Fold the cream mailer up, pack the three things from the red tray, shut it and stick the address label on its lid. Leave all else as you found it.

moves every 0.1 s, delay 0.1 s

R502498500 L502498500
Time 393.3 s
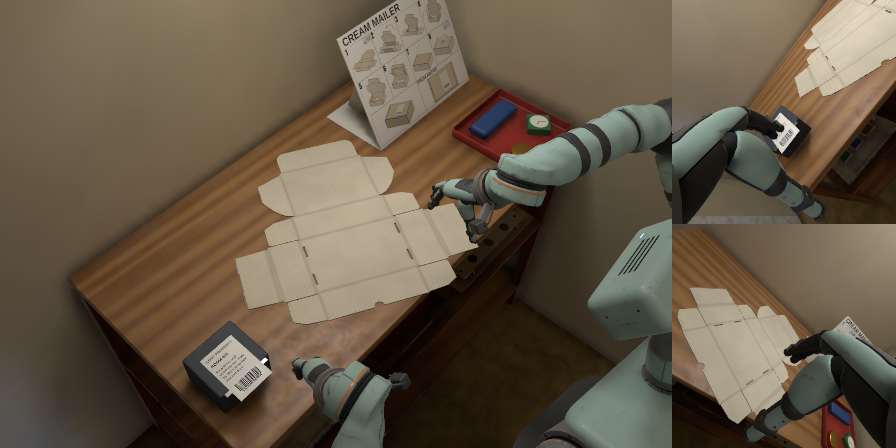C551 R545714428500600500439500579080t513490603i518589604m503590605e628672441 L489733358500600500561500421081t513510603i518411604m503410605e506724274

R502494499e500496497 L502494499e501495499
R503486498501500501500e503485492 L503486498501500501500e503484496
R504478497e505476489 L503478498e505474495
R504474497e504474489 L503474498e504468496
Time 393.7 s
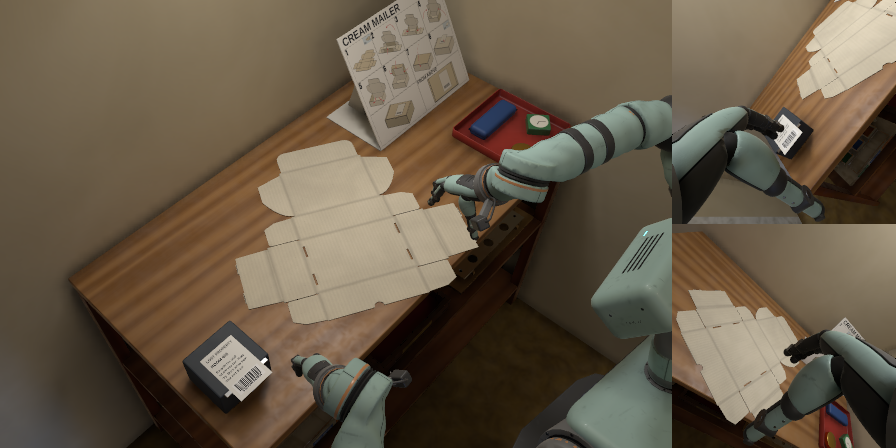C551 R545708428500600501439499579080t513490603i518589604m503590605e630666438 L489728357500600501561501421081t513510603i518411604m503410605e507718273

R502477500e502476490 L502476499e504468497
R500483502e500479492 L501481501e504471497
R499491503499500500500e499485496 L500490502499500500500e503477498
R499498503499500500500e498494499 L499497502
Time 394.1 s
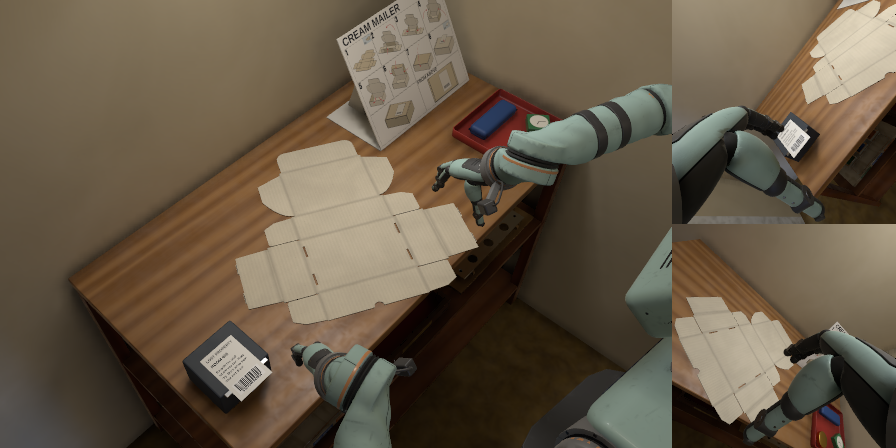C551 R545701428500600500439500579080t513490603i518589604m503590605e631656434 L490720357500600500561500421081t513510603i518411604m503410605e509705271

R500501502 L500500501
hold
hold
hold
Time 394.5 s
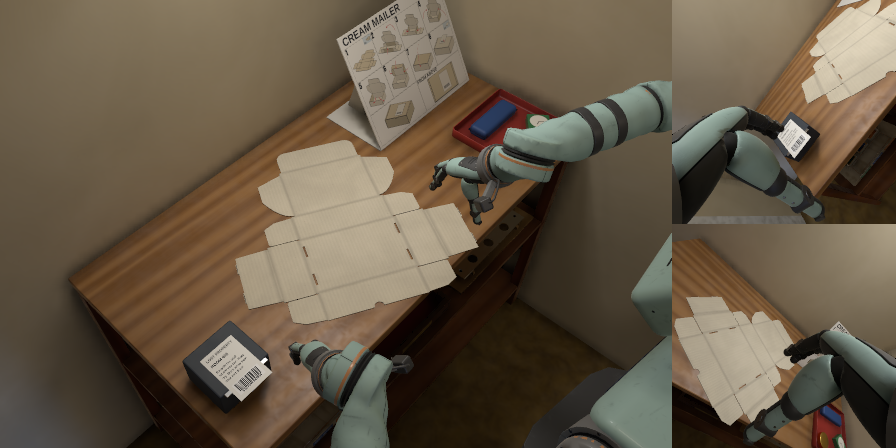C551 R544702429500600500439500579080t513490603i518589604m503590605e631656434 L489721358500600500561500421081t513510603i518411604m503410605e509705271

L503497499500500500500 B502498503
B511491513
B523482528
B532475540
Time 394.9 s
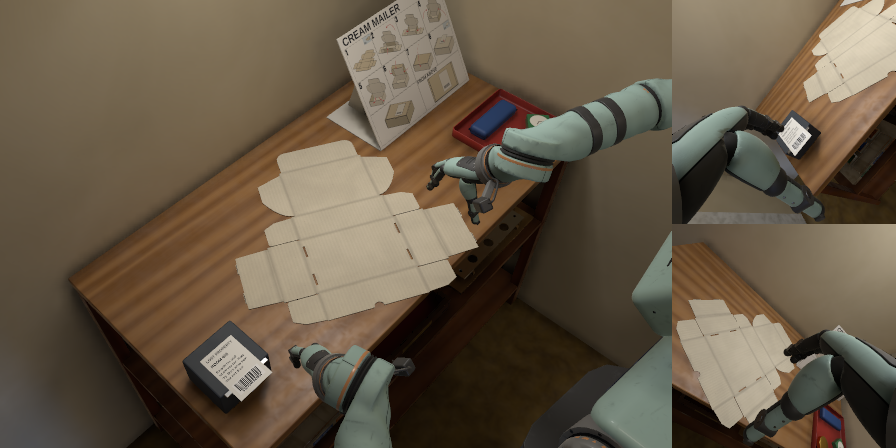C551 R542701428500600501436499577080t513490603i518589604m503590605e629656437 L489720356500600500564500423081t513510603i518411604m503410605e510705272

B536472545
B533474541
B524480530
B511491514
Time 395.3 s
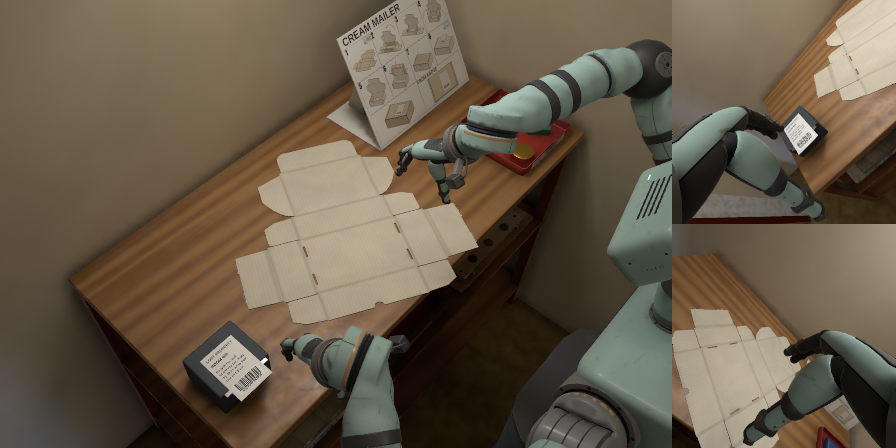C551 R530702440500600499427501568080t513490603i518589604m503590605e614656457 L487721361500600499573499432081t513510603i518411604m503410605e521705277

hold
hold
R501498498
hold
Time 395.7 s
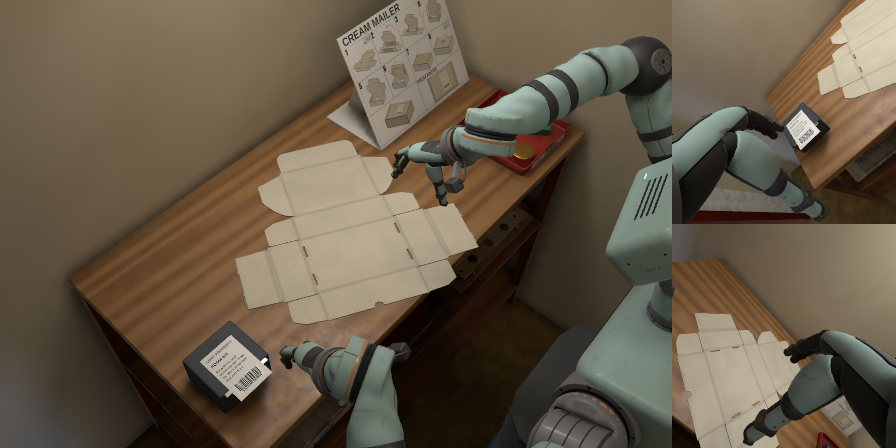C551 R530701436500600501426499568080t513490603i518589604m503590605e614655458 L487721357500600500574500432081t513510603i518411604m503410605e521705276

hold
L501498502500500500500
hold
hold
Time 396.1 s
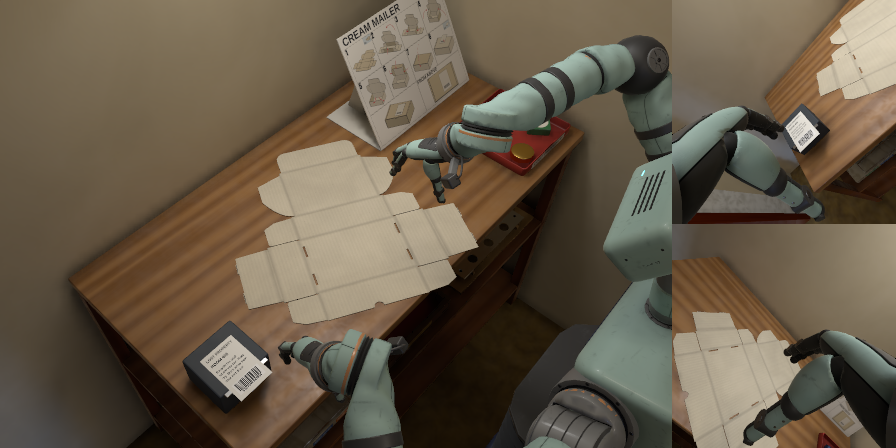C551 R530701438500600500426500568080t513490603i518589604m503590605e614656458 L487721359500600500574500432081t513510603i518411604m503410605e521705277

hold
hold
Lt512493502i500495498m500498500
Lt538470498i502485492m500488498
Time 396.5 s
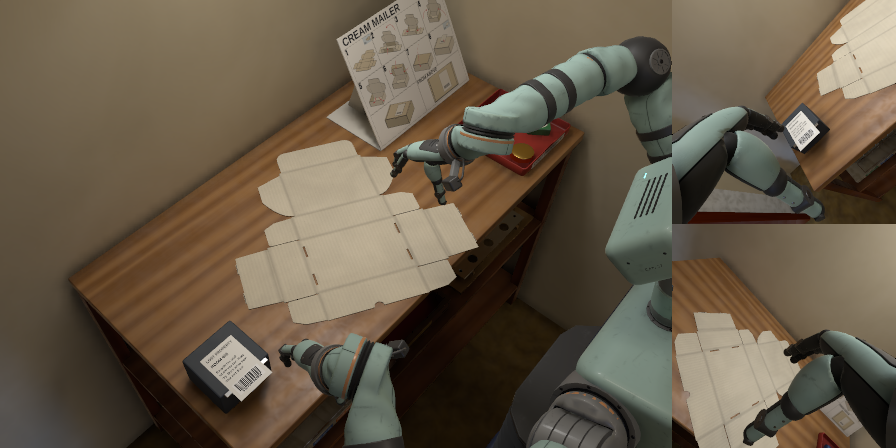C551 R530701438500600500426500568080t513490603i518589604m503590605e614656458 L487721359500600500574500432081t515510604i518410604m503410605e521705277

Lt550444484i503478487m500477493
Lt537426467i504475481m500468485
Lt505428460i503482485
Lt485450470i502489490m500487490
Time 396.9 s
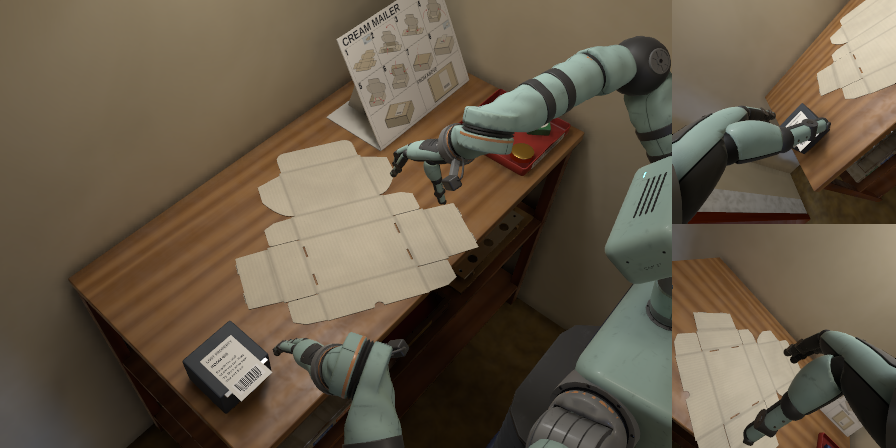C551 R530701438500600500426500568080t513490603i518589604m503590605e614656458 L487721359500600500574500432045t567440578i521386589m503379593e521705277

Lt485475483i501495495m500494494
Lt492493496i501500499m500503502
Lt495504507i501509508m500533516
Lt490511513i502514511m501578505
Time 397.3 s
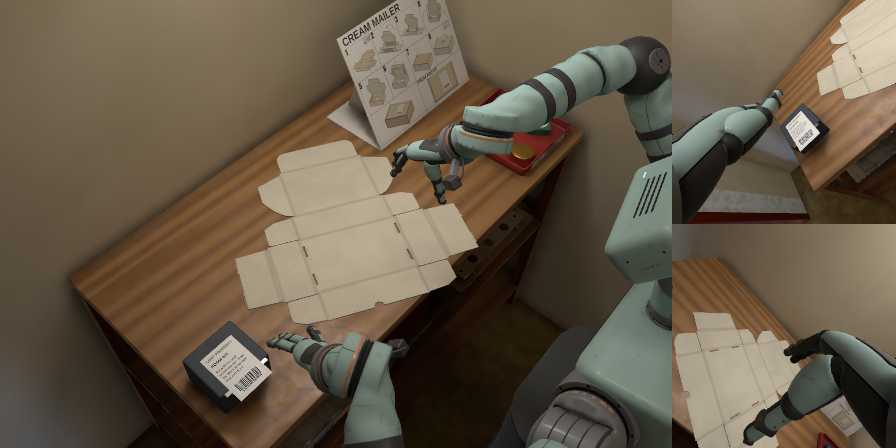C551 R530701438500600500426500568080t513490603i518589604m503590605e614656458 L487721359500600500574500432020t551416564i522385587m503382595e521705277

Lt482516515i502517512m501585467
Lt482514510i501516510m501558449
Lt486509505i500513506
Lt492504501
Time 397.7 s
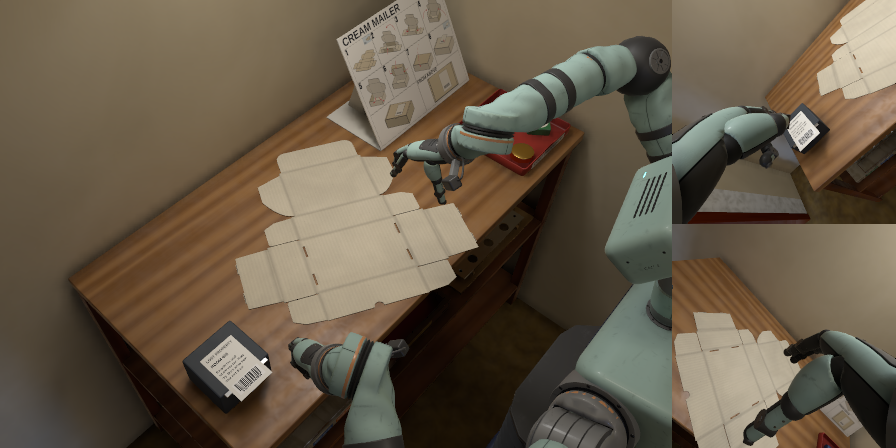C551 R530701438500600500426500568080t513490603i518589604m503590605e614656458 L487721359500600500574500432000t531432579i524404601m504466559e521705277

Lt496502501m500500495
Lt499502501
L499498499501499500500t500502500
L492498498503498500500
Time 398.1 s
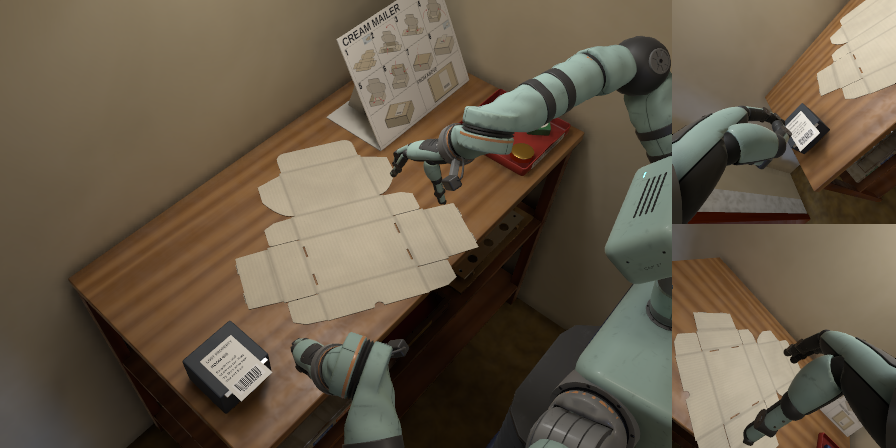C551 R530701438500600500426500568080t513490603i518589604m503590605e614656458 L486721359500600500574500433000t528434580i524408601m505466554e521706277

L482498496507495500500e498512500
L472499494510493499500e495523501
L463503494513491498500e492529504
Re499501500 L456510496515490498500e491535509
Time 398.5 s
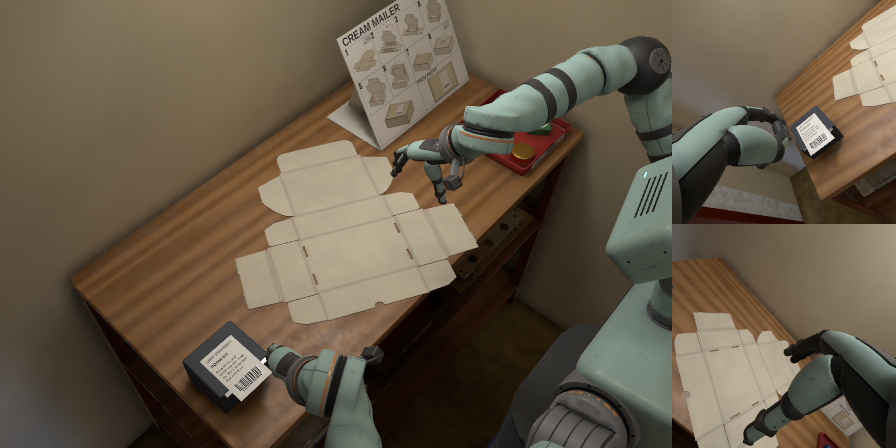C551 R530701438500600500426500568080t513490603i518589604m503590605e614656458 L474721357502599515581507441000t528435579i524408601m505466554e519714277

L451518501515490497500e486541517
L448528510515491496500e483545526
L450537525513493495500e480543536
L456544544510495495500e477541549
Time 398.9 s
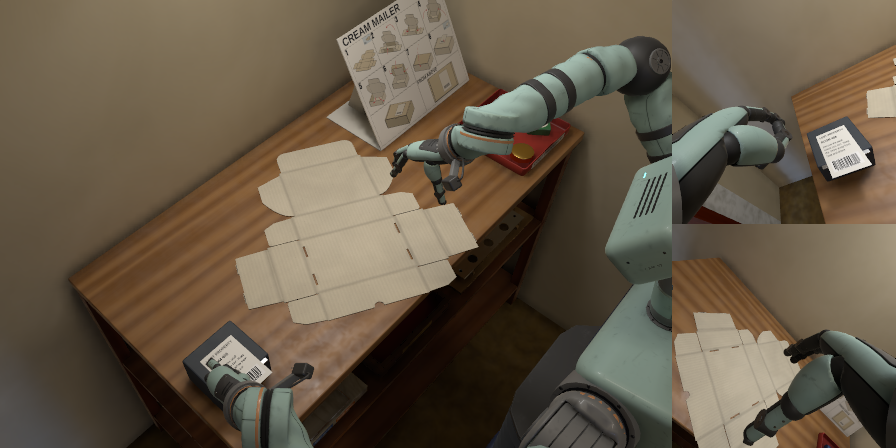C551 R530701438500600500426500568080t513490603i518589604m503590605e614656458 L451734363507593536588511454000t528435579i524408601m505466554e512732288

L465546564507499497500e476536561
L477542583504503499500
L490534596500506502500
L503524603496509506500e486503580
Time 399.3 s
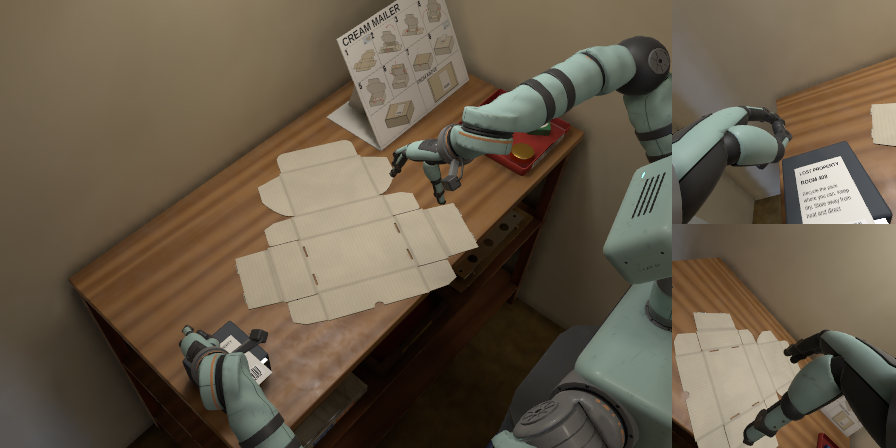C551 R529701438500600500426500568080t513490603i518589604m503590605e614656458 L440751392513590541587510452000t528435579i524408601m505466554e504742309

L514512604493511510500e492491578
L522501597492511514500e498484573
L526492585493511516500e503480566
L525485571493510517500e507478557
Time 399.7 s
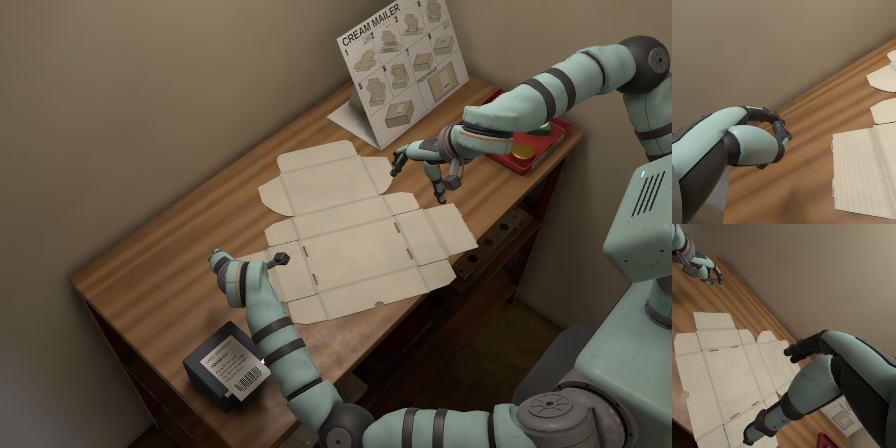C551 R530701438500600500426500568080t513490603i518589604m503590605e614655458 L446756435505596529576516437000t528435579i524408601m505466554e500739344

L523482557493508516500e509478548
L520483543495507514500e509481537
L515485529497505511500e508486525
L509490515499502506500e505492515
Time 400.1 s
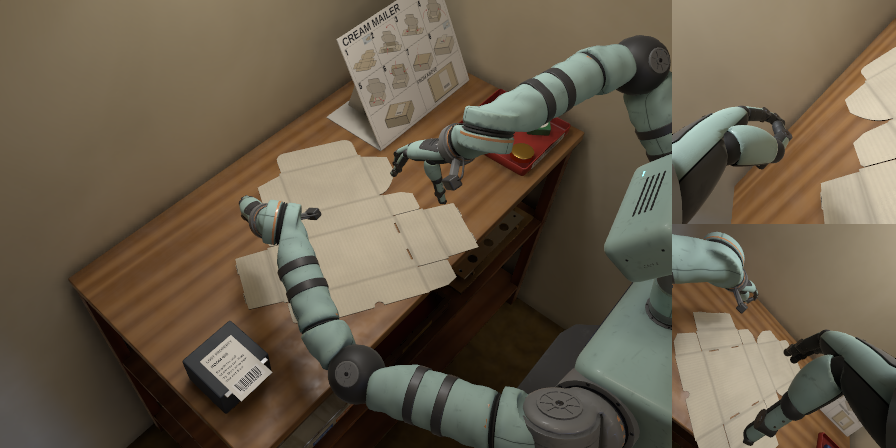C551 R530701438500600500426500568080t513490603i518589604m503590605e614655458 L454749459485597520562525426000t528435579i524408601m505466554e504728366

L504496504500501502500
hold
L501498499
hold
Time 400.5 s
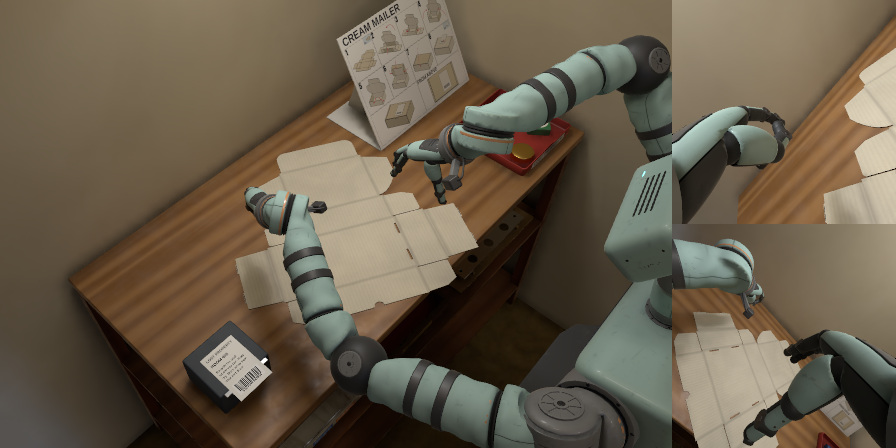C551 R530701438500600500426500568080t513490603i518589604m503590605e614655458 L455749460484597520561526425000t528435579i524408601m505466554e504728367

hold
R501501497497500501500
R498505490492500502500
R494509481484500503500e493511507
R491512471475500504500e491515510
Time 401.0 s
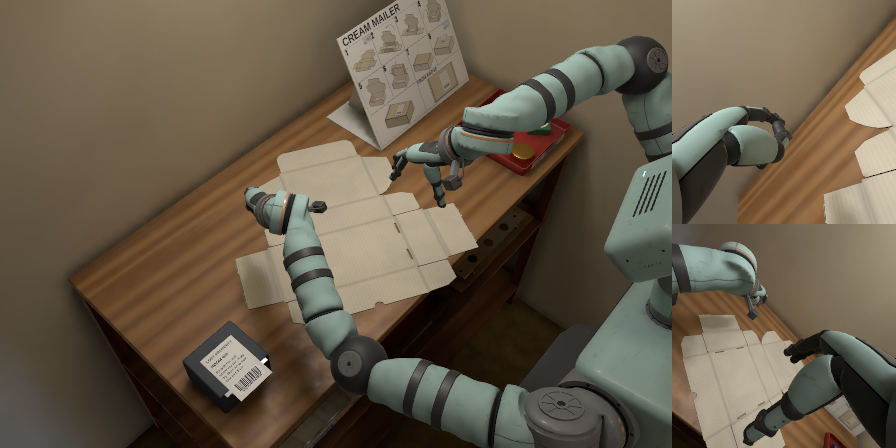C551 R529703434498600491426505567080t513490603i518589604m503590605e613658459 L455749460484597520561526425000t528435579i524408601m505466554e504728367

R490512462466502504500e491521516
R490506455457505504500e490526519
R490497450447509503500e490533523
R489483452438513501500e491538525
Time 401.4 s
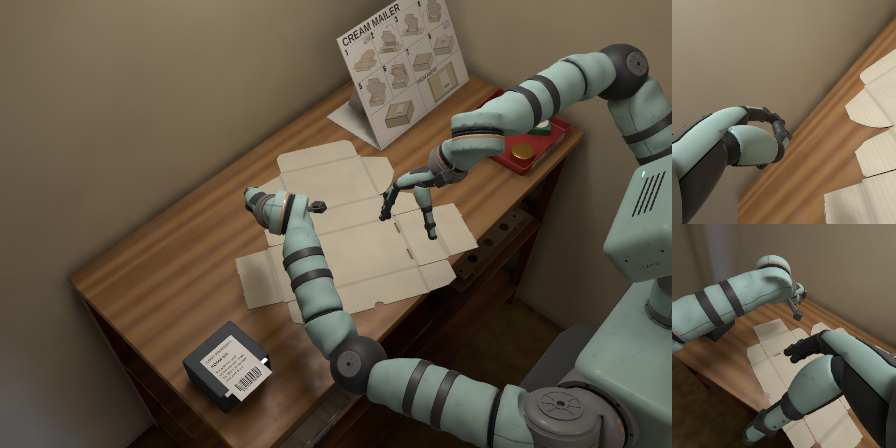C551 R523707415490579440429537560080t513490603i518589604m503590605e609668467 L455749460484597520561526425000t528435579i524408601m505466554e504728367

R487467462430518497500e494544527
R485453480422522491500e495550527
R481443507416523485500e499553526
R478442539411524481500
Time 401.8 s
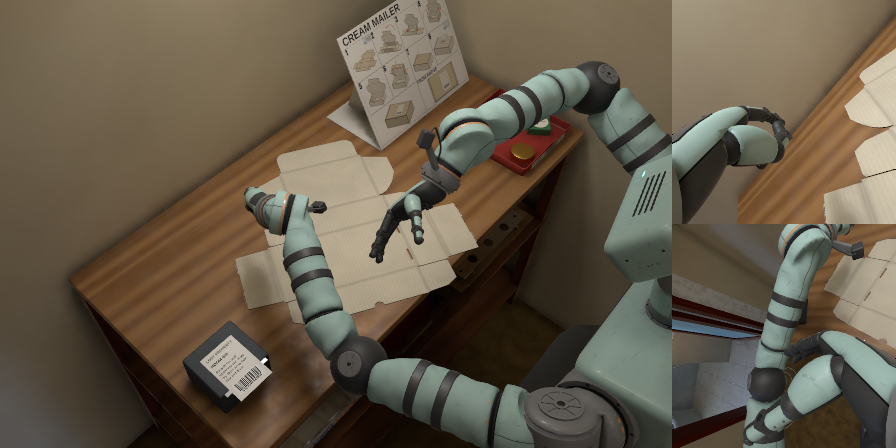C551 R515688400467487407447584508080t513490603i518589604m503590605e607686477 L455749460484597520561526425000t528435579i524408601m505466554e504728367

R476454571407525477500
R478476599405523474500
R484505617404522474500
R493535623405522476500
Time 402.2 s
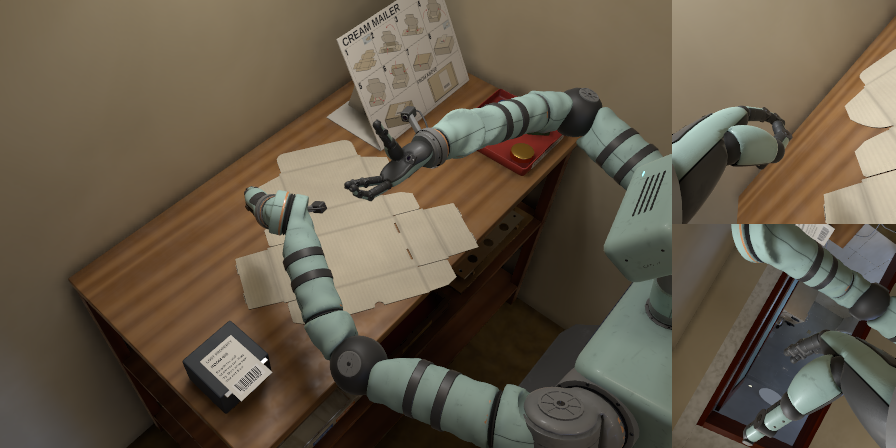C551 R503671438426432501460543419080t513490603i518589604m503590605e612710486 L455749460484597520561526425000t528435579i524408601m505466554e504728367

R504562618409522479500e519561506
R517582605414522482500e522555503
R529592585421523484500e523550500
R537594565428524485500e523544497
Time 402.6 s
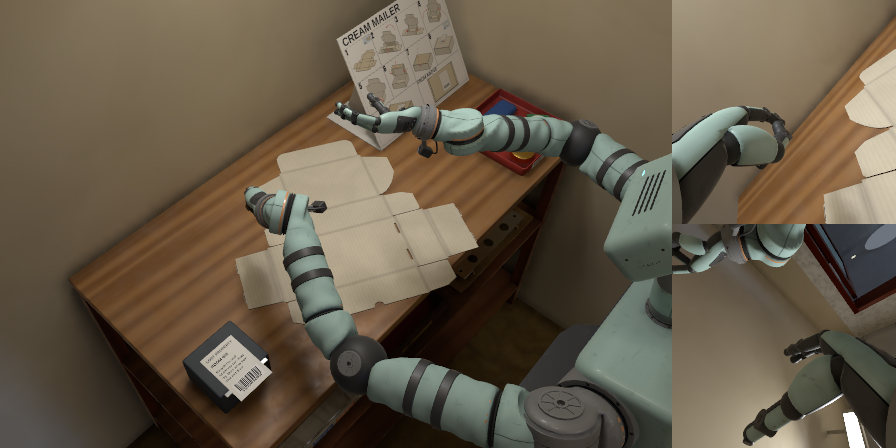C551 R507703490430516569433452444080t513490603i518589604m503590605e622734488 L455749461484597520561526425000t528435579i524408601m505466554e504728367

R542589546438524487500e522537496
R543579530447523488500
R541566518456520489500
R536551510466516491500
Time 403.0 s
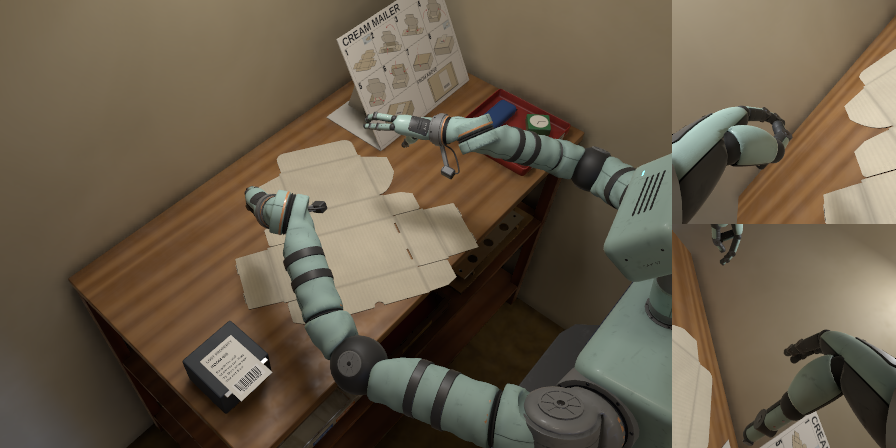C551 R523739506457577546417446513080t513490603i518589604m503590605e630745487 L455749461484597520561526425000t528435579i524408601m505466554e504728367

R530537504475513492500
R521524501483509494500
R511512500491505497500
hold
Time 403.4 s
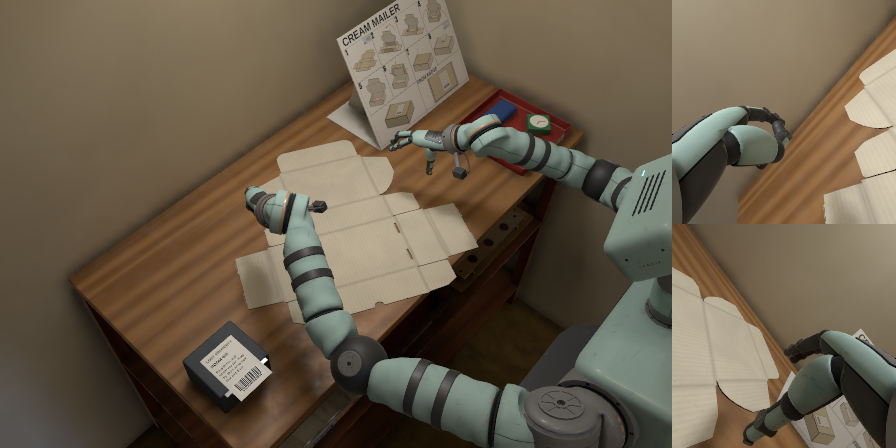C551 R537758508473595517418468548080t513490603i518589604m503590605e637752485 L455749461484597520561526425000t528435579i524408601m505466554e504728367

hold
R501498499
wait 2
R502497499
hold
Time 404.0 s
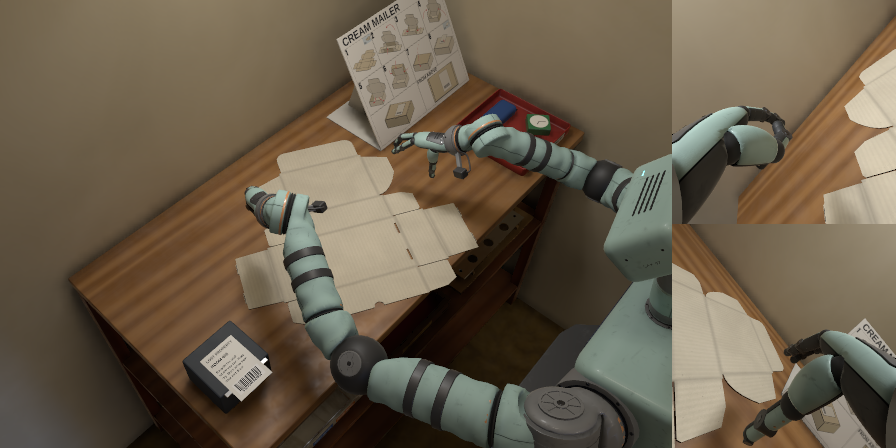C551 R538759508473595516419469549080t513490603i518589604m503590605e638752485 L455749461484597520561526425000t528435579i524408601m505466554e504728367

hold
hold
R501509498t500505501i500495501m500494500 L502522498
R502521497t500511501i500489501m500489500 L503545498
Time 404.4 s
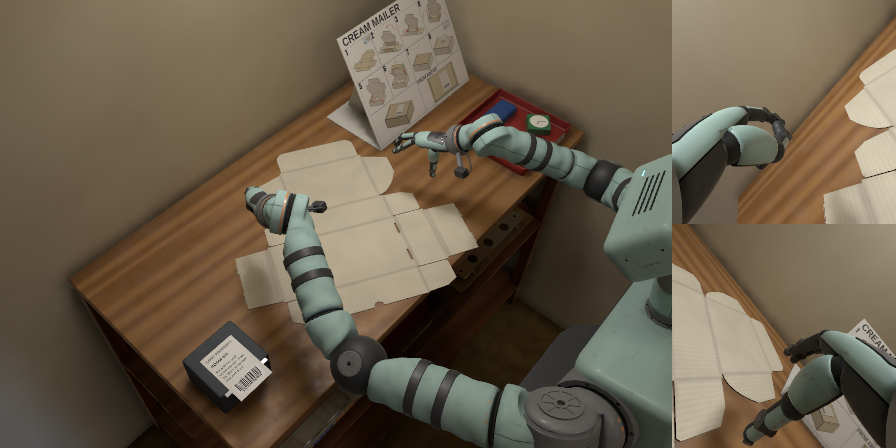C551 R538760508473595516419469549080t513490604i518588605m503589605e638752485 L455753460484597520561526425000t528435579i524408601m505466554e504730367

R502525497i500488501m500488500 L502552498
R503525497t500506500i500495500m500495500 L502552498
R503524497500501500500 L503550498
R502521498t500509501i500495500m500497500 L503544498
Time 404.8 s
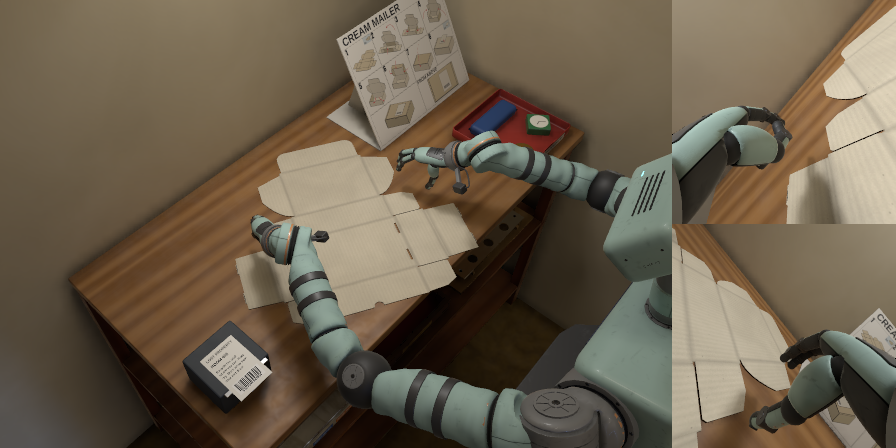C551 R539772507474595516419469550066t513500604i518578605m503579605e641758482 L456777460484597520561526425000t528435579i524408601m505466554e508741366

R502512498t500502500i500498500m500498500 L502526497
Rt500508500i500496500m500497500 L502507498
Rt500498500i500501500m500499500
hold
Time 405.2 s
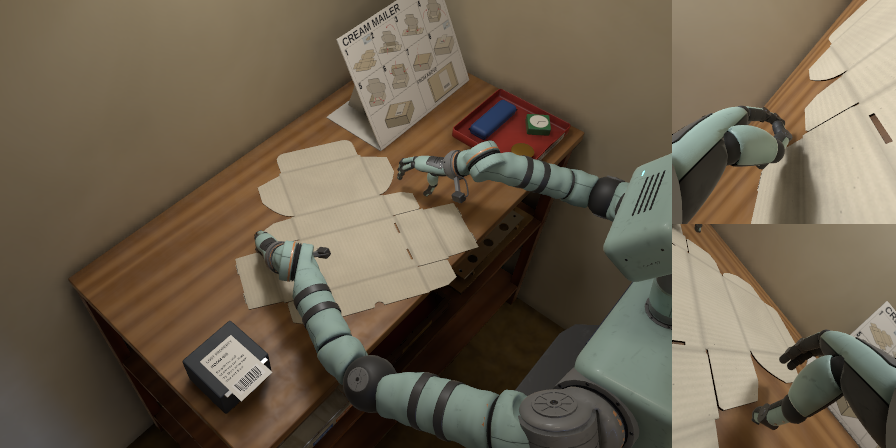C551 R539776507474595516419469550058t513505605i518575606m504576605e642760481 L456784460484597520561526425000t528435579i524408601m505466554e509744367

Rt500496500i500502500
hold
R500498500 L502497499
L502496498
R500498499
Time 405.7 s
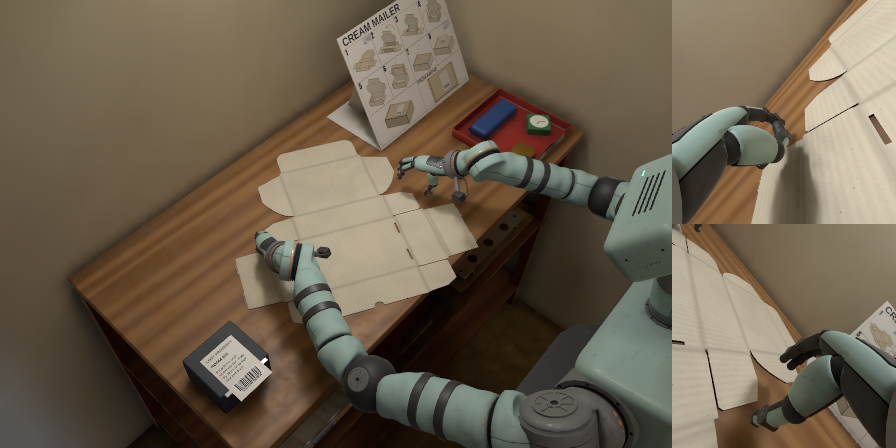C551 R539776507474595516419469550061t513502605i518576606m504576605e641760481 L456783460484597520561526425000t528435579i524408601m505466554e509744367

hold
hold
R501505499 L502504499
R501511499 L502509499
R501512499 L501510498
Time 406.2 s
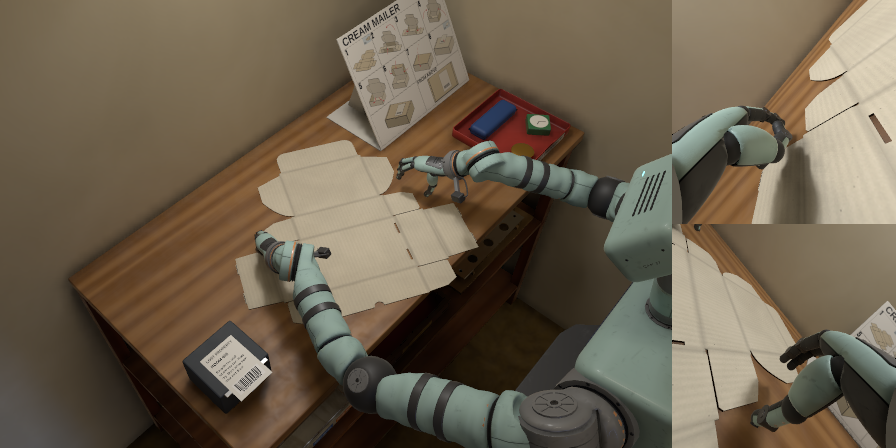C551 R539777507474595516419469550061t513502605i518576606m504576605e641760481 L456784460484597520561526425000t528435579i524408601m505466554e509744366

R501510499 L501509498
R501505499 L502504499
R501500499 L502500499
hold
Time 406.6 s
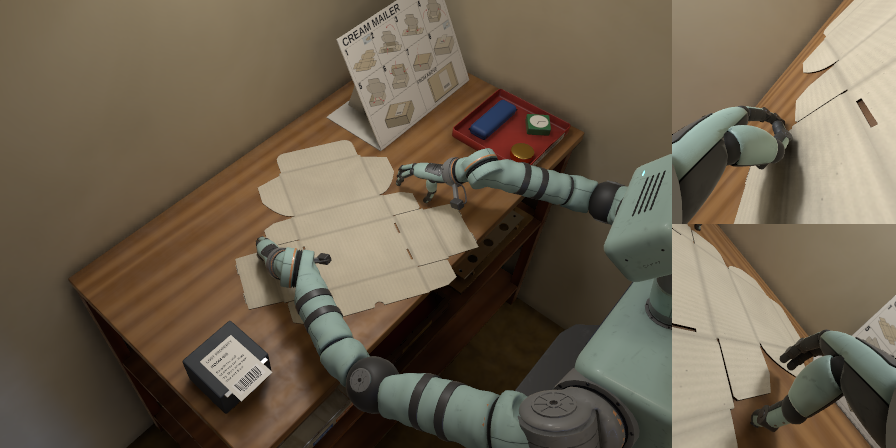C551 R539781507474595516419469550061t513503605i518576606m504576605e642762479 L456789460484597520561526425000t528435579i524408601m505466554e510745367

hold
R500502499 L501500499
R500504499501500500500 L501502499
L501502499
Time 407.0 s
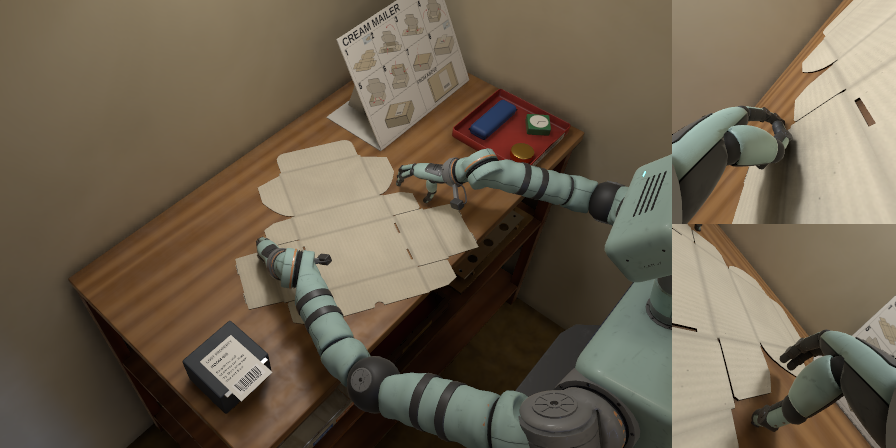C551 R539781507474595516419469550060t512503605i518576606m504576605e642762479 L456789460484597520561526425000t528435579i524408601m505466554e511746367

Li500501501
R500504501t501498500
hold
R500504499t501497500 L501499499i500501501
R498502495 L506498496
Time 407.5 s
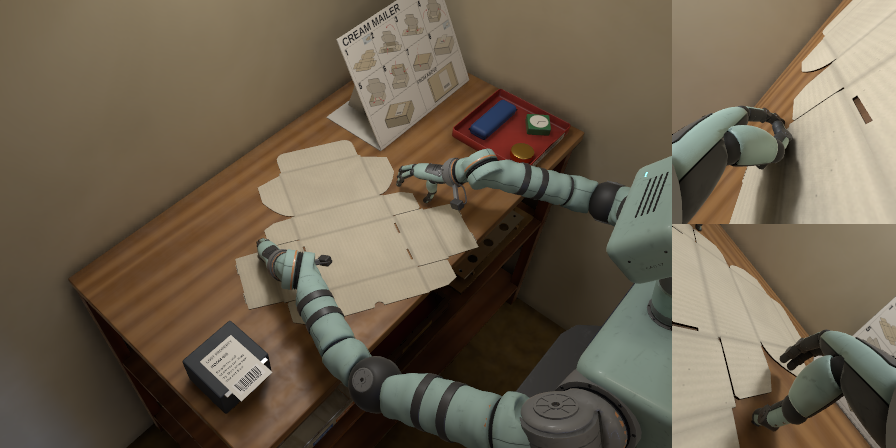C551 R539781507474595516419470550060t512503605i518576606m504576605e642762479 L456790460484596521561526425000t528435579i524407602m505466554e511746368

R496500491t502497499 L512497492i501501501
R497499490500498501500 L516497486e494507479
R500498491500497501500t505496500 L517497480e494508474
R503498493501497501500t504497500 L519497476i500502500e495511472
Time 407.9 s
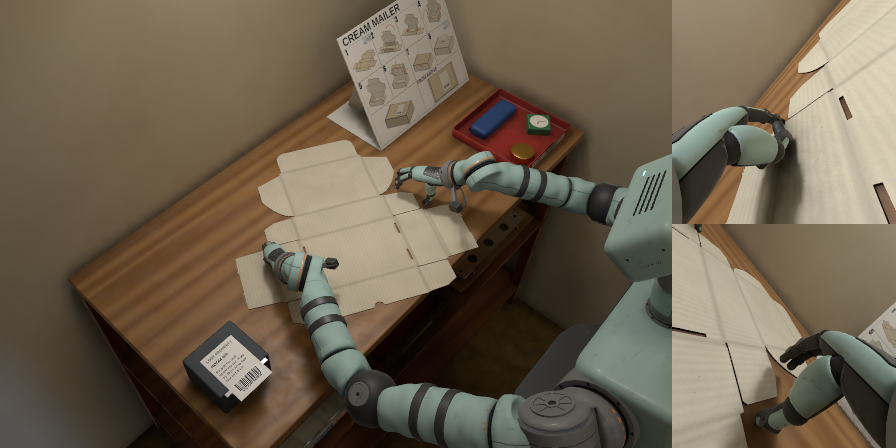C551 R538782504474595515418470548061t512502604i518576606m504576605e641762479 L461789455483596520561526425000t528435579i525407602m505466554e508750357

R505498495501496501500 L520498474i500503500
R505498497500496500500 L520498474i500502500
R505499497500496500500 L519499475
R505499497500496500500t499501500 L519500475
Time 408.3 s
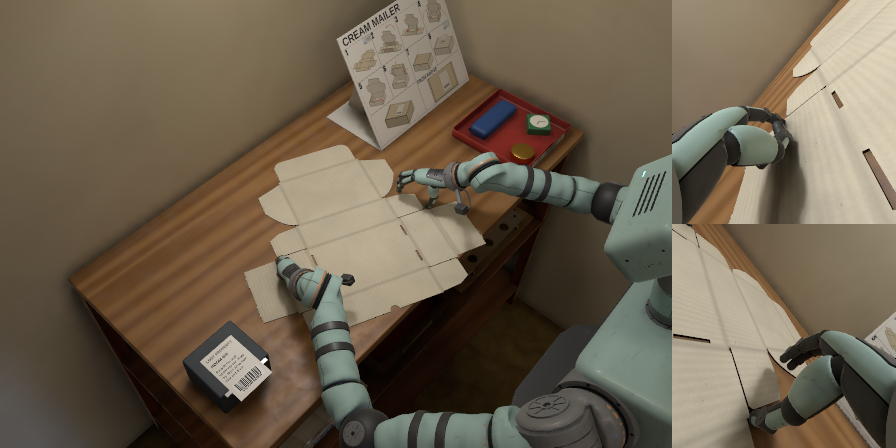C551 R540781502473595515415470543063t514500604i518576606m504576605e644762480 L470789444483596521561527426000t528435579i525408602m505466554e507755343

R505498497500496500500 L520499474
R505498497500496500500 L520499474i499501500
R505498497500496500500 L519499474
R505499497500496500500t499500501 L519499474499500500500
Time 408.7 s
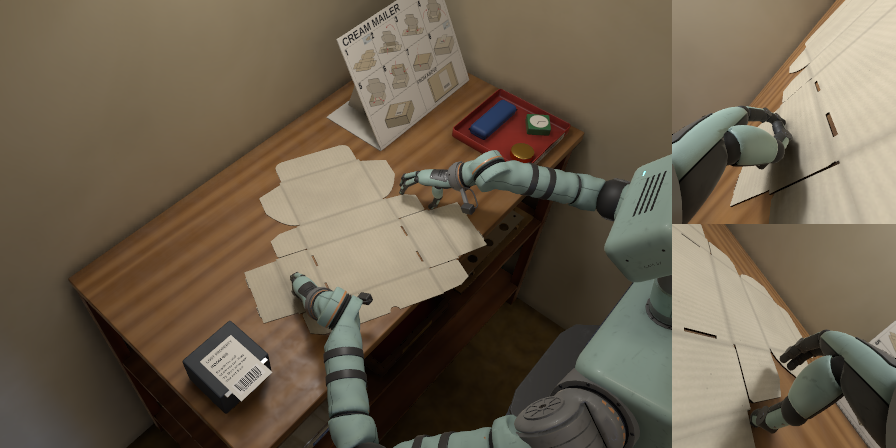C551 R542781501472595513413470538062t513502604i518576606m504576605e647761481 L478788433483596521561527425000t528435579i524408602m505466554e508758331

R505499497500496500500 L519500475i499501501e502501477
R505498497500496501500 L518500476i500500501
R505499497499496500500 L518499477
R504499497499496500500 L516499481
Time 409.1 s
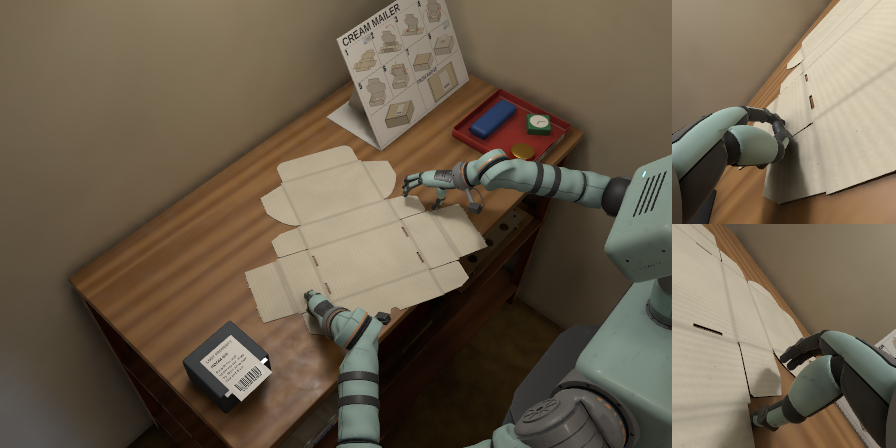C551 R543781500471595511411469532061t512503605i518576606m504576605e650760482 L486789422483596520561526425000t528435579i524407602m505466554e510759320

R502499497500497500500t500499499 L514500484i500501500
R502499497500498500500 L512499486
R502499497500498500500t501499499 L511499488
L509499491
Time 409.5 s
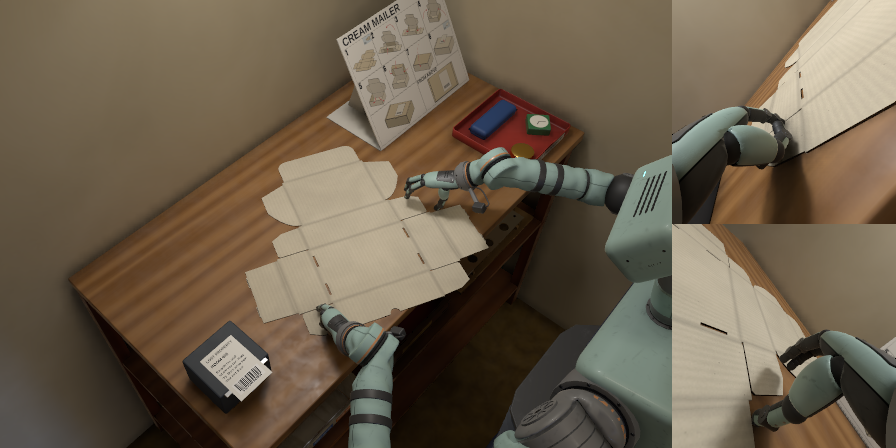C551 R544781499471595509409470529061t512503604i518576606m504576605e651759482 L492789415483597520561526425000t528435579i524407602m505466554e512760314

R501498498500499500500 L506499494
Rt501499500 L504499496
Li501502501
hold
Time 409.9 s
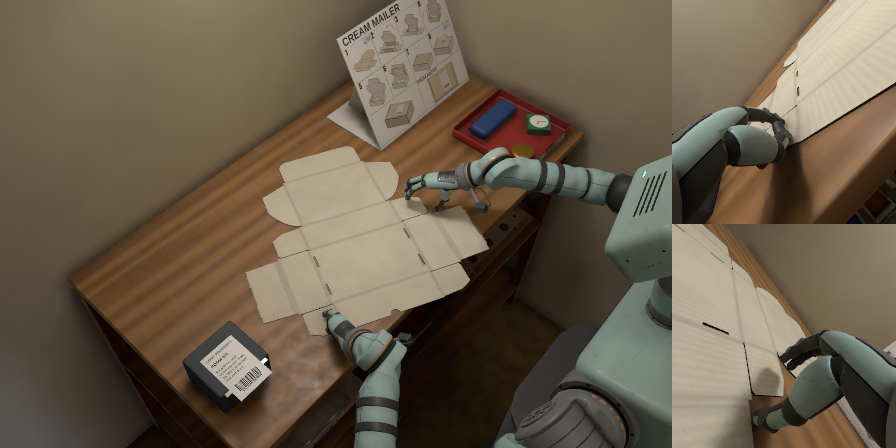C551 R544781498471595509409470527061t513502604i518576606m504576605e651759483 L494789413483597520561526425000t528435579i524407602m505466554e513760312

hold
hold
L493490508
Rt500500501 L484482519
L475485528i499500500
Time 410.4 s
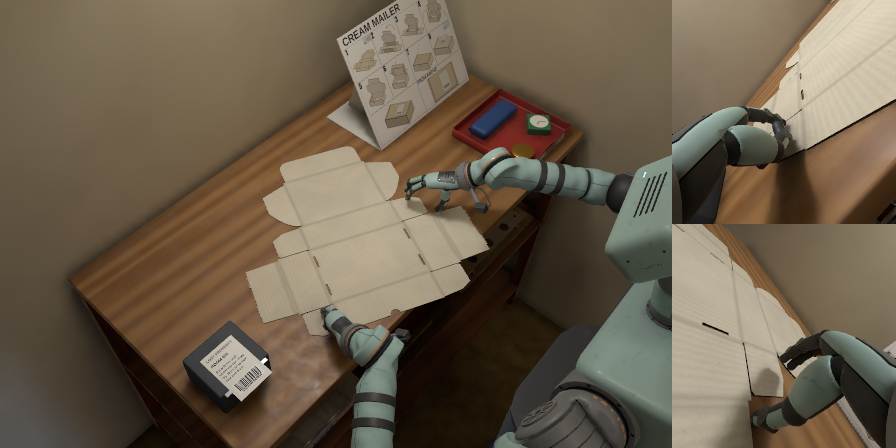C551 R544781498471595509409470527062t513502604i518576606m504576605e651759483 L491785417483597520561526425000t528435579i525409603m505466554e510758317

L469492535
L466495538
Rt500501500 L465496538e492489542
Rt500501499 L464497538
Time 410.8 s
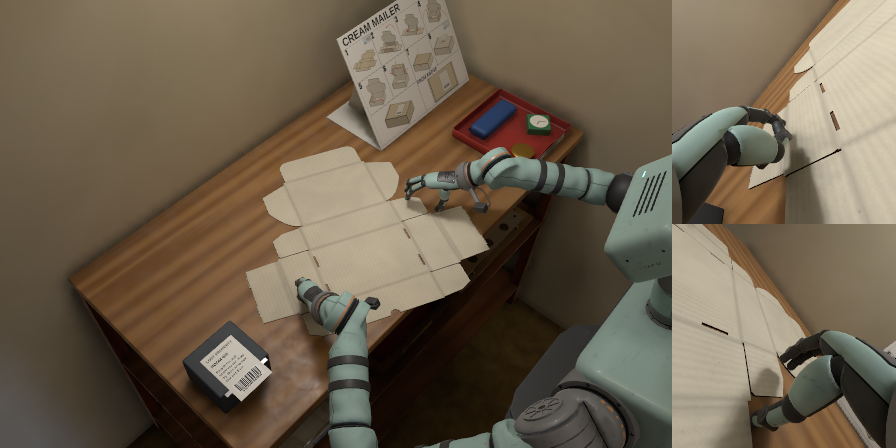C551 R544781498471595509409470527062t513502605i518576606m504576605e651759483 L476783434484597519561525425000t528435579i524408602m505466554e506754334

L466497538
L474501534
Rt500499500 L483506528
L491509518
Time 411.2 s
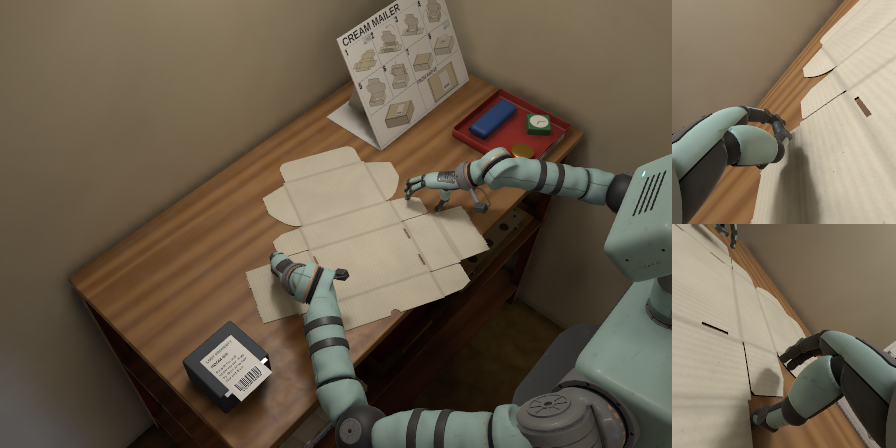C551 R544781498471595509409470527061t513503604i518576606m504576605e651759483 L463785449484597519561525425000t528435579i524408602m505466554e506750352

L498511507
L501510501
L501507499
L500503499
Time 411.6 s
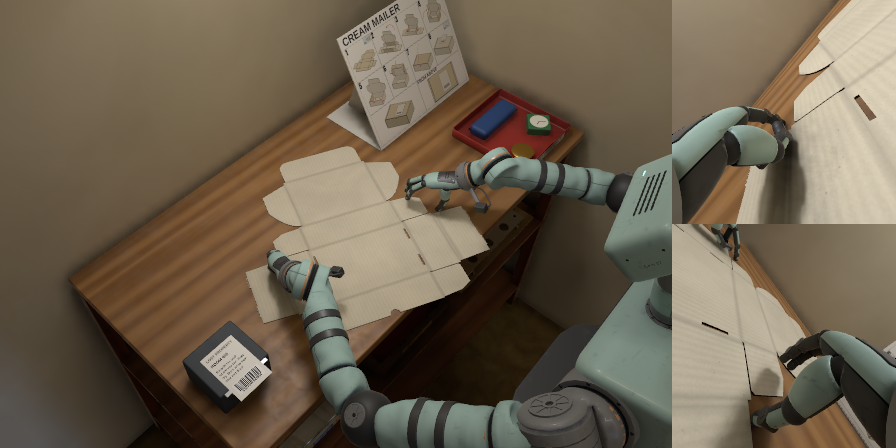C551 R544781498471595509409470527062t513502604i518576606m504576605e651759483 L463789451484597520561526425000t528435579i524408602m505466554e508751355

hold
L501500499
hold
L501500498
L506499494
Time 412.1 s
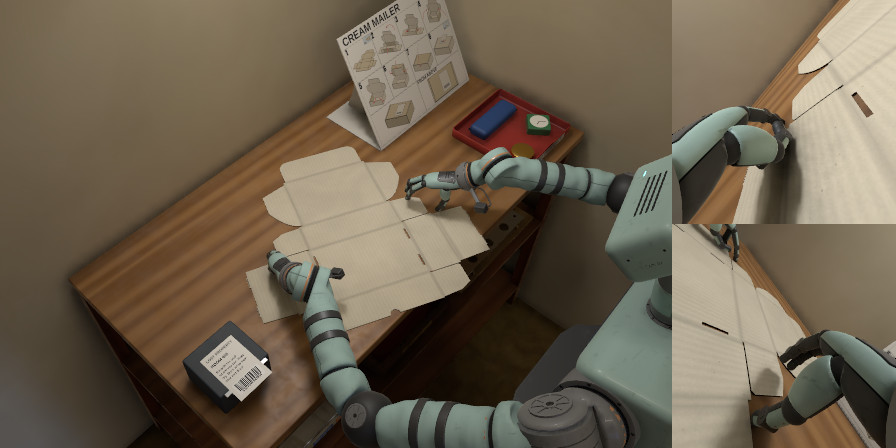C551 R544781498471595509409470527062t513502604i518576606m504576605e651759483 L463790451483596520561526425000t528435579i524407602m505466554e508751354

L511498490i500501500
L514498484
L514499478i501502500
L513499476
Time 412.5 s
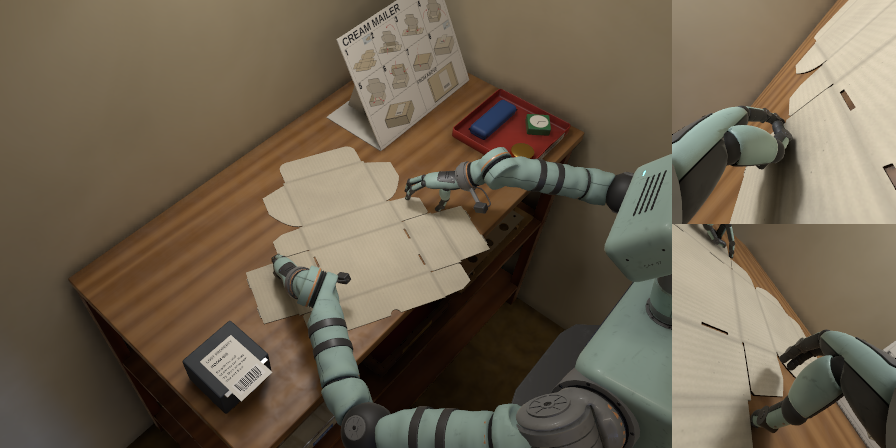C551 R544781498471595509409470527062t513502604i518576606m504576605e651759483 L467789446483596520561526425000t528435579i524406601m505466554e508755346

L514499476e498503476
L515499477i500503501
L516499477
L516499478i499503501
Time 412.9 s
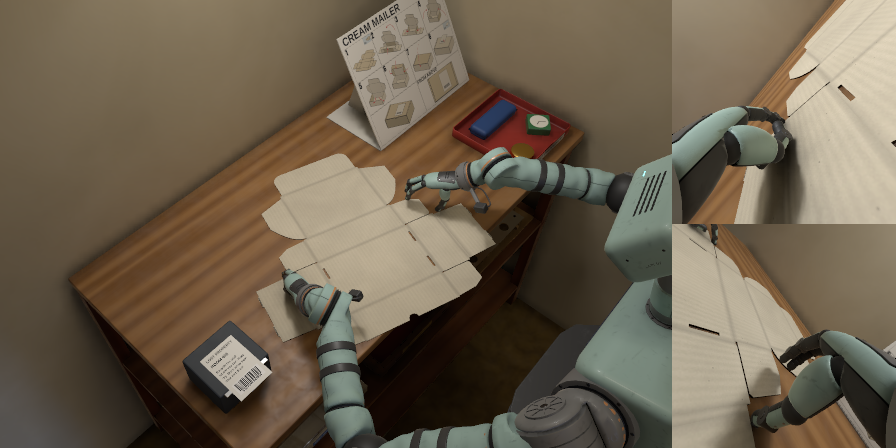C551 R544781498471595509409470527062t513502604i518576606m504576605e651759483 L473789436483596520561526425000t528435579i525408601m505466554e508757334

L516499478i499503501
L517499479
L518499479i499503501
L519499480
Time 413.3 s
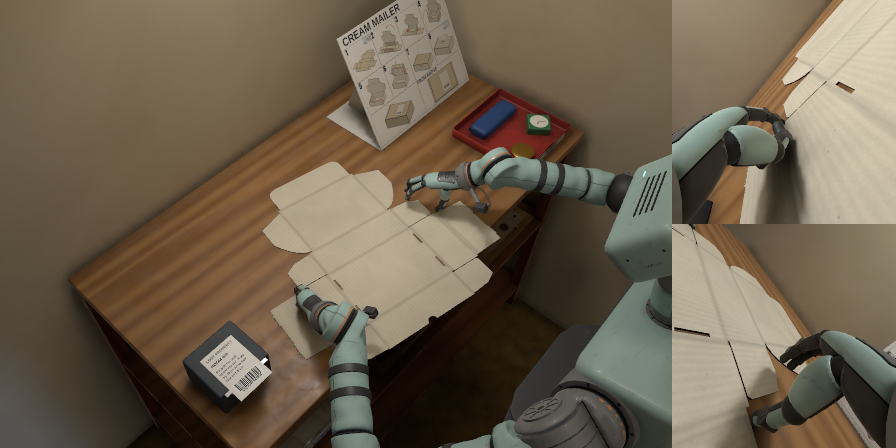C551 R544781498471595509409470527062t513502604i518576606m504576605e651759483 L481789426483596520561526425000t528435579i524409602m505466554e509759324

L519499481i500503502
L518500482
L516500484i500501501
L515500487i500501501
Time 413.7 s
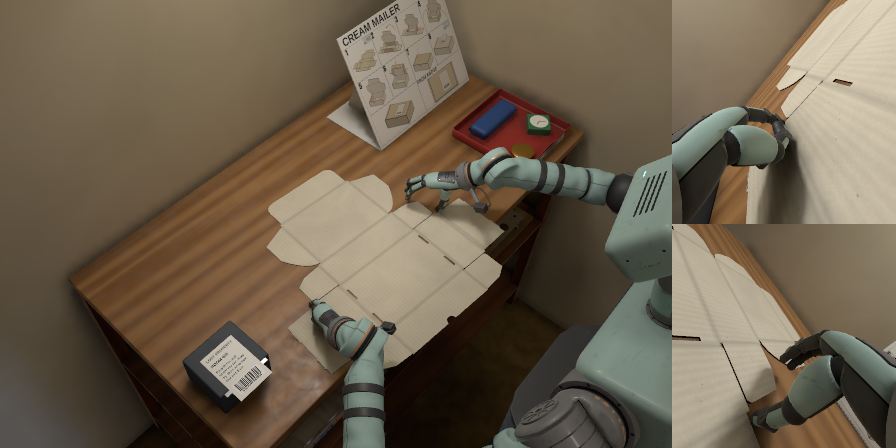C551 R544781498471595509409470527062t513502604i518576606m504576605e651759483 L488789418483596520561526425000t528435579i524408602m505466554e512760316

L514500489i500501500
L511499491i500501500e501498493
L508499493
Li500502501
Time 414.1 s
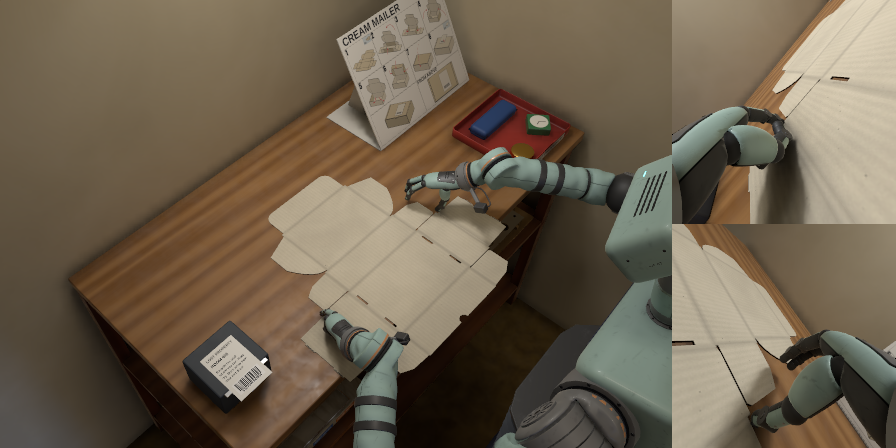C551 R544781498471595509409470527062t513502604i518576606m504576605e651759483 L494789413483597520561526425000t528435579i524407602m505466554e513760312

L502499499
hold
Li501502501
R502497500 L501497501
R509491503500499499500 L504485509499504500500
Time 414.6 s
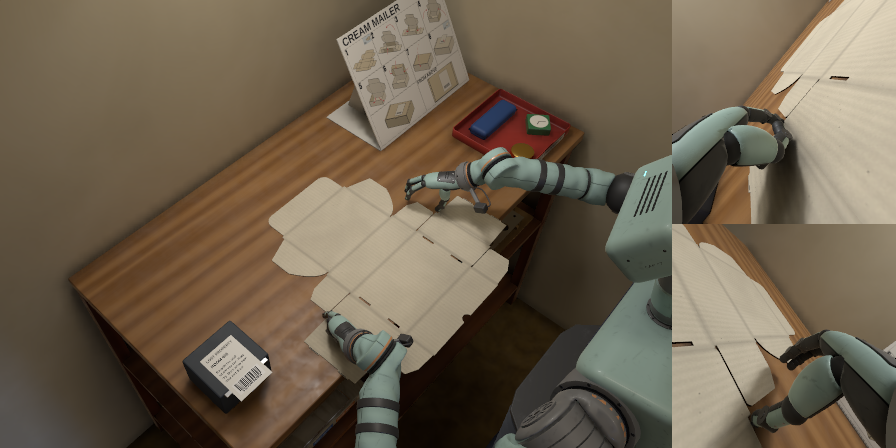C551 R544781498471595509409470527062t513502604i518576606m504576605e651759483 L494789413483597520561526425000t528435579i524407602m505466554e513760312

R517486507500498498500 L508473518499509499500i501501500
R527489509499497497500 L514468527499513499500
R534494510499496497500 L518469532499516499500i499499499
R530497509499496497500 L516475527499515499500
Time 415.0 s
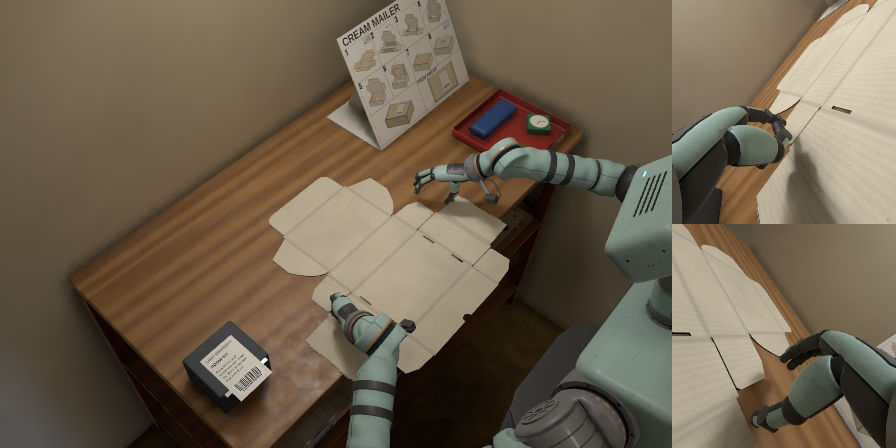C551 R553777501474596507407473524062t513502604i518576606m504576605e661752486 L499779423487597521549524416000t528435579i525409602m505466554e507754323

R522498506499497497500 L512481519499511499500
R512498502 L506489510499506499500
hold
hold
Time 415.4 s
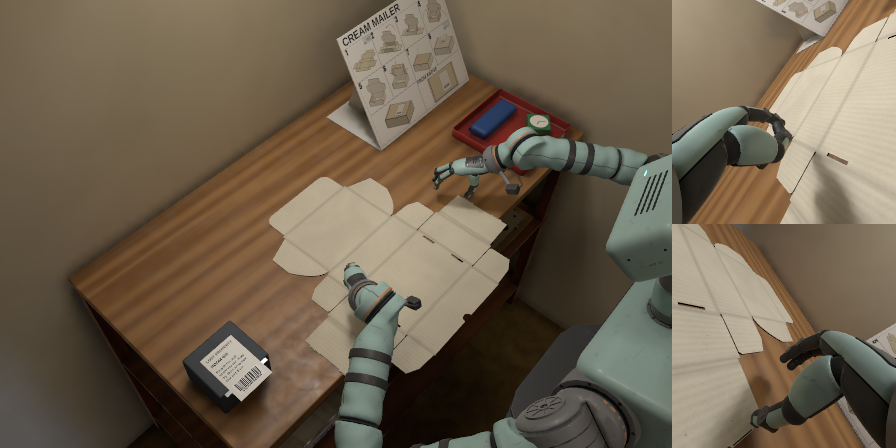C551 R561777504477597506405476521062t513502604i518576606m504576605e666749487 L503772430491598520537522410000t528435579i524408602m505466554e504751328

hold
hold
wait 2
L500499500
hold
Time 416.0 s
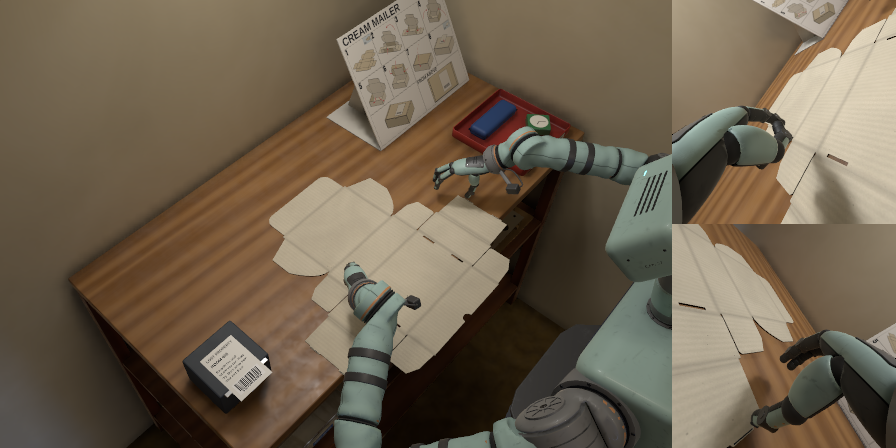C551 R561777504477597506405476521062t513502604i518576606m504576605e666749487 L503773430491598520537522410000t528435579i524408602m505466554e504751328

hold
hold
Rt504502501i500503499m500501500
Rt525515500i501512497m500509501
Rt544538490i503528489m500526498
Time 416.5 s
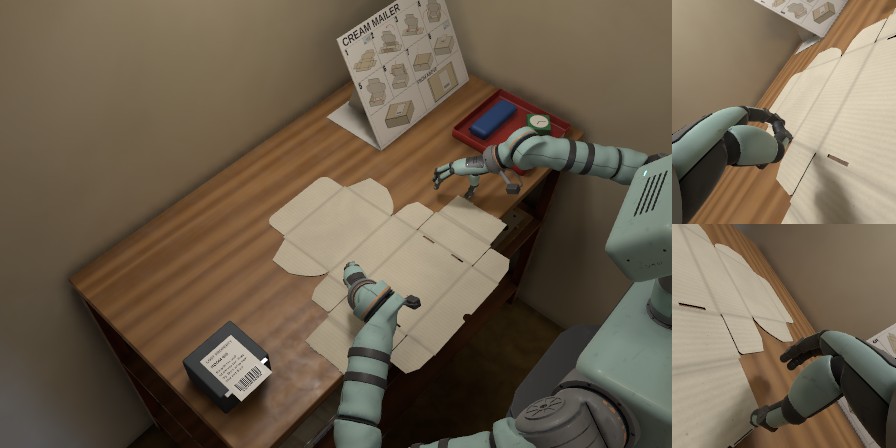C551 R561777504477597506405476521062t515503605i518578605m504577605e666749487 L503773430491598520537522410000t528435579i524408602m505466554e504751328

Rt544558474i504535483m500537491
Rt519567461i504531481m500538484
Rt494554465m500528483
Rt484534478i501507492m500516488
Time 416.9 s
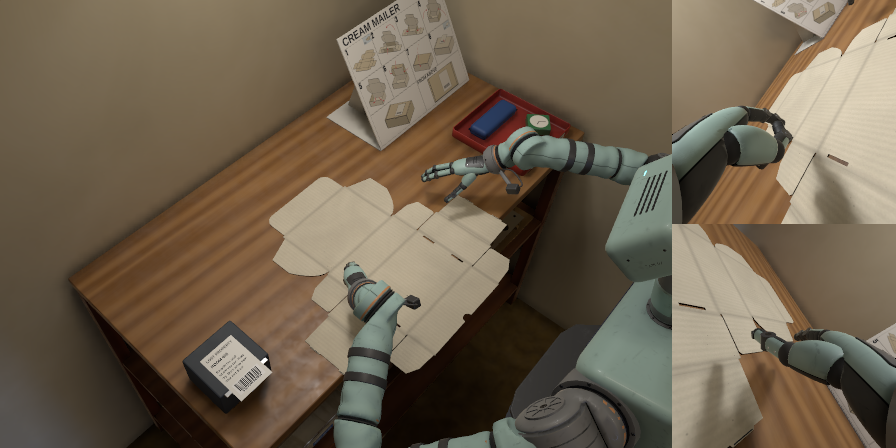C551 R561777504477597506405476521034t561572572i522617586m503621593e666749487 L503773430491598520537522410000t528435579i524408602m505466554e504751328

Rt489514490i500501499m500505495
Rt493501503i501495505m500484511
Rt493491511i502486511m501436516
Rt487485515i502477515m501411485
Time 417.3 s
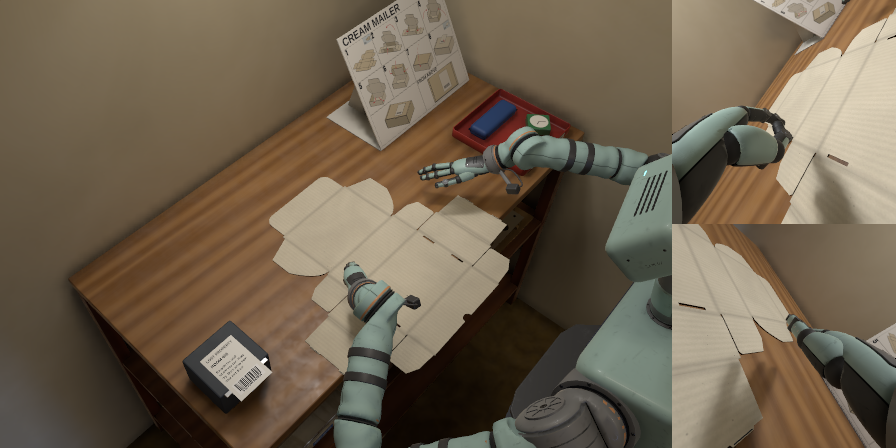C551 R561777504477597506405476521014t547583568i523613589m504607601e666749487 L503773430491598520537522410000t528435579i524408602m505466554e504751328

Rt482483512i501482512m501426456
Rt485489506i501489506
Rt490494502i500494503
Rt495497501
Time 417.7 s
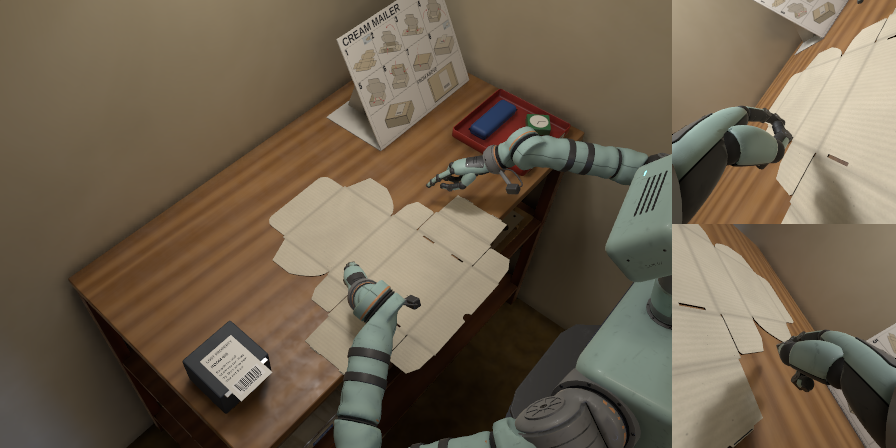C551 R561777504477597506405476521000t529568579i525595601m504533559e666749487 L503773430491598520537522410000t528435579i524408602m505466554e504751328

Rt499498501m500501495
Lt500501502
Lt499512513i498501501m500502510
Rt500499500 Lt495537526i496502502m500491535
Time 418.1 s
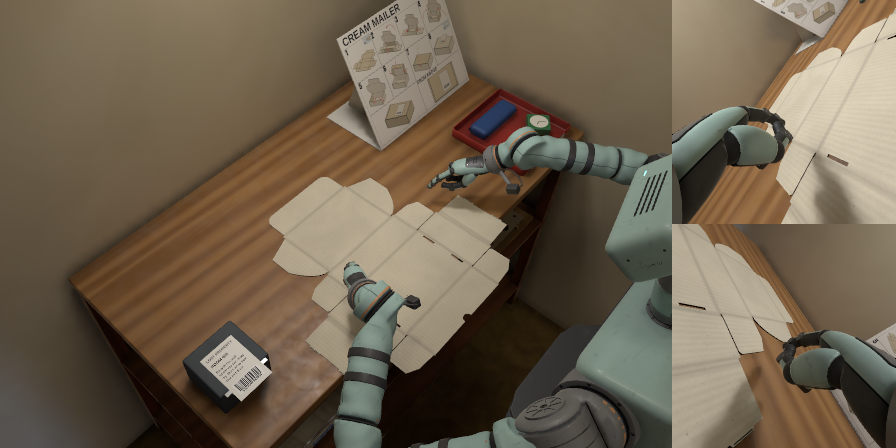C551 R561777504477597506405476521000t528566580i524593602m504534554e666749487 L503773430491598520537522410000t528437582i524408602m505467555e504751328

Lt489560524i495503502m499465548
Lt489559514i496503502m499445541
Lt489544502m499451520
Lt493526496
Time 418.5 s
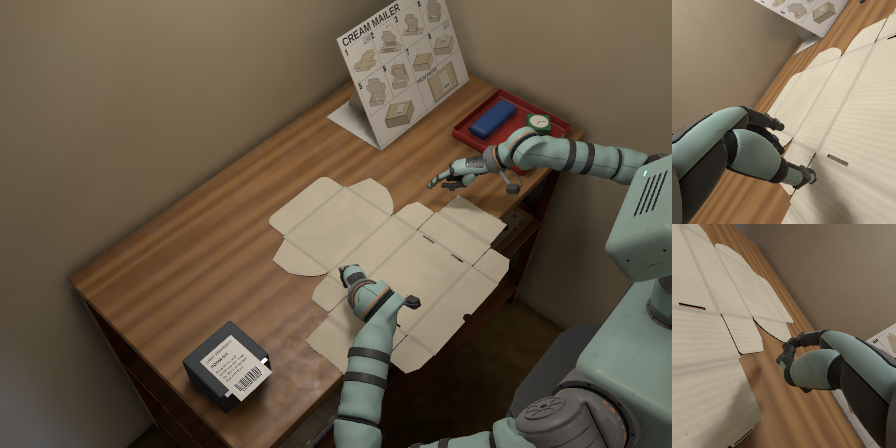C551 R561777504477597506405476521000t528566579i524593602m504534554e666749487 L503773430491598520537522410069t517498607i519410604m504422606e504751328

Lm500488499
hold
R501499500500499500500 L503499499t499496501i499502501m500502500
R499500502500495500500 L520503505497499498500t500491501i499507501m500509500
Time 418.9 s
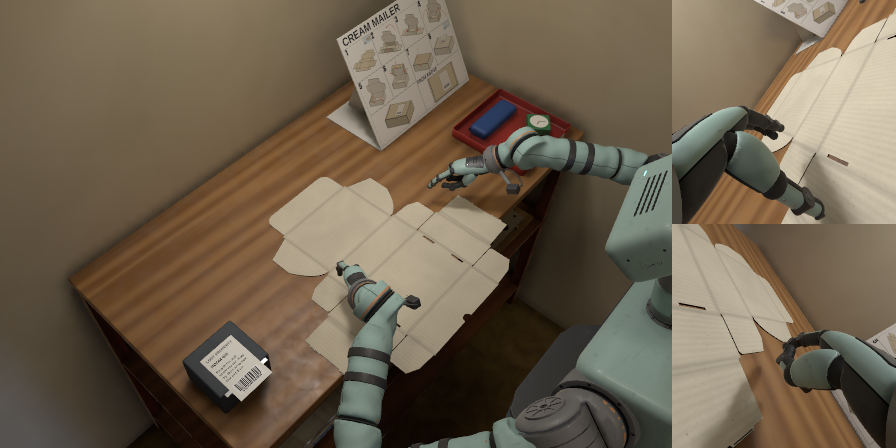C551 R561777504477597505405476521000t528566579i524593602m504534554e666749487 L503773430491598520537522410081t513510603i518411604m503411605e504751328

R498502504500491501500 L540507511493498496500i500512501m500512500
R498504506500489501500 L550509514490498496500i500510500m500505500
R497504506500489500500 L551509515490498496500t500496500m500505500
R497503505500489500500 L547509513491498496500t500491501i500498500
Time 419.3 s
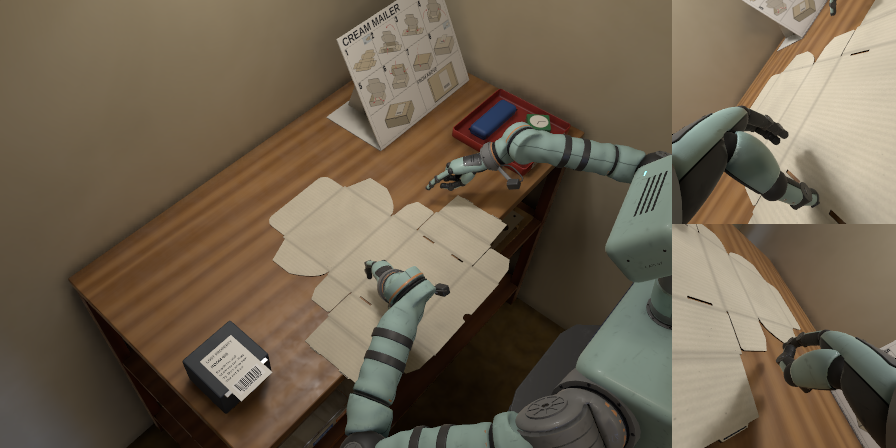C551 R560779506476597502403476508000t528566579i524593602m504534554e665748487 L520777435496600509541510409066t513501604i518424606m503421605e506754339

R497503504500489500500 L540508511492498497500t500498500i500499500m500501500
R497504504500489500500 L528506508495499498500t500494500i500505500m500501500
R497503505500489501500 L517505504497500498500t500486500i500513500m500504500
R496503504500489500500 L508504501t500502500i500500499m500501500
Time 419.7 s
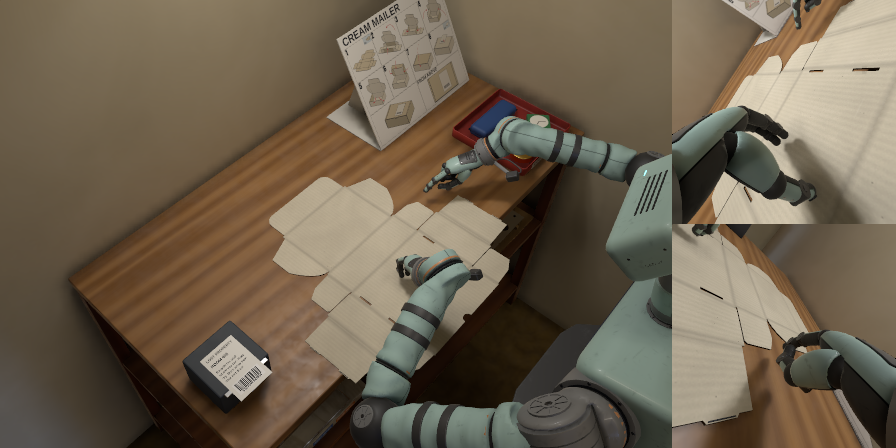C551 R559782509475597497404475489000t528566579i524593602m504534554e659749488 L536781439500600498543498410055t513493605i518428606m504423605e512757355

R496504504500489500500 L503504500
R497504505500489500500 L502504500
R497503505500489500500 L502503500i500497500
R497503505501489500500 L501503500501500500500
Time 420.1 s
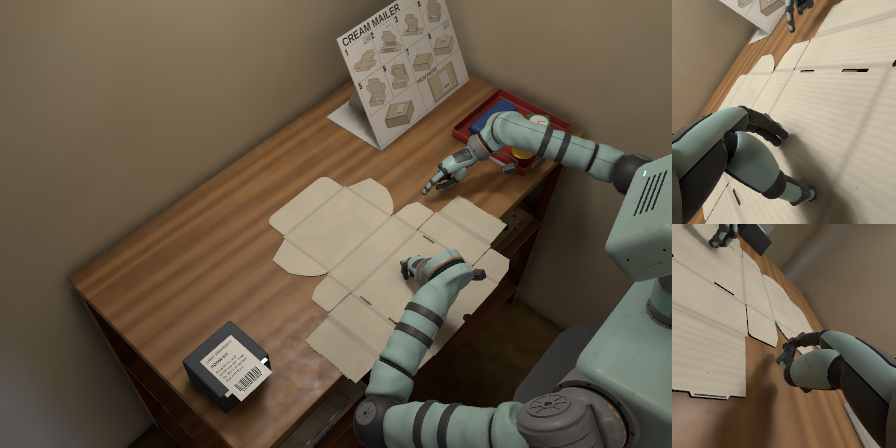C551 R557784511476597493407475475000t528566579i524593602m504534554e654750488 L537783440501600498543498410060t513497605i518424605m504424605e513758356

R497503504501489500500 L501503500502500501500
R496503504500489500500 L502502499505500506500
R495504504500489500500 L503502497509500510500
R494503500500491500500 L503502497509500510500m500499500
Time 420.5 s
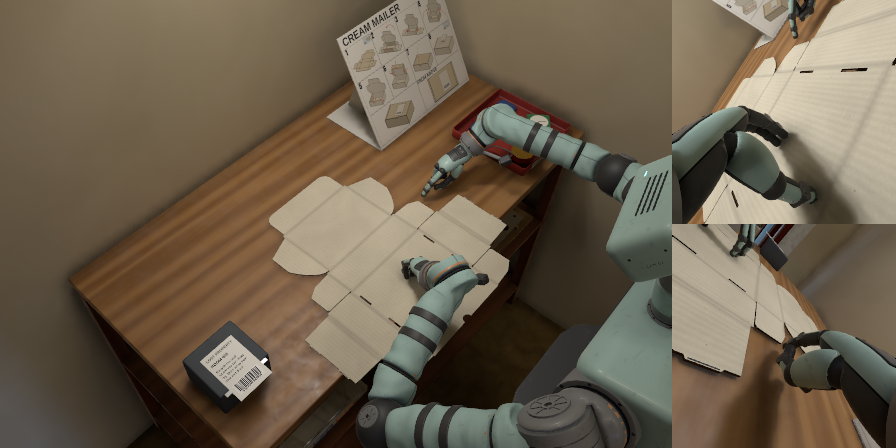C551 R555786513477597489413475459000t528566579i524593602m504534554e645749488 L538784440494600504543506410062t512498605i518423605m503424605e514759355

R491501495500493500500 L503502497508500508500m500499500
R488500489 L501502498504500503500
R487499484 L499503499498500498500
R491495487501500499500 L498503501493500493500
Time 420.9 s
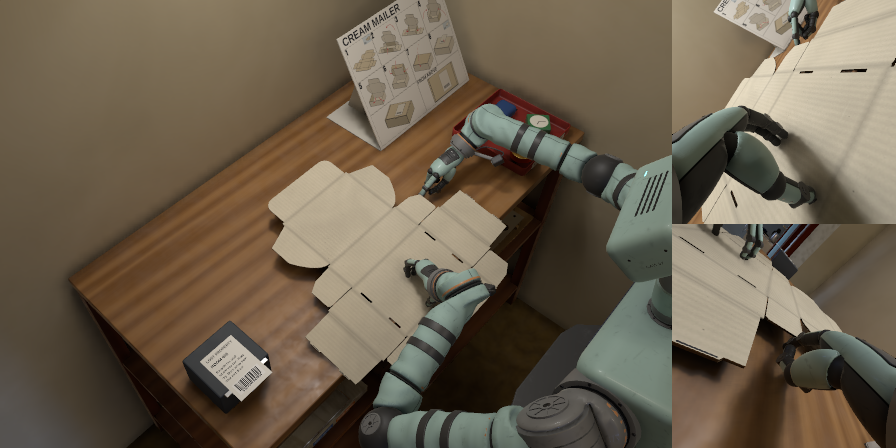C551 R550787510478597487416474451000t528566579i524592602m504534554e637749486 L538783440488599511542515411062t512498605i518423605m503423605e515762353

R495491490 L497503501490500489500t501500499e495491509
R496487491501500499500 L497505501489500487500
R496484490501500498500 L497505501490500488500t502500500
R492480484502500497500 L499506500493500493500
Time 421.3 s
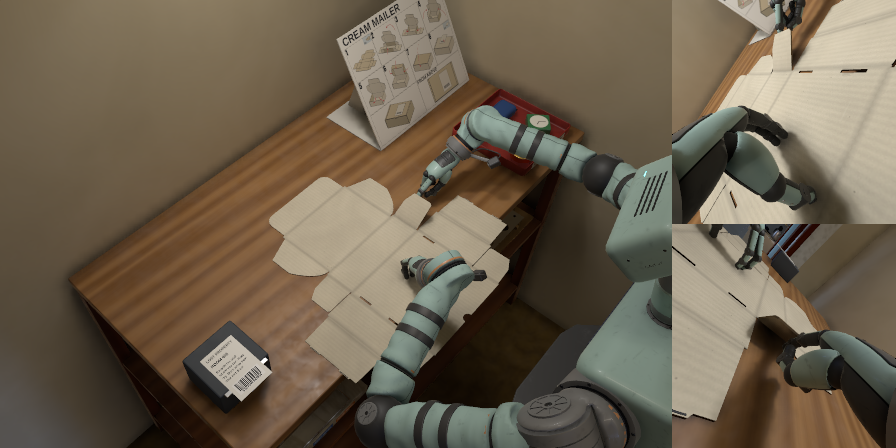C551 R549783506480597488416477451000t528566579i524592602m504534554e637748487 L538783441504600496543495410062t513498604i518424605m503424604e513758357

R487478478502500496500 L500507499496500497500t500500501
R481483475502500496500 Lm501499502
R476491474502500496500i501501499
R476503474502500496500i501502499
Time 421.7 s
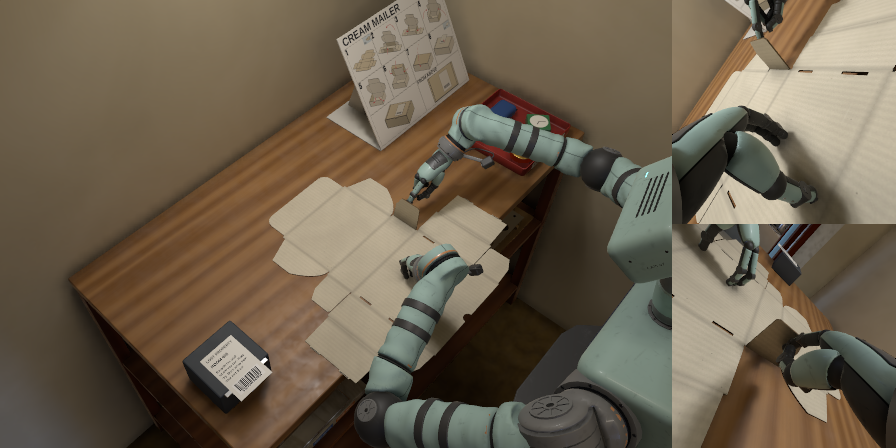C551 R541777495487599492415484450000t528566579i524591603m504534554e633745488 L538783441506600495543493410062t513498605i517424605m503424604e513757357

R479513476502500497500 Lm501499503
R484518482
R491520489501499499500i500502499 Lm501498503
R496513494
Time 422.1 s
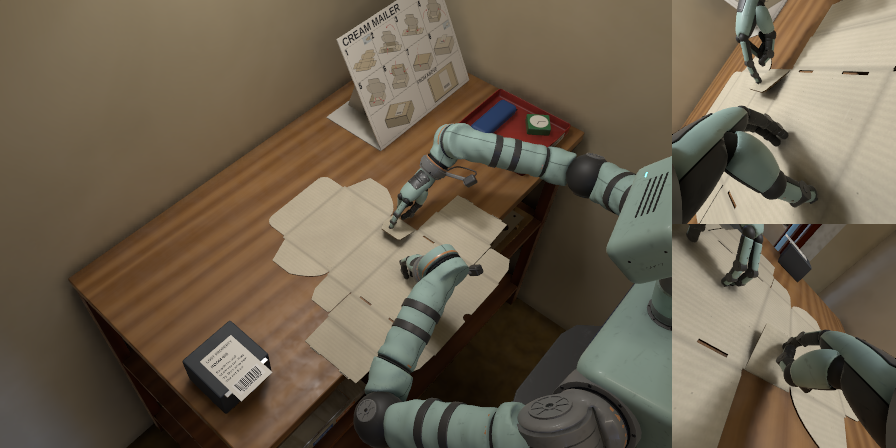C551 R534783488490599494414488450000t528566579i525593602m504534554e627747485 L537783441505600495543493410061t513498605i518424605m503424604e513757357

R500502499
R506488505501499502500
R514475513503497504500 Lm501497503
R524474518503495506500 L501507498
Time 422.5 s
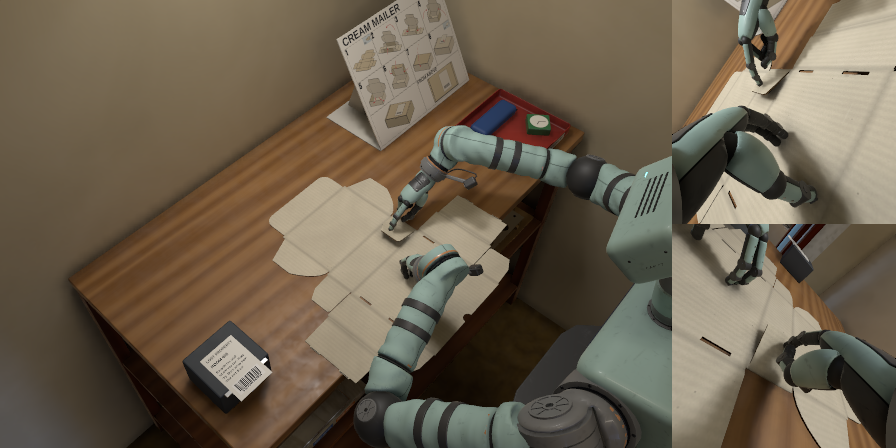C551 R535781489488599495415487448000t528566579i524594601m504534554e627747485 L537783441505600495543493410061t513498605i518424605m504425605e513757358

R532480518503493508500i500499501 L501505498498501499500
R539490509503491510500 L500502497501504502500
R542499496503491511500 L498498497502508504500m500496502
R537504478502494510500i500499500 L494497498501513502500
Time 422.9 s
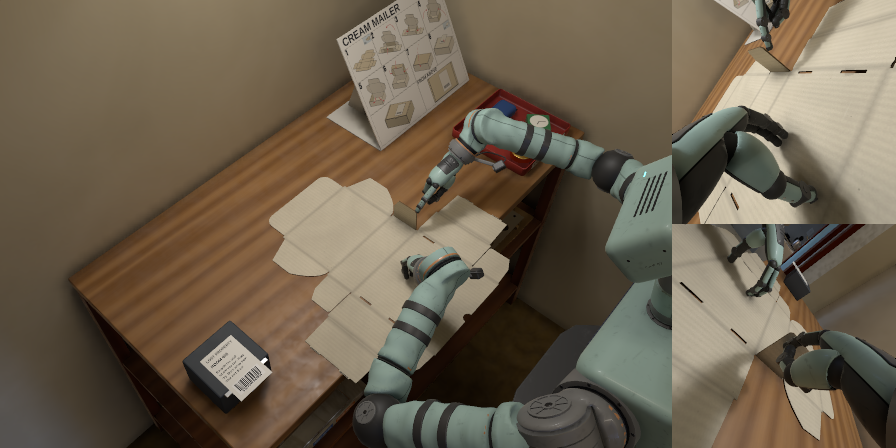C551 R552775494473596499425478437000t528566579i524593602m504534554e648749488 L537783440501600498538498407062t513498605i518424605m504423607e512757356

R529506461501498508500i500499500 L491497498499517500500m500499499
R525507452501500507500 L491497497498518500500m500502498
R524508450500500507500 L490497498498518500500
R523508450500501507500 L490498498498519499500
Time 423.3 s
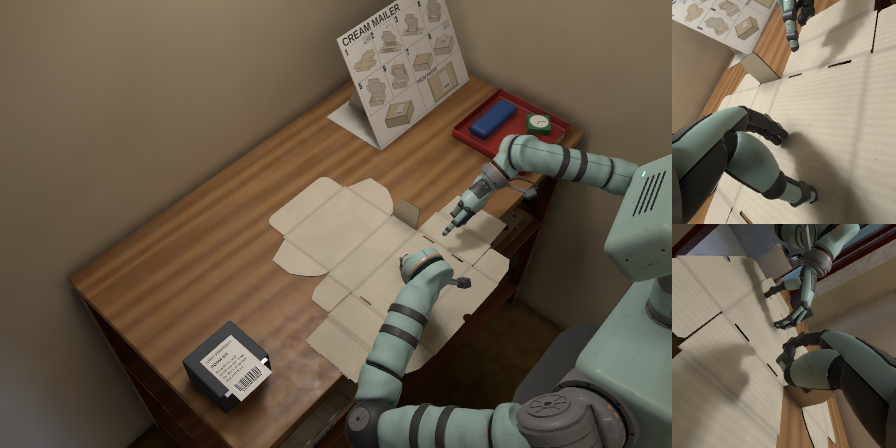C551 R564778475461592501429471436000t528566580i524592602m504534554e666757482 L533782440499600495512495401062t513498605i518424605m504423606e509754352

R522509450500501507500 L491498499498519499500
R522509449500500507500 L491498499499518500500
R523509449501500507500e527522469 L491498498499518500500
R523508450501501507500e527524463 L491498498498519500500
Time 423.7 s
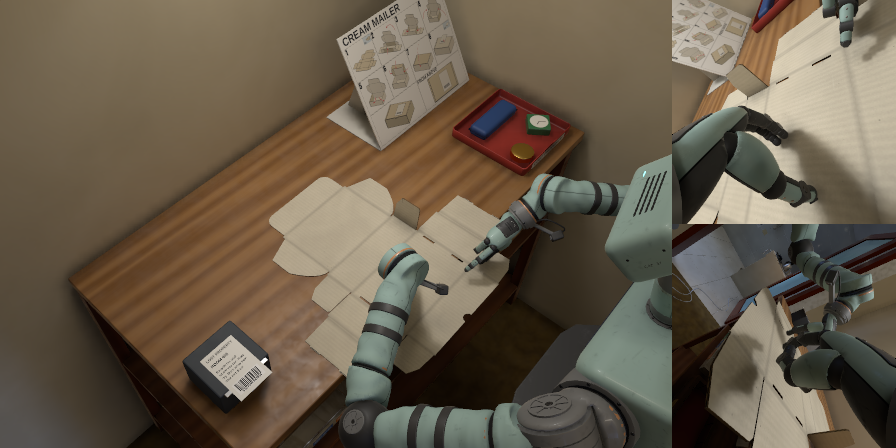C551 R573783453451587503432464436000t528566579i524592602m504534554e680765471 L528782440498600493483493402062t513498605i518424605m504423606e506751351

R522507452501501507500e525522461 L490498498498519500500
R514504468500500505500e516514473 L490498499499518500500
R506501486 L491499499499517500500
L493502499499514501500
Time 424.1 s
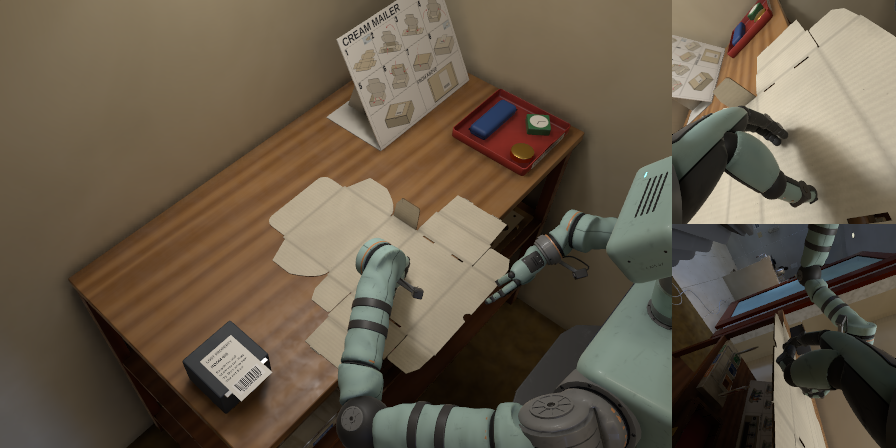C551 R579785439445583504434460437000t528566579i524592602m504534554e688772459 L525782439496600492459491409062t513498605i518424605m504423606e506749352

L495504499499511501500
L498507499499506500500
L500510499
L500511498m499500500
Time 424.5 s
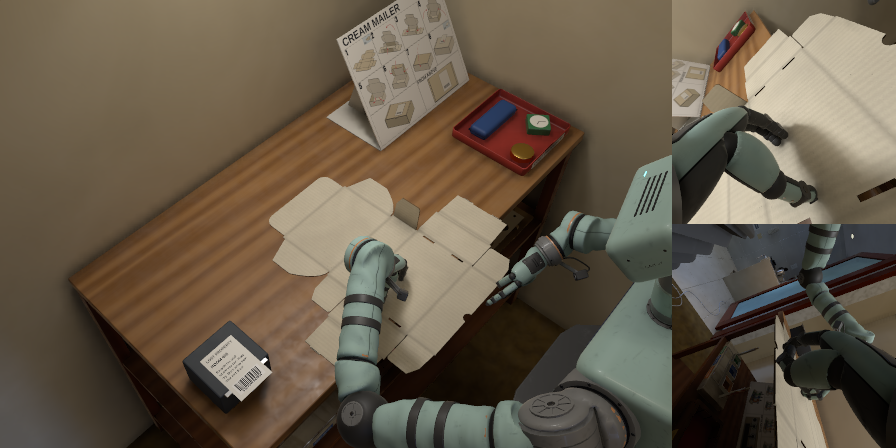C551 R579785439445583504434460437000t528566579i524592602m504534554e688772459 L523783440495600493447491416061t513498605i517424605m504424605e506749353

L499511498
Lm500499501
hold
L499511498497500502500
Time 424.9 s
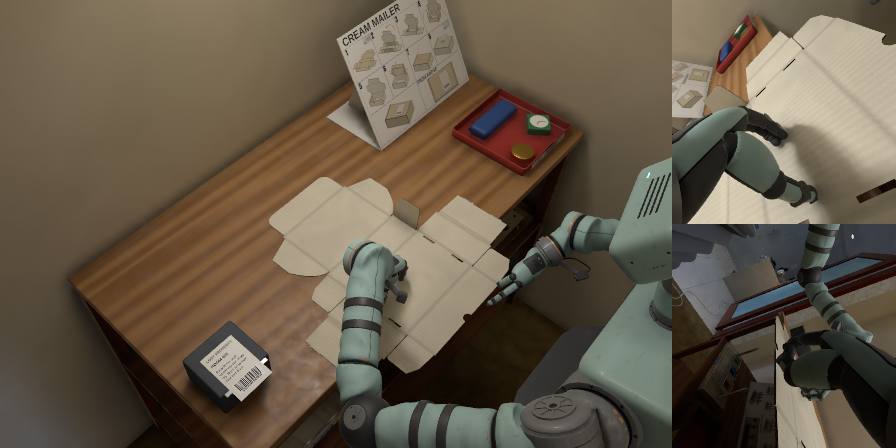C551 R579785439445584504434460437000t528566579i524592602m504534554e688772459 L523783440496600494447493416061t513498605i517424605m504424604e506749353

Li501499501
hold
Li501498501
R499499500 L500511498m499498501
Li501498500
R499499501
Lm499498502
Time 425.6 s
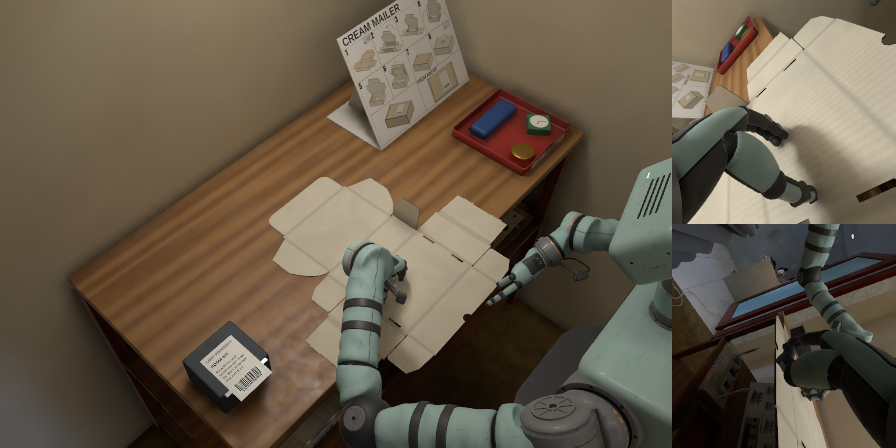C551 R579785439445584504434460437000t528566579i524592602m504534554e688772459 L523783440496600495447494416061t513498605i517424605m504424605e506750353

R500499500
Lm499497502
R499508497501501502500
R497527491504501506500 Li502497500
R493538489506502509500
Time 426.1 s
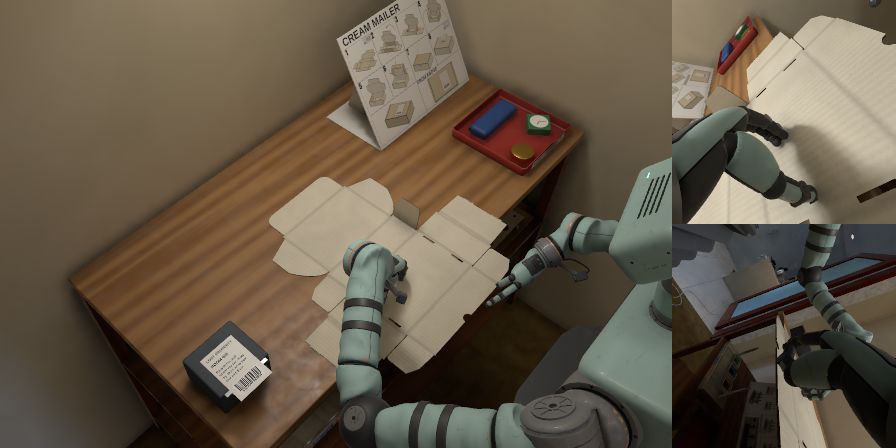C551 R579788438443582505435459436000t528566579i524592602m504534554e689775454 L523783440496600495447494416061t513498605i517425605m504425605e506750353

R487537491506502509500
R480526497507501508500e488515482 Lm499496502
R475509505507500506500 Li502497500
R478491508506499503500 Li502496500
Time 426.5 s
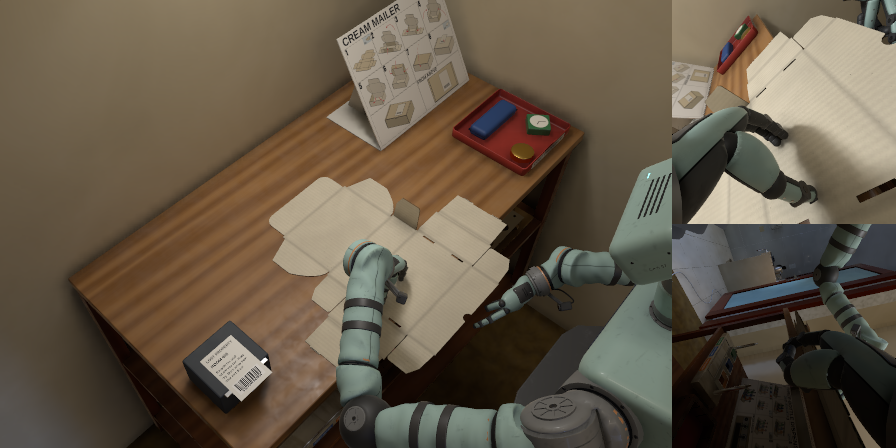C551 R571802436433573514439457433000t528566579i524592602m504534554e684781446 L523783440496600495447493416061t513498605i517424605m504424605e506750353

R489477505505498501500
R496468503505497500500 Lm499496502
R496464505504496499500
R493464508504495498500e482493525
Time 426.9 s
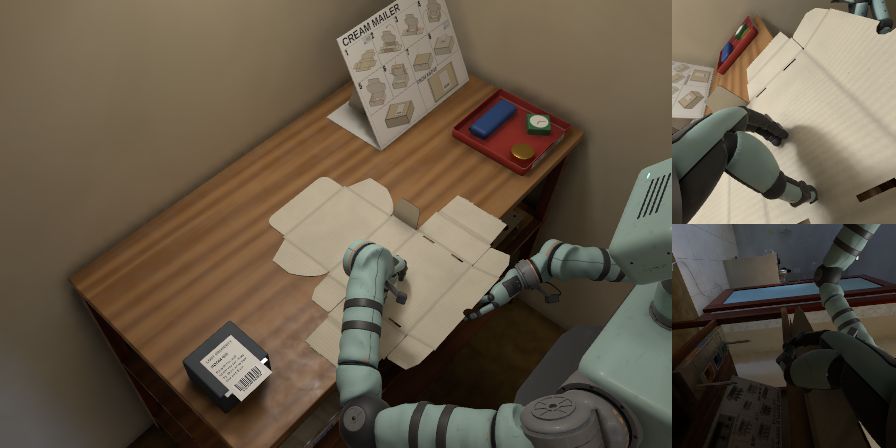C551 R567792438431570518443462428000t528566579i524592602m504534554e679780452 L523783440496600495447493416062t513498605i518424606m504424605e506750353

R489466512503495496500 Li502496499m498496501
R486470516502494494500
R482474521500494493500
R480480524498495491500 Lm498495502
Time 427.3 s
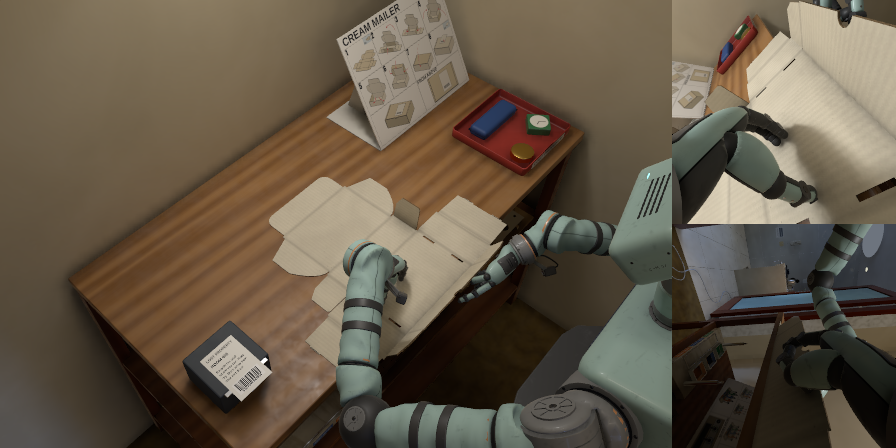C551 R563780442434573516446468422000t528566579i524592602m504534554e671776463 L523783440496600495447493416062t513498605i518424605m504424605e506750353

R480488527497496489500
R482495527497498489500e474479523
R487500522497501489500
R490504518497502490500
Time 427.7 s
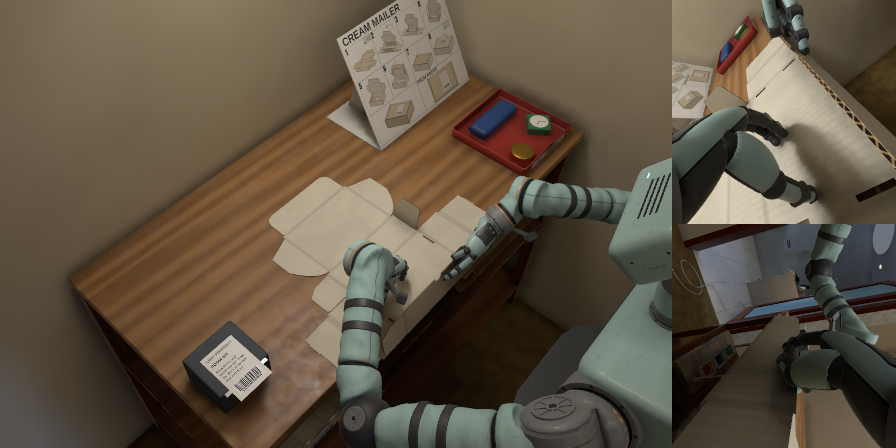C551 R554775454446584509447474419000t528566579i527595600m504534554e656763479 L523783440496600495447493416062t513498605i519422605m503424605e506750353

R491506517497503490500i497497501 Li501498501m499495503
R493506514498503491500 Li500499501
R497503508i496496502
R506498504499502496500i496496503 Li500499500
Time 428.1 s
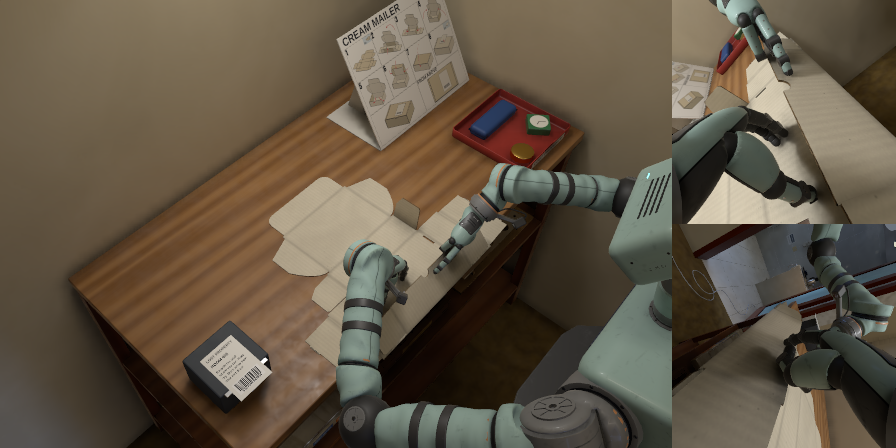C551 R551778459457590507442479422000t528566579i527597599m504534554e651760482 L523783440496600495446493416063t513498605i519422606m503424605e506750353

R521492503496504493500i495494503
R533491503492504490500i496493503 Li499500499
R537496506491503489500i497493503 Lm499494502
R536504511491501489500i498493503
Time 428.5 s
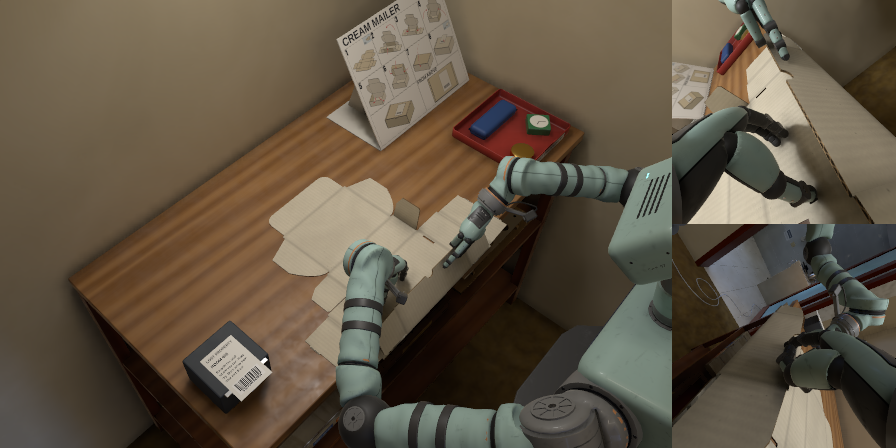C551 R562775460467594501436479426000t528566579i523594601m504534554e661753485 L523783440496600495446493416062t513498605i518423605m503424605e506750353

R534510515492500490500i499494502 Li500501500
R532515518493501491500 Lm500493502
R530516521494502492500i499496501
R525513524496502493500
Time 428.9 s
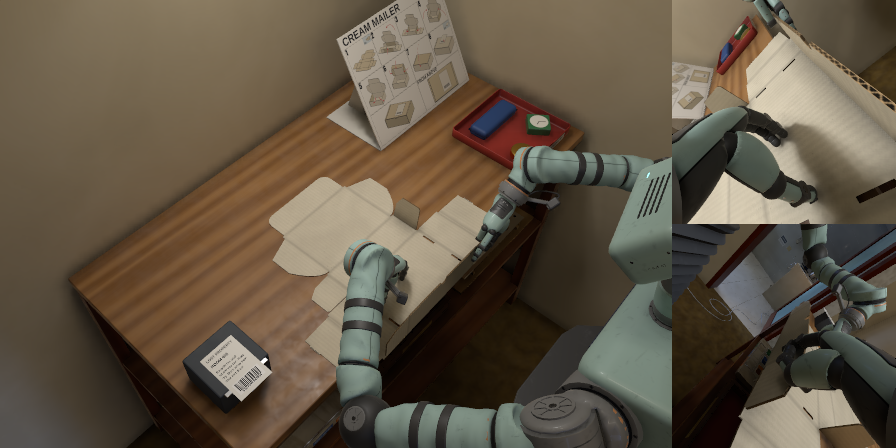C551 R577780466480598491433480429000t528566579i523588603m505534554e672749485 L523783440496600495446493416062t513498605i518423605m503424605e506750353

R517510525498502494500i500499500
R504506525499502495500i501502499 Lm500492503
R487501523
R474498515i501501500 Li499501501
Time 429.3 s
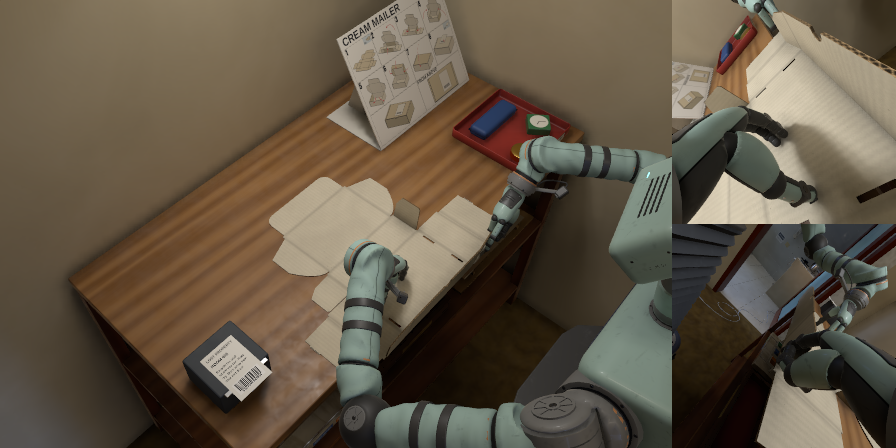C551 R582784477487598488429482431000t528566579i523588603m504534554e671747486 L523783440495600495447493416062t513498605i518423605m503425605e506750353

R467496505i500502500 Lm500491502
R465495494i500502499
R468496483500500500500 Lm500490502
R474497475500498500500i500503499 Li500501500
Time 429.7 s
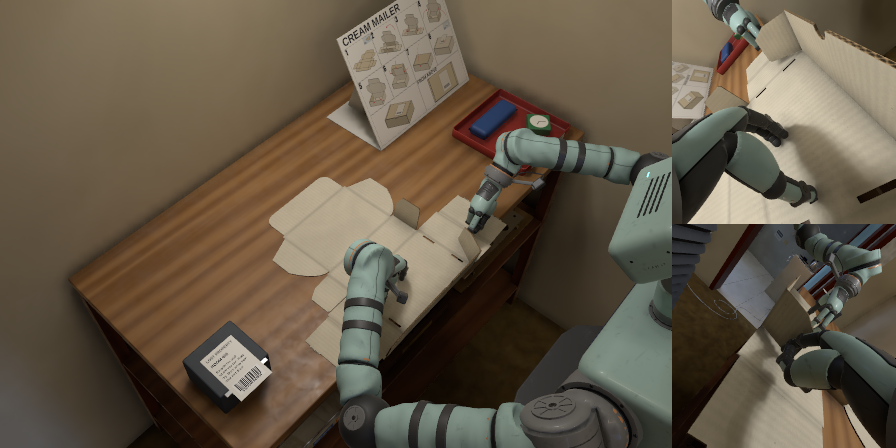C551 R568783478488598488430483431000t528566579i524589603m504534554e657749488 L523783440496600495447493416062t513498605i518423606m503425605e506750352

R482499469500496500500
R491503467500495501500i500504499e489511494
R501505468500496501500i500504499e498512493 Lm500490502
R505505475500497500500 Li499502500
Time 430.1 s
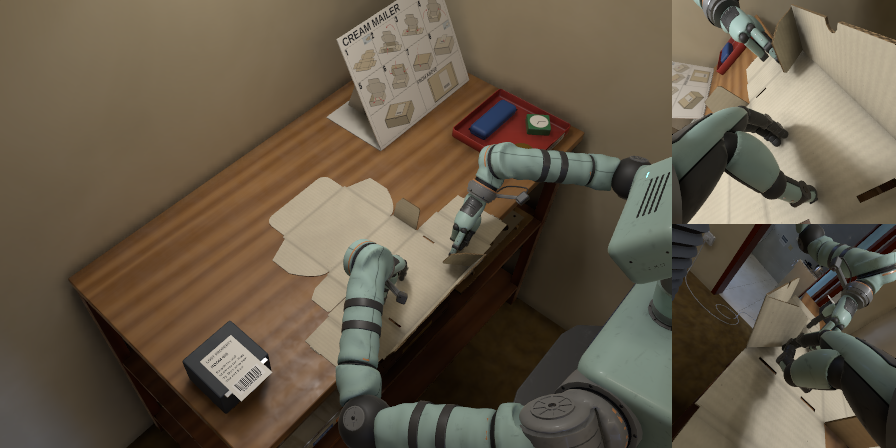C551 R562783466488598487433483428000t528566579i524591603m504534554e652752487 L523783440496600495447493416062t513498605i518423606m504424605e506749352

R503502488i500503499 Li499502499
R499495503501500500500i501503499 Lm500490501
R494485518504502501500i501503498 Lm500489501
R493476527506502501500i501502499 Li500499500
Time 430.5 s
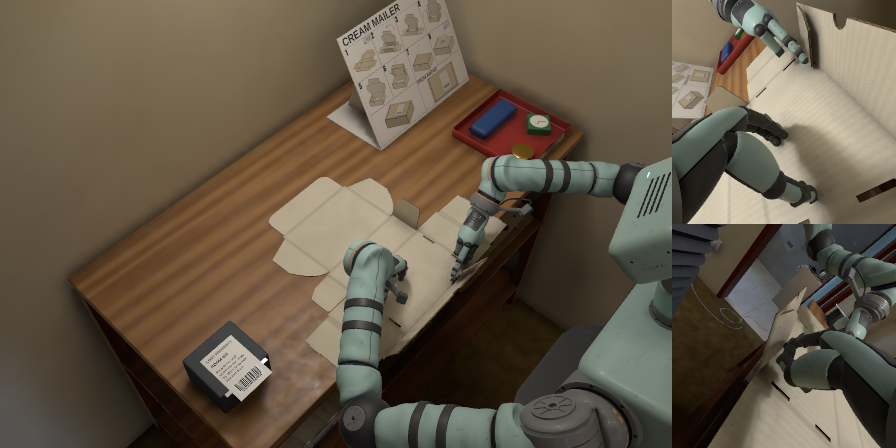C551 R562783461488599489435484426000t528566579i524595601m504534554e652752487 L523783440496600495447493416061t513498605i517425605m504424605e506749352

R496469527507503500500i500499500
R499469523507503500500i500497501 Lm499490502
R501476517506502500500i500496501 Li501498501
R500484511504502500500
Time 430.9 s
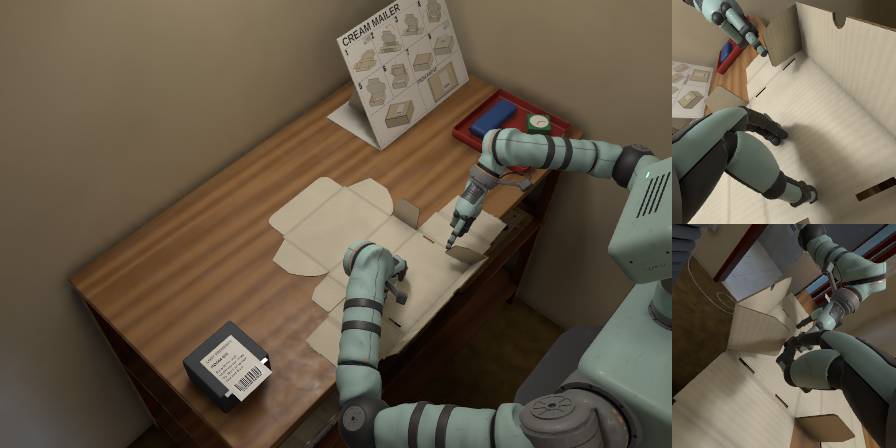C551 R561770473487599500432491427000t528566579i524594601m504534554e651742491 L523783440496600495447493416062t513498605i517425605m504423605e506749352

R500492506
R500498502 Lm499490502
hold
hold
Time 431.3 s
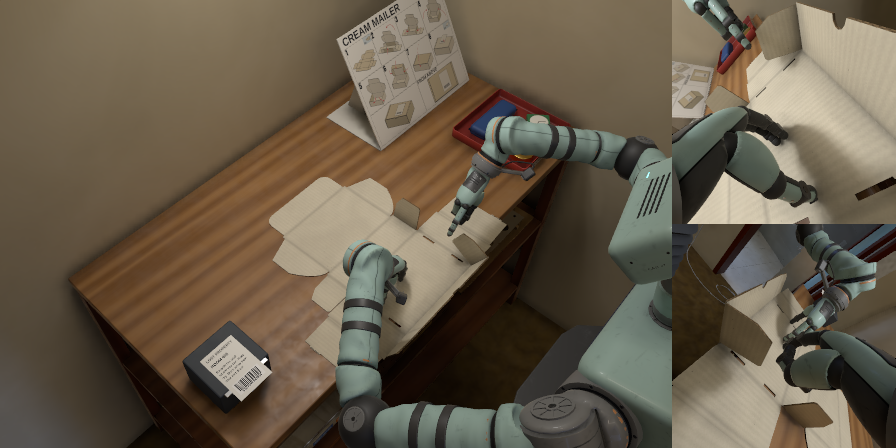C551 R561767475487599502431493428000t528566579i524592602m504534554e651741492 L523783440496600495447493416062t513498605i517425606m504423605e506749352

hold
Li502497500
R500501501
hold
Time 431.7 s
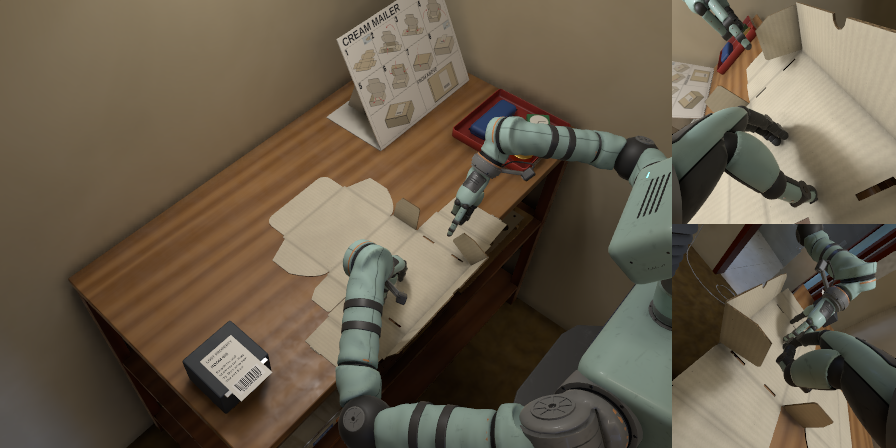C551 R561768475487599502431493428000t528566579i524592602m504534554e652741492 L523783440496600495447493416062t513498605i518424606m504423605e506749352

Li502497499m499491502
hold
Li501497499
L500511499i499500500
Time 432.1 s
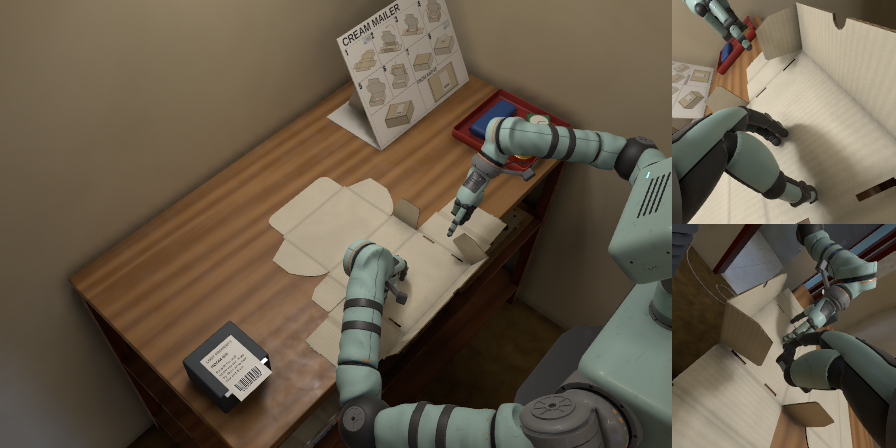C551 R561768475487599502431493428000t528566579i524592602m504534554e652741492 L523783440496600495447493416063t513498605i519421605m504424605e506749352

Rt500496506i499500501m500499503 Li499502500
Rt498477520i497499502m500498516
Rt493453526i495498502m499519542
Rt487434519i495496502m499545548 Lm499490501
Rt488445508i496497501m499555535 Lm499489501
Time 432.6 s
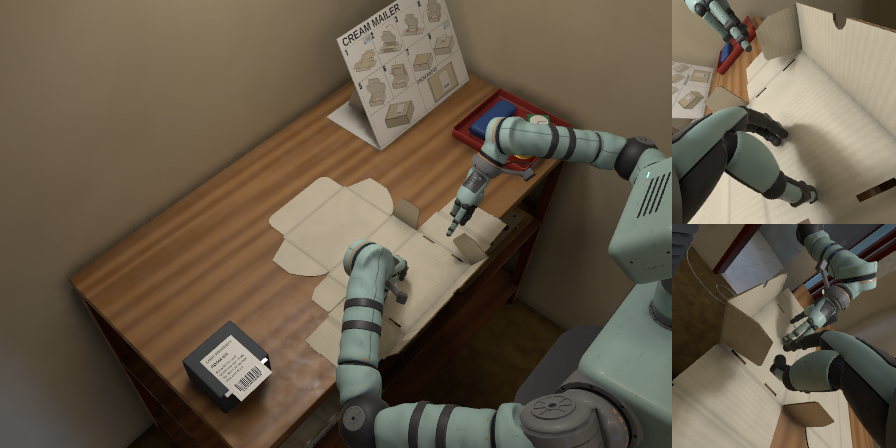C551 R561768475487599502431493428013t525538602i521592603m504537582e652741492 L523783440496600495447493416062t513498605i518423605m504424605e506749352

Rt491463498m500542512
Rt495482496m500522500
Li499500501
hold
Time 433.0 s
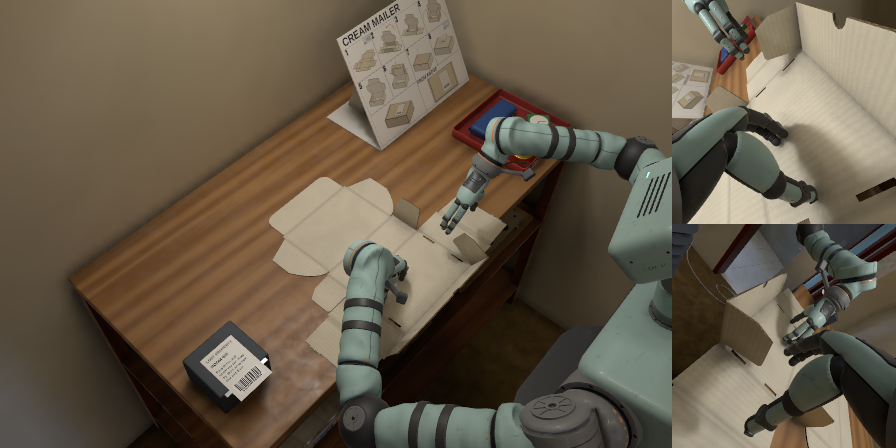C551 R561768475487599502431493428080t513492604i518589604m504588605e652741492 L523783440496600495447493416062t513498605i518423605m504424605e506749352

Rm500501500
R497499501501500499500
R481495503507499497500 Li499501500m499490502
R465492506514498494500
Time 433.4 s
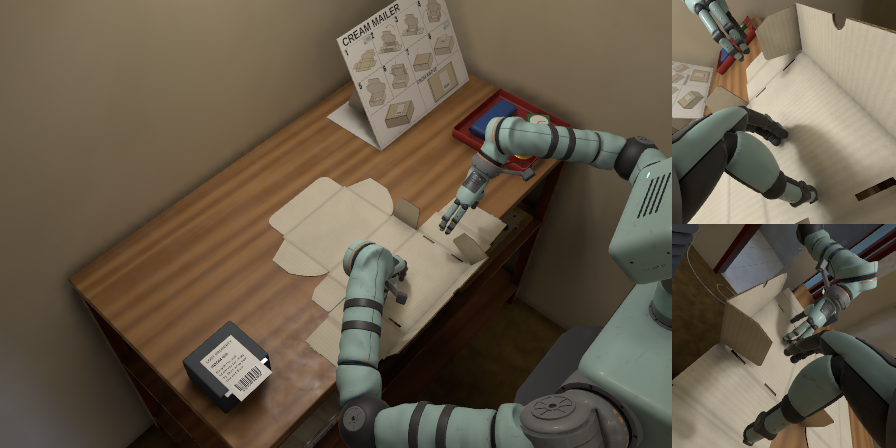C551 R560768475488599504431495428080t513489603i518589604m504590605e647739492 L523783440496600495447493416062t513498605i518423606m503423605e506749352

R458490507517498493500
R457490507518498494500
R462494508516498495500
R470499508513499496500 Li499500499
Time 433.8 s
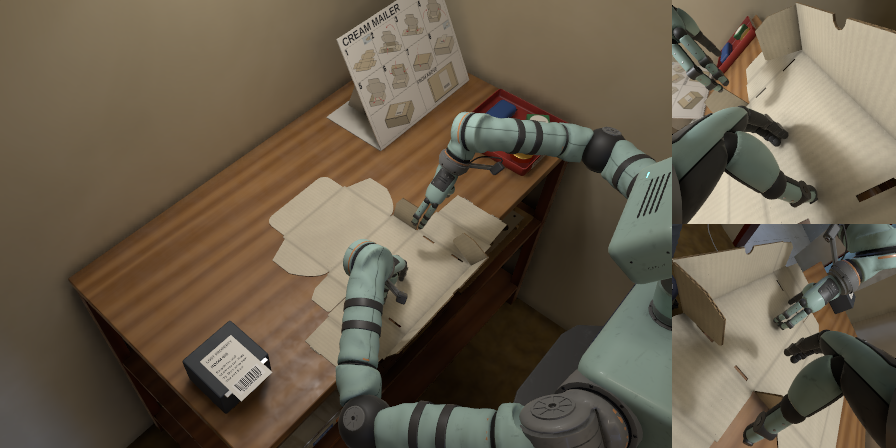C551 R542764479498596528434520427080t513489603i518589604m504590605e625731490 L523783440496600495446493416062t513498605i518424606m503424605e506749353

R481507509509499497500 Lm499489501
R490515510505499499500
R496521511503500500500 Li501500500
R500522511
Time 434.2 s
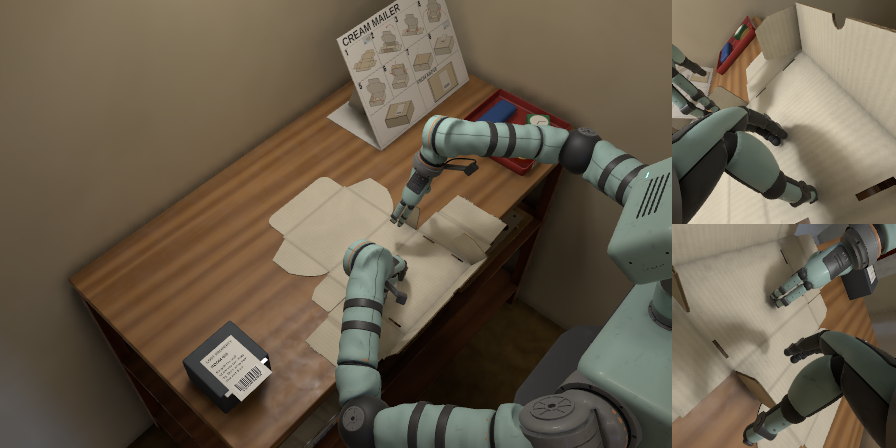C551 R535769483501592538436530429080t513489603i518589604m504590605e618732487 L523783440496600495446493416062t513498605i517424605m503423605e506749352

R500514507
Lm499489502
hold
Li501500501
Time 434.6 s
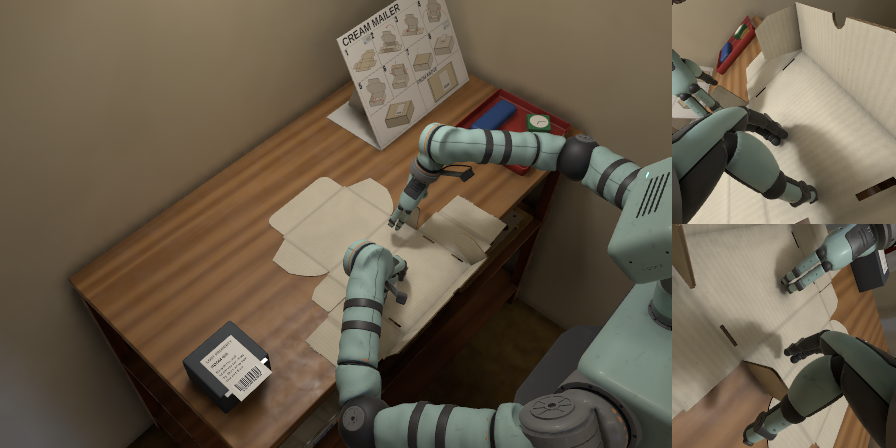C551 R535773486501592539436531430080t513489603i518589604m504590605e619734486 L523783440496600495447493416062t513498605i518424605m504423605e506749352

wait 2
Lm499490502
Rt501506501i500496501 Li501499500
Rt503518502i500492502
Rt504528502i501481503
Rt504532501i502482503 Lm498490502
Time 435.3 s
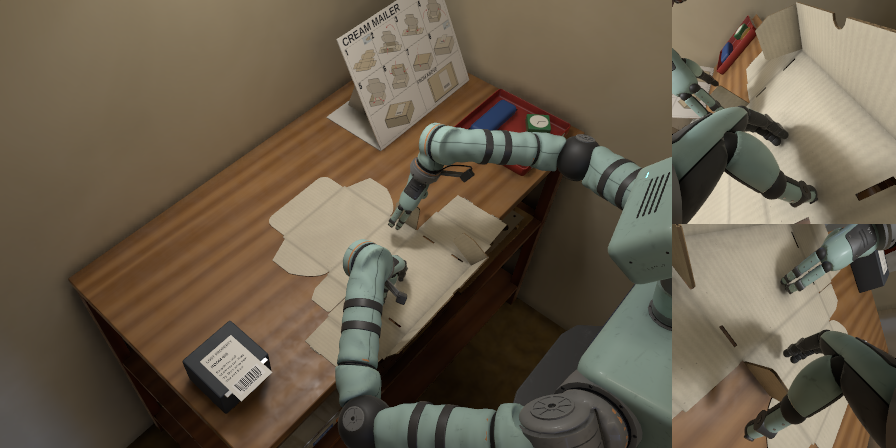C551 R535773486501592539436531430075t514499605i518584605m504590605e619734486 L523783440496600495447493416062t513498605i518424606m504423605e506749352

Rt503528498i502481501
Rt503525496i500481499
Rt502520495i499481497
Rt502513497i498482496
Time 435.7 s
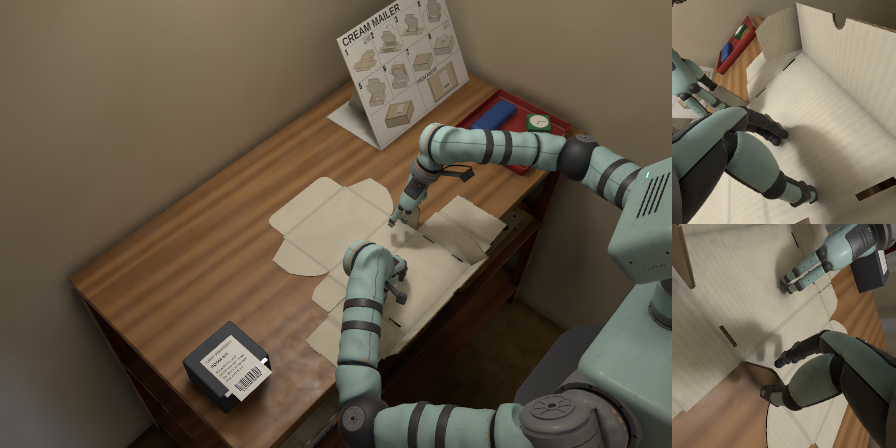C551 R535773486501592539436531430030t518532603i519559607m504590605e619734486 L523783440496600495447493416062t513498605i518424606m503423605e506749352

Ri498483494
Rt500506498i498483493
Rt499511496i499483493 Li500499500
Rt499515493i499484492
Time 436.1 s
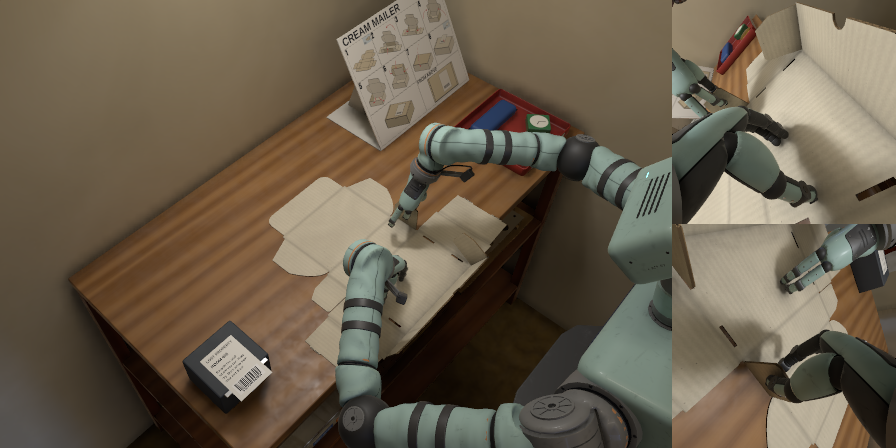C551 R535774486501592539436531430020t519537603i517548604m504590605e619734486 L523783440496600495446493416062t513498605i518424606m503423605e506749352

Rt498518491i499484492 Li500499499
Rt497519490
Rt496521489
R502499498
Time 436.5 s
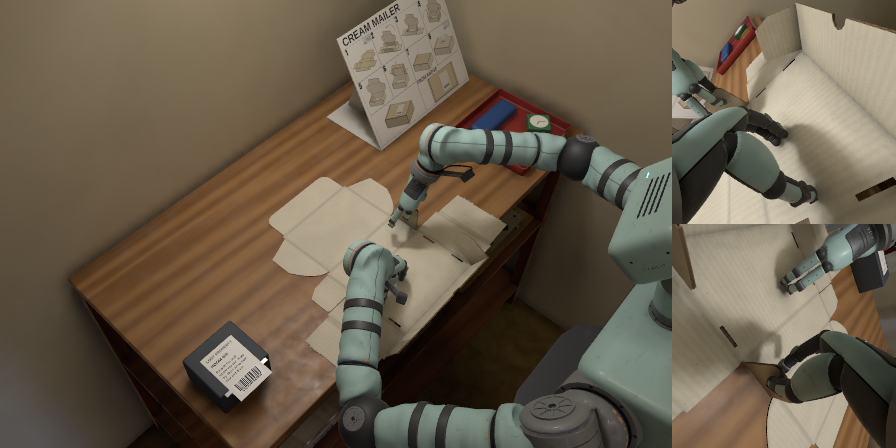C551 R535773486501592539436531430019t518537603i520548604m504590605e619734486 L523783440496600495446493416062t513498605i518423605m503423605e506749352

R507497495500501500500 Li500501501
R510497493500502500500
R510497491500502500500
R511498489499502499500
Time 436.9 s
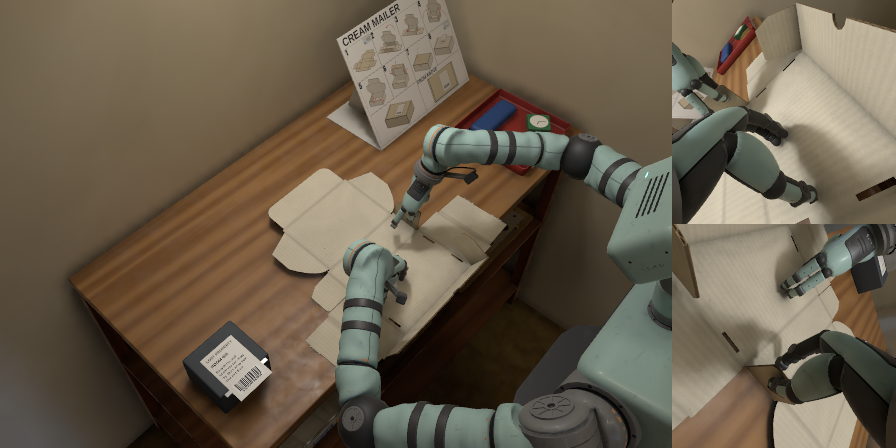C551 R537773483501592540434531431019t514537603i521548604m504590605e622734488 L523783440496600495446493416062t513498605i518423606m504424605e506749352

R513499488499502499500
R513502487500502499500 Lm497490501
R513505486500503499500 Li499500499
R512508487499503499500
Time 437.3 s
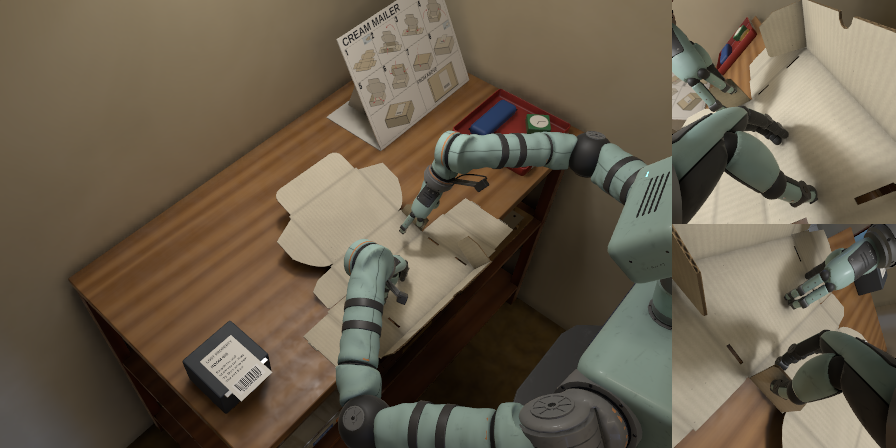C551 R542773478503592540431531434019t510537603i521548604m504590605e626735489 L523783440496600495446493416063t513498605i518423606m505423605e506749352

R511511489499502499500
R509513491499501499500 Lm495492502
R507514493499501499500
R505515495t501508496
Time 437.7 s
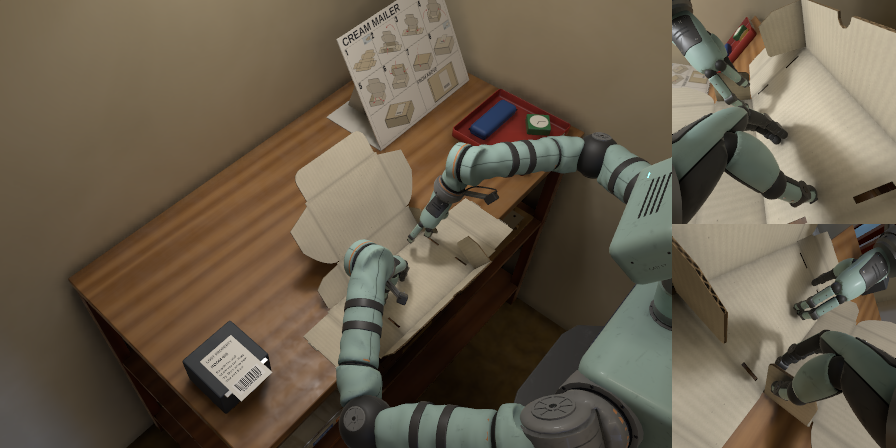C551 R547776474504592539429530437019t510536603i521547604m504590605e630737489 L523783439496600495446493416063t513498605i517424605m505422605e507750352

R503516497499501498500t503514493 Lm495493502
R501517498t505519491e501513496
R500517499t506525489i497491495 Li500500501
R501515501500499499500t506525489i497491495 Lm495493503
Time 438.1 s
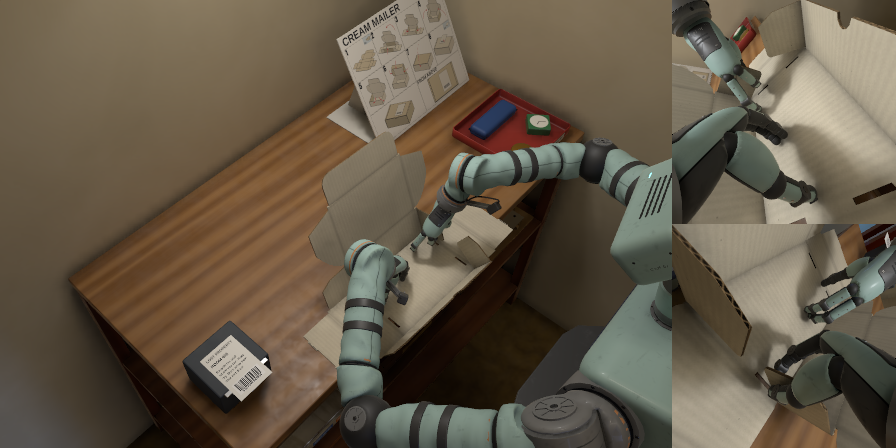C551 R548781472505592538428530438021t511531604i519541601m503588605e630741488 L523783439496600495446493416063t513498605i517424605m504422605e507750353

R501514503
Lm495494503
Lm496494502
Lm496494502
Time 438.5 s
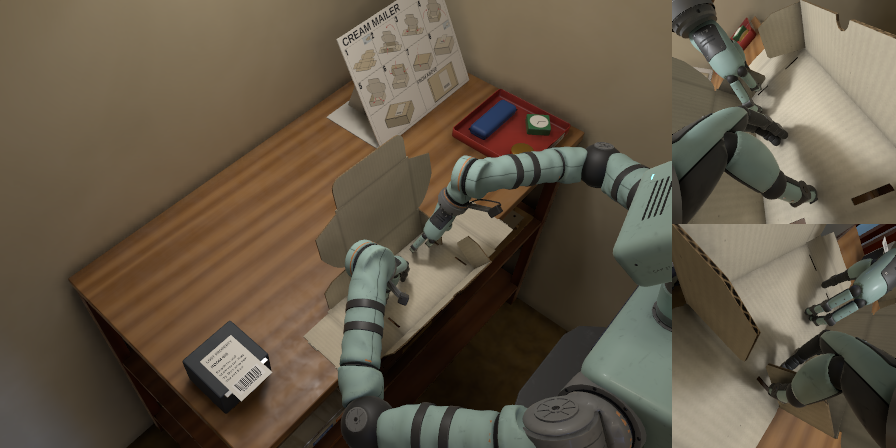C551 R548781471503593538428528437019t511533604i515543601m501587604e631742488 L524783439496600495446493416063t513498605i517424606m503422606e507750353

R500513504499501498500
R501515504496502501500 Lm497495502
R502516505494503503500 Lm497495501
R502516505494503504500
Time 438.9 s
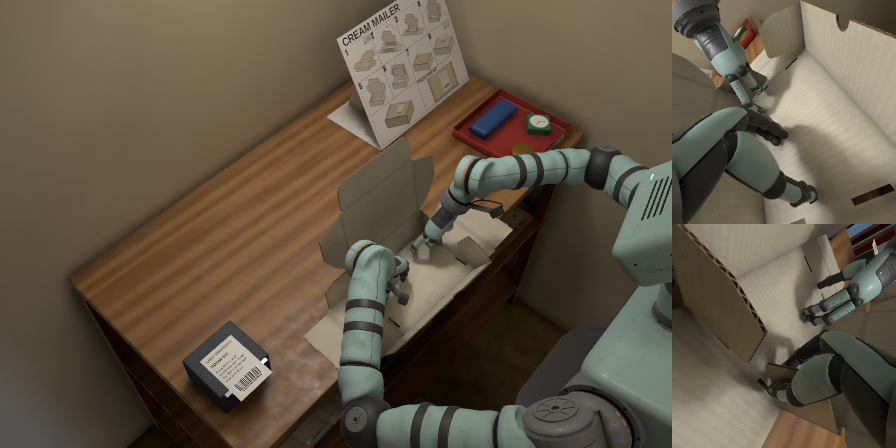C551 R548782471498595532424519438019t511534604i515544601m500586604e635744488 L524783439496600495446493416063t513498605i517424606m503422606e507750353

R501516504494503504500
R501517504494502504500
R500515504496502502500 Lm497495502
Lm497496502
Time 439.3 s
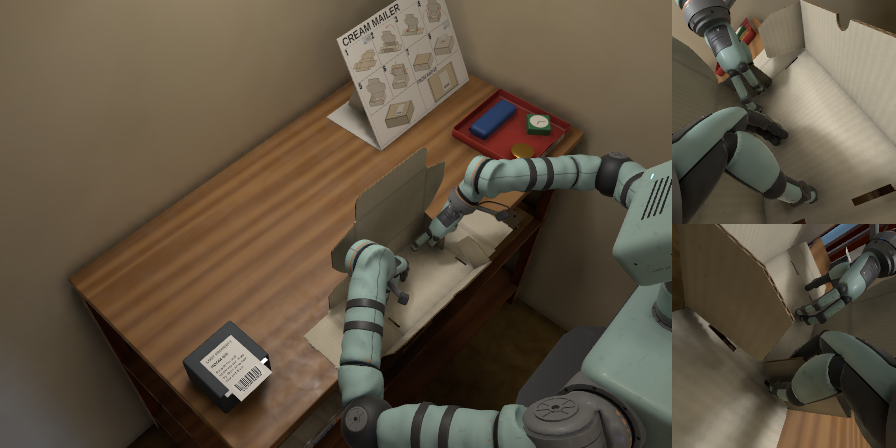C551 R549784471488597523420505440018t511535603i515545602m501587604e641749488 L524783439496600495446493416062t513498605i517424606m503423605e507750353

R498513503500500497500
Li501500499
hold
L490502492498500500500m498496501
L481487479502502499500
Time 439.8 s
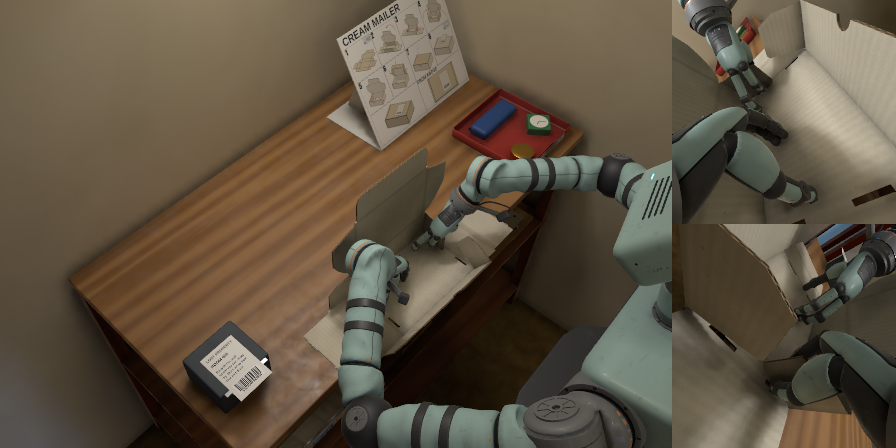C551 R549784471488597523420505440018t511536603i515545602m501587604e641749487 L523783439496600495446493416063t513498605i518424605m502421606e507750353

L471481470504502498500m500501501
L464486466504500497500m502504500
L460495465503499497500m502504499e497499464
L458500465503499497500m502504499
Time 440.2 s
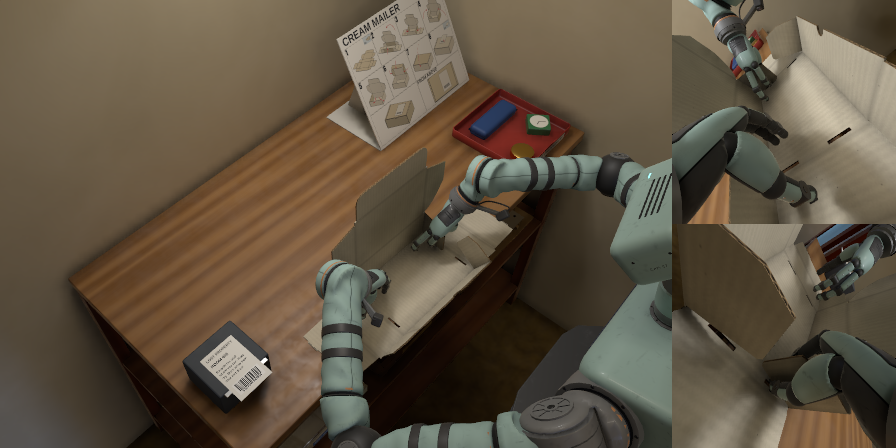C551 R549784471488597523420505440018t512536603i515545602m502587604e642749488 L508777424499600502444502417063t513498605i518424605m503422606e503747335

L458501467503500496500m501502499
L458501468503500496500
L459502479503499497500
L461503494502499497500
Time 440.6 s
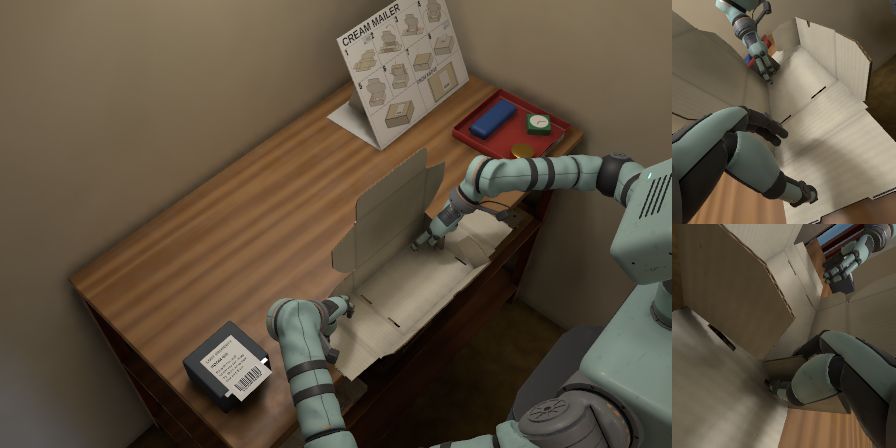C551 R549784471488597523420505440018t512535603i515545602m502587604e642749488 L490777411505600508445510417062t513498605i518424605m503424605e502746325

L465503511502499496500
L468504527502498497500
L479504533501498498500
L495503531500498499500
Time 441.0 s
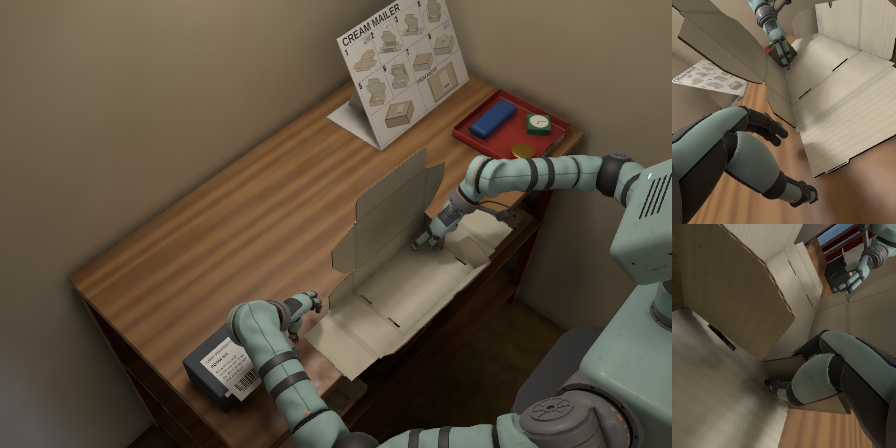C551 R549784471488597523420505440018t512535603i515545602m502587604e642749488 L477779418510599512447515417062t513498605i518424605m503424605e502745336

L510503524500498501500
L521502514501498503500
L526502501501498506500
L527502488501498507500
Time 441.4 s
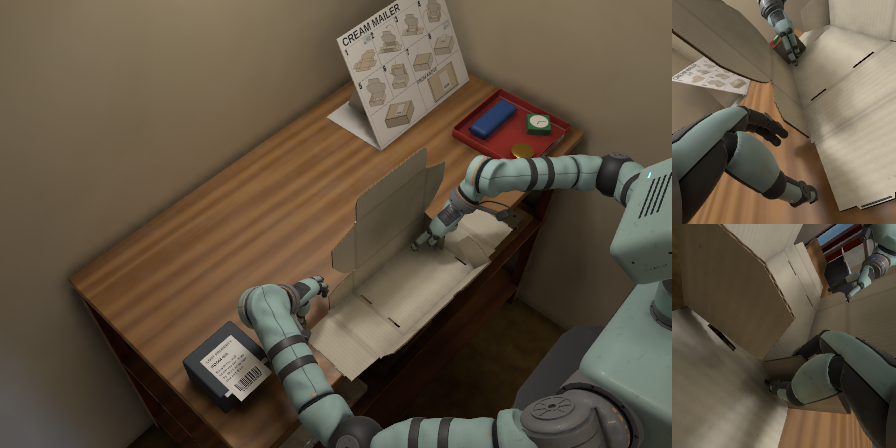C551 R549784471488597523420505440018t512536603i515545602m502587604e642749488 L485780425506599513449514415062t513498605i518424605m503424605e503747339

L529501483501498509500i499500501
L532500486501498511500
L534500494501499513500
L535499502500499514500
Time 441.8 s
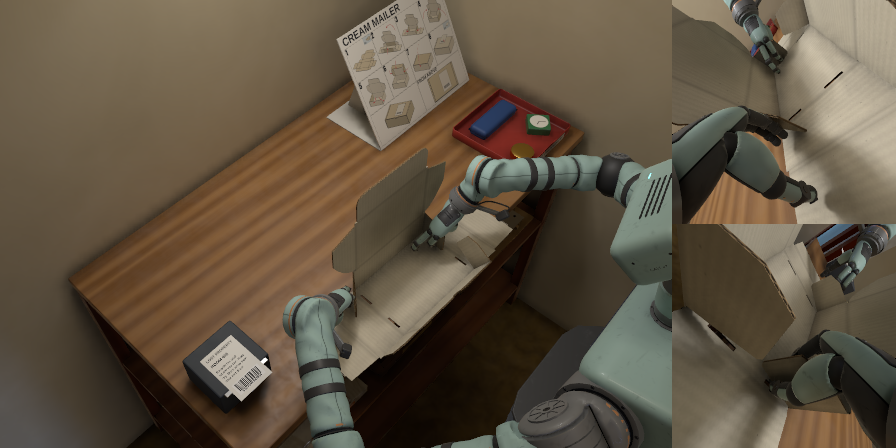C551 R549784471488597523420505440018t512536603i515545602m502587604e642749488 L498780419488598515450507414062t513498605i517424606m503424605e504750325

L533498511500500513500i501500500e502506506
L528498520500502511500e502507520
L519499528499504508500
L511500532499506505500
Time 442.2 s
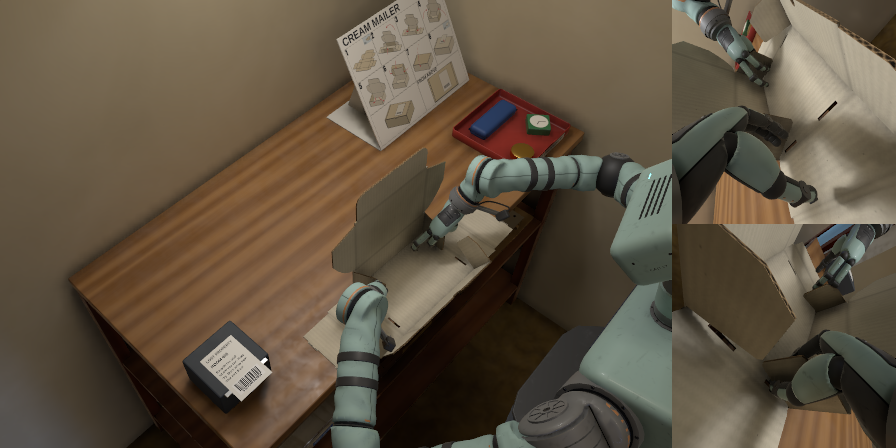C551 R549784471488597523420505440018t512536603i515545602m502587604e642749488 L510779427471594515448497415062t513498605i518424606m503424605e505752332

L504501530499507503500m500499500
L497502526500506502500
L495502518501503502500
L498502508501501501500
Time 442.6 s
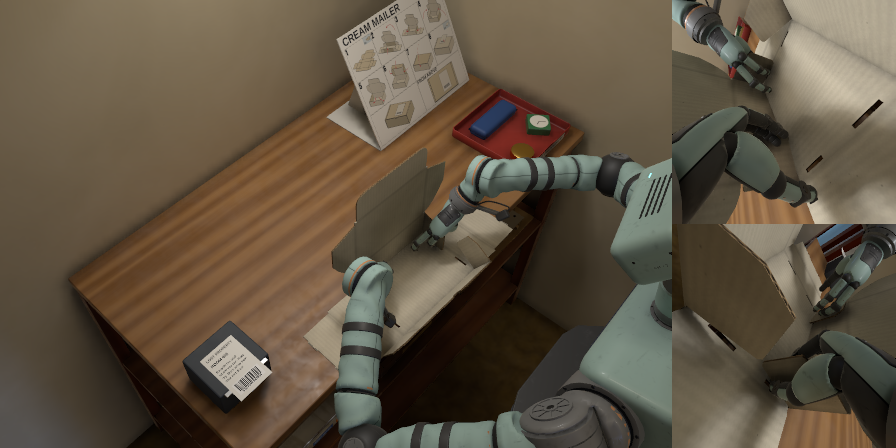C551 R549784471488597523420505440018t512536603i515545602m501587604e642749488 L511779438468593517441495419062t513498605i518424606m504424605e506752343

L501499491500500499500
L504496474498500496500m499497500
L503495463498501496500
L498495458499503497500
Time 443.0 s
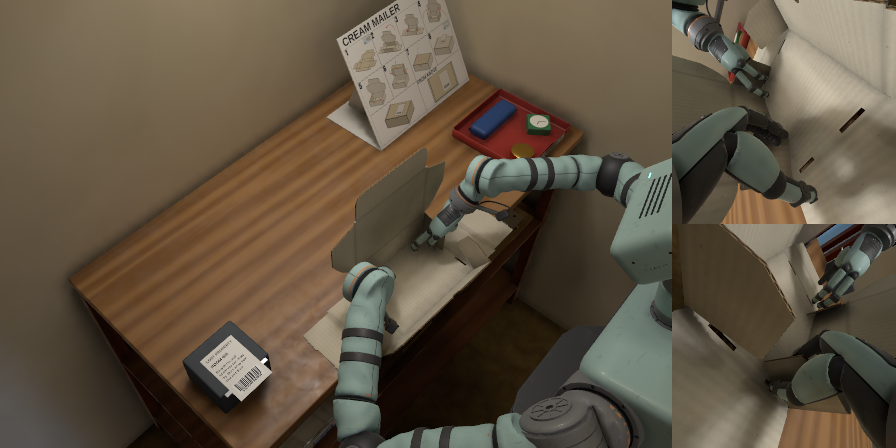C551 R549784471488597523420505440018t512536603i515545602m501587604e641749488 L512778428471594516440496420062t513498605i518424606m503423605e504751334

L491497455501504498500m500501500e501496453
L484500454503504499500e506497449
L480502452504504501500e510495446
L478503452505505502500e514493446
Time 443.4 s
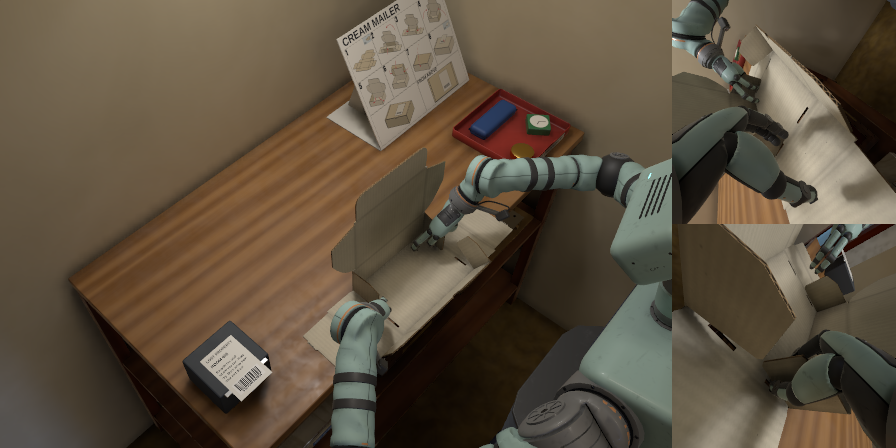C551 R549784471488597523420505440018t512536603i515545602m501587604e642749488 L507777408473594523436500424062t513498605i518424606m503423605e506749312

L485505454505505501500e517493450
L497507458504504500500e520494455
L510509463503504499500e523497461
L523512468501504499500
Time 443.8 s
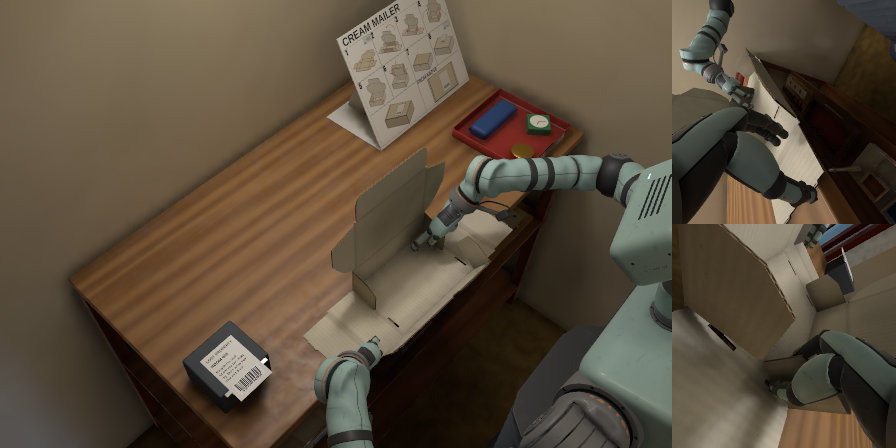C551 R549784471488597523420505440018t512536603i515545602m501587604e642749488 L505780390474591532430505428062t513498605i518424606m503424605e515747291

L529512480500503499500
L528508495500502499500
L520503510499502499500
L511498522498502499500
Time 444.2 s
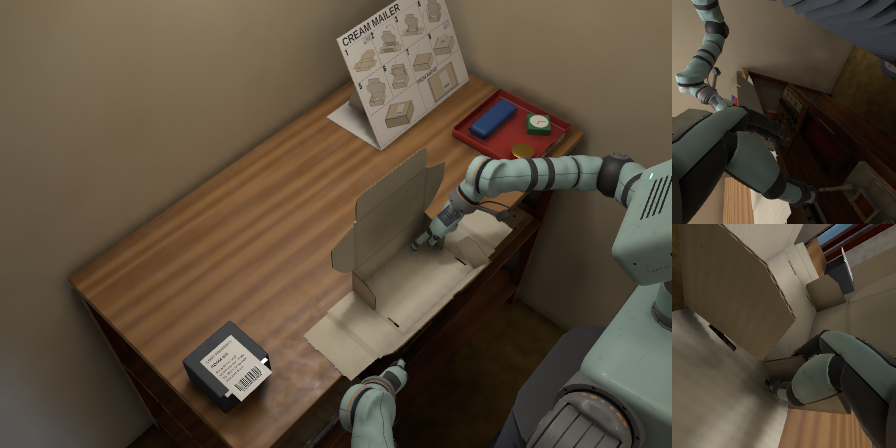C551 R549784471488597523420505440018t512536603i515545602m501587604e642749487 L517784386476591533428506431062t513498605i518424606m503424605e520748287

L499493527496501498500
L487489527493500497500
L483486528491500494500
L485486531490500492500
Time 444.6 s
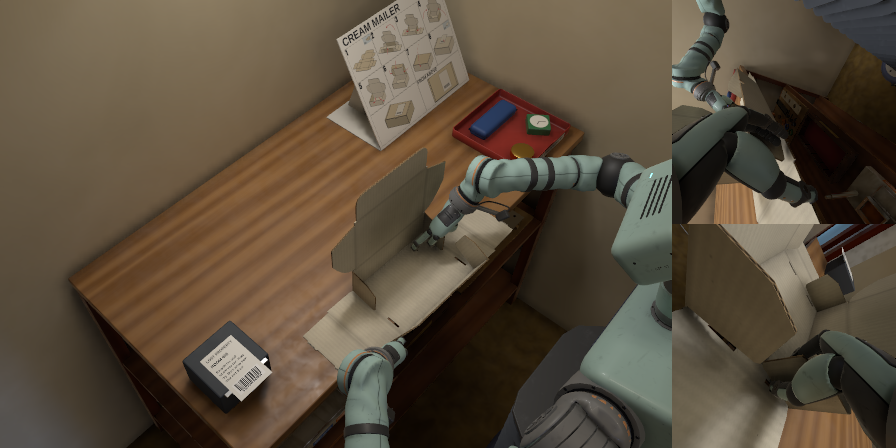C551 R549784471488597523420505440018t512536603i515545602m501587604e642749487 L514779397481595524428502431062t513498605i518424606m504424605e509746302

L493486534489500490500
L502488534489500489500
L511492532490500490500
L518496529491500492500m500498500
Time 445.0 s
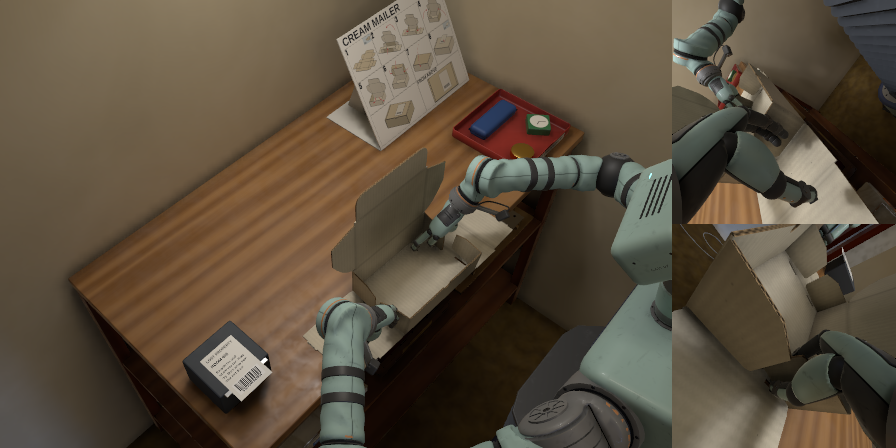C551 R549784471488597523420505440018t512536603i515545602m501587604e642748487 L515775411496600507428502431061t513498605i518424606m504425605e501743323

L524501522494500494500e499506530
L527506514497500497500
L526508508499502499500
L522509503499504501500m500501500
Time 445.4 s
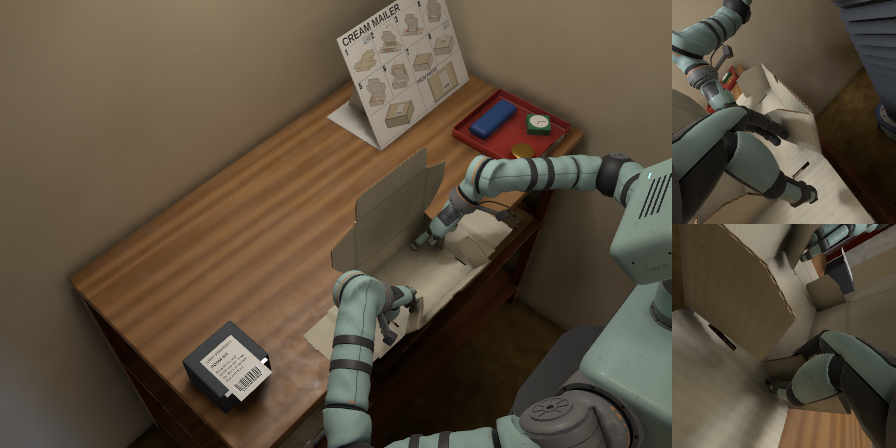C551 R549784471488597523420505440018t512536603i515545602m501587604e642749488 L526776417501600501427501431062t513498605i518425606m504423605e501745332

L515507500499504501500
L505503500500502500500i500498499
L491497499504500501500
L475489498510497504500i500497499
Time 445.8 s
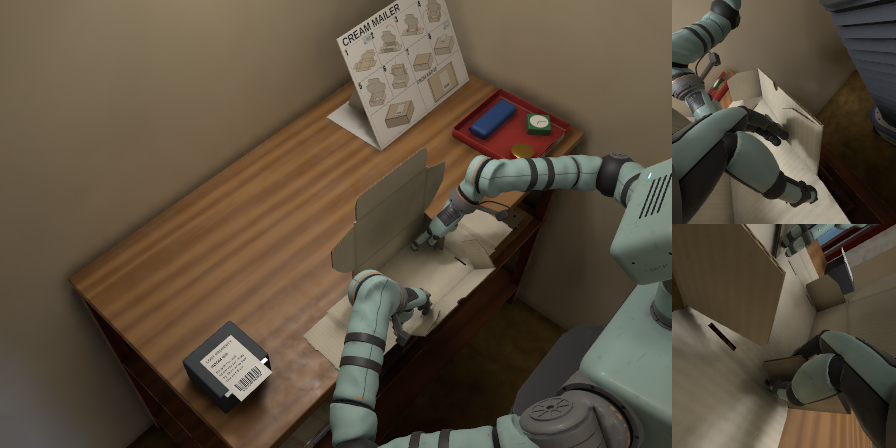C551 R549784471488597523420505440018t512536603i515545602m501587604e641749488 L530778417499600503425501434062t513498605i518424605m504424605e502747333

L467489491513495506500
L465494482513495506500i500499500
L470499471514494505500i500500501
L477504462514492505500i500501501e522510440
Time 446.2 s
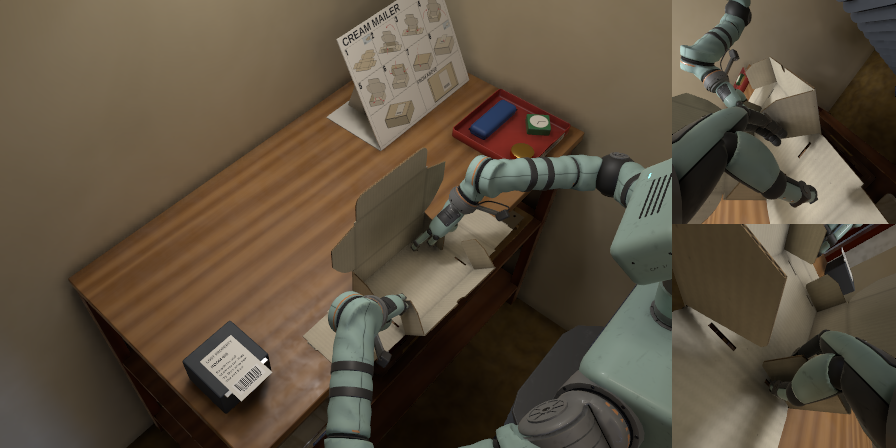C551 R549784471488597523420505440018t512536603i515545602m501587604e642749488 L515775410490597523430509429063t513498605i517422605m504424605e505747315

L483509456514491505500
L488511453515491505500
L491512453514491506500
L493512456513491505500
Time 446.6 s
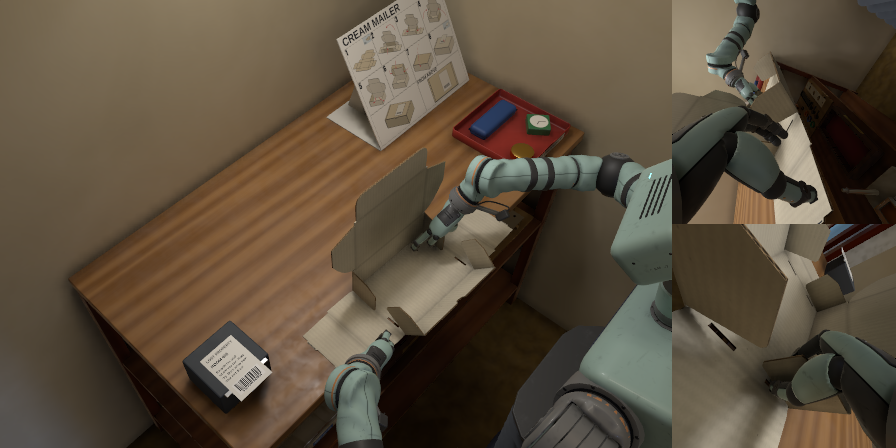C551 R549784471488597523420505440018t512536603i515545602m501587604e642749488 L509778390478588542439521424062t513498605i517423606m504424605e522752287

L494508469509493504500
L496504487
hold
hold
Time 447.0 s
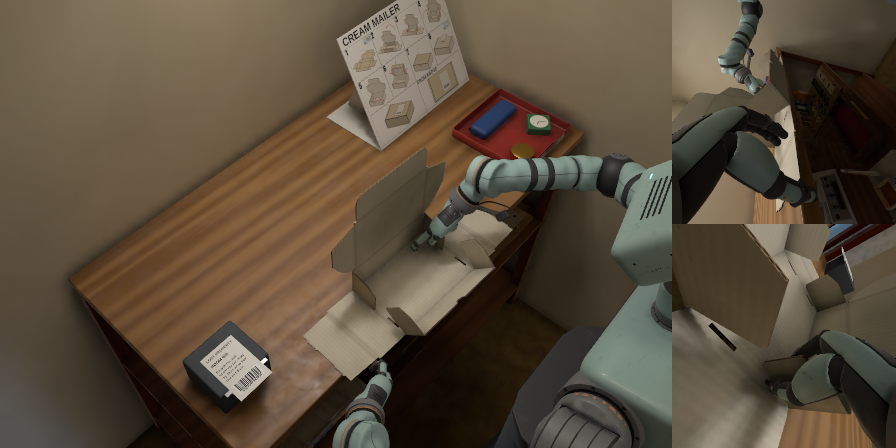C551 R549784471488597523420505440018t512536603i515545602m501587604e642749487 L508780382472583548443525422062t513498605i517423606m504424605e532754278

hold
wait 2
L498501502
L498501503
hold
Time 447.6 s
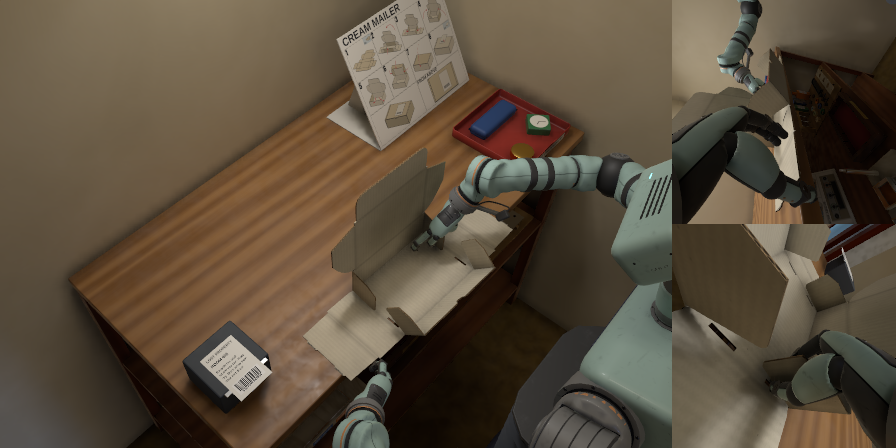C551 R549784471488597523420505440018t512536603i515545602m501587604e642749488 L508781382472583547443525422062t513498605i517423606m504424605e532754279

hold
L498516498506497504500t500503500i500497500m500496500e525523499
L498533495512493508500t500504500i500496500m500495500
L499538494513491509500
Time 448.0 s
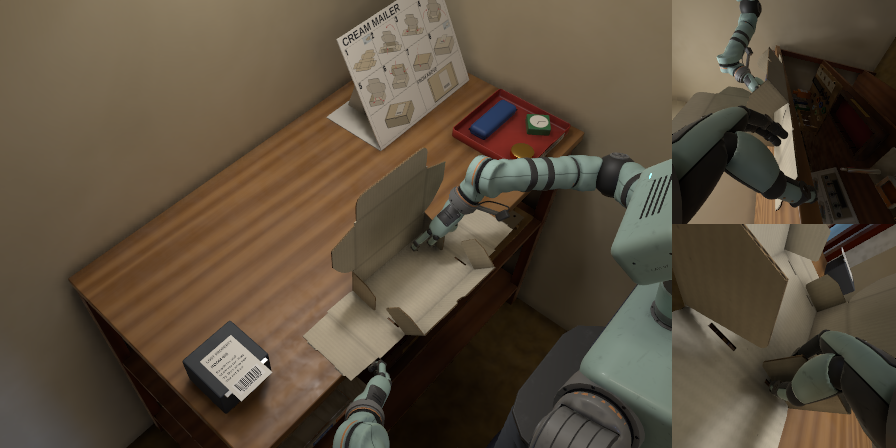C551 R549784471488597523420505440018t512536603i515545602m501587604e642749488 L507786382467579552444528422065t513499605i517422606m504422606e543763278

L498536495513491509500
L493528501512493508500
L489518508510494505500
L486503513507496501500
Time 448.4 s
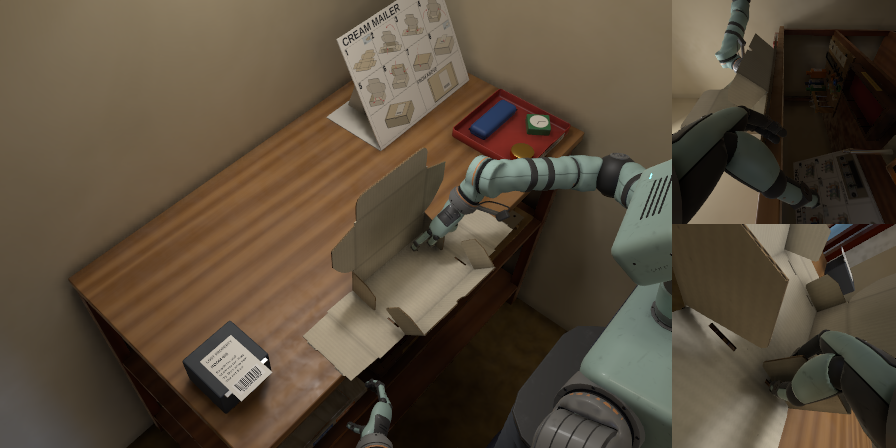C551 R549784471488597523420505440018t512536603i515546602m501588604e642749487 L505799381452562561449537422070t513502605i517420606m504419605e561777285

L485488515505497498500
L490473512502498494500
L498463507500498490500
L504460507499499487500
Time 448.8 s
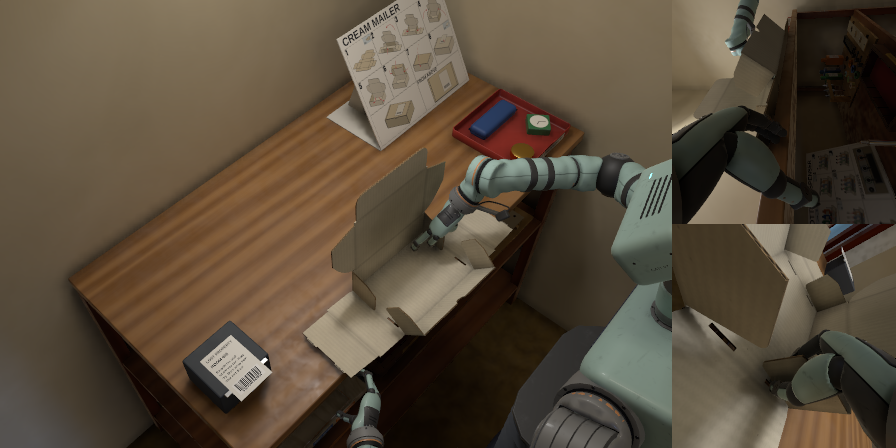C551 R549784471488597523420505440018t512536603i515546602m501588604e642749488 L501791386453562563455545423070t513502605i517420606m504419605e553774285

L507462509498501485500
L509466512498502483500e469480496
L511469516498502482500m499500500e470484502
L512474519499502481500
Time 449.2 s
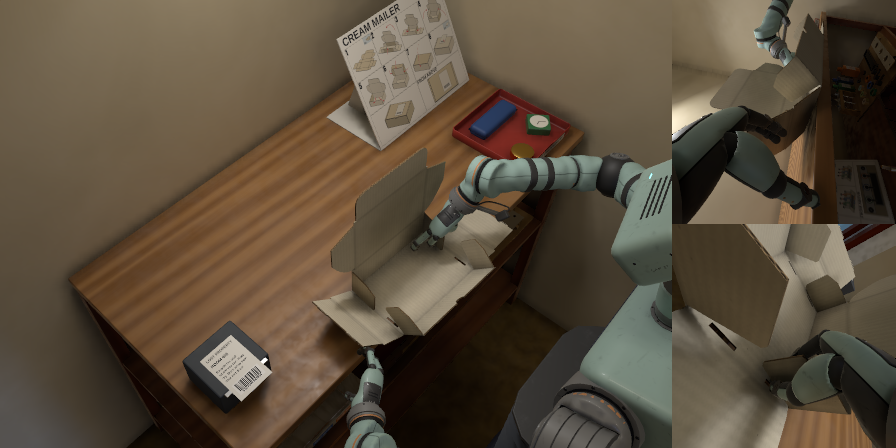C551 R549784471488597523420505440018t512536603i515546602m501587604e642749488 L505776390469573561466551421070t513502605i517420606m504420606e539765282

L512478521500501480500
L514482522500501481500m499499499
L515485522501502481500
L517489521502502481500
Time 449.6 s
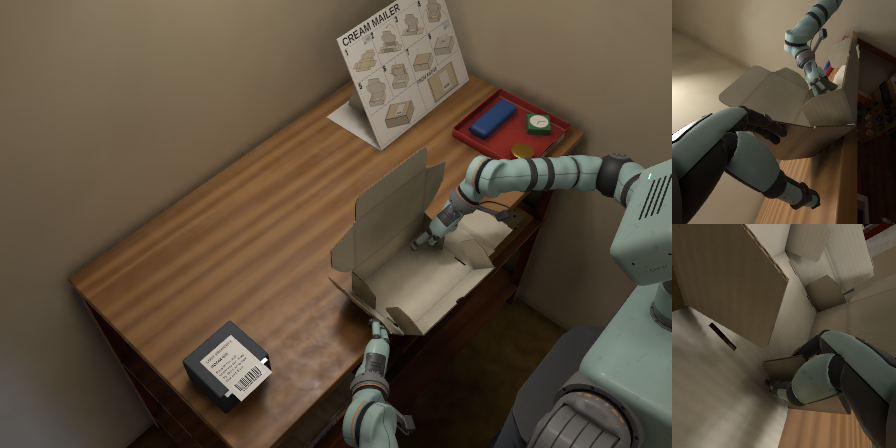C551 R549784471488597523420505440018t512536603i515546602m501587604e642749488 L512767399492579561480559422070t513502605i517421606m503420605e529762288

L519492520502502482500
L519494518503501482500i501498499m501500500
L519497516505499482500i501497499
L519500513505497482500e515520509
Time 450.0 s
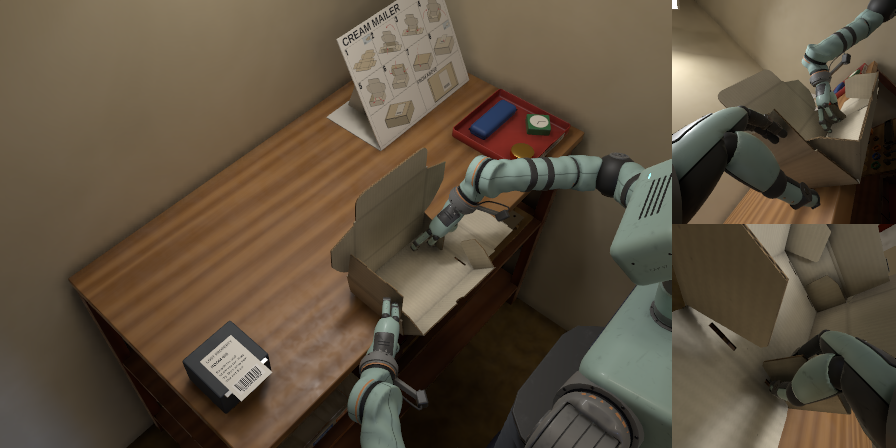C551 R549784471488597523420505440018t512536603i515546602m501587604e642749488 L522763407515575564497565424070t513502605i517421606m503419605e528766294

L518501511505496483500
L517505512505498485500
L516509514504500486500
L515512515503501488500
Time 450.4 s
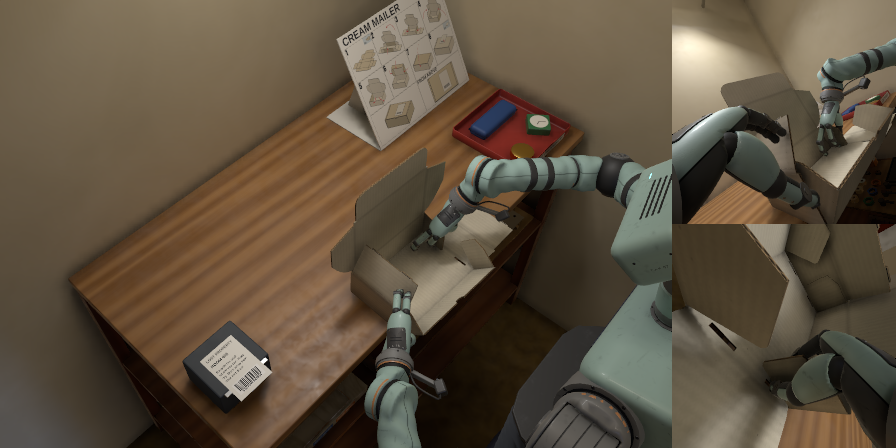C551 R549784471488597523420505440018t512536603i515546602m501587604e642749487 L530764412530564570517569430071t513502605i517418605m504419605e535774298

L512514514501500491500
L504511515495498495500i501500500
L496506519489497498500t504491502i500501500m499501501
L491503520485497499500t503488503i500505501m499503501
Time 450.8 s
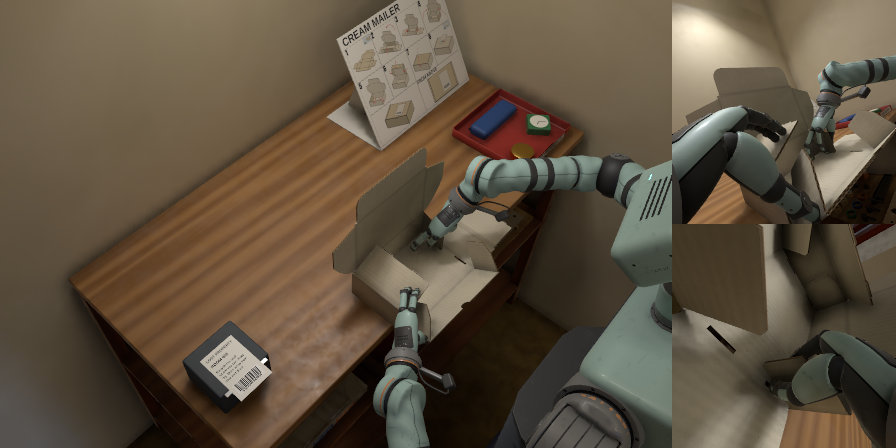C551 R548784471488597523420504440017t511536603i515545602m501586604e642749487 L534768416537563568525564427081t510513602i518418605m504418604e534776303

L489502521484497501500t502481504i499508501m499505501
L490503520484497502500t501474504i499512501m499507500
L492504516484497503500t501473504
L495505512484497506500t502477504i500505500
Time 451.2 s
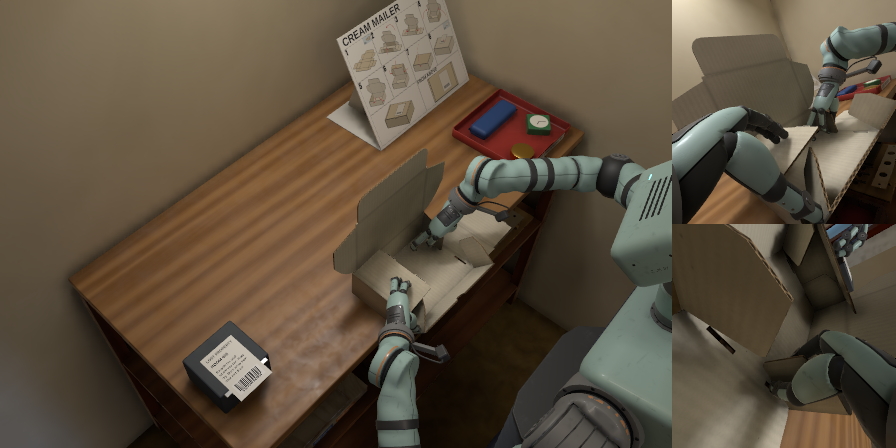C551 R548784471488597523420504440017t511536603i515545602m501586604e642749487 L530769421534579551526544414074t510511603i517428606m504422605e522771313

L498506509485497508500t503484503i500498500m499500500e485492522
L499506507485498508500t505490502i500495500m499499501e486491521
L499506504485501509500t505494502i500494500m499497501
L498505501487504511500t503498501i500495500
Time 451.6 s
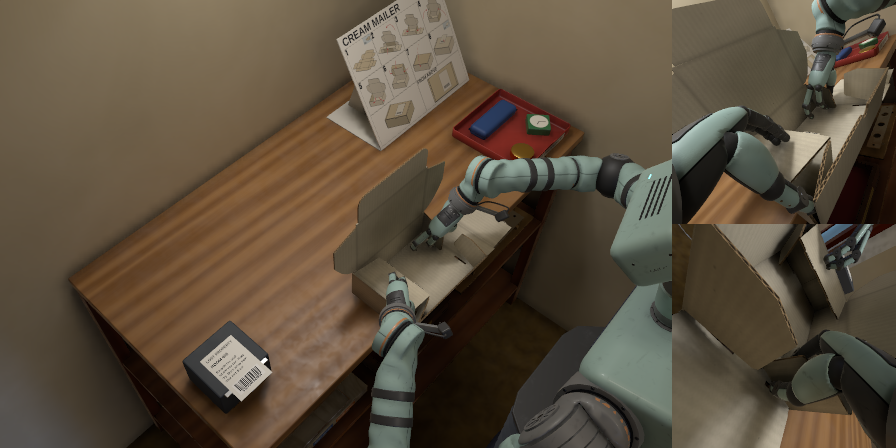C551 R548784471488597523420504440017t511536603i515545602m501586604e642749487 L529771423524592531523525406064t512501605i517427606m504422605e515765322

L497504498488507512500t501500500
L497505497488509512500t500501500i500497500
L497505497489510512500t499497500i500501500
L493504501491510513500t499492501i500504500m500504500
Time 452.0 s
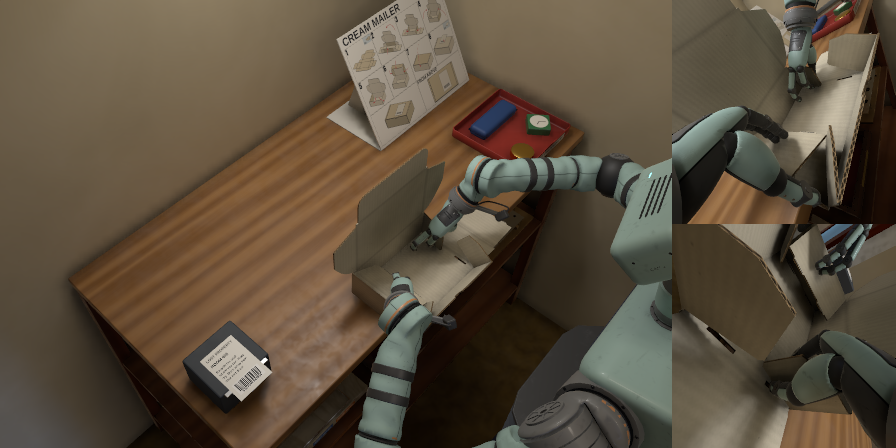C551 R548784471488597522420504440018t511536603i515546602m501586604e642749487 L528773422508599513509512401069t514502605i517423606m504418605e509758327

L490504504493510514500t500488501i500506500m500506500
L490504504497512513500i500506500
L492504504500514511500t500498500i500501500
L492505503502514510500t500504500i500498500m499502501
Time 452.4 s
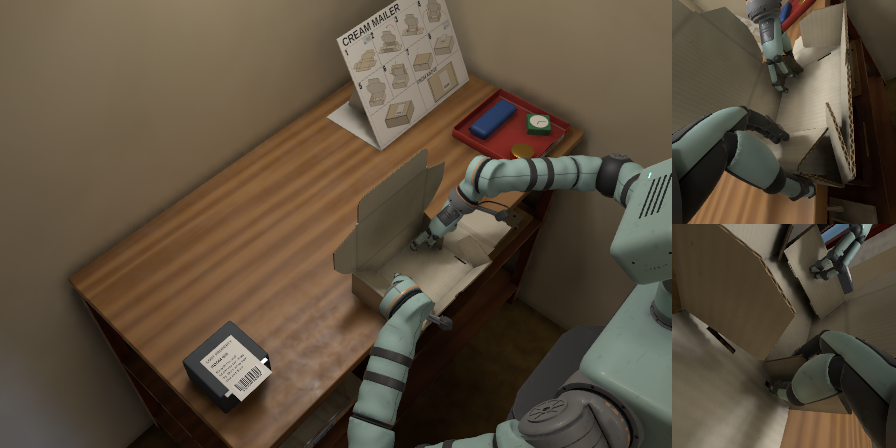C551 R548784471488597522420504440018t511536603i515546602m501586604e641749487 L525774423490599506489505401054t513491606i517429606m505422605e507755330

L492506502503515510500t499511498i500489499m499497501e503506495
L492506501503515510500i500488499m499496501e503505495
L492506502503515510500i500490498m499496500e502503495
L493506502503516509500i500497499e502501495
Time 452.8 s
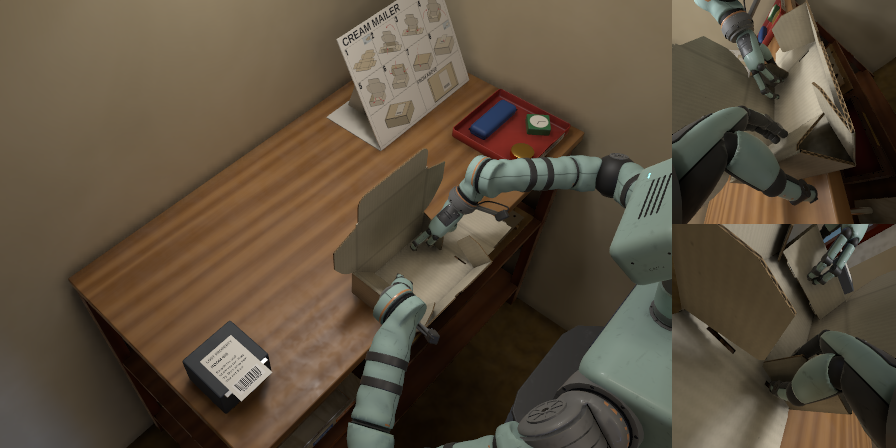C551 R548784471488597522420504440017t511536603i515546602m501586604e642749488 L522777424478596515465507406070t513500605i518418605m504418605e508757328

L493505502503516509500i500502500m499500500e501501495
L493505502503515510500m499502501
L493506502502515510500i500504501
L493506502502515509500i500505501m500503500
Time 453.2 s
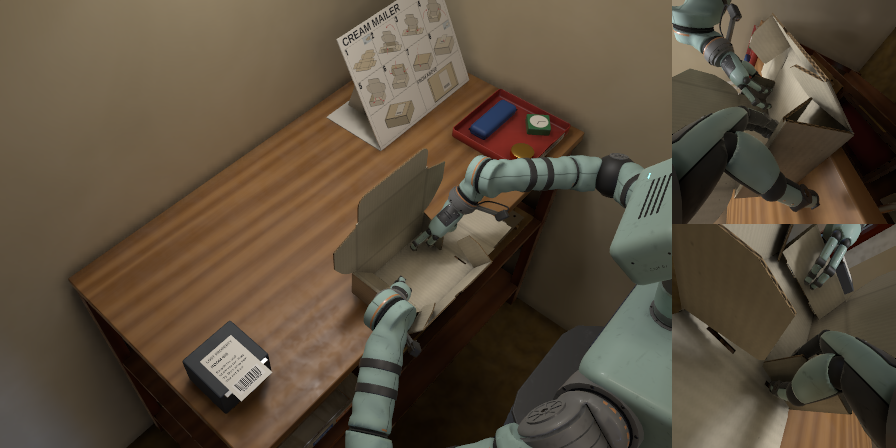C551 R548784471488597522420504440017t511536603i515546602m501586604e642749487 L519779425469591527443504418073t512502604i518416604m503417605e508757326

L493505501503514509500
L495503501502509506500i500505501
L498502501500504502500m501500500
hold
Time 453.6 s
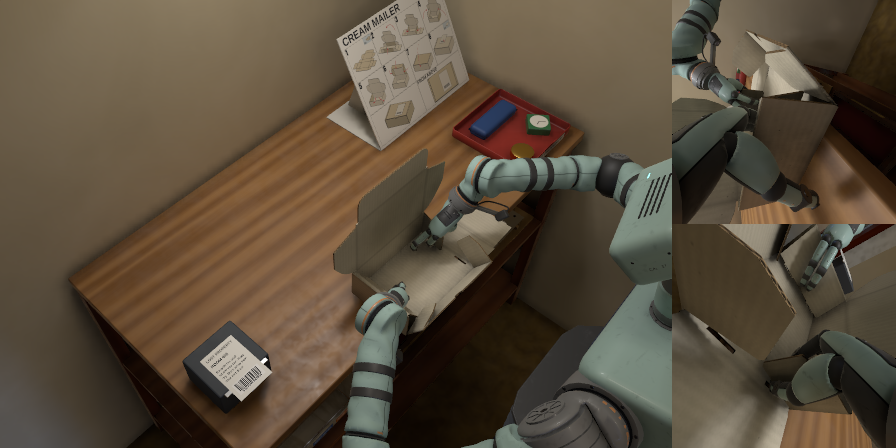C551 R548784471488597522420504440017t511536603i515546602m501586604e642749488 L517780426465587536429501429071t512502604i517418605m503420605e508757325

Li501504501
Li501504501
Li501504501
hold
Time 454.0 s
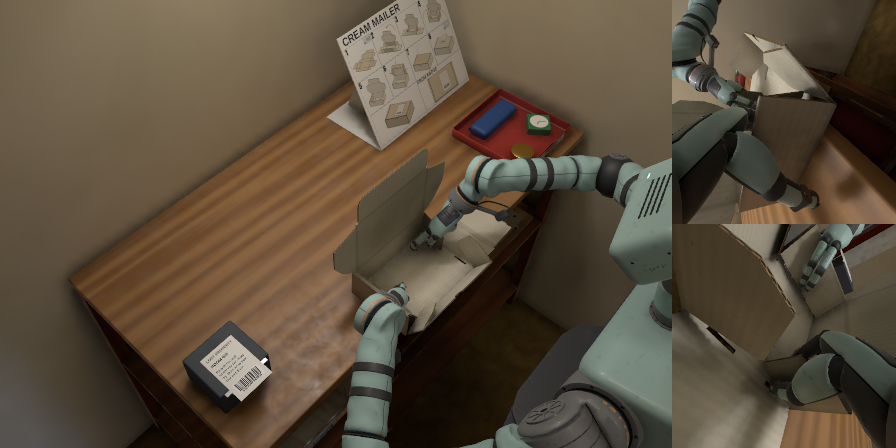C551 R548784471488597522420504440017t511536603i515546602m501586604e642749488 L517780426465587536429500430071t512502604i518419605m504419605e508757325

hold
Lt501496500i500499500m500503500
Lt503483500m500516500
Lt504472501m499513502
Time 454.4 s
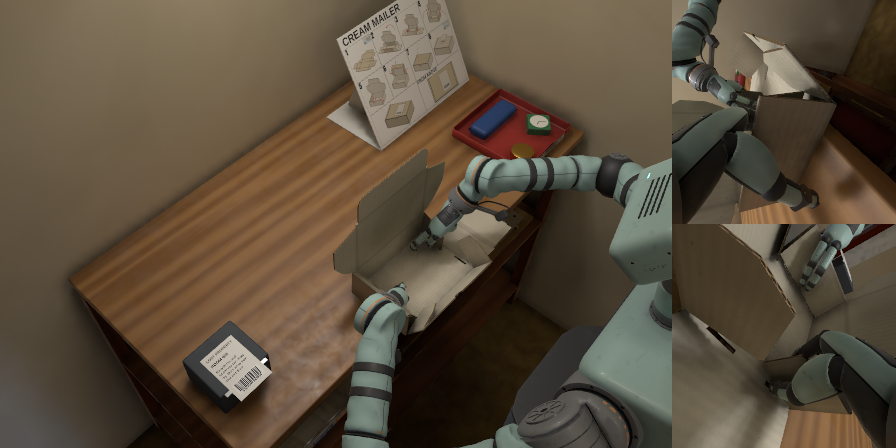C551 R548784471488597522420504440017t511536603i515546602m501586604e642749488 L517780426465587535429500430068t513500604i518419605m504421605e508757325

Li500509500m499518497
Lt502482500i500511501m499518497
Lm500518496
Lm501517494
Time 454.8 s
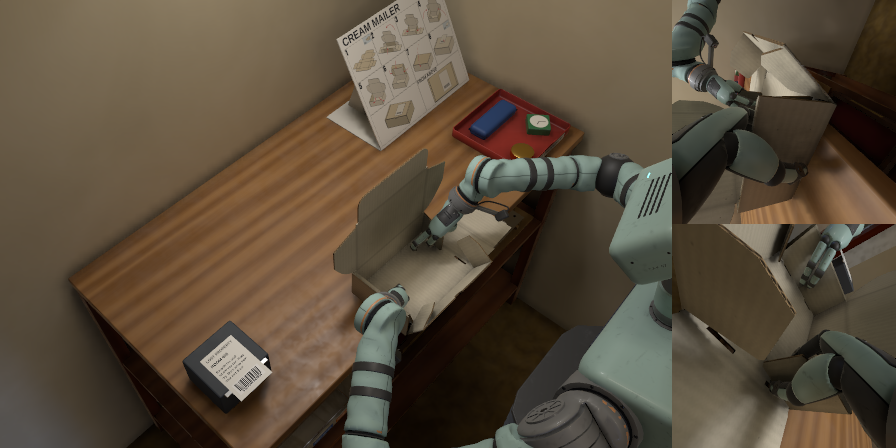C551 R548784471488597522420504440017t511536603i515546602m501586604e642749488 L517781426465587535429500430029t516473605i518428606m502436605e508757326

Lm501517494
Lm501515494
Lt499499499
Lt499497498
Lt498496498
Lt497501500i500497499m501498501
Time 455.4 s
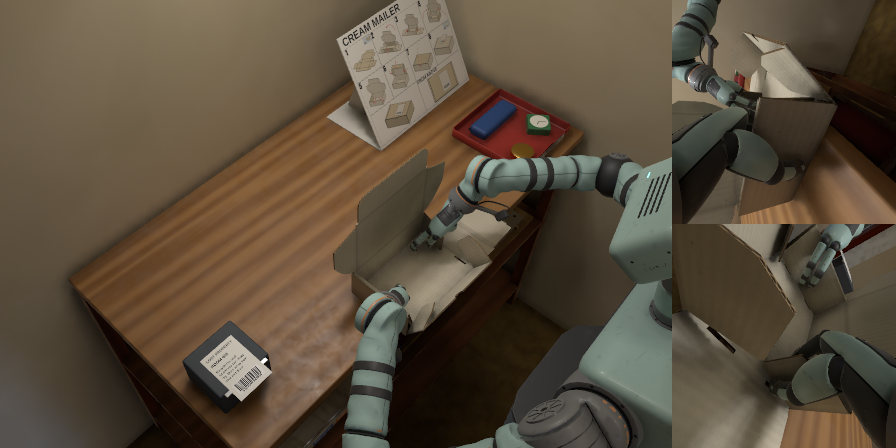C551 R548784471488597522420504440018t512536603i515546602m501587604e642749488 L517781426465587535429500430025t516471604i518429606m502439604e508757326

L497500499t497503500i500499499
L498502499i500500499
L499503500i500503499m501500500
L499503500t499502500i500505500m501500500
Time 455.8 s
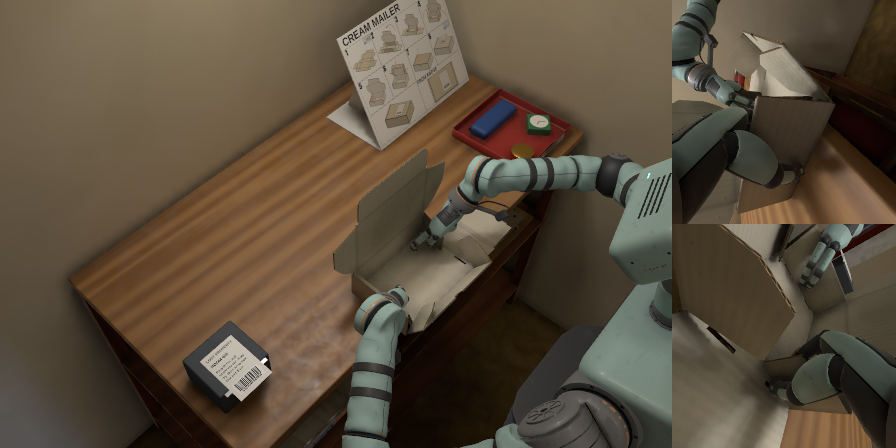C551 R548784471488597522420504440017t512536603i515546602m501587604e642749488 L517781426465587535429500430030t513474604i518429605m503435605e508757325

L499500500t500502500i500505500
L499497500t500502500i500505500m500501500
L499496501t501490497i500508499m500504499
L499496501t502476491i499516498m500509498
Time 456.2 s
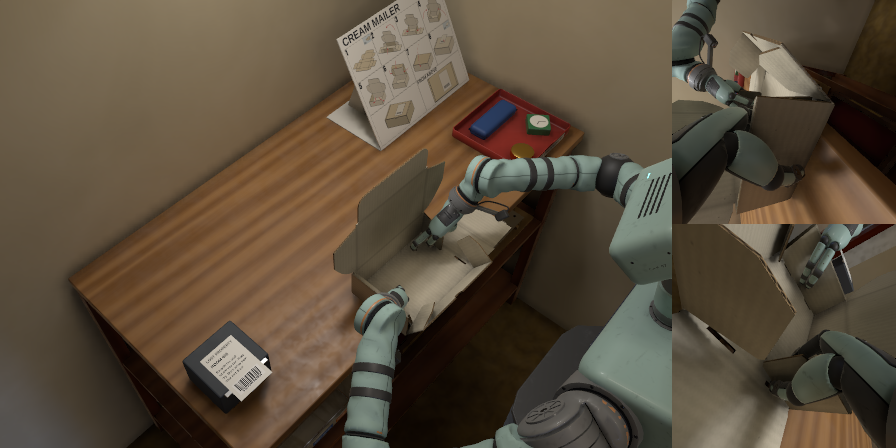C551 R548784471488597522420504440017t512536603i515546602m501587604e642749488 L517781426465587535429500430028t513474604i518433605m503435605e508756325

Lt504468484i499522495m500512497
Lt503474486i499521495
L499499500t503474486i500522494m500512497
Li500522494
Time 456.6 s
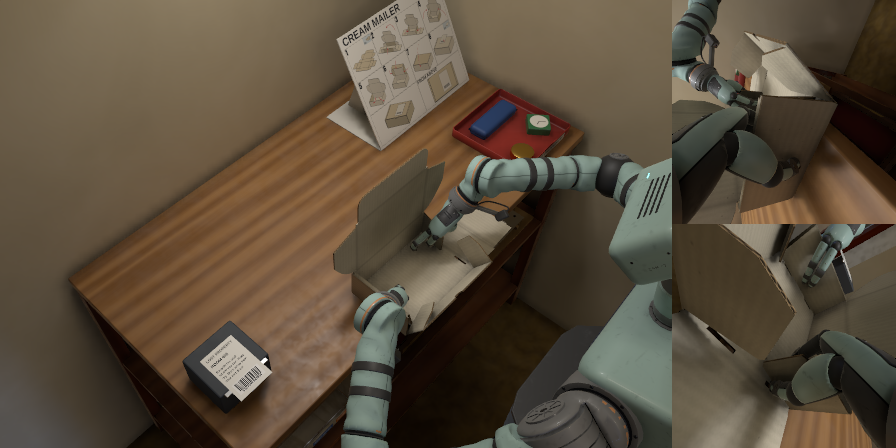C551 R548784471488597522420504440017t512536603i515546602m501586604e642749488 L517780426465587535429500430016t513467602i517438605m503439604e507756325

Lt503474486m501511497
Lt503473485m501509497
Lt503474486m500507498
Lt501484493i500503499m500498500
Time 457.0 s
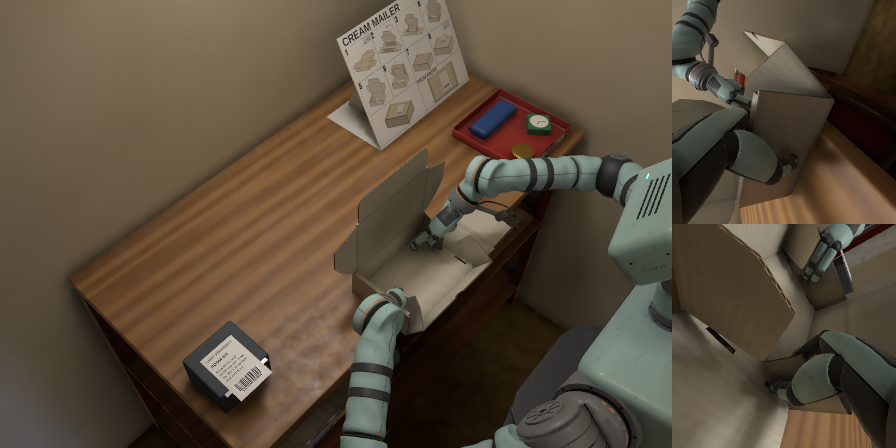C551 R548784471488597522420504440017t512536603i515545602m502586604e642749488 L516780425465587535429500430004t514463601i518447603m504446603e507756325

Lt500500499i500490500m500489500
Lt500500499i499483502m501487501
Li498482501m501483503
Lt500498499i499482500m501482502
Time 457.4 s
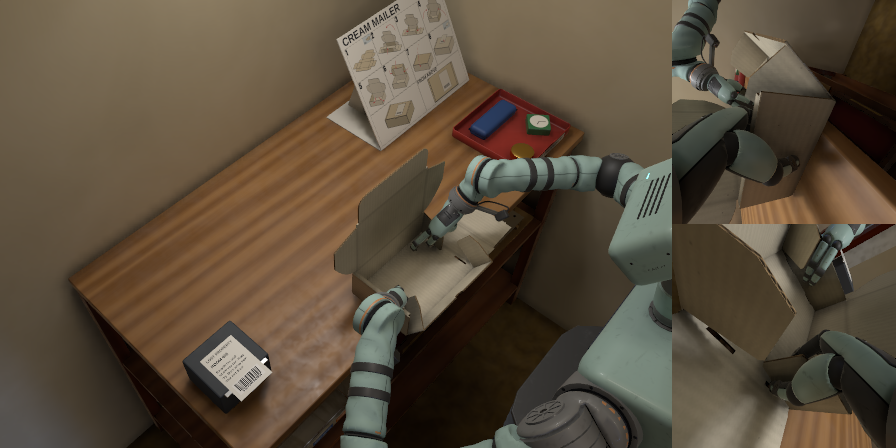C551 R548784471488597522420504440017t512536603i515546602m502586604e642749488 L517780426465587535429500430021t514466602i517432605m504433604e507756325

Li500484499m500483500
Lm500486498
Li501493500m500488497
Li500494500
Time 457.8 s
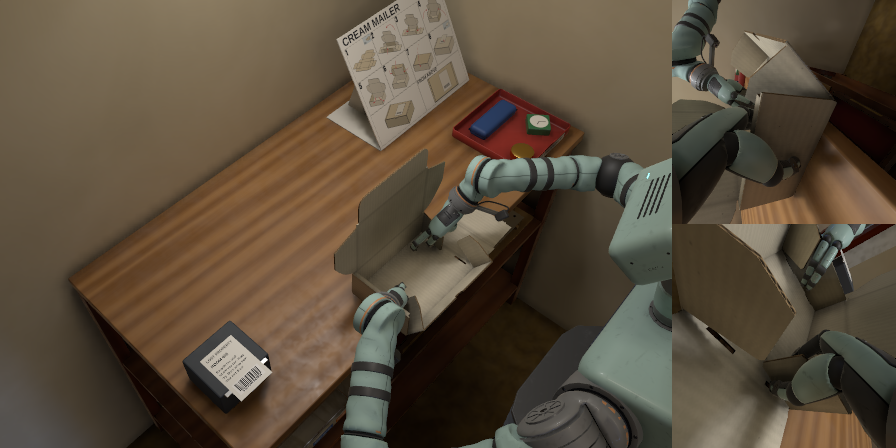C551 R548784471488597522420504440017t512536603i515546602m502586604e642749488 L517780426465587535429500430039t514467602i517416604m505414604e507756325

Li500495500
Li500495499
hold
hold
L499490501
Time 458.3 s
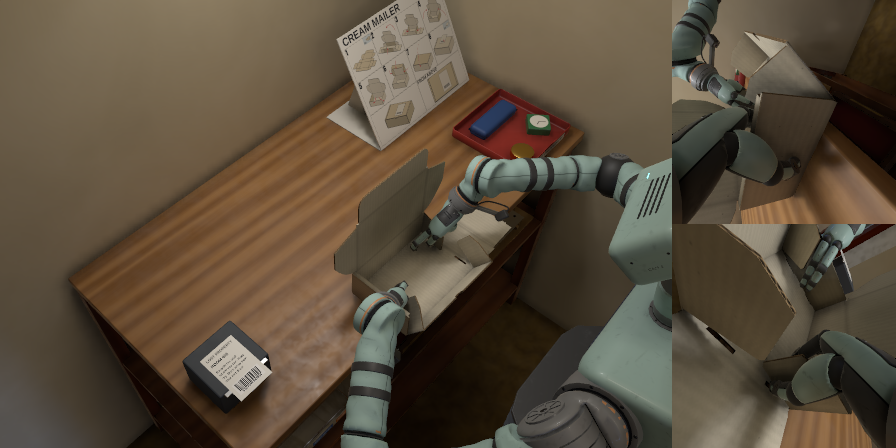C551 R548784471488597522420504440017t512536603i515546602m502586604e642749488 L517780426465587535429500430045t514467602i517410603m505410603e507756325

L497479501
L497469502
L500463504499499500500e489480511
L509466505495497498500
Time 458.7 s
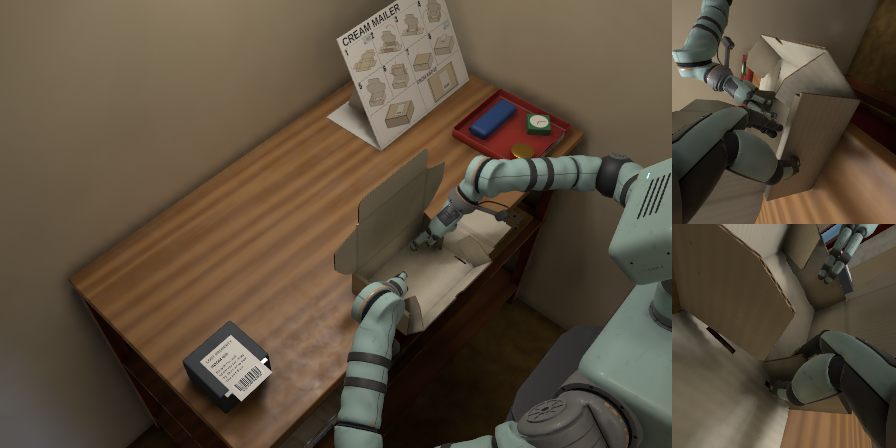C551 R548784471488597522420504440017t512536603i515546602m502586604e642749488 L516767426465587535429500429043t514465602i517410603m505410603e503749328

L518473506490495497500
L527483507487494496500m499500502
L534494506486494495500i500501501
L540507505486495496500i500502501
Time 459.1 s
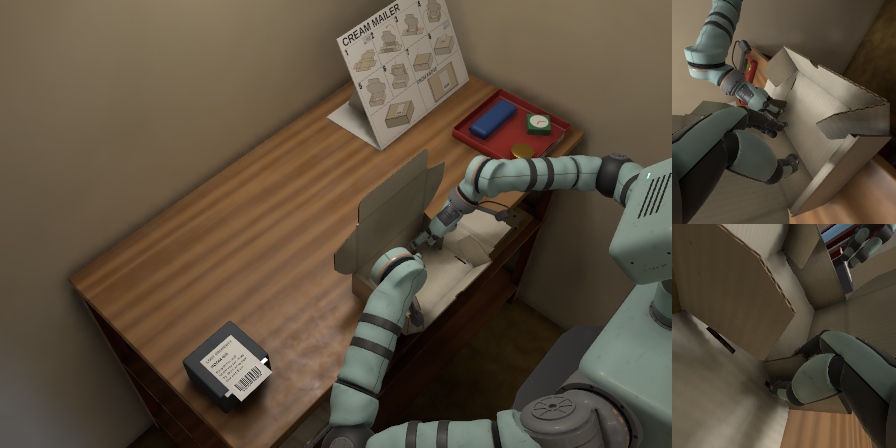C551 R548784471488597522420504440017t512536603i515546602m502586604e642749487 L528760428467593515436490424042t514463601i517409603m504410604e499738341

L542517503487497497500i500501501
L538520500490498497500
L531519496493499497500m500500501
L522515493496499498500e505511507
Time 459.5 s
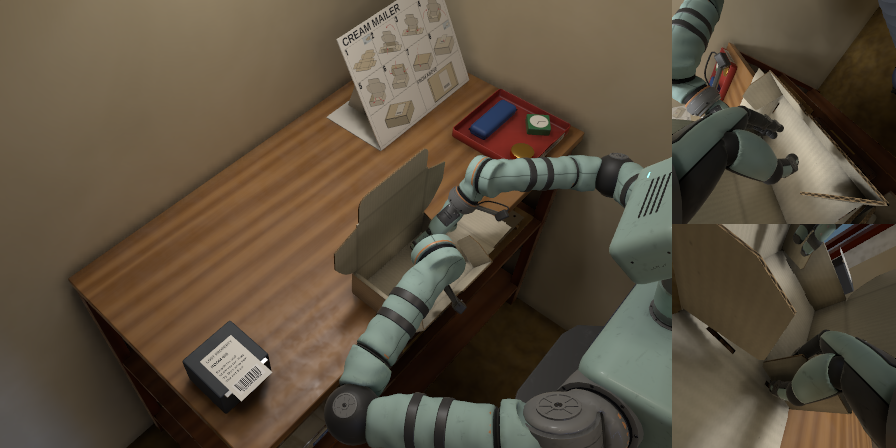C551 R548784471488597522420504440017t512536603i515546602m502587604e642749487 L545769427470595499438480424041t514463601i517410604m504410605e501737353

L514510491
L510508491
L507508492
L507509493i503501501
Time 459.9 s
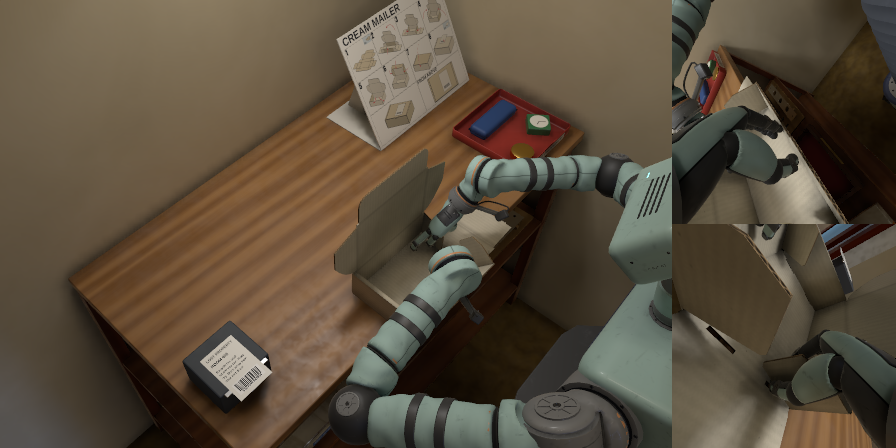C551 R548784471488597522420504440017t512536603i515546602m502587604e642749488 L550773423471596498438480424041t514463601i516410604m504410605e502741352

L506509494i504502501
L505510495i506502501
L505510495i506502501
L503508496i506502501
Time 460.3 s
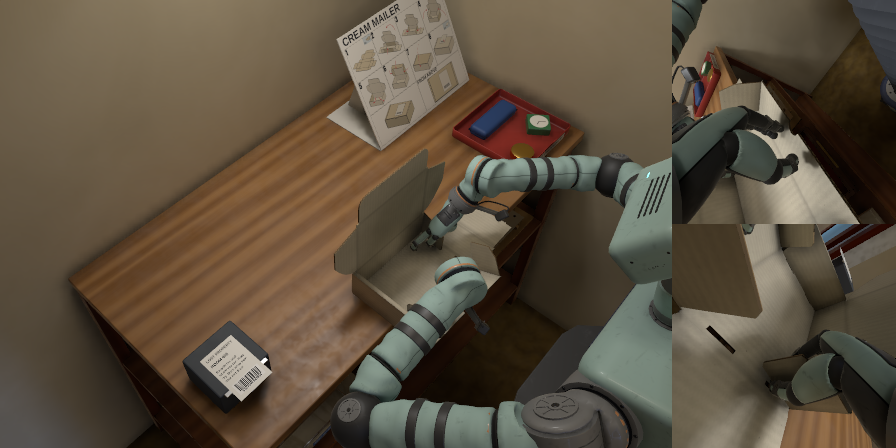C551 R548784471488597522420504440017t512536603i515546602m502587604e642749488 L553777421471596498439480424040t514463601i519411604m504410605e503744351

L502507498i504501500
L501506499i501500500
Li497499500
L499501500i494497499
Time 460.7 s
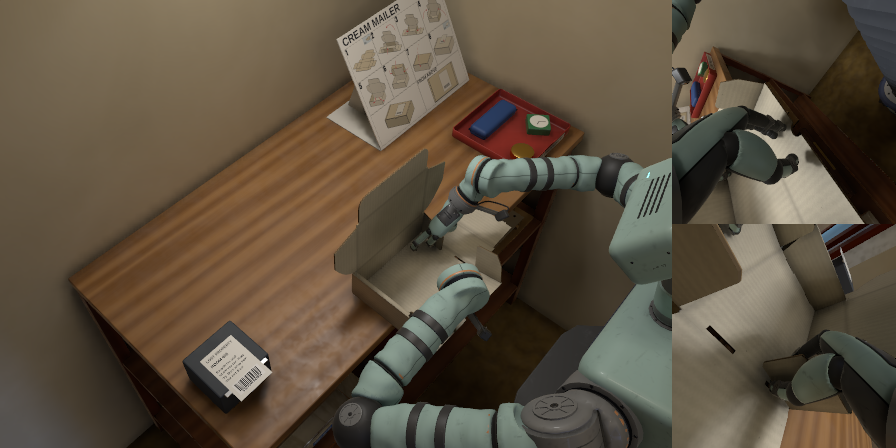C551 R548784471488597522420504440017t512536603i515546602m502587604e642749488 L553779420471596498438480424040t514463601i520412605m504410605e504746350

Li492497498
Li493497498
Li500499500
Li503499500
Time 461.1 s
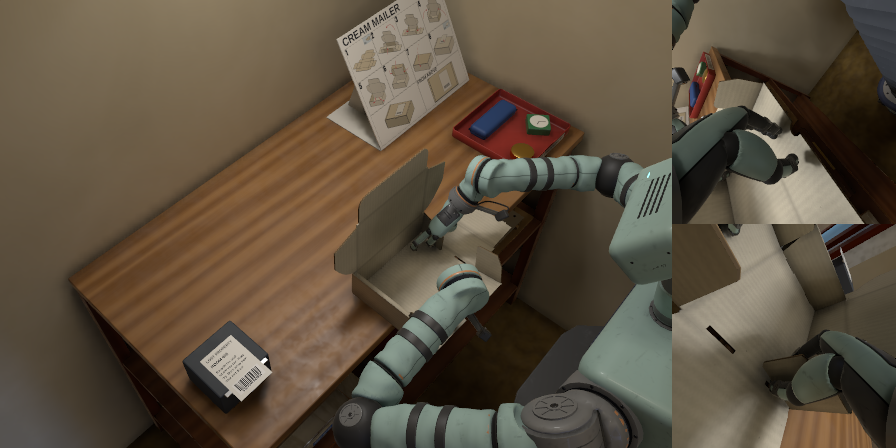C551 R548784471488597522420504440017t512536603i515546602m502587604e642749488 L553780420471596498438480424040t514463601i513411604m503410605e504746350

Li504500500
L500499500
hold
hold
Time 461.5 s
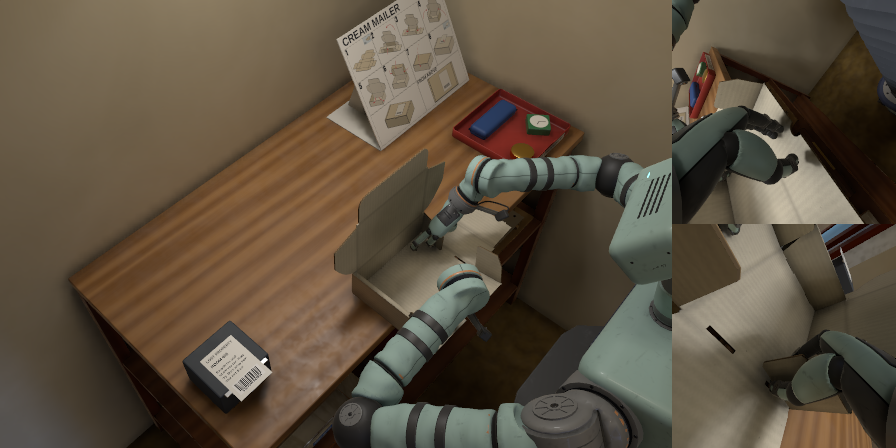C551 R548784471488597522420504440017t512536603i515546602m502587604e642749488 L553779420471596498438480424040t514463601i517411604m504410605e504746350

hold
L499501500
L500502499
L500503499i501504502
L500504500i502508503
Li503508503
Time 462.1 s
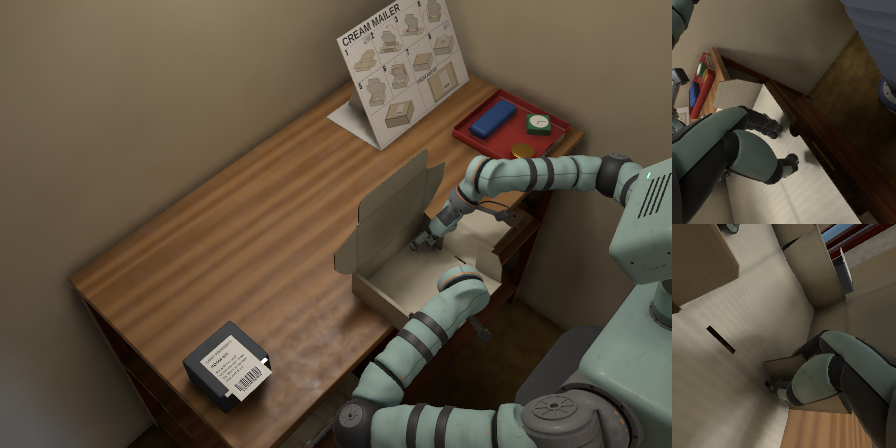C551 R548784471488597522420504440017t512536603i515546602m502587604e642749488 L553780419471596498438480424040t514463601i517411604m504410605e504747349

Li503509503
Li503505501
Li503499500
Li501492497
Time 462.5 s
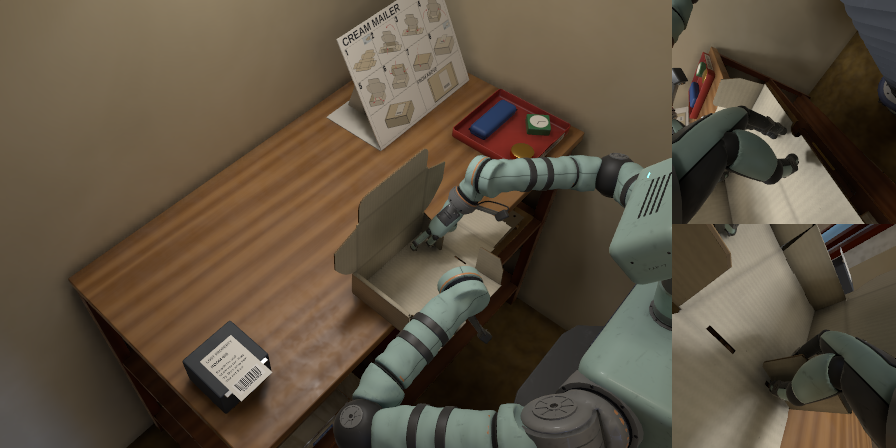C551 R548784471488597522420504440017t512536603i515546602m502587604e642749488 L554780420471596498438480424037t514463601i519418606m504410605e504747350

Li499489496
L499501500i497488495
L499502500i495487494
Li495488494
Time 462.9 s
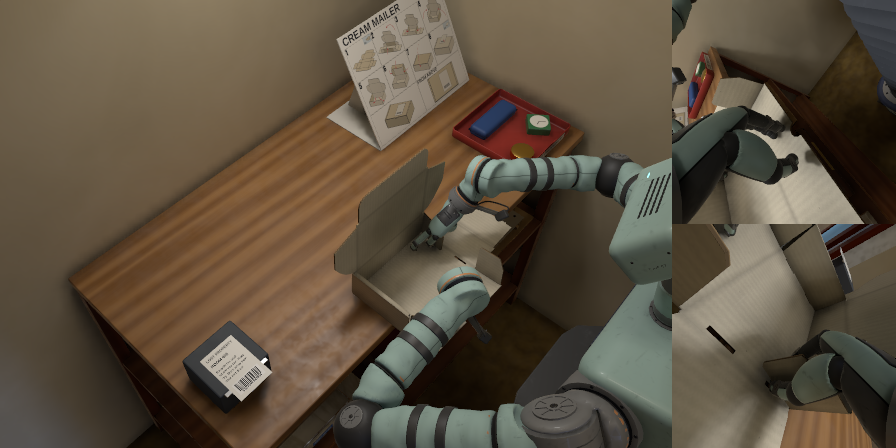C551 R548784471488597522420504440017t512536603i515546602m502587604e642749488 L553781419471596498438480424042t514463601i518408603m504410605e504747349

L500501501i498498499m500501500
Li502506503
Li503509505m500501500
Lt498512503i502507503
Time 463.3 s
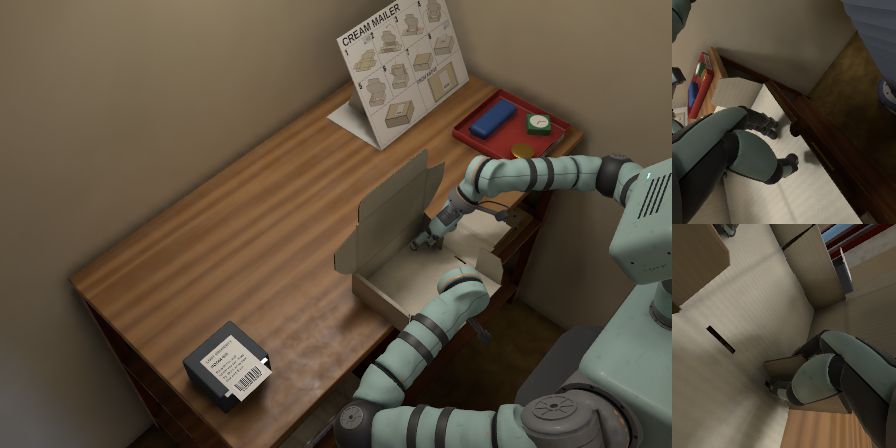C551 R548784471488597522420504440017t512536603i515546602m502587604e642749488 L554781419471596498438480424043t514463601i516405602m503411605e504747349

Lt496525503
Lt494536503i501504501m500499500
Lt495531501i502503501
Lt496528498i503501501m501498501
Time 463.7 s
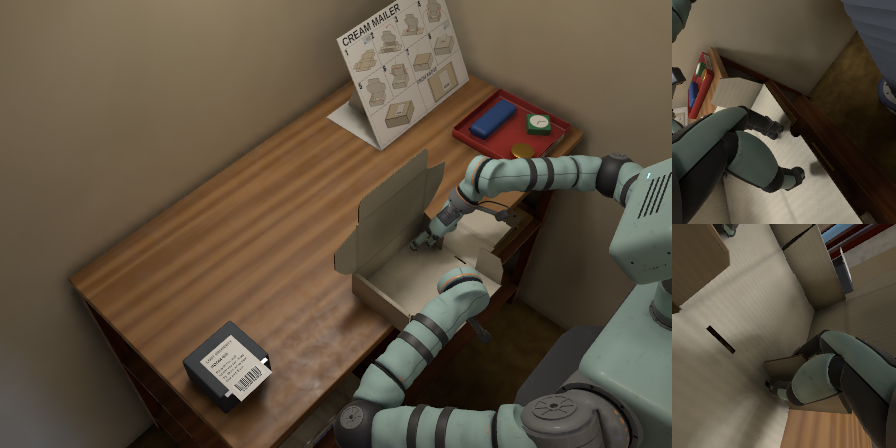C551 R548784471488597522420504440017t512536603i515546602m502587604e642749487 L554781420471596498438480424065t510489605i517412605m503411605e504747349

Lt497523495i504497499m500499500
Lt497520493i504493497m500501500
Lt498514494i503493497
Li501493497
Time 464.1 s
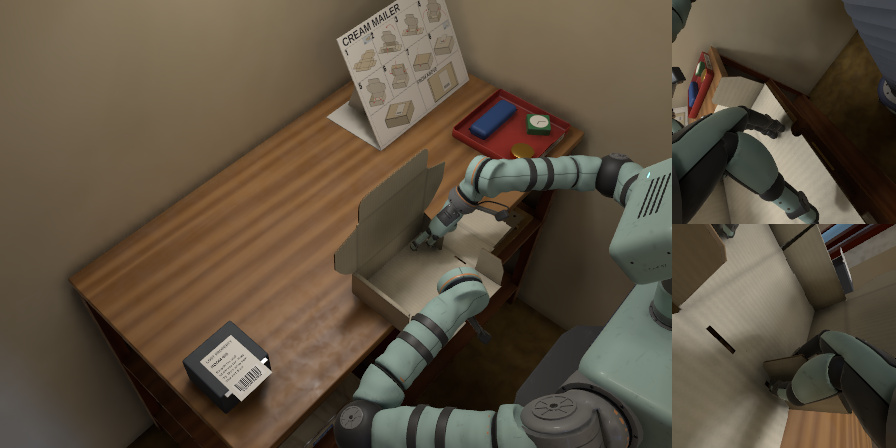C551 R548784471488597522420504440017t512536603i515546602m502587604e642749488 L553781419471596498438480424081t506517600i520410604m504410605e504747349

Li498499500
Li495508503
Li496508503m500499500
Li499504501
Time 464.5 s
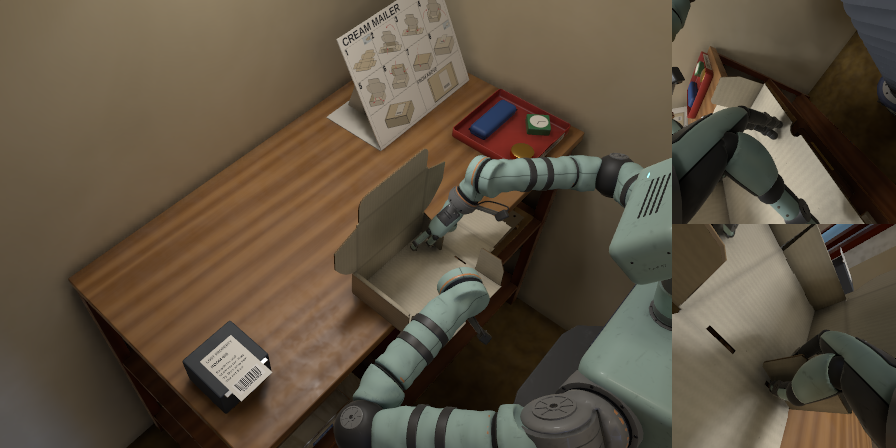C551 R548784471488597522420504440017t512536603i515546602m502587604e642749488 L554781419471596498438480424081t505520599i519408603m503411605e504747349

L499500500i501501500
L498500499i502502501
L496500497i503508503
L495499496i503508503
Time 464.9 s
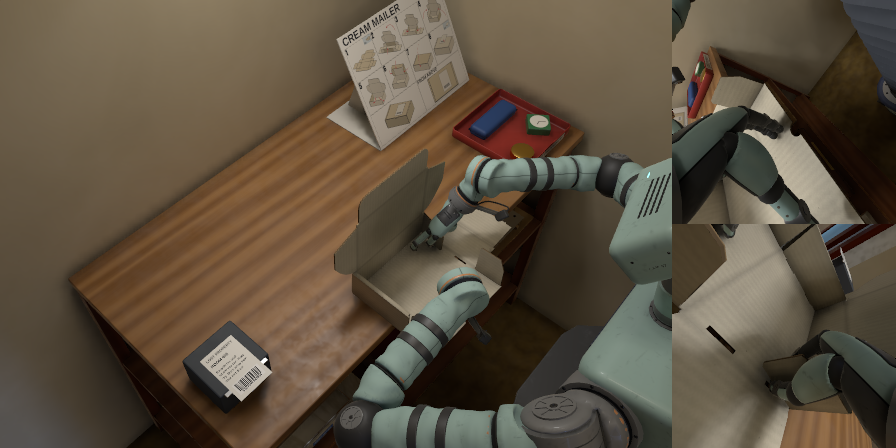C551 R548784471488597522420504440017t512536603i515546602m502587604e642749488 L553781419471596498438480424081t505520598i517411604m503410605e504747348

L495499496i502509503
Lt500502499i501503501
Li499496499
L499501500i497489496
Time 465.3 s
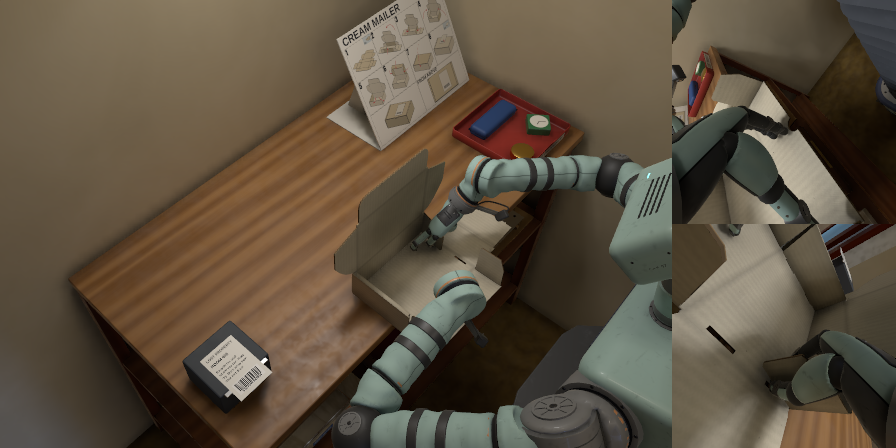C551 R548784471488597522420504440017t512536603i515546602m502587604e642749487 L552781418471596498438480424081t505521598i520418607m503410605e503747347

Li495485494
Li494486493
Li498492497
Li502502501m500501500
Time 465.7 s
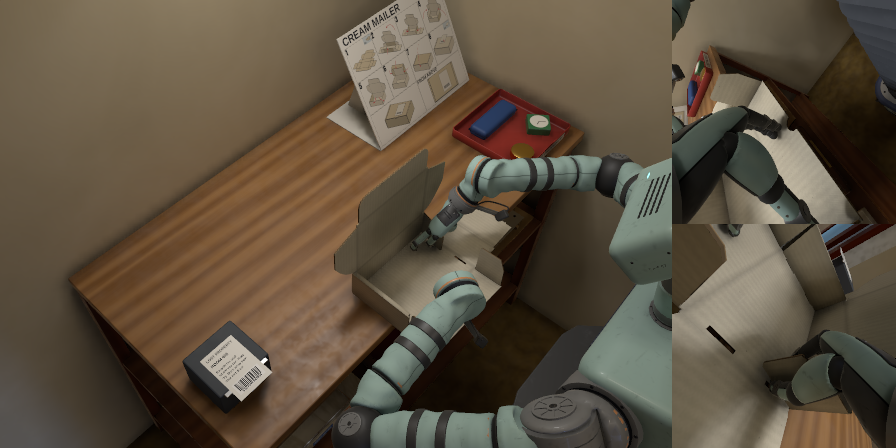C551 R548784471488597522420504440017t512536603i515546602m502587604e642749488 L552781418471596498438480424081t505521598i515406602m503410605e504747347

L499499500i504506503
L498499499i503506503
L498499499i501504502
hold
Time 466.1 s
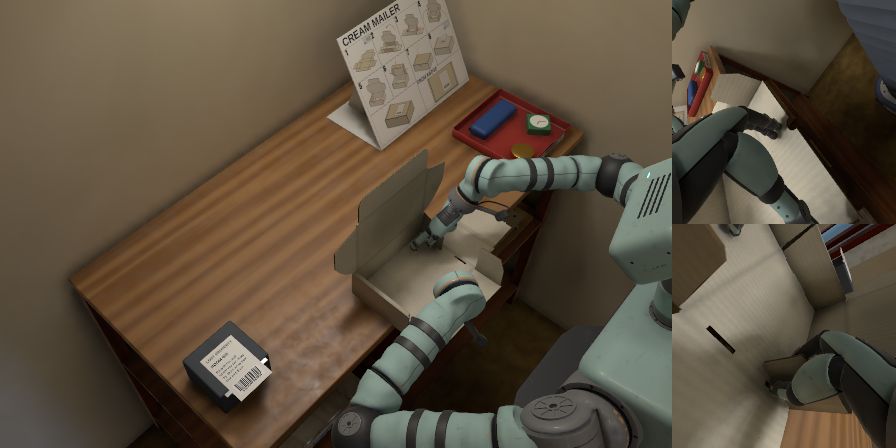C551 R548784471488597522420504440017t512536603i515546602m502587604e642749488 L551781417471596498438480424081t505521598i518409604m503411605e503747346

hold
Li500501500
L499499500
L498498500498500498500
L498497502496500496500
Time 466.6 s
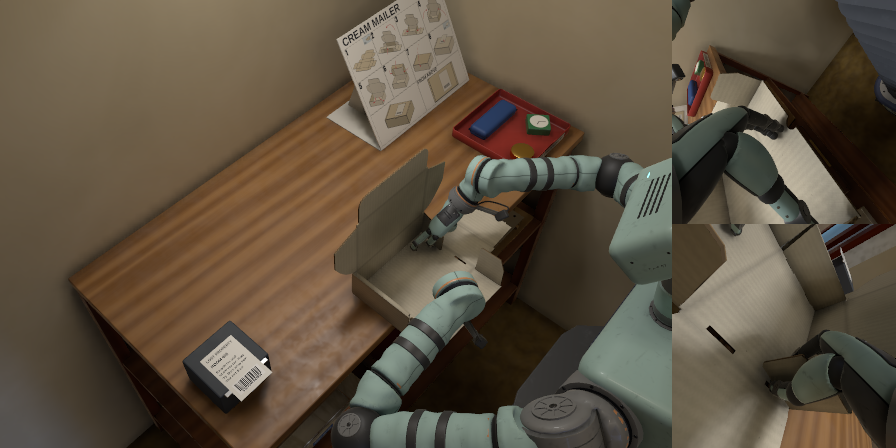C551 R548784471488597522420504440017t512536603i515546602m502587604e642749488 L551781417471596498438480424081t505521598i518411604m503411605e503746346

L498497502495500495500
L498497502495500495500i500500501
L498497502496500495500
L498497502497500496500
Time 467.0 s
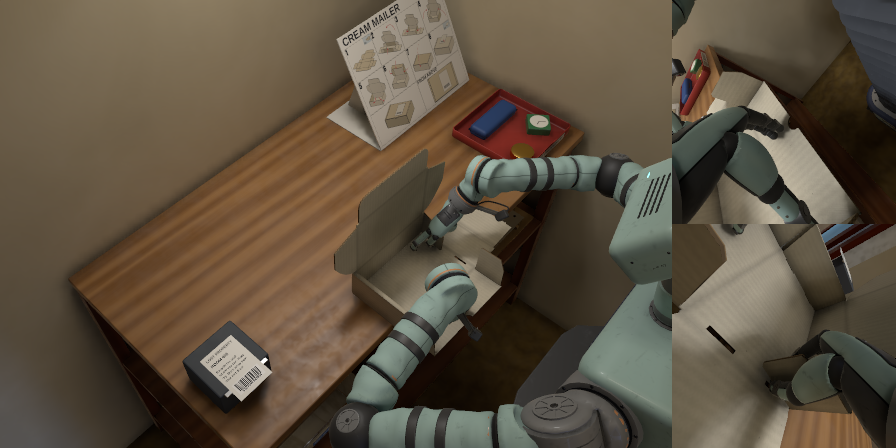C551 R548784471488597522420504440017t512536603i515546602m502587604e642749488 L551780417478597491437479426081t505521598i518410604m503411605e502744348

hold
hold
L500499500i500498499
hold
L500498501t508487506i500502500m500503500
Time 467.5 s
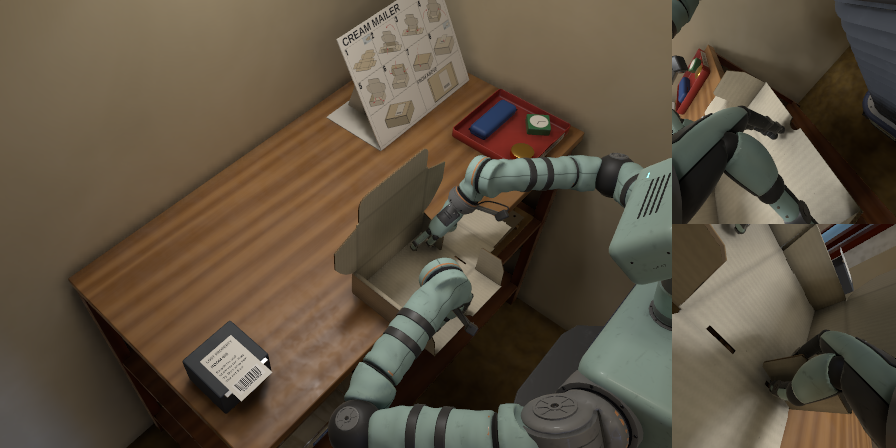C551 R548784471488597522420504440017t512536603i515546602m502587604e642749488 L551779418481597489436479426081t505522598i517413605m503411605e502743348

L501493503t508481507i500507500m500508500
L503487505t506479506i500509500m500512500e500495508
L501479505t502485502m500512500
L498474503t501487500i500508499m500512500
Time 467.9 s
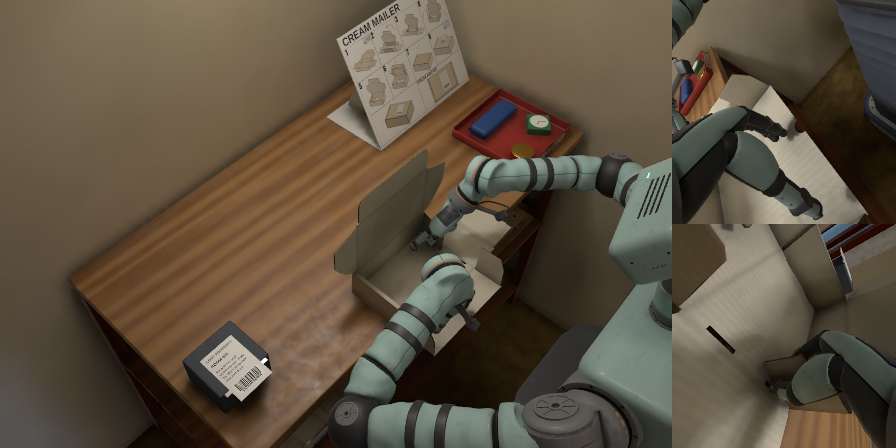C551 R548784471488597522420504440017t512536603i515546602m502587604e642749487 L552775419481597489436479426069t512503605i517423606m503420605e502740351

L494473500502501499500t500489500i500510500m500512500
L490476496506501498500t500489500i500510500m500505500
L486484491510502497500t500497500i500504500m500505500
L482491487514504497500t500497500i500503500m500503500
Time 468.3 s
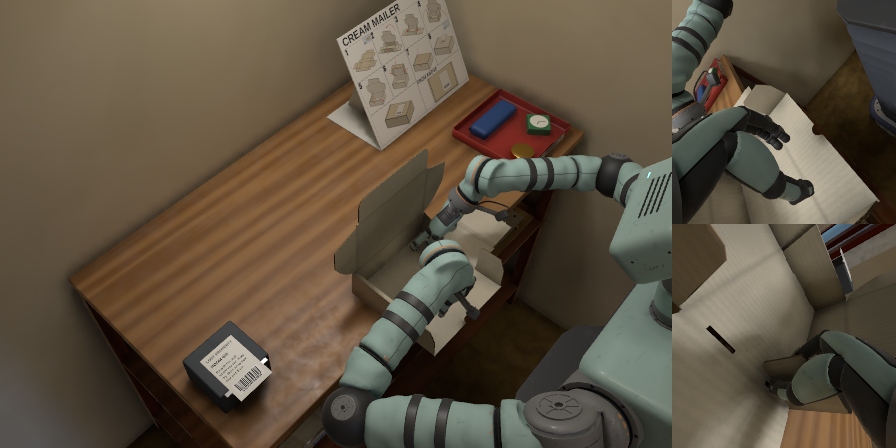C551 R548784471488597522420504440017t512536603i515546602m502587604e642749487 L549764418482598496435485426045t512490604i517433606m503431605e499736344

L479494485516504497500t501500500m500501500e503520451
L479497484516504497500t500493499i500506499m500502499e508522449
L482502486514503498500t500499500i500501500m500501500
L486507490511502498500t500494500i500504500m500503500
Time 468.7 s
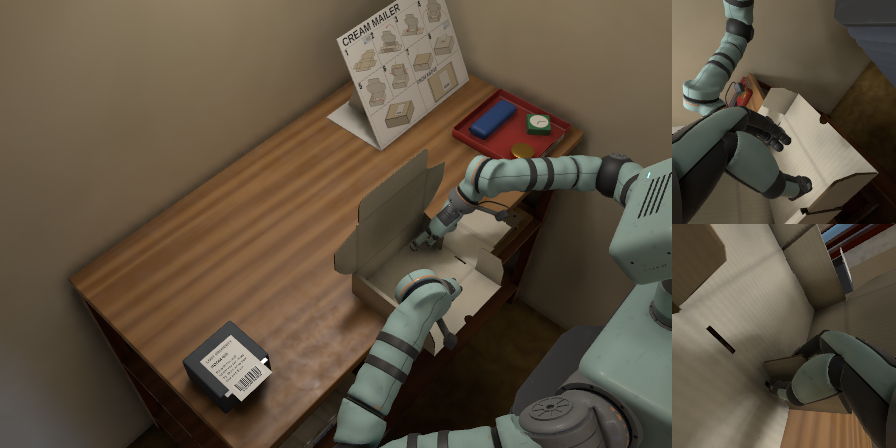C551 R548784471488597522420504440017t512536603i515546602m502587604e642749487 L540762412488597520430506429039t513487604i517437605m504434605e502744323

L491513494507502498500t500501500i501498500m500501500
L496518498
L499516501t500502500
L501512502
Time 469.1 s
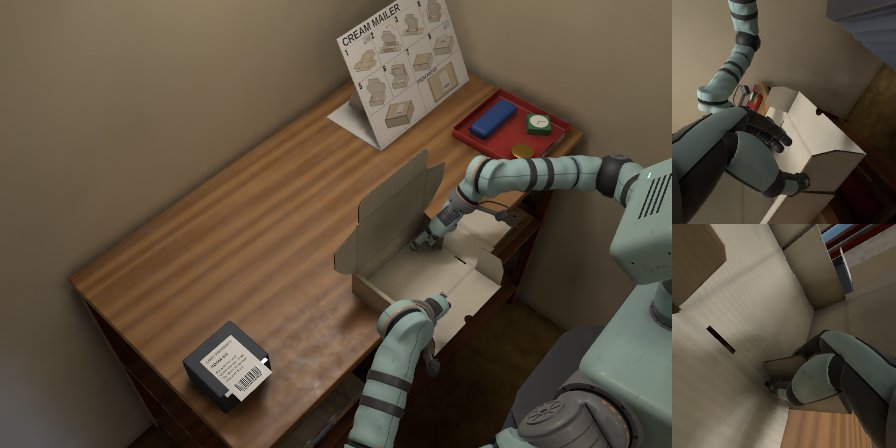C551 R548784471488597522420504440017t512536603i515546602m502587604e642749487 L537768410490595529429514431039t513486604i518436605m504435605e506750316

L502506503
L503502504
hold
L501500502
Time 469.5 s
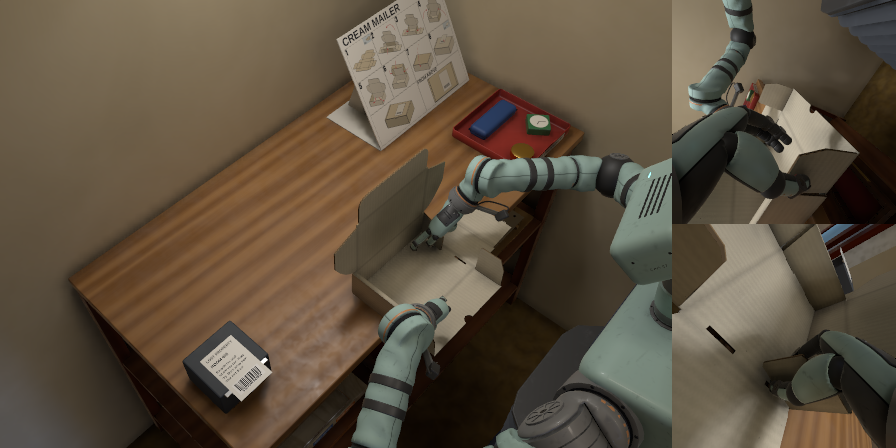C551 R548784471488597522420504440017t512536603i515546602m502587604e642749487 L538771411490595529429513431040t513487604i518435605m504435605e506752317

L501500502
L501499503
L501499502
hold
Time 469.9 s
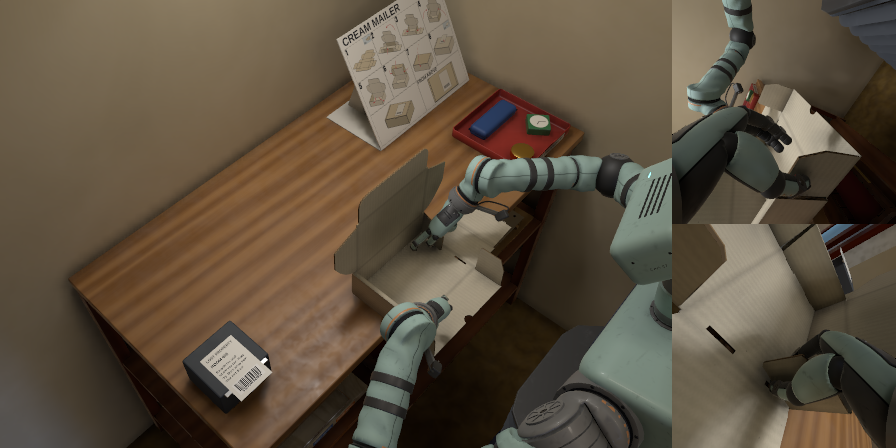C551 R548784471488597522420504440017t512536603i515546602m502587604e642749487 L539771412490595529429513431040t513487604i518435605m504435605e506752318

L500499501
hold
hold
L498500497t500497500i500502500m500502500
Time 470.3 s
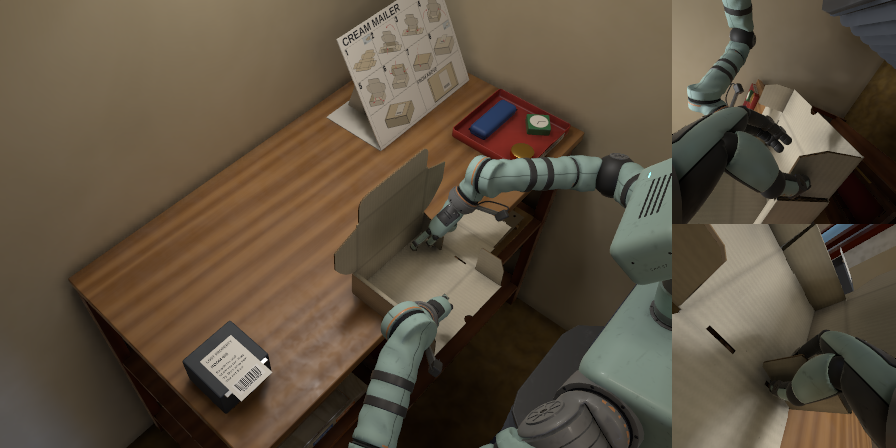C551 R548784471488597522420504440017t512536603i515546602m502587604e642749487 L539771412490595529429513431040t513487604i518435605m504435605e506752319

L497500494500500501500t500495500i500504500m500504500
L497501493500499503500t500495500i500504500
L499502494499498505500t500495500i500504500m500504500
L500503494499498507500t500496500i500504500m500504500
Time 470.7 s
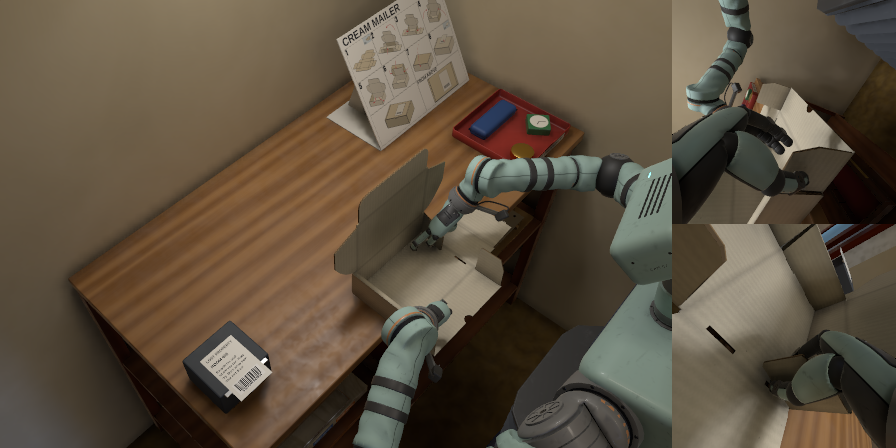C551 R548784471488597522420504440017t512536603i515546602m502587604e642749487 L538771409485595528429510430031t513482604i518439605m504439605e506751316

L500503494499498507500t500496500i500504500m500504500
L501503494498498507500t500496500i500504500m500504500
L501503495498498507500t500496500i500504500m500504500
L500501497t500496500i500504500m500504500
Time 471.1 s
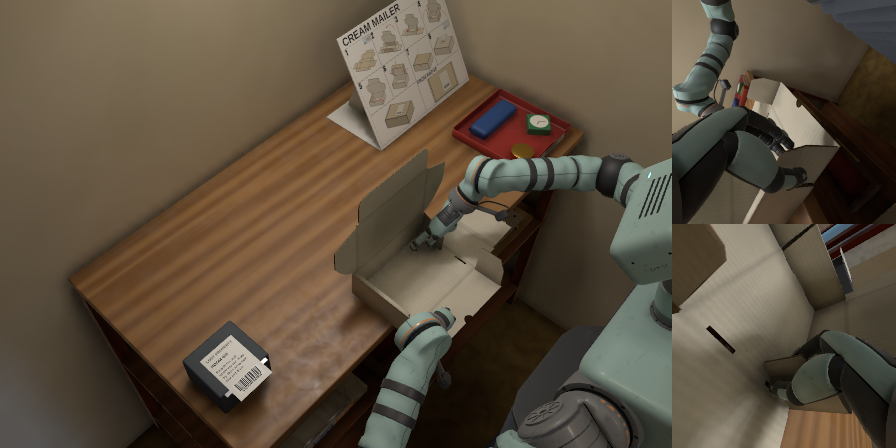C551 R548784471488597522420504440017t512536603i515546602m502587604e642749487 L538773406475593526431502428023t513478604i518443605m504443605e506750315

L500499499500500501500t500496500i500504500m500504500
Lt500496500i500504500m500504500
L499500501t500496500i500504500m500504500
Lt500496500i500504500m500504500
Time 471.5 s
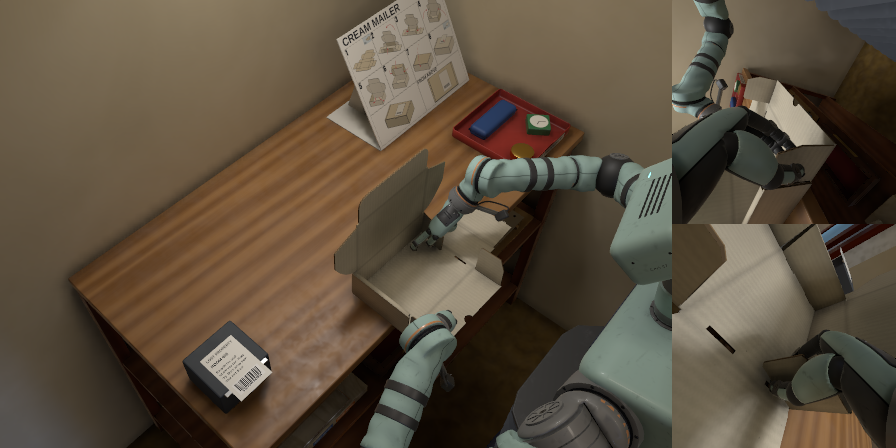C551 R548784471488597522420504440017t512536603i515546602m502587604e642749487 L538773406473593526431500428013t513474604i518449605m504448605e506750314

Lt500496500i500505500m500504500
Lt500496500i500505500m500504500
Lt499496500i500505500m500504500
Lt499496500i500505500m500504500
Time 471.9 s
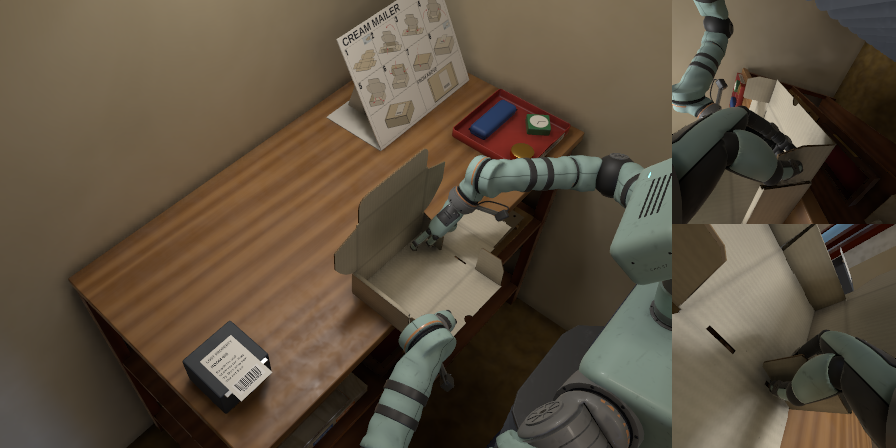C551 R548784471488597522420504440017t512536603i515546602m502587604e642749487 L538773406473593526431500428003t513469604i518454605m504453605e506750315

Lt500496500i500505500m500505500
Lt500496499i499503499m500501500
Lt502486494i499509496m500503498
Lt503476489i498515492m500506496
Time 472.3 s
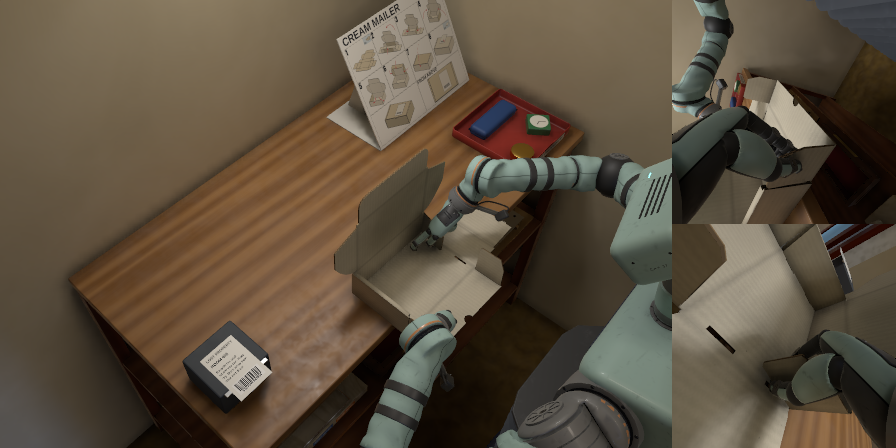C551 R548784471488597522420504440017t512536603i515546602m502587604e642749487 L538773406473593526431500428000t513468605i518457606m504456605e506750315

Lt504473486i498515491m500507495
Lt503473487i498516491m501508496
L500499501i498518491
hold
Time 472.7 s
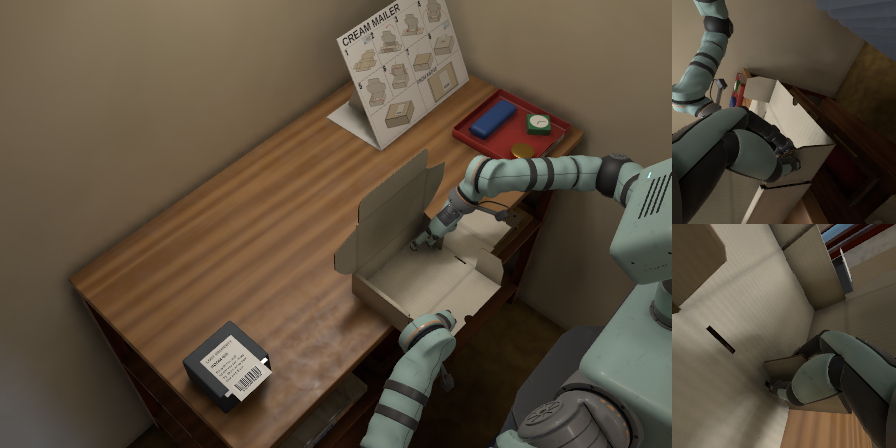C551 R548784471488597522420504440017t512536603i515546602m502587604e642749487 L538773406473593526431500428000t513466604i518457605m504456604e506750315

L500499501
L500499501
L500499501
hold
hold
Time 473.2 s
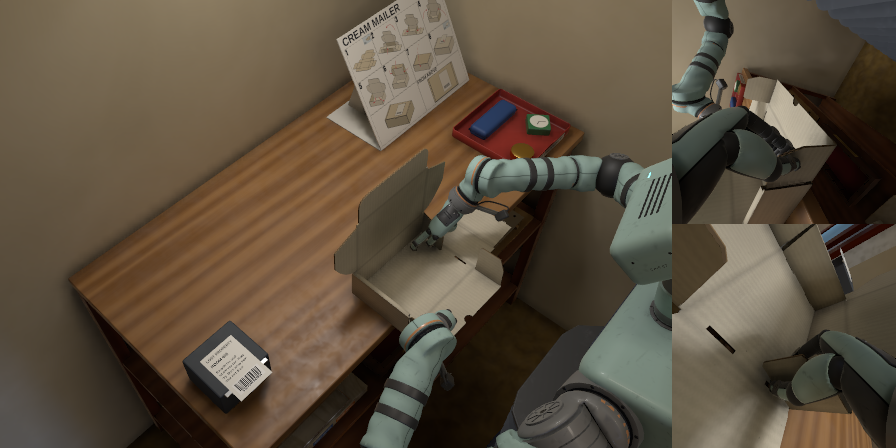C551 R548784471488597522420504440017t512536603i515546602m502587604e642749487 L538773406473593526431500428000t513466604i517456606m505456605e506750315

hold
L499499501499500499500
L498498501498500498500
L497497502497500497500
L497497503497500497500
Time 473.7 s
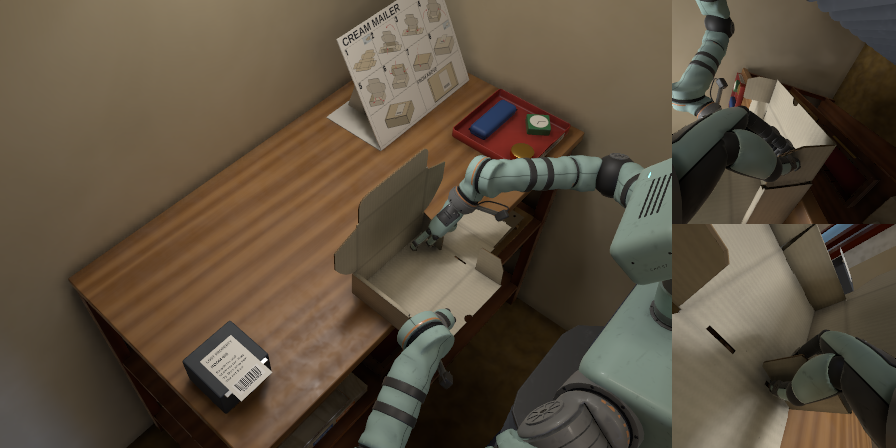C551 R548784471488597522420504440017t512536603i515546602m502587604e642749487 L538772406476594524431500428000t513466604i517456606m505456605e505749316

L498497503497500497500
L498497502497500497500
L497497502498500498500
hold
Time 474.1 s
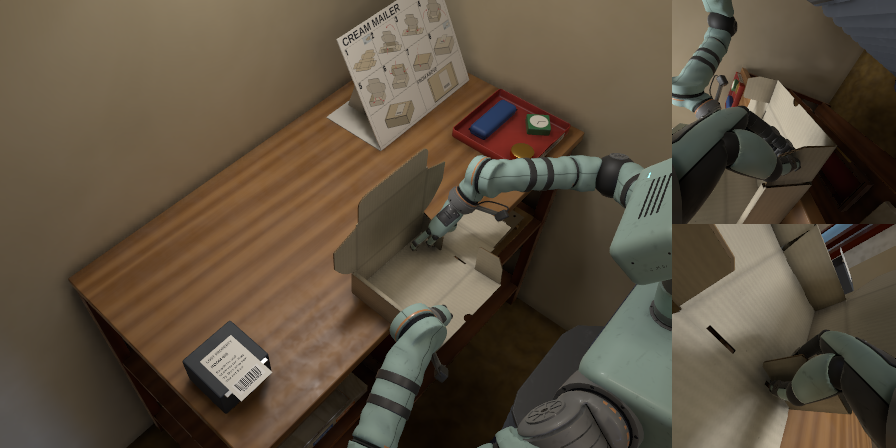C551 R548784471488597522420504440017t512536603i515546602m501586604e642749487 L537772407479596520431500428000t513466604i517457606m505456605e504747318

hold
hold
L499497503498500498500
L498497504497500497500
L497497504497500497500
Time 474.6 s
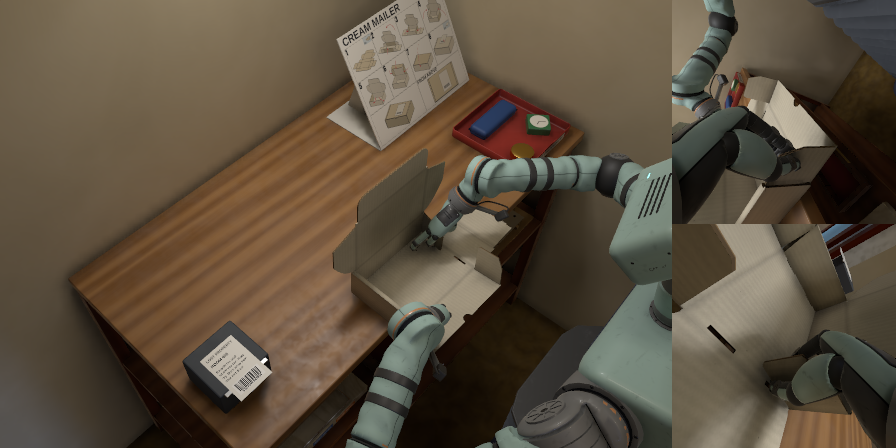C551 R548784471488597522420504440017t512536603i515546602m501586604e642749487 L537772407481597518431500428000t513466604i517457605m505456605e503746319

L497496504497500497500
L498496504497500497500e498500506
R502513502 L498497504498500497500
hold
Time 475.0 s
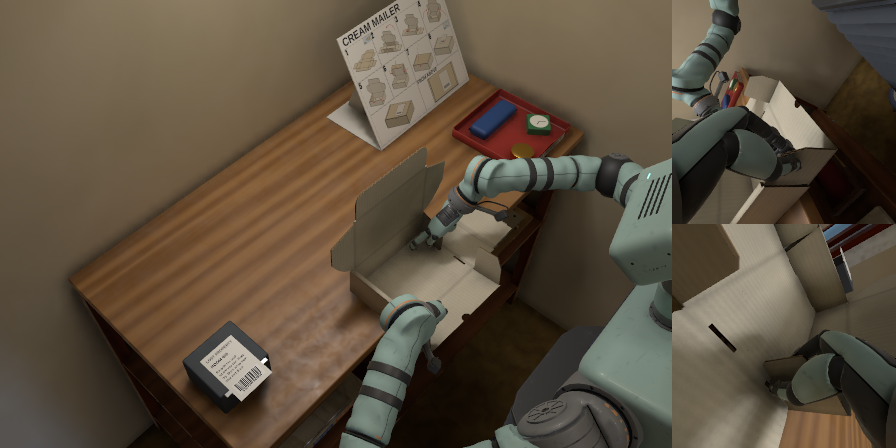C551 R548784471488597523420504440017t512536603i515546602m501586604e642749488 L536771408486598514431500428000t513467604i517457605m505456605e503746320

L499498503499499500500
hold
hold
L500499502t502479491i499513494m499506497
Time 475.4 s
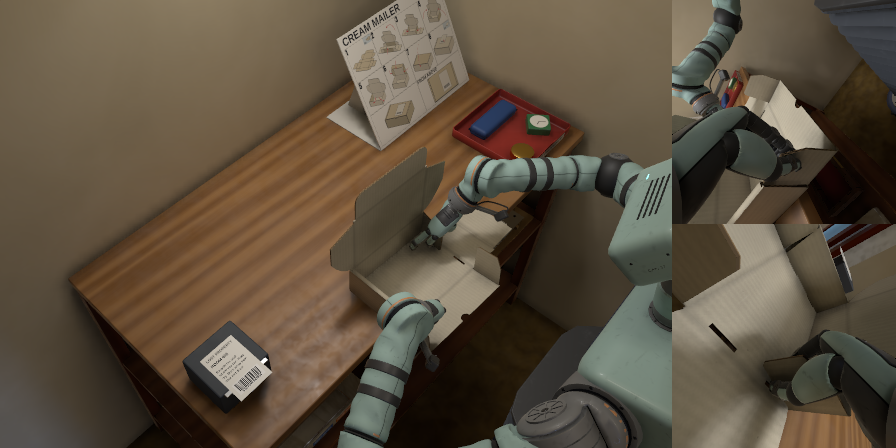C551 R548784471488597523420504440017t512536603i515546602m500586604e642749488 L535771408486598513431500428000t513467604i517458605m505456605e503745321

L500500502t501493497i500504498m499502499
L500501502t500501500i500499500m500499500
L501501501t500501500
Lt499501500i499498500m501498500
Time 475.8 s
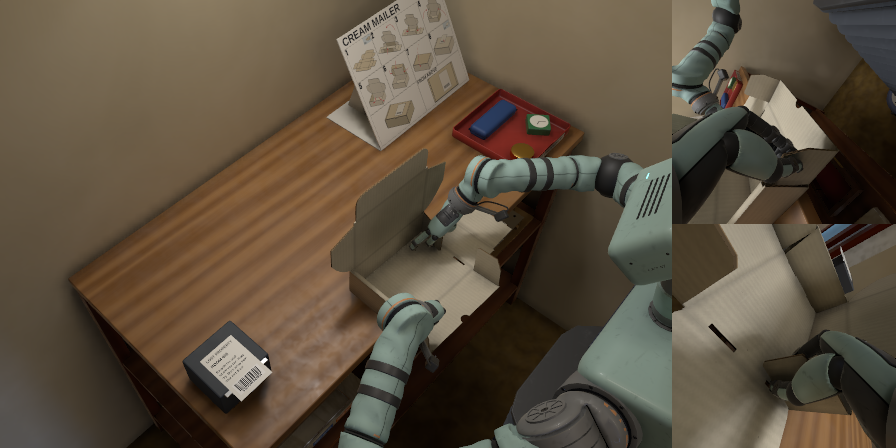C551 R548784471488597523420504440017t512536603i515546602m500587604e642749488 L535772408486598513431500428002t514470605i518456605m505456605e503746320

L500498501t499501500i500497500m501497500
L500490501t500504499i500492500m501494500
L499482502500500499500t499510499i500487500m500488500
L494480506500501498500t499512499i500487500m499488501
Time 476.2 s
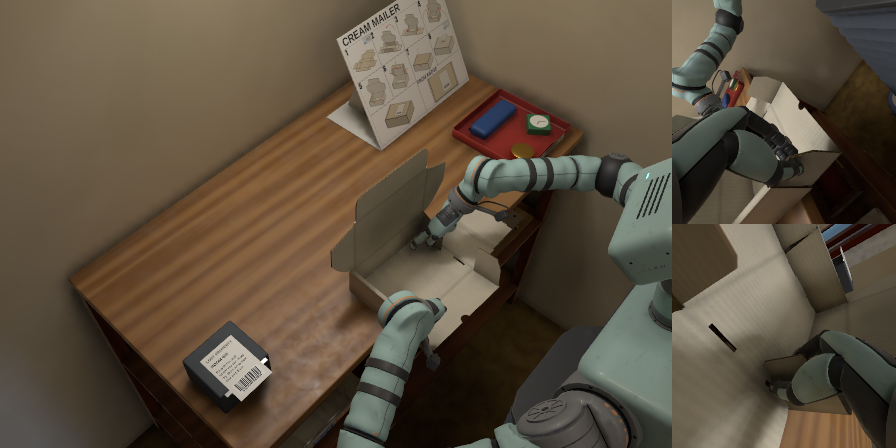C551 R548784471488597523420504440017t512536603i515546602m500587604e642749488 L535767408486598513431500428012t513474604i518450605m506450605e502743321

L487483511500502495500t500508500m498491501
L479488519501502492500t500503500i500495500
L472492526501503490500
L469497527501503491500
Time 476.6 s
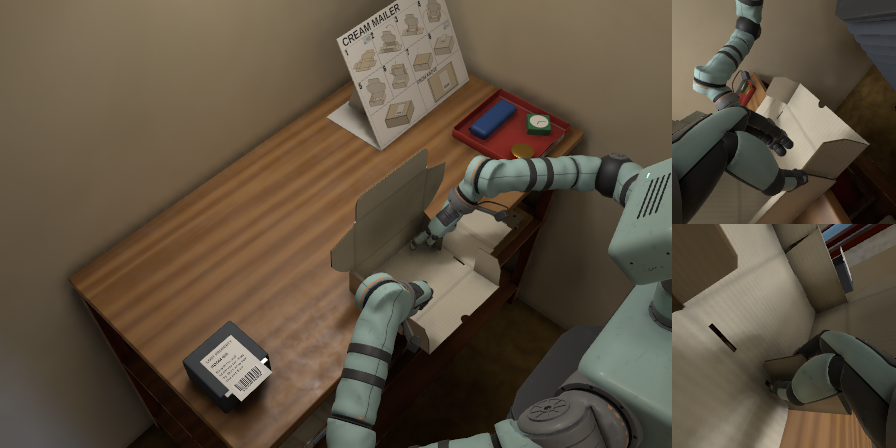C551 R548784471488597523420504440017t512536603i515546602m500587604e642749488 L527762416498599514429509430028t513481604i517441605m504441605e500741327

L471500527501502493500
L477504523
L483509517
L491513509
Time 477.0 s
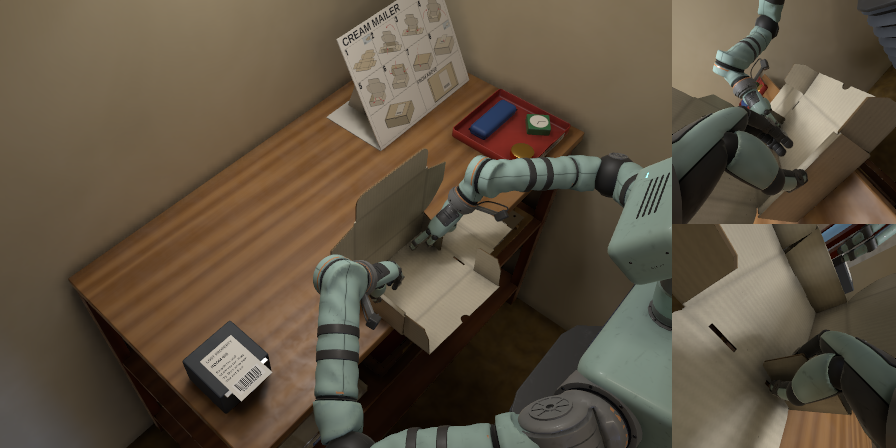C551 R548784471488597522420504440017t512536603i515546602m500587604e642749488 L517764426505599514428514432028t513481604i517440605m504441605e500742336

L497514503
L500512501500500500500
L500509501
L500504501
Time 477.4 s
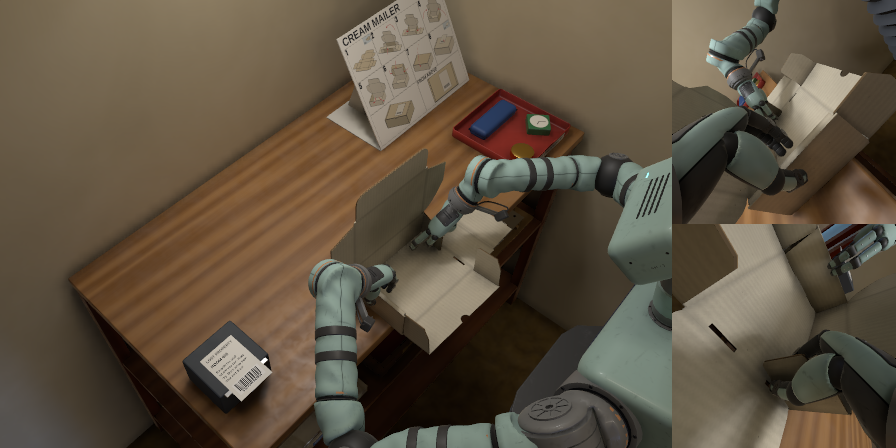C551 R548784471488597523420504440017t512536603i515546602m500587604e642749488 L516769426505599515428514432028t513481604i517440605m504441605e502745336

hold
hold
Lt500497500i500502500m500503500
Lt500495500i500505500m500505500
Lm500505500
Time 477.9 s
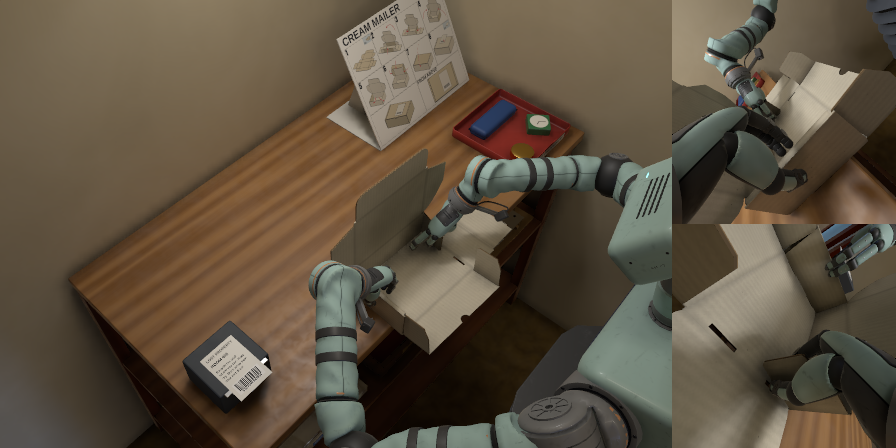C551 R548784471488597523420504440017t512536603i515546602m500587604e642749488 L516770426505599515428514432024t513479604i517442605m504443606e502745336

Lt500496500i500505500m500506500
Lt500496500i500505500m500506500
Li500505500m500506500
Lt500496500i500505500m500506500
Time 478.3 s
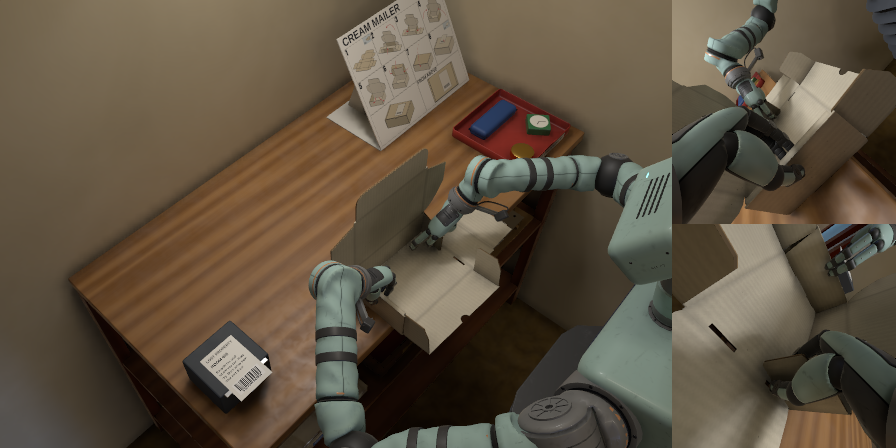C551 R548784471488597523420504440017t512536603i515546602m500587604e642749488 L516770426505599515428514432013t513474604i517448605m504450606e502745336

Lt500496500i500505500m500506499
Lt500496500i500505500m500501499
Lt500496500
Lt500498499i500502499m500503498
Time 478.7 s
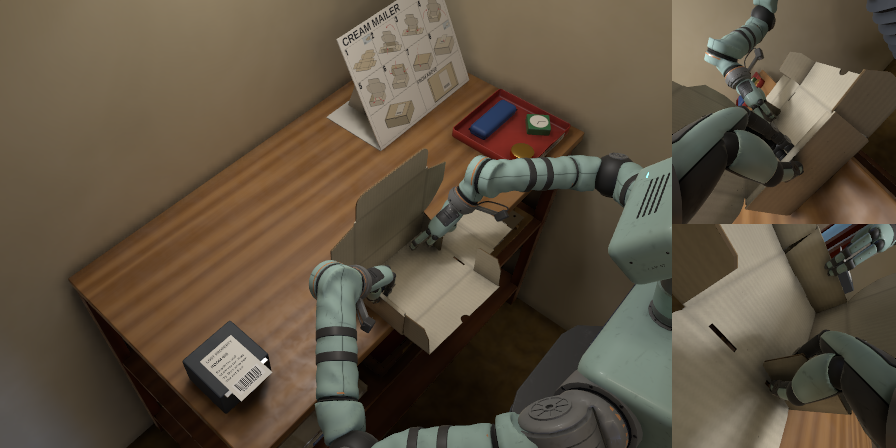C551 R548784471488597522420504440017t512536603i515546602m500587604e642749488 L516770426505599515428514432008t513472605i518452606m504451606e502745336

Lt500494498i500505498m500506498
Lt501489496i500509497m500507498
Lt501488495i499510496
Lt501488496m500507497
Li499509496
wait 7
L499500500503500497500e504508498
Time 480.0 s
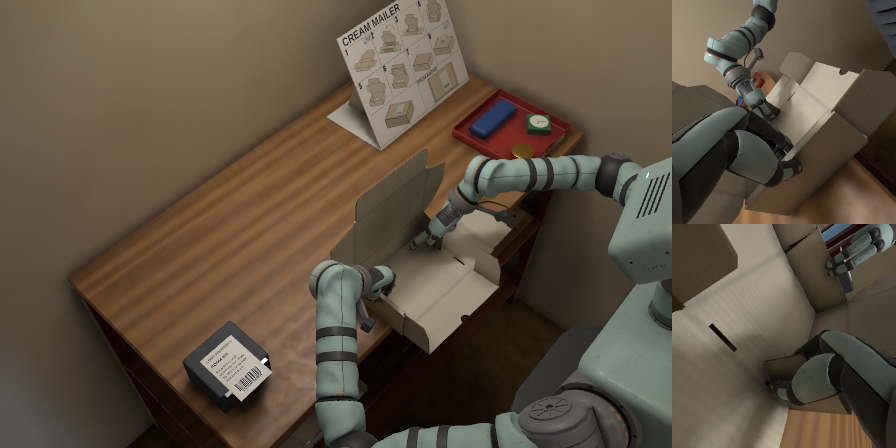C551 R548784471488597522420504440017t512536603i515546602m500587604e642749488 L516770426505599515428514432005t513470604i518453605m503452606e502746336

L498500499505500494500
L498500499506500494500
L498500499506499494500
L498500499506499493500
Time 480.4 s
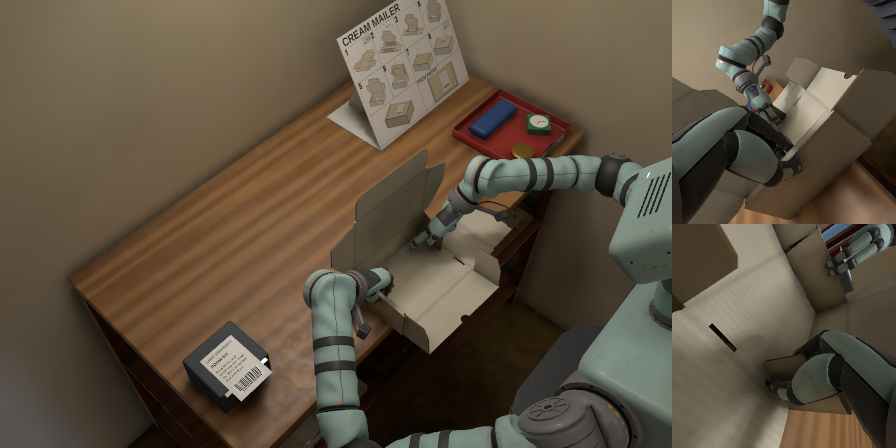C551 R548784471488597522420504440017t512536603i515546602m500587604e642749487 L516770426513597522430524433005t513470604i518452605m503452606e503749334

L498500499507500493500
L498500499507500493500
L498499499506500494500
hold
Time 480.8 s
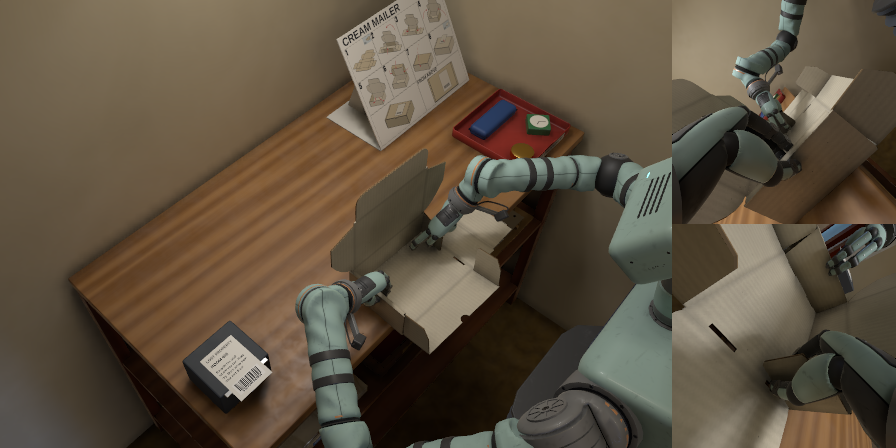C551 R548784471488597522420504440017t512536603i515546602m500587604e642749487 L516770426523592532433539437006t513469604i518451606m503451606e506755331

L499499500501500499500
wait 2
Lt501495498i500506498m500505498
Lt500501500i500501500m500501500
Li500499500m500499500
Lt500502500i500498499m500498499
Lt500502500i500498499m500498499
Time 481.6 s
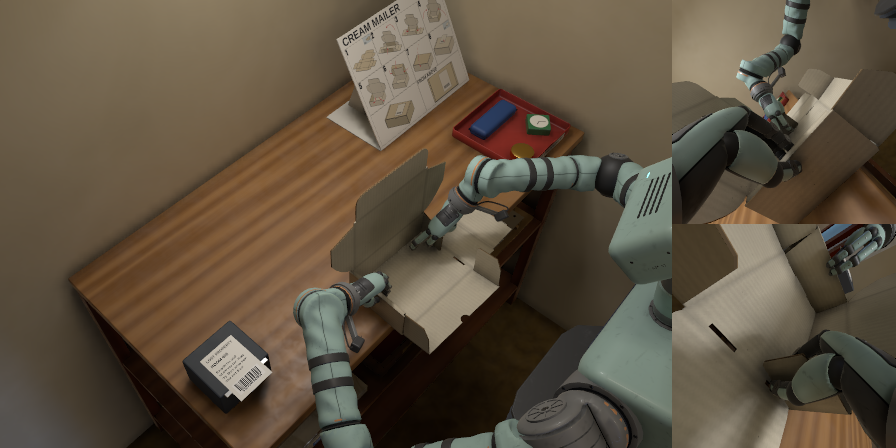C551 R548784471488597522420504440017t512536603i515546602m500587604e642749487 L515770426524591533434540437009t513471604i518449606m503449607e507755331

Lt500503500i500498499m500498499
Lt500509501i500491500m500490499
Lt500514501i500486500m500486499
Lt500519500i500483500m500485499
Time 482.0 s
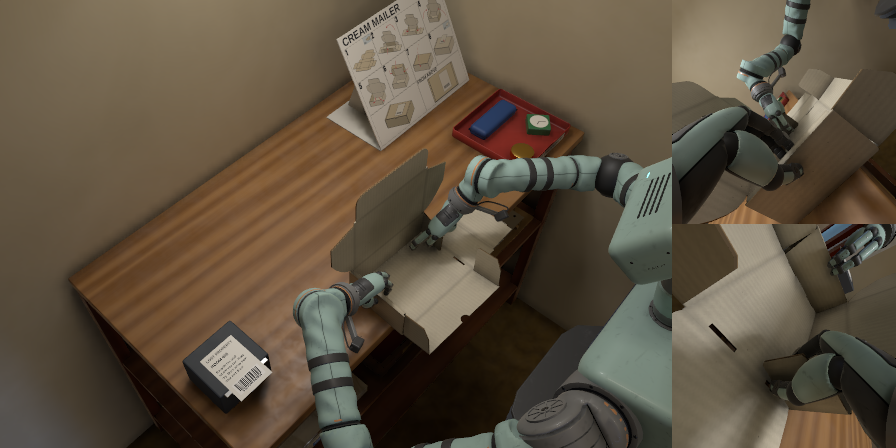C551 R548784471488597522420504440017t512536603i515546602m500587604e642749487 L515770426524591533434540437025t512478604i518441605m503441606e507755331

Lt500520500i500483500m500483500
Lt500520500i500483500m500483500
Lt500513500
hold
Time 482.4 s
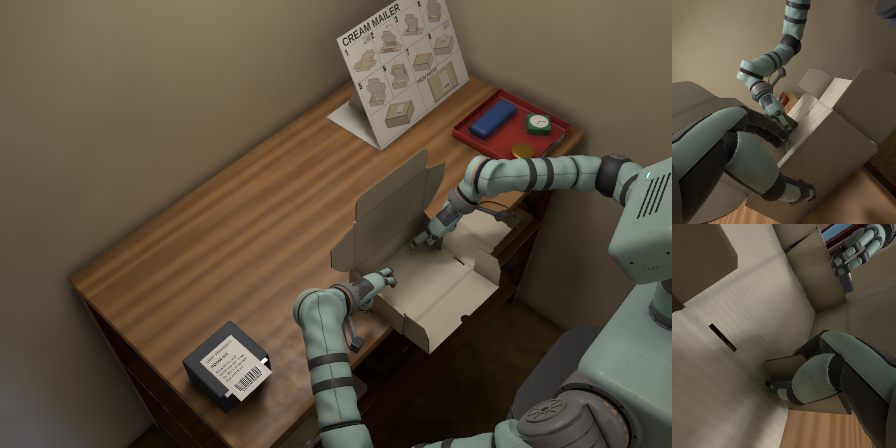C551 R548784471488597522420504440017t512536603i515546602m500587604e642749487 L515770426524591533434540437067t512501605i518421606m503421606e507755331

hold
L500498501
L500494500
L500489499500499500500
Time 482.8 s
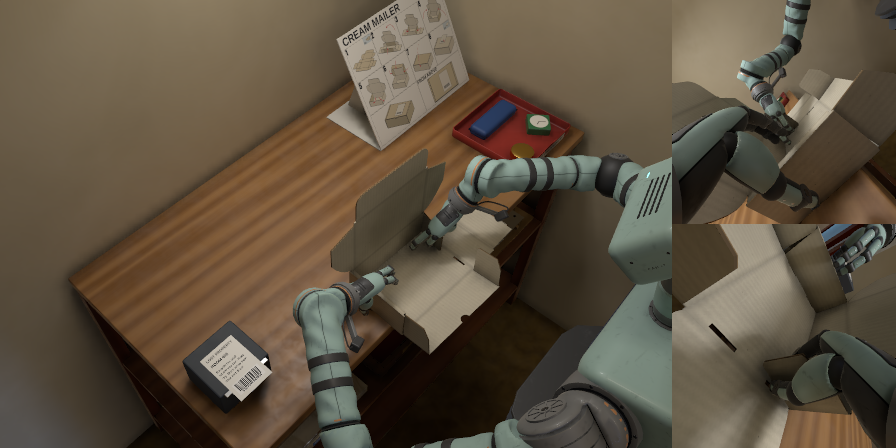C551 R548784471488597522420504440017t512536603i515546602m500587604e642749487 L515768426524591533434540437071t512503604i518419605m503419605e506754331

L500485498
L502482493501496502500
L506482486501491505500
R502512502502499495500 L511483480502488507500
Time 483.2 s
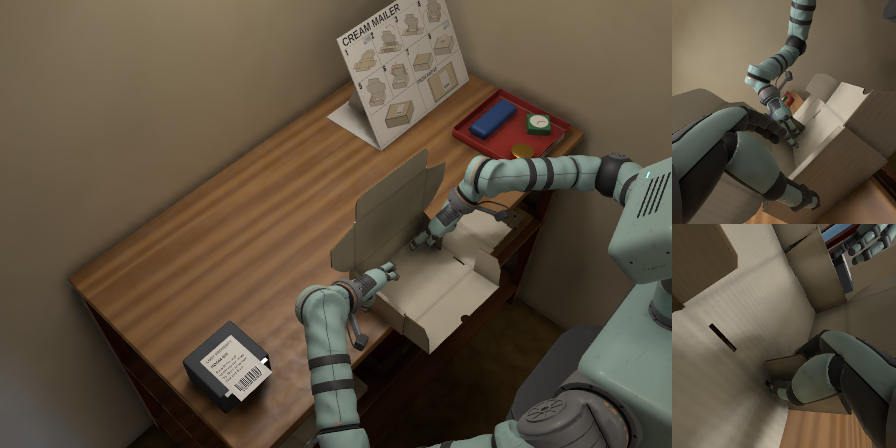C551 R548784471488597522420504440017t512536603i515546602m500587604e642749487 L516761422517592536437538432071t512503604i518419605m503419605e505751325

R501511501504498493500 L513482477502486508500
R500510501506498492500 L514483476502485508500
R500509501507498491500 L514484476502486508500e505489466
R500509501507498490500 L511488482502490506500
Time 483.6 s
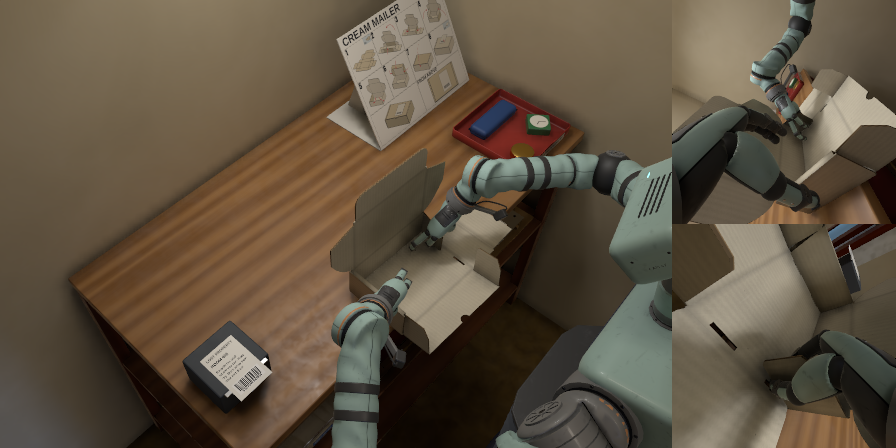C551 R548783472492596528422512439018t512536603i515547603m500588603e639747488 L522754411496591541449533421071t512503604i518419605m503419605e506746309

R500508501507498490500 L505495492
R500508502507498490500 L500499499500499500500
R500508502507498490500
R501508502506499491500 L500500501
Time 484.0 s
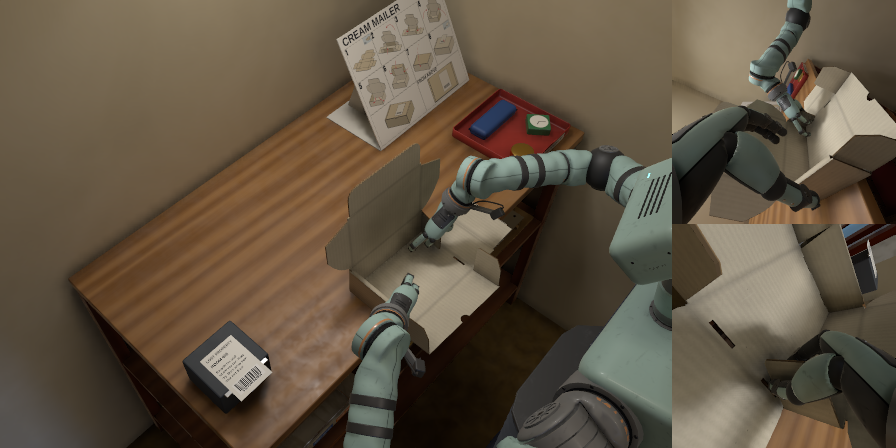C551 R547782471498594535425522438018t513536603i515547603m500587602e634743488 L523752409493591541452533419071t512503604i518419605m503419605e507745306

hold
hold
hold
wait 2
L501499502
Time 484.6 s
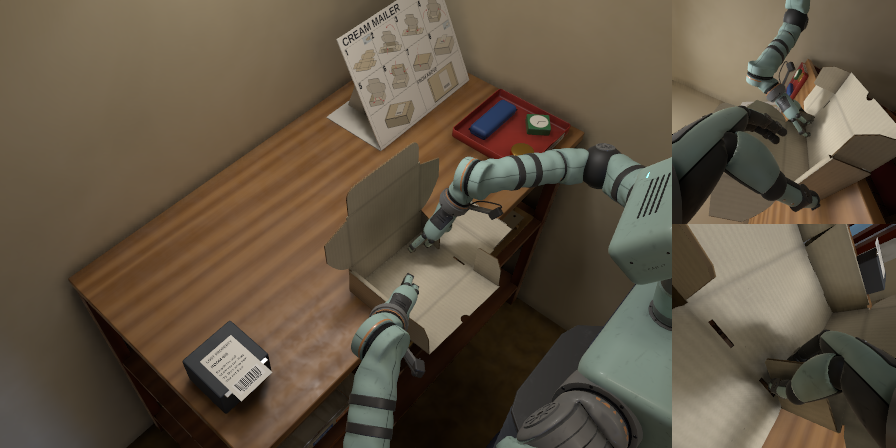C551 R547782471499593537426524438017t514537603i515547603m499587602e633743488 L523753409493591541452533419071t512503604i518419605m503419605e507746306

hold
hold
hold
R502509502504499492500
R501508502507498490500
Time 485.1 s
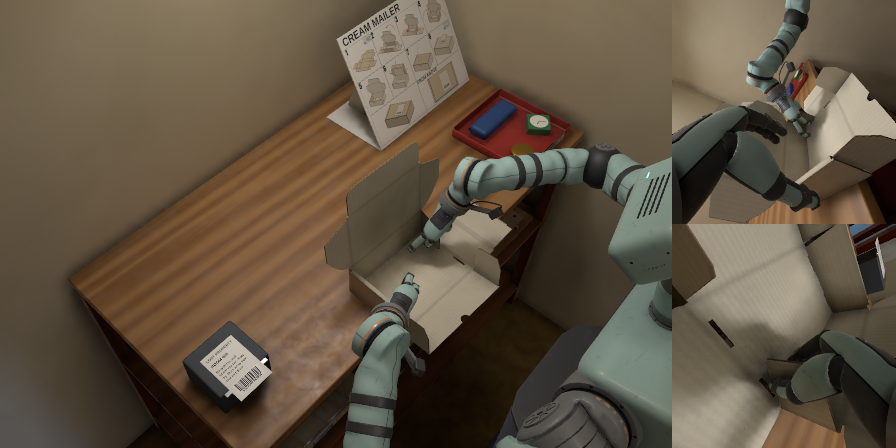C551 R547782471500593537426525438018t514537603i515547603m499587602e632742488 L523753409493591541452533419071t512503604i518419605m503419605e507746306

R501507503508498490500
R501507503507499490500
R501507503507499490500
R502507504508498489500
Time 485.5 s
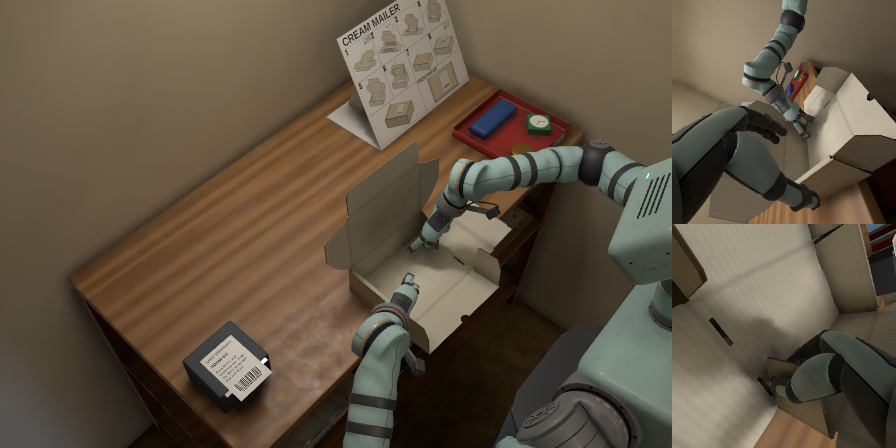C551 R547781471504590543429533437017t516538603i515548604m499586602e629740488 L523753409493591541452533419071t512503604i518419605m503419605e507746306

R502506504508498489500
R502507504507499490500
R503507505505500492500
R504508505
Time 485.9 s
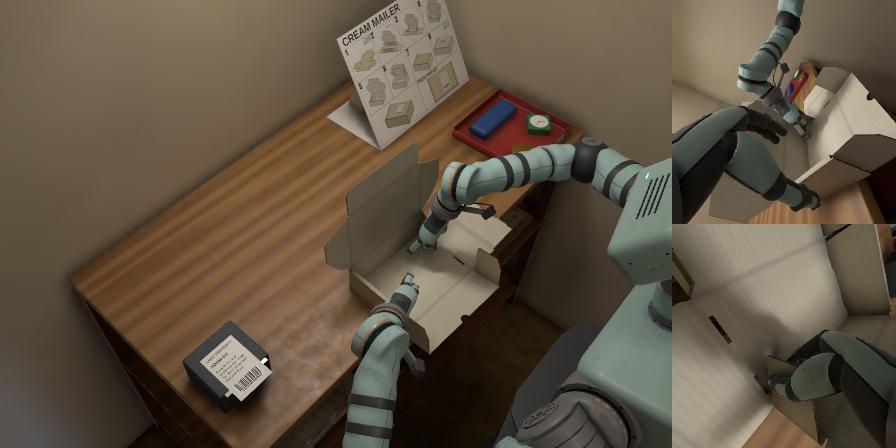C551 R546780471509586550434543438015t518539603i514549604m499585602e624737488 L523753409493591541452533419071t512503604i518419605m503419605e507746306

hold
hold
L504500516501493497500t500503500i500497500m500497500
L506502531503486493500t500508499i500492499m500491500
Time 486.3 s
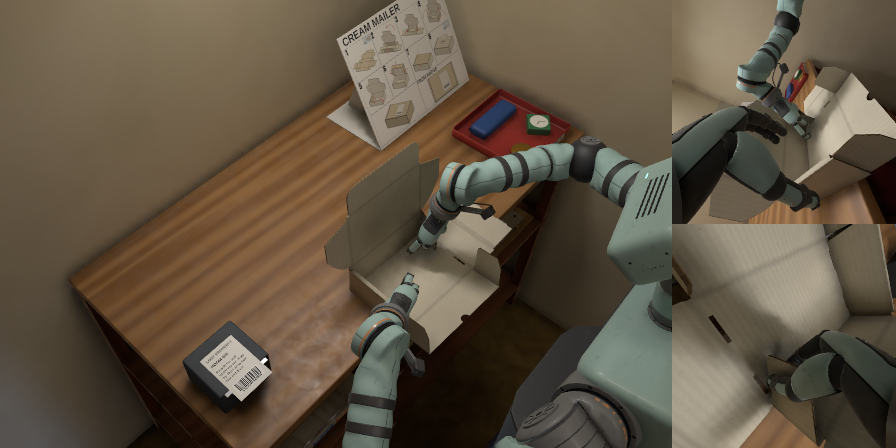C551 R546780471510586551435544438015t518539603i514549604m499585602e624737488 L523753412493591542456535417072t512503604i518418605m503419605e506747309

L507501536504484492500
L508500536505484492500e505526535
L508500536505483492500e509529538
L508501536504483492500e513527540
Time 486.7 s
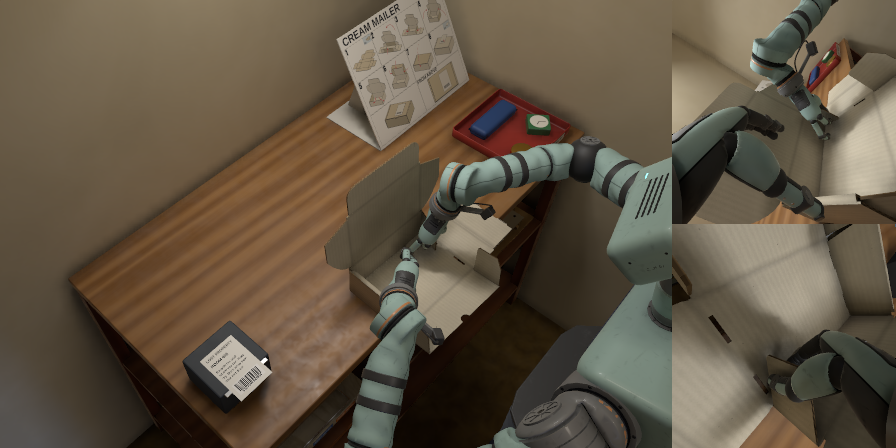C551 R546780471510586551435544438015t518539603i514549604m499585602e624737488 L526754427494589545482544412081t512510603i518411604m503410605e508757324

L507503535504484492500e516525539
L506506533504485493500
L500518529503489495500
L494530523502493498500
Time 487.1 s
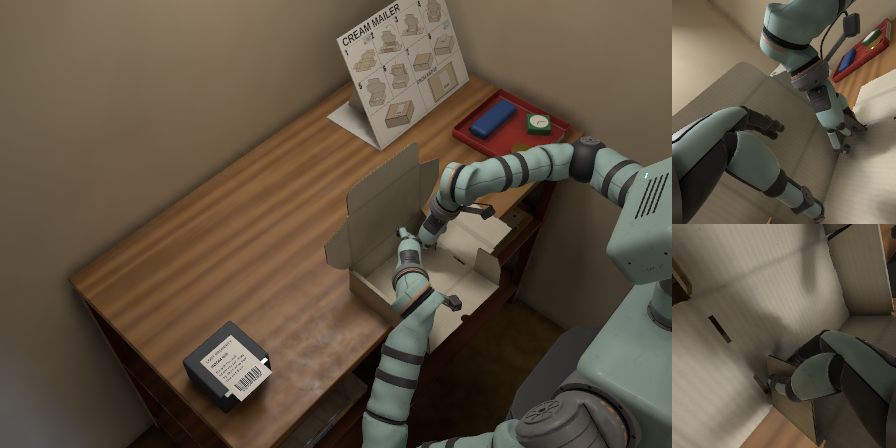C551 R546780471510586551435544438015t518539603i514549604m499585602e624737488 L528758441494587548506549413081t512510603i518411604m503410605e516767338

L492536516501496499500
L492536511
L494530508499500500500
L496524505499500499500
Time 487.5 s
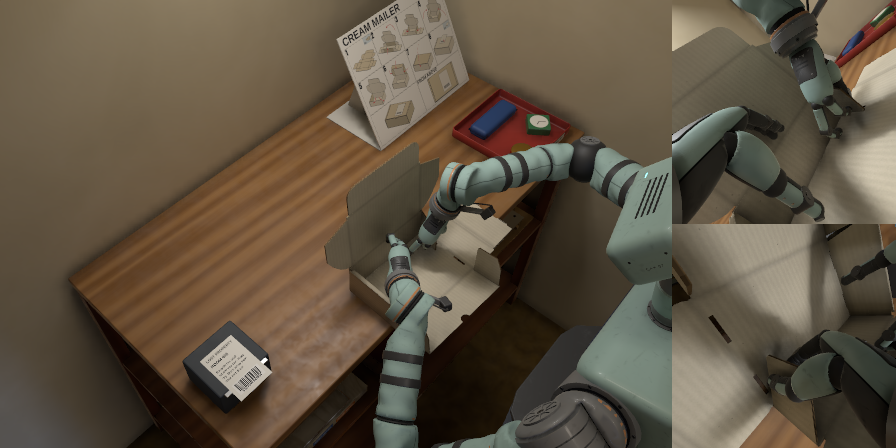C551 R546780471510586551435544438015t518539603i514549604m499585602e624737488 L524773447493587548509548413081t512510603i518411604m503410605e521773338

L498517503
L500512502499500499500
L501509502
L500509502498500499500
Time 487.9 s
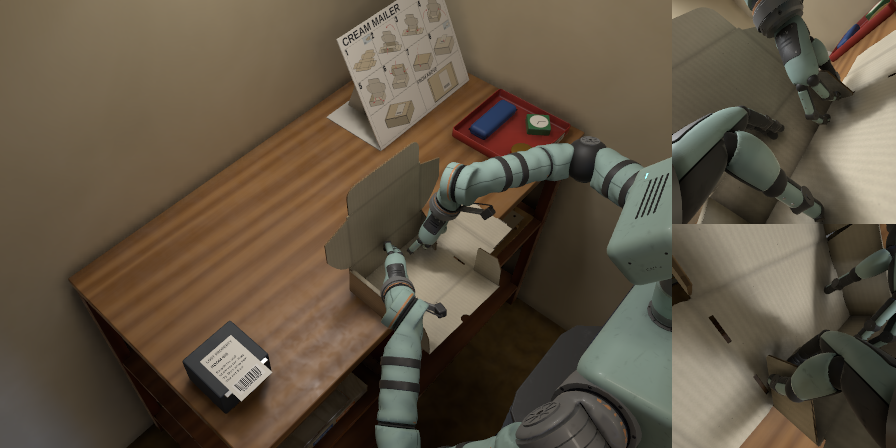C551 R546780471510586551435544438015t518539603i514549604m499585602e624737488 L524778447495588547510548413081t512510603i518411604m504411605e522774337

L499511503496500497500
L498512503495499495500t502501500
L497512504495499494500
L496512505495500494500t504504499
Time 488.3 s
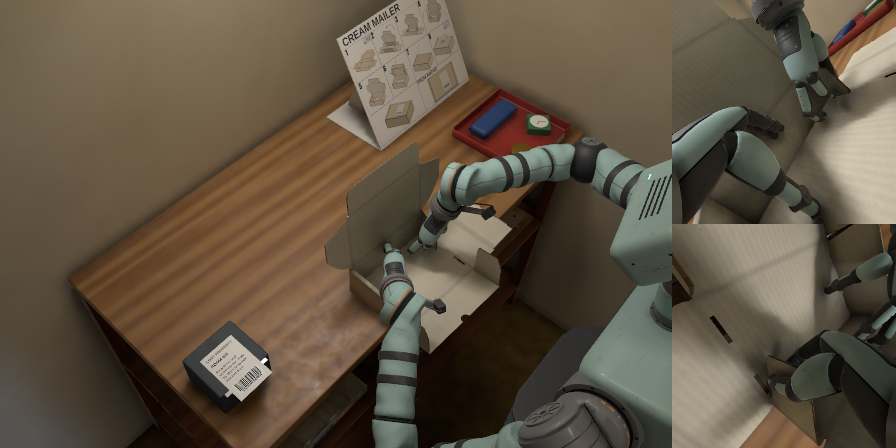C551 R546780471510586551434544439016t518539603i514549604m498586602e624737487 L524779447501592540512540409081t510508604i518411604m505413606e520771339

L496512505495500494500
L496511504495499494500t505505499m497494499
L497511504496498496500m497492499
L497510504498498497500t506507498m494491499
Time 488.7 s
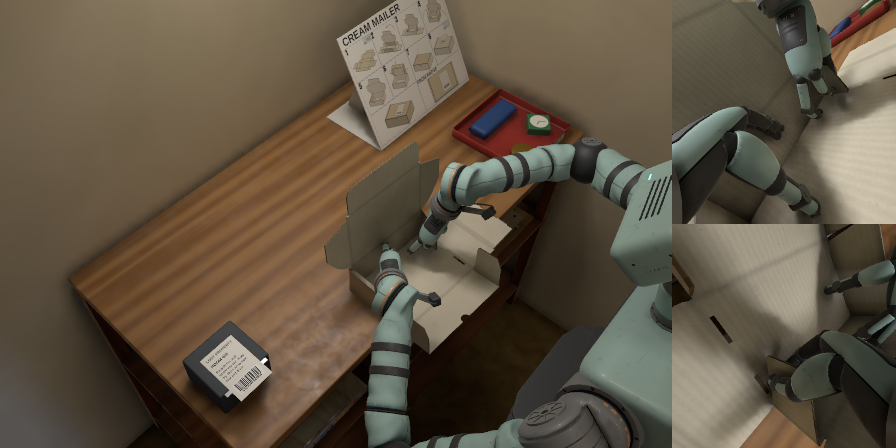C551 R546780471510585551434544439016t518539603i514549604m498586602e624737487 L524780447507594534514532406081t510507604i518411604m508415606e517768342

Lm493491498
Lt507509498m492490498
Lt508509497m491489497
Lt508510497m490488497
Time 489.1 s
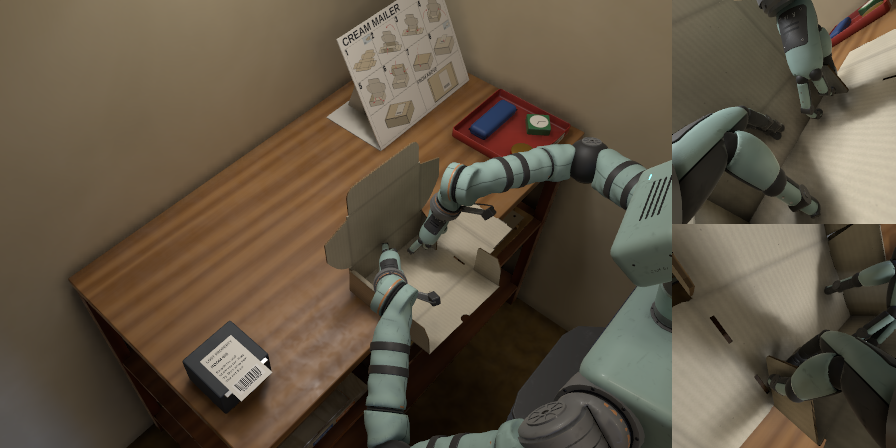C551 R546780471510585551434544439016t518539603i514549604m498586602e624737487 L524780447508594534514533407081t511509604i518411604m508415606e517768341

L497509504499498499500t505500500i499503501m493497499
L498504502503498503500t502491501i499508501m495505499
L499500501508498507500t502489501i500512501m496510499
L501494499510498508500t501486501i500511500m498511499
L504487498510499508500t499484501i500510500m500512500
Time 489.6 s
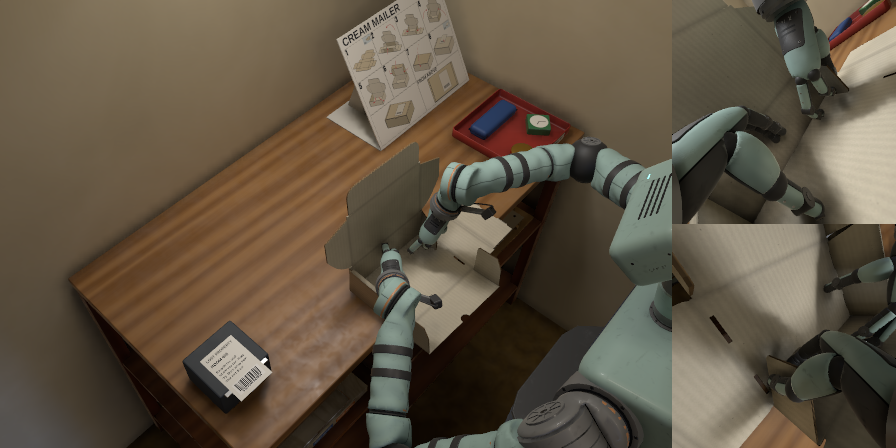C551 R546780471510586551435544438015t518539603i514549604m499585602e624737488 L523780447500592540512540409070t513504604i518421606m503422605e520771339

L506477497507500506500t499487500i500511500m500512500
L507471496504500504500t500486500i500511500m500512500
L506464496502500502500t500487500i500511500m500510500
L504460496500501501500i500505500m500505500
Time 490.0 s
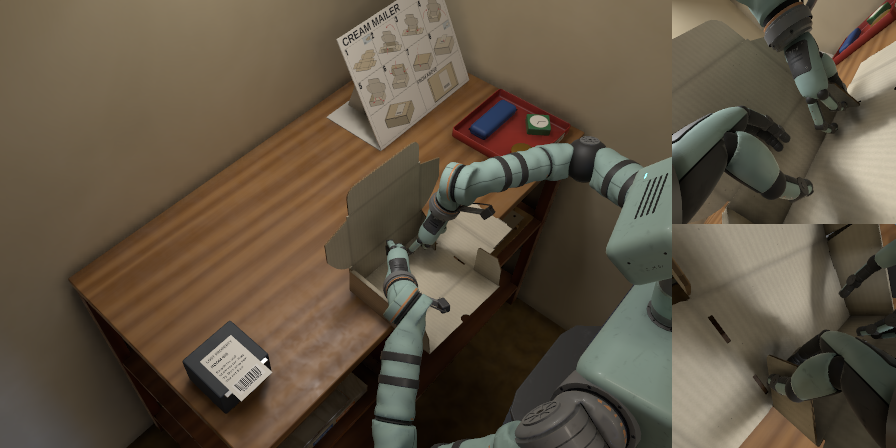C551 R546780471510586551435544438015t518539602i514549604m499585602e624737488 L525769446493587548508549413040t513488605i518434606m503436605e519770338

L501467495497505502500t500497500i500506500m500503500
L499479494493509503500i500502500m501500500
L497490493491511504500t500496499i500505499m500502500
L495497492490513505500t500499500i500501500m500501500
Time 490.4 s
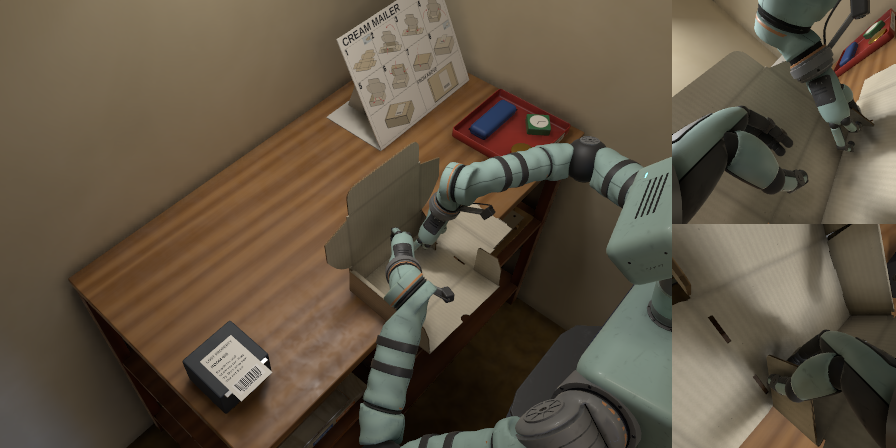C551 R546780471510586551435544438015t518539602i514549604m499585602e624737488 L525757442494590543498543410030t513482605i518440606m504440605e509759339

L495500491489514505500t500497500i500504500
L495500491488514504500t500500501i500499500e487477500
L495499492488514504500
L495499492489515505500t500501500i500499500
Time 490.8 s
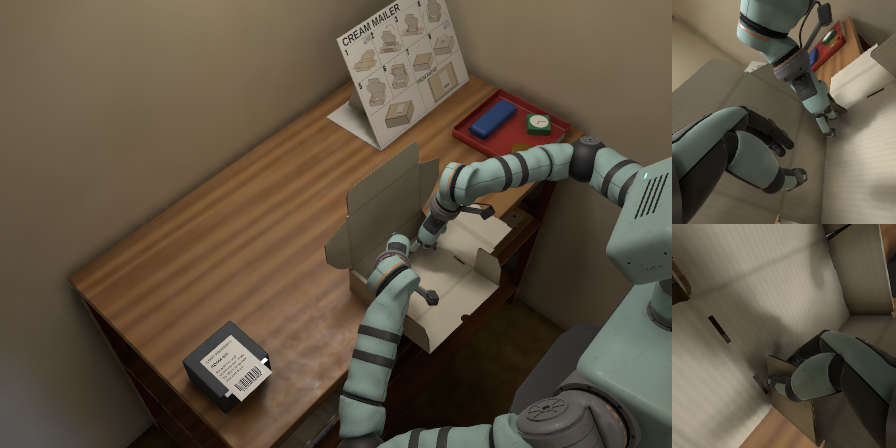C551 R546780471510586551435544438015t518539603i514549604m499585602e624737488 L523757437494596529476527407026t513480605i518442605m503441605e503748339

L495500492489515505500
L496500492488514505500
L496500492488514505500
L496500492488514505500
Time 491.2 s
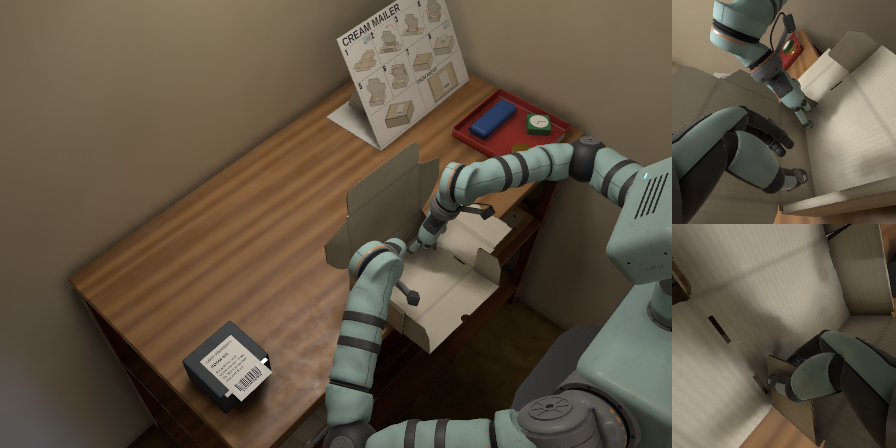C551 R546780471510586551435544438015t518539602i514549604m499585602e624737488 L520758433491599513454508412027t513480605i518441605m503441605e500740341

L495500492489514505500
L496500492489513505500
L497501493488511506500
L498502495487509508500
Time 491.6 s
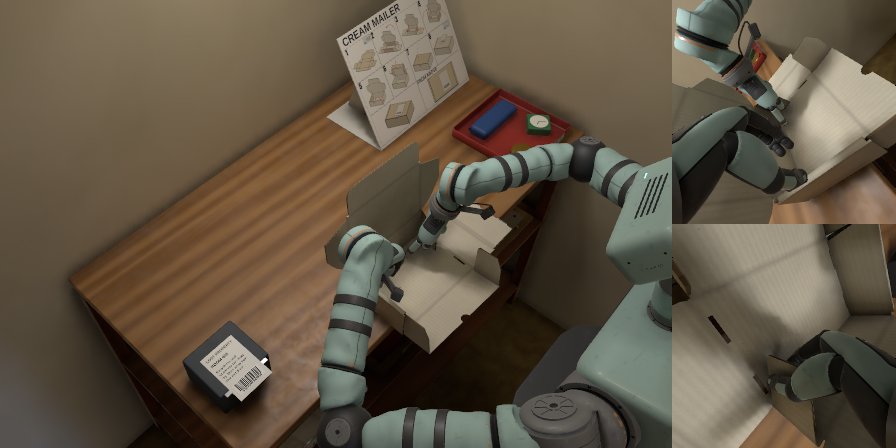C551 R546780471510586551435544438015t518539603i514549604m499585602e624737488 L517758428485599499437489423027t513481605i518442605m503441605e498732345

L500504498487506509500
L502506501487502511500
L503507503488499512500
L503508503489499511500
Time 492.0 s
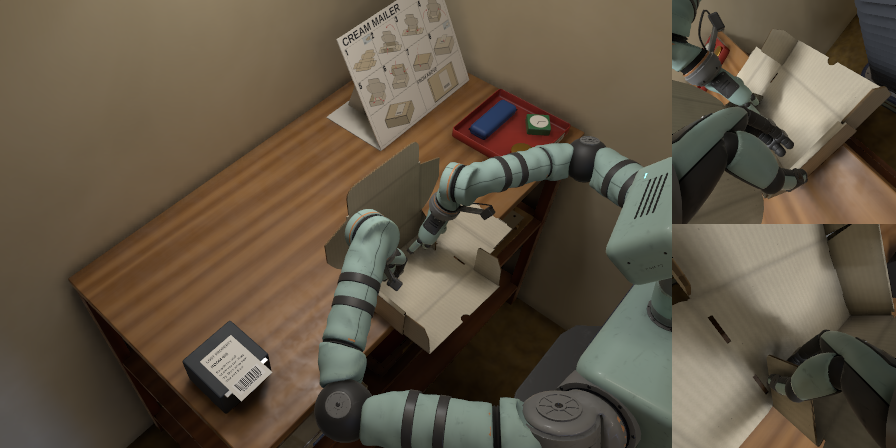C551 R546780471510586551435544438015t518539602i514549604m499585602e624737488 L517761426469593482435465432027t513481605i518442605m503441605e498726353

L502509502493499507500
L501511501496499503500
L501512501
L501512501500500501500
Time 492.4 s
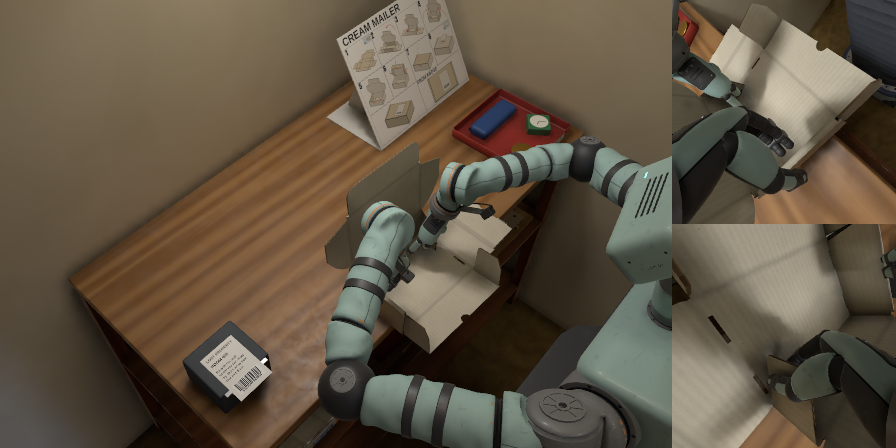C551 R546780471510586551435544438015t518539603i514549604m499585602e624737488 L517765426462588472440453435027t513481605i518442605m503441605e500726356

L501508501e502511500
L501505501
hold
L501500501
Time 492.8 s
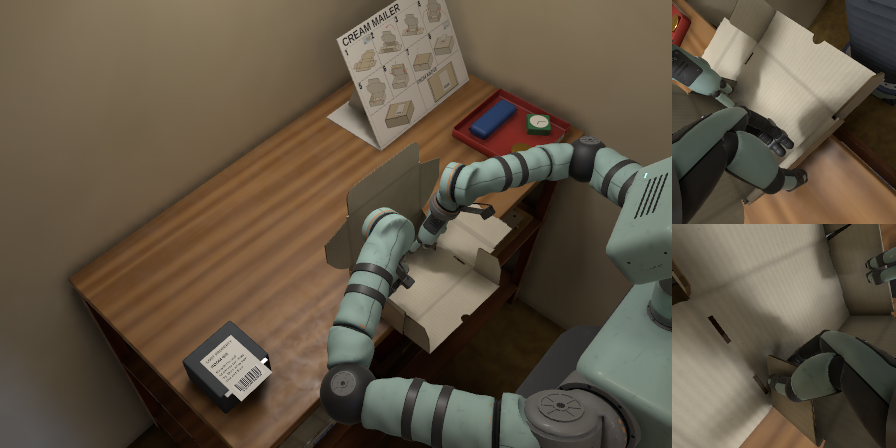C551 R546780471510586551435544438015t518539603i514549604m499585602e624737488 L517769427461588473440453435027t513481605i518442605m503441605e500729356

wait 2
Lt500494500i500506500m500505500
L501499502
Li500506500
Lt500495500i500506500m500505500
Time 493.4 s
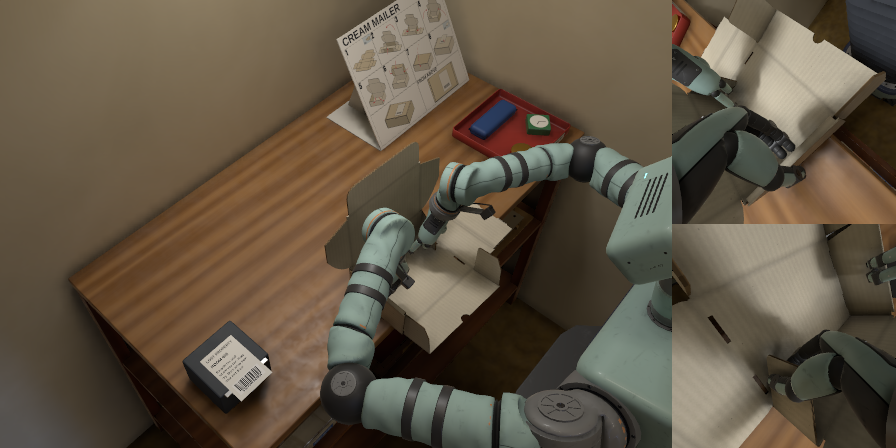C551 R546780471510586551435544438015t518539603i514549604m499585602e624737488 L517769427461588473440453435018t513476605i518446606m503445605e500729356

Lt500495500i500506500m500505500
Li500506500m500505500
Lt500495500i500501499m500505500
Lt500494498i500506498m500502499
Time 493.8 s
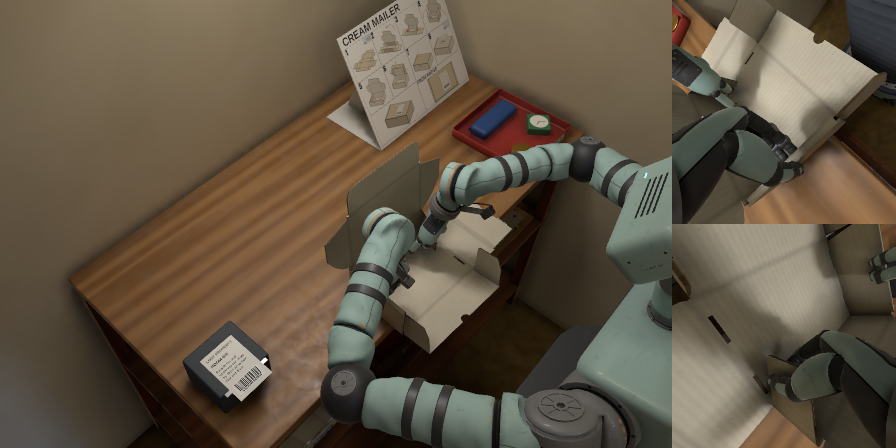C551 R546780471510586551435544438015t518539602i514549604m499585602e624737488 L517769427461588473440453435009t513472605i518450606m503450606e500729357

Lt502481492i499515494m500505497
Lt504470484i498522489m501510494
Lt505467482i498524488m501512494
Lt504472486i498522489m500511495
Lt503478490i498518492m500509496
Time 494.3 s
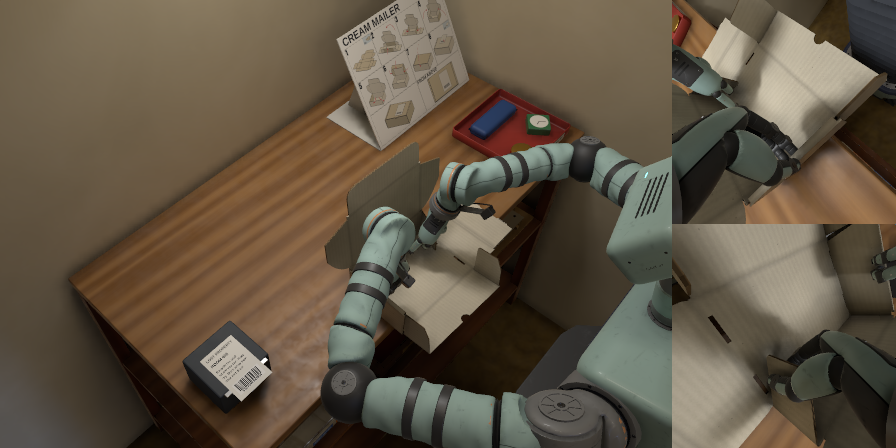C551 R546780471510586551435544438015t518539602i514549604m499585602e624737488 L517768427461588473440453435002t513467603i518454605m504452604e500728357

Lt503487494i499513494m500505497
Lt503491497i500509497m500503499
Lt502497499i500506498m500501500
Lt501499500i499503499m500500501
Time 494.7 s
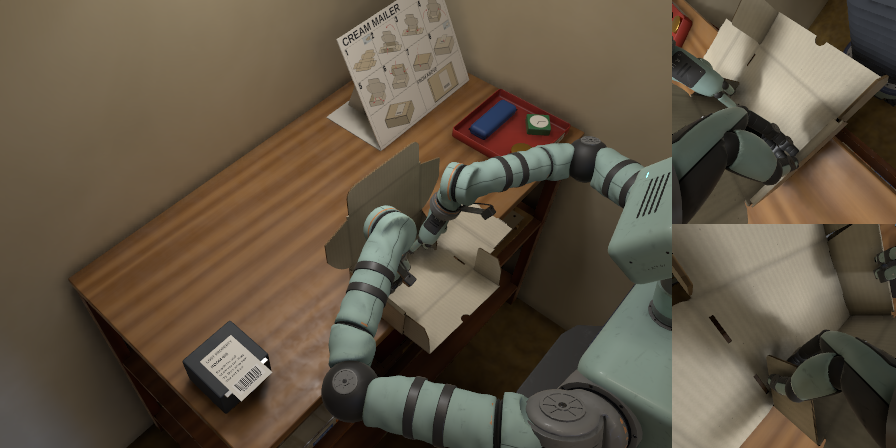C551 R546780471510586551435544438015t518539602i514549604m499585602e624737488 L517768427461588473440453435000t512466603i519455605m504454604e500728357

L499502498i499501499m501500500
L499501498t500499500i501500500m500499500
L499500499500500499500t500500499i500499499m500499499
L499499499501500498500t500501500i501499500m500498500
L498499499504501495500t500502500i500499500m500497500
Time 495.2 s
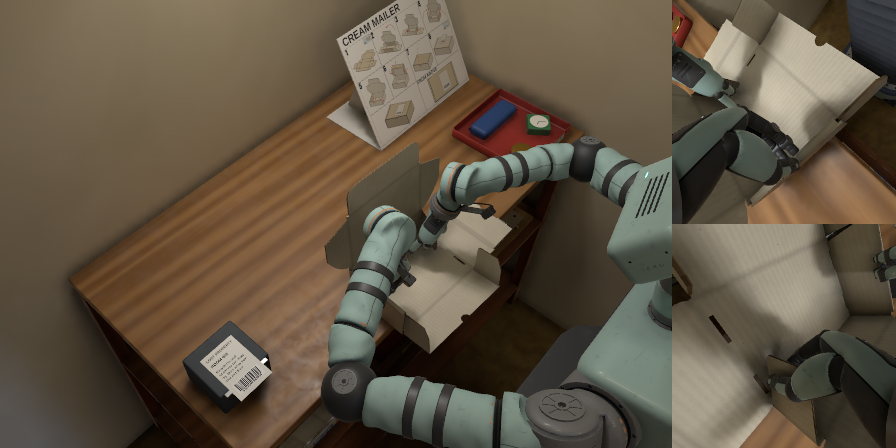C551 R546780471510586551435544438015t518539603i514549604m499585602e624737488 L517768427462588473440454435002t512466603i519453605m504452604e500728356

L498498499507501491500t500507501i500494500m500494501
L499498499509501489500t501516501i500487499m500487500
L499499499509501489500t501515501i500485499m500490501
L499500499509501489500t501510501i498491500
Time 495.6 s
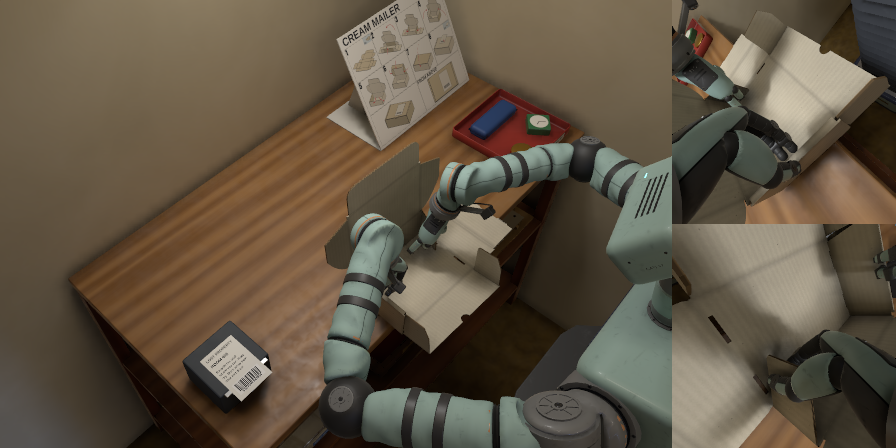C551 R546780471510586551435544438015t518539603i514549604m499585602e624737488 L517767427474595484433470432019t512476604i520444605m504443604e499733349

L499500500508501490500i498498501
L500501501505501494500
L502503502502500497500
L503505503i500501500
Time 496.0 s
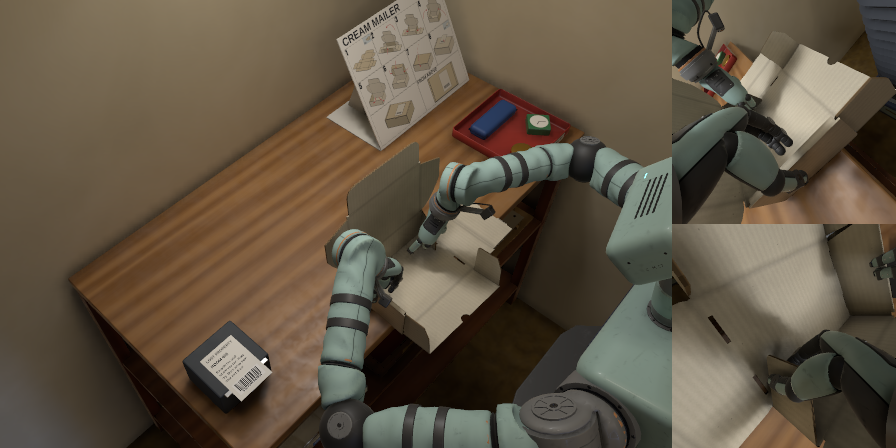C551 R546780471510586551435544438015t518539603i514549604m499584602e624737488 L517768427486599494430486430031t513482604i518439606m504440605e500738345

L502505503
hold
hold
L502499501
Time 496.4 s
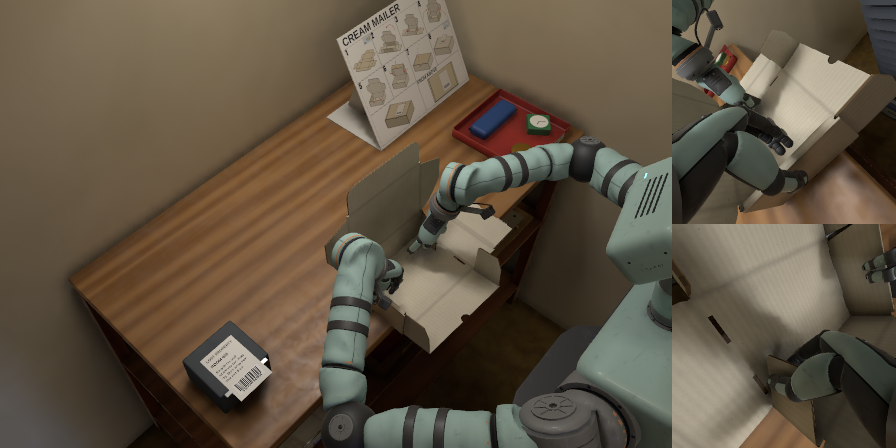C551 R546780471510586551435544438015t518539603i514549604m499585602e624737488 L517770427487599494430486430031t513482604i518440606m504440605e500739345

hold
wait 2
Lt501487500i500508501m499510501
Lt501486500i500517495m500516493
Li500517495m500516493
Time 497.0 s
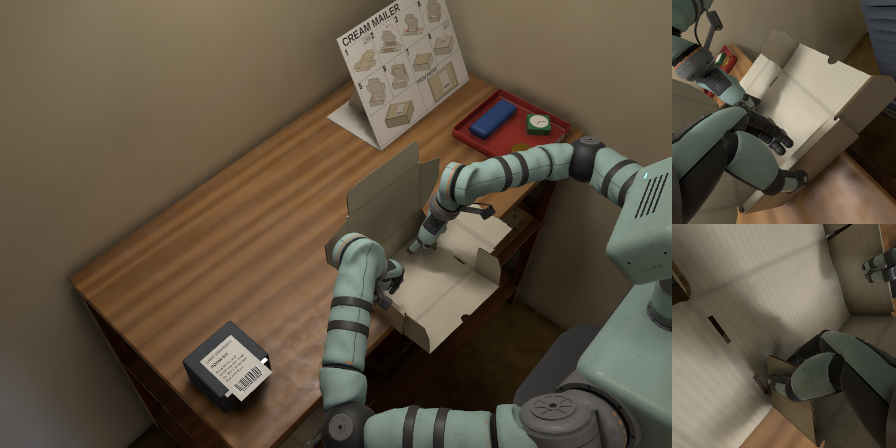C551 R546780471510586551435544438015t518539603i514549604m499585602e624737488 L518770427487599494430486430022t513478605i518443606m503444606e500739346

Lt501490499i499517493m501516491
Lt501486498i499514492m501514490
Lt501480495i499515491m500513489
Lt502475492i499514491m500513489
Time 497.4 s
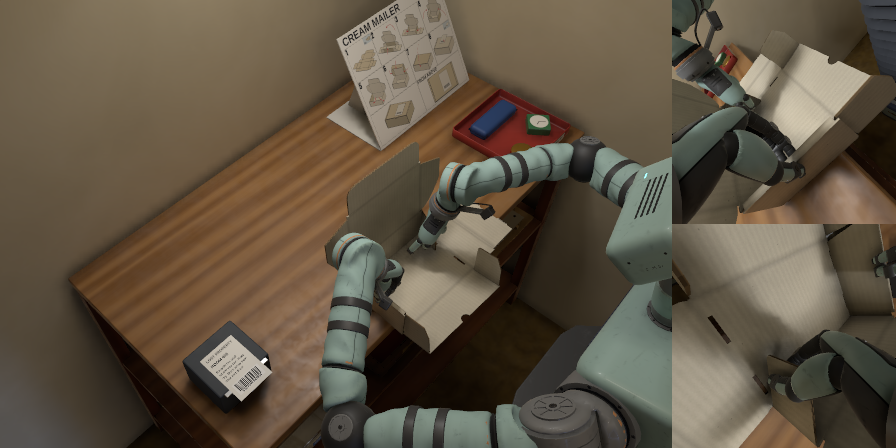C551 R546780471510586551435544438015t518539603i514549604m499585602e624737488 L518770427487599494430486430005t513475606i516458601m504458599e500739346

Lt502471490
Lt501470489m501511491
Lt501469488
hold
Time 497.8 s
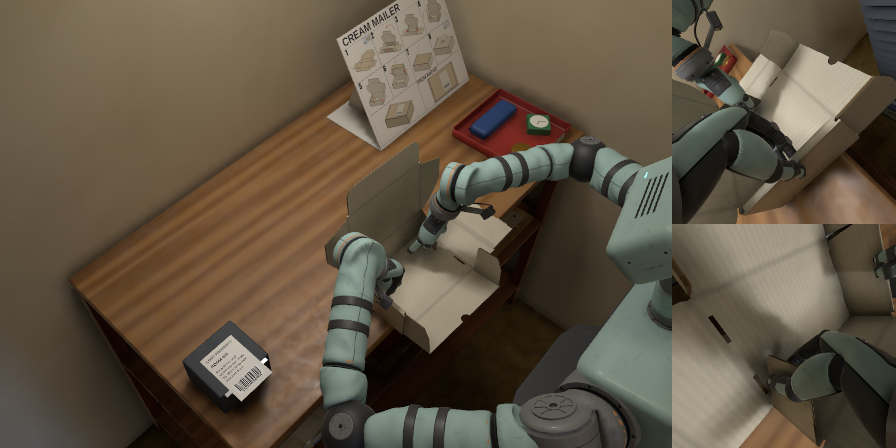C551 R546780471510586551435544438015t518539603i514549604m499585602e624737488 L518770427487599494430486430004t513475606i518459600m504458598e500739346

hold
L499500501498500501500t499496499i499506497m501506496
L498500501495500503500t501500500i500501500m500501500
L498500501494500503500t500501500i500499500m500499500
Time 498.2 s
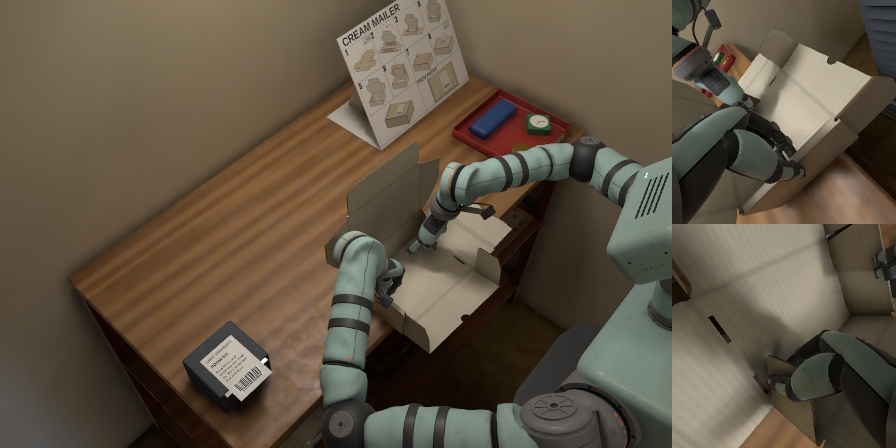C551 R546780471510586551435544438015t518539602i514549604m499585602e624737488 L518770428485598490430482431005t513476607i518458601m505458598e500737347

L498500500494499503500t500501500i500499500m499498501
L497500500494499503500t499502499i500498499m500497500
L497500500495500503500t499503500i500498500
L498500500497500502500t500507499i500490503m499489504
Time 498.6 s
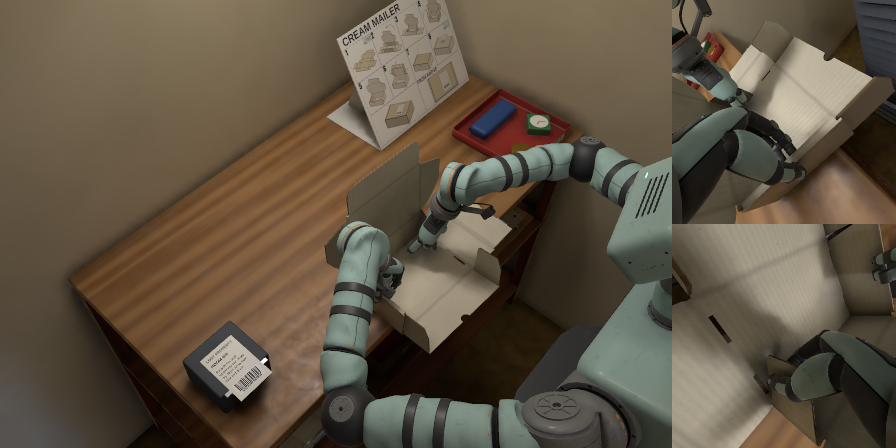C551 R546780471510586551435544438015t518539603i514549604m499585602e624737488 L517770427481596482431474432011t513478606i519454601m504454598e500734351

Lt500504499i501485504m499485506
L500500500499500500500t500501499i500482504m499484506
Lt500498499i499491502m500493503
Li499500500m501500501
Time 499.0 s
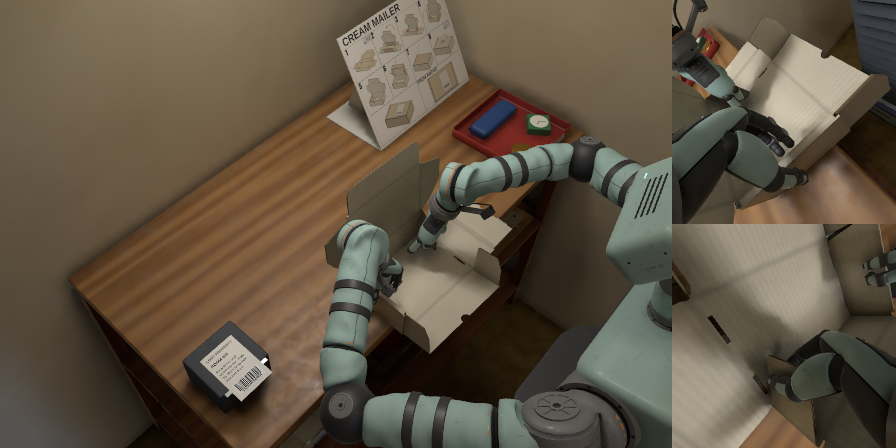C551 R546780471510586551435544438015t518539603i514549604m499584602e624737488 L516770427480596481431472433030t513481605i519437605m503439605e500734351

Lt500490499i499505500m501504501
Lt500492500i499505500m500504501
Li500504500m500505500
Lt500495500i500505500m500506500
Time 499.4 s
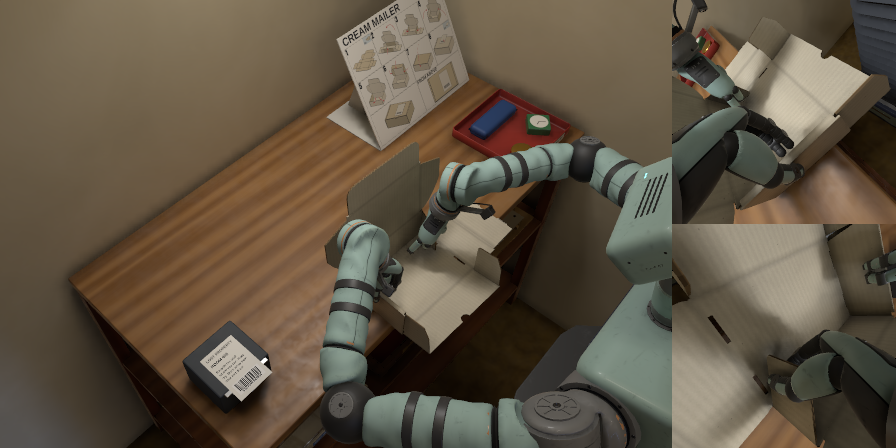C551 R546780471510586551435544438015t518539603i514549604m499584602e624737488 L516770427480596481431472433018t513473605i518443605m503443606e500734351

Lt500495500i500505500m500506500
Lt500494500i500505500m500505500
Lt500500499i500505500m500506500
Li500505500m500506500
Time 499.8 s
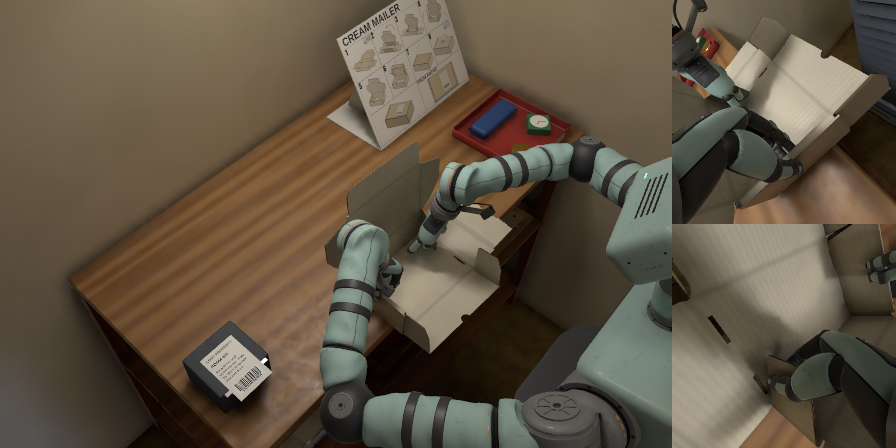C551 R546780471510586551435544438015t518539603i514549604m499584602e624737488 L516770427480596481431472433009t513470605i518449605m503449606e500734351

Li500505500m500501500
hold
L500499501t501487496i499506497m500505497
Lt503474489i499514493m500510495
Lt505465481i498522488m501514493
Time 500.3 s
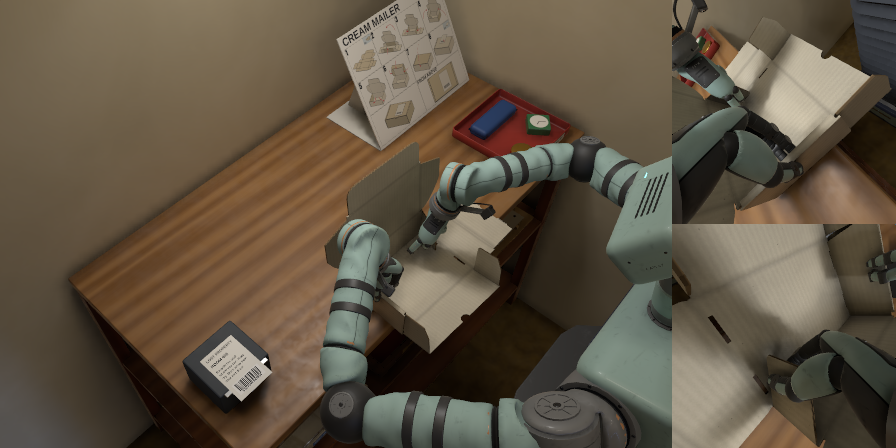C551 R546780471510586551435544438015t518539603i514549604m499585602e624737488 L516770427480596481431472433007t513471604i518452605m503451605e500734351

hold
Lt504467482
hold
Li498520490
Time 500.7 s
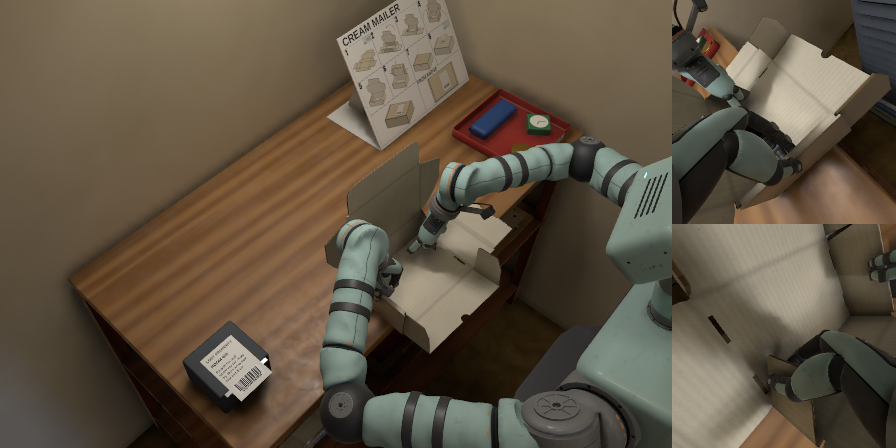C551 R546780471510586551435544438015t518539603i514549604m499585602e624737488 L516770427480596481431473433005t513469604i517453605m505452605e500734351

hold
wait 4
L501499501501500499500
L500498500505500495500
L499497500508500492500
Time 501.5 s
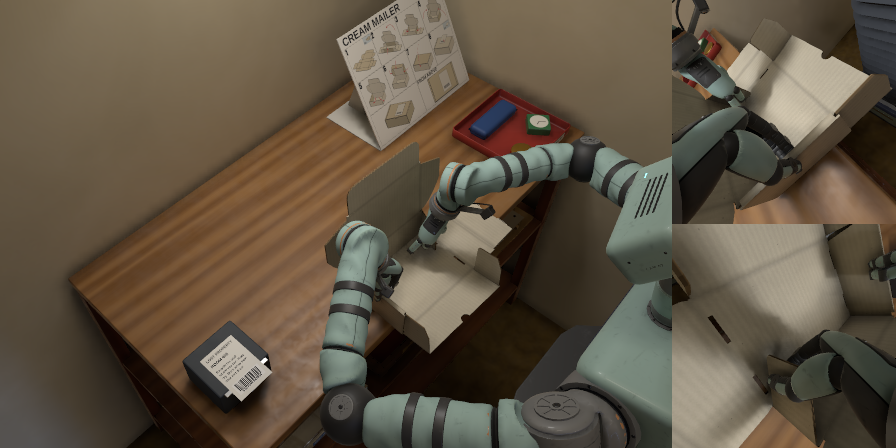C551 R546780471510586551435544438015t518539603i514549604m499584602e624737488 L516770427484597485430478432004t513469604i517452605m505452605e500735349

L499497499509500491500
L499497499509500490500
L499497500509500490500i500522488
L500497500510500491500
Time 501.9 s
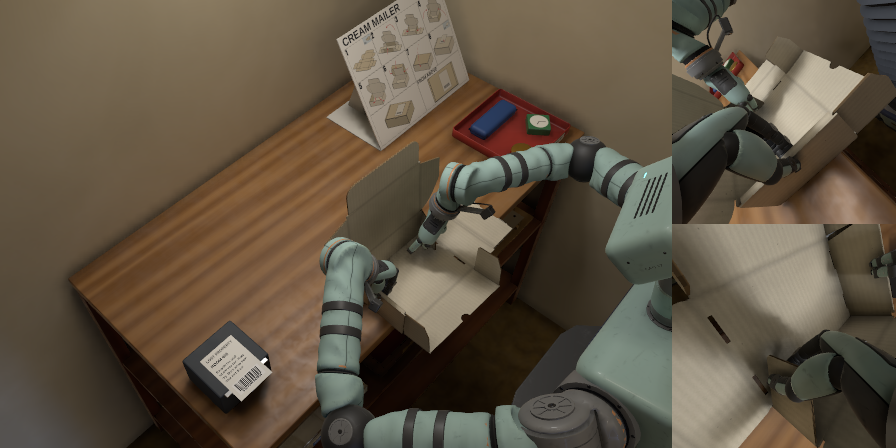C551 R546780471510586551435544438015t518539603i514549604m499584602e624737488 L516770427497600497429496430004t513468604i517452605m505451606e500740344

L500497499510500491500
L500497499508500492500
hold
Lt505471484m499515492
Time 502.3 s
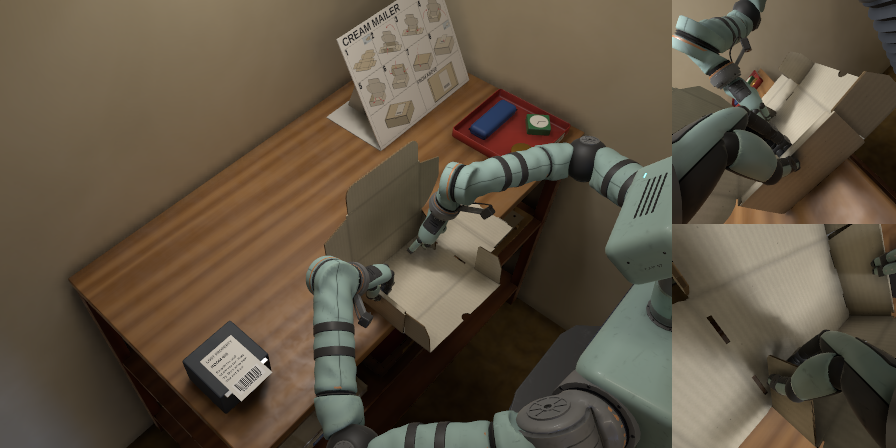C551 R546780471510586551435544438014t518539603i514549604m500584602e624737488 L516770427509599510429514431003t513467603i517451605m505451606e502746339

L501497501500500499500
hold
hold
R503506503502500496500t499511495i502489496m502503502
R502504502501500497500t500502499i500498499m500500501
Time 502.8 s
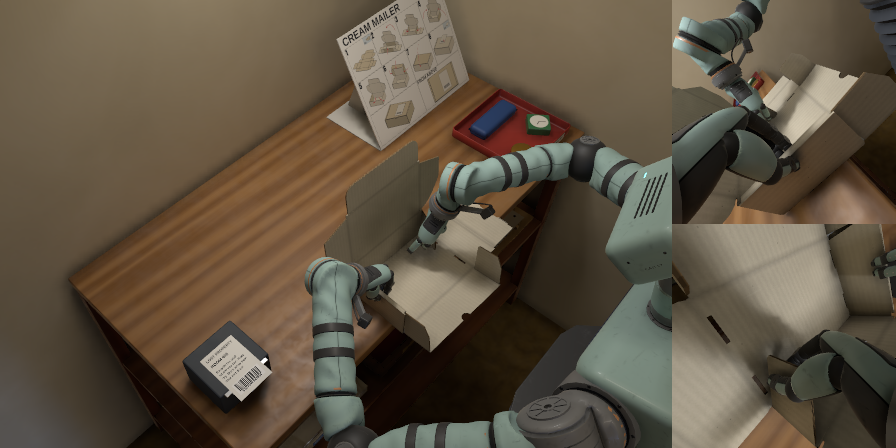C551 R546780471510586551435544438015t518539603i514549604m500584603e624737488 L516770427510599510429514431003t512467603i517451605m503451606e502746339

R502500501501501498500t500499500i500501500m500501500
R502495499501501499500t500499500i499501500m500502500
R504484494t500498500i500502500m500504500
R507473489500500499500i500502500
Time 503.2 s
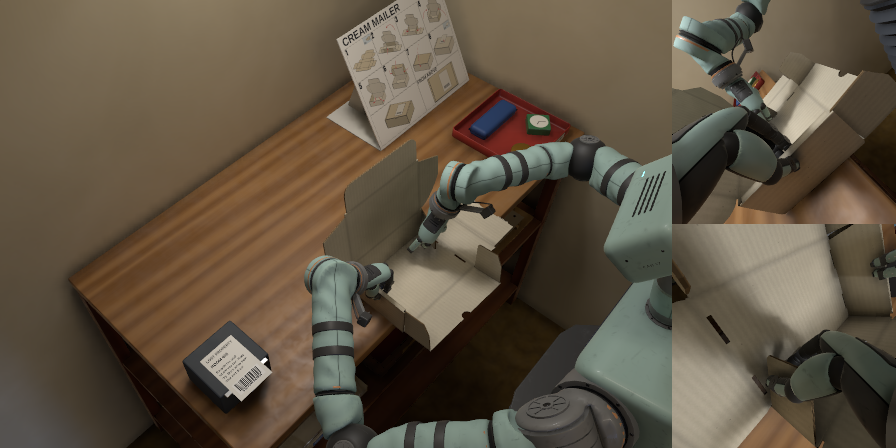C551 R546779471510586550434544438018t518537603i514551604m500584603e624735488 L516769427510599509429514431003t512467603i517451605m503451606e502746339

R508470488499501500500t499498500i500502500m500501500
R507473488498503501500m500499500
R503481489496506502500t499496500i500504500m501496500
R498488490494510503500t497488501i502506501m502494502
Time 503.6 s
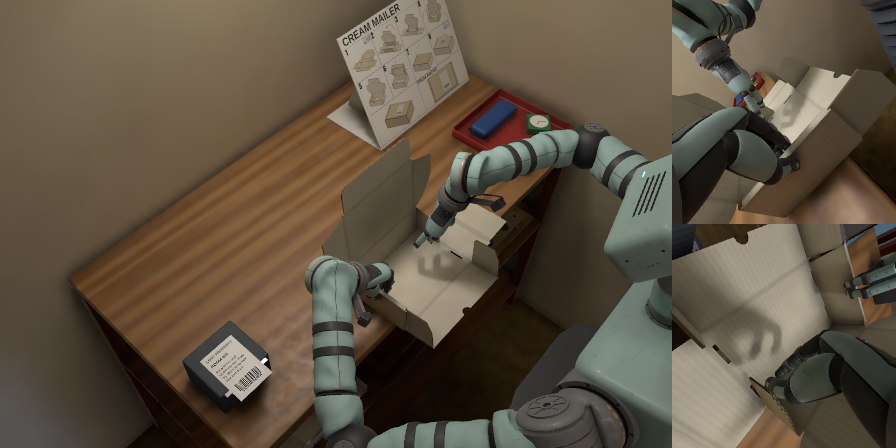C551 R549768466510587549433542439022t518535603i514553604m500586603e624729490 L516769427510599510429514431003t513467603i516451605m502451606e502746339

R495495490492513504500t496485501i502507501m503493502
R493499490490514505500t496487501i503505501m502493502
R493500491490515505500m502493501
R493500491490515505500t498496500m501494500e500512497
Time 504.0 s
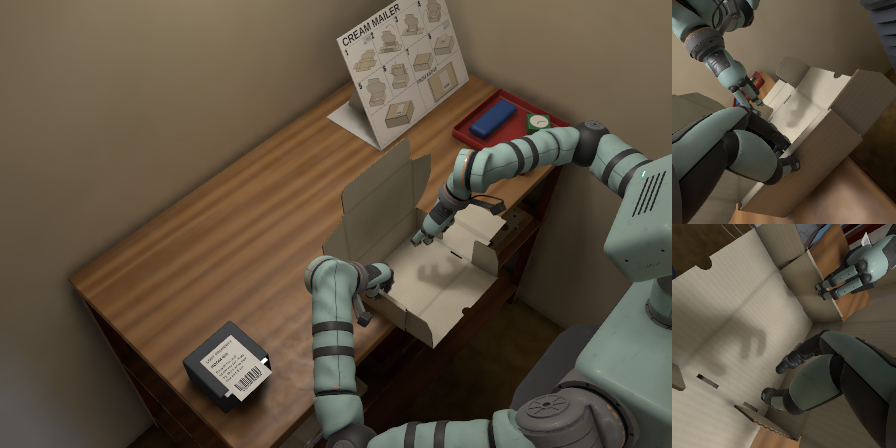C551 R546766461513593534419529450035t514521604i516560605m503578605e623729490 L516769427510599510429514431003t513467603i517451605m502451606e502746339

R493500490490515506500i501501500m501495500 Lt504472485
R493501491491515506500m500495500
R493501491491515506500t500499500m500495500
R494500491490515506500m500495500
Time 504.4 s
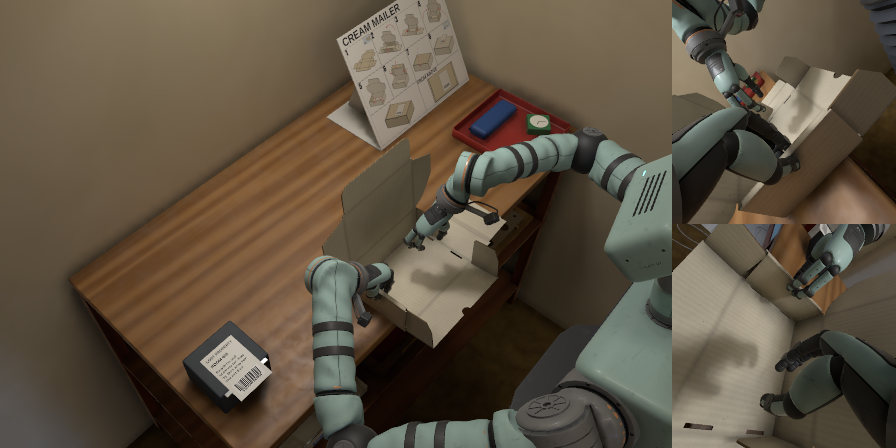C551 R542766457511598517407516467035t513518604i518561605m503572605e624733489 L516769427510599510429514431003t513467603i516451605m502451606e502746339

R494500491490514506500m500495500
R493501491490514506500m500495500
R493502490490515505500m500495500
R493502490491515505500m500495500
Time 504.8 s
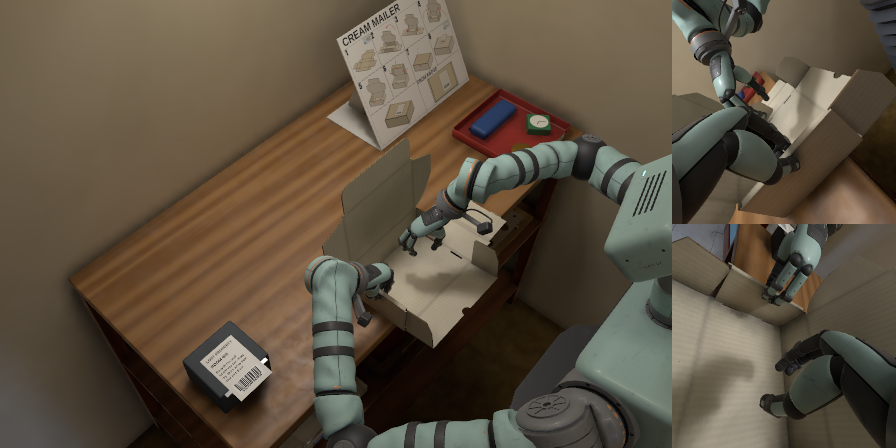C551 R538767452504600500401504488033t513518604i518561605m503566605e624738487 L516769427510599510429514431003t513467603i516451605m502451606e502746339

R493504490491515506500
R493505490490515506500
R493506491490515506500
R493506490491515506500 Lt503472485i500524487
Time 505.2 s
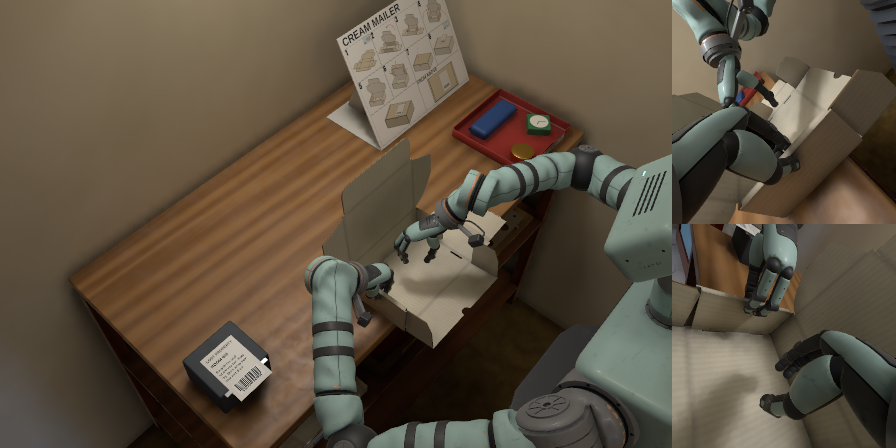C551 R534770447494599485401496512031t513518604i518561605m503562605e625745485 L516769427510599510429514431003t513467603i516451605m502451606e502746339

R493506490491514505500
R492506490490515505500
R492506490490515506500
R493506490491514506500
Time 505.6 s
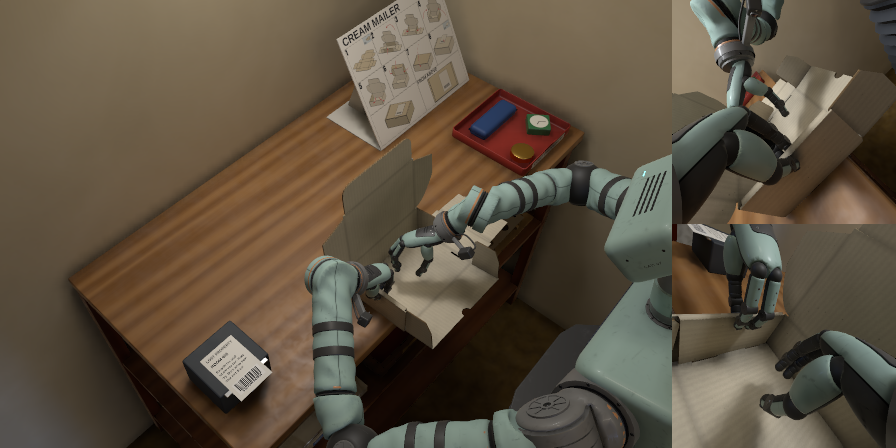C551 R530773443482595473407492535031t513518604i518561605m503561605e624753480 L516770427510599510429514431003t512467603i517451605m502451606e502746339

R493507489492513505500
R491509488493511504500
R489512487496508503500
R488514486498504502500
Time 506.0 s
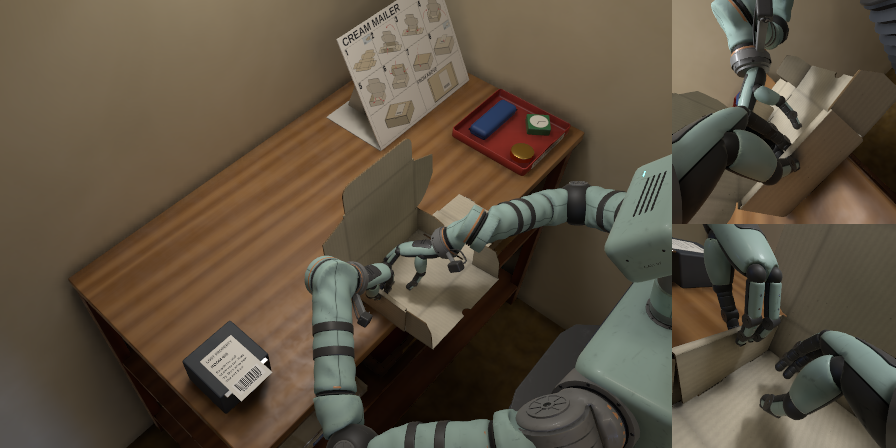C551 R526776438471590467415491551031t513518604i518561605m503561605e623759475 L516769427510599510429514431003t512467603i517451605m502451606e502746339

R489514487
R491513490
R496511494 Lt503473486i499524487m502515491
R500509497
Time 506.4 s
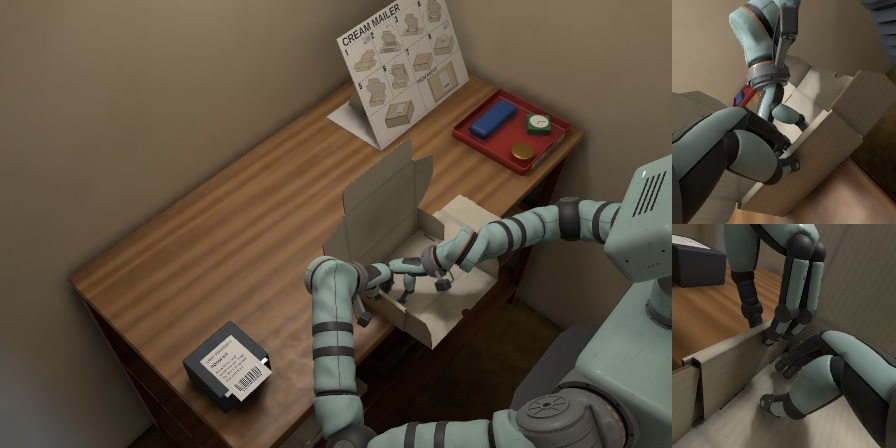C551 R520783433468589466417491554030t513518604i518561605m504561605e619764469 L516770427510599509429514431003t512467603i517451605m502451606e502746338

R500509498
R500510498i500499500m500501501 Lt504471485i498522488m503513492
Rt499504500i500496499m500499500
Rt500509499i500492499m500497500
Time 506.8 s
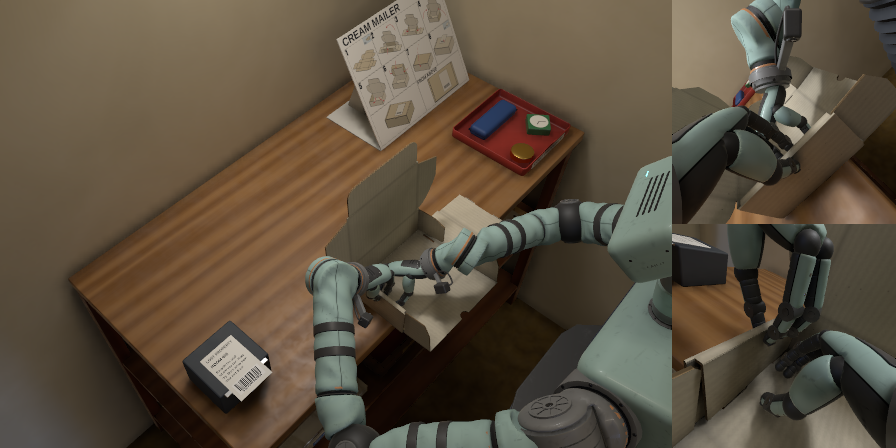C551 R521783433468589466416490554029t514519604i518561605m504562604e619764468 L516770427510599509429514431004t512468604i518452605m500452605e502746339

Rt500513498i500491498m499495500
hold
Rt498505499i500499500
R501509498t499497501i500504501m499498502 L501496500
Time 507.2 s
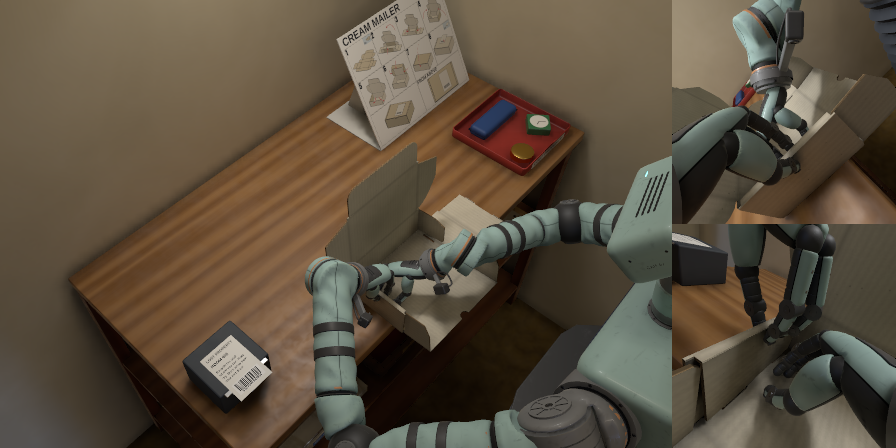C551 R520784433467589467417490554015t515529602i518552604m504561602e619764468 L516770427510599509429514431004t512468604i519452605m500452605e502746339

R501510497t499493502 L501494500
Rt499492502i500505501m499499503 L501493500
Rt499491502m499500503 L501492500
Rt499490502i500503500 L501491500
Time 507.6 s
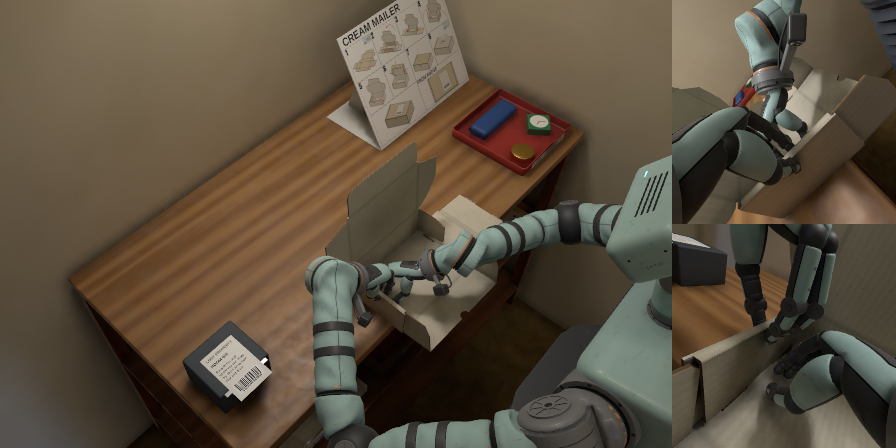C551 R520784433467588467417489554015t514530602i518557605m504560602e619764468 L516770427510599509429514431004t512469604i519453605m500453605e502746339

R502511497i500502500 L501490500
Rt499490502i500502500m499501503 Lt503469483m504513493
Lt505466481m504511495
Li498520490
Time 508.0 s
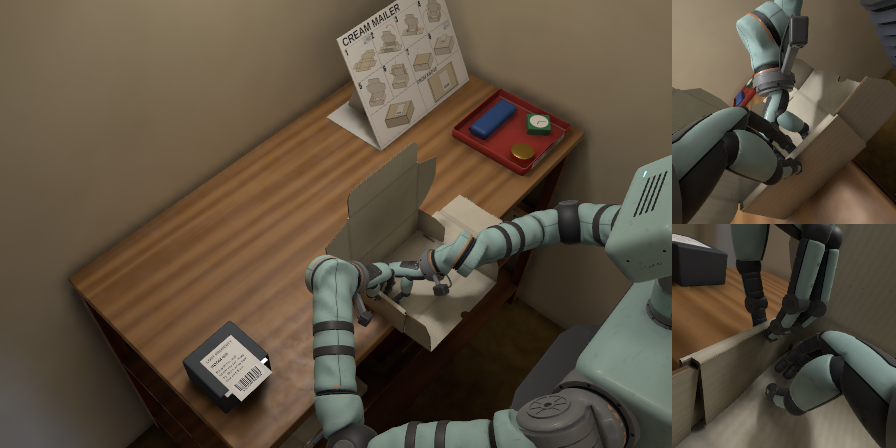C551 R520784433467588467417489554017t514529602i518559605m504559602e619765468 L516769427510599509429514431004t512470605i519453605m501453605e502746339

Rt499490503
R501510498 L500493500t503474487i498515492m501508495
R501506499499500499500 L500497500t501490497i501506498m499503499e501503504
R501502500 L500500501t500501500i502500500m499500500
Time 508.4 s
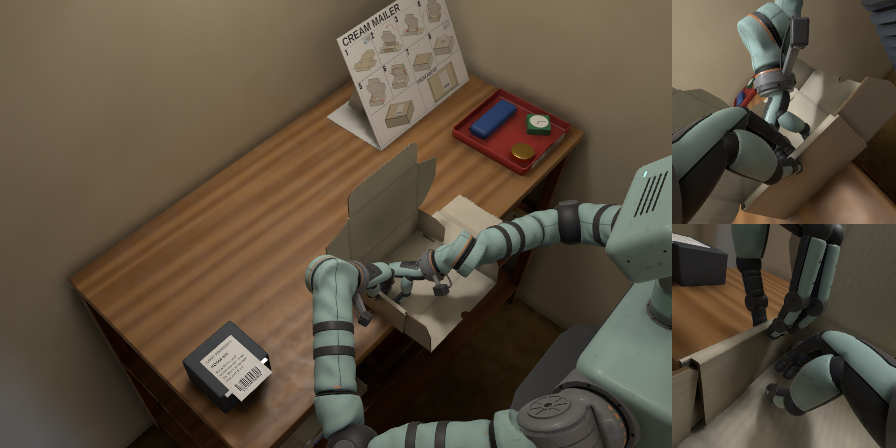C551 R520784433467588467417489554018t514529602i518560605m504559602e619765468 L516769427510599510429514431004t513470605i516453605m504453605e502746339

R502499502 L500501501499500501500t500501500i502499500m499499500
R505497504t498492501 L501503500498500502500t499501500i501498500m499498500
R508496506 L501503500498500502500t499502499i500498499m499497499
R511496507 L502502500497500503500t499506500i500494500m500494500
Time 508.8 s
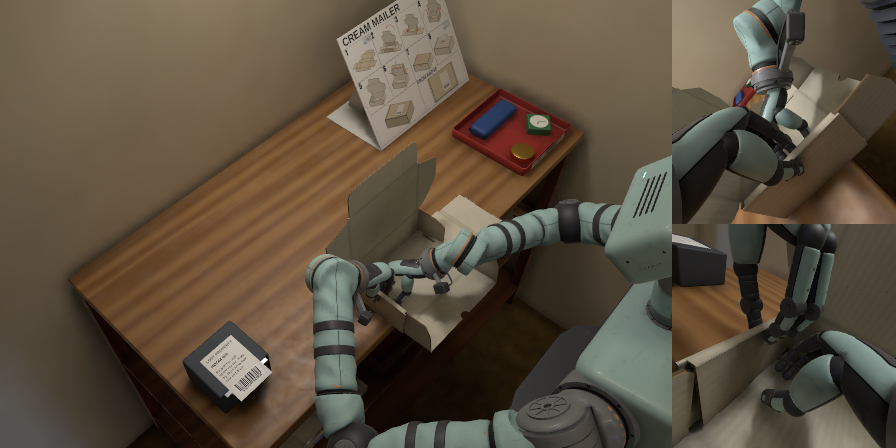C551 R521783434467589467417490554027t514520604i518560605m504560605e620764469 L516770427509599508429512431009t513472605i519451605m503451606e502746340

R510497506500500499500t499498500i500501500m500501500 L503501500495500505500i499492500m501493500
R507499504 L503500500493500507500t500504500i499495501m501495500
R504502502 L503499501492500508500t500501500
R502505500 L502499501492500509500
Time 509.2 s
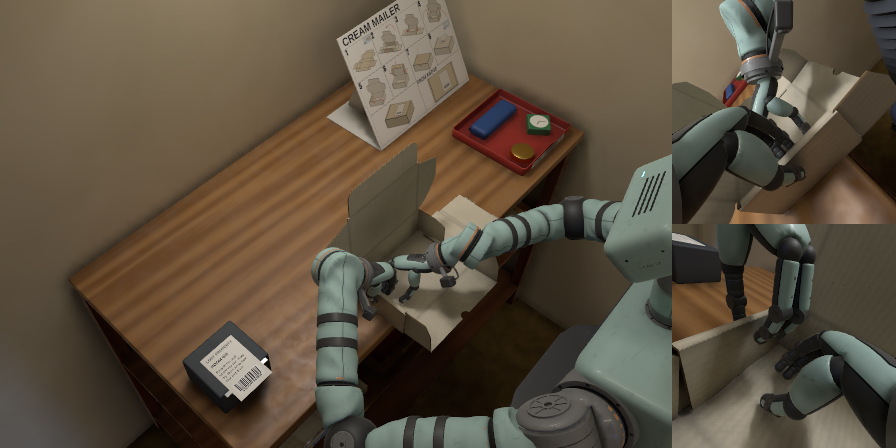C551 R524783436468589467417490554030t513518604i518560605m503561605e623764471 L516770427500600500428500430021t512477605i518444605m503445605e501742343

R500507499 L502498501492500509500
R500509499m500500501 L502499501492500508500
Rt499499501
R499509499 L499499500498500501500
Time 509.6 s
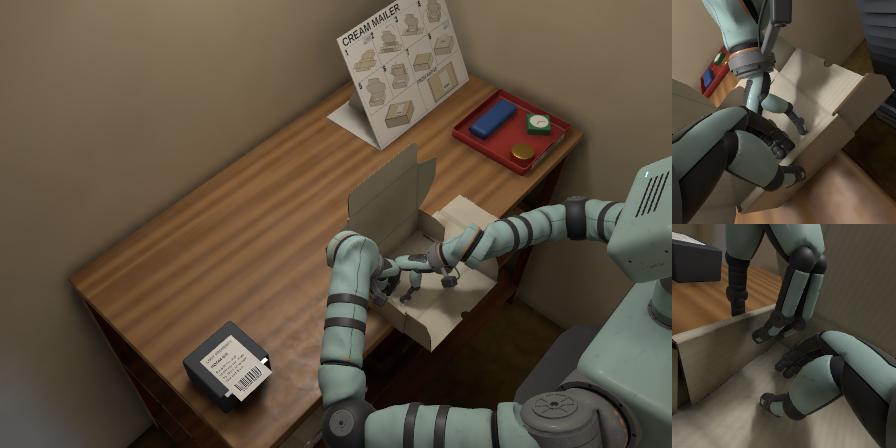C551 R524783436468589467417490554029t514519604i518561605m504562605e623764471 L517770427488599488429483431020t512477605i518445606m503444605e500738348

Rt498498501 L499499500
Rm499499501
Rt497497501
Rm498499501
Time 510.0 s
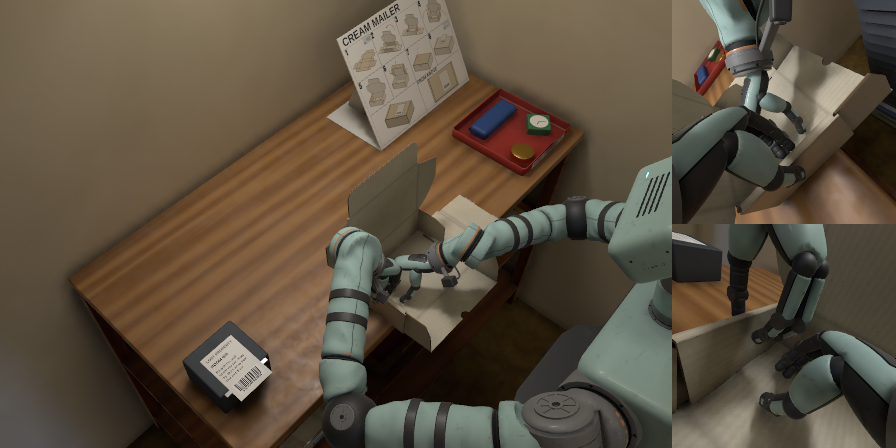C551 R524783437468589466416490554030t514519604i518561605m504561605e623764471 L517770427487598487430482431020t512477605i518445606m503444605e500737348

L499499499
Rt496497501
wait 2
Rt496496501 Lt500494500i500506500m500505500
hold
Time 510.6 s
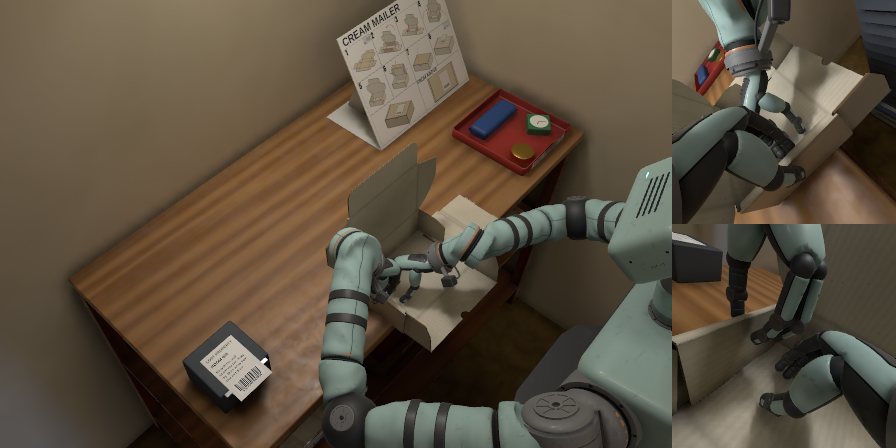C551 R524783436468589466416490554029t513519605i518561605m503561605e623764471 L517770427488598487430482431019t512476605i518445606m503445605e500737348

Lt500494500i500507500m500505500
R499510499500501500500 Lt500494500i500507500m500505500
Rt496495500 Lt500499500i500507500m500505500
Rm499500501 Li500502499m500505500
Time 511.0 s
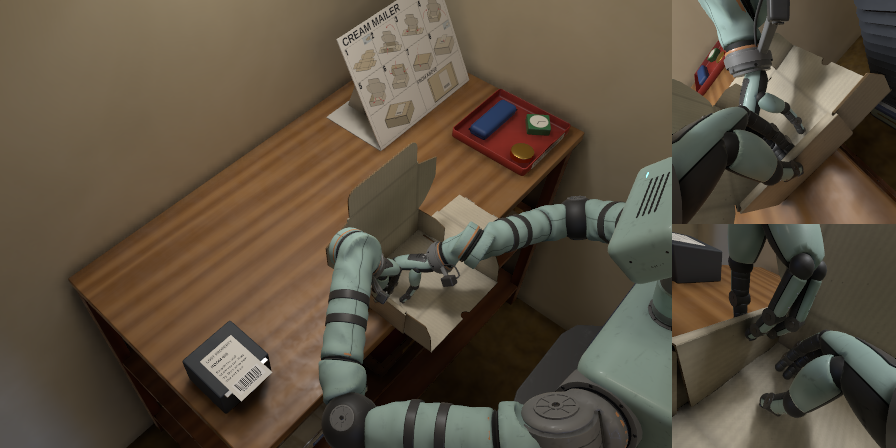C551 R524783436468588466417491554030t513518605i518561605m503561605e623764471 L517770427488598488430482431008t512472605i518452607m503451605e500737348

Lt500498499i500503499m500501500
Lt502482494i499512495m501504498
R500510498 Lt503470487i498521491m501507496
Rt495496500 Lt505463479i497527486m501511493
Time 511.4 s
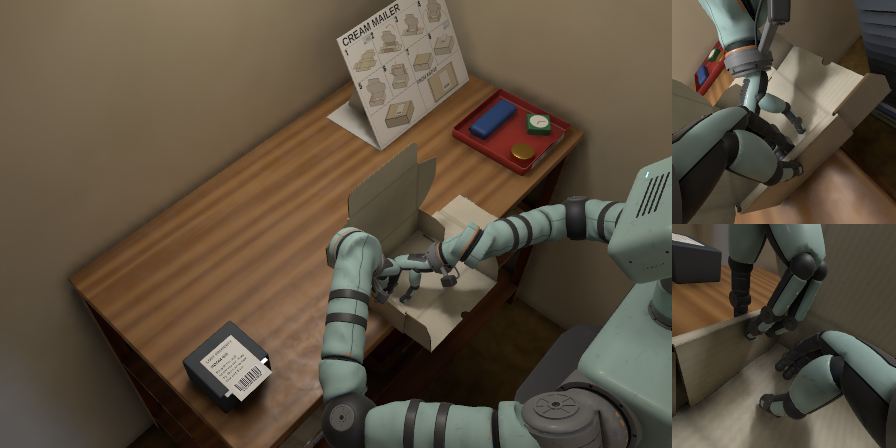C551 R524783437468588466417490554030t513518604i518561605m503560605e623764471 L516770427488598488430482431005t513470605i518453606m504453605e500737348

Lt505464480
Rm499501501
Rt495496501 Lm500510495
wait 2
Rm499501502
Rt495495500 L499499499502500498500
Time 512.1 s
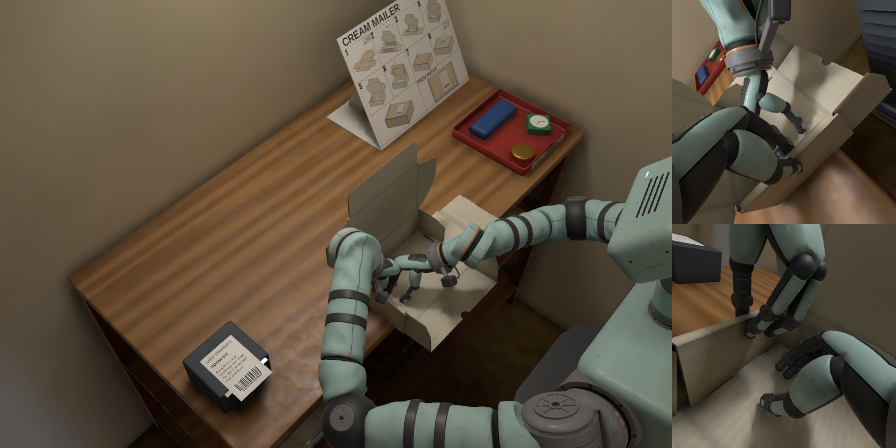C551 R524783436468588466417490554030t513518605i518561605m503561605e623764471 L516770427488598488430483431004t513470605i518454606m504453605e500737348

L499498498506500494500
Rt495495500 L498498498509500491500
Rm499502501 L498498498510500491500
L498498498510500491500
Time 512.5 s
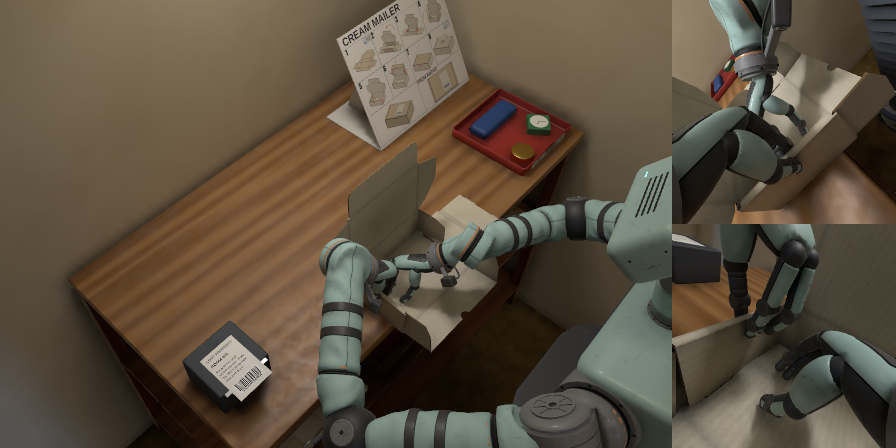C551 R524783436467588467417490555030t513518604i518561605m503560605e623764471 L516770427499600500429499430004t513469604i518453606m504453605e501742342

Rm500503501 L498498498509500490500
L498498498509500490500t505466481i497527485m500512493
L499498499510500491500
L499498499510500491500
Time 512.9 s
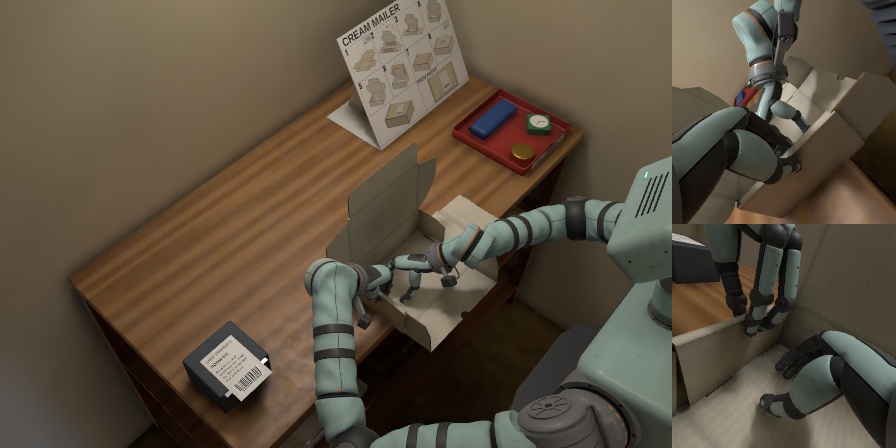C551 R524783436468588466417490555030t513518604i518561605m504561605e623764471 L516770427514598514430520431003t513468604i518453607m506452606e503749337

Rt494494501 L499498498510500490500
L499498499510501490500
L499498499509501490500
Rm499503502 L499498499509500490500
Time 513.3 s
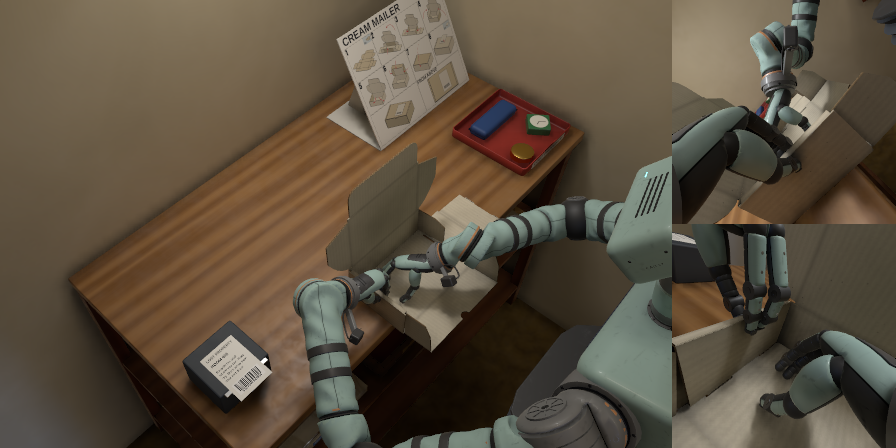C551 R524783436468588466417491555030t513518605i518561605m504561605e623764471 L516770426528592527434539436004t513468604i518452607m506452606e506755334

L499498499510500489500t505468482m498514492
L499499499508500492500
L500499499504500496500
Rt494493500
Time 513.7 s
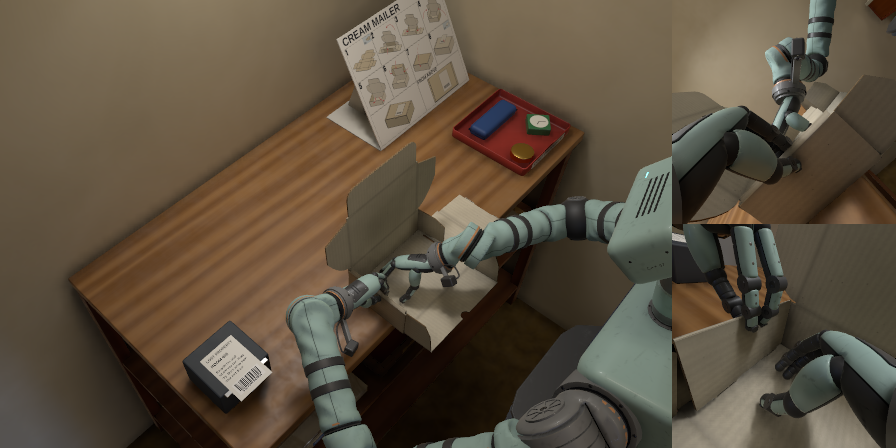C551 R524783436468588466417490555030t513518605i518561605m503561605e623764471 L516770426537585537439552440004t513468604i518452607m503452606e509759333

hold
hold
R500504500t494487499i500506500m500509501
R502496502t494480498i500511500m500517500
R506486507t494472497i500516500m500525499
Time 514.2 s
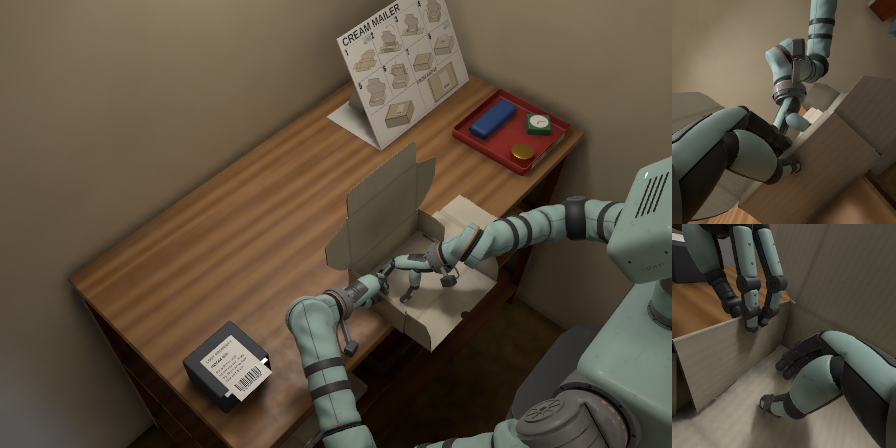C551 R524783437468589466417491555036t512515605i518563605m503564606e623764471 L516770426537585537439552440004t513468604i518452607m503452606e509759333

R510478510501499500500t496470495i500517501m500520499
R512478510503495500500t500475493i500518499m500515499
R511481510505491499500t504492499
R509487510507487497500t505504502i500507499m500503500
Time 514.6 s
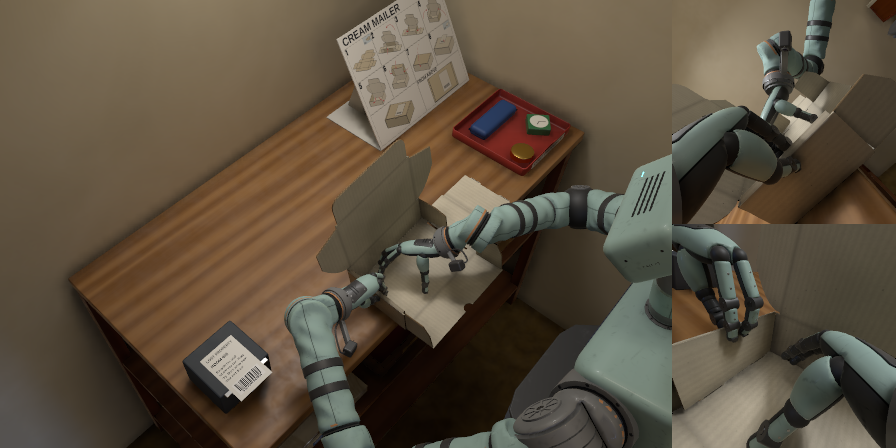C551 R528774442471590468413489548080t508481599i518586605m503589605e625759477 L515770426538585537439553440003t512468604i518453606m503452606e509759332

R507491510509485496500t504508504
R506492510510485496500
R507491509509484496500t501503501
R507491508509484496500
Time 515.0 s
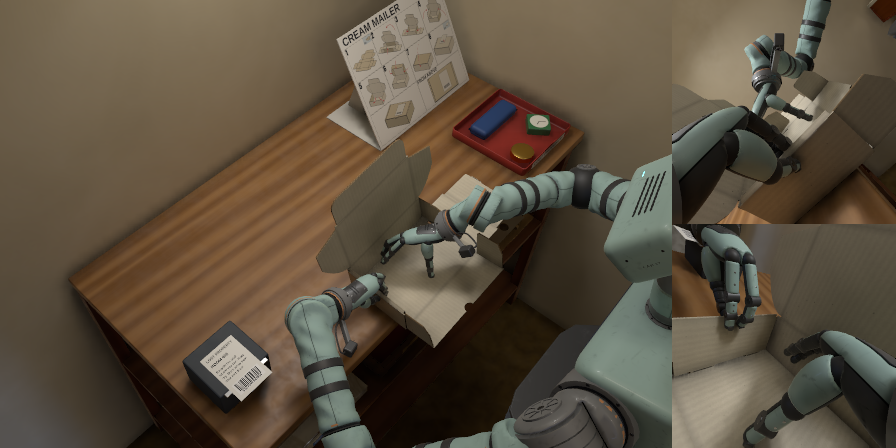C551 R531771446483596476404489525080t512489603i518589604m503590605e626749483 L515770426538585537440553440003t512468604i518453606m503452605e509760332

R507492509510485496500
R507492509509485496500
R507492508509484496500
R507492508509484496500
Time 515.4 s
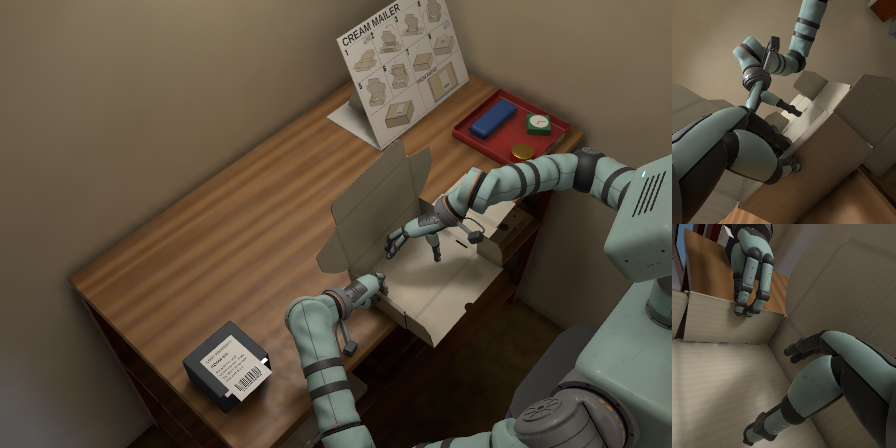C551 R534768450492599486400493503080t512489603i518589604m503590605e626743486 L515770426538585537440553440003t512468604i518453606m503452605e509760332

R508492509510485496500
R508492508510485496500
R508493508509485496500
R508495510509484496500
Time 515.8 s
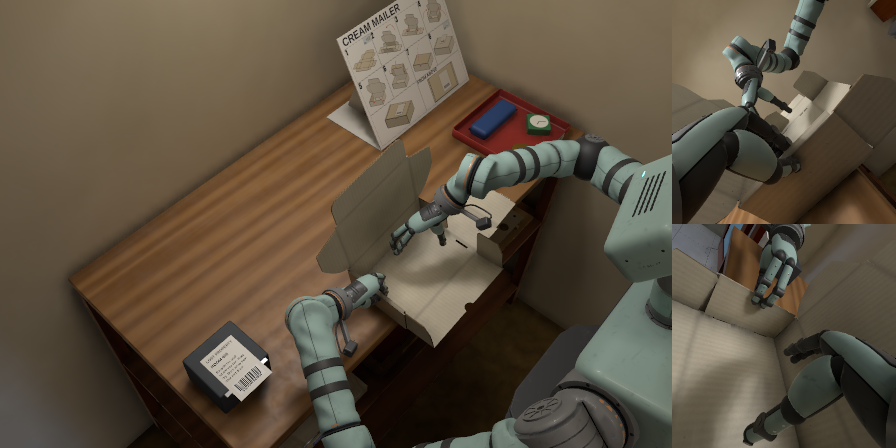C551 R537765454500600501402500478080t512489603i518589604m503590605e626737489 L515770426538585537440553440003t512468604i518453606m503452605e509760332

R509497510509484496500
R510499510510485496500
R510500511510485496500
R510500511509485496500
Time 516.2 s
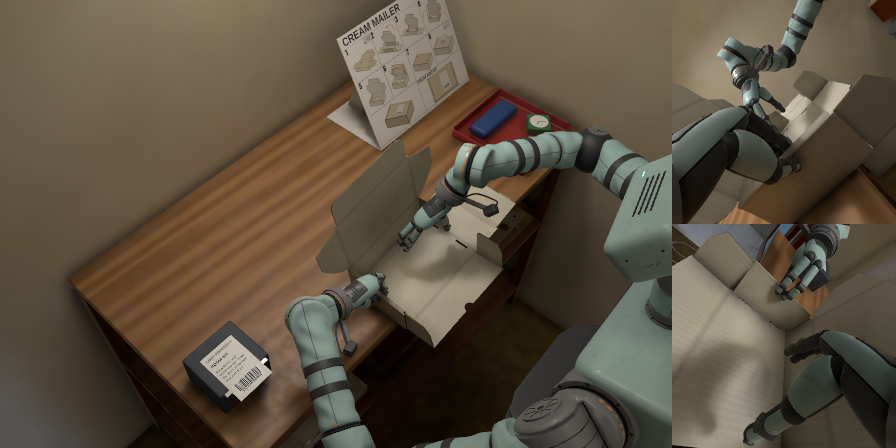C551 R542765460504598518412512454080t512489603i518589604m503590605e627732490 L515770426538585537440553440003t512468604i518453606m503452605e509760332

R510500510509485496500
R511500510510485496500 Lt505469483m502514491
R511501511510485496500
R509505510508487497500
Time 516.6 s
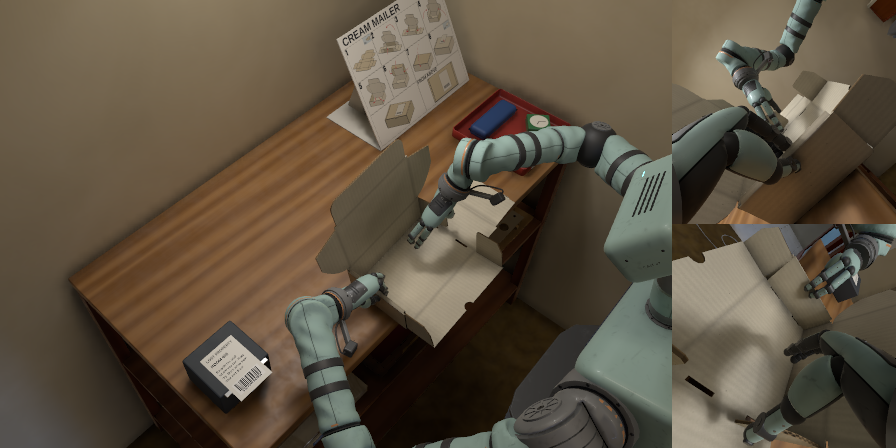C551 R546765466504594533426525437080t512489603i518589604m503590605e628729491 L515770426538585537440553440003t512468604i518453606m500453605e509760332

R507509510506490498500
R505514510504494499500 Li497528484m504512493
R503519510
R502522510500500499500
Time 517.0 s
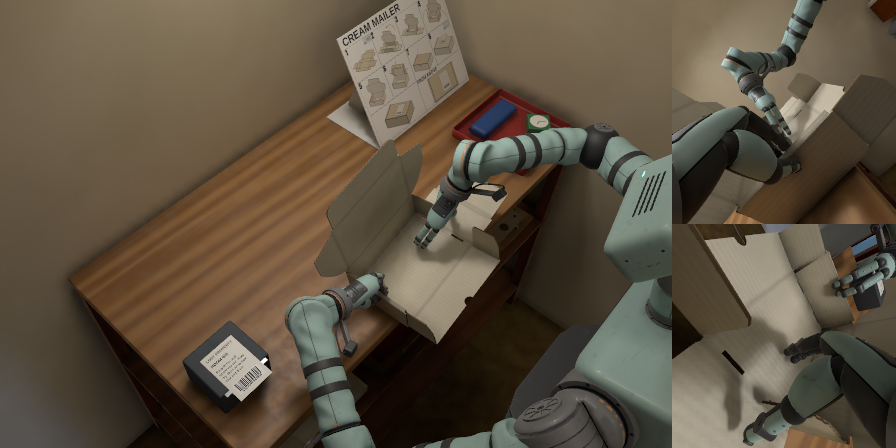C551 R548772471502592539434530432080t512489603i518589604m503590605e630733491 L515770426538585537440553440003t513468604i518453606m504453605e509760332

R502522509
R501516506
R501508504 Lm499515491
hold
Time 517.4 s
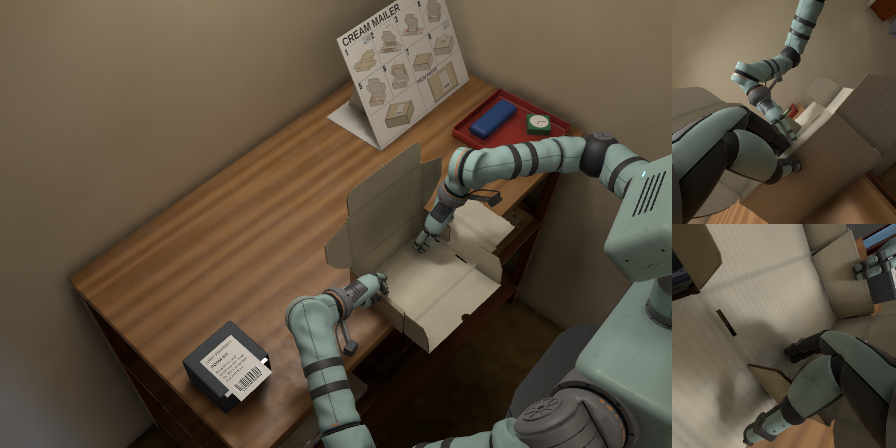C551 R548779474503592538434530432080t512489603i518590604m503590605e631737490 L516770427537585537439552440004t513468604i519453607m505451606e509759332

R501500500
Ri500498501
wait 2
Rt501506502i500501500
Rt503520502
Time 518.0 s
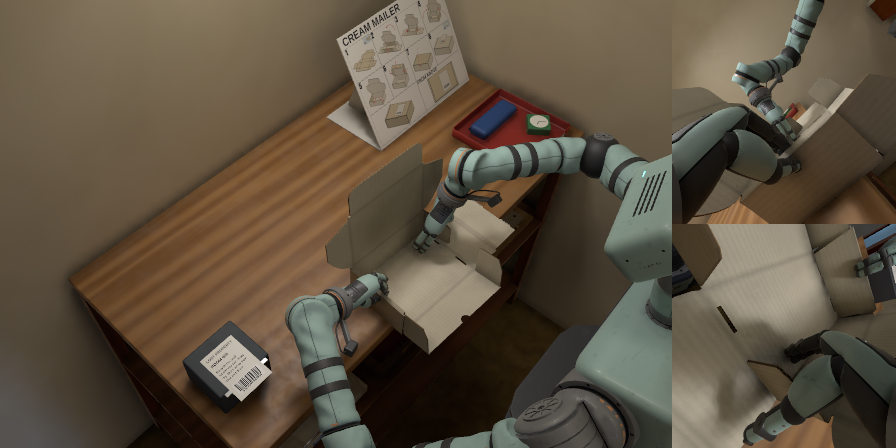C551 R548780474503592538434530432080t513489603i518590604m503590605e631737490 L516770427537585536439552440004t513468604i519453607m507451606e509759332

Rt504529503 Lm497516490
Rt504534501
Rt504530497i500499500
Rt503527495i500498501
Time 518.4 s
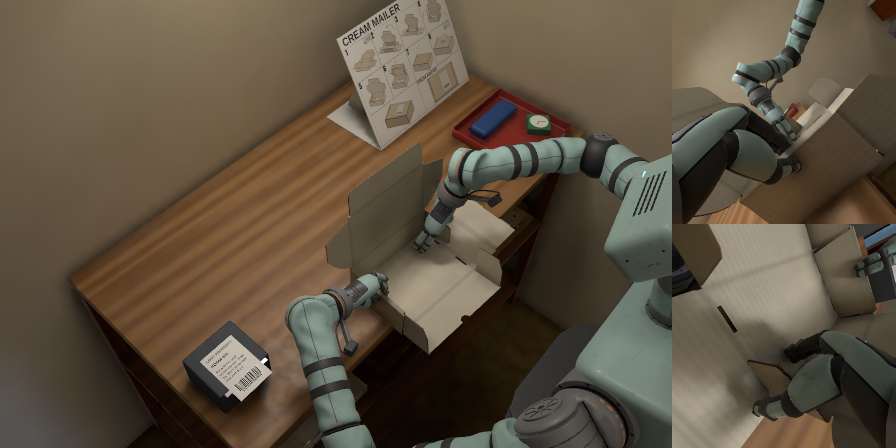C551 R548780474503592539434531432058t516519606i518590604m503590605e631737490 L516770427537585536439552440004t513468604i519453606m507451606e509759332

Rt502518495 Lt506469484m498517490
Rt501514495
Rt501515494
Rt501515493 Lm502515491
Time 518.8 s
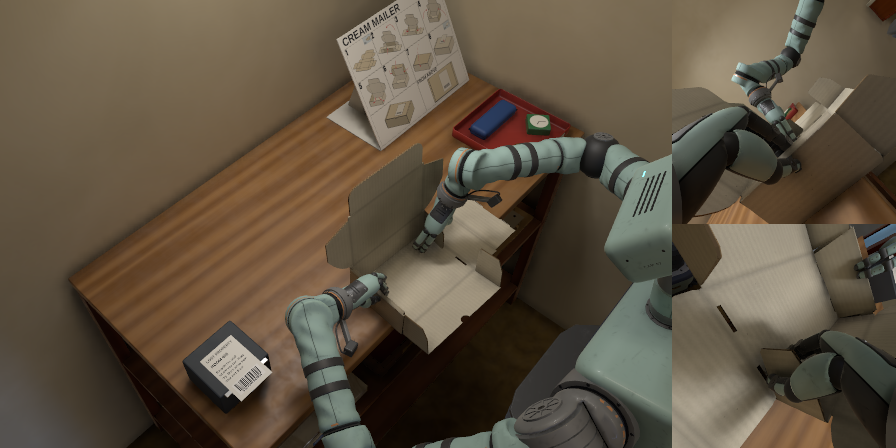C551 R548780474503592539434531432034t519542601i518589604m503590605e631737490 L516770426537585536439552440004t512468604i519453606m502451606e509759332

Rt500512493
Rt498504496
Rt496494501
Rt496488503
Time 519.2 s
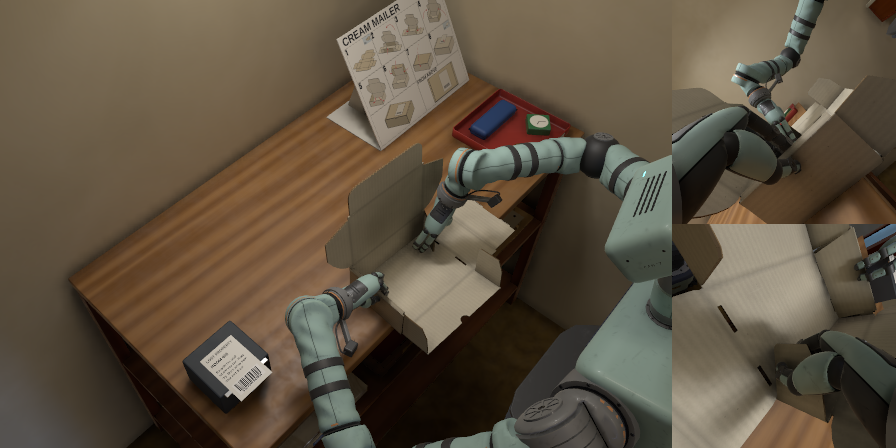C551 R548780474503592539434531432023t519553595i517589604m503590605e631737490 L516770426537585536439552440004t512469604i518453606m500452605e509759333

R501502499501501500500t497487503
R500505498501503500500t501491503
R500506498500504500500t502499502
R499509499500504499500t502503501
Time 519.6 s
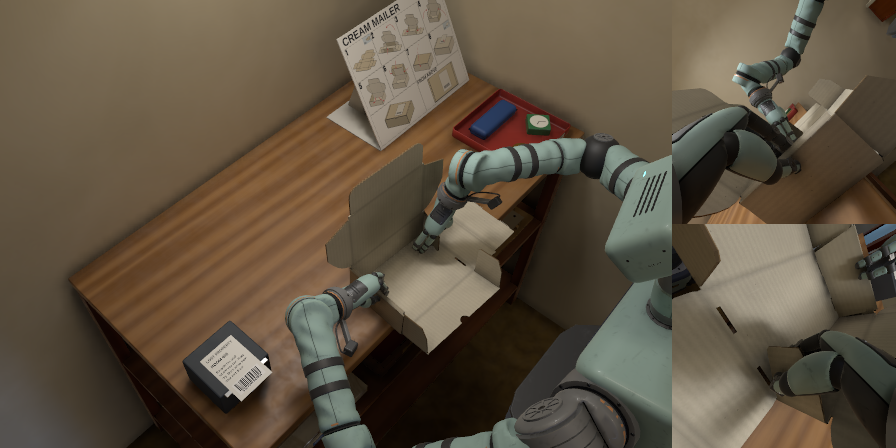C551 R548780473503592538431530434035t516541599i517587605m503590605e632738490 L516770426537585536439552440004t512469604i518453606m500452606e509759333

R499512500501504499500t503503501
R499514501502504498500t506504499
R499514502t507504498
R499514503503502497500t505505497
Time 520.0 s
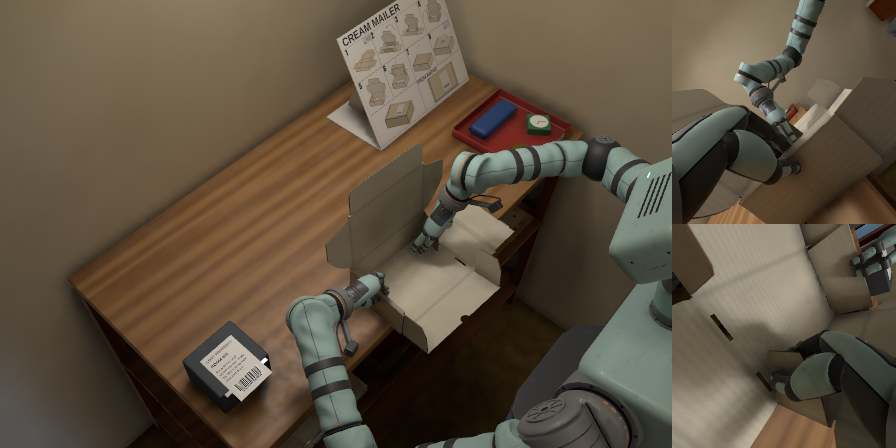C551 R548781472503593536428527436030t521544600i517583606m503590605e632739490 L516770426537585537439552440004t511469604i518453606m500452606e509759333

Rt501505497
Rt497503498 Lm504516490
Rt494500499
Rt493496501
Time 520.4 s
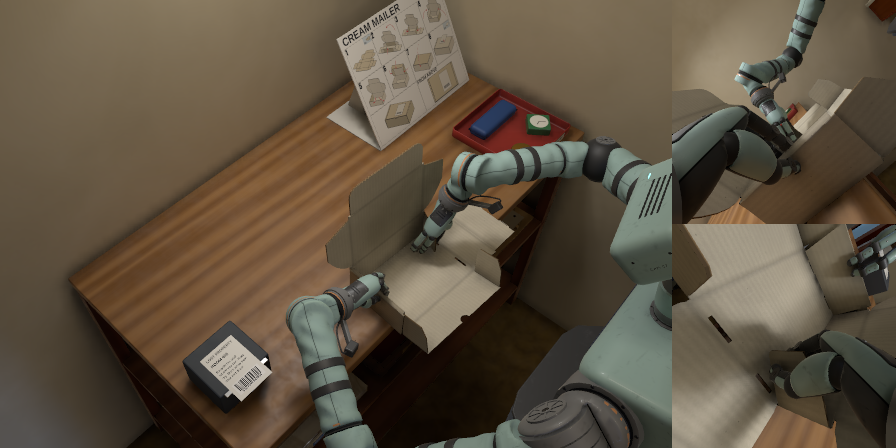C551 R548781472502593536428526436025t522548597i517582606m503590605e632739490 L516770426537585537439552440004t512469604i518453606m502451606e509759333

Rt492493502
R500513503504501496500t493493503
R501507502503501498500t500496503
R501501501501501499500t504499503
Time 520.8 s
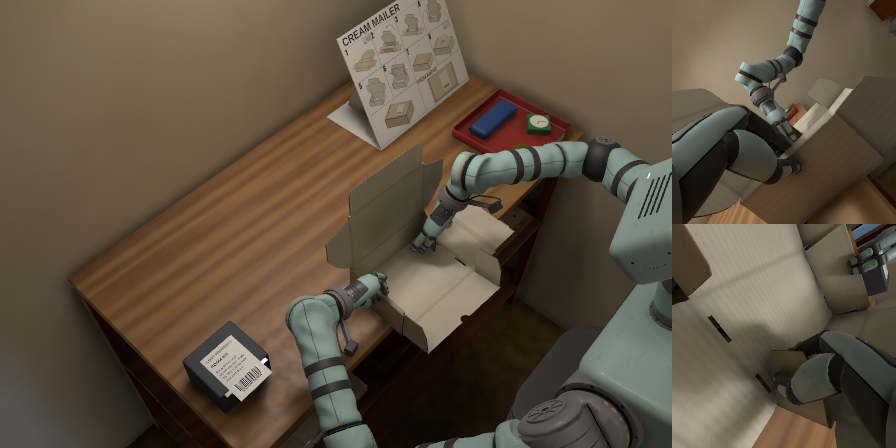C551 R548781472502594535428526436031t514542599i517582606m503590605e633739490 L516770426537585537439552440004t512469604i519453606m504451606e509759333

R504498501499501501500t505501501
R509496500498502502500
R510495500499502502500
R508496500499501502500t501501500i500499500
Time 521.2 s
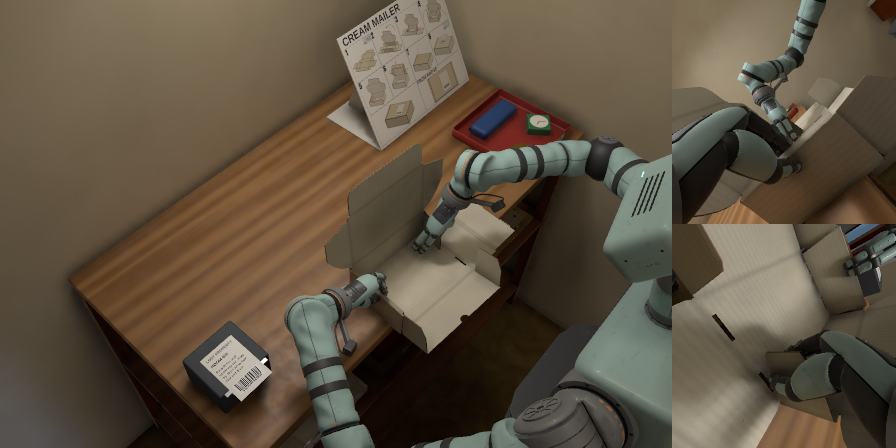C551 R550780473499595532426521436035t518541601i518588605m503590605e637739491 L515770426537585537439552440004t513469604i519453606m504451605e509759332

R505498500499501501500
R502499500
hold
hold
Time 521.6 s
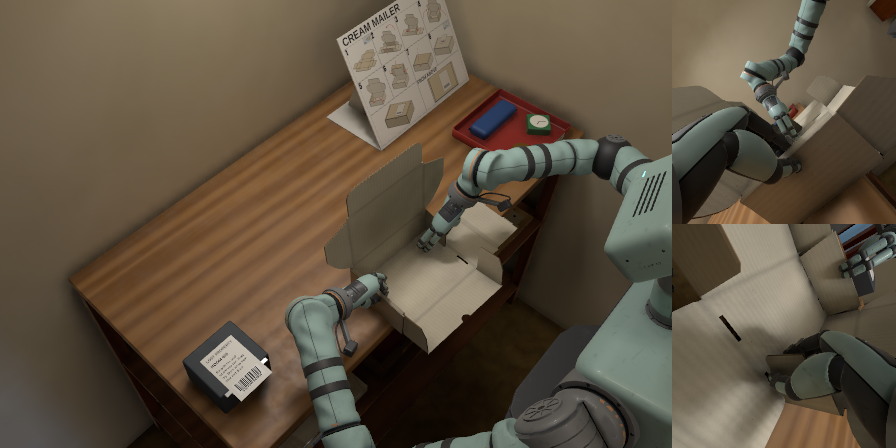C551 R551780473499595531425519437034t519542601i518587605m503590605e639739491 L515770426537585537439552440004t513469604i519453606m505451605e509759332

Ri500499500
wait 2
R502499499i500499500
hold
Ri500499500
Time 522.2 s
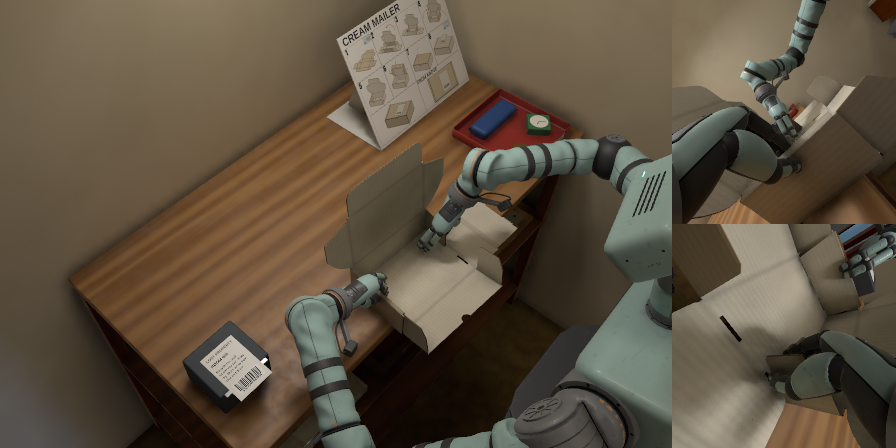C551 R552780473499595531425520437033t519542601i517586604m503590605e639739491 L515770426537585537439552440004t513469604i519453606m504451605e509759332

hold
Ri500499500
Ri500491501 Lt506469484m500517489
Ri500489502
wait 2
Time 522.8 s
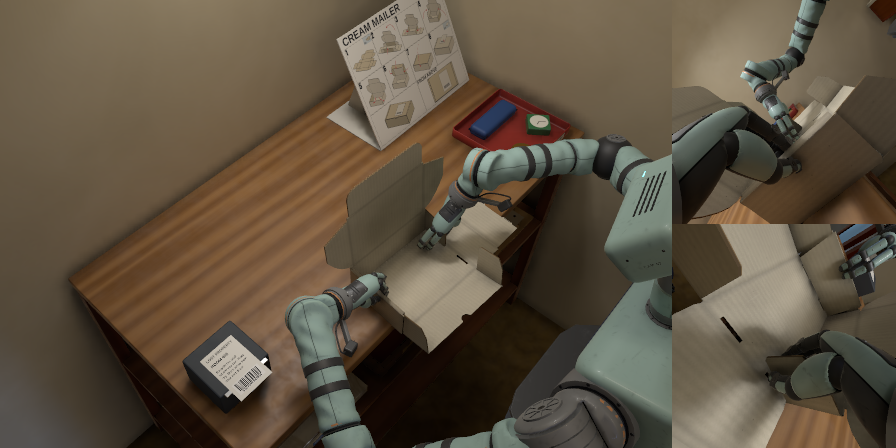C551 R552780473499595531425519437029t519542601i517577606m503590605e639739491 L516770426537585537439552440004t513469604i519453606m503452605e509759332

hold
Ri501498500
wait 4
L501499500499500501500
L501499500497500504500
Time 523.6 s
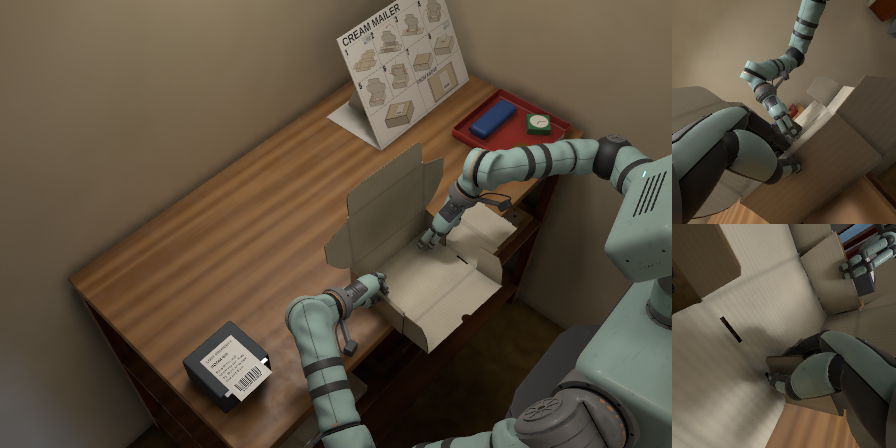C551 R552780473499595531425519437027t519542601i518575606m503590605e639739491 L516770426537586536439552440004t513469604i519453606m503452605e509759333

L501499500496500505500
L501499500496500504500
L501499500
Ri500498500
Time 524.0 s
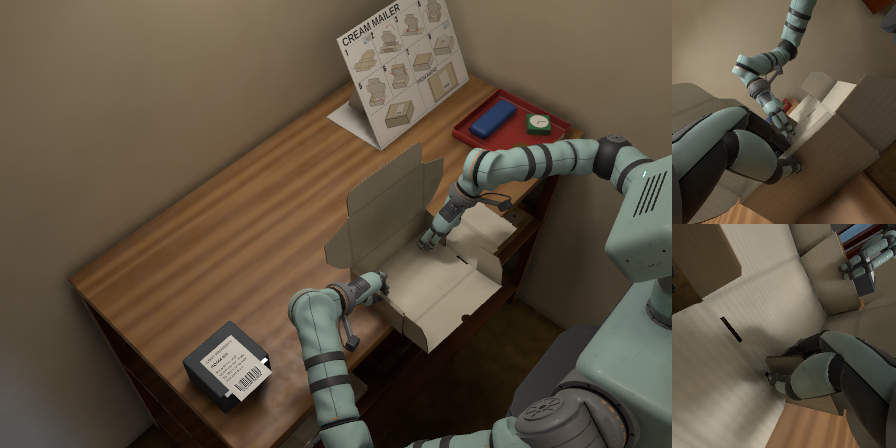C551 R552780473499595531425520437027t519542601i518575606m503590605e639739491 L516770427531590531436544437004t513469604i519453606m503452605e507756333

Ri500496500
Ri500494500
Ri500495499
Ri500485499
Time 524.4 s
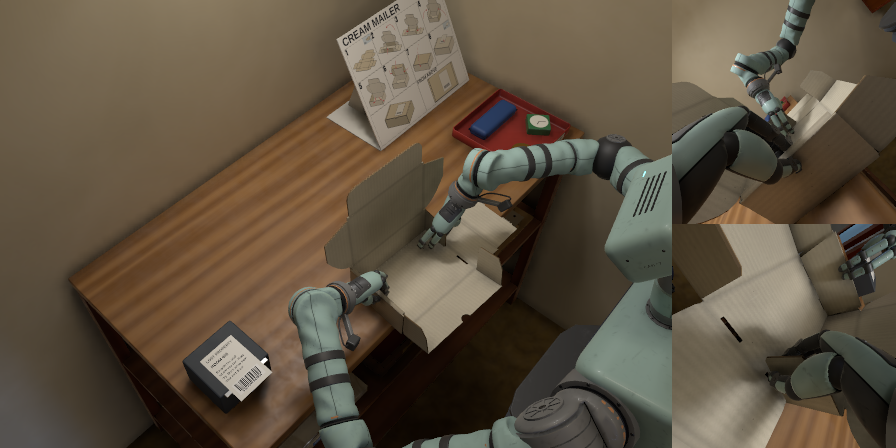C551 R552780473499595531425520437025t519542601i518570606m503590605e639739491 L516770427531590531436544437004t513469604i519453606m503452605e507756333

Ri501486500
Ri500483497
Ri500483495
Ri499483494
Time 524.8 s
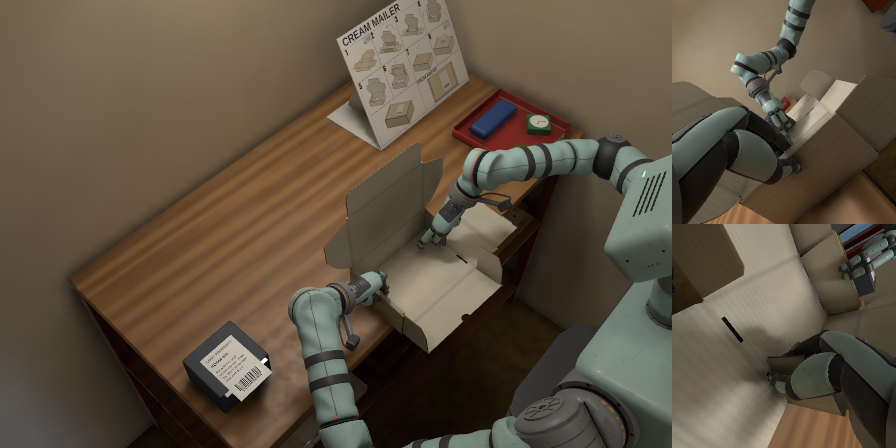C551 R552780473499595531425520437018t519541601i518555605m503590605e639739491 L516770427531590531436544437004t513469604i519454606m503452605e507756333

Rt498502499i499484493
Rt497506496i498484492
Rt496509495i498484492
Rt496513494i498485492 L501499500500500500500
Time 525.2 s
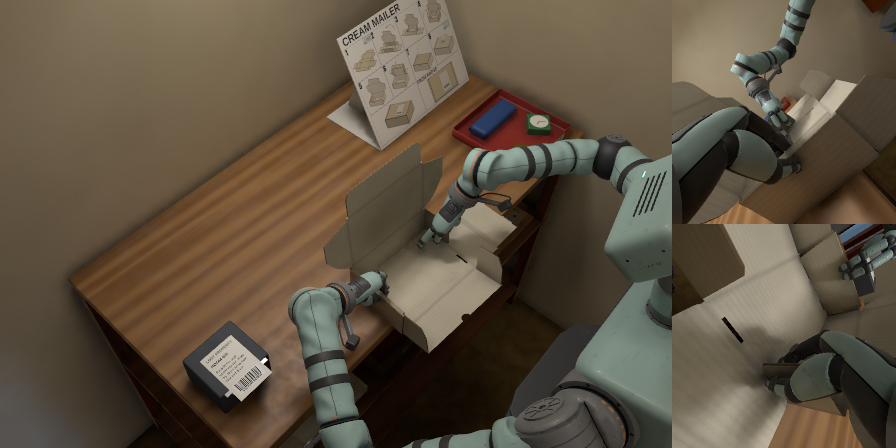C551 R552780473499595531425519437019t517536603i518547602m503590605e639739491 L516770427531590531436544437004t513469604i519454606m503452605e507756333

Rt497518491i500485491
Rt498522489
hold
L501499499
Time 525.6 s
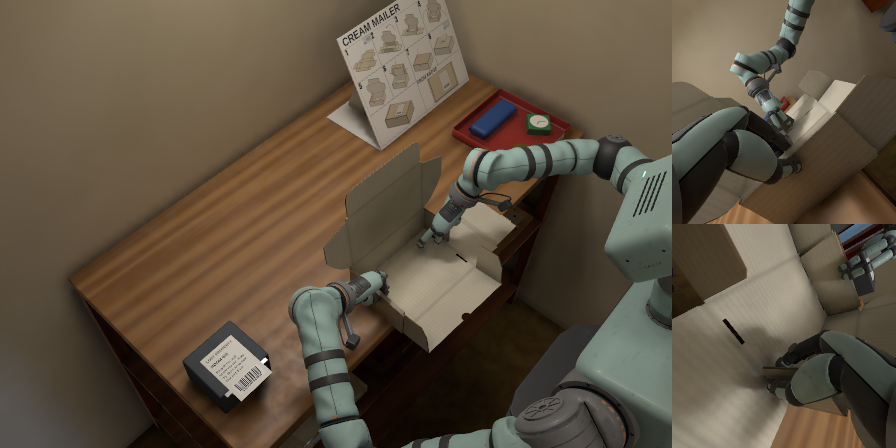C551 R552780473498595531425519437019t514536603i518546601m502590605e639739491 L516770427531590530435543437004t513469604i519454606m503452605e507756333

R498499500500497500500 L502499498501498500500
R496500501500495500500 L503499497501496500500
R495501501500495500500 L503499496500495499500
R495501501500496500500 L504499496500495499500
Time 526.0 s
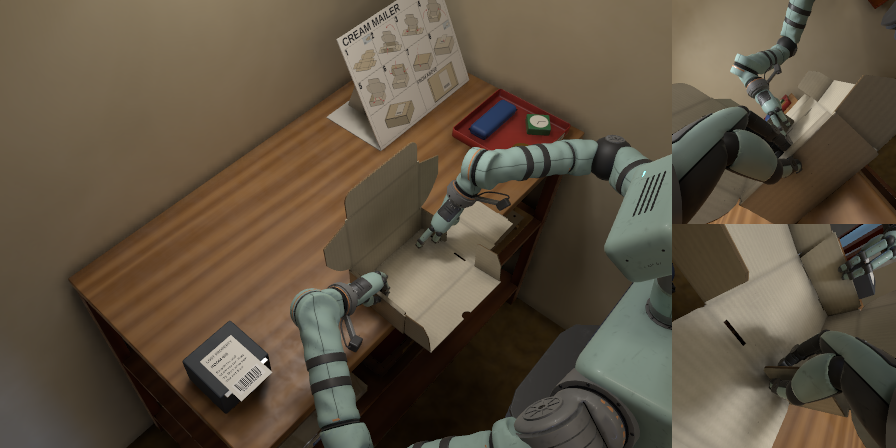C551 R550780473497595530428519434018t514537603i518547601m502590605e638740491 L516770426529590532438543435004t513469604i518454606m503452605e508757331

R497502501501496499500 L503499497
R499505500 L502499498501498499500
R500507499
R501508499 L501499499500499500500
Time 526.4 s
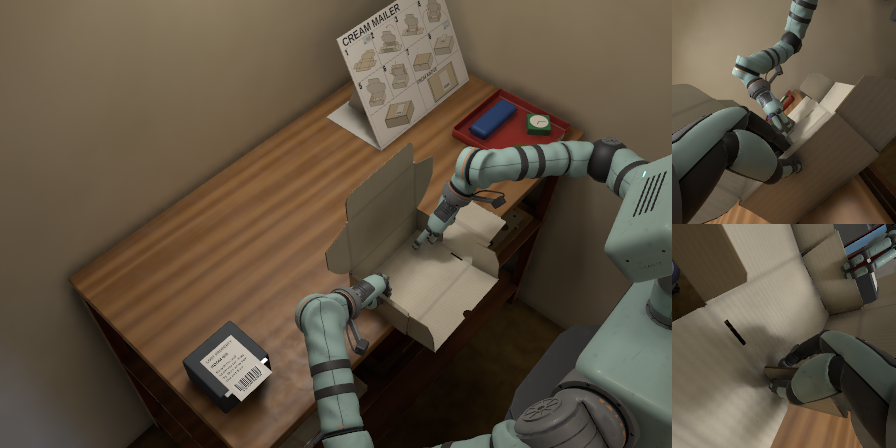C551 R549781474495595530431519431018t514537603i518547601m502591604e637741490 L517770425528590533441544432004t513469604i518453606m503452605e508758329

R502506500
R502506500501500498500
hold
Lt506470485i497528484
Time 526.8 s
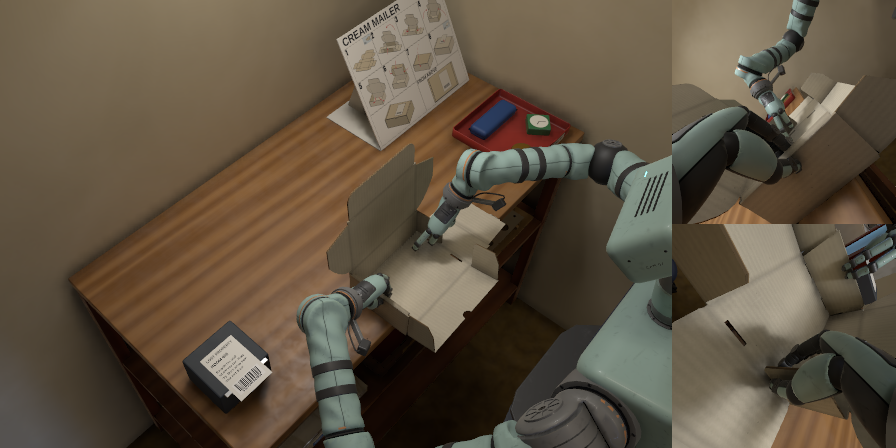C551 R549782473494595529430517430018t513538603i517547601m501590604e637742490 L517770425528590533441543431004t513469604i518453606m503452605e508758329

Rm502500501
hold
Lt505477490i498522489m501513493
L499499499502501498500t502492498i499508498m501505498
L499499499503501497500t500501500i500499500m501500500
L498498499503501497500t500501500m501499500
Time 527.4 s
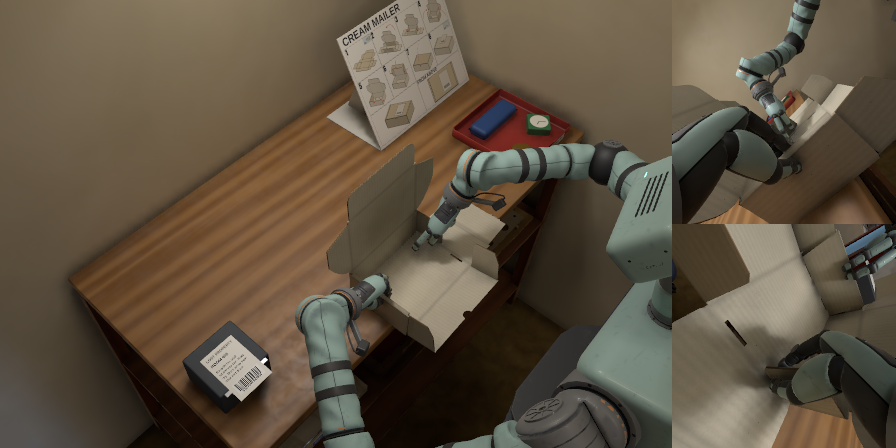C551 R549782473494595529430517430018t513538603i517547601m501590604e637742490 L517770425530589534441545433007t512470605i518451607m503451606e509758329

L499498500503501497500t500501499i500499499m500499499
L500498500504500497500t500501500i500500499m500499499
L501498501504500497500t500504500i500496499m500496499
L501497502504500497500t500509499i500489498m500489499
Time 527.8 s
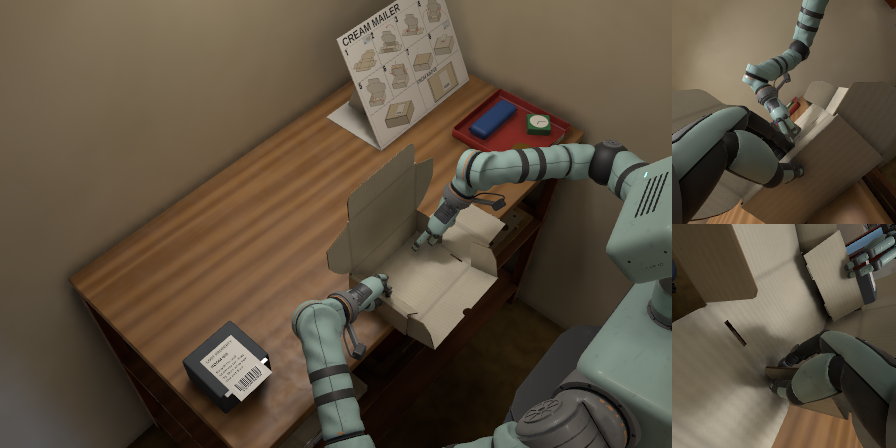C551 R549782473494595529430517430018t513537603i517547601m501590604e637742490 L517769425534586539443552436014t513474605i518448606m503448605e510760329

L502497502504500496500t500509499i500489498m500491500
L502497501503500497500t500508499i500494499m501495500
L501498501502500498500i500499500m501500500
Li500502500
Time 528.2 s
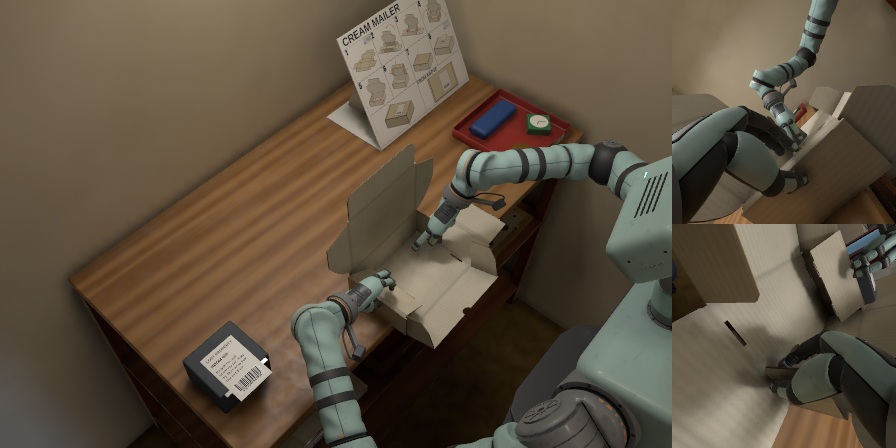C551 R549782473494595529430517430018t513537603i517547601m501590604e637742490 L517768426538582542446557438032t513484604i518439605m503440605e511762329

L501496500500500500500t500499500
L501486497496500504500i500501500
L501476495492500507500t500497500
L503475495490500509500t500496500
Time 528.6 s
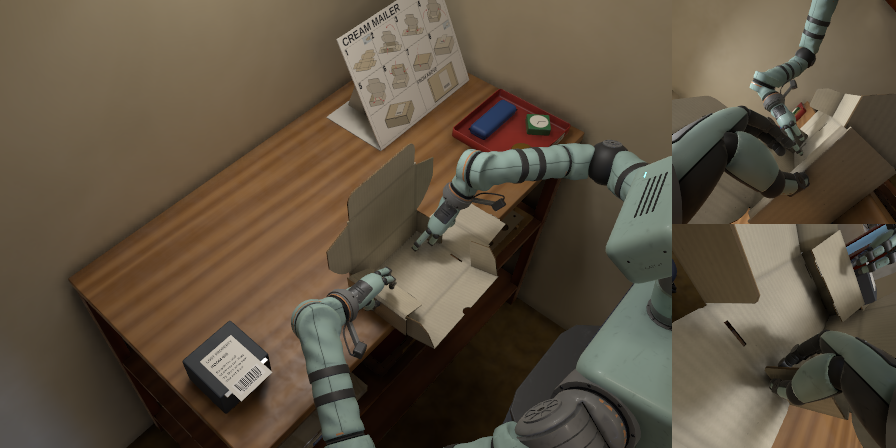C551 R549782473494595529430517430018t513537603i517547601m501590604e637742490 L517763424533586538443550435031t513484604i518441605m504440605e508757328

L506478497489500510500
L509483500487500511500
L512488502487500511500
L512491503488501510500
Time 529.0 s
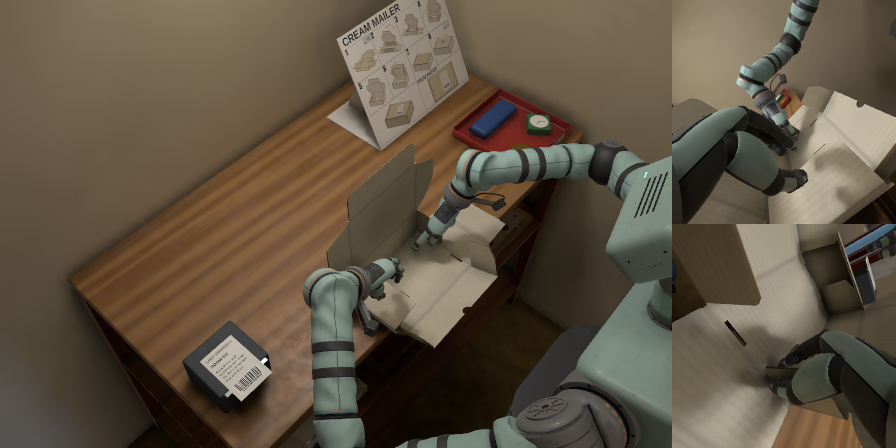C551 R549782473494595529430517430018t513537603i517547601m501590604e637742490 L520756423518596520436527428028t513481604i518441605m504441605e501744331

L511492502489500509500
L506494501494500506500
hold
hold
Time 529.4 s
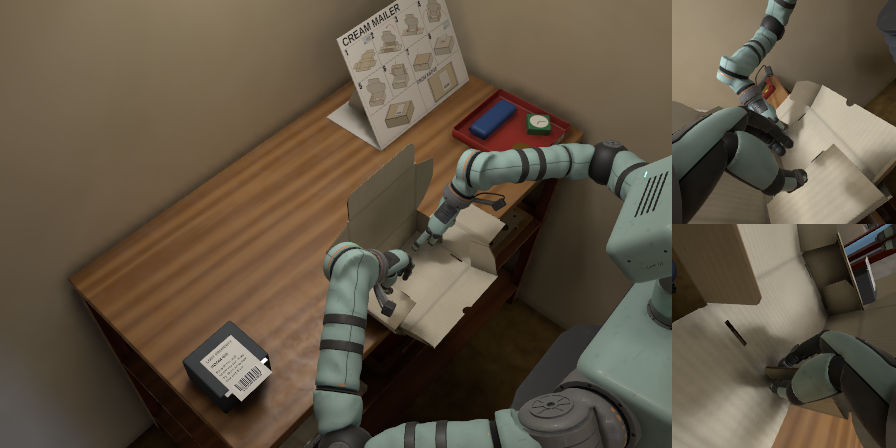C551 R549782473494595529430517430018t513537603i517547601m501590604e637742490 L523754424509599510434514426028t513481604i518441605m504441605e499737335

hold
L498501501496500503500t500507500i500493500m500493500
L497503502493500506500t500512500i500487500m500488500
L496503503492500507500t500517500i500483500m500483500
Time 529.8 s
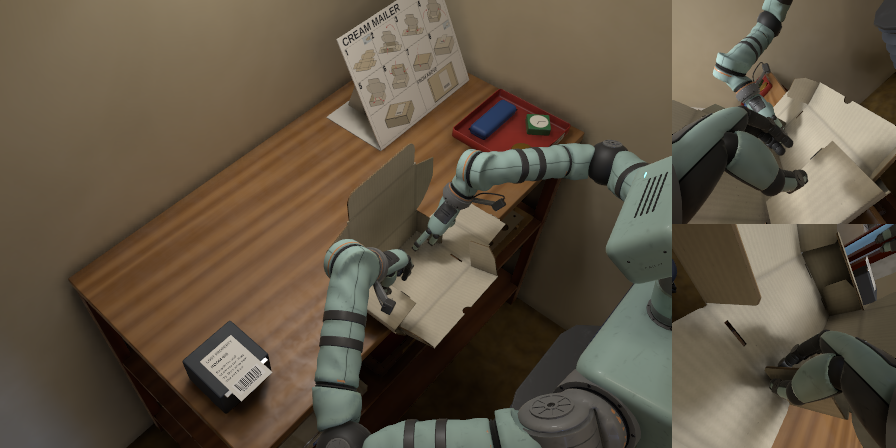C551 R549782473494595529430517430018t513537603i517547601m501590604e637742490 L522755424504600505434507426038t513486604i518435605m504435605e498735337

L496503503492500507500t500517500i500484500m500484500
L496504502493500506500
L496505502494500505500t500506500
L497506502495500505500
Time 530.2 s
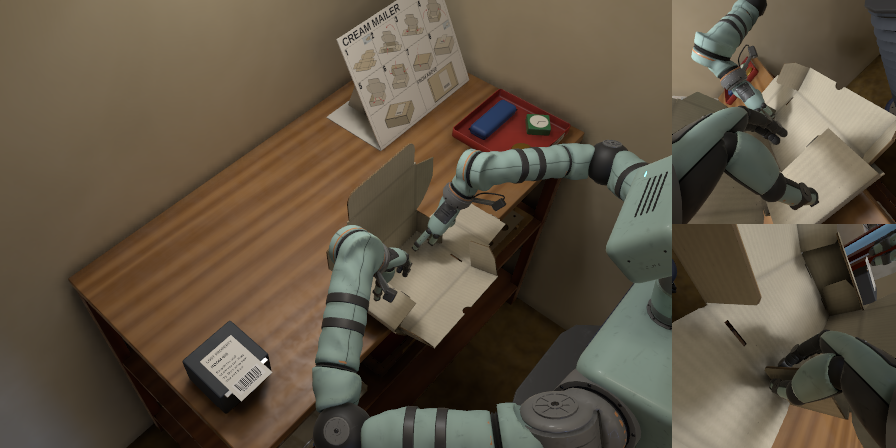C551 R549782473494595529430517430018t513537603i517547601m501590604e637742490 L520758425495600494434492426070t513502604i518420605m504420605e497731342

L498507502497500504500
L498509501498500502500
L498509501498500501500
L499510501498500502500e503508505
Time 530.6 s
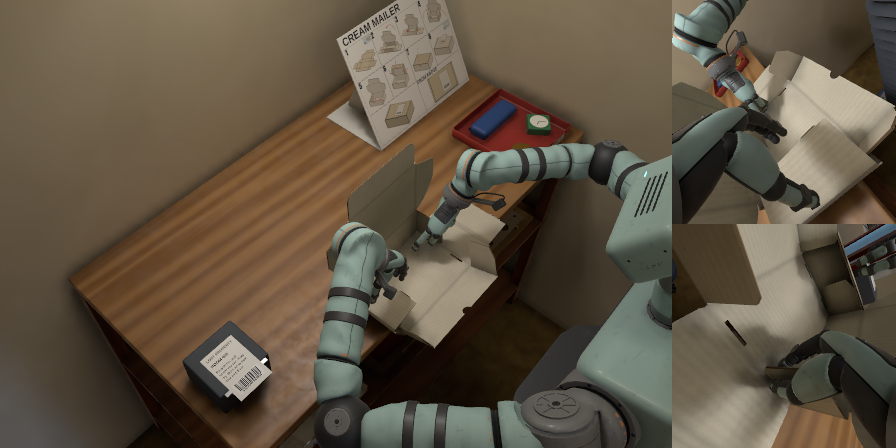C551 R549782473494595529430517430018t513537603i517547601m501590604e637742490 L519761425492599490434487426070t513502604i518420605m504419605e498731344

L499510501
L498509500499500501500
L497508499499500501500
L494504495501500500500
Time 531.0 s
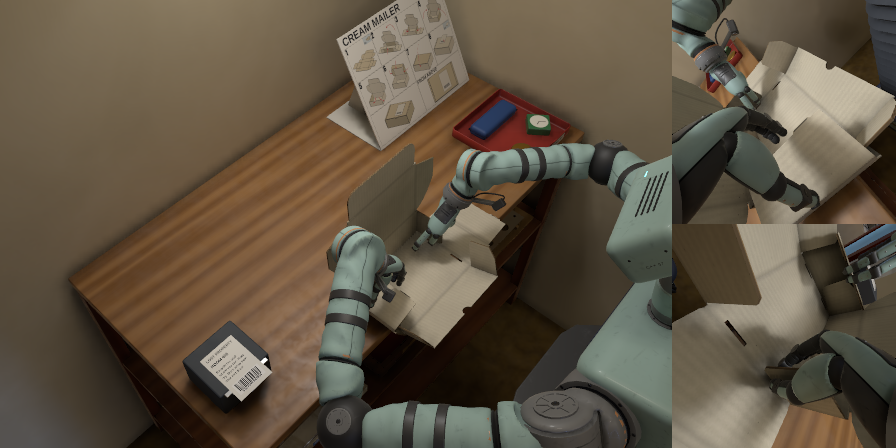C551 R549782473494595529430517430018t513537603i517547601m501590604e637742490 L517766426489599488434484426070t513502604i518420605m504419605e499734345

L492500491502500498500
L490499488503500497500
L489499488504500497500
L490499488504500497500
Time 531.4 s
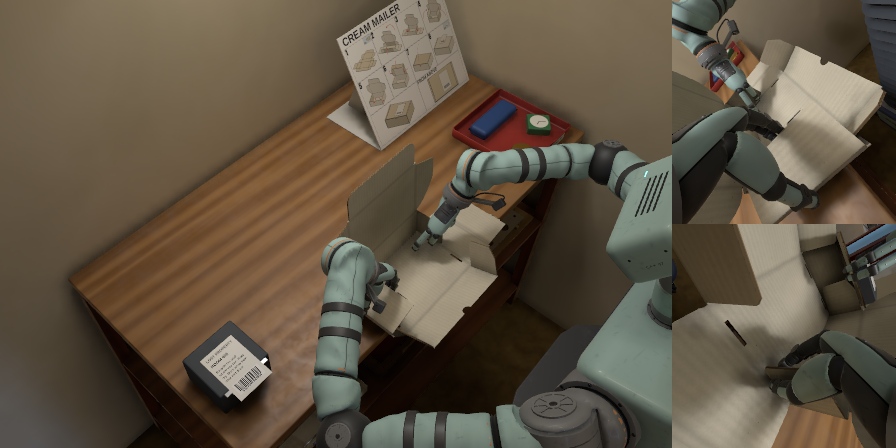C551 R549782473494595529430517430018t513537603i517547601m501590604e637742490 L513766421493600493434490426071t513502604i518419605m504419605e498736338

L490499488503500497500
L492499490503500497500
L494499493502500498500
L497500496501500499500
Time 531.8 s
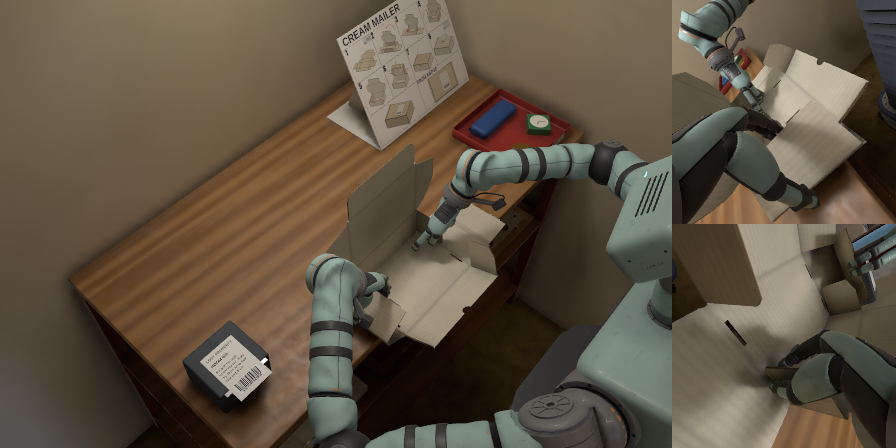C551 R549782473494595529430517430018t513537603i517547601m501590604e637742490 L510767417497600497433496425071t513502604i518419605m504419605e499737333

hold
Li499500500
Li499500501
hold
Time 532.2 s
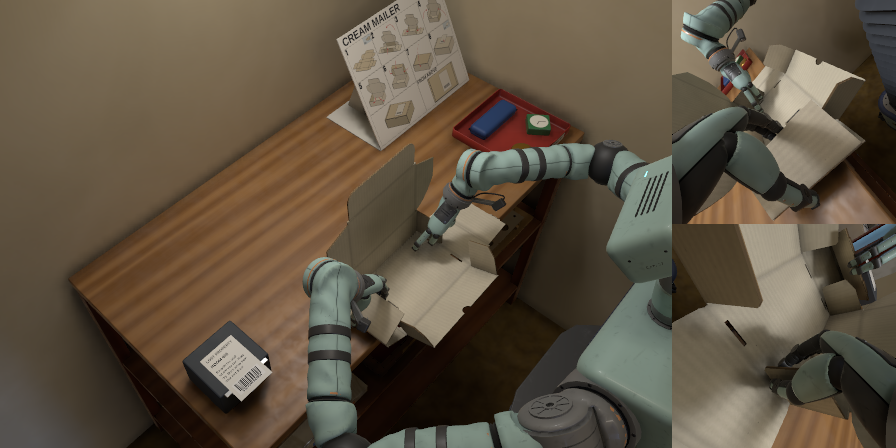C551 R549782473494595529430517430018t513537603i517547601m501590604e637742490 L509767417498600498433497425071t513502604i517419605m504419605e499737332

Li500501500
L500499499t500502500i500499500m500498500
R501506500500500499500 L497499496501500499500t500507499i501494499m500492500
R502507501498500501500 L495498492503500497500t500508499i501492499m500491500
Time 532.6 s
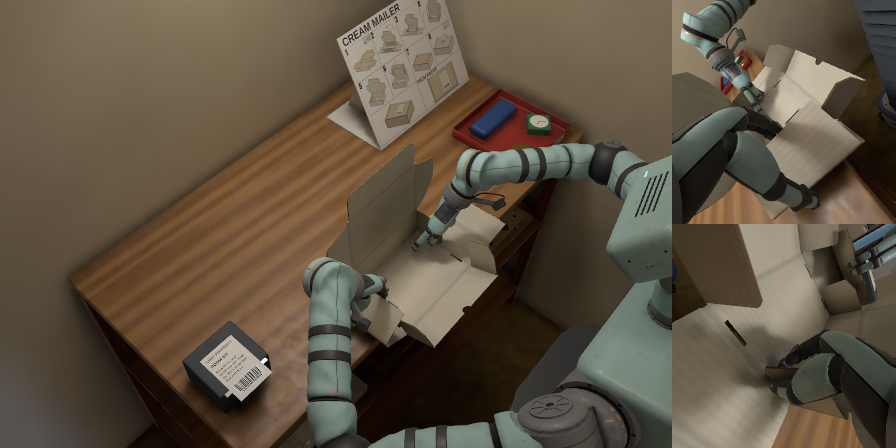C551 R549783473493596529430516430018t513537603i517547601m501589604e638742490 L509767416498600498433497425076t512504604i517416605m504417605e499737331

R502508501497500501500 L501490491505500496500i501492497
R502507501498500501500 L510481491507500495500i500495498
R502507501499499500500 L520485487510499496500i500499500
L530494482513499497500i500501501
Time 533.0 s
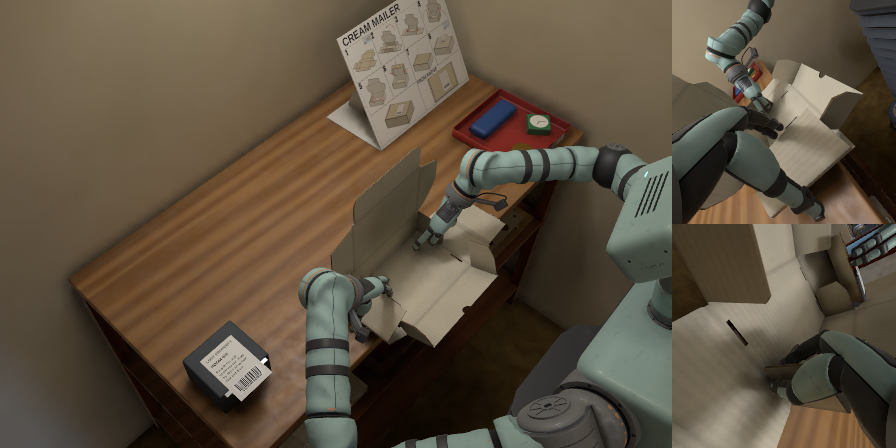C551 R549783474488596524430509429018t513538603i517547601m501590604e640744489 L513761412504599510434510425081t512511603i518408603m504410605e500738322

L536504478516499498500
L540511477518498499500e527533456
L540517477518498500500e535539458
L538522479517499501500e543541460
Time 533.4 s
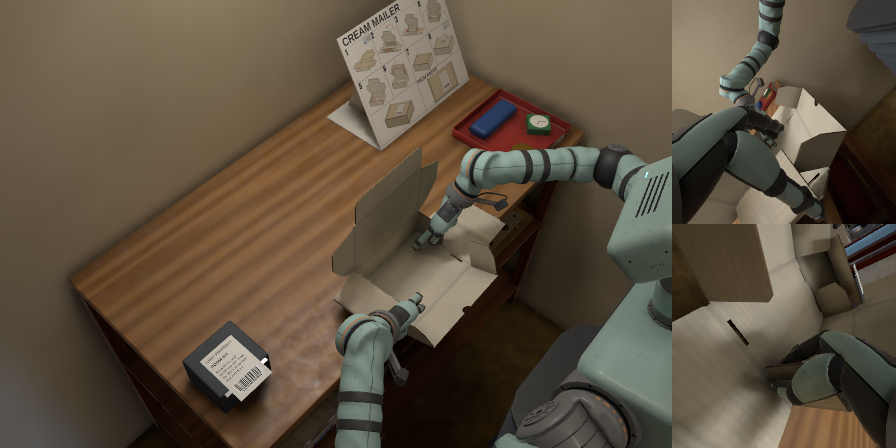C551 R549783473488596523430509429018t513538603i517547601m501590604e641744489 L530765403504593535436530429081t512511603i518410604m504410605e511751303

L534529483517499502500e551543465
L529533486516498504500e559542469
L521534491513497506500
L514533496510496509500
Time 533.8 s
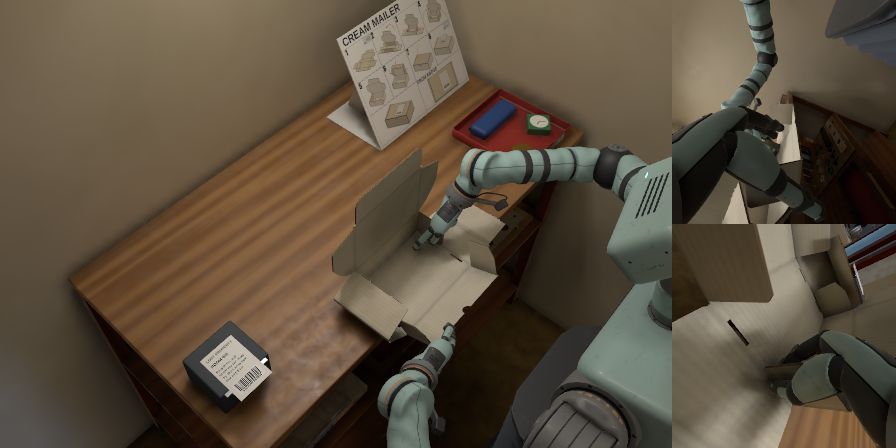C551 R549783473488596523430509429018t513538603i517547601m501590604e640745489 L542779397498582557436543436081t513511603i518410604m504410605e536769289

L507532499507495511500
L501528502504494511500
L495516507501496509500
L489503510498498507500e499508513
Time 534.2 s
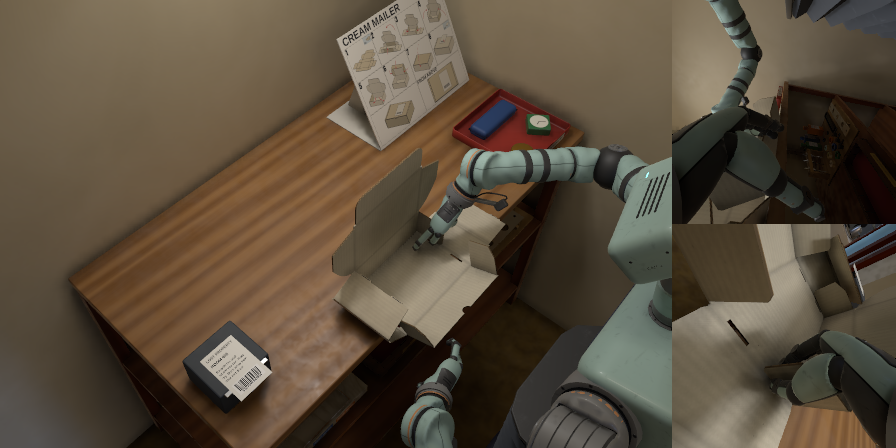C551 R549783474488596523430509429018t513538603i517547601m501590604e640745489 L543790398482576562435539435081t513511603i518410604m504410605e550775287

L488493509496500504500
L490485506495501502500
L491481505494502500500
L490479506493504498500
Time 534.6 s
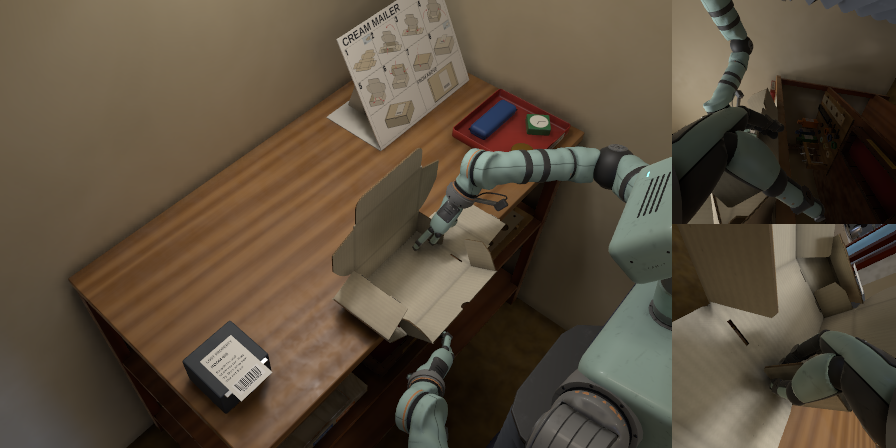C551 R549783474488596523430509429018t513538603i517547601m501590604e640744489 L538785402479579557432530433081t513511603i518410604m504410605e541775294

L488480508491505498500
L487482508489505498500m499500500
L487483509488504498500
L487484509488503499500m498500500e465478526
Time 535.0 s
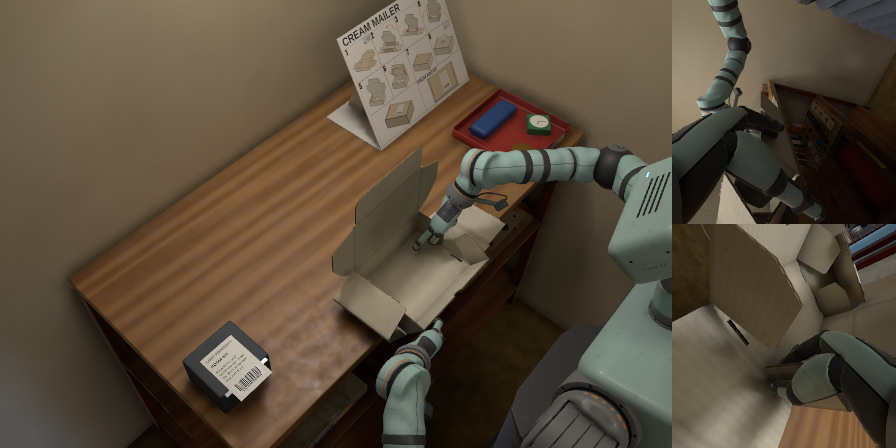C551 R549783474488596523430509429018t513538603i517547601m501590604e640744489 L532778405484588545428521434081t513511603i518410604m504410605e521765303

L488487508488503499500
L489490508489504498500
L492492506492503499500
L495495503495501499500m498500500
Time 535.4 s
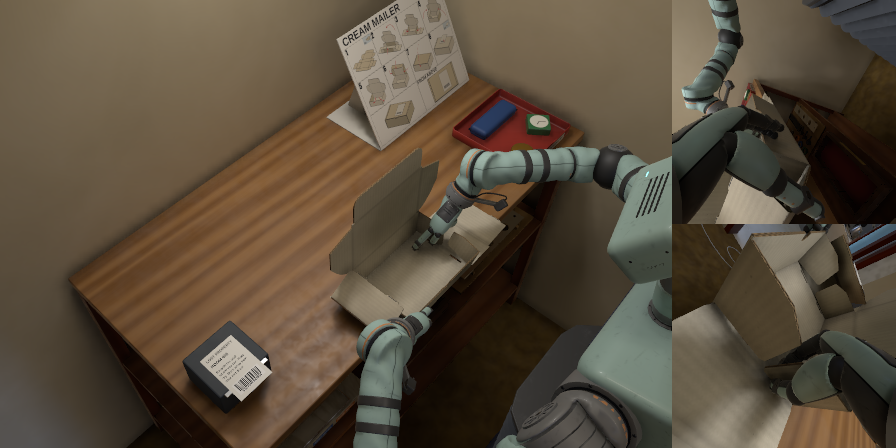C551 R549784474488596524430509429018t513538603i517547601m500591604e640744489 L528774408488595530425511435081t513511603i518410604m504411605e510756312

R501505500
L499498501500500500500
hold
L500499500m498499500
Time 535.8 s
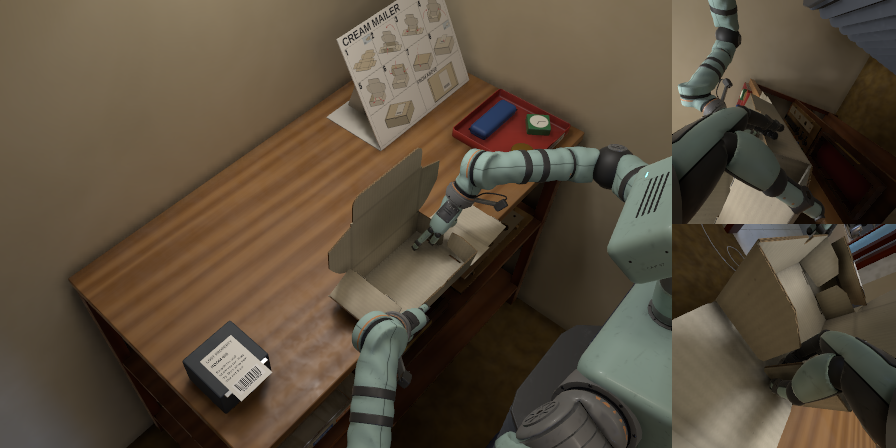C551 R549784474488596524430509430018t513538603i517547601m499591604e640744489 L527774408488595528424510435081t512511603i518410604m504411605e509755314

L500499500500501500500
R501506500 L495499500499507499500
R501508500 L490499501498514498500
L489499503498517498500
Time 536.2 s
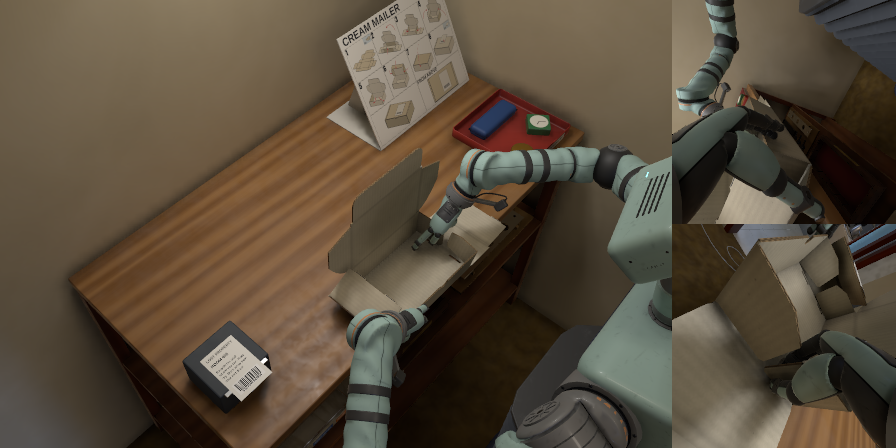C551 R549784473488596524430508430018t513538602i517547601m499591604e640745489 L525774408492596528418510444081t513511603i518410604m503409605e508753316

L490499505497518499500
L492498507496517500500
L497498510496514500500
L504497513497508501500m499503501
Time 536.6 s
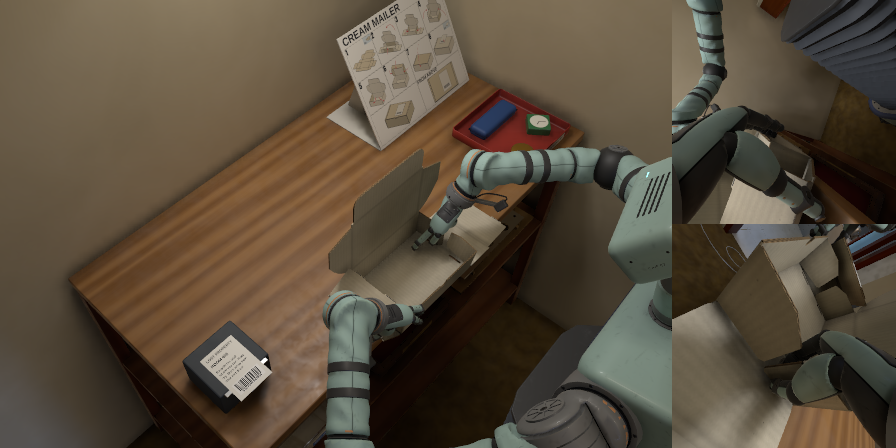C551 R549784473488596523430508429018t513538602i517547601m499591604e641745489 L523774410499597525407508464081t512511603i518410604m503408605e505750323

L509497515497502503500
L513497516498500503500m499502500
L514498515499499503500
L512498514499499503500
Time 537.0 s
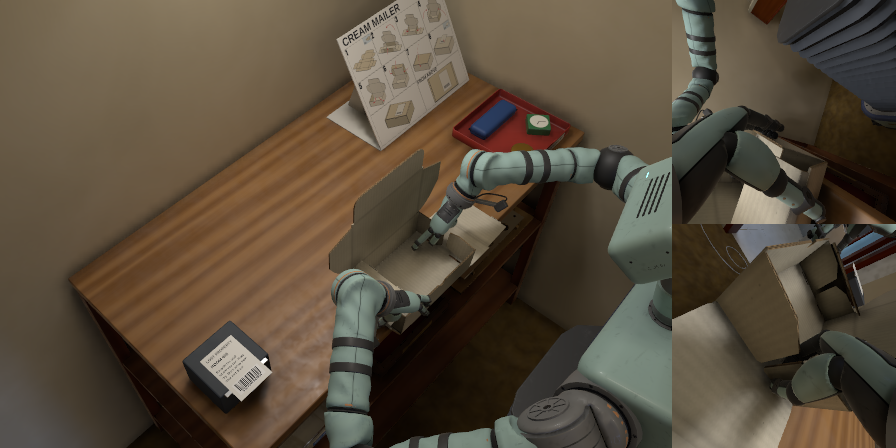C551 R549784473488596523430508429018t513538602i517547601m499591604e641745489 L528773417496598521405503468081t513512603i518410604m504411605e503748334

L510498512499499502500
L507498509t500498501
L505499506500499501500
Lm498500500
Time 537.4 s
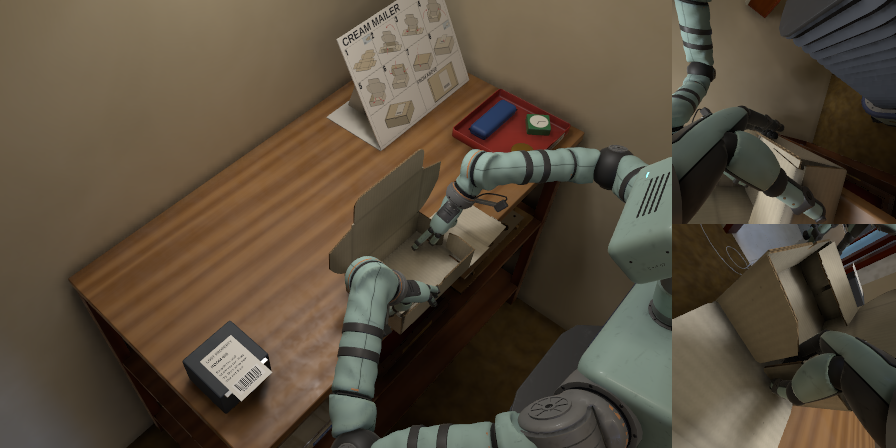C551 R549784473487596523430508429018t513538602i517547601m499591603e641745489 L531772421493598520405500467081t513512603i518410604m504411605e503748338

L501500502
L500500501t500498501m498499500
hold
L499499500500500499500i500502501m499502500
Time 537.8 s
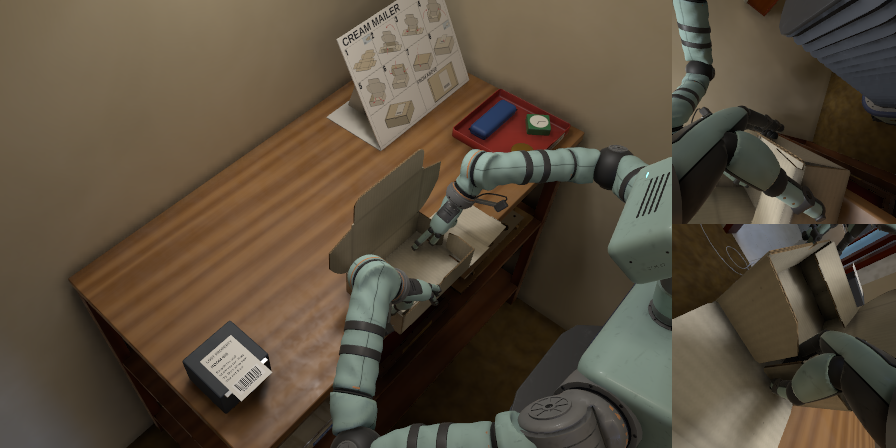C551 R549784473487596523430508429018t513538602i517547601m499591603e641745489 L531772421493598520405500467081t513511603i518410604m504411605e503748339

L498497499502502494500t500499500i500508501m500508500e503507498
L496494497504504488500i500512501m500512500
L494493496505505486500i500512500m500512500
L493493497506504486500i500510500m499512500
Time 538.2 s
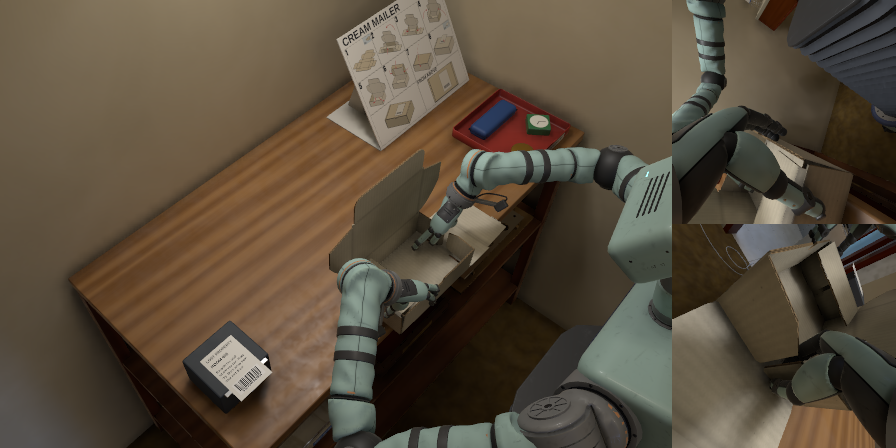C551 R549784474487596523430508429018t513538602i517547601m499591603e641745489 L530770420508597524405515473078t514510603i518422605m504419605e504750337

L493493498506503486500t499500500i500505500m499505500
L493494498506501488500t499488503m499501500
L493496500505494492500t499485503i499503500m500498500
L494498502505488496500t499483502i499505500m500501500
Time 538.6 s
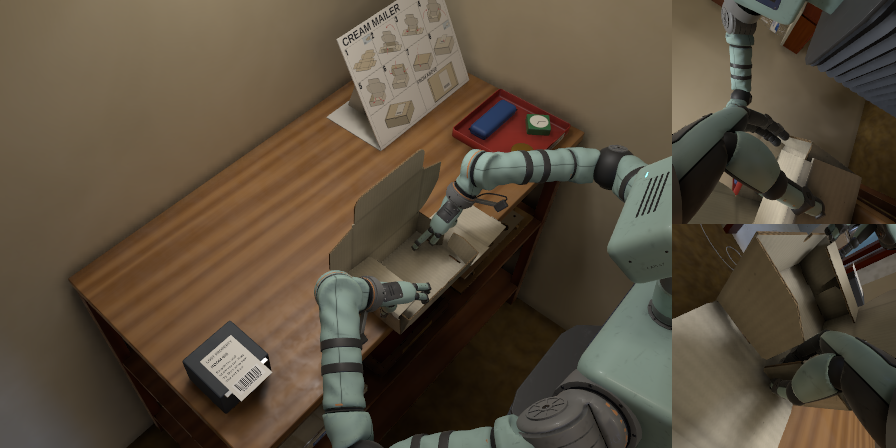C551 R549784473487596523430508429018t513538602i517547601m499591603e641745489 L528768420524592532408532476070t514507604i518427605m503423605e505753335

L496499504505484499500t499486501i500506500m500503500
L497499504504483501500t500488500i500505500m500504500
L497500504502483503500t500489500i500506500m500504500
L497500504501482505500t499490499i500505499m500504499
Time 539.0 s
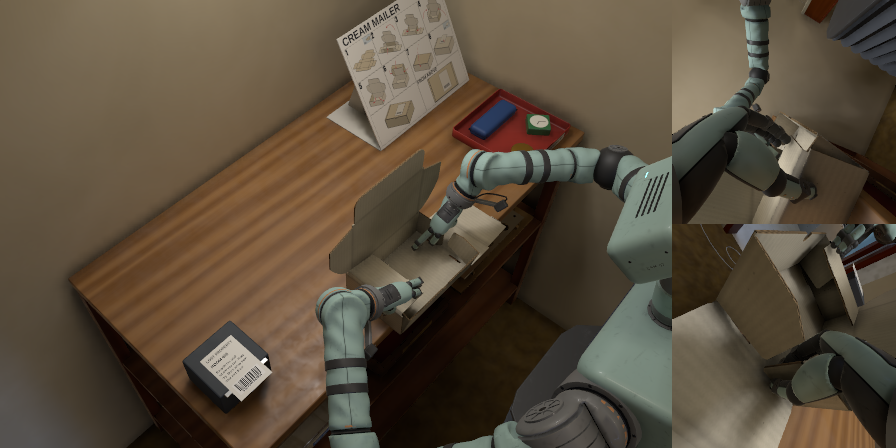C551 R549784473487596523430508429018t513538602i517547601m499591603e641745489 L526768422513590542418534454051t514493605i517434605m503426605e509758327

L497501505500483507500t499490499i500506499m500505499
L498502505500484508500t499494499m500505500
L498503505498485509500t499493499i500505500m500505500e502503499
L498505506495487511500t498492499i500506500m500505500
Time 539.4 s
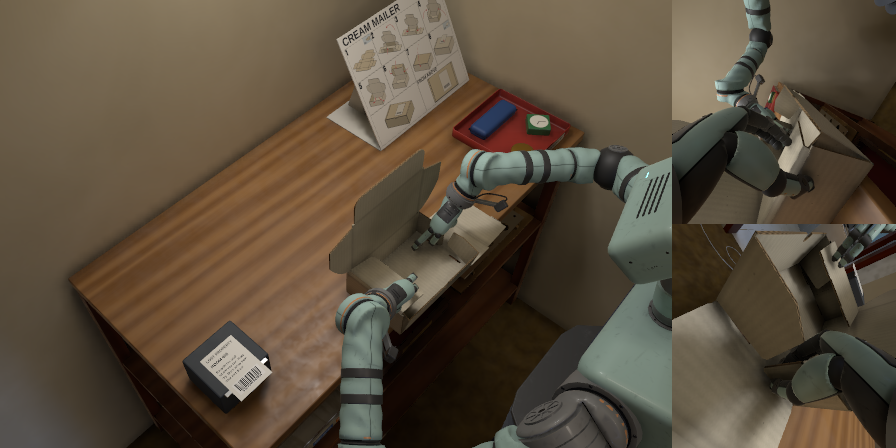C551 R549784473487596523430508429018t513538602i517547601m499591603e641745489 L524768423494590543428526436043t515489605i518437605m504431605e509759324

L497508506493490514500t498491499i500507500m500505500
L496511506492492515500t498493499i500506499m500503500
L495513505491494514500t498496499i500505499m500501500
L493516504491496512500t498497500i501504500m500499500
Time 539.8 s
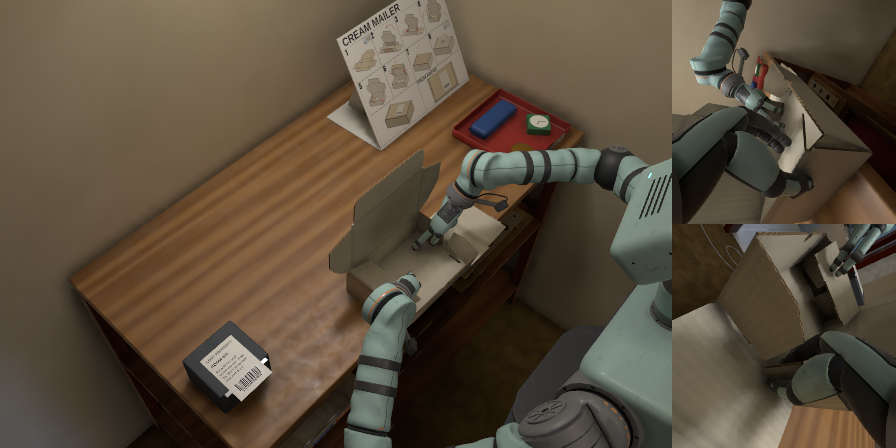C551 R549784473488596524429508430019t513538602i517547601m499591603e640745489 L523769425471590533435507425040t515489605i517437605m504436605e508756327

L491516503493498508500t498498500i501503501
Lt498498500
Li501502502m500499501
Lt499498500
hold
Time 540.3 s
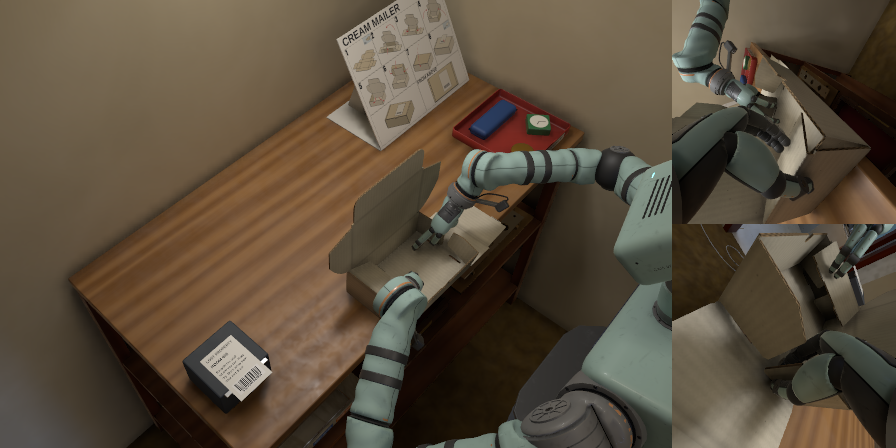C551 R549784474487596524429508430019t512538602i517547601m498592603e640745489 L523770425465589529436499424043t514490605i516436604m504435605e506754330

L492511500i501502501m500499500
L494506499497499502500i501500501
L495501498498500501500i501499501
L497497498499500501500i501499501m500499500
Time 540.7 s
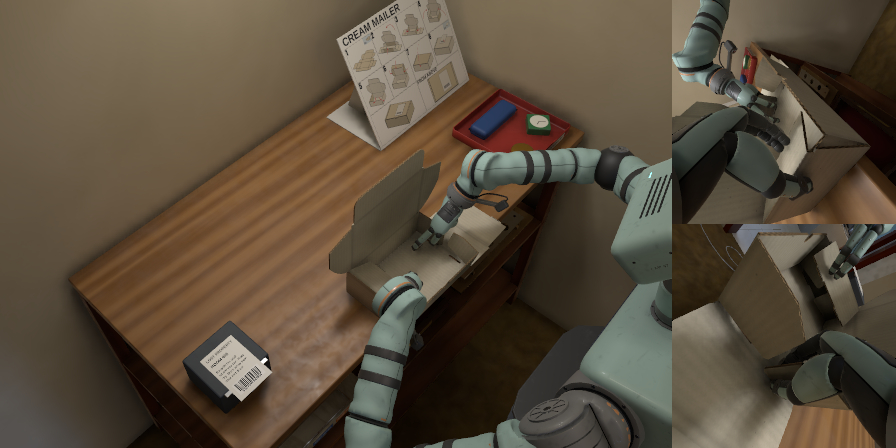C551 R549784474487596523430508429019t513538602i517547601m499592603e640745489 L523769425465589529436499424043t513489605i516433605m503434605e506754330

R500506500503500495500 L498497498i502500501
R500505500504500494500 Li502501500
R500505500505499494500 Lt499499500
R500505500505500494500 L500500500
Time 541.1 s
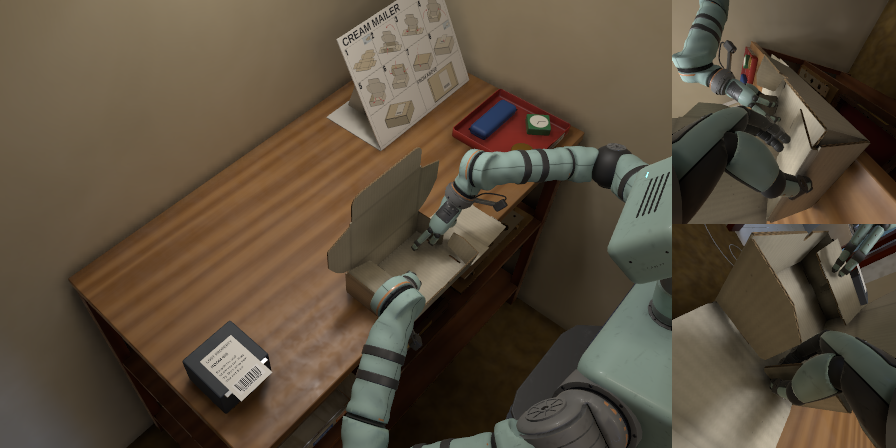C551 R549783473490596526430512430019t513538602i517547601m499591603e639743490 L522768425464589529436499423044t513489605i518432606m503433605e505753330

R500505500505500493500 Li501502500
R500505500505500493500 Lt500498500i501502500
R501505500505499494500 Li501503500
R501505500505499494500
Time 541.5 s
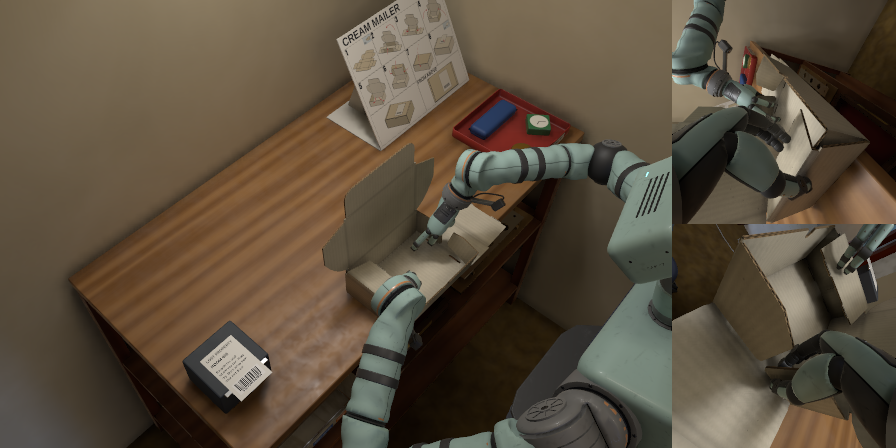C551 R548782473495595531430519431019t513538603i517547601m500591603e637742490 L522768425464589528436498423044t513489605i518432605m503433605e505753330

hold
hold
L500503500498498499500t500500499i500501500m500497500
L499505500497495499500t500507500i500494500m500492500
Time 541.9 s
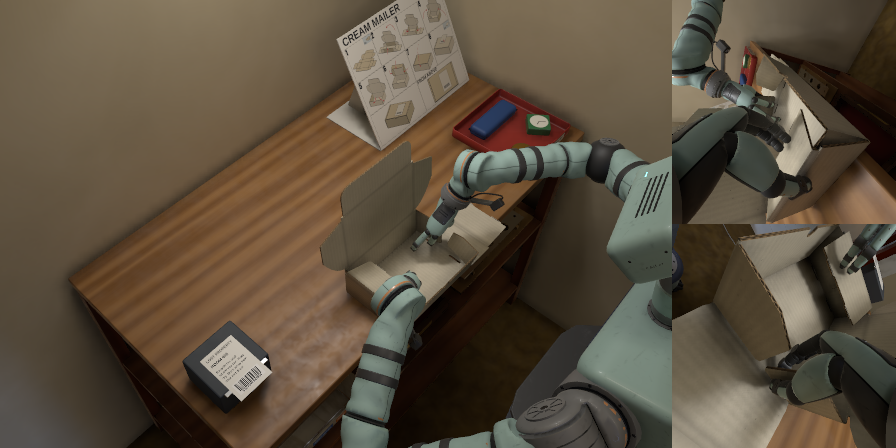C551 R548782473497594533431521431019t513537603i517547601m500591603e635740490 L522769425464589527437498422044t513489605i518432605m503433605e505753330

L498507500496493498500t500515500i500486500m500486500
L498507500496492497500t500514500i500485500
R502507500501500497500 L500504500497490495500t500508500i500488499e502504504
R502508500500500498500 L501502499498487493500i500493499
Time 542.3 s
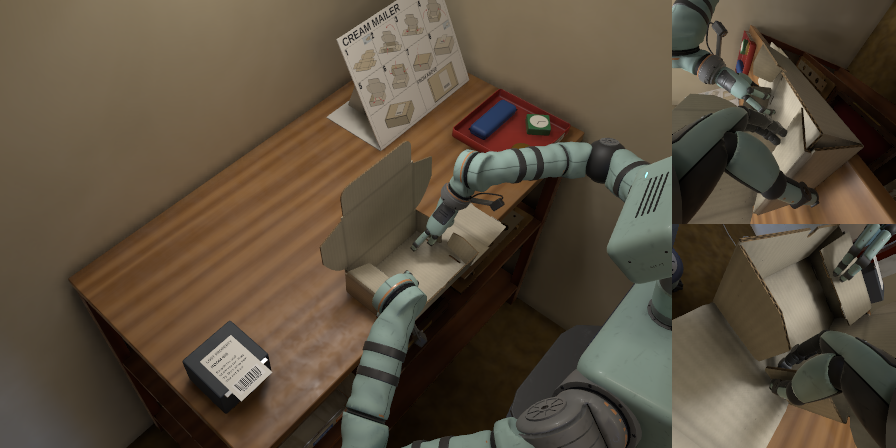C551 R548782473496595532431521431019t513537603i517547601m500591603e635741490 L522771424466592518447497415072t512502605i518417605m503420606e505753332

R502508501500500499500 L501502498498485492500
R502508501500500499500 L501501498498484491500i500499500
R502508501500500498500 L501501498498484490500i500504501
R502508501499500498500 L501501498498484491500i500506501m500502500
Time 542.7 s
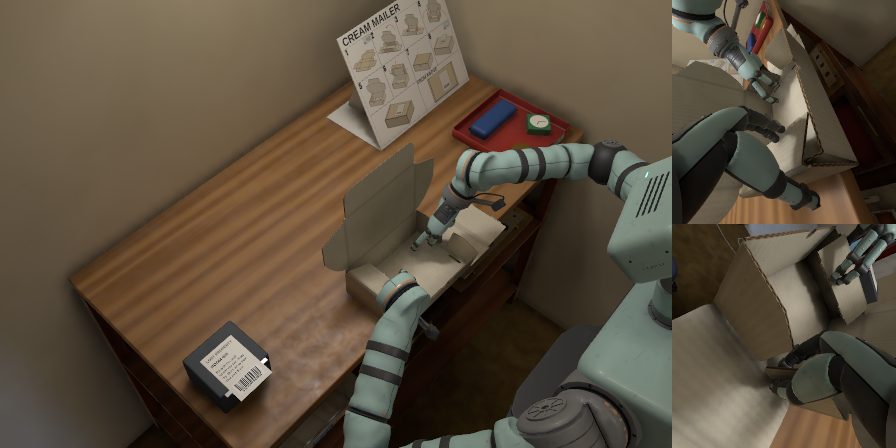C551 R549783473494595530430517431019t513537603i517547601m500591603e637742490 L523772423476597508469501405075t512503605i518414605m504417605e506753332

R502508501499499499500 L502501496498485491500
R502508501500499499500 L504501495499485489500m499504500
L508500492499486487500m499506501
L511499489499488487500
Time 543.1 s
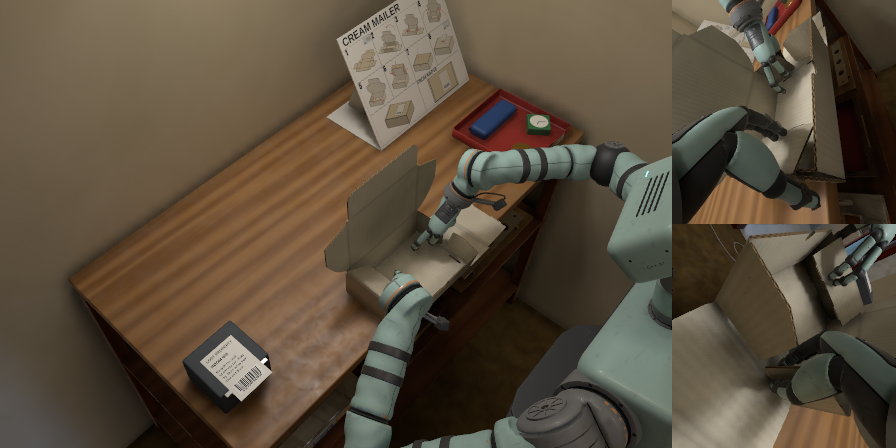C551 R549783474491596527430514430019t513537603i517547601m499592603e638743490 L525772421492600503491502400073t512503605i518419606m503417605e506754331

R501507500 L509498493499487488500m500506501e503505496
L506498499500486489500m500505500e503506500
L503499502501485490500e502504501
L500499504501484490500
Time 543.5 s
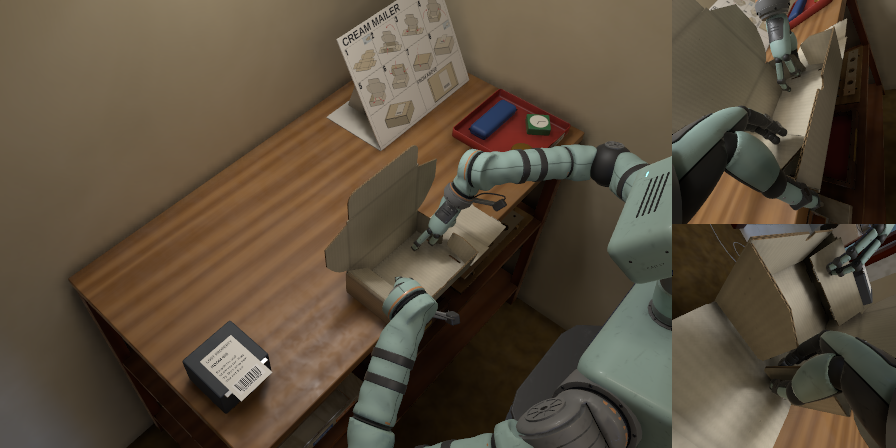C551 R549783473491596527430514430019t513537603i517547601m499591603e638743490 L529772420508600503513502401071t512503605i518419606m503421605e507755330

L499499505500485491500
L498500505500486493500m500501500
L497500506500489494500m500499500
L495500507500492495500m499498500
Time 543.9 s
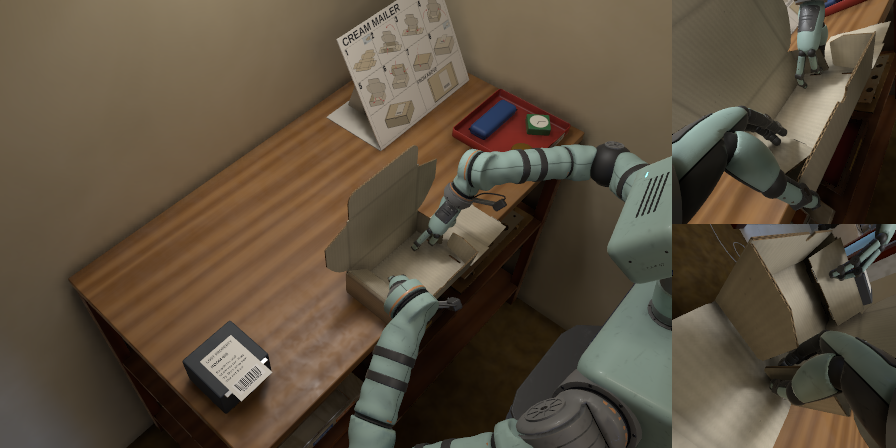C551 R549783473491596527430514430019t513537603i517547601m499591603e638743490 L529772422519598507534500406069t512503605i518419606m504423605e507756331

L494500507500493496500m499497500
L494500506500495497500
L495501503497500499500t500496501m499497500
L497502500495503501500t500494501
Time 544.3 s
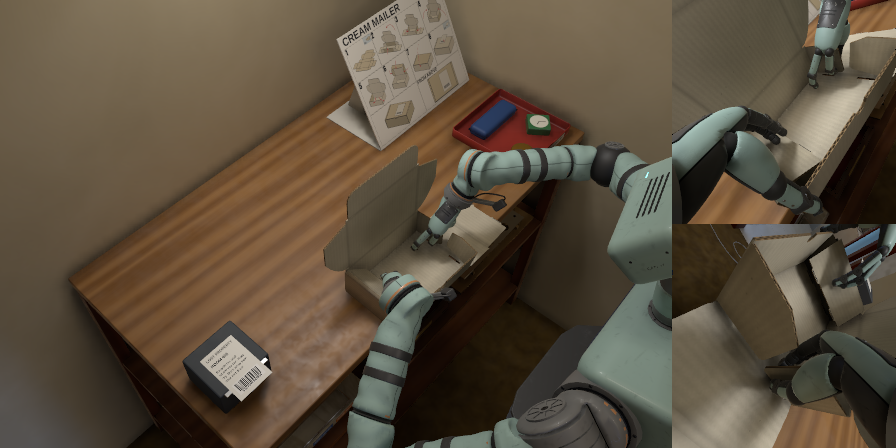C551 R549783473492596528430514430019t513537603i517547601m499591603e638743490 L527772424523597506539496408075t513507604i518419606m504420605e507755333

L498502500496503502500t500493501i500501500m499502500
L499501500t500488502i500504501m499504500
Lt499484502i499508501m500506500
Lt499485502i500506501
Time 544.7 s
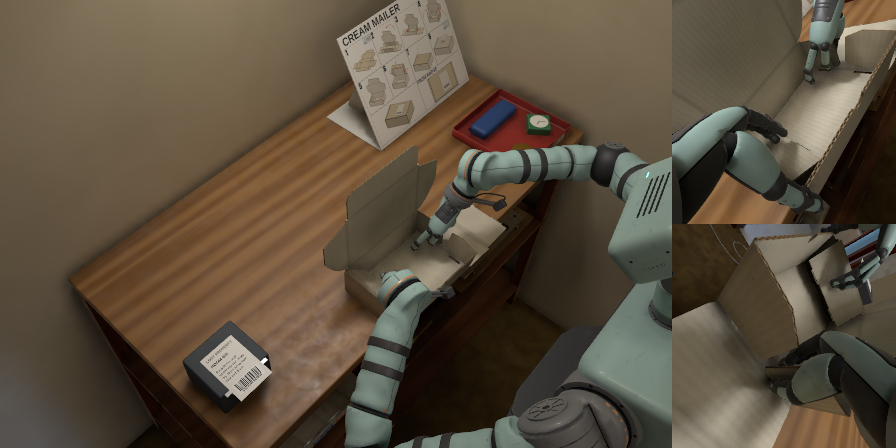C551 R549783473492596528430514430019t513537603i517547601m498592603e638743490 L527772424522598503537494407071t514505604i518423606m504420605e506754334

Lt499484502i500506500m500507500
L498501501499500499500t501473501i500511500m499510500
L498501502498500498500t502461497i499518499m499513499
L498501502497500498500
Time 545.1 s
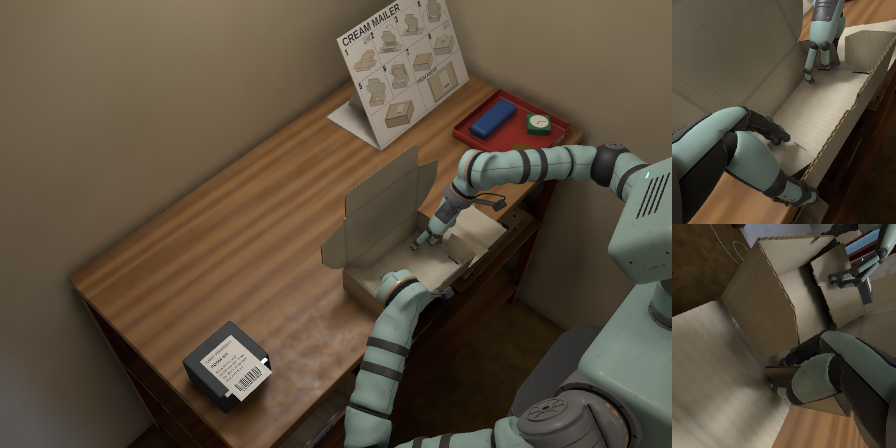C551 R549783473492596528430514430019t513537603i517547601m497592603e638743490 L526772424523597502537493407054t513495606i518432607m505425605e506754334

L498500502497500499500t502469491i500515496m499515498
L499499502497500499500t501479491i500516494m500520498
L499499501498500499500t500492496i500507497m500515499
Lt500501500i500499500m500508500
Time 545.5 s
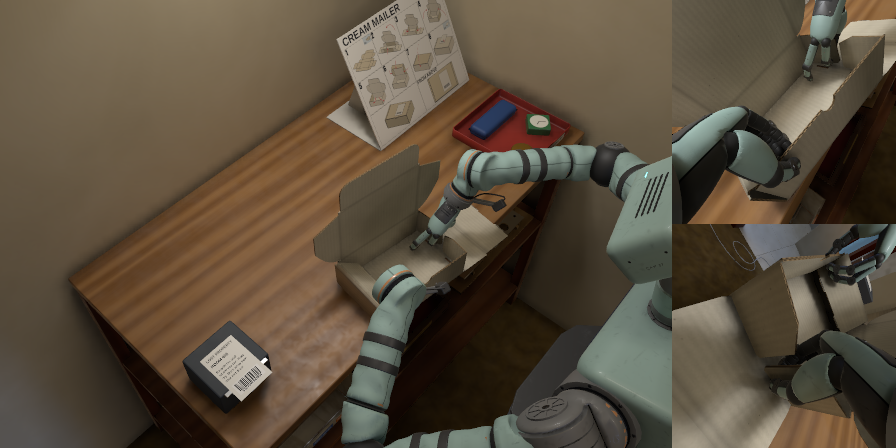C551 R549783473492596528430514430020t513537603i517547601m497593603e638743490 L526773424525597498537488408004t514466601i517453602m504447603e505753336

Lt500505502i500495502m500500502
Lm500500501
Lt499505502i501497502
Lt499502501m500501501
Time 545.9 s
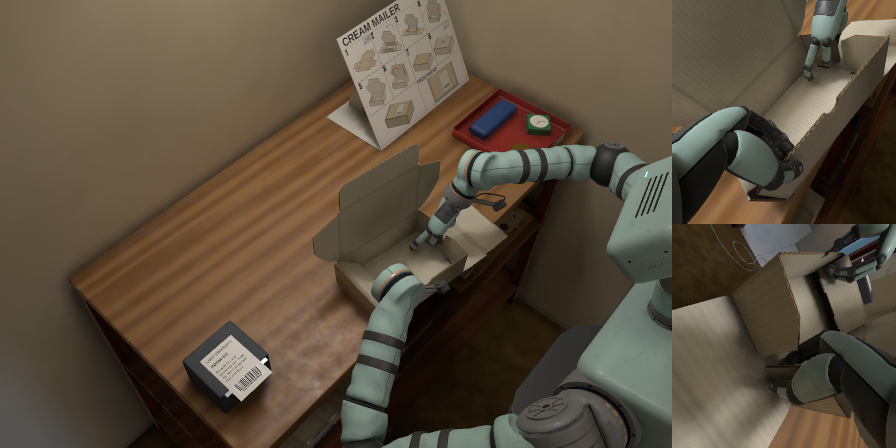C551 R549783473492596528430514430020t513537603i517547601m497594603e638743490 L526773424525597498537488408013t514473603i517448604m504448604e505752336

Lt499501501
hold
Li500501500m500501500
L500499500499500499500t499500500i499500500m499500500
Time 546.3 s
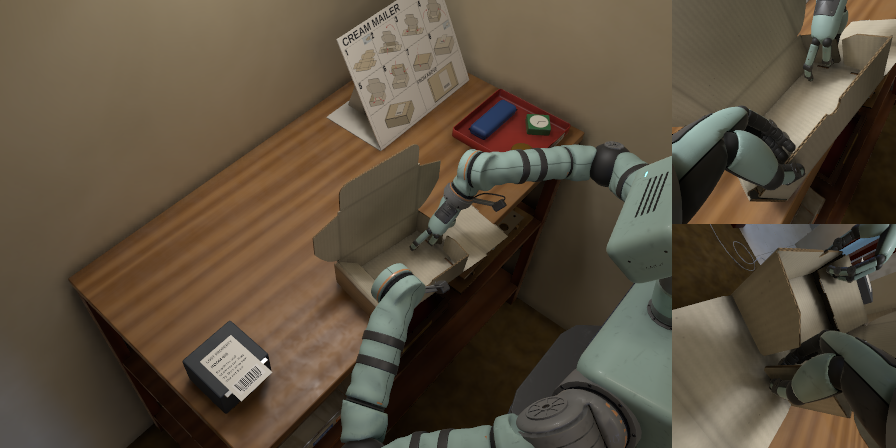C551 R549783473492596528430514430020t513537603i517547601m497594603e638743490 L526773424525597498537488408014t513475604i518447605m504449605e505752336

L499499500498501499500t499508501i500492502m499491502
L499499499498502499500t499520501i500479502m500482502
L499499498498503500500t500526500i500474500m500471500
L499498498499504500500m500475498
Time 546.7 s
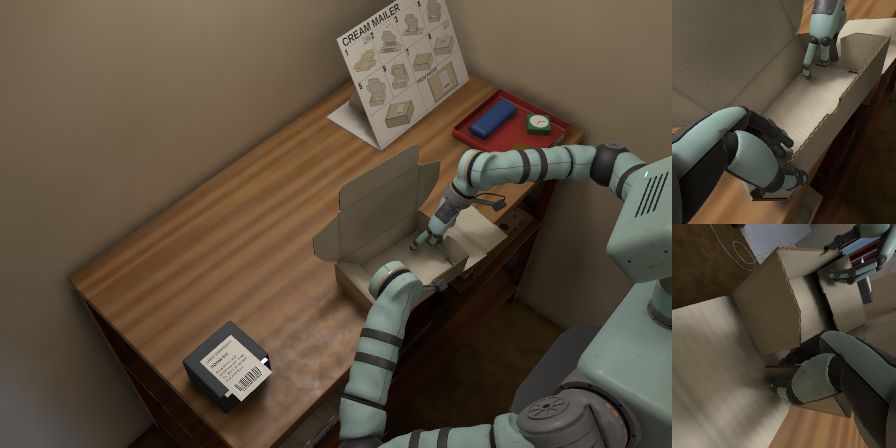C551 R549783474492596528430514430020t513537603i517547601m497594603e638743490 L525772424526596494534485407046t512490606i518429607m504434607e504751337

L499498498500506501500m500480497e502503501
L499499498501509502500t500505499m500488497
L499500498501510503500m500492499
L499500498502511505500m500496500
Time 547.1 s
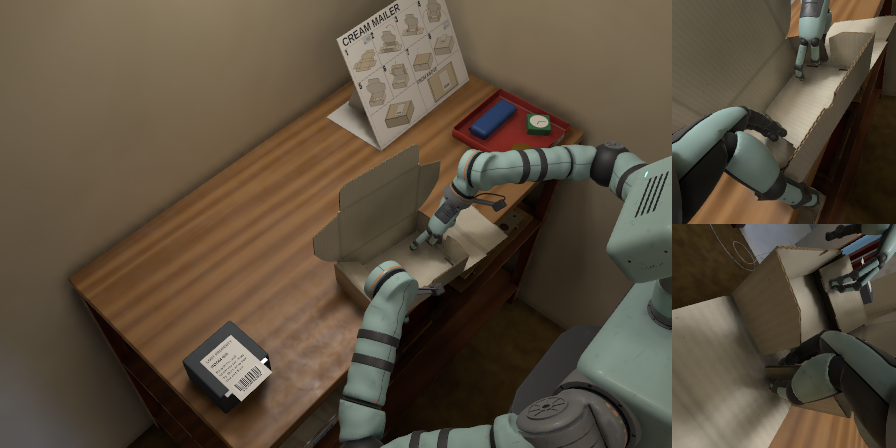C551 R549783473492596528430514430020t513537603i517547601m497594603e638743490 L525772423522597492523487403073t513502605i518420606m504413604e505752336

L499499497503512506500m500500501
L498499497503513507500m500502501
L498500497503514508500m500504501
L498500496503514509500m500505500
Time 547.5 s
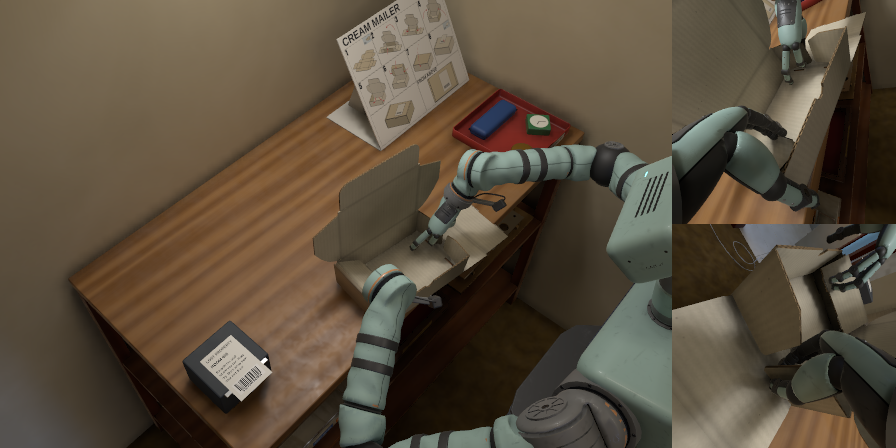C551 R549783473492596528430514430020t513537603i517547601m497594603e638743490 L523772422510599494504493400073t512502604i518420605m504413605e505753334

L497500496503514509500m500505500
L497500497503515510500m500505500
L498500497504515510500m500505501
L497500497504515510500e505508495
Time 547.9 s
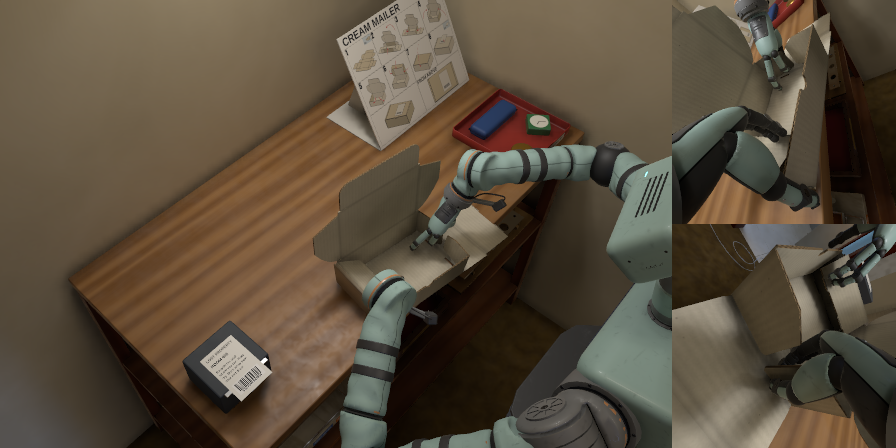C551 R549783473492596528430514430020t513537603i517547601m497594603e638743490 L522773421494600499481498402071t513502604i518420605m504418605e506754332

L495500498505514510500
L495501499505514509500
L494501499506515509500m499502500
L492501500506515509500
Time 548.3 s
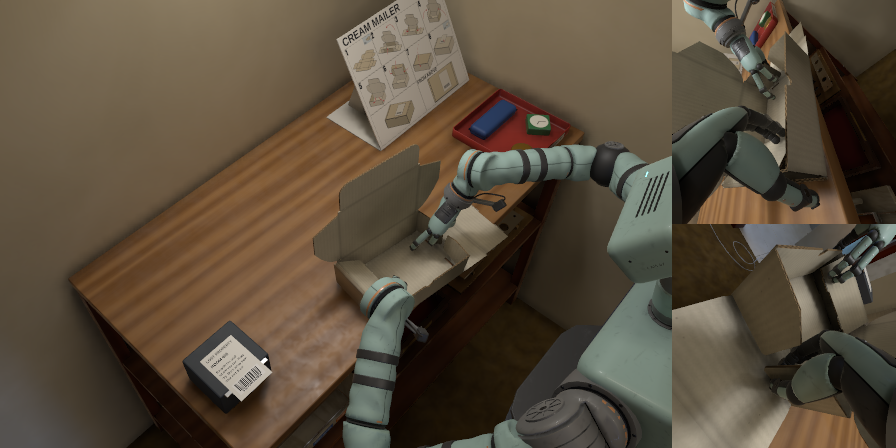C551 R549783473492596528430514430020t513537603i517547601m497594603e638743490 L519773421480597511459502409070t513502604i518420605m504420605e508757329

L491502502506515509500m499501500
L489502505506515508500
L488502508506515508500
L487503509506514507500
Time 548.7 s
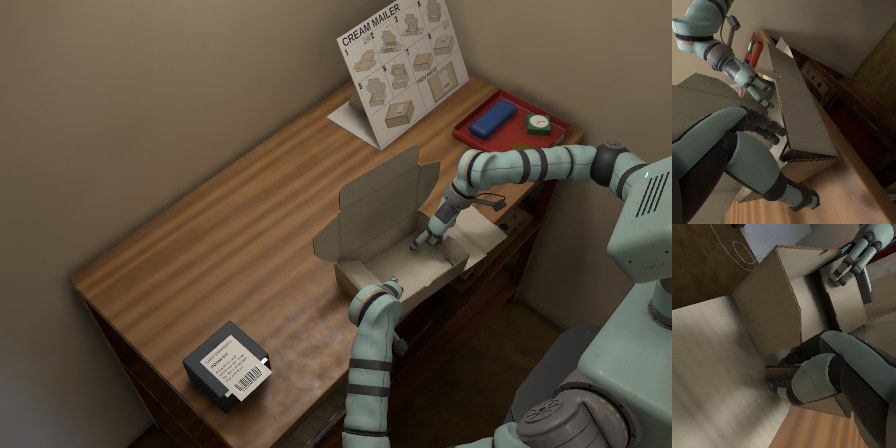C551 R549783473492596528430514430020t513537603i517547601m497594603e638743490 L514774423473593526439504421070t513502604i518419605m503421605e510759328

L488504508505513506500m500499500
L490506507503511506500
L491507506502508505500e504506507
L492508505502507504500m501499500
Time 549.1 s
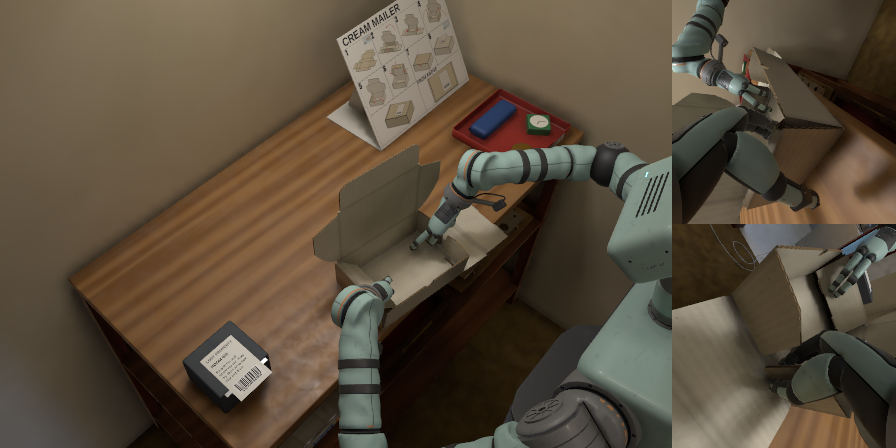C551 R549783473492596528430514430020t513537603i517547601m497594603e638743490 L509777427471589536426502433071t513502604i518418605m503420605e511761330

L494507505501506504500i500502500
L495506504501505504500
L497503502
hold
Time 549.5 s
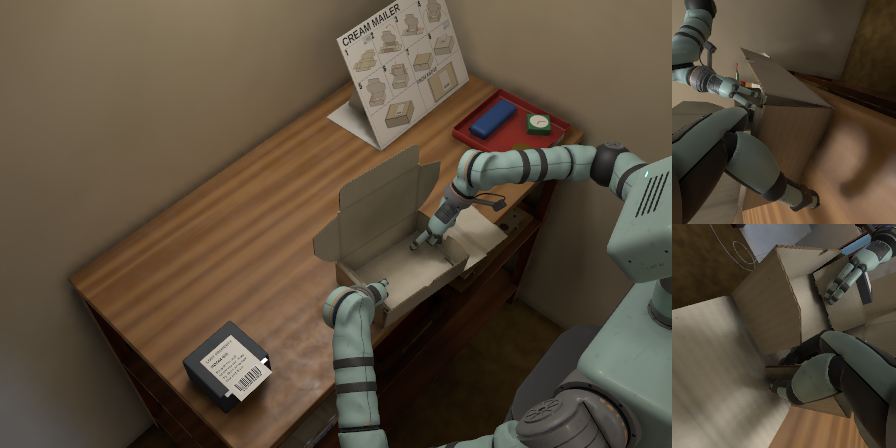C551 R549783473492596528430514430020t513537603i517547601m497594603e638743490 L507780429469587540421500439070t513502604i518419605m504419605e512762331

hold
Lt501497500i500500501m500502500
L500499500t502484500m500515500
Lt504471500m499513501
Lt502477501i500505500m499518497
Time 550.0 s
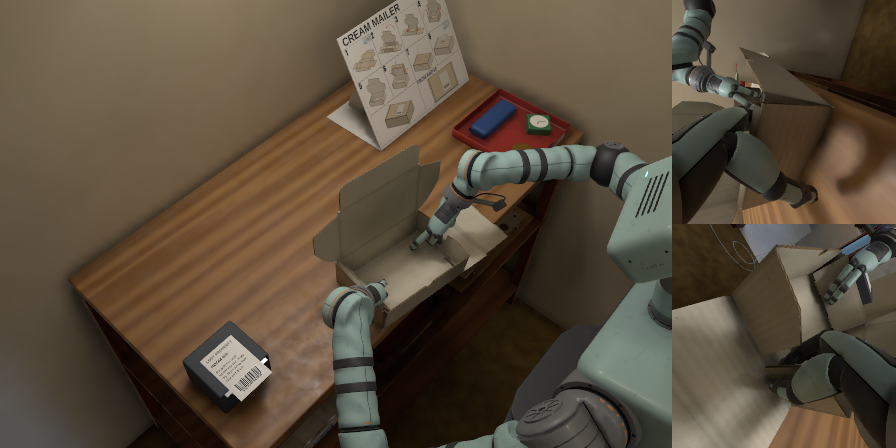C551 R549783473492596528430514430020t513537603i517547601m497594603e638743490 L507779429469587540421500439054t514489605i518419606m504428606e512762331

Lt502481500i500514501m499518496
Lt501488500i501518501m500517495
Li502519500m501516494
Li501518498m501516493
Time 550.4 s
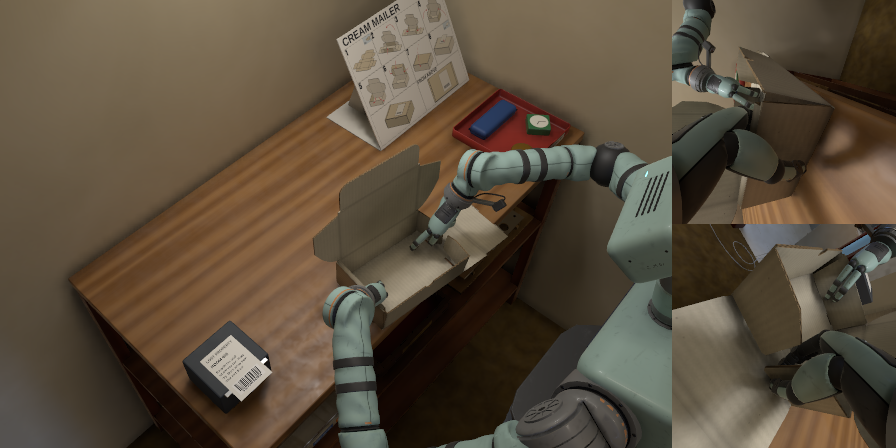C551 R549783473492596527430514430020t513537603i517547601m497594603e638743490 L507780429469587539421500439018t516470605i519436607m503444602e512762331

Li500518496m501515492
Li498517494m501515491
Li498517493m501514491
Lt499498499i498516492m501514490
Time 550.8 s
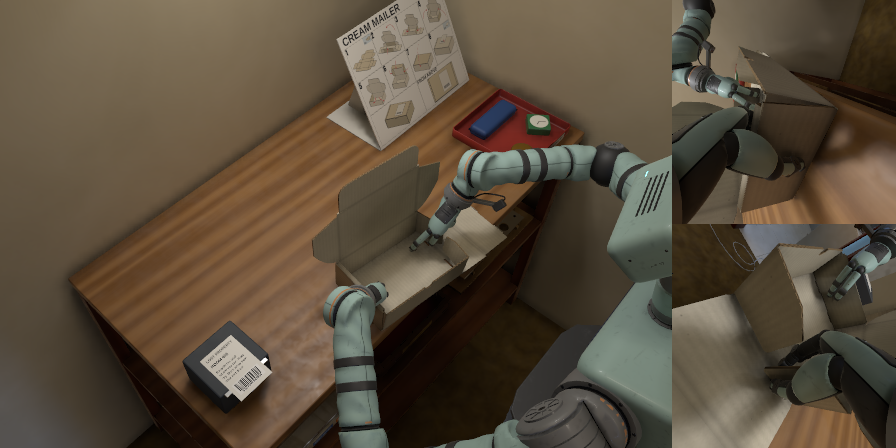C551 R549783473492596527430514430022t513538603i518546601m497598602e638743490 L507780429469587539421500439006t516471606i518453603m503453598e512763332

Lt499493497i499516491m501513490
Lt498489496i499515491
Lt498485495
Lt497478492m499510493
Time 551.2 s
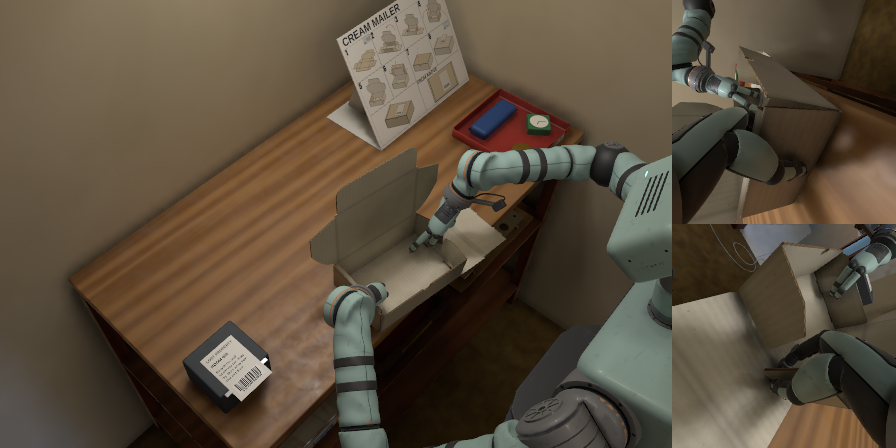C551 R549783473492596527430514430023t512538602i518546601m498600602e638743490 L507780429469587539421500439005t516474606i518458601m505456596e512763332

R502504501i499489494 L500498498t496477492
R503501502501499497500 L502498497500498500500
R504499503501497497500i500488494 L505498496500497500500t496477492m499510493
R504499504502495498500m504492503 L510498496500496500500
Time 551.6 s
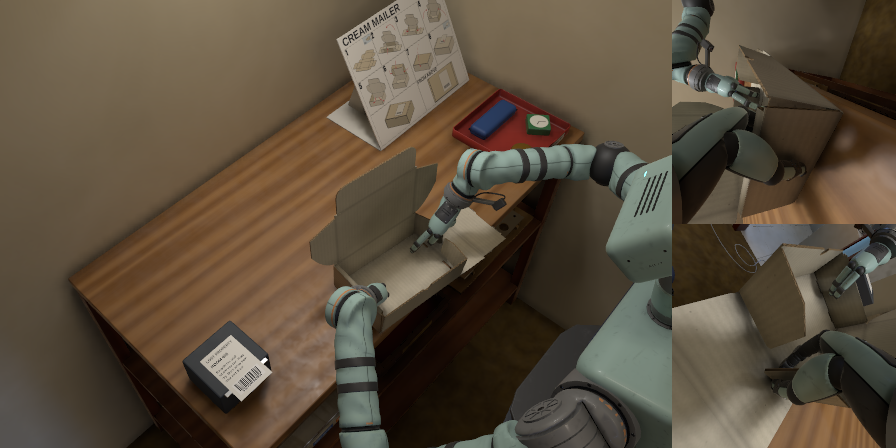C551 R549783474492596527432514428021t511539602i516548601m500598602e638742490 L508780428468587538423500436004t515474606i519458601m505457596e512763331

R505500504502494498500i501486493m502494502 L514498496500495500500
R506500504501494498500t502518490i499486493m501496501 L515498496501495500500
R505501504501494499500 L515498496501495500500
R505501504501494499500 L515498496500494499500
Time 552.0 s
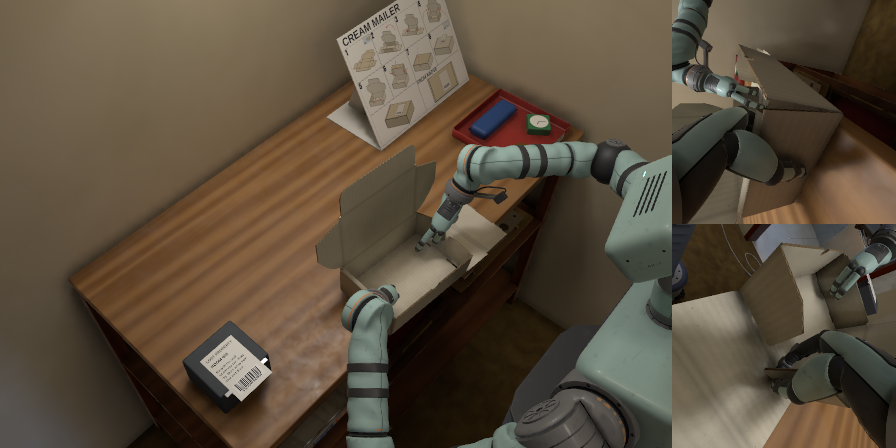C551 R550783476490596526439515422020t513539602i520548601m502596603e639742490 L514780427464586536428499430004t514475606i519459600m504457595e514765328

R505500503501495499500 L513498497500495499500
R504501502501497499500 L509498497500497500500
R502501501501498499500 L506499498
L503499499501499500500
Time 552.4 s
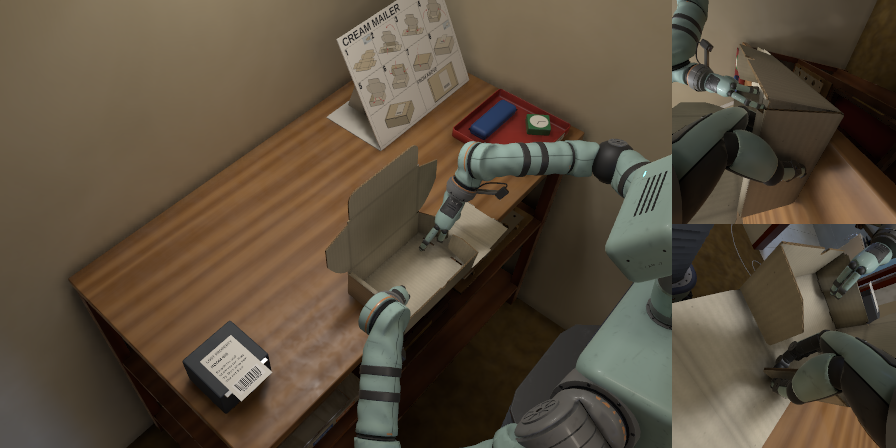C551 R552783476488596526443515419020t513539602i521547601m502596603e640742490 L518780426463587533432499426004t514475606i519459600m504458595e515766328

hold
hold
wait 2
R501499501t500510495i498493497m500498501 L501503500t499489497i499490504m499487509
R501497500t500501500i500499500m500499500 L501507500t500482494i499494503m499489509
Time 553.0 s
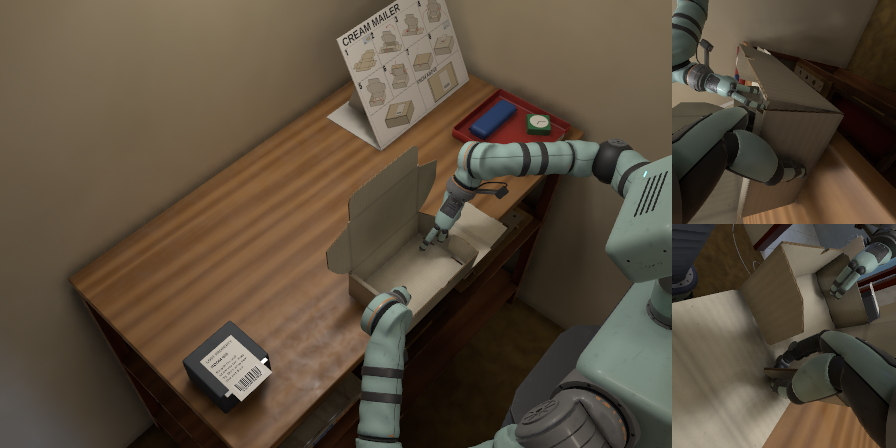C551 R552783477488596526443515419020t513539602i521547601m502596603e640742490 L518780425462586534433500426004t514475606i519459600m504458595e515767327

R502494499t500499500i500501500m500501500 L501510499t501475491i499500501m499492508
R502490498t500499499i501502500 L501510500t504475490i499513495m500501501
R502481495t500499499i500502500m500501500 L501509500t505477490i499518492m500505498
R503474493t500498500i500502500 L501511500t506475488i498520490m500505497
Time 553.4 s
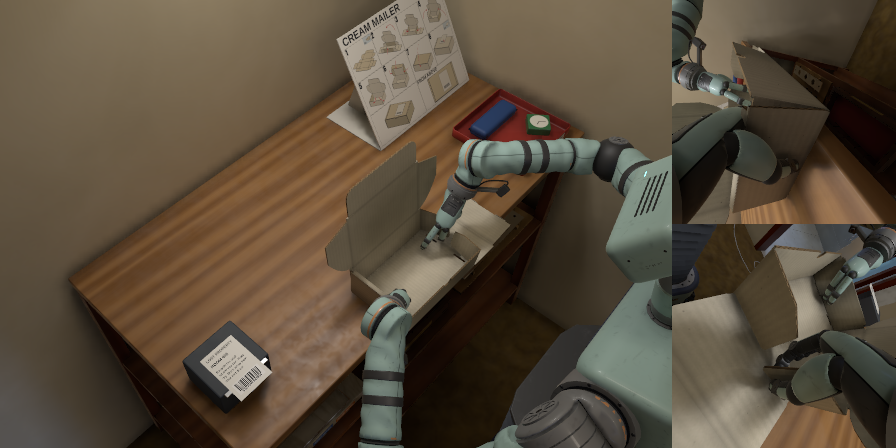C551 R552779476489596526443516419024t513536603i521550601m502596603e640739491 L518782425463586534433500426004t511467604i519451604m504449604e516768327

R508472494501501501500t499485502i502514503m501498501 L500510500499501500500t506473486i499514494m500505498
R513473498501502503500t499471502i500523504m501496502
R524477504501505507500t500470502i499521503m501495502e532494505
R535484508502507510500i496514501m501496501
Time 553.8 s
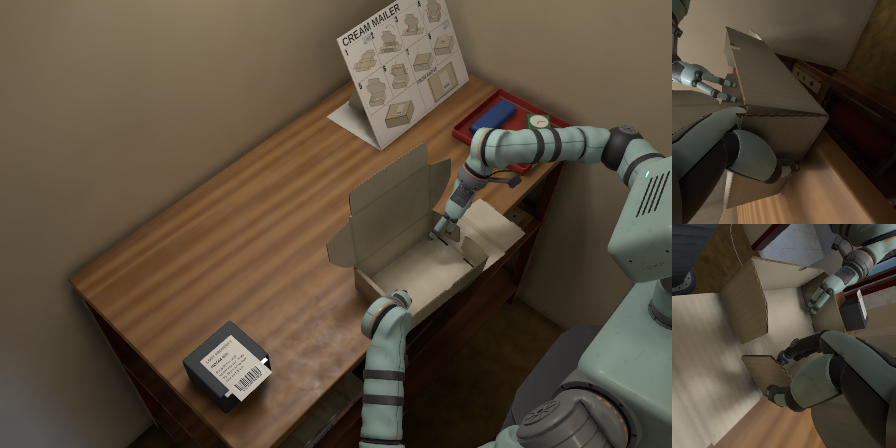C551 R557768475486595528440515421049t512519605i522566605m502594604e648733494 L518783426464587533433500426004t511467604i517452604m503449603e516768327

R542491511504508512500m501497501
R545497512504508514500t500496499 L498506499
R545508505505505515500i499501500
R542519496506502515500t500499500i499501500m500499500
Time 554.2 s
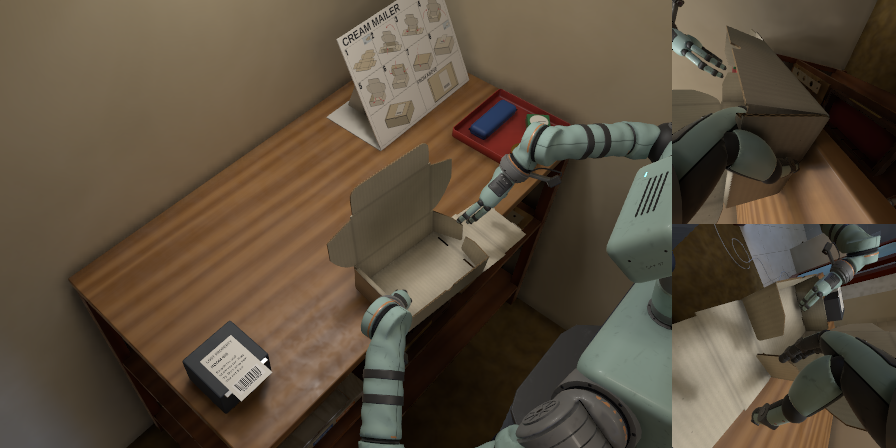C551 R576765479471588536429505429067t513503605i519575605m503590605e678731489 L519783426464587533433500426004t511467604i517452604m503449603e516768327

R538528488507499514500t500499500e559509469
R535535485509498514500
R530538489510499514500
R525539496512501512500
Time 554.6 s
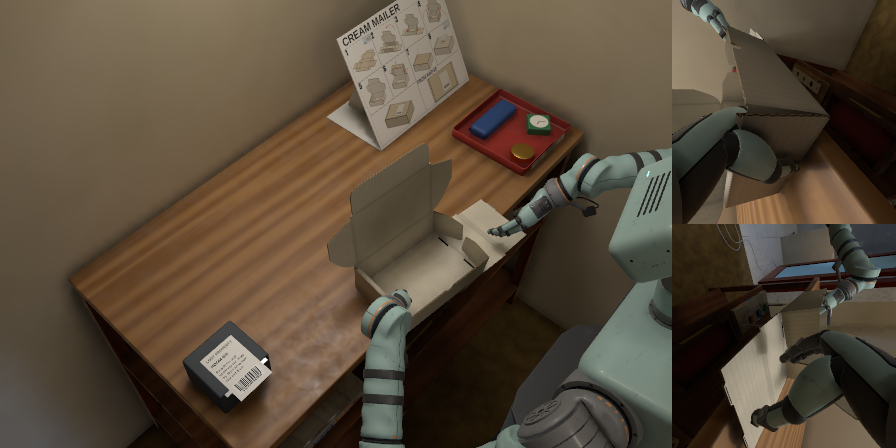C551 R590776475454577544430498429068t513502605i518576605m503590605e697735478 L519783426464587533433500426004t511467604i517452604m503449604e516768327

R519539504513503510500
R512538510513504508500m500499500
R499530516510504505500i504493501m500497500
R487517522507503502500i507488502m501494500
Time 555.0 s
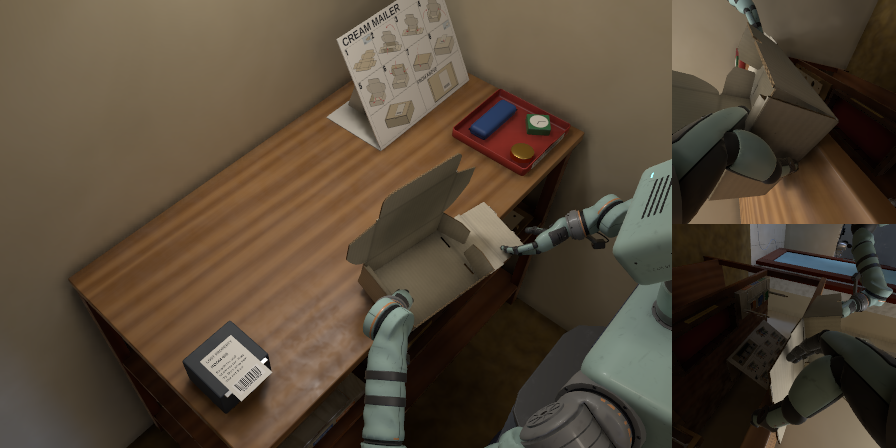C551 R598792477442555559427497431073t513502605i511586603m502591605e709750460 L520781425463586535432501426004t510466603i516451603m503448604e516768327

R480502525505502500500i506485503m501494501e485515506
R477490525502501499500i504482503m501495500e485505513
R480478521500499498500i504479503m500496500e489487521
R484467514498497496500i504478503m500495500e492471525
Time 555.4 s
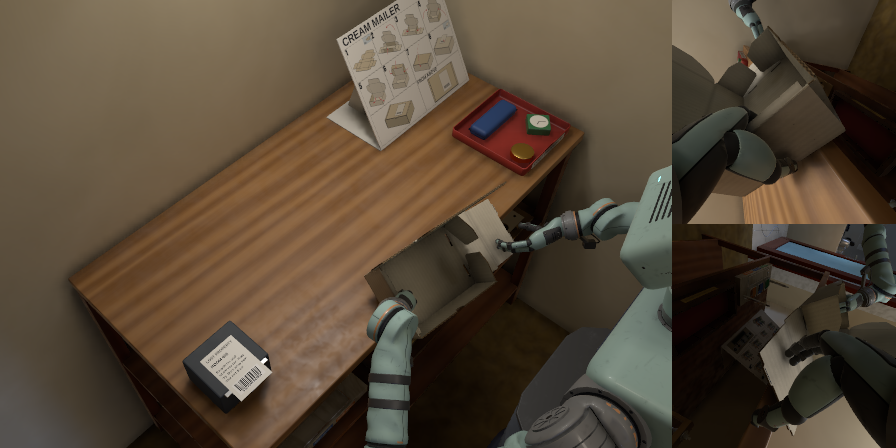C551 R594790482439550561428497431070t513502605i516587603m503585605e705750464 L520781424463586536432501427004t509466603i517452603m503449603e517768327

R484462506495496495500i504481502m500495500e490466525
R484457496493496495500i501496500m500495500e486464524
R481458489492497495500i499507500m500496500e480470523
R475463486490497494500i498510499e473481523 L497506498
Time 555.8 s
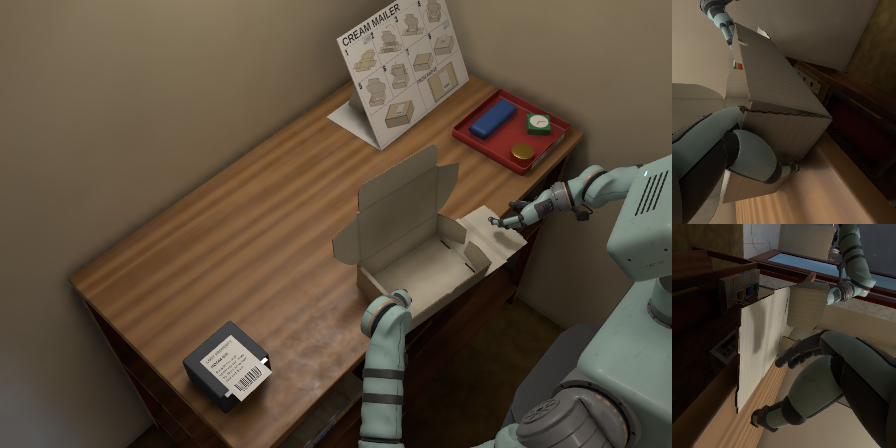C551 R586772484438560551433494426057t513502604i520566606m503578605e698731479 L519783426464587533433500426004t511467604i517452603m503449604e516768327

R470470485489498492500i498508500
R466475483489498491500
R463480482489498491500
R462485481490498491500
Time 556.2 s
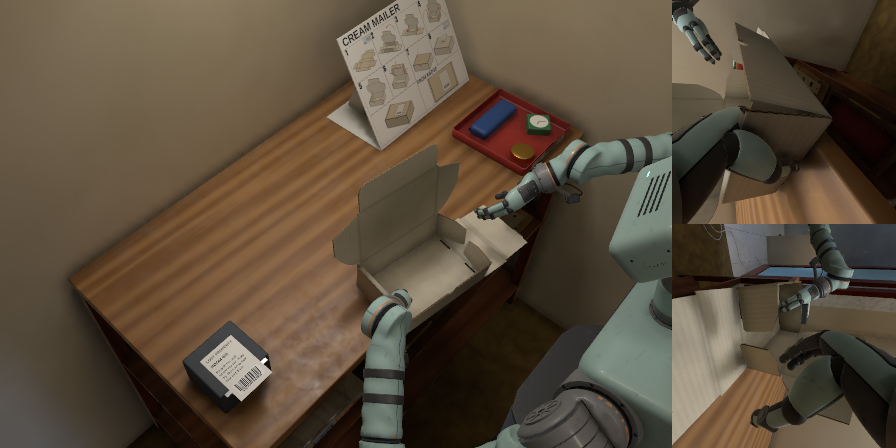C551 R573760477445574538434490425061t513502604i518576606m503576605e680731489 L519783426464587533433500426004t511467604i517452603m503449604e516768327

R465492481492497492500
R468498482494497493500
R472506483497499493500
R476514484501502493500
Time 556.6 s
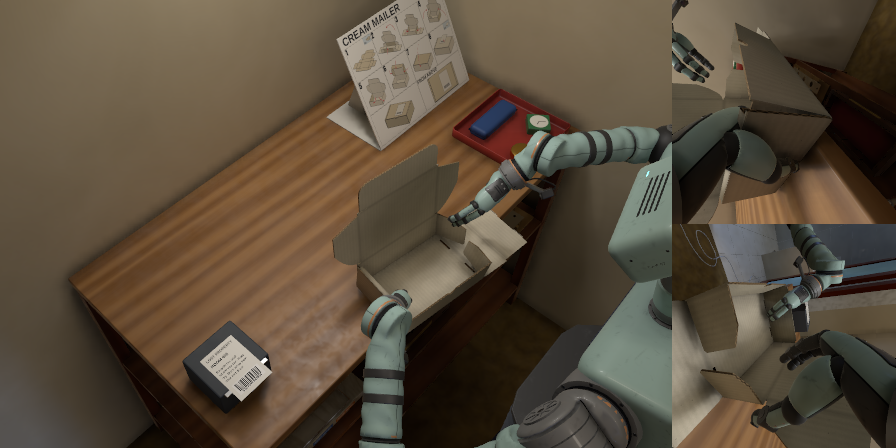C551 R558759469454584528436490424061t513502604i518576606m503576605e659735493 L519783426464587533433500426004t511467604i517452603m503449604e516768327

R481521486505505492500
R487525489507506492500
R494527494507505494500
R500527499504503496500
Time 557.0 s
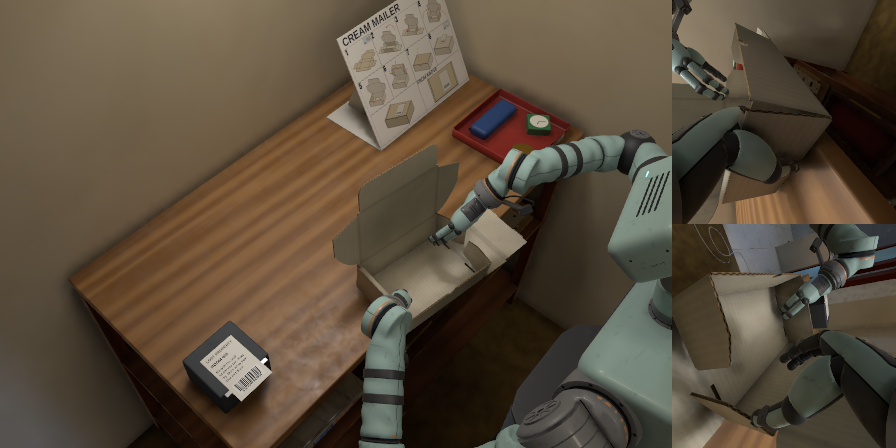C551 R552768464466587537430503429064t508499604i518576606m503576605e647738492 L519784426464588532433499426004t511467604i517452603m503449604e516767328

R502529504499500500500t508505501
R502529509495498503500t514508502
R501526510493497504500t519512504
R499521509493496504500t522511503
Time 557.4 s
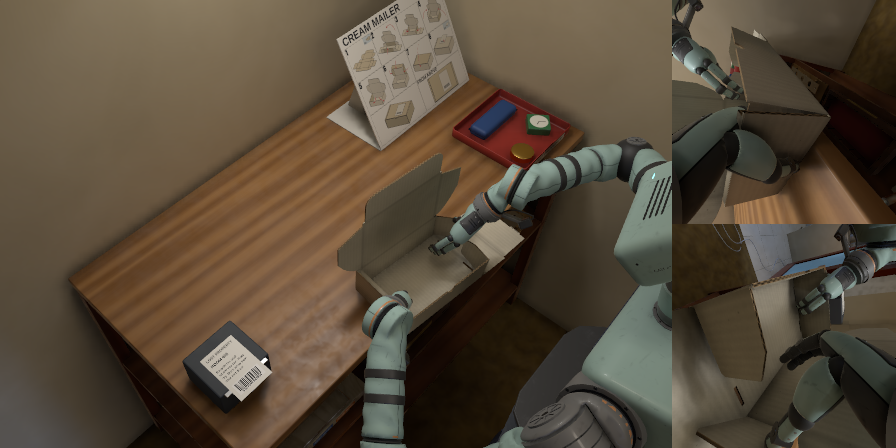C551 R554777465467586540429506430065t506499604i517576606m503576605e651744490 L519784425464588532433499426004t511467604i517452603m503449604e516768328

R501505504t504502500
hold
Rt496497500
Rt497497500
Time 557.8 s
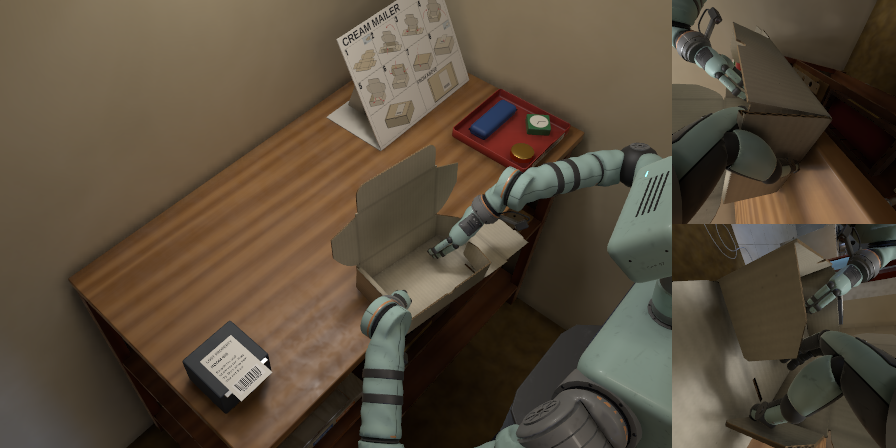C551 R554780467464586535431500428059t515504604i517576606m503576605e653745490 L519784425464587532433500426004t511467604i517452603m503449604e516768327

Rt497497500
hold
R499499499
Rt498499500
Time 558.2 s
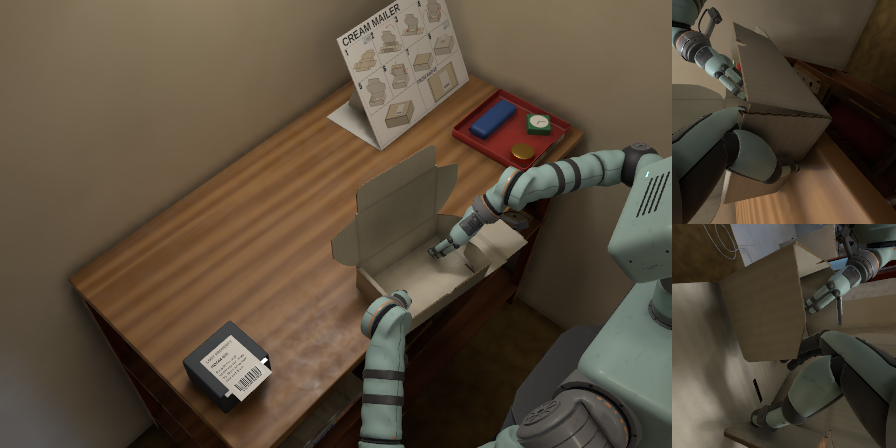C551 R554780467464586535431500428062t513502605i517576606m503576605e653745490 L519784425464587533433500426004t511467604i517452603m503449604e516768327

R499499499t499500500
hold
Rt501501500
hold
R499492499499500499500t501494500i500507500m500507500
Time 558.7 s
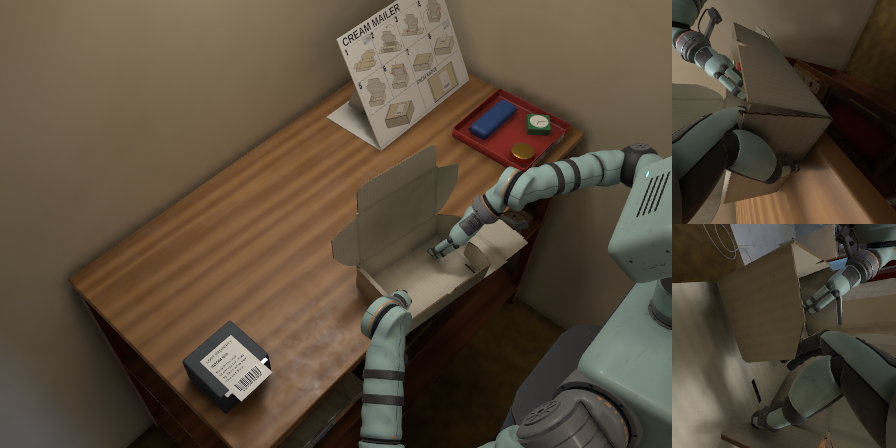C551 R553780467464586535431500428061t512502605i517576606m503576605e653745490 L519784425464587533433500426004t511467604i517452603m503449604e516768327

R498477498499501498500t500488499i500512499m500512500
R498470498499503495500t500488498i500512498m500512500
R499471499497505490500t500490498
R505478505495507487500t500493498
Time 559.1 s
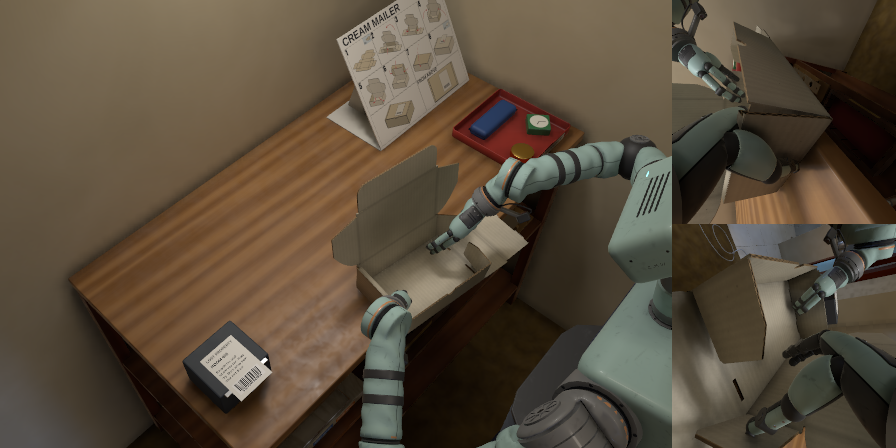C551 R553771466470589534429503430080t513492604i518588605m503588605e648736493 L519784425464587533433500426004t511467604i517452603m503449604e516768327

R514488514493509487500t500496499
R518502518493509489500t500501500
R517515517493507493500e515504499
R509522512495505498500
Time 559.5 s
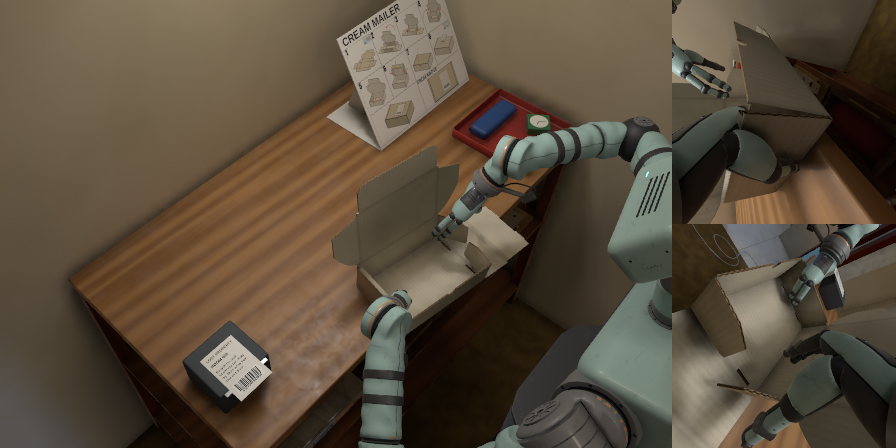C551 R560769472490596527422509439080t513488603i517587605m503589605e652731494 L519784425464587533433500426004t511467604i517452603m503449604e516768327

R497524503497502501500
R486519494498499502500
R478510487499499502500
R476504481500499502500
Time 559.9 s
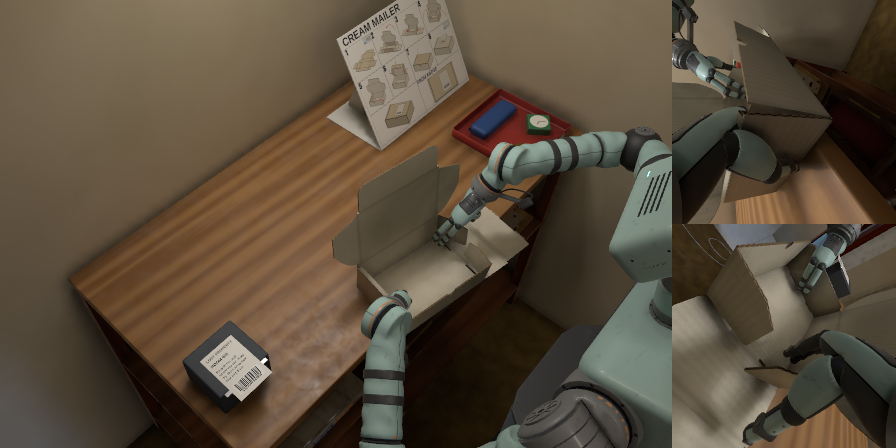C551 R557778472489597522420505440080t513489603i517588605m503589605e649738492 L519784426464587533433500426004t511467604i517452603m503449604e516768327

R481501475500498502500
R483499472501498502500
R481499474502498502500
R478500480502497502500
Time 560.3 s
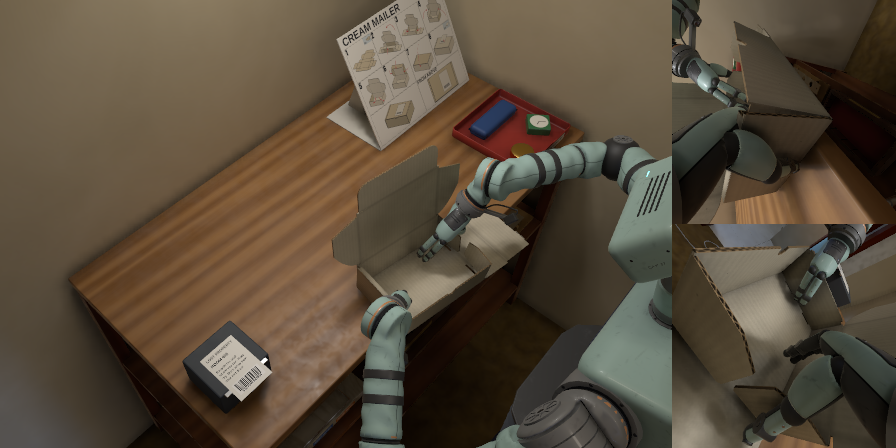C551 R548779461486596523422504438080t513489603i517588605m503589605e638741490 L519784425464587533433500426004t511467604i517452603m503449604e516768327

R478499486502497502500
R480499492502498502500
R483499497502499502500
R484499500502499502500
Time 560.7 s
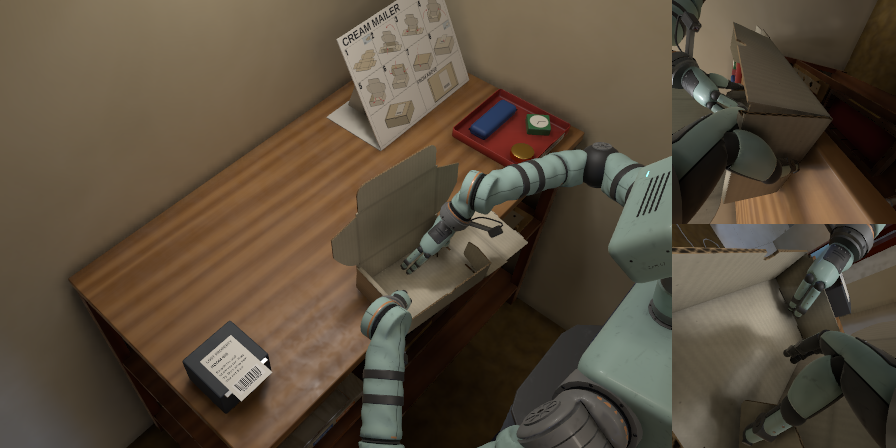C551 R539779457483595525424504435080t513489603i517588605m503589605e630742487 L519784425464587533433500426004t511467604i517452603m503449604e516767327

R485499501
R488499501501499501500t499501501
hold
R506500498501501499500t499502500
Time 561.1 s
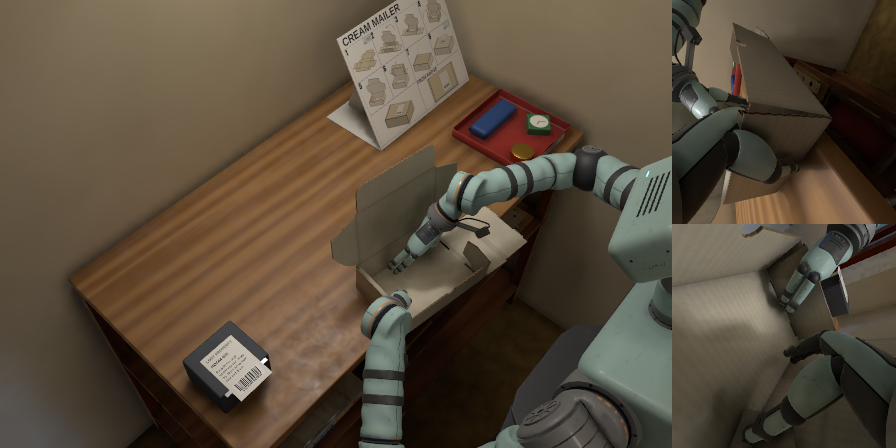C551 R533779457481595527425504434080t513489603i517588605m503589605e626742486 L518784425464587533433500426004t511467604i517452603m503449604e516767327

R521500496501504495500
R529501499501505493500
R529501504501505493500
R527501509500505493500t500499501
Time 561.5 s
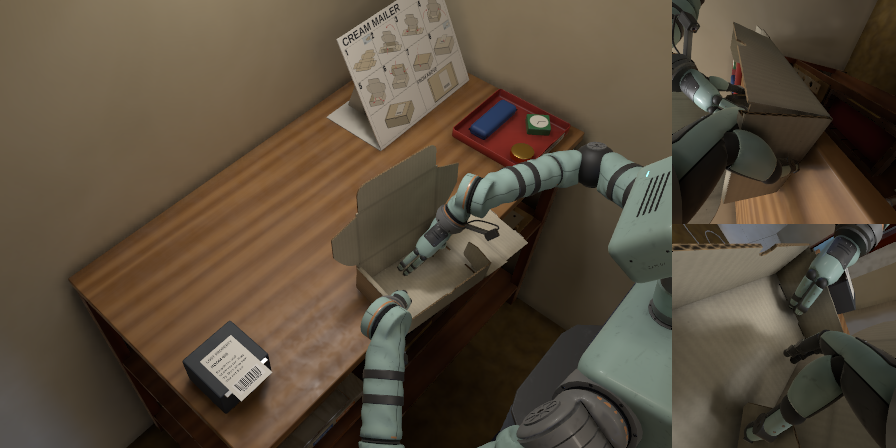C551 R543780457489595529422510439080t513491603i517588605m503589605e632740489 L519784425464587533433500426004t511467604i517452603m503449604e516768327

R524502511500504493500 L498505500
R516504510500503494500 L498503500
R507506506500501497500 L497501500
R498505504500499499500 L495499501501499501500e503505501
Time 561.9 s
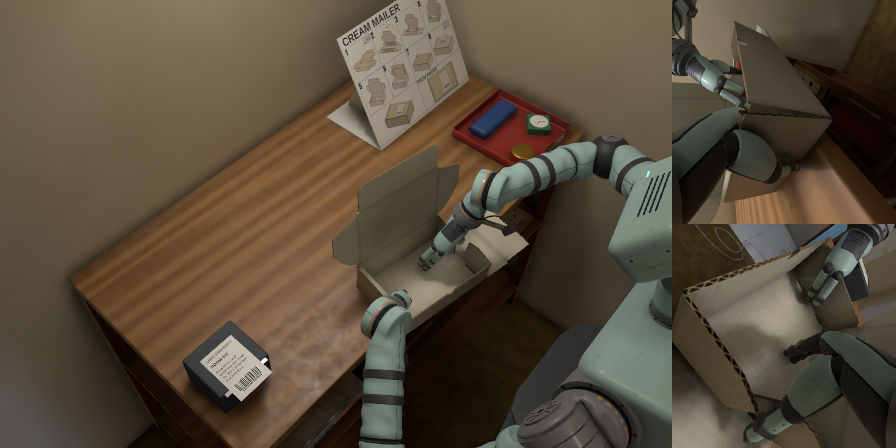C551 R552781461498596529420516443080t513490603i517588605m503589605e636738491 L519783426464587533433500426004t511467604i517452603m503449604e516767327

R492502505500497499500 L493499502501497501500
R488502508500497499500 L492499503502496501500
R487502509501497500500 L491499504502496501500
R487502508501497499500 L491499504501496501500
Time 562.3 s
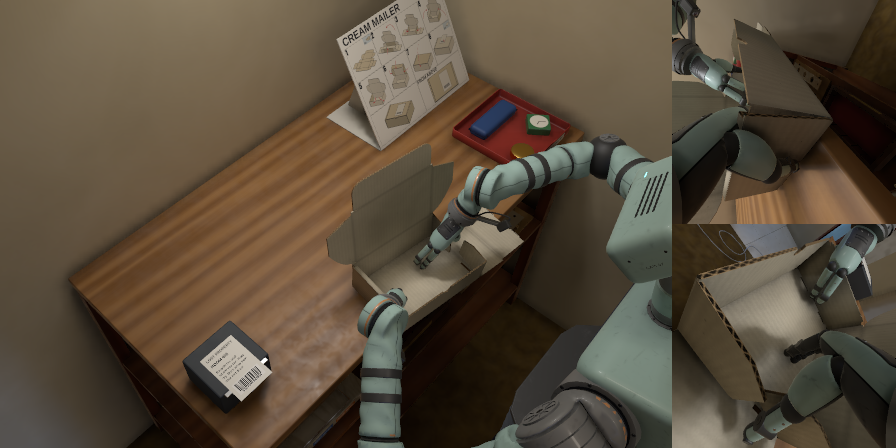C551 R548782463497596529422516439080t513490603i517589604m503590605e634738490 L515783427463587531436500423004t511467604i517452604m503448604e516768329

R487502508501497499500i501501500 L492500504501496501500
R490502507501497499500 L494501503
R495502504 L497503501
L499505501501499502500
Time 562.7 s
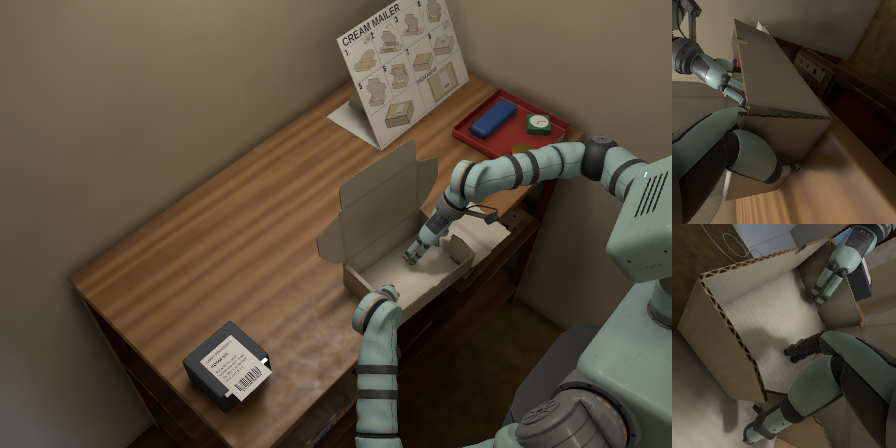C551 R543782466496596528425516436080t513490603i518590604m503590605e631738489 L512784428462588529439500421004t511467604i517452604m503448604e516768330

R499503501
hold
Ri499500500
hold
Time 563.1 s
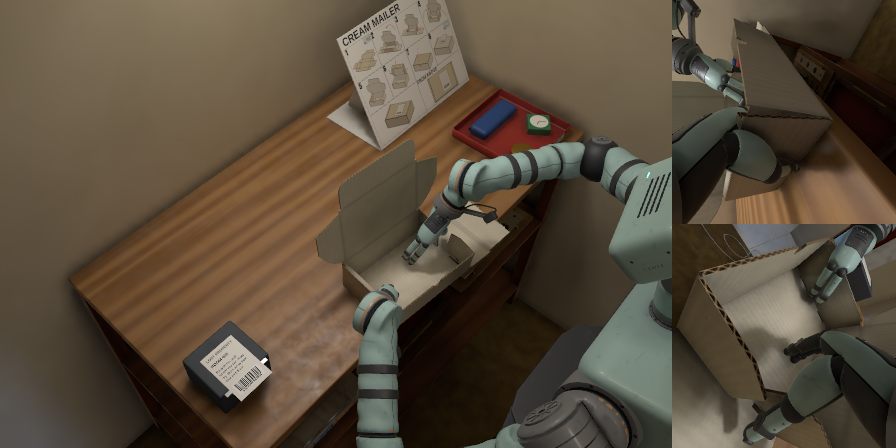C551 R543782466496596528425516436080t513490603i518590604m503590605e631738489 L512784428462588529440500420004t511467604i517452603m503448604e516768330

hold
R498502503i499499500
R498499504 L499506500
R500494504
R504483504
R510471506
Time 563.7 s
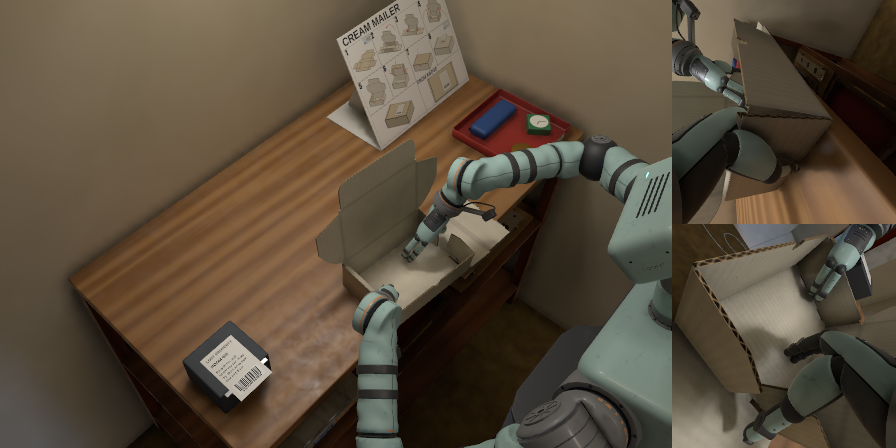C551 R543780468497596529425517436080t513490603i517589604m503589605e631736490 L512784428462588529440500420004t511467604i517452603m503449604e516768330

R516464509
R521461510500500501500
R530467509501500504500
R540480509503501507500
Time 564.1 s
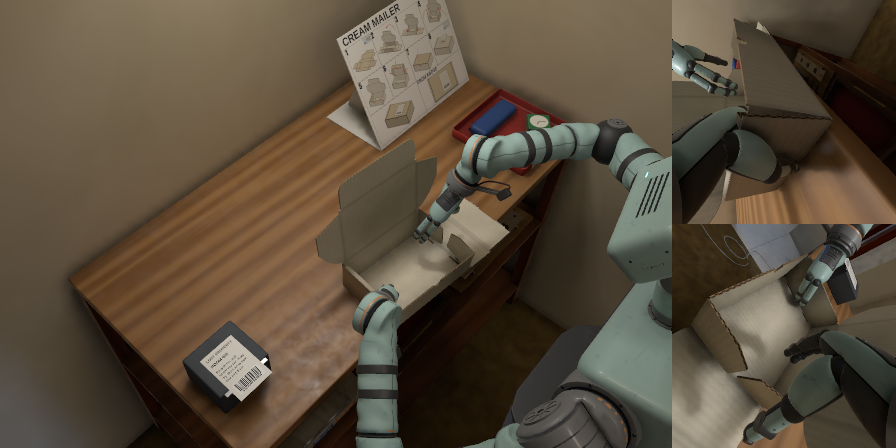C551 R551765472494595530425516436080t513490603i517589604m503589605e642727495 L512784428462588529440500420004t511467604i517452603m503448604e516768330

R548493508505501511500e564498502
R552501507506501513500e573499495
R550509504507500513500e573496488
R545516499508499514500
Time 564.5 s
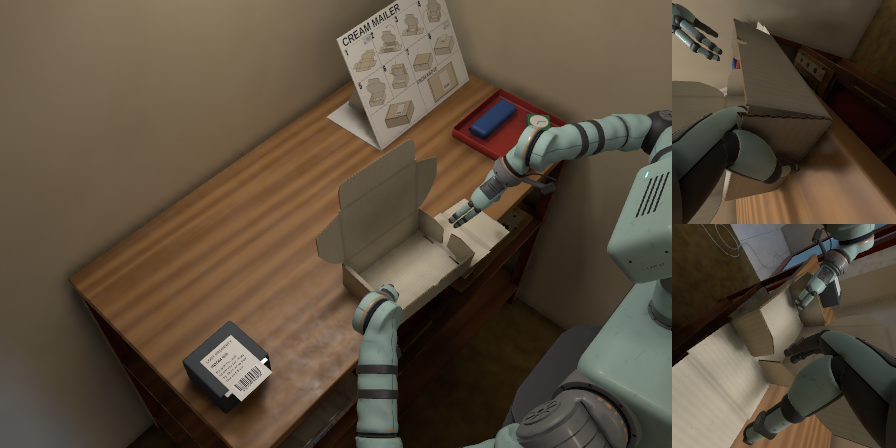C551 R572763475478590538422507438080t513490603i517589604m503589605e672725493 L512784428462588529440500420004t511467604i517452603m503449604e516768330

R540524494508498514500
R535530490509496514500
R528528489509496513500
R520520491506497509500
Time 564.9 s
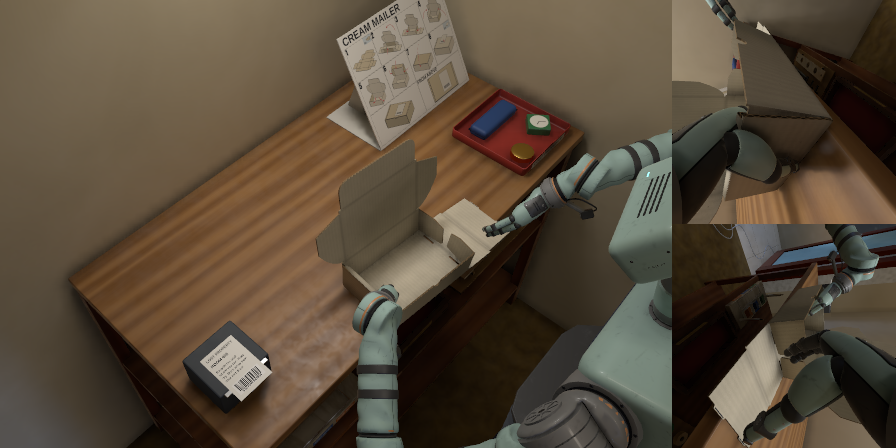C551 R588773473458577548424498435080t513490603i517589604m503589605e695725482 L512784428462588529440500420004t511467604i517452603m503449604e516768330

R512512495504499505500
hold
hold
R499499500500500499500
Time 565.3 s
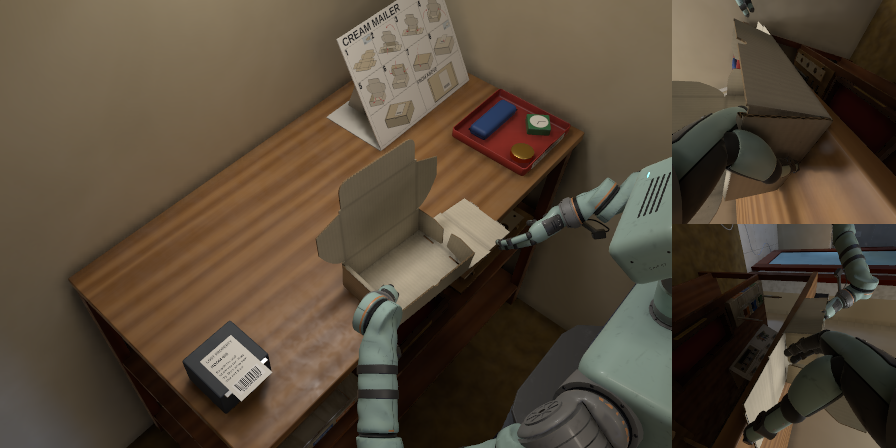C551 R593778471452571551425496434080t513490603i517589604m503589605e699728478 L512784428462588529440500420004t511467604i517452603m503449604e516768330

hold
hold
hold
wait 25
R501502500501500501500t500502501i500499501
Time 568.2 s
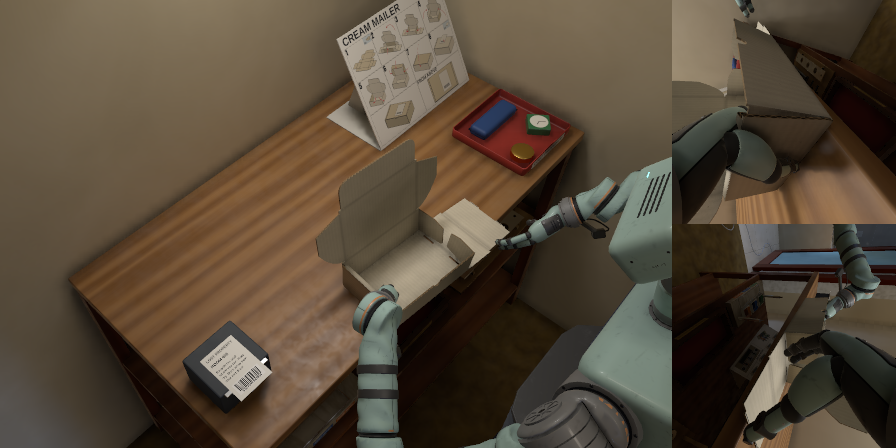C551 R593778471452572551425496434080t513490603i517589604m503589605e699727479 L512784428462588529440500420004t511467604i517452603m503449604e516768330

R506516502505502503500t500509501i500491501m500494500
R511531503509504505500m500488500
R514536505511504506500t500509501m500488500
R512533506511504506500t500507500i501495500m500495500
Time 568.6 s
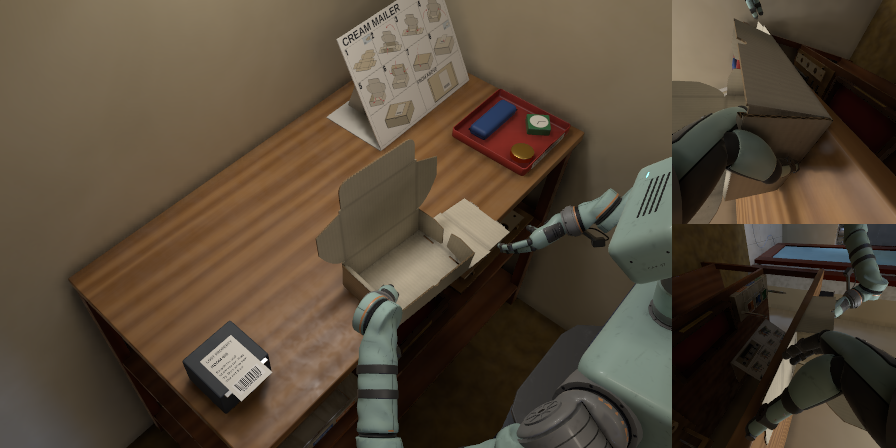C551 R596787472450564558423498436072t513496604i517580605m503582605e706742468 L512784428462588529440500420004t511467604i517452603m503449604e516768330

R502523511509504505500t500501500m500497500
R492510516507503504500
R486497518504501503500t500498498i500499500
R485486516502499502500t500498500
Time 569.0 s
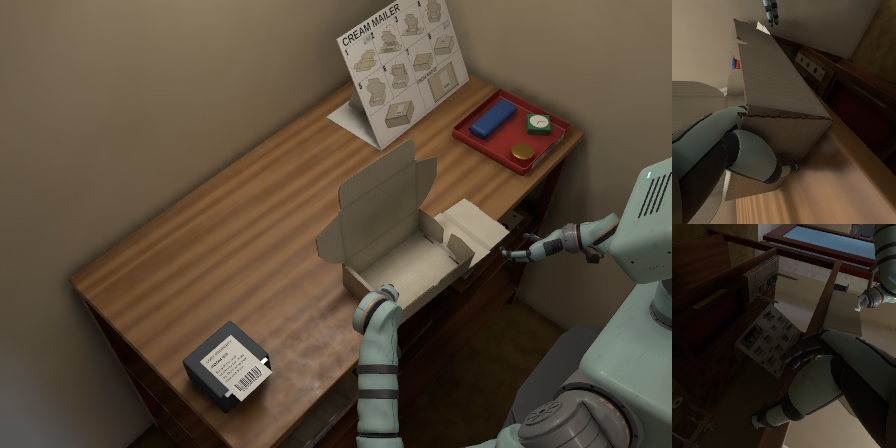C551 R596795479449552568420500440064t513500605i518577605m503577605e705752462 L512784428462588529440500420004t511467604i517452603m503449604e516768330

R489472511499497501500t500506501i499495500m500497500
R493461505497495500500t500503500i499500500m500499500
R491457499495495499500t500506500i500497500m500498500
R486457495492495498500t500511500i500494501m500497500
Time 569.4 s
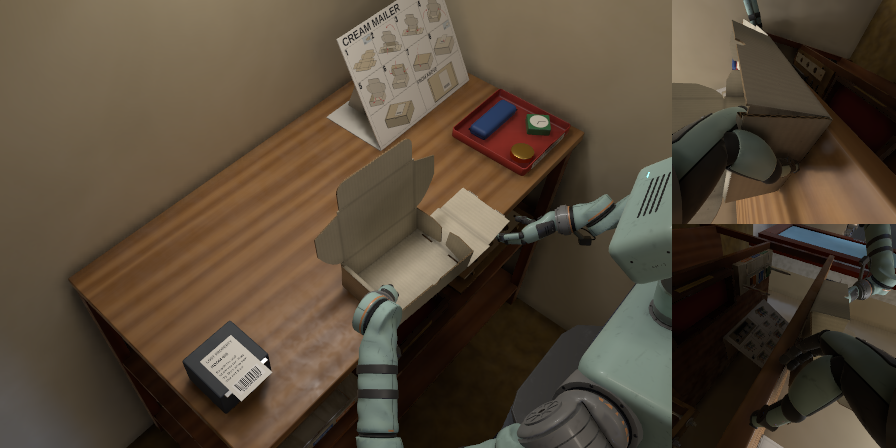C551 R591782483444553564424498436059t513503605i517574605m504575605e702737474 L512784428462588529440500420004t511467604i517452603m503449604e516768330

R480460492490495496500t500499500i500502500m499502500
R475463491489496495500m499503500e471461526 L500506500501500502500
R471468489488497494500m499505500e467478522
R467473488488498493500e462493521
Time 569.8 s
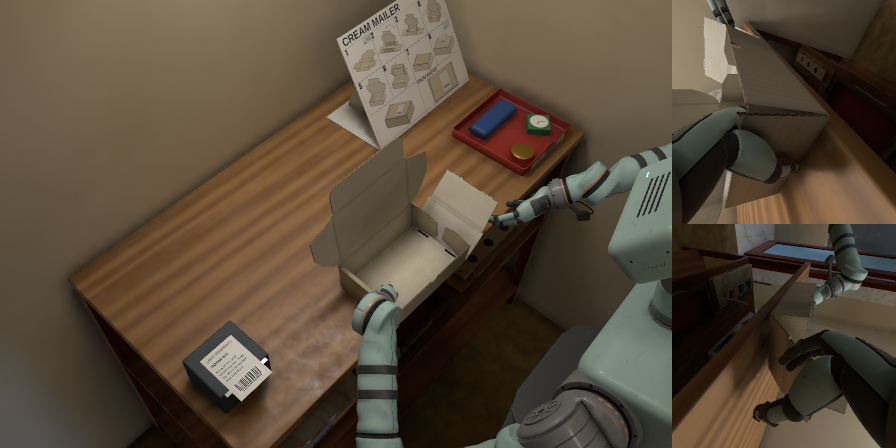C551 R582766479445566552427492432058t513504605i517575606m504575605e690721485 L512784428462587530440501420004t511467604i517452603m503449604e516768330

R463479486488499493500e455505520
R461485485489498492500e451512518 L500506500
R462490485491497493500
R466496485492496493500
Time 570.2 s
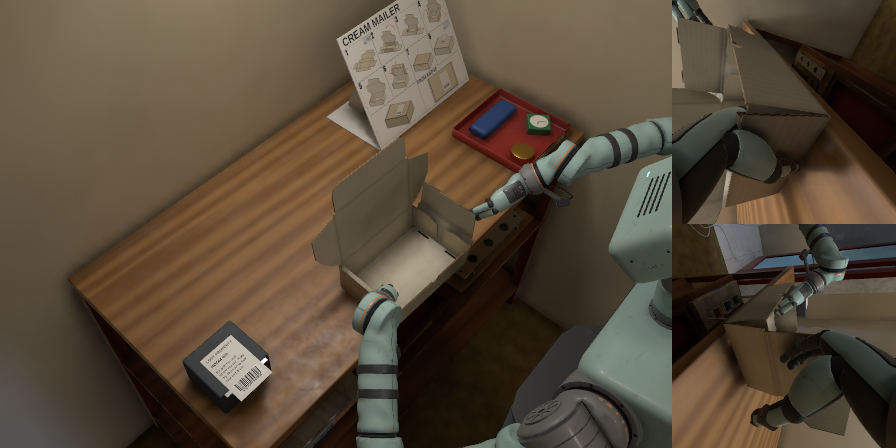C551 R568759473452578539428489432062t513503605i517576605m503577605e675723492 L512784428461587529440500420004t511467604i517452603m503449604e516768330

R470505485495498493500
R473512485499501493500
R478520487503505492500i501506500m500499500
R484526490506507491500i501507500
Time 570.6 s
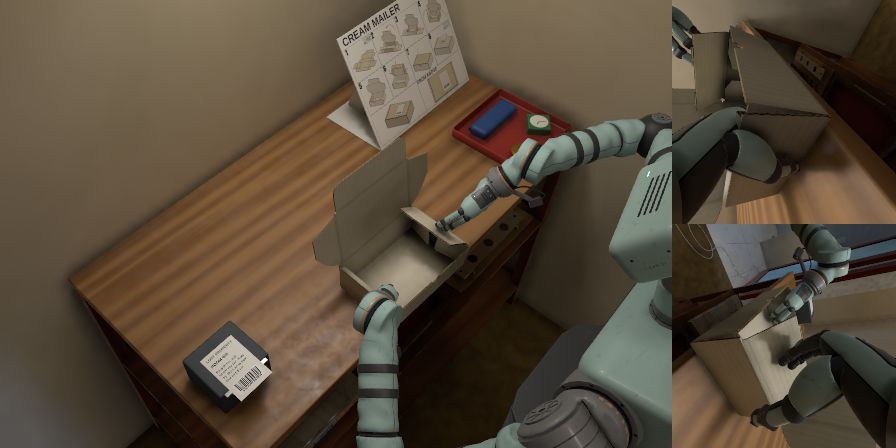C551 R553762466462586533428494431060t513502605i517572606m503578605e651730495 L512784428461587528440499420004t511468604i517453603m503450604e516768330

R491528494507506493500i501506500
R498529498505504495500
R503526503502501498500i502502500
R506519506499499502500
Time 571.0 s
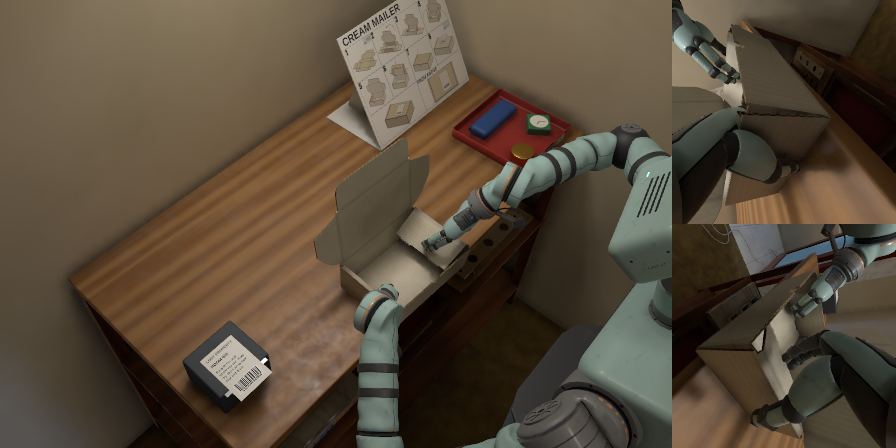C551 R551774465472587542423506437063t513502605i517580605m503577605e646736493 L512784428460587528440499420004t511468604i517453603m503450604e516768331

R506514506497498504500i501499500
R505511506498498503500i501497500
R503506503499499501500
Ri501496500
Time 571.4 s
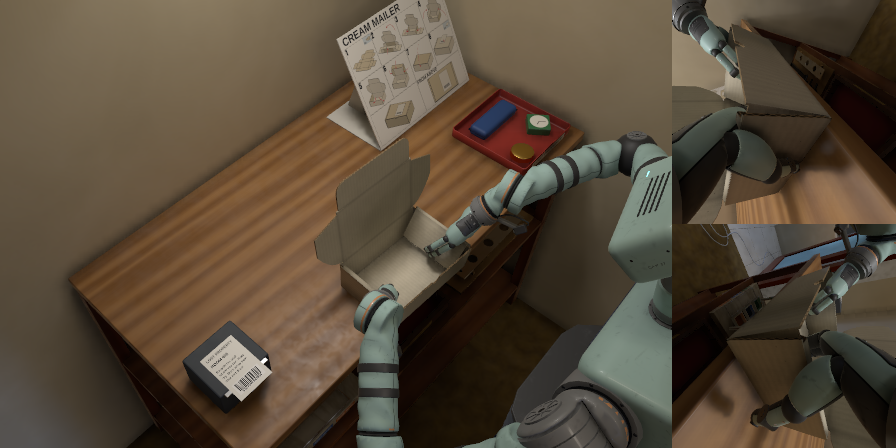C551 R553780467467587538425500434063t513502605i518579605m503577605e651739492 L512784428460587528440499420004t511468604i517453603m503449604e516768330

hold
Ri500496500
hold
Rt501509500i499500501m500489500
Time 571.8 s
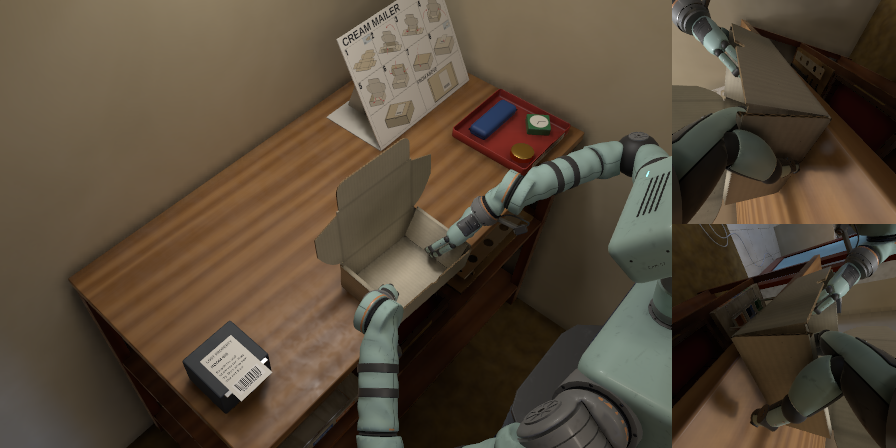C551 R553780467467587538424500434062t513502605i518578605m503577605e651739492 L512784428461587528440499420004t511467604i517453603m503449604e516768330

Rt502522500m500490502
Rt502522500i500488501m500485498
Ri500486500m500485497
Rm499485496
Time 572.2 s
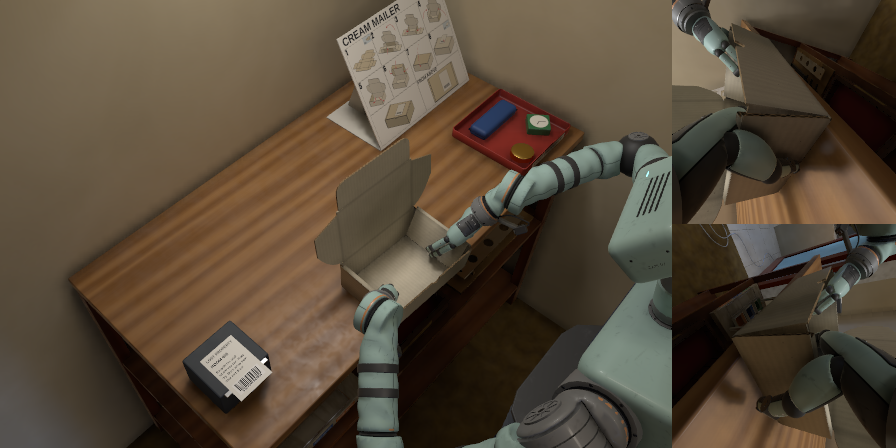C551 R553780467467587538425500434037t515521605i518573606m503568606e651739492 L512784428461587529440499420004t511467604i517452603m503449604e516768330

Ri500494499m500486495
Ri500496500m500486495
Ri500497500m501487495
Rm501487494
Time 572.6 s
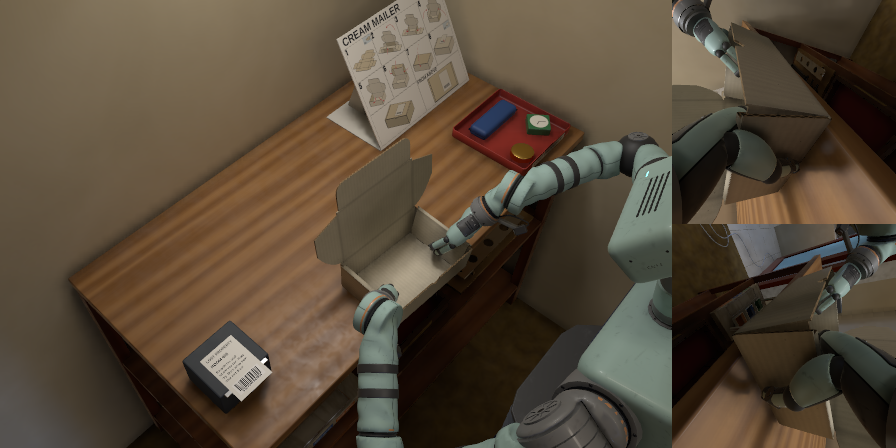C551 R553780467467587538425500434022t515525605i518563605m502557603e651739492 L512784428461587529440500420004t511467604i517452603m503449604e516768330

Rm502487494
Rm502487494
R501499501500500501500m501488493
Rt500501500m500488493
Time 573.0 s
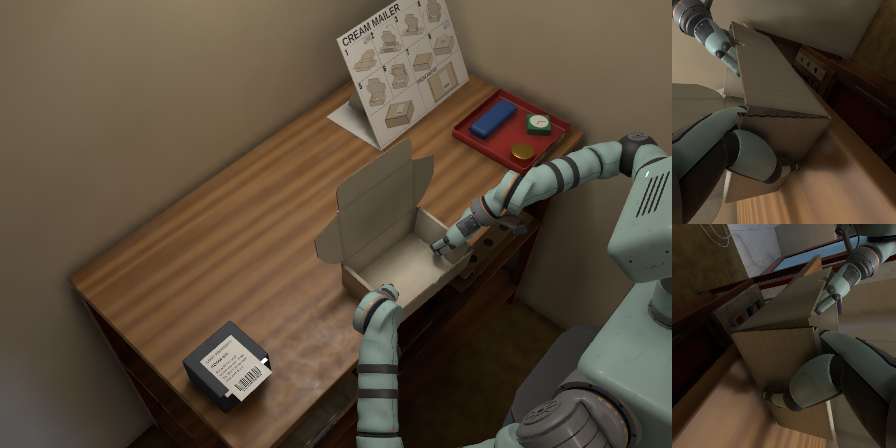C551 R553780467467587538425500434020t515525605i518562606m504553601e651739492 L512784429461587529440500420004t511467604i517452603m503449604e516768330

Rt500502499
Rt499503499
Rt499503498
Rt498500500i500494500m499507505
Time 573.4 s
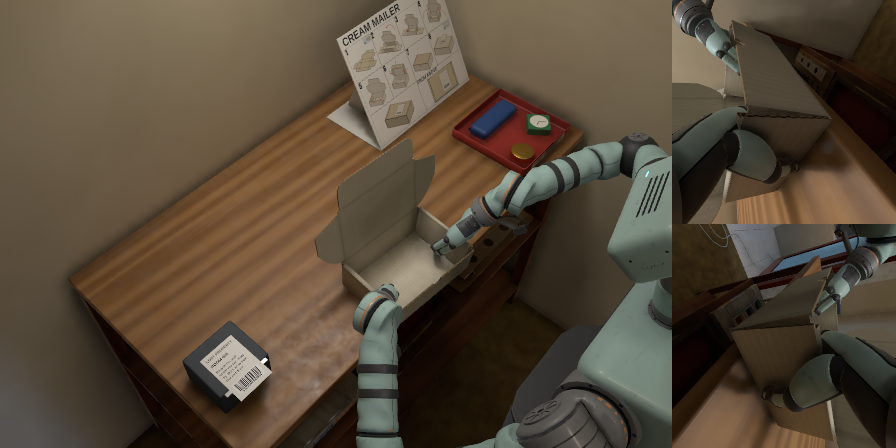C551 R553781467467586538425500434019t515526605i518562606m505552600e652739492 L512784429462587530440500420004t511467604i517452603m503449604e516768330

R500500501
R500501501t498498500i500494500
R500502500500500499500t499499500i500498500m499502501
Rt501513496i499490497m500496499
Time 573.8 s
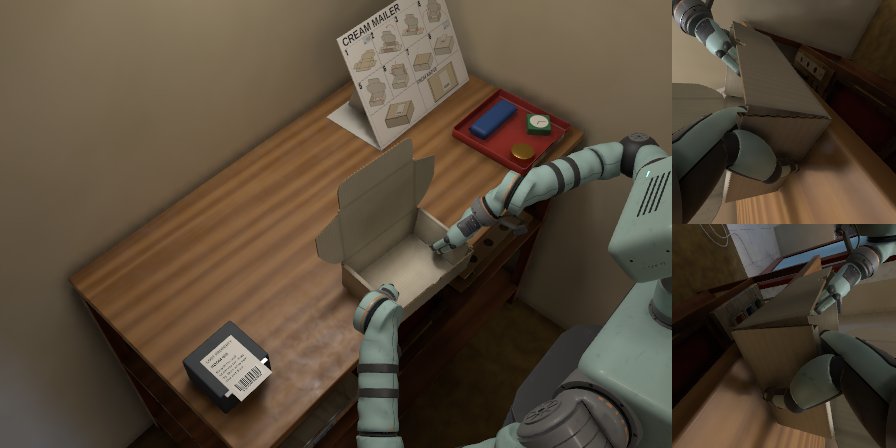C551 R553781467467586538425500434021t513525604i518558606m504559605e652739492 L512784429461587529440500420004t511467604i517452603m503449604e516768330

R499498499t503526490i499482494m500491497
R499496499t504533483i499477490m500488495
R499495499t504529484m500491496
R499495498t504528484i500485493m500493497
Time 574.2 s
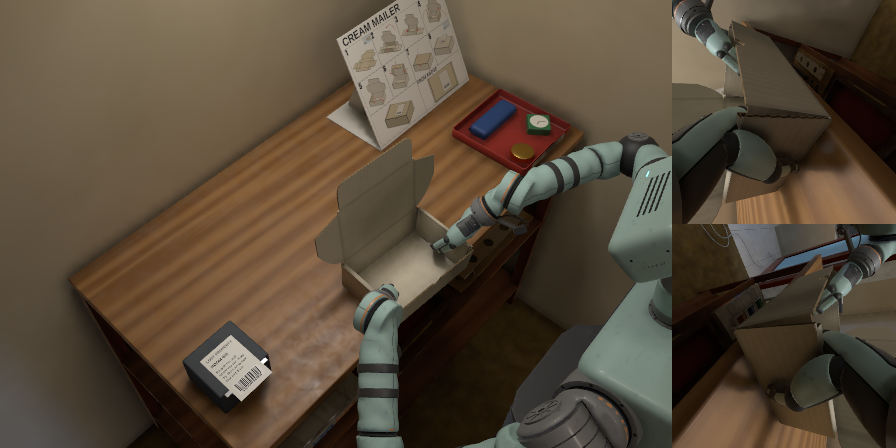C551 R553781468468587538425500434004t513533603i517549603m504550602e651738492 L512784429461587529440500420004t511467604i517452603m503449604e516768330

Rm500496499
Ri500485494
hold
R499498497
hold
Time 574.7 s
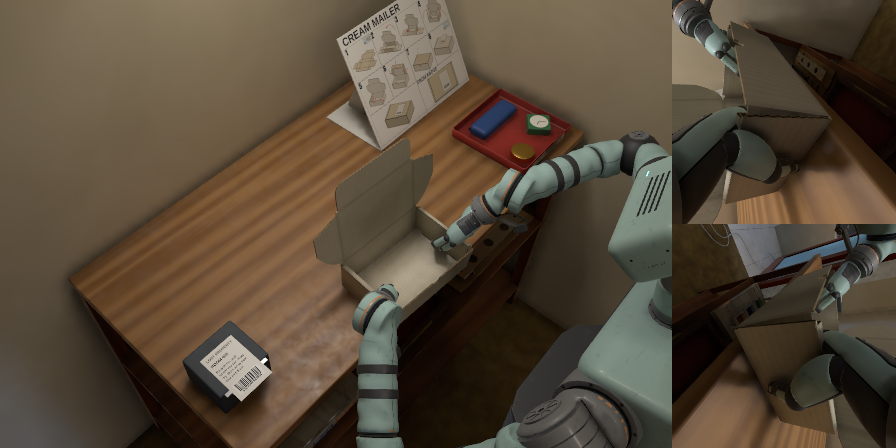C551 R553780468468587538424501434004t513533603i519549604m503550603e651738492 L512784428462587530440500420004t511467604i517452603m503449604e516768330

hold
R498497498 L499501500t506468482i500516493m500506497
R496496500500499501500 L497496501501501502500t507467481
R490496506500497501500 L494495505501502502500i500517492m501507497
R485497513500495501500 L491496509501504502500
R482497517501494501500m500495498 L490496512502505502500
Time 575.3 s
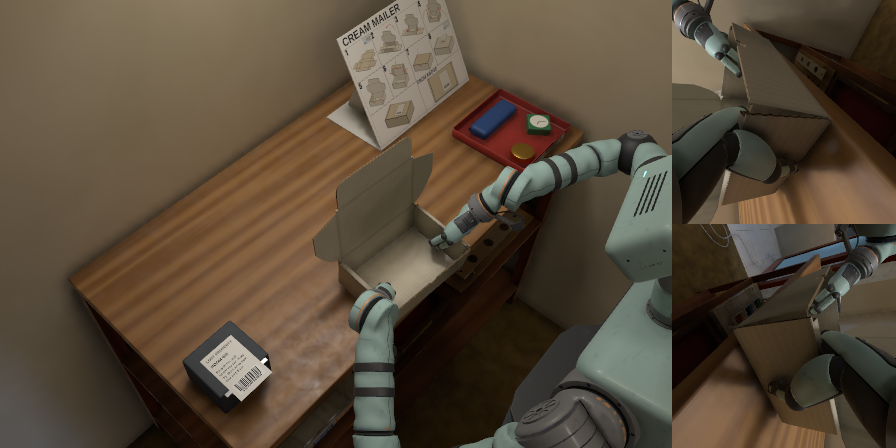C551 R549779470466586537427500432004t514534602i519549604m503550603e649737493 L509783430461587531438500422004t510467604i515452603m504449603e515766332

R482499517501494501500 L490498512502505501500m500505498
R486502512501495501500 L493501509501504501500
R492504507 L497503505501503500500
R497503503500499500500 L500503502
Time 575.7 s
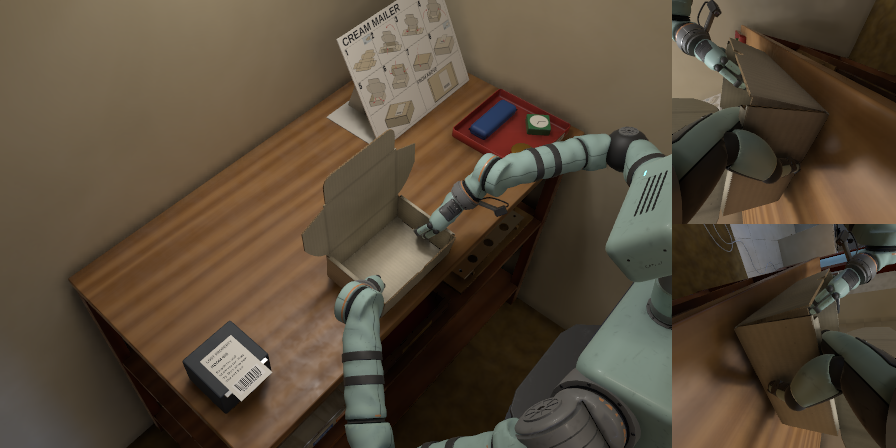C551 R543780477462586535432500427003t514534602i519549604m503550603e645736493 L505783435461586532434498425004t512468605i516453603m504451603e513764336

hold
R499501501
hold
R499501500t502523488i498486494 L501502500t503468482i501514493m500501499
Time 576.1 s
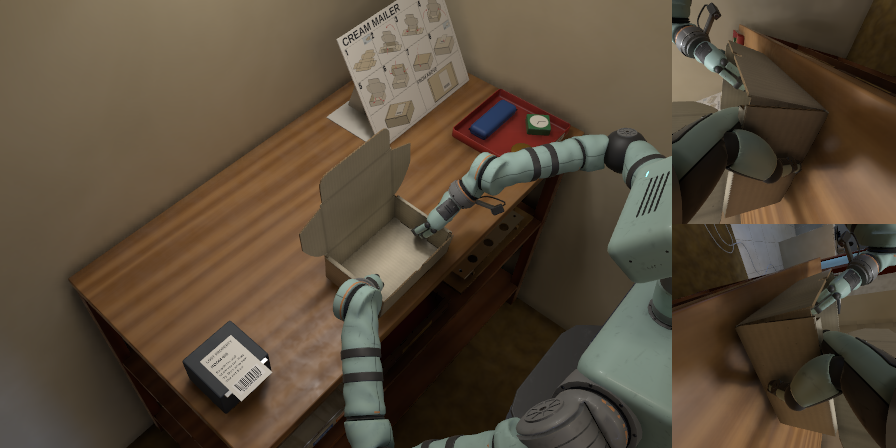C551 R542780477462586534433500426003t514534602i519550604m503551603e644736493 L505783435462587531434498425004t513469605i516453603m504452603e513764336

R499505499t501517493i498491496m501497499 L500502499t502474488i501509496m500498500
R498508497501501500500t500512495i499494497m501499499 L499503498504503500500t501479491i500506498m500497501
R498508497t500509497i500496499m501500500 L499504497t499482493i497503499m500496502
R499509497t500507497i500499500m500501500 L499505496503503500500t498484494i498502499m500498501
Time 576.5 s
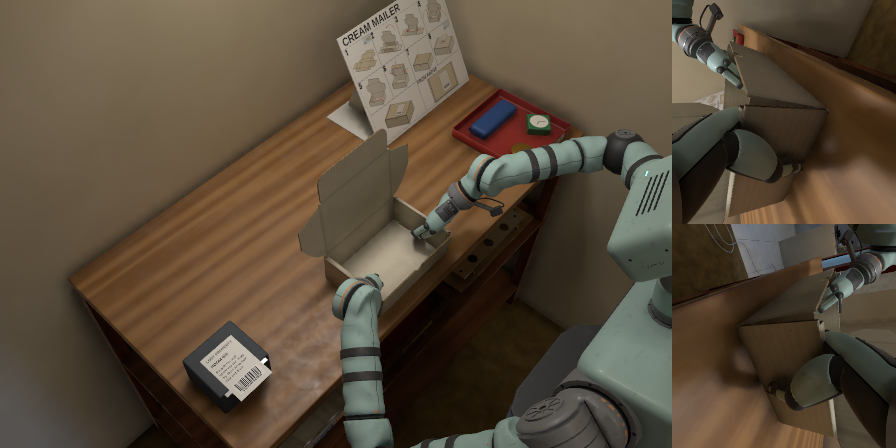C551 R542782477462586535432500427005t513533603i517549604m504550603e644737492 L505783435461587532434498425006t514469605i519452604m504449603e513764336

R499511497t500506498i500500501m500502500 L499507497t498486495i499502499
R499512498t501505498i500499499m499503501 L499508497t499488496i500501500m500499500
R499513498t502505499i500499500 L498510497t501489496i500501500
R499514500t502505499m500502502 L498511498
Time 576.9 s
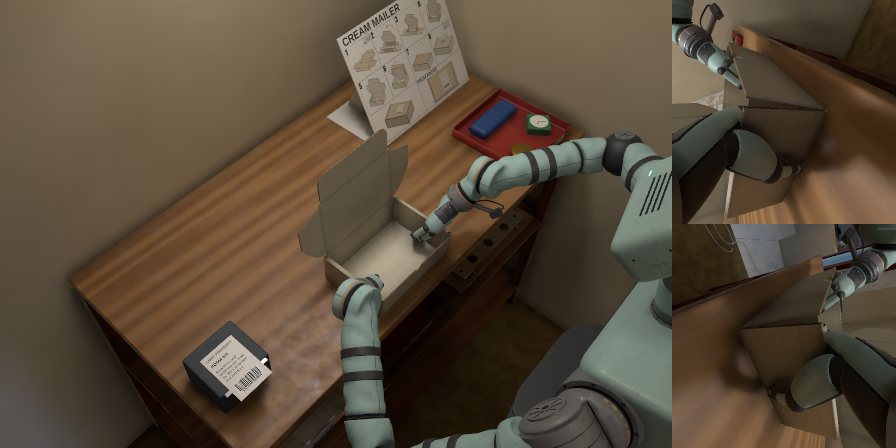C551 R542783476463587534431500427008t511530603i517550604m504553603e643738492 L505783434462587531434498425008t512470605i518452604m504448604e513764336

R499514501503500500500t502505499m500501501 L498511499503503502500t501490497
R499513501505500499500i500501500 L498511499501503503500m500499500
R498512502505499499500 L498511498500503504500i500499500
R498512502505499500500 L498511499500503504500t501490497e506509497
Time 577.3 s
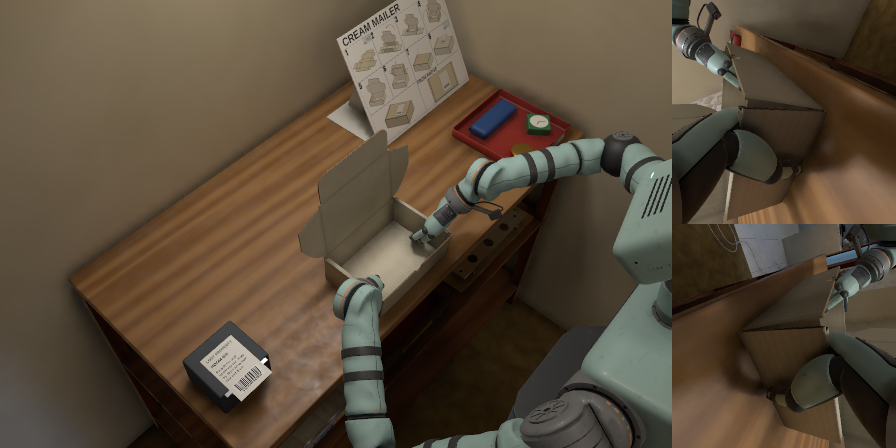C551 R542783475466587536431504427011t511528604i517549604m504554604e641737492 L505783434461587530433495426009t512470605i517452604m504447604e512763337

R499511502t502506498 L498511499502502503500
R499510502501499502500 L498509499503501501500
R500504503498499504500 L497504499505501499500
R500498503498500505500m500501500 L497498498507502498500t501491497
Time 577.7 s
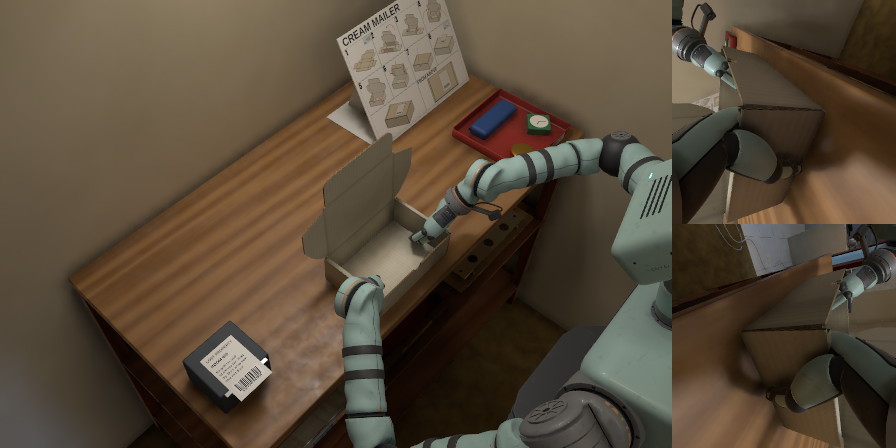C551 R542783475466587537432504427011t511528604i517549603m504554604e642737492 L505783434460587530433494426009t512470605i517451604m504446604e513764337

R500497503499500504500 L498497498506502499500
Rt501506499 L499498498
hold
Rm500499500
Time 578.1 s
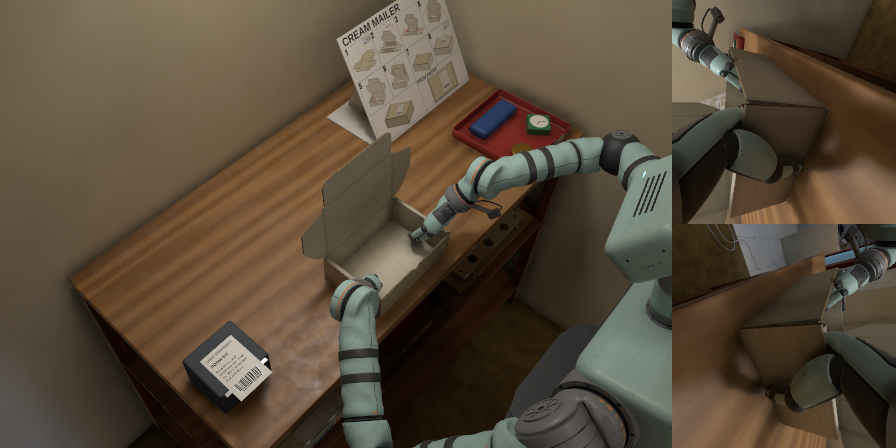C551 R541782476464586536431501428011t513529604i517551604m504555604e643737492 L504783434462586533433498426009t514469605i517450604m504446604e513765336

R502501499t500507498i500499500 Lt499491497i500503499
R501504499t501511496i500495498m500497499 L500503499t500486495i500507498m500502499
R501507500t501514495i500494498m500497499 L500507499t500483493i500508497m500503499
R501510500t501515495i500494498m500496499 L500510499
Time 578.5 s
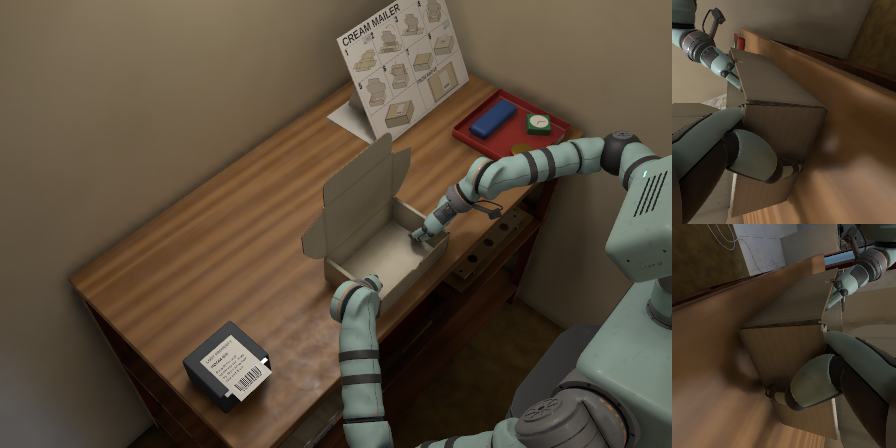C551 R541783476464586536431501427008t513530604i517549604m504553604e643738492 L504783434462586534432499426008t514469605i518451604m504447604e514765336

R500513500 L499512500
R500513501m500499500 L499513500t502482493i499505498
hold
hold
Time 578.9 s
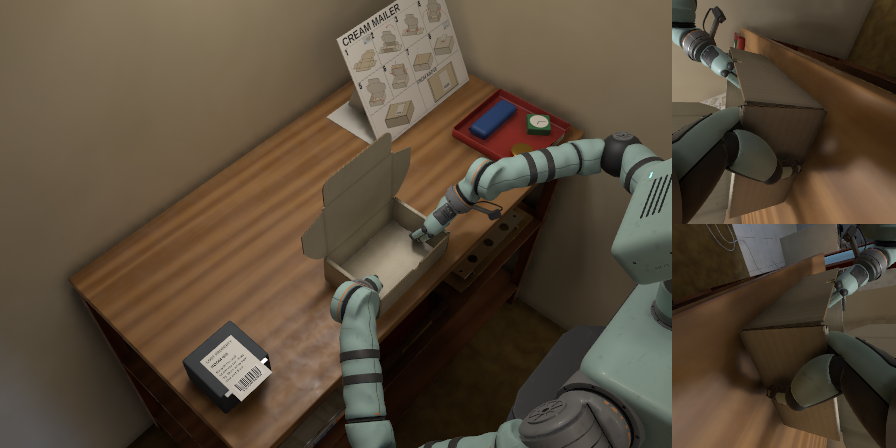C551 R541783476465587535431501428006t511530604i517548603m504550603e642738492 L504783434462587533433499426006t512469605i517452603m504449603e513764337

R500509502t503518493i500494498m500499500 L498509500t503479491i500507497m500501499
R500506501501498503500t505528486i500487494m500495498 L498506500t505469484i500514494m500505498
R500504501t506531483i500484493m500494497 L499504499503501501500t506466480i500517492m500506497
R500501500t506532482i499483492m500493497 L499501499m500505498
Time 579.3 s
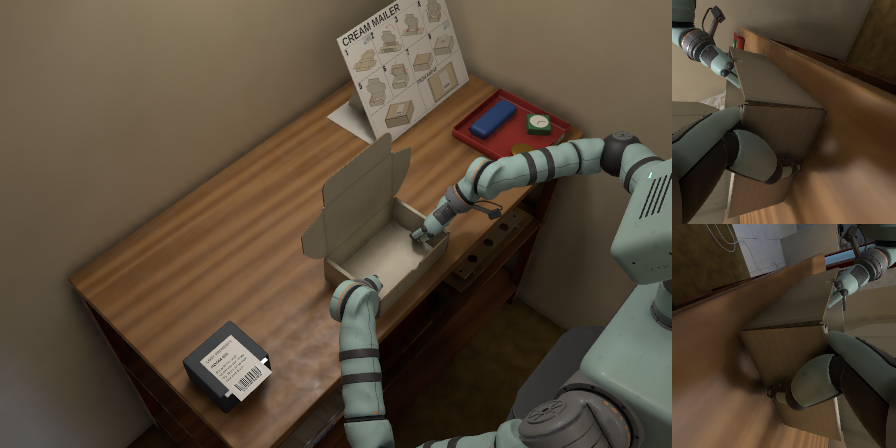C551 R541783476465587535431501428004t512531604i518547603m504549603e642737492 L504783434462587532433498426004t512468604i518452604m504451602e513764336

R501498499 L500498499
R501497499 L500496499t505467481m500505498
R501499499500498502500 L501498499i503518491
R502502498i498482491 L502501498t505470483i503517492m500504498
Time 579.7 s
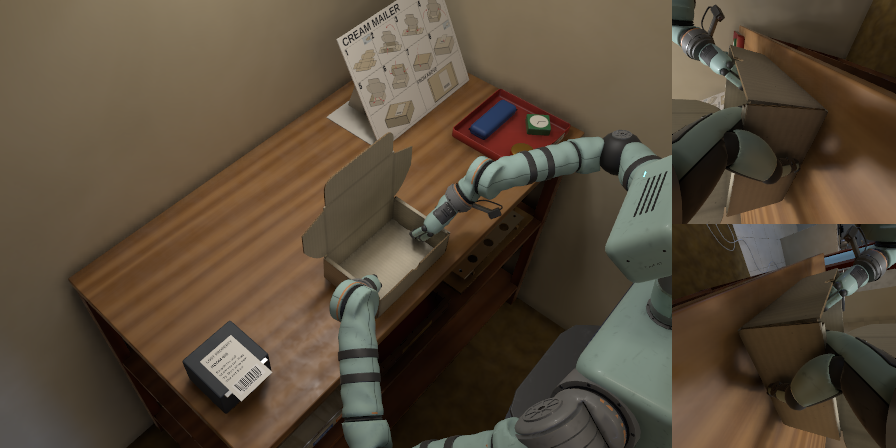C551 R541782477464586535431501427003t512532603i518548604m503548603e643737492 L504782434462586533433498426004t512467604i514452604m503451603e513764336

R502503498 L502502498502501500500t504474487i503513494m500502499
Lt505471485i502515493m500503499
Lt505468482i502517492m500505498
Lt505467481i501518491
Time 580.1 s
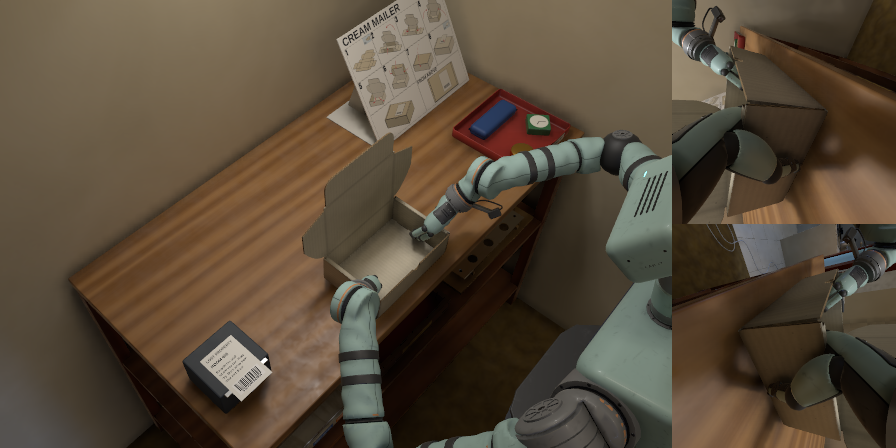C551 R541782476463586535432501427003t512532603i518548604m503548603e643737492 L504783434461586533433499425004t512468604i516452604m503450603e513764335

hold
Lm501505498
R501503499t504529485i499484492m501495498 Lt505469484i501516493m501504499
R501505499t502522490i499489495m501498499 L501504500t503476489i500511496m500501500
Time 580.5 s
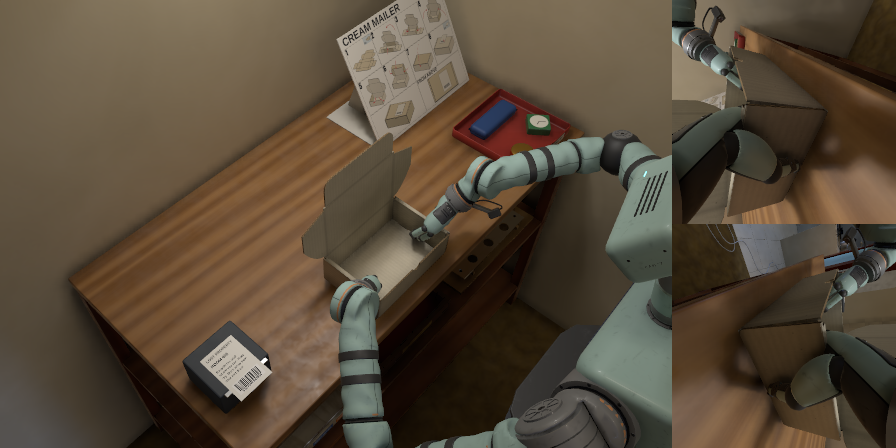C551 R541782476464586535432501427003t512532604i518548604m503548603e643737492 L504783434462586533433499425004t512467604i517452604m503451603e513764335

R501507500t502517493i500492497m500499500 L501506500t502481492i500508497m500500499
R501508500t501514495i503494498m500501500 L501508499t501484493i498505498m500499500
R501510500t501512496i501496499 L500509499t500486495i499504499m500498501
R501511500t502511496i500497499m500502500 L500511499t502487496i499503499m500498501
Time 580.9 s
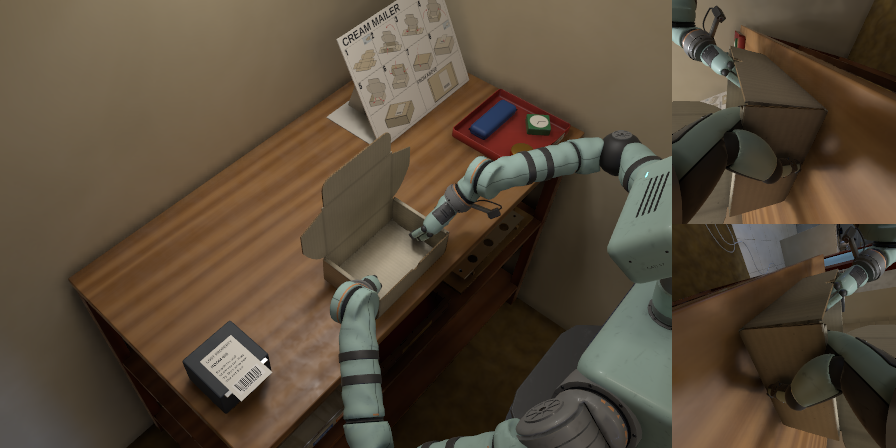C551 R541783476464587534432501427005t512531604i517548604m503549603e642737492 L504783434462587533434499425006t512469604i518452604m504450603e513764336

R501513500t502510497i500498500m500502501 L500512500t502488496i499502499m500498501
R501513501503498501500t502509497 L500512500501502502500t502489496
R500512501505498500500t502508498i500499500 L500512500500502504500t502489497i500501500m500498501
R500512501505499500500 L499511500499501505500t502490497
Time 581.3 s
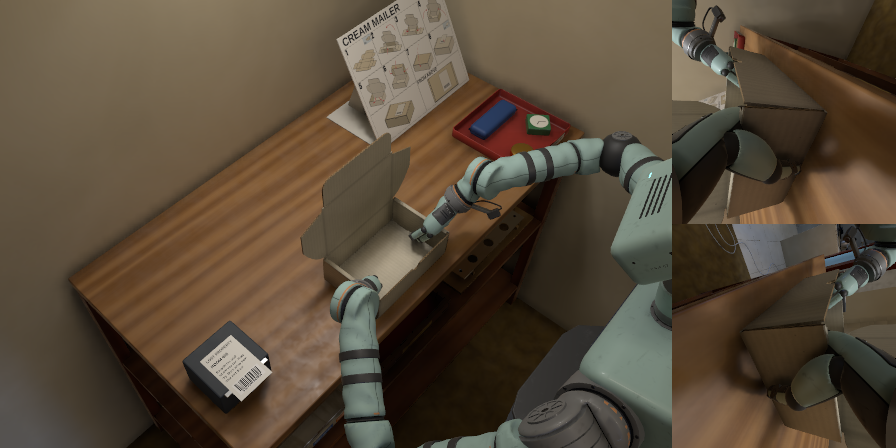C551 R541783476465587535432503427007t511530604i517548604m504551604e641737492 L504783434462587531433498425007t511469605i517451604m504448604e513764337

R500512501504499500500 L499511501499501505500i500501500m500499500
Rt502508498 L499511501501502503500t503491497
R500510502501500502500i501500500m500501500 L499510500503501501500
R501504502499500503500 L498504500504501499500i501500500
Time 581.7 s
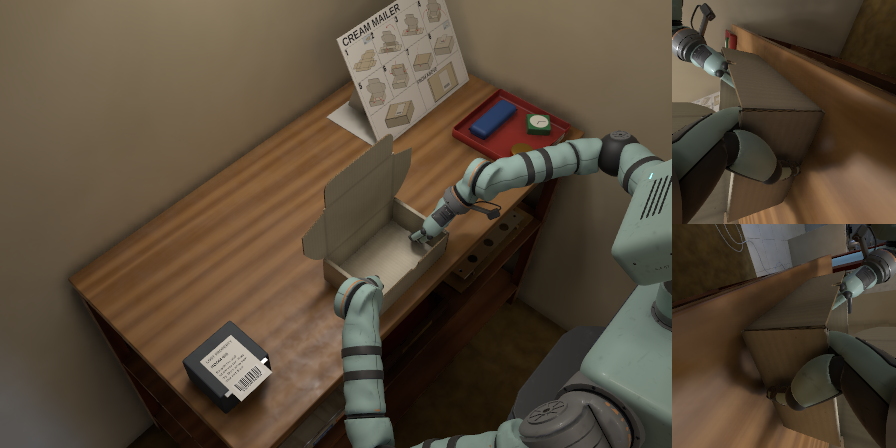C551 R541783476466586537433505426008t511529604i517548604m504551604e641737492 L504783434460586530433494426008t510470605i517452604m504447604e513764337

R501498502498499504500 L498498500505501498500
R501498502498499504500t502507498 L498497499505501499500
R501498501 Lt501491498
L501499499t500492498
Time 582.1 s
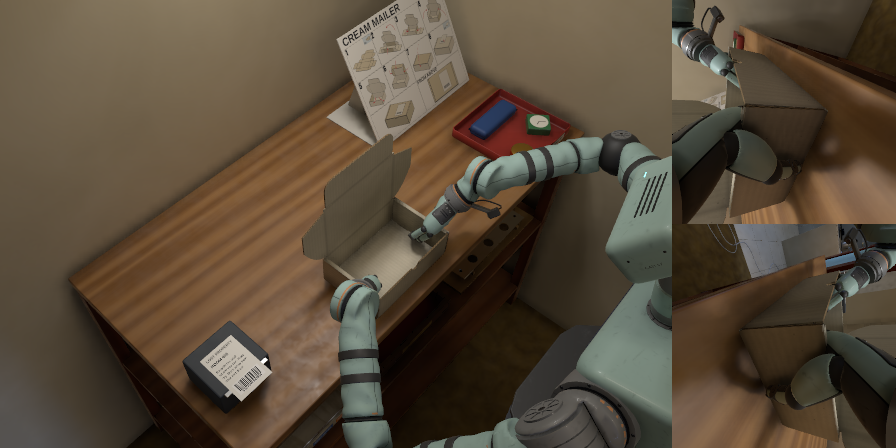C551 R541783476464587535432501427008t513530604i518549604m504552604e643737492 L504783434462586533433499426008t513469605i518450604m504447604e513764335

Rt500506498
Rt500508498i500497499m500499500 Lt500490497i500503499
R501504499t500513496i499493498m500497500 L501503499t500485495i499506498m500502500
R501507500t500515494i499492497m500497499 L500507499t500483493i499508497m500503499
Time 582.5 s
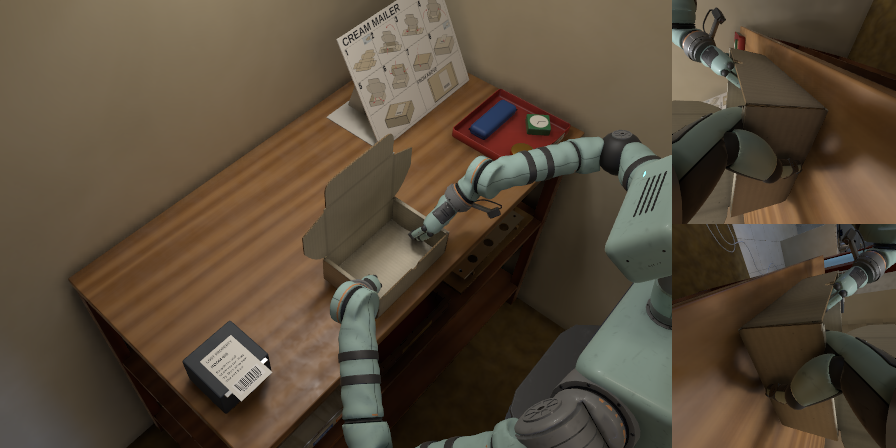C551 R541782476463586535432501426008t513530604i518549604m504552604e643737492 L504782434461586534433499426008t513469605i518450604m504447604e513764335

R501510500t500516494m500497499 L500509500e507508501
R500512500t501516494i500492497m500498499 L500512500t501483493
R500513501t503517494i500493498 L499512500t503482493
Li500506498
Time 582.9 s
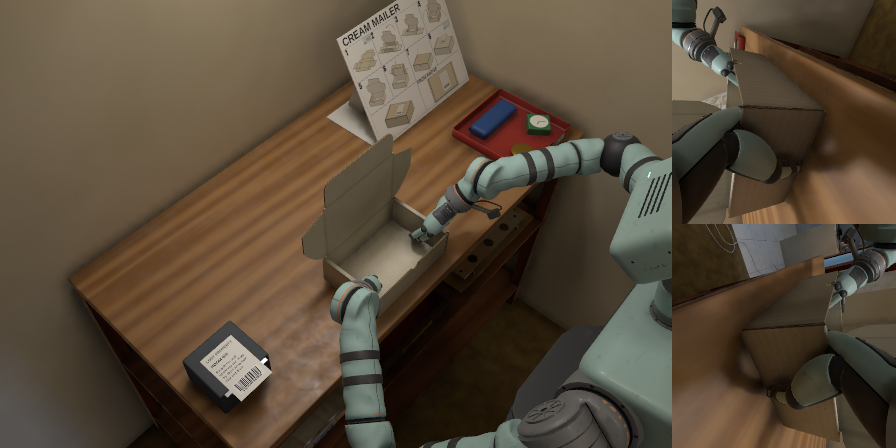C551 R541783476464587534432500427005t511530604i517547604m504549603e642738492 L504783434462587533433499425006t510469605i517452604m504449603e514765336

hold
hold
R500510502t502509498i500497499 L498509500t502491497i500503499
R500507502t501500500i501500500m500501500 L498507501t501500500i500500499
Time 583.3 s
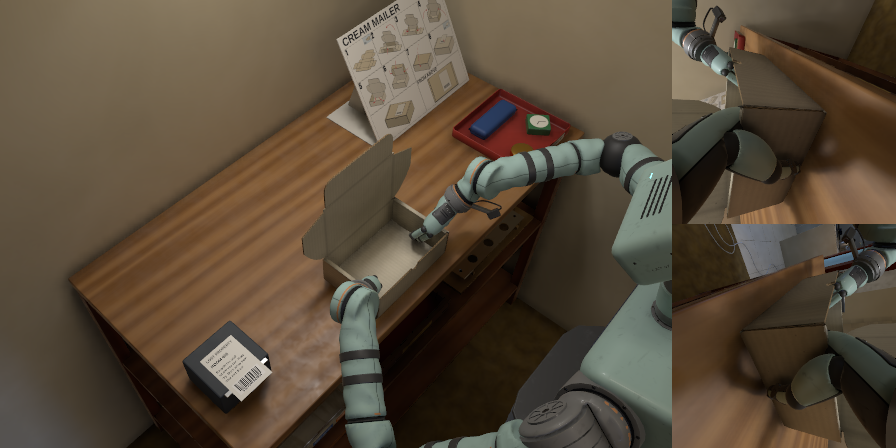C551 R541783476464587534432500427005t511530604i517547604m504549603e642738492 L504783434462587532434499425006t511469605i517452604m504449603e514765337

R500505502t500499500i500501500 L498505501t500501500i500499500m500499500
R500501502t500498500i500502500m500502500 L499501500t500501500i500498500m500498500
R500492501t500498499i500503500m500503500 L499491499t500502499i500498500m500497500
R500479501t500498499i500503500m500503500 L499479499i500497500m500496500
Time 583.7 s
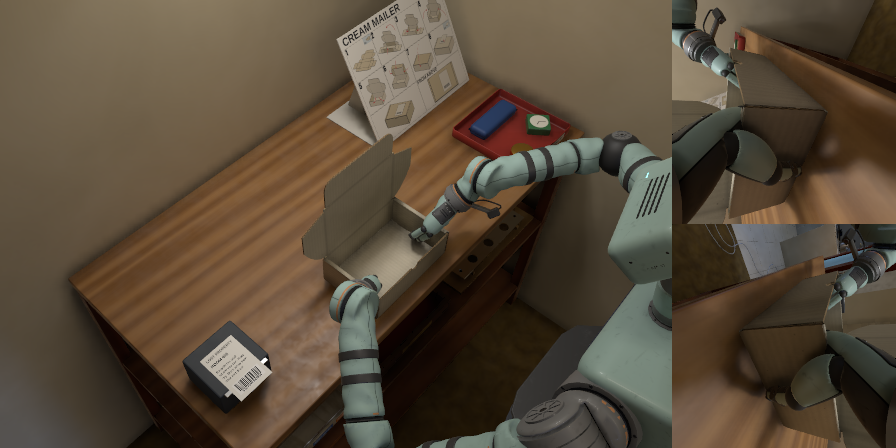C551 R541782477464587534432501426010t511528605i517550605m503551603e642737492 L504782435462586533433499426010t511471605i517449604m504448603e513764336

R501464500501500502500t501491500i500510500m500510501 L500463499t500511500i500490501m500490501
R503457499500501501500t501486500i500515500m500515501 L501453497501501500500t501516500i500483501m500485501
R505463503498505501500t501482501i500519501m500518502 L500450493498505499500t501519500i500480501m500481501e482470507
R507475510496510500500t501481500i500519501m500520501 L497450488494509498500t501519500i500480501m500480501e480463507
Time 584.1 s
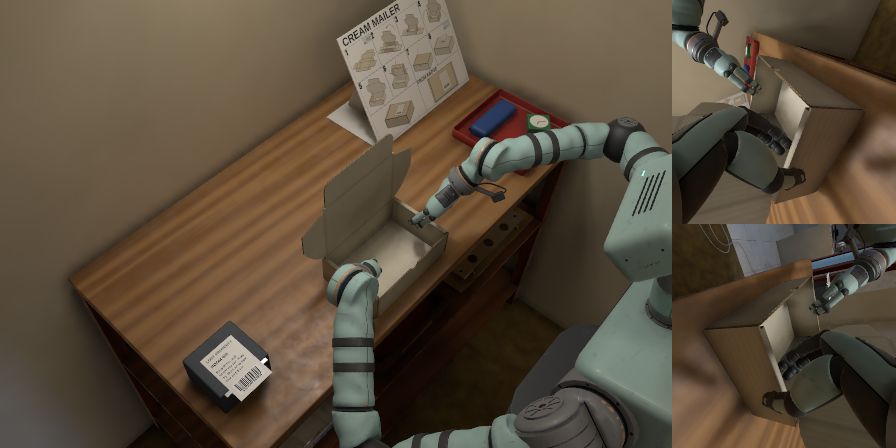C551 R542766478463586535430499429036t512516605i518564605m503565605e644728495 L503763433463586534430499428039t512485605i517434605m503433604e506754337

R509487515495513500500t501485500i500514500 L494450484491512496500t501516500i501484500m500483501e480456506
R510494518494516500500m500507500 L492450482490514495500t501511500i501491500m500491500
R512497519493517500500 L493453482491515496500i500497500m500498500
R512497519493517500500 L494459483492513497500m500502500
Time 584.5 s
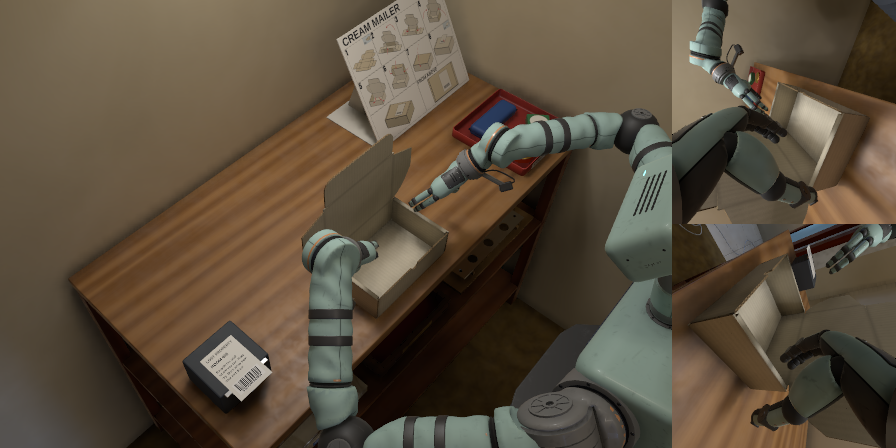C551 R546762486472590534415493447063t513502605i518578605m503578605e649725495 L500742426474592529417494444069t513501605i518419605m503418605e498734339

R512497518493518499500 L497475489495508498500i500501500
R512497518494518499500 L499491496m500501500
R511496519494517500500 L500498499499500499500
R511496519494517500500
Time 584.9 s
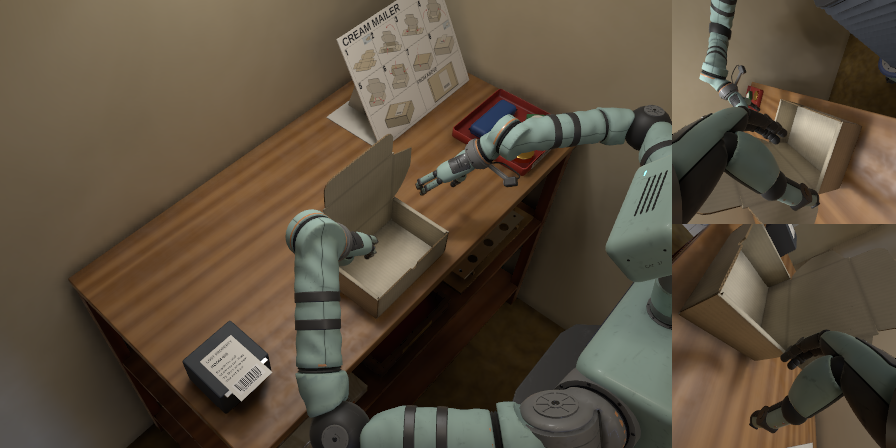C551 R551761494481593531404490473064t513501605i518578605m503578605e654723496 L500736423478594526413494450069t513501604i518420605m503420605e497727340

R512497519494517500500
R512496519493518500500
R512496519493518499500
R512496519494517499500
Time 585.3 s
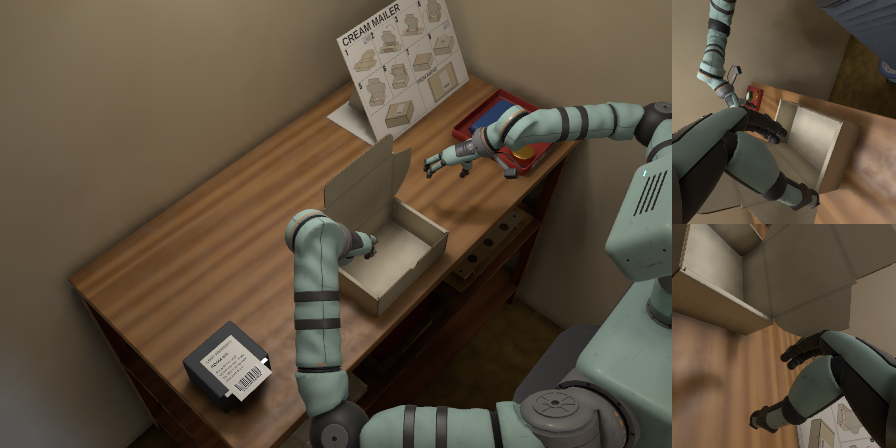C551 R557760503489596525401489501064t513501605i518578605m503578605e658720495 L500736423478594526414494450069t513501604i518420605m503420605e497727340

R511497519494517500500
R511496519494517500500
R512496519493517499500
R512496519493517499500
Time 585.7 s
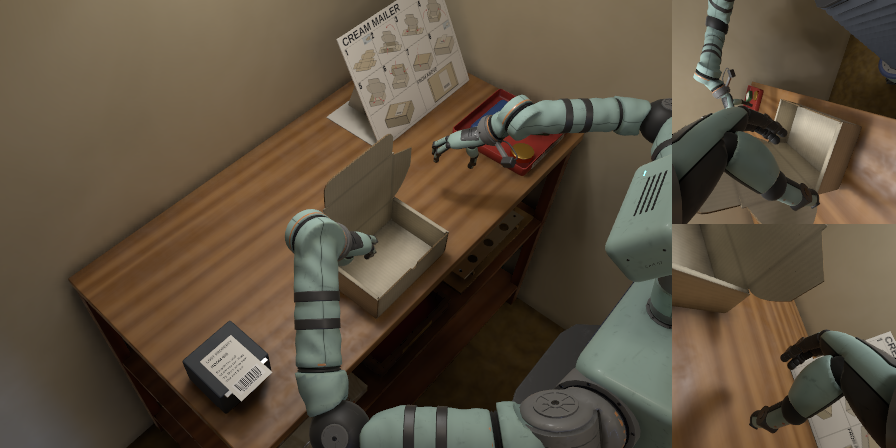C551 R562759511496599516404491528064t513501605i518578605m503578605e660718495 L500736423478594526414494450069t513501604i518420605m503420605e497727340

R512496519494517500500
R512496519494518500500
R512496518494518500500
R512496518494517499500
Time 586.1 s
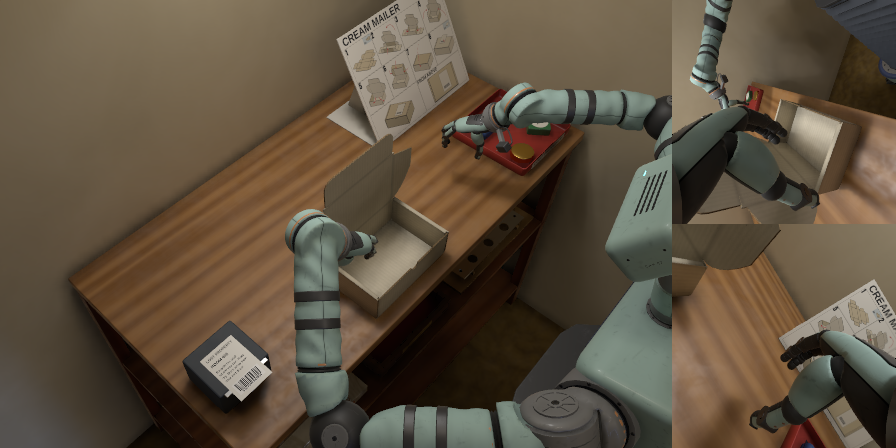C551 R567758520499600507416495554064t513501605i518578605m503578605e662716495 L500736423478594526414494450069t513501604i518420605m503420605e497727340

R511497517494515499500
R509497513496512500500
R505497507498507500500
hold
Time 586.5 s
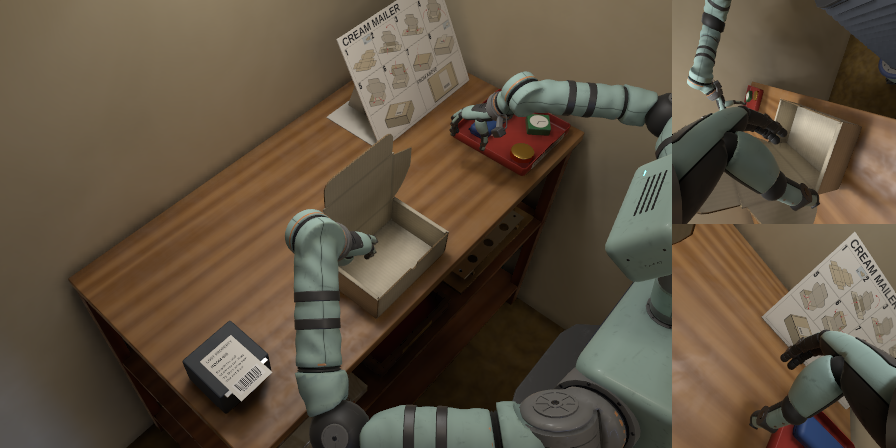C551 R571757526500600500427500568064t513501605i518578605m503578605e661715495 L500736423478594526414494450069t513501604i518420605m503420605e497727340

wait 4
R501498499
L501499498
hold
hold
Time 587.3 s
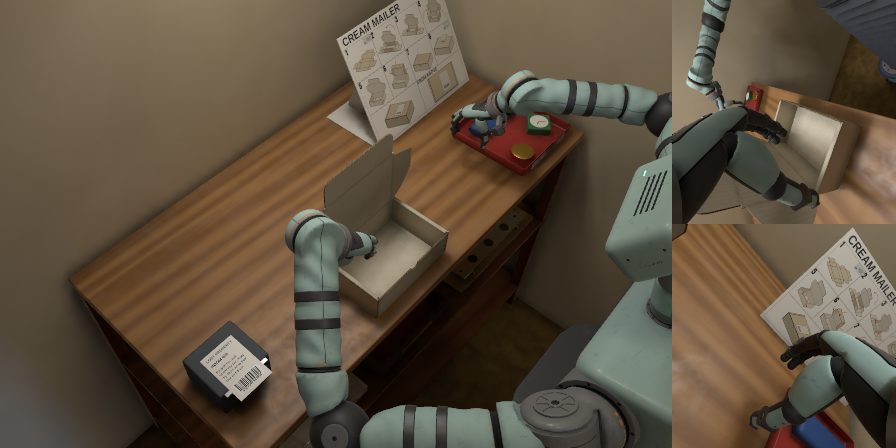C551 R571757526500600500427500568064t513501605i518578605m503578605e661715495 L500736423478594526414494450069t513501605i518420605m503420605e497727340

hold
B504500500
B514500500
B525501499
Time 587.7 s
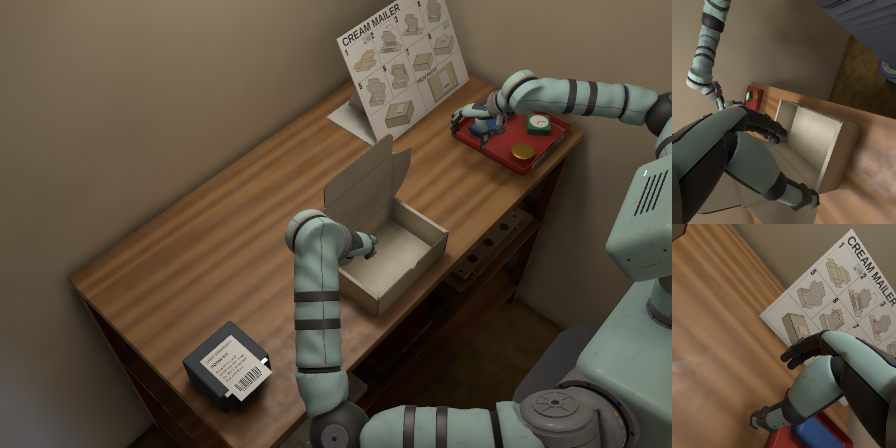C551 R570756527500600500427500568064t513501605i518578605m503578605e659715497 L499736424478594526414494450069t513501605i518420605m503420605e495727341

R497502502 B528501499
B520501500
hold
hold
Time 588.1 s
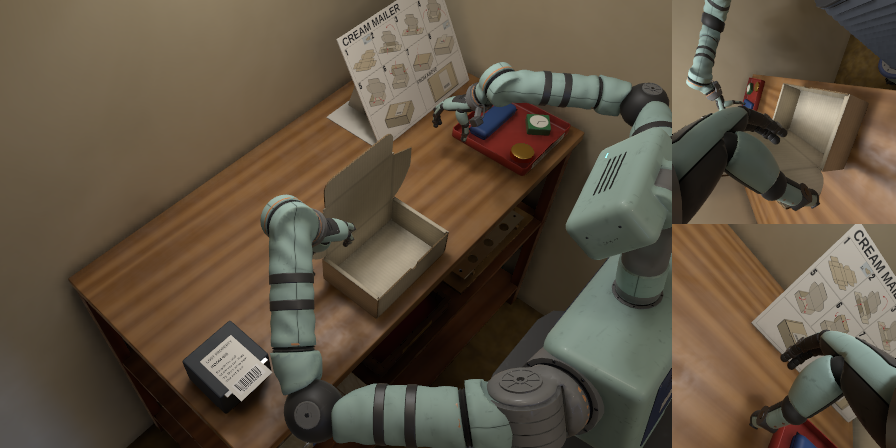C551 R561759535501600499427501568064t513501605i518578605m503578605e654715502 L489738432479595525413494450069t513501605i518420605m503420605e488727347

hold
hold
hold
hold
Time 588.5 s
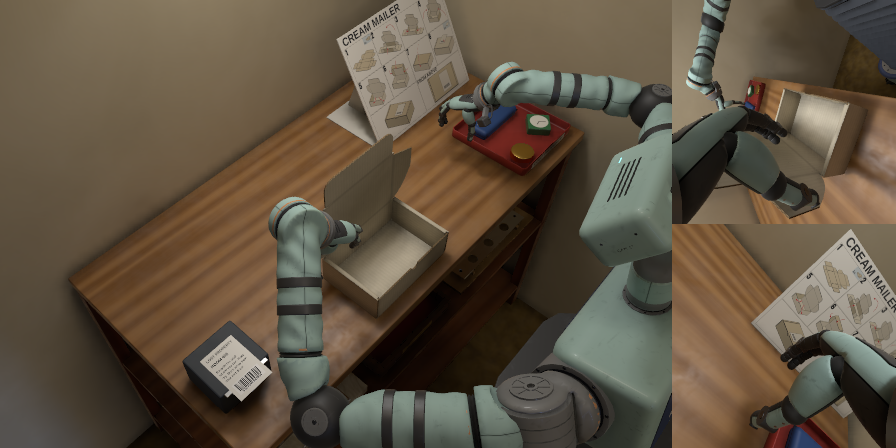C551 R563757533500600500427500568064t513501605i518578605m503578605e653715502 L492736430478594526413494450069t513501605i518420605m503420605e488727347

hold
hold
hold
hold
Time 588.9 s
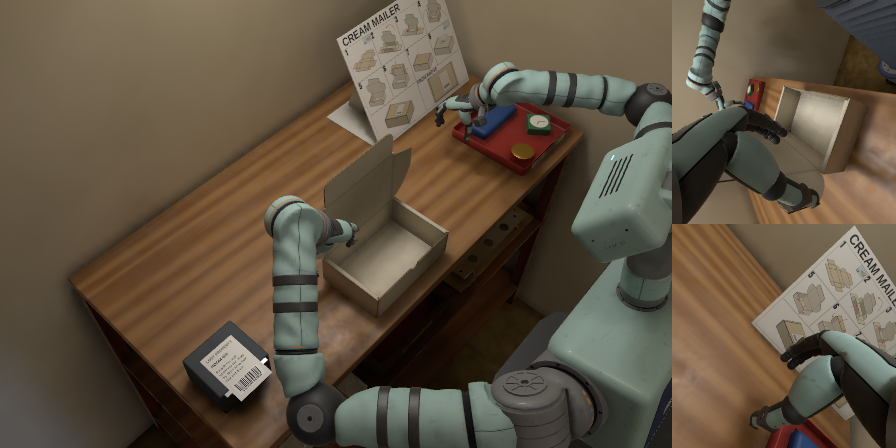C551 R563757533500600500427500568064t513501605i518578605m503578605e654715502 L492736430478594526413494450069t513501605i518420605m503420605e488727347

R515505516
R530510533
R537511538
R537510537
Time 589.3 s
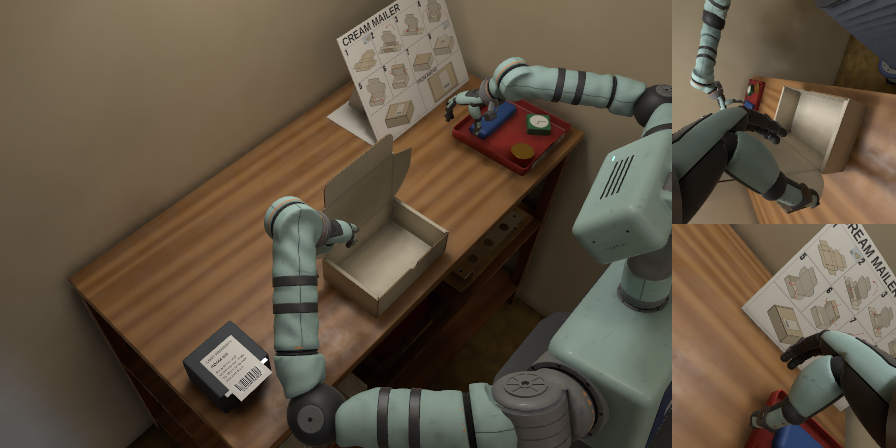C551 R573761544500600500427500568064t513501605i518578605m503578605e660715501 L491736430479594526413494450069t513501605i518420605m503420605e488727347

R537511537
R536511537
R535511537
R534510535
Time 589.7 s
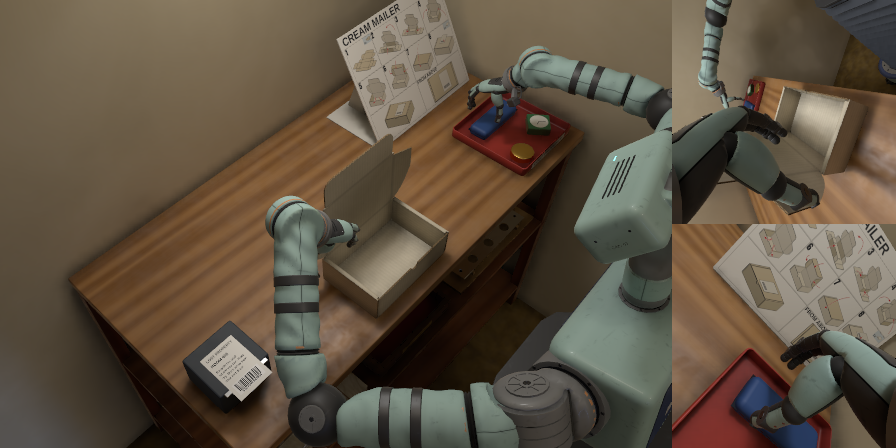C551 R588766559500600499427500568064t513501605i518578605m503578605e664716500 L492736430478594526413494450069t513501605i518420605m503420605e488727347

R525507525
R515503514
R507500505
hold
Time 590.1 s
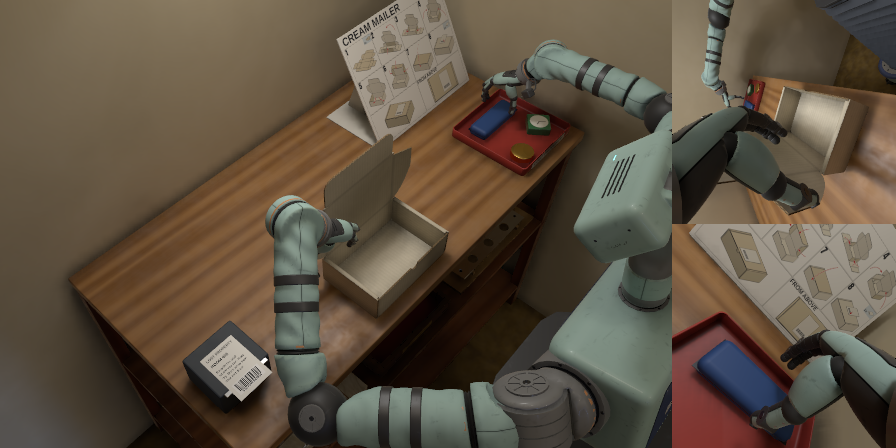C551 R597769570500600499427500568064t513501605i518578605m503578605e664719500 L492736430478594526413494450069t513501605i518420605m503420605e488727347

hold
hold
R500498499
hold
R499504498
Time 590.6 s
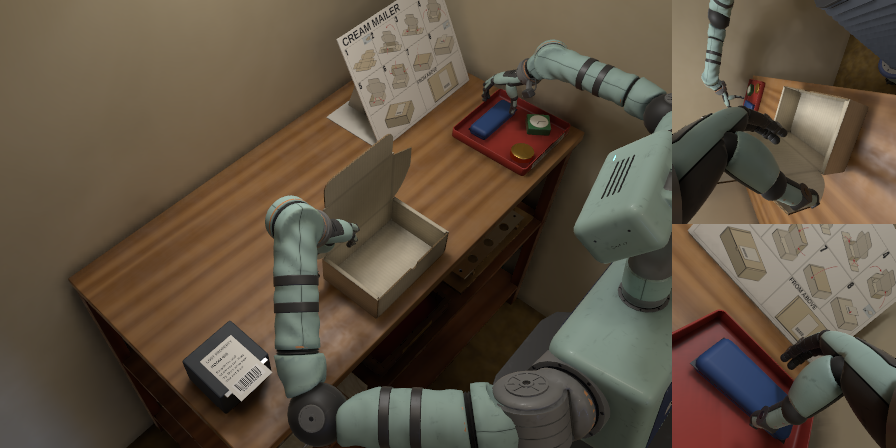C551 R597769570500600500427500568064t513501605i518578605m503578605e664719500 L492736430478594526413494450069t513501605i518420605m503420605e488727347

R499516498
R499522499
R499520499
R500516499
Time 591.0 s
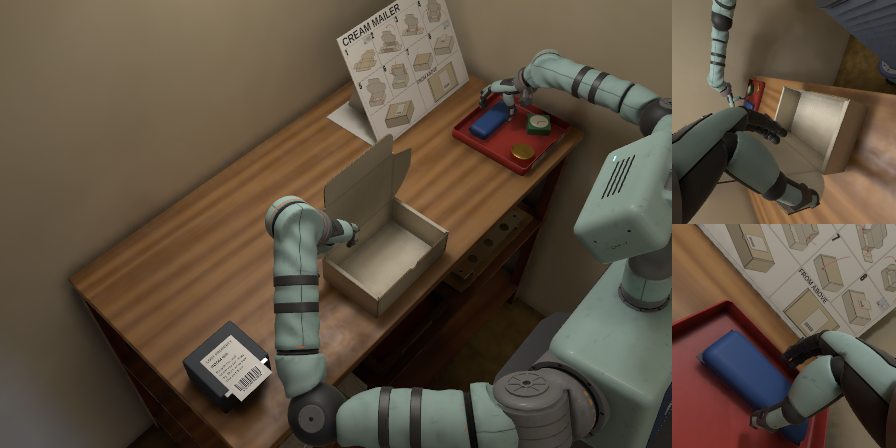C551 R596778570500600500427500568064t513501605i518578605m503578605e662724500 L491736430478594526413494450069t513501605i518420605m503420605e488727347

R500512499
R500507498
hold
Rm500501500
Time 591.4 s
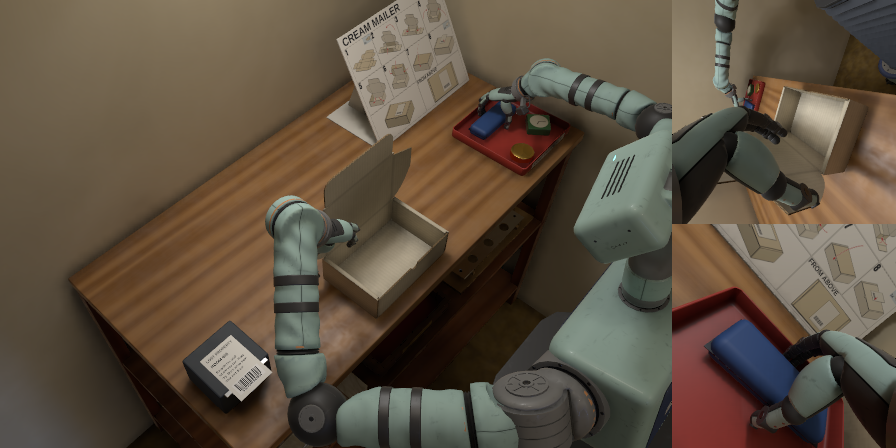C551 R596782570500600500427500568064t513501605i518578605m503577605e662726500 L492736430478594526413494450069t513501605i518420605m503420605e488727347

R501498499
hold
Rt500505500i500494500m500495500
hold
Rt500505500i500494500
Rt500505500i500494500m500495500
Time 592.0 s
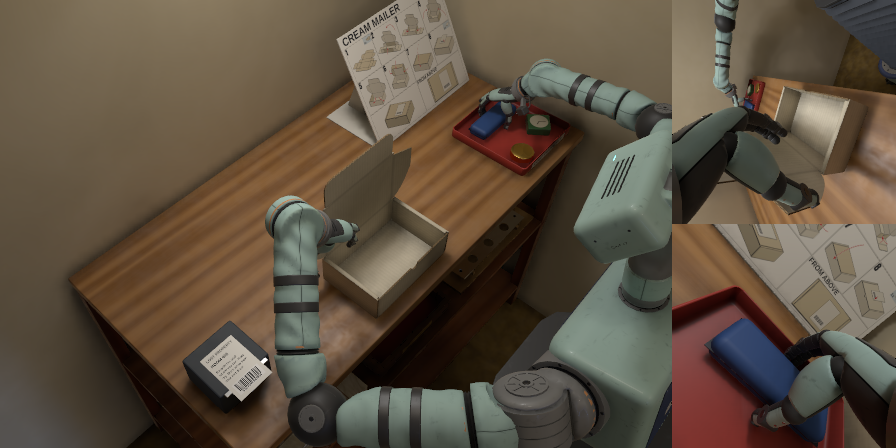C551 R597782570500600500427500568056t513505605i518573605m503573605e662726500 L492736430478594526413494450069t513501605i518420605m503420605e488727347

Rt500504500i500494500m500495500
Rt500504500i500495500m500495500
Rt500499500i500500501m500495500
Rt500504500i500497500m500499500
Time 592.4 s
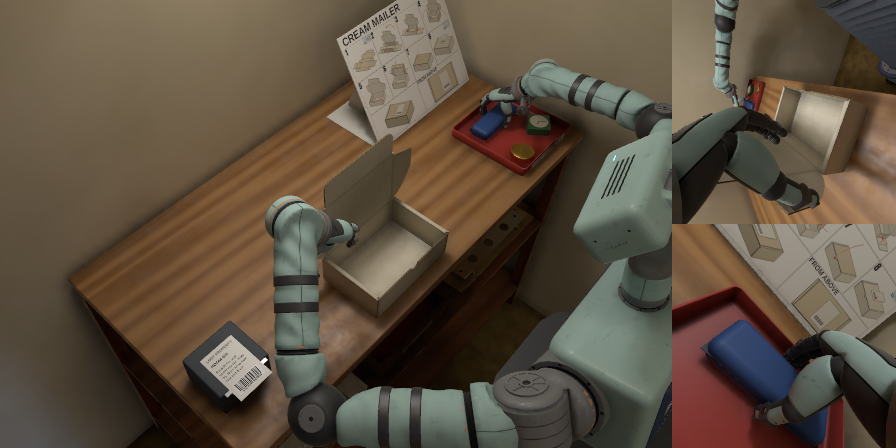C551 R597782570500600500427500568050t513506605i518569606m503568606e662726500 L492736430478594526413494450069t513501605i518420605m503420605e488727347

Rt500513499i500492499m500497499
Rt501522497i500487498m500495498
Rt501522497m500494498
Rt501523497i500486498m500492499
Rm500492499
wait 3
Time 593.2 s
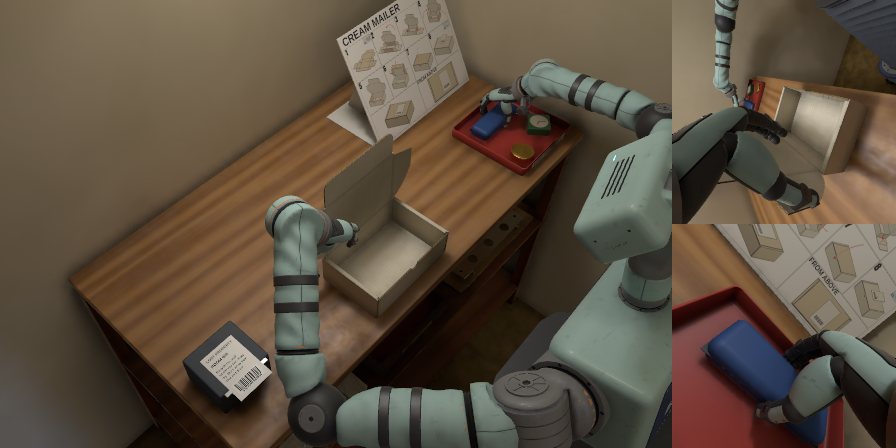C551 R597782570500600500427500568047t513509605i518568605m503568605e662726500 L492736430478594526413494450069t513501605i518420605m503420605e488727347

hold
R500497498
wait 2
R500483498
R500467498
R500458498
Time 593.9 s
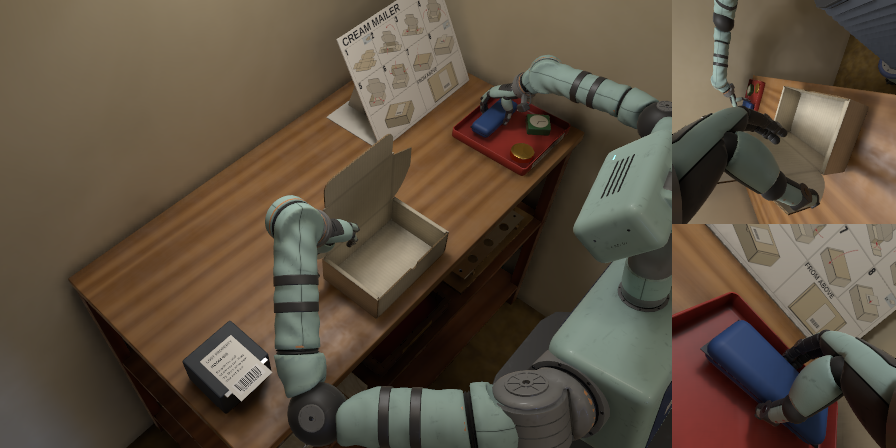C551 R596776570500600500427500568047t513509605i518568605m503568605e663723500 L492736430478594526413494450069t513501605i518420605m503420605e488727347

R498456495
R492465483e505480499
R487478469t502522496
R482489458
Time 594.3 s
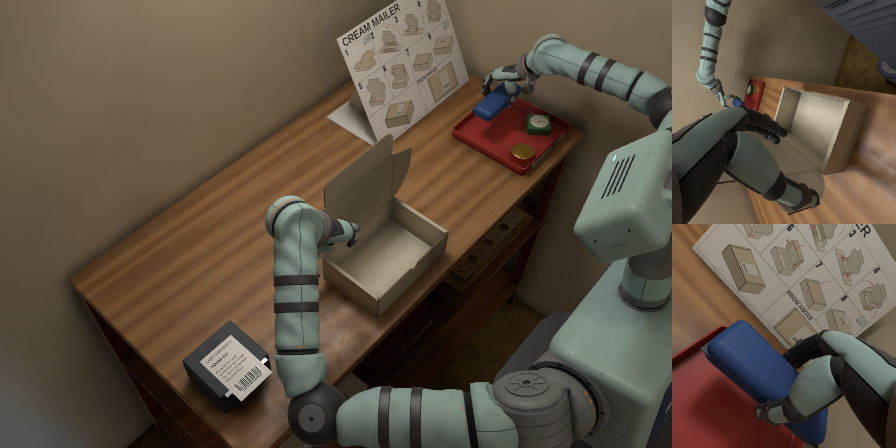C551 R593761563500600500427500568046t513509605i518568605m503568605e667714499 L491736430478594526413494450069t513501605i518420605m503420605e488727347

R479496451
R478498449
R478498449
R478498449
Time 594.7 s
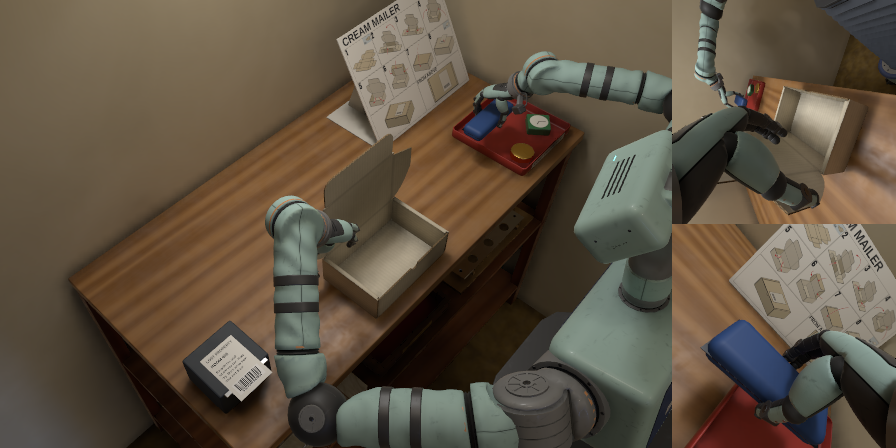C551 R584761542500600501427500568046t513509604i518568605m503568605e670710498 L491736430478594526413494450069t513501605i518420605m503420605e488727347

R478498449
R477499449
R477499450
R477498450
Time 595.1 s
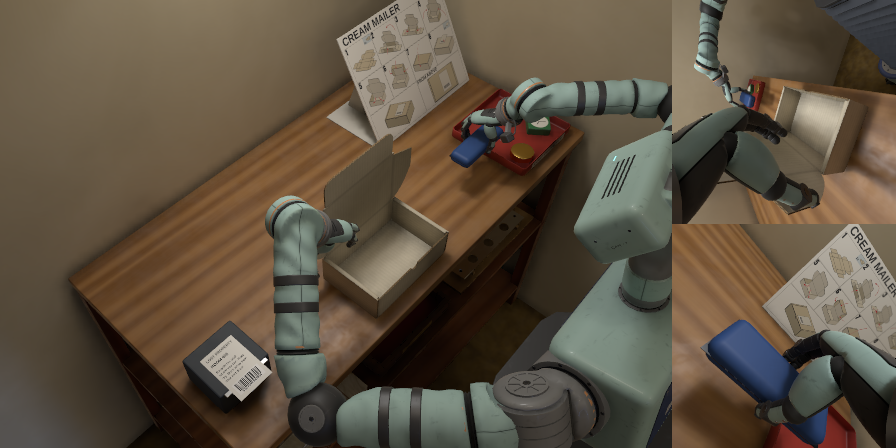C551 R573761520500600500427500568046t513509604i518568605m503568605e665712499 L491736430478594526413494450069t513501605i518420605m503420605e488727347

R477498450
R475498452500499500500
R472498455
R469498456
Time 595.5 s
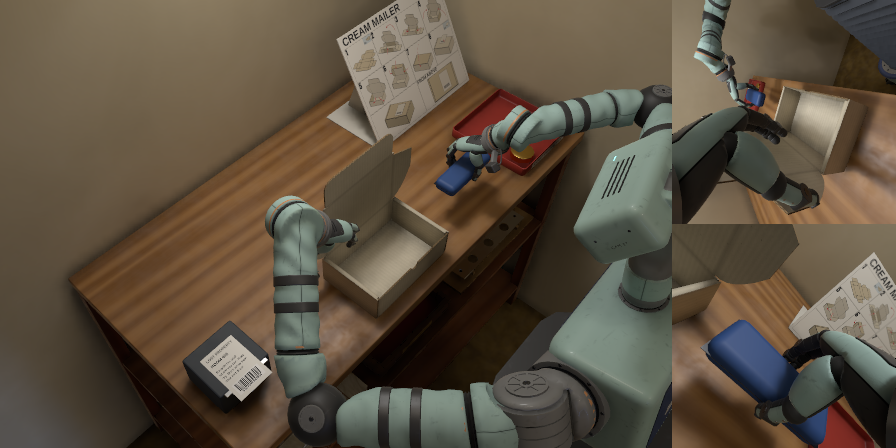C551 R562761499500600501427500568046t513509604i518568605m503568605e652717502 L491736430478594526413494450069t513501605i518420605m503420605e488727347

R467498457
R467498457
R467498457
R467498457499499501500
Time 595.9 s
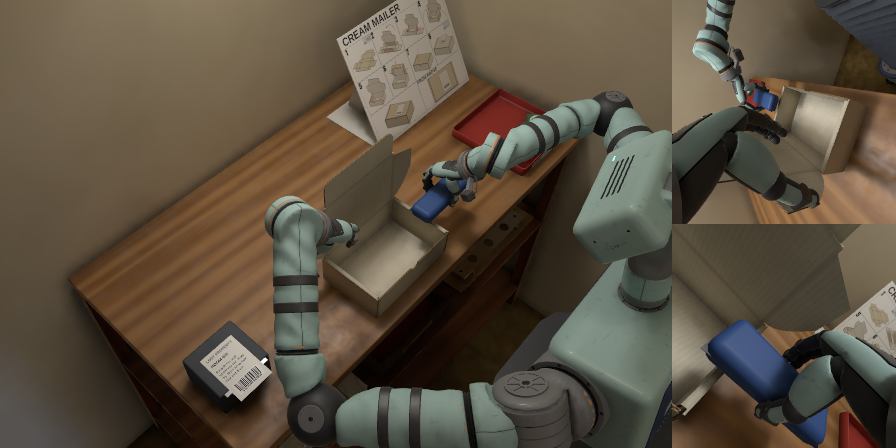C551 R547761480500600501427500568046t513509604i518568605m503568605e629720502 L491736430478594526413494450069t513501605i518420605m503420605e488727347

R467498457
R468497458
R468497459
R471498462
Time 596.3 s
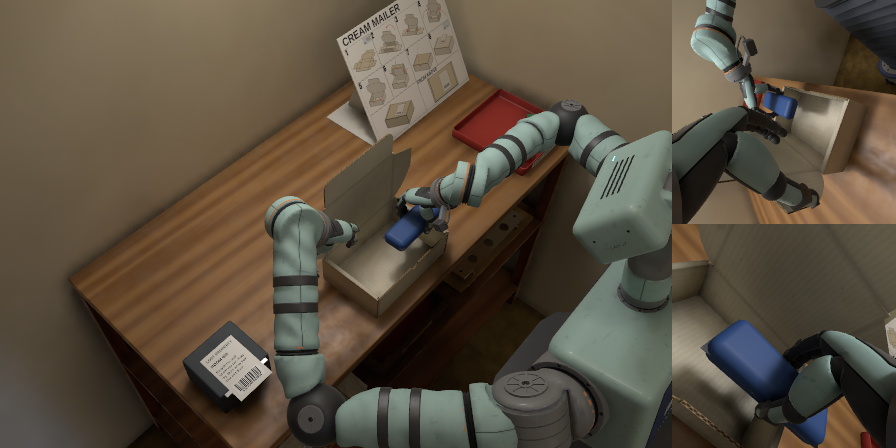C551 R533761464500600500426500567046t513509604i518568605m503568605e612720496 L491736430478594526413494450069t513501605i518420605m503420605e488727347

R477498469
R488498482
hold
hold
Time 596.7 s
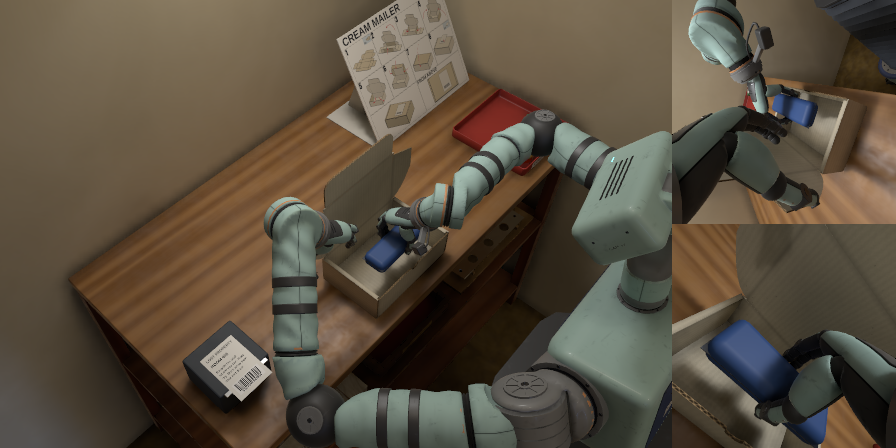C551 R524761453500600500426500567046t513509604i518568605m503568605e597719488 L491736430479594526413494450069t513501605i518420605m503420605e488727347

R502498501
hold
hold
R502499500
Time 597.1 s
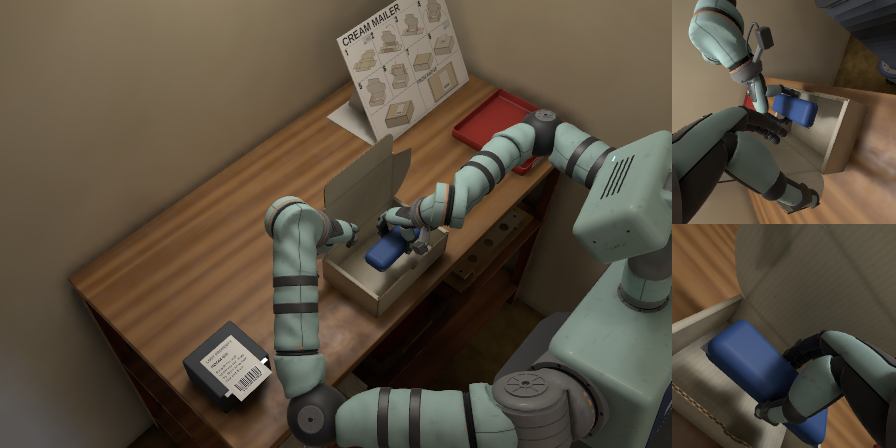C551 R525760453500600500426500567046t513509604i518568605m503568605e597719488 L491736430479594526413494450069t513501605i518420605m503420605e488727347

R502499501
L502498500
hold
hold
R502515499
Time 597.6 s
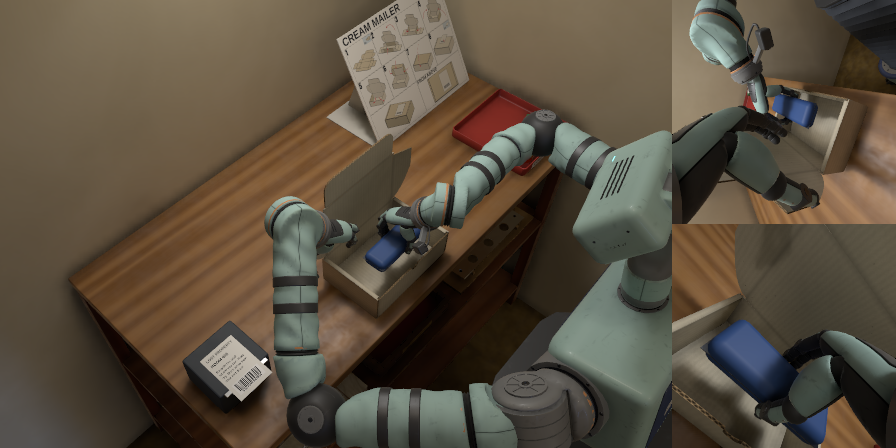C551 R525761453500600500426500567046t513509604i518568605m503568605e598719488 L491736430479594526413494450069t513501605i518420605m503420605e488727347

R502532499500501500500
R501532499t503522497i499485498
R501526499
R502521499
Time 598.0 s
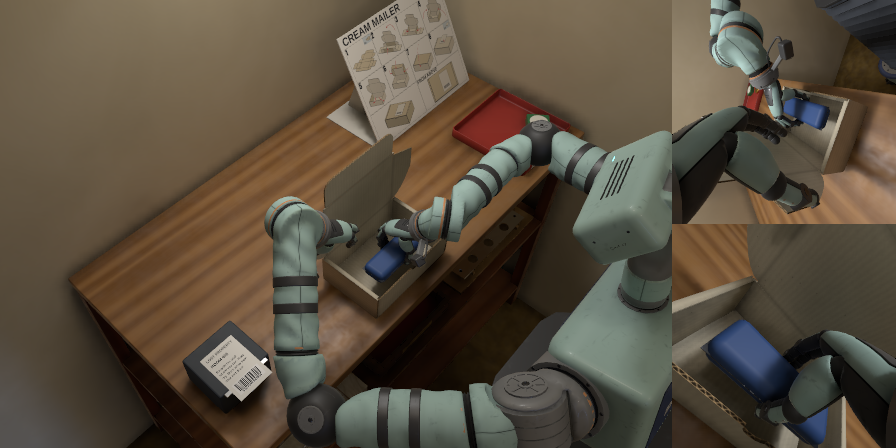C551 R525773453500600500427500568046t514509604i518568605m503568605e598728487 L491736430479594526413494450069t513501605i518420605m503420605e488727347

R502519500
R501514500
R501510499
Rt500522496
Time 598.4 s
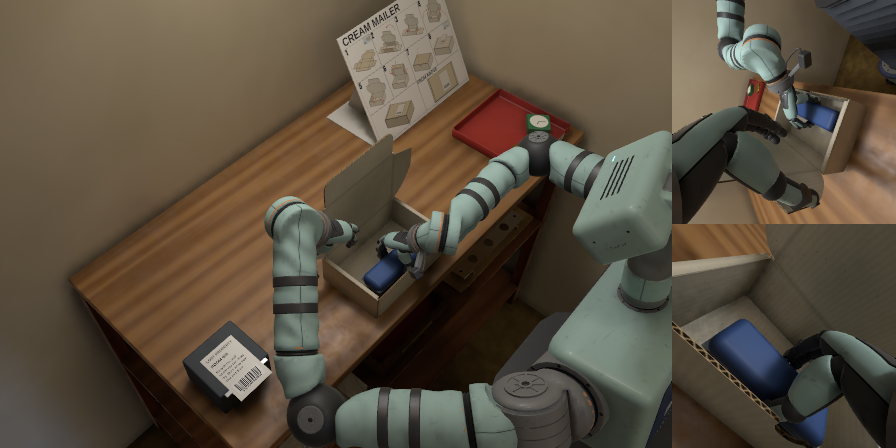C551 R525781453500600500427500568046t515509605i517568605m503568605e599733486 L491736430479594526413494450069t513501605i518420605m503420605e488727347

R502500500
hold
hold
Rt500517498i499489499m501494499
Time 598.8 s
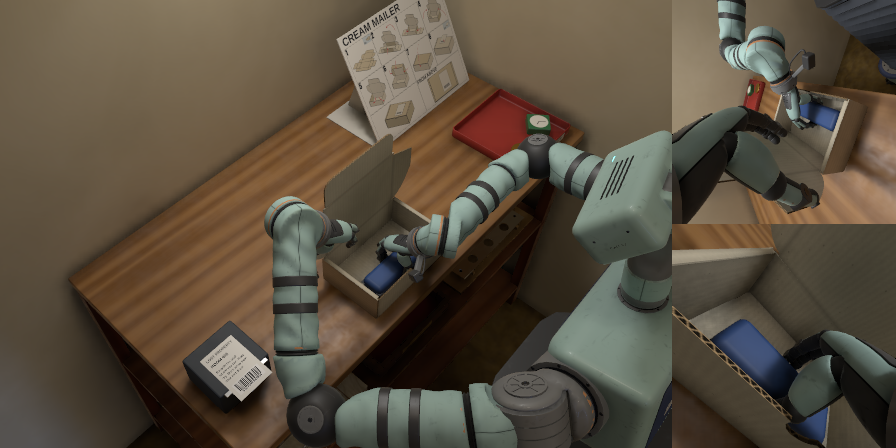C551 R525782453500600500427500568047t514509605i517568605m504568605e599733486 L491736430479594526413494450069t513501605i518420605m503420605e488727347

Rt500506500i500496500m500498500
Rt500499500i500501500m500501500
Rt500499500i500501500m500501500
Rt500499500i500502500m500502500
Rt500498500i500502500m500502500
Rt500496500i500505500m500505500
Rt499497500
Rt499499500
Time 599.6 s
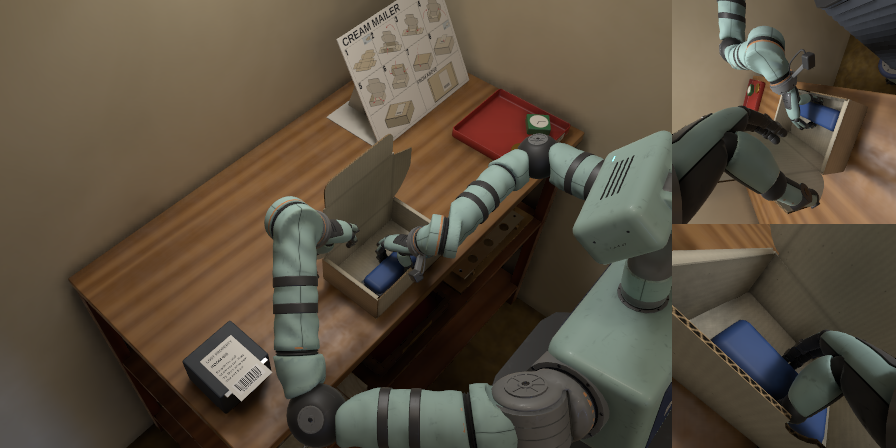C551 R525782453500600500427500568055t514504605i517572606m503572606e599733486 L491736430479594526413494450069t513501605i518420605m503420605e488727347

hold
R501497500
R501493500
R502487500
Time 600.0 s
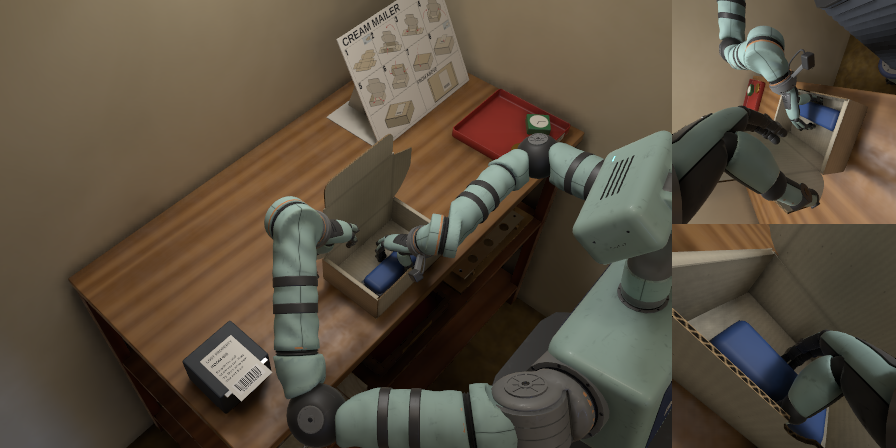C551 R525781453500600500427500568058t513504605i517574606m503574606e599733487 L491736430479594526413494450069t513501605i518420605m503420605e488727347

R502478499
R501470499
R501471500
R501476500
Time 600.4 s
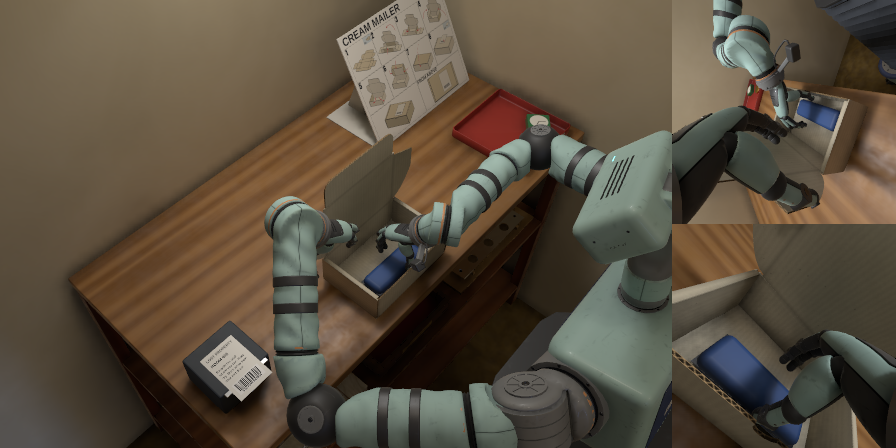C551 R525771453500600500427500568058t513504605i517574606m503575606e598726488 L491736430479594526413494450069t513501605i518420605m503420605e488727347

R501486499
hold
R501498500
hold
R501496503t499497500i500503500m500503500
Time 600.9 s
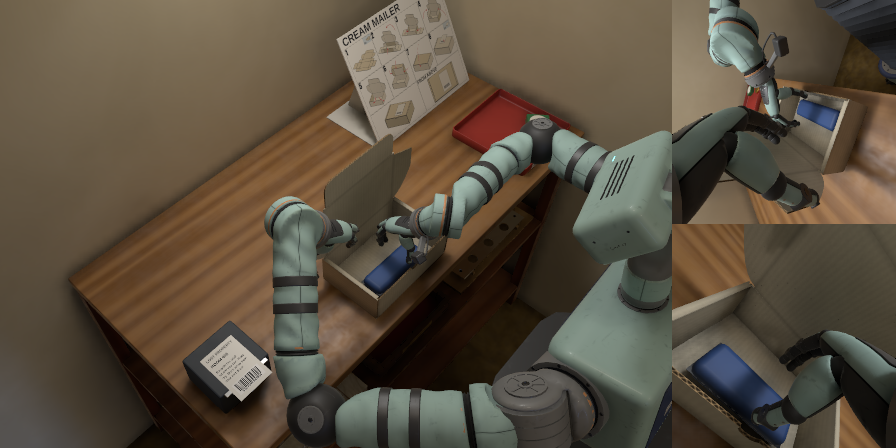C551 R525767453500600500427500568058t513504605i517574606m503575606e598724488 L491736430479594526413494450069t513501605i518420605m503420605e488727347

R501486516501498500500t499494500i500506500m500506500
R503478530501495500500
R516483536502490500500
R530493537503485500500
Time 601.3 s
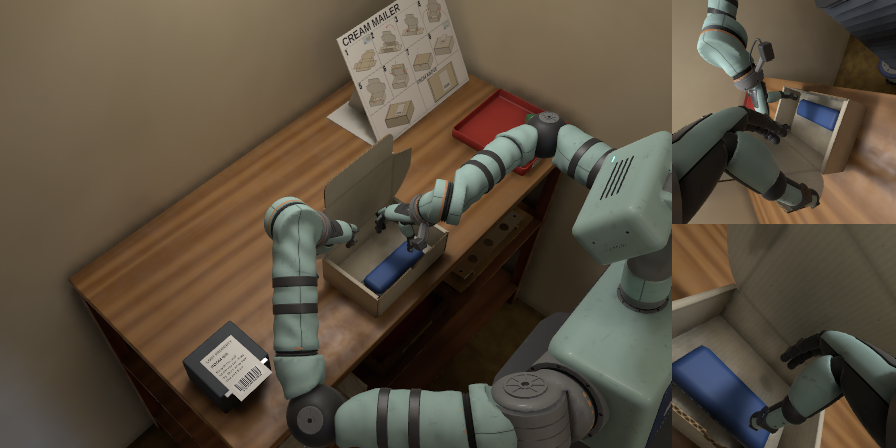C551 R526761462500600501423499563069t512498605i517580606m503580606e607722494 L491736430479594526413494450069t513501605i518420605m503420605e488727347

R536497537504483500500
R537498536504482500500
R536499535504482500500
R535499535504482499500
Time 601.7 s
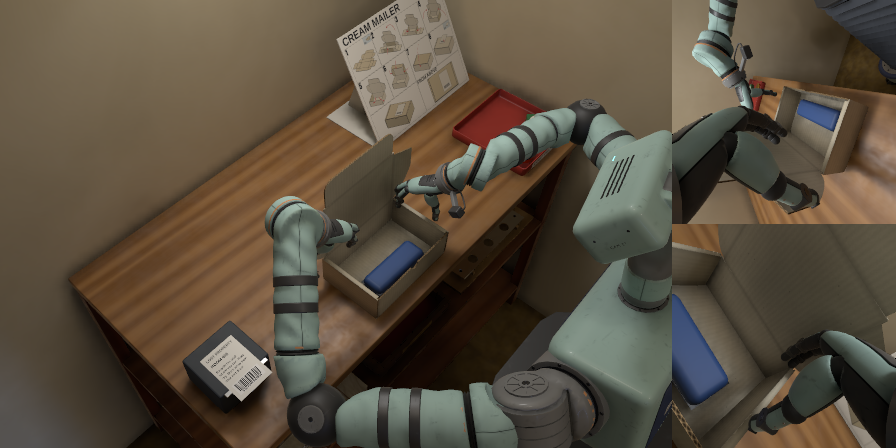C551 R541761479499600507409496541070t512498605i517580606m503580606e632723502 L491736430479594526413494450069t513501605i518420605m503420605e488727347

R536499535504482499500
R537500535504482500500
R538502535504482500500
R539503534504482499500
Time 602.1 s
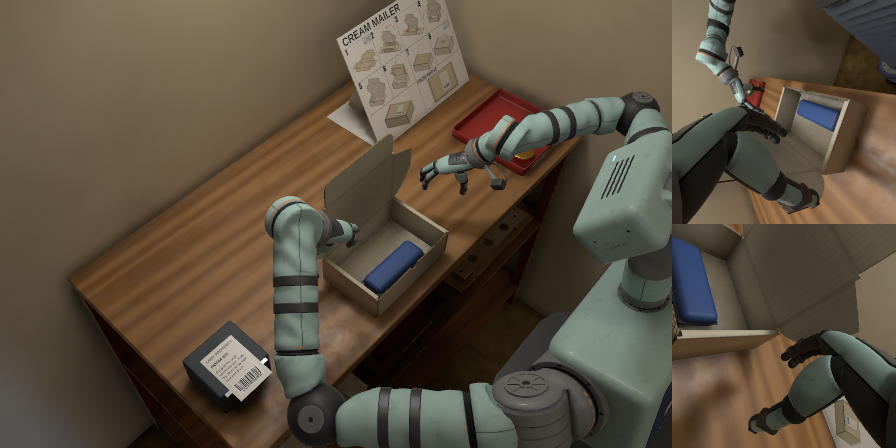C551 R557761494496599512401494514070t512498605i517580606m503580606e657718502 L491736430479594526413494450069t513501605i518420605m503420605e488727347

R540504533504482499500
R541505534504483499500
R541505534504483499500
R541505534504482500500
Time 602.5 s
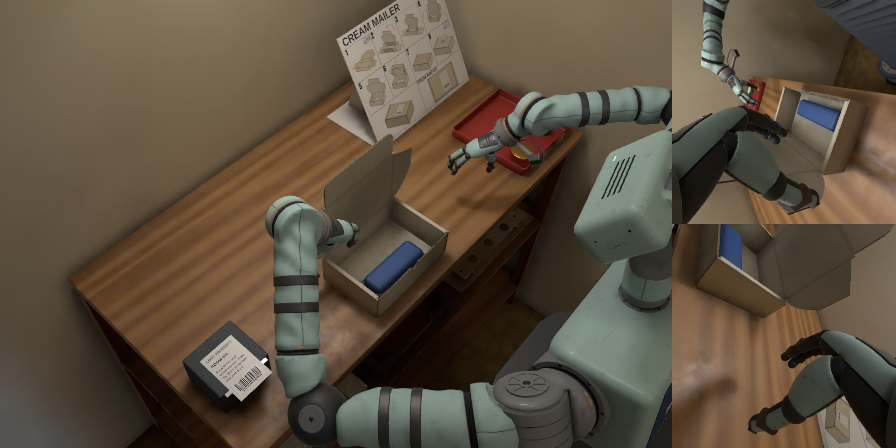C551 R573763508493598516401495490070t512498605i517580606m503580606e671712497 L492736430479594526413494450069t513501605i518420605m503420605e488727347

R541505533504482500500
R541505533504482499500
R541505533504482499500
R541506532504482499500
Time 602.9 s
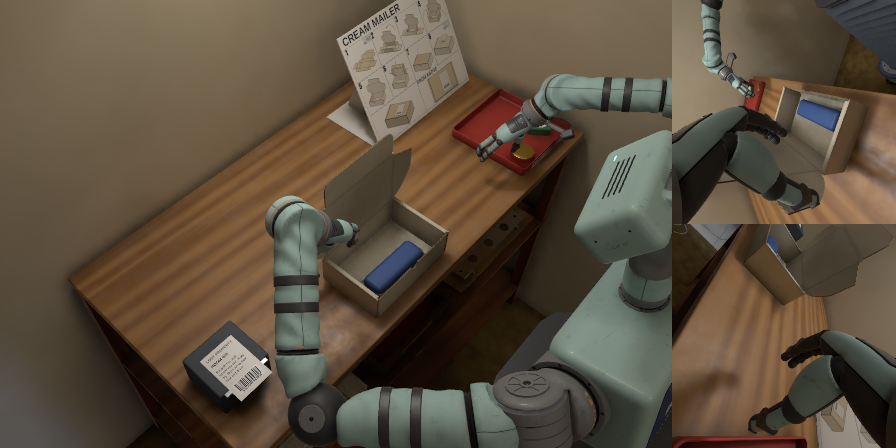C551 R593766526488597520408497460070t512498605i517580606m503580606e681709492 L492736430478594526413494450069t513501605i518420605m503420605e488727347

R541506532504483499500
R538505529504484499500
R523503516502490499500
hold
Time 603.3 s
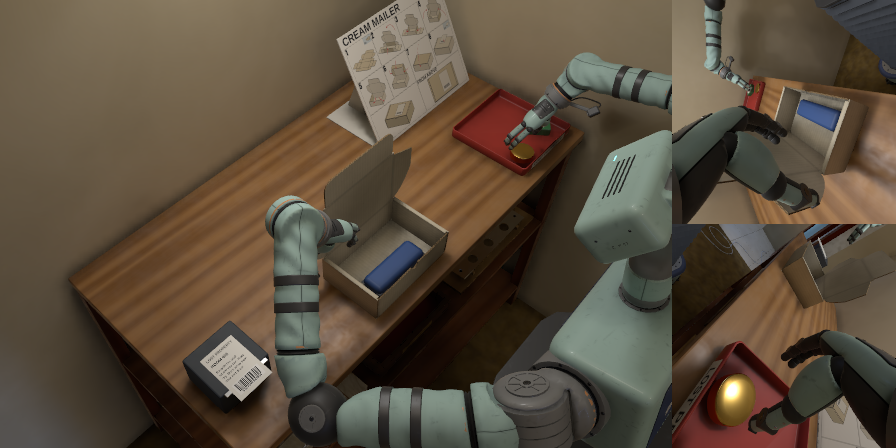C551 R610769539482596522420499440070t512498605i517580606m503580606e681713493 L492736430478594526413494450069t513501605i518420605m503420605e488727347

hold
hold
hold
hold
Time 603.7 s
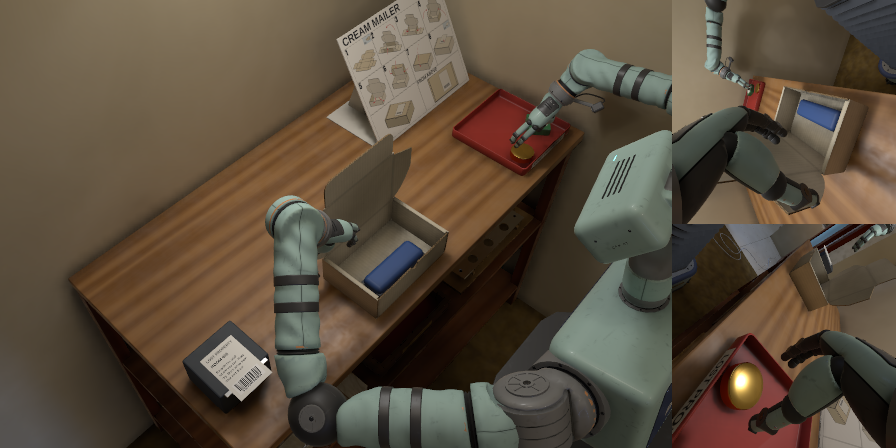C551 R610769540483596522421500439070t512498605i517580606m503580606e681713493 L492736430478594526413494450069t513501605i518420605m503420605e488727347

hold
R500499498
hold
R500498498
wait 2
R500510498
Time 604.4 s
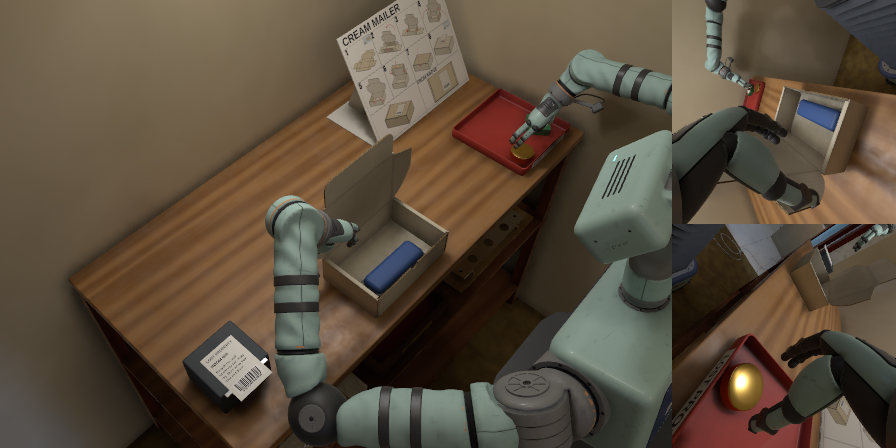C551 R610769539483596521421500439070t512498605i517580606m503580606e681713493 L492736430478594526413494450069t513501605i518420605m503420605e488727347

R499522498
R499522499
R500518499
R501514499e496508502
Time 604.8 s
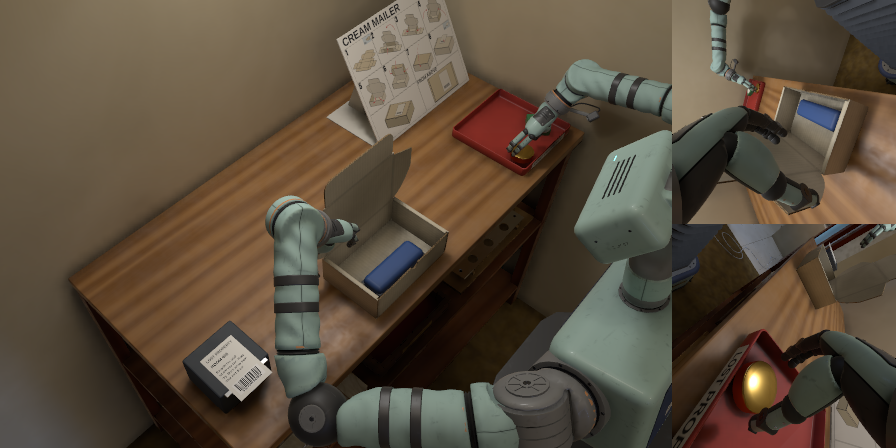C551 R610778539483596521421500439070t512498605i517580606m503580606e680719493 L492736430478594526413494450069t513501605i518420605m503420605e488727347

R501510499501500500500
R500504498
R500500498
hold
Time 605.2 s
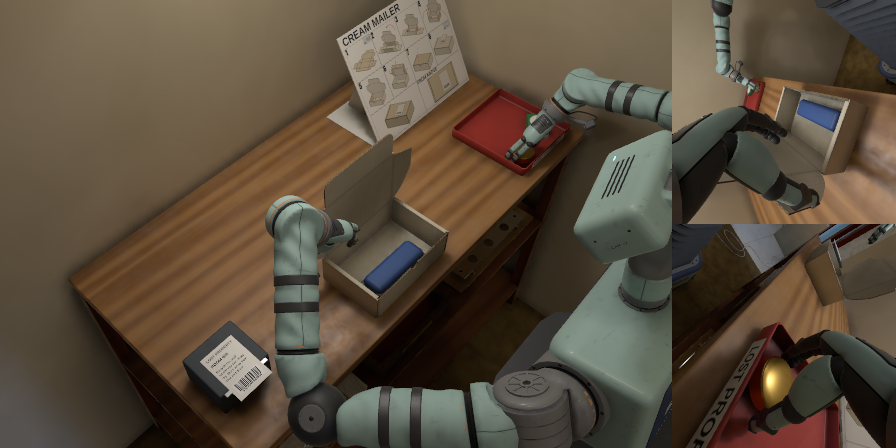C551 R610782540483596522421500439070t512498605i517580606m503580606e680720493 L492736430478594526413494450069t513501605i518420605m503420605e488727347

hold
Rt500502500i500498500m500498500
Rt500504500i500496500m500496500
Rt500504500m500496500
Rt500504500i500496500m500495500
Rt500504500i500496500m500495500
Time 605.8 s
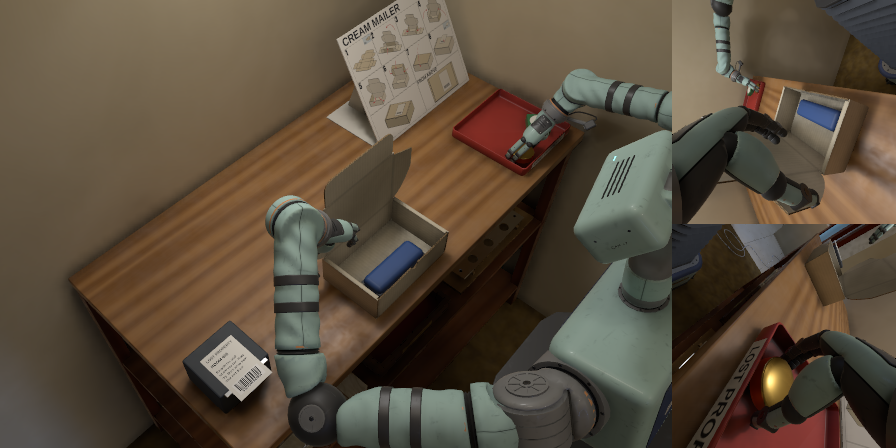C551 R610782539483596522421500439063t512501605i517577606m503577606e680720493 L492736430478594526413494450069t513501605i518420605m503420605e488727347

Rt500504500i500496500m500495500
Rt500504500i500496500m500495500
Rt500504500i500496500m500495500
Rt500504500i500496500m500495500
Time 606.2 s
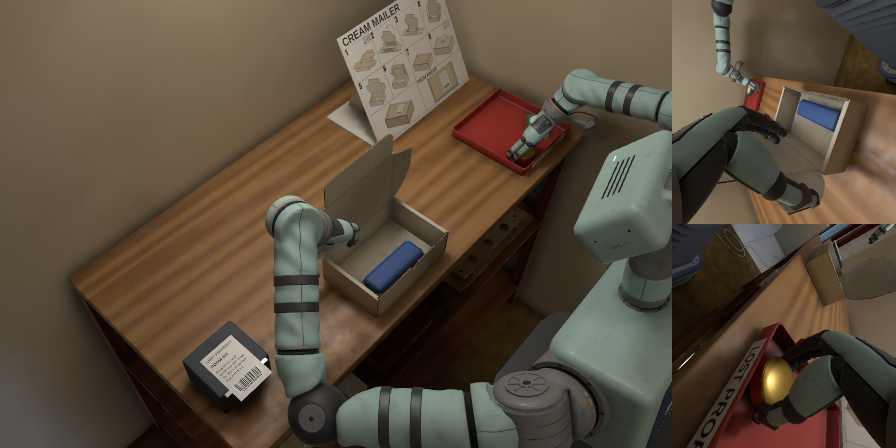C551 R610782539483596522421500439054t512505605i517572606m503571606e680720493 L492736430478594526413494450069t513501605i518420605m503420605e488727347

Rt501500500i501500500m500499500
Rt500508500i500496500m500498499
Rt501517499i500491500m500496499
Rt501522498i500487499m500493499
Rm500493499
Rt501521497i500486498m500491498
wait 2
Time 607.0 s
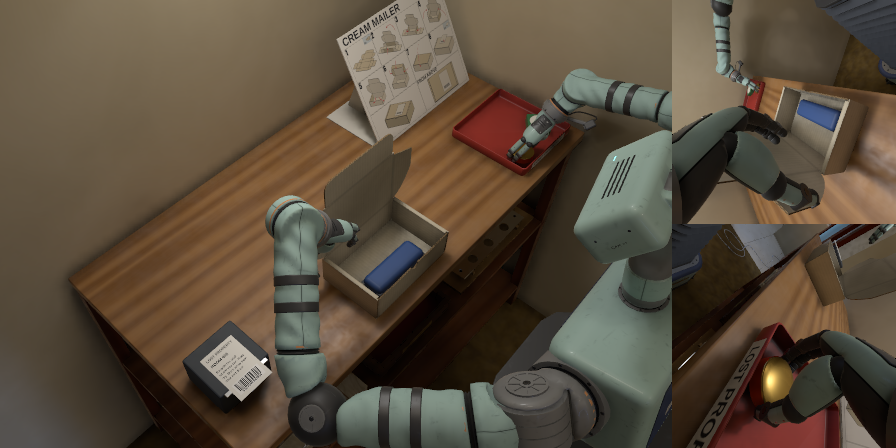C551 R610782539483596522421500439050t513507605i518570605m503569605e680720493 L492736430478594526413494450069t513501605i518420605m503420605e488727347

R501483499m500492499
R500468499
R500459498
R498456496
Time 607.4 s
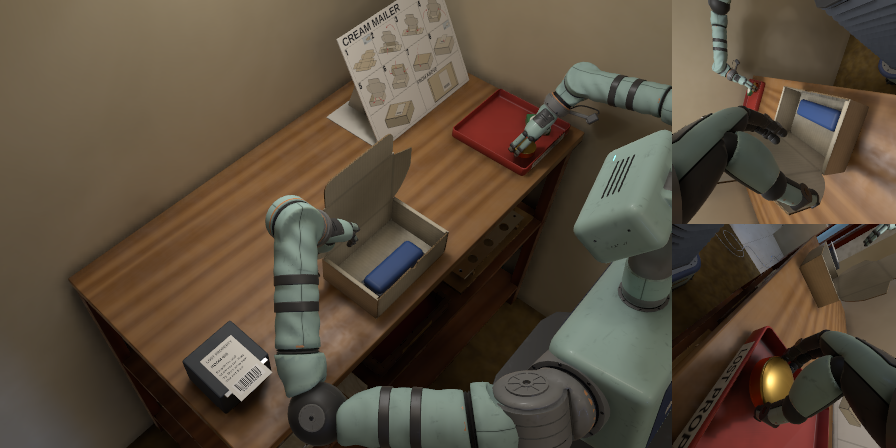C551 R610774540483596522421500439049t513507605i518570605m503569605e681713493 L492736430478594526413494450069t513501605i518420605m503420605e488727347

R487466486500499500500
R475479477500498500500
R466489470
R462495465499498500500e488505507
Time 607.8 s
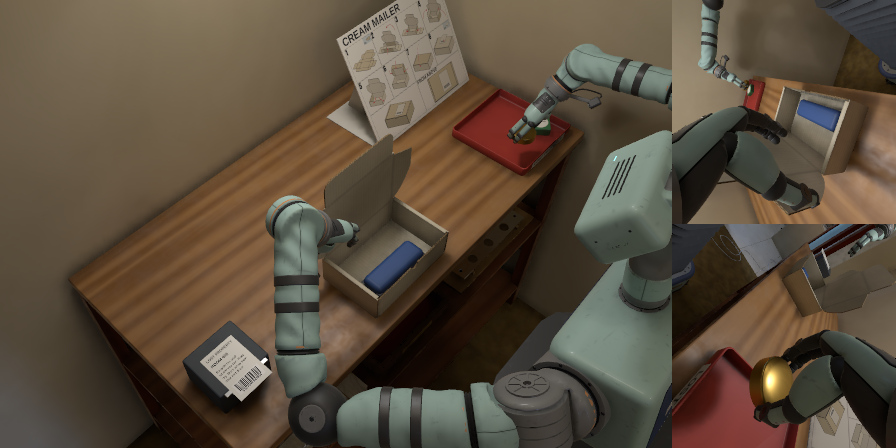C551 R602761533483596522422501438049t513507605i518570605m503569605e680710493 L492736430478594526413494450069t513501605i518420605m503420605e488727347

R460498463499497501500e484508509
R460498463500497501500
R460498463
R460497463500498501500
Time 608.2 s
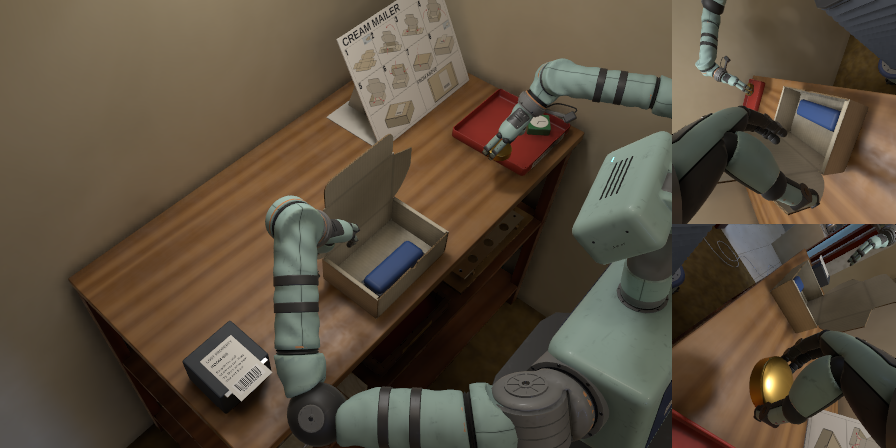C551 R584761517483596521424501435049t513507605i518570605m503569605e673713497 L492736430478594526413494450069t513501605i518420605m503420605e488727347

R460497463500497501500
R460498463500497501500
R460498463
R461498463500498500500
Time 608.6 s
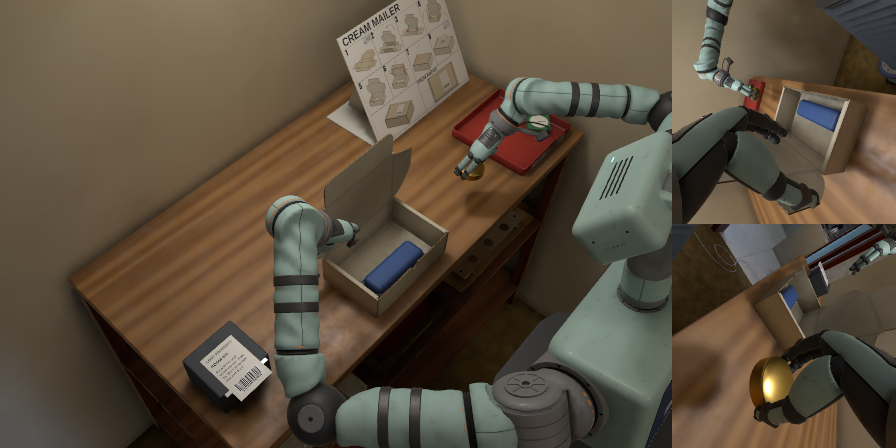C551 R566761501481596521427500432049t513507605i518570605m503569605e659720501 L492736430478594526413494450069t513501605i518420605m503420605e488727347

R462498462500497500500
R462498462
R463498462499499501500
R463498461499498501500
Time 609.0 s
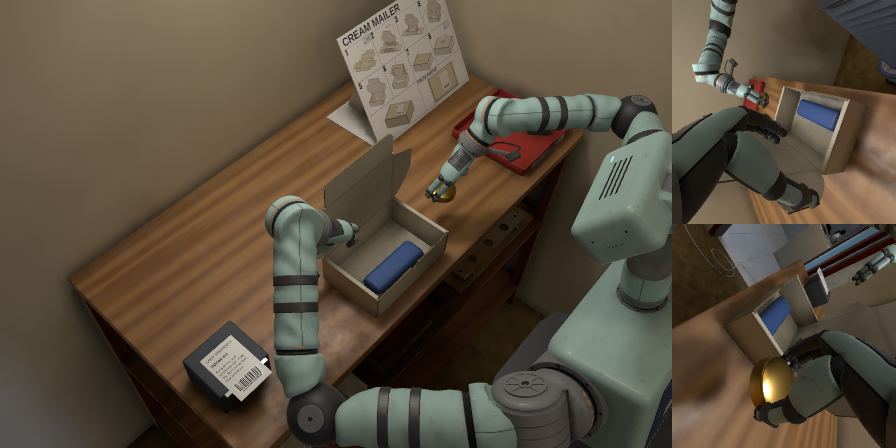C551 R548761485481596520429501430049t512507605i518570605m503569605e641724503 L491736430478594526413494450069t513501605i518420605m503420605e488727347

R463498461500498501500
R463499462
R463499462500499501500
R463498461500498501500
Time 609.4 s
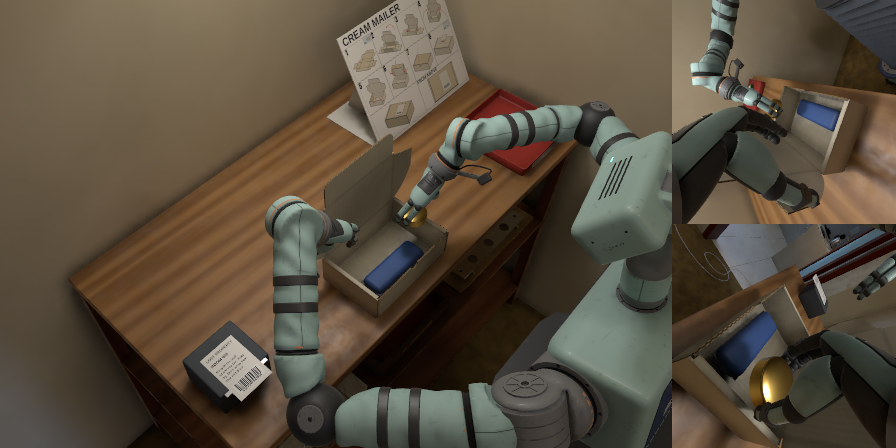C551 R531761468481596519430500429049t512507605i518570605m503569605e620726499 L491736430478594526413494450069t513501605i518420605m503420605e488727347

R464498461500498500500
R466499464
R474499474500499501500t502521497i498487498m501493498
R485499484
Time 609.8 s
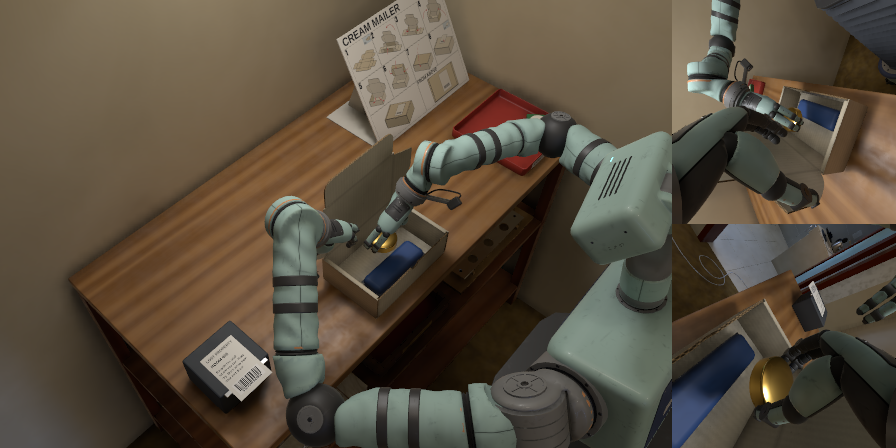C551 R515761452481596519432501427049t512507605i518570605m503569605e602726491 L491736430478594526413494450069t513501605i518420605m503420605e488727347

R495498493
hold
hold
hold
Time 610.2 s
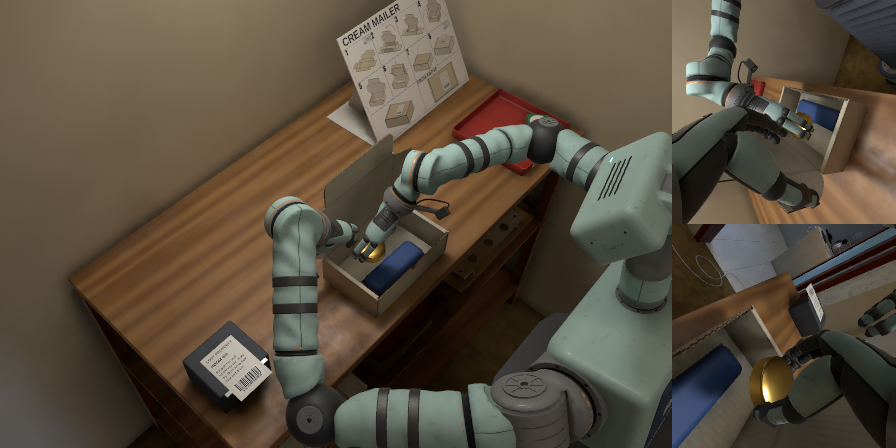C551 R512761449480596519432500427049t513507605i517570605m503569605e601726490 L491736430478594526413494450069t513501605i518420605m503420605e488727347

hold
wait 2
R502498501
hold
hold
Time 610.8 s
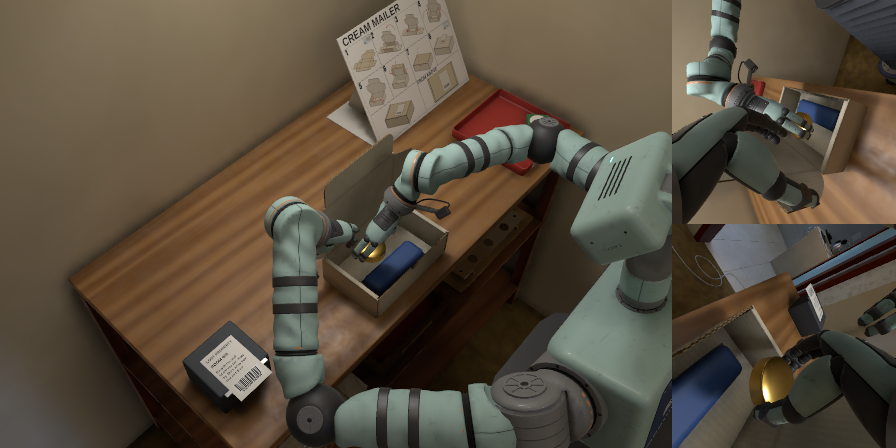C551 R512761449480596519432500427049t513507604i517570605m503569605e601726490 L491736430479594526413494450069t513501605i518420605m503420605e488727347

Rt500521497i500487499m501493499
hold
R497506504
R490519511
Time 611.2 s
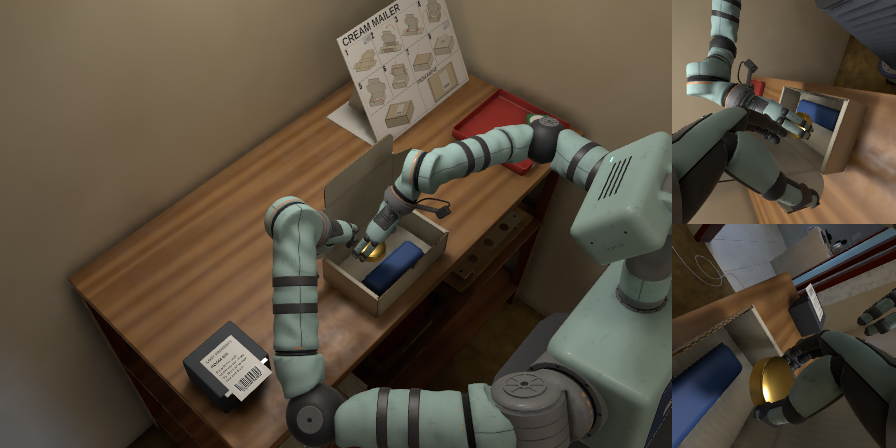C551 R511762450480596519432500426050t513507604i517571605m504569605e601727490 L491736430478594526413494450069t513501605i518420605m503420605e488727347

R486527514
R488527512
R493524508
R498520503
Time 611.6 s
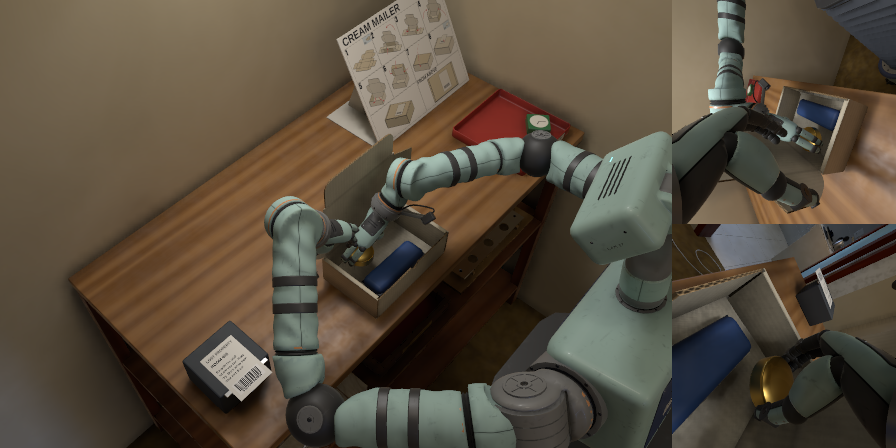C551 R506773455480596519432500426050t513508604i518571605m504569605e599732487 L491736430479594526413494450069t513501605i518420605m503420605e488727347

R501518501
R502517500
R501512499
R501505500
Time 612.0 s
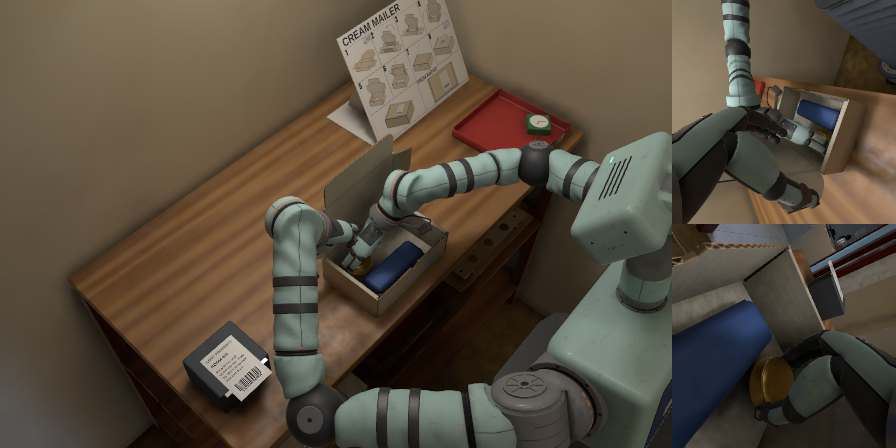C551 R506782455480596519432500426050t513508604i518571605m504569605e599738485 L491736430478594526413494450069t513501605i518420605m503420605e488727347

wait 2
Rt500516498i499490499m501494499
Rt500505500i500497500m500498500
Rt500499500i500501500m500501500
Rt500499500i500502500
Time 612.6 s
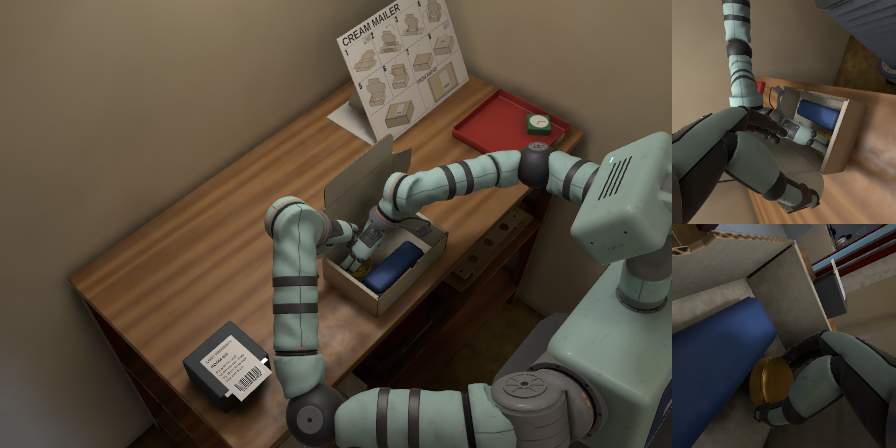C551 R506782456480596519432500427052t512506604i518571605m504570605e599739485 L491736430479594526413494450069t513501605i518420605m503420605e488727347

Rt500499500i500502500m500502500
Rt500498500i500502500m500503500
Rt500495500i500505500m500507500
Rt500492500i500507500m500509500
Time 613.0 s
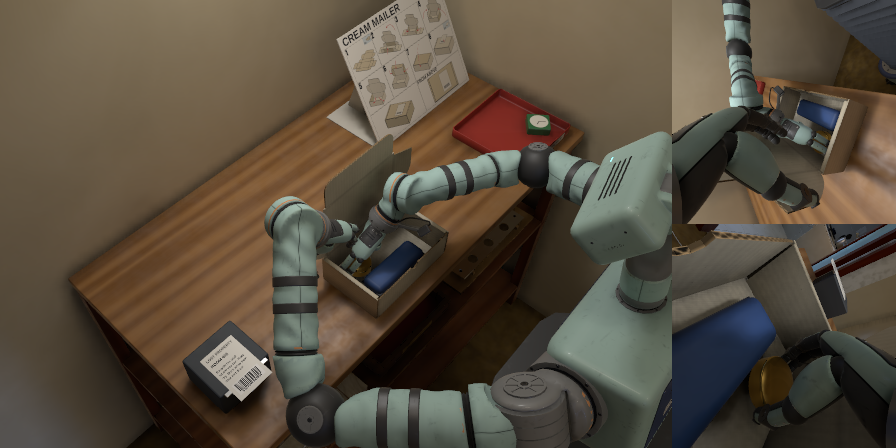C551 R506782456480596519432500427057t512504604i518574605m504573605e599739485 L491736430479594526413494450069t513501605i518420605m503420605e488727347

Rt500494500i500506500
hold
R501497500
R502493500
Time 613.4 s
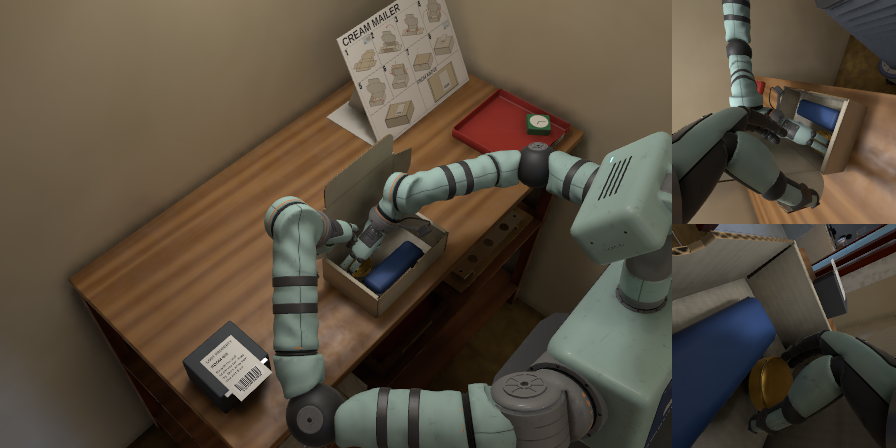C551 R505782456480596519432500427070t512498604i518580605m504580605e599739485 L491736430479594526413494450069t513501605i518420605m503420605e488727347

R502487499t500501500e499491501
R505477498
R509469497
R518465495
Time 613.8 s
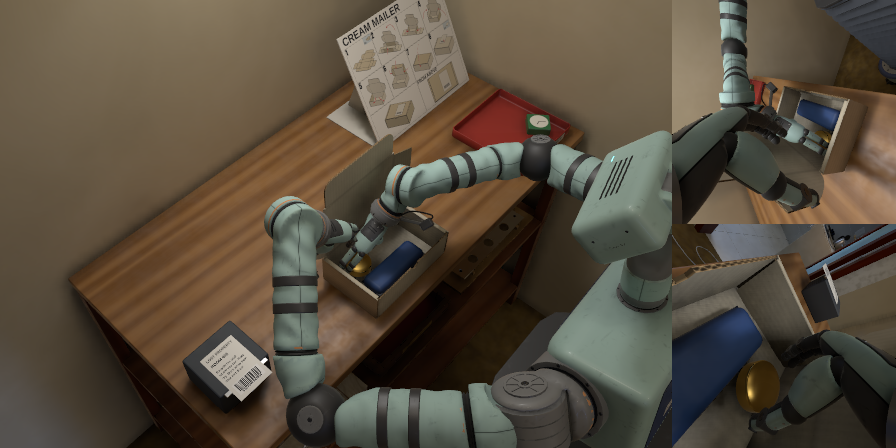C551 R507773455480596519432500427069t512499604i518580605m504580605e600733487 L491736430479594526413494450069t513501605i518420605m503420605e488727347

R525463495500502500500
R528472502500507500500
R528482510499511500500
R526491518499515499500
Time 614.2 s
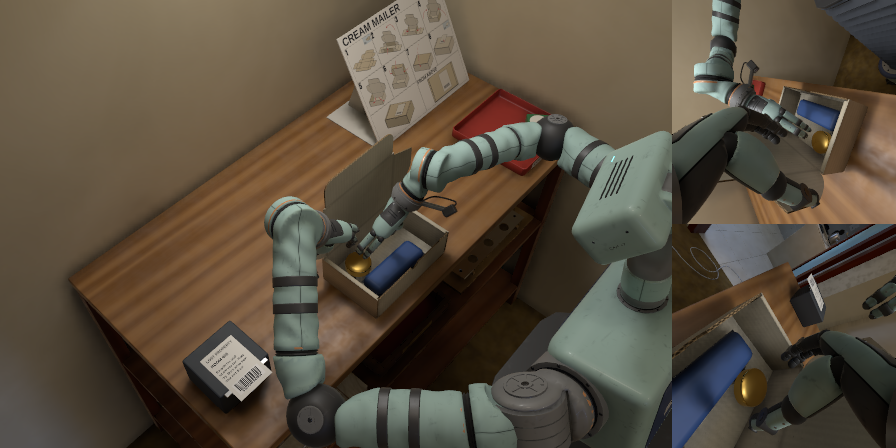C551 R517762455480596521427500432069t512499604i518580605m504580605e606726493 L491736430479594526413494450069t513501605i518420605m503420605e488727347

R525496523500517499500
R525498525500518500500
R525499525500519500500
R525499525500519499500
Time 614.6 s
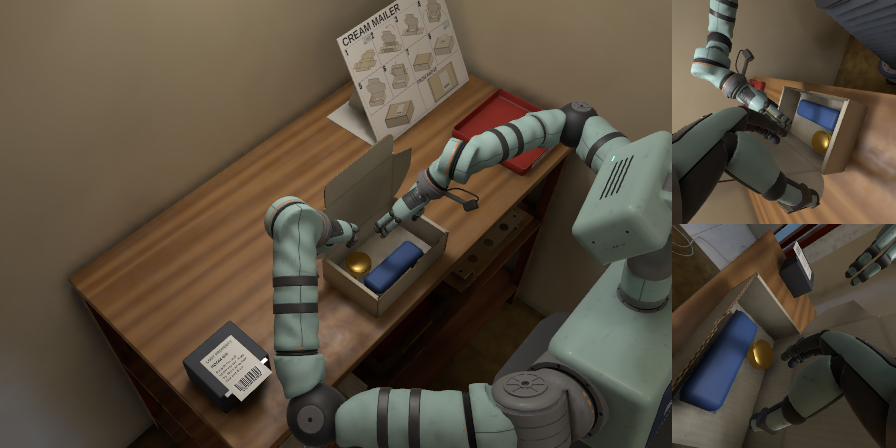C551 R528761465486596524412499453069t512499604i518580605m504580605e618723499 L491736430479594526413494450069t513501605i518420605m503420605e488727347

R524499525500519499500
R524499525500518500500
R525499525500518500500
R524498525500519499500
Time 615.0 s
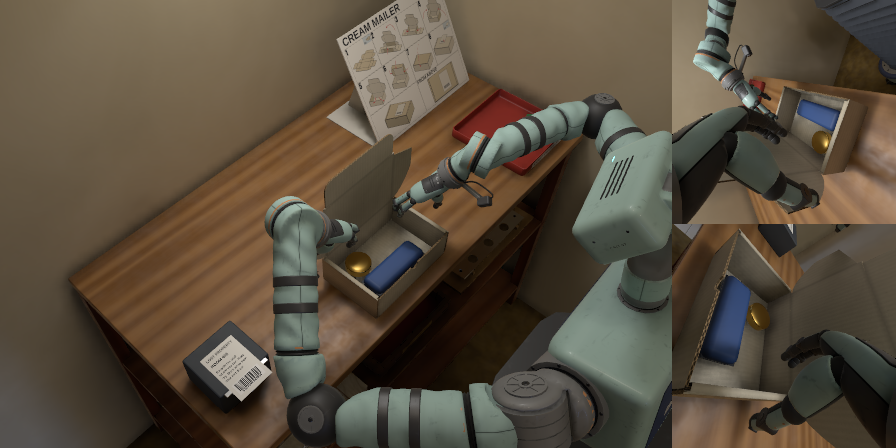C551 R541761478495596527401499484069t512499604i518580605m504580605e632720502 L491736430479594526413494450069t513501605i518420605m503420605e488727347

R524498525500519499500
R524499524501518500500
R524499524501518500500
R525499526500519499500
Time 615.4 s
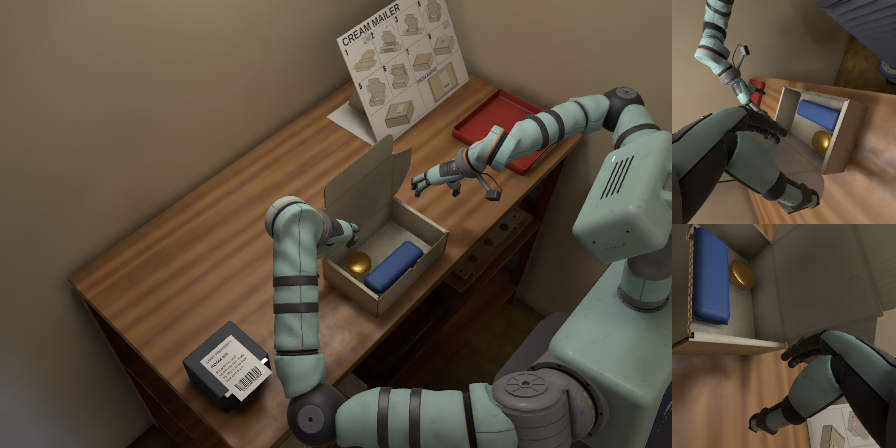C551 R551761490503596528401499513069t512499604i518580605m504580605e642717503 L491736430479594526413494450069t513501605i518420605m503420605e488727347

R526499527500519499500
R527500528500518500500
R529501529500518500500
R531502530501519500500
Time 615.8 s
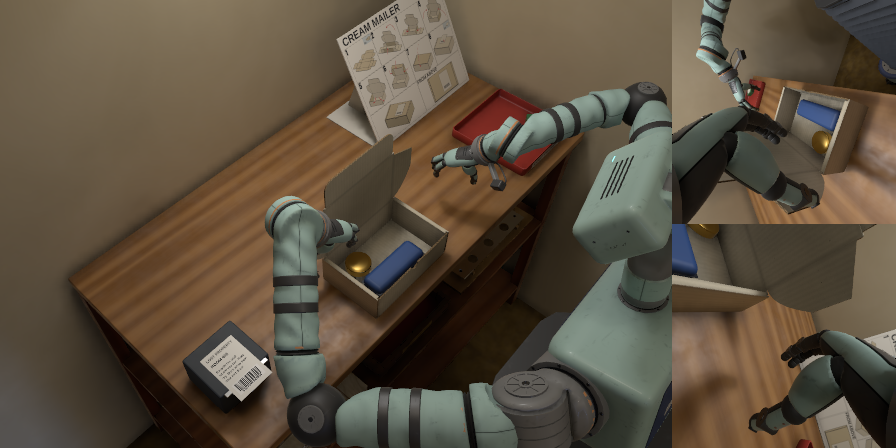C551 R564762502511596525409500541069t512499604i518580605m504580605e652713502 L491736430479594526413494450069t513501605i518420605m503420605e488727347

R531502531501519500500
R531502532500519499500
R531502532500519499500
R531502531500518500500
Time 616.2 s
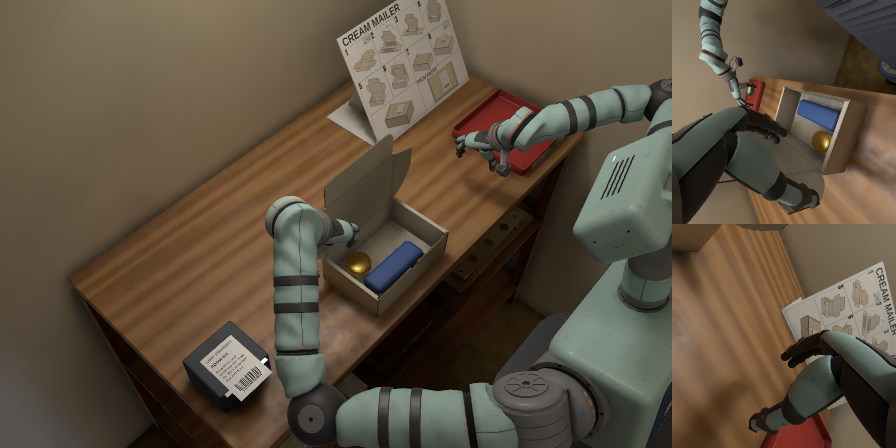C551 R578763517518596520424500565069t512499604i518580605m504580605e662710500 L491736430478594526413494450069t513501605i518420605m503420605e488727347

R531502532501518500500
R531502532501519499500
R531502532500519500500
R531502531500519500500
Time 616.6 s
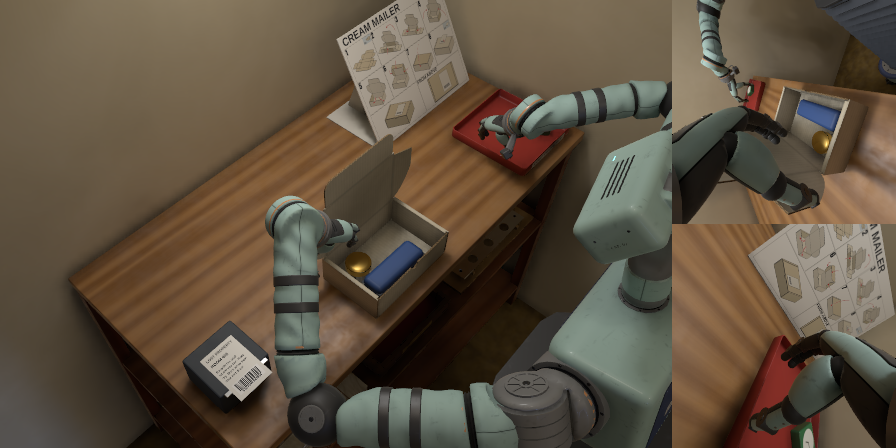C551 R590765530522596515443500582069t512499604i518580605m504580605e667708499 L492736430478594526413494450069t513501605i518420605m503420605e488727347

R531502531501519499500
R531502532501518499500
R532503532501518500500
R532502531501518500500
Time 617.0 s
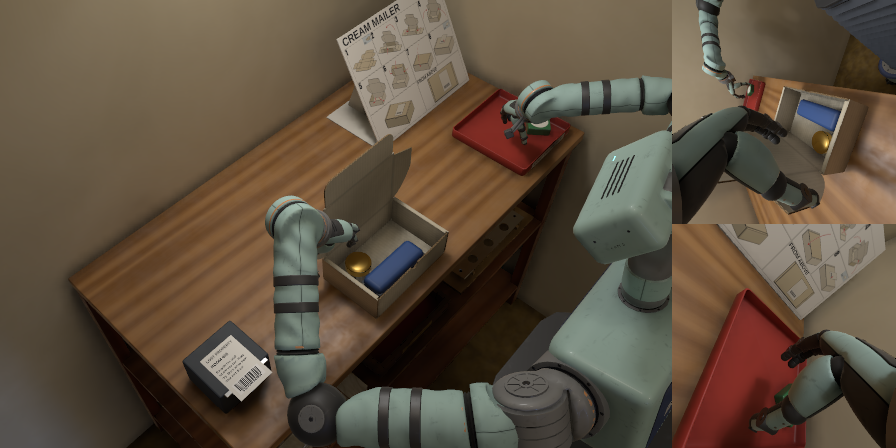C551 R604767544526596508469500595069t512499604i518580605m504580605e670707497 L492736430478594526413494450069t513501605i518420605m503420605e488727347

R531502531500518500500
R531502531500519500500e493501503
R530502530501518500500e493503503
R523501524501514500500
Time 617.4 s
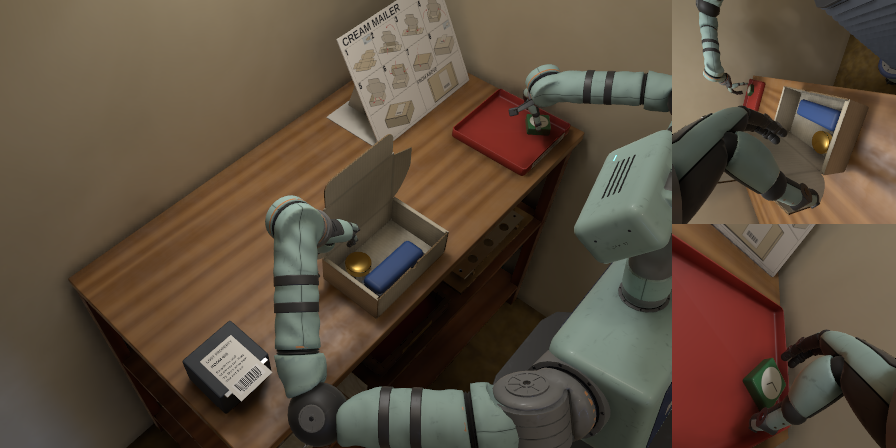C551 R620769560527596499501501600069t512499604i518580605m504580605e670707497 L492736430478594526413494450069t513501605i518420605m503420605e488727347

R516501516501510499500
R508498508501505499500
hold
hold
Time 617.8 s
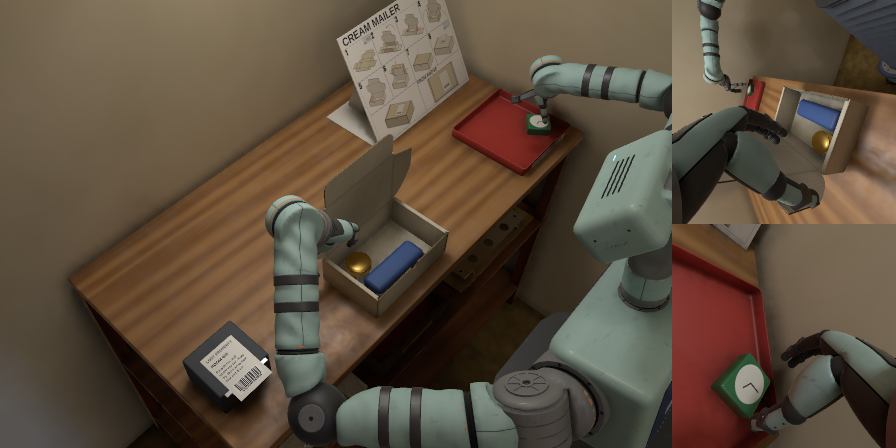C551 R624769565527596497510500599069t512499604i518580605m504580605e669709498 L492736430478594526413494450069t513501605i518420605m503420605e488727347

R500498498
hold
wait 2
R499498498
hold
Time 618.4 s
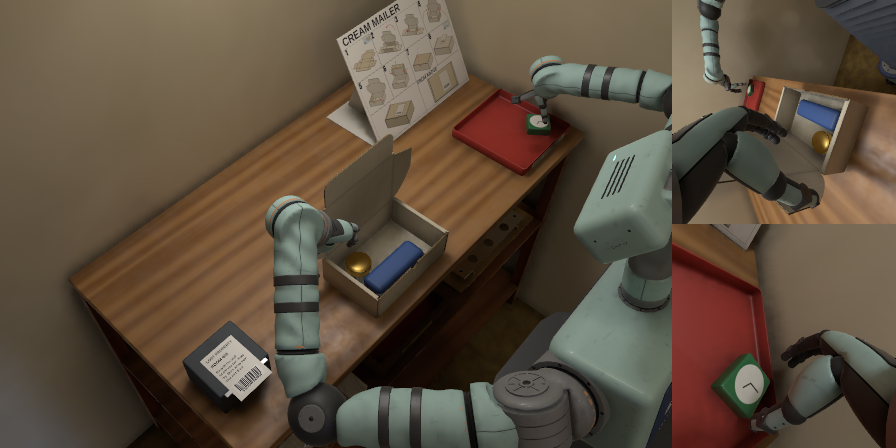C551 R624769564528596497510500599069t512499604i518580605m504580605e669709498 L492736430478594526413494450069t513501605i518420605m503420605e488727347

hold
hold
R500510499500499500500
R500522499
R501522500
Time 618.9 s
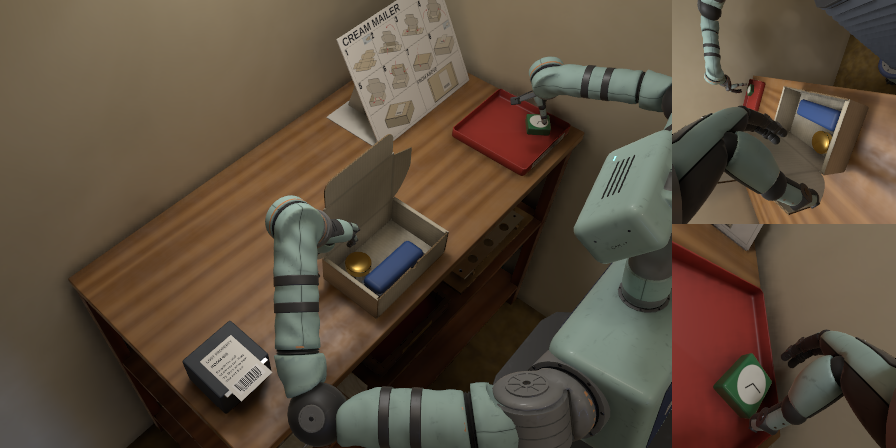C551 R624773564528596497509500600069t512499604i518580605m504580605e668711499 L492736430478594526413494450069t513501605i518420605m503420605e488727347

R501518499
R500513498
R500509499
R500505499
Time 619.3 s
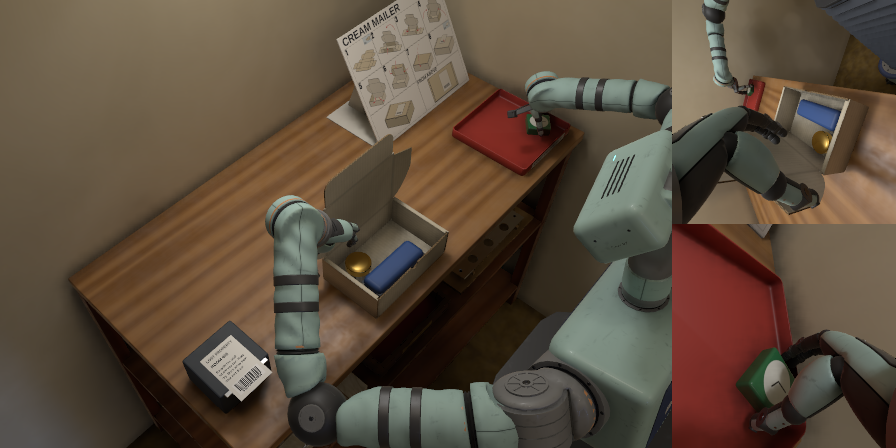C551 R624781565528596497509500600069t512499604i518580605m504580605e667714499 L492736430478594526413494450069t513501605i518420605m503420605e488727347

R500501498500499500500
hold
R501498499
hold
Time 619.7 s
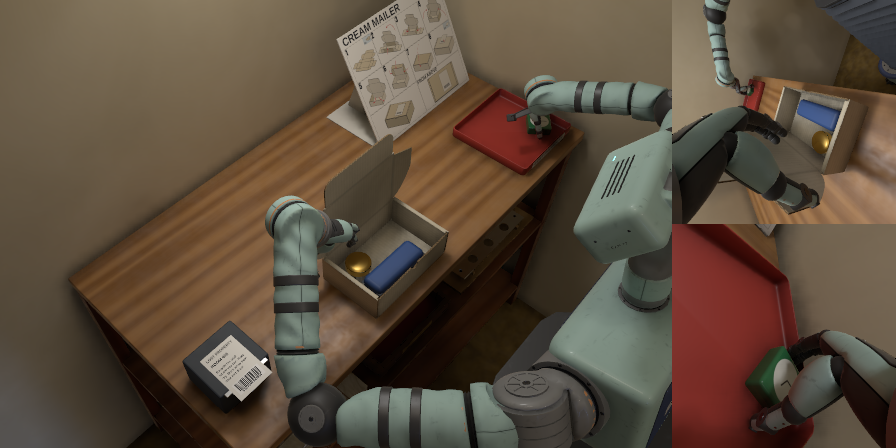C551 R624782565528596498508500600069t512499604i518580605m504580605e667715499 L492736430478594526413494450069t513501605i518420605m503420605e488727347

hold
Rt500502500i500497500m500498500
Rt500505500i500494500m500495500
hold
Rt500505500i500494500m500495500
Rt500505500i500494500m500495500
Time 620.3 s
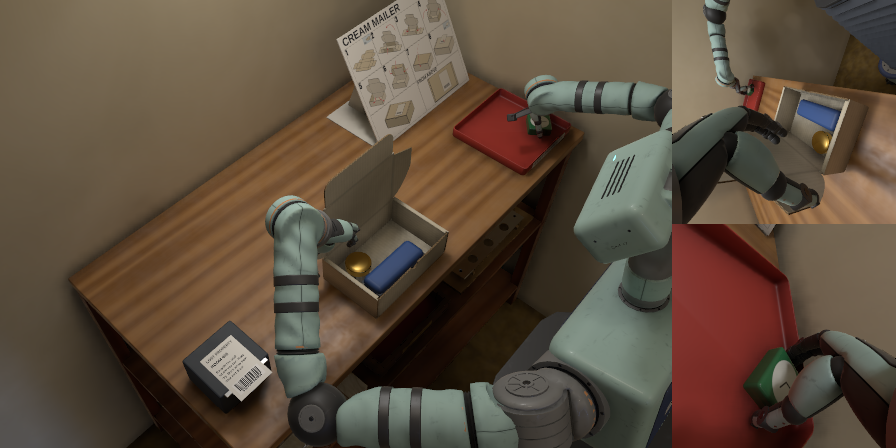C551 R624782565528596498508500600060t513503604i518575605m504576605e667715499 L492736430478594526413494450069t513501605i518420605m503420605e488727347

Rt500505500i500494500m500495500
Rt501500500i500499500m500495500
Rt500503500i500498500m500499500
Rt500512500i500493500m500498500
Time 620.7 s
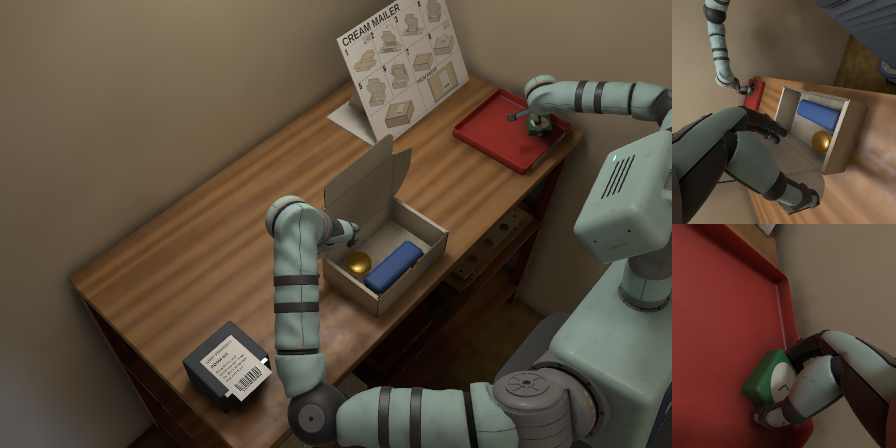C551 R624782565528596498508500600055t513504604i518572605m504572605e667715499 L492736430478594526413494450069t513501605i518420605m503420605e488727347

Rt501521498i500488499m500496499
Rt501523498i500486499m500494499
Ri499485499m500492499
Rt501522498
hold
Rt501522497i500485498
R500496499
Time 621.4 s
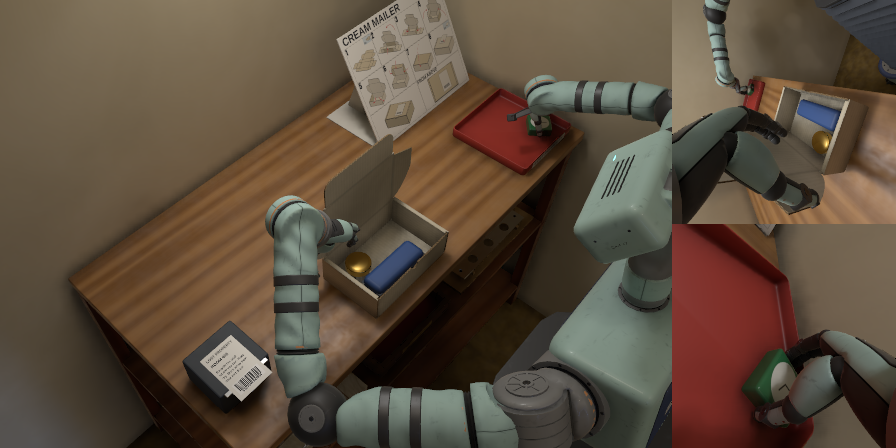C551 R624782565528596498508500600053t513506605i517571605m504572605e667715499 L492736430478594526413494450069t513501605i518420605m503420605e488727347

R500485499
R500470499
R500459498
R499456496500499500500
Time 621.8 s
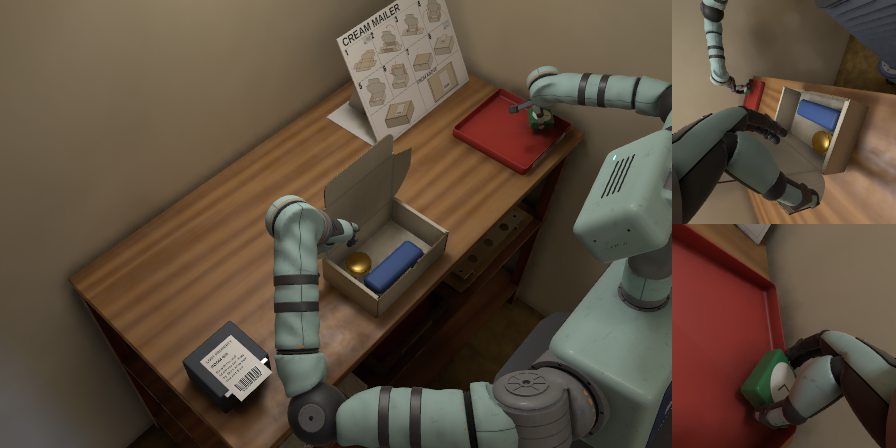C551 R624774565528596498508500600052t512506604i518571605m504572605e668712499 L492736430478594526413494450069t513501605i518420605m503420605e488727347

R492465489500495500500
R483477481500489500500
R477488474500485500500
R474495470500483500500
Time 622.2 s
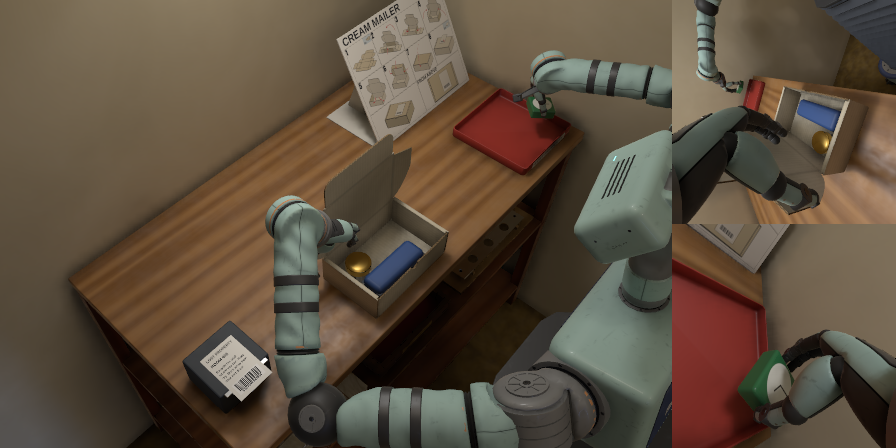C551 R617761557528596502493499600052t512506604i518571605m504572605e672705497 L492736430478594526413494450069t513501605i518420605m503420605e488727347

R472498469499482500500
R472499468499481500500
R472499468500481501500
R472499468500481501500
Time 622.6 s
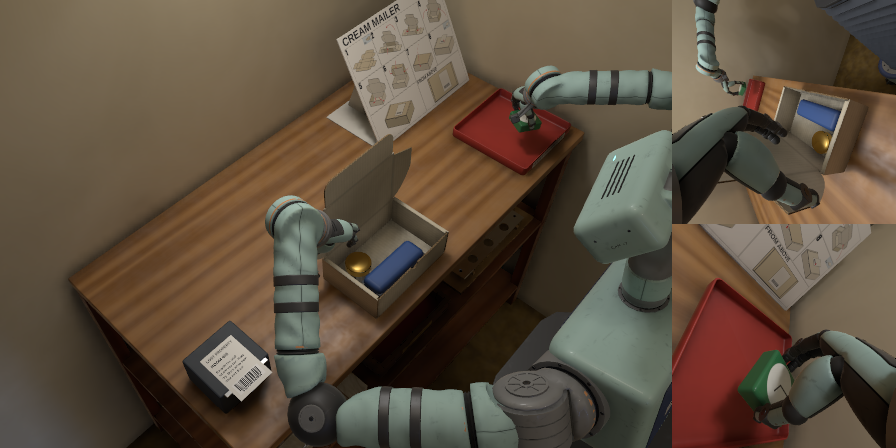C551 R605761544526596510465499594052t512506604i518571605m504572605e673704496 L492736430478594526413494450069t513501605i518420605m503420605e488727347

R472499468499481500500e494501503
R472499468499481500500e492501505
R472499468499481500500
R472499468499482500500
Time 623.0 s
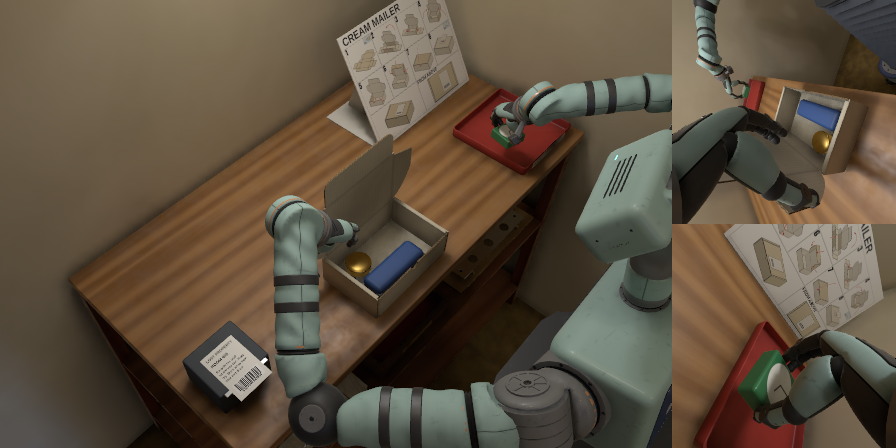C551 R592761531522596517440500580052t512506604i518571605m504572605e670705497 L492737430479594526413494450069t513501605i518420605m503420605e488727347

R472498469500482501500
R473498468500481501500
R473498468500481500500
R473498469499481500500
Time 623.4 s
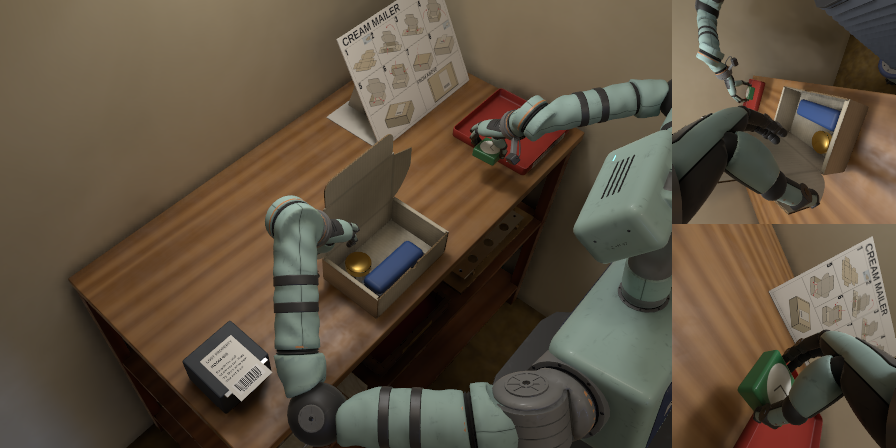C551 R579761517517596523420500559052t512506604i518571605m504572605e665708499 L492736430478594526413494450069t513501605i518420605m503420605e488727347

R473499469499481500500
R473499469500482500500
R473498469500482501500
R474498469499481501500
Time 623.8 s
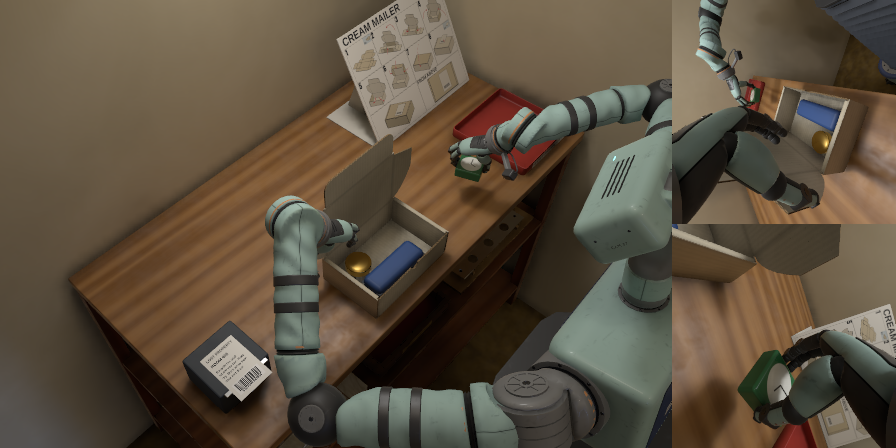C551 R566761504510596526406500534052t512506604i518571605m504572605e657712502 L491736430478594526413494450069t513501605i518420605m503420605e488727347

R475498471499481500500
R476498473500481500500
R478498476500482501500e481505502
R480498479500482501500
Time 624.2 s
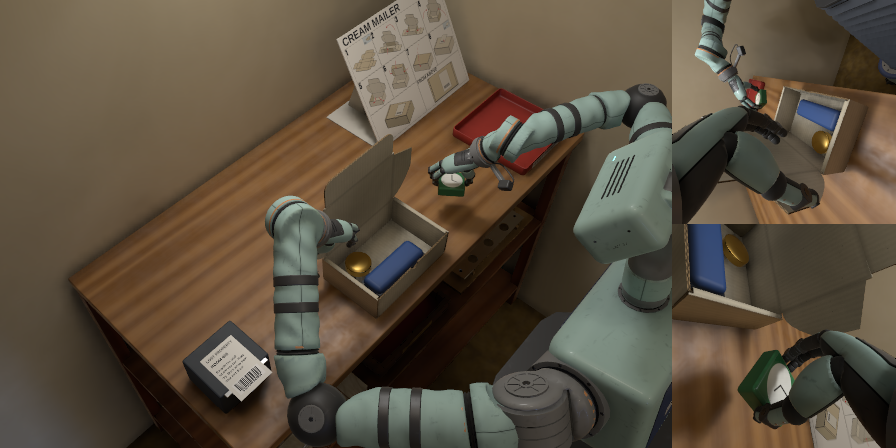C551 R555761492502596528400500506052t512506604i518571605m504572605e648715503 L491736430478594526413494450069t513501605i518420605m503420605e488727347

R480498479500481500500
R481498479500481500500
R481498480500482500500
R481498480499482500500
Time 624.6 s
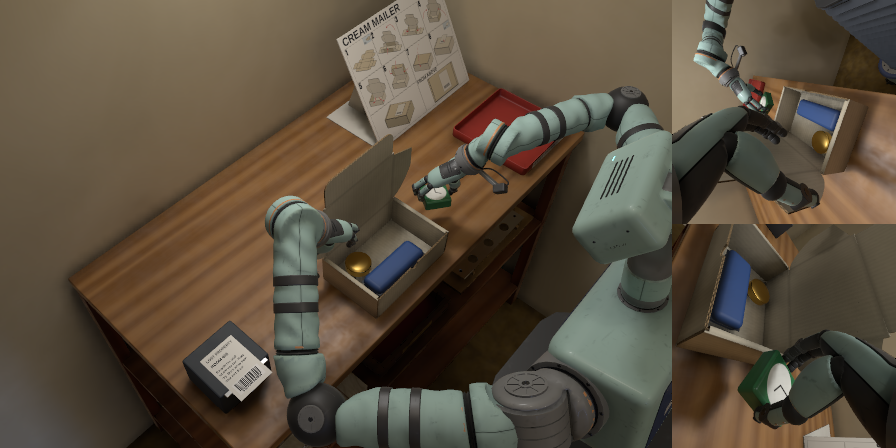C551 R547761485495596528402501480052t512506604i518571605m504572605e642717503 L491736430478594526413494450069t513501605i518420605m503420605e488727347

R481499480499481501500
R481498480500481501500
R481498480500482500500
R481498480500482500500t502523498
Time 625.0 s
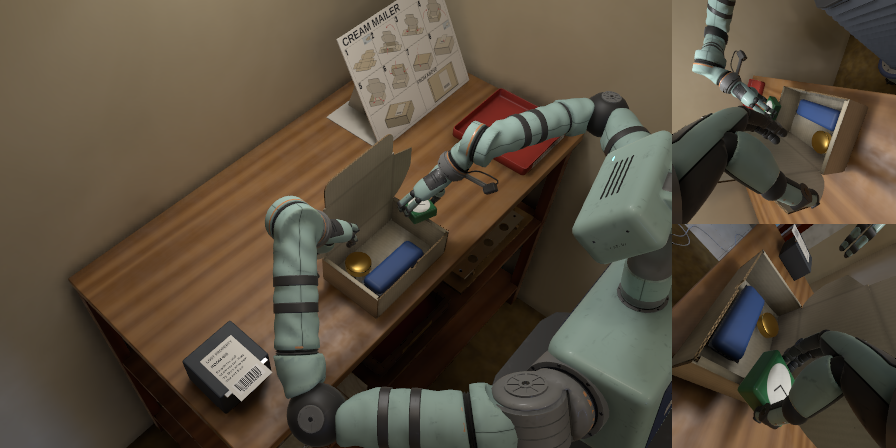C551 R536761475487596524413501450052t512506604i518571605m504572605e630720502 L491736430478594526413494450069t513501605i518420605m503420605e488727347

R481498480500481501500
R482498481500482501500
R486498485500486500500
R491498489500490500500
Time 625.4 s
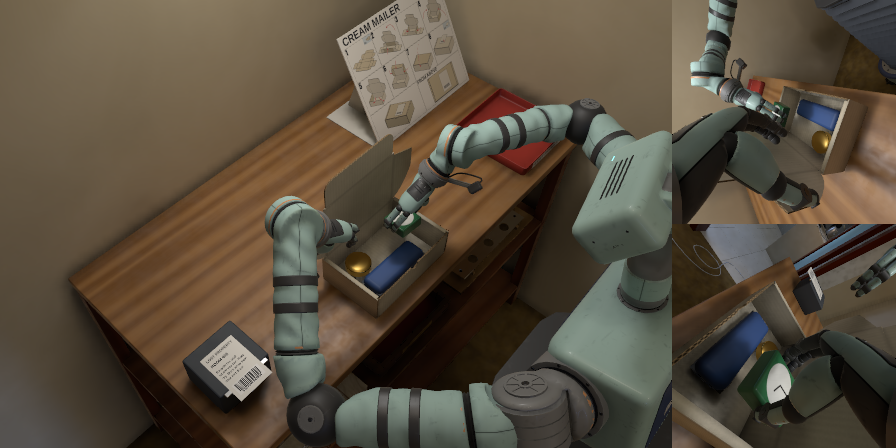C551 R528761467481596520429500429052t513506605i518571605m504571605e620723499 L491736430478594526413494450069t513501605i518420605m503420605e488727347

R496498494500495501500
hold
hold
hold
hold
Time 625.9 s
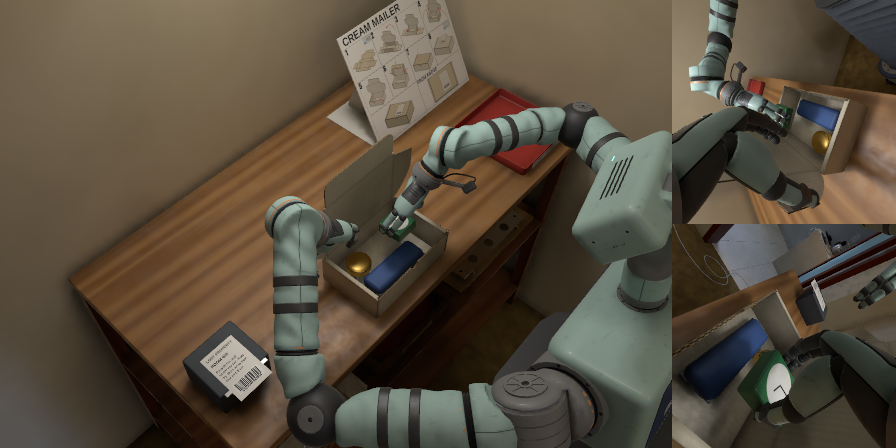C551 R527761465479596519432500426052t513506605i518571605m504571605e619723499 L491736430478594526413494450069t513501605i518420605m503420605e488727347

hold
R502499501
hold
hold
hold
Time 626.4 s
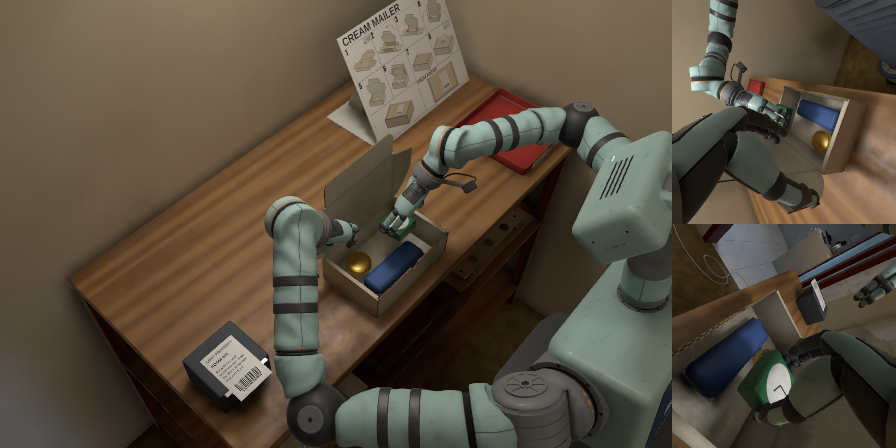C551 R527761466479596519432500426052t513506605i518571605m504571605e619724499 L491736430479594526413494450069t513501605i518420605m503420605e488727347

R493512506
R486525513
R486528514
R490526511
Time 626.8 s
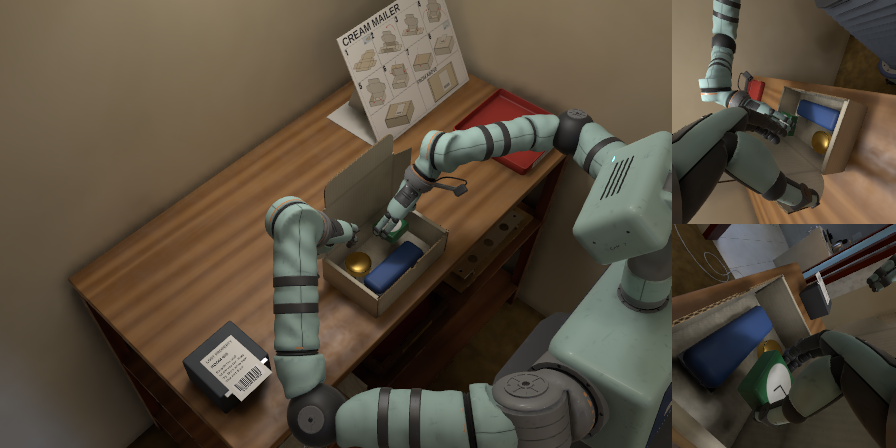C551 R522770470480596518432500426052t513506605i518571605m504571605e616729497 L491736430478594526413494450069t513501605i518420605m503420605e488727347

R495523505
R500519500
R502517499
R501515500
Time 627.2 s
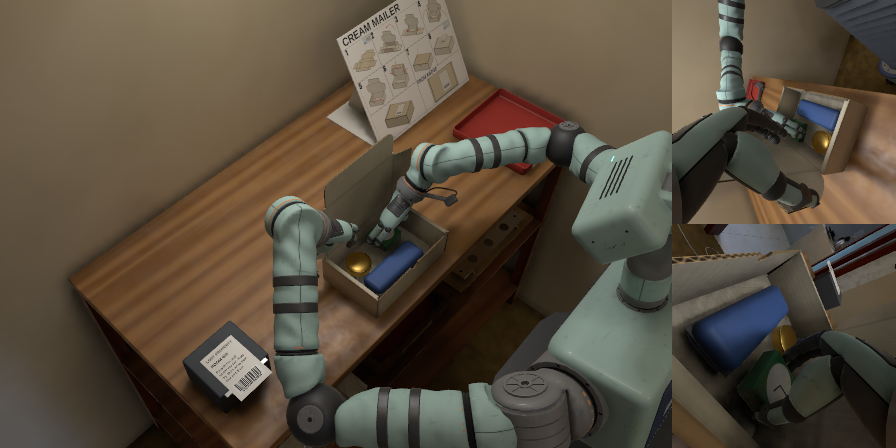C551 R520780472480596519432500426052t513506605i518571605m504571605e615735495 L491736430478594526413494450069t513501605i518420605m503420605e488727347

R501509500
hold
hold
hold
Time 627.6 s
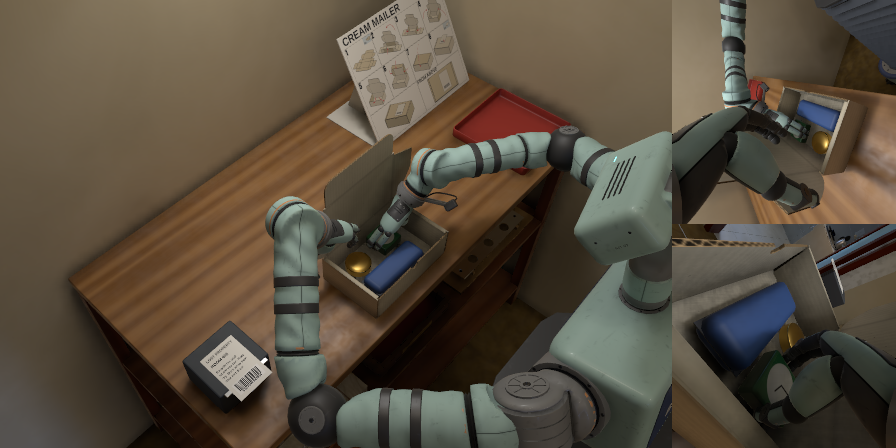C551 R520781472479596519432500426052t512506605i518570605m504571605e615736495 L492736430478594526413494450069t513501605i518420605m503420605e488727347

Rt502517498i499489499m500495499 L494494510500508501500
R501502500t501506500i500496500m500498500 L488488520499516502500
R501498501t500499500i500501500m500501500 L487487524499518502500
R501491501t500499500m500502500 L488487524500518503500
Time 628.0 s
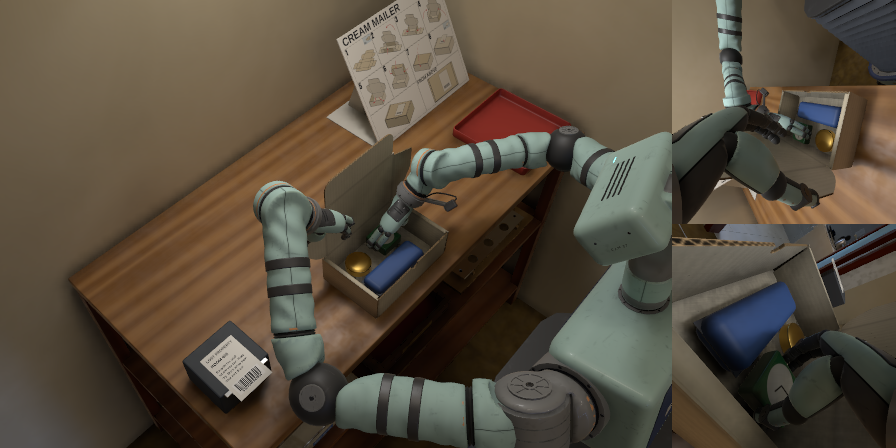C551 R520781472479596519432500426054t512504604i518571605m504572605e615736495 L487733437483594529406492468069t513501605i518420605m503420605e489722358

R504478500500500499500t500499500i500502500m500502500 L488486521500517503500
R509467499499499499500t500498500i500502500m500503500 L490487517500515503500
R519461498498498498500t500495500i500507500m500506500 L496492509500509503500
R526458500498497497500i500507500m500506500 L501496502
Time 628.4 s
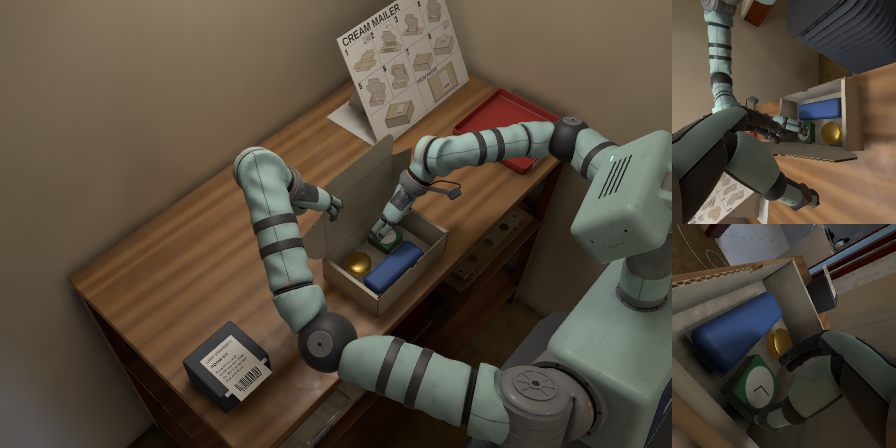C551 R524769472481597517433500425061t512502605i518575605m504575605e618729498 L482729445486594532401489489069t513501605i518420605m503420605e493714371

R528456507499494498500
R527457514501492499500
R525459521503489500500
R523461526504487502500
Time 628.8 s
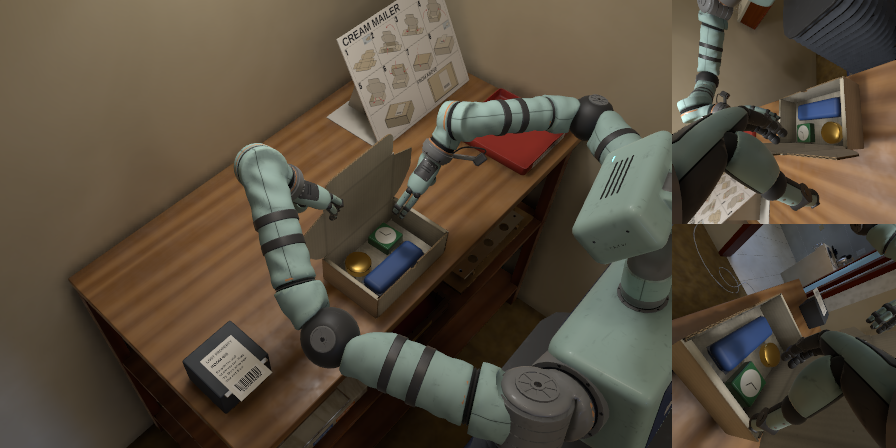C551 R536751478480596517443502418069t512498604i518580605m504580605e627718502 L483729445485594532401489489069t513501605i518420605m503420605e493713371

R519462527505486503500
R514465525505485502500
R502472521505484501500
R491478517504483501500
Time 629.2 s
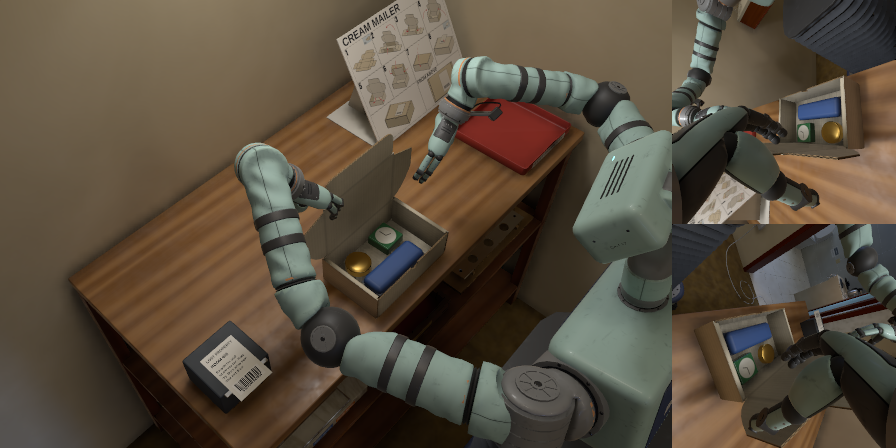C551 R541736489472594518463507407069t512498604i518580605m504580605e629712502 L483729445485594532401488489069t513501605i518420605m503420605e493713371

R482483513503482500500
R477486511502482499500
R478488510502483499500
R482490507503486500500
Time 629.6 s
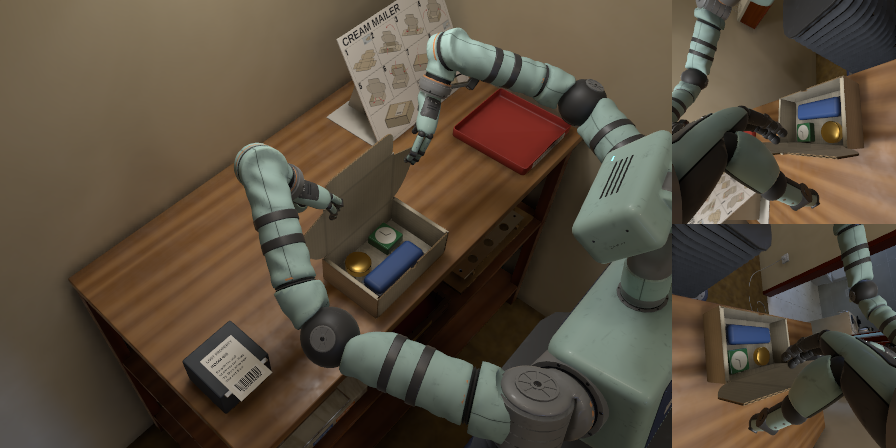C551 R532730495468594512489509401069t512498604i518580605m504580605e613708497 L482729445485594532401488489069t513501605i518420605m503420605e493714371

R490493503502492500500
hold
hold
R502499500501500501500
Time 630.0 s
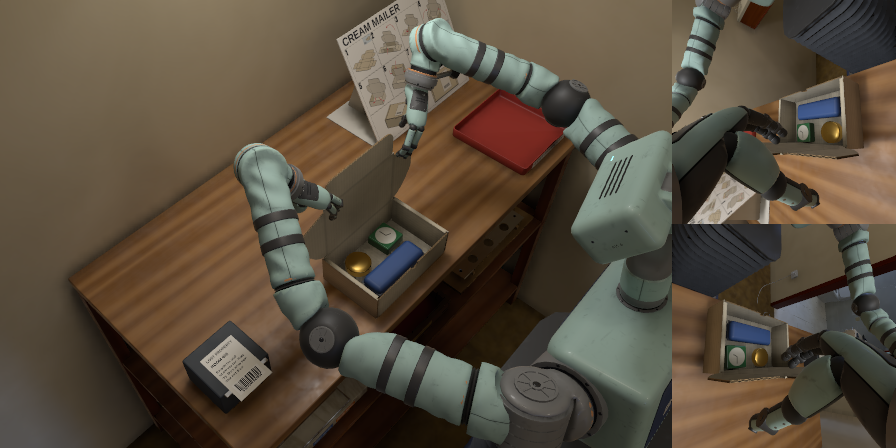C551 R529729496467594511497510401069t512498604i518580605m504580605e608706495 L482729445485594532401488489069t513501605i518420605m503420605e493714371

hold
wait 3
R501498498
L502498499
hold
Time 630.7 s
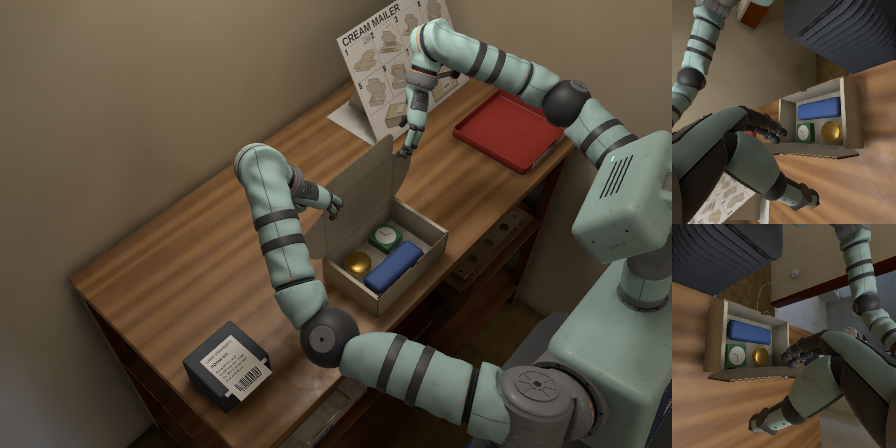C551 R529729496467594512497511401069t512498604i518580605m504580605e608706495 L483729445485594532401488489069t513501605i518420605m503420605e493713371

hold
R501510498t501503500i500496500m500497500 L502509499t500497500i500502500m500503500
R501521497500499499500t501505500i500494500m500495500 L503520500t500495500i500504500m500505500
R500522497i500494500 L503522501i500504500m500505500
R500519497t500505500i500494500m500495500 L503519501t500495500i500504500m500505500
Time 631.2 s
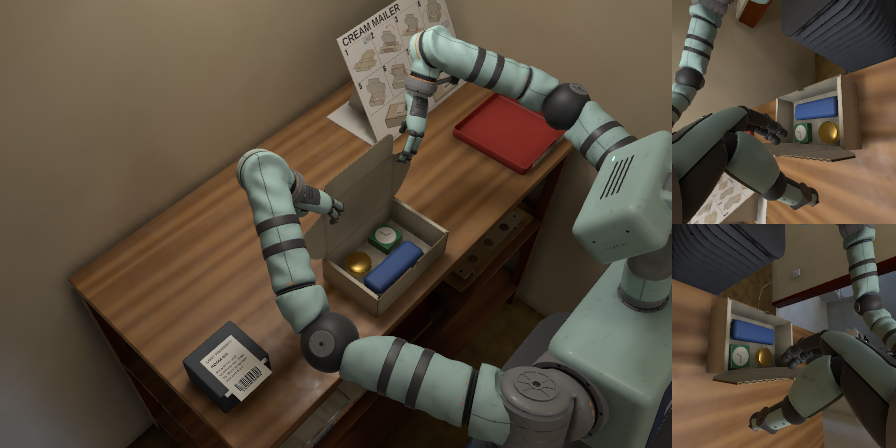C551 R529735495468594511498511401062t513502605i518575605m504576605e608710495 L483735445485594532401488489063t513498605i518423605m504423605e493719370

R501515497t500505500i500494500m500495500 L503516499t500495500i500504500m500505500
R502512496501502500500t500505500i500494500m500495500 L504513498500498500500t500495500i500504500m500505500
R504507495501504500500t500505500i500494500m500495500e506503502 L506507497500496500500t500496500i500505500m500505500
R505503494500506500500t500504500i500495500m500495500 L507502495499494500500t500496500i500505500m500505500
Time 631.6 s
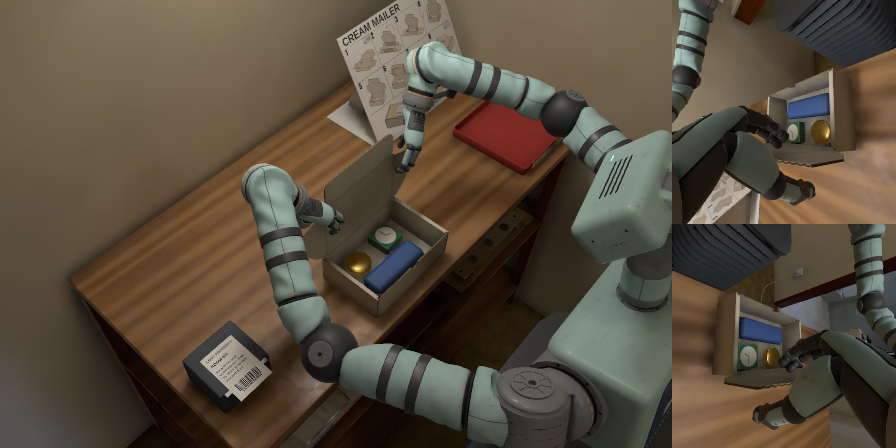C551 R529742494468594513496512401050t513507605i517569605m504571605e611714496 L484742446485594531402488486052t513493605i518428605m504429605e493724368

R506501493500508500500t500504500i500495500m500495500 L507501495499493500500t500496500i500505500m500505500
R506500493500509500500t500504500i500495500m500495500 L507501496500492500500t500496500i500505500m500505500
R505499493499508500500t500504500i500496500m500495500 L507500496500491499500t500496500i500505500m500505500
R505499493498508500500t500504500i500496500m500495500 L507499496501491498500t500501500i500505500m500505500
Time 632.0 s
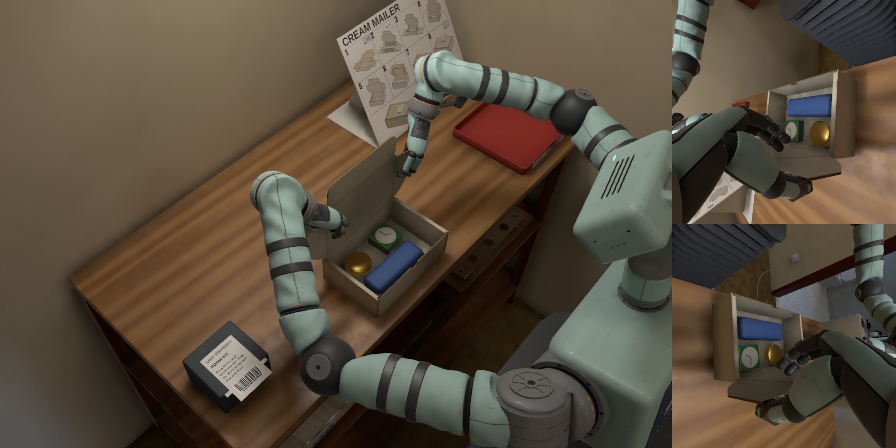C551 R531743492470594517483512402040t513511605i517563605m504565605e616714498 L487743444481594529404488475043t513489605i518434605m504435605e492726364

R505500493497509501500t500501500i500496500m500495500 L507499496501491498500i500505500m500505500
R505499493497510502500t500499500i500496500m500495500 L508498495501491498500i500505500m500505500
R504499492498510501500i500496500m500495500 L508499496502491498500i500505500m500505500
R504499492498509501500i500496500m500495500 L508499497502490498500i500505500m500505500
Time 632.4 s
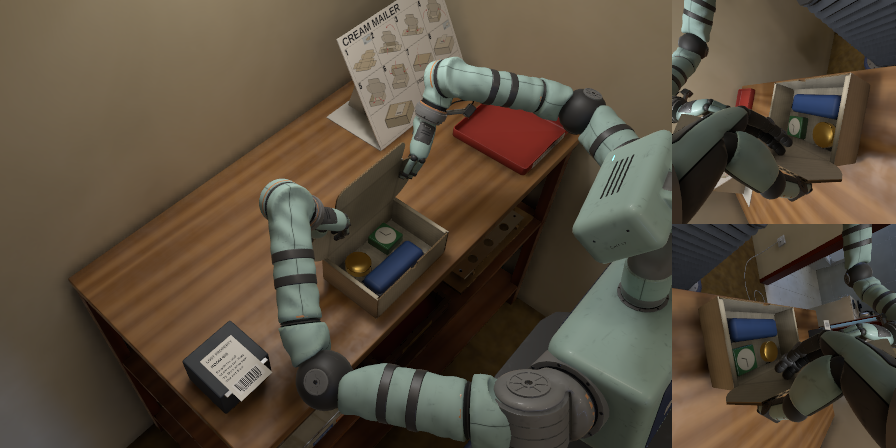C551 R533743489471594518469508405034t512512605i517558605m504559605e621716500 L490743442480594527408491462038t512491604i518440605m504441605e491729359

R503499492498509502500i500496500m499500500 L508500498501490497500i500506500m500505500
R502499492498510502500i500496500m500501500 L509499499502490498500i500506500m500505500
R501500491498511501500i500496500 L509499499502490498500i500506500m500499500
R501500490498511501500i500496500 L509500500501490498500i500506500m500498500e501509497
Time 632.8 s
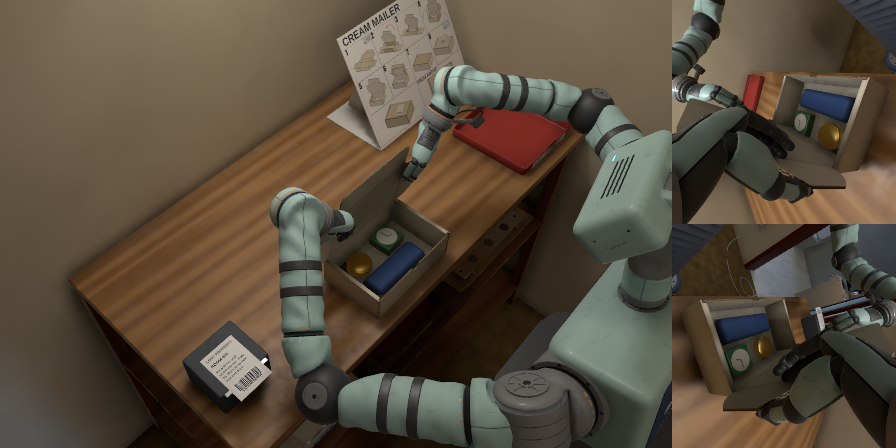C551 R533744486472594519455505411033t512510604i517553605m504558605e625716501 L493744442478594526415495448034t512492604i518446606m504446605e490732355

R501499491498510502500i500496500 L509500500502489499500i500506500
R500499492499510502500i500496500 L509500501502489499500i500506500
R499499492499511502500i500495500 L508499502502489499500i500506500
R499499492499512503500i500495500 L507499502503489499500i500506499
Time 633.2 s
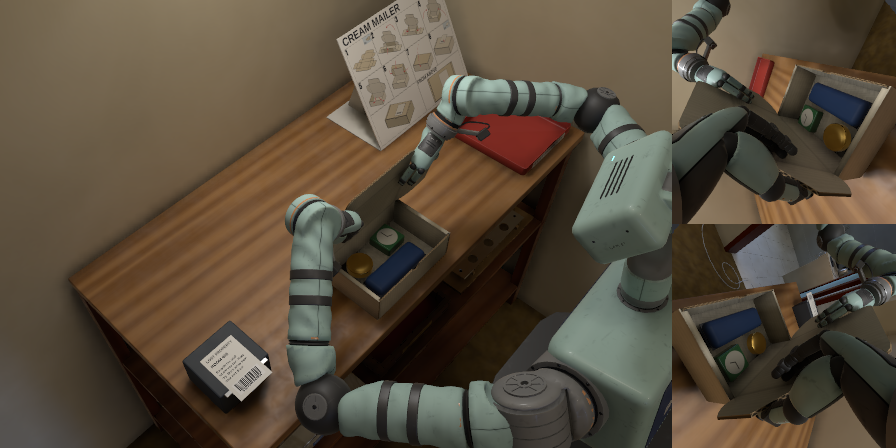C551 R533744482473594522441502419031t511509604i517549605m504557605e628716502 L496744442476594525425498434032t511494604i518453606m504445605e491734353

R498500492499512503500i500495500 L508499502503489499500t502484499i499508497m500504499
R497500492499512503500t502504500m499500500 L508500503503488499500t503471495i499513492m500508497
R498500493499511503500t502516499i500493497m500496499 L506500503503489500500t504462490i499517489m500511495
R498499494500509502500t503529494i499487492m500492497 L506500502503491500500i499512492
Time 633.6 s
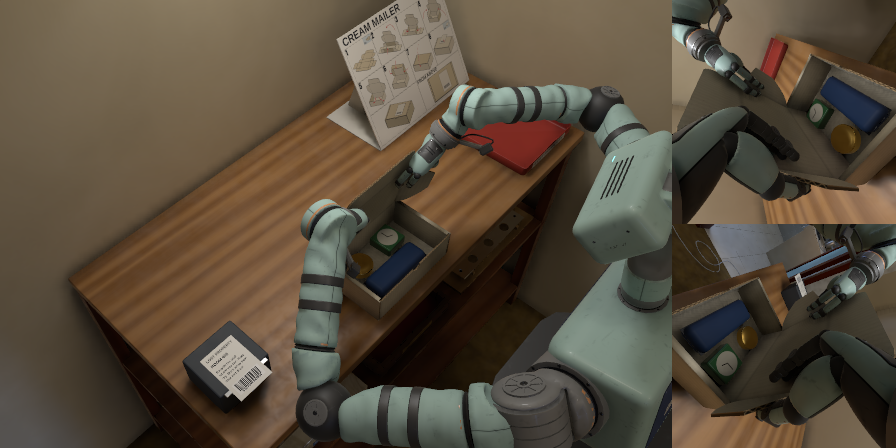C551 R532745480473593525428498431029t511509604i517544605m504557605e630716502 L499745443473593524437502422013t511482604i517465601m504450604e491736351

R499499496500505501500t504537489i499483489m500489496 L505499502502495500500t504474490i499511496m500509498
R500499498500502501500i499488493m500492497 L503499501500498500500
Rt503526490i499490496m500492498 Lt505476491i498514493m500506500
Ri499487495m500494499 Lt506473489i497515490m500505499
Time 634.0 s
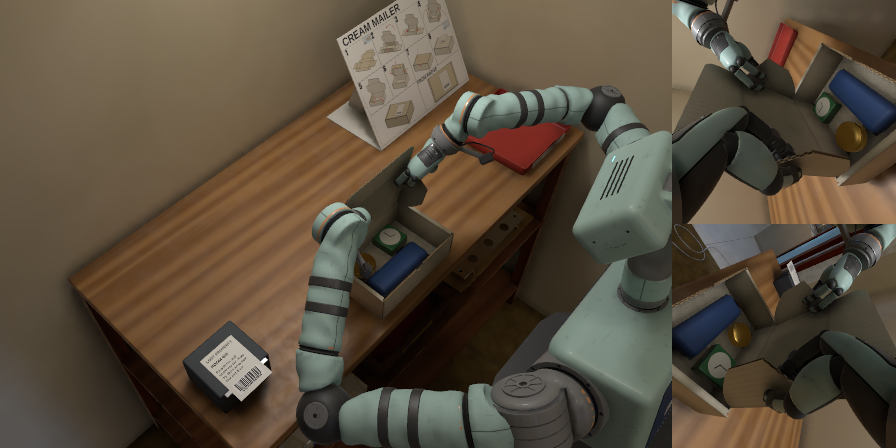C551 R532745479474593527423496436003t513524603i517534600m504547602e630716502 L500744444471593524443503418000t510475603i517468601m504459601e491736351

Rt503526490i498485492m500494499 Lt507471488m500507499
Rt503528488i497483489m500495499 Lt507469487
R499499499t503530487m500495499 Lt508469487
Rt504531487 Lm502506497
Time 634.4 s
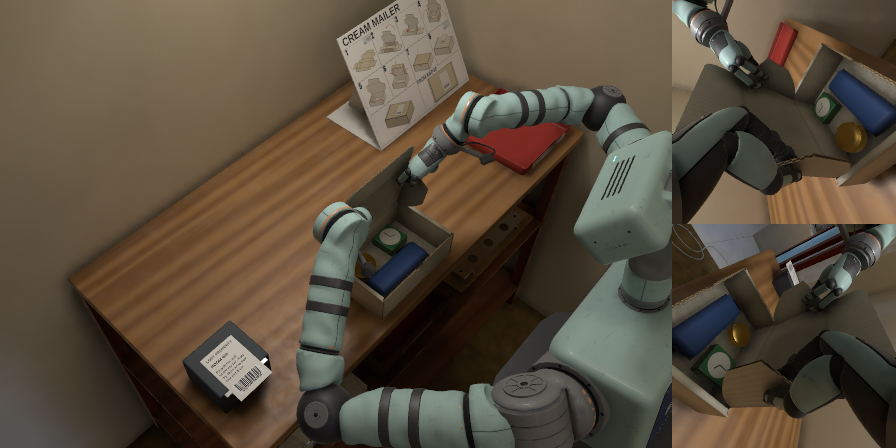C551 R532745479473593527423496437000t512524604i517533602m504540600e630716502 L500744444471593524443503418000t509476603i517469601m502461603e491736351

hold
hold
hold
R502500497501501502500 L505501500502499501500
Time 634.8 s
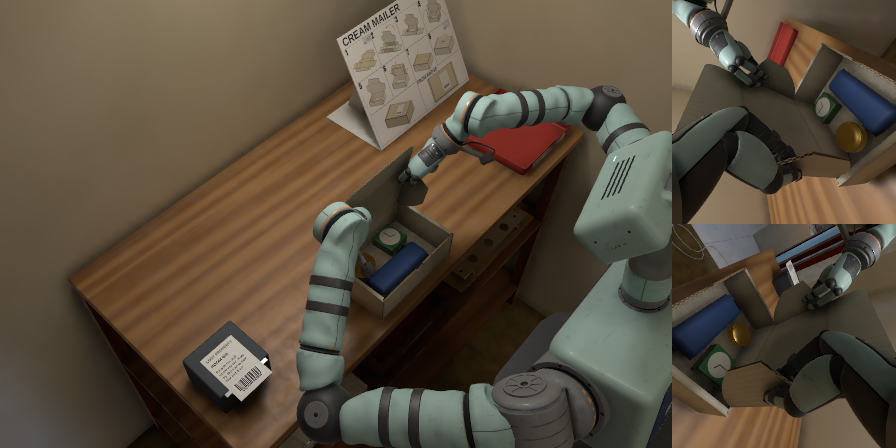C551 R532745479474593527423496437000t512524604i517533602m504537600e630716502 L500744444471593524443503418000t510476603i517469601m505462602e491736351

R504501494502503504500 L510502499504497502500i497515490m499505497
R506504492504503506500 L513504496506497504500
R509506491507502509500 L514506494508498507500
R511509489510500511500 L515509491510500511500t508469486i497516489m499503498e509526486
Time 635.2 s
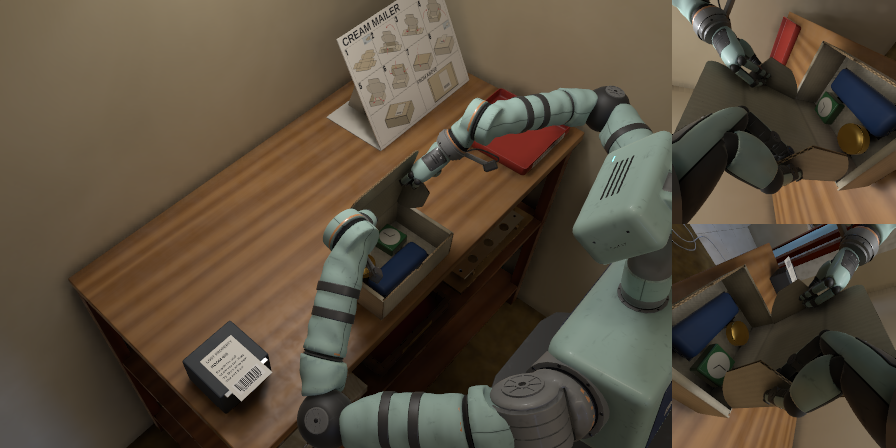C551 R534746477468589532421493440000t512524604i517533602m504537600e635718503 L503746443465589529447507416000t510476604i517468601m505464602e492741347

R512512487512498512500 L515513489511502513500
R513514488513496511500 L514515488510504514500
R513515489514494509500 L513516488507506515500m500501499
R511514491514491505500 L510515490503509515500
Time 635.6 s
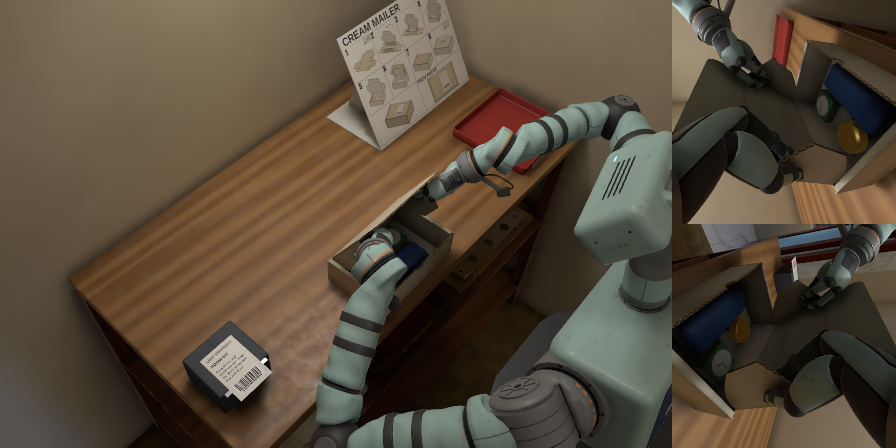C551 R539751473453575546424492435000t512524604i517533602m504537600e642726502 L508751438450575543442508419000t511476604i517468601m503464601e497753339

R509511494513490501500i497483488 L507512491500511513500
R505506496509493500500 L504507494499507508500
Li497519487
L501501499
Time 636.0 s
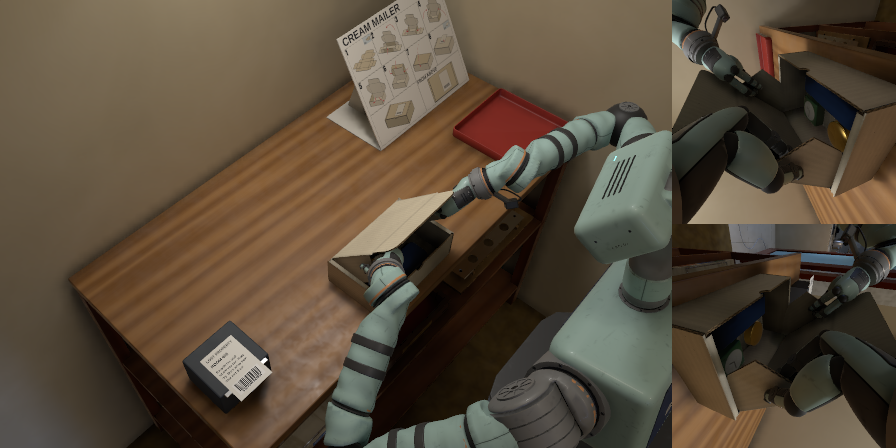C551 R542755471445566551432500427000t512525604i517534602m504537600e644727502 L511755435444566550433500426000t512475604i517467602m503464601e498754335

hold
Rt503522492i497486491
Rt501508498i499495497 Lt507470487i497520486m500501500
Rt500499500i500501500m500501500
Rm500502500
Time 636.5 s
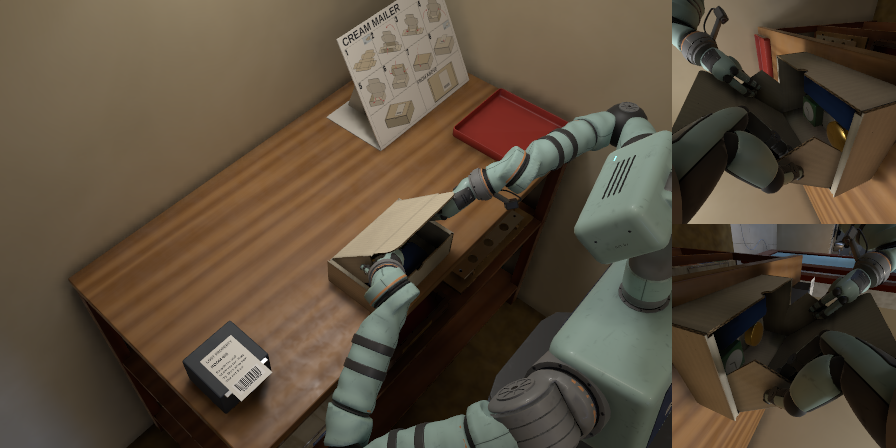C551 R542755471445566551432500427000t513523604i517534602m504537600e644727502 L511755435444566550433500426000t512475604i517467602m503464602e498754335

Rt500499499i500502501m500503500
Rt500499499i500502501m500503500
Rt500496500i500508501m499508502
Rt500491500i500517502m499515504 Lt506470487i496520485
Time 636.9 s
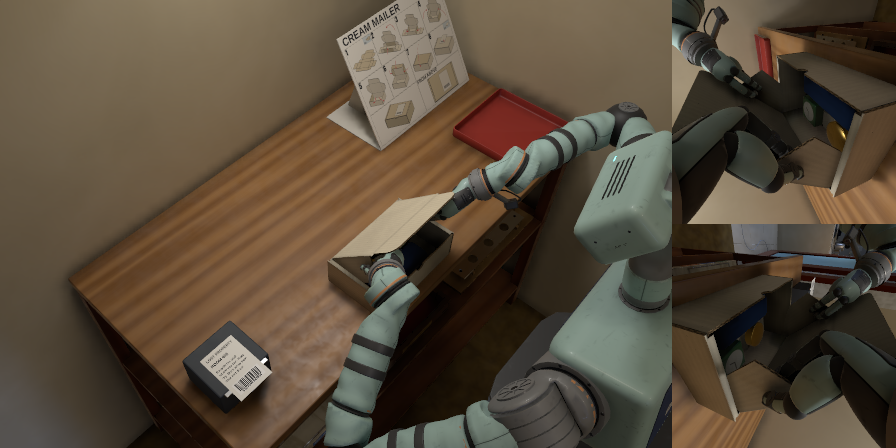C551 R542755471445566551432500427006t512520604i517537603m504541600e644727502 L511755435444566550433500426000t512475604i517467602m503464602e498754335

Rt500487500i500525502m499520504
Rt500485501i500526502m500521504
Rt500484500i500525500m501521502
Rt501485501i500522500m501520501 Li496521484
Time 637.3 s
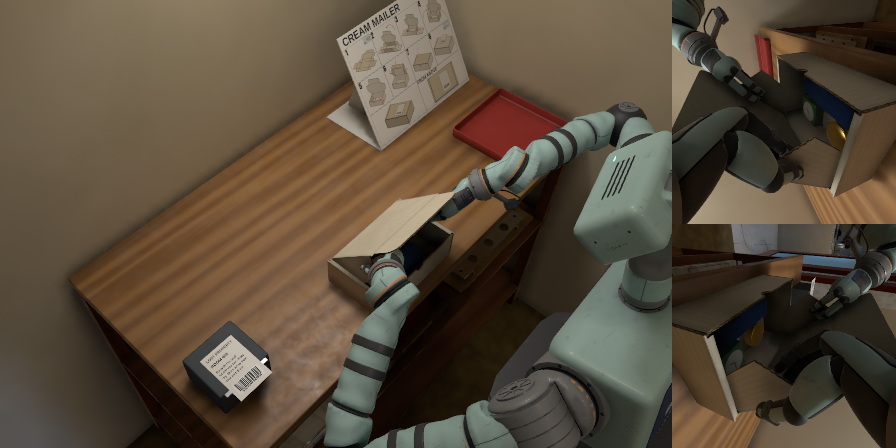C551 R542755471445566551432500427048t512505605i517566606m503565605e644727502 L511755435444566550433500426000t512475604i517466602m503464602e498754335

Rt501484499i500521500m501522500
Rm500518500
Ri500508499
Ri500504499
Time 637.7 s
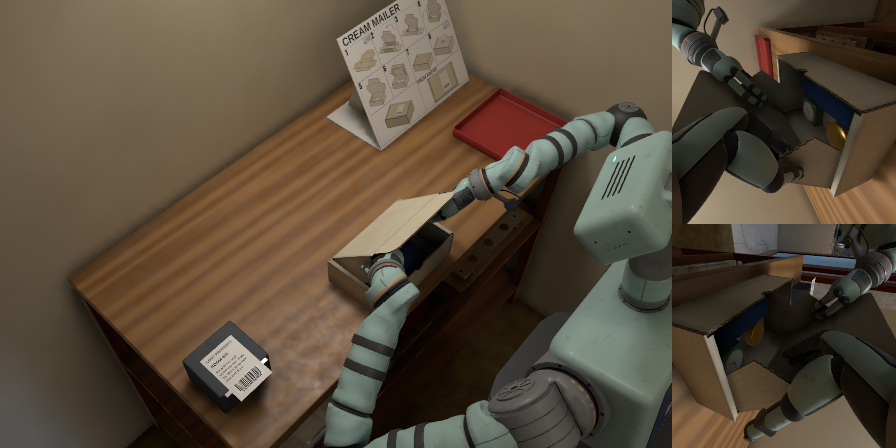C551 R542755471445566551432500427080t513490603i517587605m503588606e644727502 L511755435444566550433500426000t512475604i517466602m503464602e498754335

hold
hold
Lt506471487i496522483m501500500
hold
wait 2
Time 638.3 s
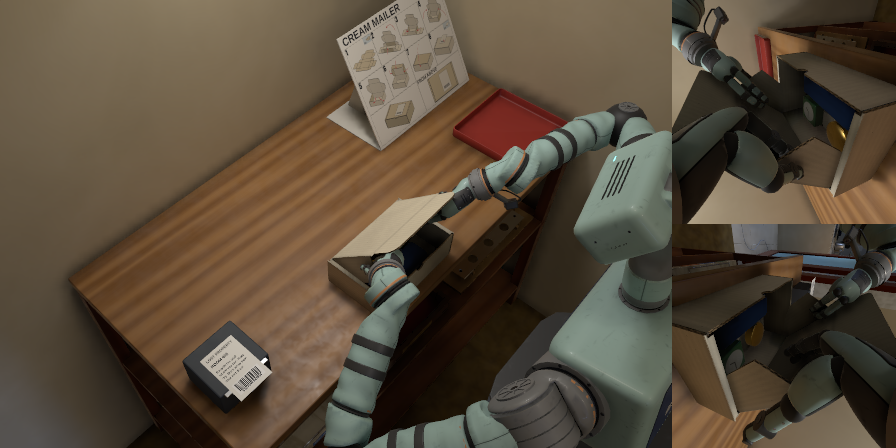C551 R542755471445566551432500427080t513489603i517589604m503589606e644727502 L511755435444566550433500426000t512475604i517467602m504464602e498754335

R503498499499500499500
R510497497493498497500
R517496494486497495500
R520494493483497493500
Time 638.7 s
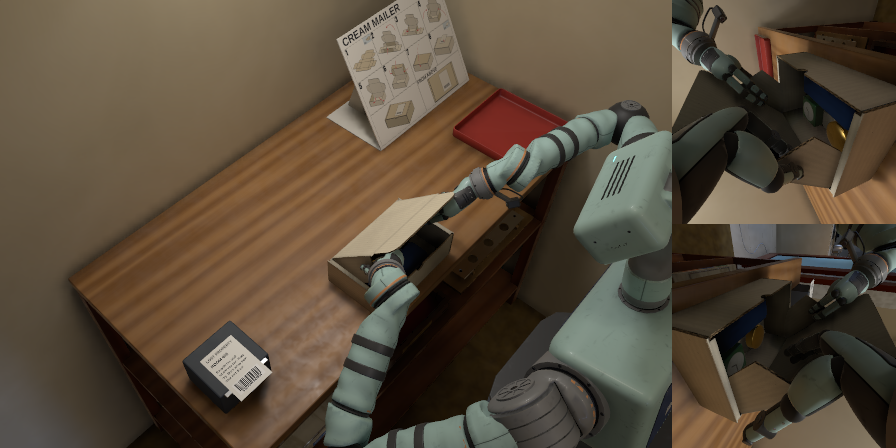C551 R545755470446571545433497426080t513489603i517589604m503589606e648723502 L511755435444566550433500426000t512475604i517466602m504463602e498754335

R520492494483499492500
R519491497484502493500
R519490500486505493500 Lt506471488i496523482
R518488507489510493500
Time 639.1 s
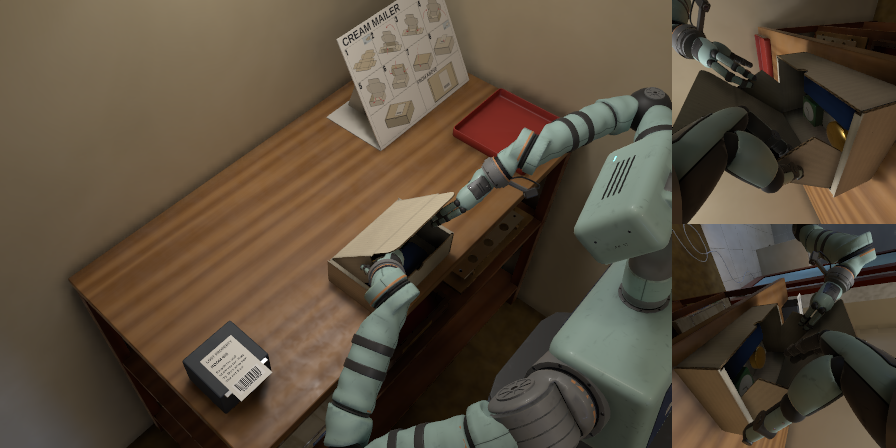C551 R554752467455586526432486428080t513489603i517589604m503589606e656714502 L511755435444566550433500426000t512475604i517467602m504463602e498754335

R516487513491514494500
R514487517492513494500
R510487519492510493500
R500487521493505491500
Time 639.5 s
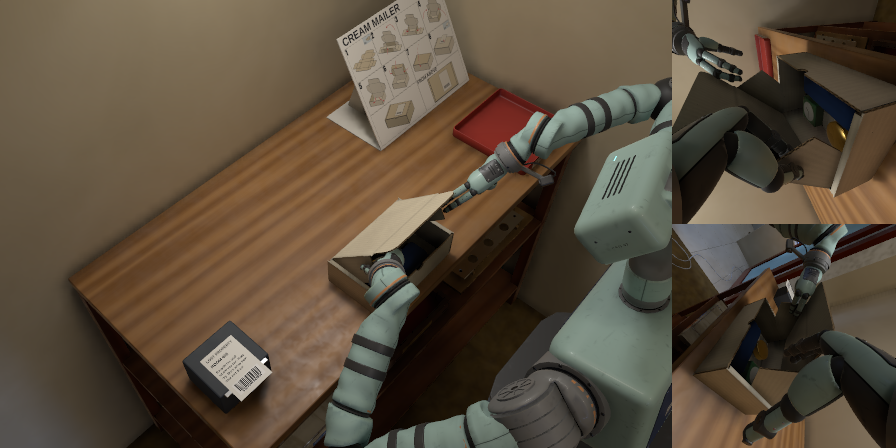C551 R561747473468593520418484444080t513489603i517589604m504589606e663707500 L511755435444566550433500426000t512475604i517467602m504463602e498754335

R491487523494498489500
R484487523495493488500
R479487519496490488500
R474489505497490488500 Li496524481
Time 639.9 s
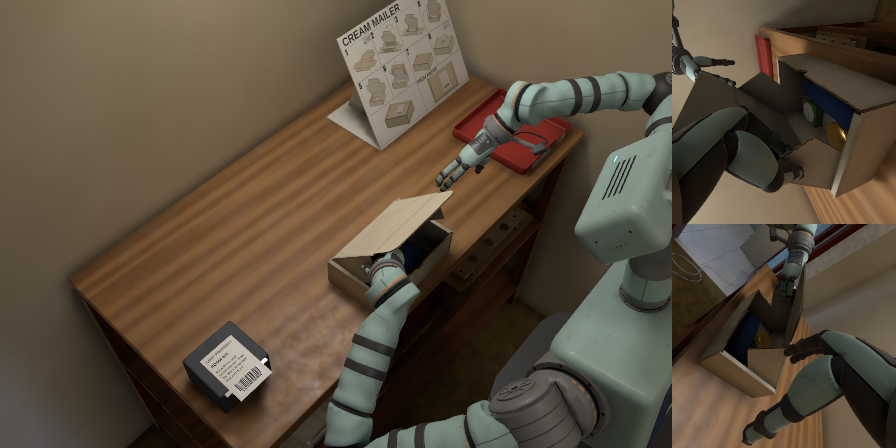C551 R556742484484598511419493442080t513489603i517589604m503589606e650707502 L511755435444566550433500426000t512475604i517467602m504463602e498754335

R470491491498492489500
R466493477500495491500e445492496
R463495466501496493500
R463498460502497495500
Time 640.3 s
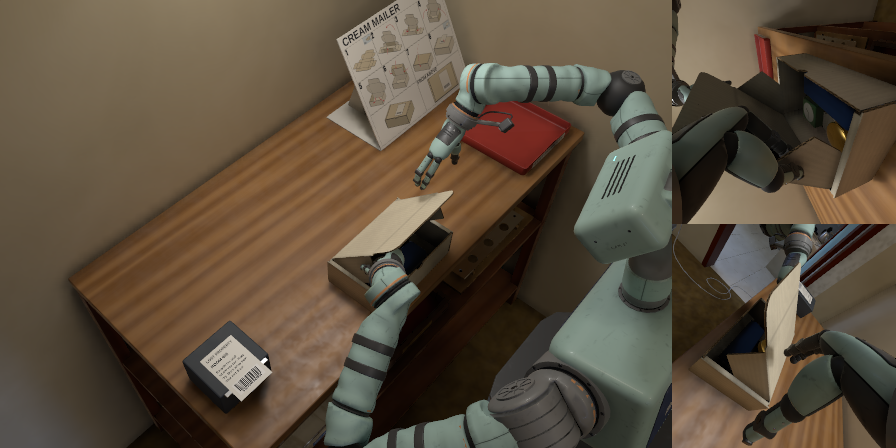C551 R543739478499600506426503433080t513489603i517589604m503589606e627705501 L511755435444566550433500426000t512476604i517467602m504463602e498754335

R466501459502499497500
R474503462501500498500
R483505468
R493505481 Li496524480m500499501
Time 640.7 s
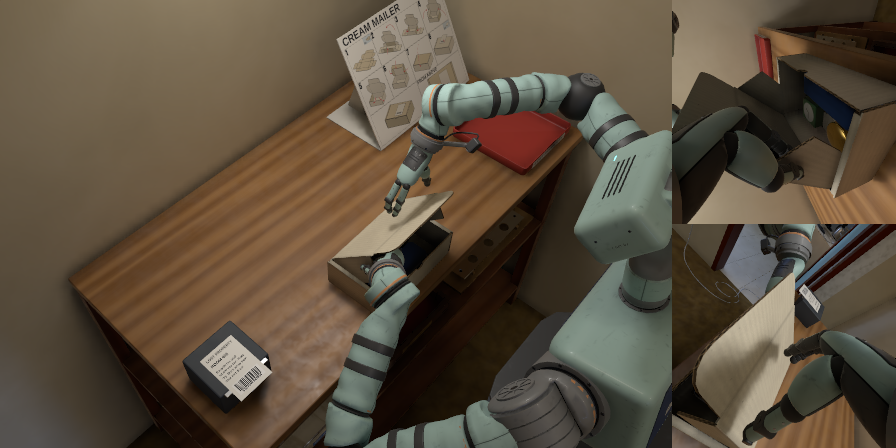C551 R529741462505600508428509431080t513489603i517589604m503589606e610704496 L511755435444566550433500426000t512475604i517467602m504463602e498754335

R501503492
R503501497
Lt506472489i496524481m500505497
hold
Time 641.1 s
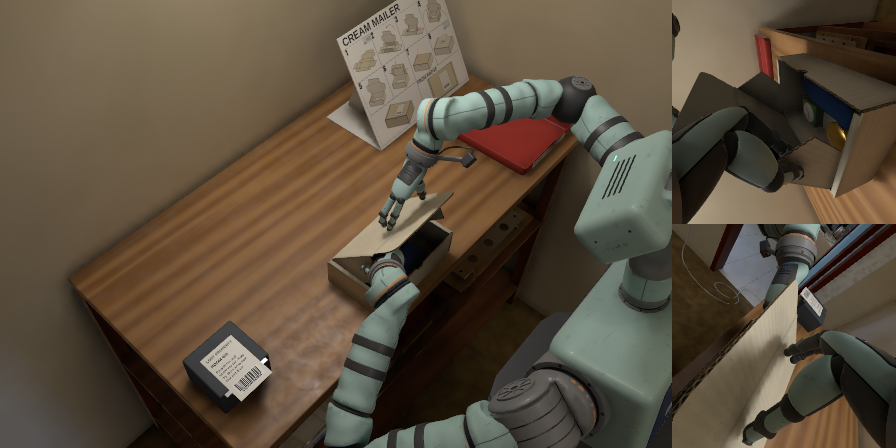C551 R528742458504600508428509431080t513489603i517589604m503589606e610704496 L511755435444566550433500426000t512476604i517467602m504463602e498754335

hold
hold
Lt506471488i496524480m500502498
R500499500
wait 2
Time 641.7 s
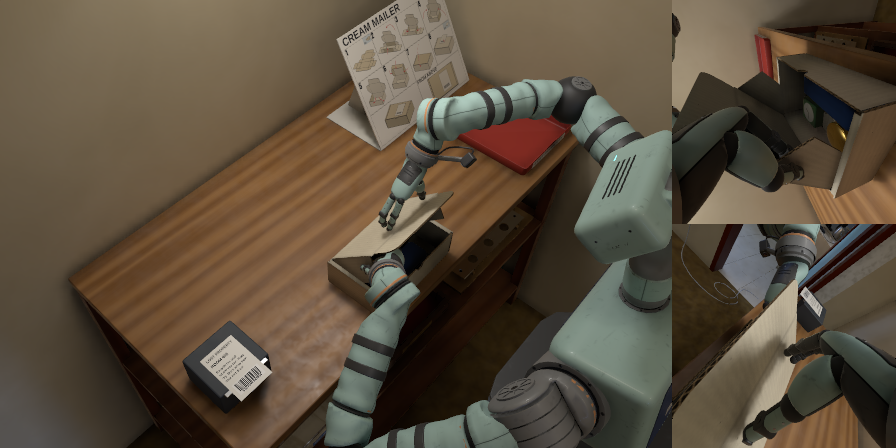C551 R528742458504600508428508431080t513489603i517589604m503589606e610705496 L511755435444566550433500426000t512476604i517467602m504464602e498754335

Lm500501500
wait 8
Lt505471488m500500499
hold
hold
Lm500500501
hold
hold
Lt505472489i496522483m500504497
Lt502486496i498512492m500502498
Lt500501500i500499500m500499500
Lm499498501
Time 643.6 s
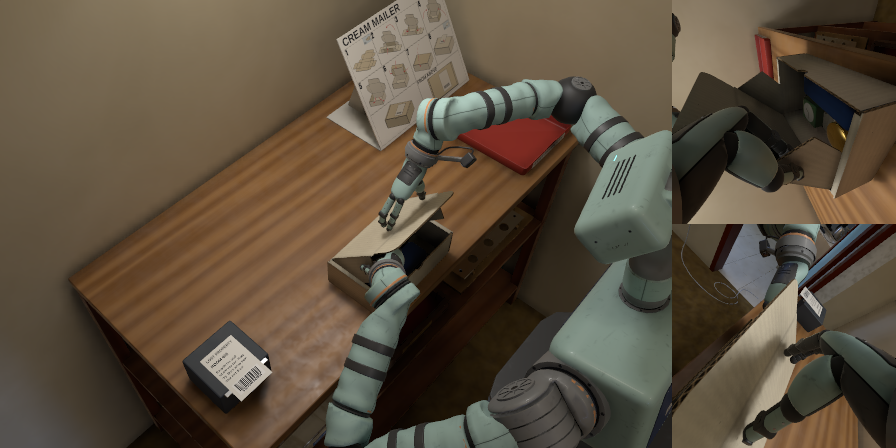C551 R528742458504600508428508431080t513489603i517589604m503589606e610705496 L511755435444566550433500426000t511476604i517466602m504464602e498754335

Lt500502500i500499501m500497501
Lt500502500i500499501m500497501
Lt501503499i500498500m500496500
Lt501506500i501484501m500487501
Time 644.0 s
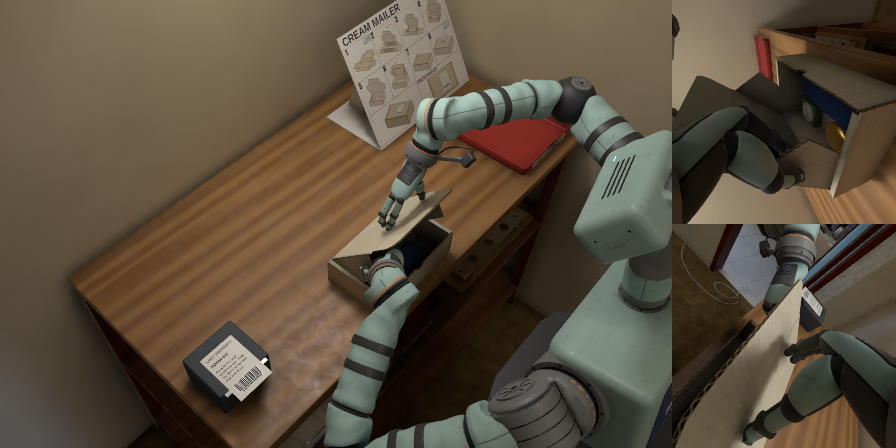C551 R528742458504600508428508431080t513489603i517589604m503589606e610705496 L511755435444566550433500426005t511479604i517463604m504460603e498754335

Lt501510500i500475502m500480502
Ri501500500 Lt501513500i500472501m500478502
Lt501516500i500477500m500479501
Ri501501500 Lt500517500i500480500m500482501
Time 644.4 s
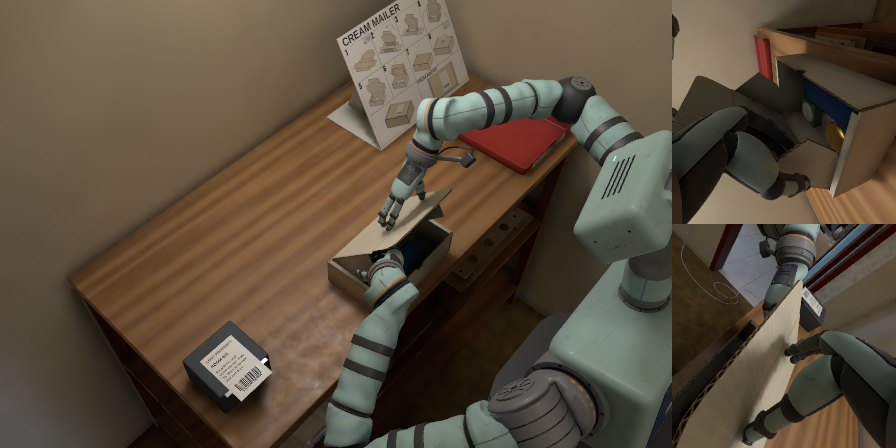C551 R528742458504600508428508431080t513489603i517589604m503589606e610705496 L511755435444566550433500426042t513492604i517436605m504438605e498754335

Lt500516500i500481500m500479500
Lt500514499i500484500m500479500
Ri501500500 Li500486499m500484500
hold
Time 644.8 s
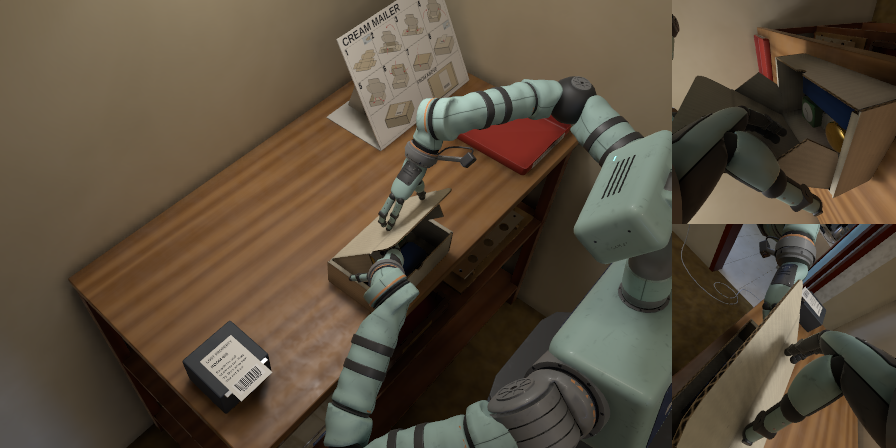C551 R528742458504600508428508431080t513489603i518589604m503589606e610705496 L511755435444566550433500426081t513510604i518415605m504413605e498754335

hold
hold
hold
L503497495499501495500
L507496487497501488500
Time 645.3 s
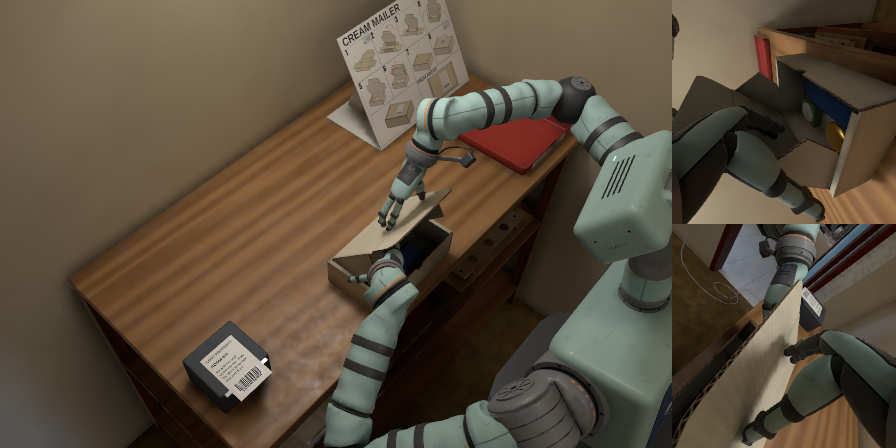C551 R528742458504600508428508431080t513489603i518589604m503589606e610705496 L511755435445567550433500426081t513511603i518412605m504410606e498753334

L509494482495501484500
L510493481494501482500
L507491482494499483500e495489488
Ri501502499 L503490482494495484500
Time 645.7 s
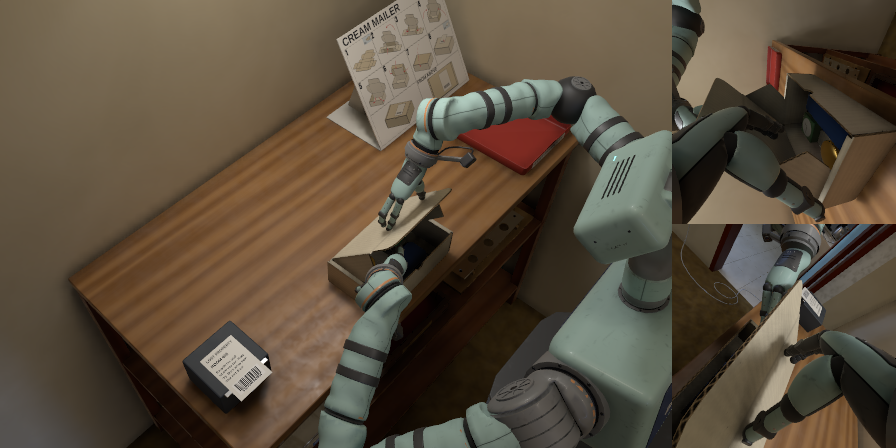C551 R528742458504600508428508431080t513489603i518588604m503589606e610705496 L515753427464582545433511426081t513511603i518412605m504410606e496748327

L498489482495491486500
L492487481496487489500
L487487482496486491500
L483489484495487492500
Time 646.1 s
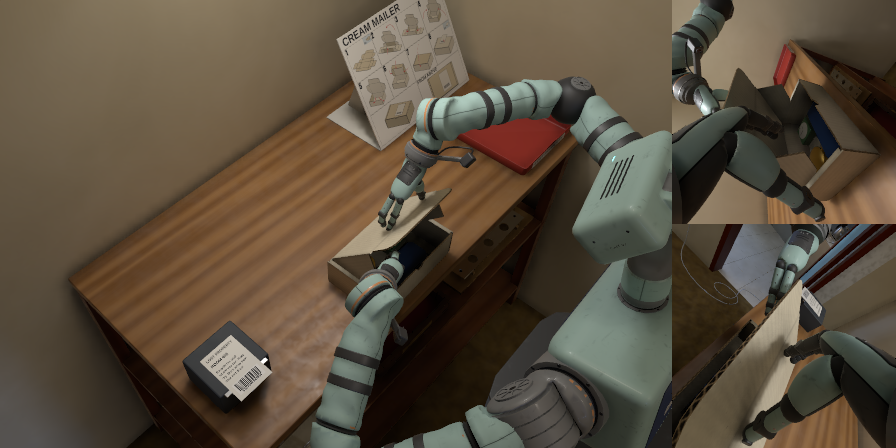C551 R528742458504600508428508431080t513489603i518588605m503589606e610705496 L512749419475591534449517416081t513511603i518412605m504410606e494740320

Ri501503499 L474494492495492491500
L463500502495499491500e498499504
R505504495502501499500 L460504515495504491500e495505523
R510512485505503498500 L464507529495508492500e492505542
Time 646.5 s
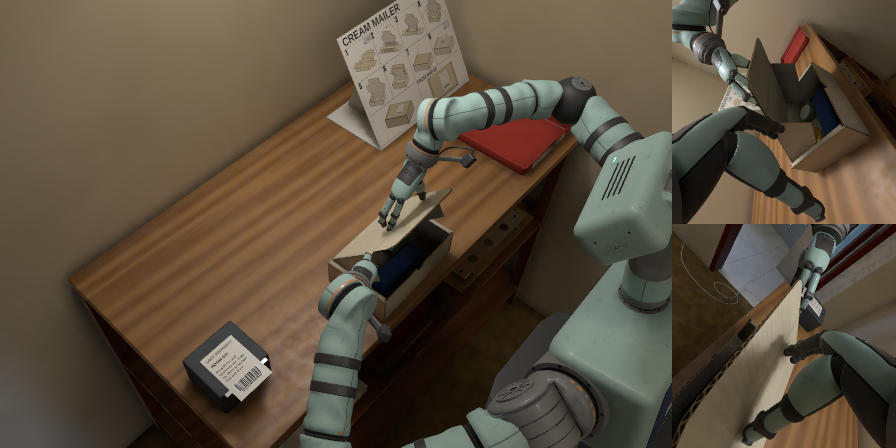C551 R528743458504600509428509432080t513489603i518589604m503589606e610704496 L499748417485596525458517411081t513511603i518412605m504410606e493737321

R513517479506506498500i501502499 L470509539494511493500e492503555
R513519478506509499500 L476509545494512494500
R512520479505512500500 L485509547493510496500
R511520480503514501500 L494509547492507498500
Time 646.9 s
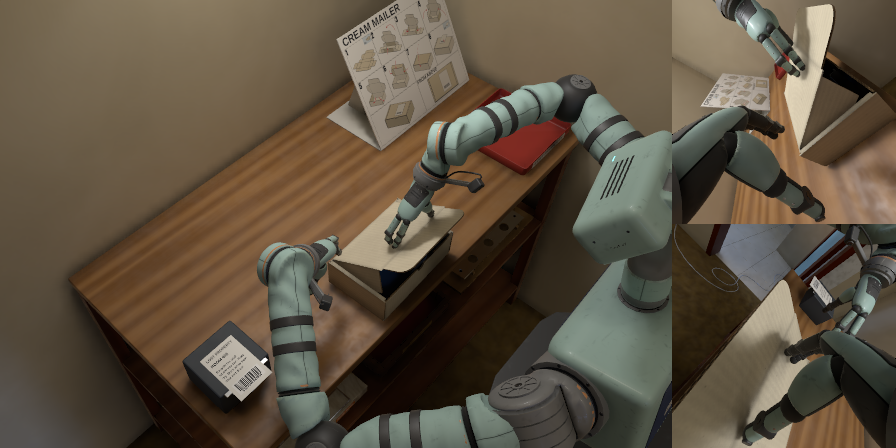C551 R533751450508598517420516442080t513489603i517588604m503589606e609703495 L486753434501599517446515417081t513511603i518412605m504410606e490736347

R509520482502516502500 L507509546490503501500
R507519484501516503500 L521510545488499504500
R505516488500512504500 L530510544486496506500
R504511493499508506500 L534510543485495507500
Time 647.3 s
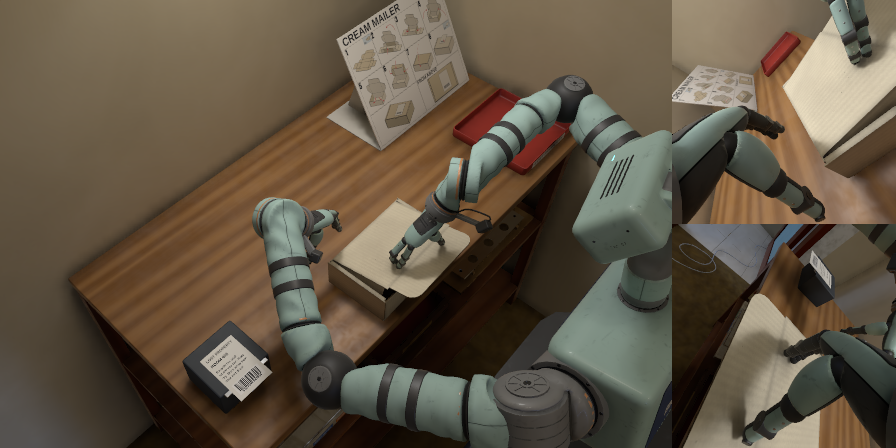C551 R536760442508598517408514462080t513489603i518588605m503589606e607704494 L491758454502600499443500418081t513511603i518412605m504410606e496730372

R504508496498504507500e505509504 L534511539487495507500
R503507498497502507500i501504498 L533513532489496506500
R502506498498502507500 L526515518492498505500
R502506498498502507500 L516516503497499503500
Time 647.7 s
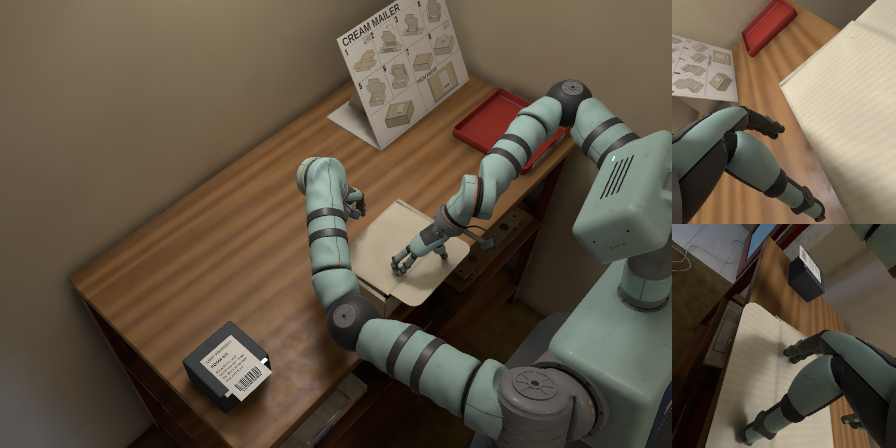C551 R537764441500599514405504468080t513489603i518588605m503589605e609707495 L503763468495598481449481416081t513511603i518412605m504410606e504727387

R502504497498502506500i501504498 L509513495
R501502497499501504500i500503499 L504506495
Ri499501500 L501502498
Rt501501501 L501500499
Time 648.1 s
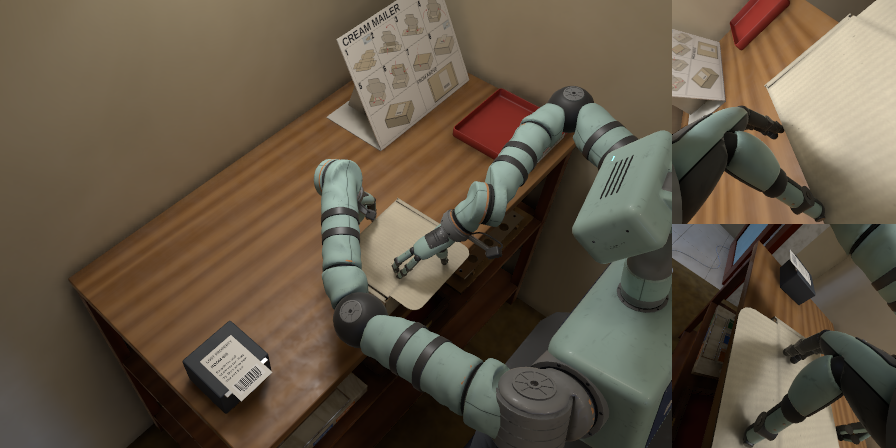C551 R537766440491599512405495471080t512489603i519589604m503589605e612712497 L507769468493597478450478416081t513511603i518412605m504410606e505729388

hold
hold
R501500499500500501500
R506502495498501508500t501501501 L502499497t500499500
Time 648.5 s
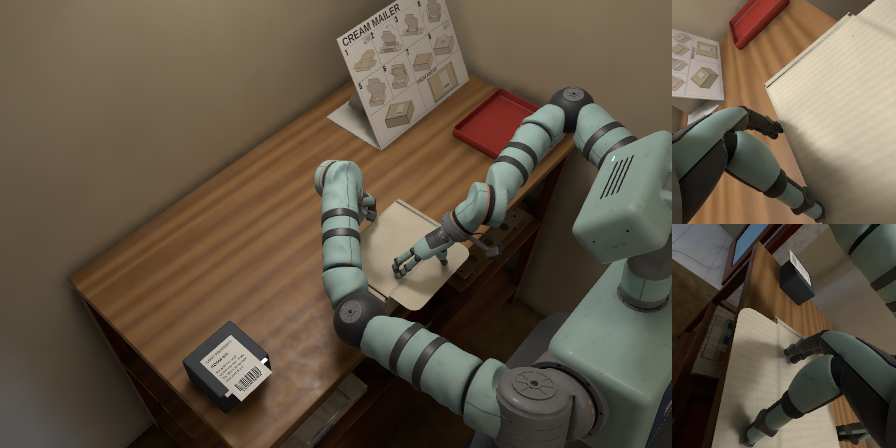C551 R537766440491599512405495470080t512489603i518589604m503589605e612712497 L507770468493597478450478417081t513511603i518412605m504410606e505730388

R511503492496500515500 L503499496
R512504494493499517500t503501501 L502499497500499500500
R510505497490499517500
R508506499490498516500t505501501
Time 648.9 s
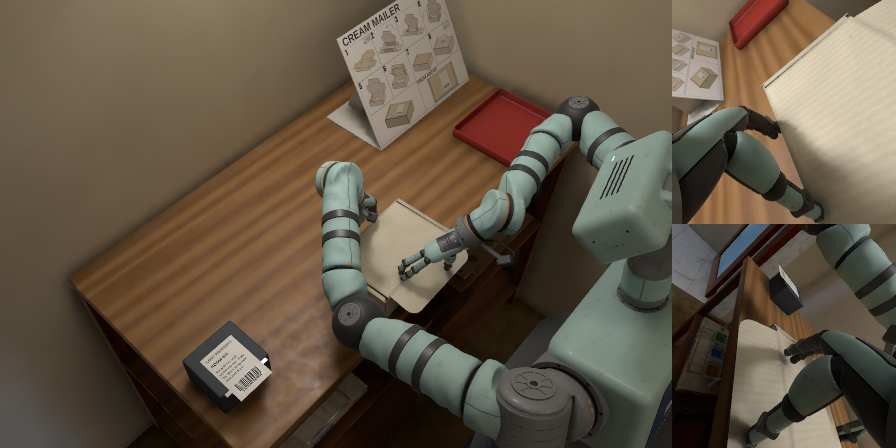C551 R540767438471596504408474471080t510490603i518589604m503589605e623725500 L508770468493597478450477416081t512511603i517412605m504410606e505730387

R507506500490498516500t505501501 Lt502499501
R505506501490498516500t505501501 Li501498499
R505506501490498515500 Li501497499
R504507501491498513500 Lt502498500
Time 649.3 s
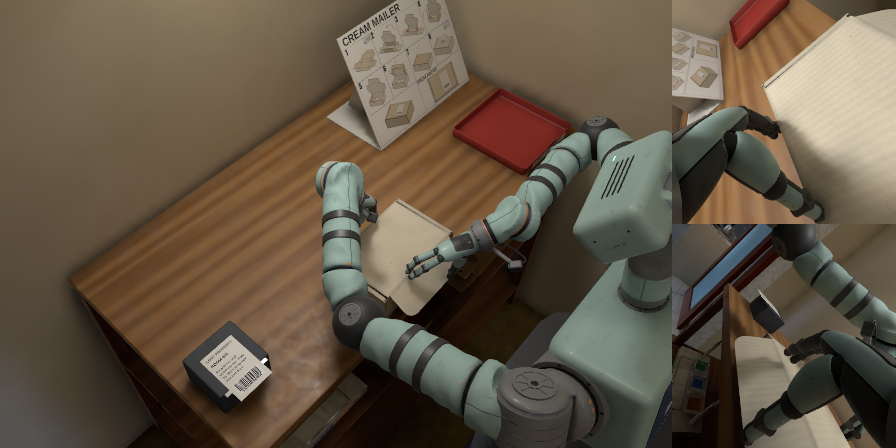C551 R542769438451587490417450474080t515489603i518589604m503589606e638739499 L508770468493597478451477416081t512511603i517412605m504410606e505730387

R503507501493497511500t500501500
R502506502494497511500t496502501 Li501498499
R502506502493497511500t495502500
R502505504493496510500t494501500
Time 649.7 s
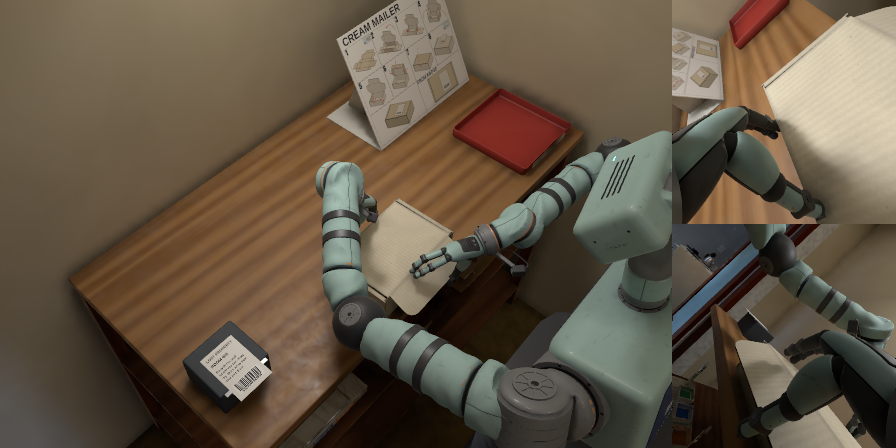C551 R543771438438576478428435478080t518490603i518589604m503589606e649751494 L508770468493597478451477416081t513510603i518410604m504410606e505730387

R500501505493496508500t494502500 Lt501498501
R497494504t493502501 L501498498t501497501
R495487503500500501500t492502501 L501497498
R495482503t491504501 Lt500496500i504498499
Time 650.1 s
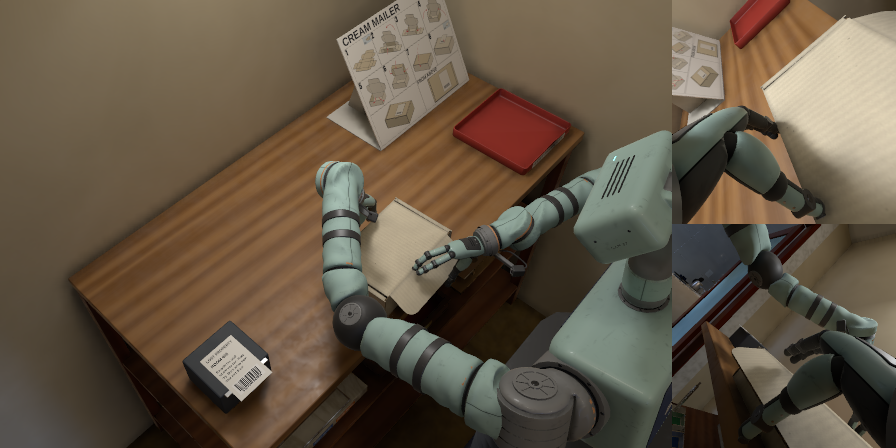C551 R543770440434568470434427481080t518487602i518589604m503589606e651753493 L508770468493597478451477416081t514509603i515411604m504410606e505730387

R494481504501499501500t490505501 L502497498
R494481505t489506501 L503496498
R494481505t488507501 L504496498
R493482506500499501500t489506501 Li506498500
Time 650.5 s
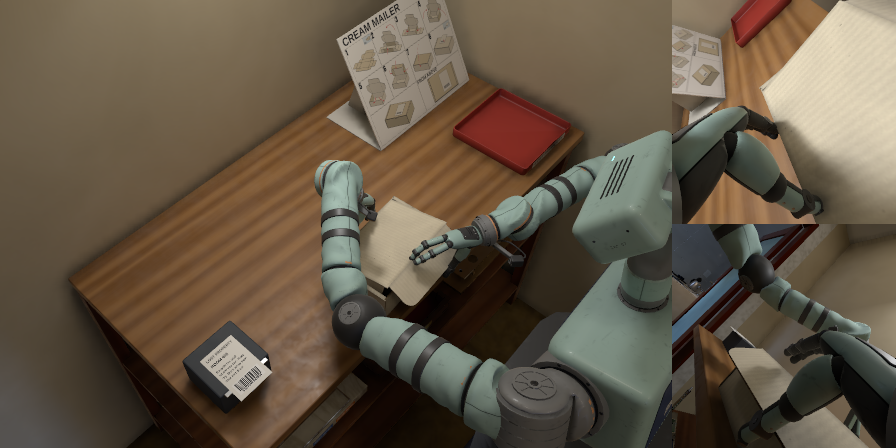C551 R541763441434568470434427481080t515488603i518589604m503589606e649747496 L507769468493597477452477416081t513507603i515411604m504410606e505729387

R492484508498498503500t490505501 L502497497
R491487510496496505500 Li506498500
R490490512495494506500 L502499498i506499500
R489494513495494507500 Li506500500
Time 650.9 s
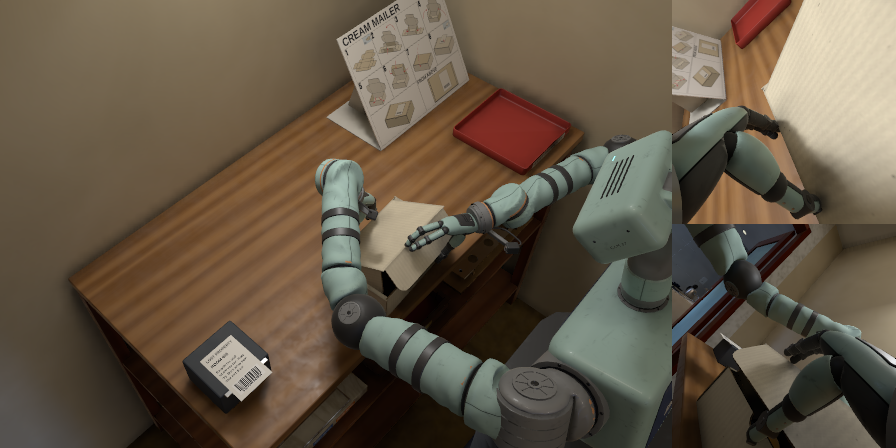C551 R538757445432564464438424482080t509491604i518589604m504590605e647745497 L507768468493597477451477416081t512506603i517409603m504410606e504729387

R488497514495495506500t496502500 Lt502499501i506501500
R488500510500499501500t497501500
R488501506505503495500t499500500
R488503504508506491500i497497501
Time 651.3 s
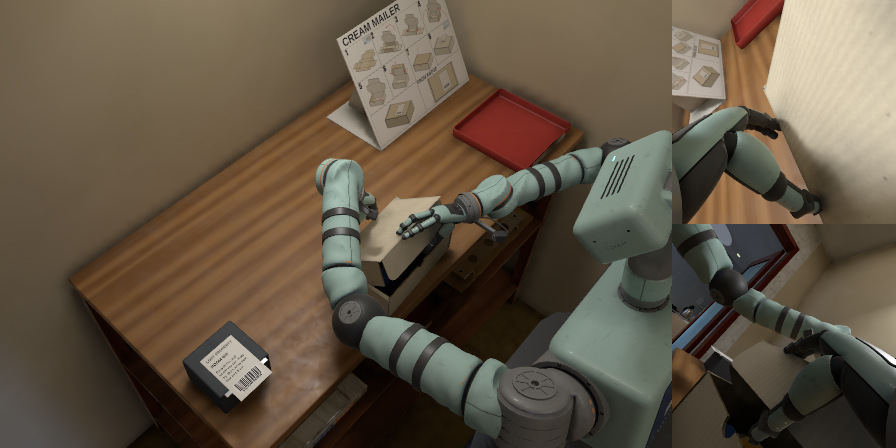C551 R534756449430558458443420482080t508492604i520592603m503591605e645746496 L507768468493597477451477416081t512506603i519410604m504410606e504729387

R488504503509508490500t499499499i495493502m500497500 Lt505499501i504501501
R490505503507506492500t499499499i494490504 Lt508499501
Ri492486506m501494501 Lt511500501
Rt499499499i490483507m501493501 Lt514500500
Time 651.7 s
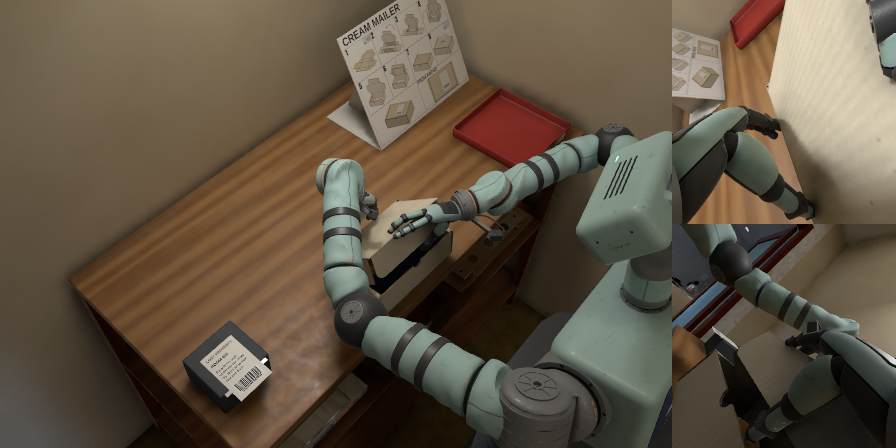C551 R531756450433568470435427479080t512491603i526600599m503593604e641738499 L508768468492597477451477416081t505506603i519410604m504410606e505729388

Ri489480508 Lt515500500i503501501
Rt498499500i488479508m501493502 Lt516500500
Rt498501500i488478507m501493501 Lt516500501i502502501
Rt498503501i487476507m501493501 Lt518500501
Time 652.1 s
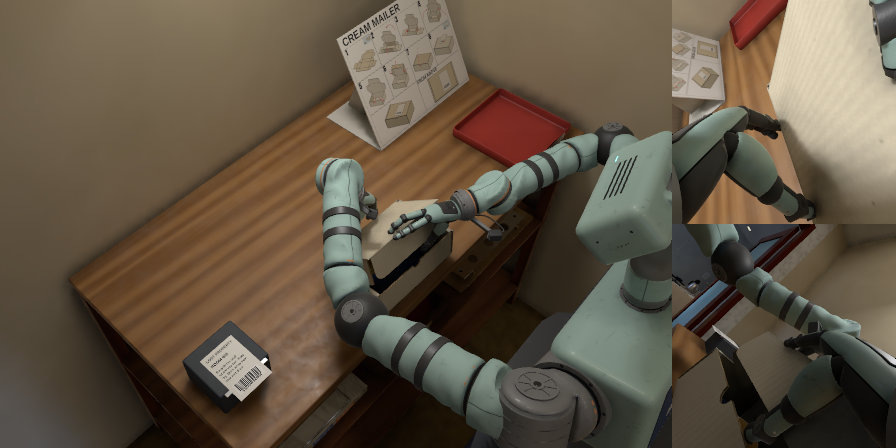C551 R531756450433567470436426478080t513488602i525596601m503591605e641738499 L507768468492597477450476416081t506507602i519410604m504410606e505729388

Ri487477506 Lt519500501
Rt498505501i486478505 Lt520500500
Rt498505501i486479504m500499500
Rt498506502i485480504m500500501
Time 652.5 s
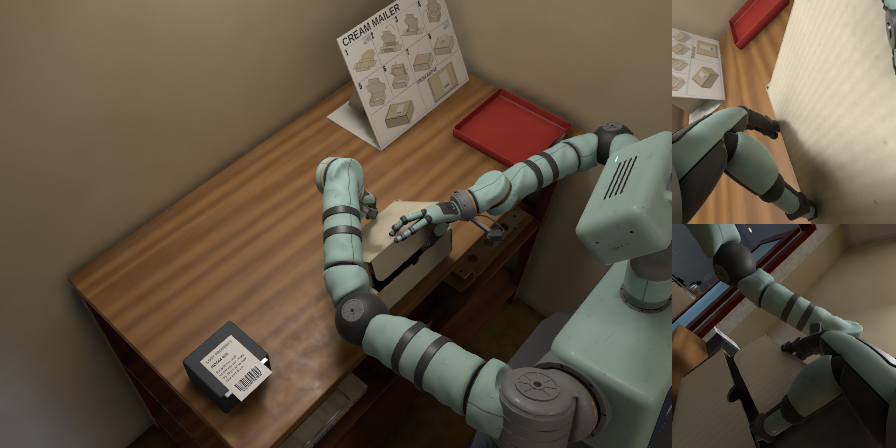C551 R531756449433568469436427478080t513490603i524590604m504586605e640738500 L507768468492597477450476417081t508508603i517410604m504410606e505728388

Ri485480504 Li505503501
Rt498506501i485480503m501501500 Lt518499500
Rt498506501i485479503m501501500 Lt517499500
Ri485478503m501502500 Lt516499500
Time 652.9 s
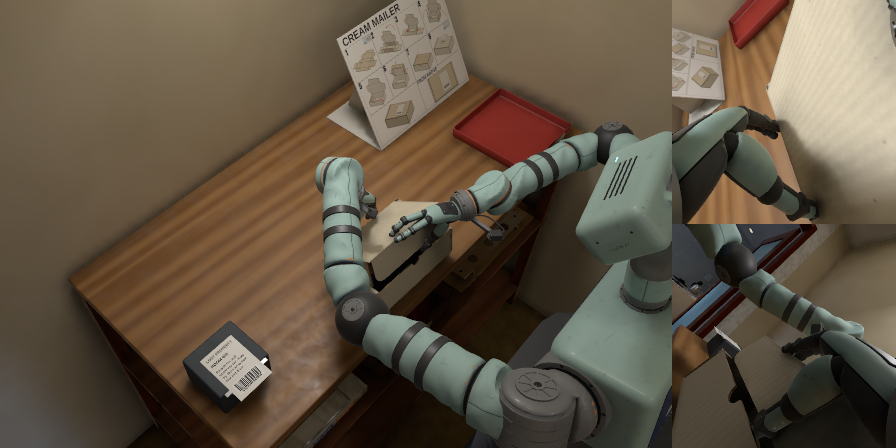C551 R531756449433568469436427477080t513492604i522591604m503587606e640738500 L507768468491597477450476417081t508508603i517410604m504410606e505728388

Ri490480502m500502500 Lt512498500i505503501
Ri497496500 Li501500500
Rt497504501i497499500 Lt503496501
Ri497502499 Lt499496501i500499500
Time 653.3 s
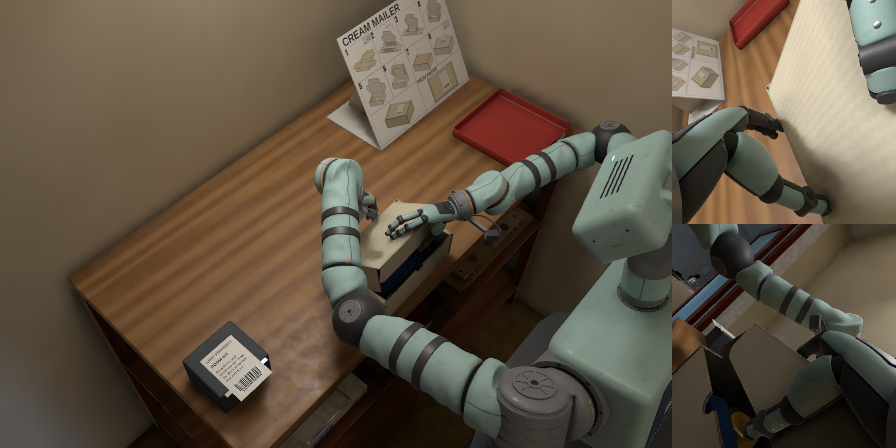C551 R530758451434570471433428480077t514492604i510576607m504589606e640738500 L507768468492597477450477416081t519510602i520413605m504410606e504729387

Ri498505499 Lt497496501i499499500
Rt497504500i499506498m500501499 Lt498497500i499499499
Ri500509498 Lt495497500i499499499
Ri504509498 Lt499497500
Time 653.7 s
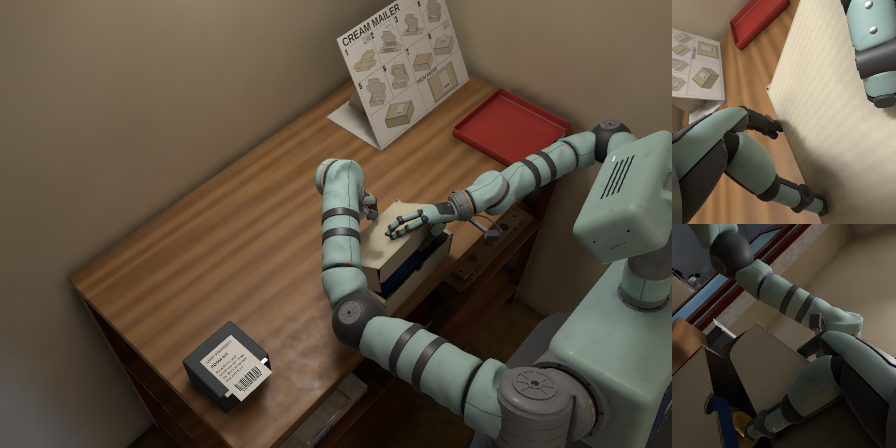C551 R530758451435570471433429480079t513493604i509579606m504590605e640737500 L508768468493597478450477416081t516509602i519412605m504410606e504729387

Rt497502499i506509498 Lt498498501
Lt503499501i500497499
Ri503505499 Lt502499500i500496498
Rt498500500i503504499
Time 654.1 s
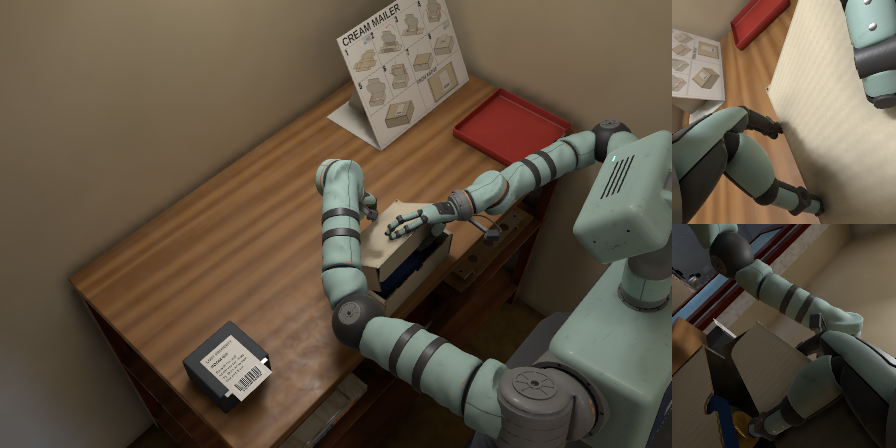C551 R530758451435570471432429480080t512494603i515586605m504590605e640737500 L508768468493597478451477416081t514508603i518413605m504410606e504729387

Lt500499500i500496498
Rt499500500 Lt499498500
Rt499501500i501500500 Lt502499501
Lt502499500
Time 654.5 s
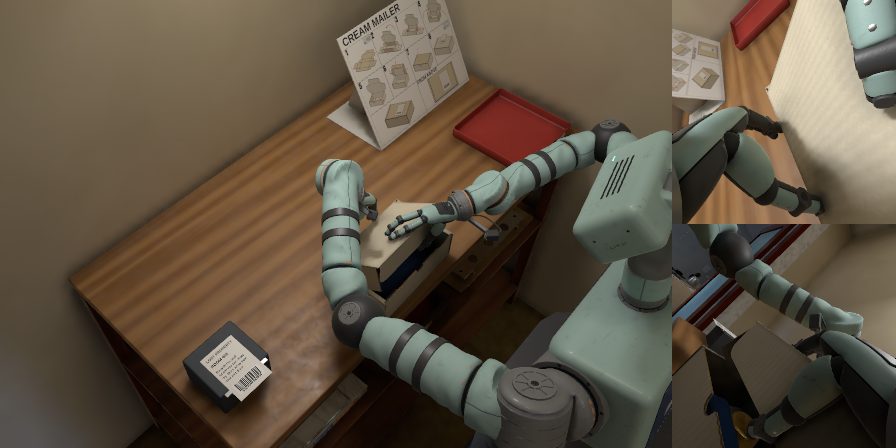C551 R530758451435570472433429480080t513493603i517589604m504590605e640737500 L508768468493597478450477416081t514508602i517412605m504410606e504729387

Li501496498
Lt501499500
Lt499498500i501495498
Lt503499501
Lt503499500
Lt502499501
Lt502499500
Lt501498500i499500500
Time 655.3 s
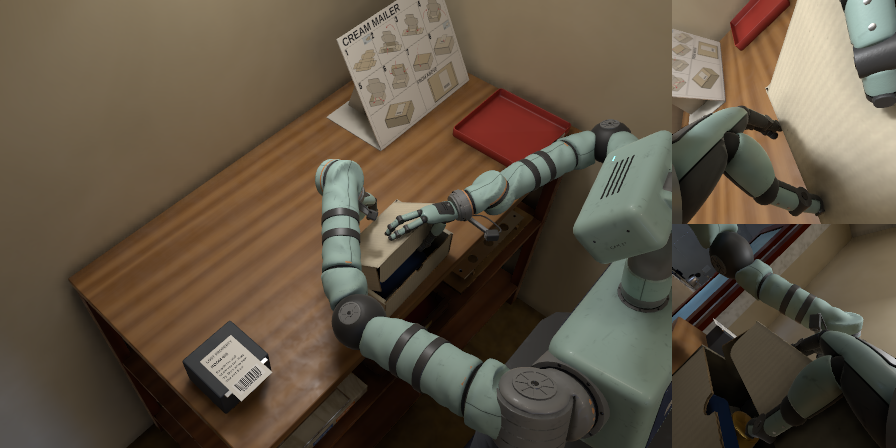C551 R530758451435570472432429480080t513494603i518589604m504590605e640737500 L508768468493597478450477416081t514508602i518410604m504410606e504729387

Lt503499500i500501500
Lt502499500
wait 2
Lt501498501i500497499
Lt499498501i500496499
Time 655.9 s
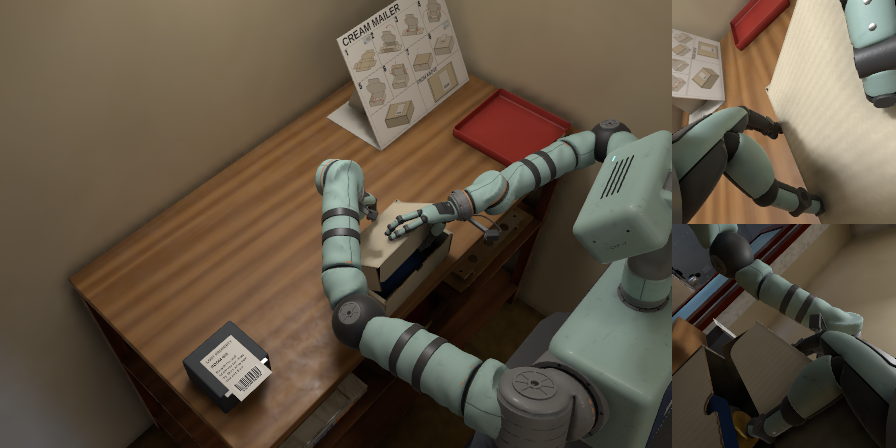C551 R530758451435570472432429480080t513494603i518589604m504590605e640737500 L508768468493597478450477416081t514508602i518413605m504410606e504729387

Lt503499501
Lt502499500
Lt502499500
Lt501499500
Lt499498500i500501500
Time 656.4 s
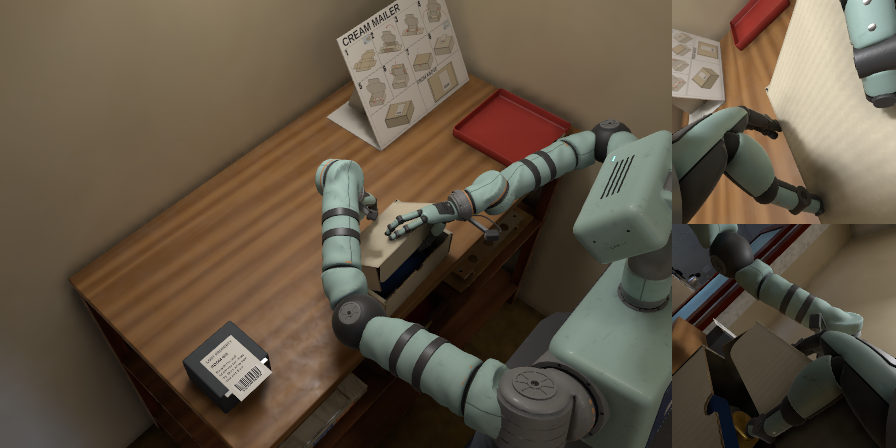C551 R530758451435570472432429480080t513494603i518589604m504590605e640737500 L508768468493597478450477416081t514508602i517411604m504410606e504729387

Lt503499500
Lt503499500
Lt503499500
Lt502499500
Lt501499501
Lt499499500
Lt503499500
Lt503499500
Lt502499501
Lt501499500
Lt499498500
Lt503499500
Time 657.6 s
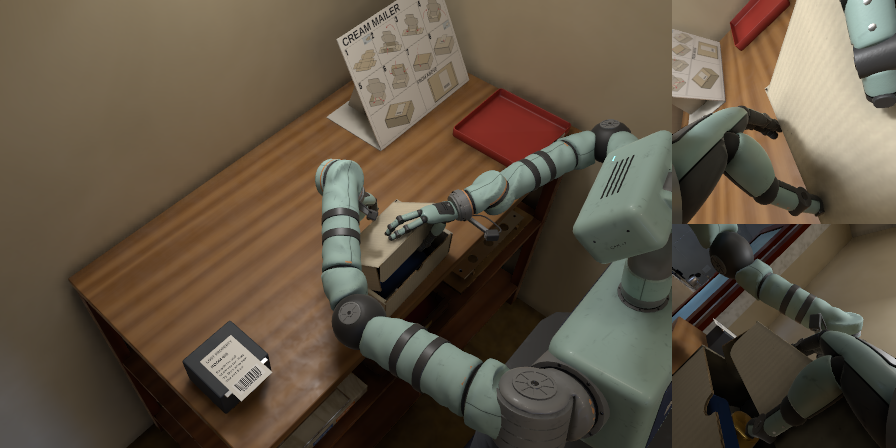C551 R530758451435570472433429480080t513494603i518589604m504590605e640737500 L508768468493597478450477416081t513508602i517411604m504410606e504729387

hold
Lt503499501
hold
Lt501498500
Lt499498500
Lt503499500
Lt503499500
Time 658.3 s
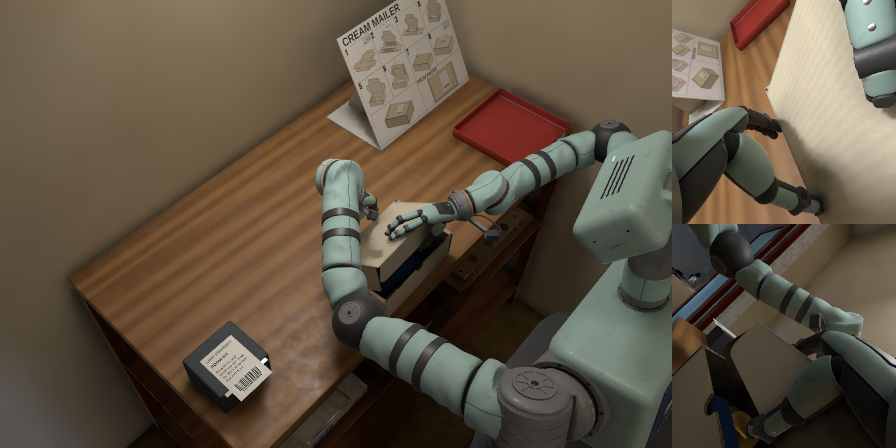C551 R530758451435570472432429480080t513494603i518589604m504590605e640737500 L508768468493597478450477416081t514508602i517411604m504410606e504729387

Lt502499501
Lt501499500
Lt499498500
Lt503499500
hold
Lt503499501
hold
Lt501499501
Lt499498500
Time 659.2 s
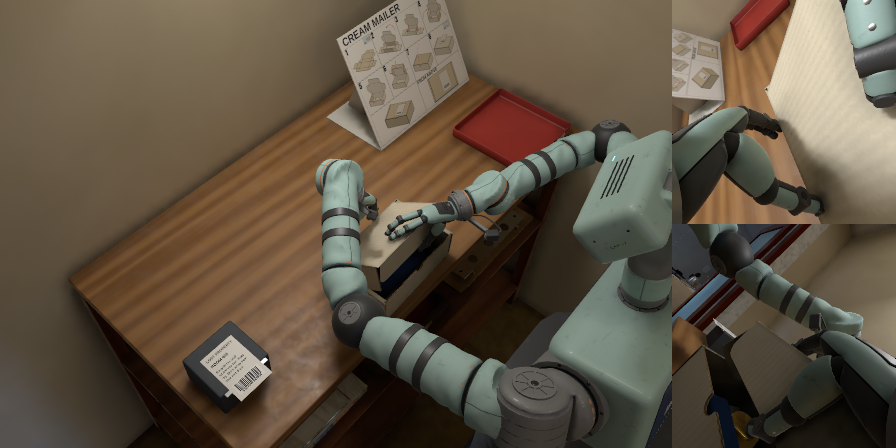C551 R530758451435570472432429480080t513494603i518589604m504590605e640737500 L508768468493597478450477416081t514508603i517411604m504410606e504729387

Lt503499500
Lt503499500
Lt502499500
hold
Lt499498500
Lt503499500
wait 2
Lt502499500
Lt501499501
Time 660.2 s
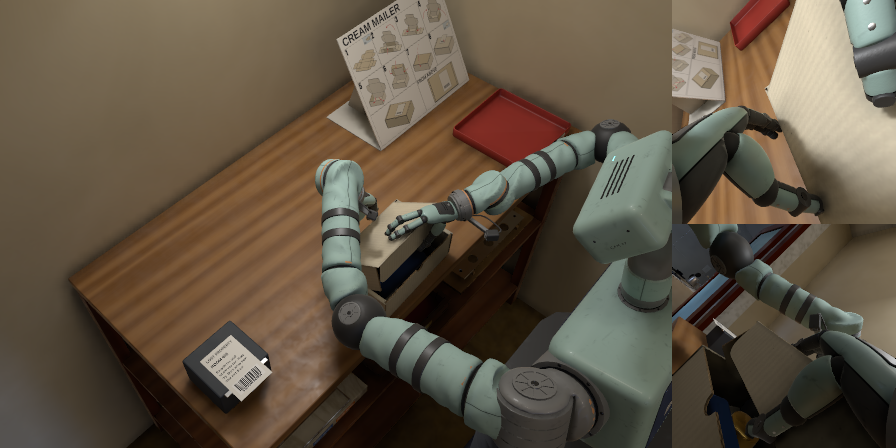C551 R530758451435570472432429480080t513494603i518589604m504590605e640737500 L508768468493597478450477416081t514508602i517411604m504410606e504729387

Lt499499500
Lt503499501
Lt503499500
Lt502499500
hold
Lt499498500
Lt503499501
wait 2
Lt502499500
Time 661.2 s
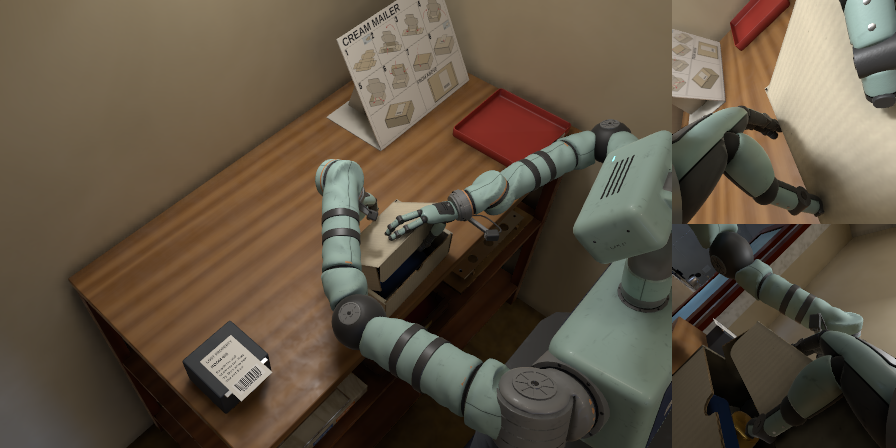C551 R530758451435570472433429480080t513494603i518589604m504590605e640737500 L508768468493597478450477416081t514508603i517411604m504410606e504729387

Lt501498500
Lt503499500
Lt503499500
R499498497503501496500 Lt502499500
R497497495508504491500e481463507
R495496493511506488500e473453506 Lt501498500
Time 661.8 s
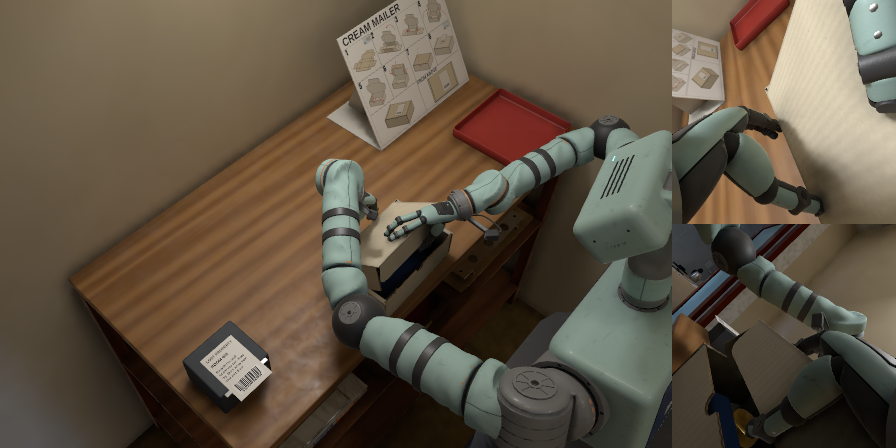C551 R529758450439576477427435478080t513493603i518589604m504590605e636730501 L508768468493597478450477416081t514508602i517411604m504410606e504729387

R495495493512506486500e471454502 Lt499498500
R496498492512505486500e471458498 Lt503498501
R498502491512504486500
R501505490513503486500i502496501 Lt502499501
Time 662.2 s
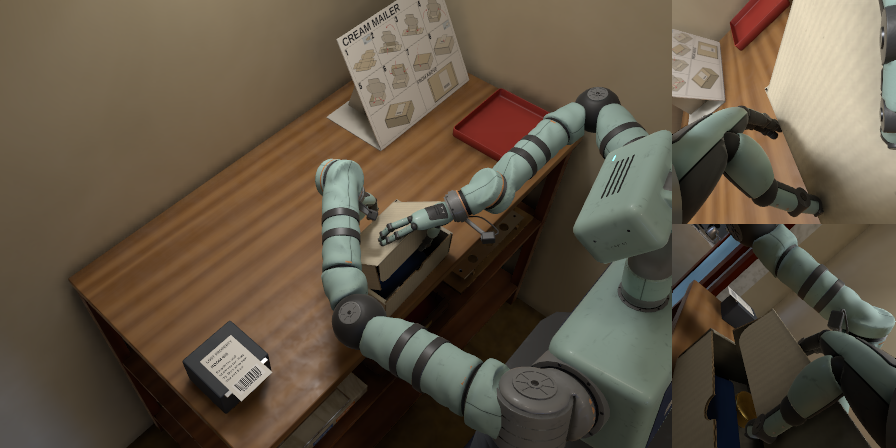C551 R528758448454589496414455475080t514493603i517592603m504590605e624712501 L508768468493597478450477416081t514508603i517411604m504410606e505729387

R503505491515503487500i502496502 Lt501499500
R503505491514503487500i502496501 Lt498499500
R503508489511503486500i502496501 Lt502499500
R503509489508503484500t497502500i502496501 Lt497501501
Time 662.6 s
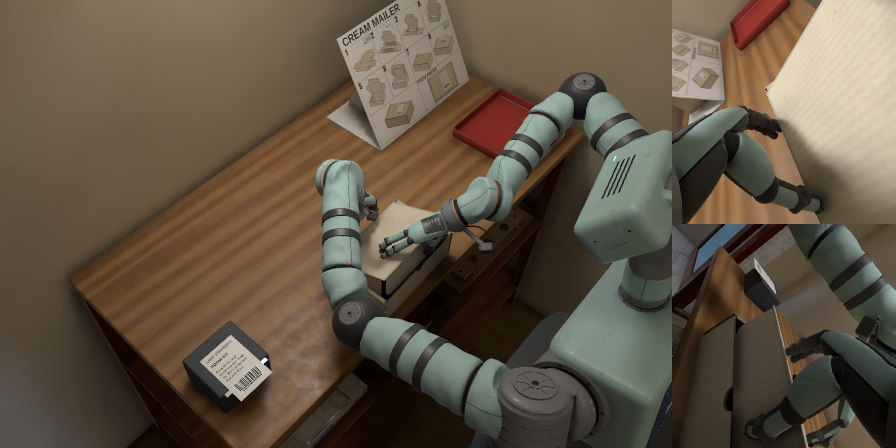C551 R530762445472595516406477474080t514493603i517589604m504590605e612702496 L508768468493597478450477416081t514507603i517411604m504410606e505729387

R502509491504503482500 Lt499503501
R501507493501502481500t498501500 Lt496503500
R501505495499502481500t499500500 Lt500503500
R500504497498503484500t501496500i501499500
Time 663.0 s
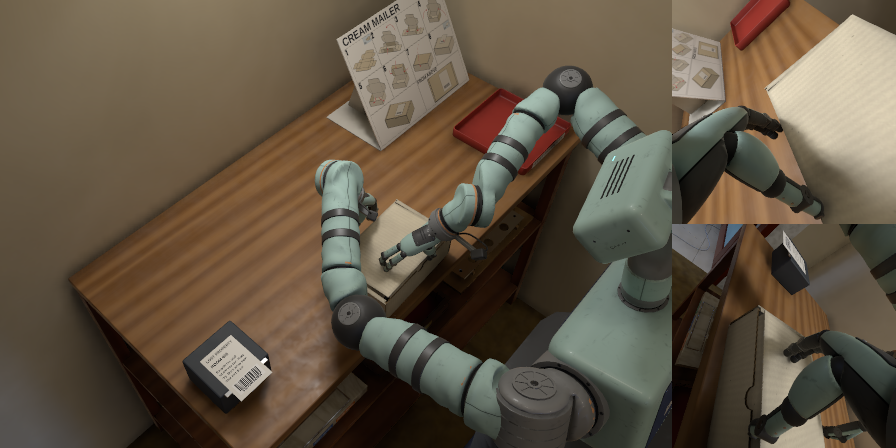C551 R531765443496598519403501477080t511494603i518588604m504590605e604694491 L508769468493597478450478416081t512509604i517411604m504410606e504729387

R499504498499502488500t502495501i501497501 Lt501501500
R500503498499501493500m500499501e491495492
R501504499i500497501
R501497500i501496501
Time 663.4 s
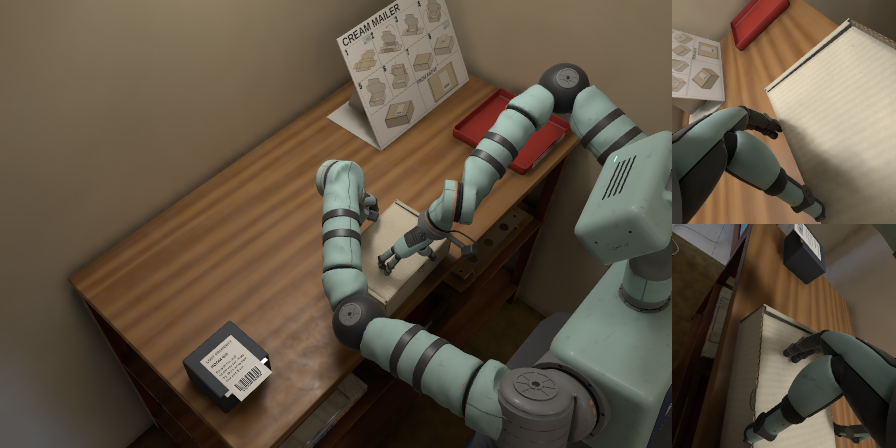C551 R531765442510598517403513480080t513489603i518587604m503590604e599689486 L508768467493597478450478416081t513510603i517411604m504410606e504730387

R502486500500499500500i501495501
R502482499500499502500i500501500 L501498499
R502487498i499505499
R502494498
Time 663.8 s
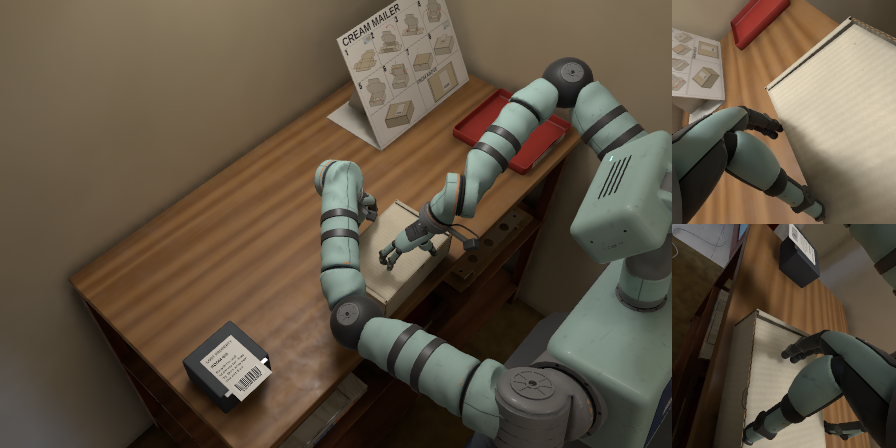C551 R531761442508598517403512479080t513489603i518586605m504590606e601686486 L508768468493597478450478416081t513511603i517411604m504410606e504730387

R501497499
Ri500502500
hold
hold
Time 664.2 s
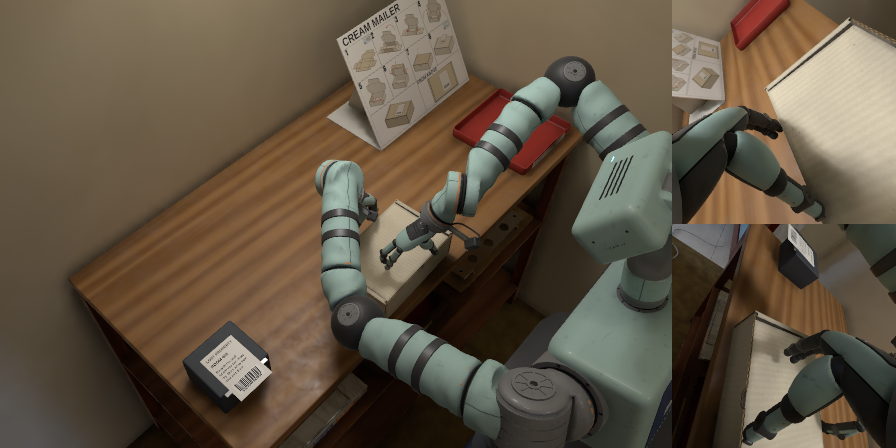C551 R531760442509598517403512479080t513489603i518590604m504590606e602686486 L508769468493597478450478416081t513511603i517411604m504410606e504730387

R514495518500505504500 L495484494502499500500t500498501i500505502m500502500
R527491538500509508500 L489472488504496500500t500493501i500513501m500508499
R532490544500510509500 L486475474508493500500t500488501i500516501m500512500
R533491544500511509500 L483483459512490501500t500488501m500512500
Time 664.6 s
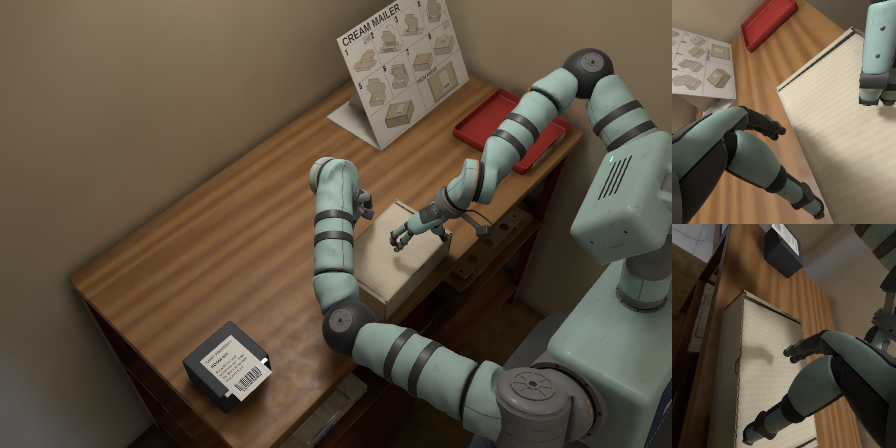C551 R540757456501599516401502489080t513489603i518588605m504590606e617686494 L503760462494599485456484412074t513506604i517423606m504417605e498728378

R531491543501511509500 L481487451514488500500i500510499m500513500
R530491542501511508500 L481488450514488499500t500494499i500505500m500512500
R531491543501511508500 L481489450513488500500t500497498i500505500m500505500
R532491545501511508500 L482490451513488500500t500493499m500505500
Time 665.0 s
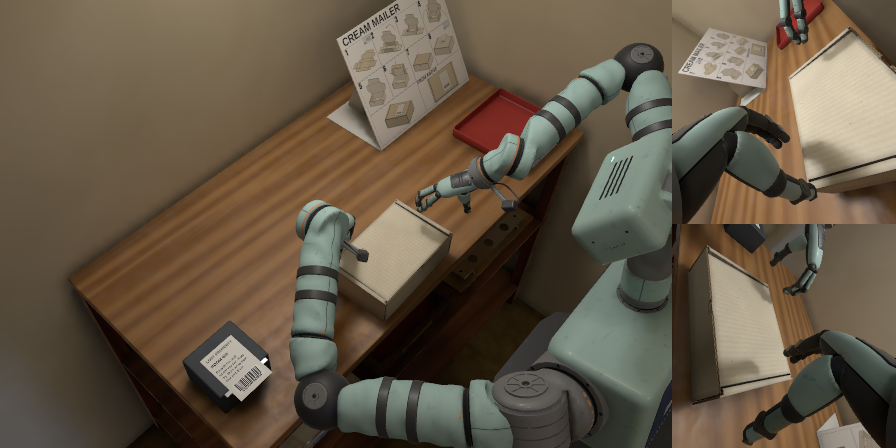C551 R553754475490598517401488506080t513489603i518588605m504590606e644689499 L495755441494600506473504404052t513495605i517431605m504431605e489733347

R531491544500511509500e553504495 L483492452514489500500t500498500i500504500m500502500
R530491543500511509500 L482495451514489500500t500487499i500510499m500507499
R528492539501510507500 L481498450514488500500t500497500i501500500m500501500e518509436
R523493531501508506500 L482500451514488500500t500490499i500504499m500503499e524509439
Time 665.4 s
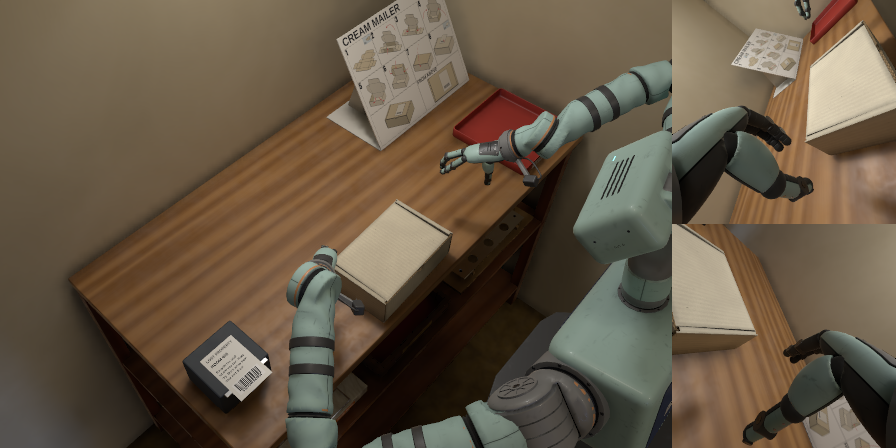C551 R566750494480596520405476521080t513489603i518588605m504589606e667691495 L487753421491596526490525404037t513486604i517438605m504435605e494736317

R513496518 L482501451514488500500t500502500i500495500m500498500e528506441
R504499506500502501500 L482502452514488500500e533509446
L481502452514488500500i500496501e537514454
L481501452514488500500e541519460
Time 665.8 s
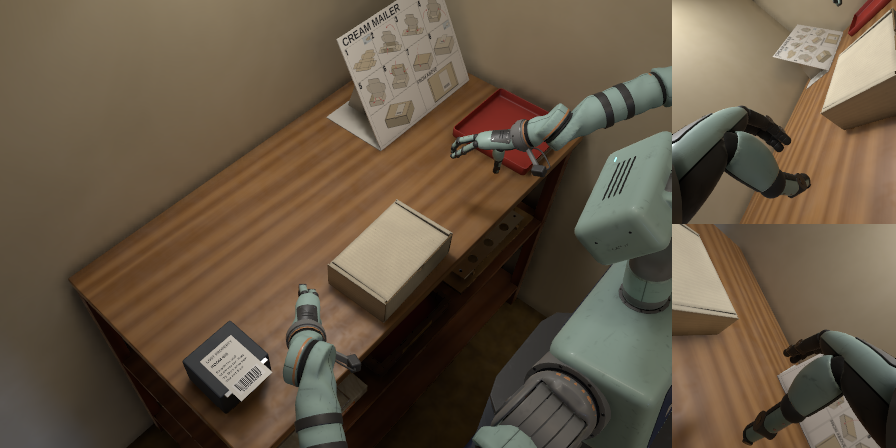C551 R569750499477595521407472525080t513489603i518588605m504589606e671691494 L479753400485588544507546411041t513487604i517434605m504434605e508740293

L482501452514488501500e543525468
L482501451514487501500e545529475
L481502451514487500500e545531483
L481502452514487501500
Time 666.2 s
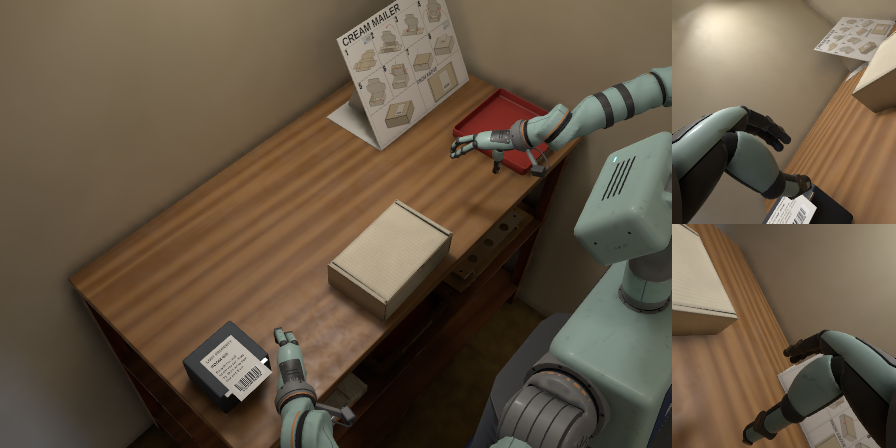C551 R569749499477595521407472525080t513489603i518588605m504589606e671691494 L470753380475577559522564426042t513488604i517433605m504433605e528752281

L483507460512488501500
L485513471510491500500
L487521489506494500500
L489526504
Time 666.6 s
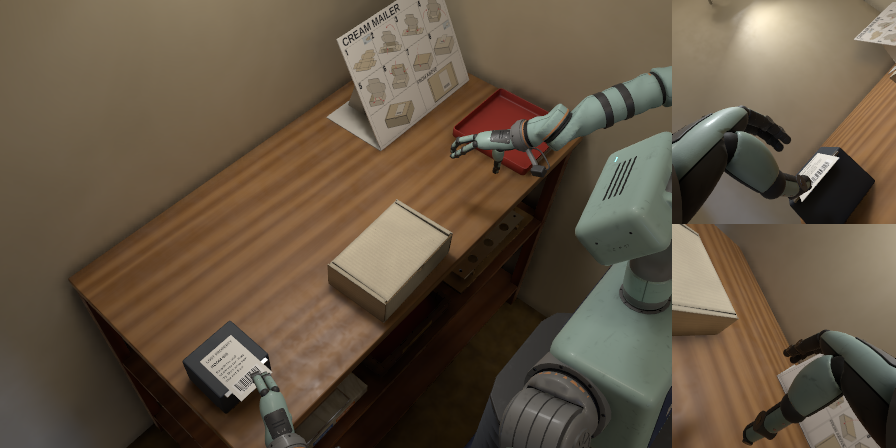C551 R569749499478595521407472525080t513489603i518588605m504589606e671691494 L464757368467567566530574440042t513488604i517433605m504433605e539762282

L493520508
L498509504
R502498499 L501502501
L501499499
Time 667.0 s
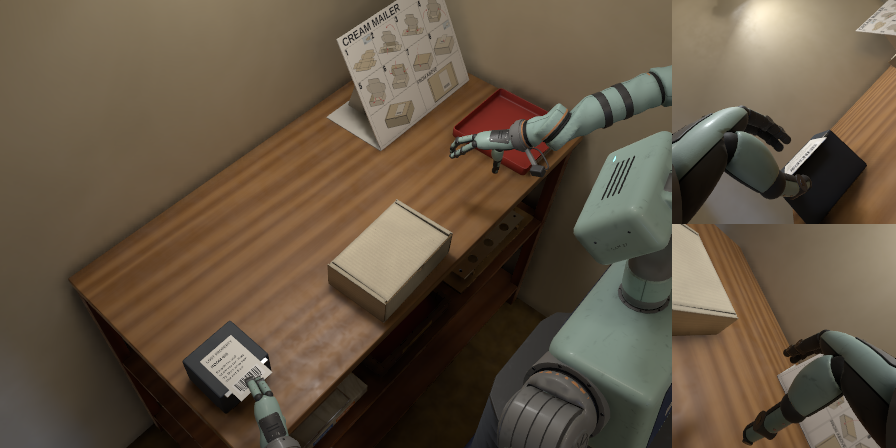C551 R569750499478595521407473525080t513489603i518588605m504589606e671691494 L461765371466567566531574440042t513488604i517433605m504433605e540768287

hold
hold
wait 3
L500499500
hold
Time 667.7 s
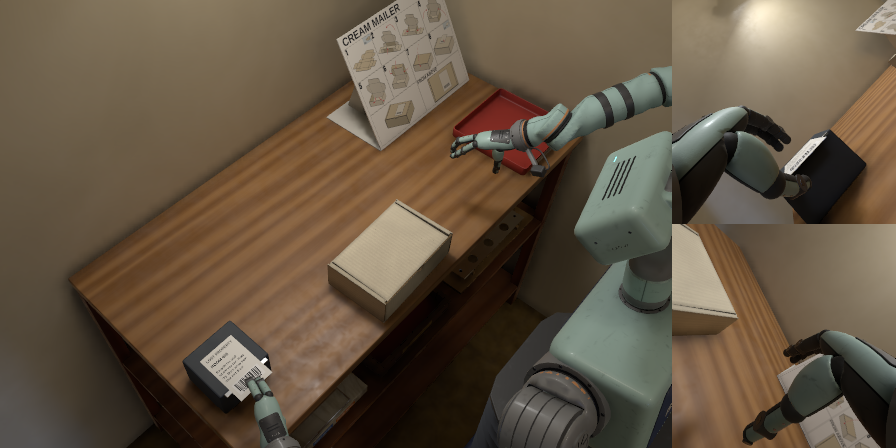C551 R569749499478595521407473525080t513489603i518588605m504589606e671691494 L461765371466567566531574440042t513488604i517433605m504433605e539768287

L501498500
hold
hold
hold
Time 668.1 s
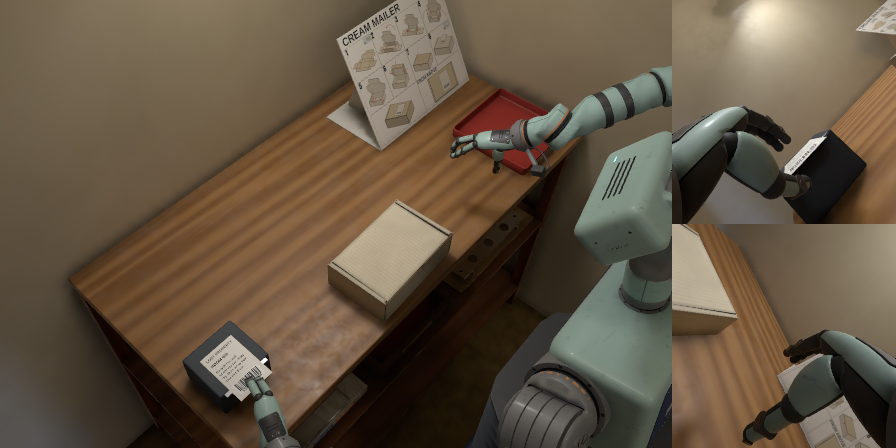C551 R569749499478595521407473525080t513489603i518588605m504589606e671691494 L461765371466567566531574440042t513488604i517433605m504433605e539768287

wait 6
L496504507t500497500i500502500m500501500
L492509515t500494500i500505500m500504500
L493506515
L495502511i500505500m500504500
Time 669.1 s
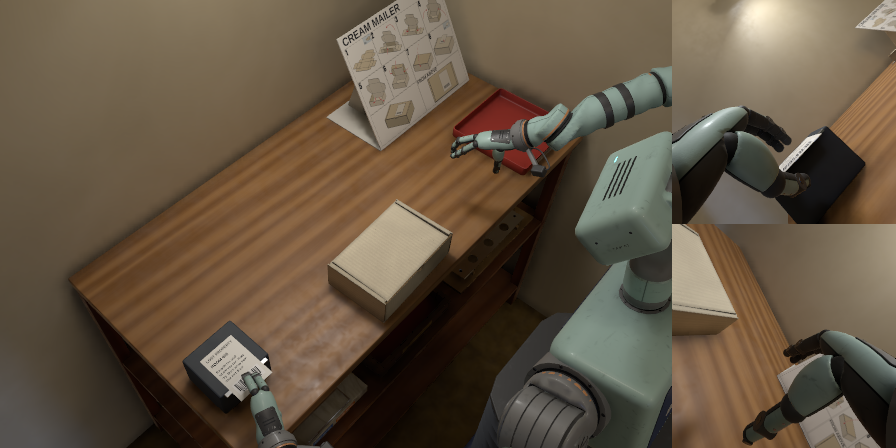C551 R569750499478595521407473525080t513489603i518588605m504589606e671691494 L458768376466567566531574440035t513484604i517437605m504436605e536770291

L497499507t500496500i500505500m500504500
L499499504i500505500m500504500
Lt500497500i500505500m500504500
L500498500t499497500i500506500m500504500
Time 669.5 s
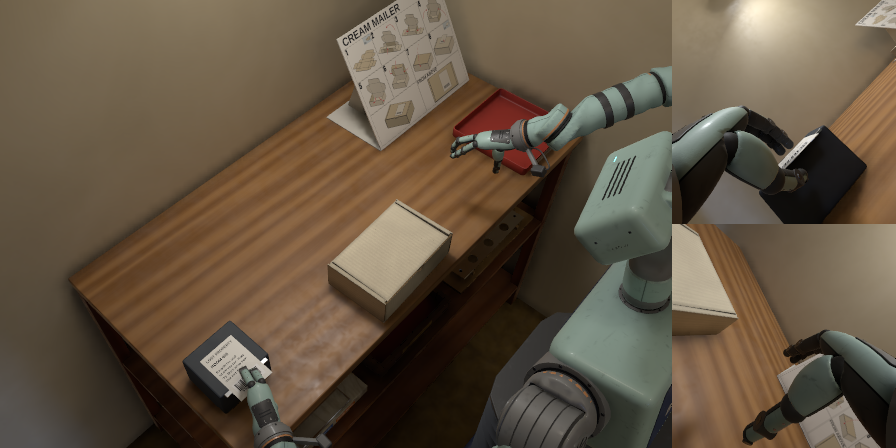C551 R569749499478595521407473525080t513489603i518588605m504589606e671691494 L457768378466567566531574440026t513480604i517442605m504441605e534770293

Lt499496500i500506500m500504501
Li500506500m500504501
Lt500496500i500506500m500504500
Lt500496500i500506500m500506500
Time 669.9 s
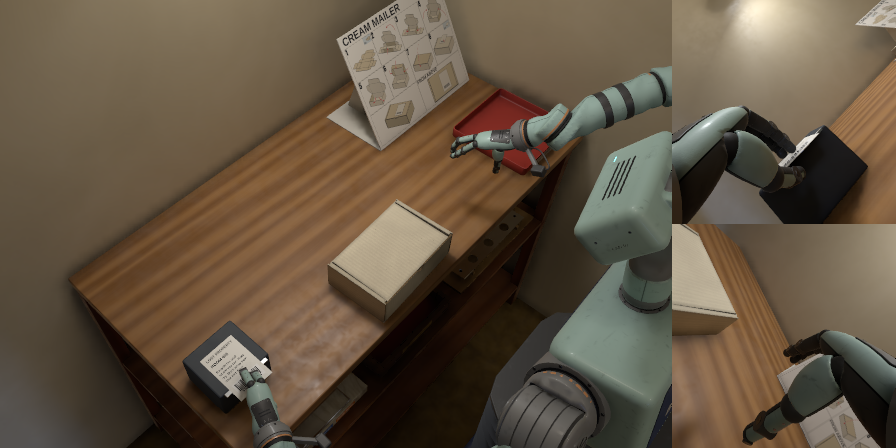C551 R569750499478595521407473525080t513489603i518588605m504589606e671691494 L457768378466567566531574440017t512477604i517449606m504445606e534770293

Lt500496500i500506500m500506500
Lt500496500i500506500m500505500
Lt500496500m500506500
Lt500496500i500501499m500506500
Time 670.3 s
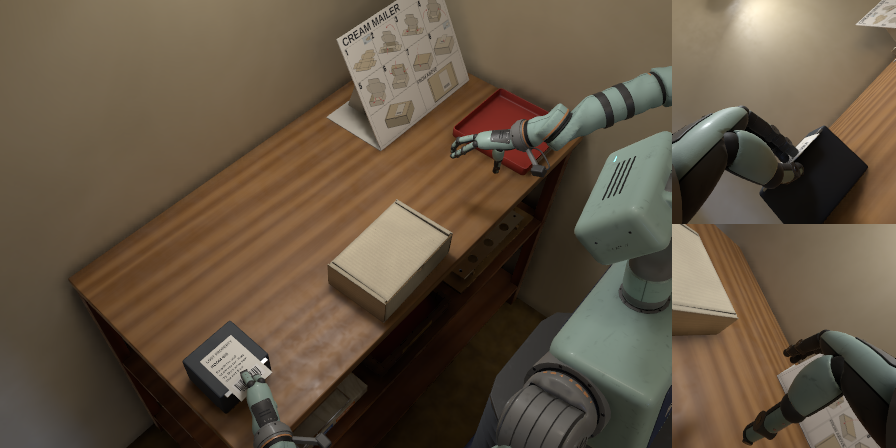C551 R569749499478595521407473525080t513489603i518588605m504589606e671691494 L457768378466567566531574440007t513472605i518454606m504452606e534770293

Lt500495500m500506500
Lt500496499i500506498m500502499
Lt501493498i500508498m500502498
Lt501492497i500509498m500503497
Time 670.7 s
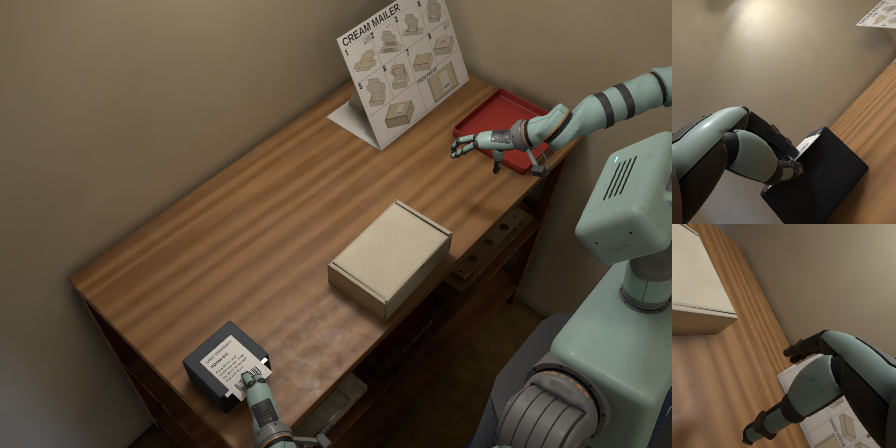C551 R569749499478595521407472525080t513489603i518588605m504589606e671691494 L457767378465567566531574440005t513472605i518456606m504453606e534770293

Lt501491497
Lt501490497i499508497
L501500500500500500500t501489496i498508497
Lt501487495i498509496
L501498500
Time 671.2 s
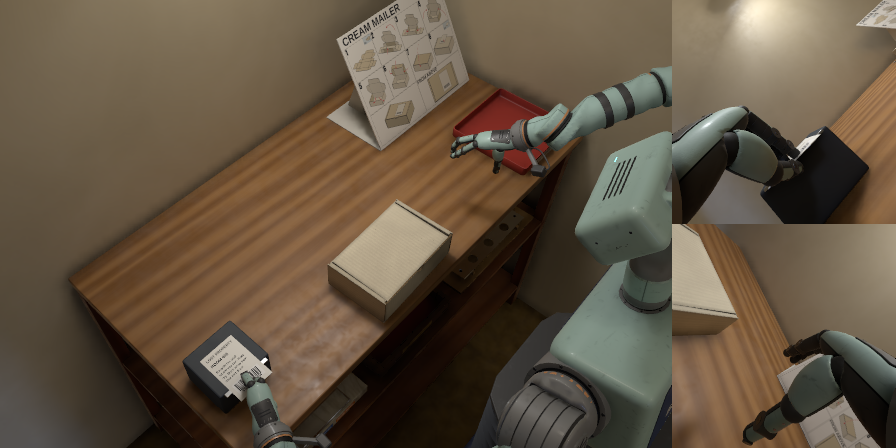C551 R569749499478595521407473525080t513489603i518588605m504589606e671691494 L457767378465567566531575441003t513471605i518457606m504455605e534770293

L500490501t501486495i499511495m500503499
L499482502
L498476503t501486495i499513495m500503499
L497471503
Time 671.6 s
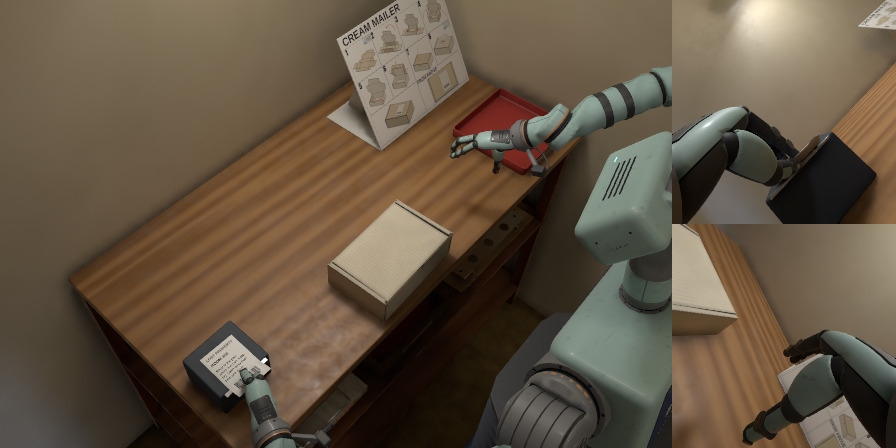C551 R569750499478595521407473525080t513489603i518588605m504589606e671691494 L456764379466567566531574441000t513467603i518459605m504457604e532768291

L495467504t503487495i499512495m500505498
L494465506t504485494i501514493m500506497
L494462506
L494462506
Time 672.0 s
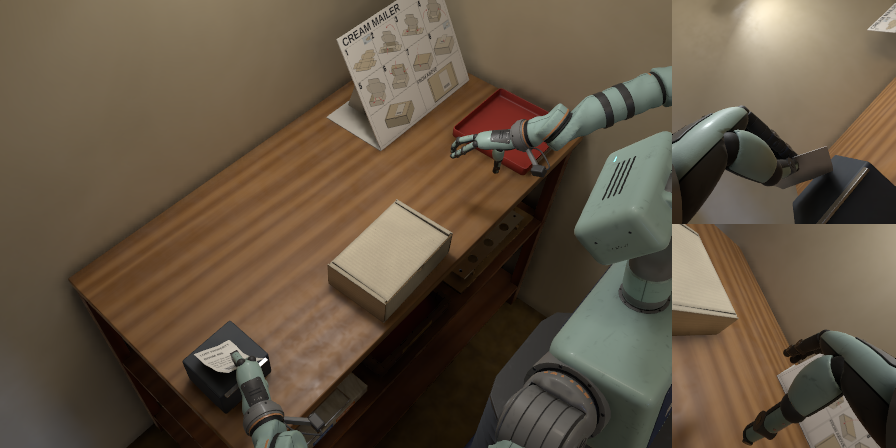C551 R569749499478595521407473525080t513489603i518588605m504589606e671691494 L453748381466567566531574440000t511467603i517460605m503457604e522756289

L496467505
L497475504i498512494
L499486501
hold
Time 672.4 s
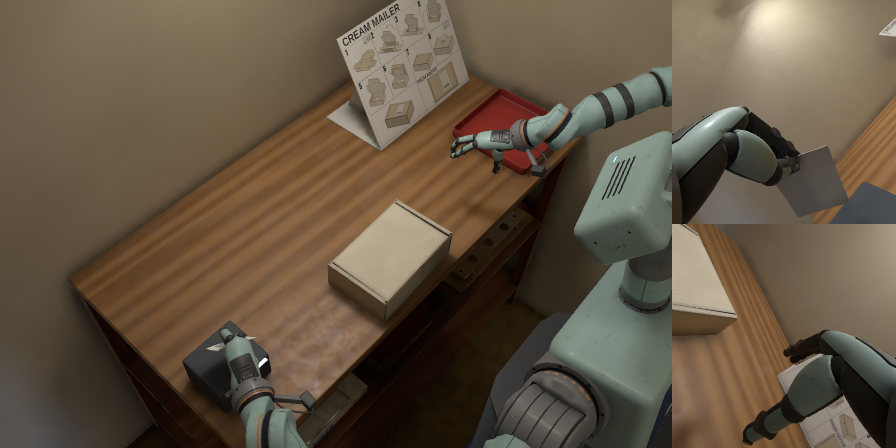C551 R569750499478595521407473525080t513489603i518588605m504589606e671691494 L451736384466567566531574440000t512467603i518461605m503457604e517749289

hold
L501499500
hold
hold
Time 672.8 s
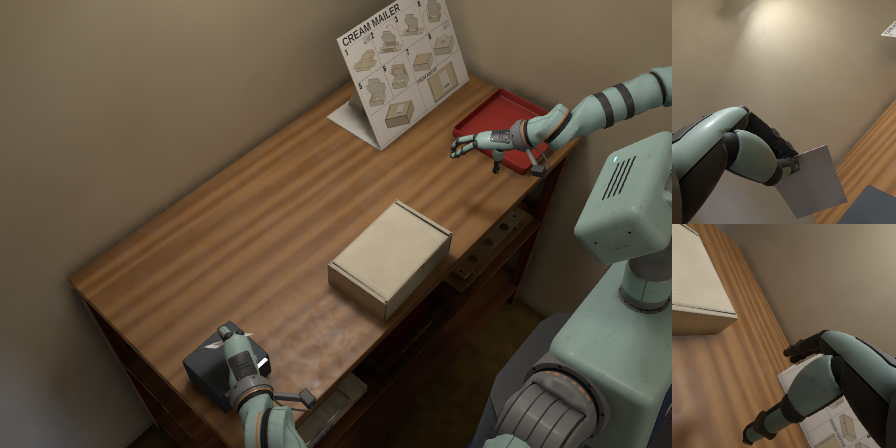C551 R569749499478595521407473525080t513489603i518588605m504589606e671691494 L451736383466567566531574440000t511467603i517460605m503457604e517749289

hold
hold
hold
Lt504485494m501506496
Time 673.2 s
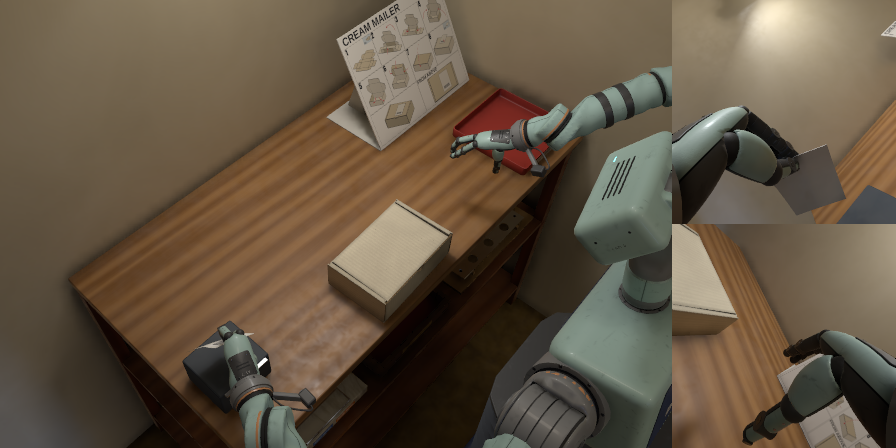C551 R569749499478595521407473525080t513489603i518588605m504589606e671691494 L451736384466567566531574441000t511467603i517460605m503457604e517749289

hold
hold
hold
hold
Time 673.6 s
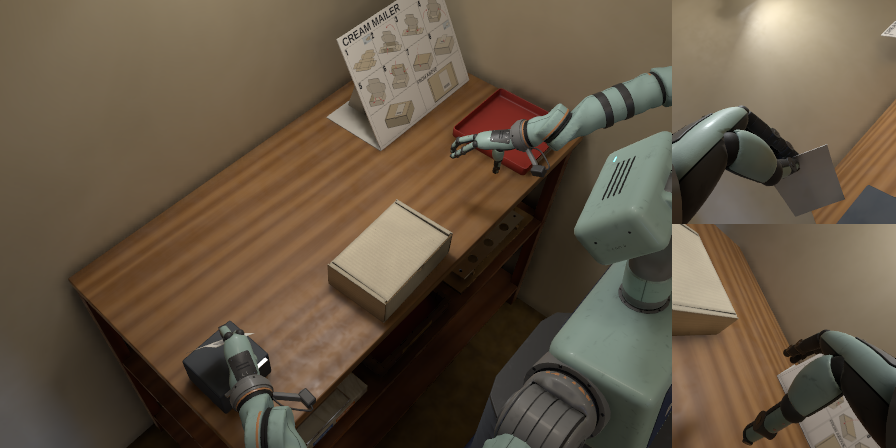C551 R569749499478595521407473525080t513489603i518588605m504589606e671691494 L451736384466567566531574440000t512467603i517460605m504458603e517750289

hold
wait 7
Lt505485495m500507496
hold
hold
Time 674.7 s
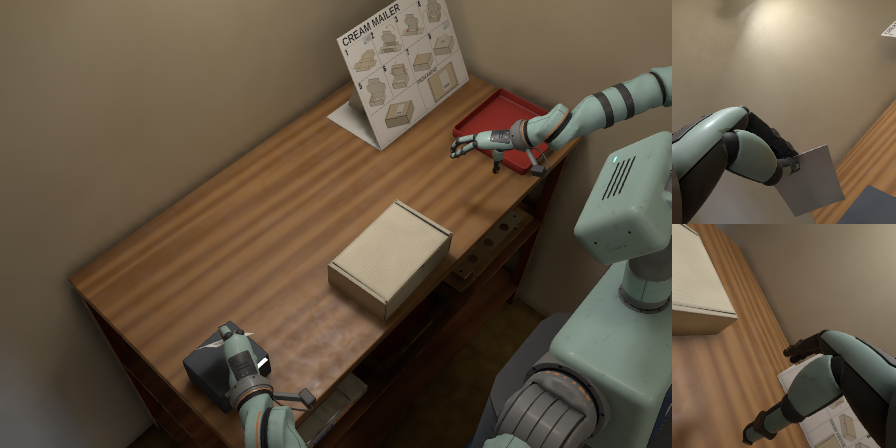C551 R569749499478595521407473525080t513489603i518588605m504589606e671691494 L451736384466567566531574440000t512467604i517460605m504458603e517750289

hold
L517498516501500499500e499505505
L534499532502500498500e497512512
L540499538501500498500e496521521
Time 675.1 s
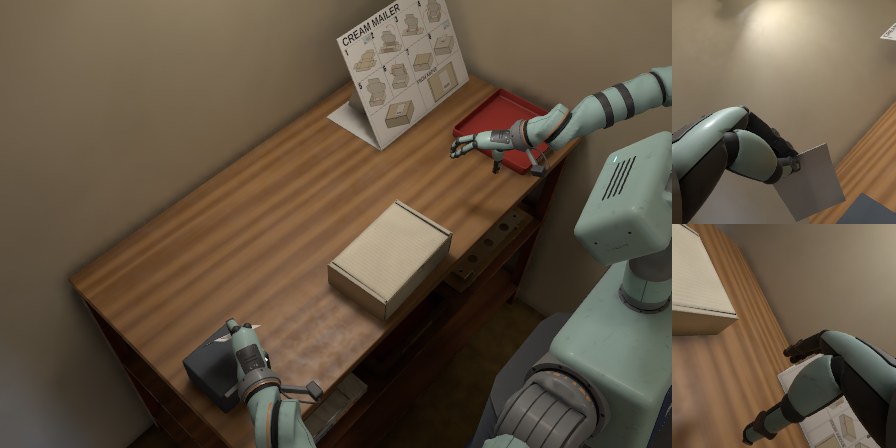C551 R569749499478595521407473525080t513489603i518588605m504589606e671691494 L458736391466567567532575442000t512467604i517460605m504458603e516752291

L539498538501500497500e496528530
L539498537502500497500
L539498537502500497500
L538498537502500498500
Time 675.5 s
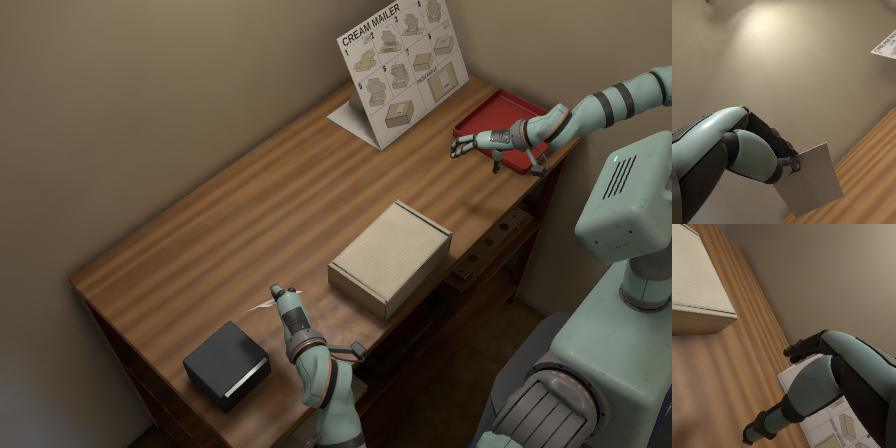C551 R569750499478595521407473525080t513489603i518588605m504589606e671691494 L476736408469567568536574443000t512467604i517460605m504458603e515765306

L538499537502500498500
L539499537502500497500
L539498536501500497500
L539498536501500498500
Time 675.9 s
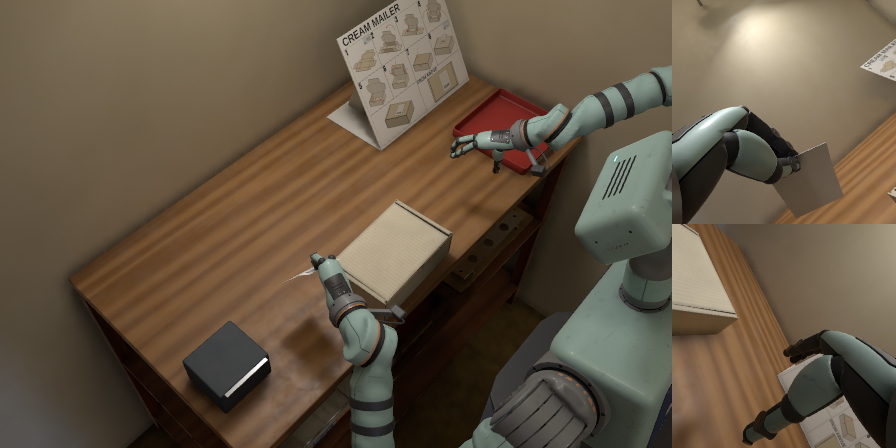C551 R569750499478595521407473525080t513489603i518588605m504589606e671691494 L493736425471566569539574446000t512467604i517460605m504458603e517775327

L539498537502500498500
L537499536502500497500
L536501534501500497500
L534504532501500498500
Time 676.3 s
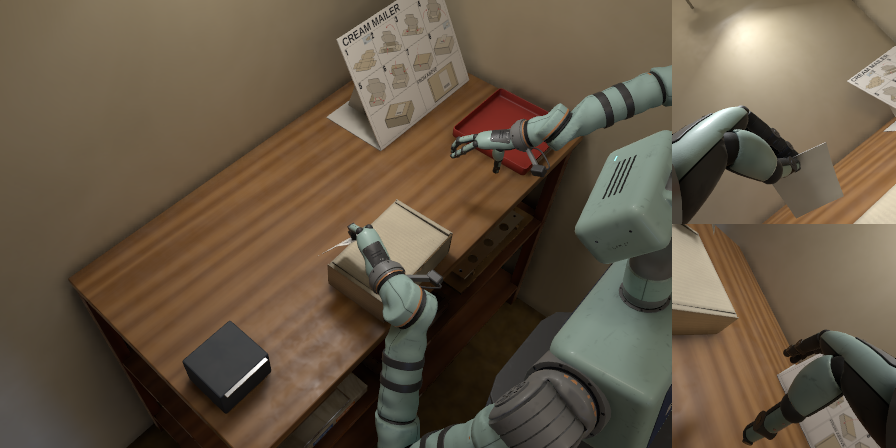C551 R570750499478595521407473525080t513489603i518588605m504589606e671691494 L509736441473565571542574448000t512467604i517460605m504458603e525781349

L532506529502500498500
L529508527502500498500e511502520
L527510525501501498500e497496514
L521509520e494494510
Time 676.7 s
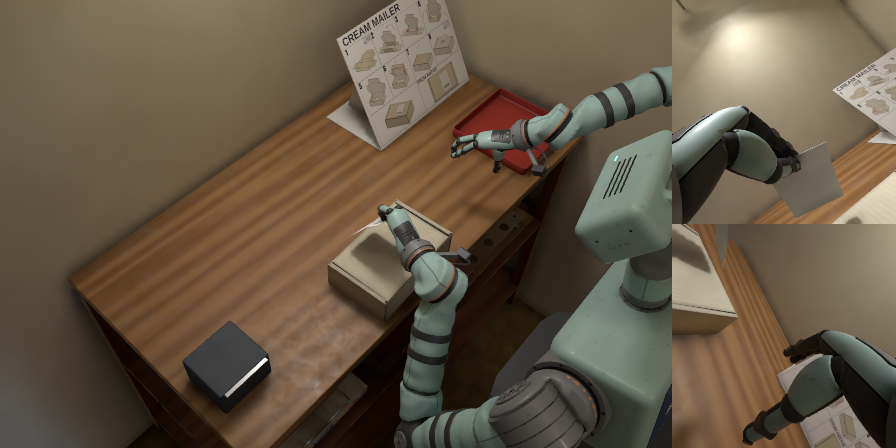C551 R570750499477595521407472525080t513489603i518588605m504589606e671691494 L523740454474565572544574449000t512467604i517460605m504458603e531782359

L515506514501500499500e494494508
L509502507e495495504
hold
hold
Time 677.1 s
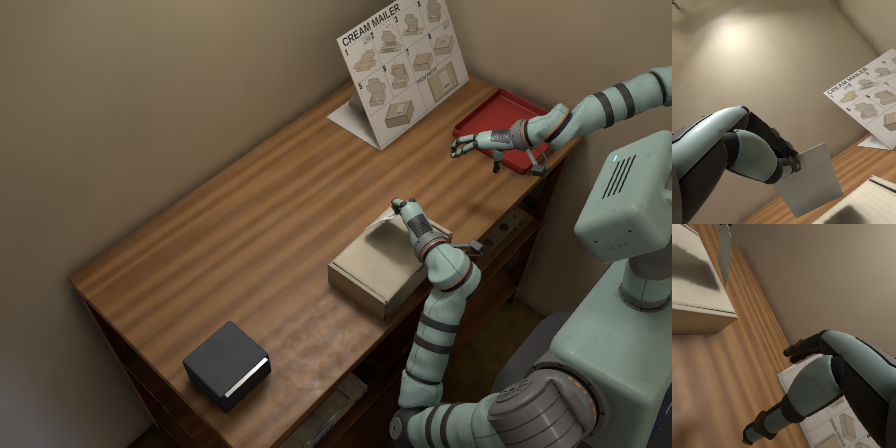C551 R570750499477595521407472525080t513489603i518588605m504589606e671691494 L527742459475564572545574450000t512467604i517460605m504458603e530780362

hold
hold
hold
L499498498
hold
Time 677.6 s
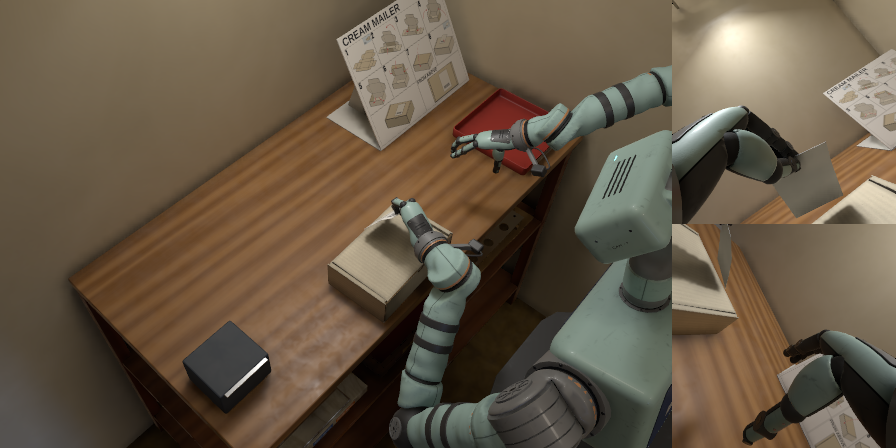C551 R570750499477595521407472525080t513489603i518588605m504589606e671691494 L527742458475564572545574450000t512467604i517460605m504458603e529780361

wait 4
Lt504486494i499514493
hold
hold
hold
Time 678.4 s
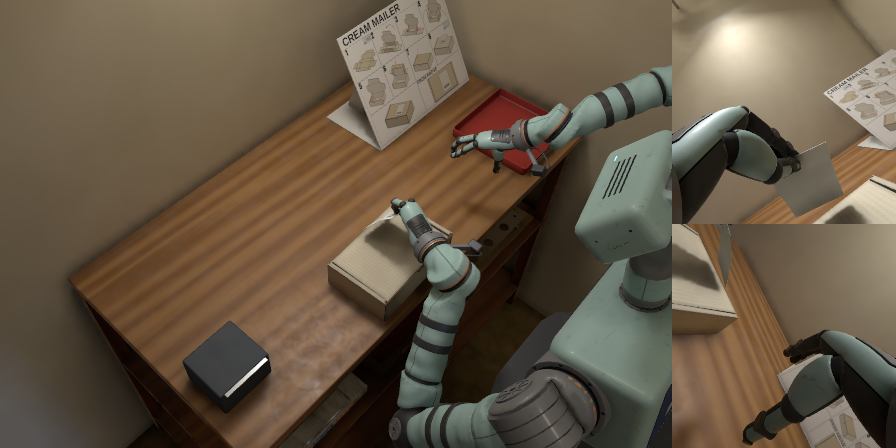C551 R570750499477595521407472525080t513489603i518588605m504589606e671691494 L527742458475564572545574450000t513467604i518460605m504458603e529780361

hold
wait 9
L502503496500501500500
L504507494t503486495i498513494m500507495
L504511493500501500500
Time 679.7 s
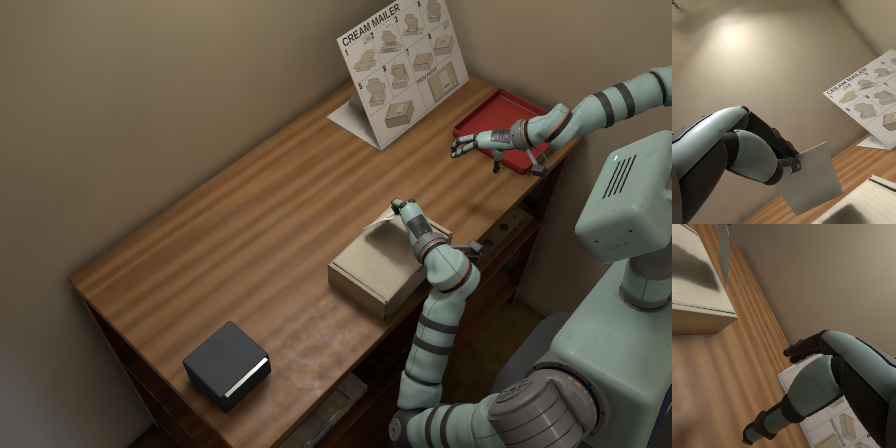C551 R570750499477595521407472525080t513489603i518588605m504589606e671691494 L527744458475564572544574449000t513468604i518460605m504459603e530781359

L506515493
L509517491i498512494m502504497
L512518489
L512520489e507507481
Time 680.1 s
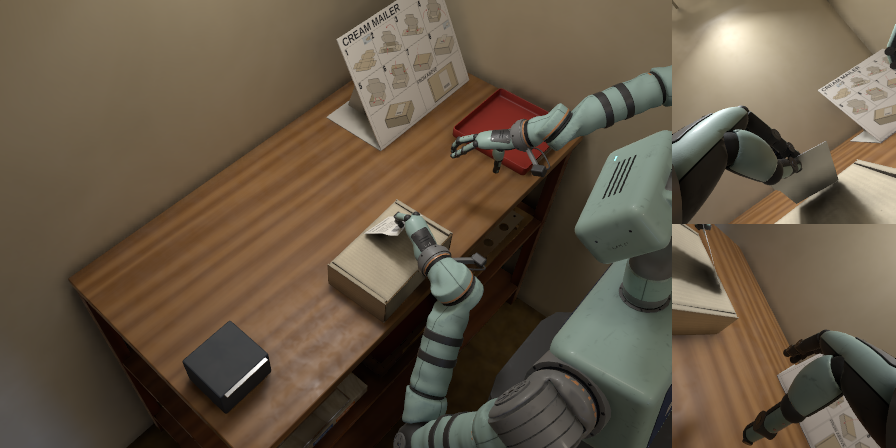C551 R570750499477595521407472525080t513489603i518588605m504589606e671691494 L530750455476565573544574449000t513469604i518461604m502460602e532783354

L511521490e506506481
L508519492e506505484
L505515494
L503508496
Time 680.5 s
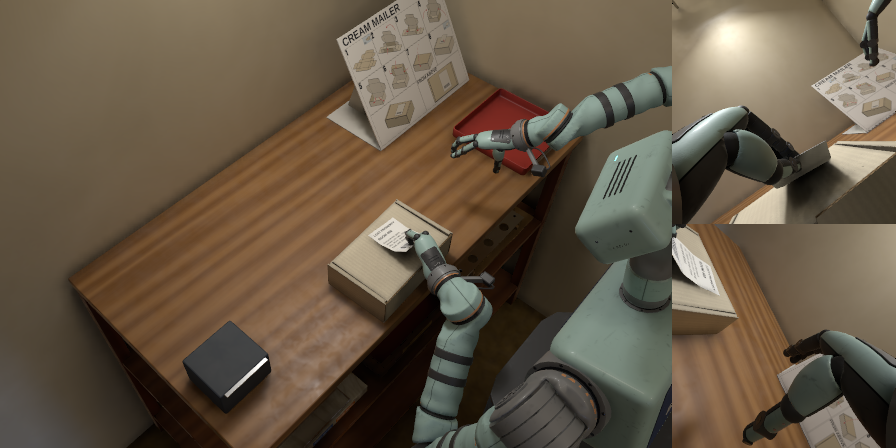C551 R570750499477595521407472525080t513490603i518588605m504589606e671691494 L535759451476564573544574449000t513468604i517461604m504459602e535786346

hold
hold
hold
hold
Lt502485494
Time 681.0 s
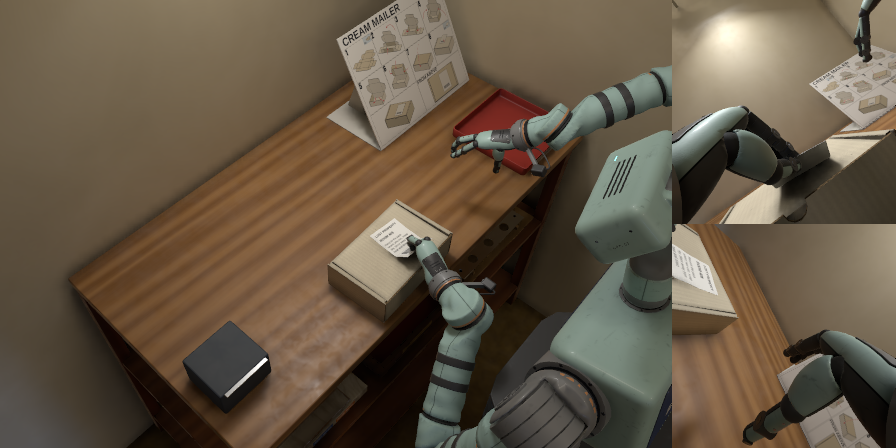C551 R570750499477595521407472525080t513490603i518588605m504589606e671691494 L535762450476565573544574449000t513468604i517461604m504459602e536787344

Lt501493498i500506498m500502499
Lt500501500i500499500m500499500
hold
Lt500502500i500499500m500498500
Lt500502500i500498500m500498500
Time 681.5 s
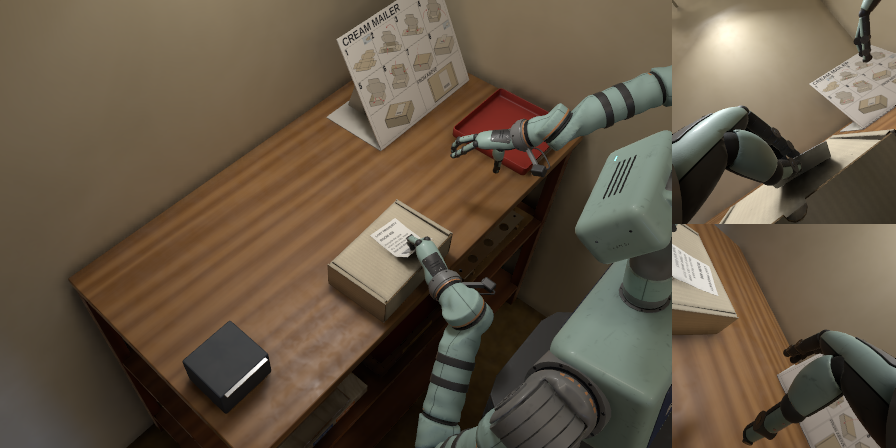C551 R570750499477595521407472525080t513490603i518588605m504589606e671691494 L535762450476565573544574449000t513470604i517459605m504458602e536787344

Lt500504500i500496500m500496500
Lt500509500i500485501m500490502
Lt500510500i500487501m500490503
Lt500509500m500492503
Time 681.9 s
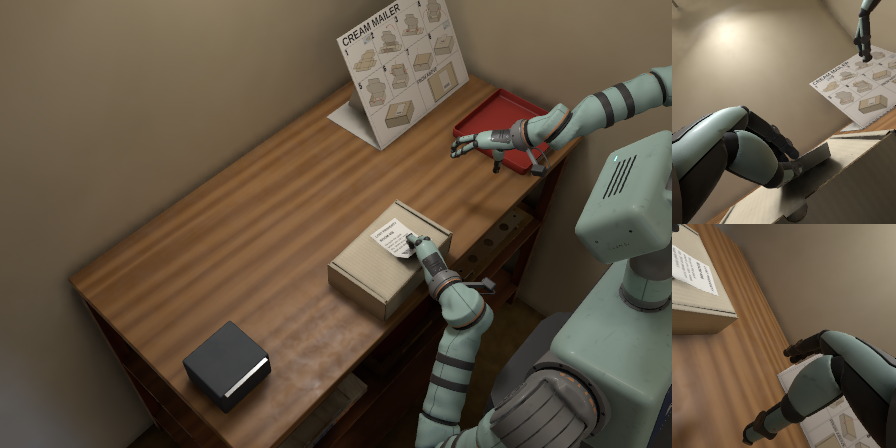C551 R570750499477595521407472525080t513490603i518588605m504589606e671691494 L535762450476565573544574449007t513473604i518455605m504454602e536787344

Lt500506500m500495502
Lt500504500
hold
Lt501501500
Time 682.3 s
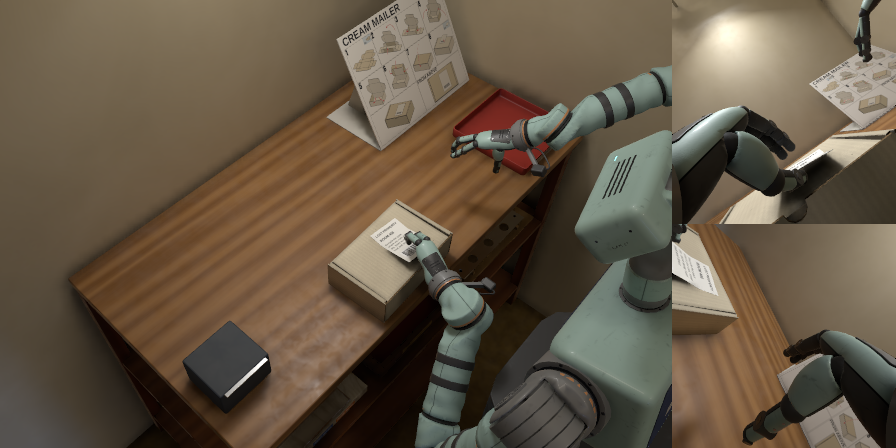C551 R570750499477595521407473525080t513490603i518588605m504589606e671691494 L535762451476565572544574449025t512482604i518445606m504445605e536787344

Lt501499500
L502498497
L506498494t501498501
L510495491t500498501
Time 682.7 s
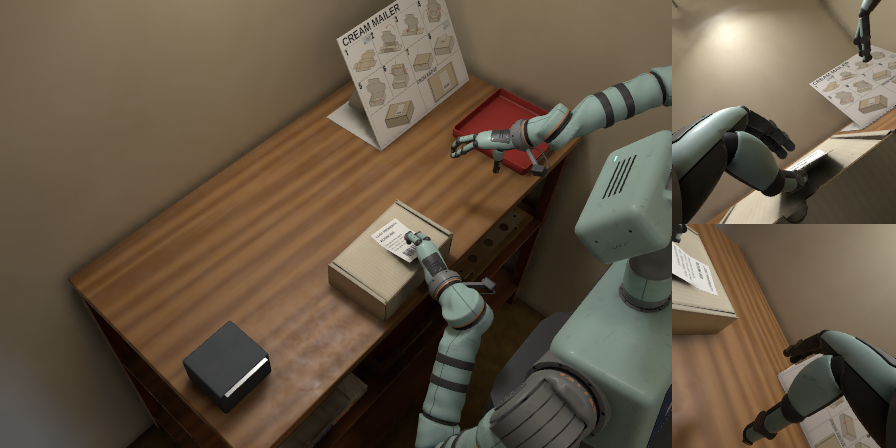C551 R570750499477595521407473525080t513490603i518588605m504589606e671691494 L536761450476565573544574449024t513482604i518445606m504445605e537787344

L512491489
L508490492498499500500t500498500
L500492499493497500500t500498500
L494496507488496499500t500497500e498496528
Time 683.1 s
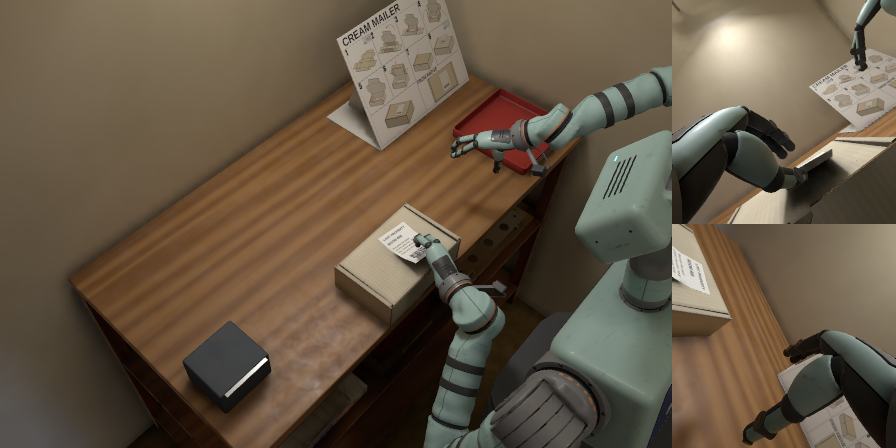C551 R570749499477595521407472525080t513490603i518588605m504589606e671691494 L539759447475567570545572447022t513480605i518445606m504445605e541788347

L491502511484495499500e489490534
L488504512483494500500e487487535
L488505512483494500500e489486534
L490506509486496500500e490488526
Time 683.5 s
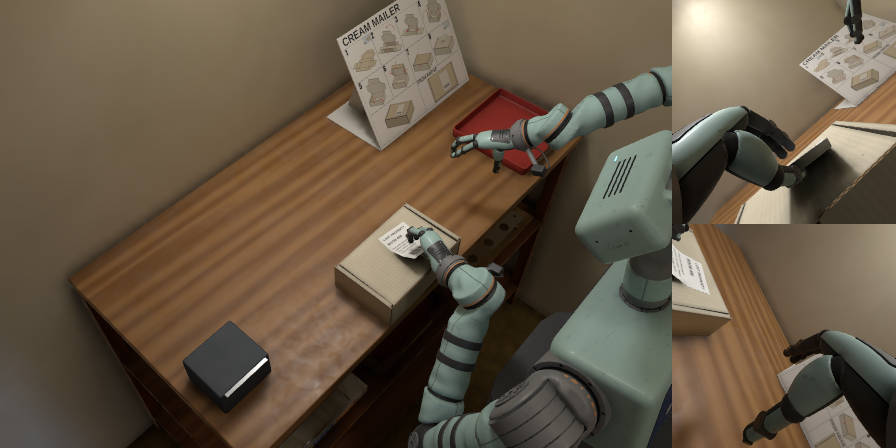C551 R570750499478595521407473525080t513490603i518588605m504589606e671691494 L535761452471581551550558436020t513477605i518445606m504445605e536783361

L493506506492497499500e491492513
L495507503496498500500e491494504
L497509501e489495497
L498507500e491497496
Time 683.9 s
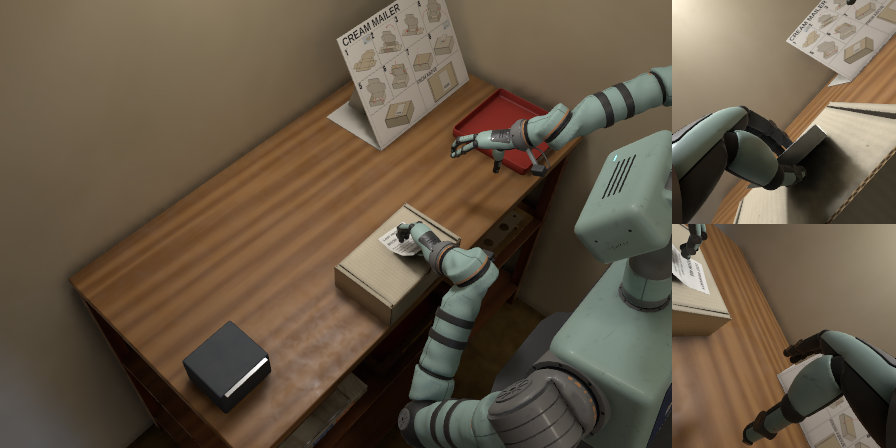C551 R570750499477595521407472525080t513490603i518588605m504589606e671691494 L532765454469586539553550431019t513476605i518445606m504445605e532780364

Lt500502500
L496499503500501499500e492496502
L493490506500502499500t499506501e488491508
L488489510498504499500e485488509
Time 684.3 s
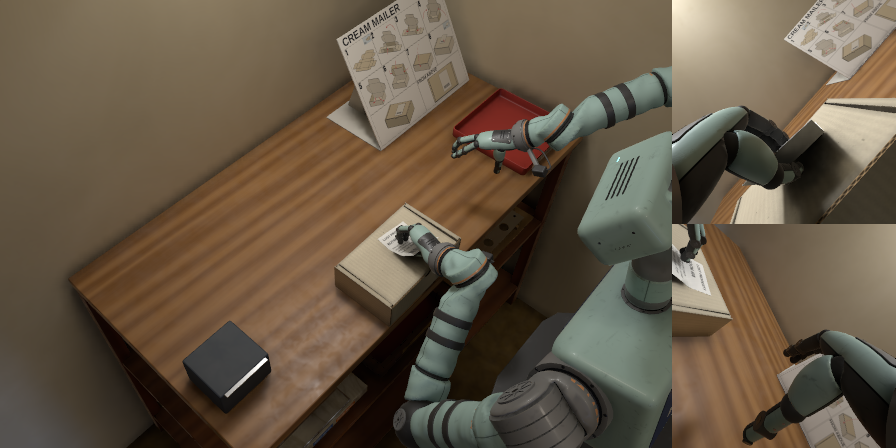C551 R570750499478595521407473525080t513490603i518588605m504589606e671691494 L531765455470587539552549431017t513475604i518445606m504445605e529778366

L484494513497507498500t500502500
L485501511498506498500t500499500
L491508506t500499500
L496509502
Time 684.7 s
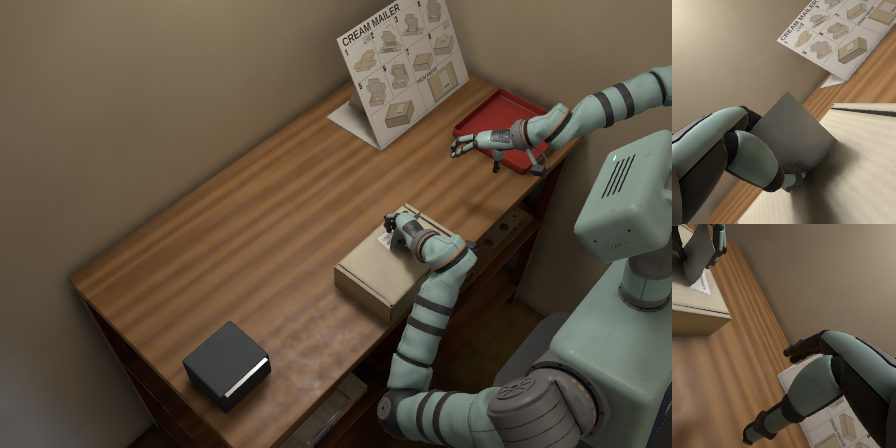C551 R570749499477595521407472525080t513490603i518588605m504589606e671691494 L525764461475589538548546425018t513475604i518445606m504445605e523774367

hold
L496499502500501499500t500506502
L492491506499502499500t500507502
L487491510498504499500t500506501
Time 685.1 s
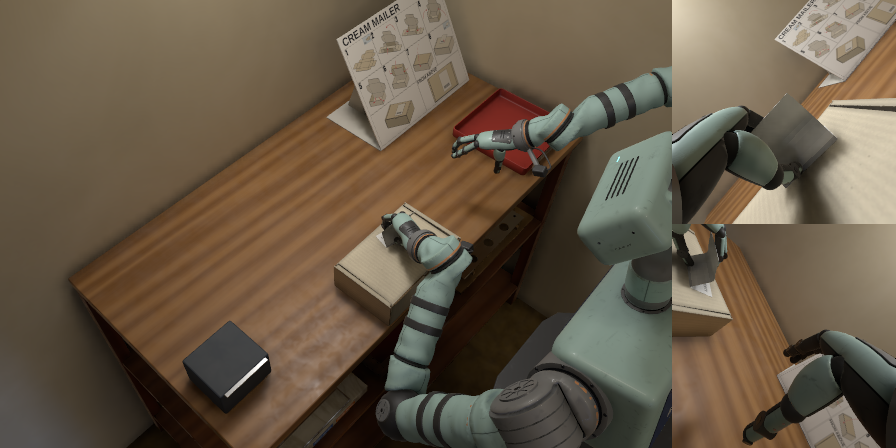C551 R570750499477595521407472525080t513490603i518588605m504589606e671691494 L524764462476589538547545424018t513475605i518445606m504445605e522773368

L484495513497507498500
L486501511498506498500t500500499e484485501
L492508506t500498500
L497508501500501500500t500498500
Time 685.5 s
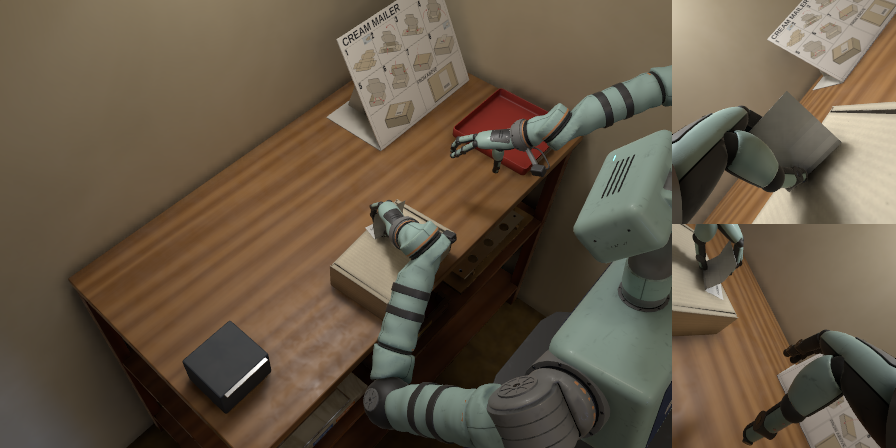C551 R569750499477595521407472525080t513490603i518588605m504589606e671691494 L518764467481591536543541419022t513479605i518445606m504445605e517768369

L498505499t500499500
L497499501
L496491503
L497488502
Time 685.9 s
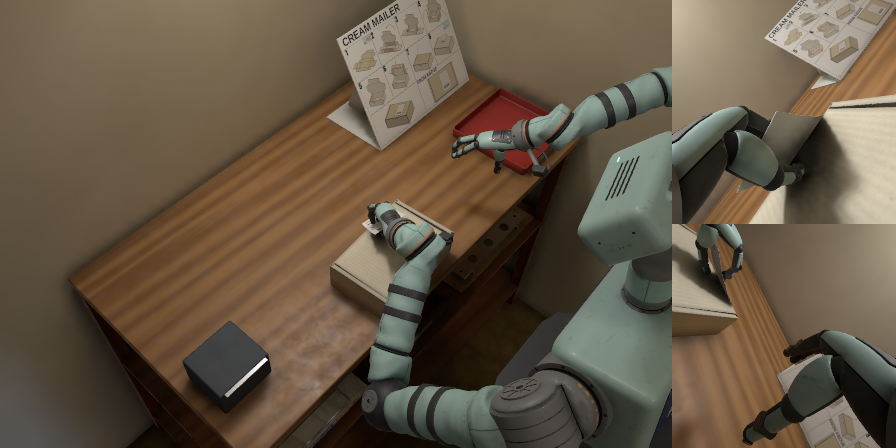C551 R570750499478595521407473525080t513490603i518588605m504589606e671691494 L517764468481592536542540419019t513476604i518445606m504445605e516767370

L500491499
hold
hold
hold
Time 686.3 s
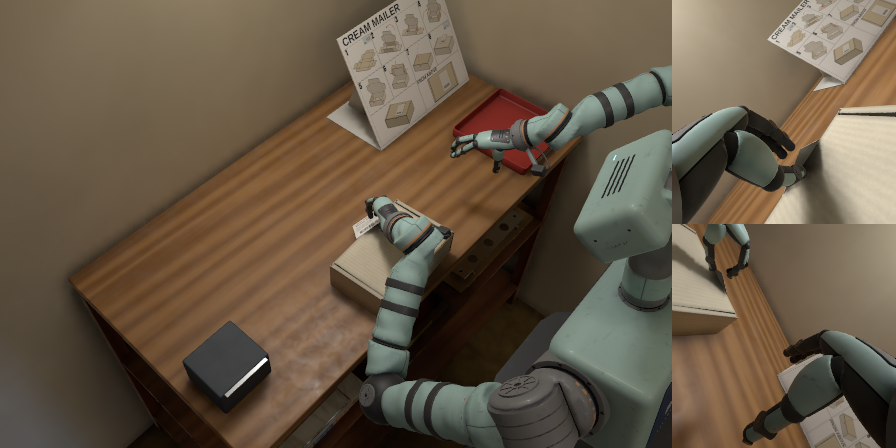C551 R570749499477595521407472525080t513490603i518588605m504589606e671691494 L517762468481591536542541419019t513476604i518445606m504445605e516766370

hold
L499481497t500502500i500498500m500498500
L498465492t500508500i500492500m500492500
L493471479498501501500t500513500i500487500m500487500
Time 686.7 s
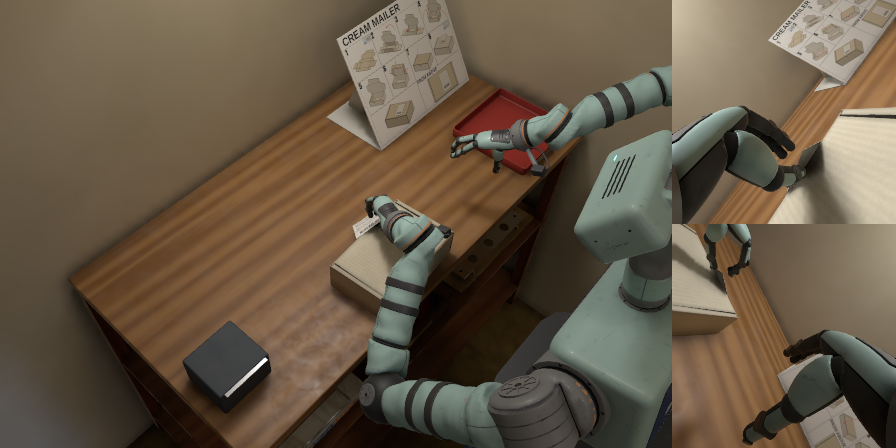C551 R569750499478595521407473525080t513490603i518588605m504589606e671691494 L516756468481591536542541419021t513477604i518444606m504444606e515764372

L486483466496501502500t500517500i500483500m500483500e485496483
L480492457495501502500t500515500i500485500m500485500
L478496452495502501500
L478497450495502501500
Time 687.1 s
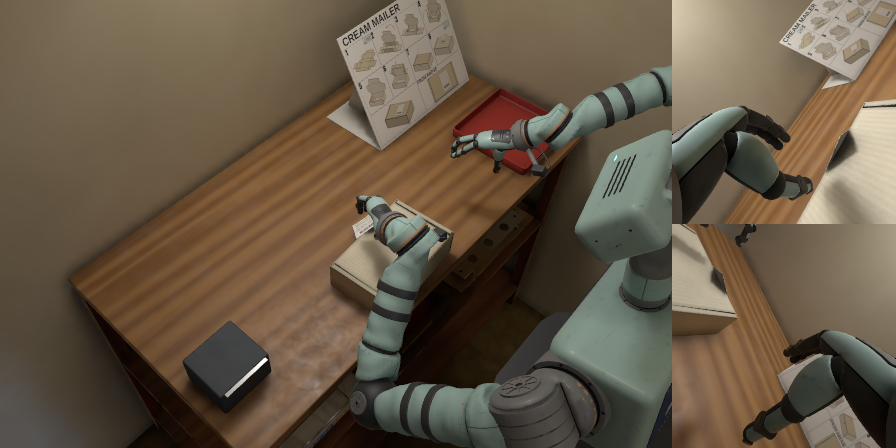C551 R570750499477595521407472525080t513490603i518588605m504589606e671691494 L509750452480593532539537416056t513494605i518426606m504426606e509764361

L479498449494502502500
L479498449494502502500
L478498450494502502500
L479499452494502501500
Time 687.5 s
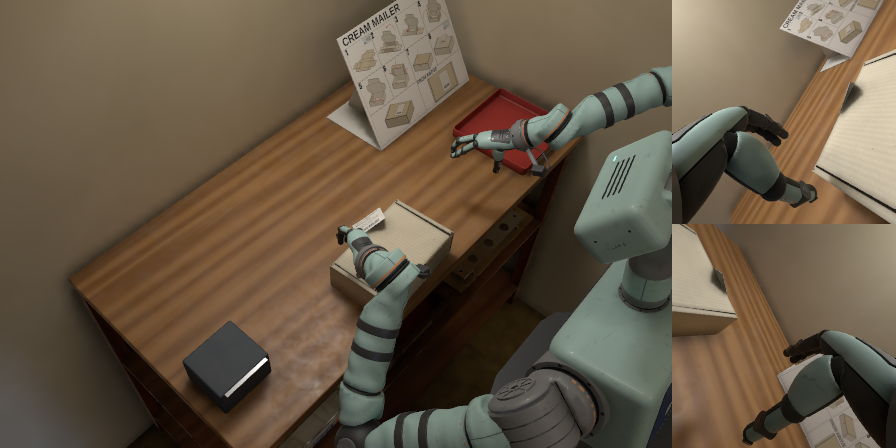C551 R570750499477595521407472525080t513490603i518588605m504589606e671691494 L500749430478594525535532412062t513497604i518424606m504424606e503762341

L482499458495501501500
L489499474
hold
L500499499499500500500
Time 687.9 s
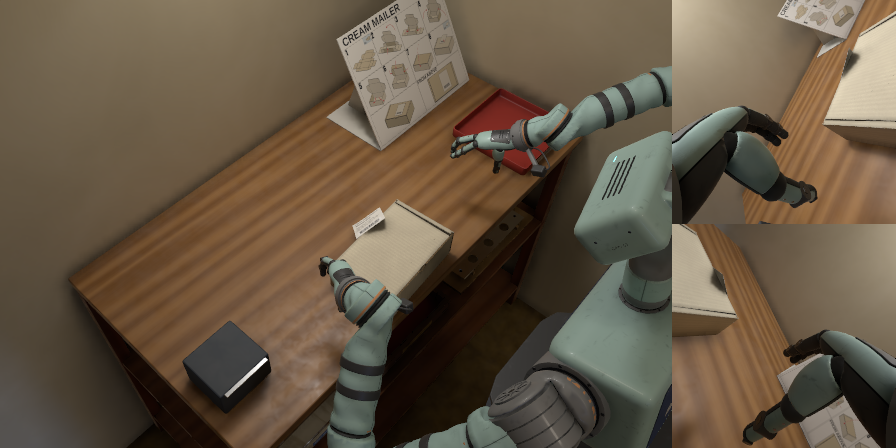C551 R569749499477595521407472525080t513490603i518588605m504589606e671691494 L493749416477595521533528410062t513497604i518424606m504424606e502760329

hold
hold
hold
hold
hold
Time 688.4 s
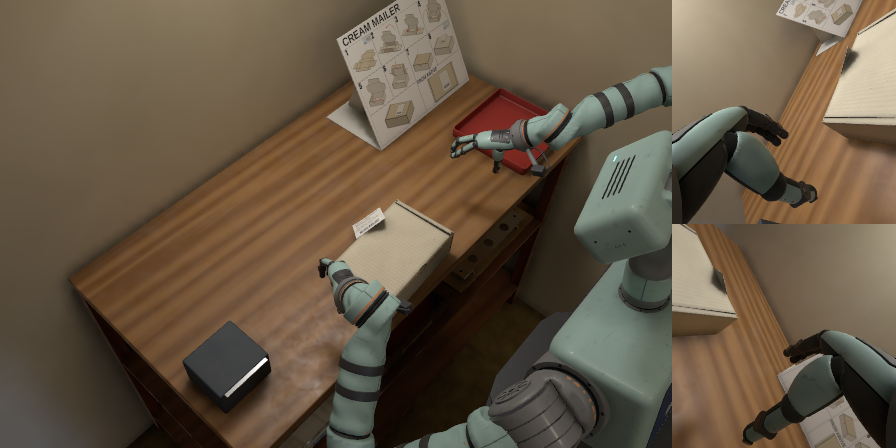C551 R569750499478595521407473525080t513490603i518588605m504589606e671691494 L493749416477595520533527410062t513497604i518424606m504424606e502760329

hold
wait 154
L506496511505501494500t500494500i500504500m500505500
L513494524509502487500t500488500i500509500m500511500
L515493529510503485500t500487500i500510500m500512500e506511527
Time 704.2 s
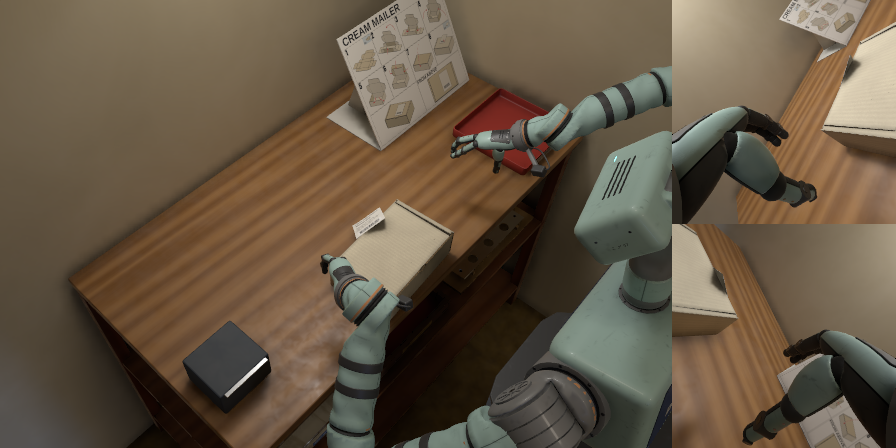C551 R569749499478595521407473525080t513490603i518588605m504589606e671691494 L496748422487595527535530411053t513493605i518427606m504428606e502761333

L515493530511503485500t500489500i500510500m500512500
L515496529511503485500t500490500i500511500m500513500
L515499529511503485500t500491500i500513500m500511500
L515505529512503485500t500492500i500507500m500506500
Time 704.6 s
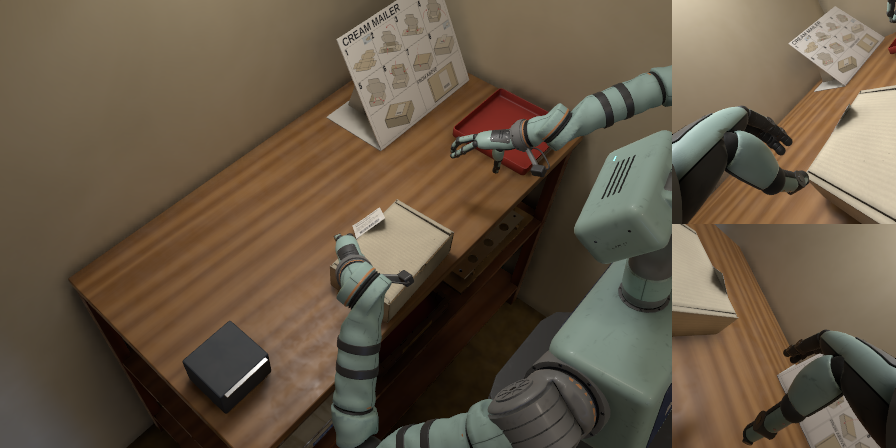C551 R569750499478595521407473525080t513490603i518588605m504589606e671691494 L503747436510590542539535415026t513480605i518441606m504443606e507766344

L514511529512503485500t500497500i500506500m500504500e526524519
L514515528511502485500t500499500e529524518
L514517528510502486500t500496499i500506499m500503499e529520516
L512516526508502489500t500499500i500501499m500501499e525515515
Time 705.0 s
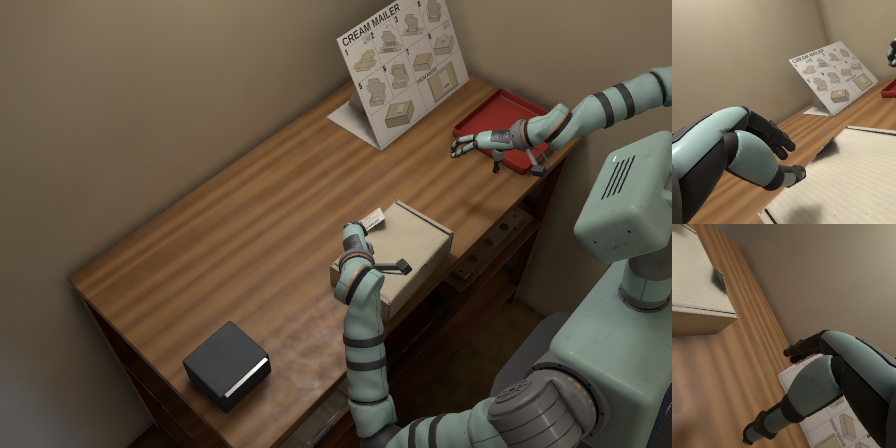C551 R569750499478595521407473525080t513490603i518588605m504589606e671691494 L510753450532578554544539419017t513476605i518447606m504447606e519776352

L510514523506501493500t499498500
L507513521504501496500m500499500
L505510518502500498500
L503507512
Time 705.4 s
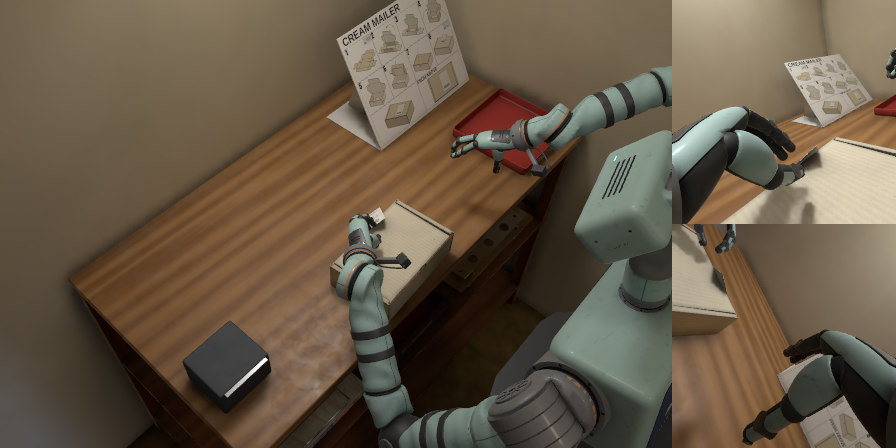C551 R570750499478595521407473525080t513490603i518588605m504589606e671691494 L514759460539572558545540420015t512474605i518447605m504447605e525779358

L502504507
L501501503
hold
hold
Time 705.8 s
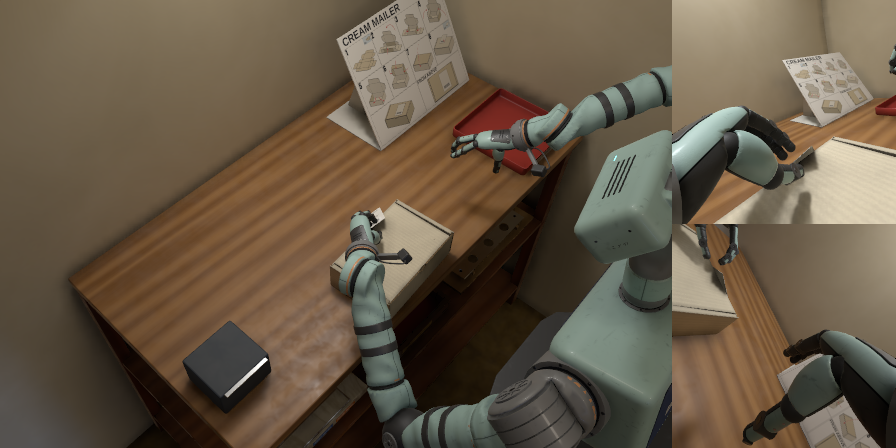C551 R570750499477595521407472525080t513490603i518588605m504589606e671691494 L514761462539572558546540421015t512474605i518447605m504447605e526779359

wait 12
L501501504
L502504509
L503505511
L503504510e498497505
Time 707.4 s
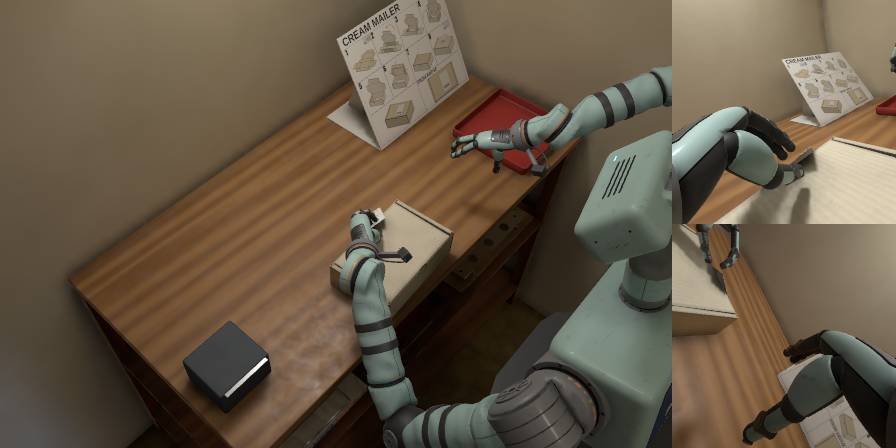C551 R570750499478595521407472525080t513490603i518588605m504589606e671691494 L515762465539572558546540420015t512474605i518447605m504447605e527779361

L502504508e494496502
L501503506e495496502
Le497497501
hold
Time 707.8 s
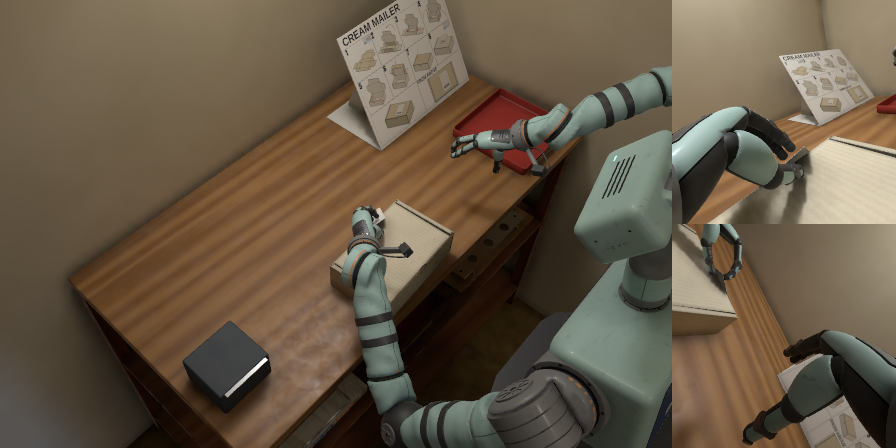C551 R570750499477595521407472525080t513490603i518588605m504589606e671691494 L516764469539572558546540420015t512474605i518447605m504447605e525777362

hold
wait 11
Lt500495500i500504500m500505500
hold
Lt500495500i500504500
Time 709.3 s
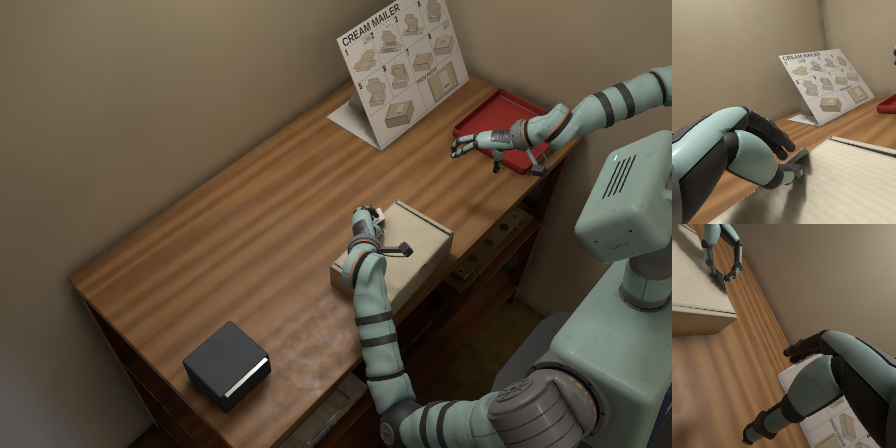C551 R570750499477595521407472525080t513490603i518588605m504589606e671691494 L516764469539572558546540421012t512473605i518448605m504449605e525777362

Lt500495500i500504500m500505500
Lt500495500i500504500m500505500
Lt500495500i500504500m500505500
Lt500495500i500505500m500504500
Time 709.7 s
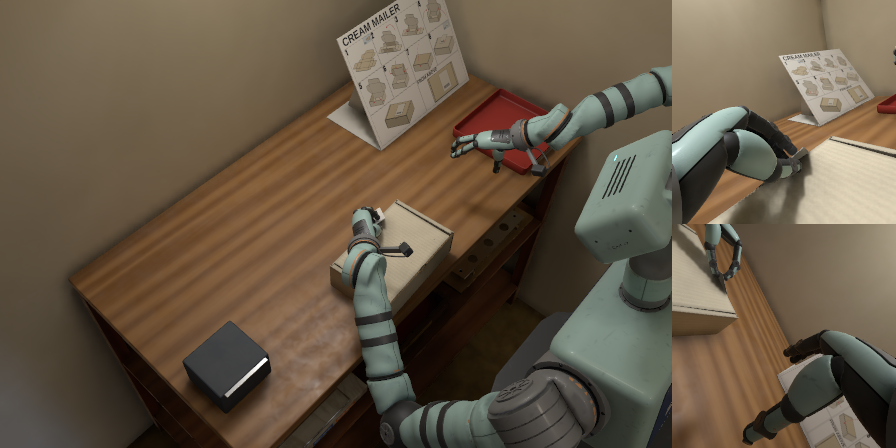C551 R570750499477595521407472525080t513490603i518588605m504589606e671691494 L516764469539572558546540421001t512467605i518453605m504454605e525777362

Lt500500499i500505500m500500499
Lt501492497i500504498m500503498
Lt502484494i499508496m500506497
Lt503477490i499510494m500508496
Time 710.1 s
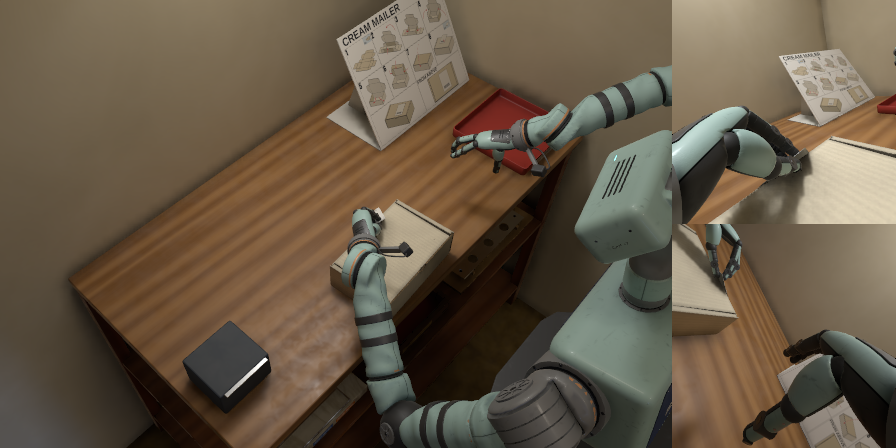C551 R570750499477595521407473525080t513490603i518588605m504589606e671691494 L516764469539572558546540421000t513466605i518455606m504454605e525777362

Lt502479491
Li499512495m501509496
Lt502483492
Li498512495
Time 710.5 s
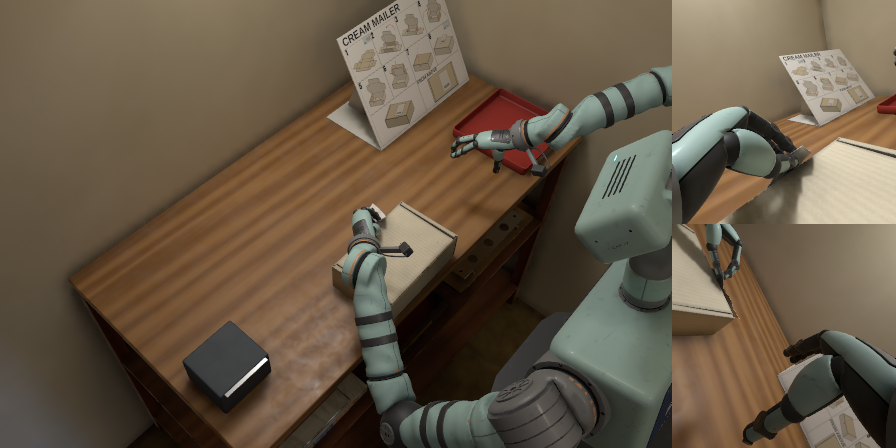C551 R570750499477595521407472525080t513490603i518588605m504589606e671691494 L516764469539571558546540421000t513463604i518455605m503455605e525777362

hold
hold
hold
hold
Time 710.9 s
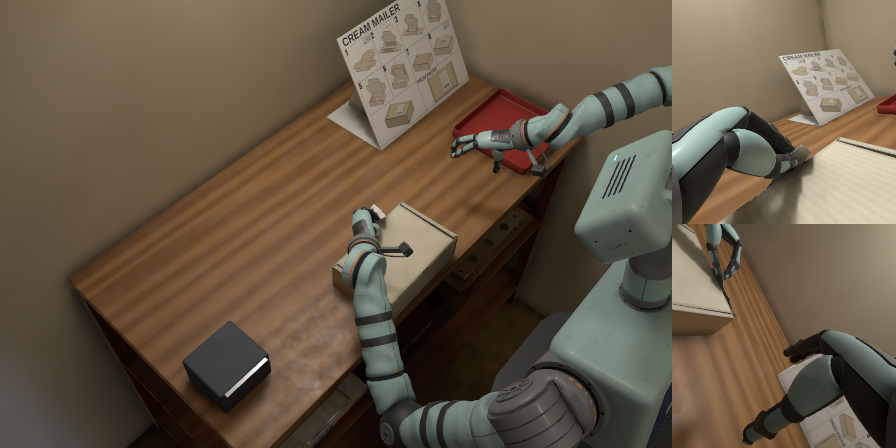C551 R570750499477595521407472525080t513490603i518588605m504589606e671691494 L516764469539572558546540421000t513463604i517455605m504456605e525777362

hold
hold
hold
hold
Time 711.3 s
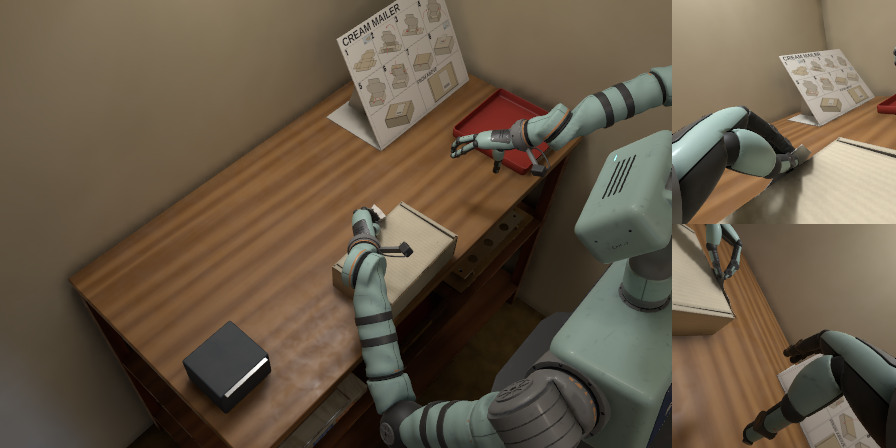C551 R570750499477595521407472525080t513490603i518588605m504589606e671691494 L516764469539571558546540421000t513463604i517455605m504456605e525777362

hold
hold
hold
hold
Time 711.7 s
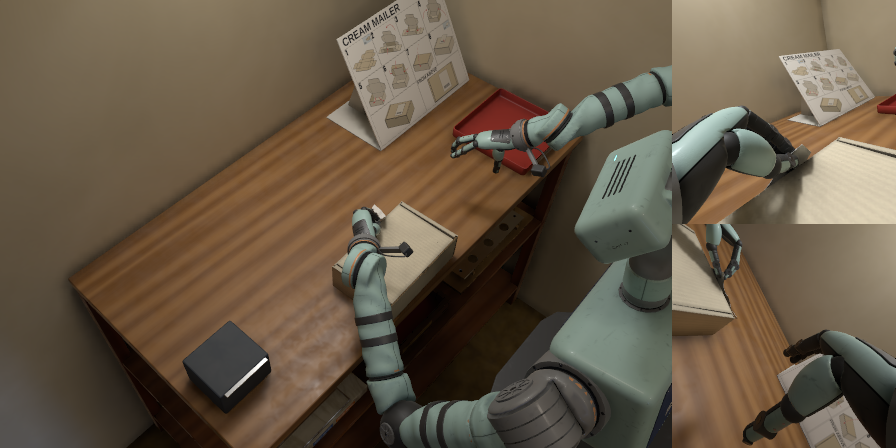C551 R570750499477595521407472525080t513490603i518588605m504589606e671691494 L516764469539571558546540421000t513463604i517455605m504456605e525777362

hold
hold
hold
L500498499t501483492
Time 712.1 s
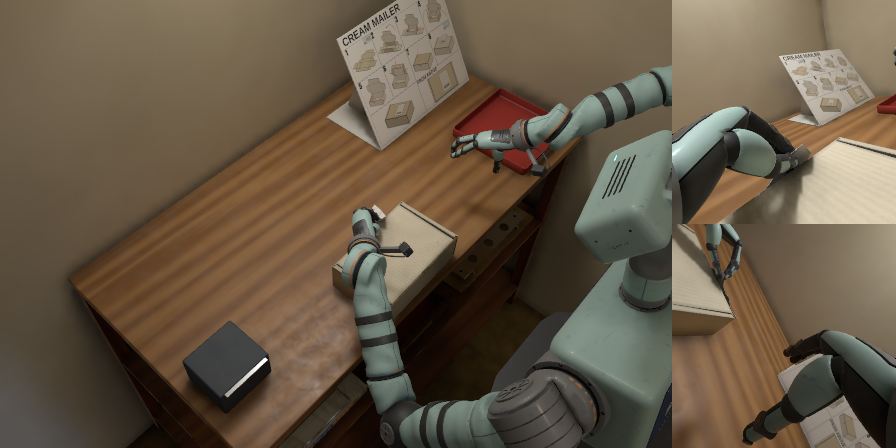C551 R570750499477595521407472525080t513490603i518588605m504589606e671691494 L516764469539571558546540421000t513463604i517455605m504456605e525777362

L498494501
L495488503
L494483503
L495480503
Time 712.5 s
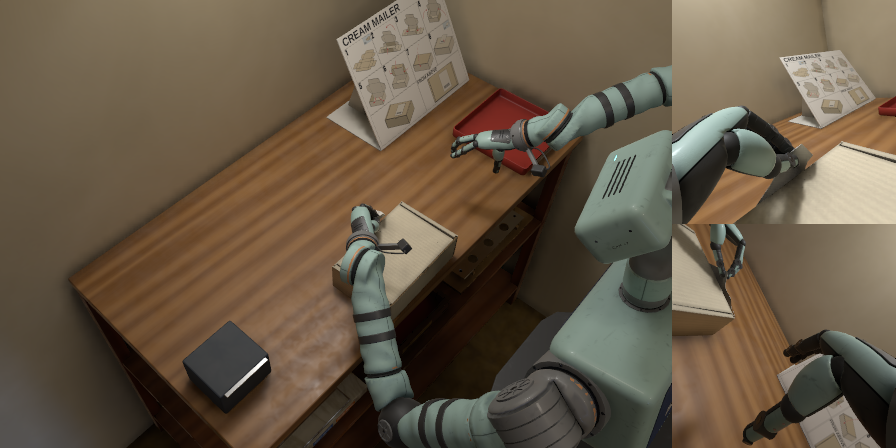C551 R570750499477595521407472525080t513490603i518588605m504589606e671691494 L515762470539572558546540421000t513463604i517455605m504456605e524776363

L497482502
L498485501
L499490500
Lt499487494i500510495m500506496
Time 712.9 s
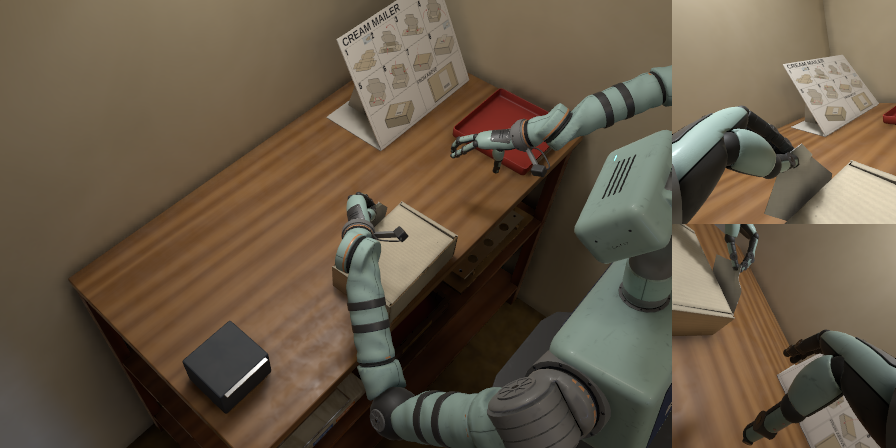C551 R570750499477595521407472525080t513490603i518588605m504589606e671691494 L513755472539572558546540421000t513463604i517455605m504456605e520772367

Lt499490496i500509496m500505497
hold
Li500508497
hold
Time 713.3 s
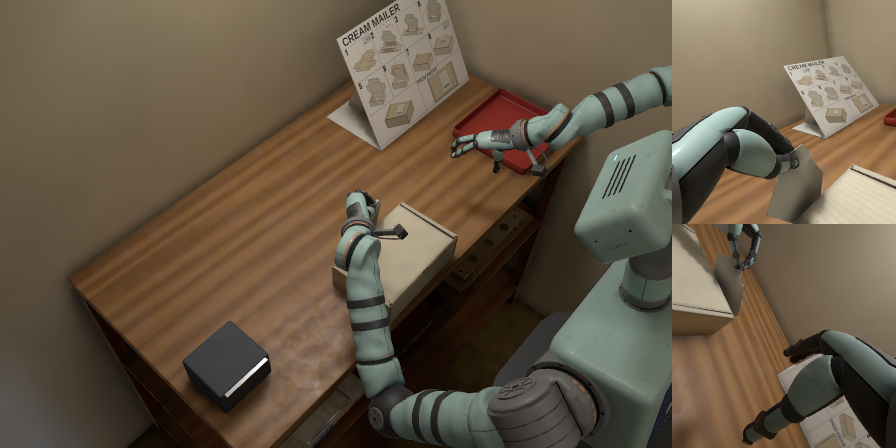C551 R570750499477595521407472525080t513490603i518588605m504589606e671691494 L513754472539572558546540421000t513463604i517455605m503457605e520772367

hold
hold
hold
hold
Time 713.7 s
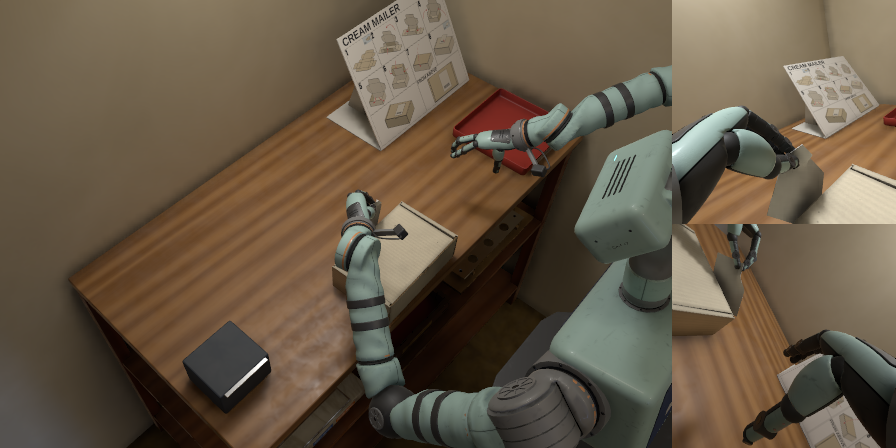C551 R570750499477595521407472525080t513490603i518588605m504589606e671691494 L513754472539572558546540421000t513463604i517455605m503457605e520772367

L500498498
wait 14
L500484499504504505500t498489496m500504498
L500470499508508511500
L500465499510509512500
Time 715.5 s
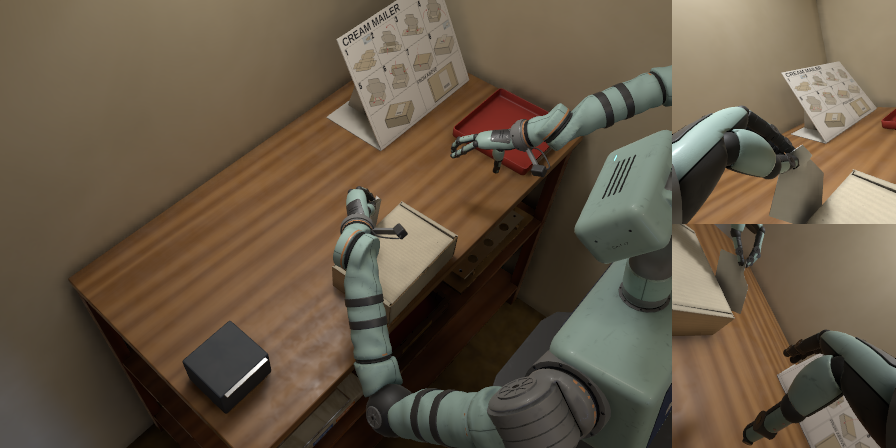C551 R570750499477595521407472525080t513490603i518588605m504589606e671691494 L513748472536571560537548421000t512463604i517455605m503456605e517769367

L500467499509508511500
L500478498506505507500
L500490498502502503500
Le502501503
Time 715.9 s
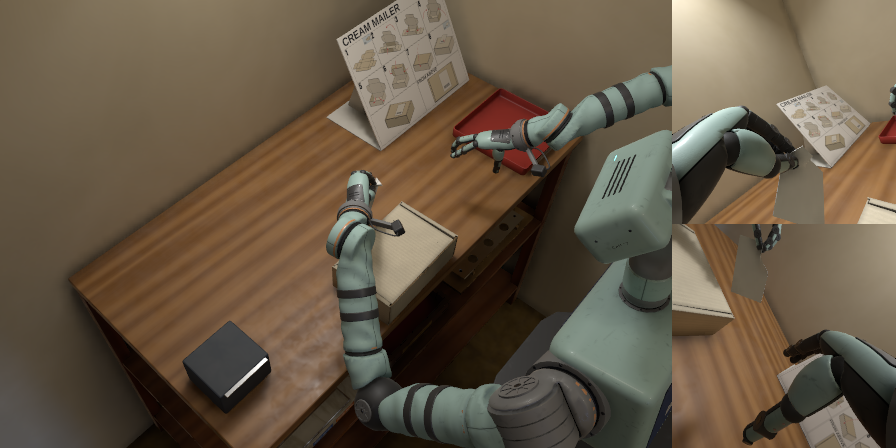C551 R570750499477595521407472525080t513490603i518588605m504589606e671691494 L512739472533570563525558423000t512463604i517456605m503456605e513765368

hold
hold
hold
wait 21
Lt499490496i500509496
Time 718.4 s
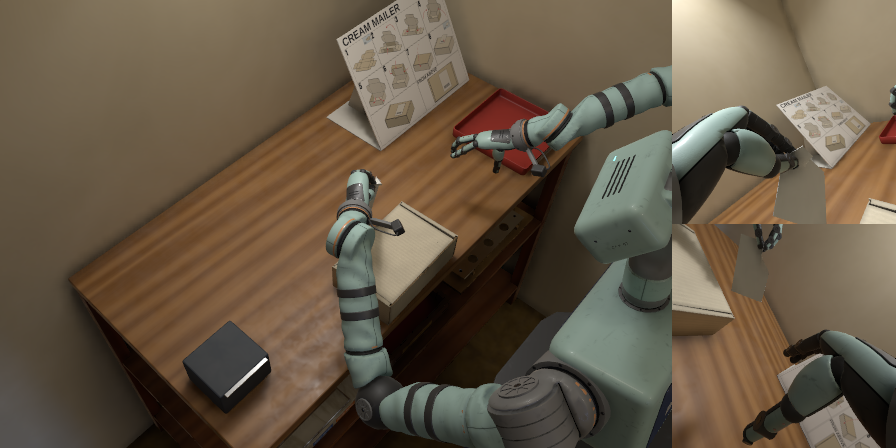C551 R570750499477595521407472525080t513490603i518588605m504589606e671691494 L512739472533570563525558423000t512463604i517456605m503456605e514766368

hold
hold
hold
hold
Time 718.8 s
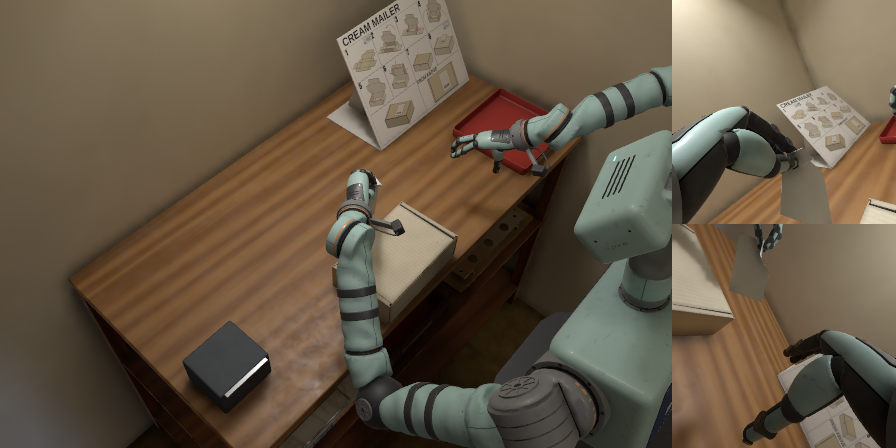C551 R570750499477595521407472525080t513490603i518588605m504589606e671691494 L512739472533570563525558423000t512463604i518456605m503456605e514766368

hold
hold
hold
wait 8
L508497494500499508500
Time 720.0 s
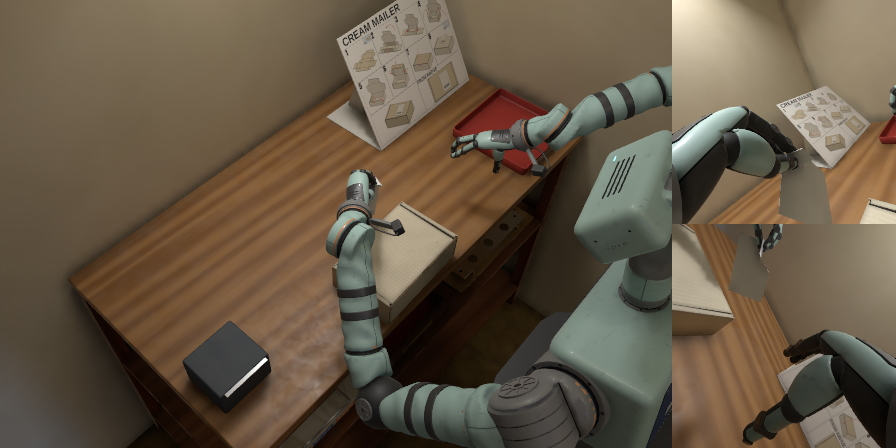C551 R570750499477595521407472525080t513490603i518588605m504589606e671691494 L512739472533570563525558423000t511463604i518456604m503456605e514766368

L516495490500499516500
L518495488499499519500t501489495m501506497
L519495488499499519500t501487495i499509496
L518496488499499518500t502485493i499510495m501507496
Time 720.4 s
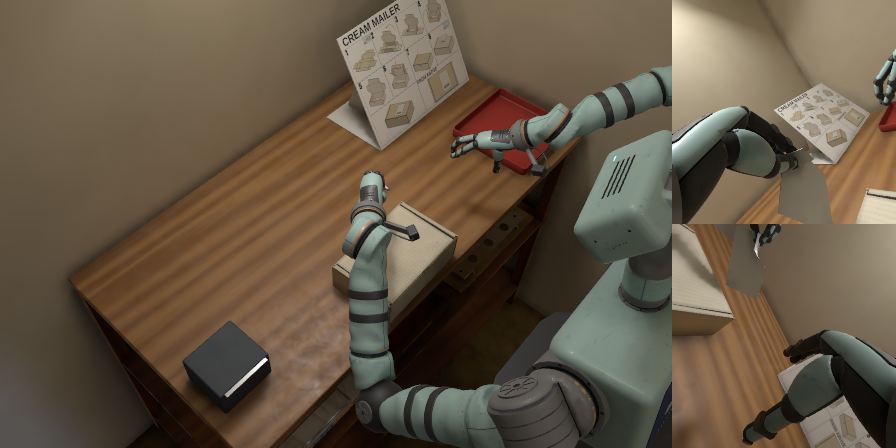C551 R570750499477595521407472525080t513490603i518588605m504589606e671691494 L518738468515576563512562423000t512463604i518456604m503456605e514767366

L518497488499499518500t502484493i499511495
L518500489498498518500m501508496
L519502489498498518500
L519505488499499518500
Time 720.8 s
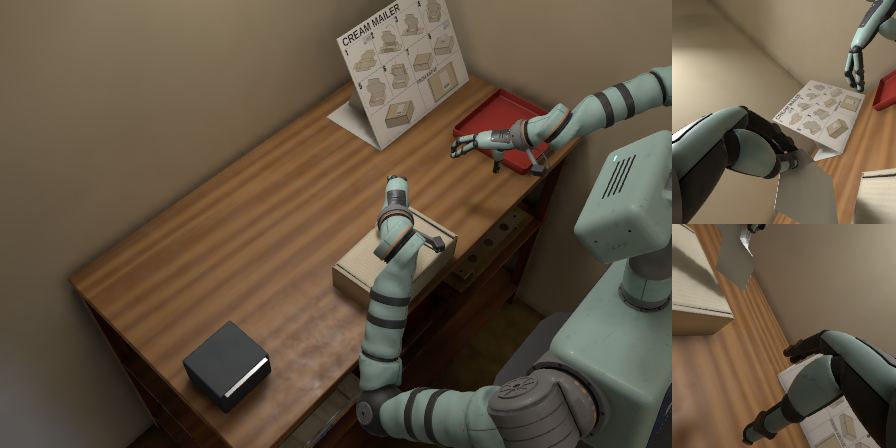C551 R570750499478595521407473525080t513490603i518588605m504589606e671691494 L525738463491578562497562422000t512462603i520458604m504457605e515768366

L518508488499499519500
L518509489499499519500
L518509489498499518500
L517509489498499516500
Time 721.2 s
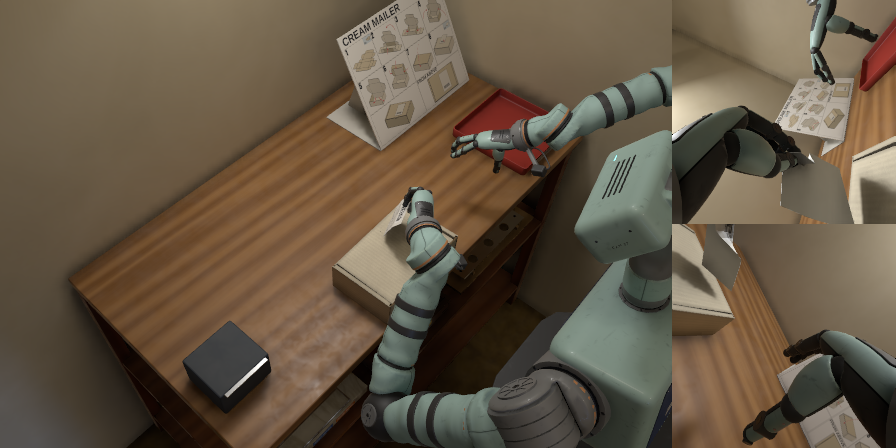C551 R570750499477595521407473525080t513490603i518588605m504589606e671691494 L533742459468573561481558421000t513462603i521458604m505458604e518771364

L514508490499499514500
L508504494500499509500
L503500497500500503500
hold
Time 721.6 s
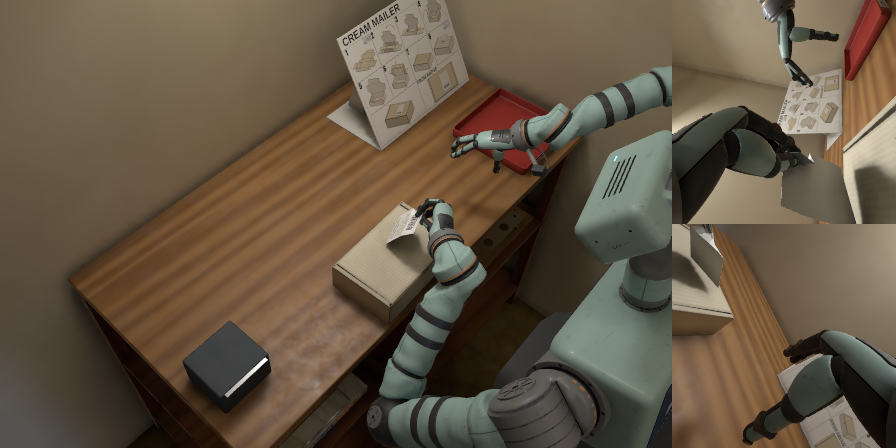C551 R570750499477595521407472525080t513490603i518588605m504589606e671691494 L537745456455566559472553420000t513462603i521458604m505458604e519773363

hold
hold
L500498499
hold
Lt502485494i496510495
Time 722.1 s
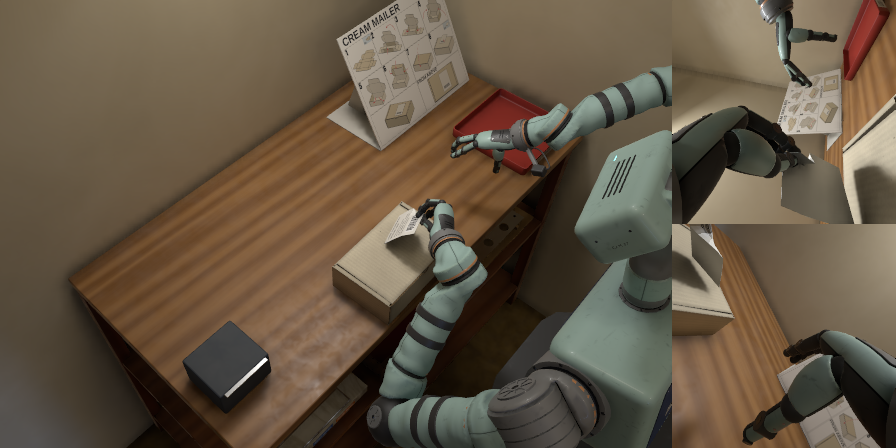C551 R570750499477595521407472525080t513490603i518588605m504589606e671691494 L537745456455567559472553420000t513462603i521458604m505458604e519773363

hold
hold
Lt503485493i498512494
hold
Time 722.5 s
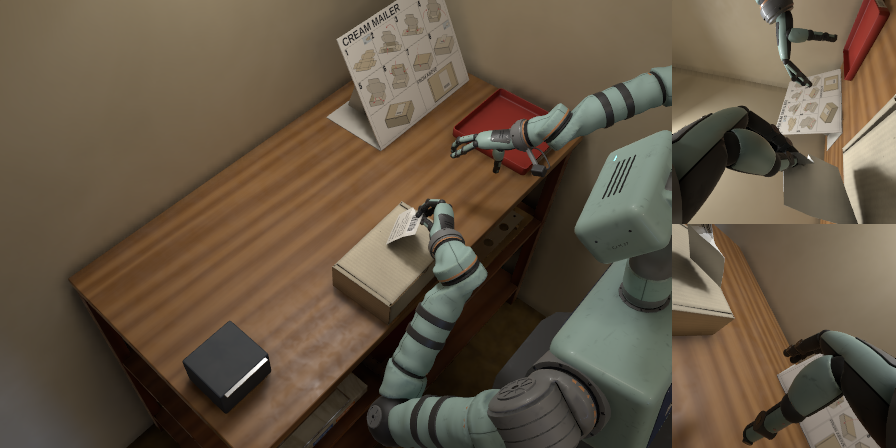C551 R570750499477595521407472525080t513490603i518588605m504589606e671691494 L537745456455567559472553420000t513461604i517456604m504458604e519773363

hold
R487500491499493503500t500510502i500495501m500495500 L488501499500507500500m500504498
R474502484497486506500 L479504499500512500500
R469503481497484506500t500508501 L485509496500508500500
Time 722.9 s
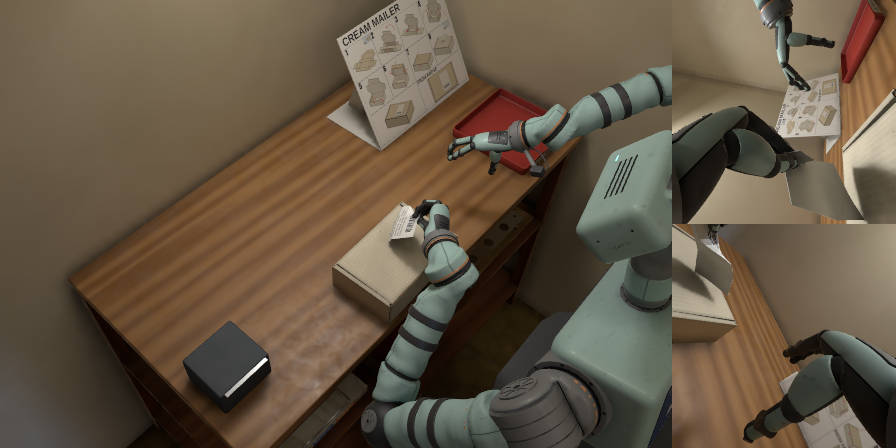C551 R564750496471594516406469516076t513496605i518583606m504586606e667692496 L533746456460567563465552422000t512463604i515456604m504460604e513769357

R470503481497484506500t500504500i500500499m500496500 L498515494500503500500
R472503481496485507500t500503500i500502499m500496500 L508516493t502486494i502512495m499500500
R472502482496485508500t500503500m500496500 L512516492
R471503482496484508500t500504500i500508498m500496500 L512517492i501513494
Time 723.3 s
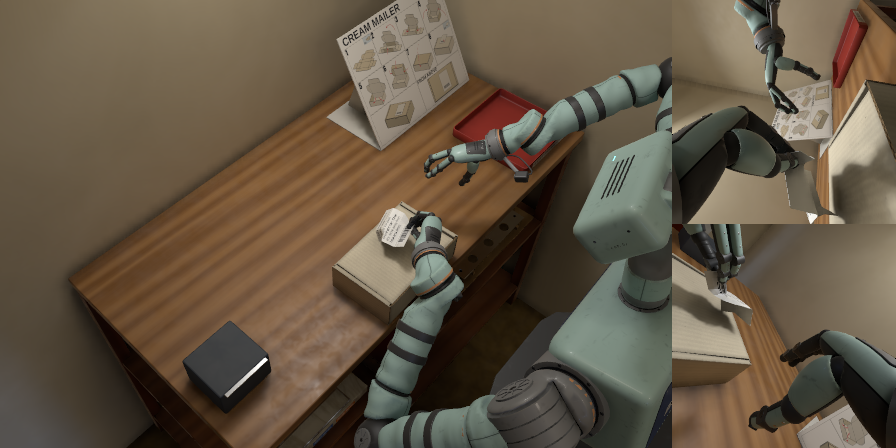C551 R550752488460592503408460496067t513501605i517579607m504582606e657696500 L535753453462567564463552423000t513462604i517456605m503460604e515773351

R470503482496484507500m500496500 L510518493m500501499
R472503483497485506500t500503500m500495500 L507517494
R476502485497488506500t499503500m500496500 L506514495
R487500491498493504500t500503500m500495500 L504508497
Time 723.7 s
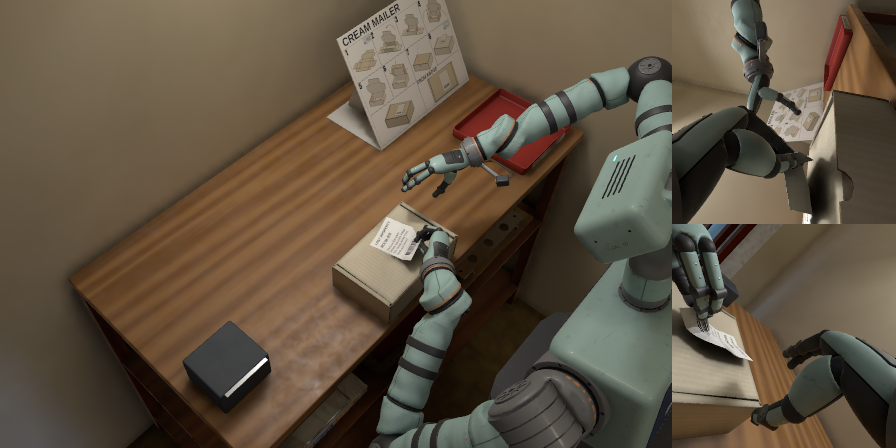C551 R537754480453587488415451479065t513504605i518587605m504576606e644699502 L538761451462567564463552423000t511463604i514456604m503459604e519777346

Rt500503500m500495500 L502502498
Rt500503500m500495500 Lt503484494i502515493m501502500
R500499500t500503500m500495500 Lt503484493
Rt500503500m500495500 Lm501503499
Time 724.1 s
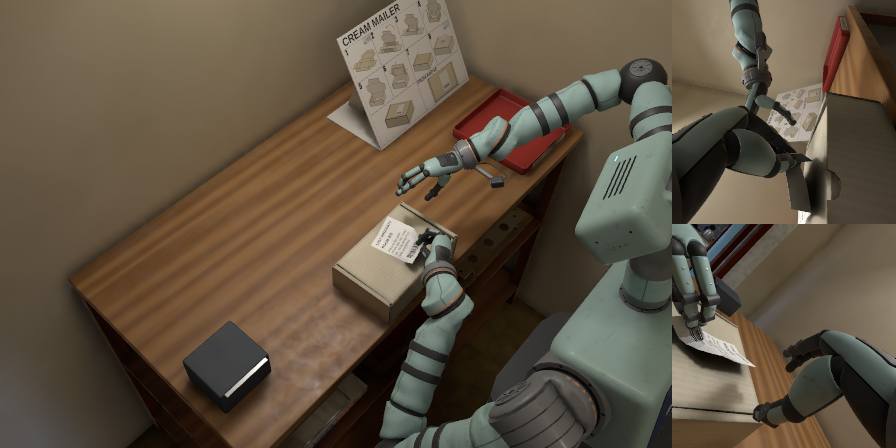C551 R537754480452587487416450477059t513507605i518587605m504571606e643699502 L539761451462566564463553424000t512461604i518456605m503458605e520778346

Rt500503500m500495500 Lm500505497
Rt500503500m500495500
Rm500494500
Rt500503500m500494500
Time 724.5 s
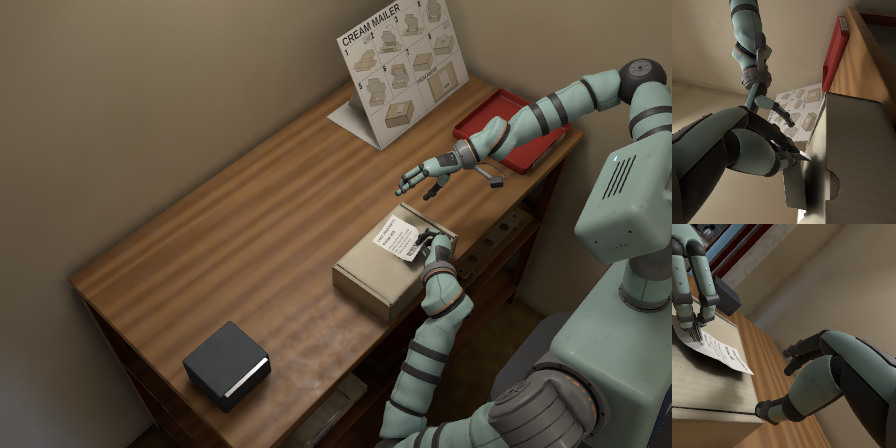C551 R536754480452587487416450478053t513510605i518587605m504565606e643699502 L539762451462567564463552424000t511460603i519457604m503458604e520778346

Rt500503500m500494500
Rm500494500
Rt500503500m500494500 Lt504488495
Rm500494500
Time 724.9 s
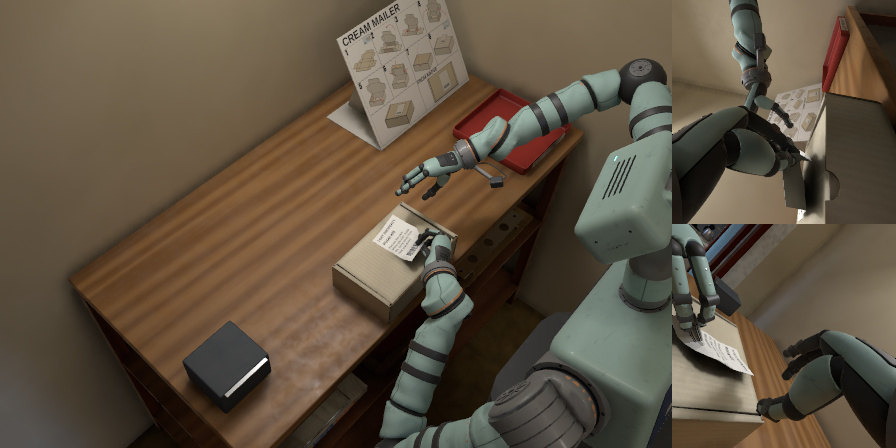C551 R537754480452587487416450478046t513513605i518587605m504557606e643699502 L539762451462567564463552423000t511460603i519457604m503458604e520778346

Rt500503500m500494500
Rt500503500m500494500
Rt500504500m500494500
Rt500504500m500494500
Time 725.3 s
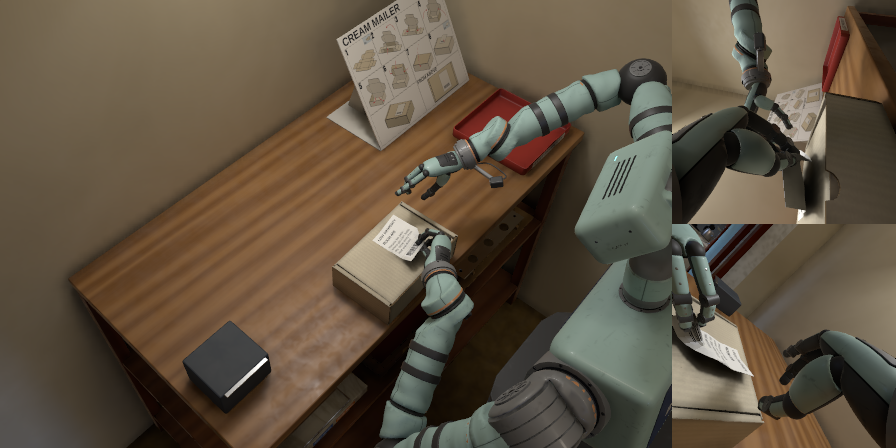C551 R537754480452587487416450478039t513517605i518587605m504550606e643699502 L539762451462567564463552424000t511460603i519457604m503458604e520778346

Rt500504500m500494500
Rt500504500m500494500
Rt500504499m500495499
Rt500505500
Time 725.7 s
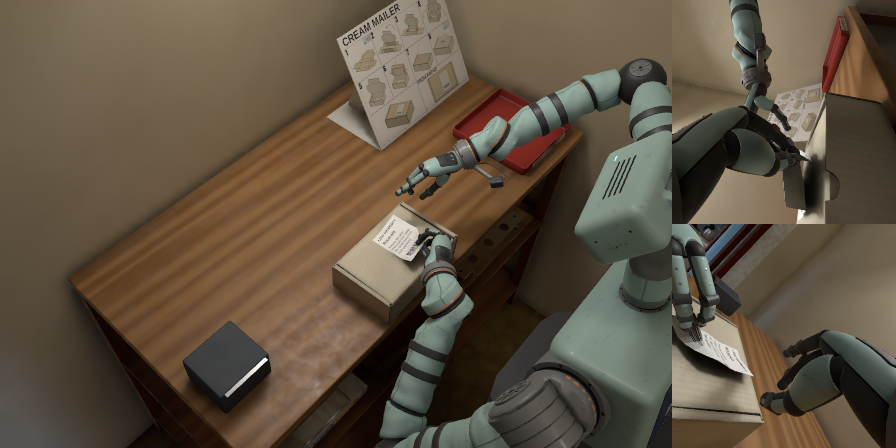C551 R537754480452587487416450478032t513521605i518587605m504543606e643699502 L539762451462567564463552424000t511460603i519457604m503458604e520778346

hold
hold
Rt499503500
Rt499505500
hold
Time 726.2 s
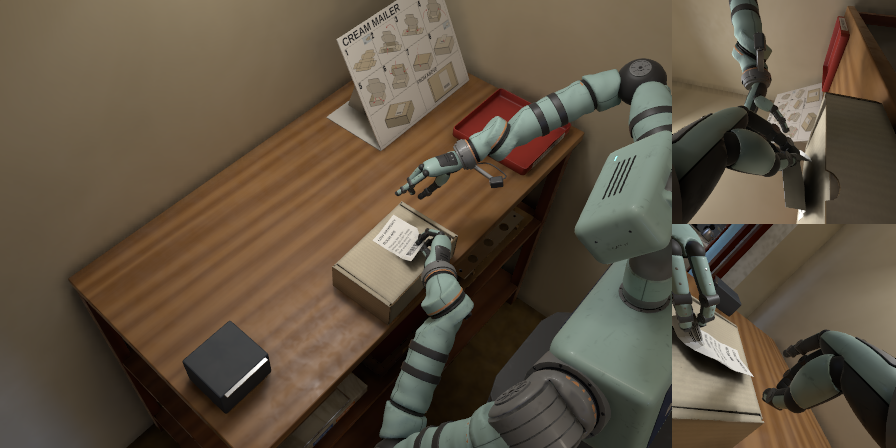C551 R537754480452587487416450478026t513525605i518587605m504542605e643699502 L539762451462567564463552424000t511460603i519457604m503458604e520778346

Rt500505500 Lt505488494i497514492
Rt500505500
Rt500505500
Rt500505500
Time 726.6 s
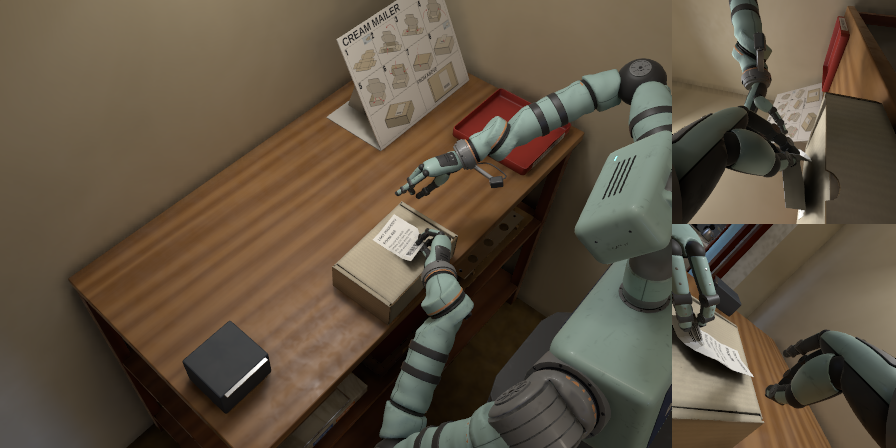C551 R537754480452587487416450478021t513531605i518587605m504542605e643699502 L539762451462567564463552424000t511460603i519458604m503458604e520778346

Rt500505499
Rt501508497i500494502m500497499
Rt500503499i500498500m500499500
Rt500501500i500496500
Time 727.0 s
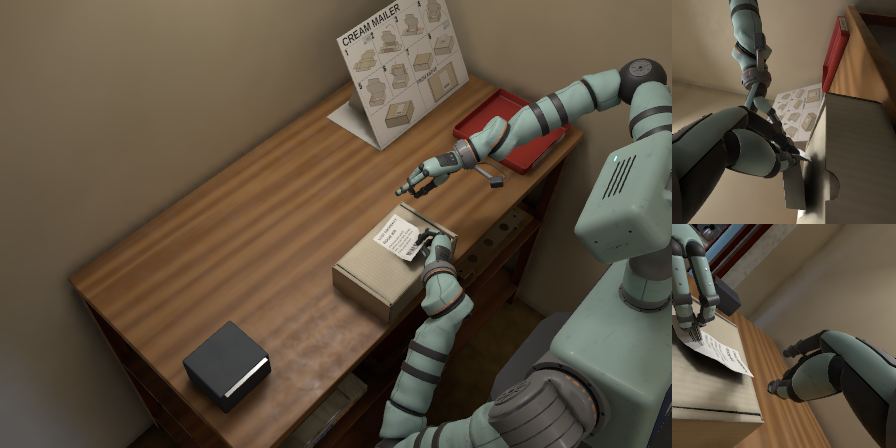C551 R537754480452587487416450478014t513537604i517585606m504542605e643699502 L539762451462567564463552423000t511460603i519458604m503458604e520778346

hold
Ri500496500
Ri500495500 Lt506487495i497514493m501505498
hold
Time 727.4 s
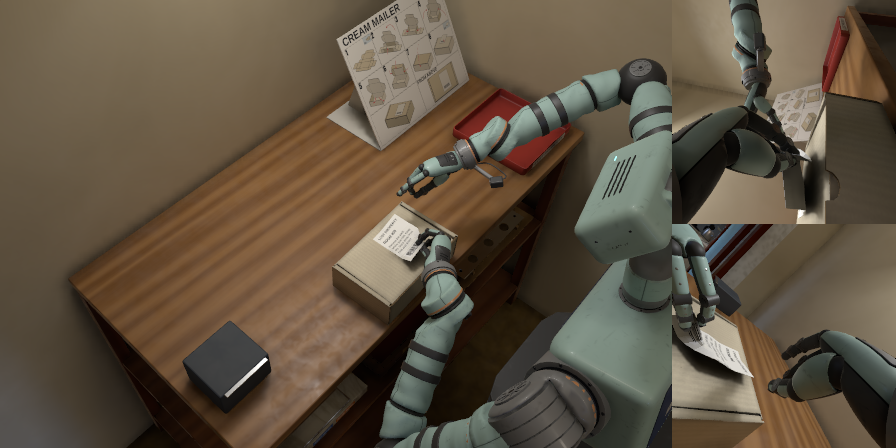C551 R537754480452587487416450478013t513536604i517581605m504542605e643699502 L539762451462567564463552423000t511460603i519458604m503458604e520778346

Ri500496500
Ri500496500
Ri500496500
Ri500496500
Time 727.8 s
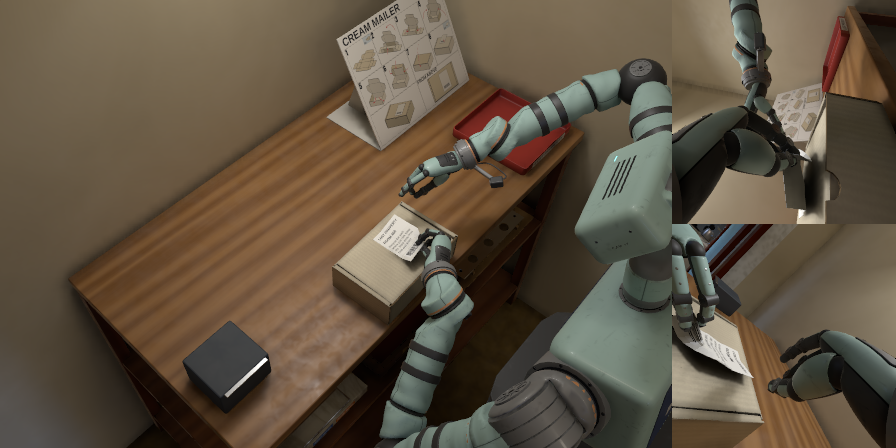C551 R537754480452587487416450478010t513536605i517575605m504542605e643699502 L539762451462567564463553424000t512460603i519457604m503458605e520778346

Ri500496500
Ri500496500
Ri500496500
Ri500496500 Lt507487494i497515492m501506497
Ri500495500
Ri500495500
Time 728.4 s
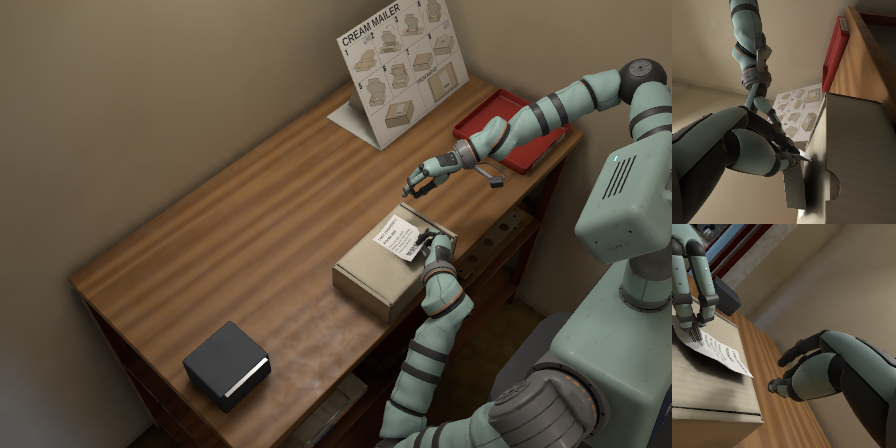C551 R537754480452587487416450478006t513536605i517567605m504542605e643699502 L539762451462567564463553424000t512460603i519457604m503458605e520778346

Ri500495500
Ri500495500
R495500492i500495500 L498500499500502500500
R486503482i500494500 L495499498500503500500
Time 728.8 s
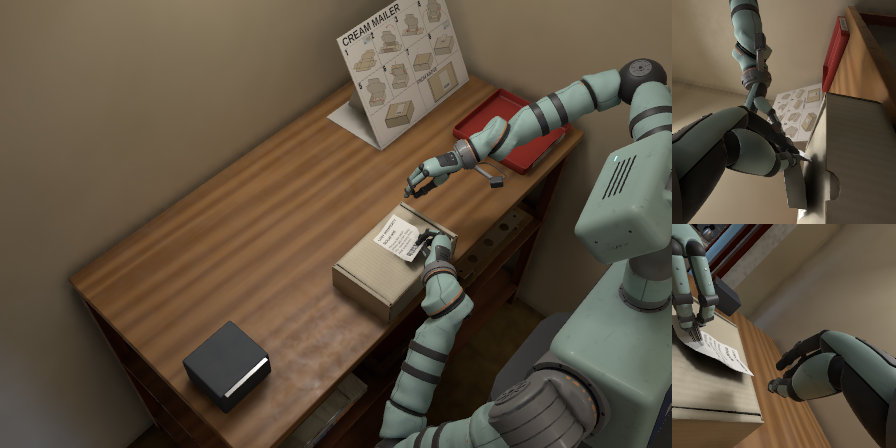C551 R536754479452587487416450478003t513536605i517561605m504542605e642700502 L538762451463566565462553424000t512461603i518457604m503459605e519777345

R482505477i500494500 L494498497500503500500
R482505477i500494500
R487503482i500494500 L498499498500501500500
R493501488i501494500
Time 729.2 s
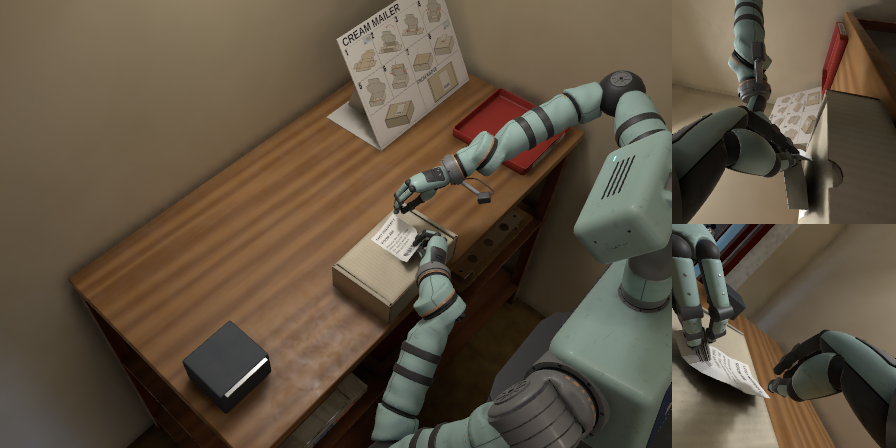C551 R528757470452587487416450478000t513536605i517554606m504542605e635708503 L537761450465566566459553425000t512461603i518457604m503459604e516775344

R497500494i501494500
R499499497i500494500
Ri500494500
Ri500494500
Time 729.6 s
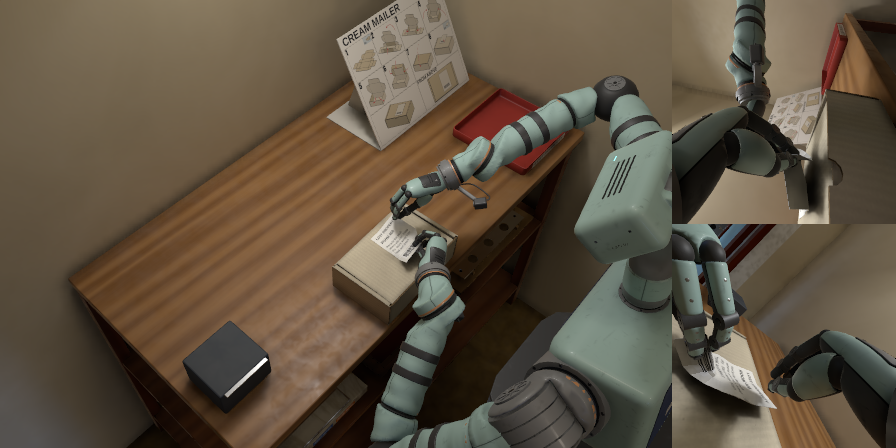C551 R527757468452587487416450478000t513536605i518548606m504542605e634710503 L537761450465566566459553425000t512461603i518457604m503459604e516775343

Rt500503499i500494499m500499499
Rt501516493i499489495m500495497
Rt502518492i499489494m500494497
R500500498t501510497i499496498m500497499
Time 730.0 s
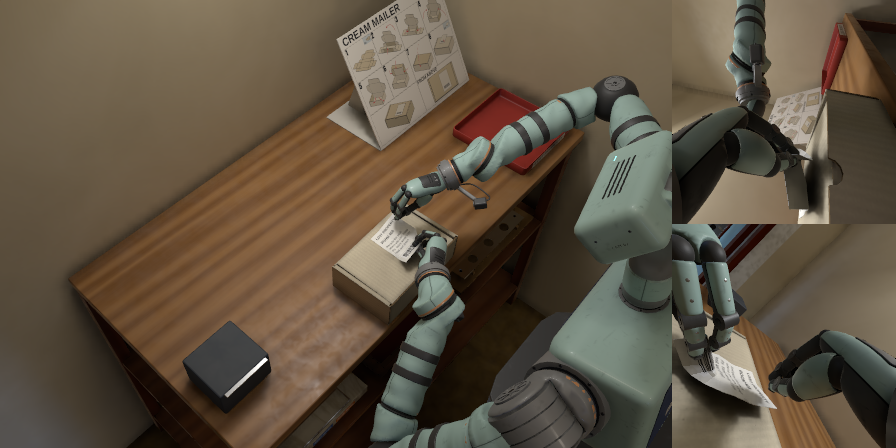C551 R527757468452587487416450478000t512539604i518544605m504541604e634710503 L537761450465566566459553425000t512461603i518457604m503459604e516775343

R496505492t501502499i499499499m500499500 L500499499500499500500
R491509485t500501500i499499500 L500499498500497500500
R490510483t500502499 L501499498500496500500
R491509485m500499500 L501498498500496500500
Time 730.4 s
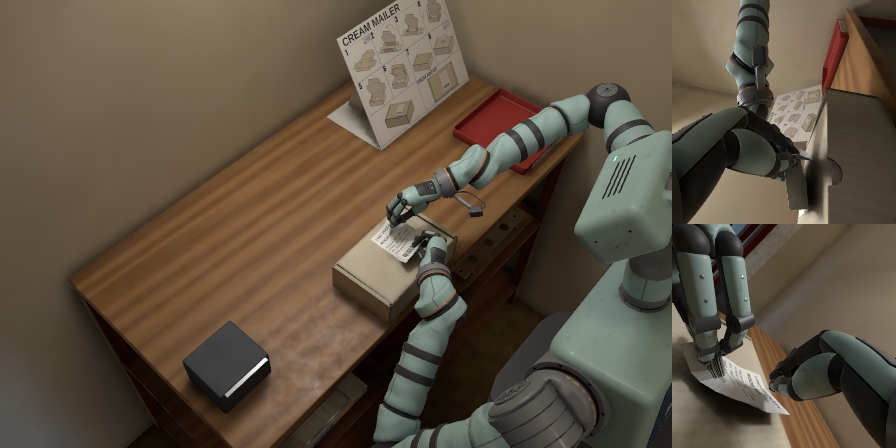C551 R524761464452587487416450478000t513537604i518546606m503541605e630716502 L537761450463567565462553424000t512461603i518457604m503459604e518777344

R495505491i500498499
hold
Rm500499499
hold
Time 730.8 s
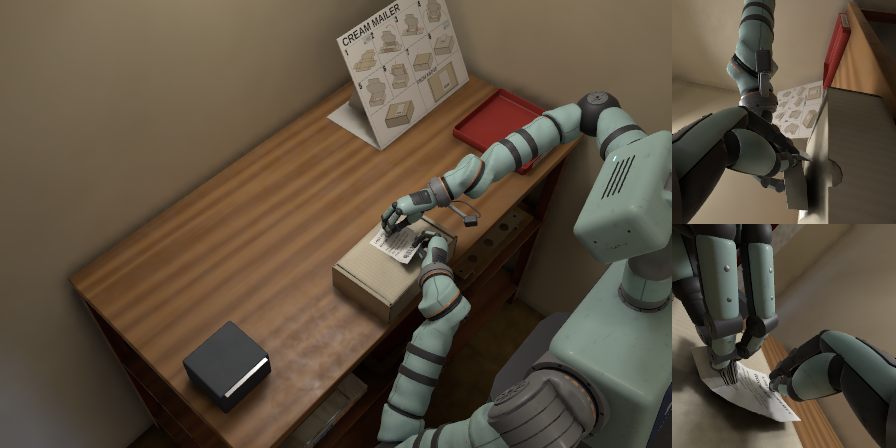C551 R522763462452587487416450478000t513538604i518546605m503541605e628719502 L537761450461567564464553423000t512461603i518458604m503459604e519777344

hold
Lt508486493m501504497
L501499500
hold
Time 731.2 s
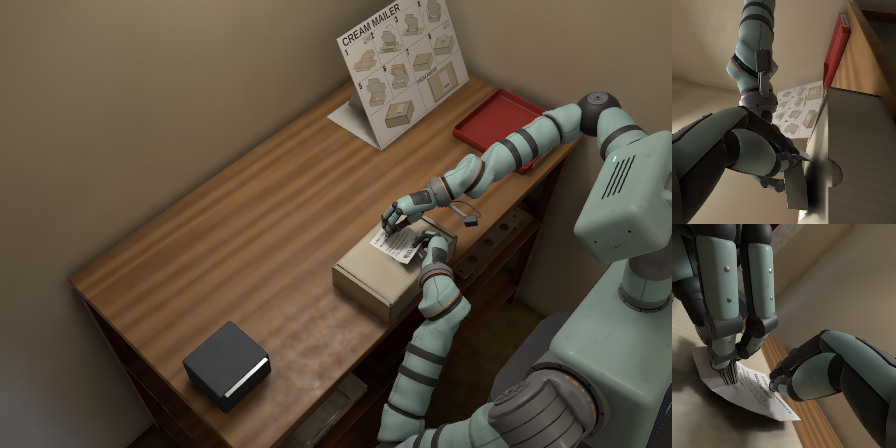C551 R522763462452587487416450478000t513538604i518546605m503541605e628719502 L537761450461567564464553423000t512461603i518458604m504459604e519778344

L501500500
hold
Ri499497499
hold
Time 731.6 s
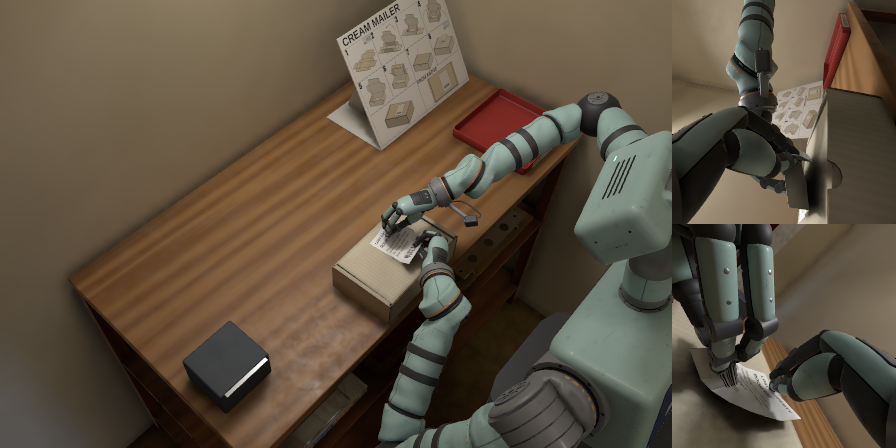C551 R522763462452587487416450478000t513538604i518546605m503541605e628719502 L537761450461566564464553423000t512461603i518458604m504459604e519778345

R499500499 L500499500500501500500
R497501500i500497499 L500499500500502500500
R497501501 L500499500500502500500
R498502501
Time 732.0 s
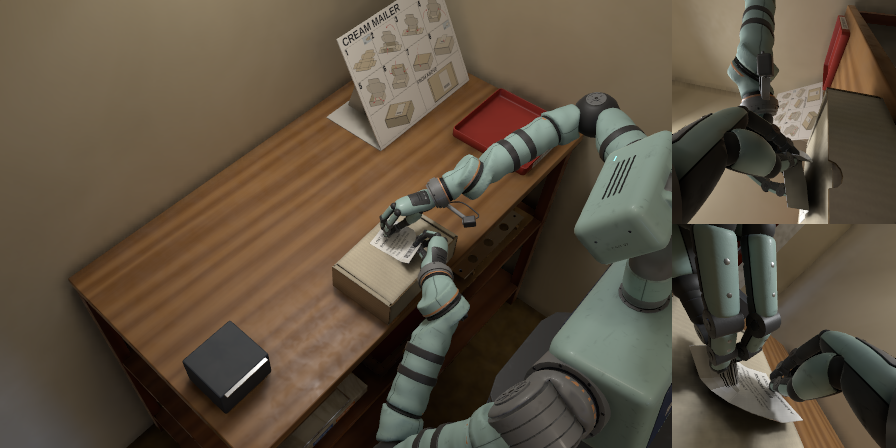C551 R521764462452587487416450478000t513537604i518546605m503541605e627719501 L537761450463567565462553424000t513461603i518458604m504459604e518777344

R499503500
R500505500
R500505500
R500505499
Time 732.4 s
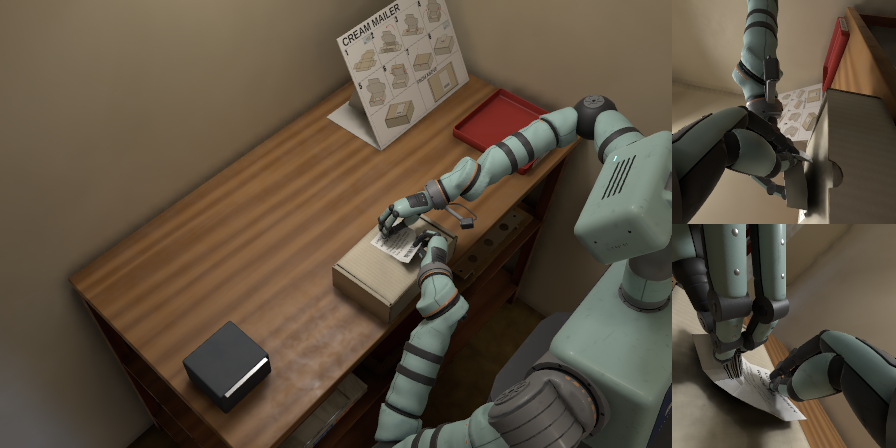C551 R521765462452586487416450478000t513538604i518546605m503541605e627721501 L537761450463567565462553424000t513461603i518458604m504459604e518777344

R500506499t501506498i500495498m500497499
hold
hold
R500504500
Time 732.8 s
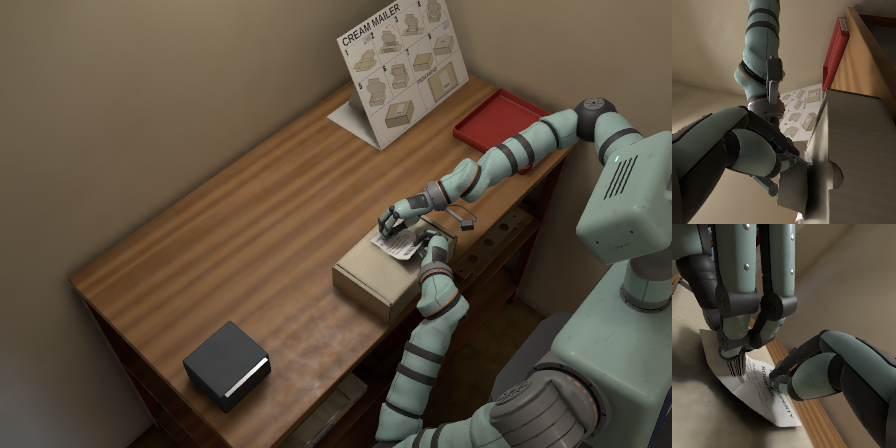C551 R521766462451586487417450477000t513540603i519546605m503541605e627722501 L537761450463566565462553424000t512461603i519458604m504458604e518776344

hold
Ri499495498 Lt503483492i498509495
L500499499
Lt502491497i499505498m500503499
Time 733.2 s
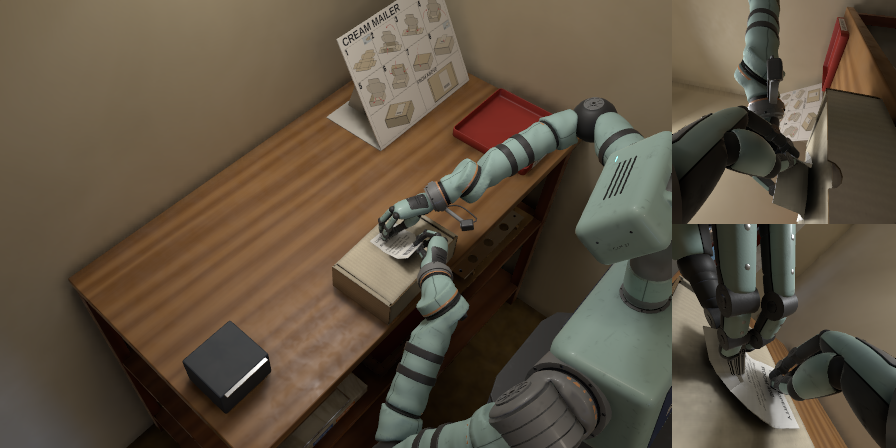C551 R521766462451586487417450477000t513540603i519546605m503541605e627722501 L537761450463567565462552424000t512461603i518458604m504457605e518777344

Lt501501500i501501500m500501500
Lt501502500i501500500m500500499
Lt501503500i501499500m500499499
Lt501503500i500498499m500498499
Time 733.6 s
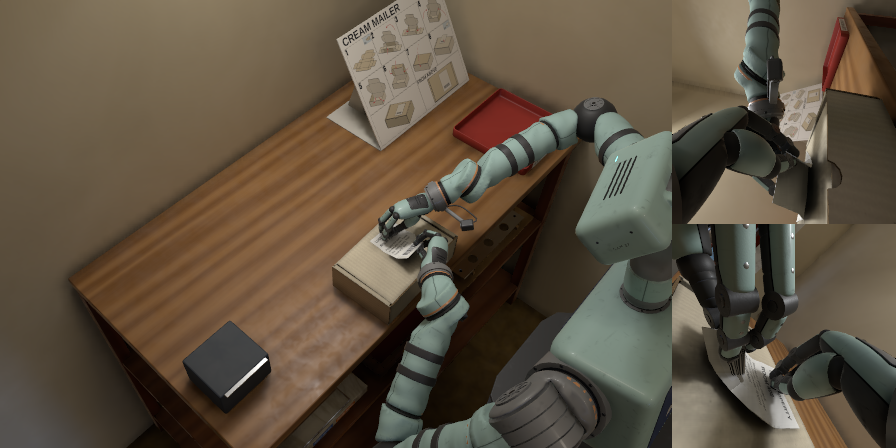C551 R521766462451586487417450477000t513540603i518546605m503541605e627722501 L537761450463567565462553424000t512462603i519456605m504456604e518777344

Lt501504500i500498499m500497500
Lt501513501i500490500m500490501
Lt501518502i500486501m500486501
Lt501521502i498486501m500490501
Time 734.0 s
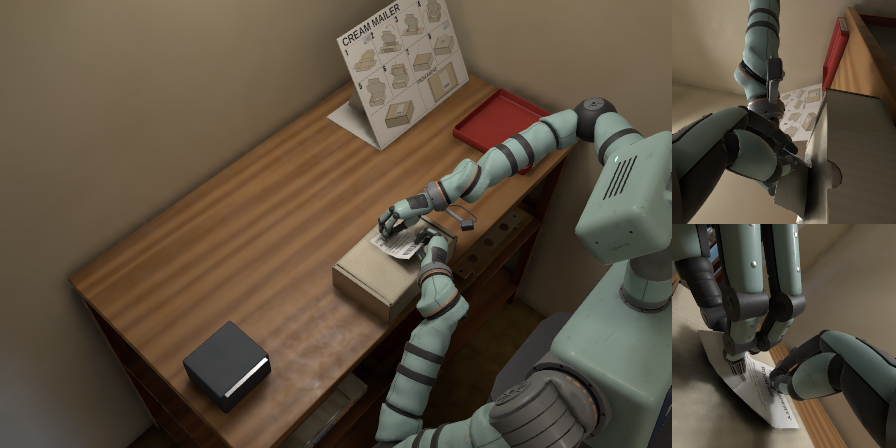C551 R521766462451586487417450477000t513540603i518546605m503541605e627722501 L537761450463566565462553424007t512467602i519448604m504448605e518777344

Rt500504499m501498500 Lt501521502i499495501
Lt501511501
Rt500505498i499494498m501498499 Lt500499500i500503500m500501500
Rt500506498i499493498 Lt500494500
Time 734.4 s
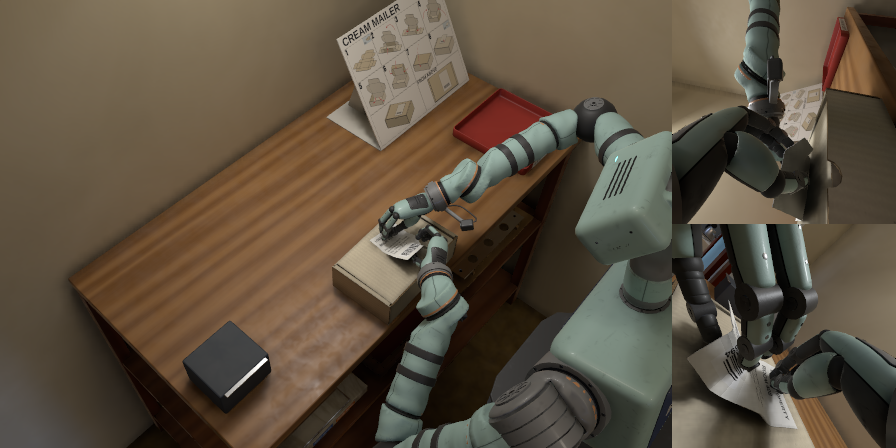C551 R521766462451586487417450477000t513540603i518547606m504540605e627722501 L537761450463567565462553424029t513483604i518442605m504443605e518777344

Rt500507497i499492497
Rt501508497i499491497m500497499
Rt501509496i499490496
Rt501510496 L501499498499501499500
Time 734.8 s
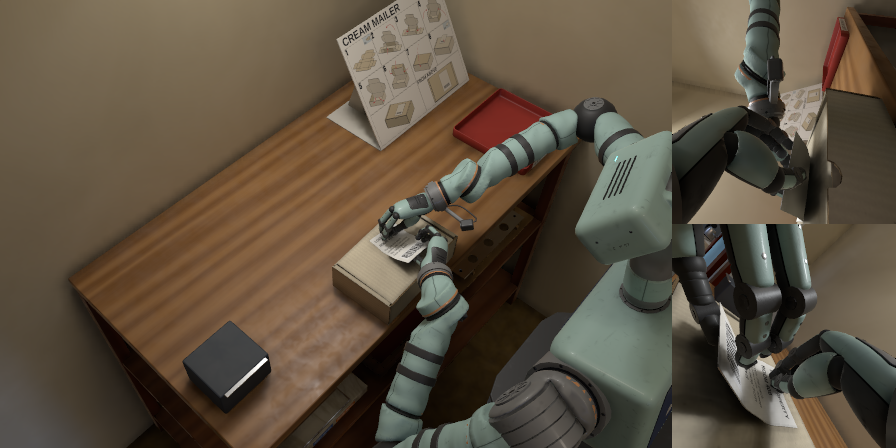C551 R521766462451586487417450477000t513541603i519546606m504541604e627722501 L537761450463567565462553424022t513478604i518443605m504444605e518777344

Rt501511495i498490495m500496498 L502498496498502499500
Rt501512495i498489496 L504497493496504498500
Rt502513494i498489495 L506497490495506497500
Ri499488495m501495498 L503495486495504495500
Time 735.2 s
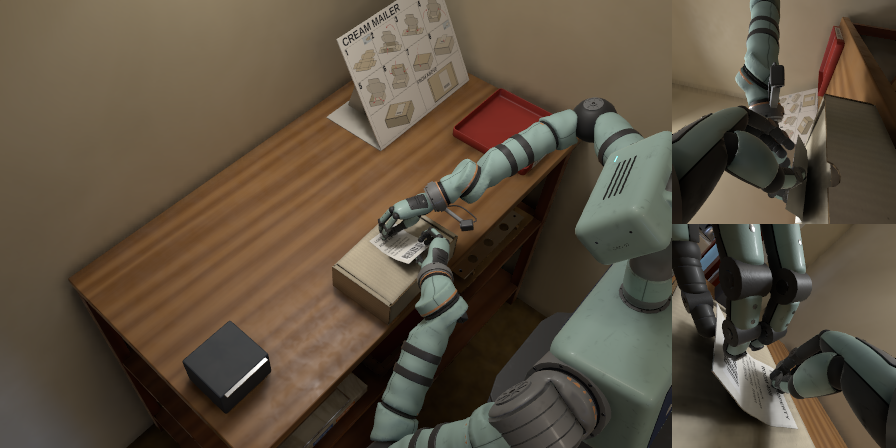C551 R521766462451586487417450477000t512542603i518546606m503541604e627722501 L539761447469571563459550424022t513478604i518443605m504444605e514774343

Rt502514493i499487494 L495491483496498493500
Rt503515492i499486494 L487487480497493490500
Rt503516492m500494498 L480484477498489488500
Rt503517491i499485493m500494497 L480485478499488489500
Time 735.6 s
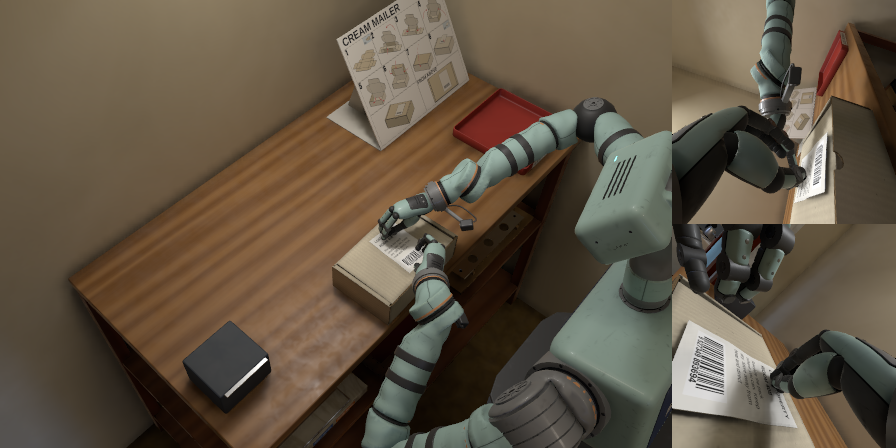C551 R521766462451586487417450477000t512541603i516547606m504540604e627722501 L534756438475578557473551418022t513478604i518443605m504444605e511771338

Rt503518491i501484493 L484487483499490492500
Rt503519490i502483492m500493497 L489491490499494495500
Rt504520489i503482492m500493497 L496496496500497498500
Rt504521488i503481491m501493496
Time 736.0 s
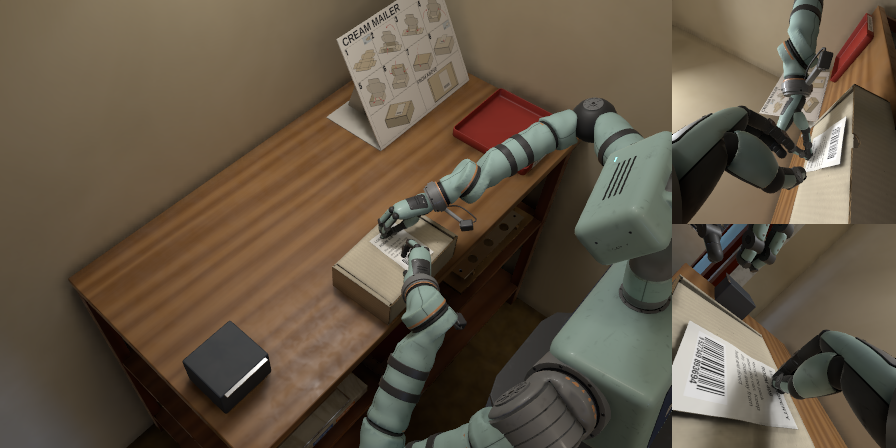C551 R521766462451586487417450477000t511542603i516547605m502540604e627722501 L529753433476581554486552416022t513478604i518443605m504444605e510770335

Rt505521488 L501499500
Rt505521488i499482491m502493496
Rt504522487i499481490m500492496
Rt504523486i499480490
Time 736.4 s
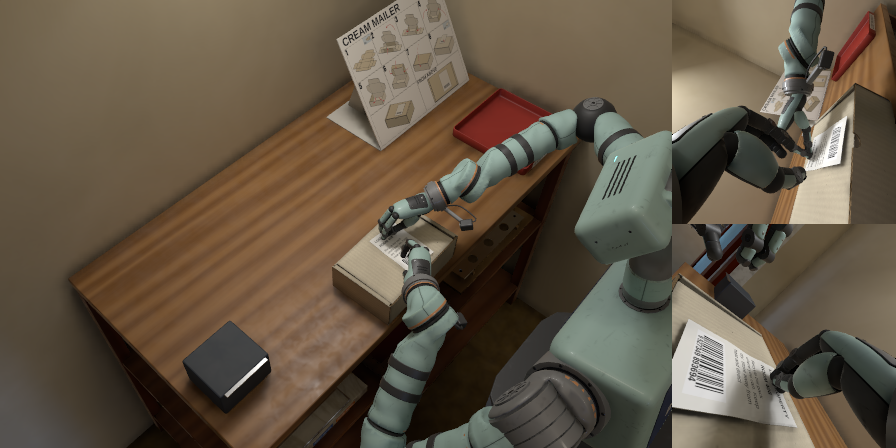C551 R521767462451586487417450477000t513543602i518546605m504540604e627722501 L529753433476581554486552416022t513478604i518443605m504444605e511770335

R501502499500498499500i498480490
R501502499500495499500t501521487i497481491
R500502499500494500500t500513492i498486494m497495498
R500501500500495500500t498505496i499491497m497498500
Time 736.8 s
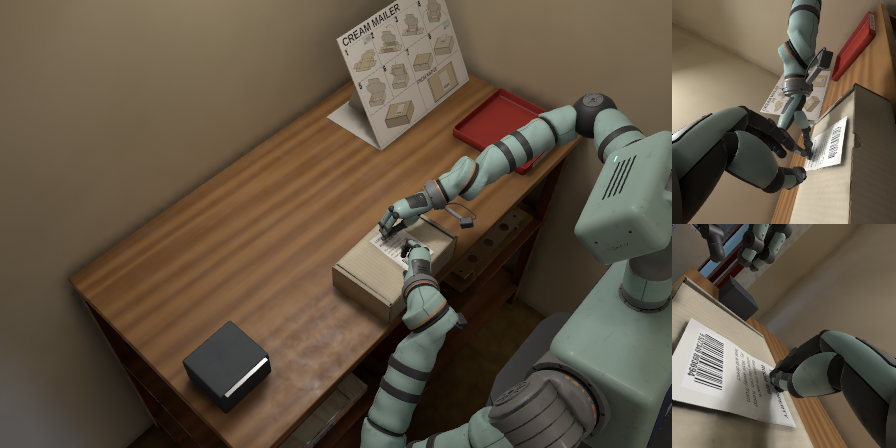C551 R521767462452586485418450472000t514543602i519547606m505539603e626718501 L529753433475581554486552416022t513478604i518443605m504444605e511770335

Rt498497499i500498499m498501501
R501501500499499499500t499495500i500499500m500502502
hold
R501501500500500500500
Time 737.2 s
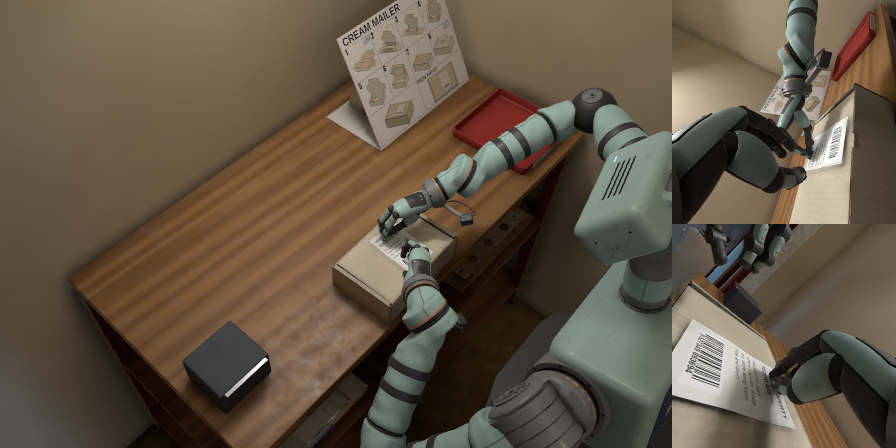C551 R521766462453587483419450470000t513540601i519547606m503539604e625716501 L529753433476581554486552416022t513478604i518443605m504444605e511770335

hold
hold
R503495496500505500500 L482497491496494497500t500504500i500496500m500496500
R507489491500511499500e510518501 L464495483492487494500t500509500i500491500m500490500
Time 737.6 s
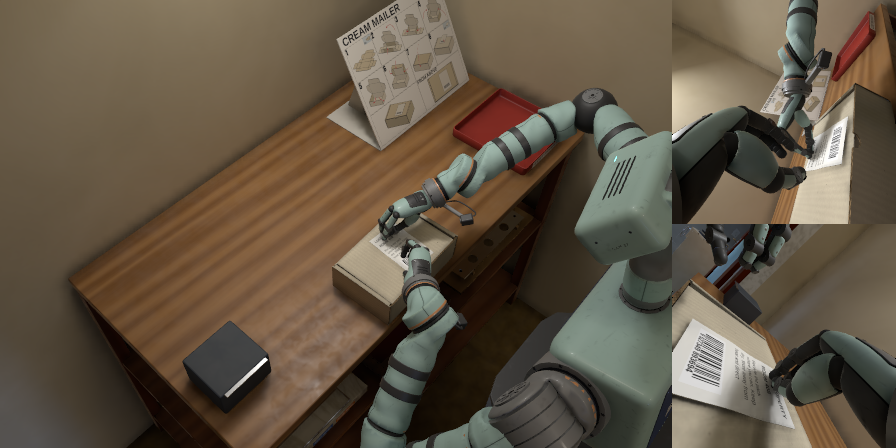C551 R521766462452587485418450473000t513539601i519547606m503539604e626718501 L525753432475582551490550414023t513479604i518443605m504443605e509769334

R513491485500512500500e512524500 L459494480491485493500t500514500i500485500m500485500e487483489
R517498482500511501500 L459493479492485493500t500517500i500483500m500483500
R513506487500507501500 L459493479492484494500i500488500
R507511493 L459494480491484494500
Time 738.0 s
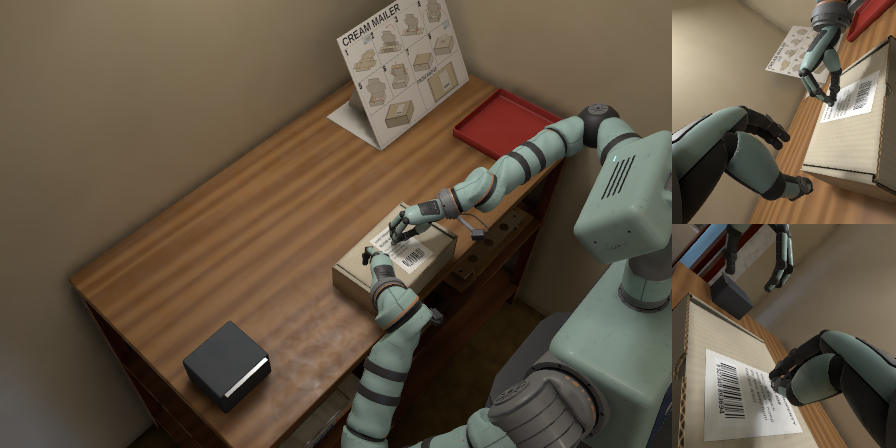C551 R527765456450587492415450486000t513539601i519546606m503539604e631729501 L507751422475591534516538409057t513495604i518425605m504426605e503760328

R503508497i500498499m500501500 L463495483492486494500t500503500
R502502499 L469495486493489495500
R504495496500501499500 L482496491496493498500
R507489492500502499500
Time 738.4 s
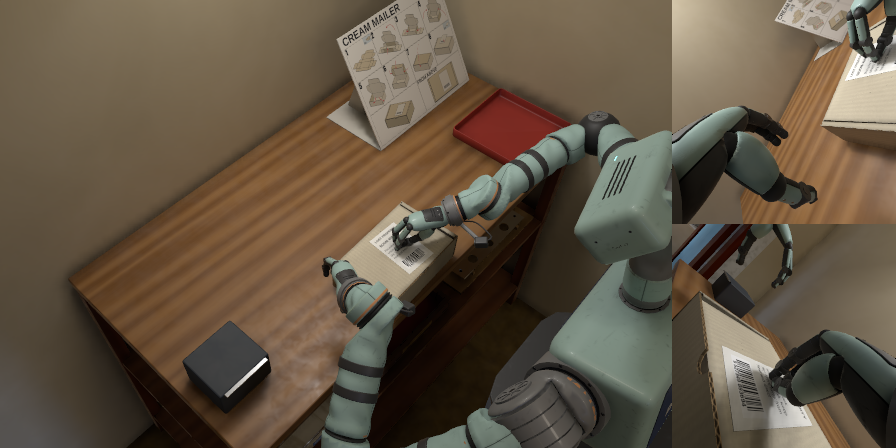C551 R528766455450587493414450487000t513539601i519546606m503540604e632731500 L493750416477595521533528410062t513498604i518424605m504423605e499752324

R513491487500504500500
R517498483499506500500
R513506487
R507511493
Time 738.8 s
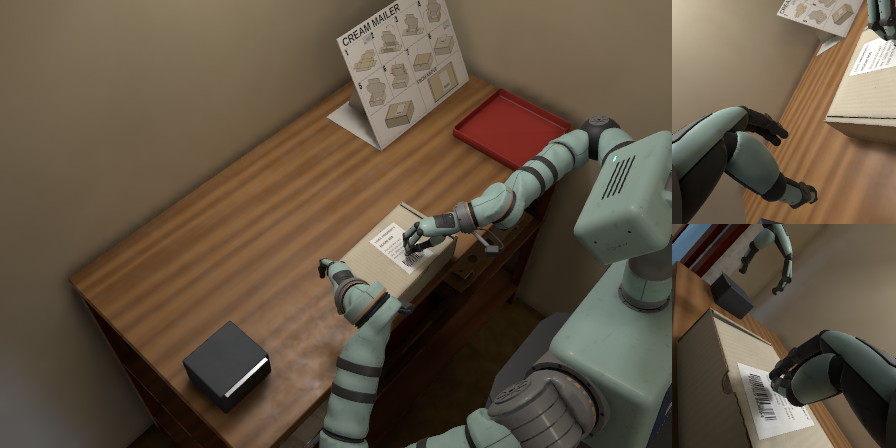C551 R533765450450587495414450492000t513539601i519546605m503540604e633734500 L493749416477595521534528410062t513498604i518424605m504423605e499752324

R503508497i499498500
R502501499
R501493499500500500500
R500484499
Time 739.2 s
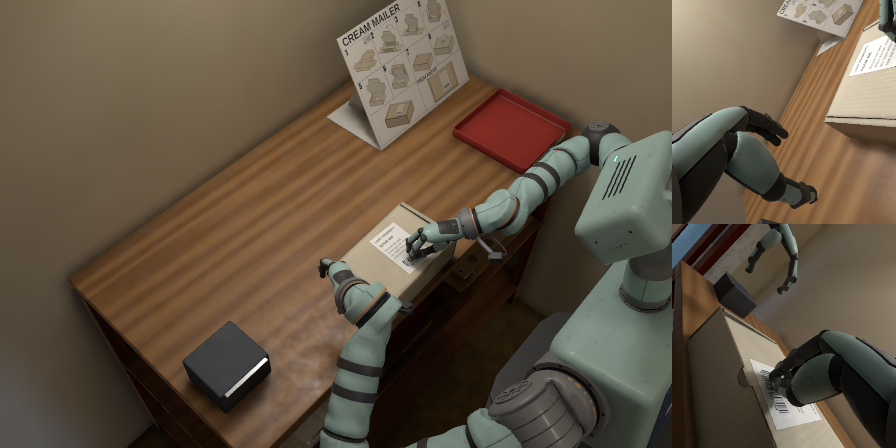C551 R534766449450587496414450493000t513539601i518546606m503541604e634737499 L493750416477595521534528410062t513498604i518424605m504423605e499752324

R501483499t499500501i500498499
R501488500
R501493500
Rt499500500
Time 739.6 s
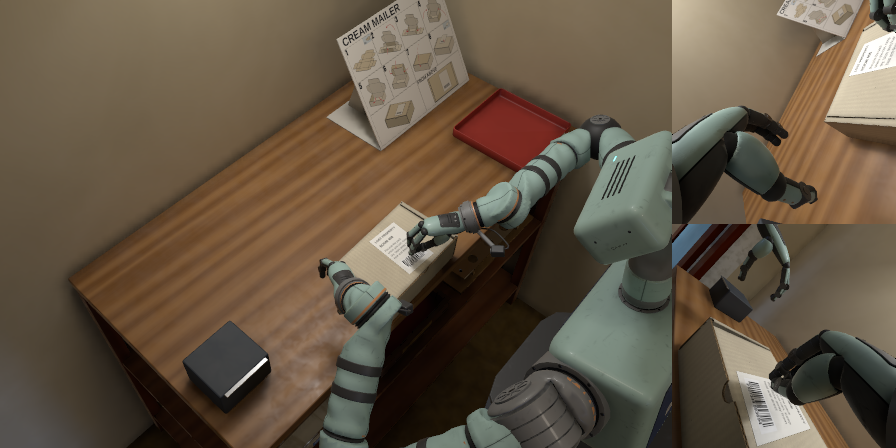C551 R534761449450587496414450492000t512539602i518546606m503540605e633733500 L493750416477595521533528410062t513498604i518424605m504423605e499752324

hold
hold
R510506506e511498502
R518512512
R514514508
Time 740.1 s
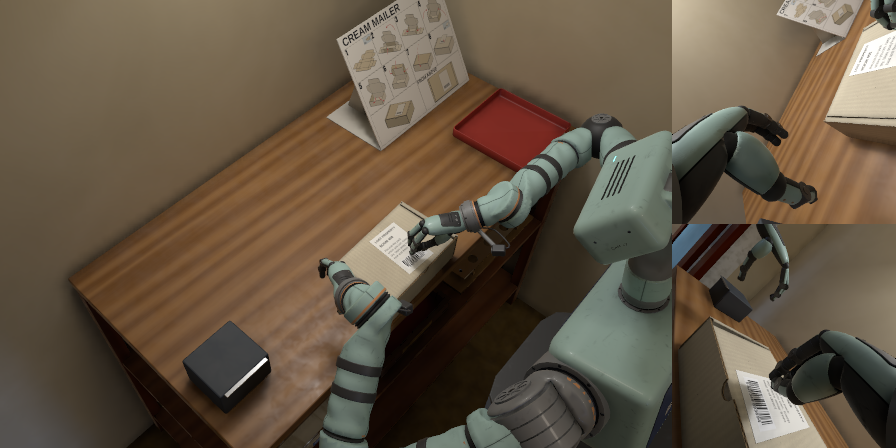C551 R537763451450587496414450492000t513539602i518546606m503540605e639733501 L493750416477595521534528410062t513498604i518424605m504423605e499753324

R506512502
R501507500
R500501499 L500499499
R497494497t500505499i499494498m500498500
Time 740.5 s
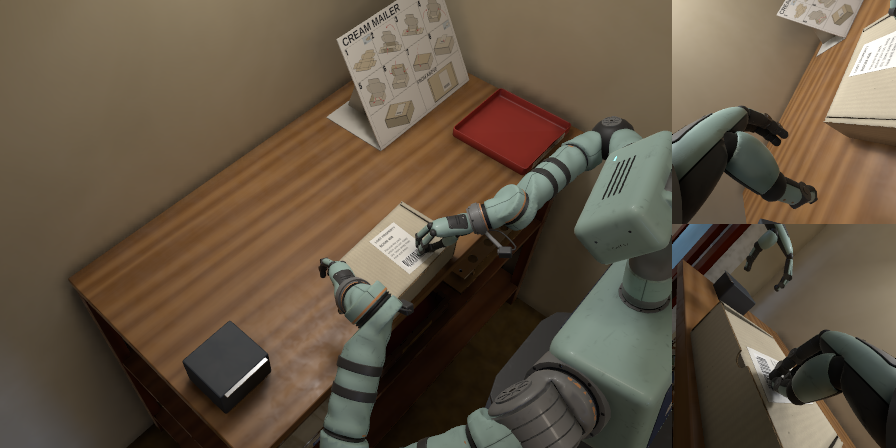C551 R539767452450586496414449492000t512539602i518546606m503541604e640735500 L493749416477595521533528410062t513498604i518424605m504423605e499752324

R493488493t502517493i498487494m501494498
R484489484t504527485i498480489m501491495
R478496477t504526484i498480489m501491494
R484505482t504525484i499480489
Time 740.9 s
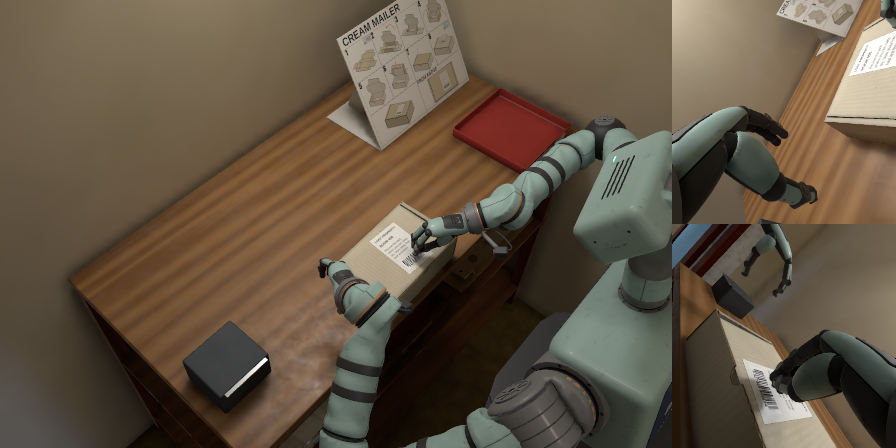C551 R534764447450587495414450492000t512542602i517545605m504540605e630737499 L493750416477595520534528410062t513498604i518424605m504423605e499752324

R494511492m501491494
R499508498t505524486
R501501500t504520488i499485492m501492496
R498494502t503512492i499490495m501494497e497491502
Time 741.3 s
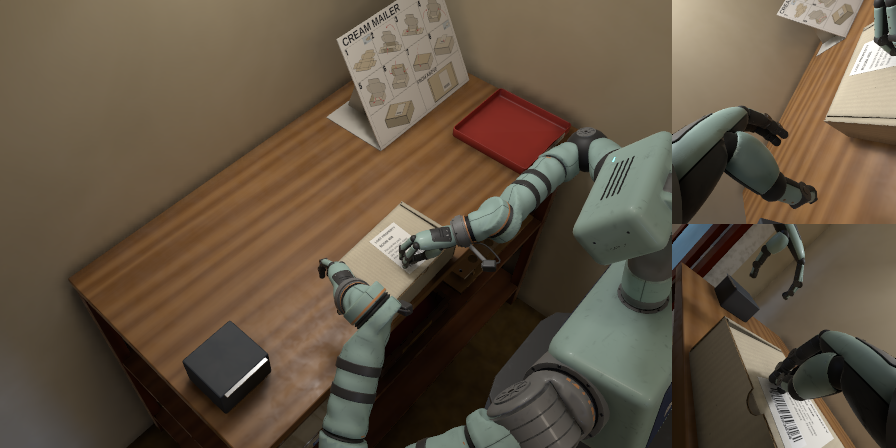C551 R530767444450586496414450492000t512545601i518543604m503541604e628740497 L493749416477595521533528410062t513498604i518424605m504423605e499752324

R493487506500499500500t501504497i500495499m500496499
R483488517500498500500t499497499i501500501m499499500
R475493526500497500500t499494500i500501501m499500500
R473496529500496500500m500501500
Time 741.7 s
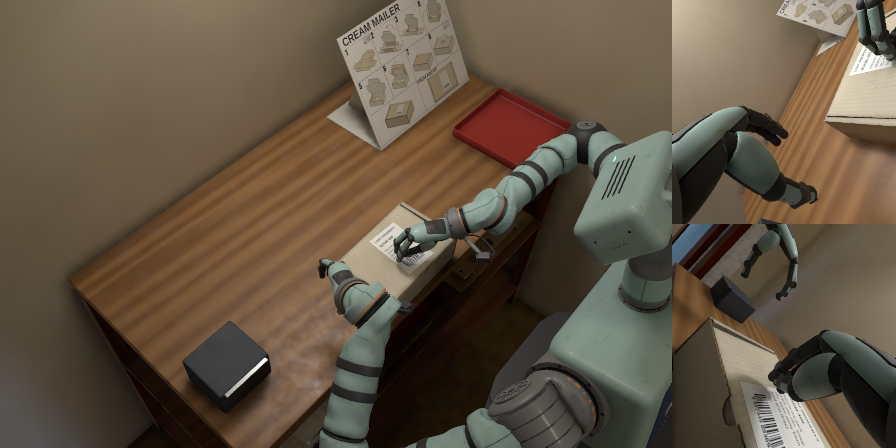C551 R524764450450587495414450490000t512542601i519545606m503540605e625732499 L493750416477595521534528410062t513498604i518424605m504423605e499752324

R475499527500496500500
R485505517m500501501
R495510507
R500508502t498498501
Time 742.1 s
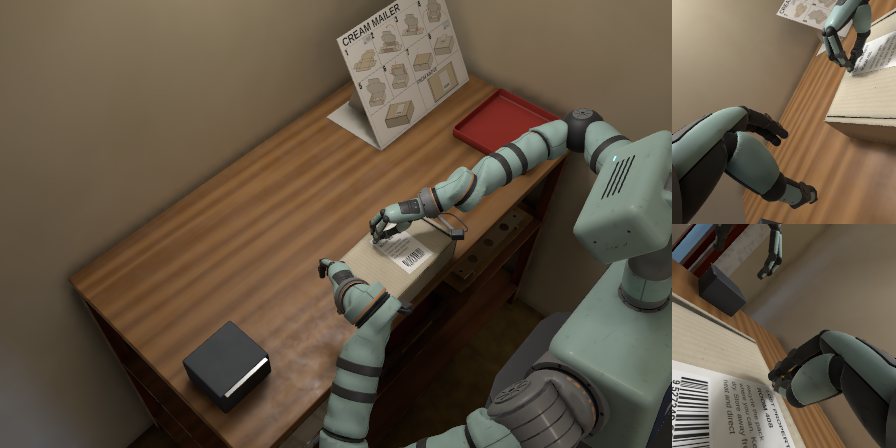C551 R515766459451587492414450487000t513540600i519545606m503540604e622729499 L493750416477595521534528410062t513498604i518424605m504423605e499752324

R502501501
R504494503500500500500
R507488507
R517490515
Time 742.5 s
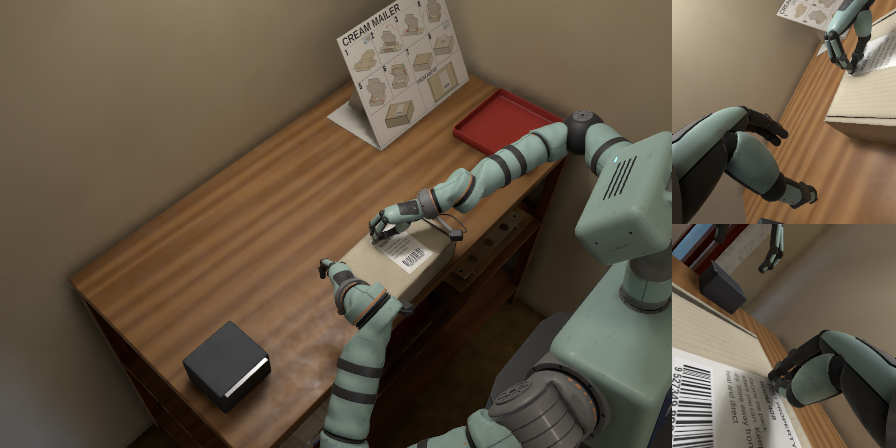C551 R516765460451587492414450486000t512540601i519545606m503540605e624727500 L493750416477595521534528410062t513498604i518424605m504423605e499752324

R525496521
R520505516
R510512507
R503509502
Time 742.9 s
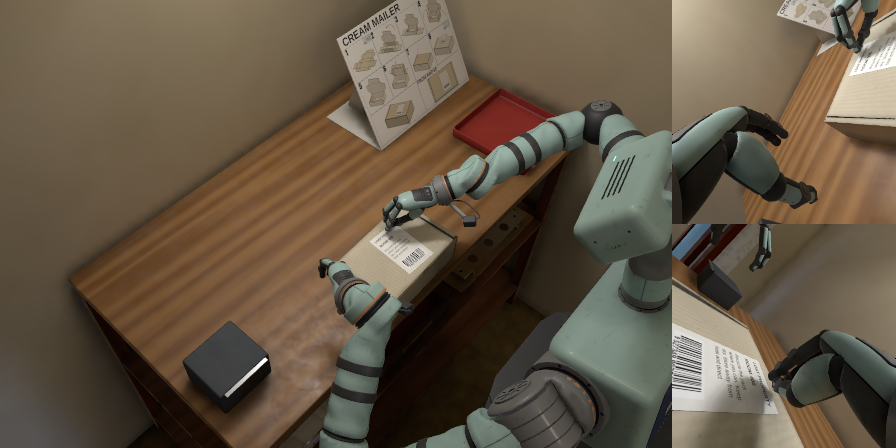C551 R524765467450586492415450487000t512540601i519545606m503540605e633726502 L494749416477595521533528410062t513498604i518424605m504423605e499752324

Rt498499501
hold
hold
R500488500t498498501
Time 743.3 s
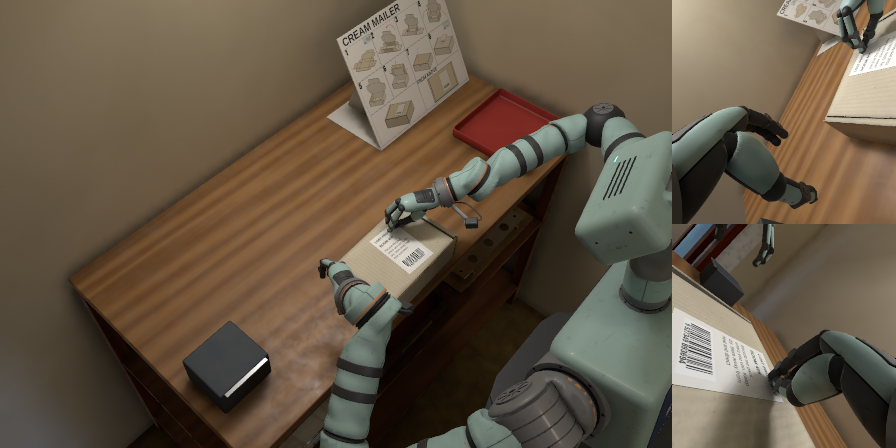C551 R524766468450586493415450486000t512540601i519545606m503540605e633726502 L493750416477595521533528410062t513498604i518424605m504423605e499752324

R502474501500501499500t498489502i501506501m499509502e499474503
R510471505501504498500t498472503i502520502m498524503e506470504
R520475509502507496500t498463502i501528501m500532501
R531482515503511494500t500469500i500522500m501528499
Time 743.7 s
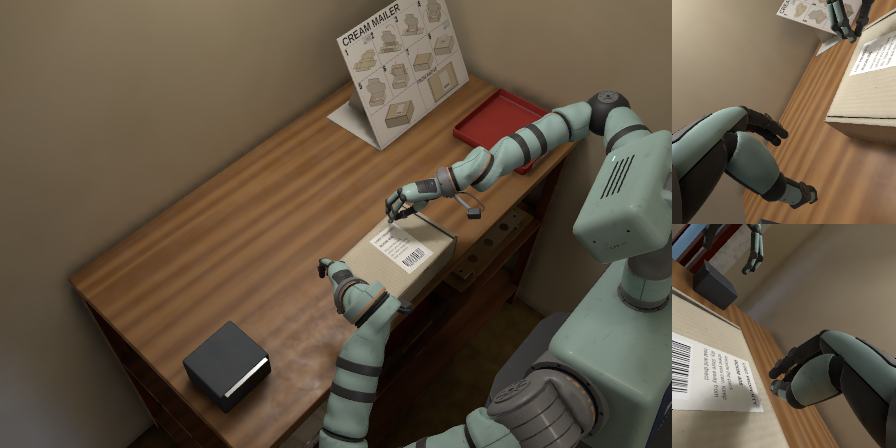C551 R527757470452588496413452490017t511525604i520556608m502554607e637715503 L493750416477595521534528410062t513498604i518424605m504423605e498753324

R539488521503514492500t501482499i498516498
R542490524504515492500
R542491525504516491500t501498500
R542491525504517491500i499501500
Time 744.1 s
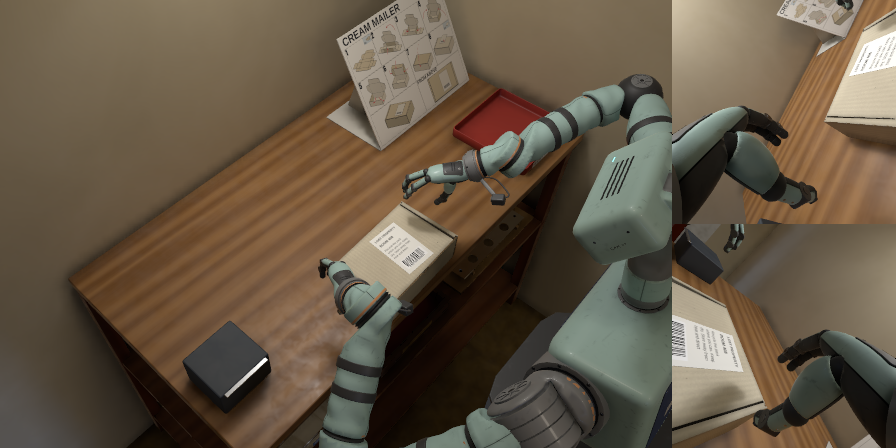C551 R544752480463592510408462506062t511502603i519577606m503576606e651706502 L493750416477595521533528410062t513498604i518424605m504423605e498753324

R541491523504516491500t501500501i499500500
R531493517503511493500
R518496510502507495500t501501501i499499499
R508498505
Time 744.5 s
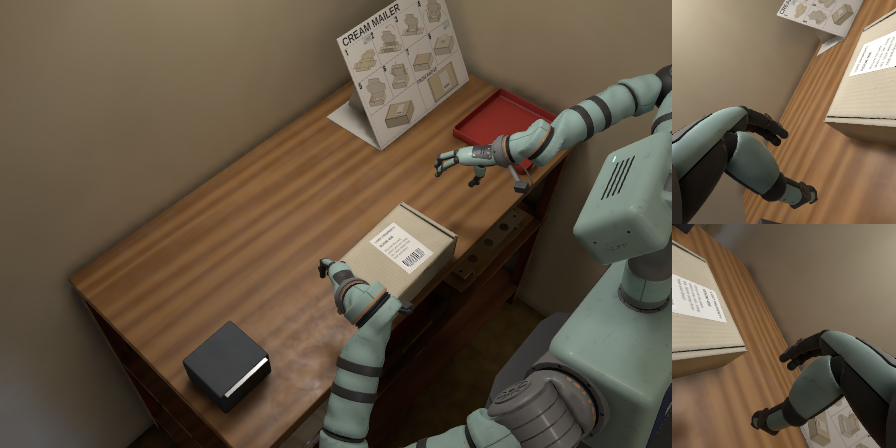C551 R559750488475595519407471523063t512501604i518577606m503576606e660701500 L493749416477595521533528410062t513498604i518424605m504423605e498753324

hold
R501499500
hold
R501498499
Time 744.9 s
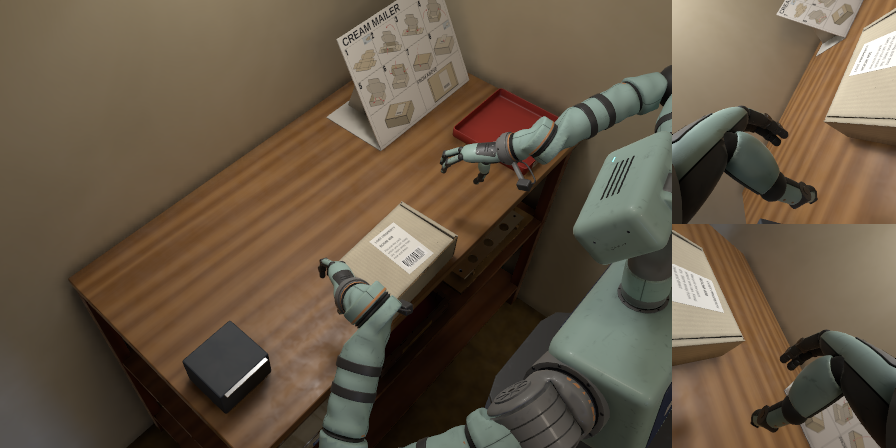C551 R561750490478595521407473525061t513502605i517576605m503576606e662700499 L493750416477595521533528410062t513498604i518424605m504423605e498753324

hold
hold
hold
hold
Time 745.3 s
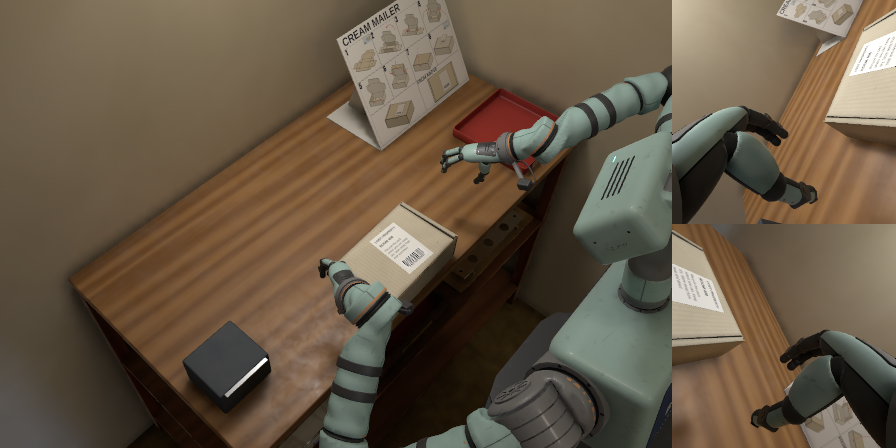C551 R561750490478595521407473525061t513502605i517576605m503576606e662700499 L493750416477595521533528410062t513498604i518424605m504423605e498753324

hold
hold
hold
hold
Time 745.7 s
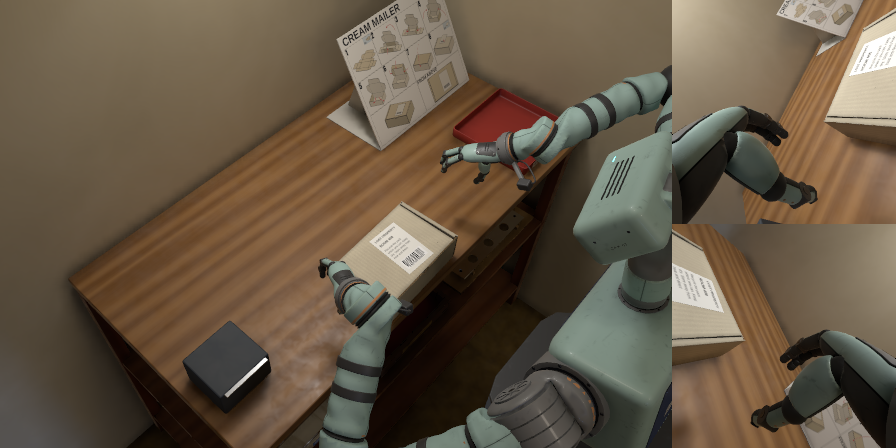C551 R561750490478595521407473525061t513502605i517576605m503576606e662700499 L493750416477595521533528410062t513498604i518424605m504423605e498753324

done
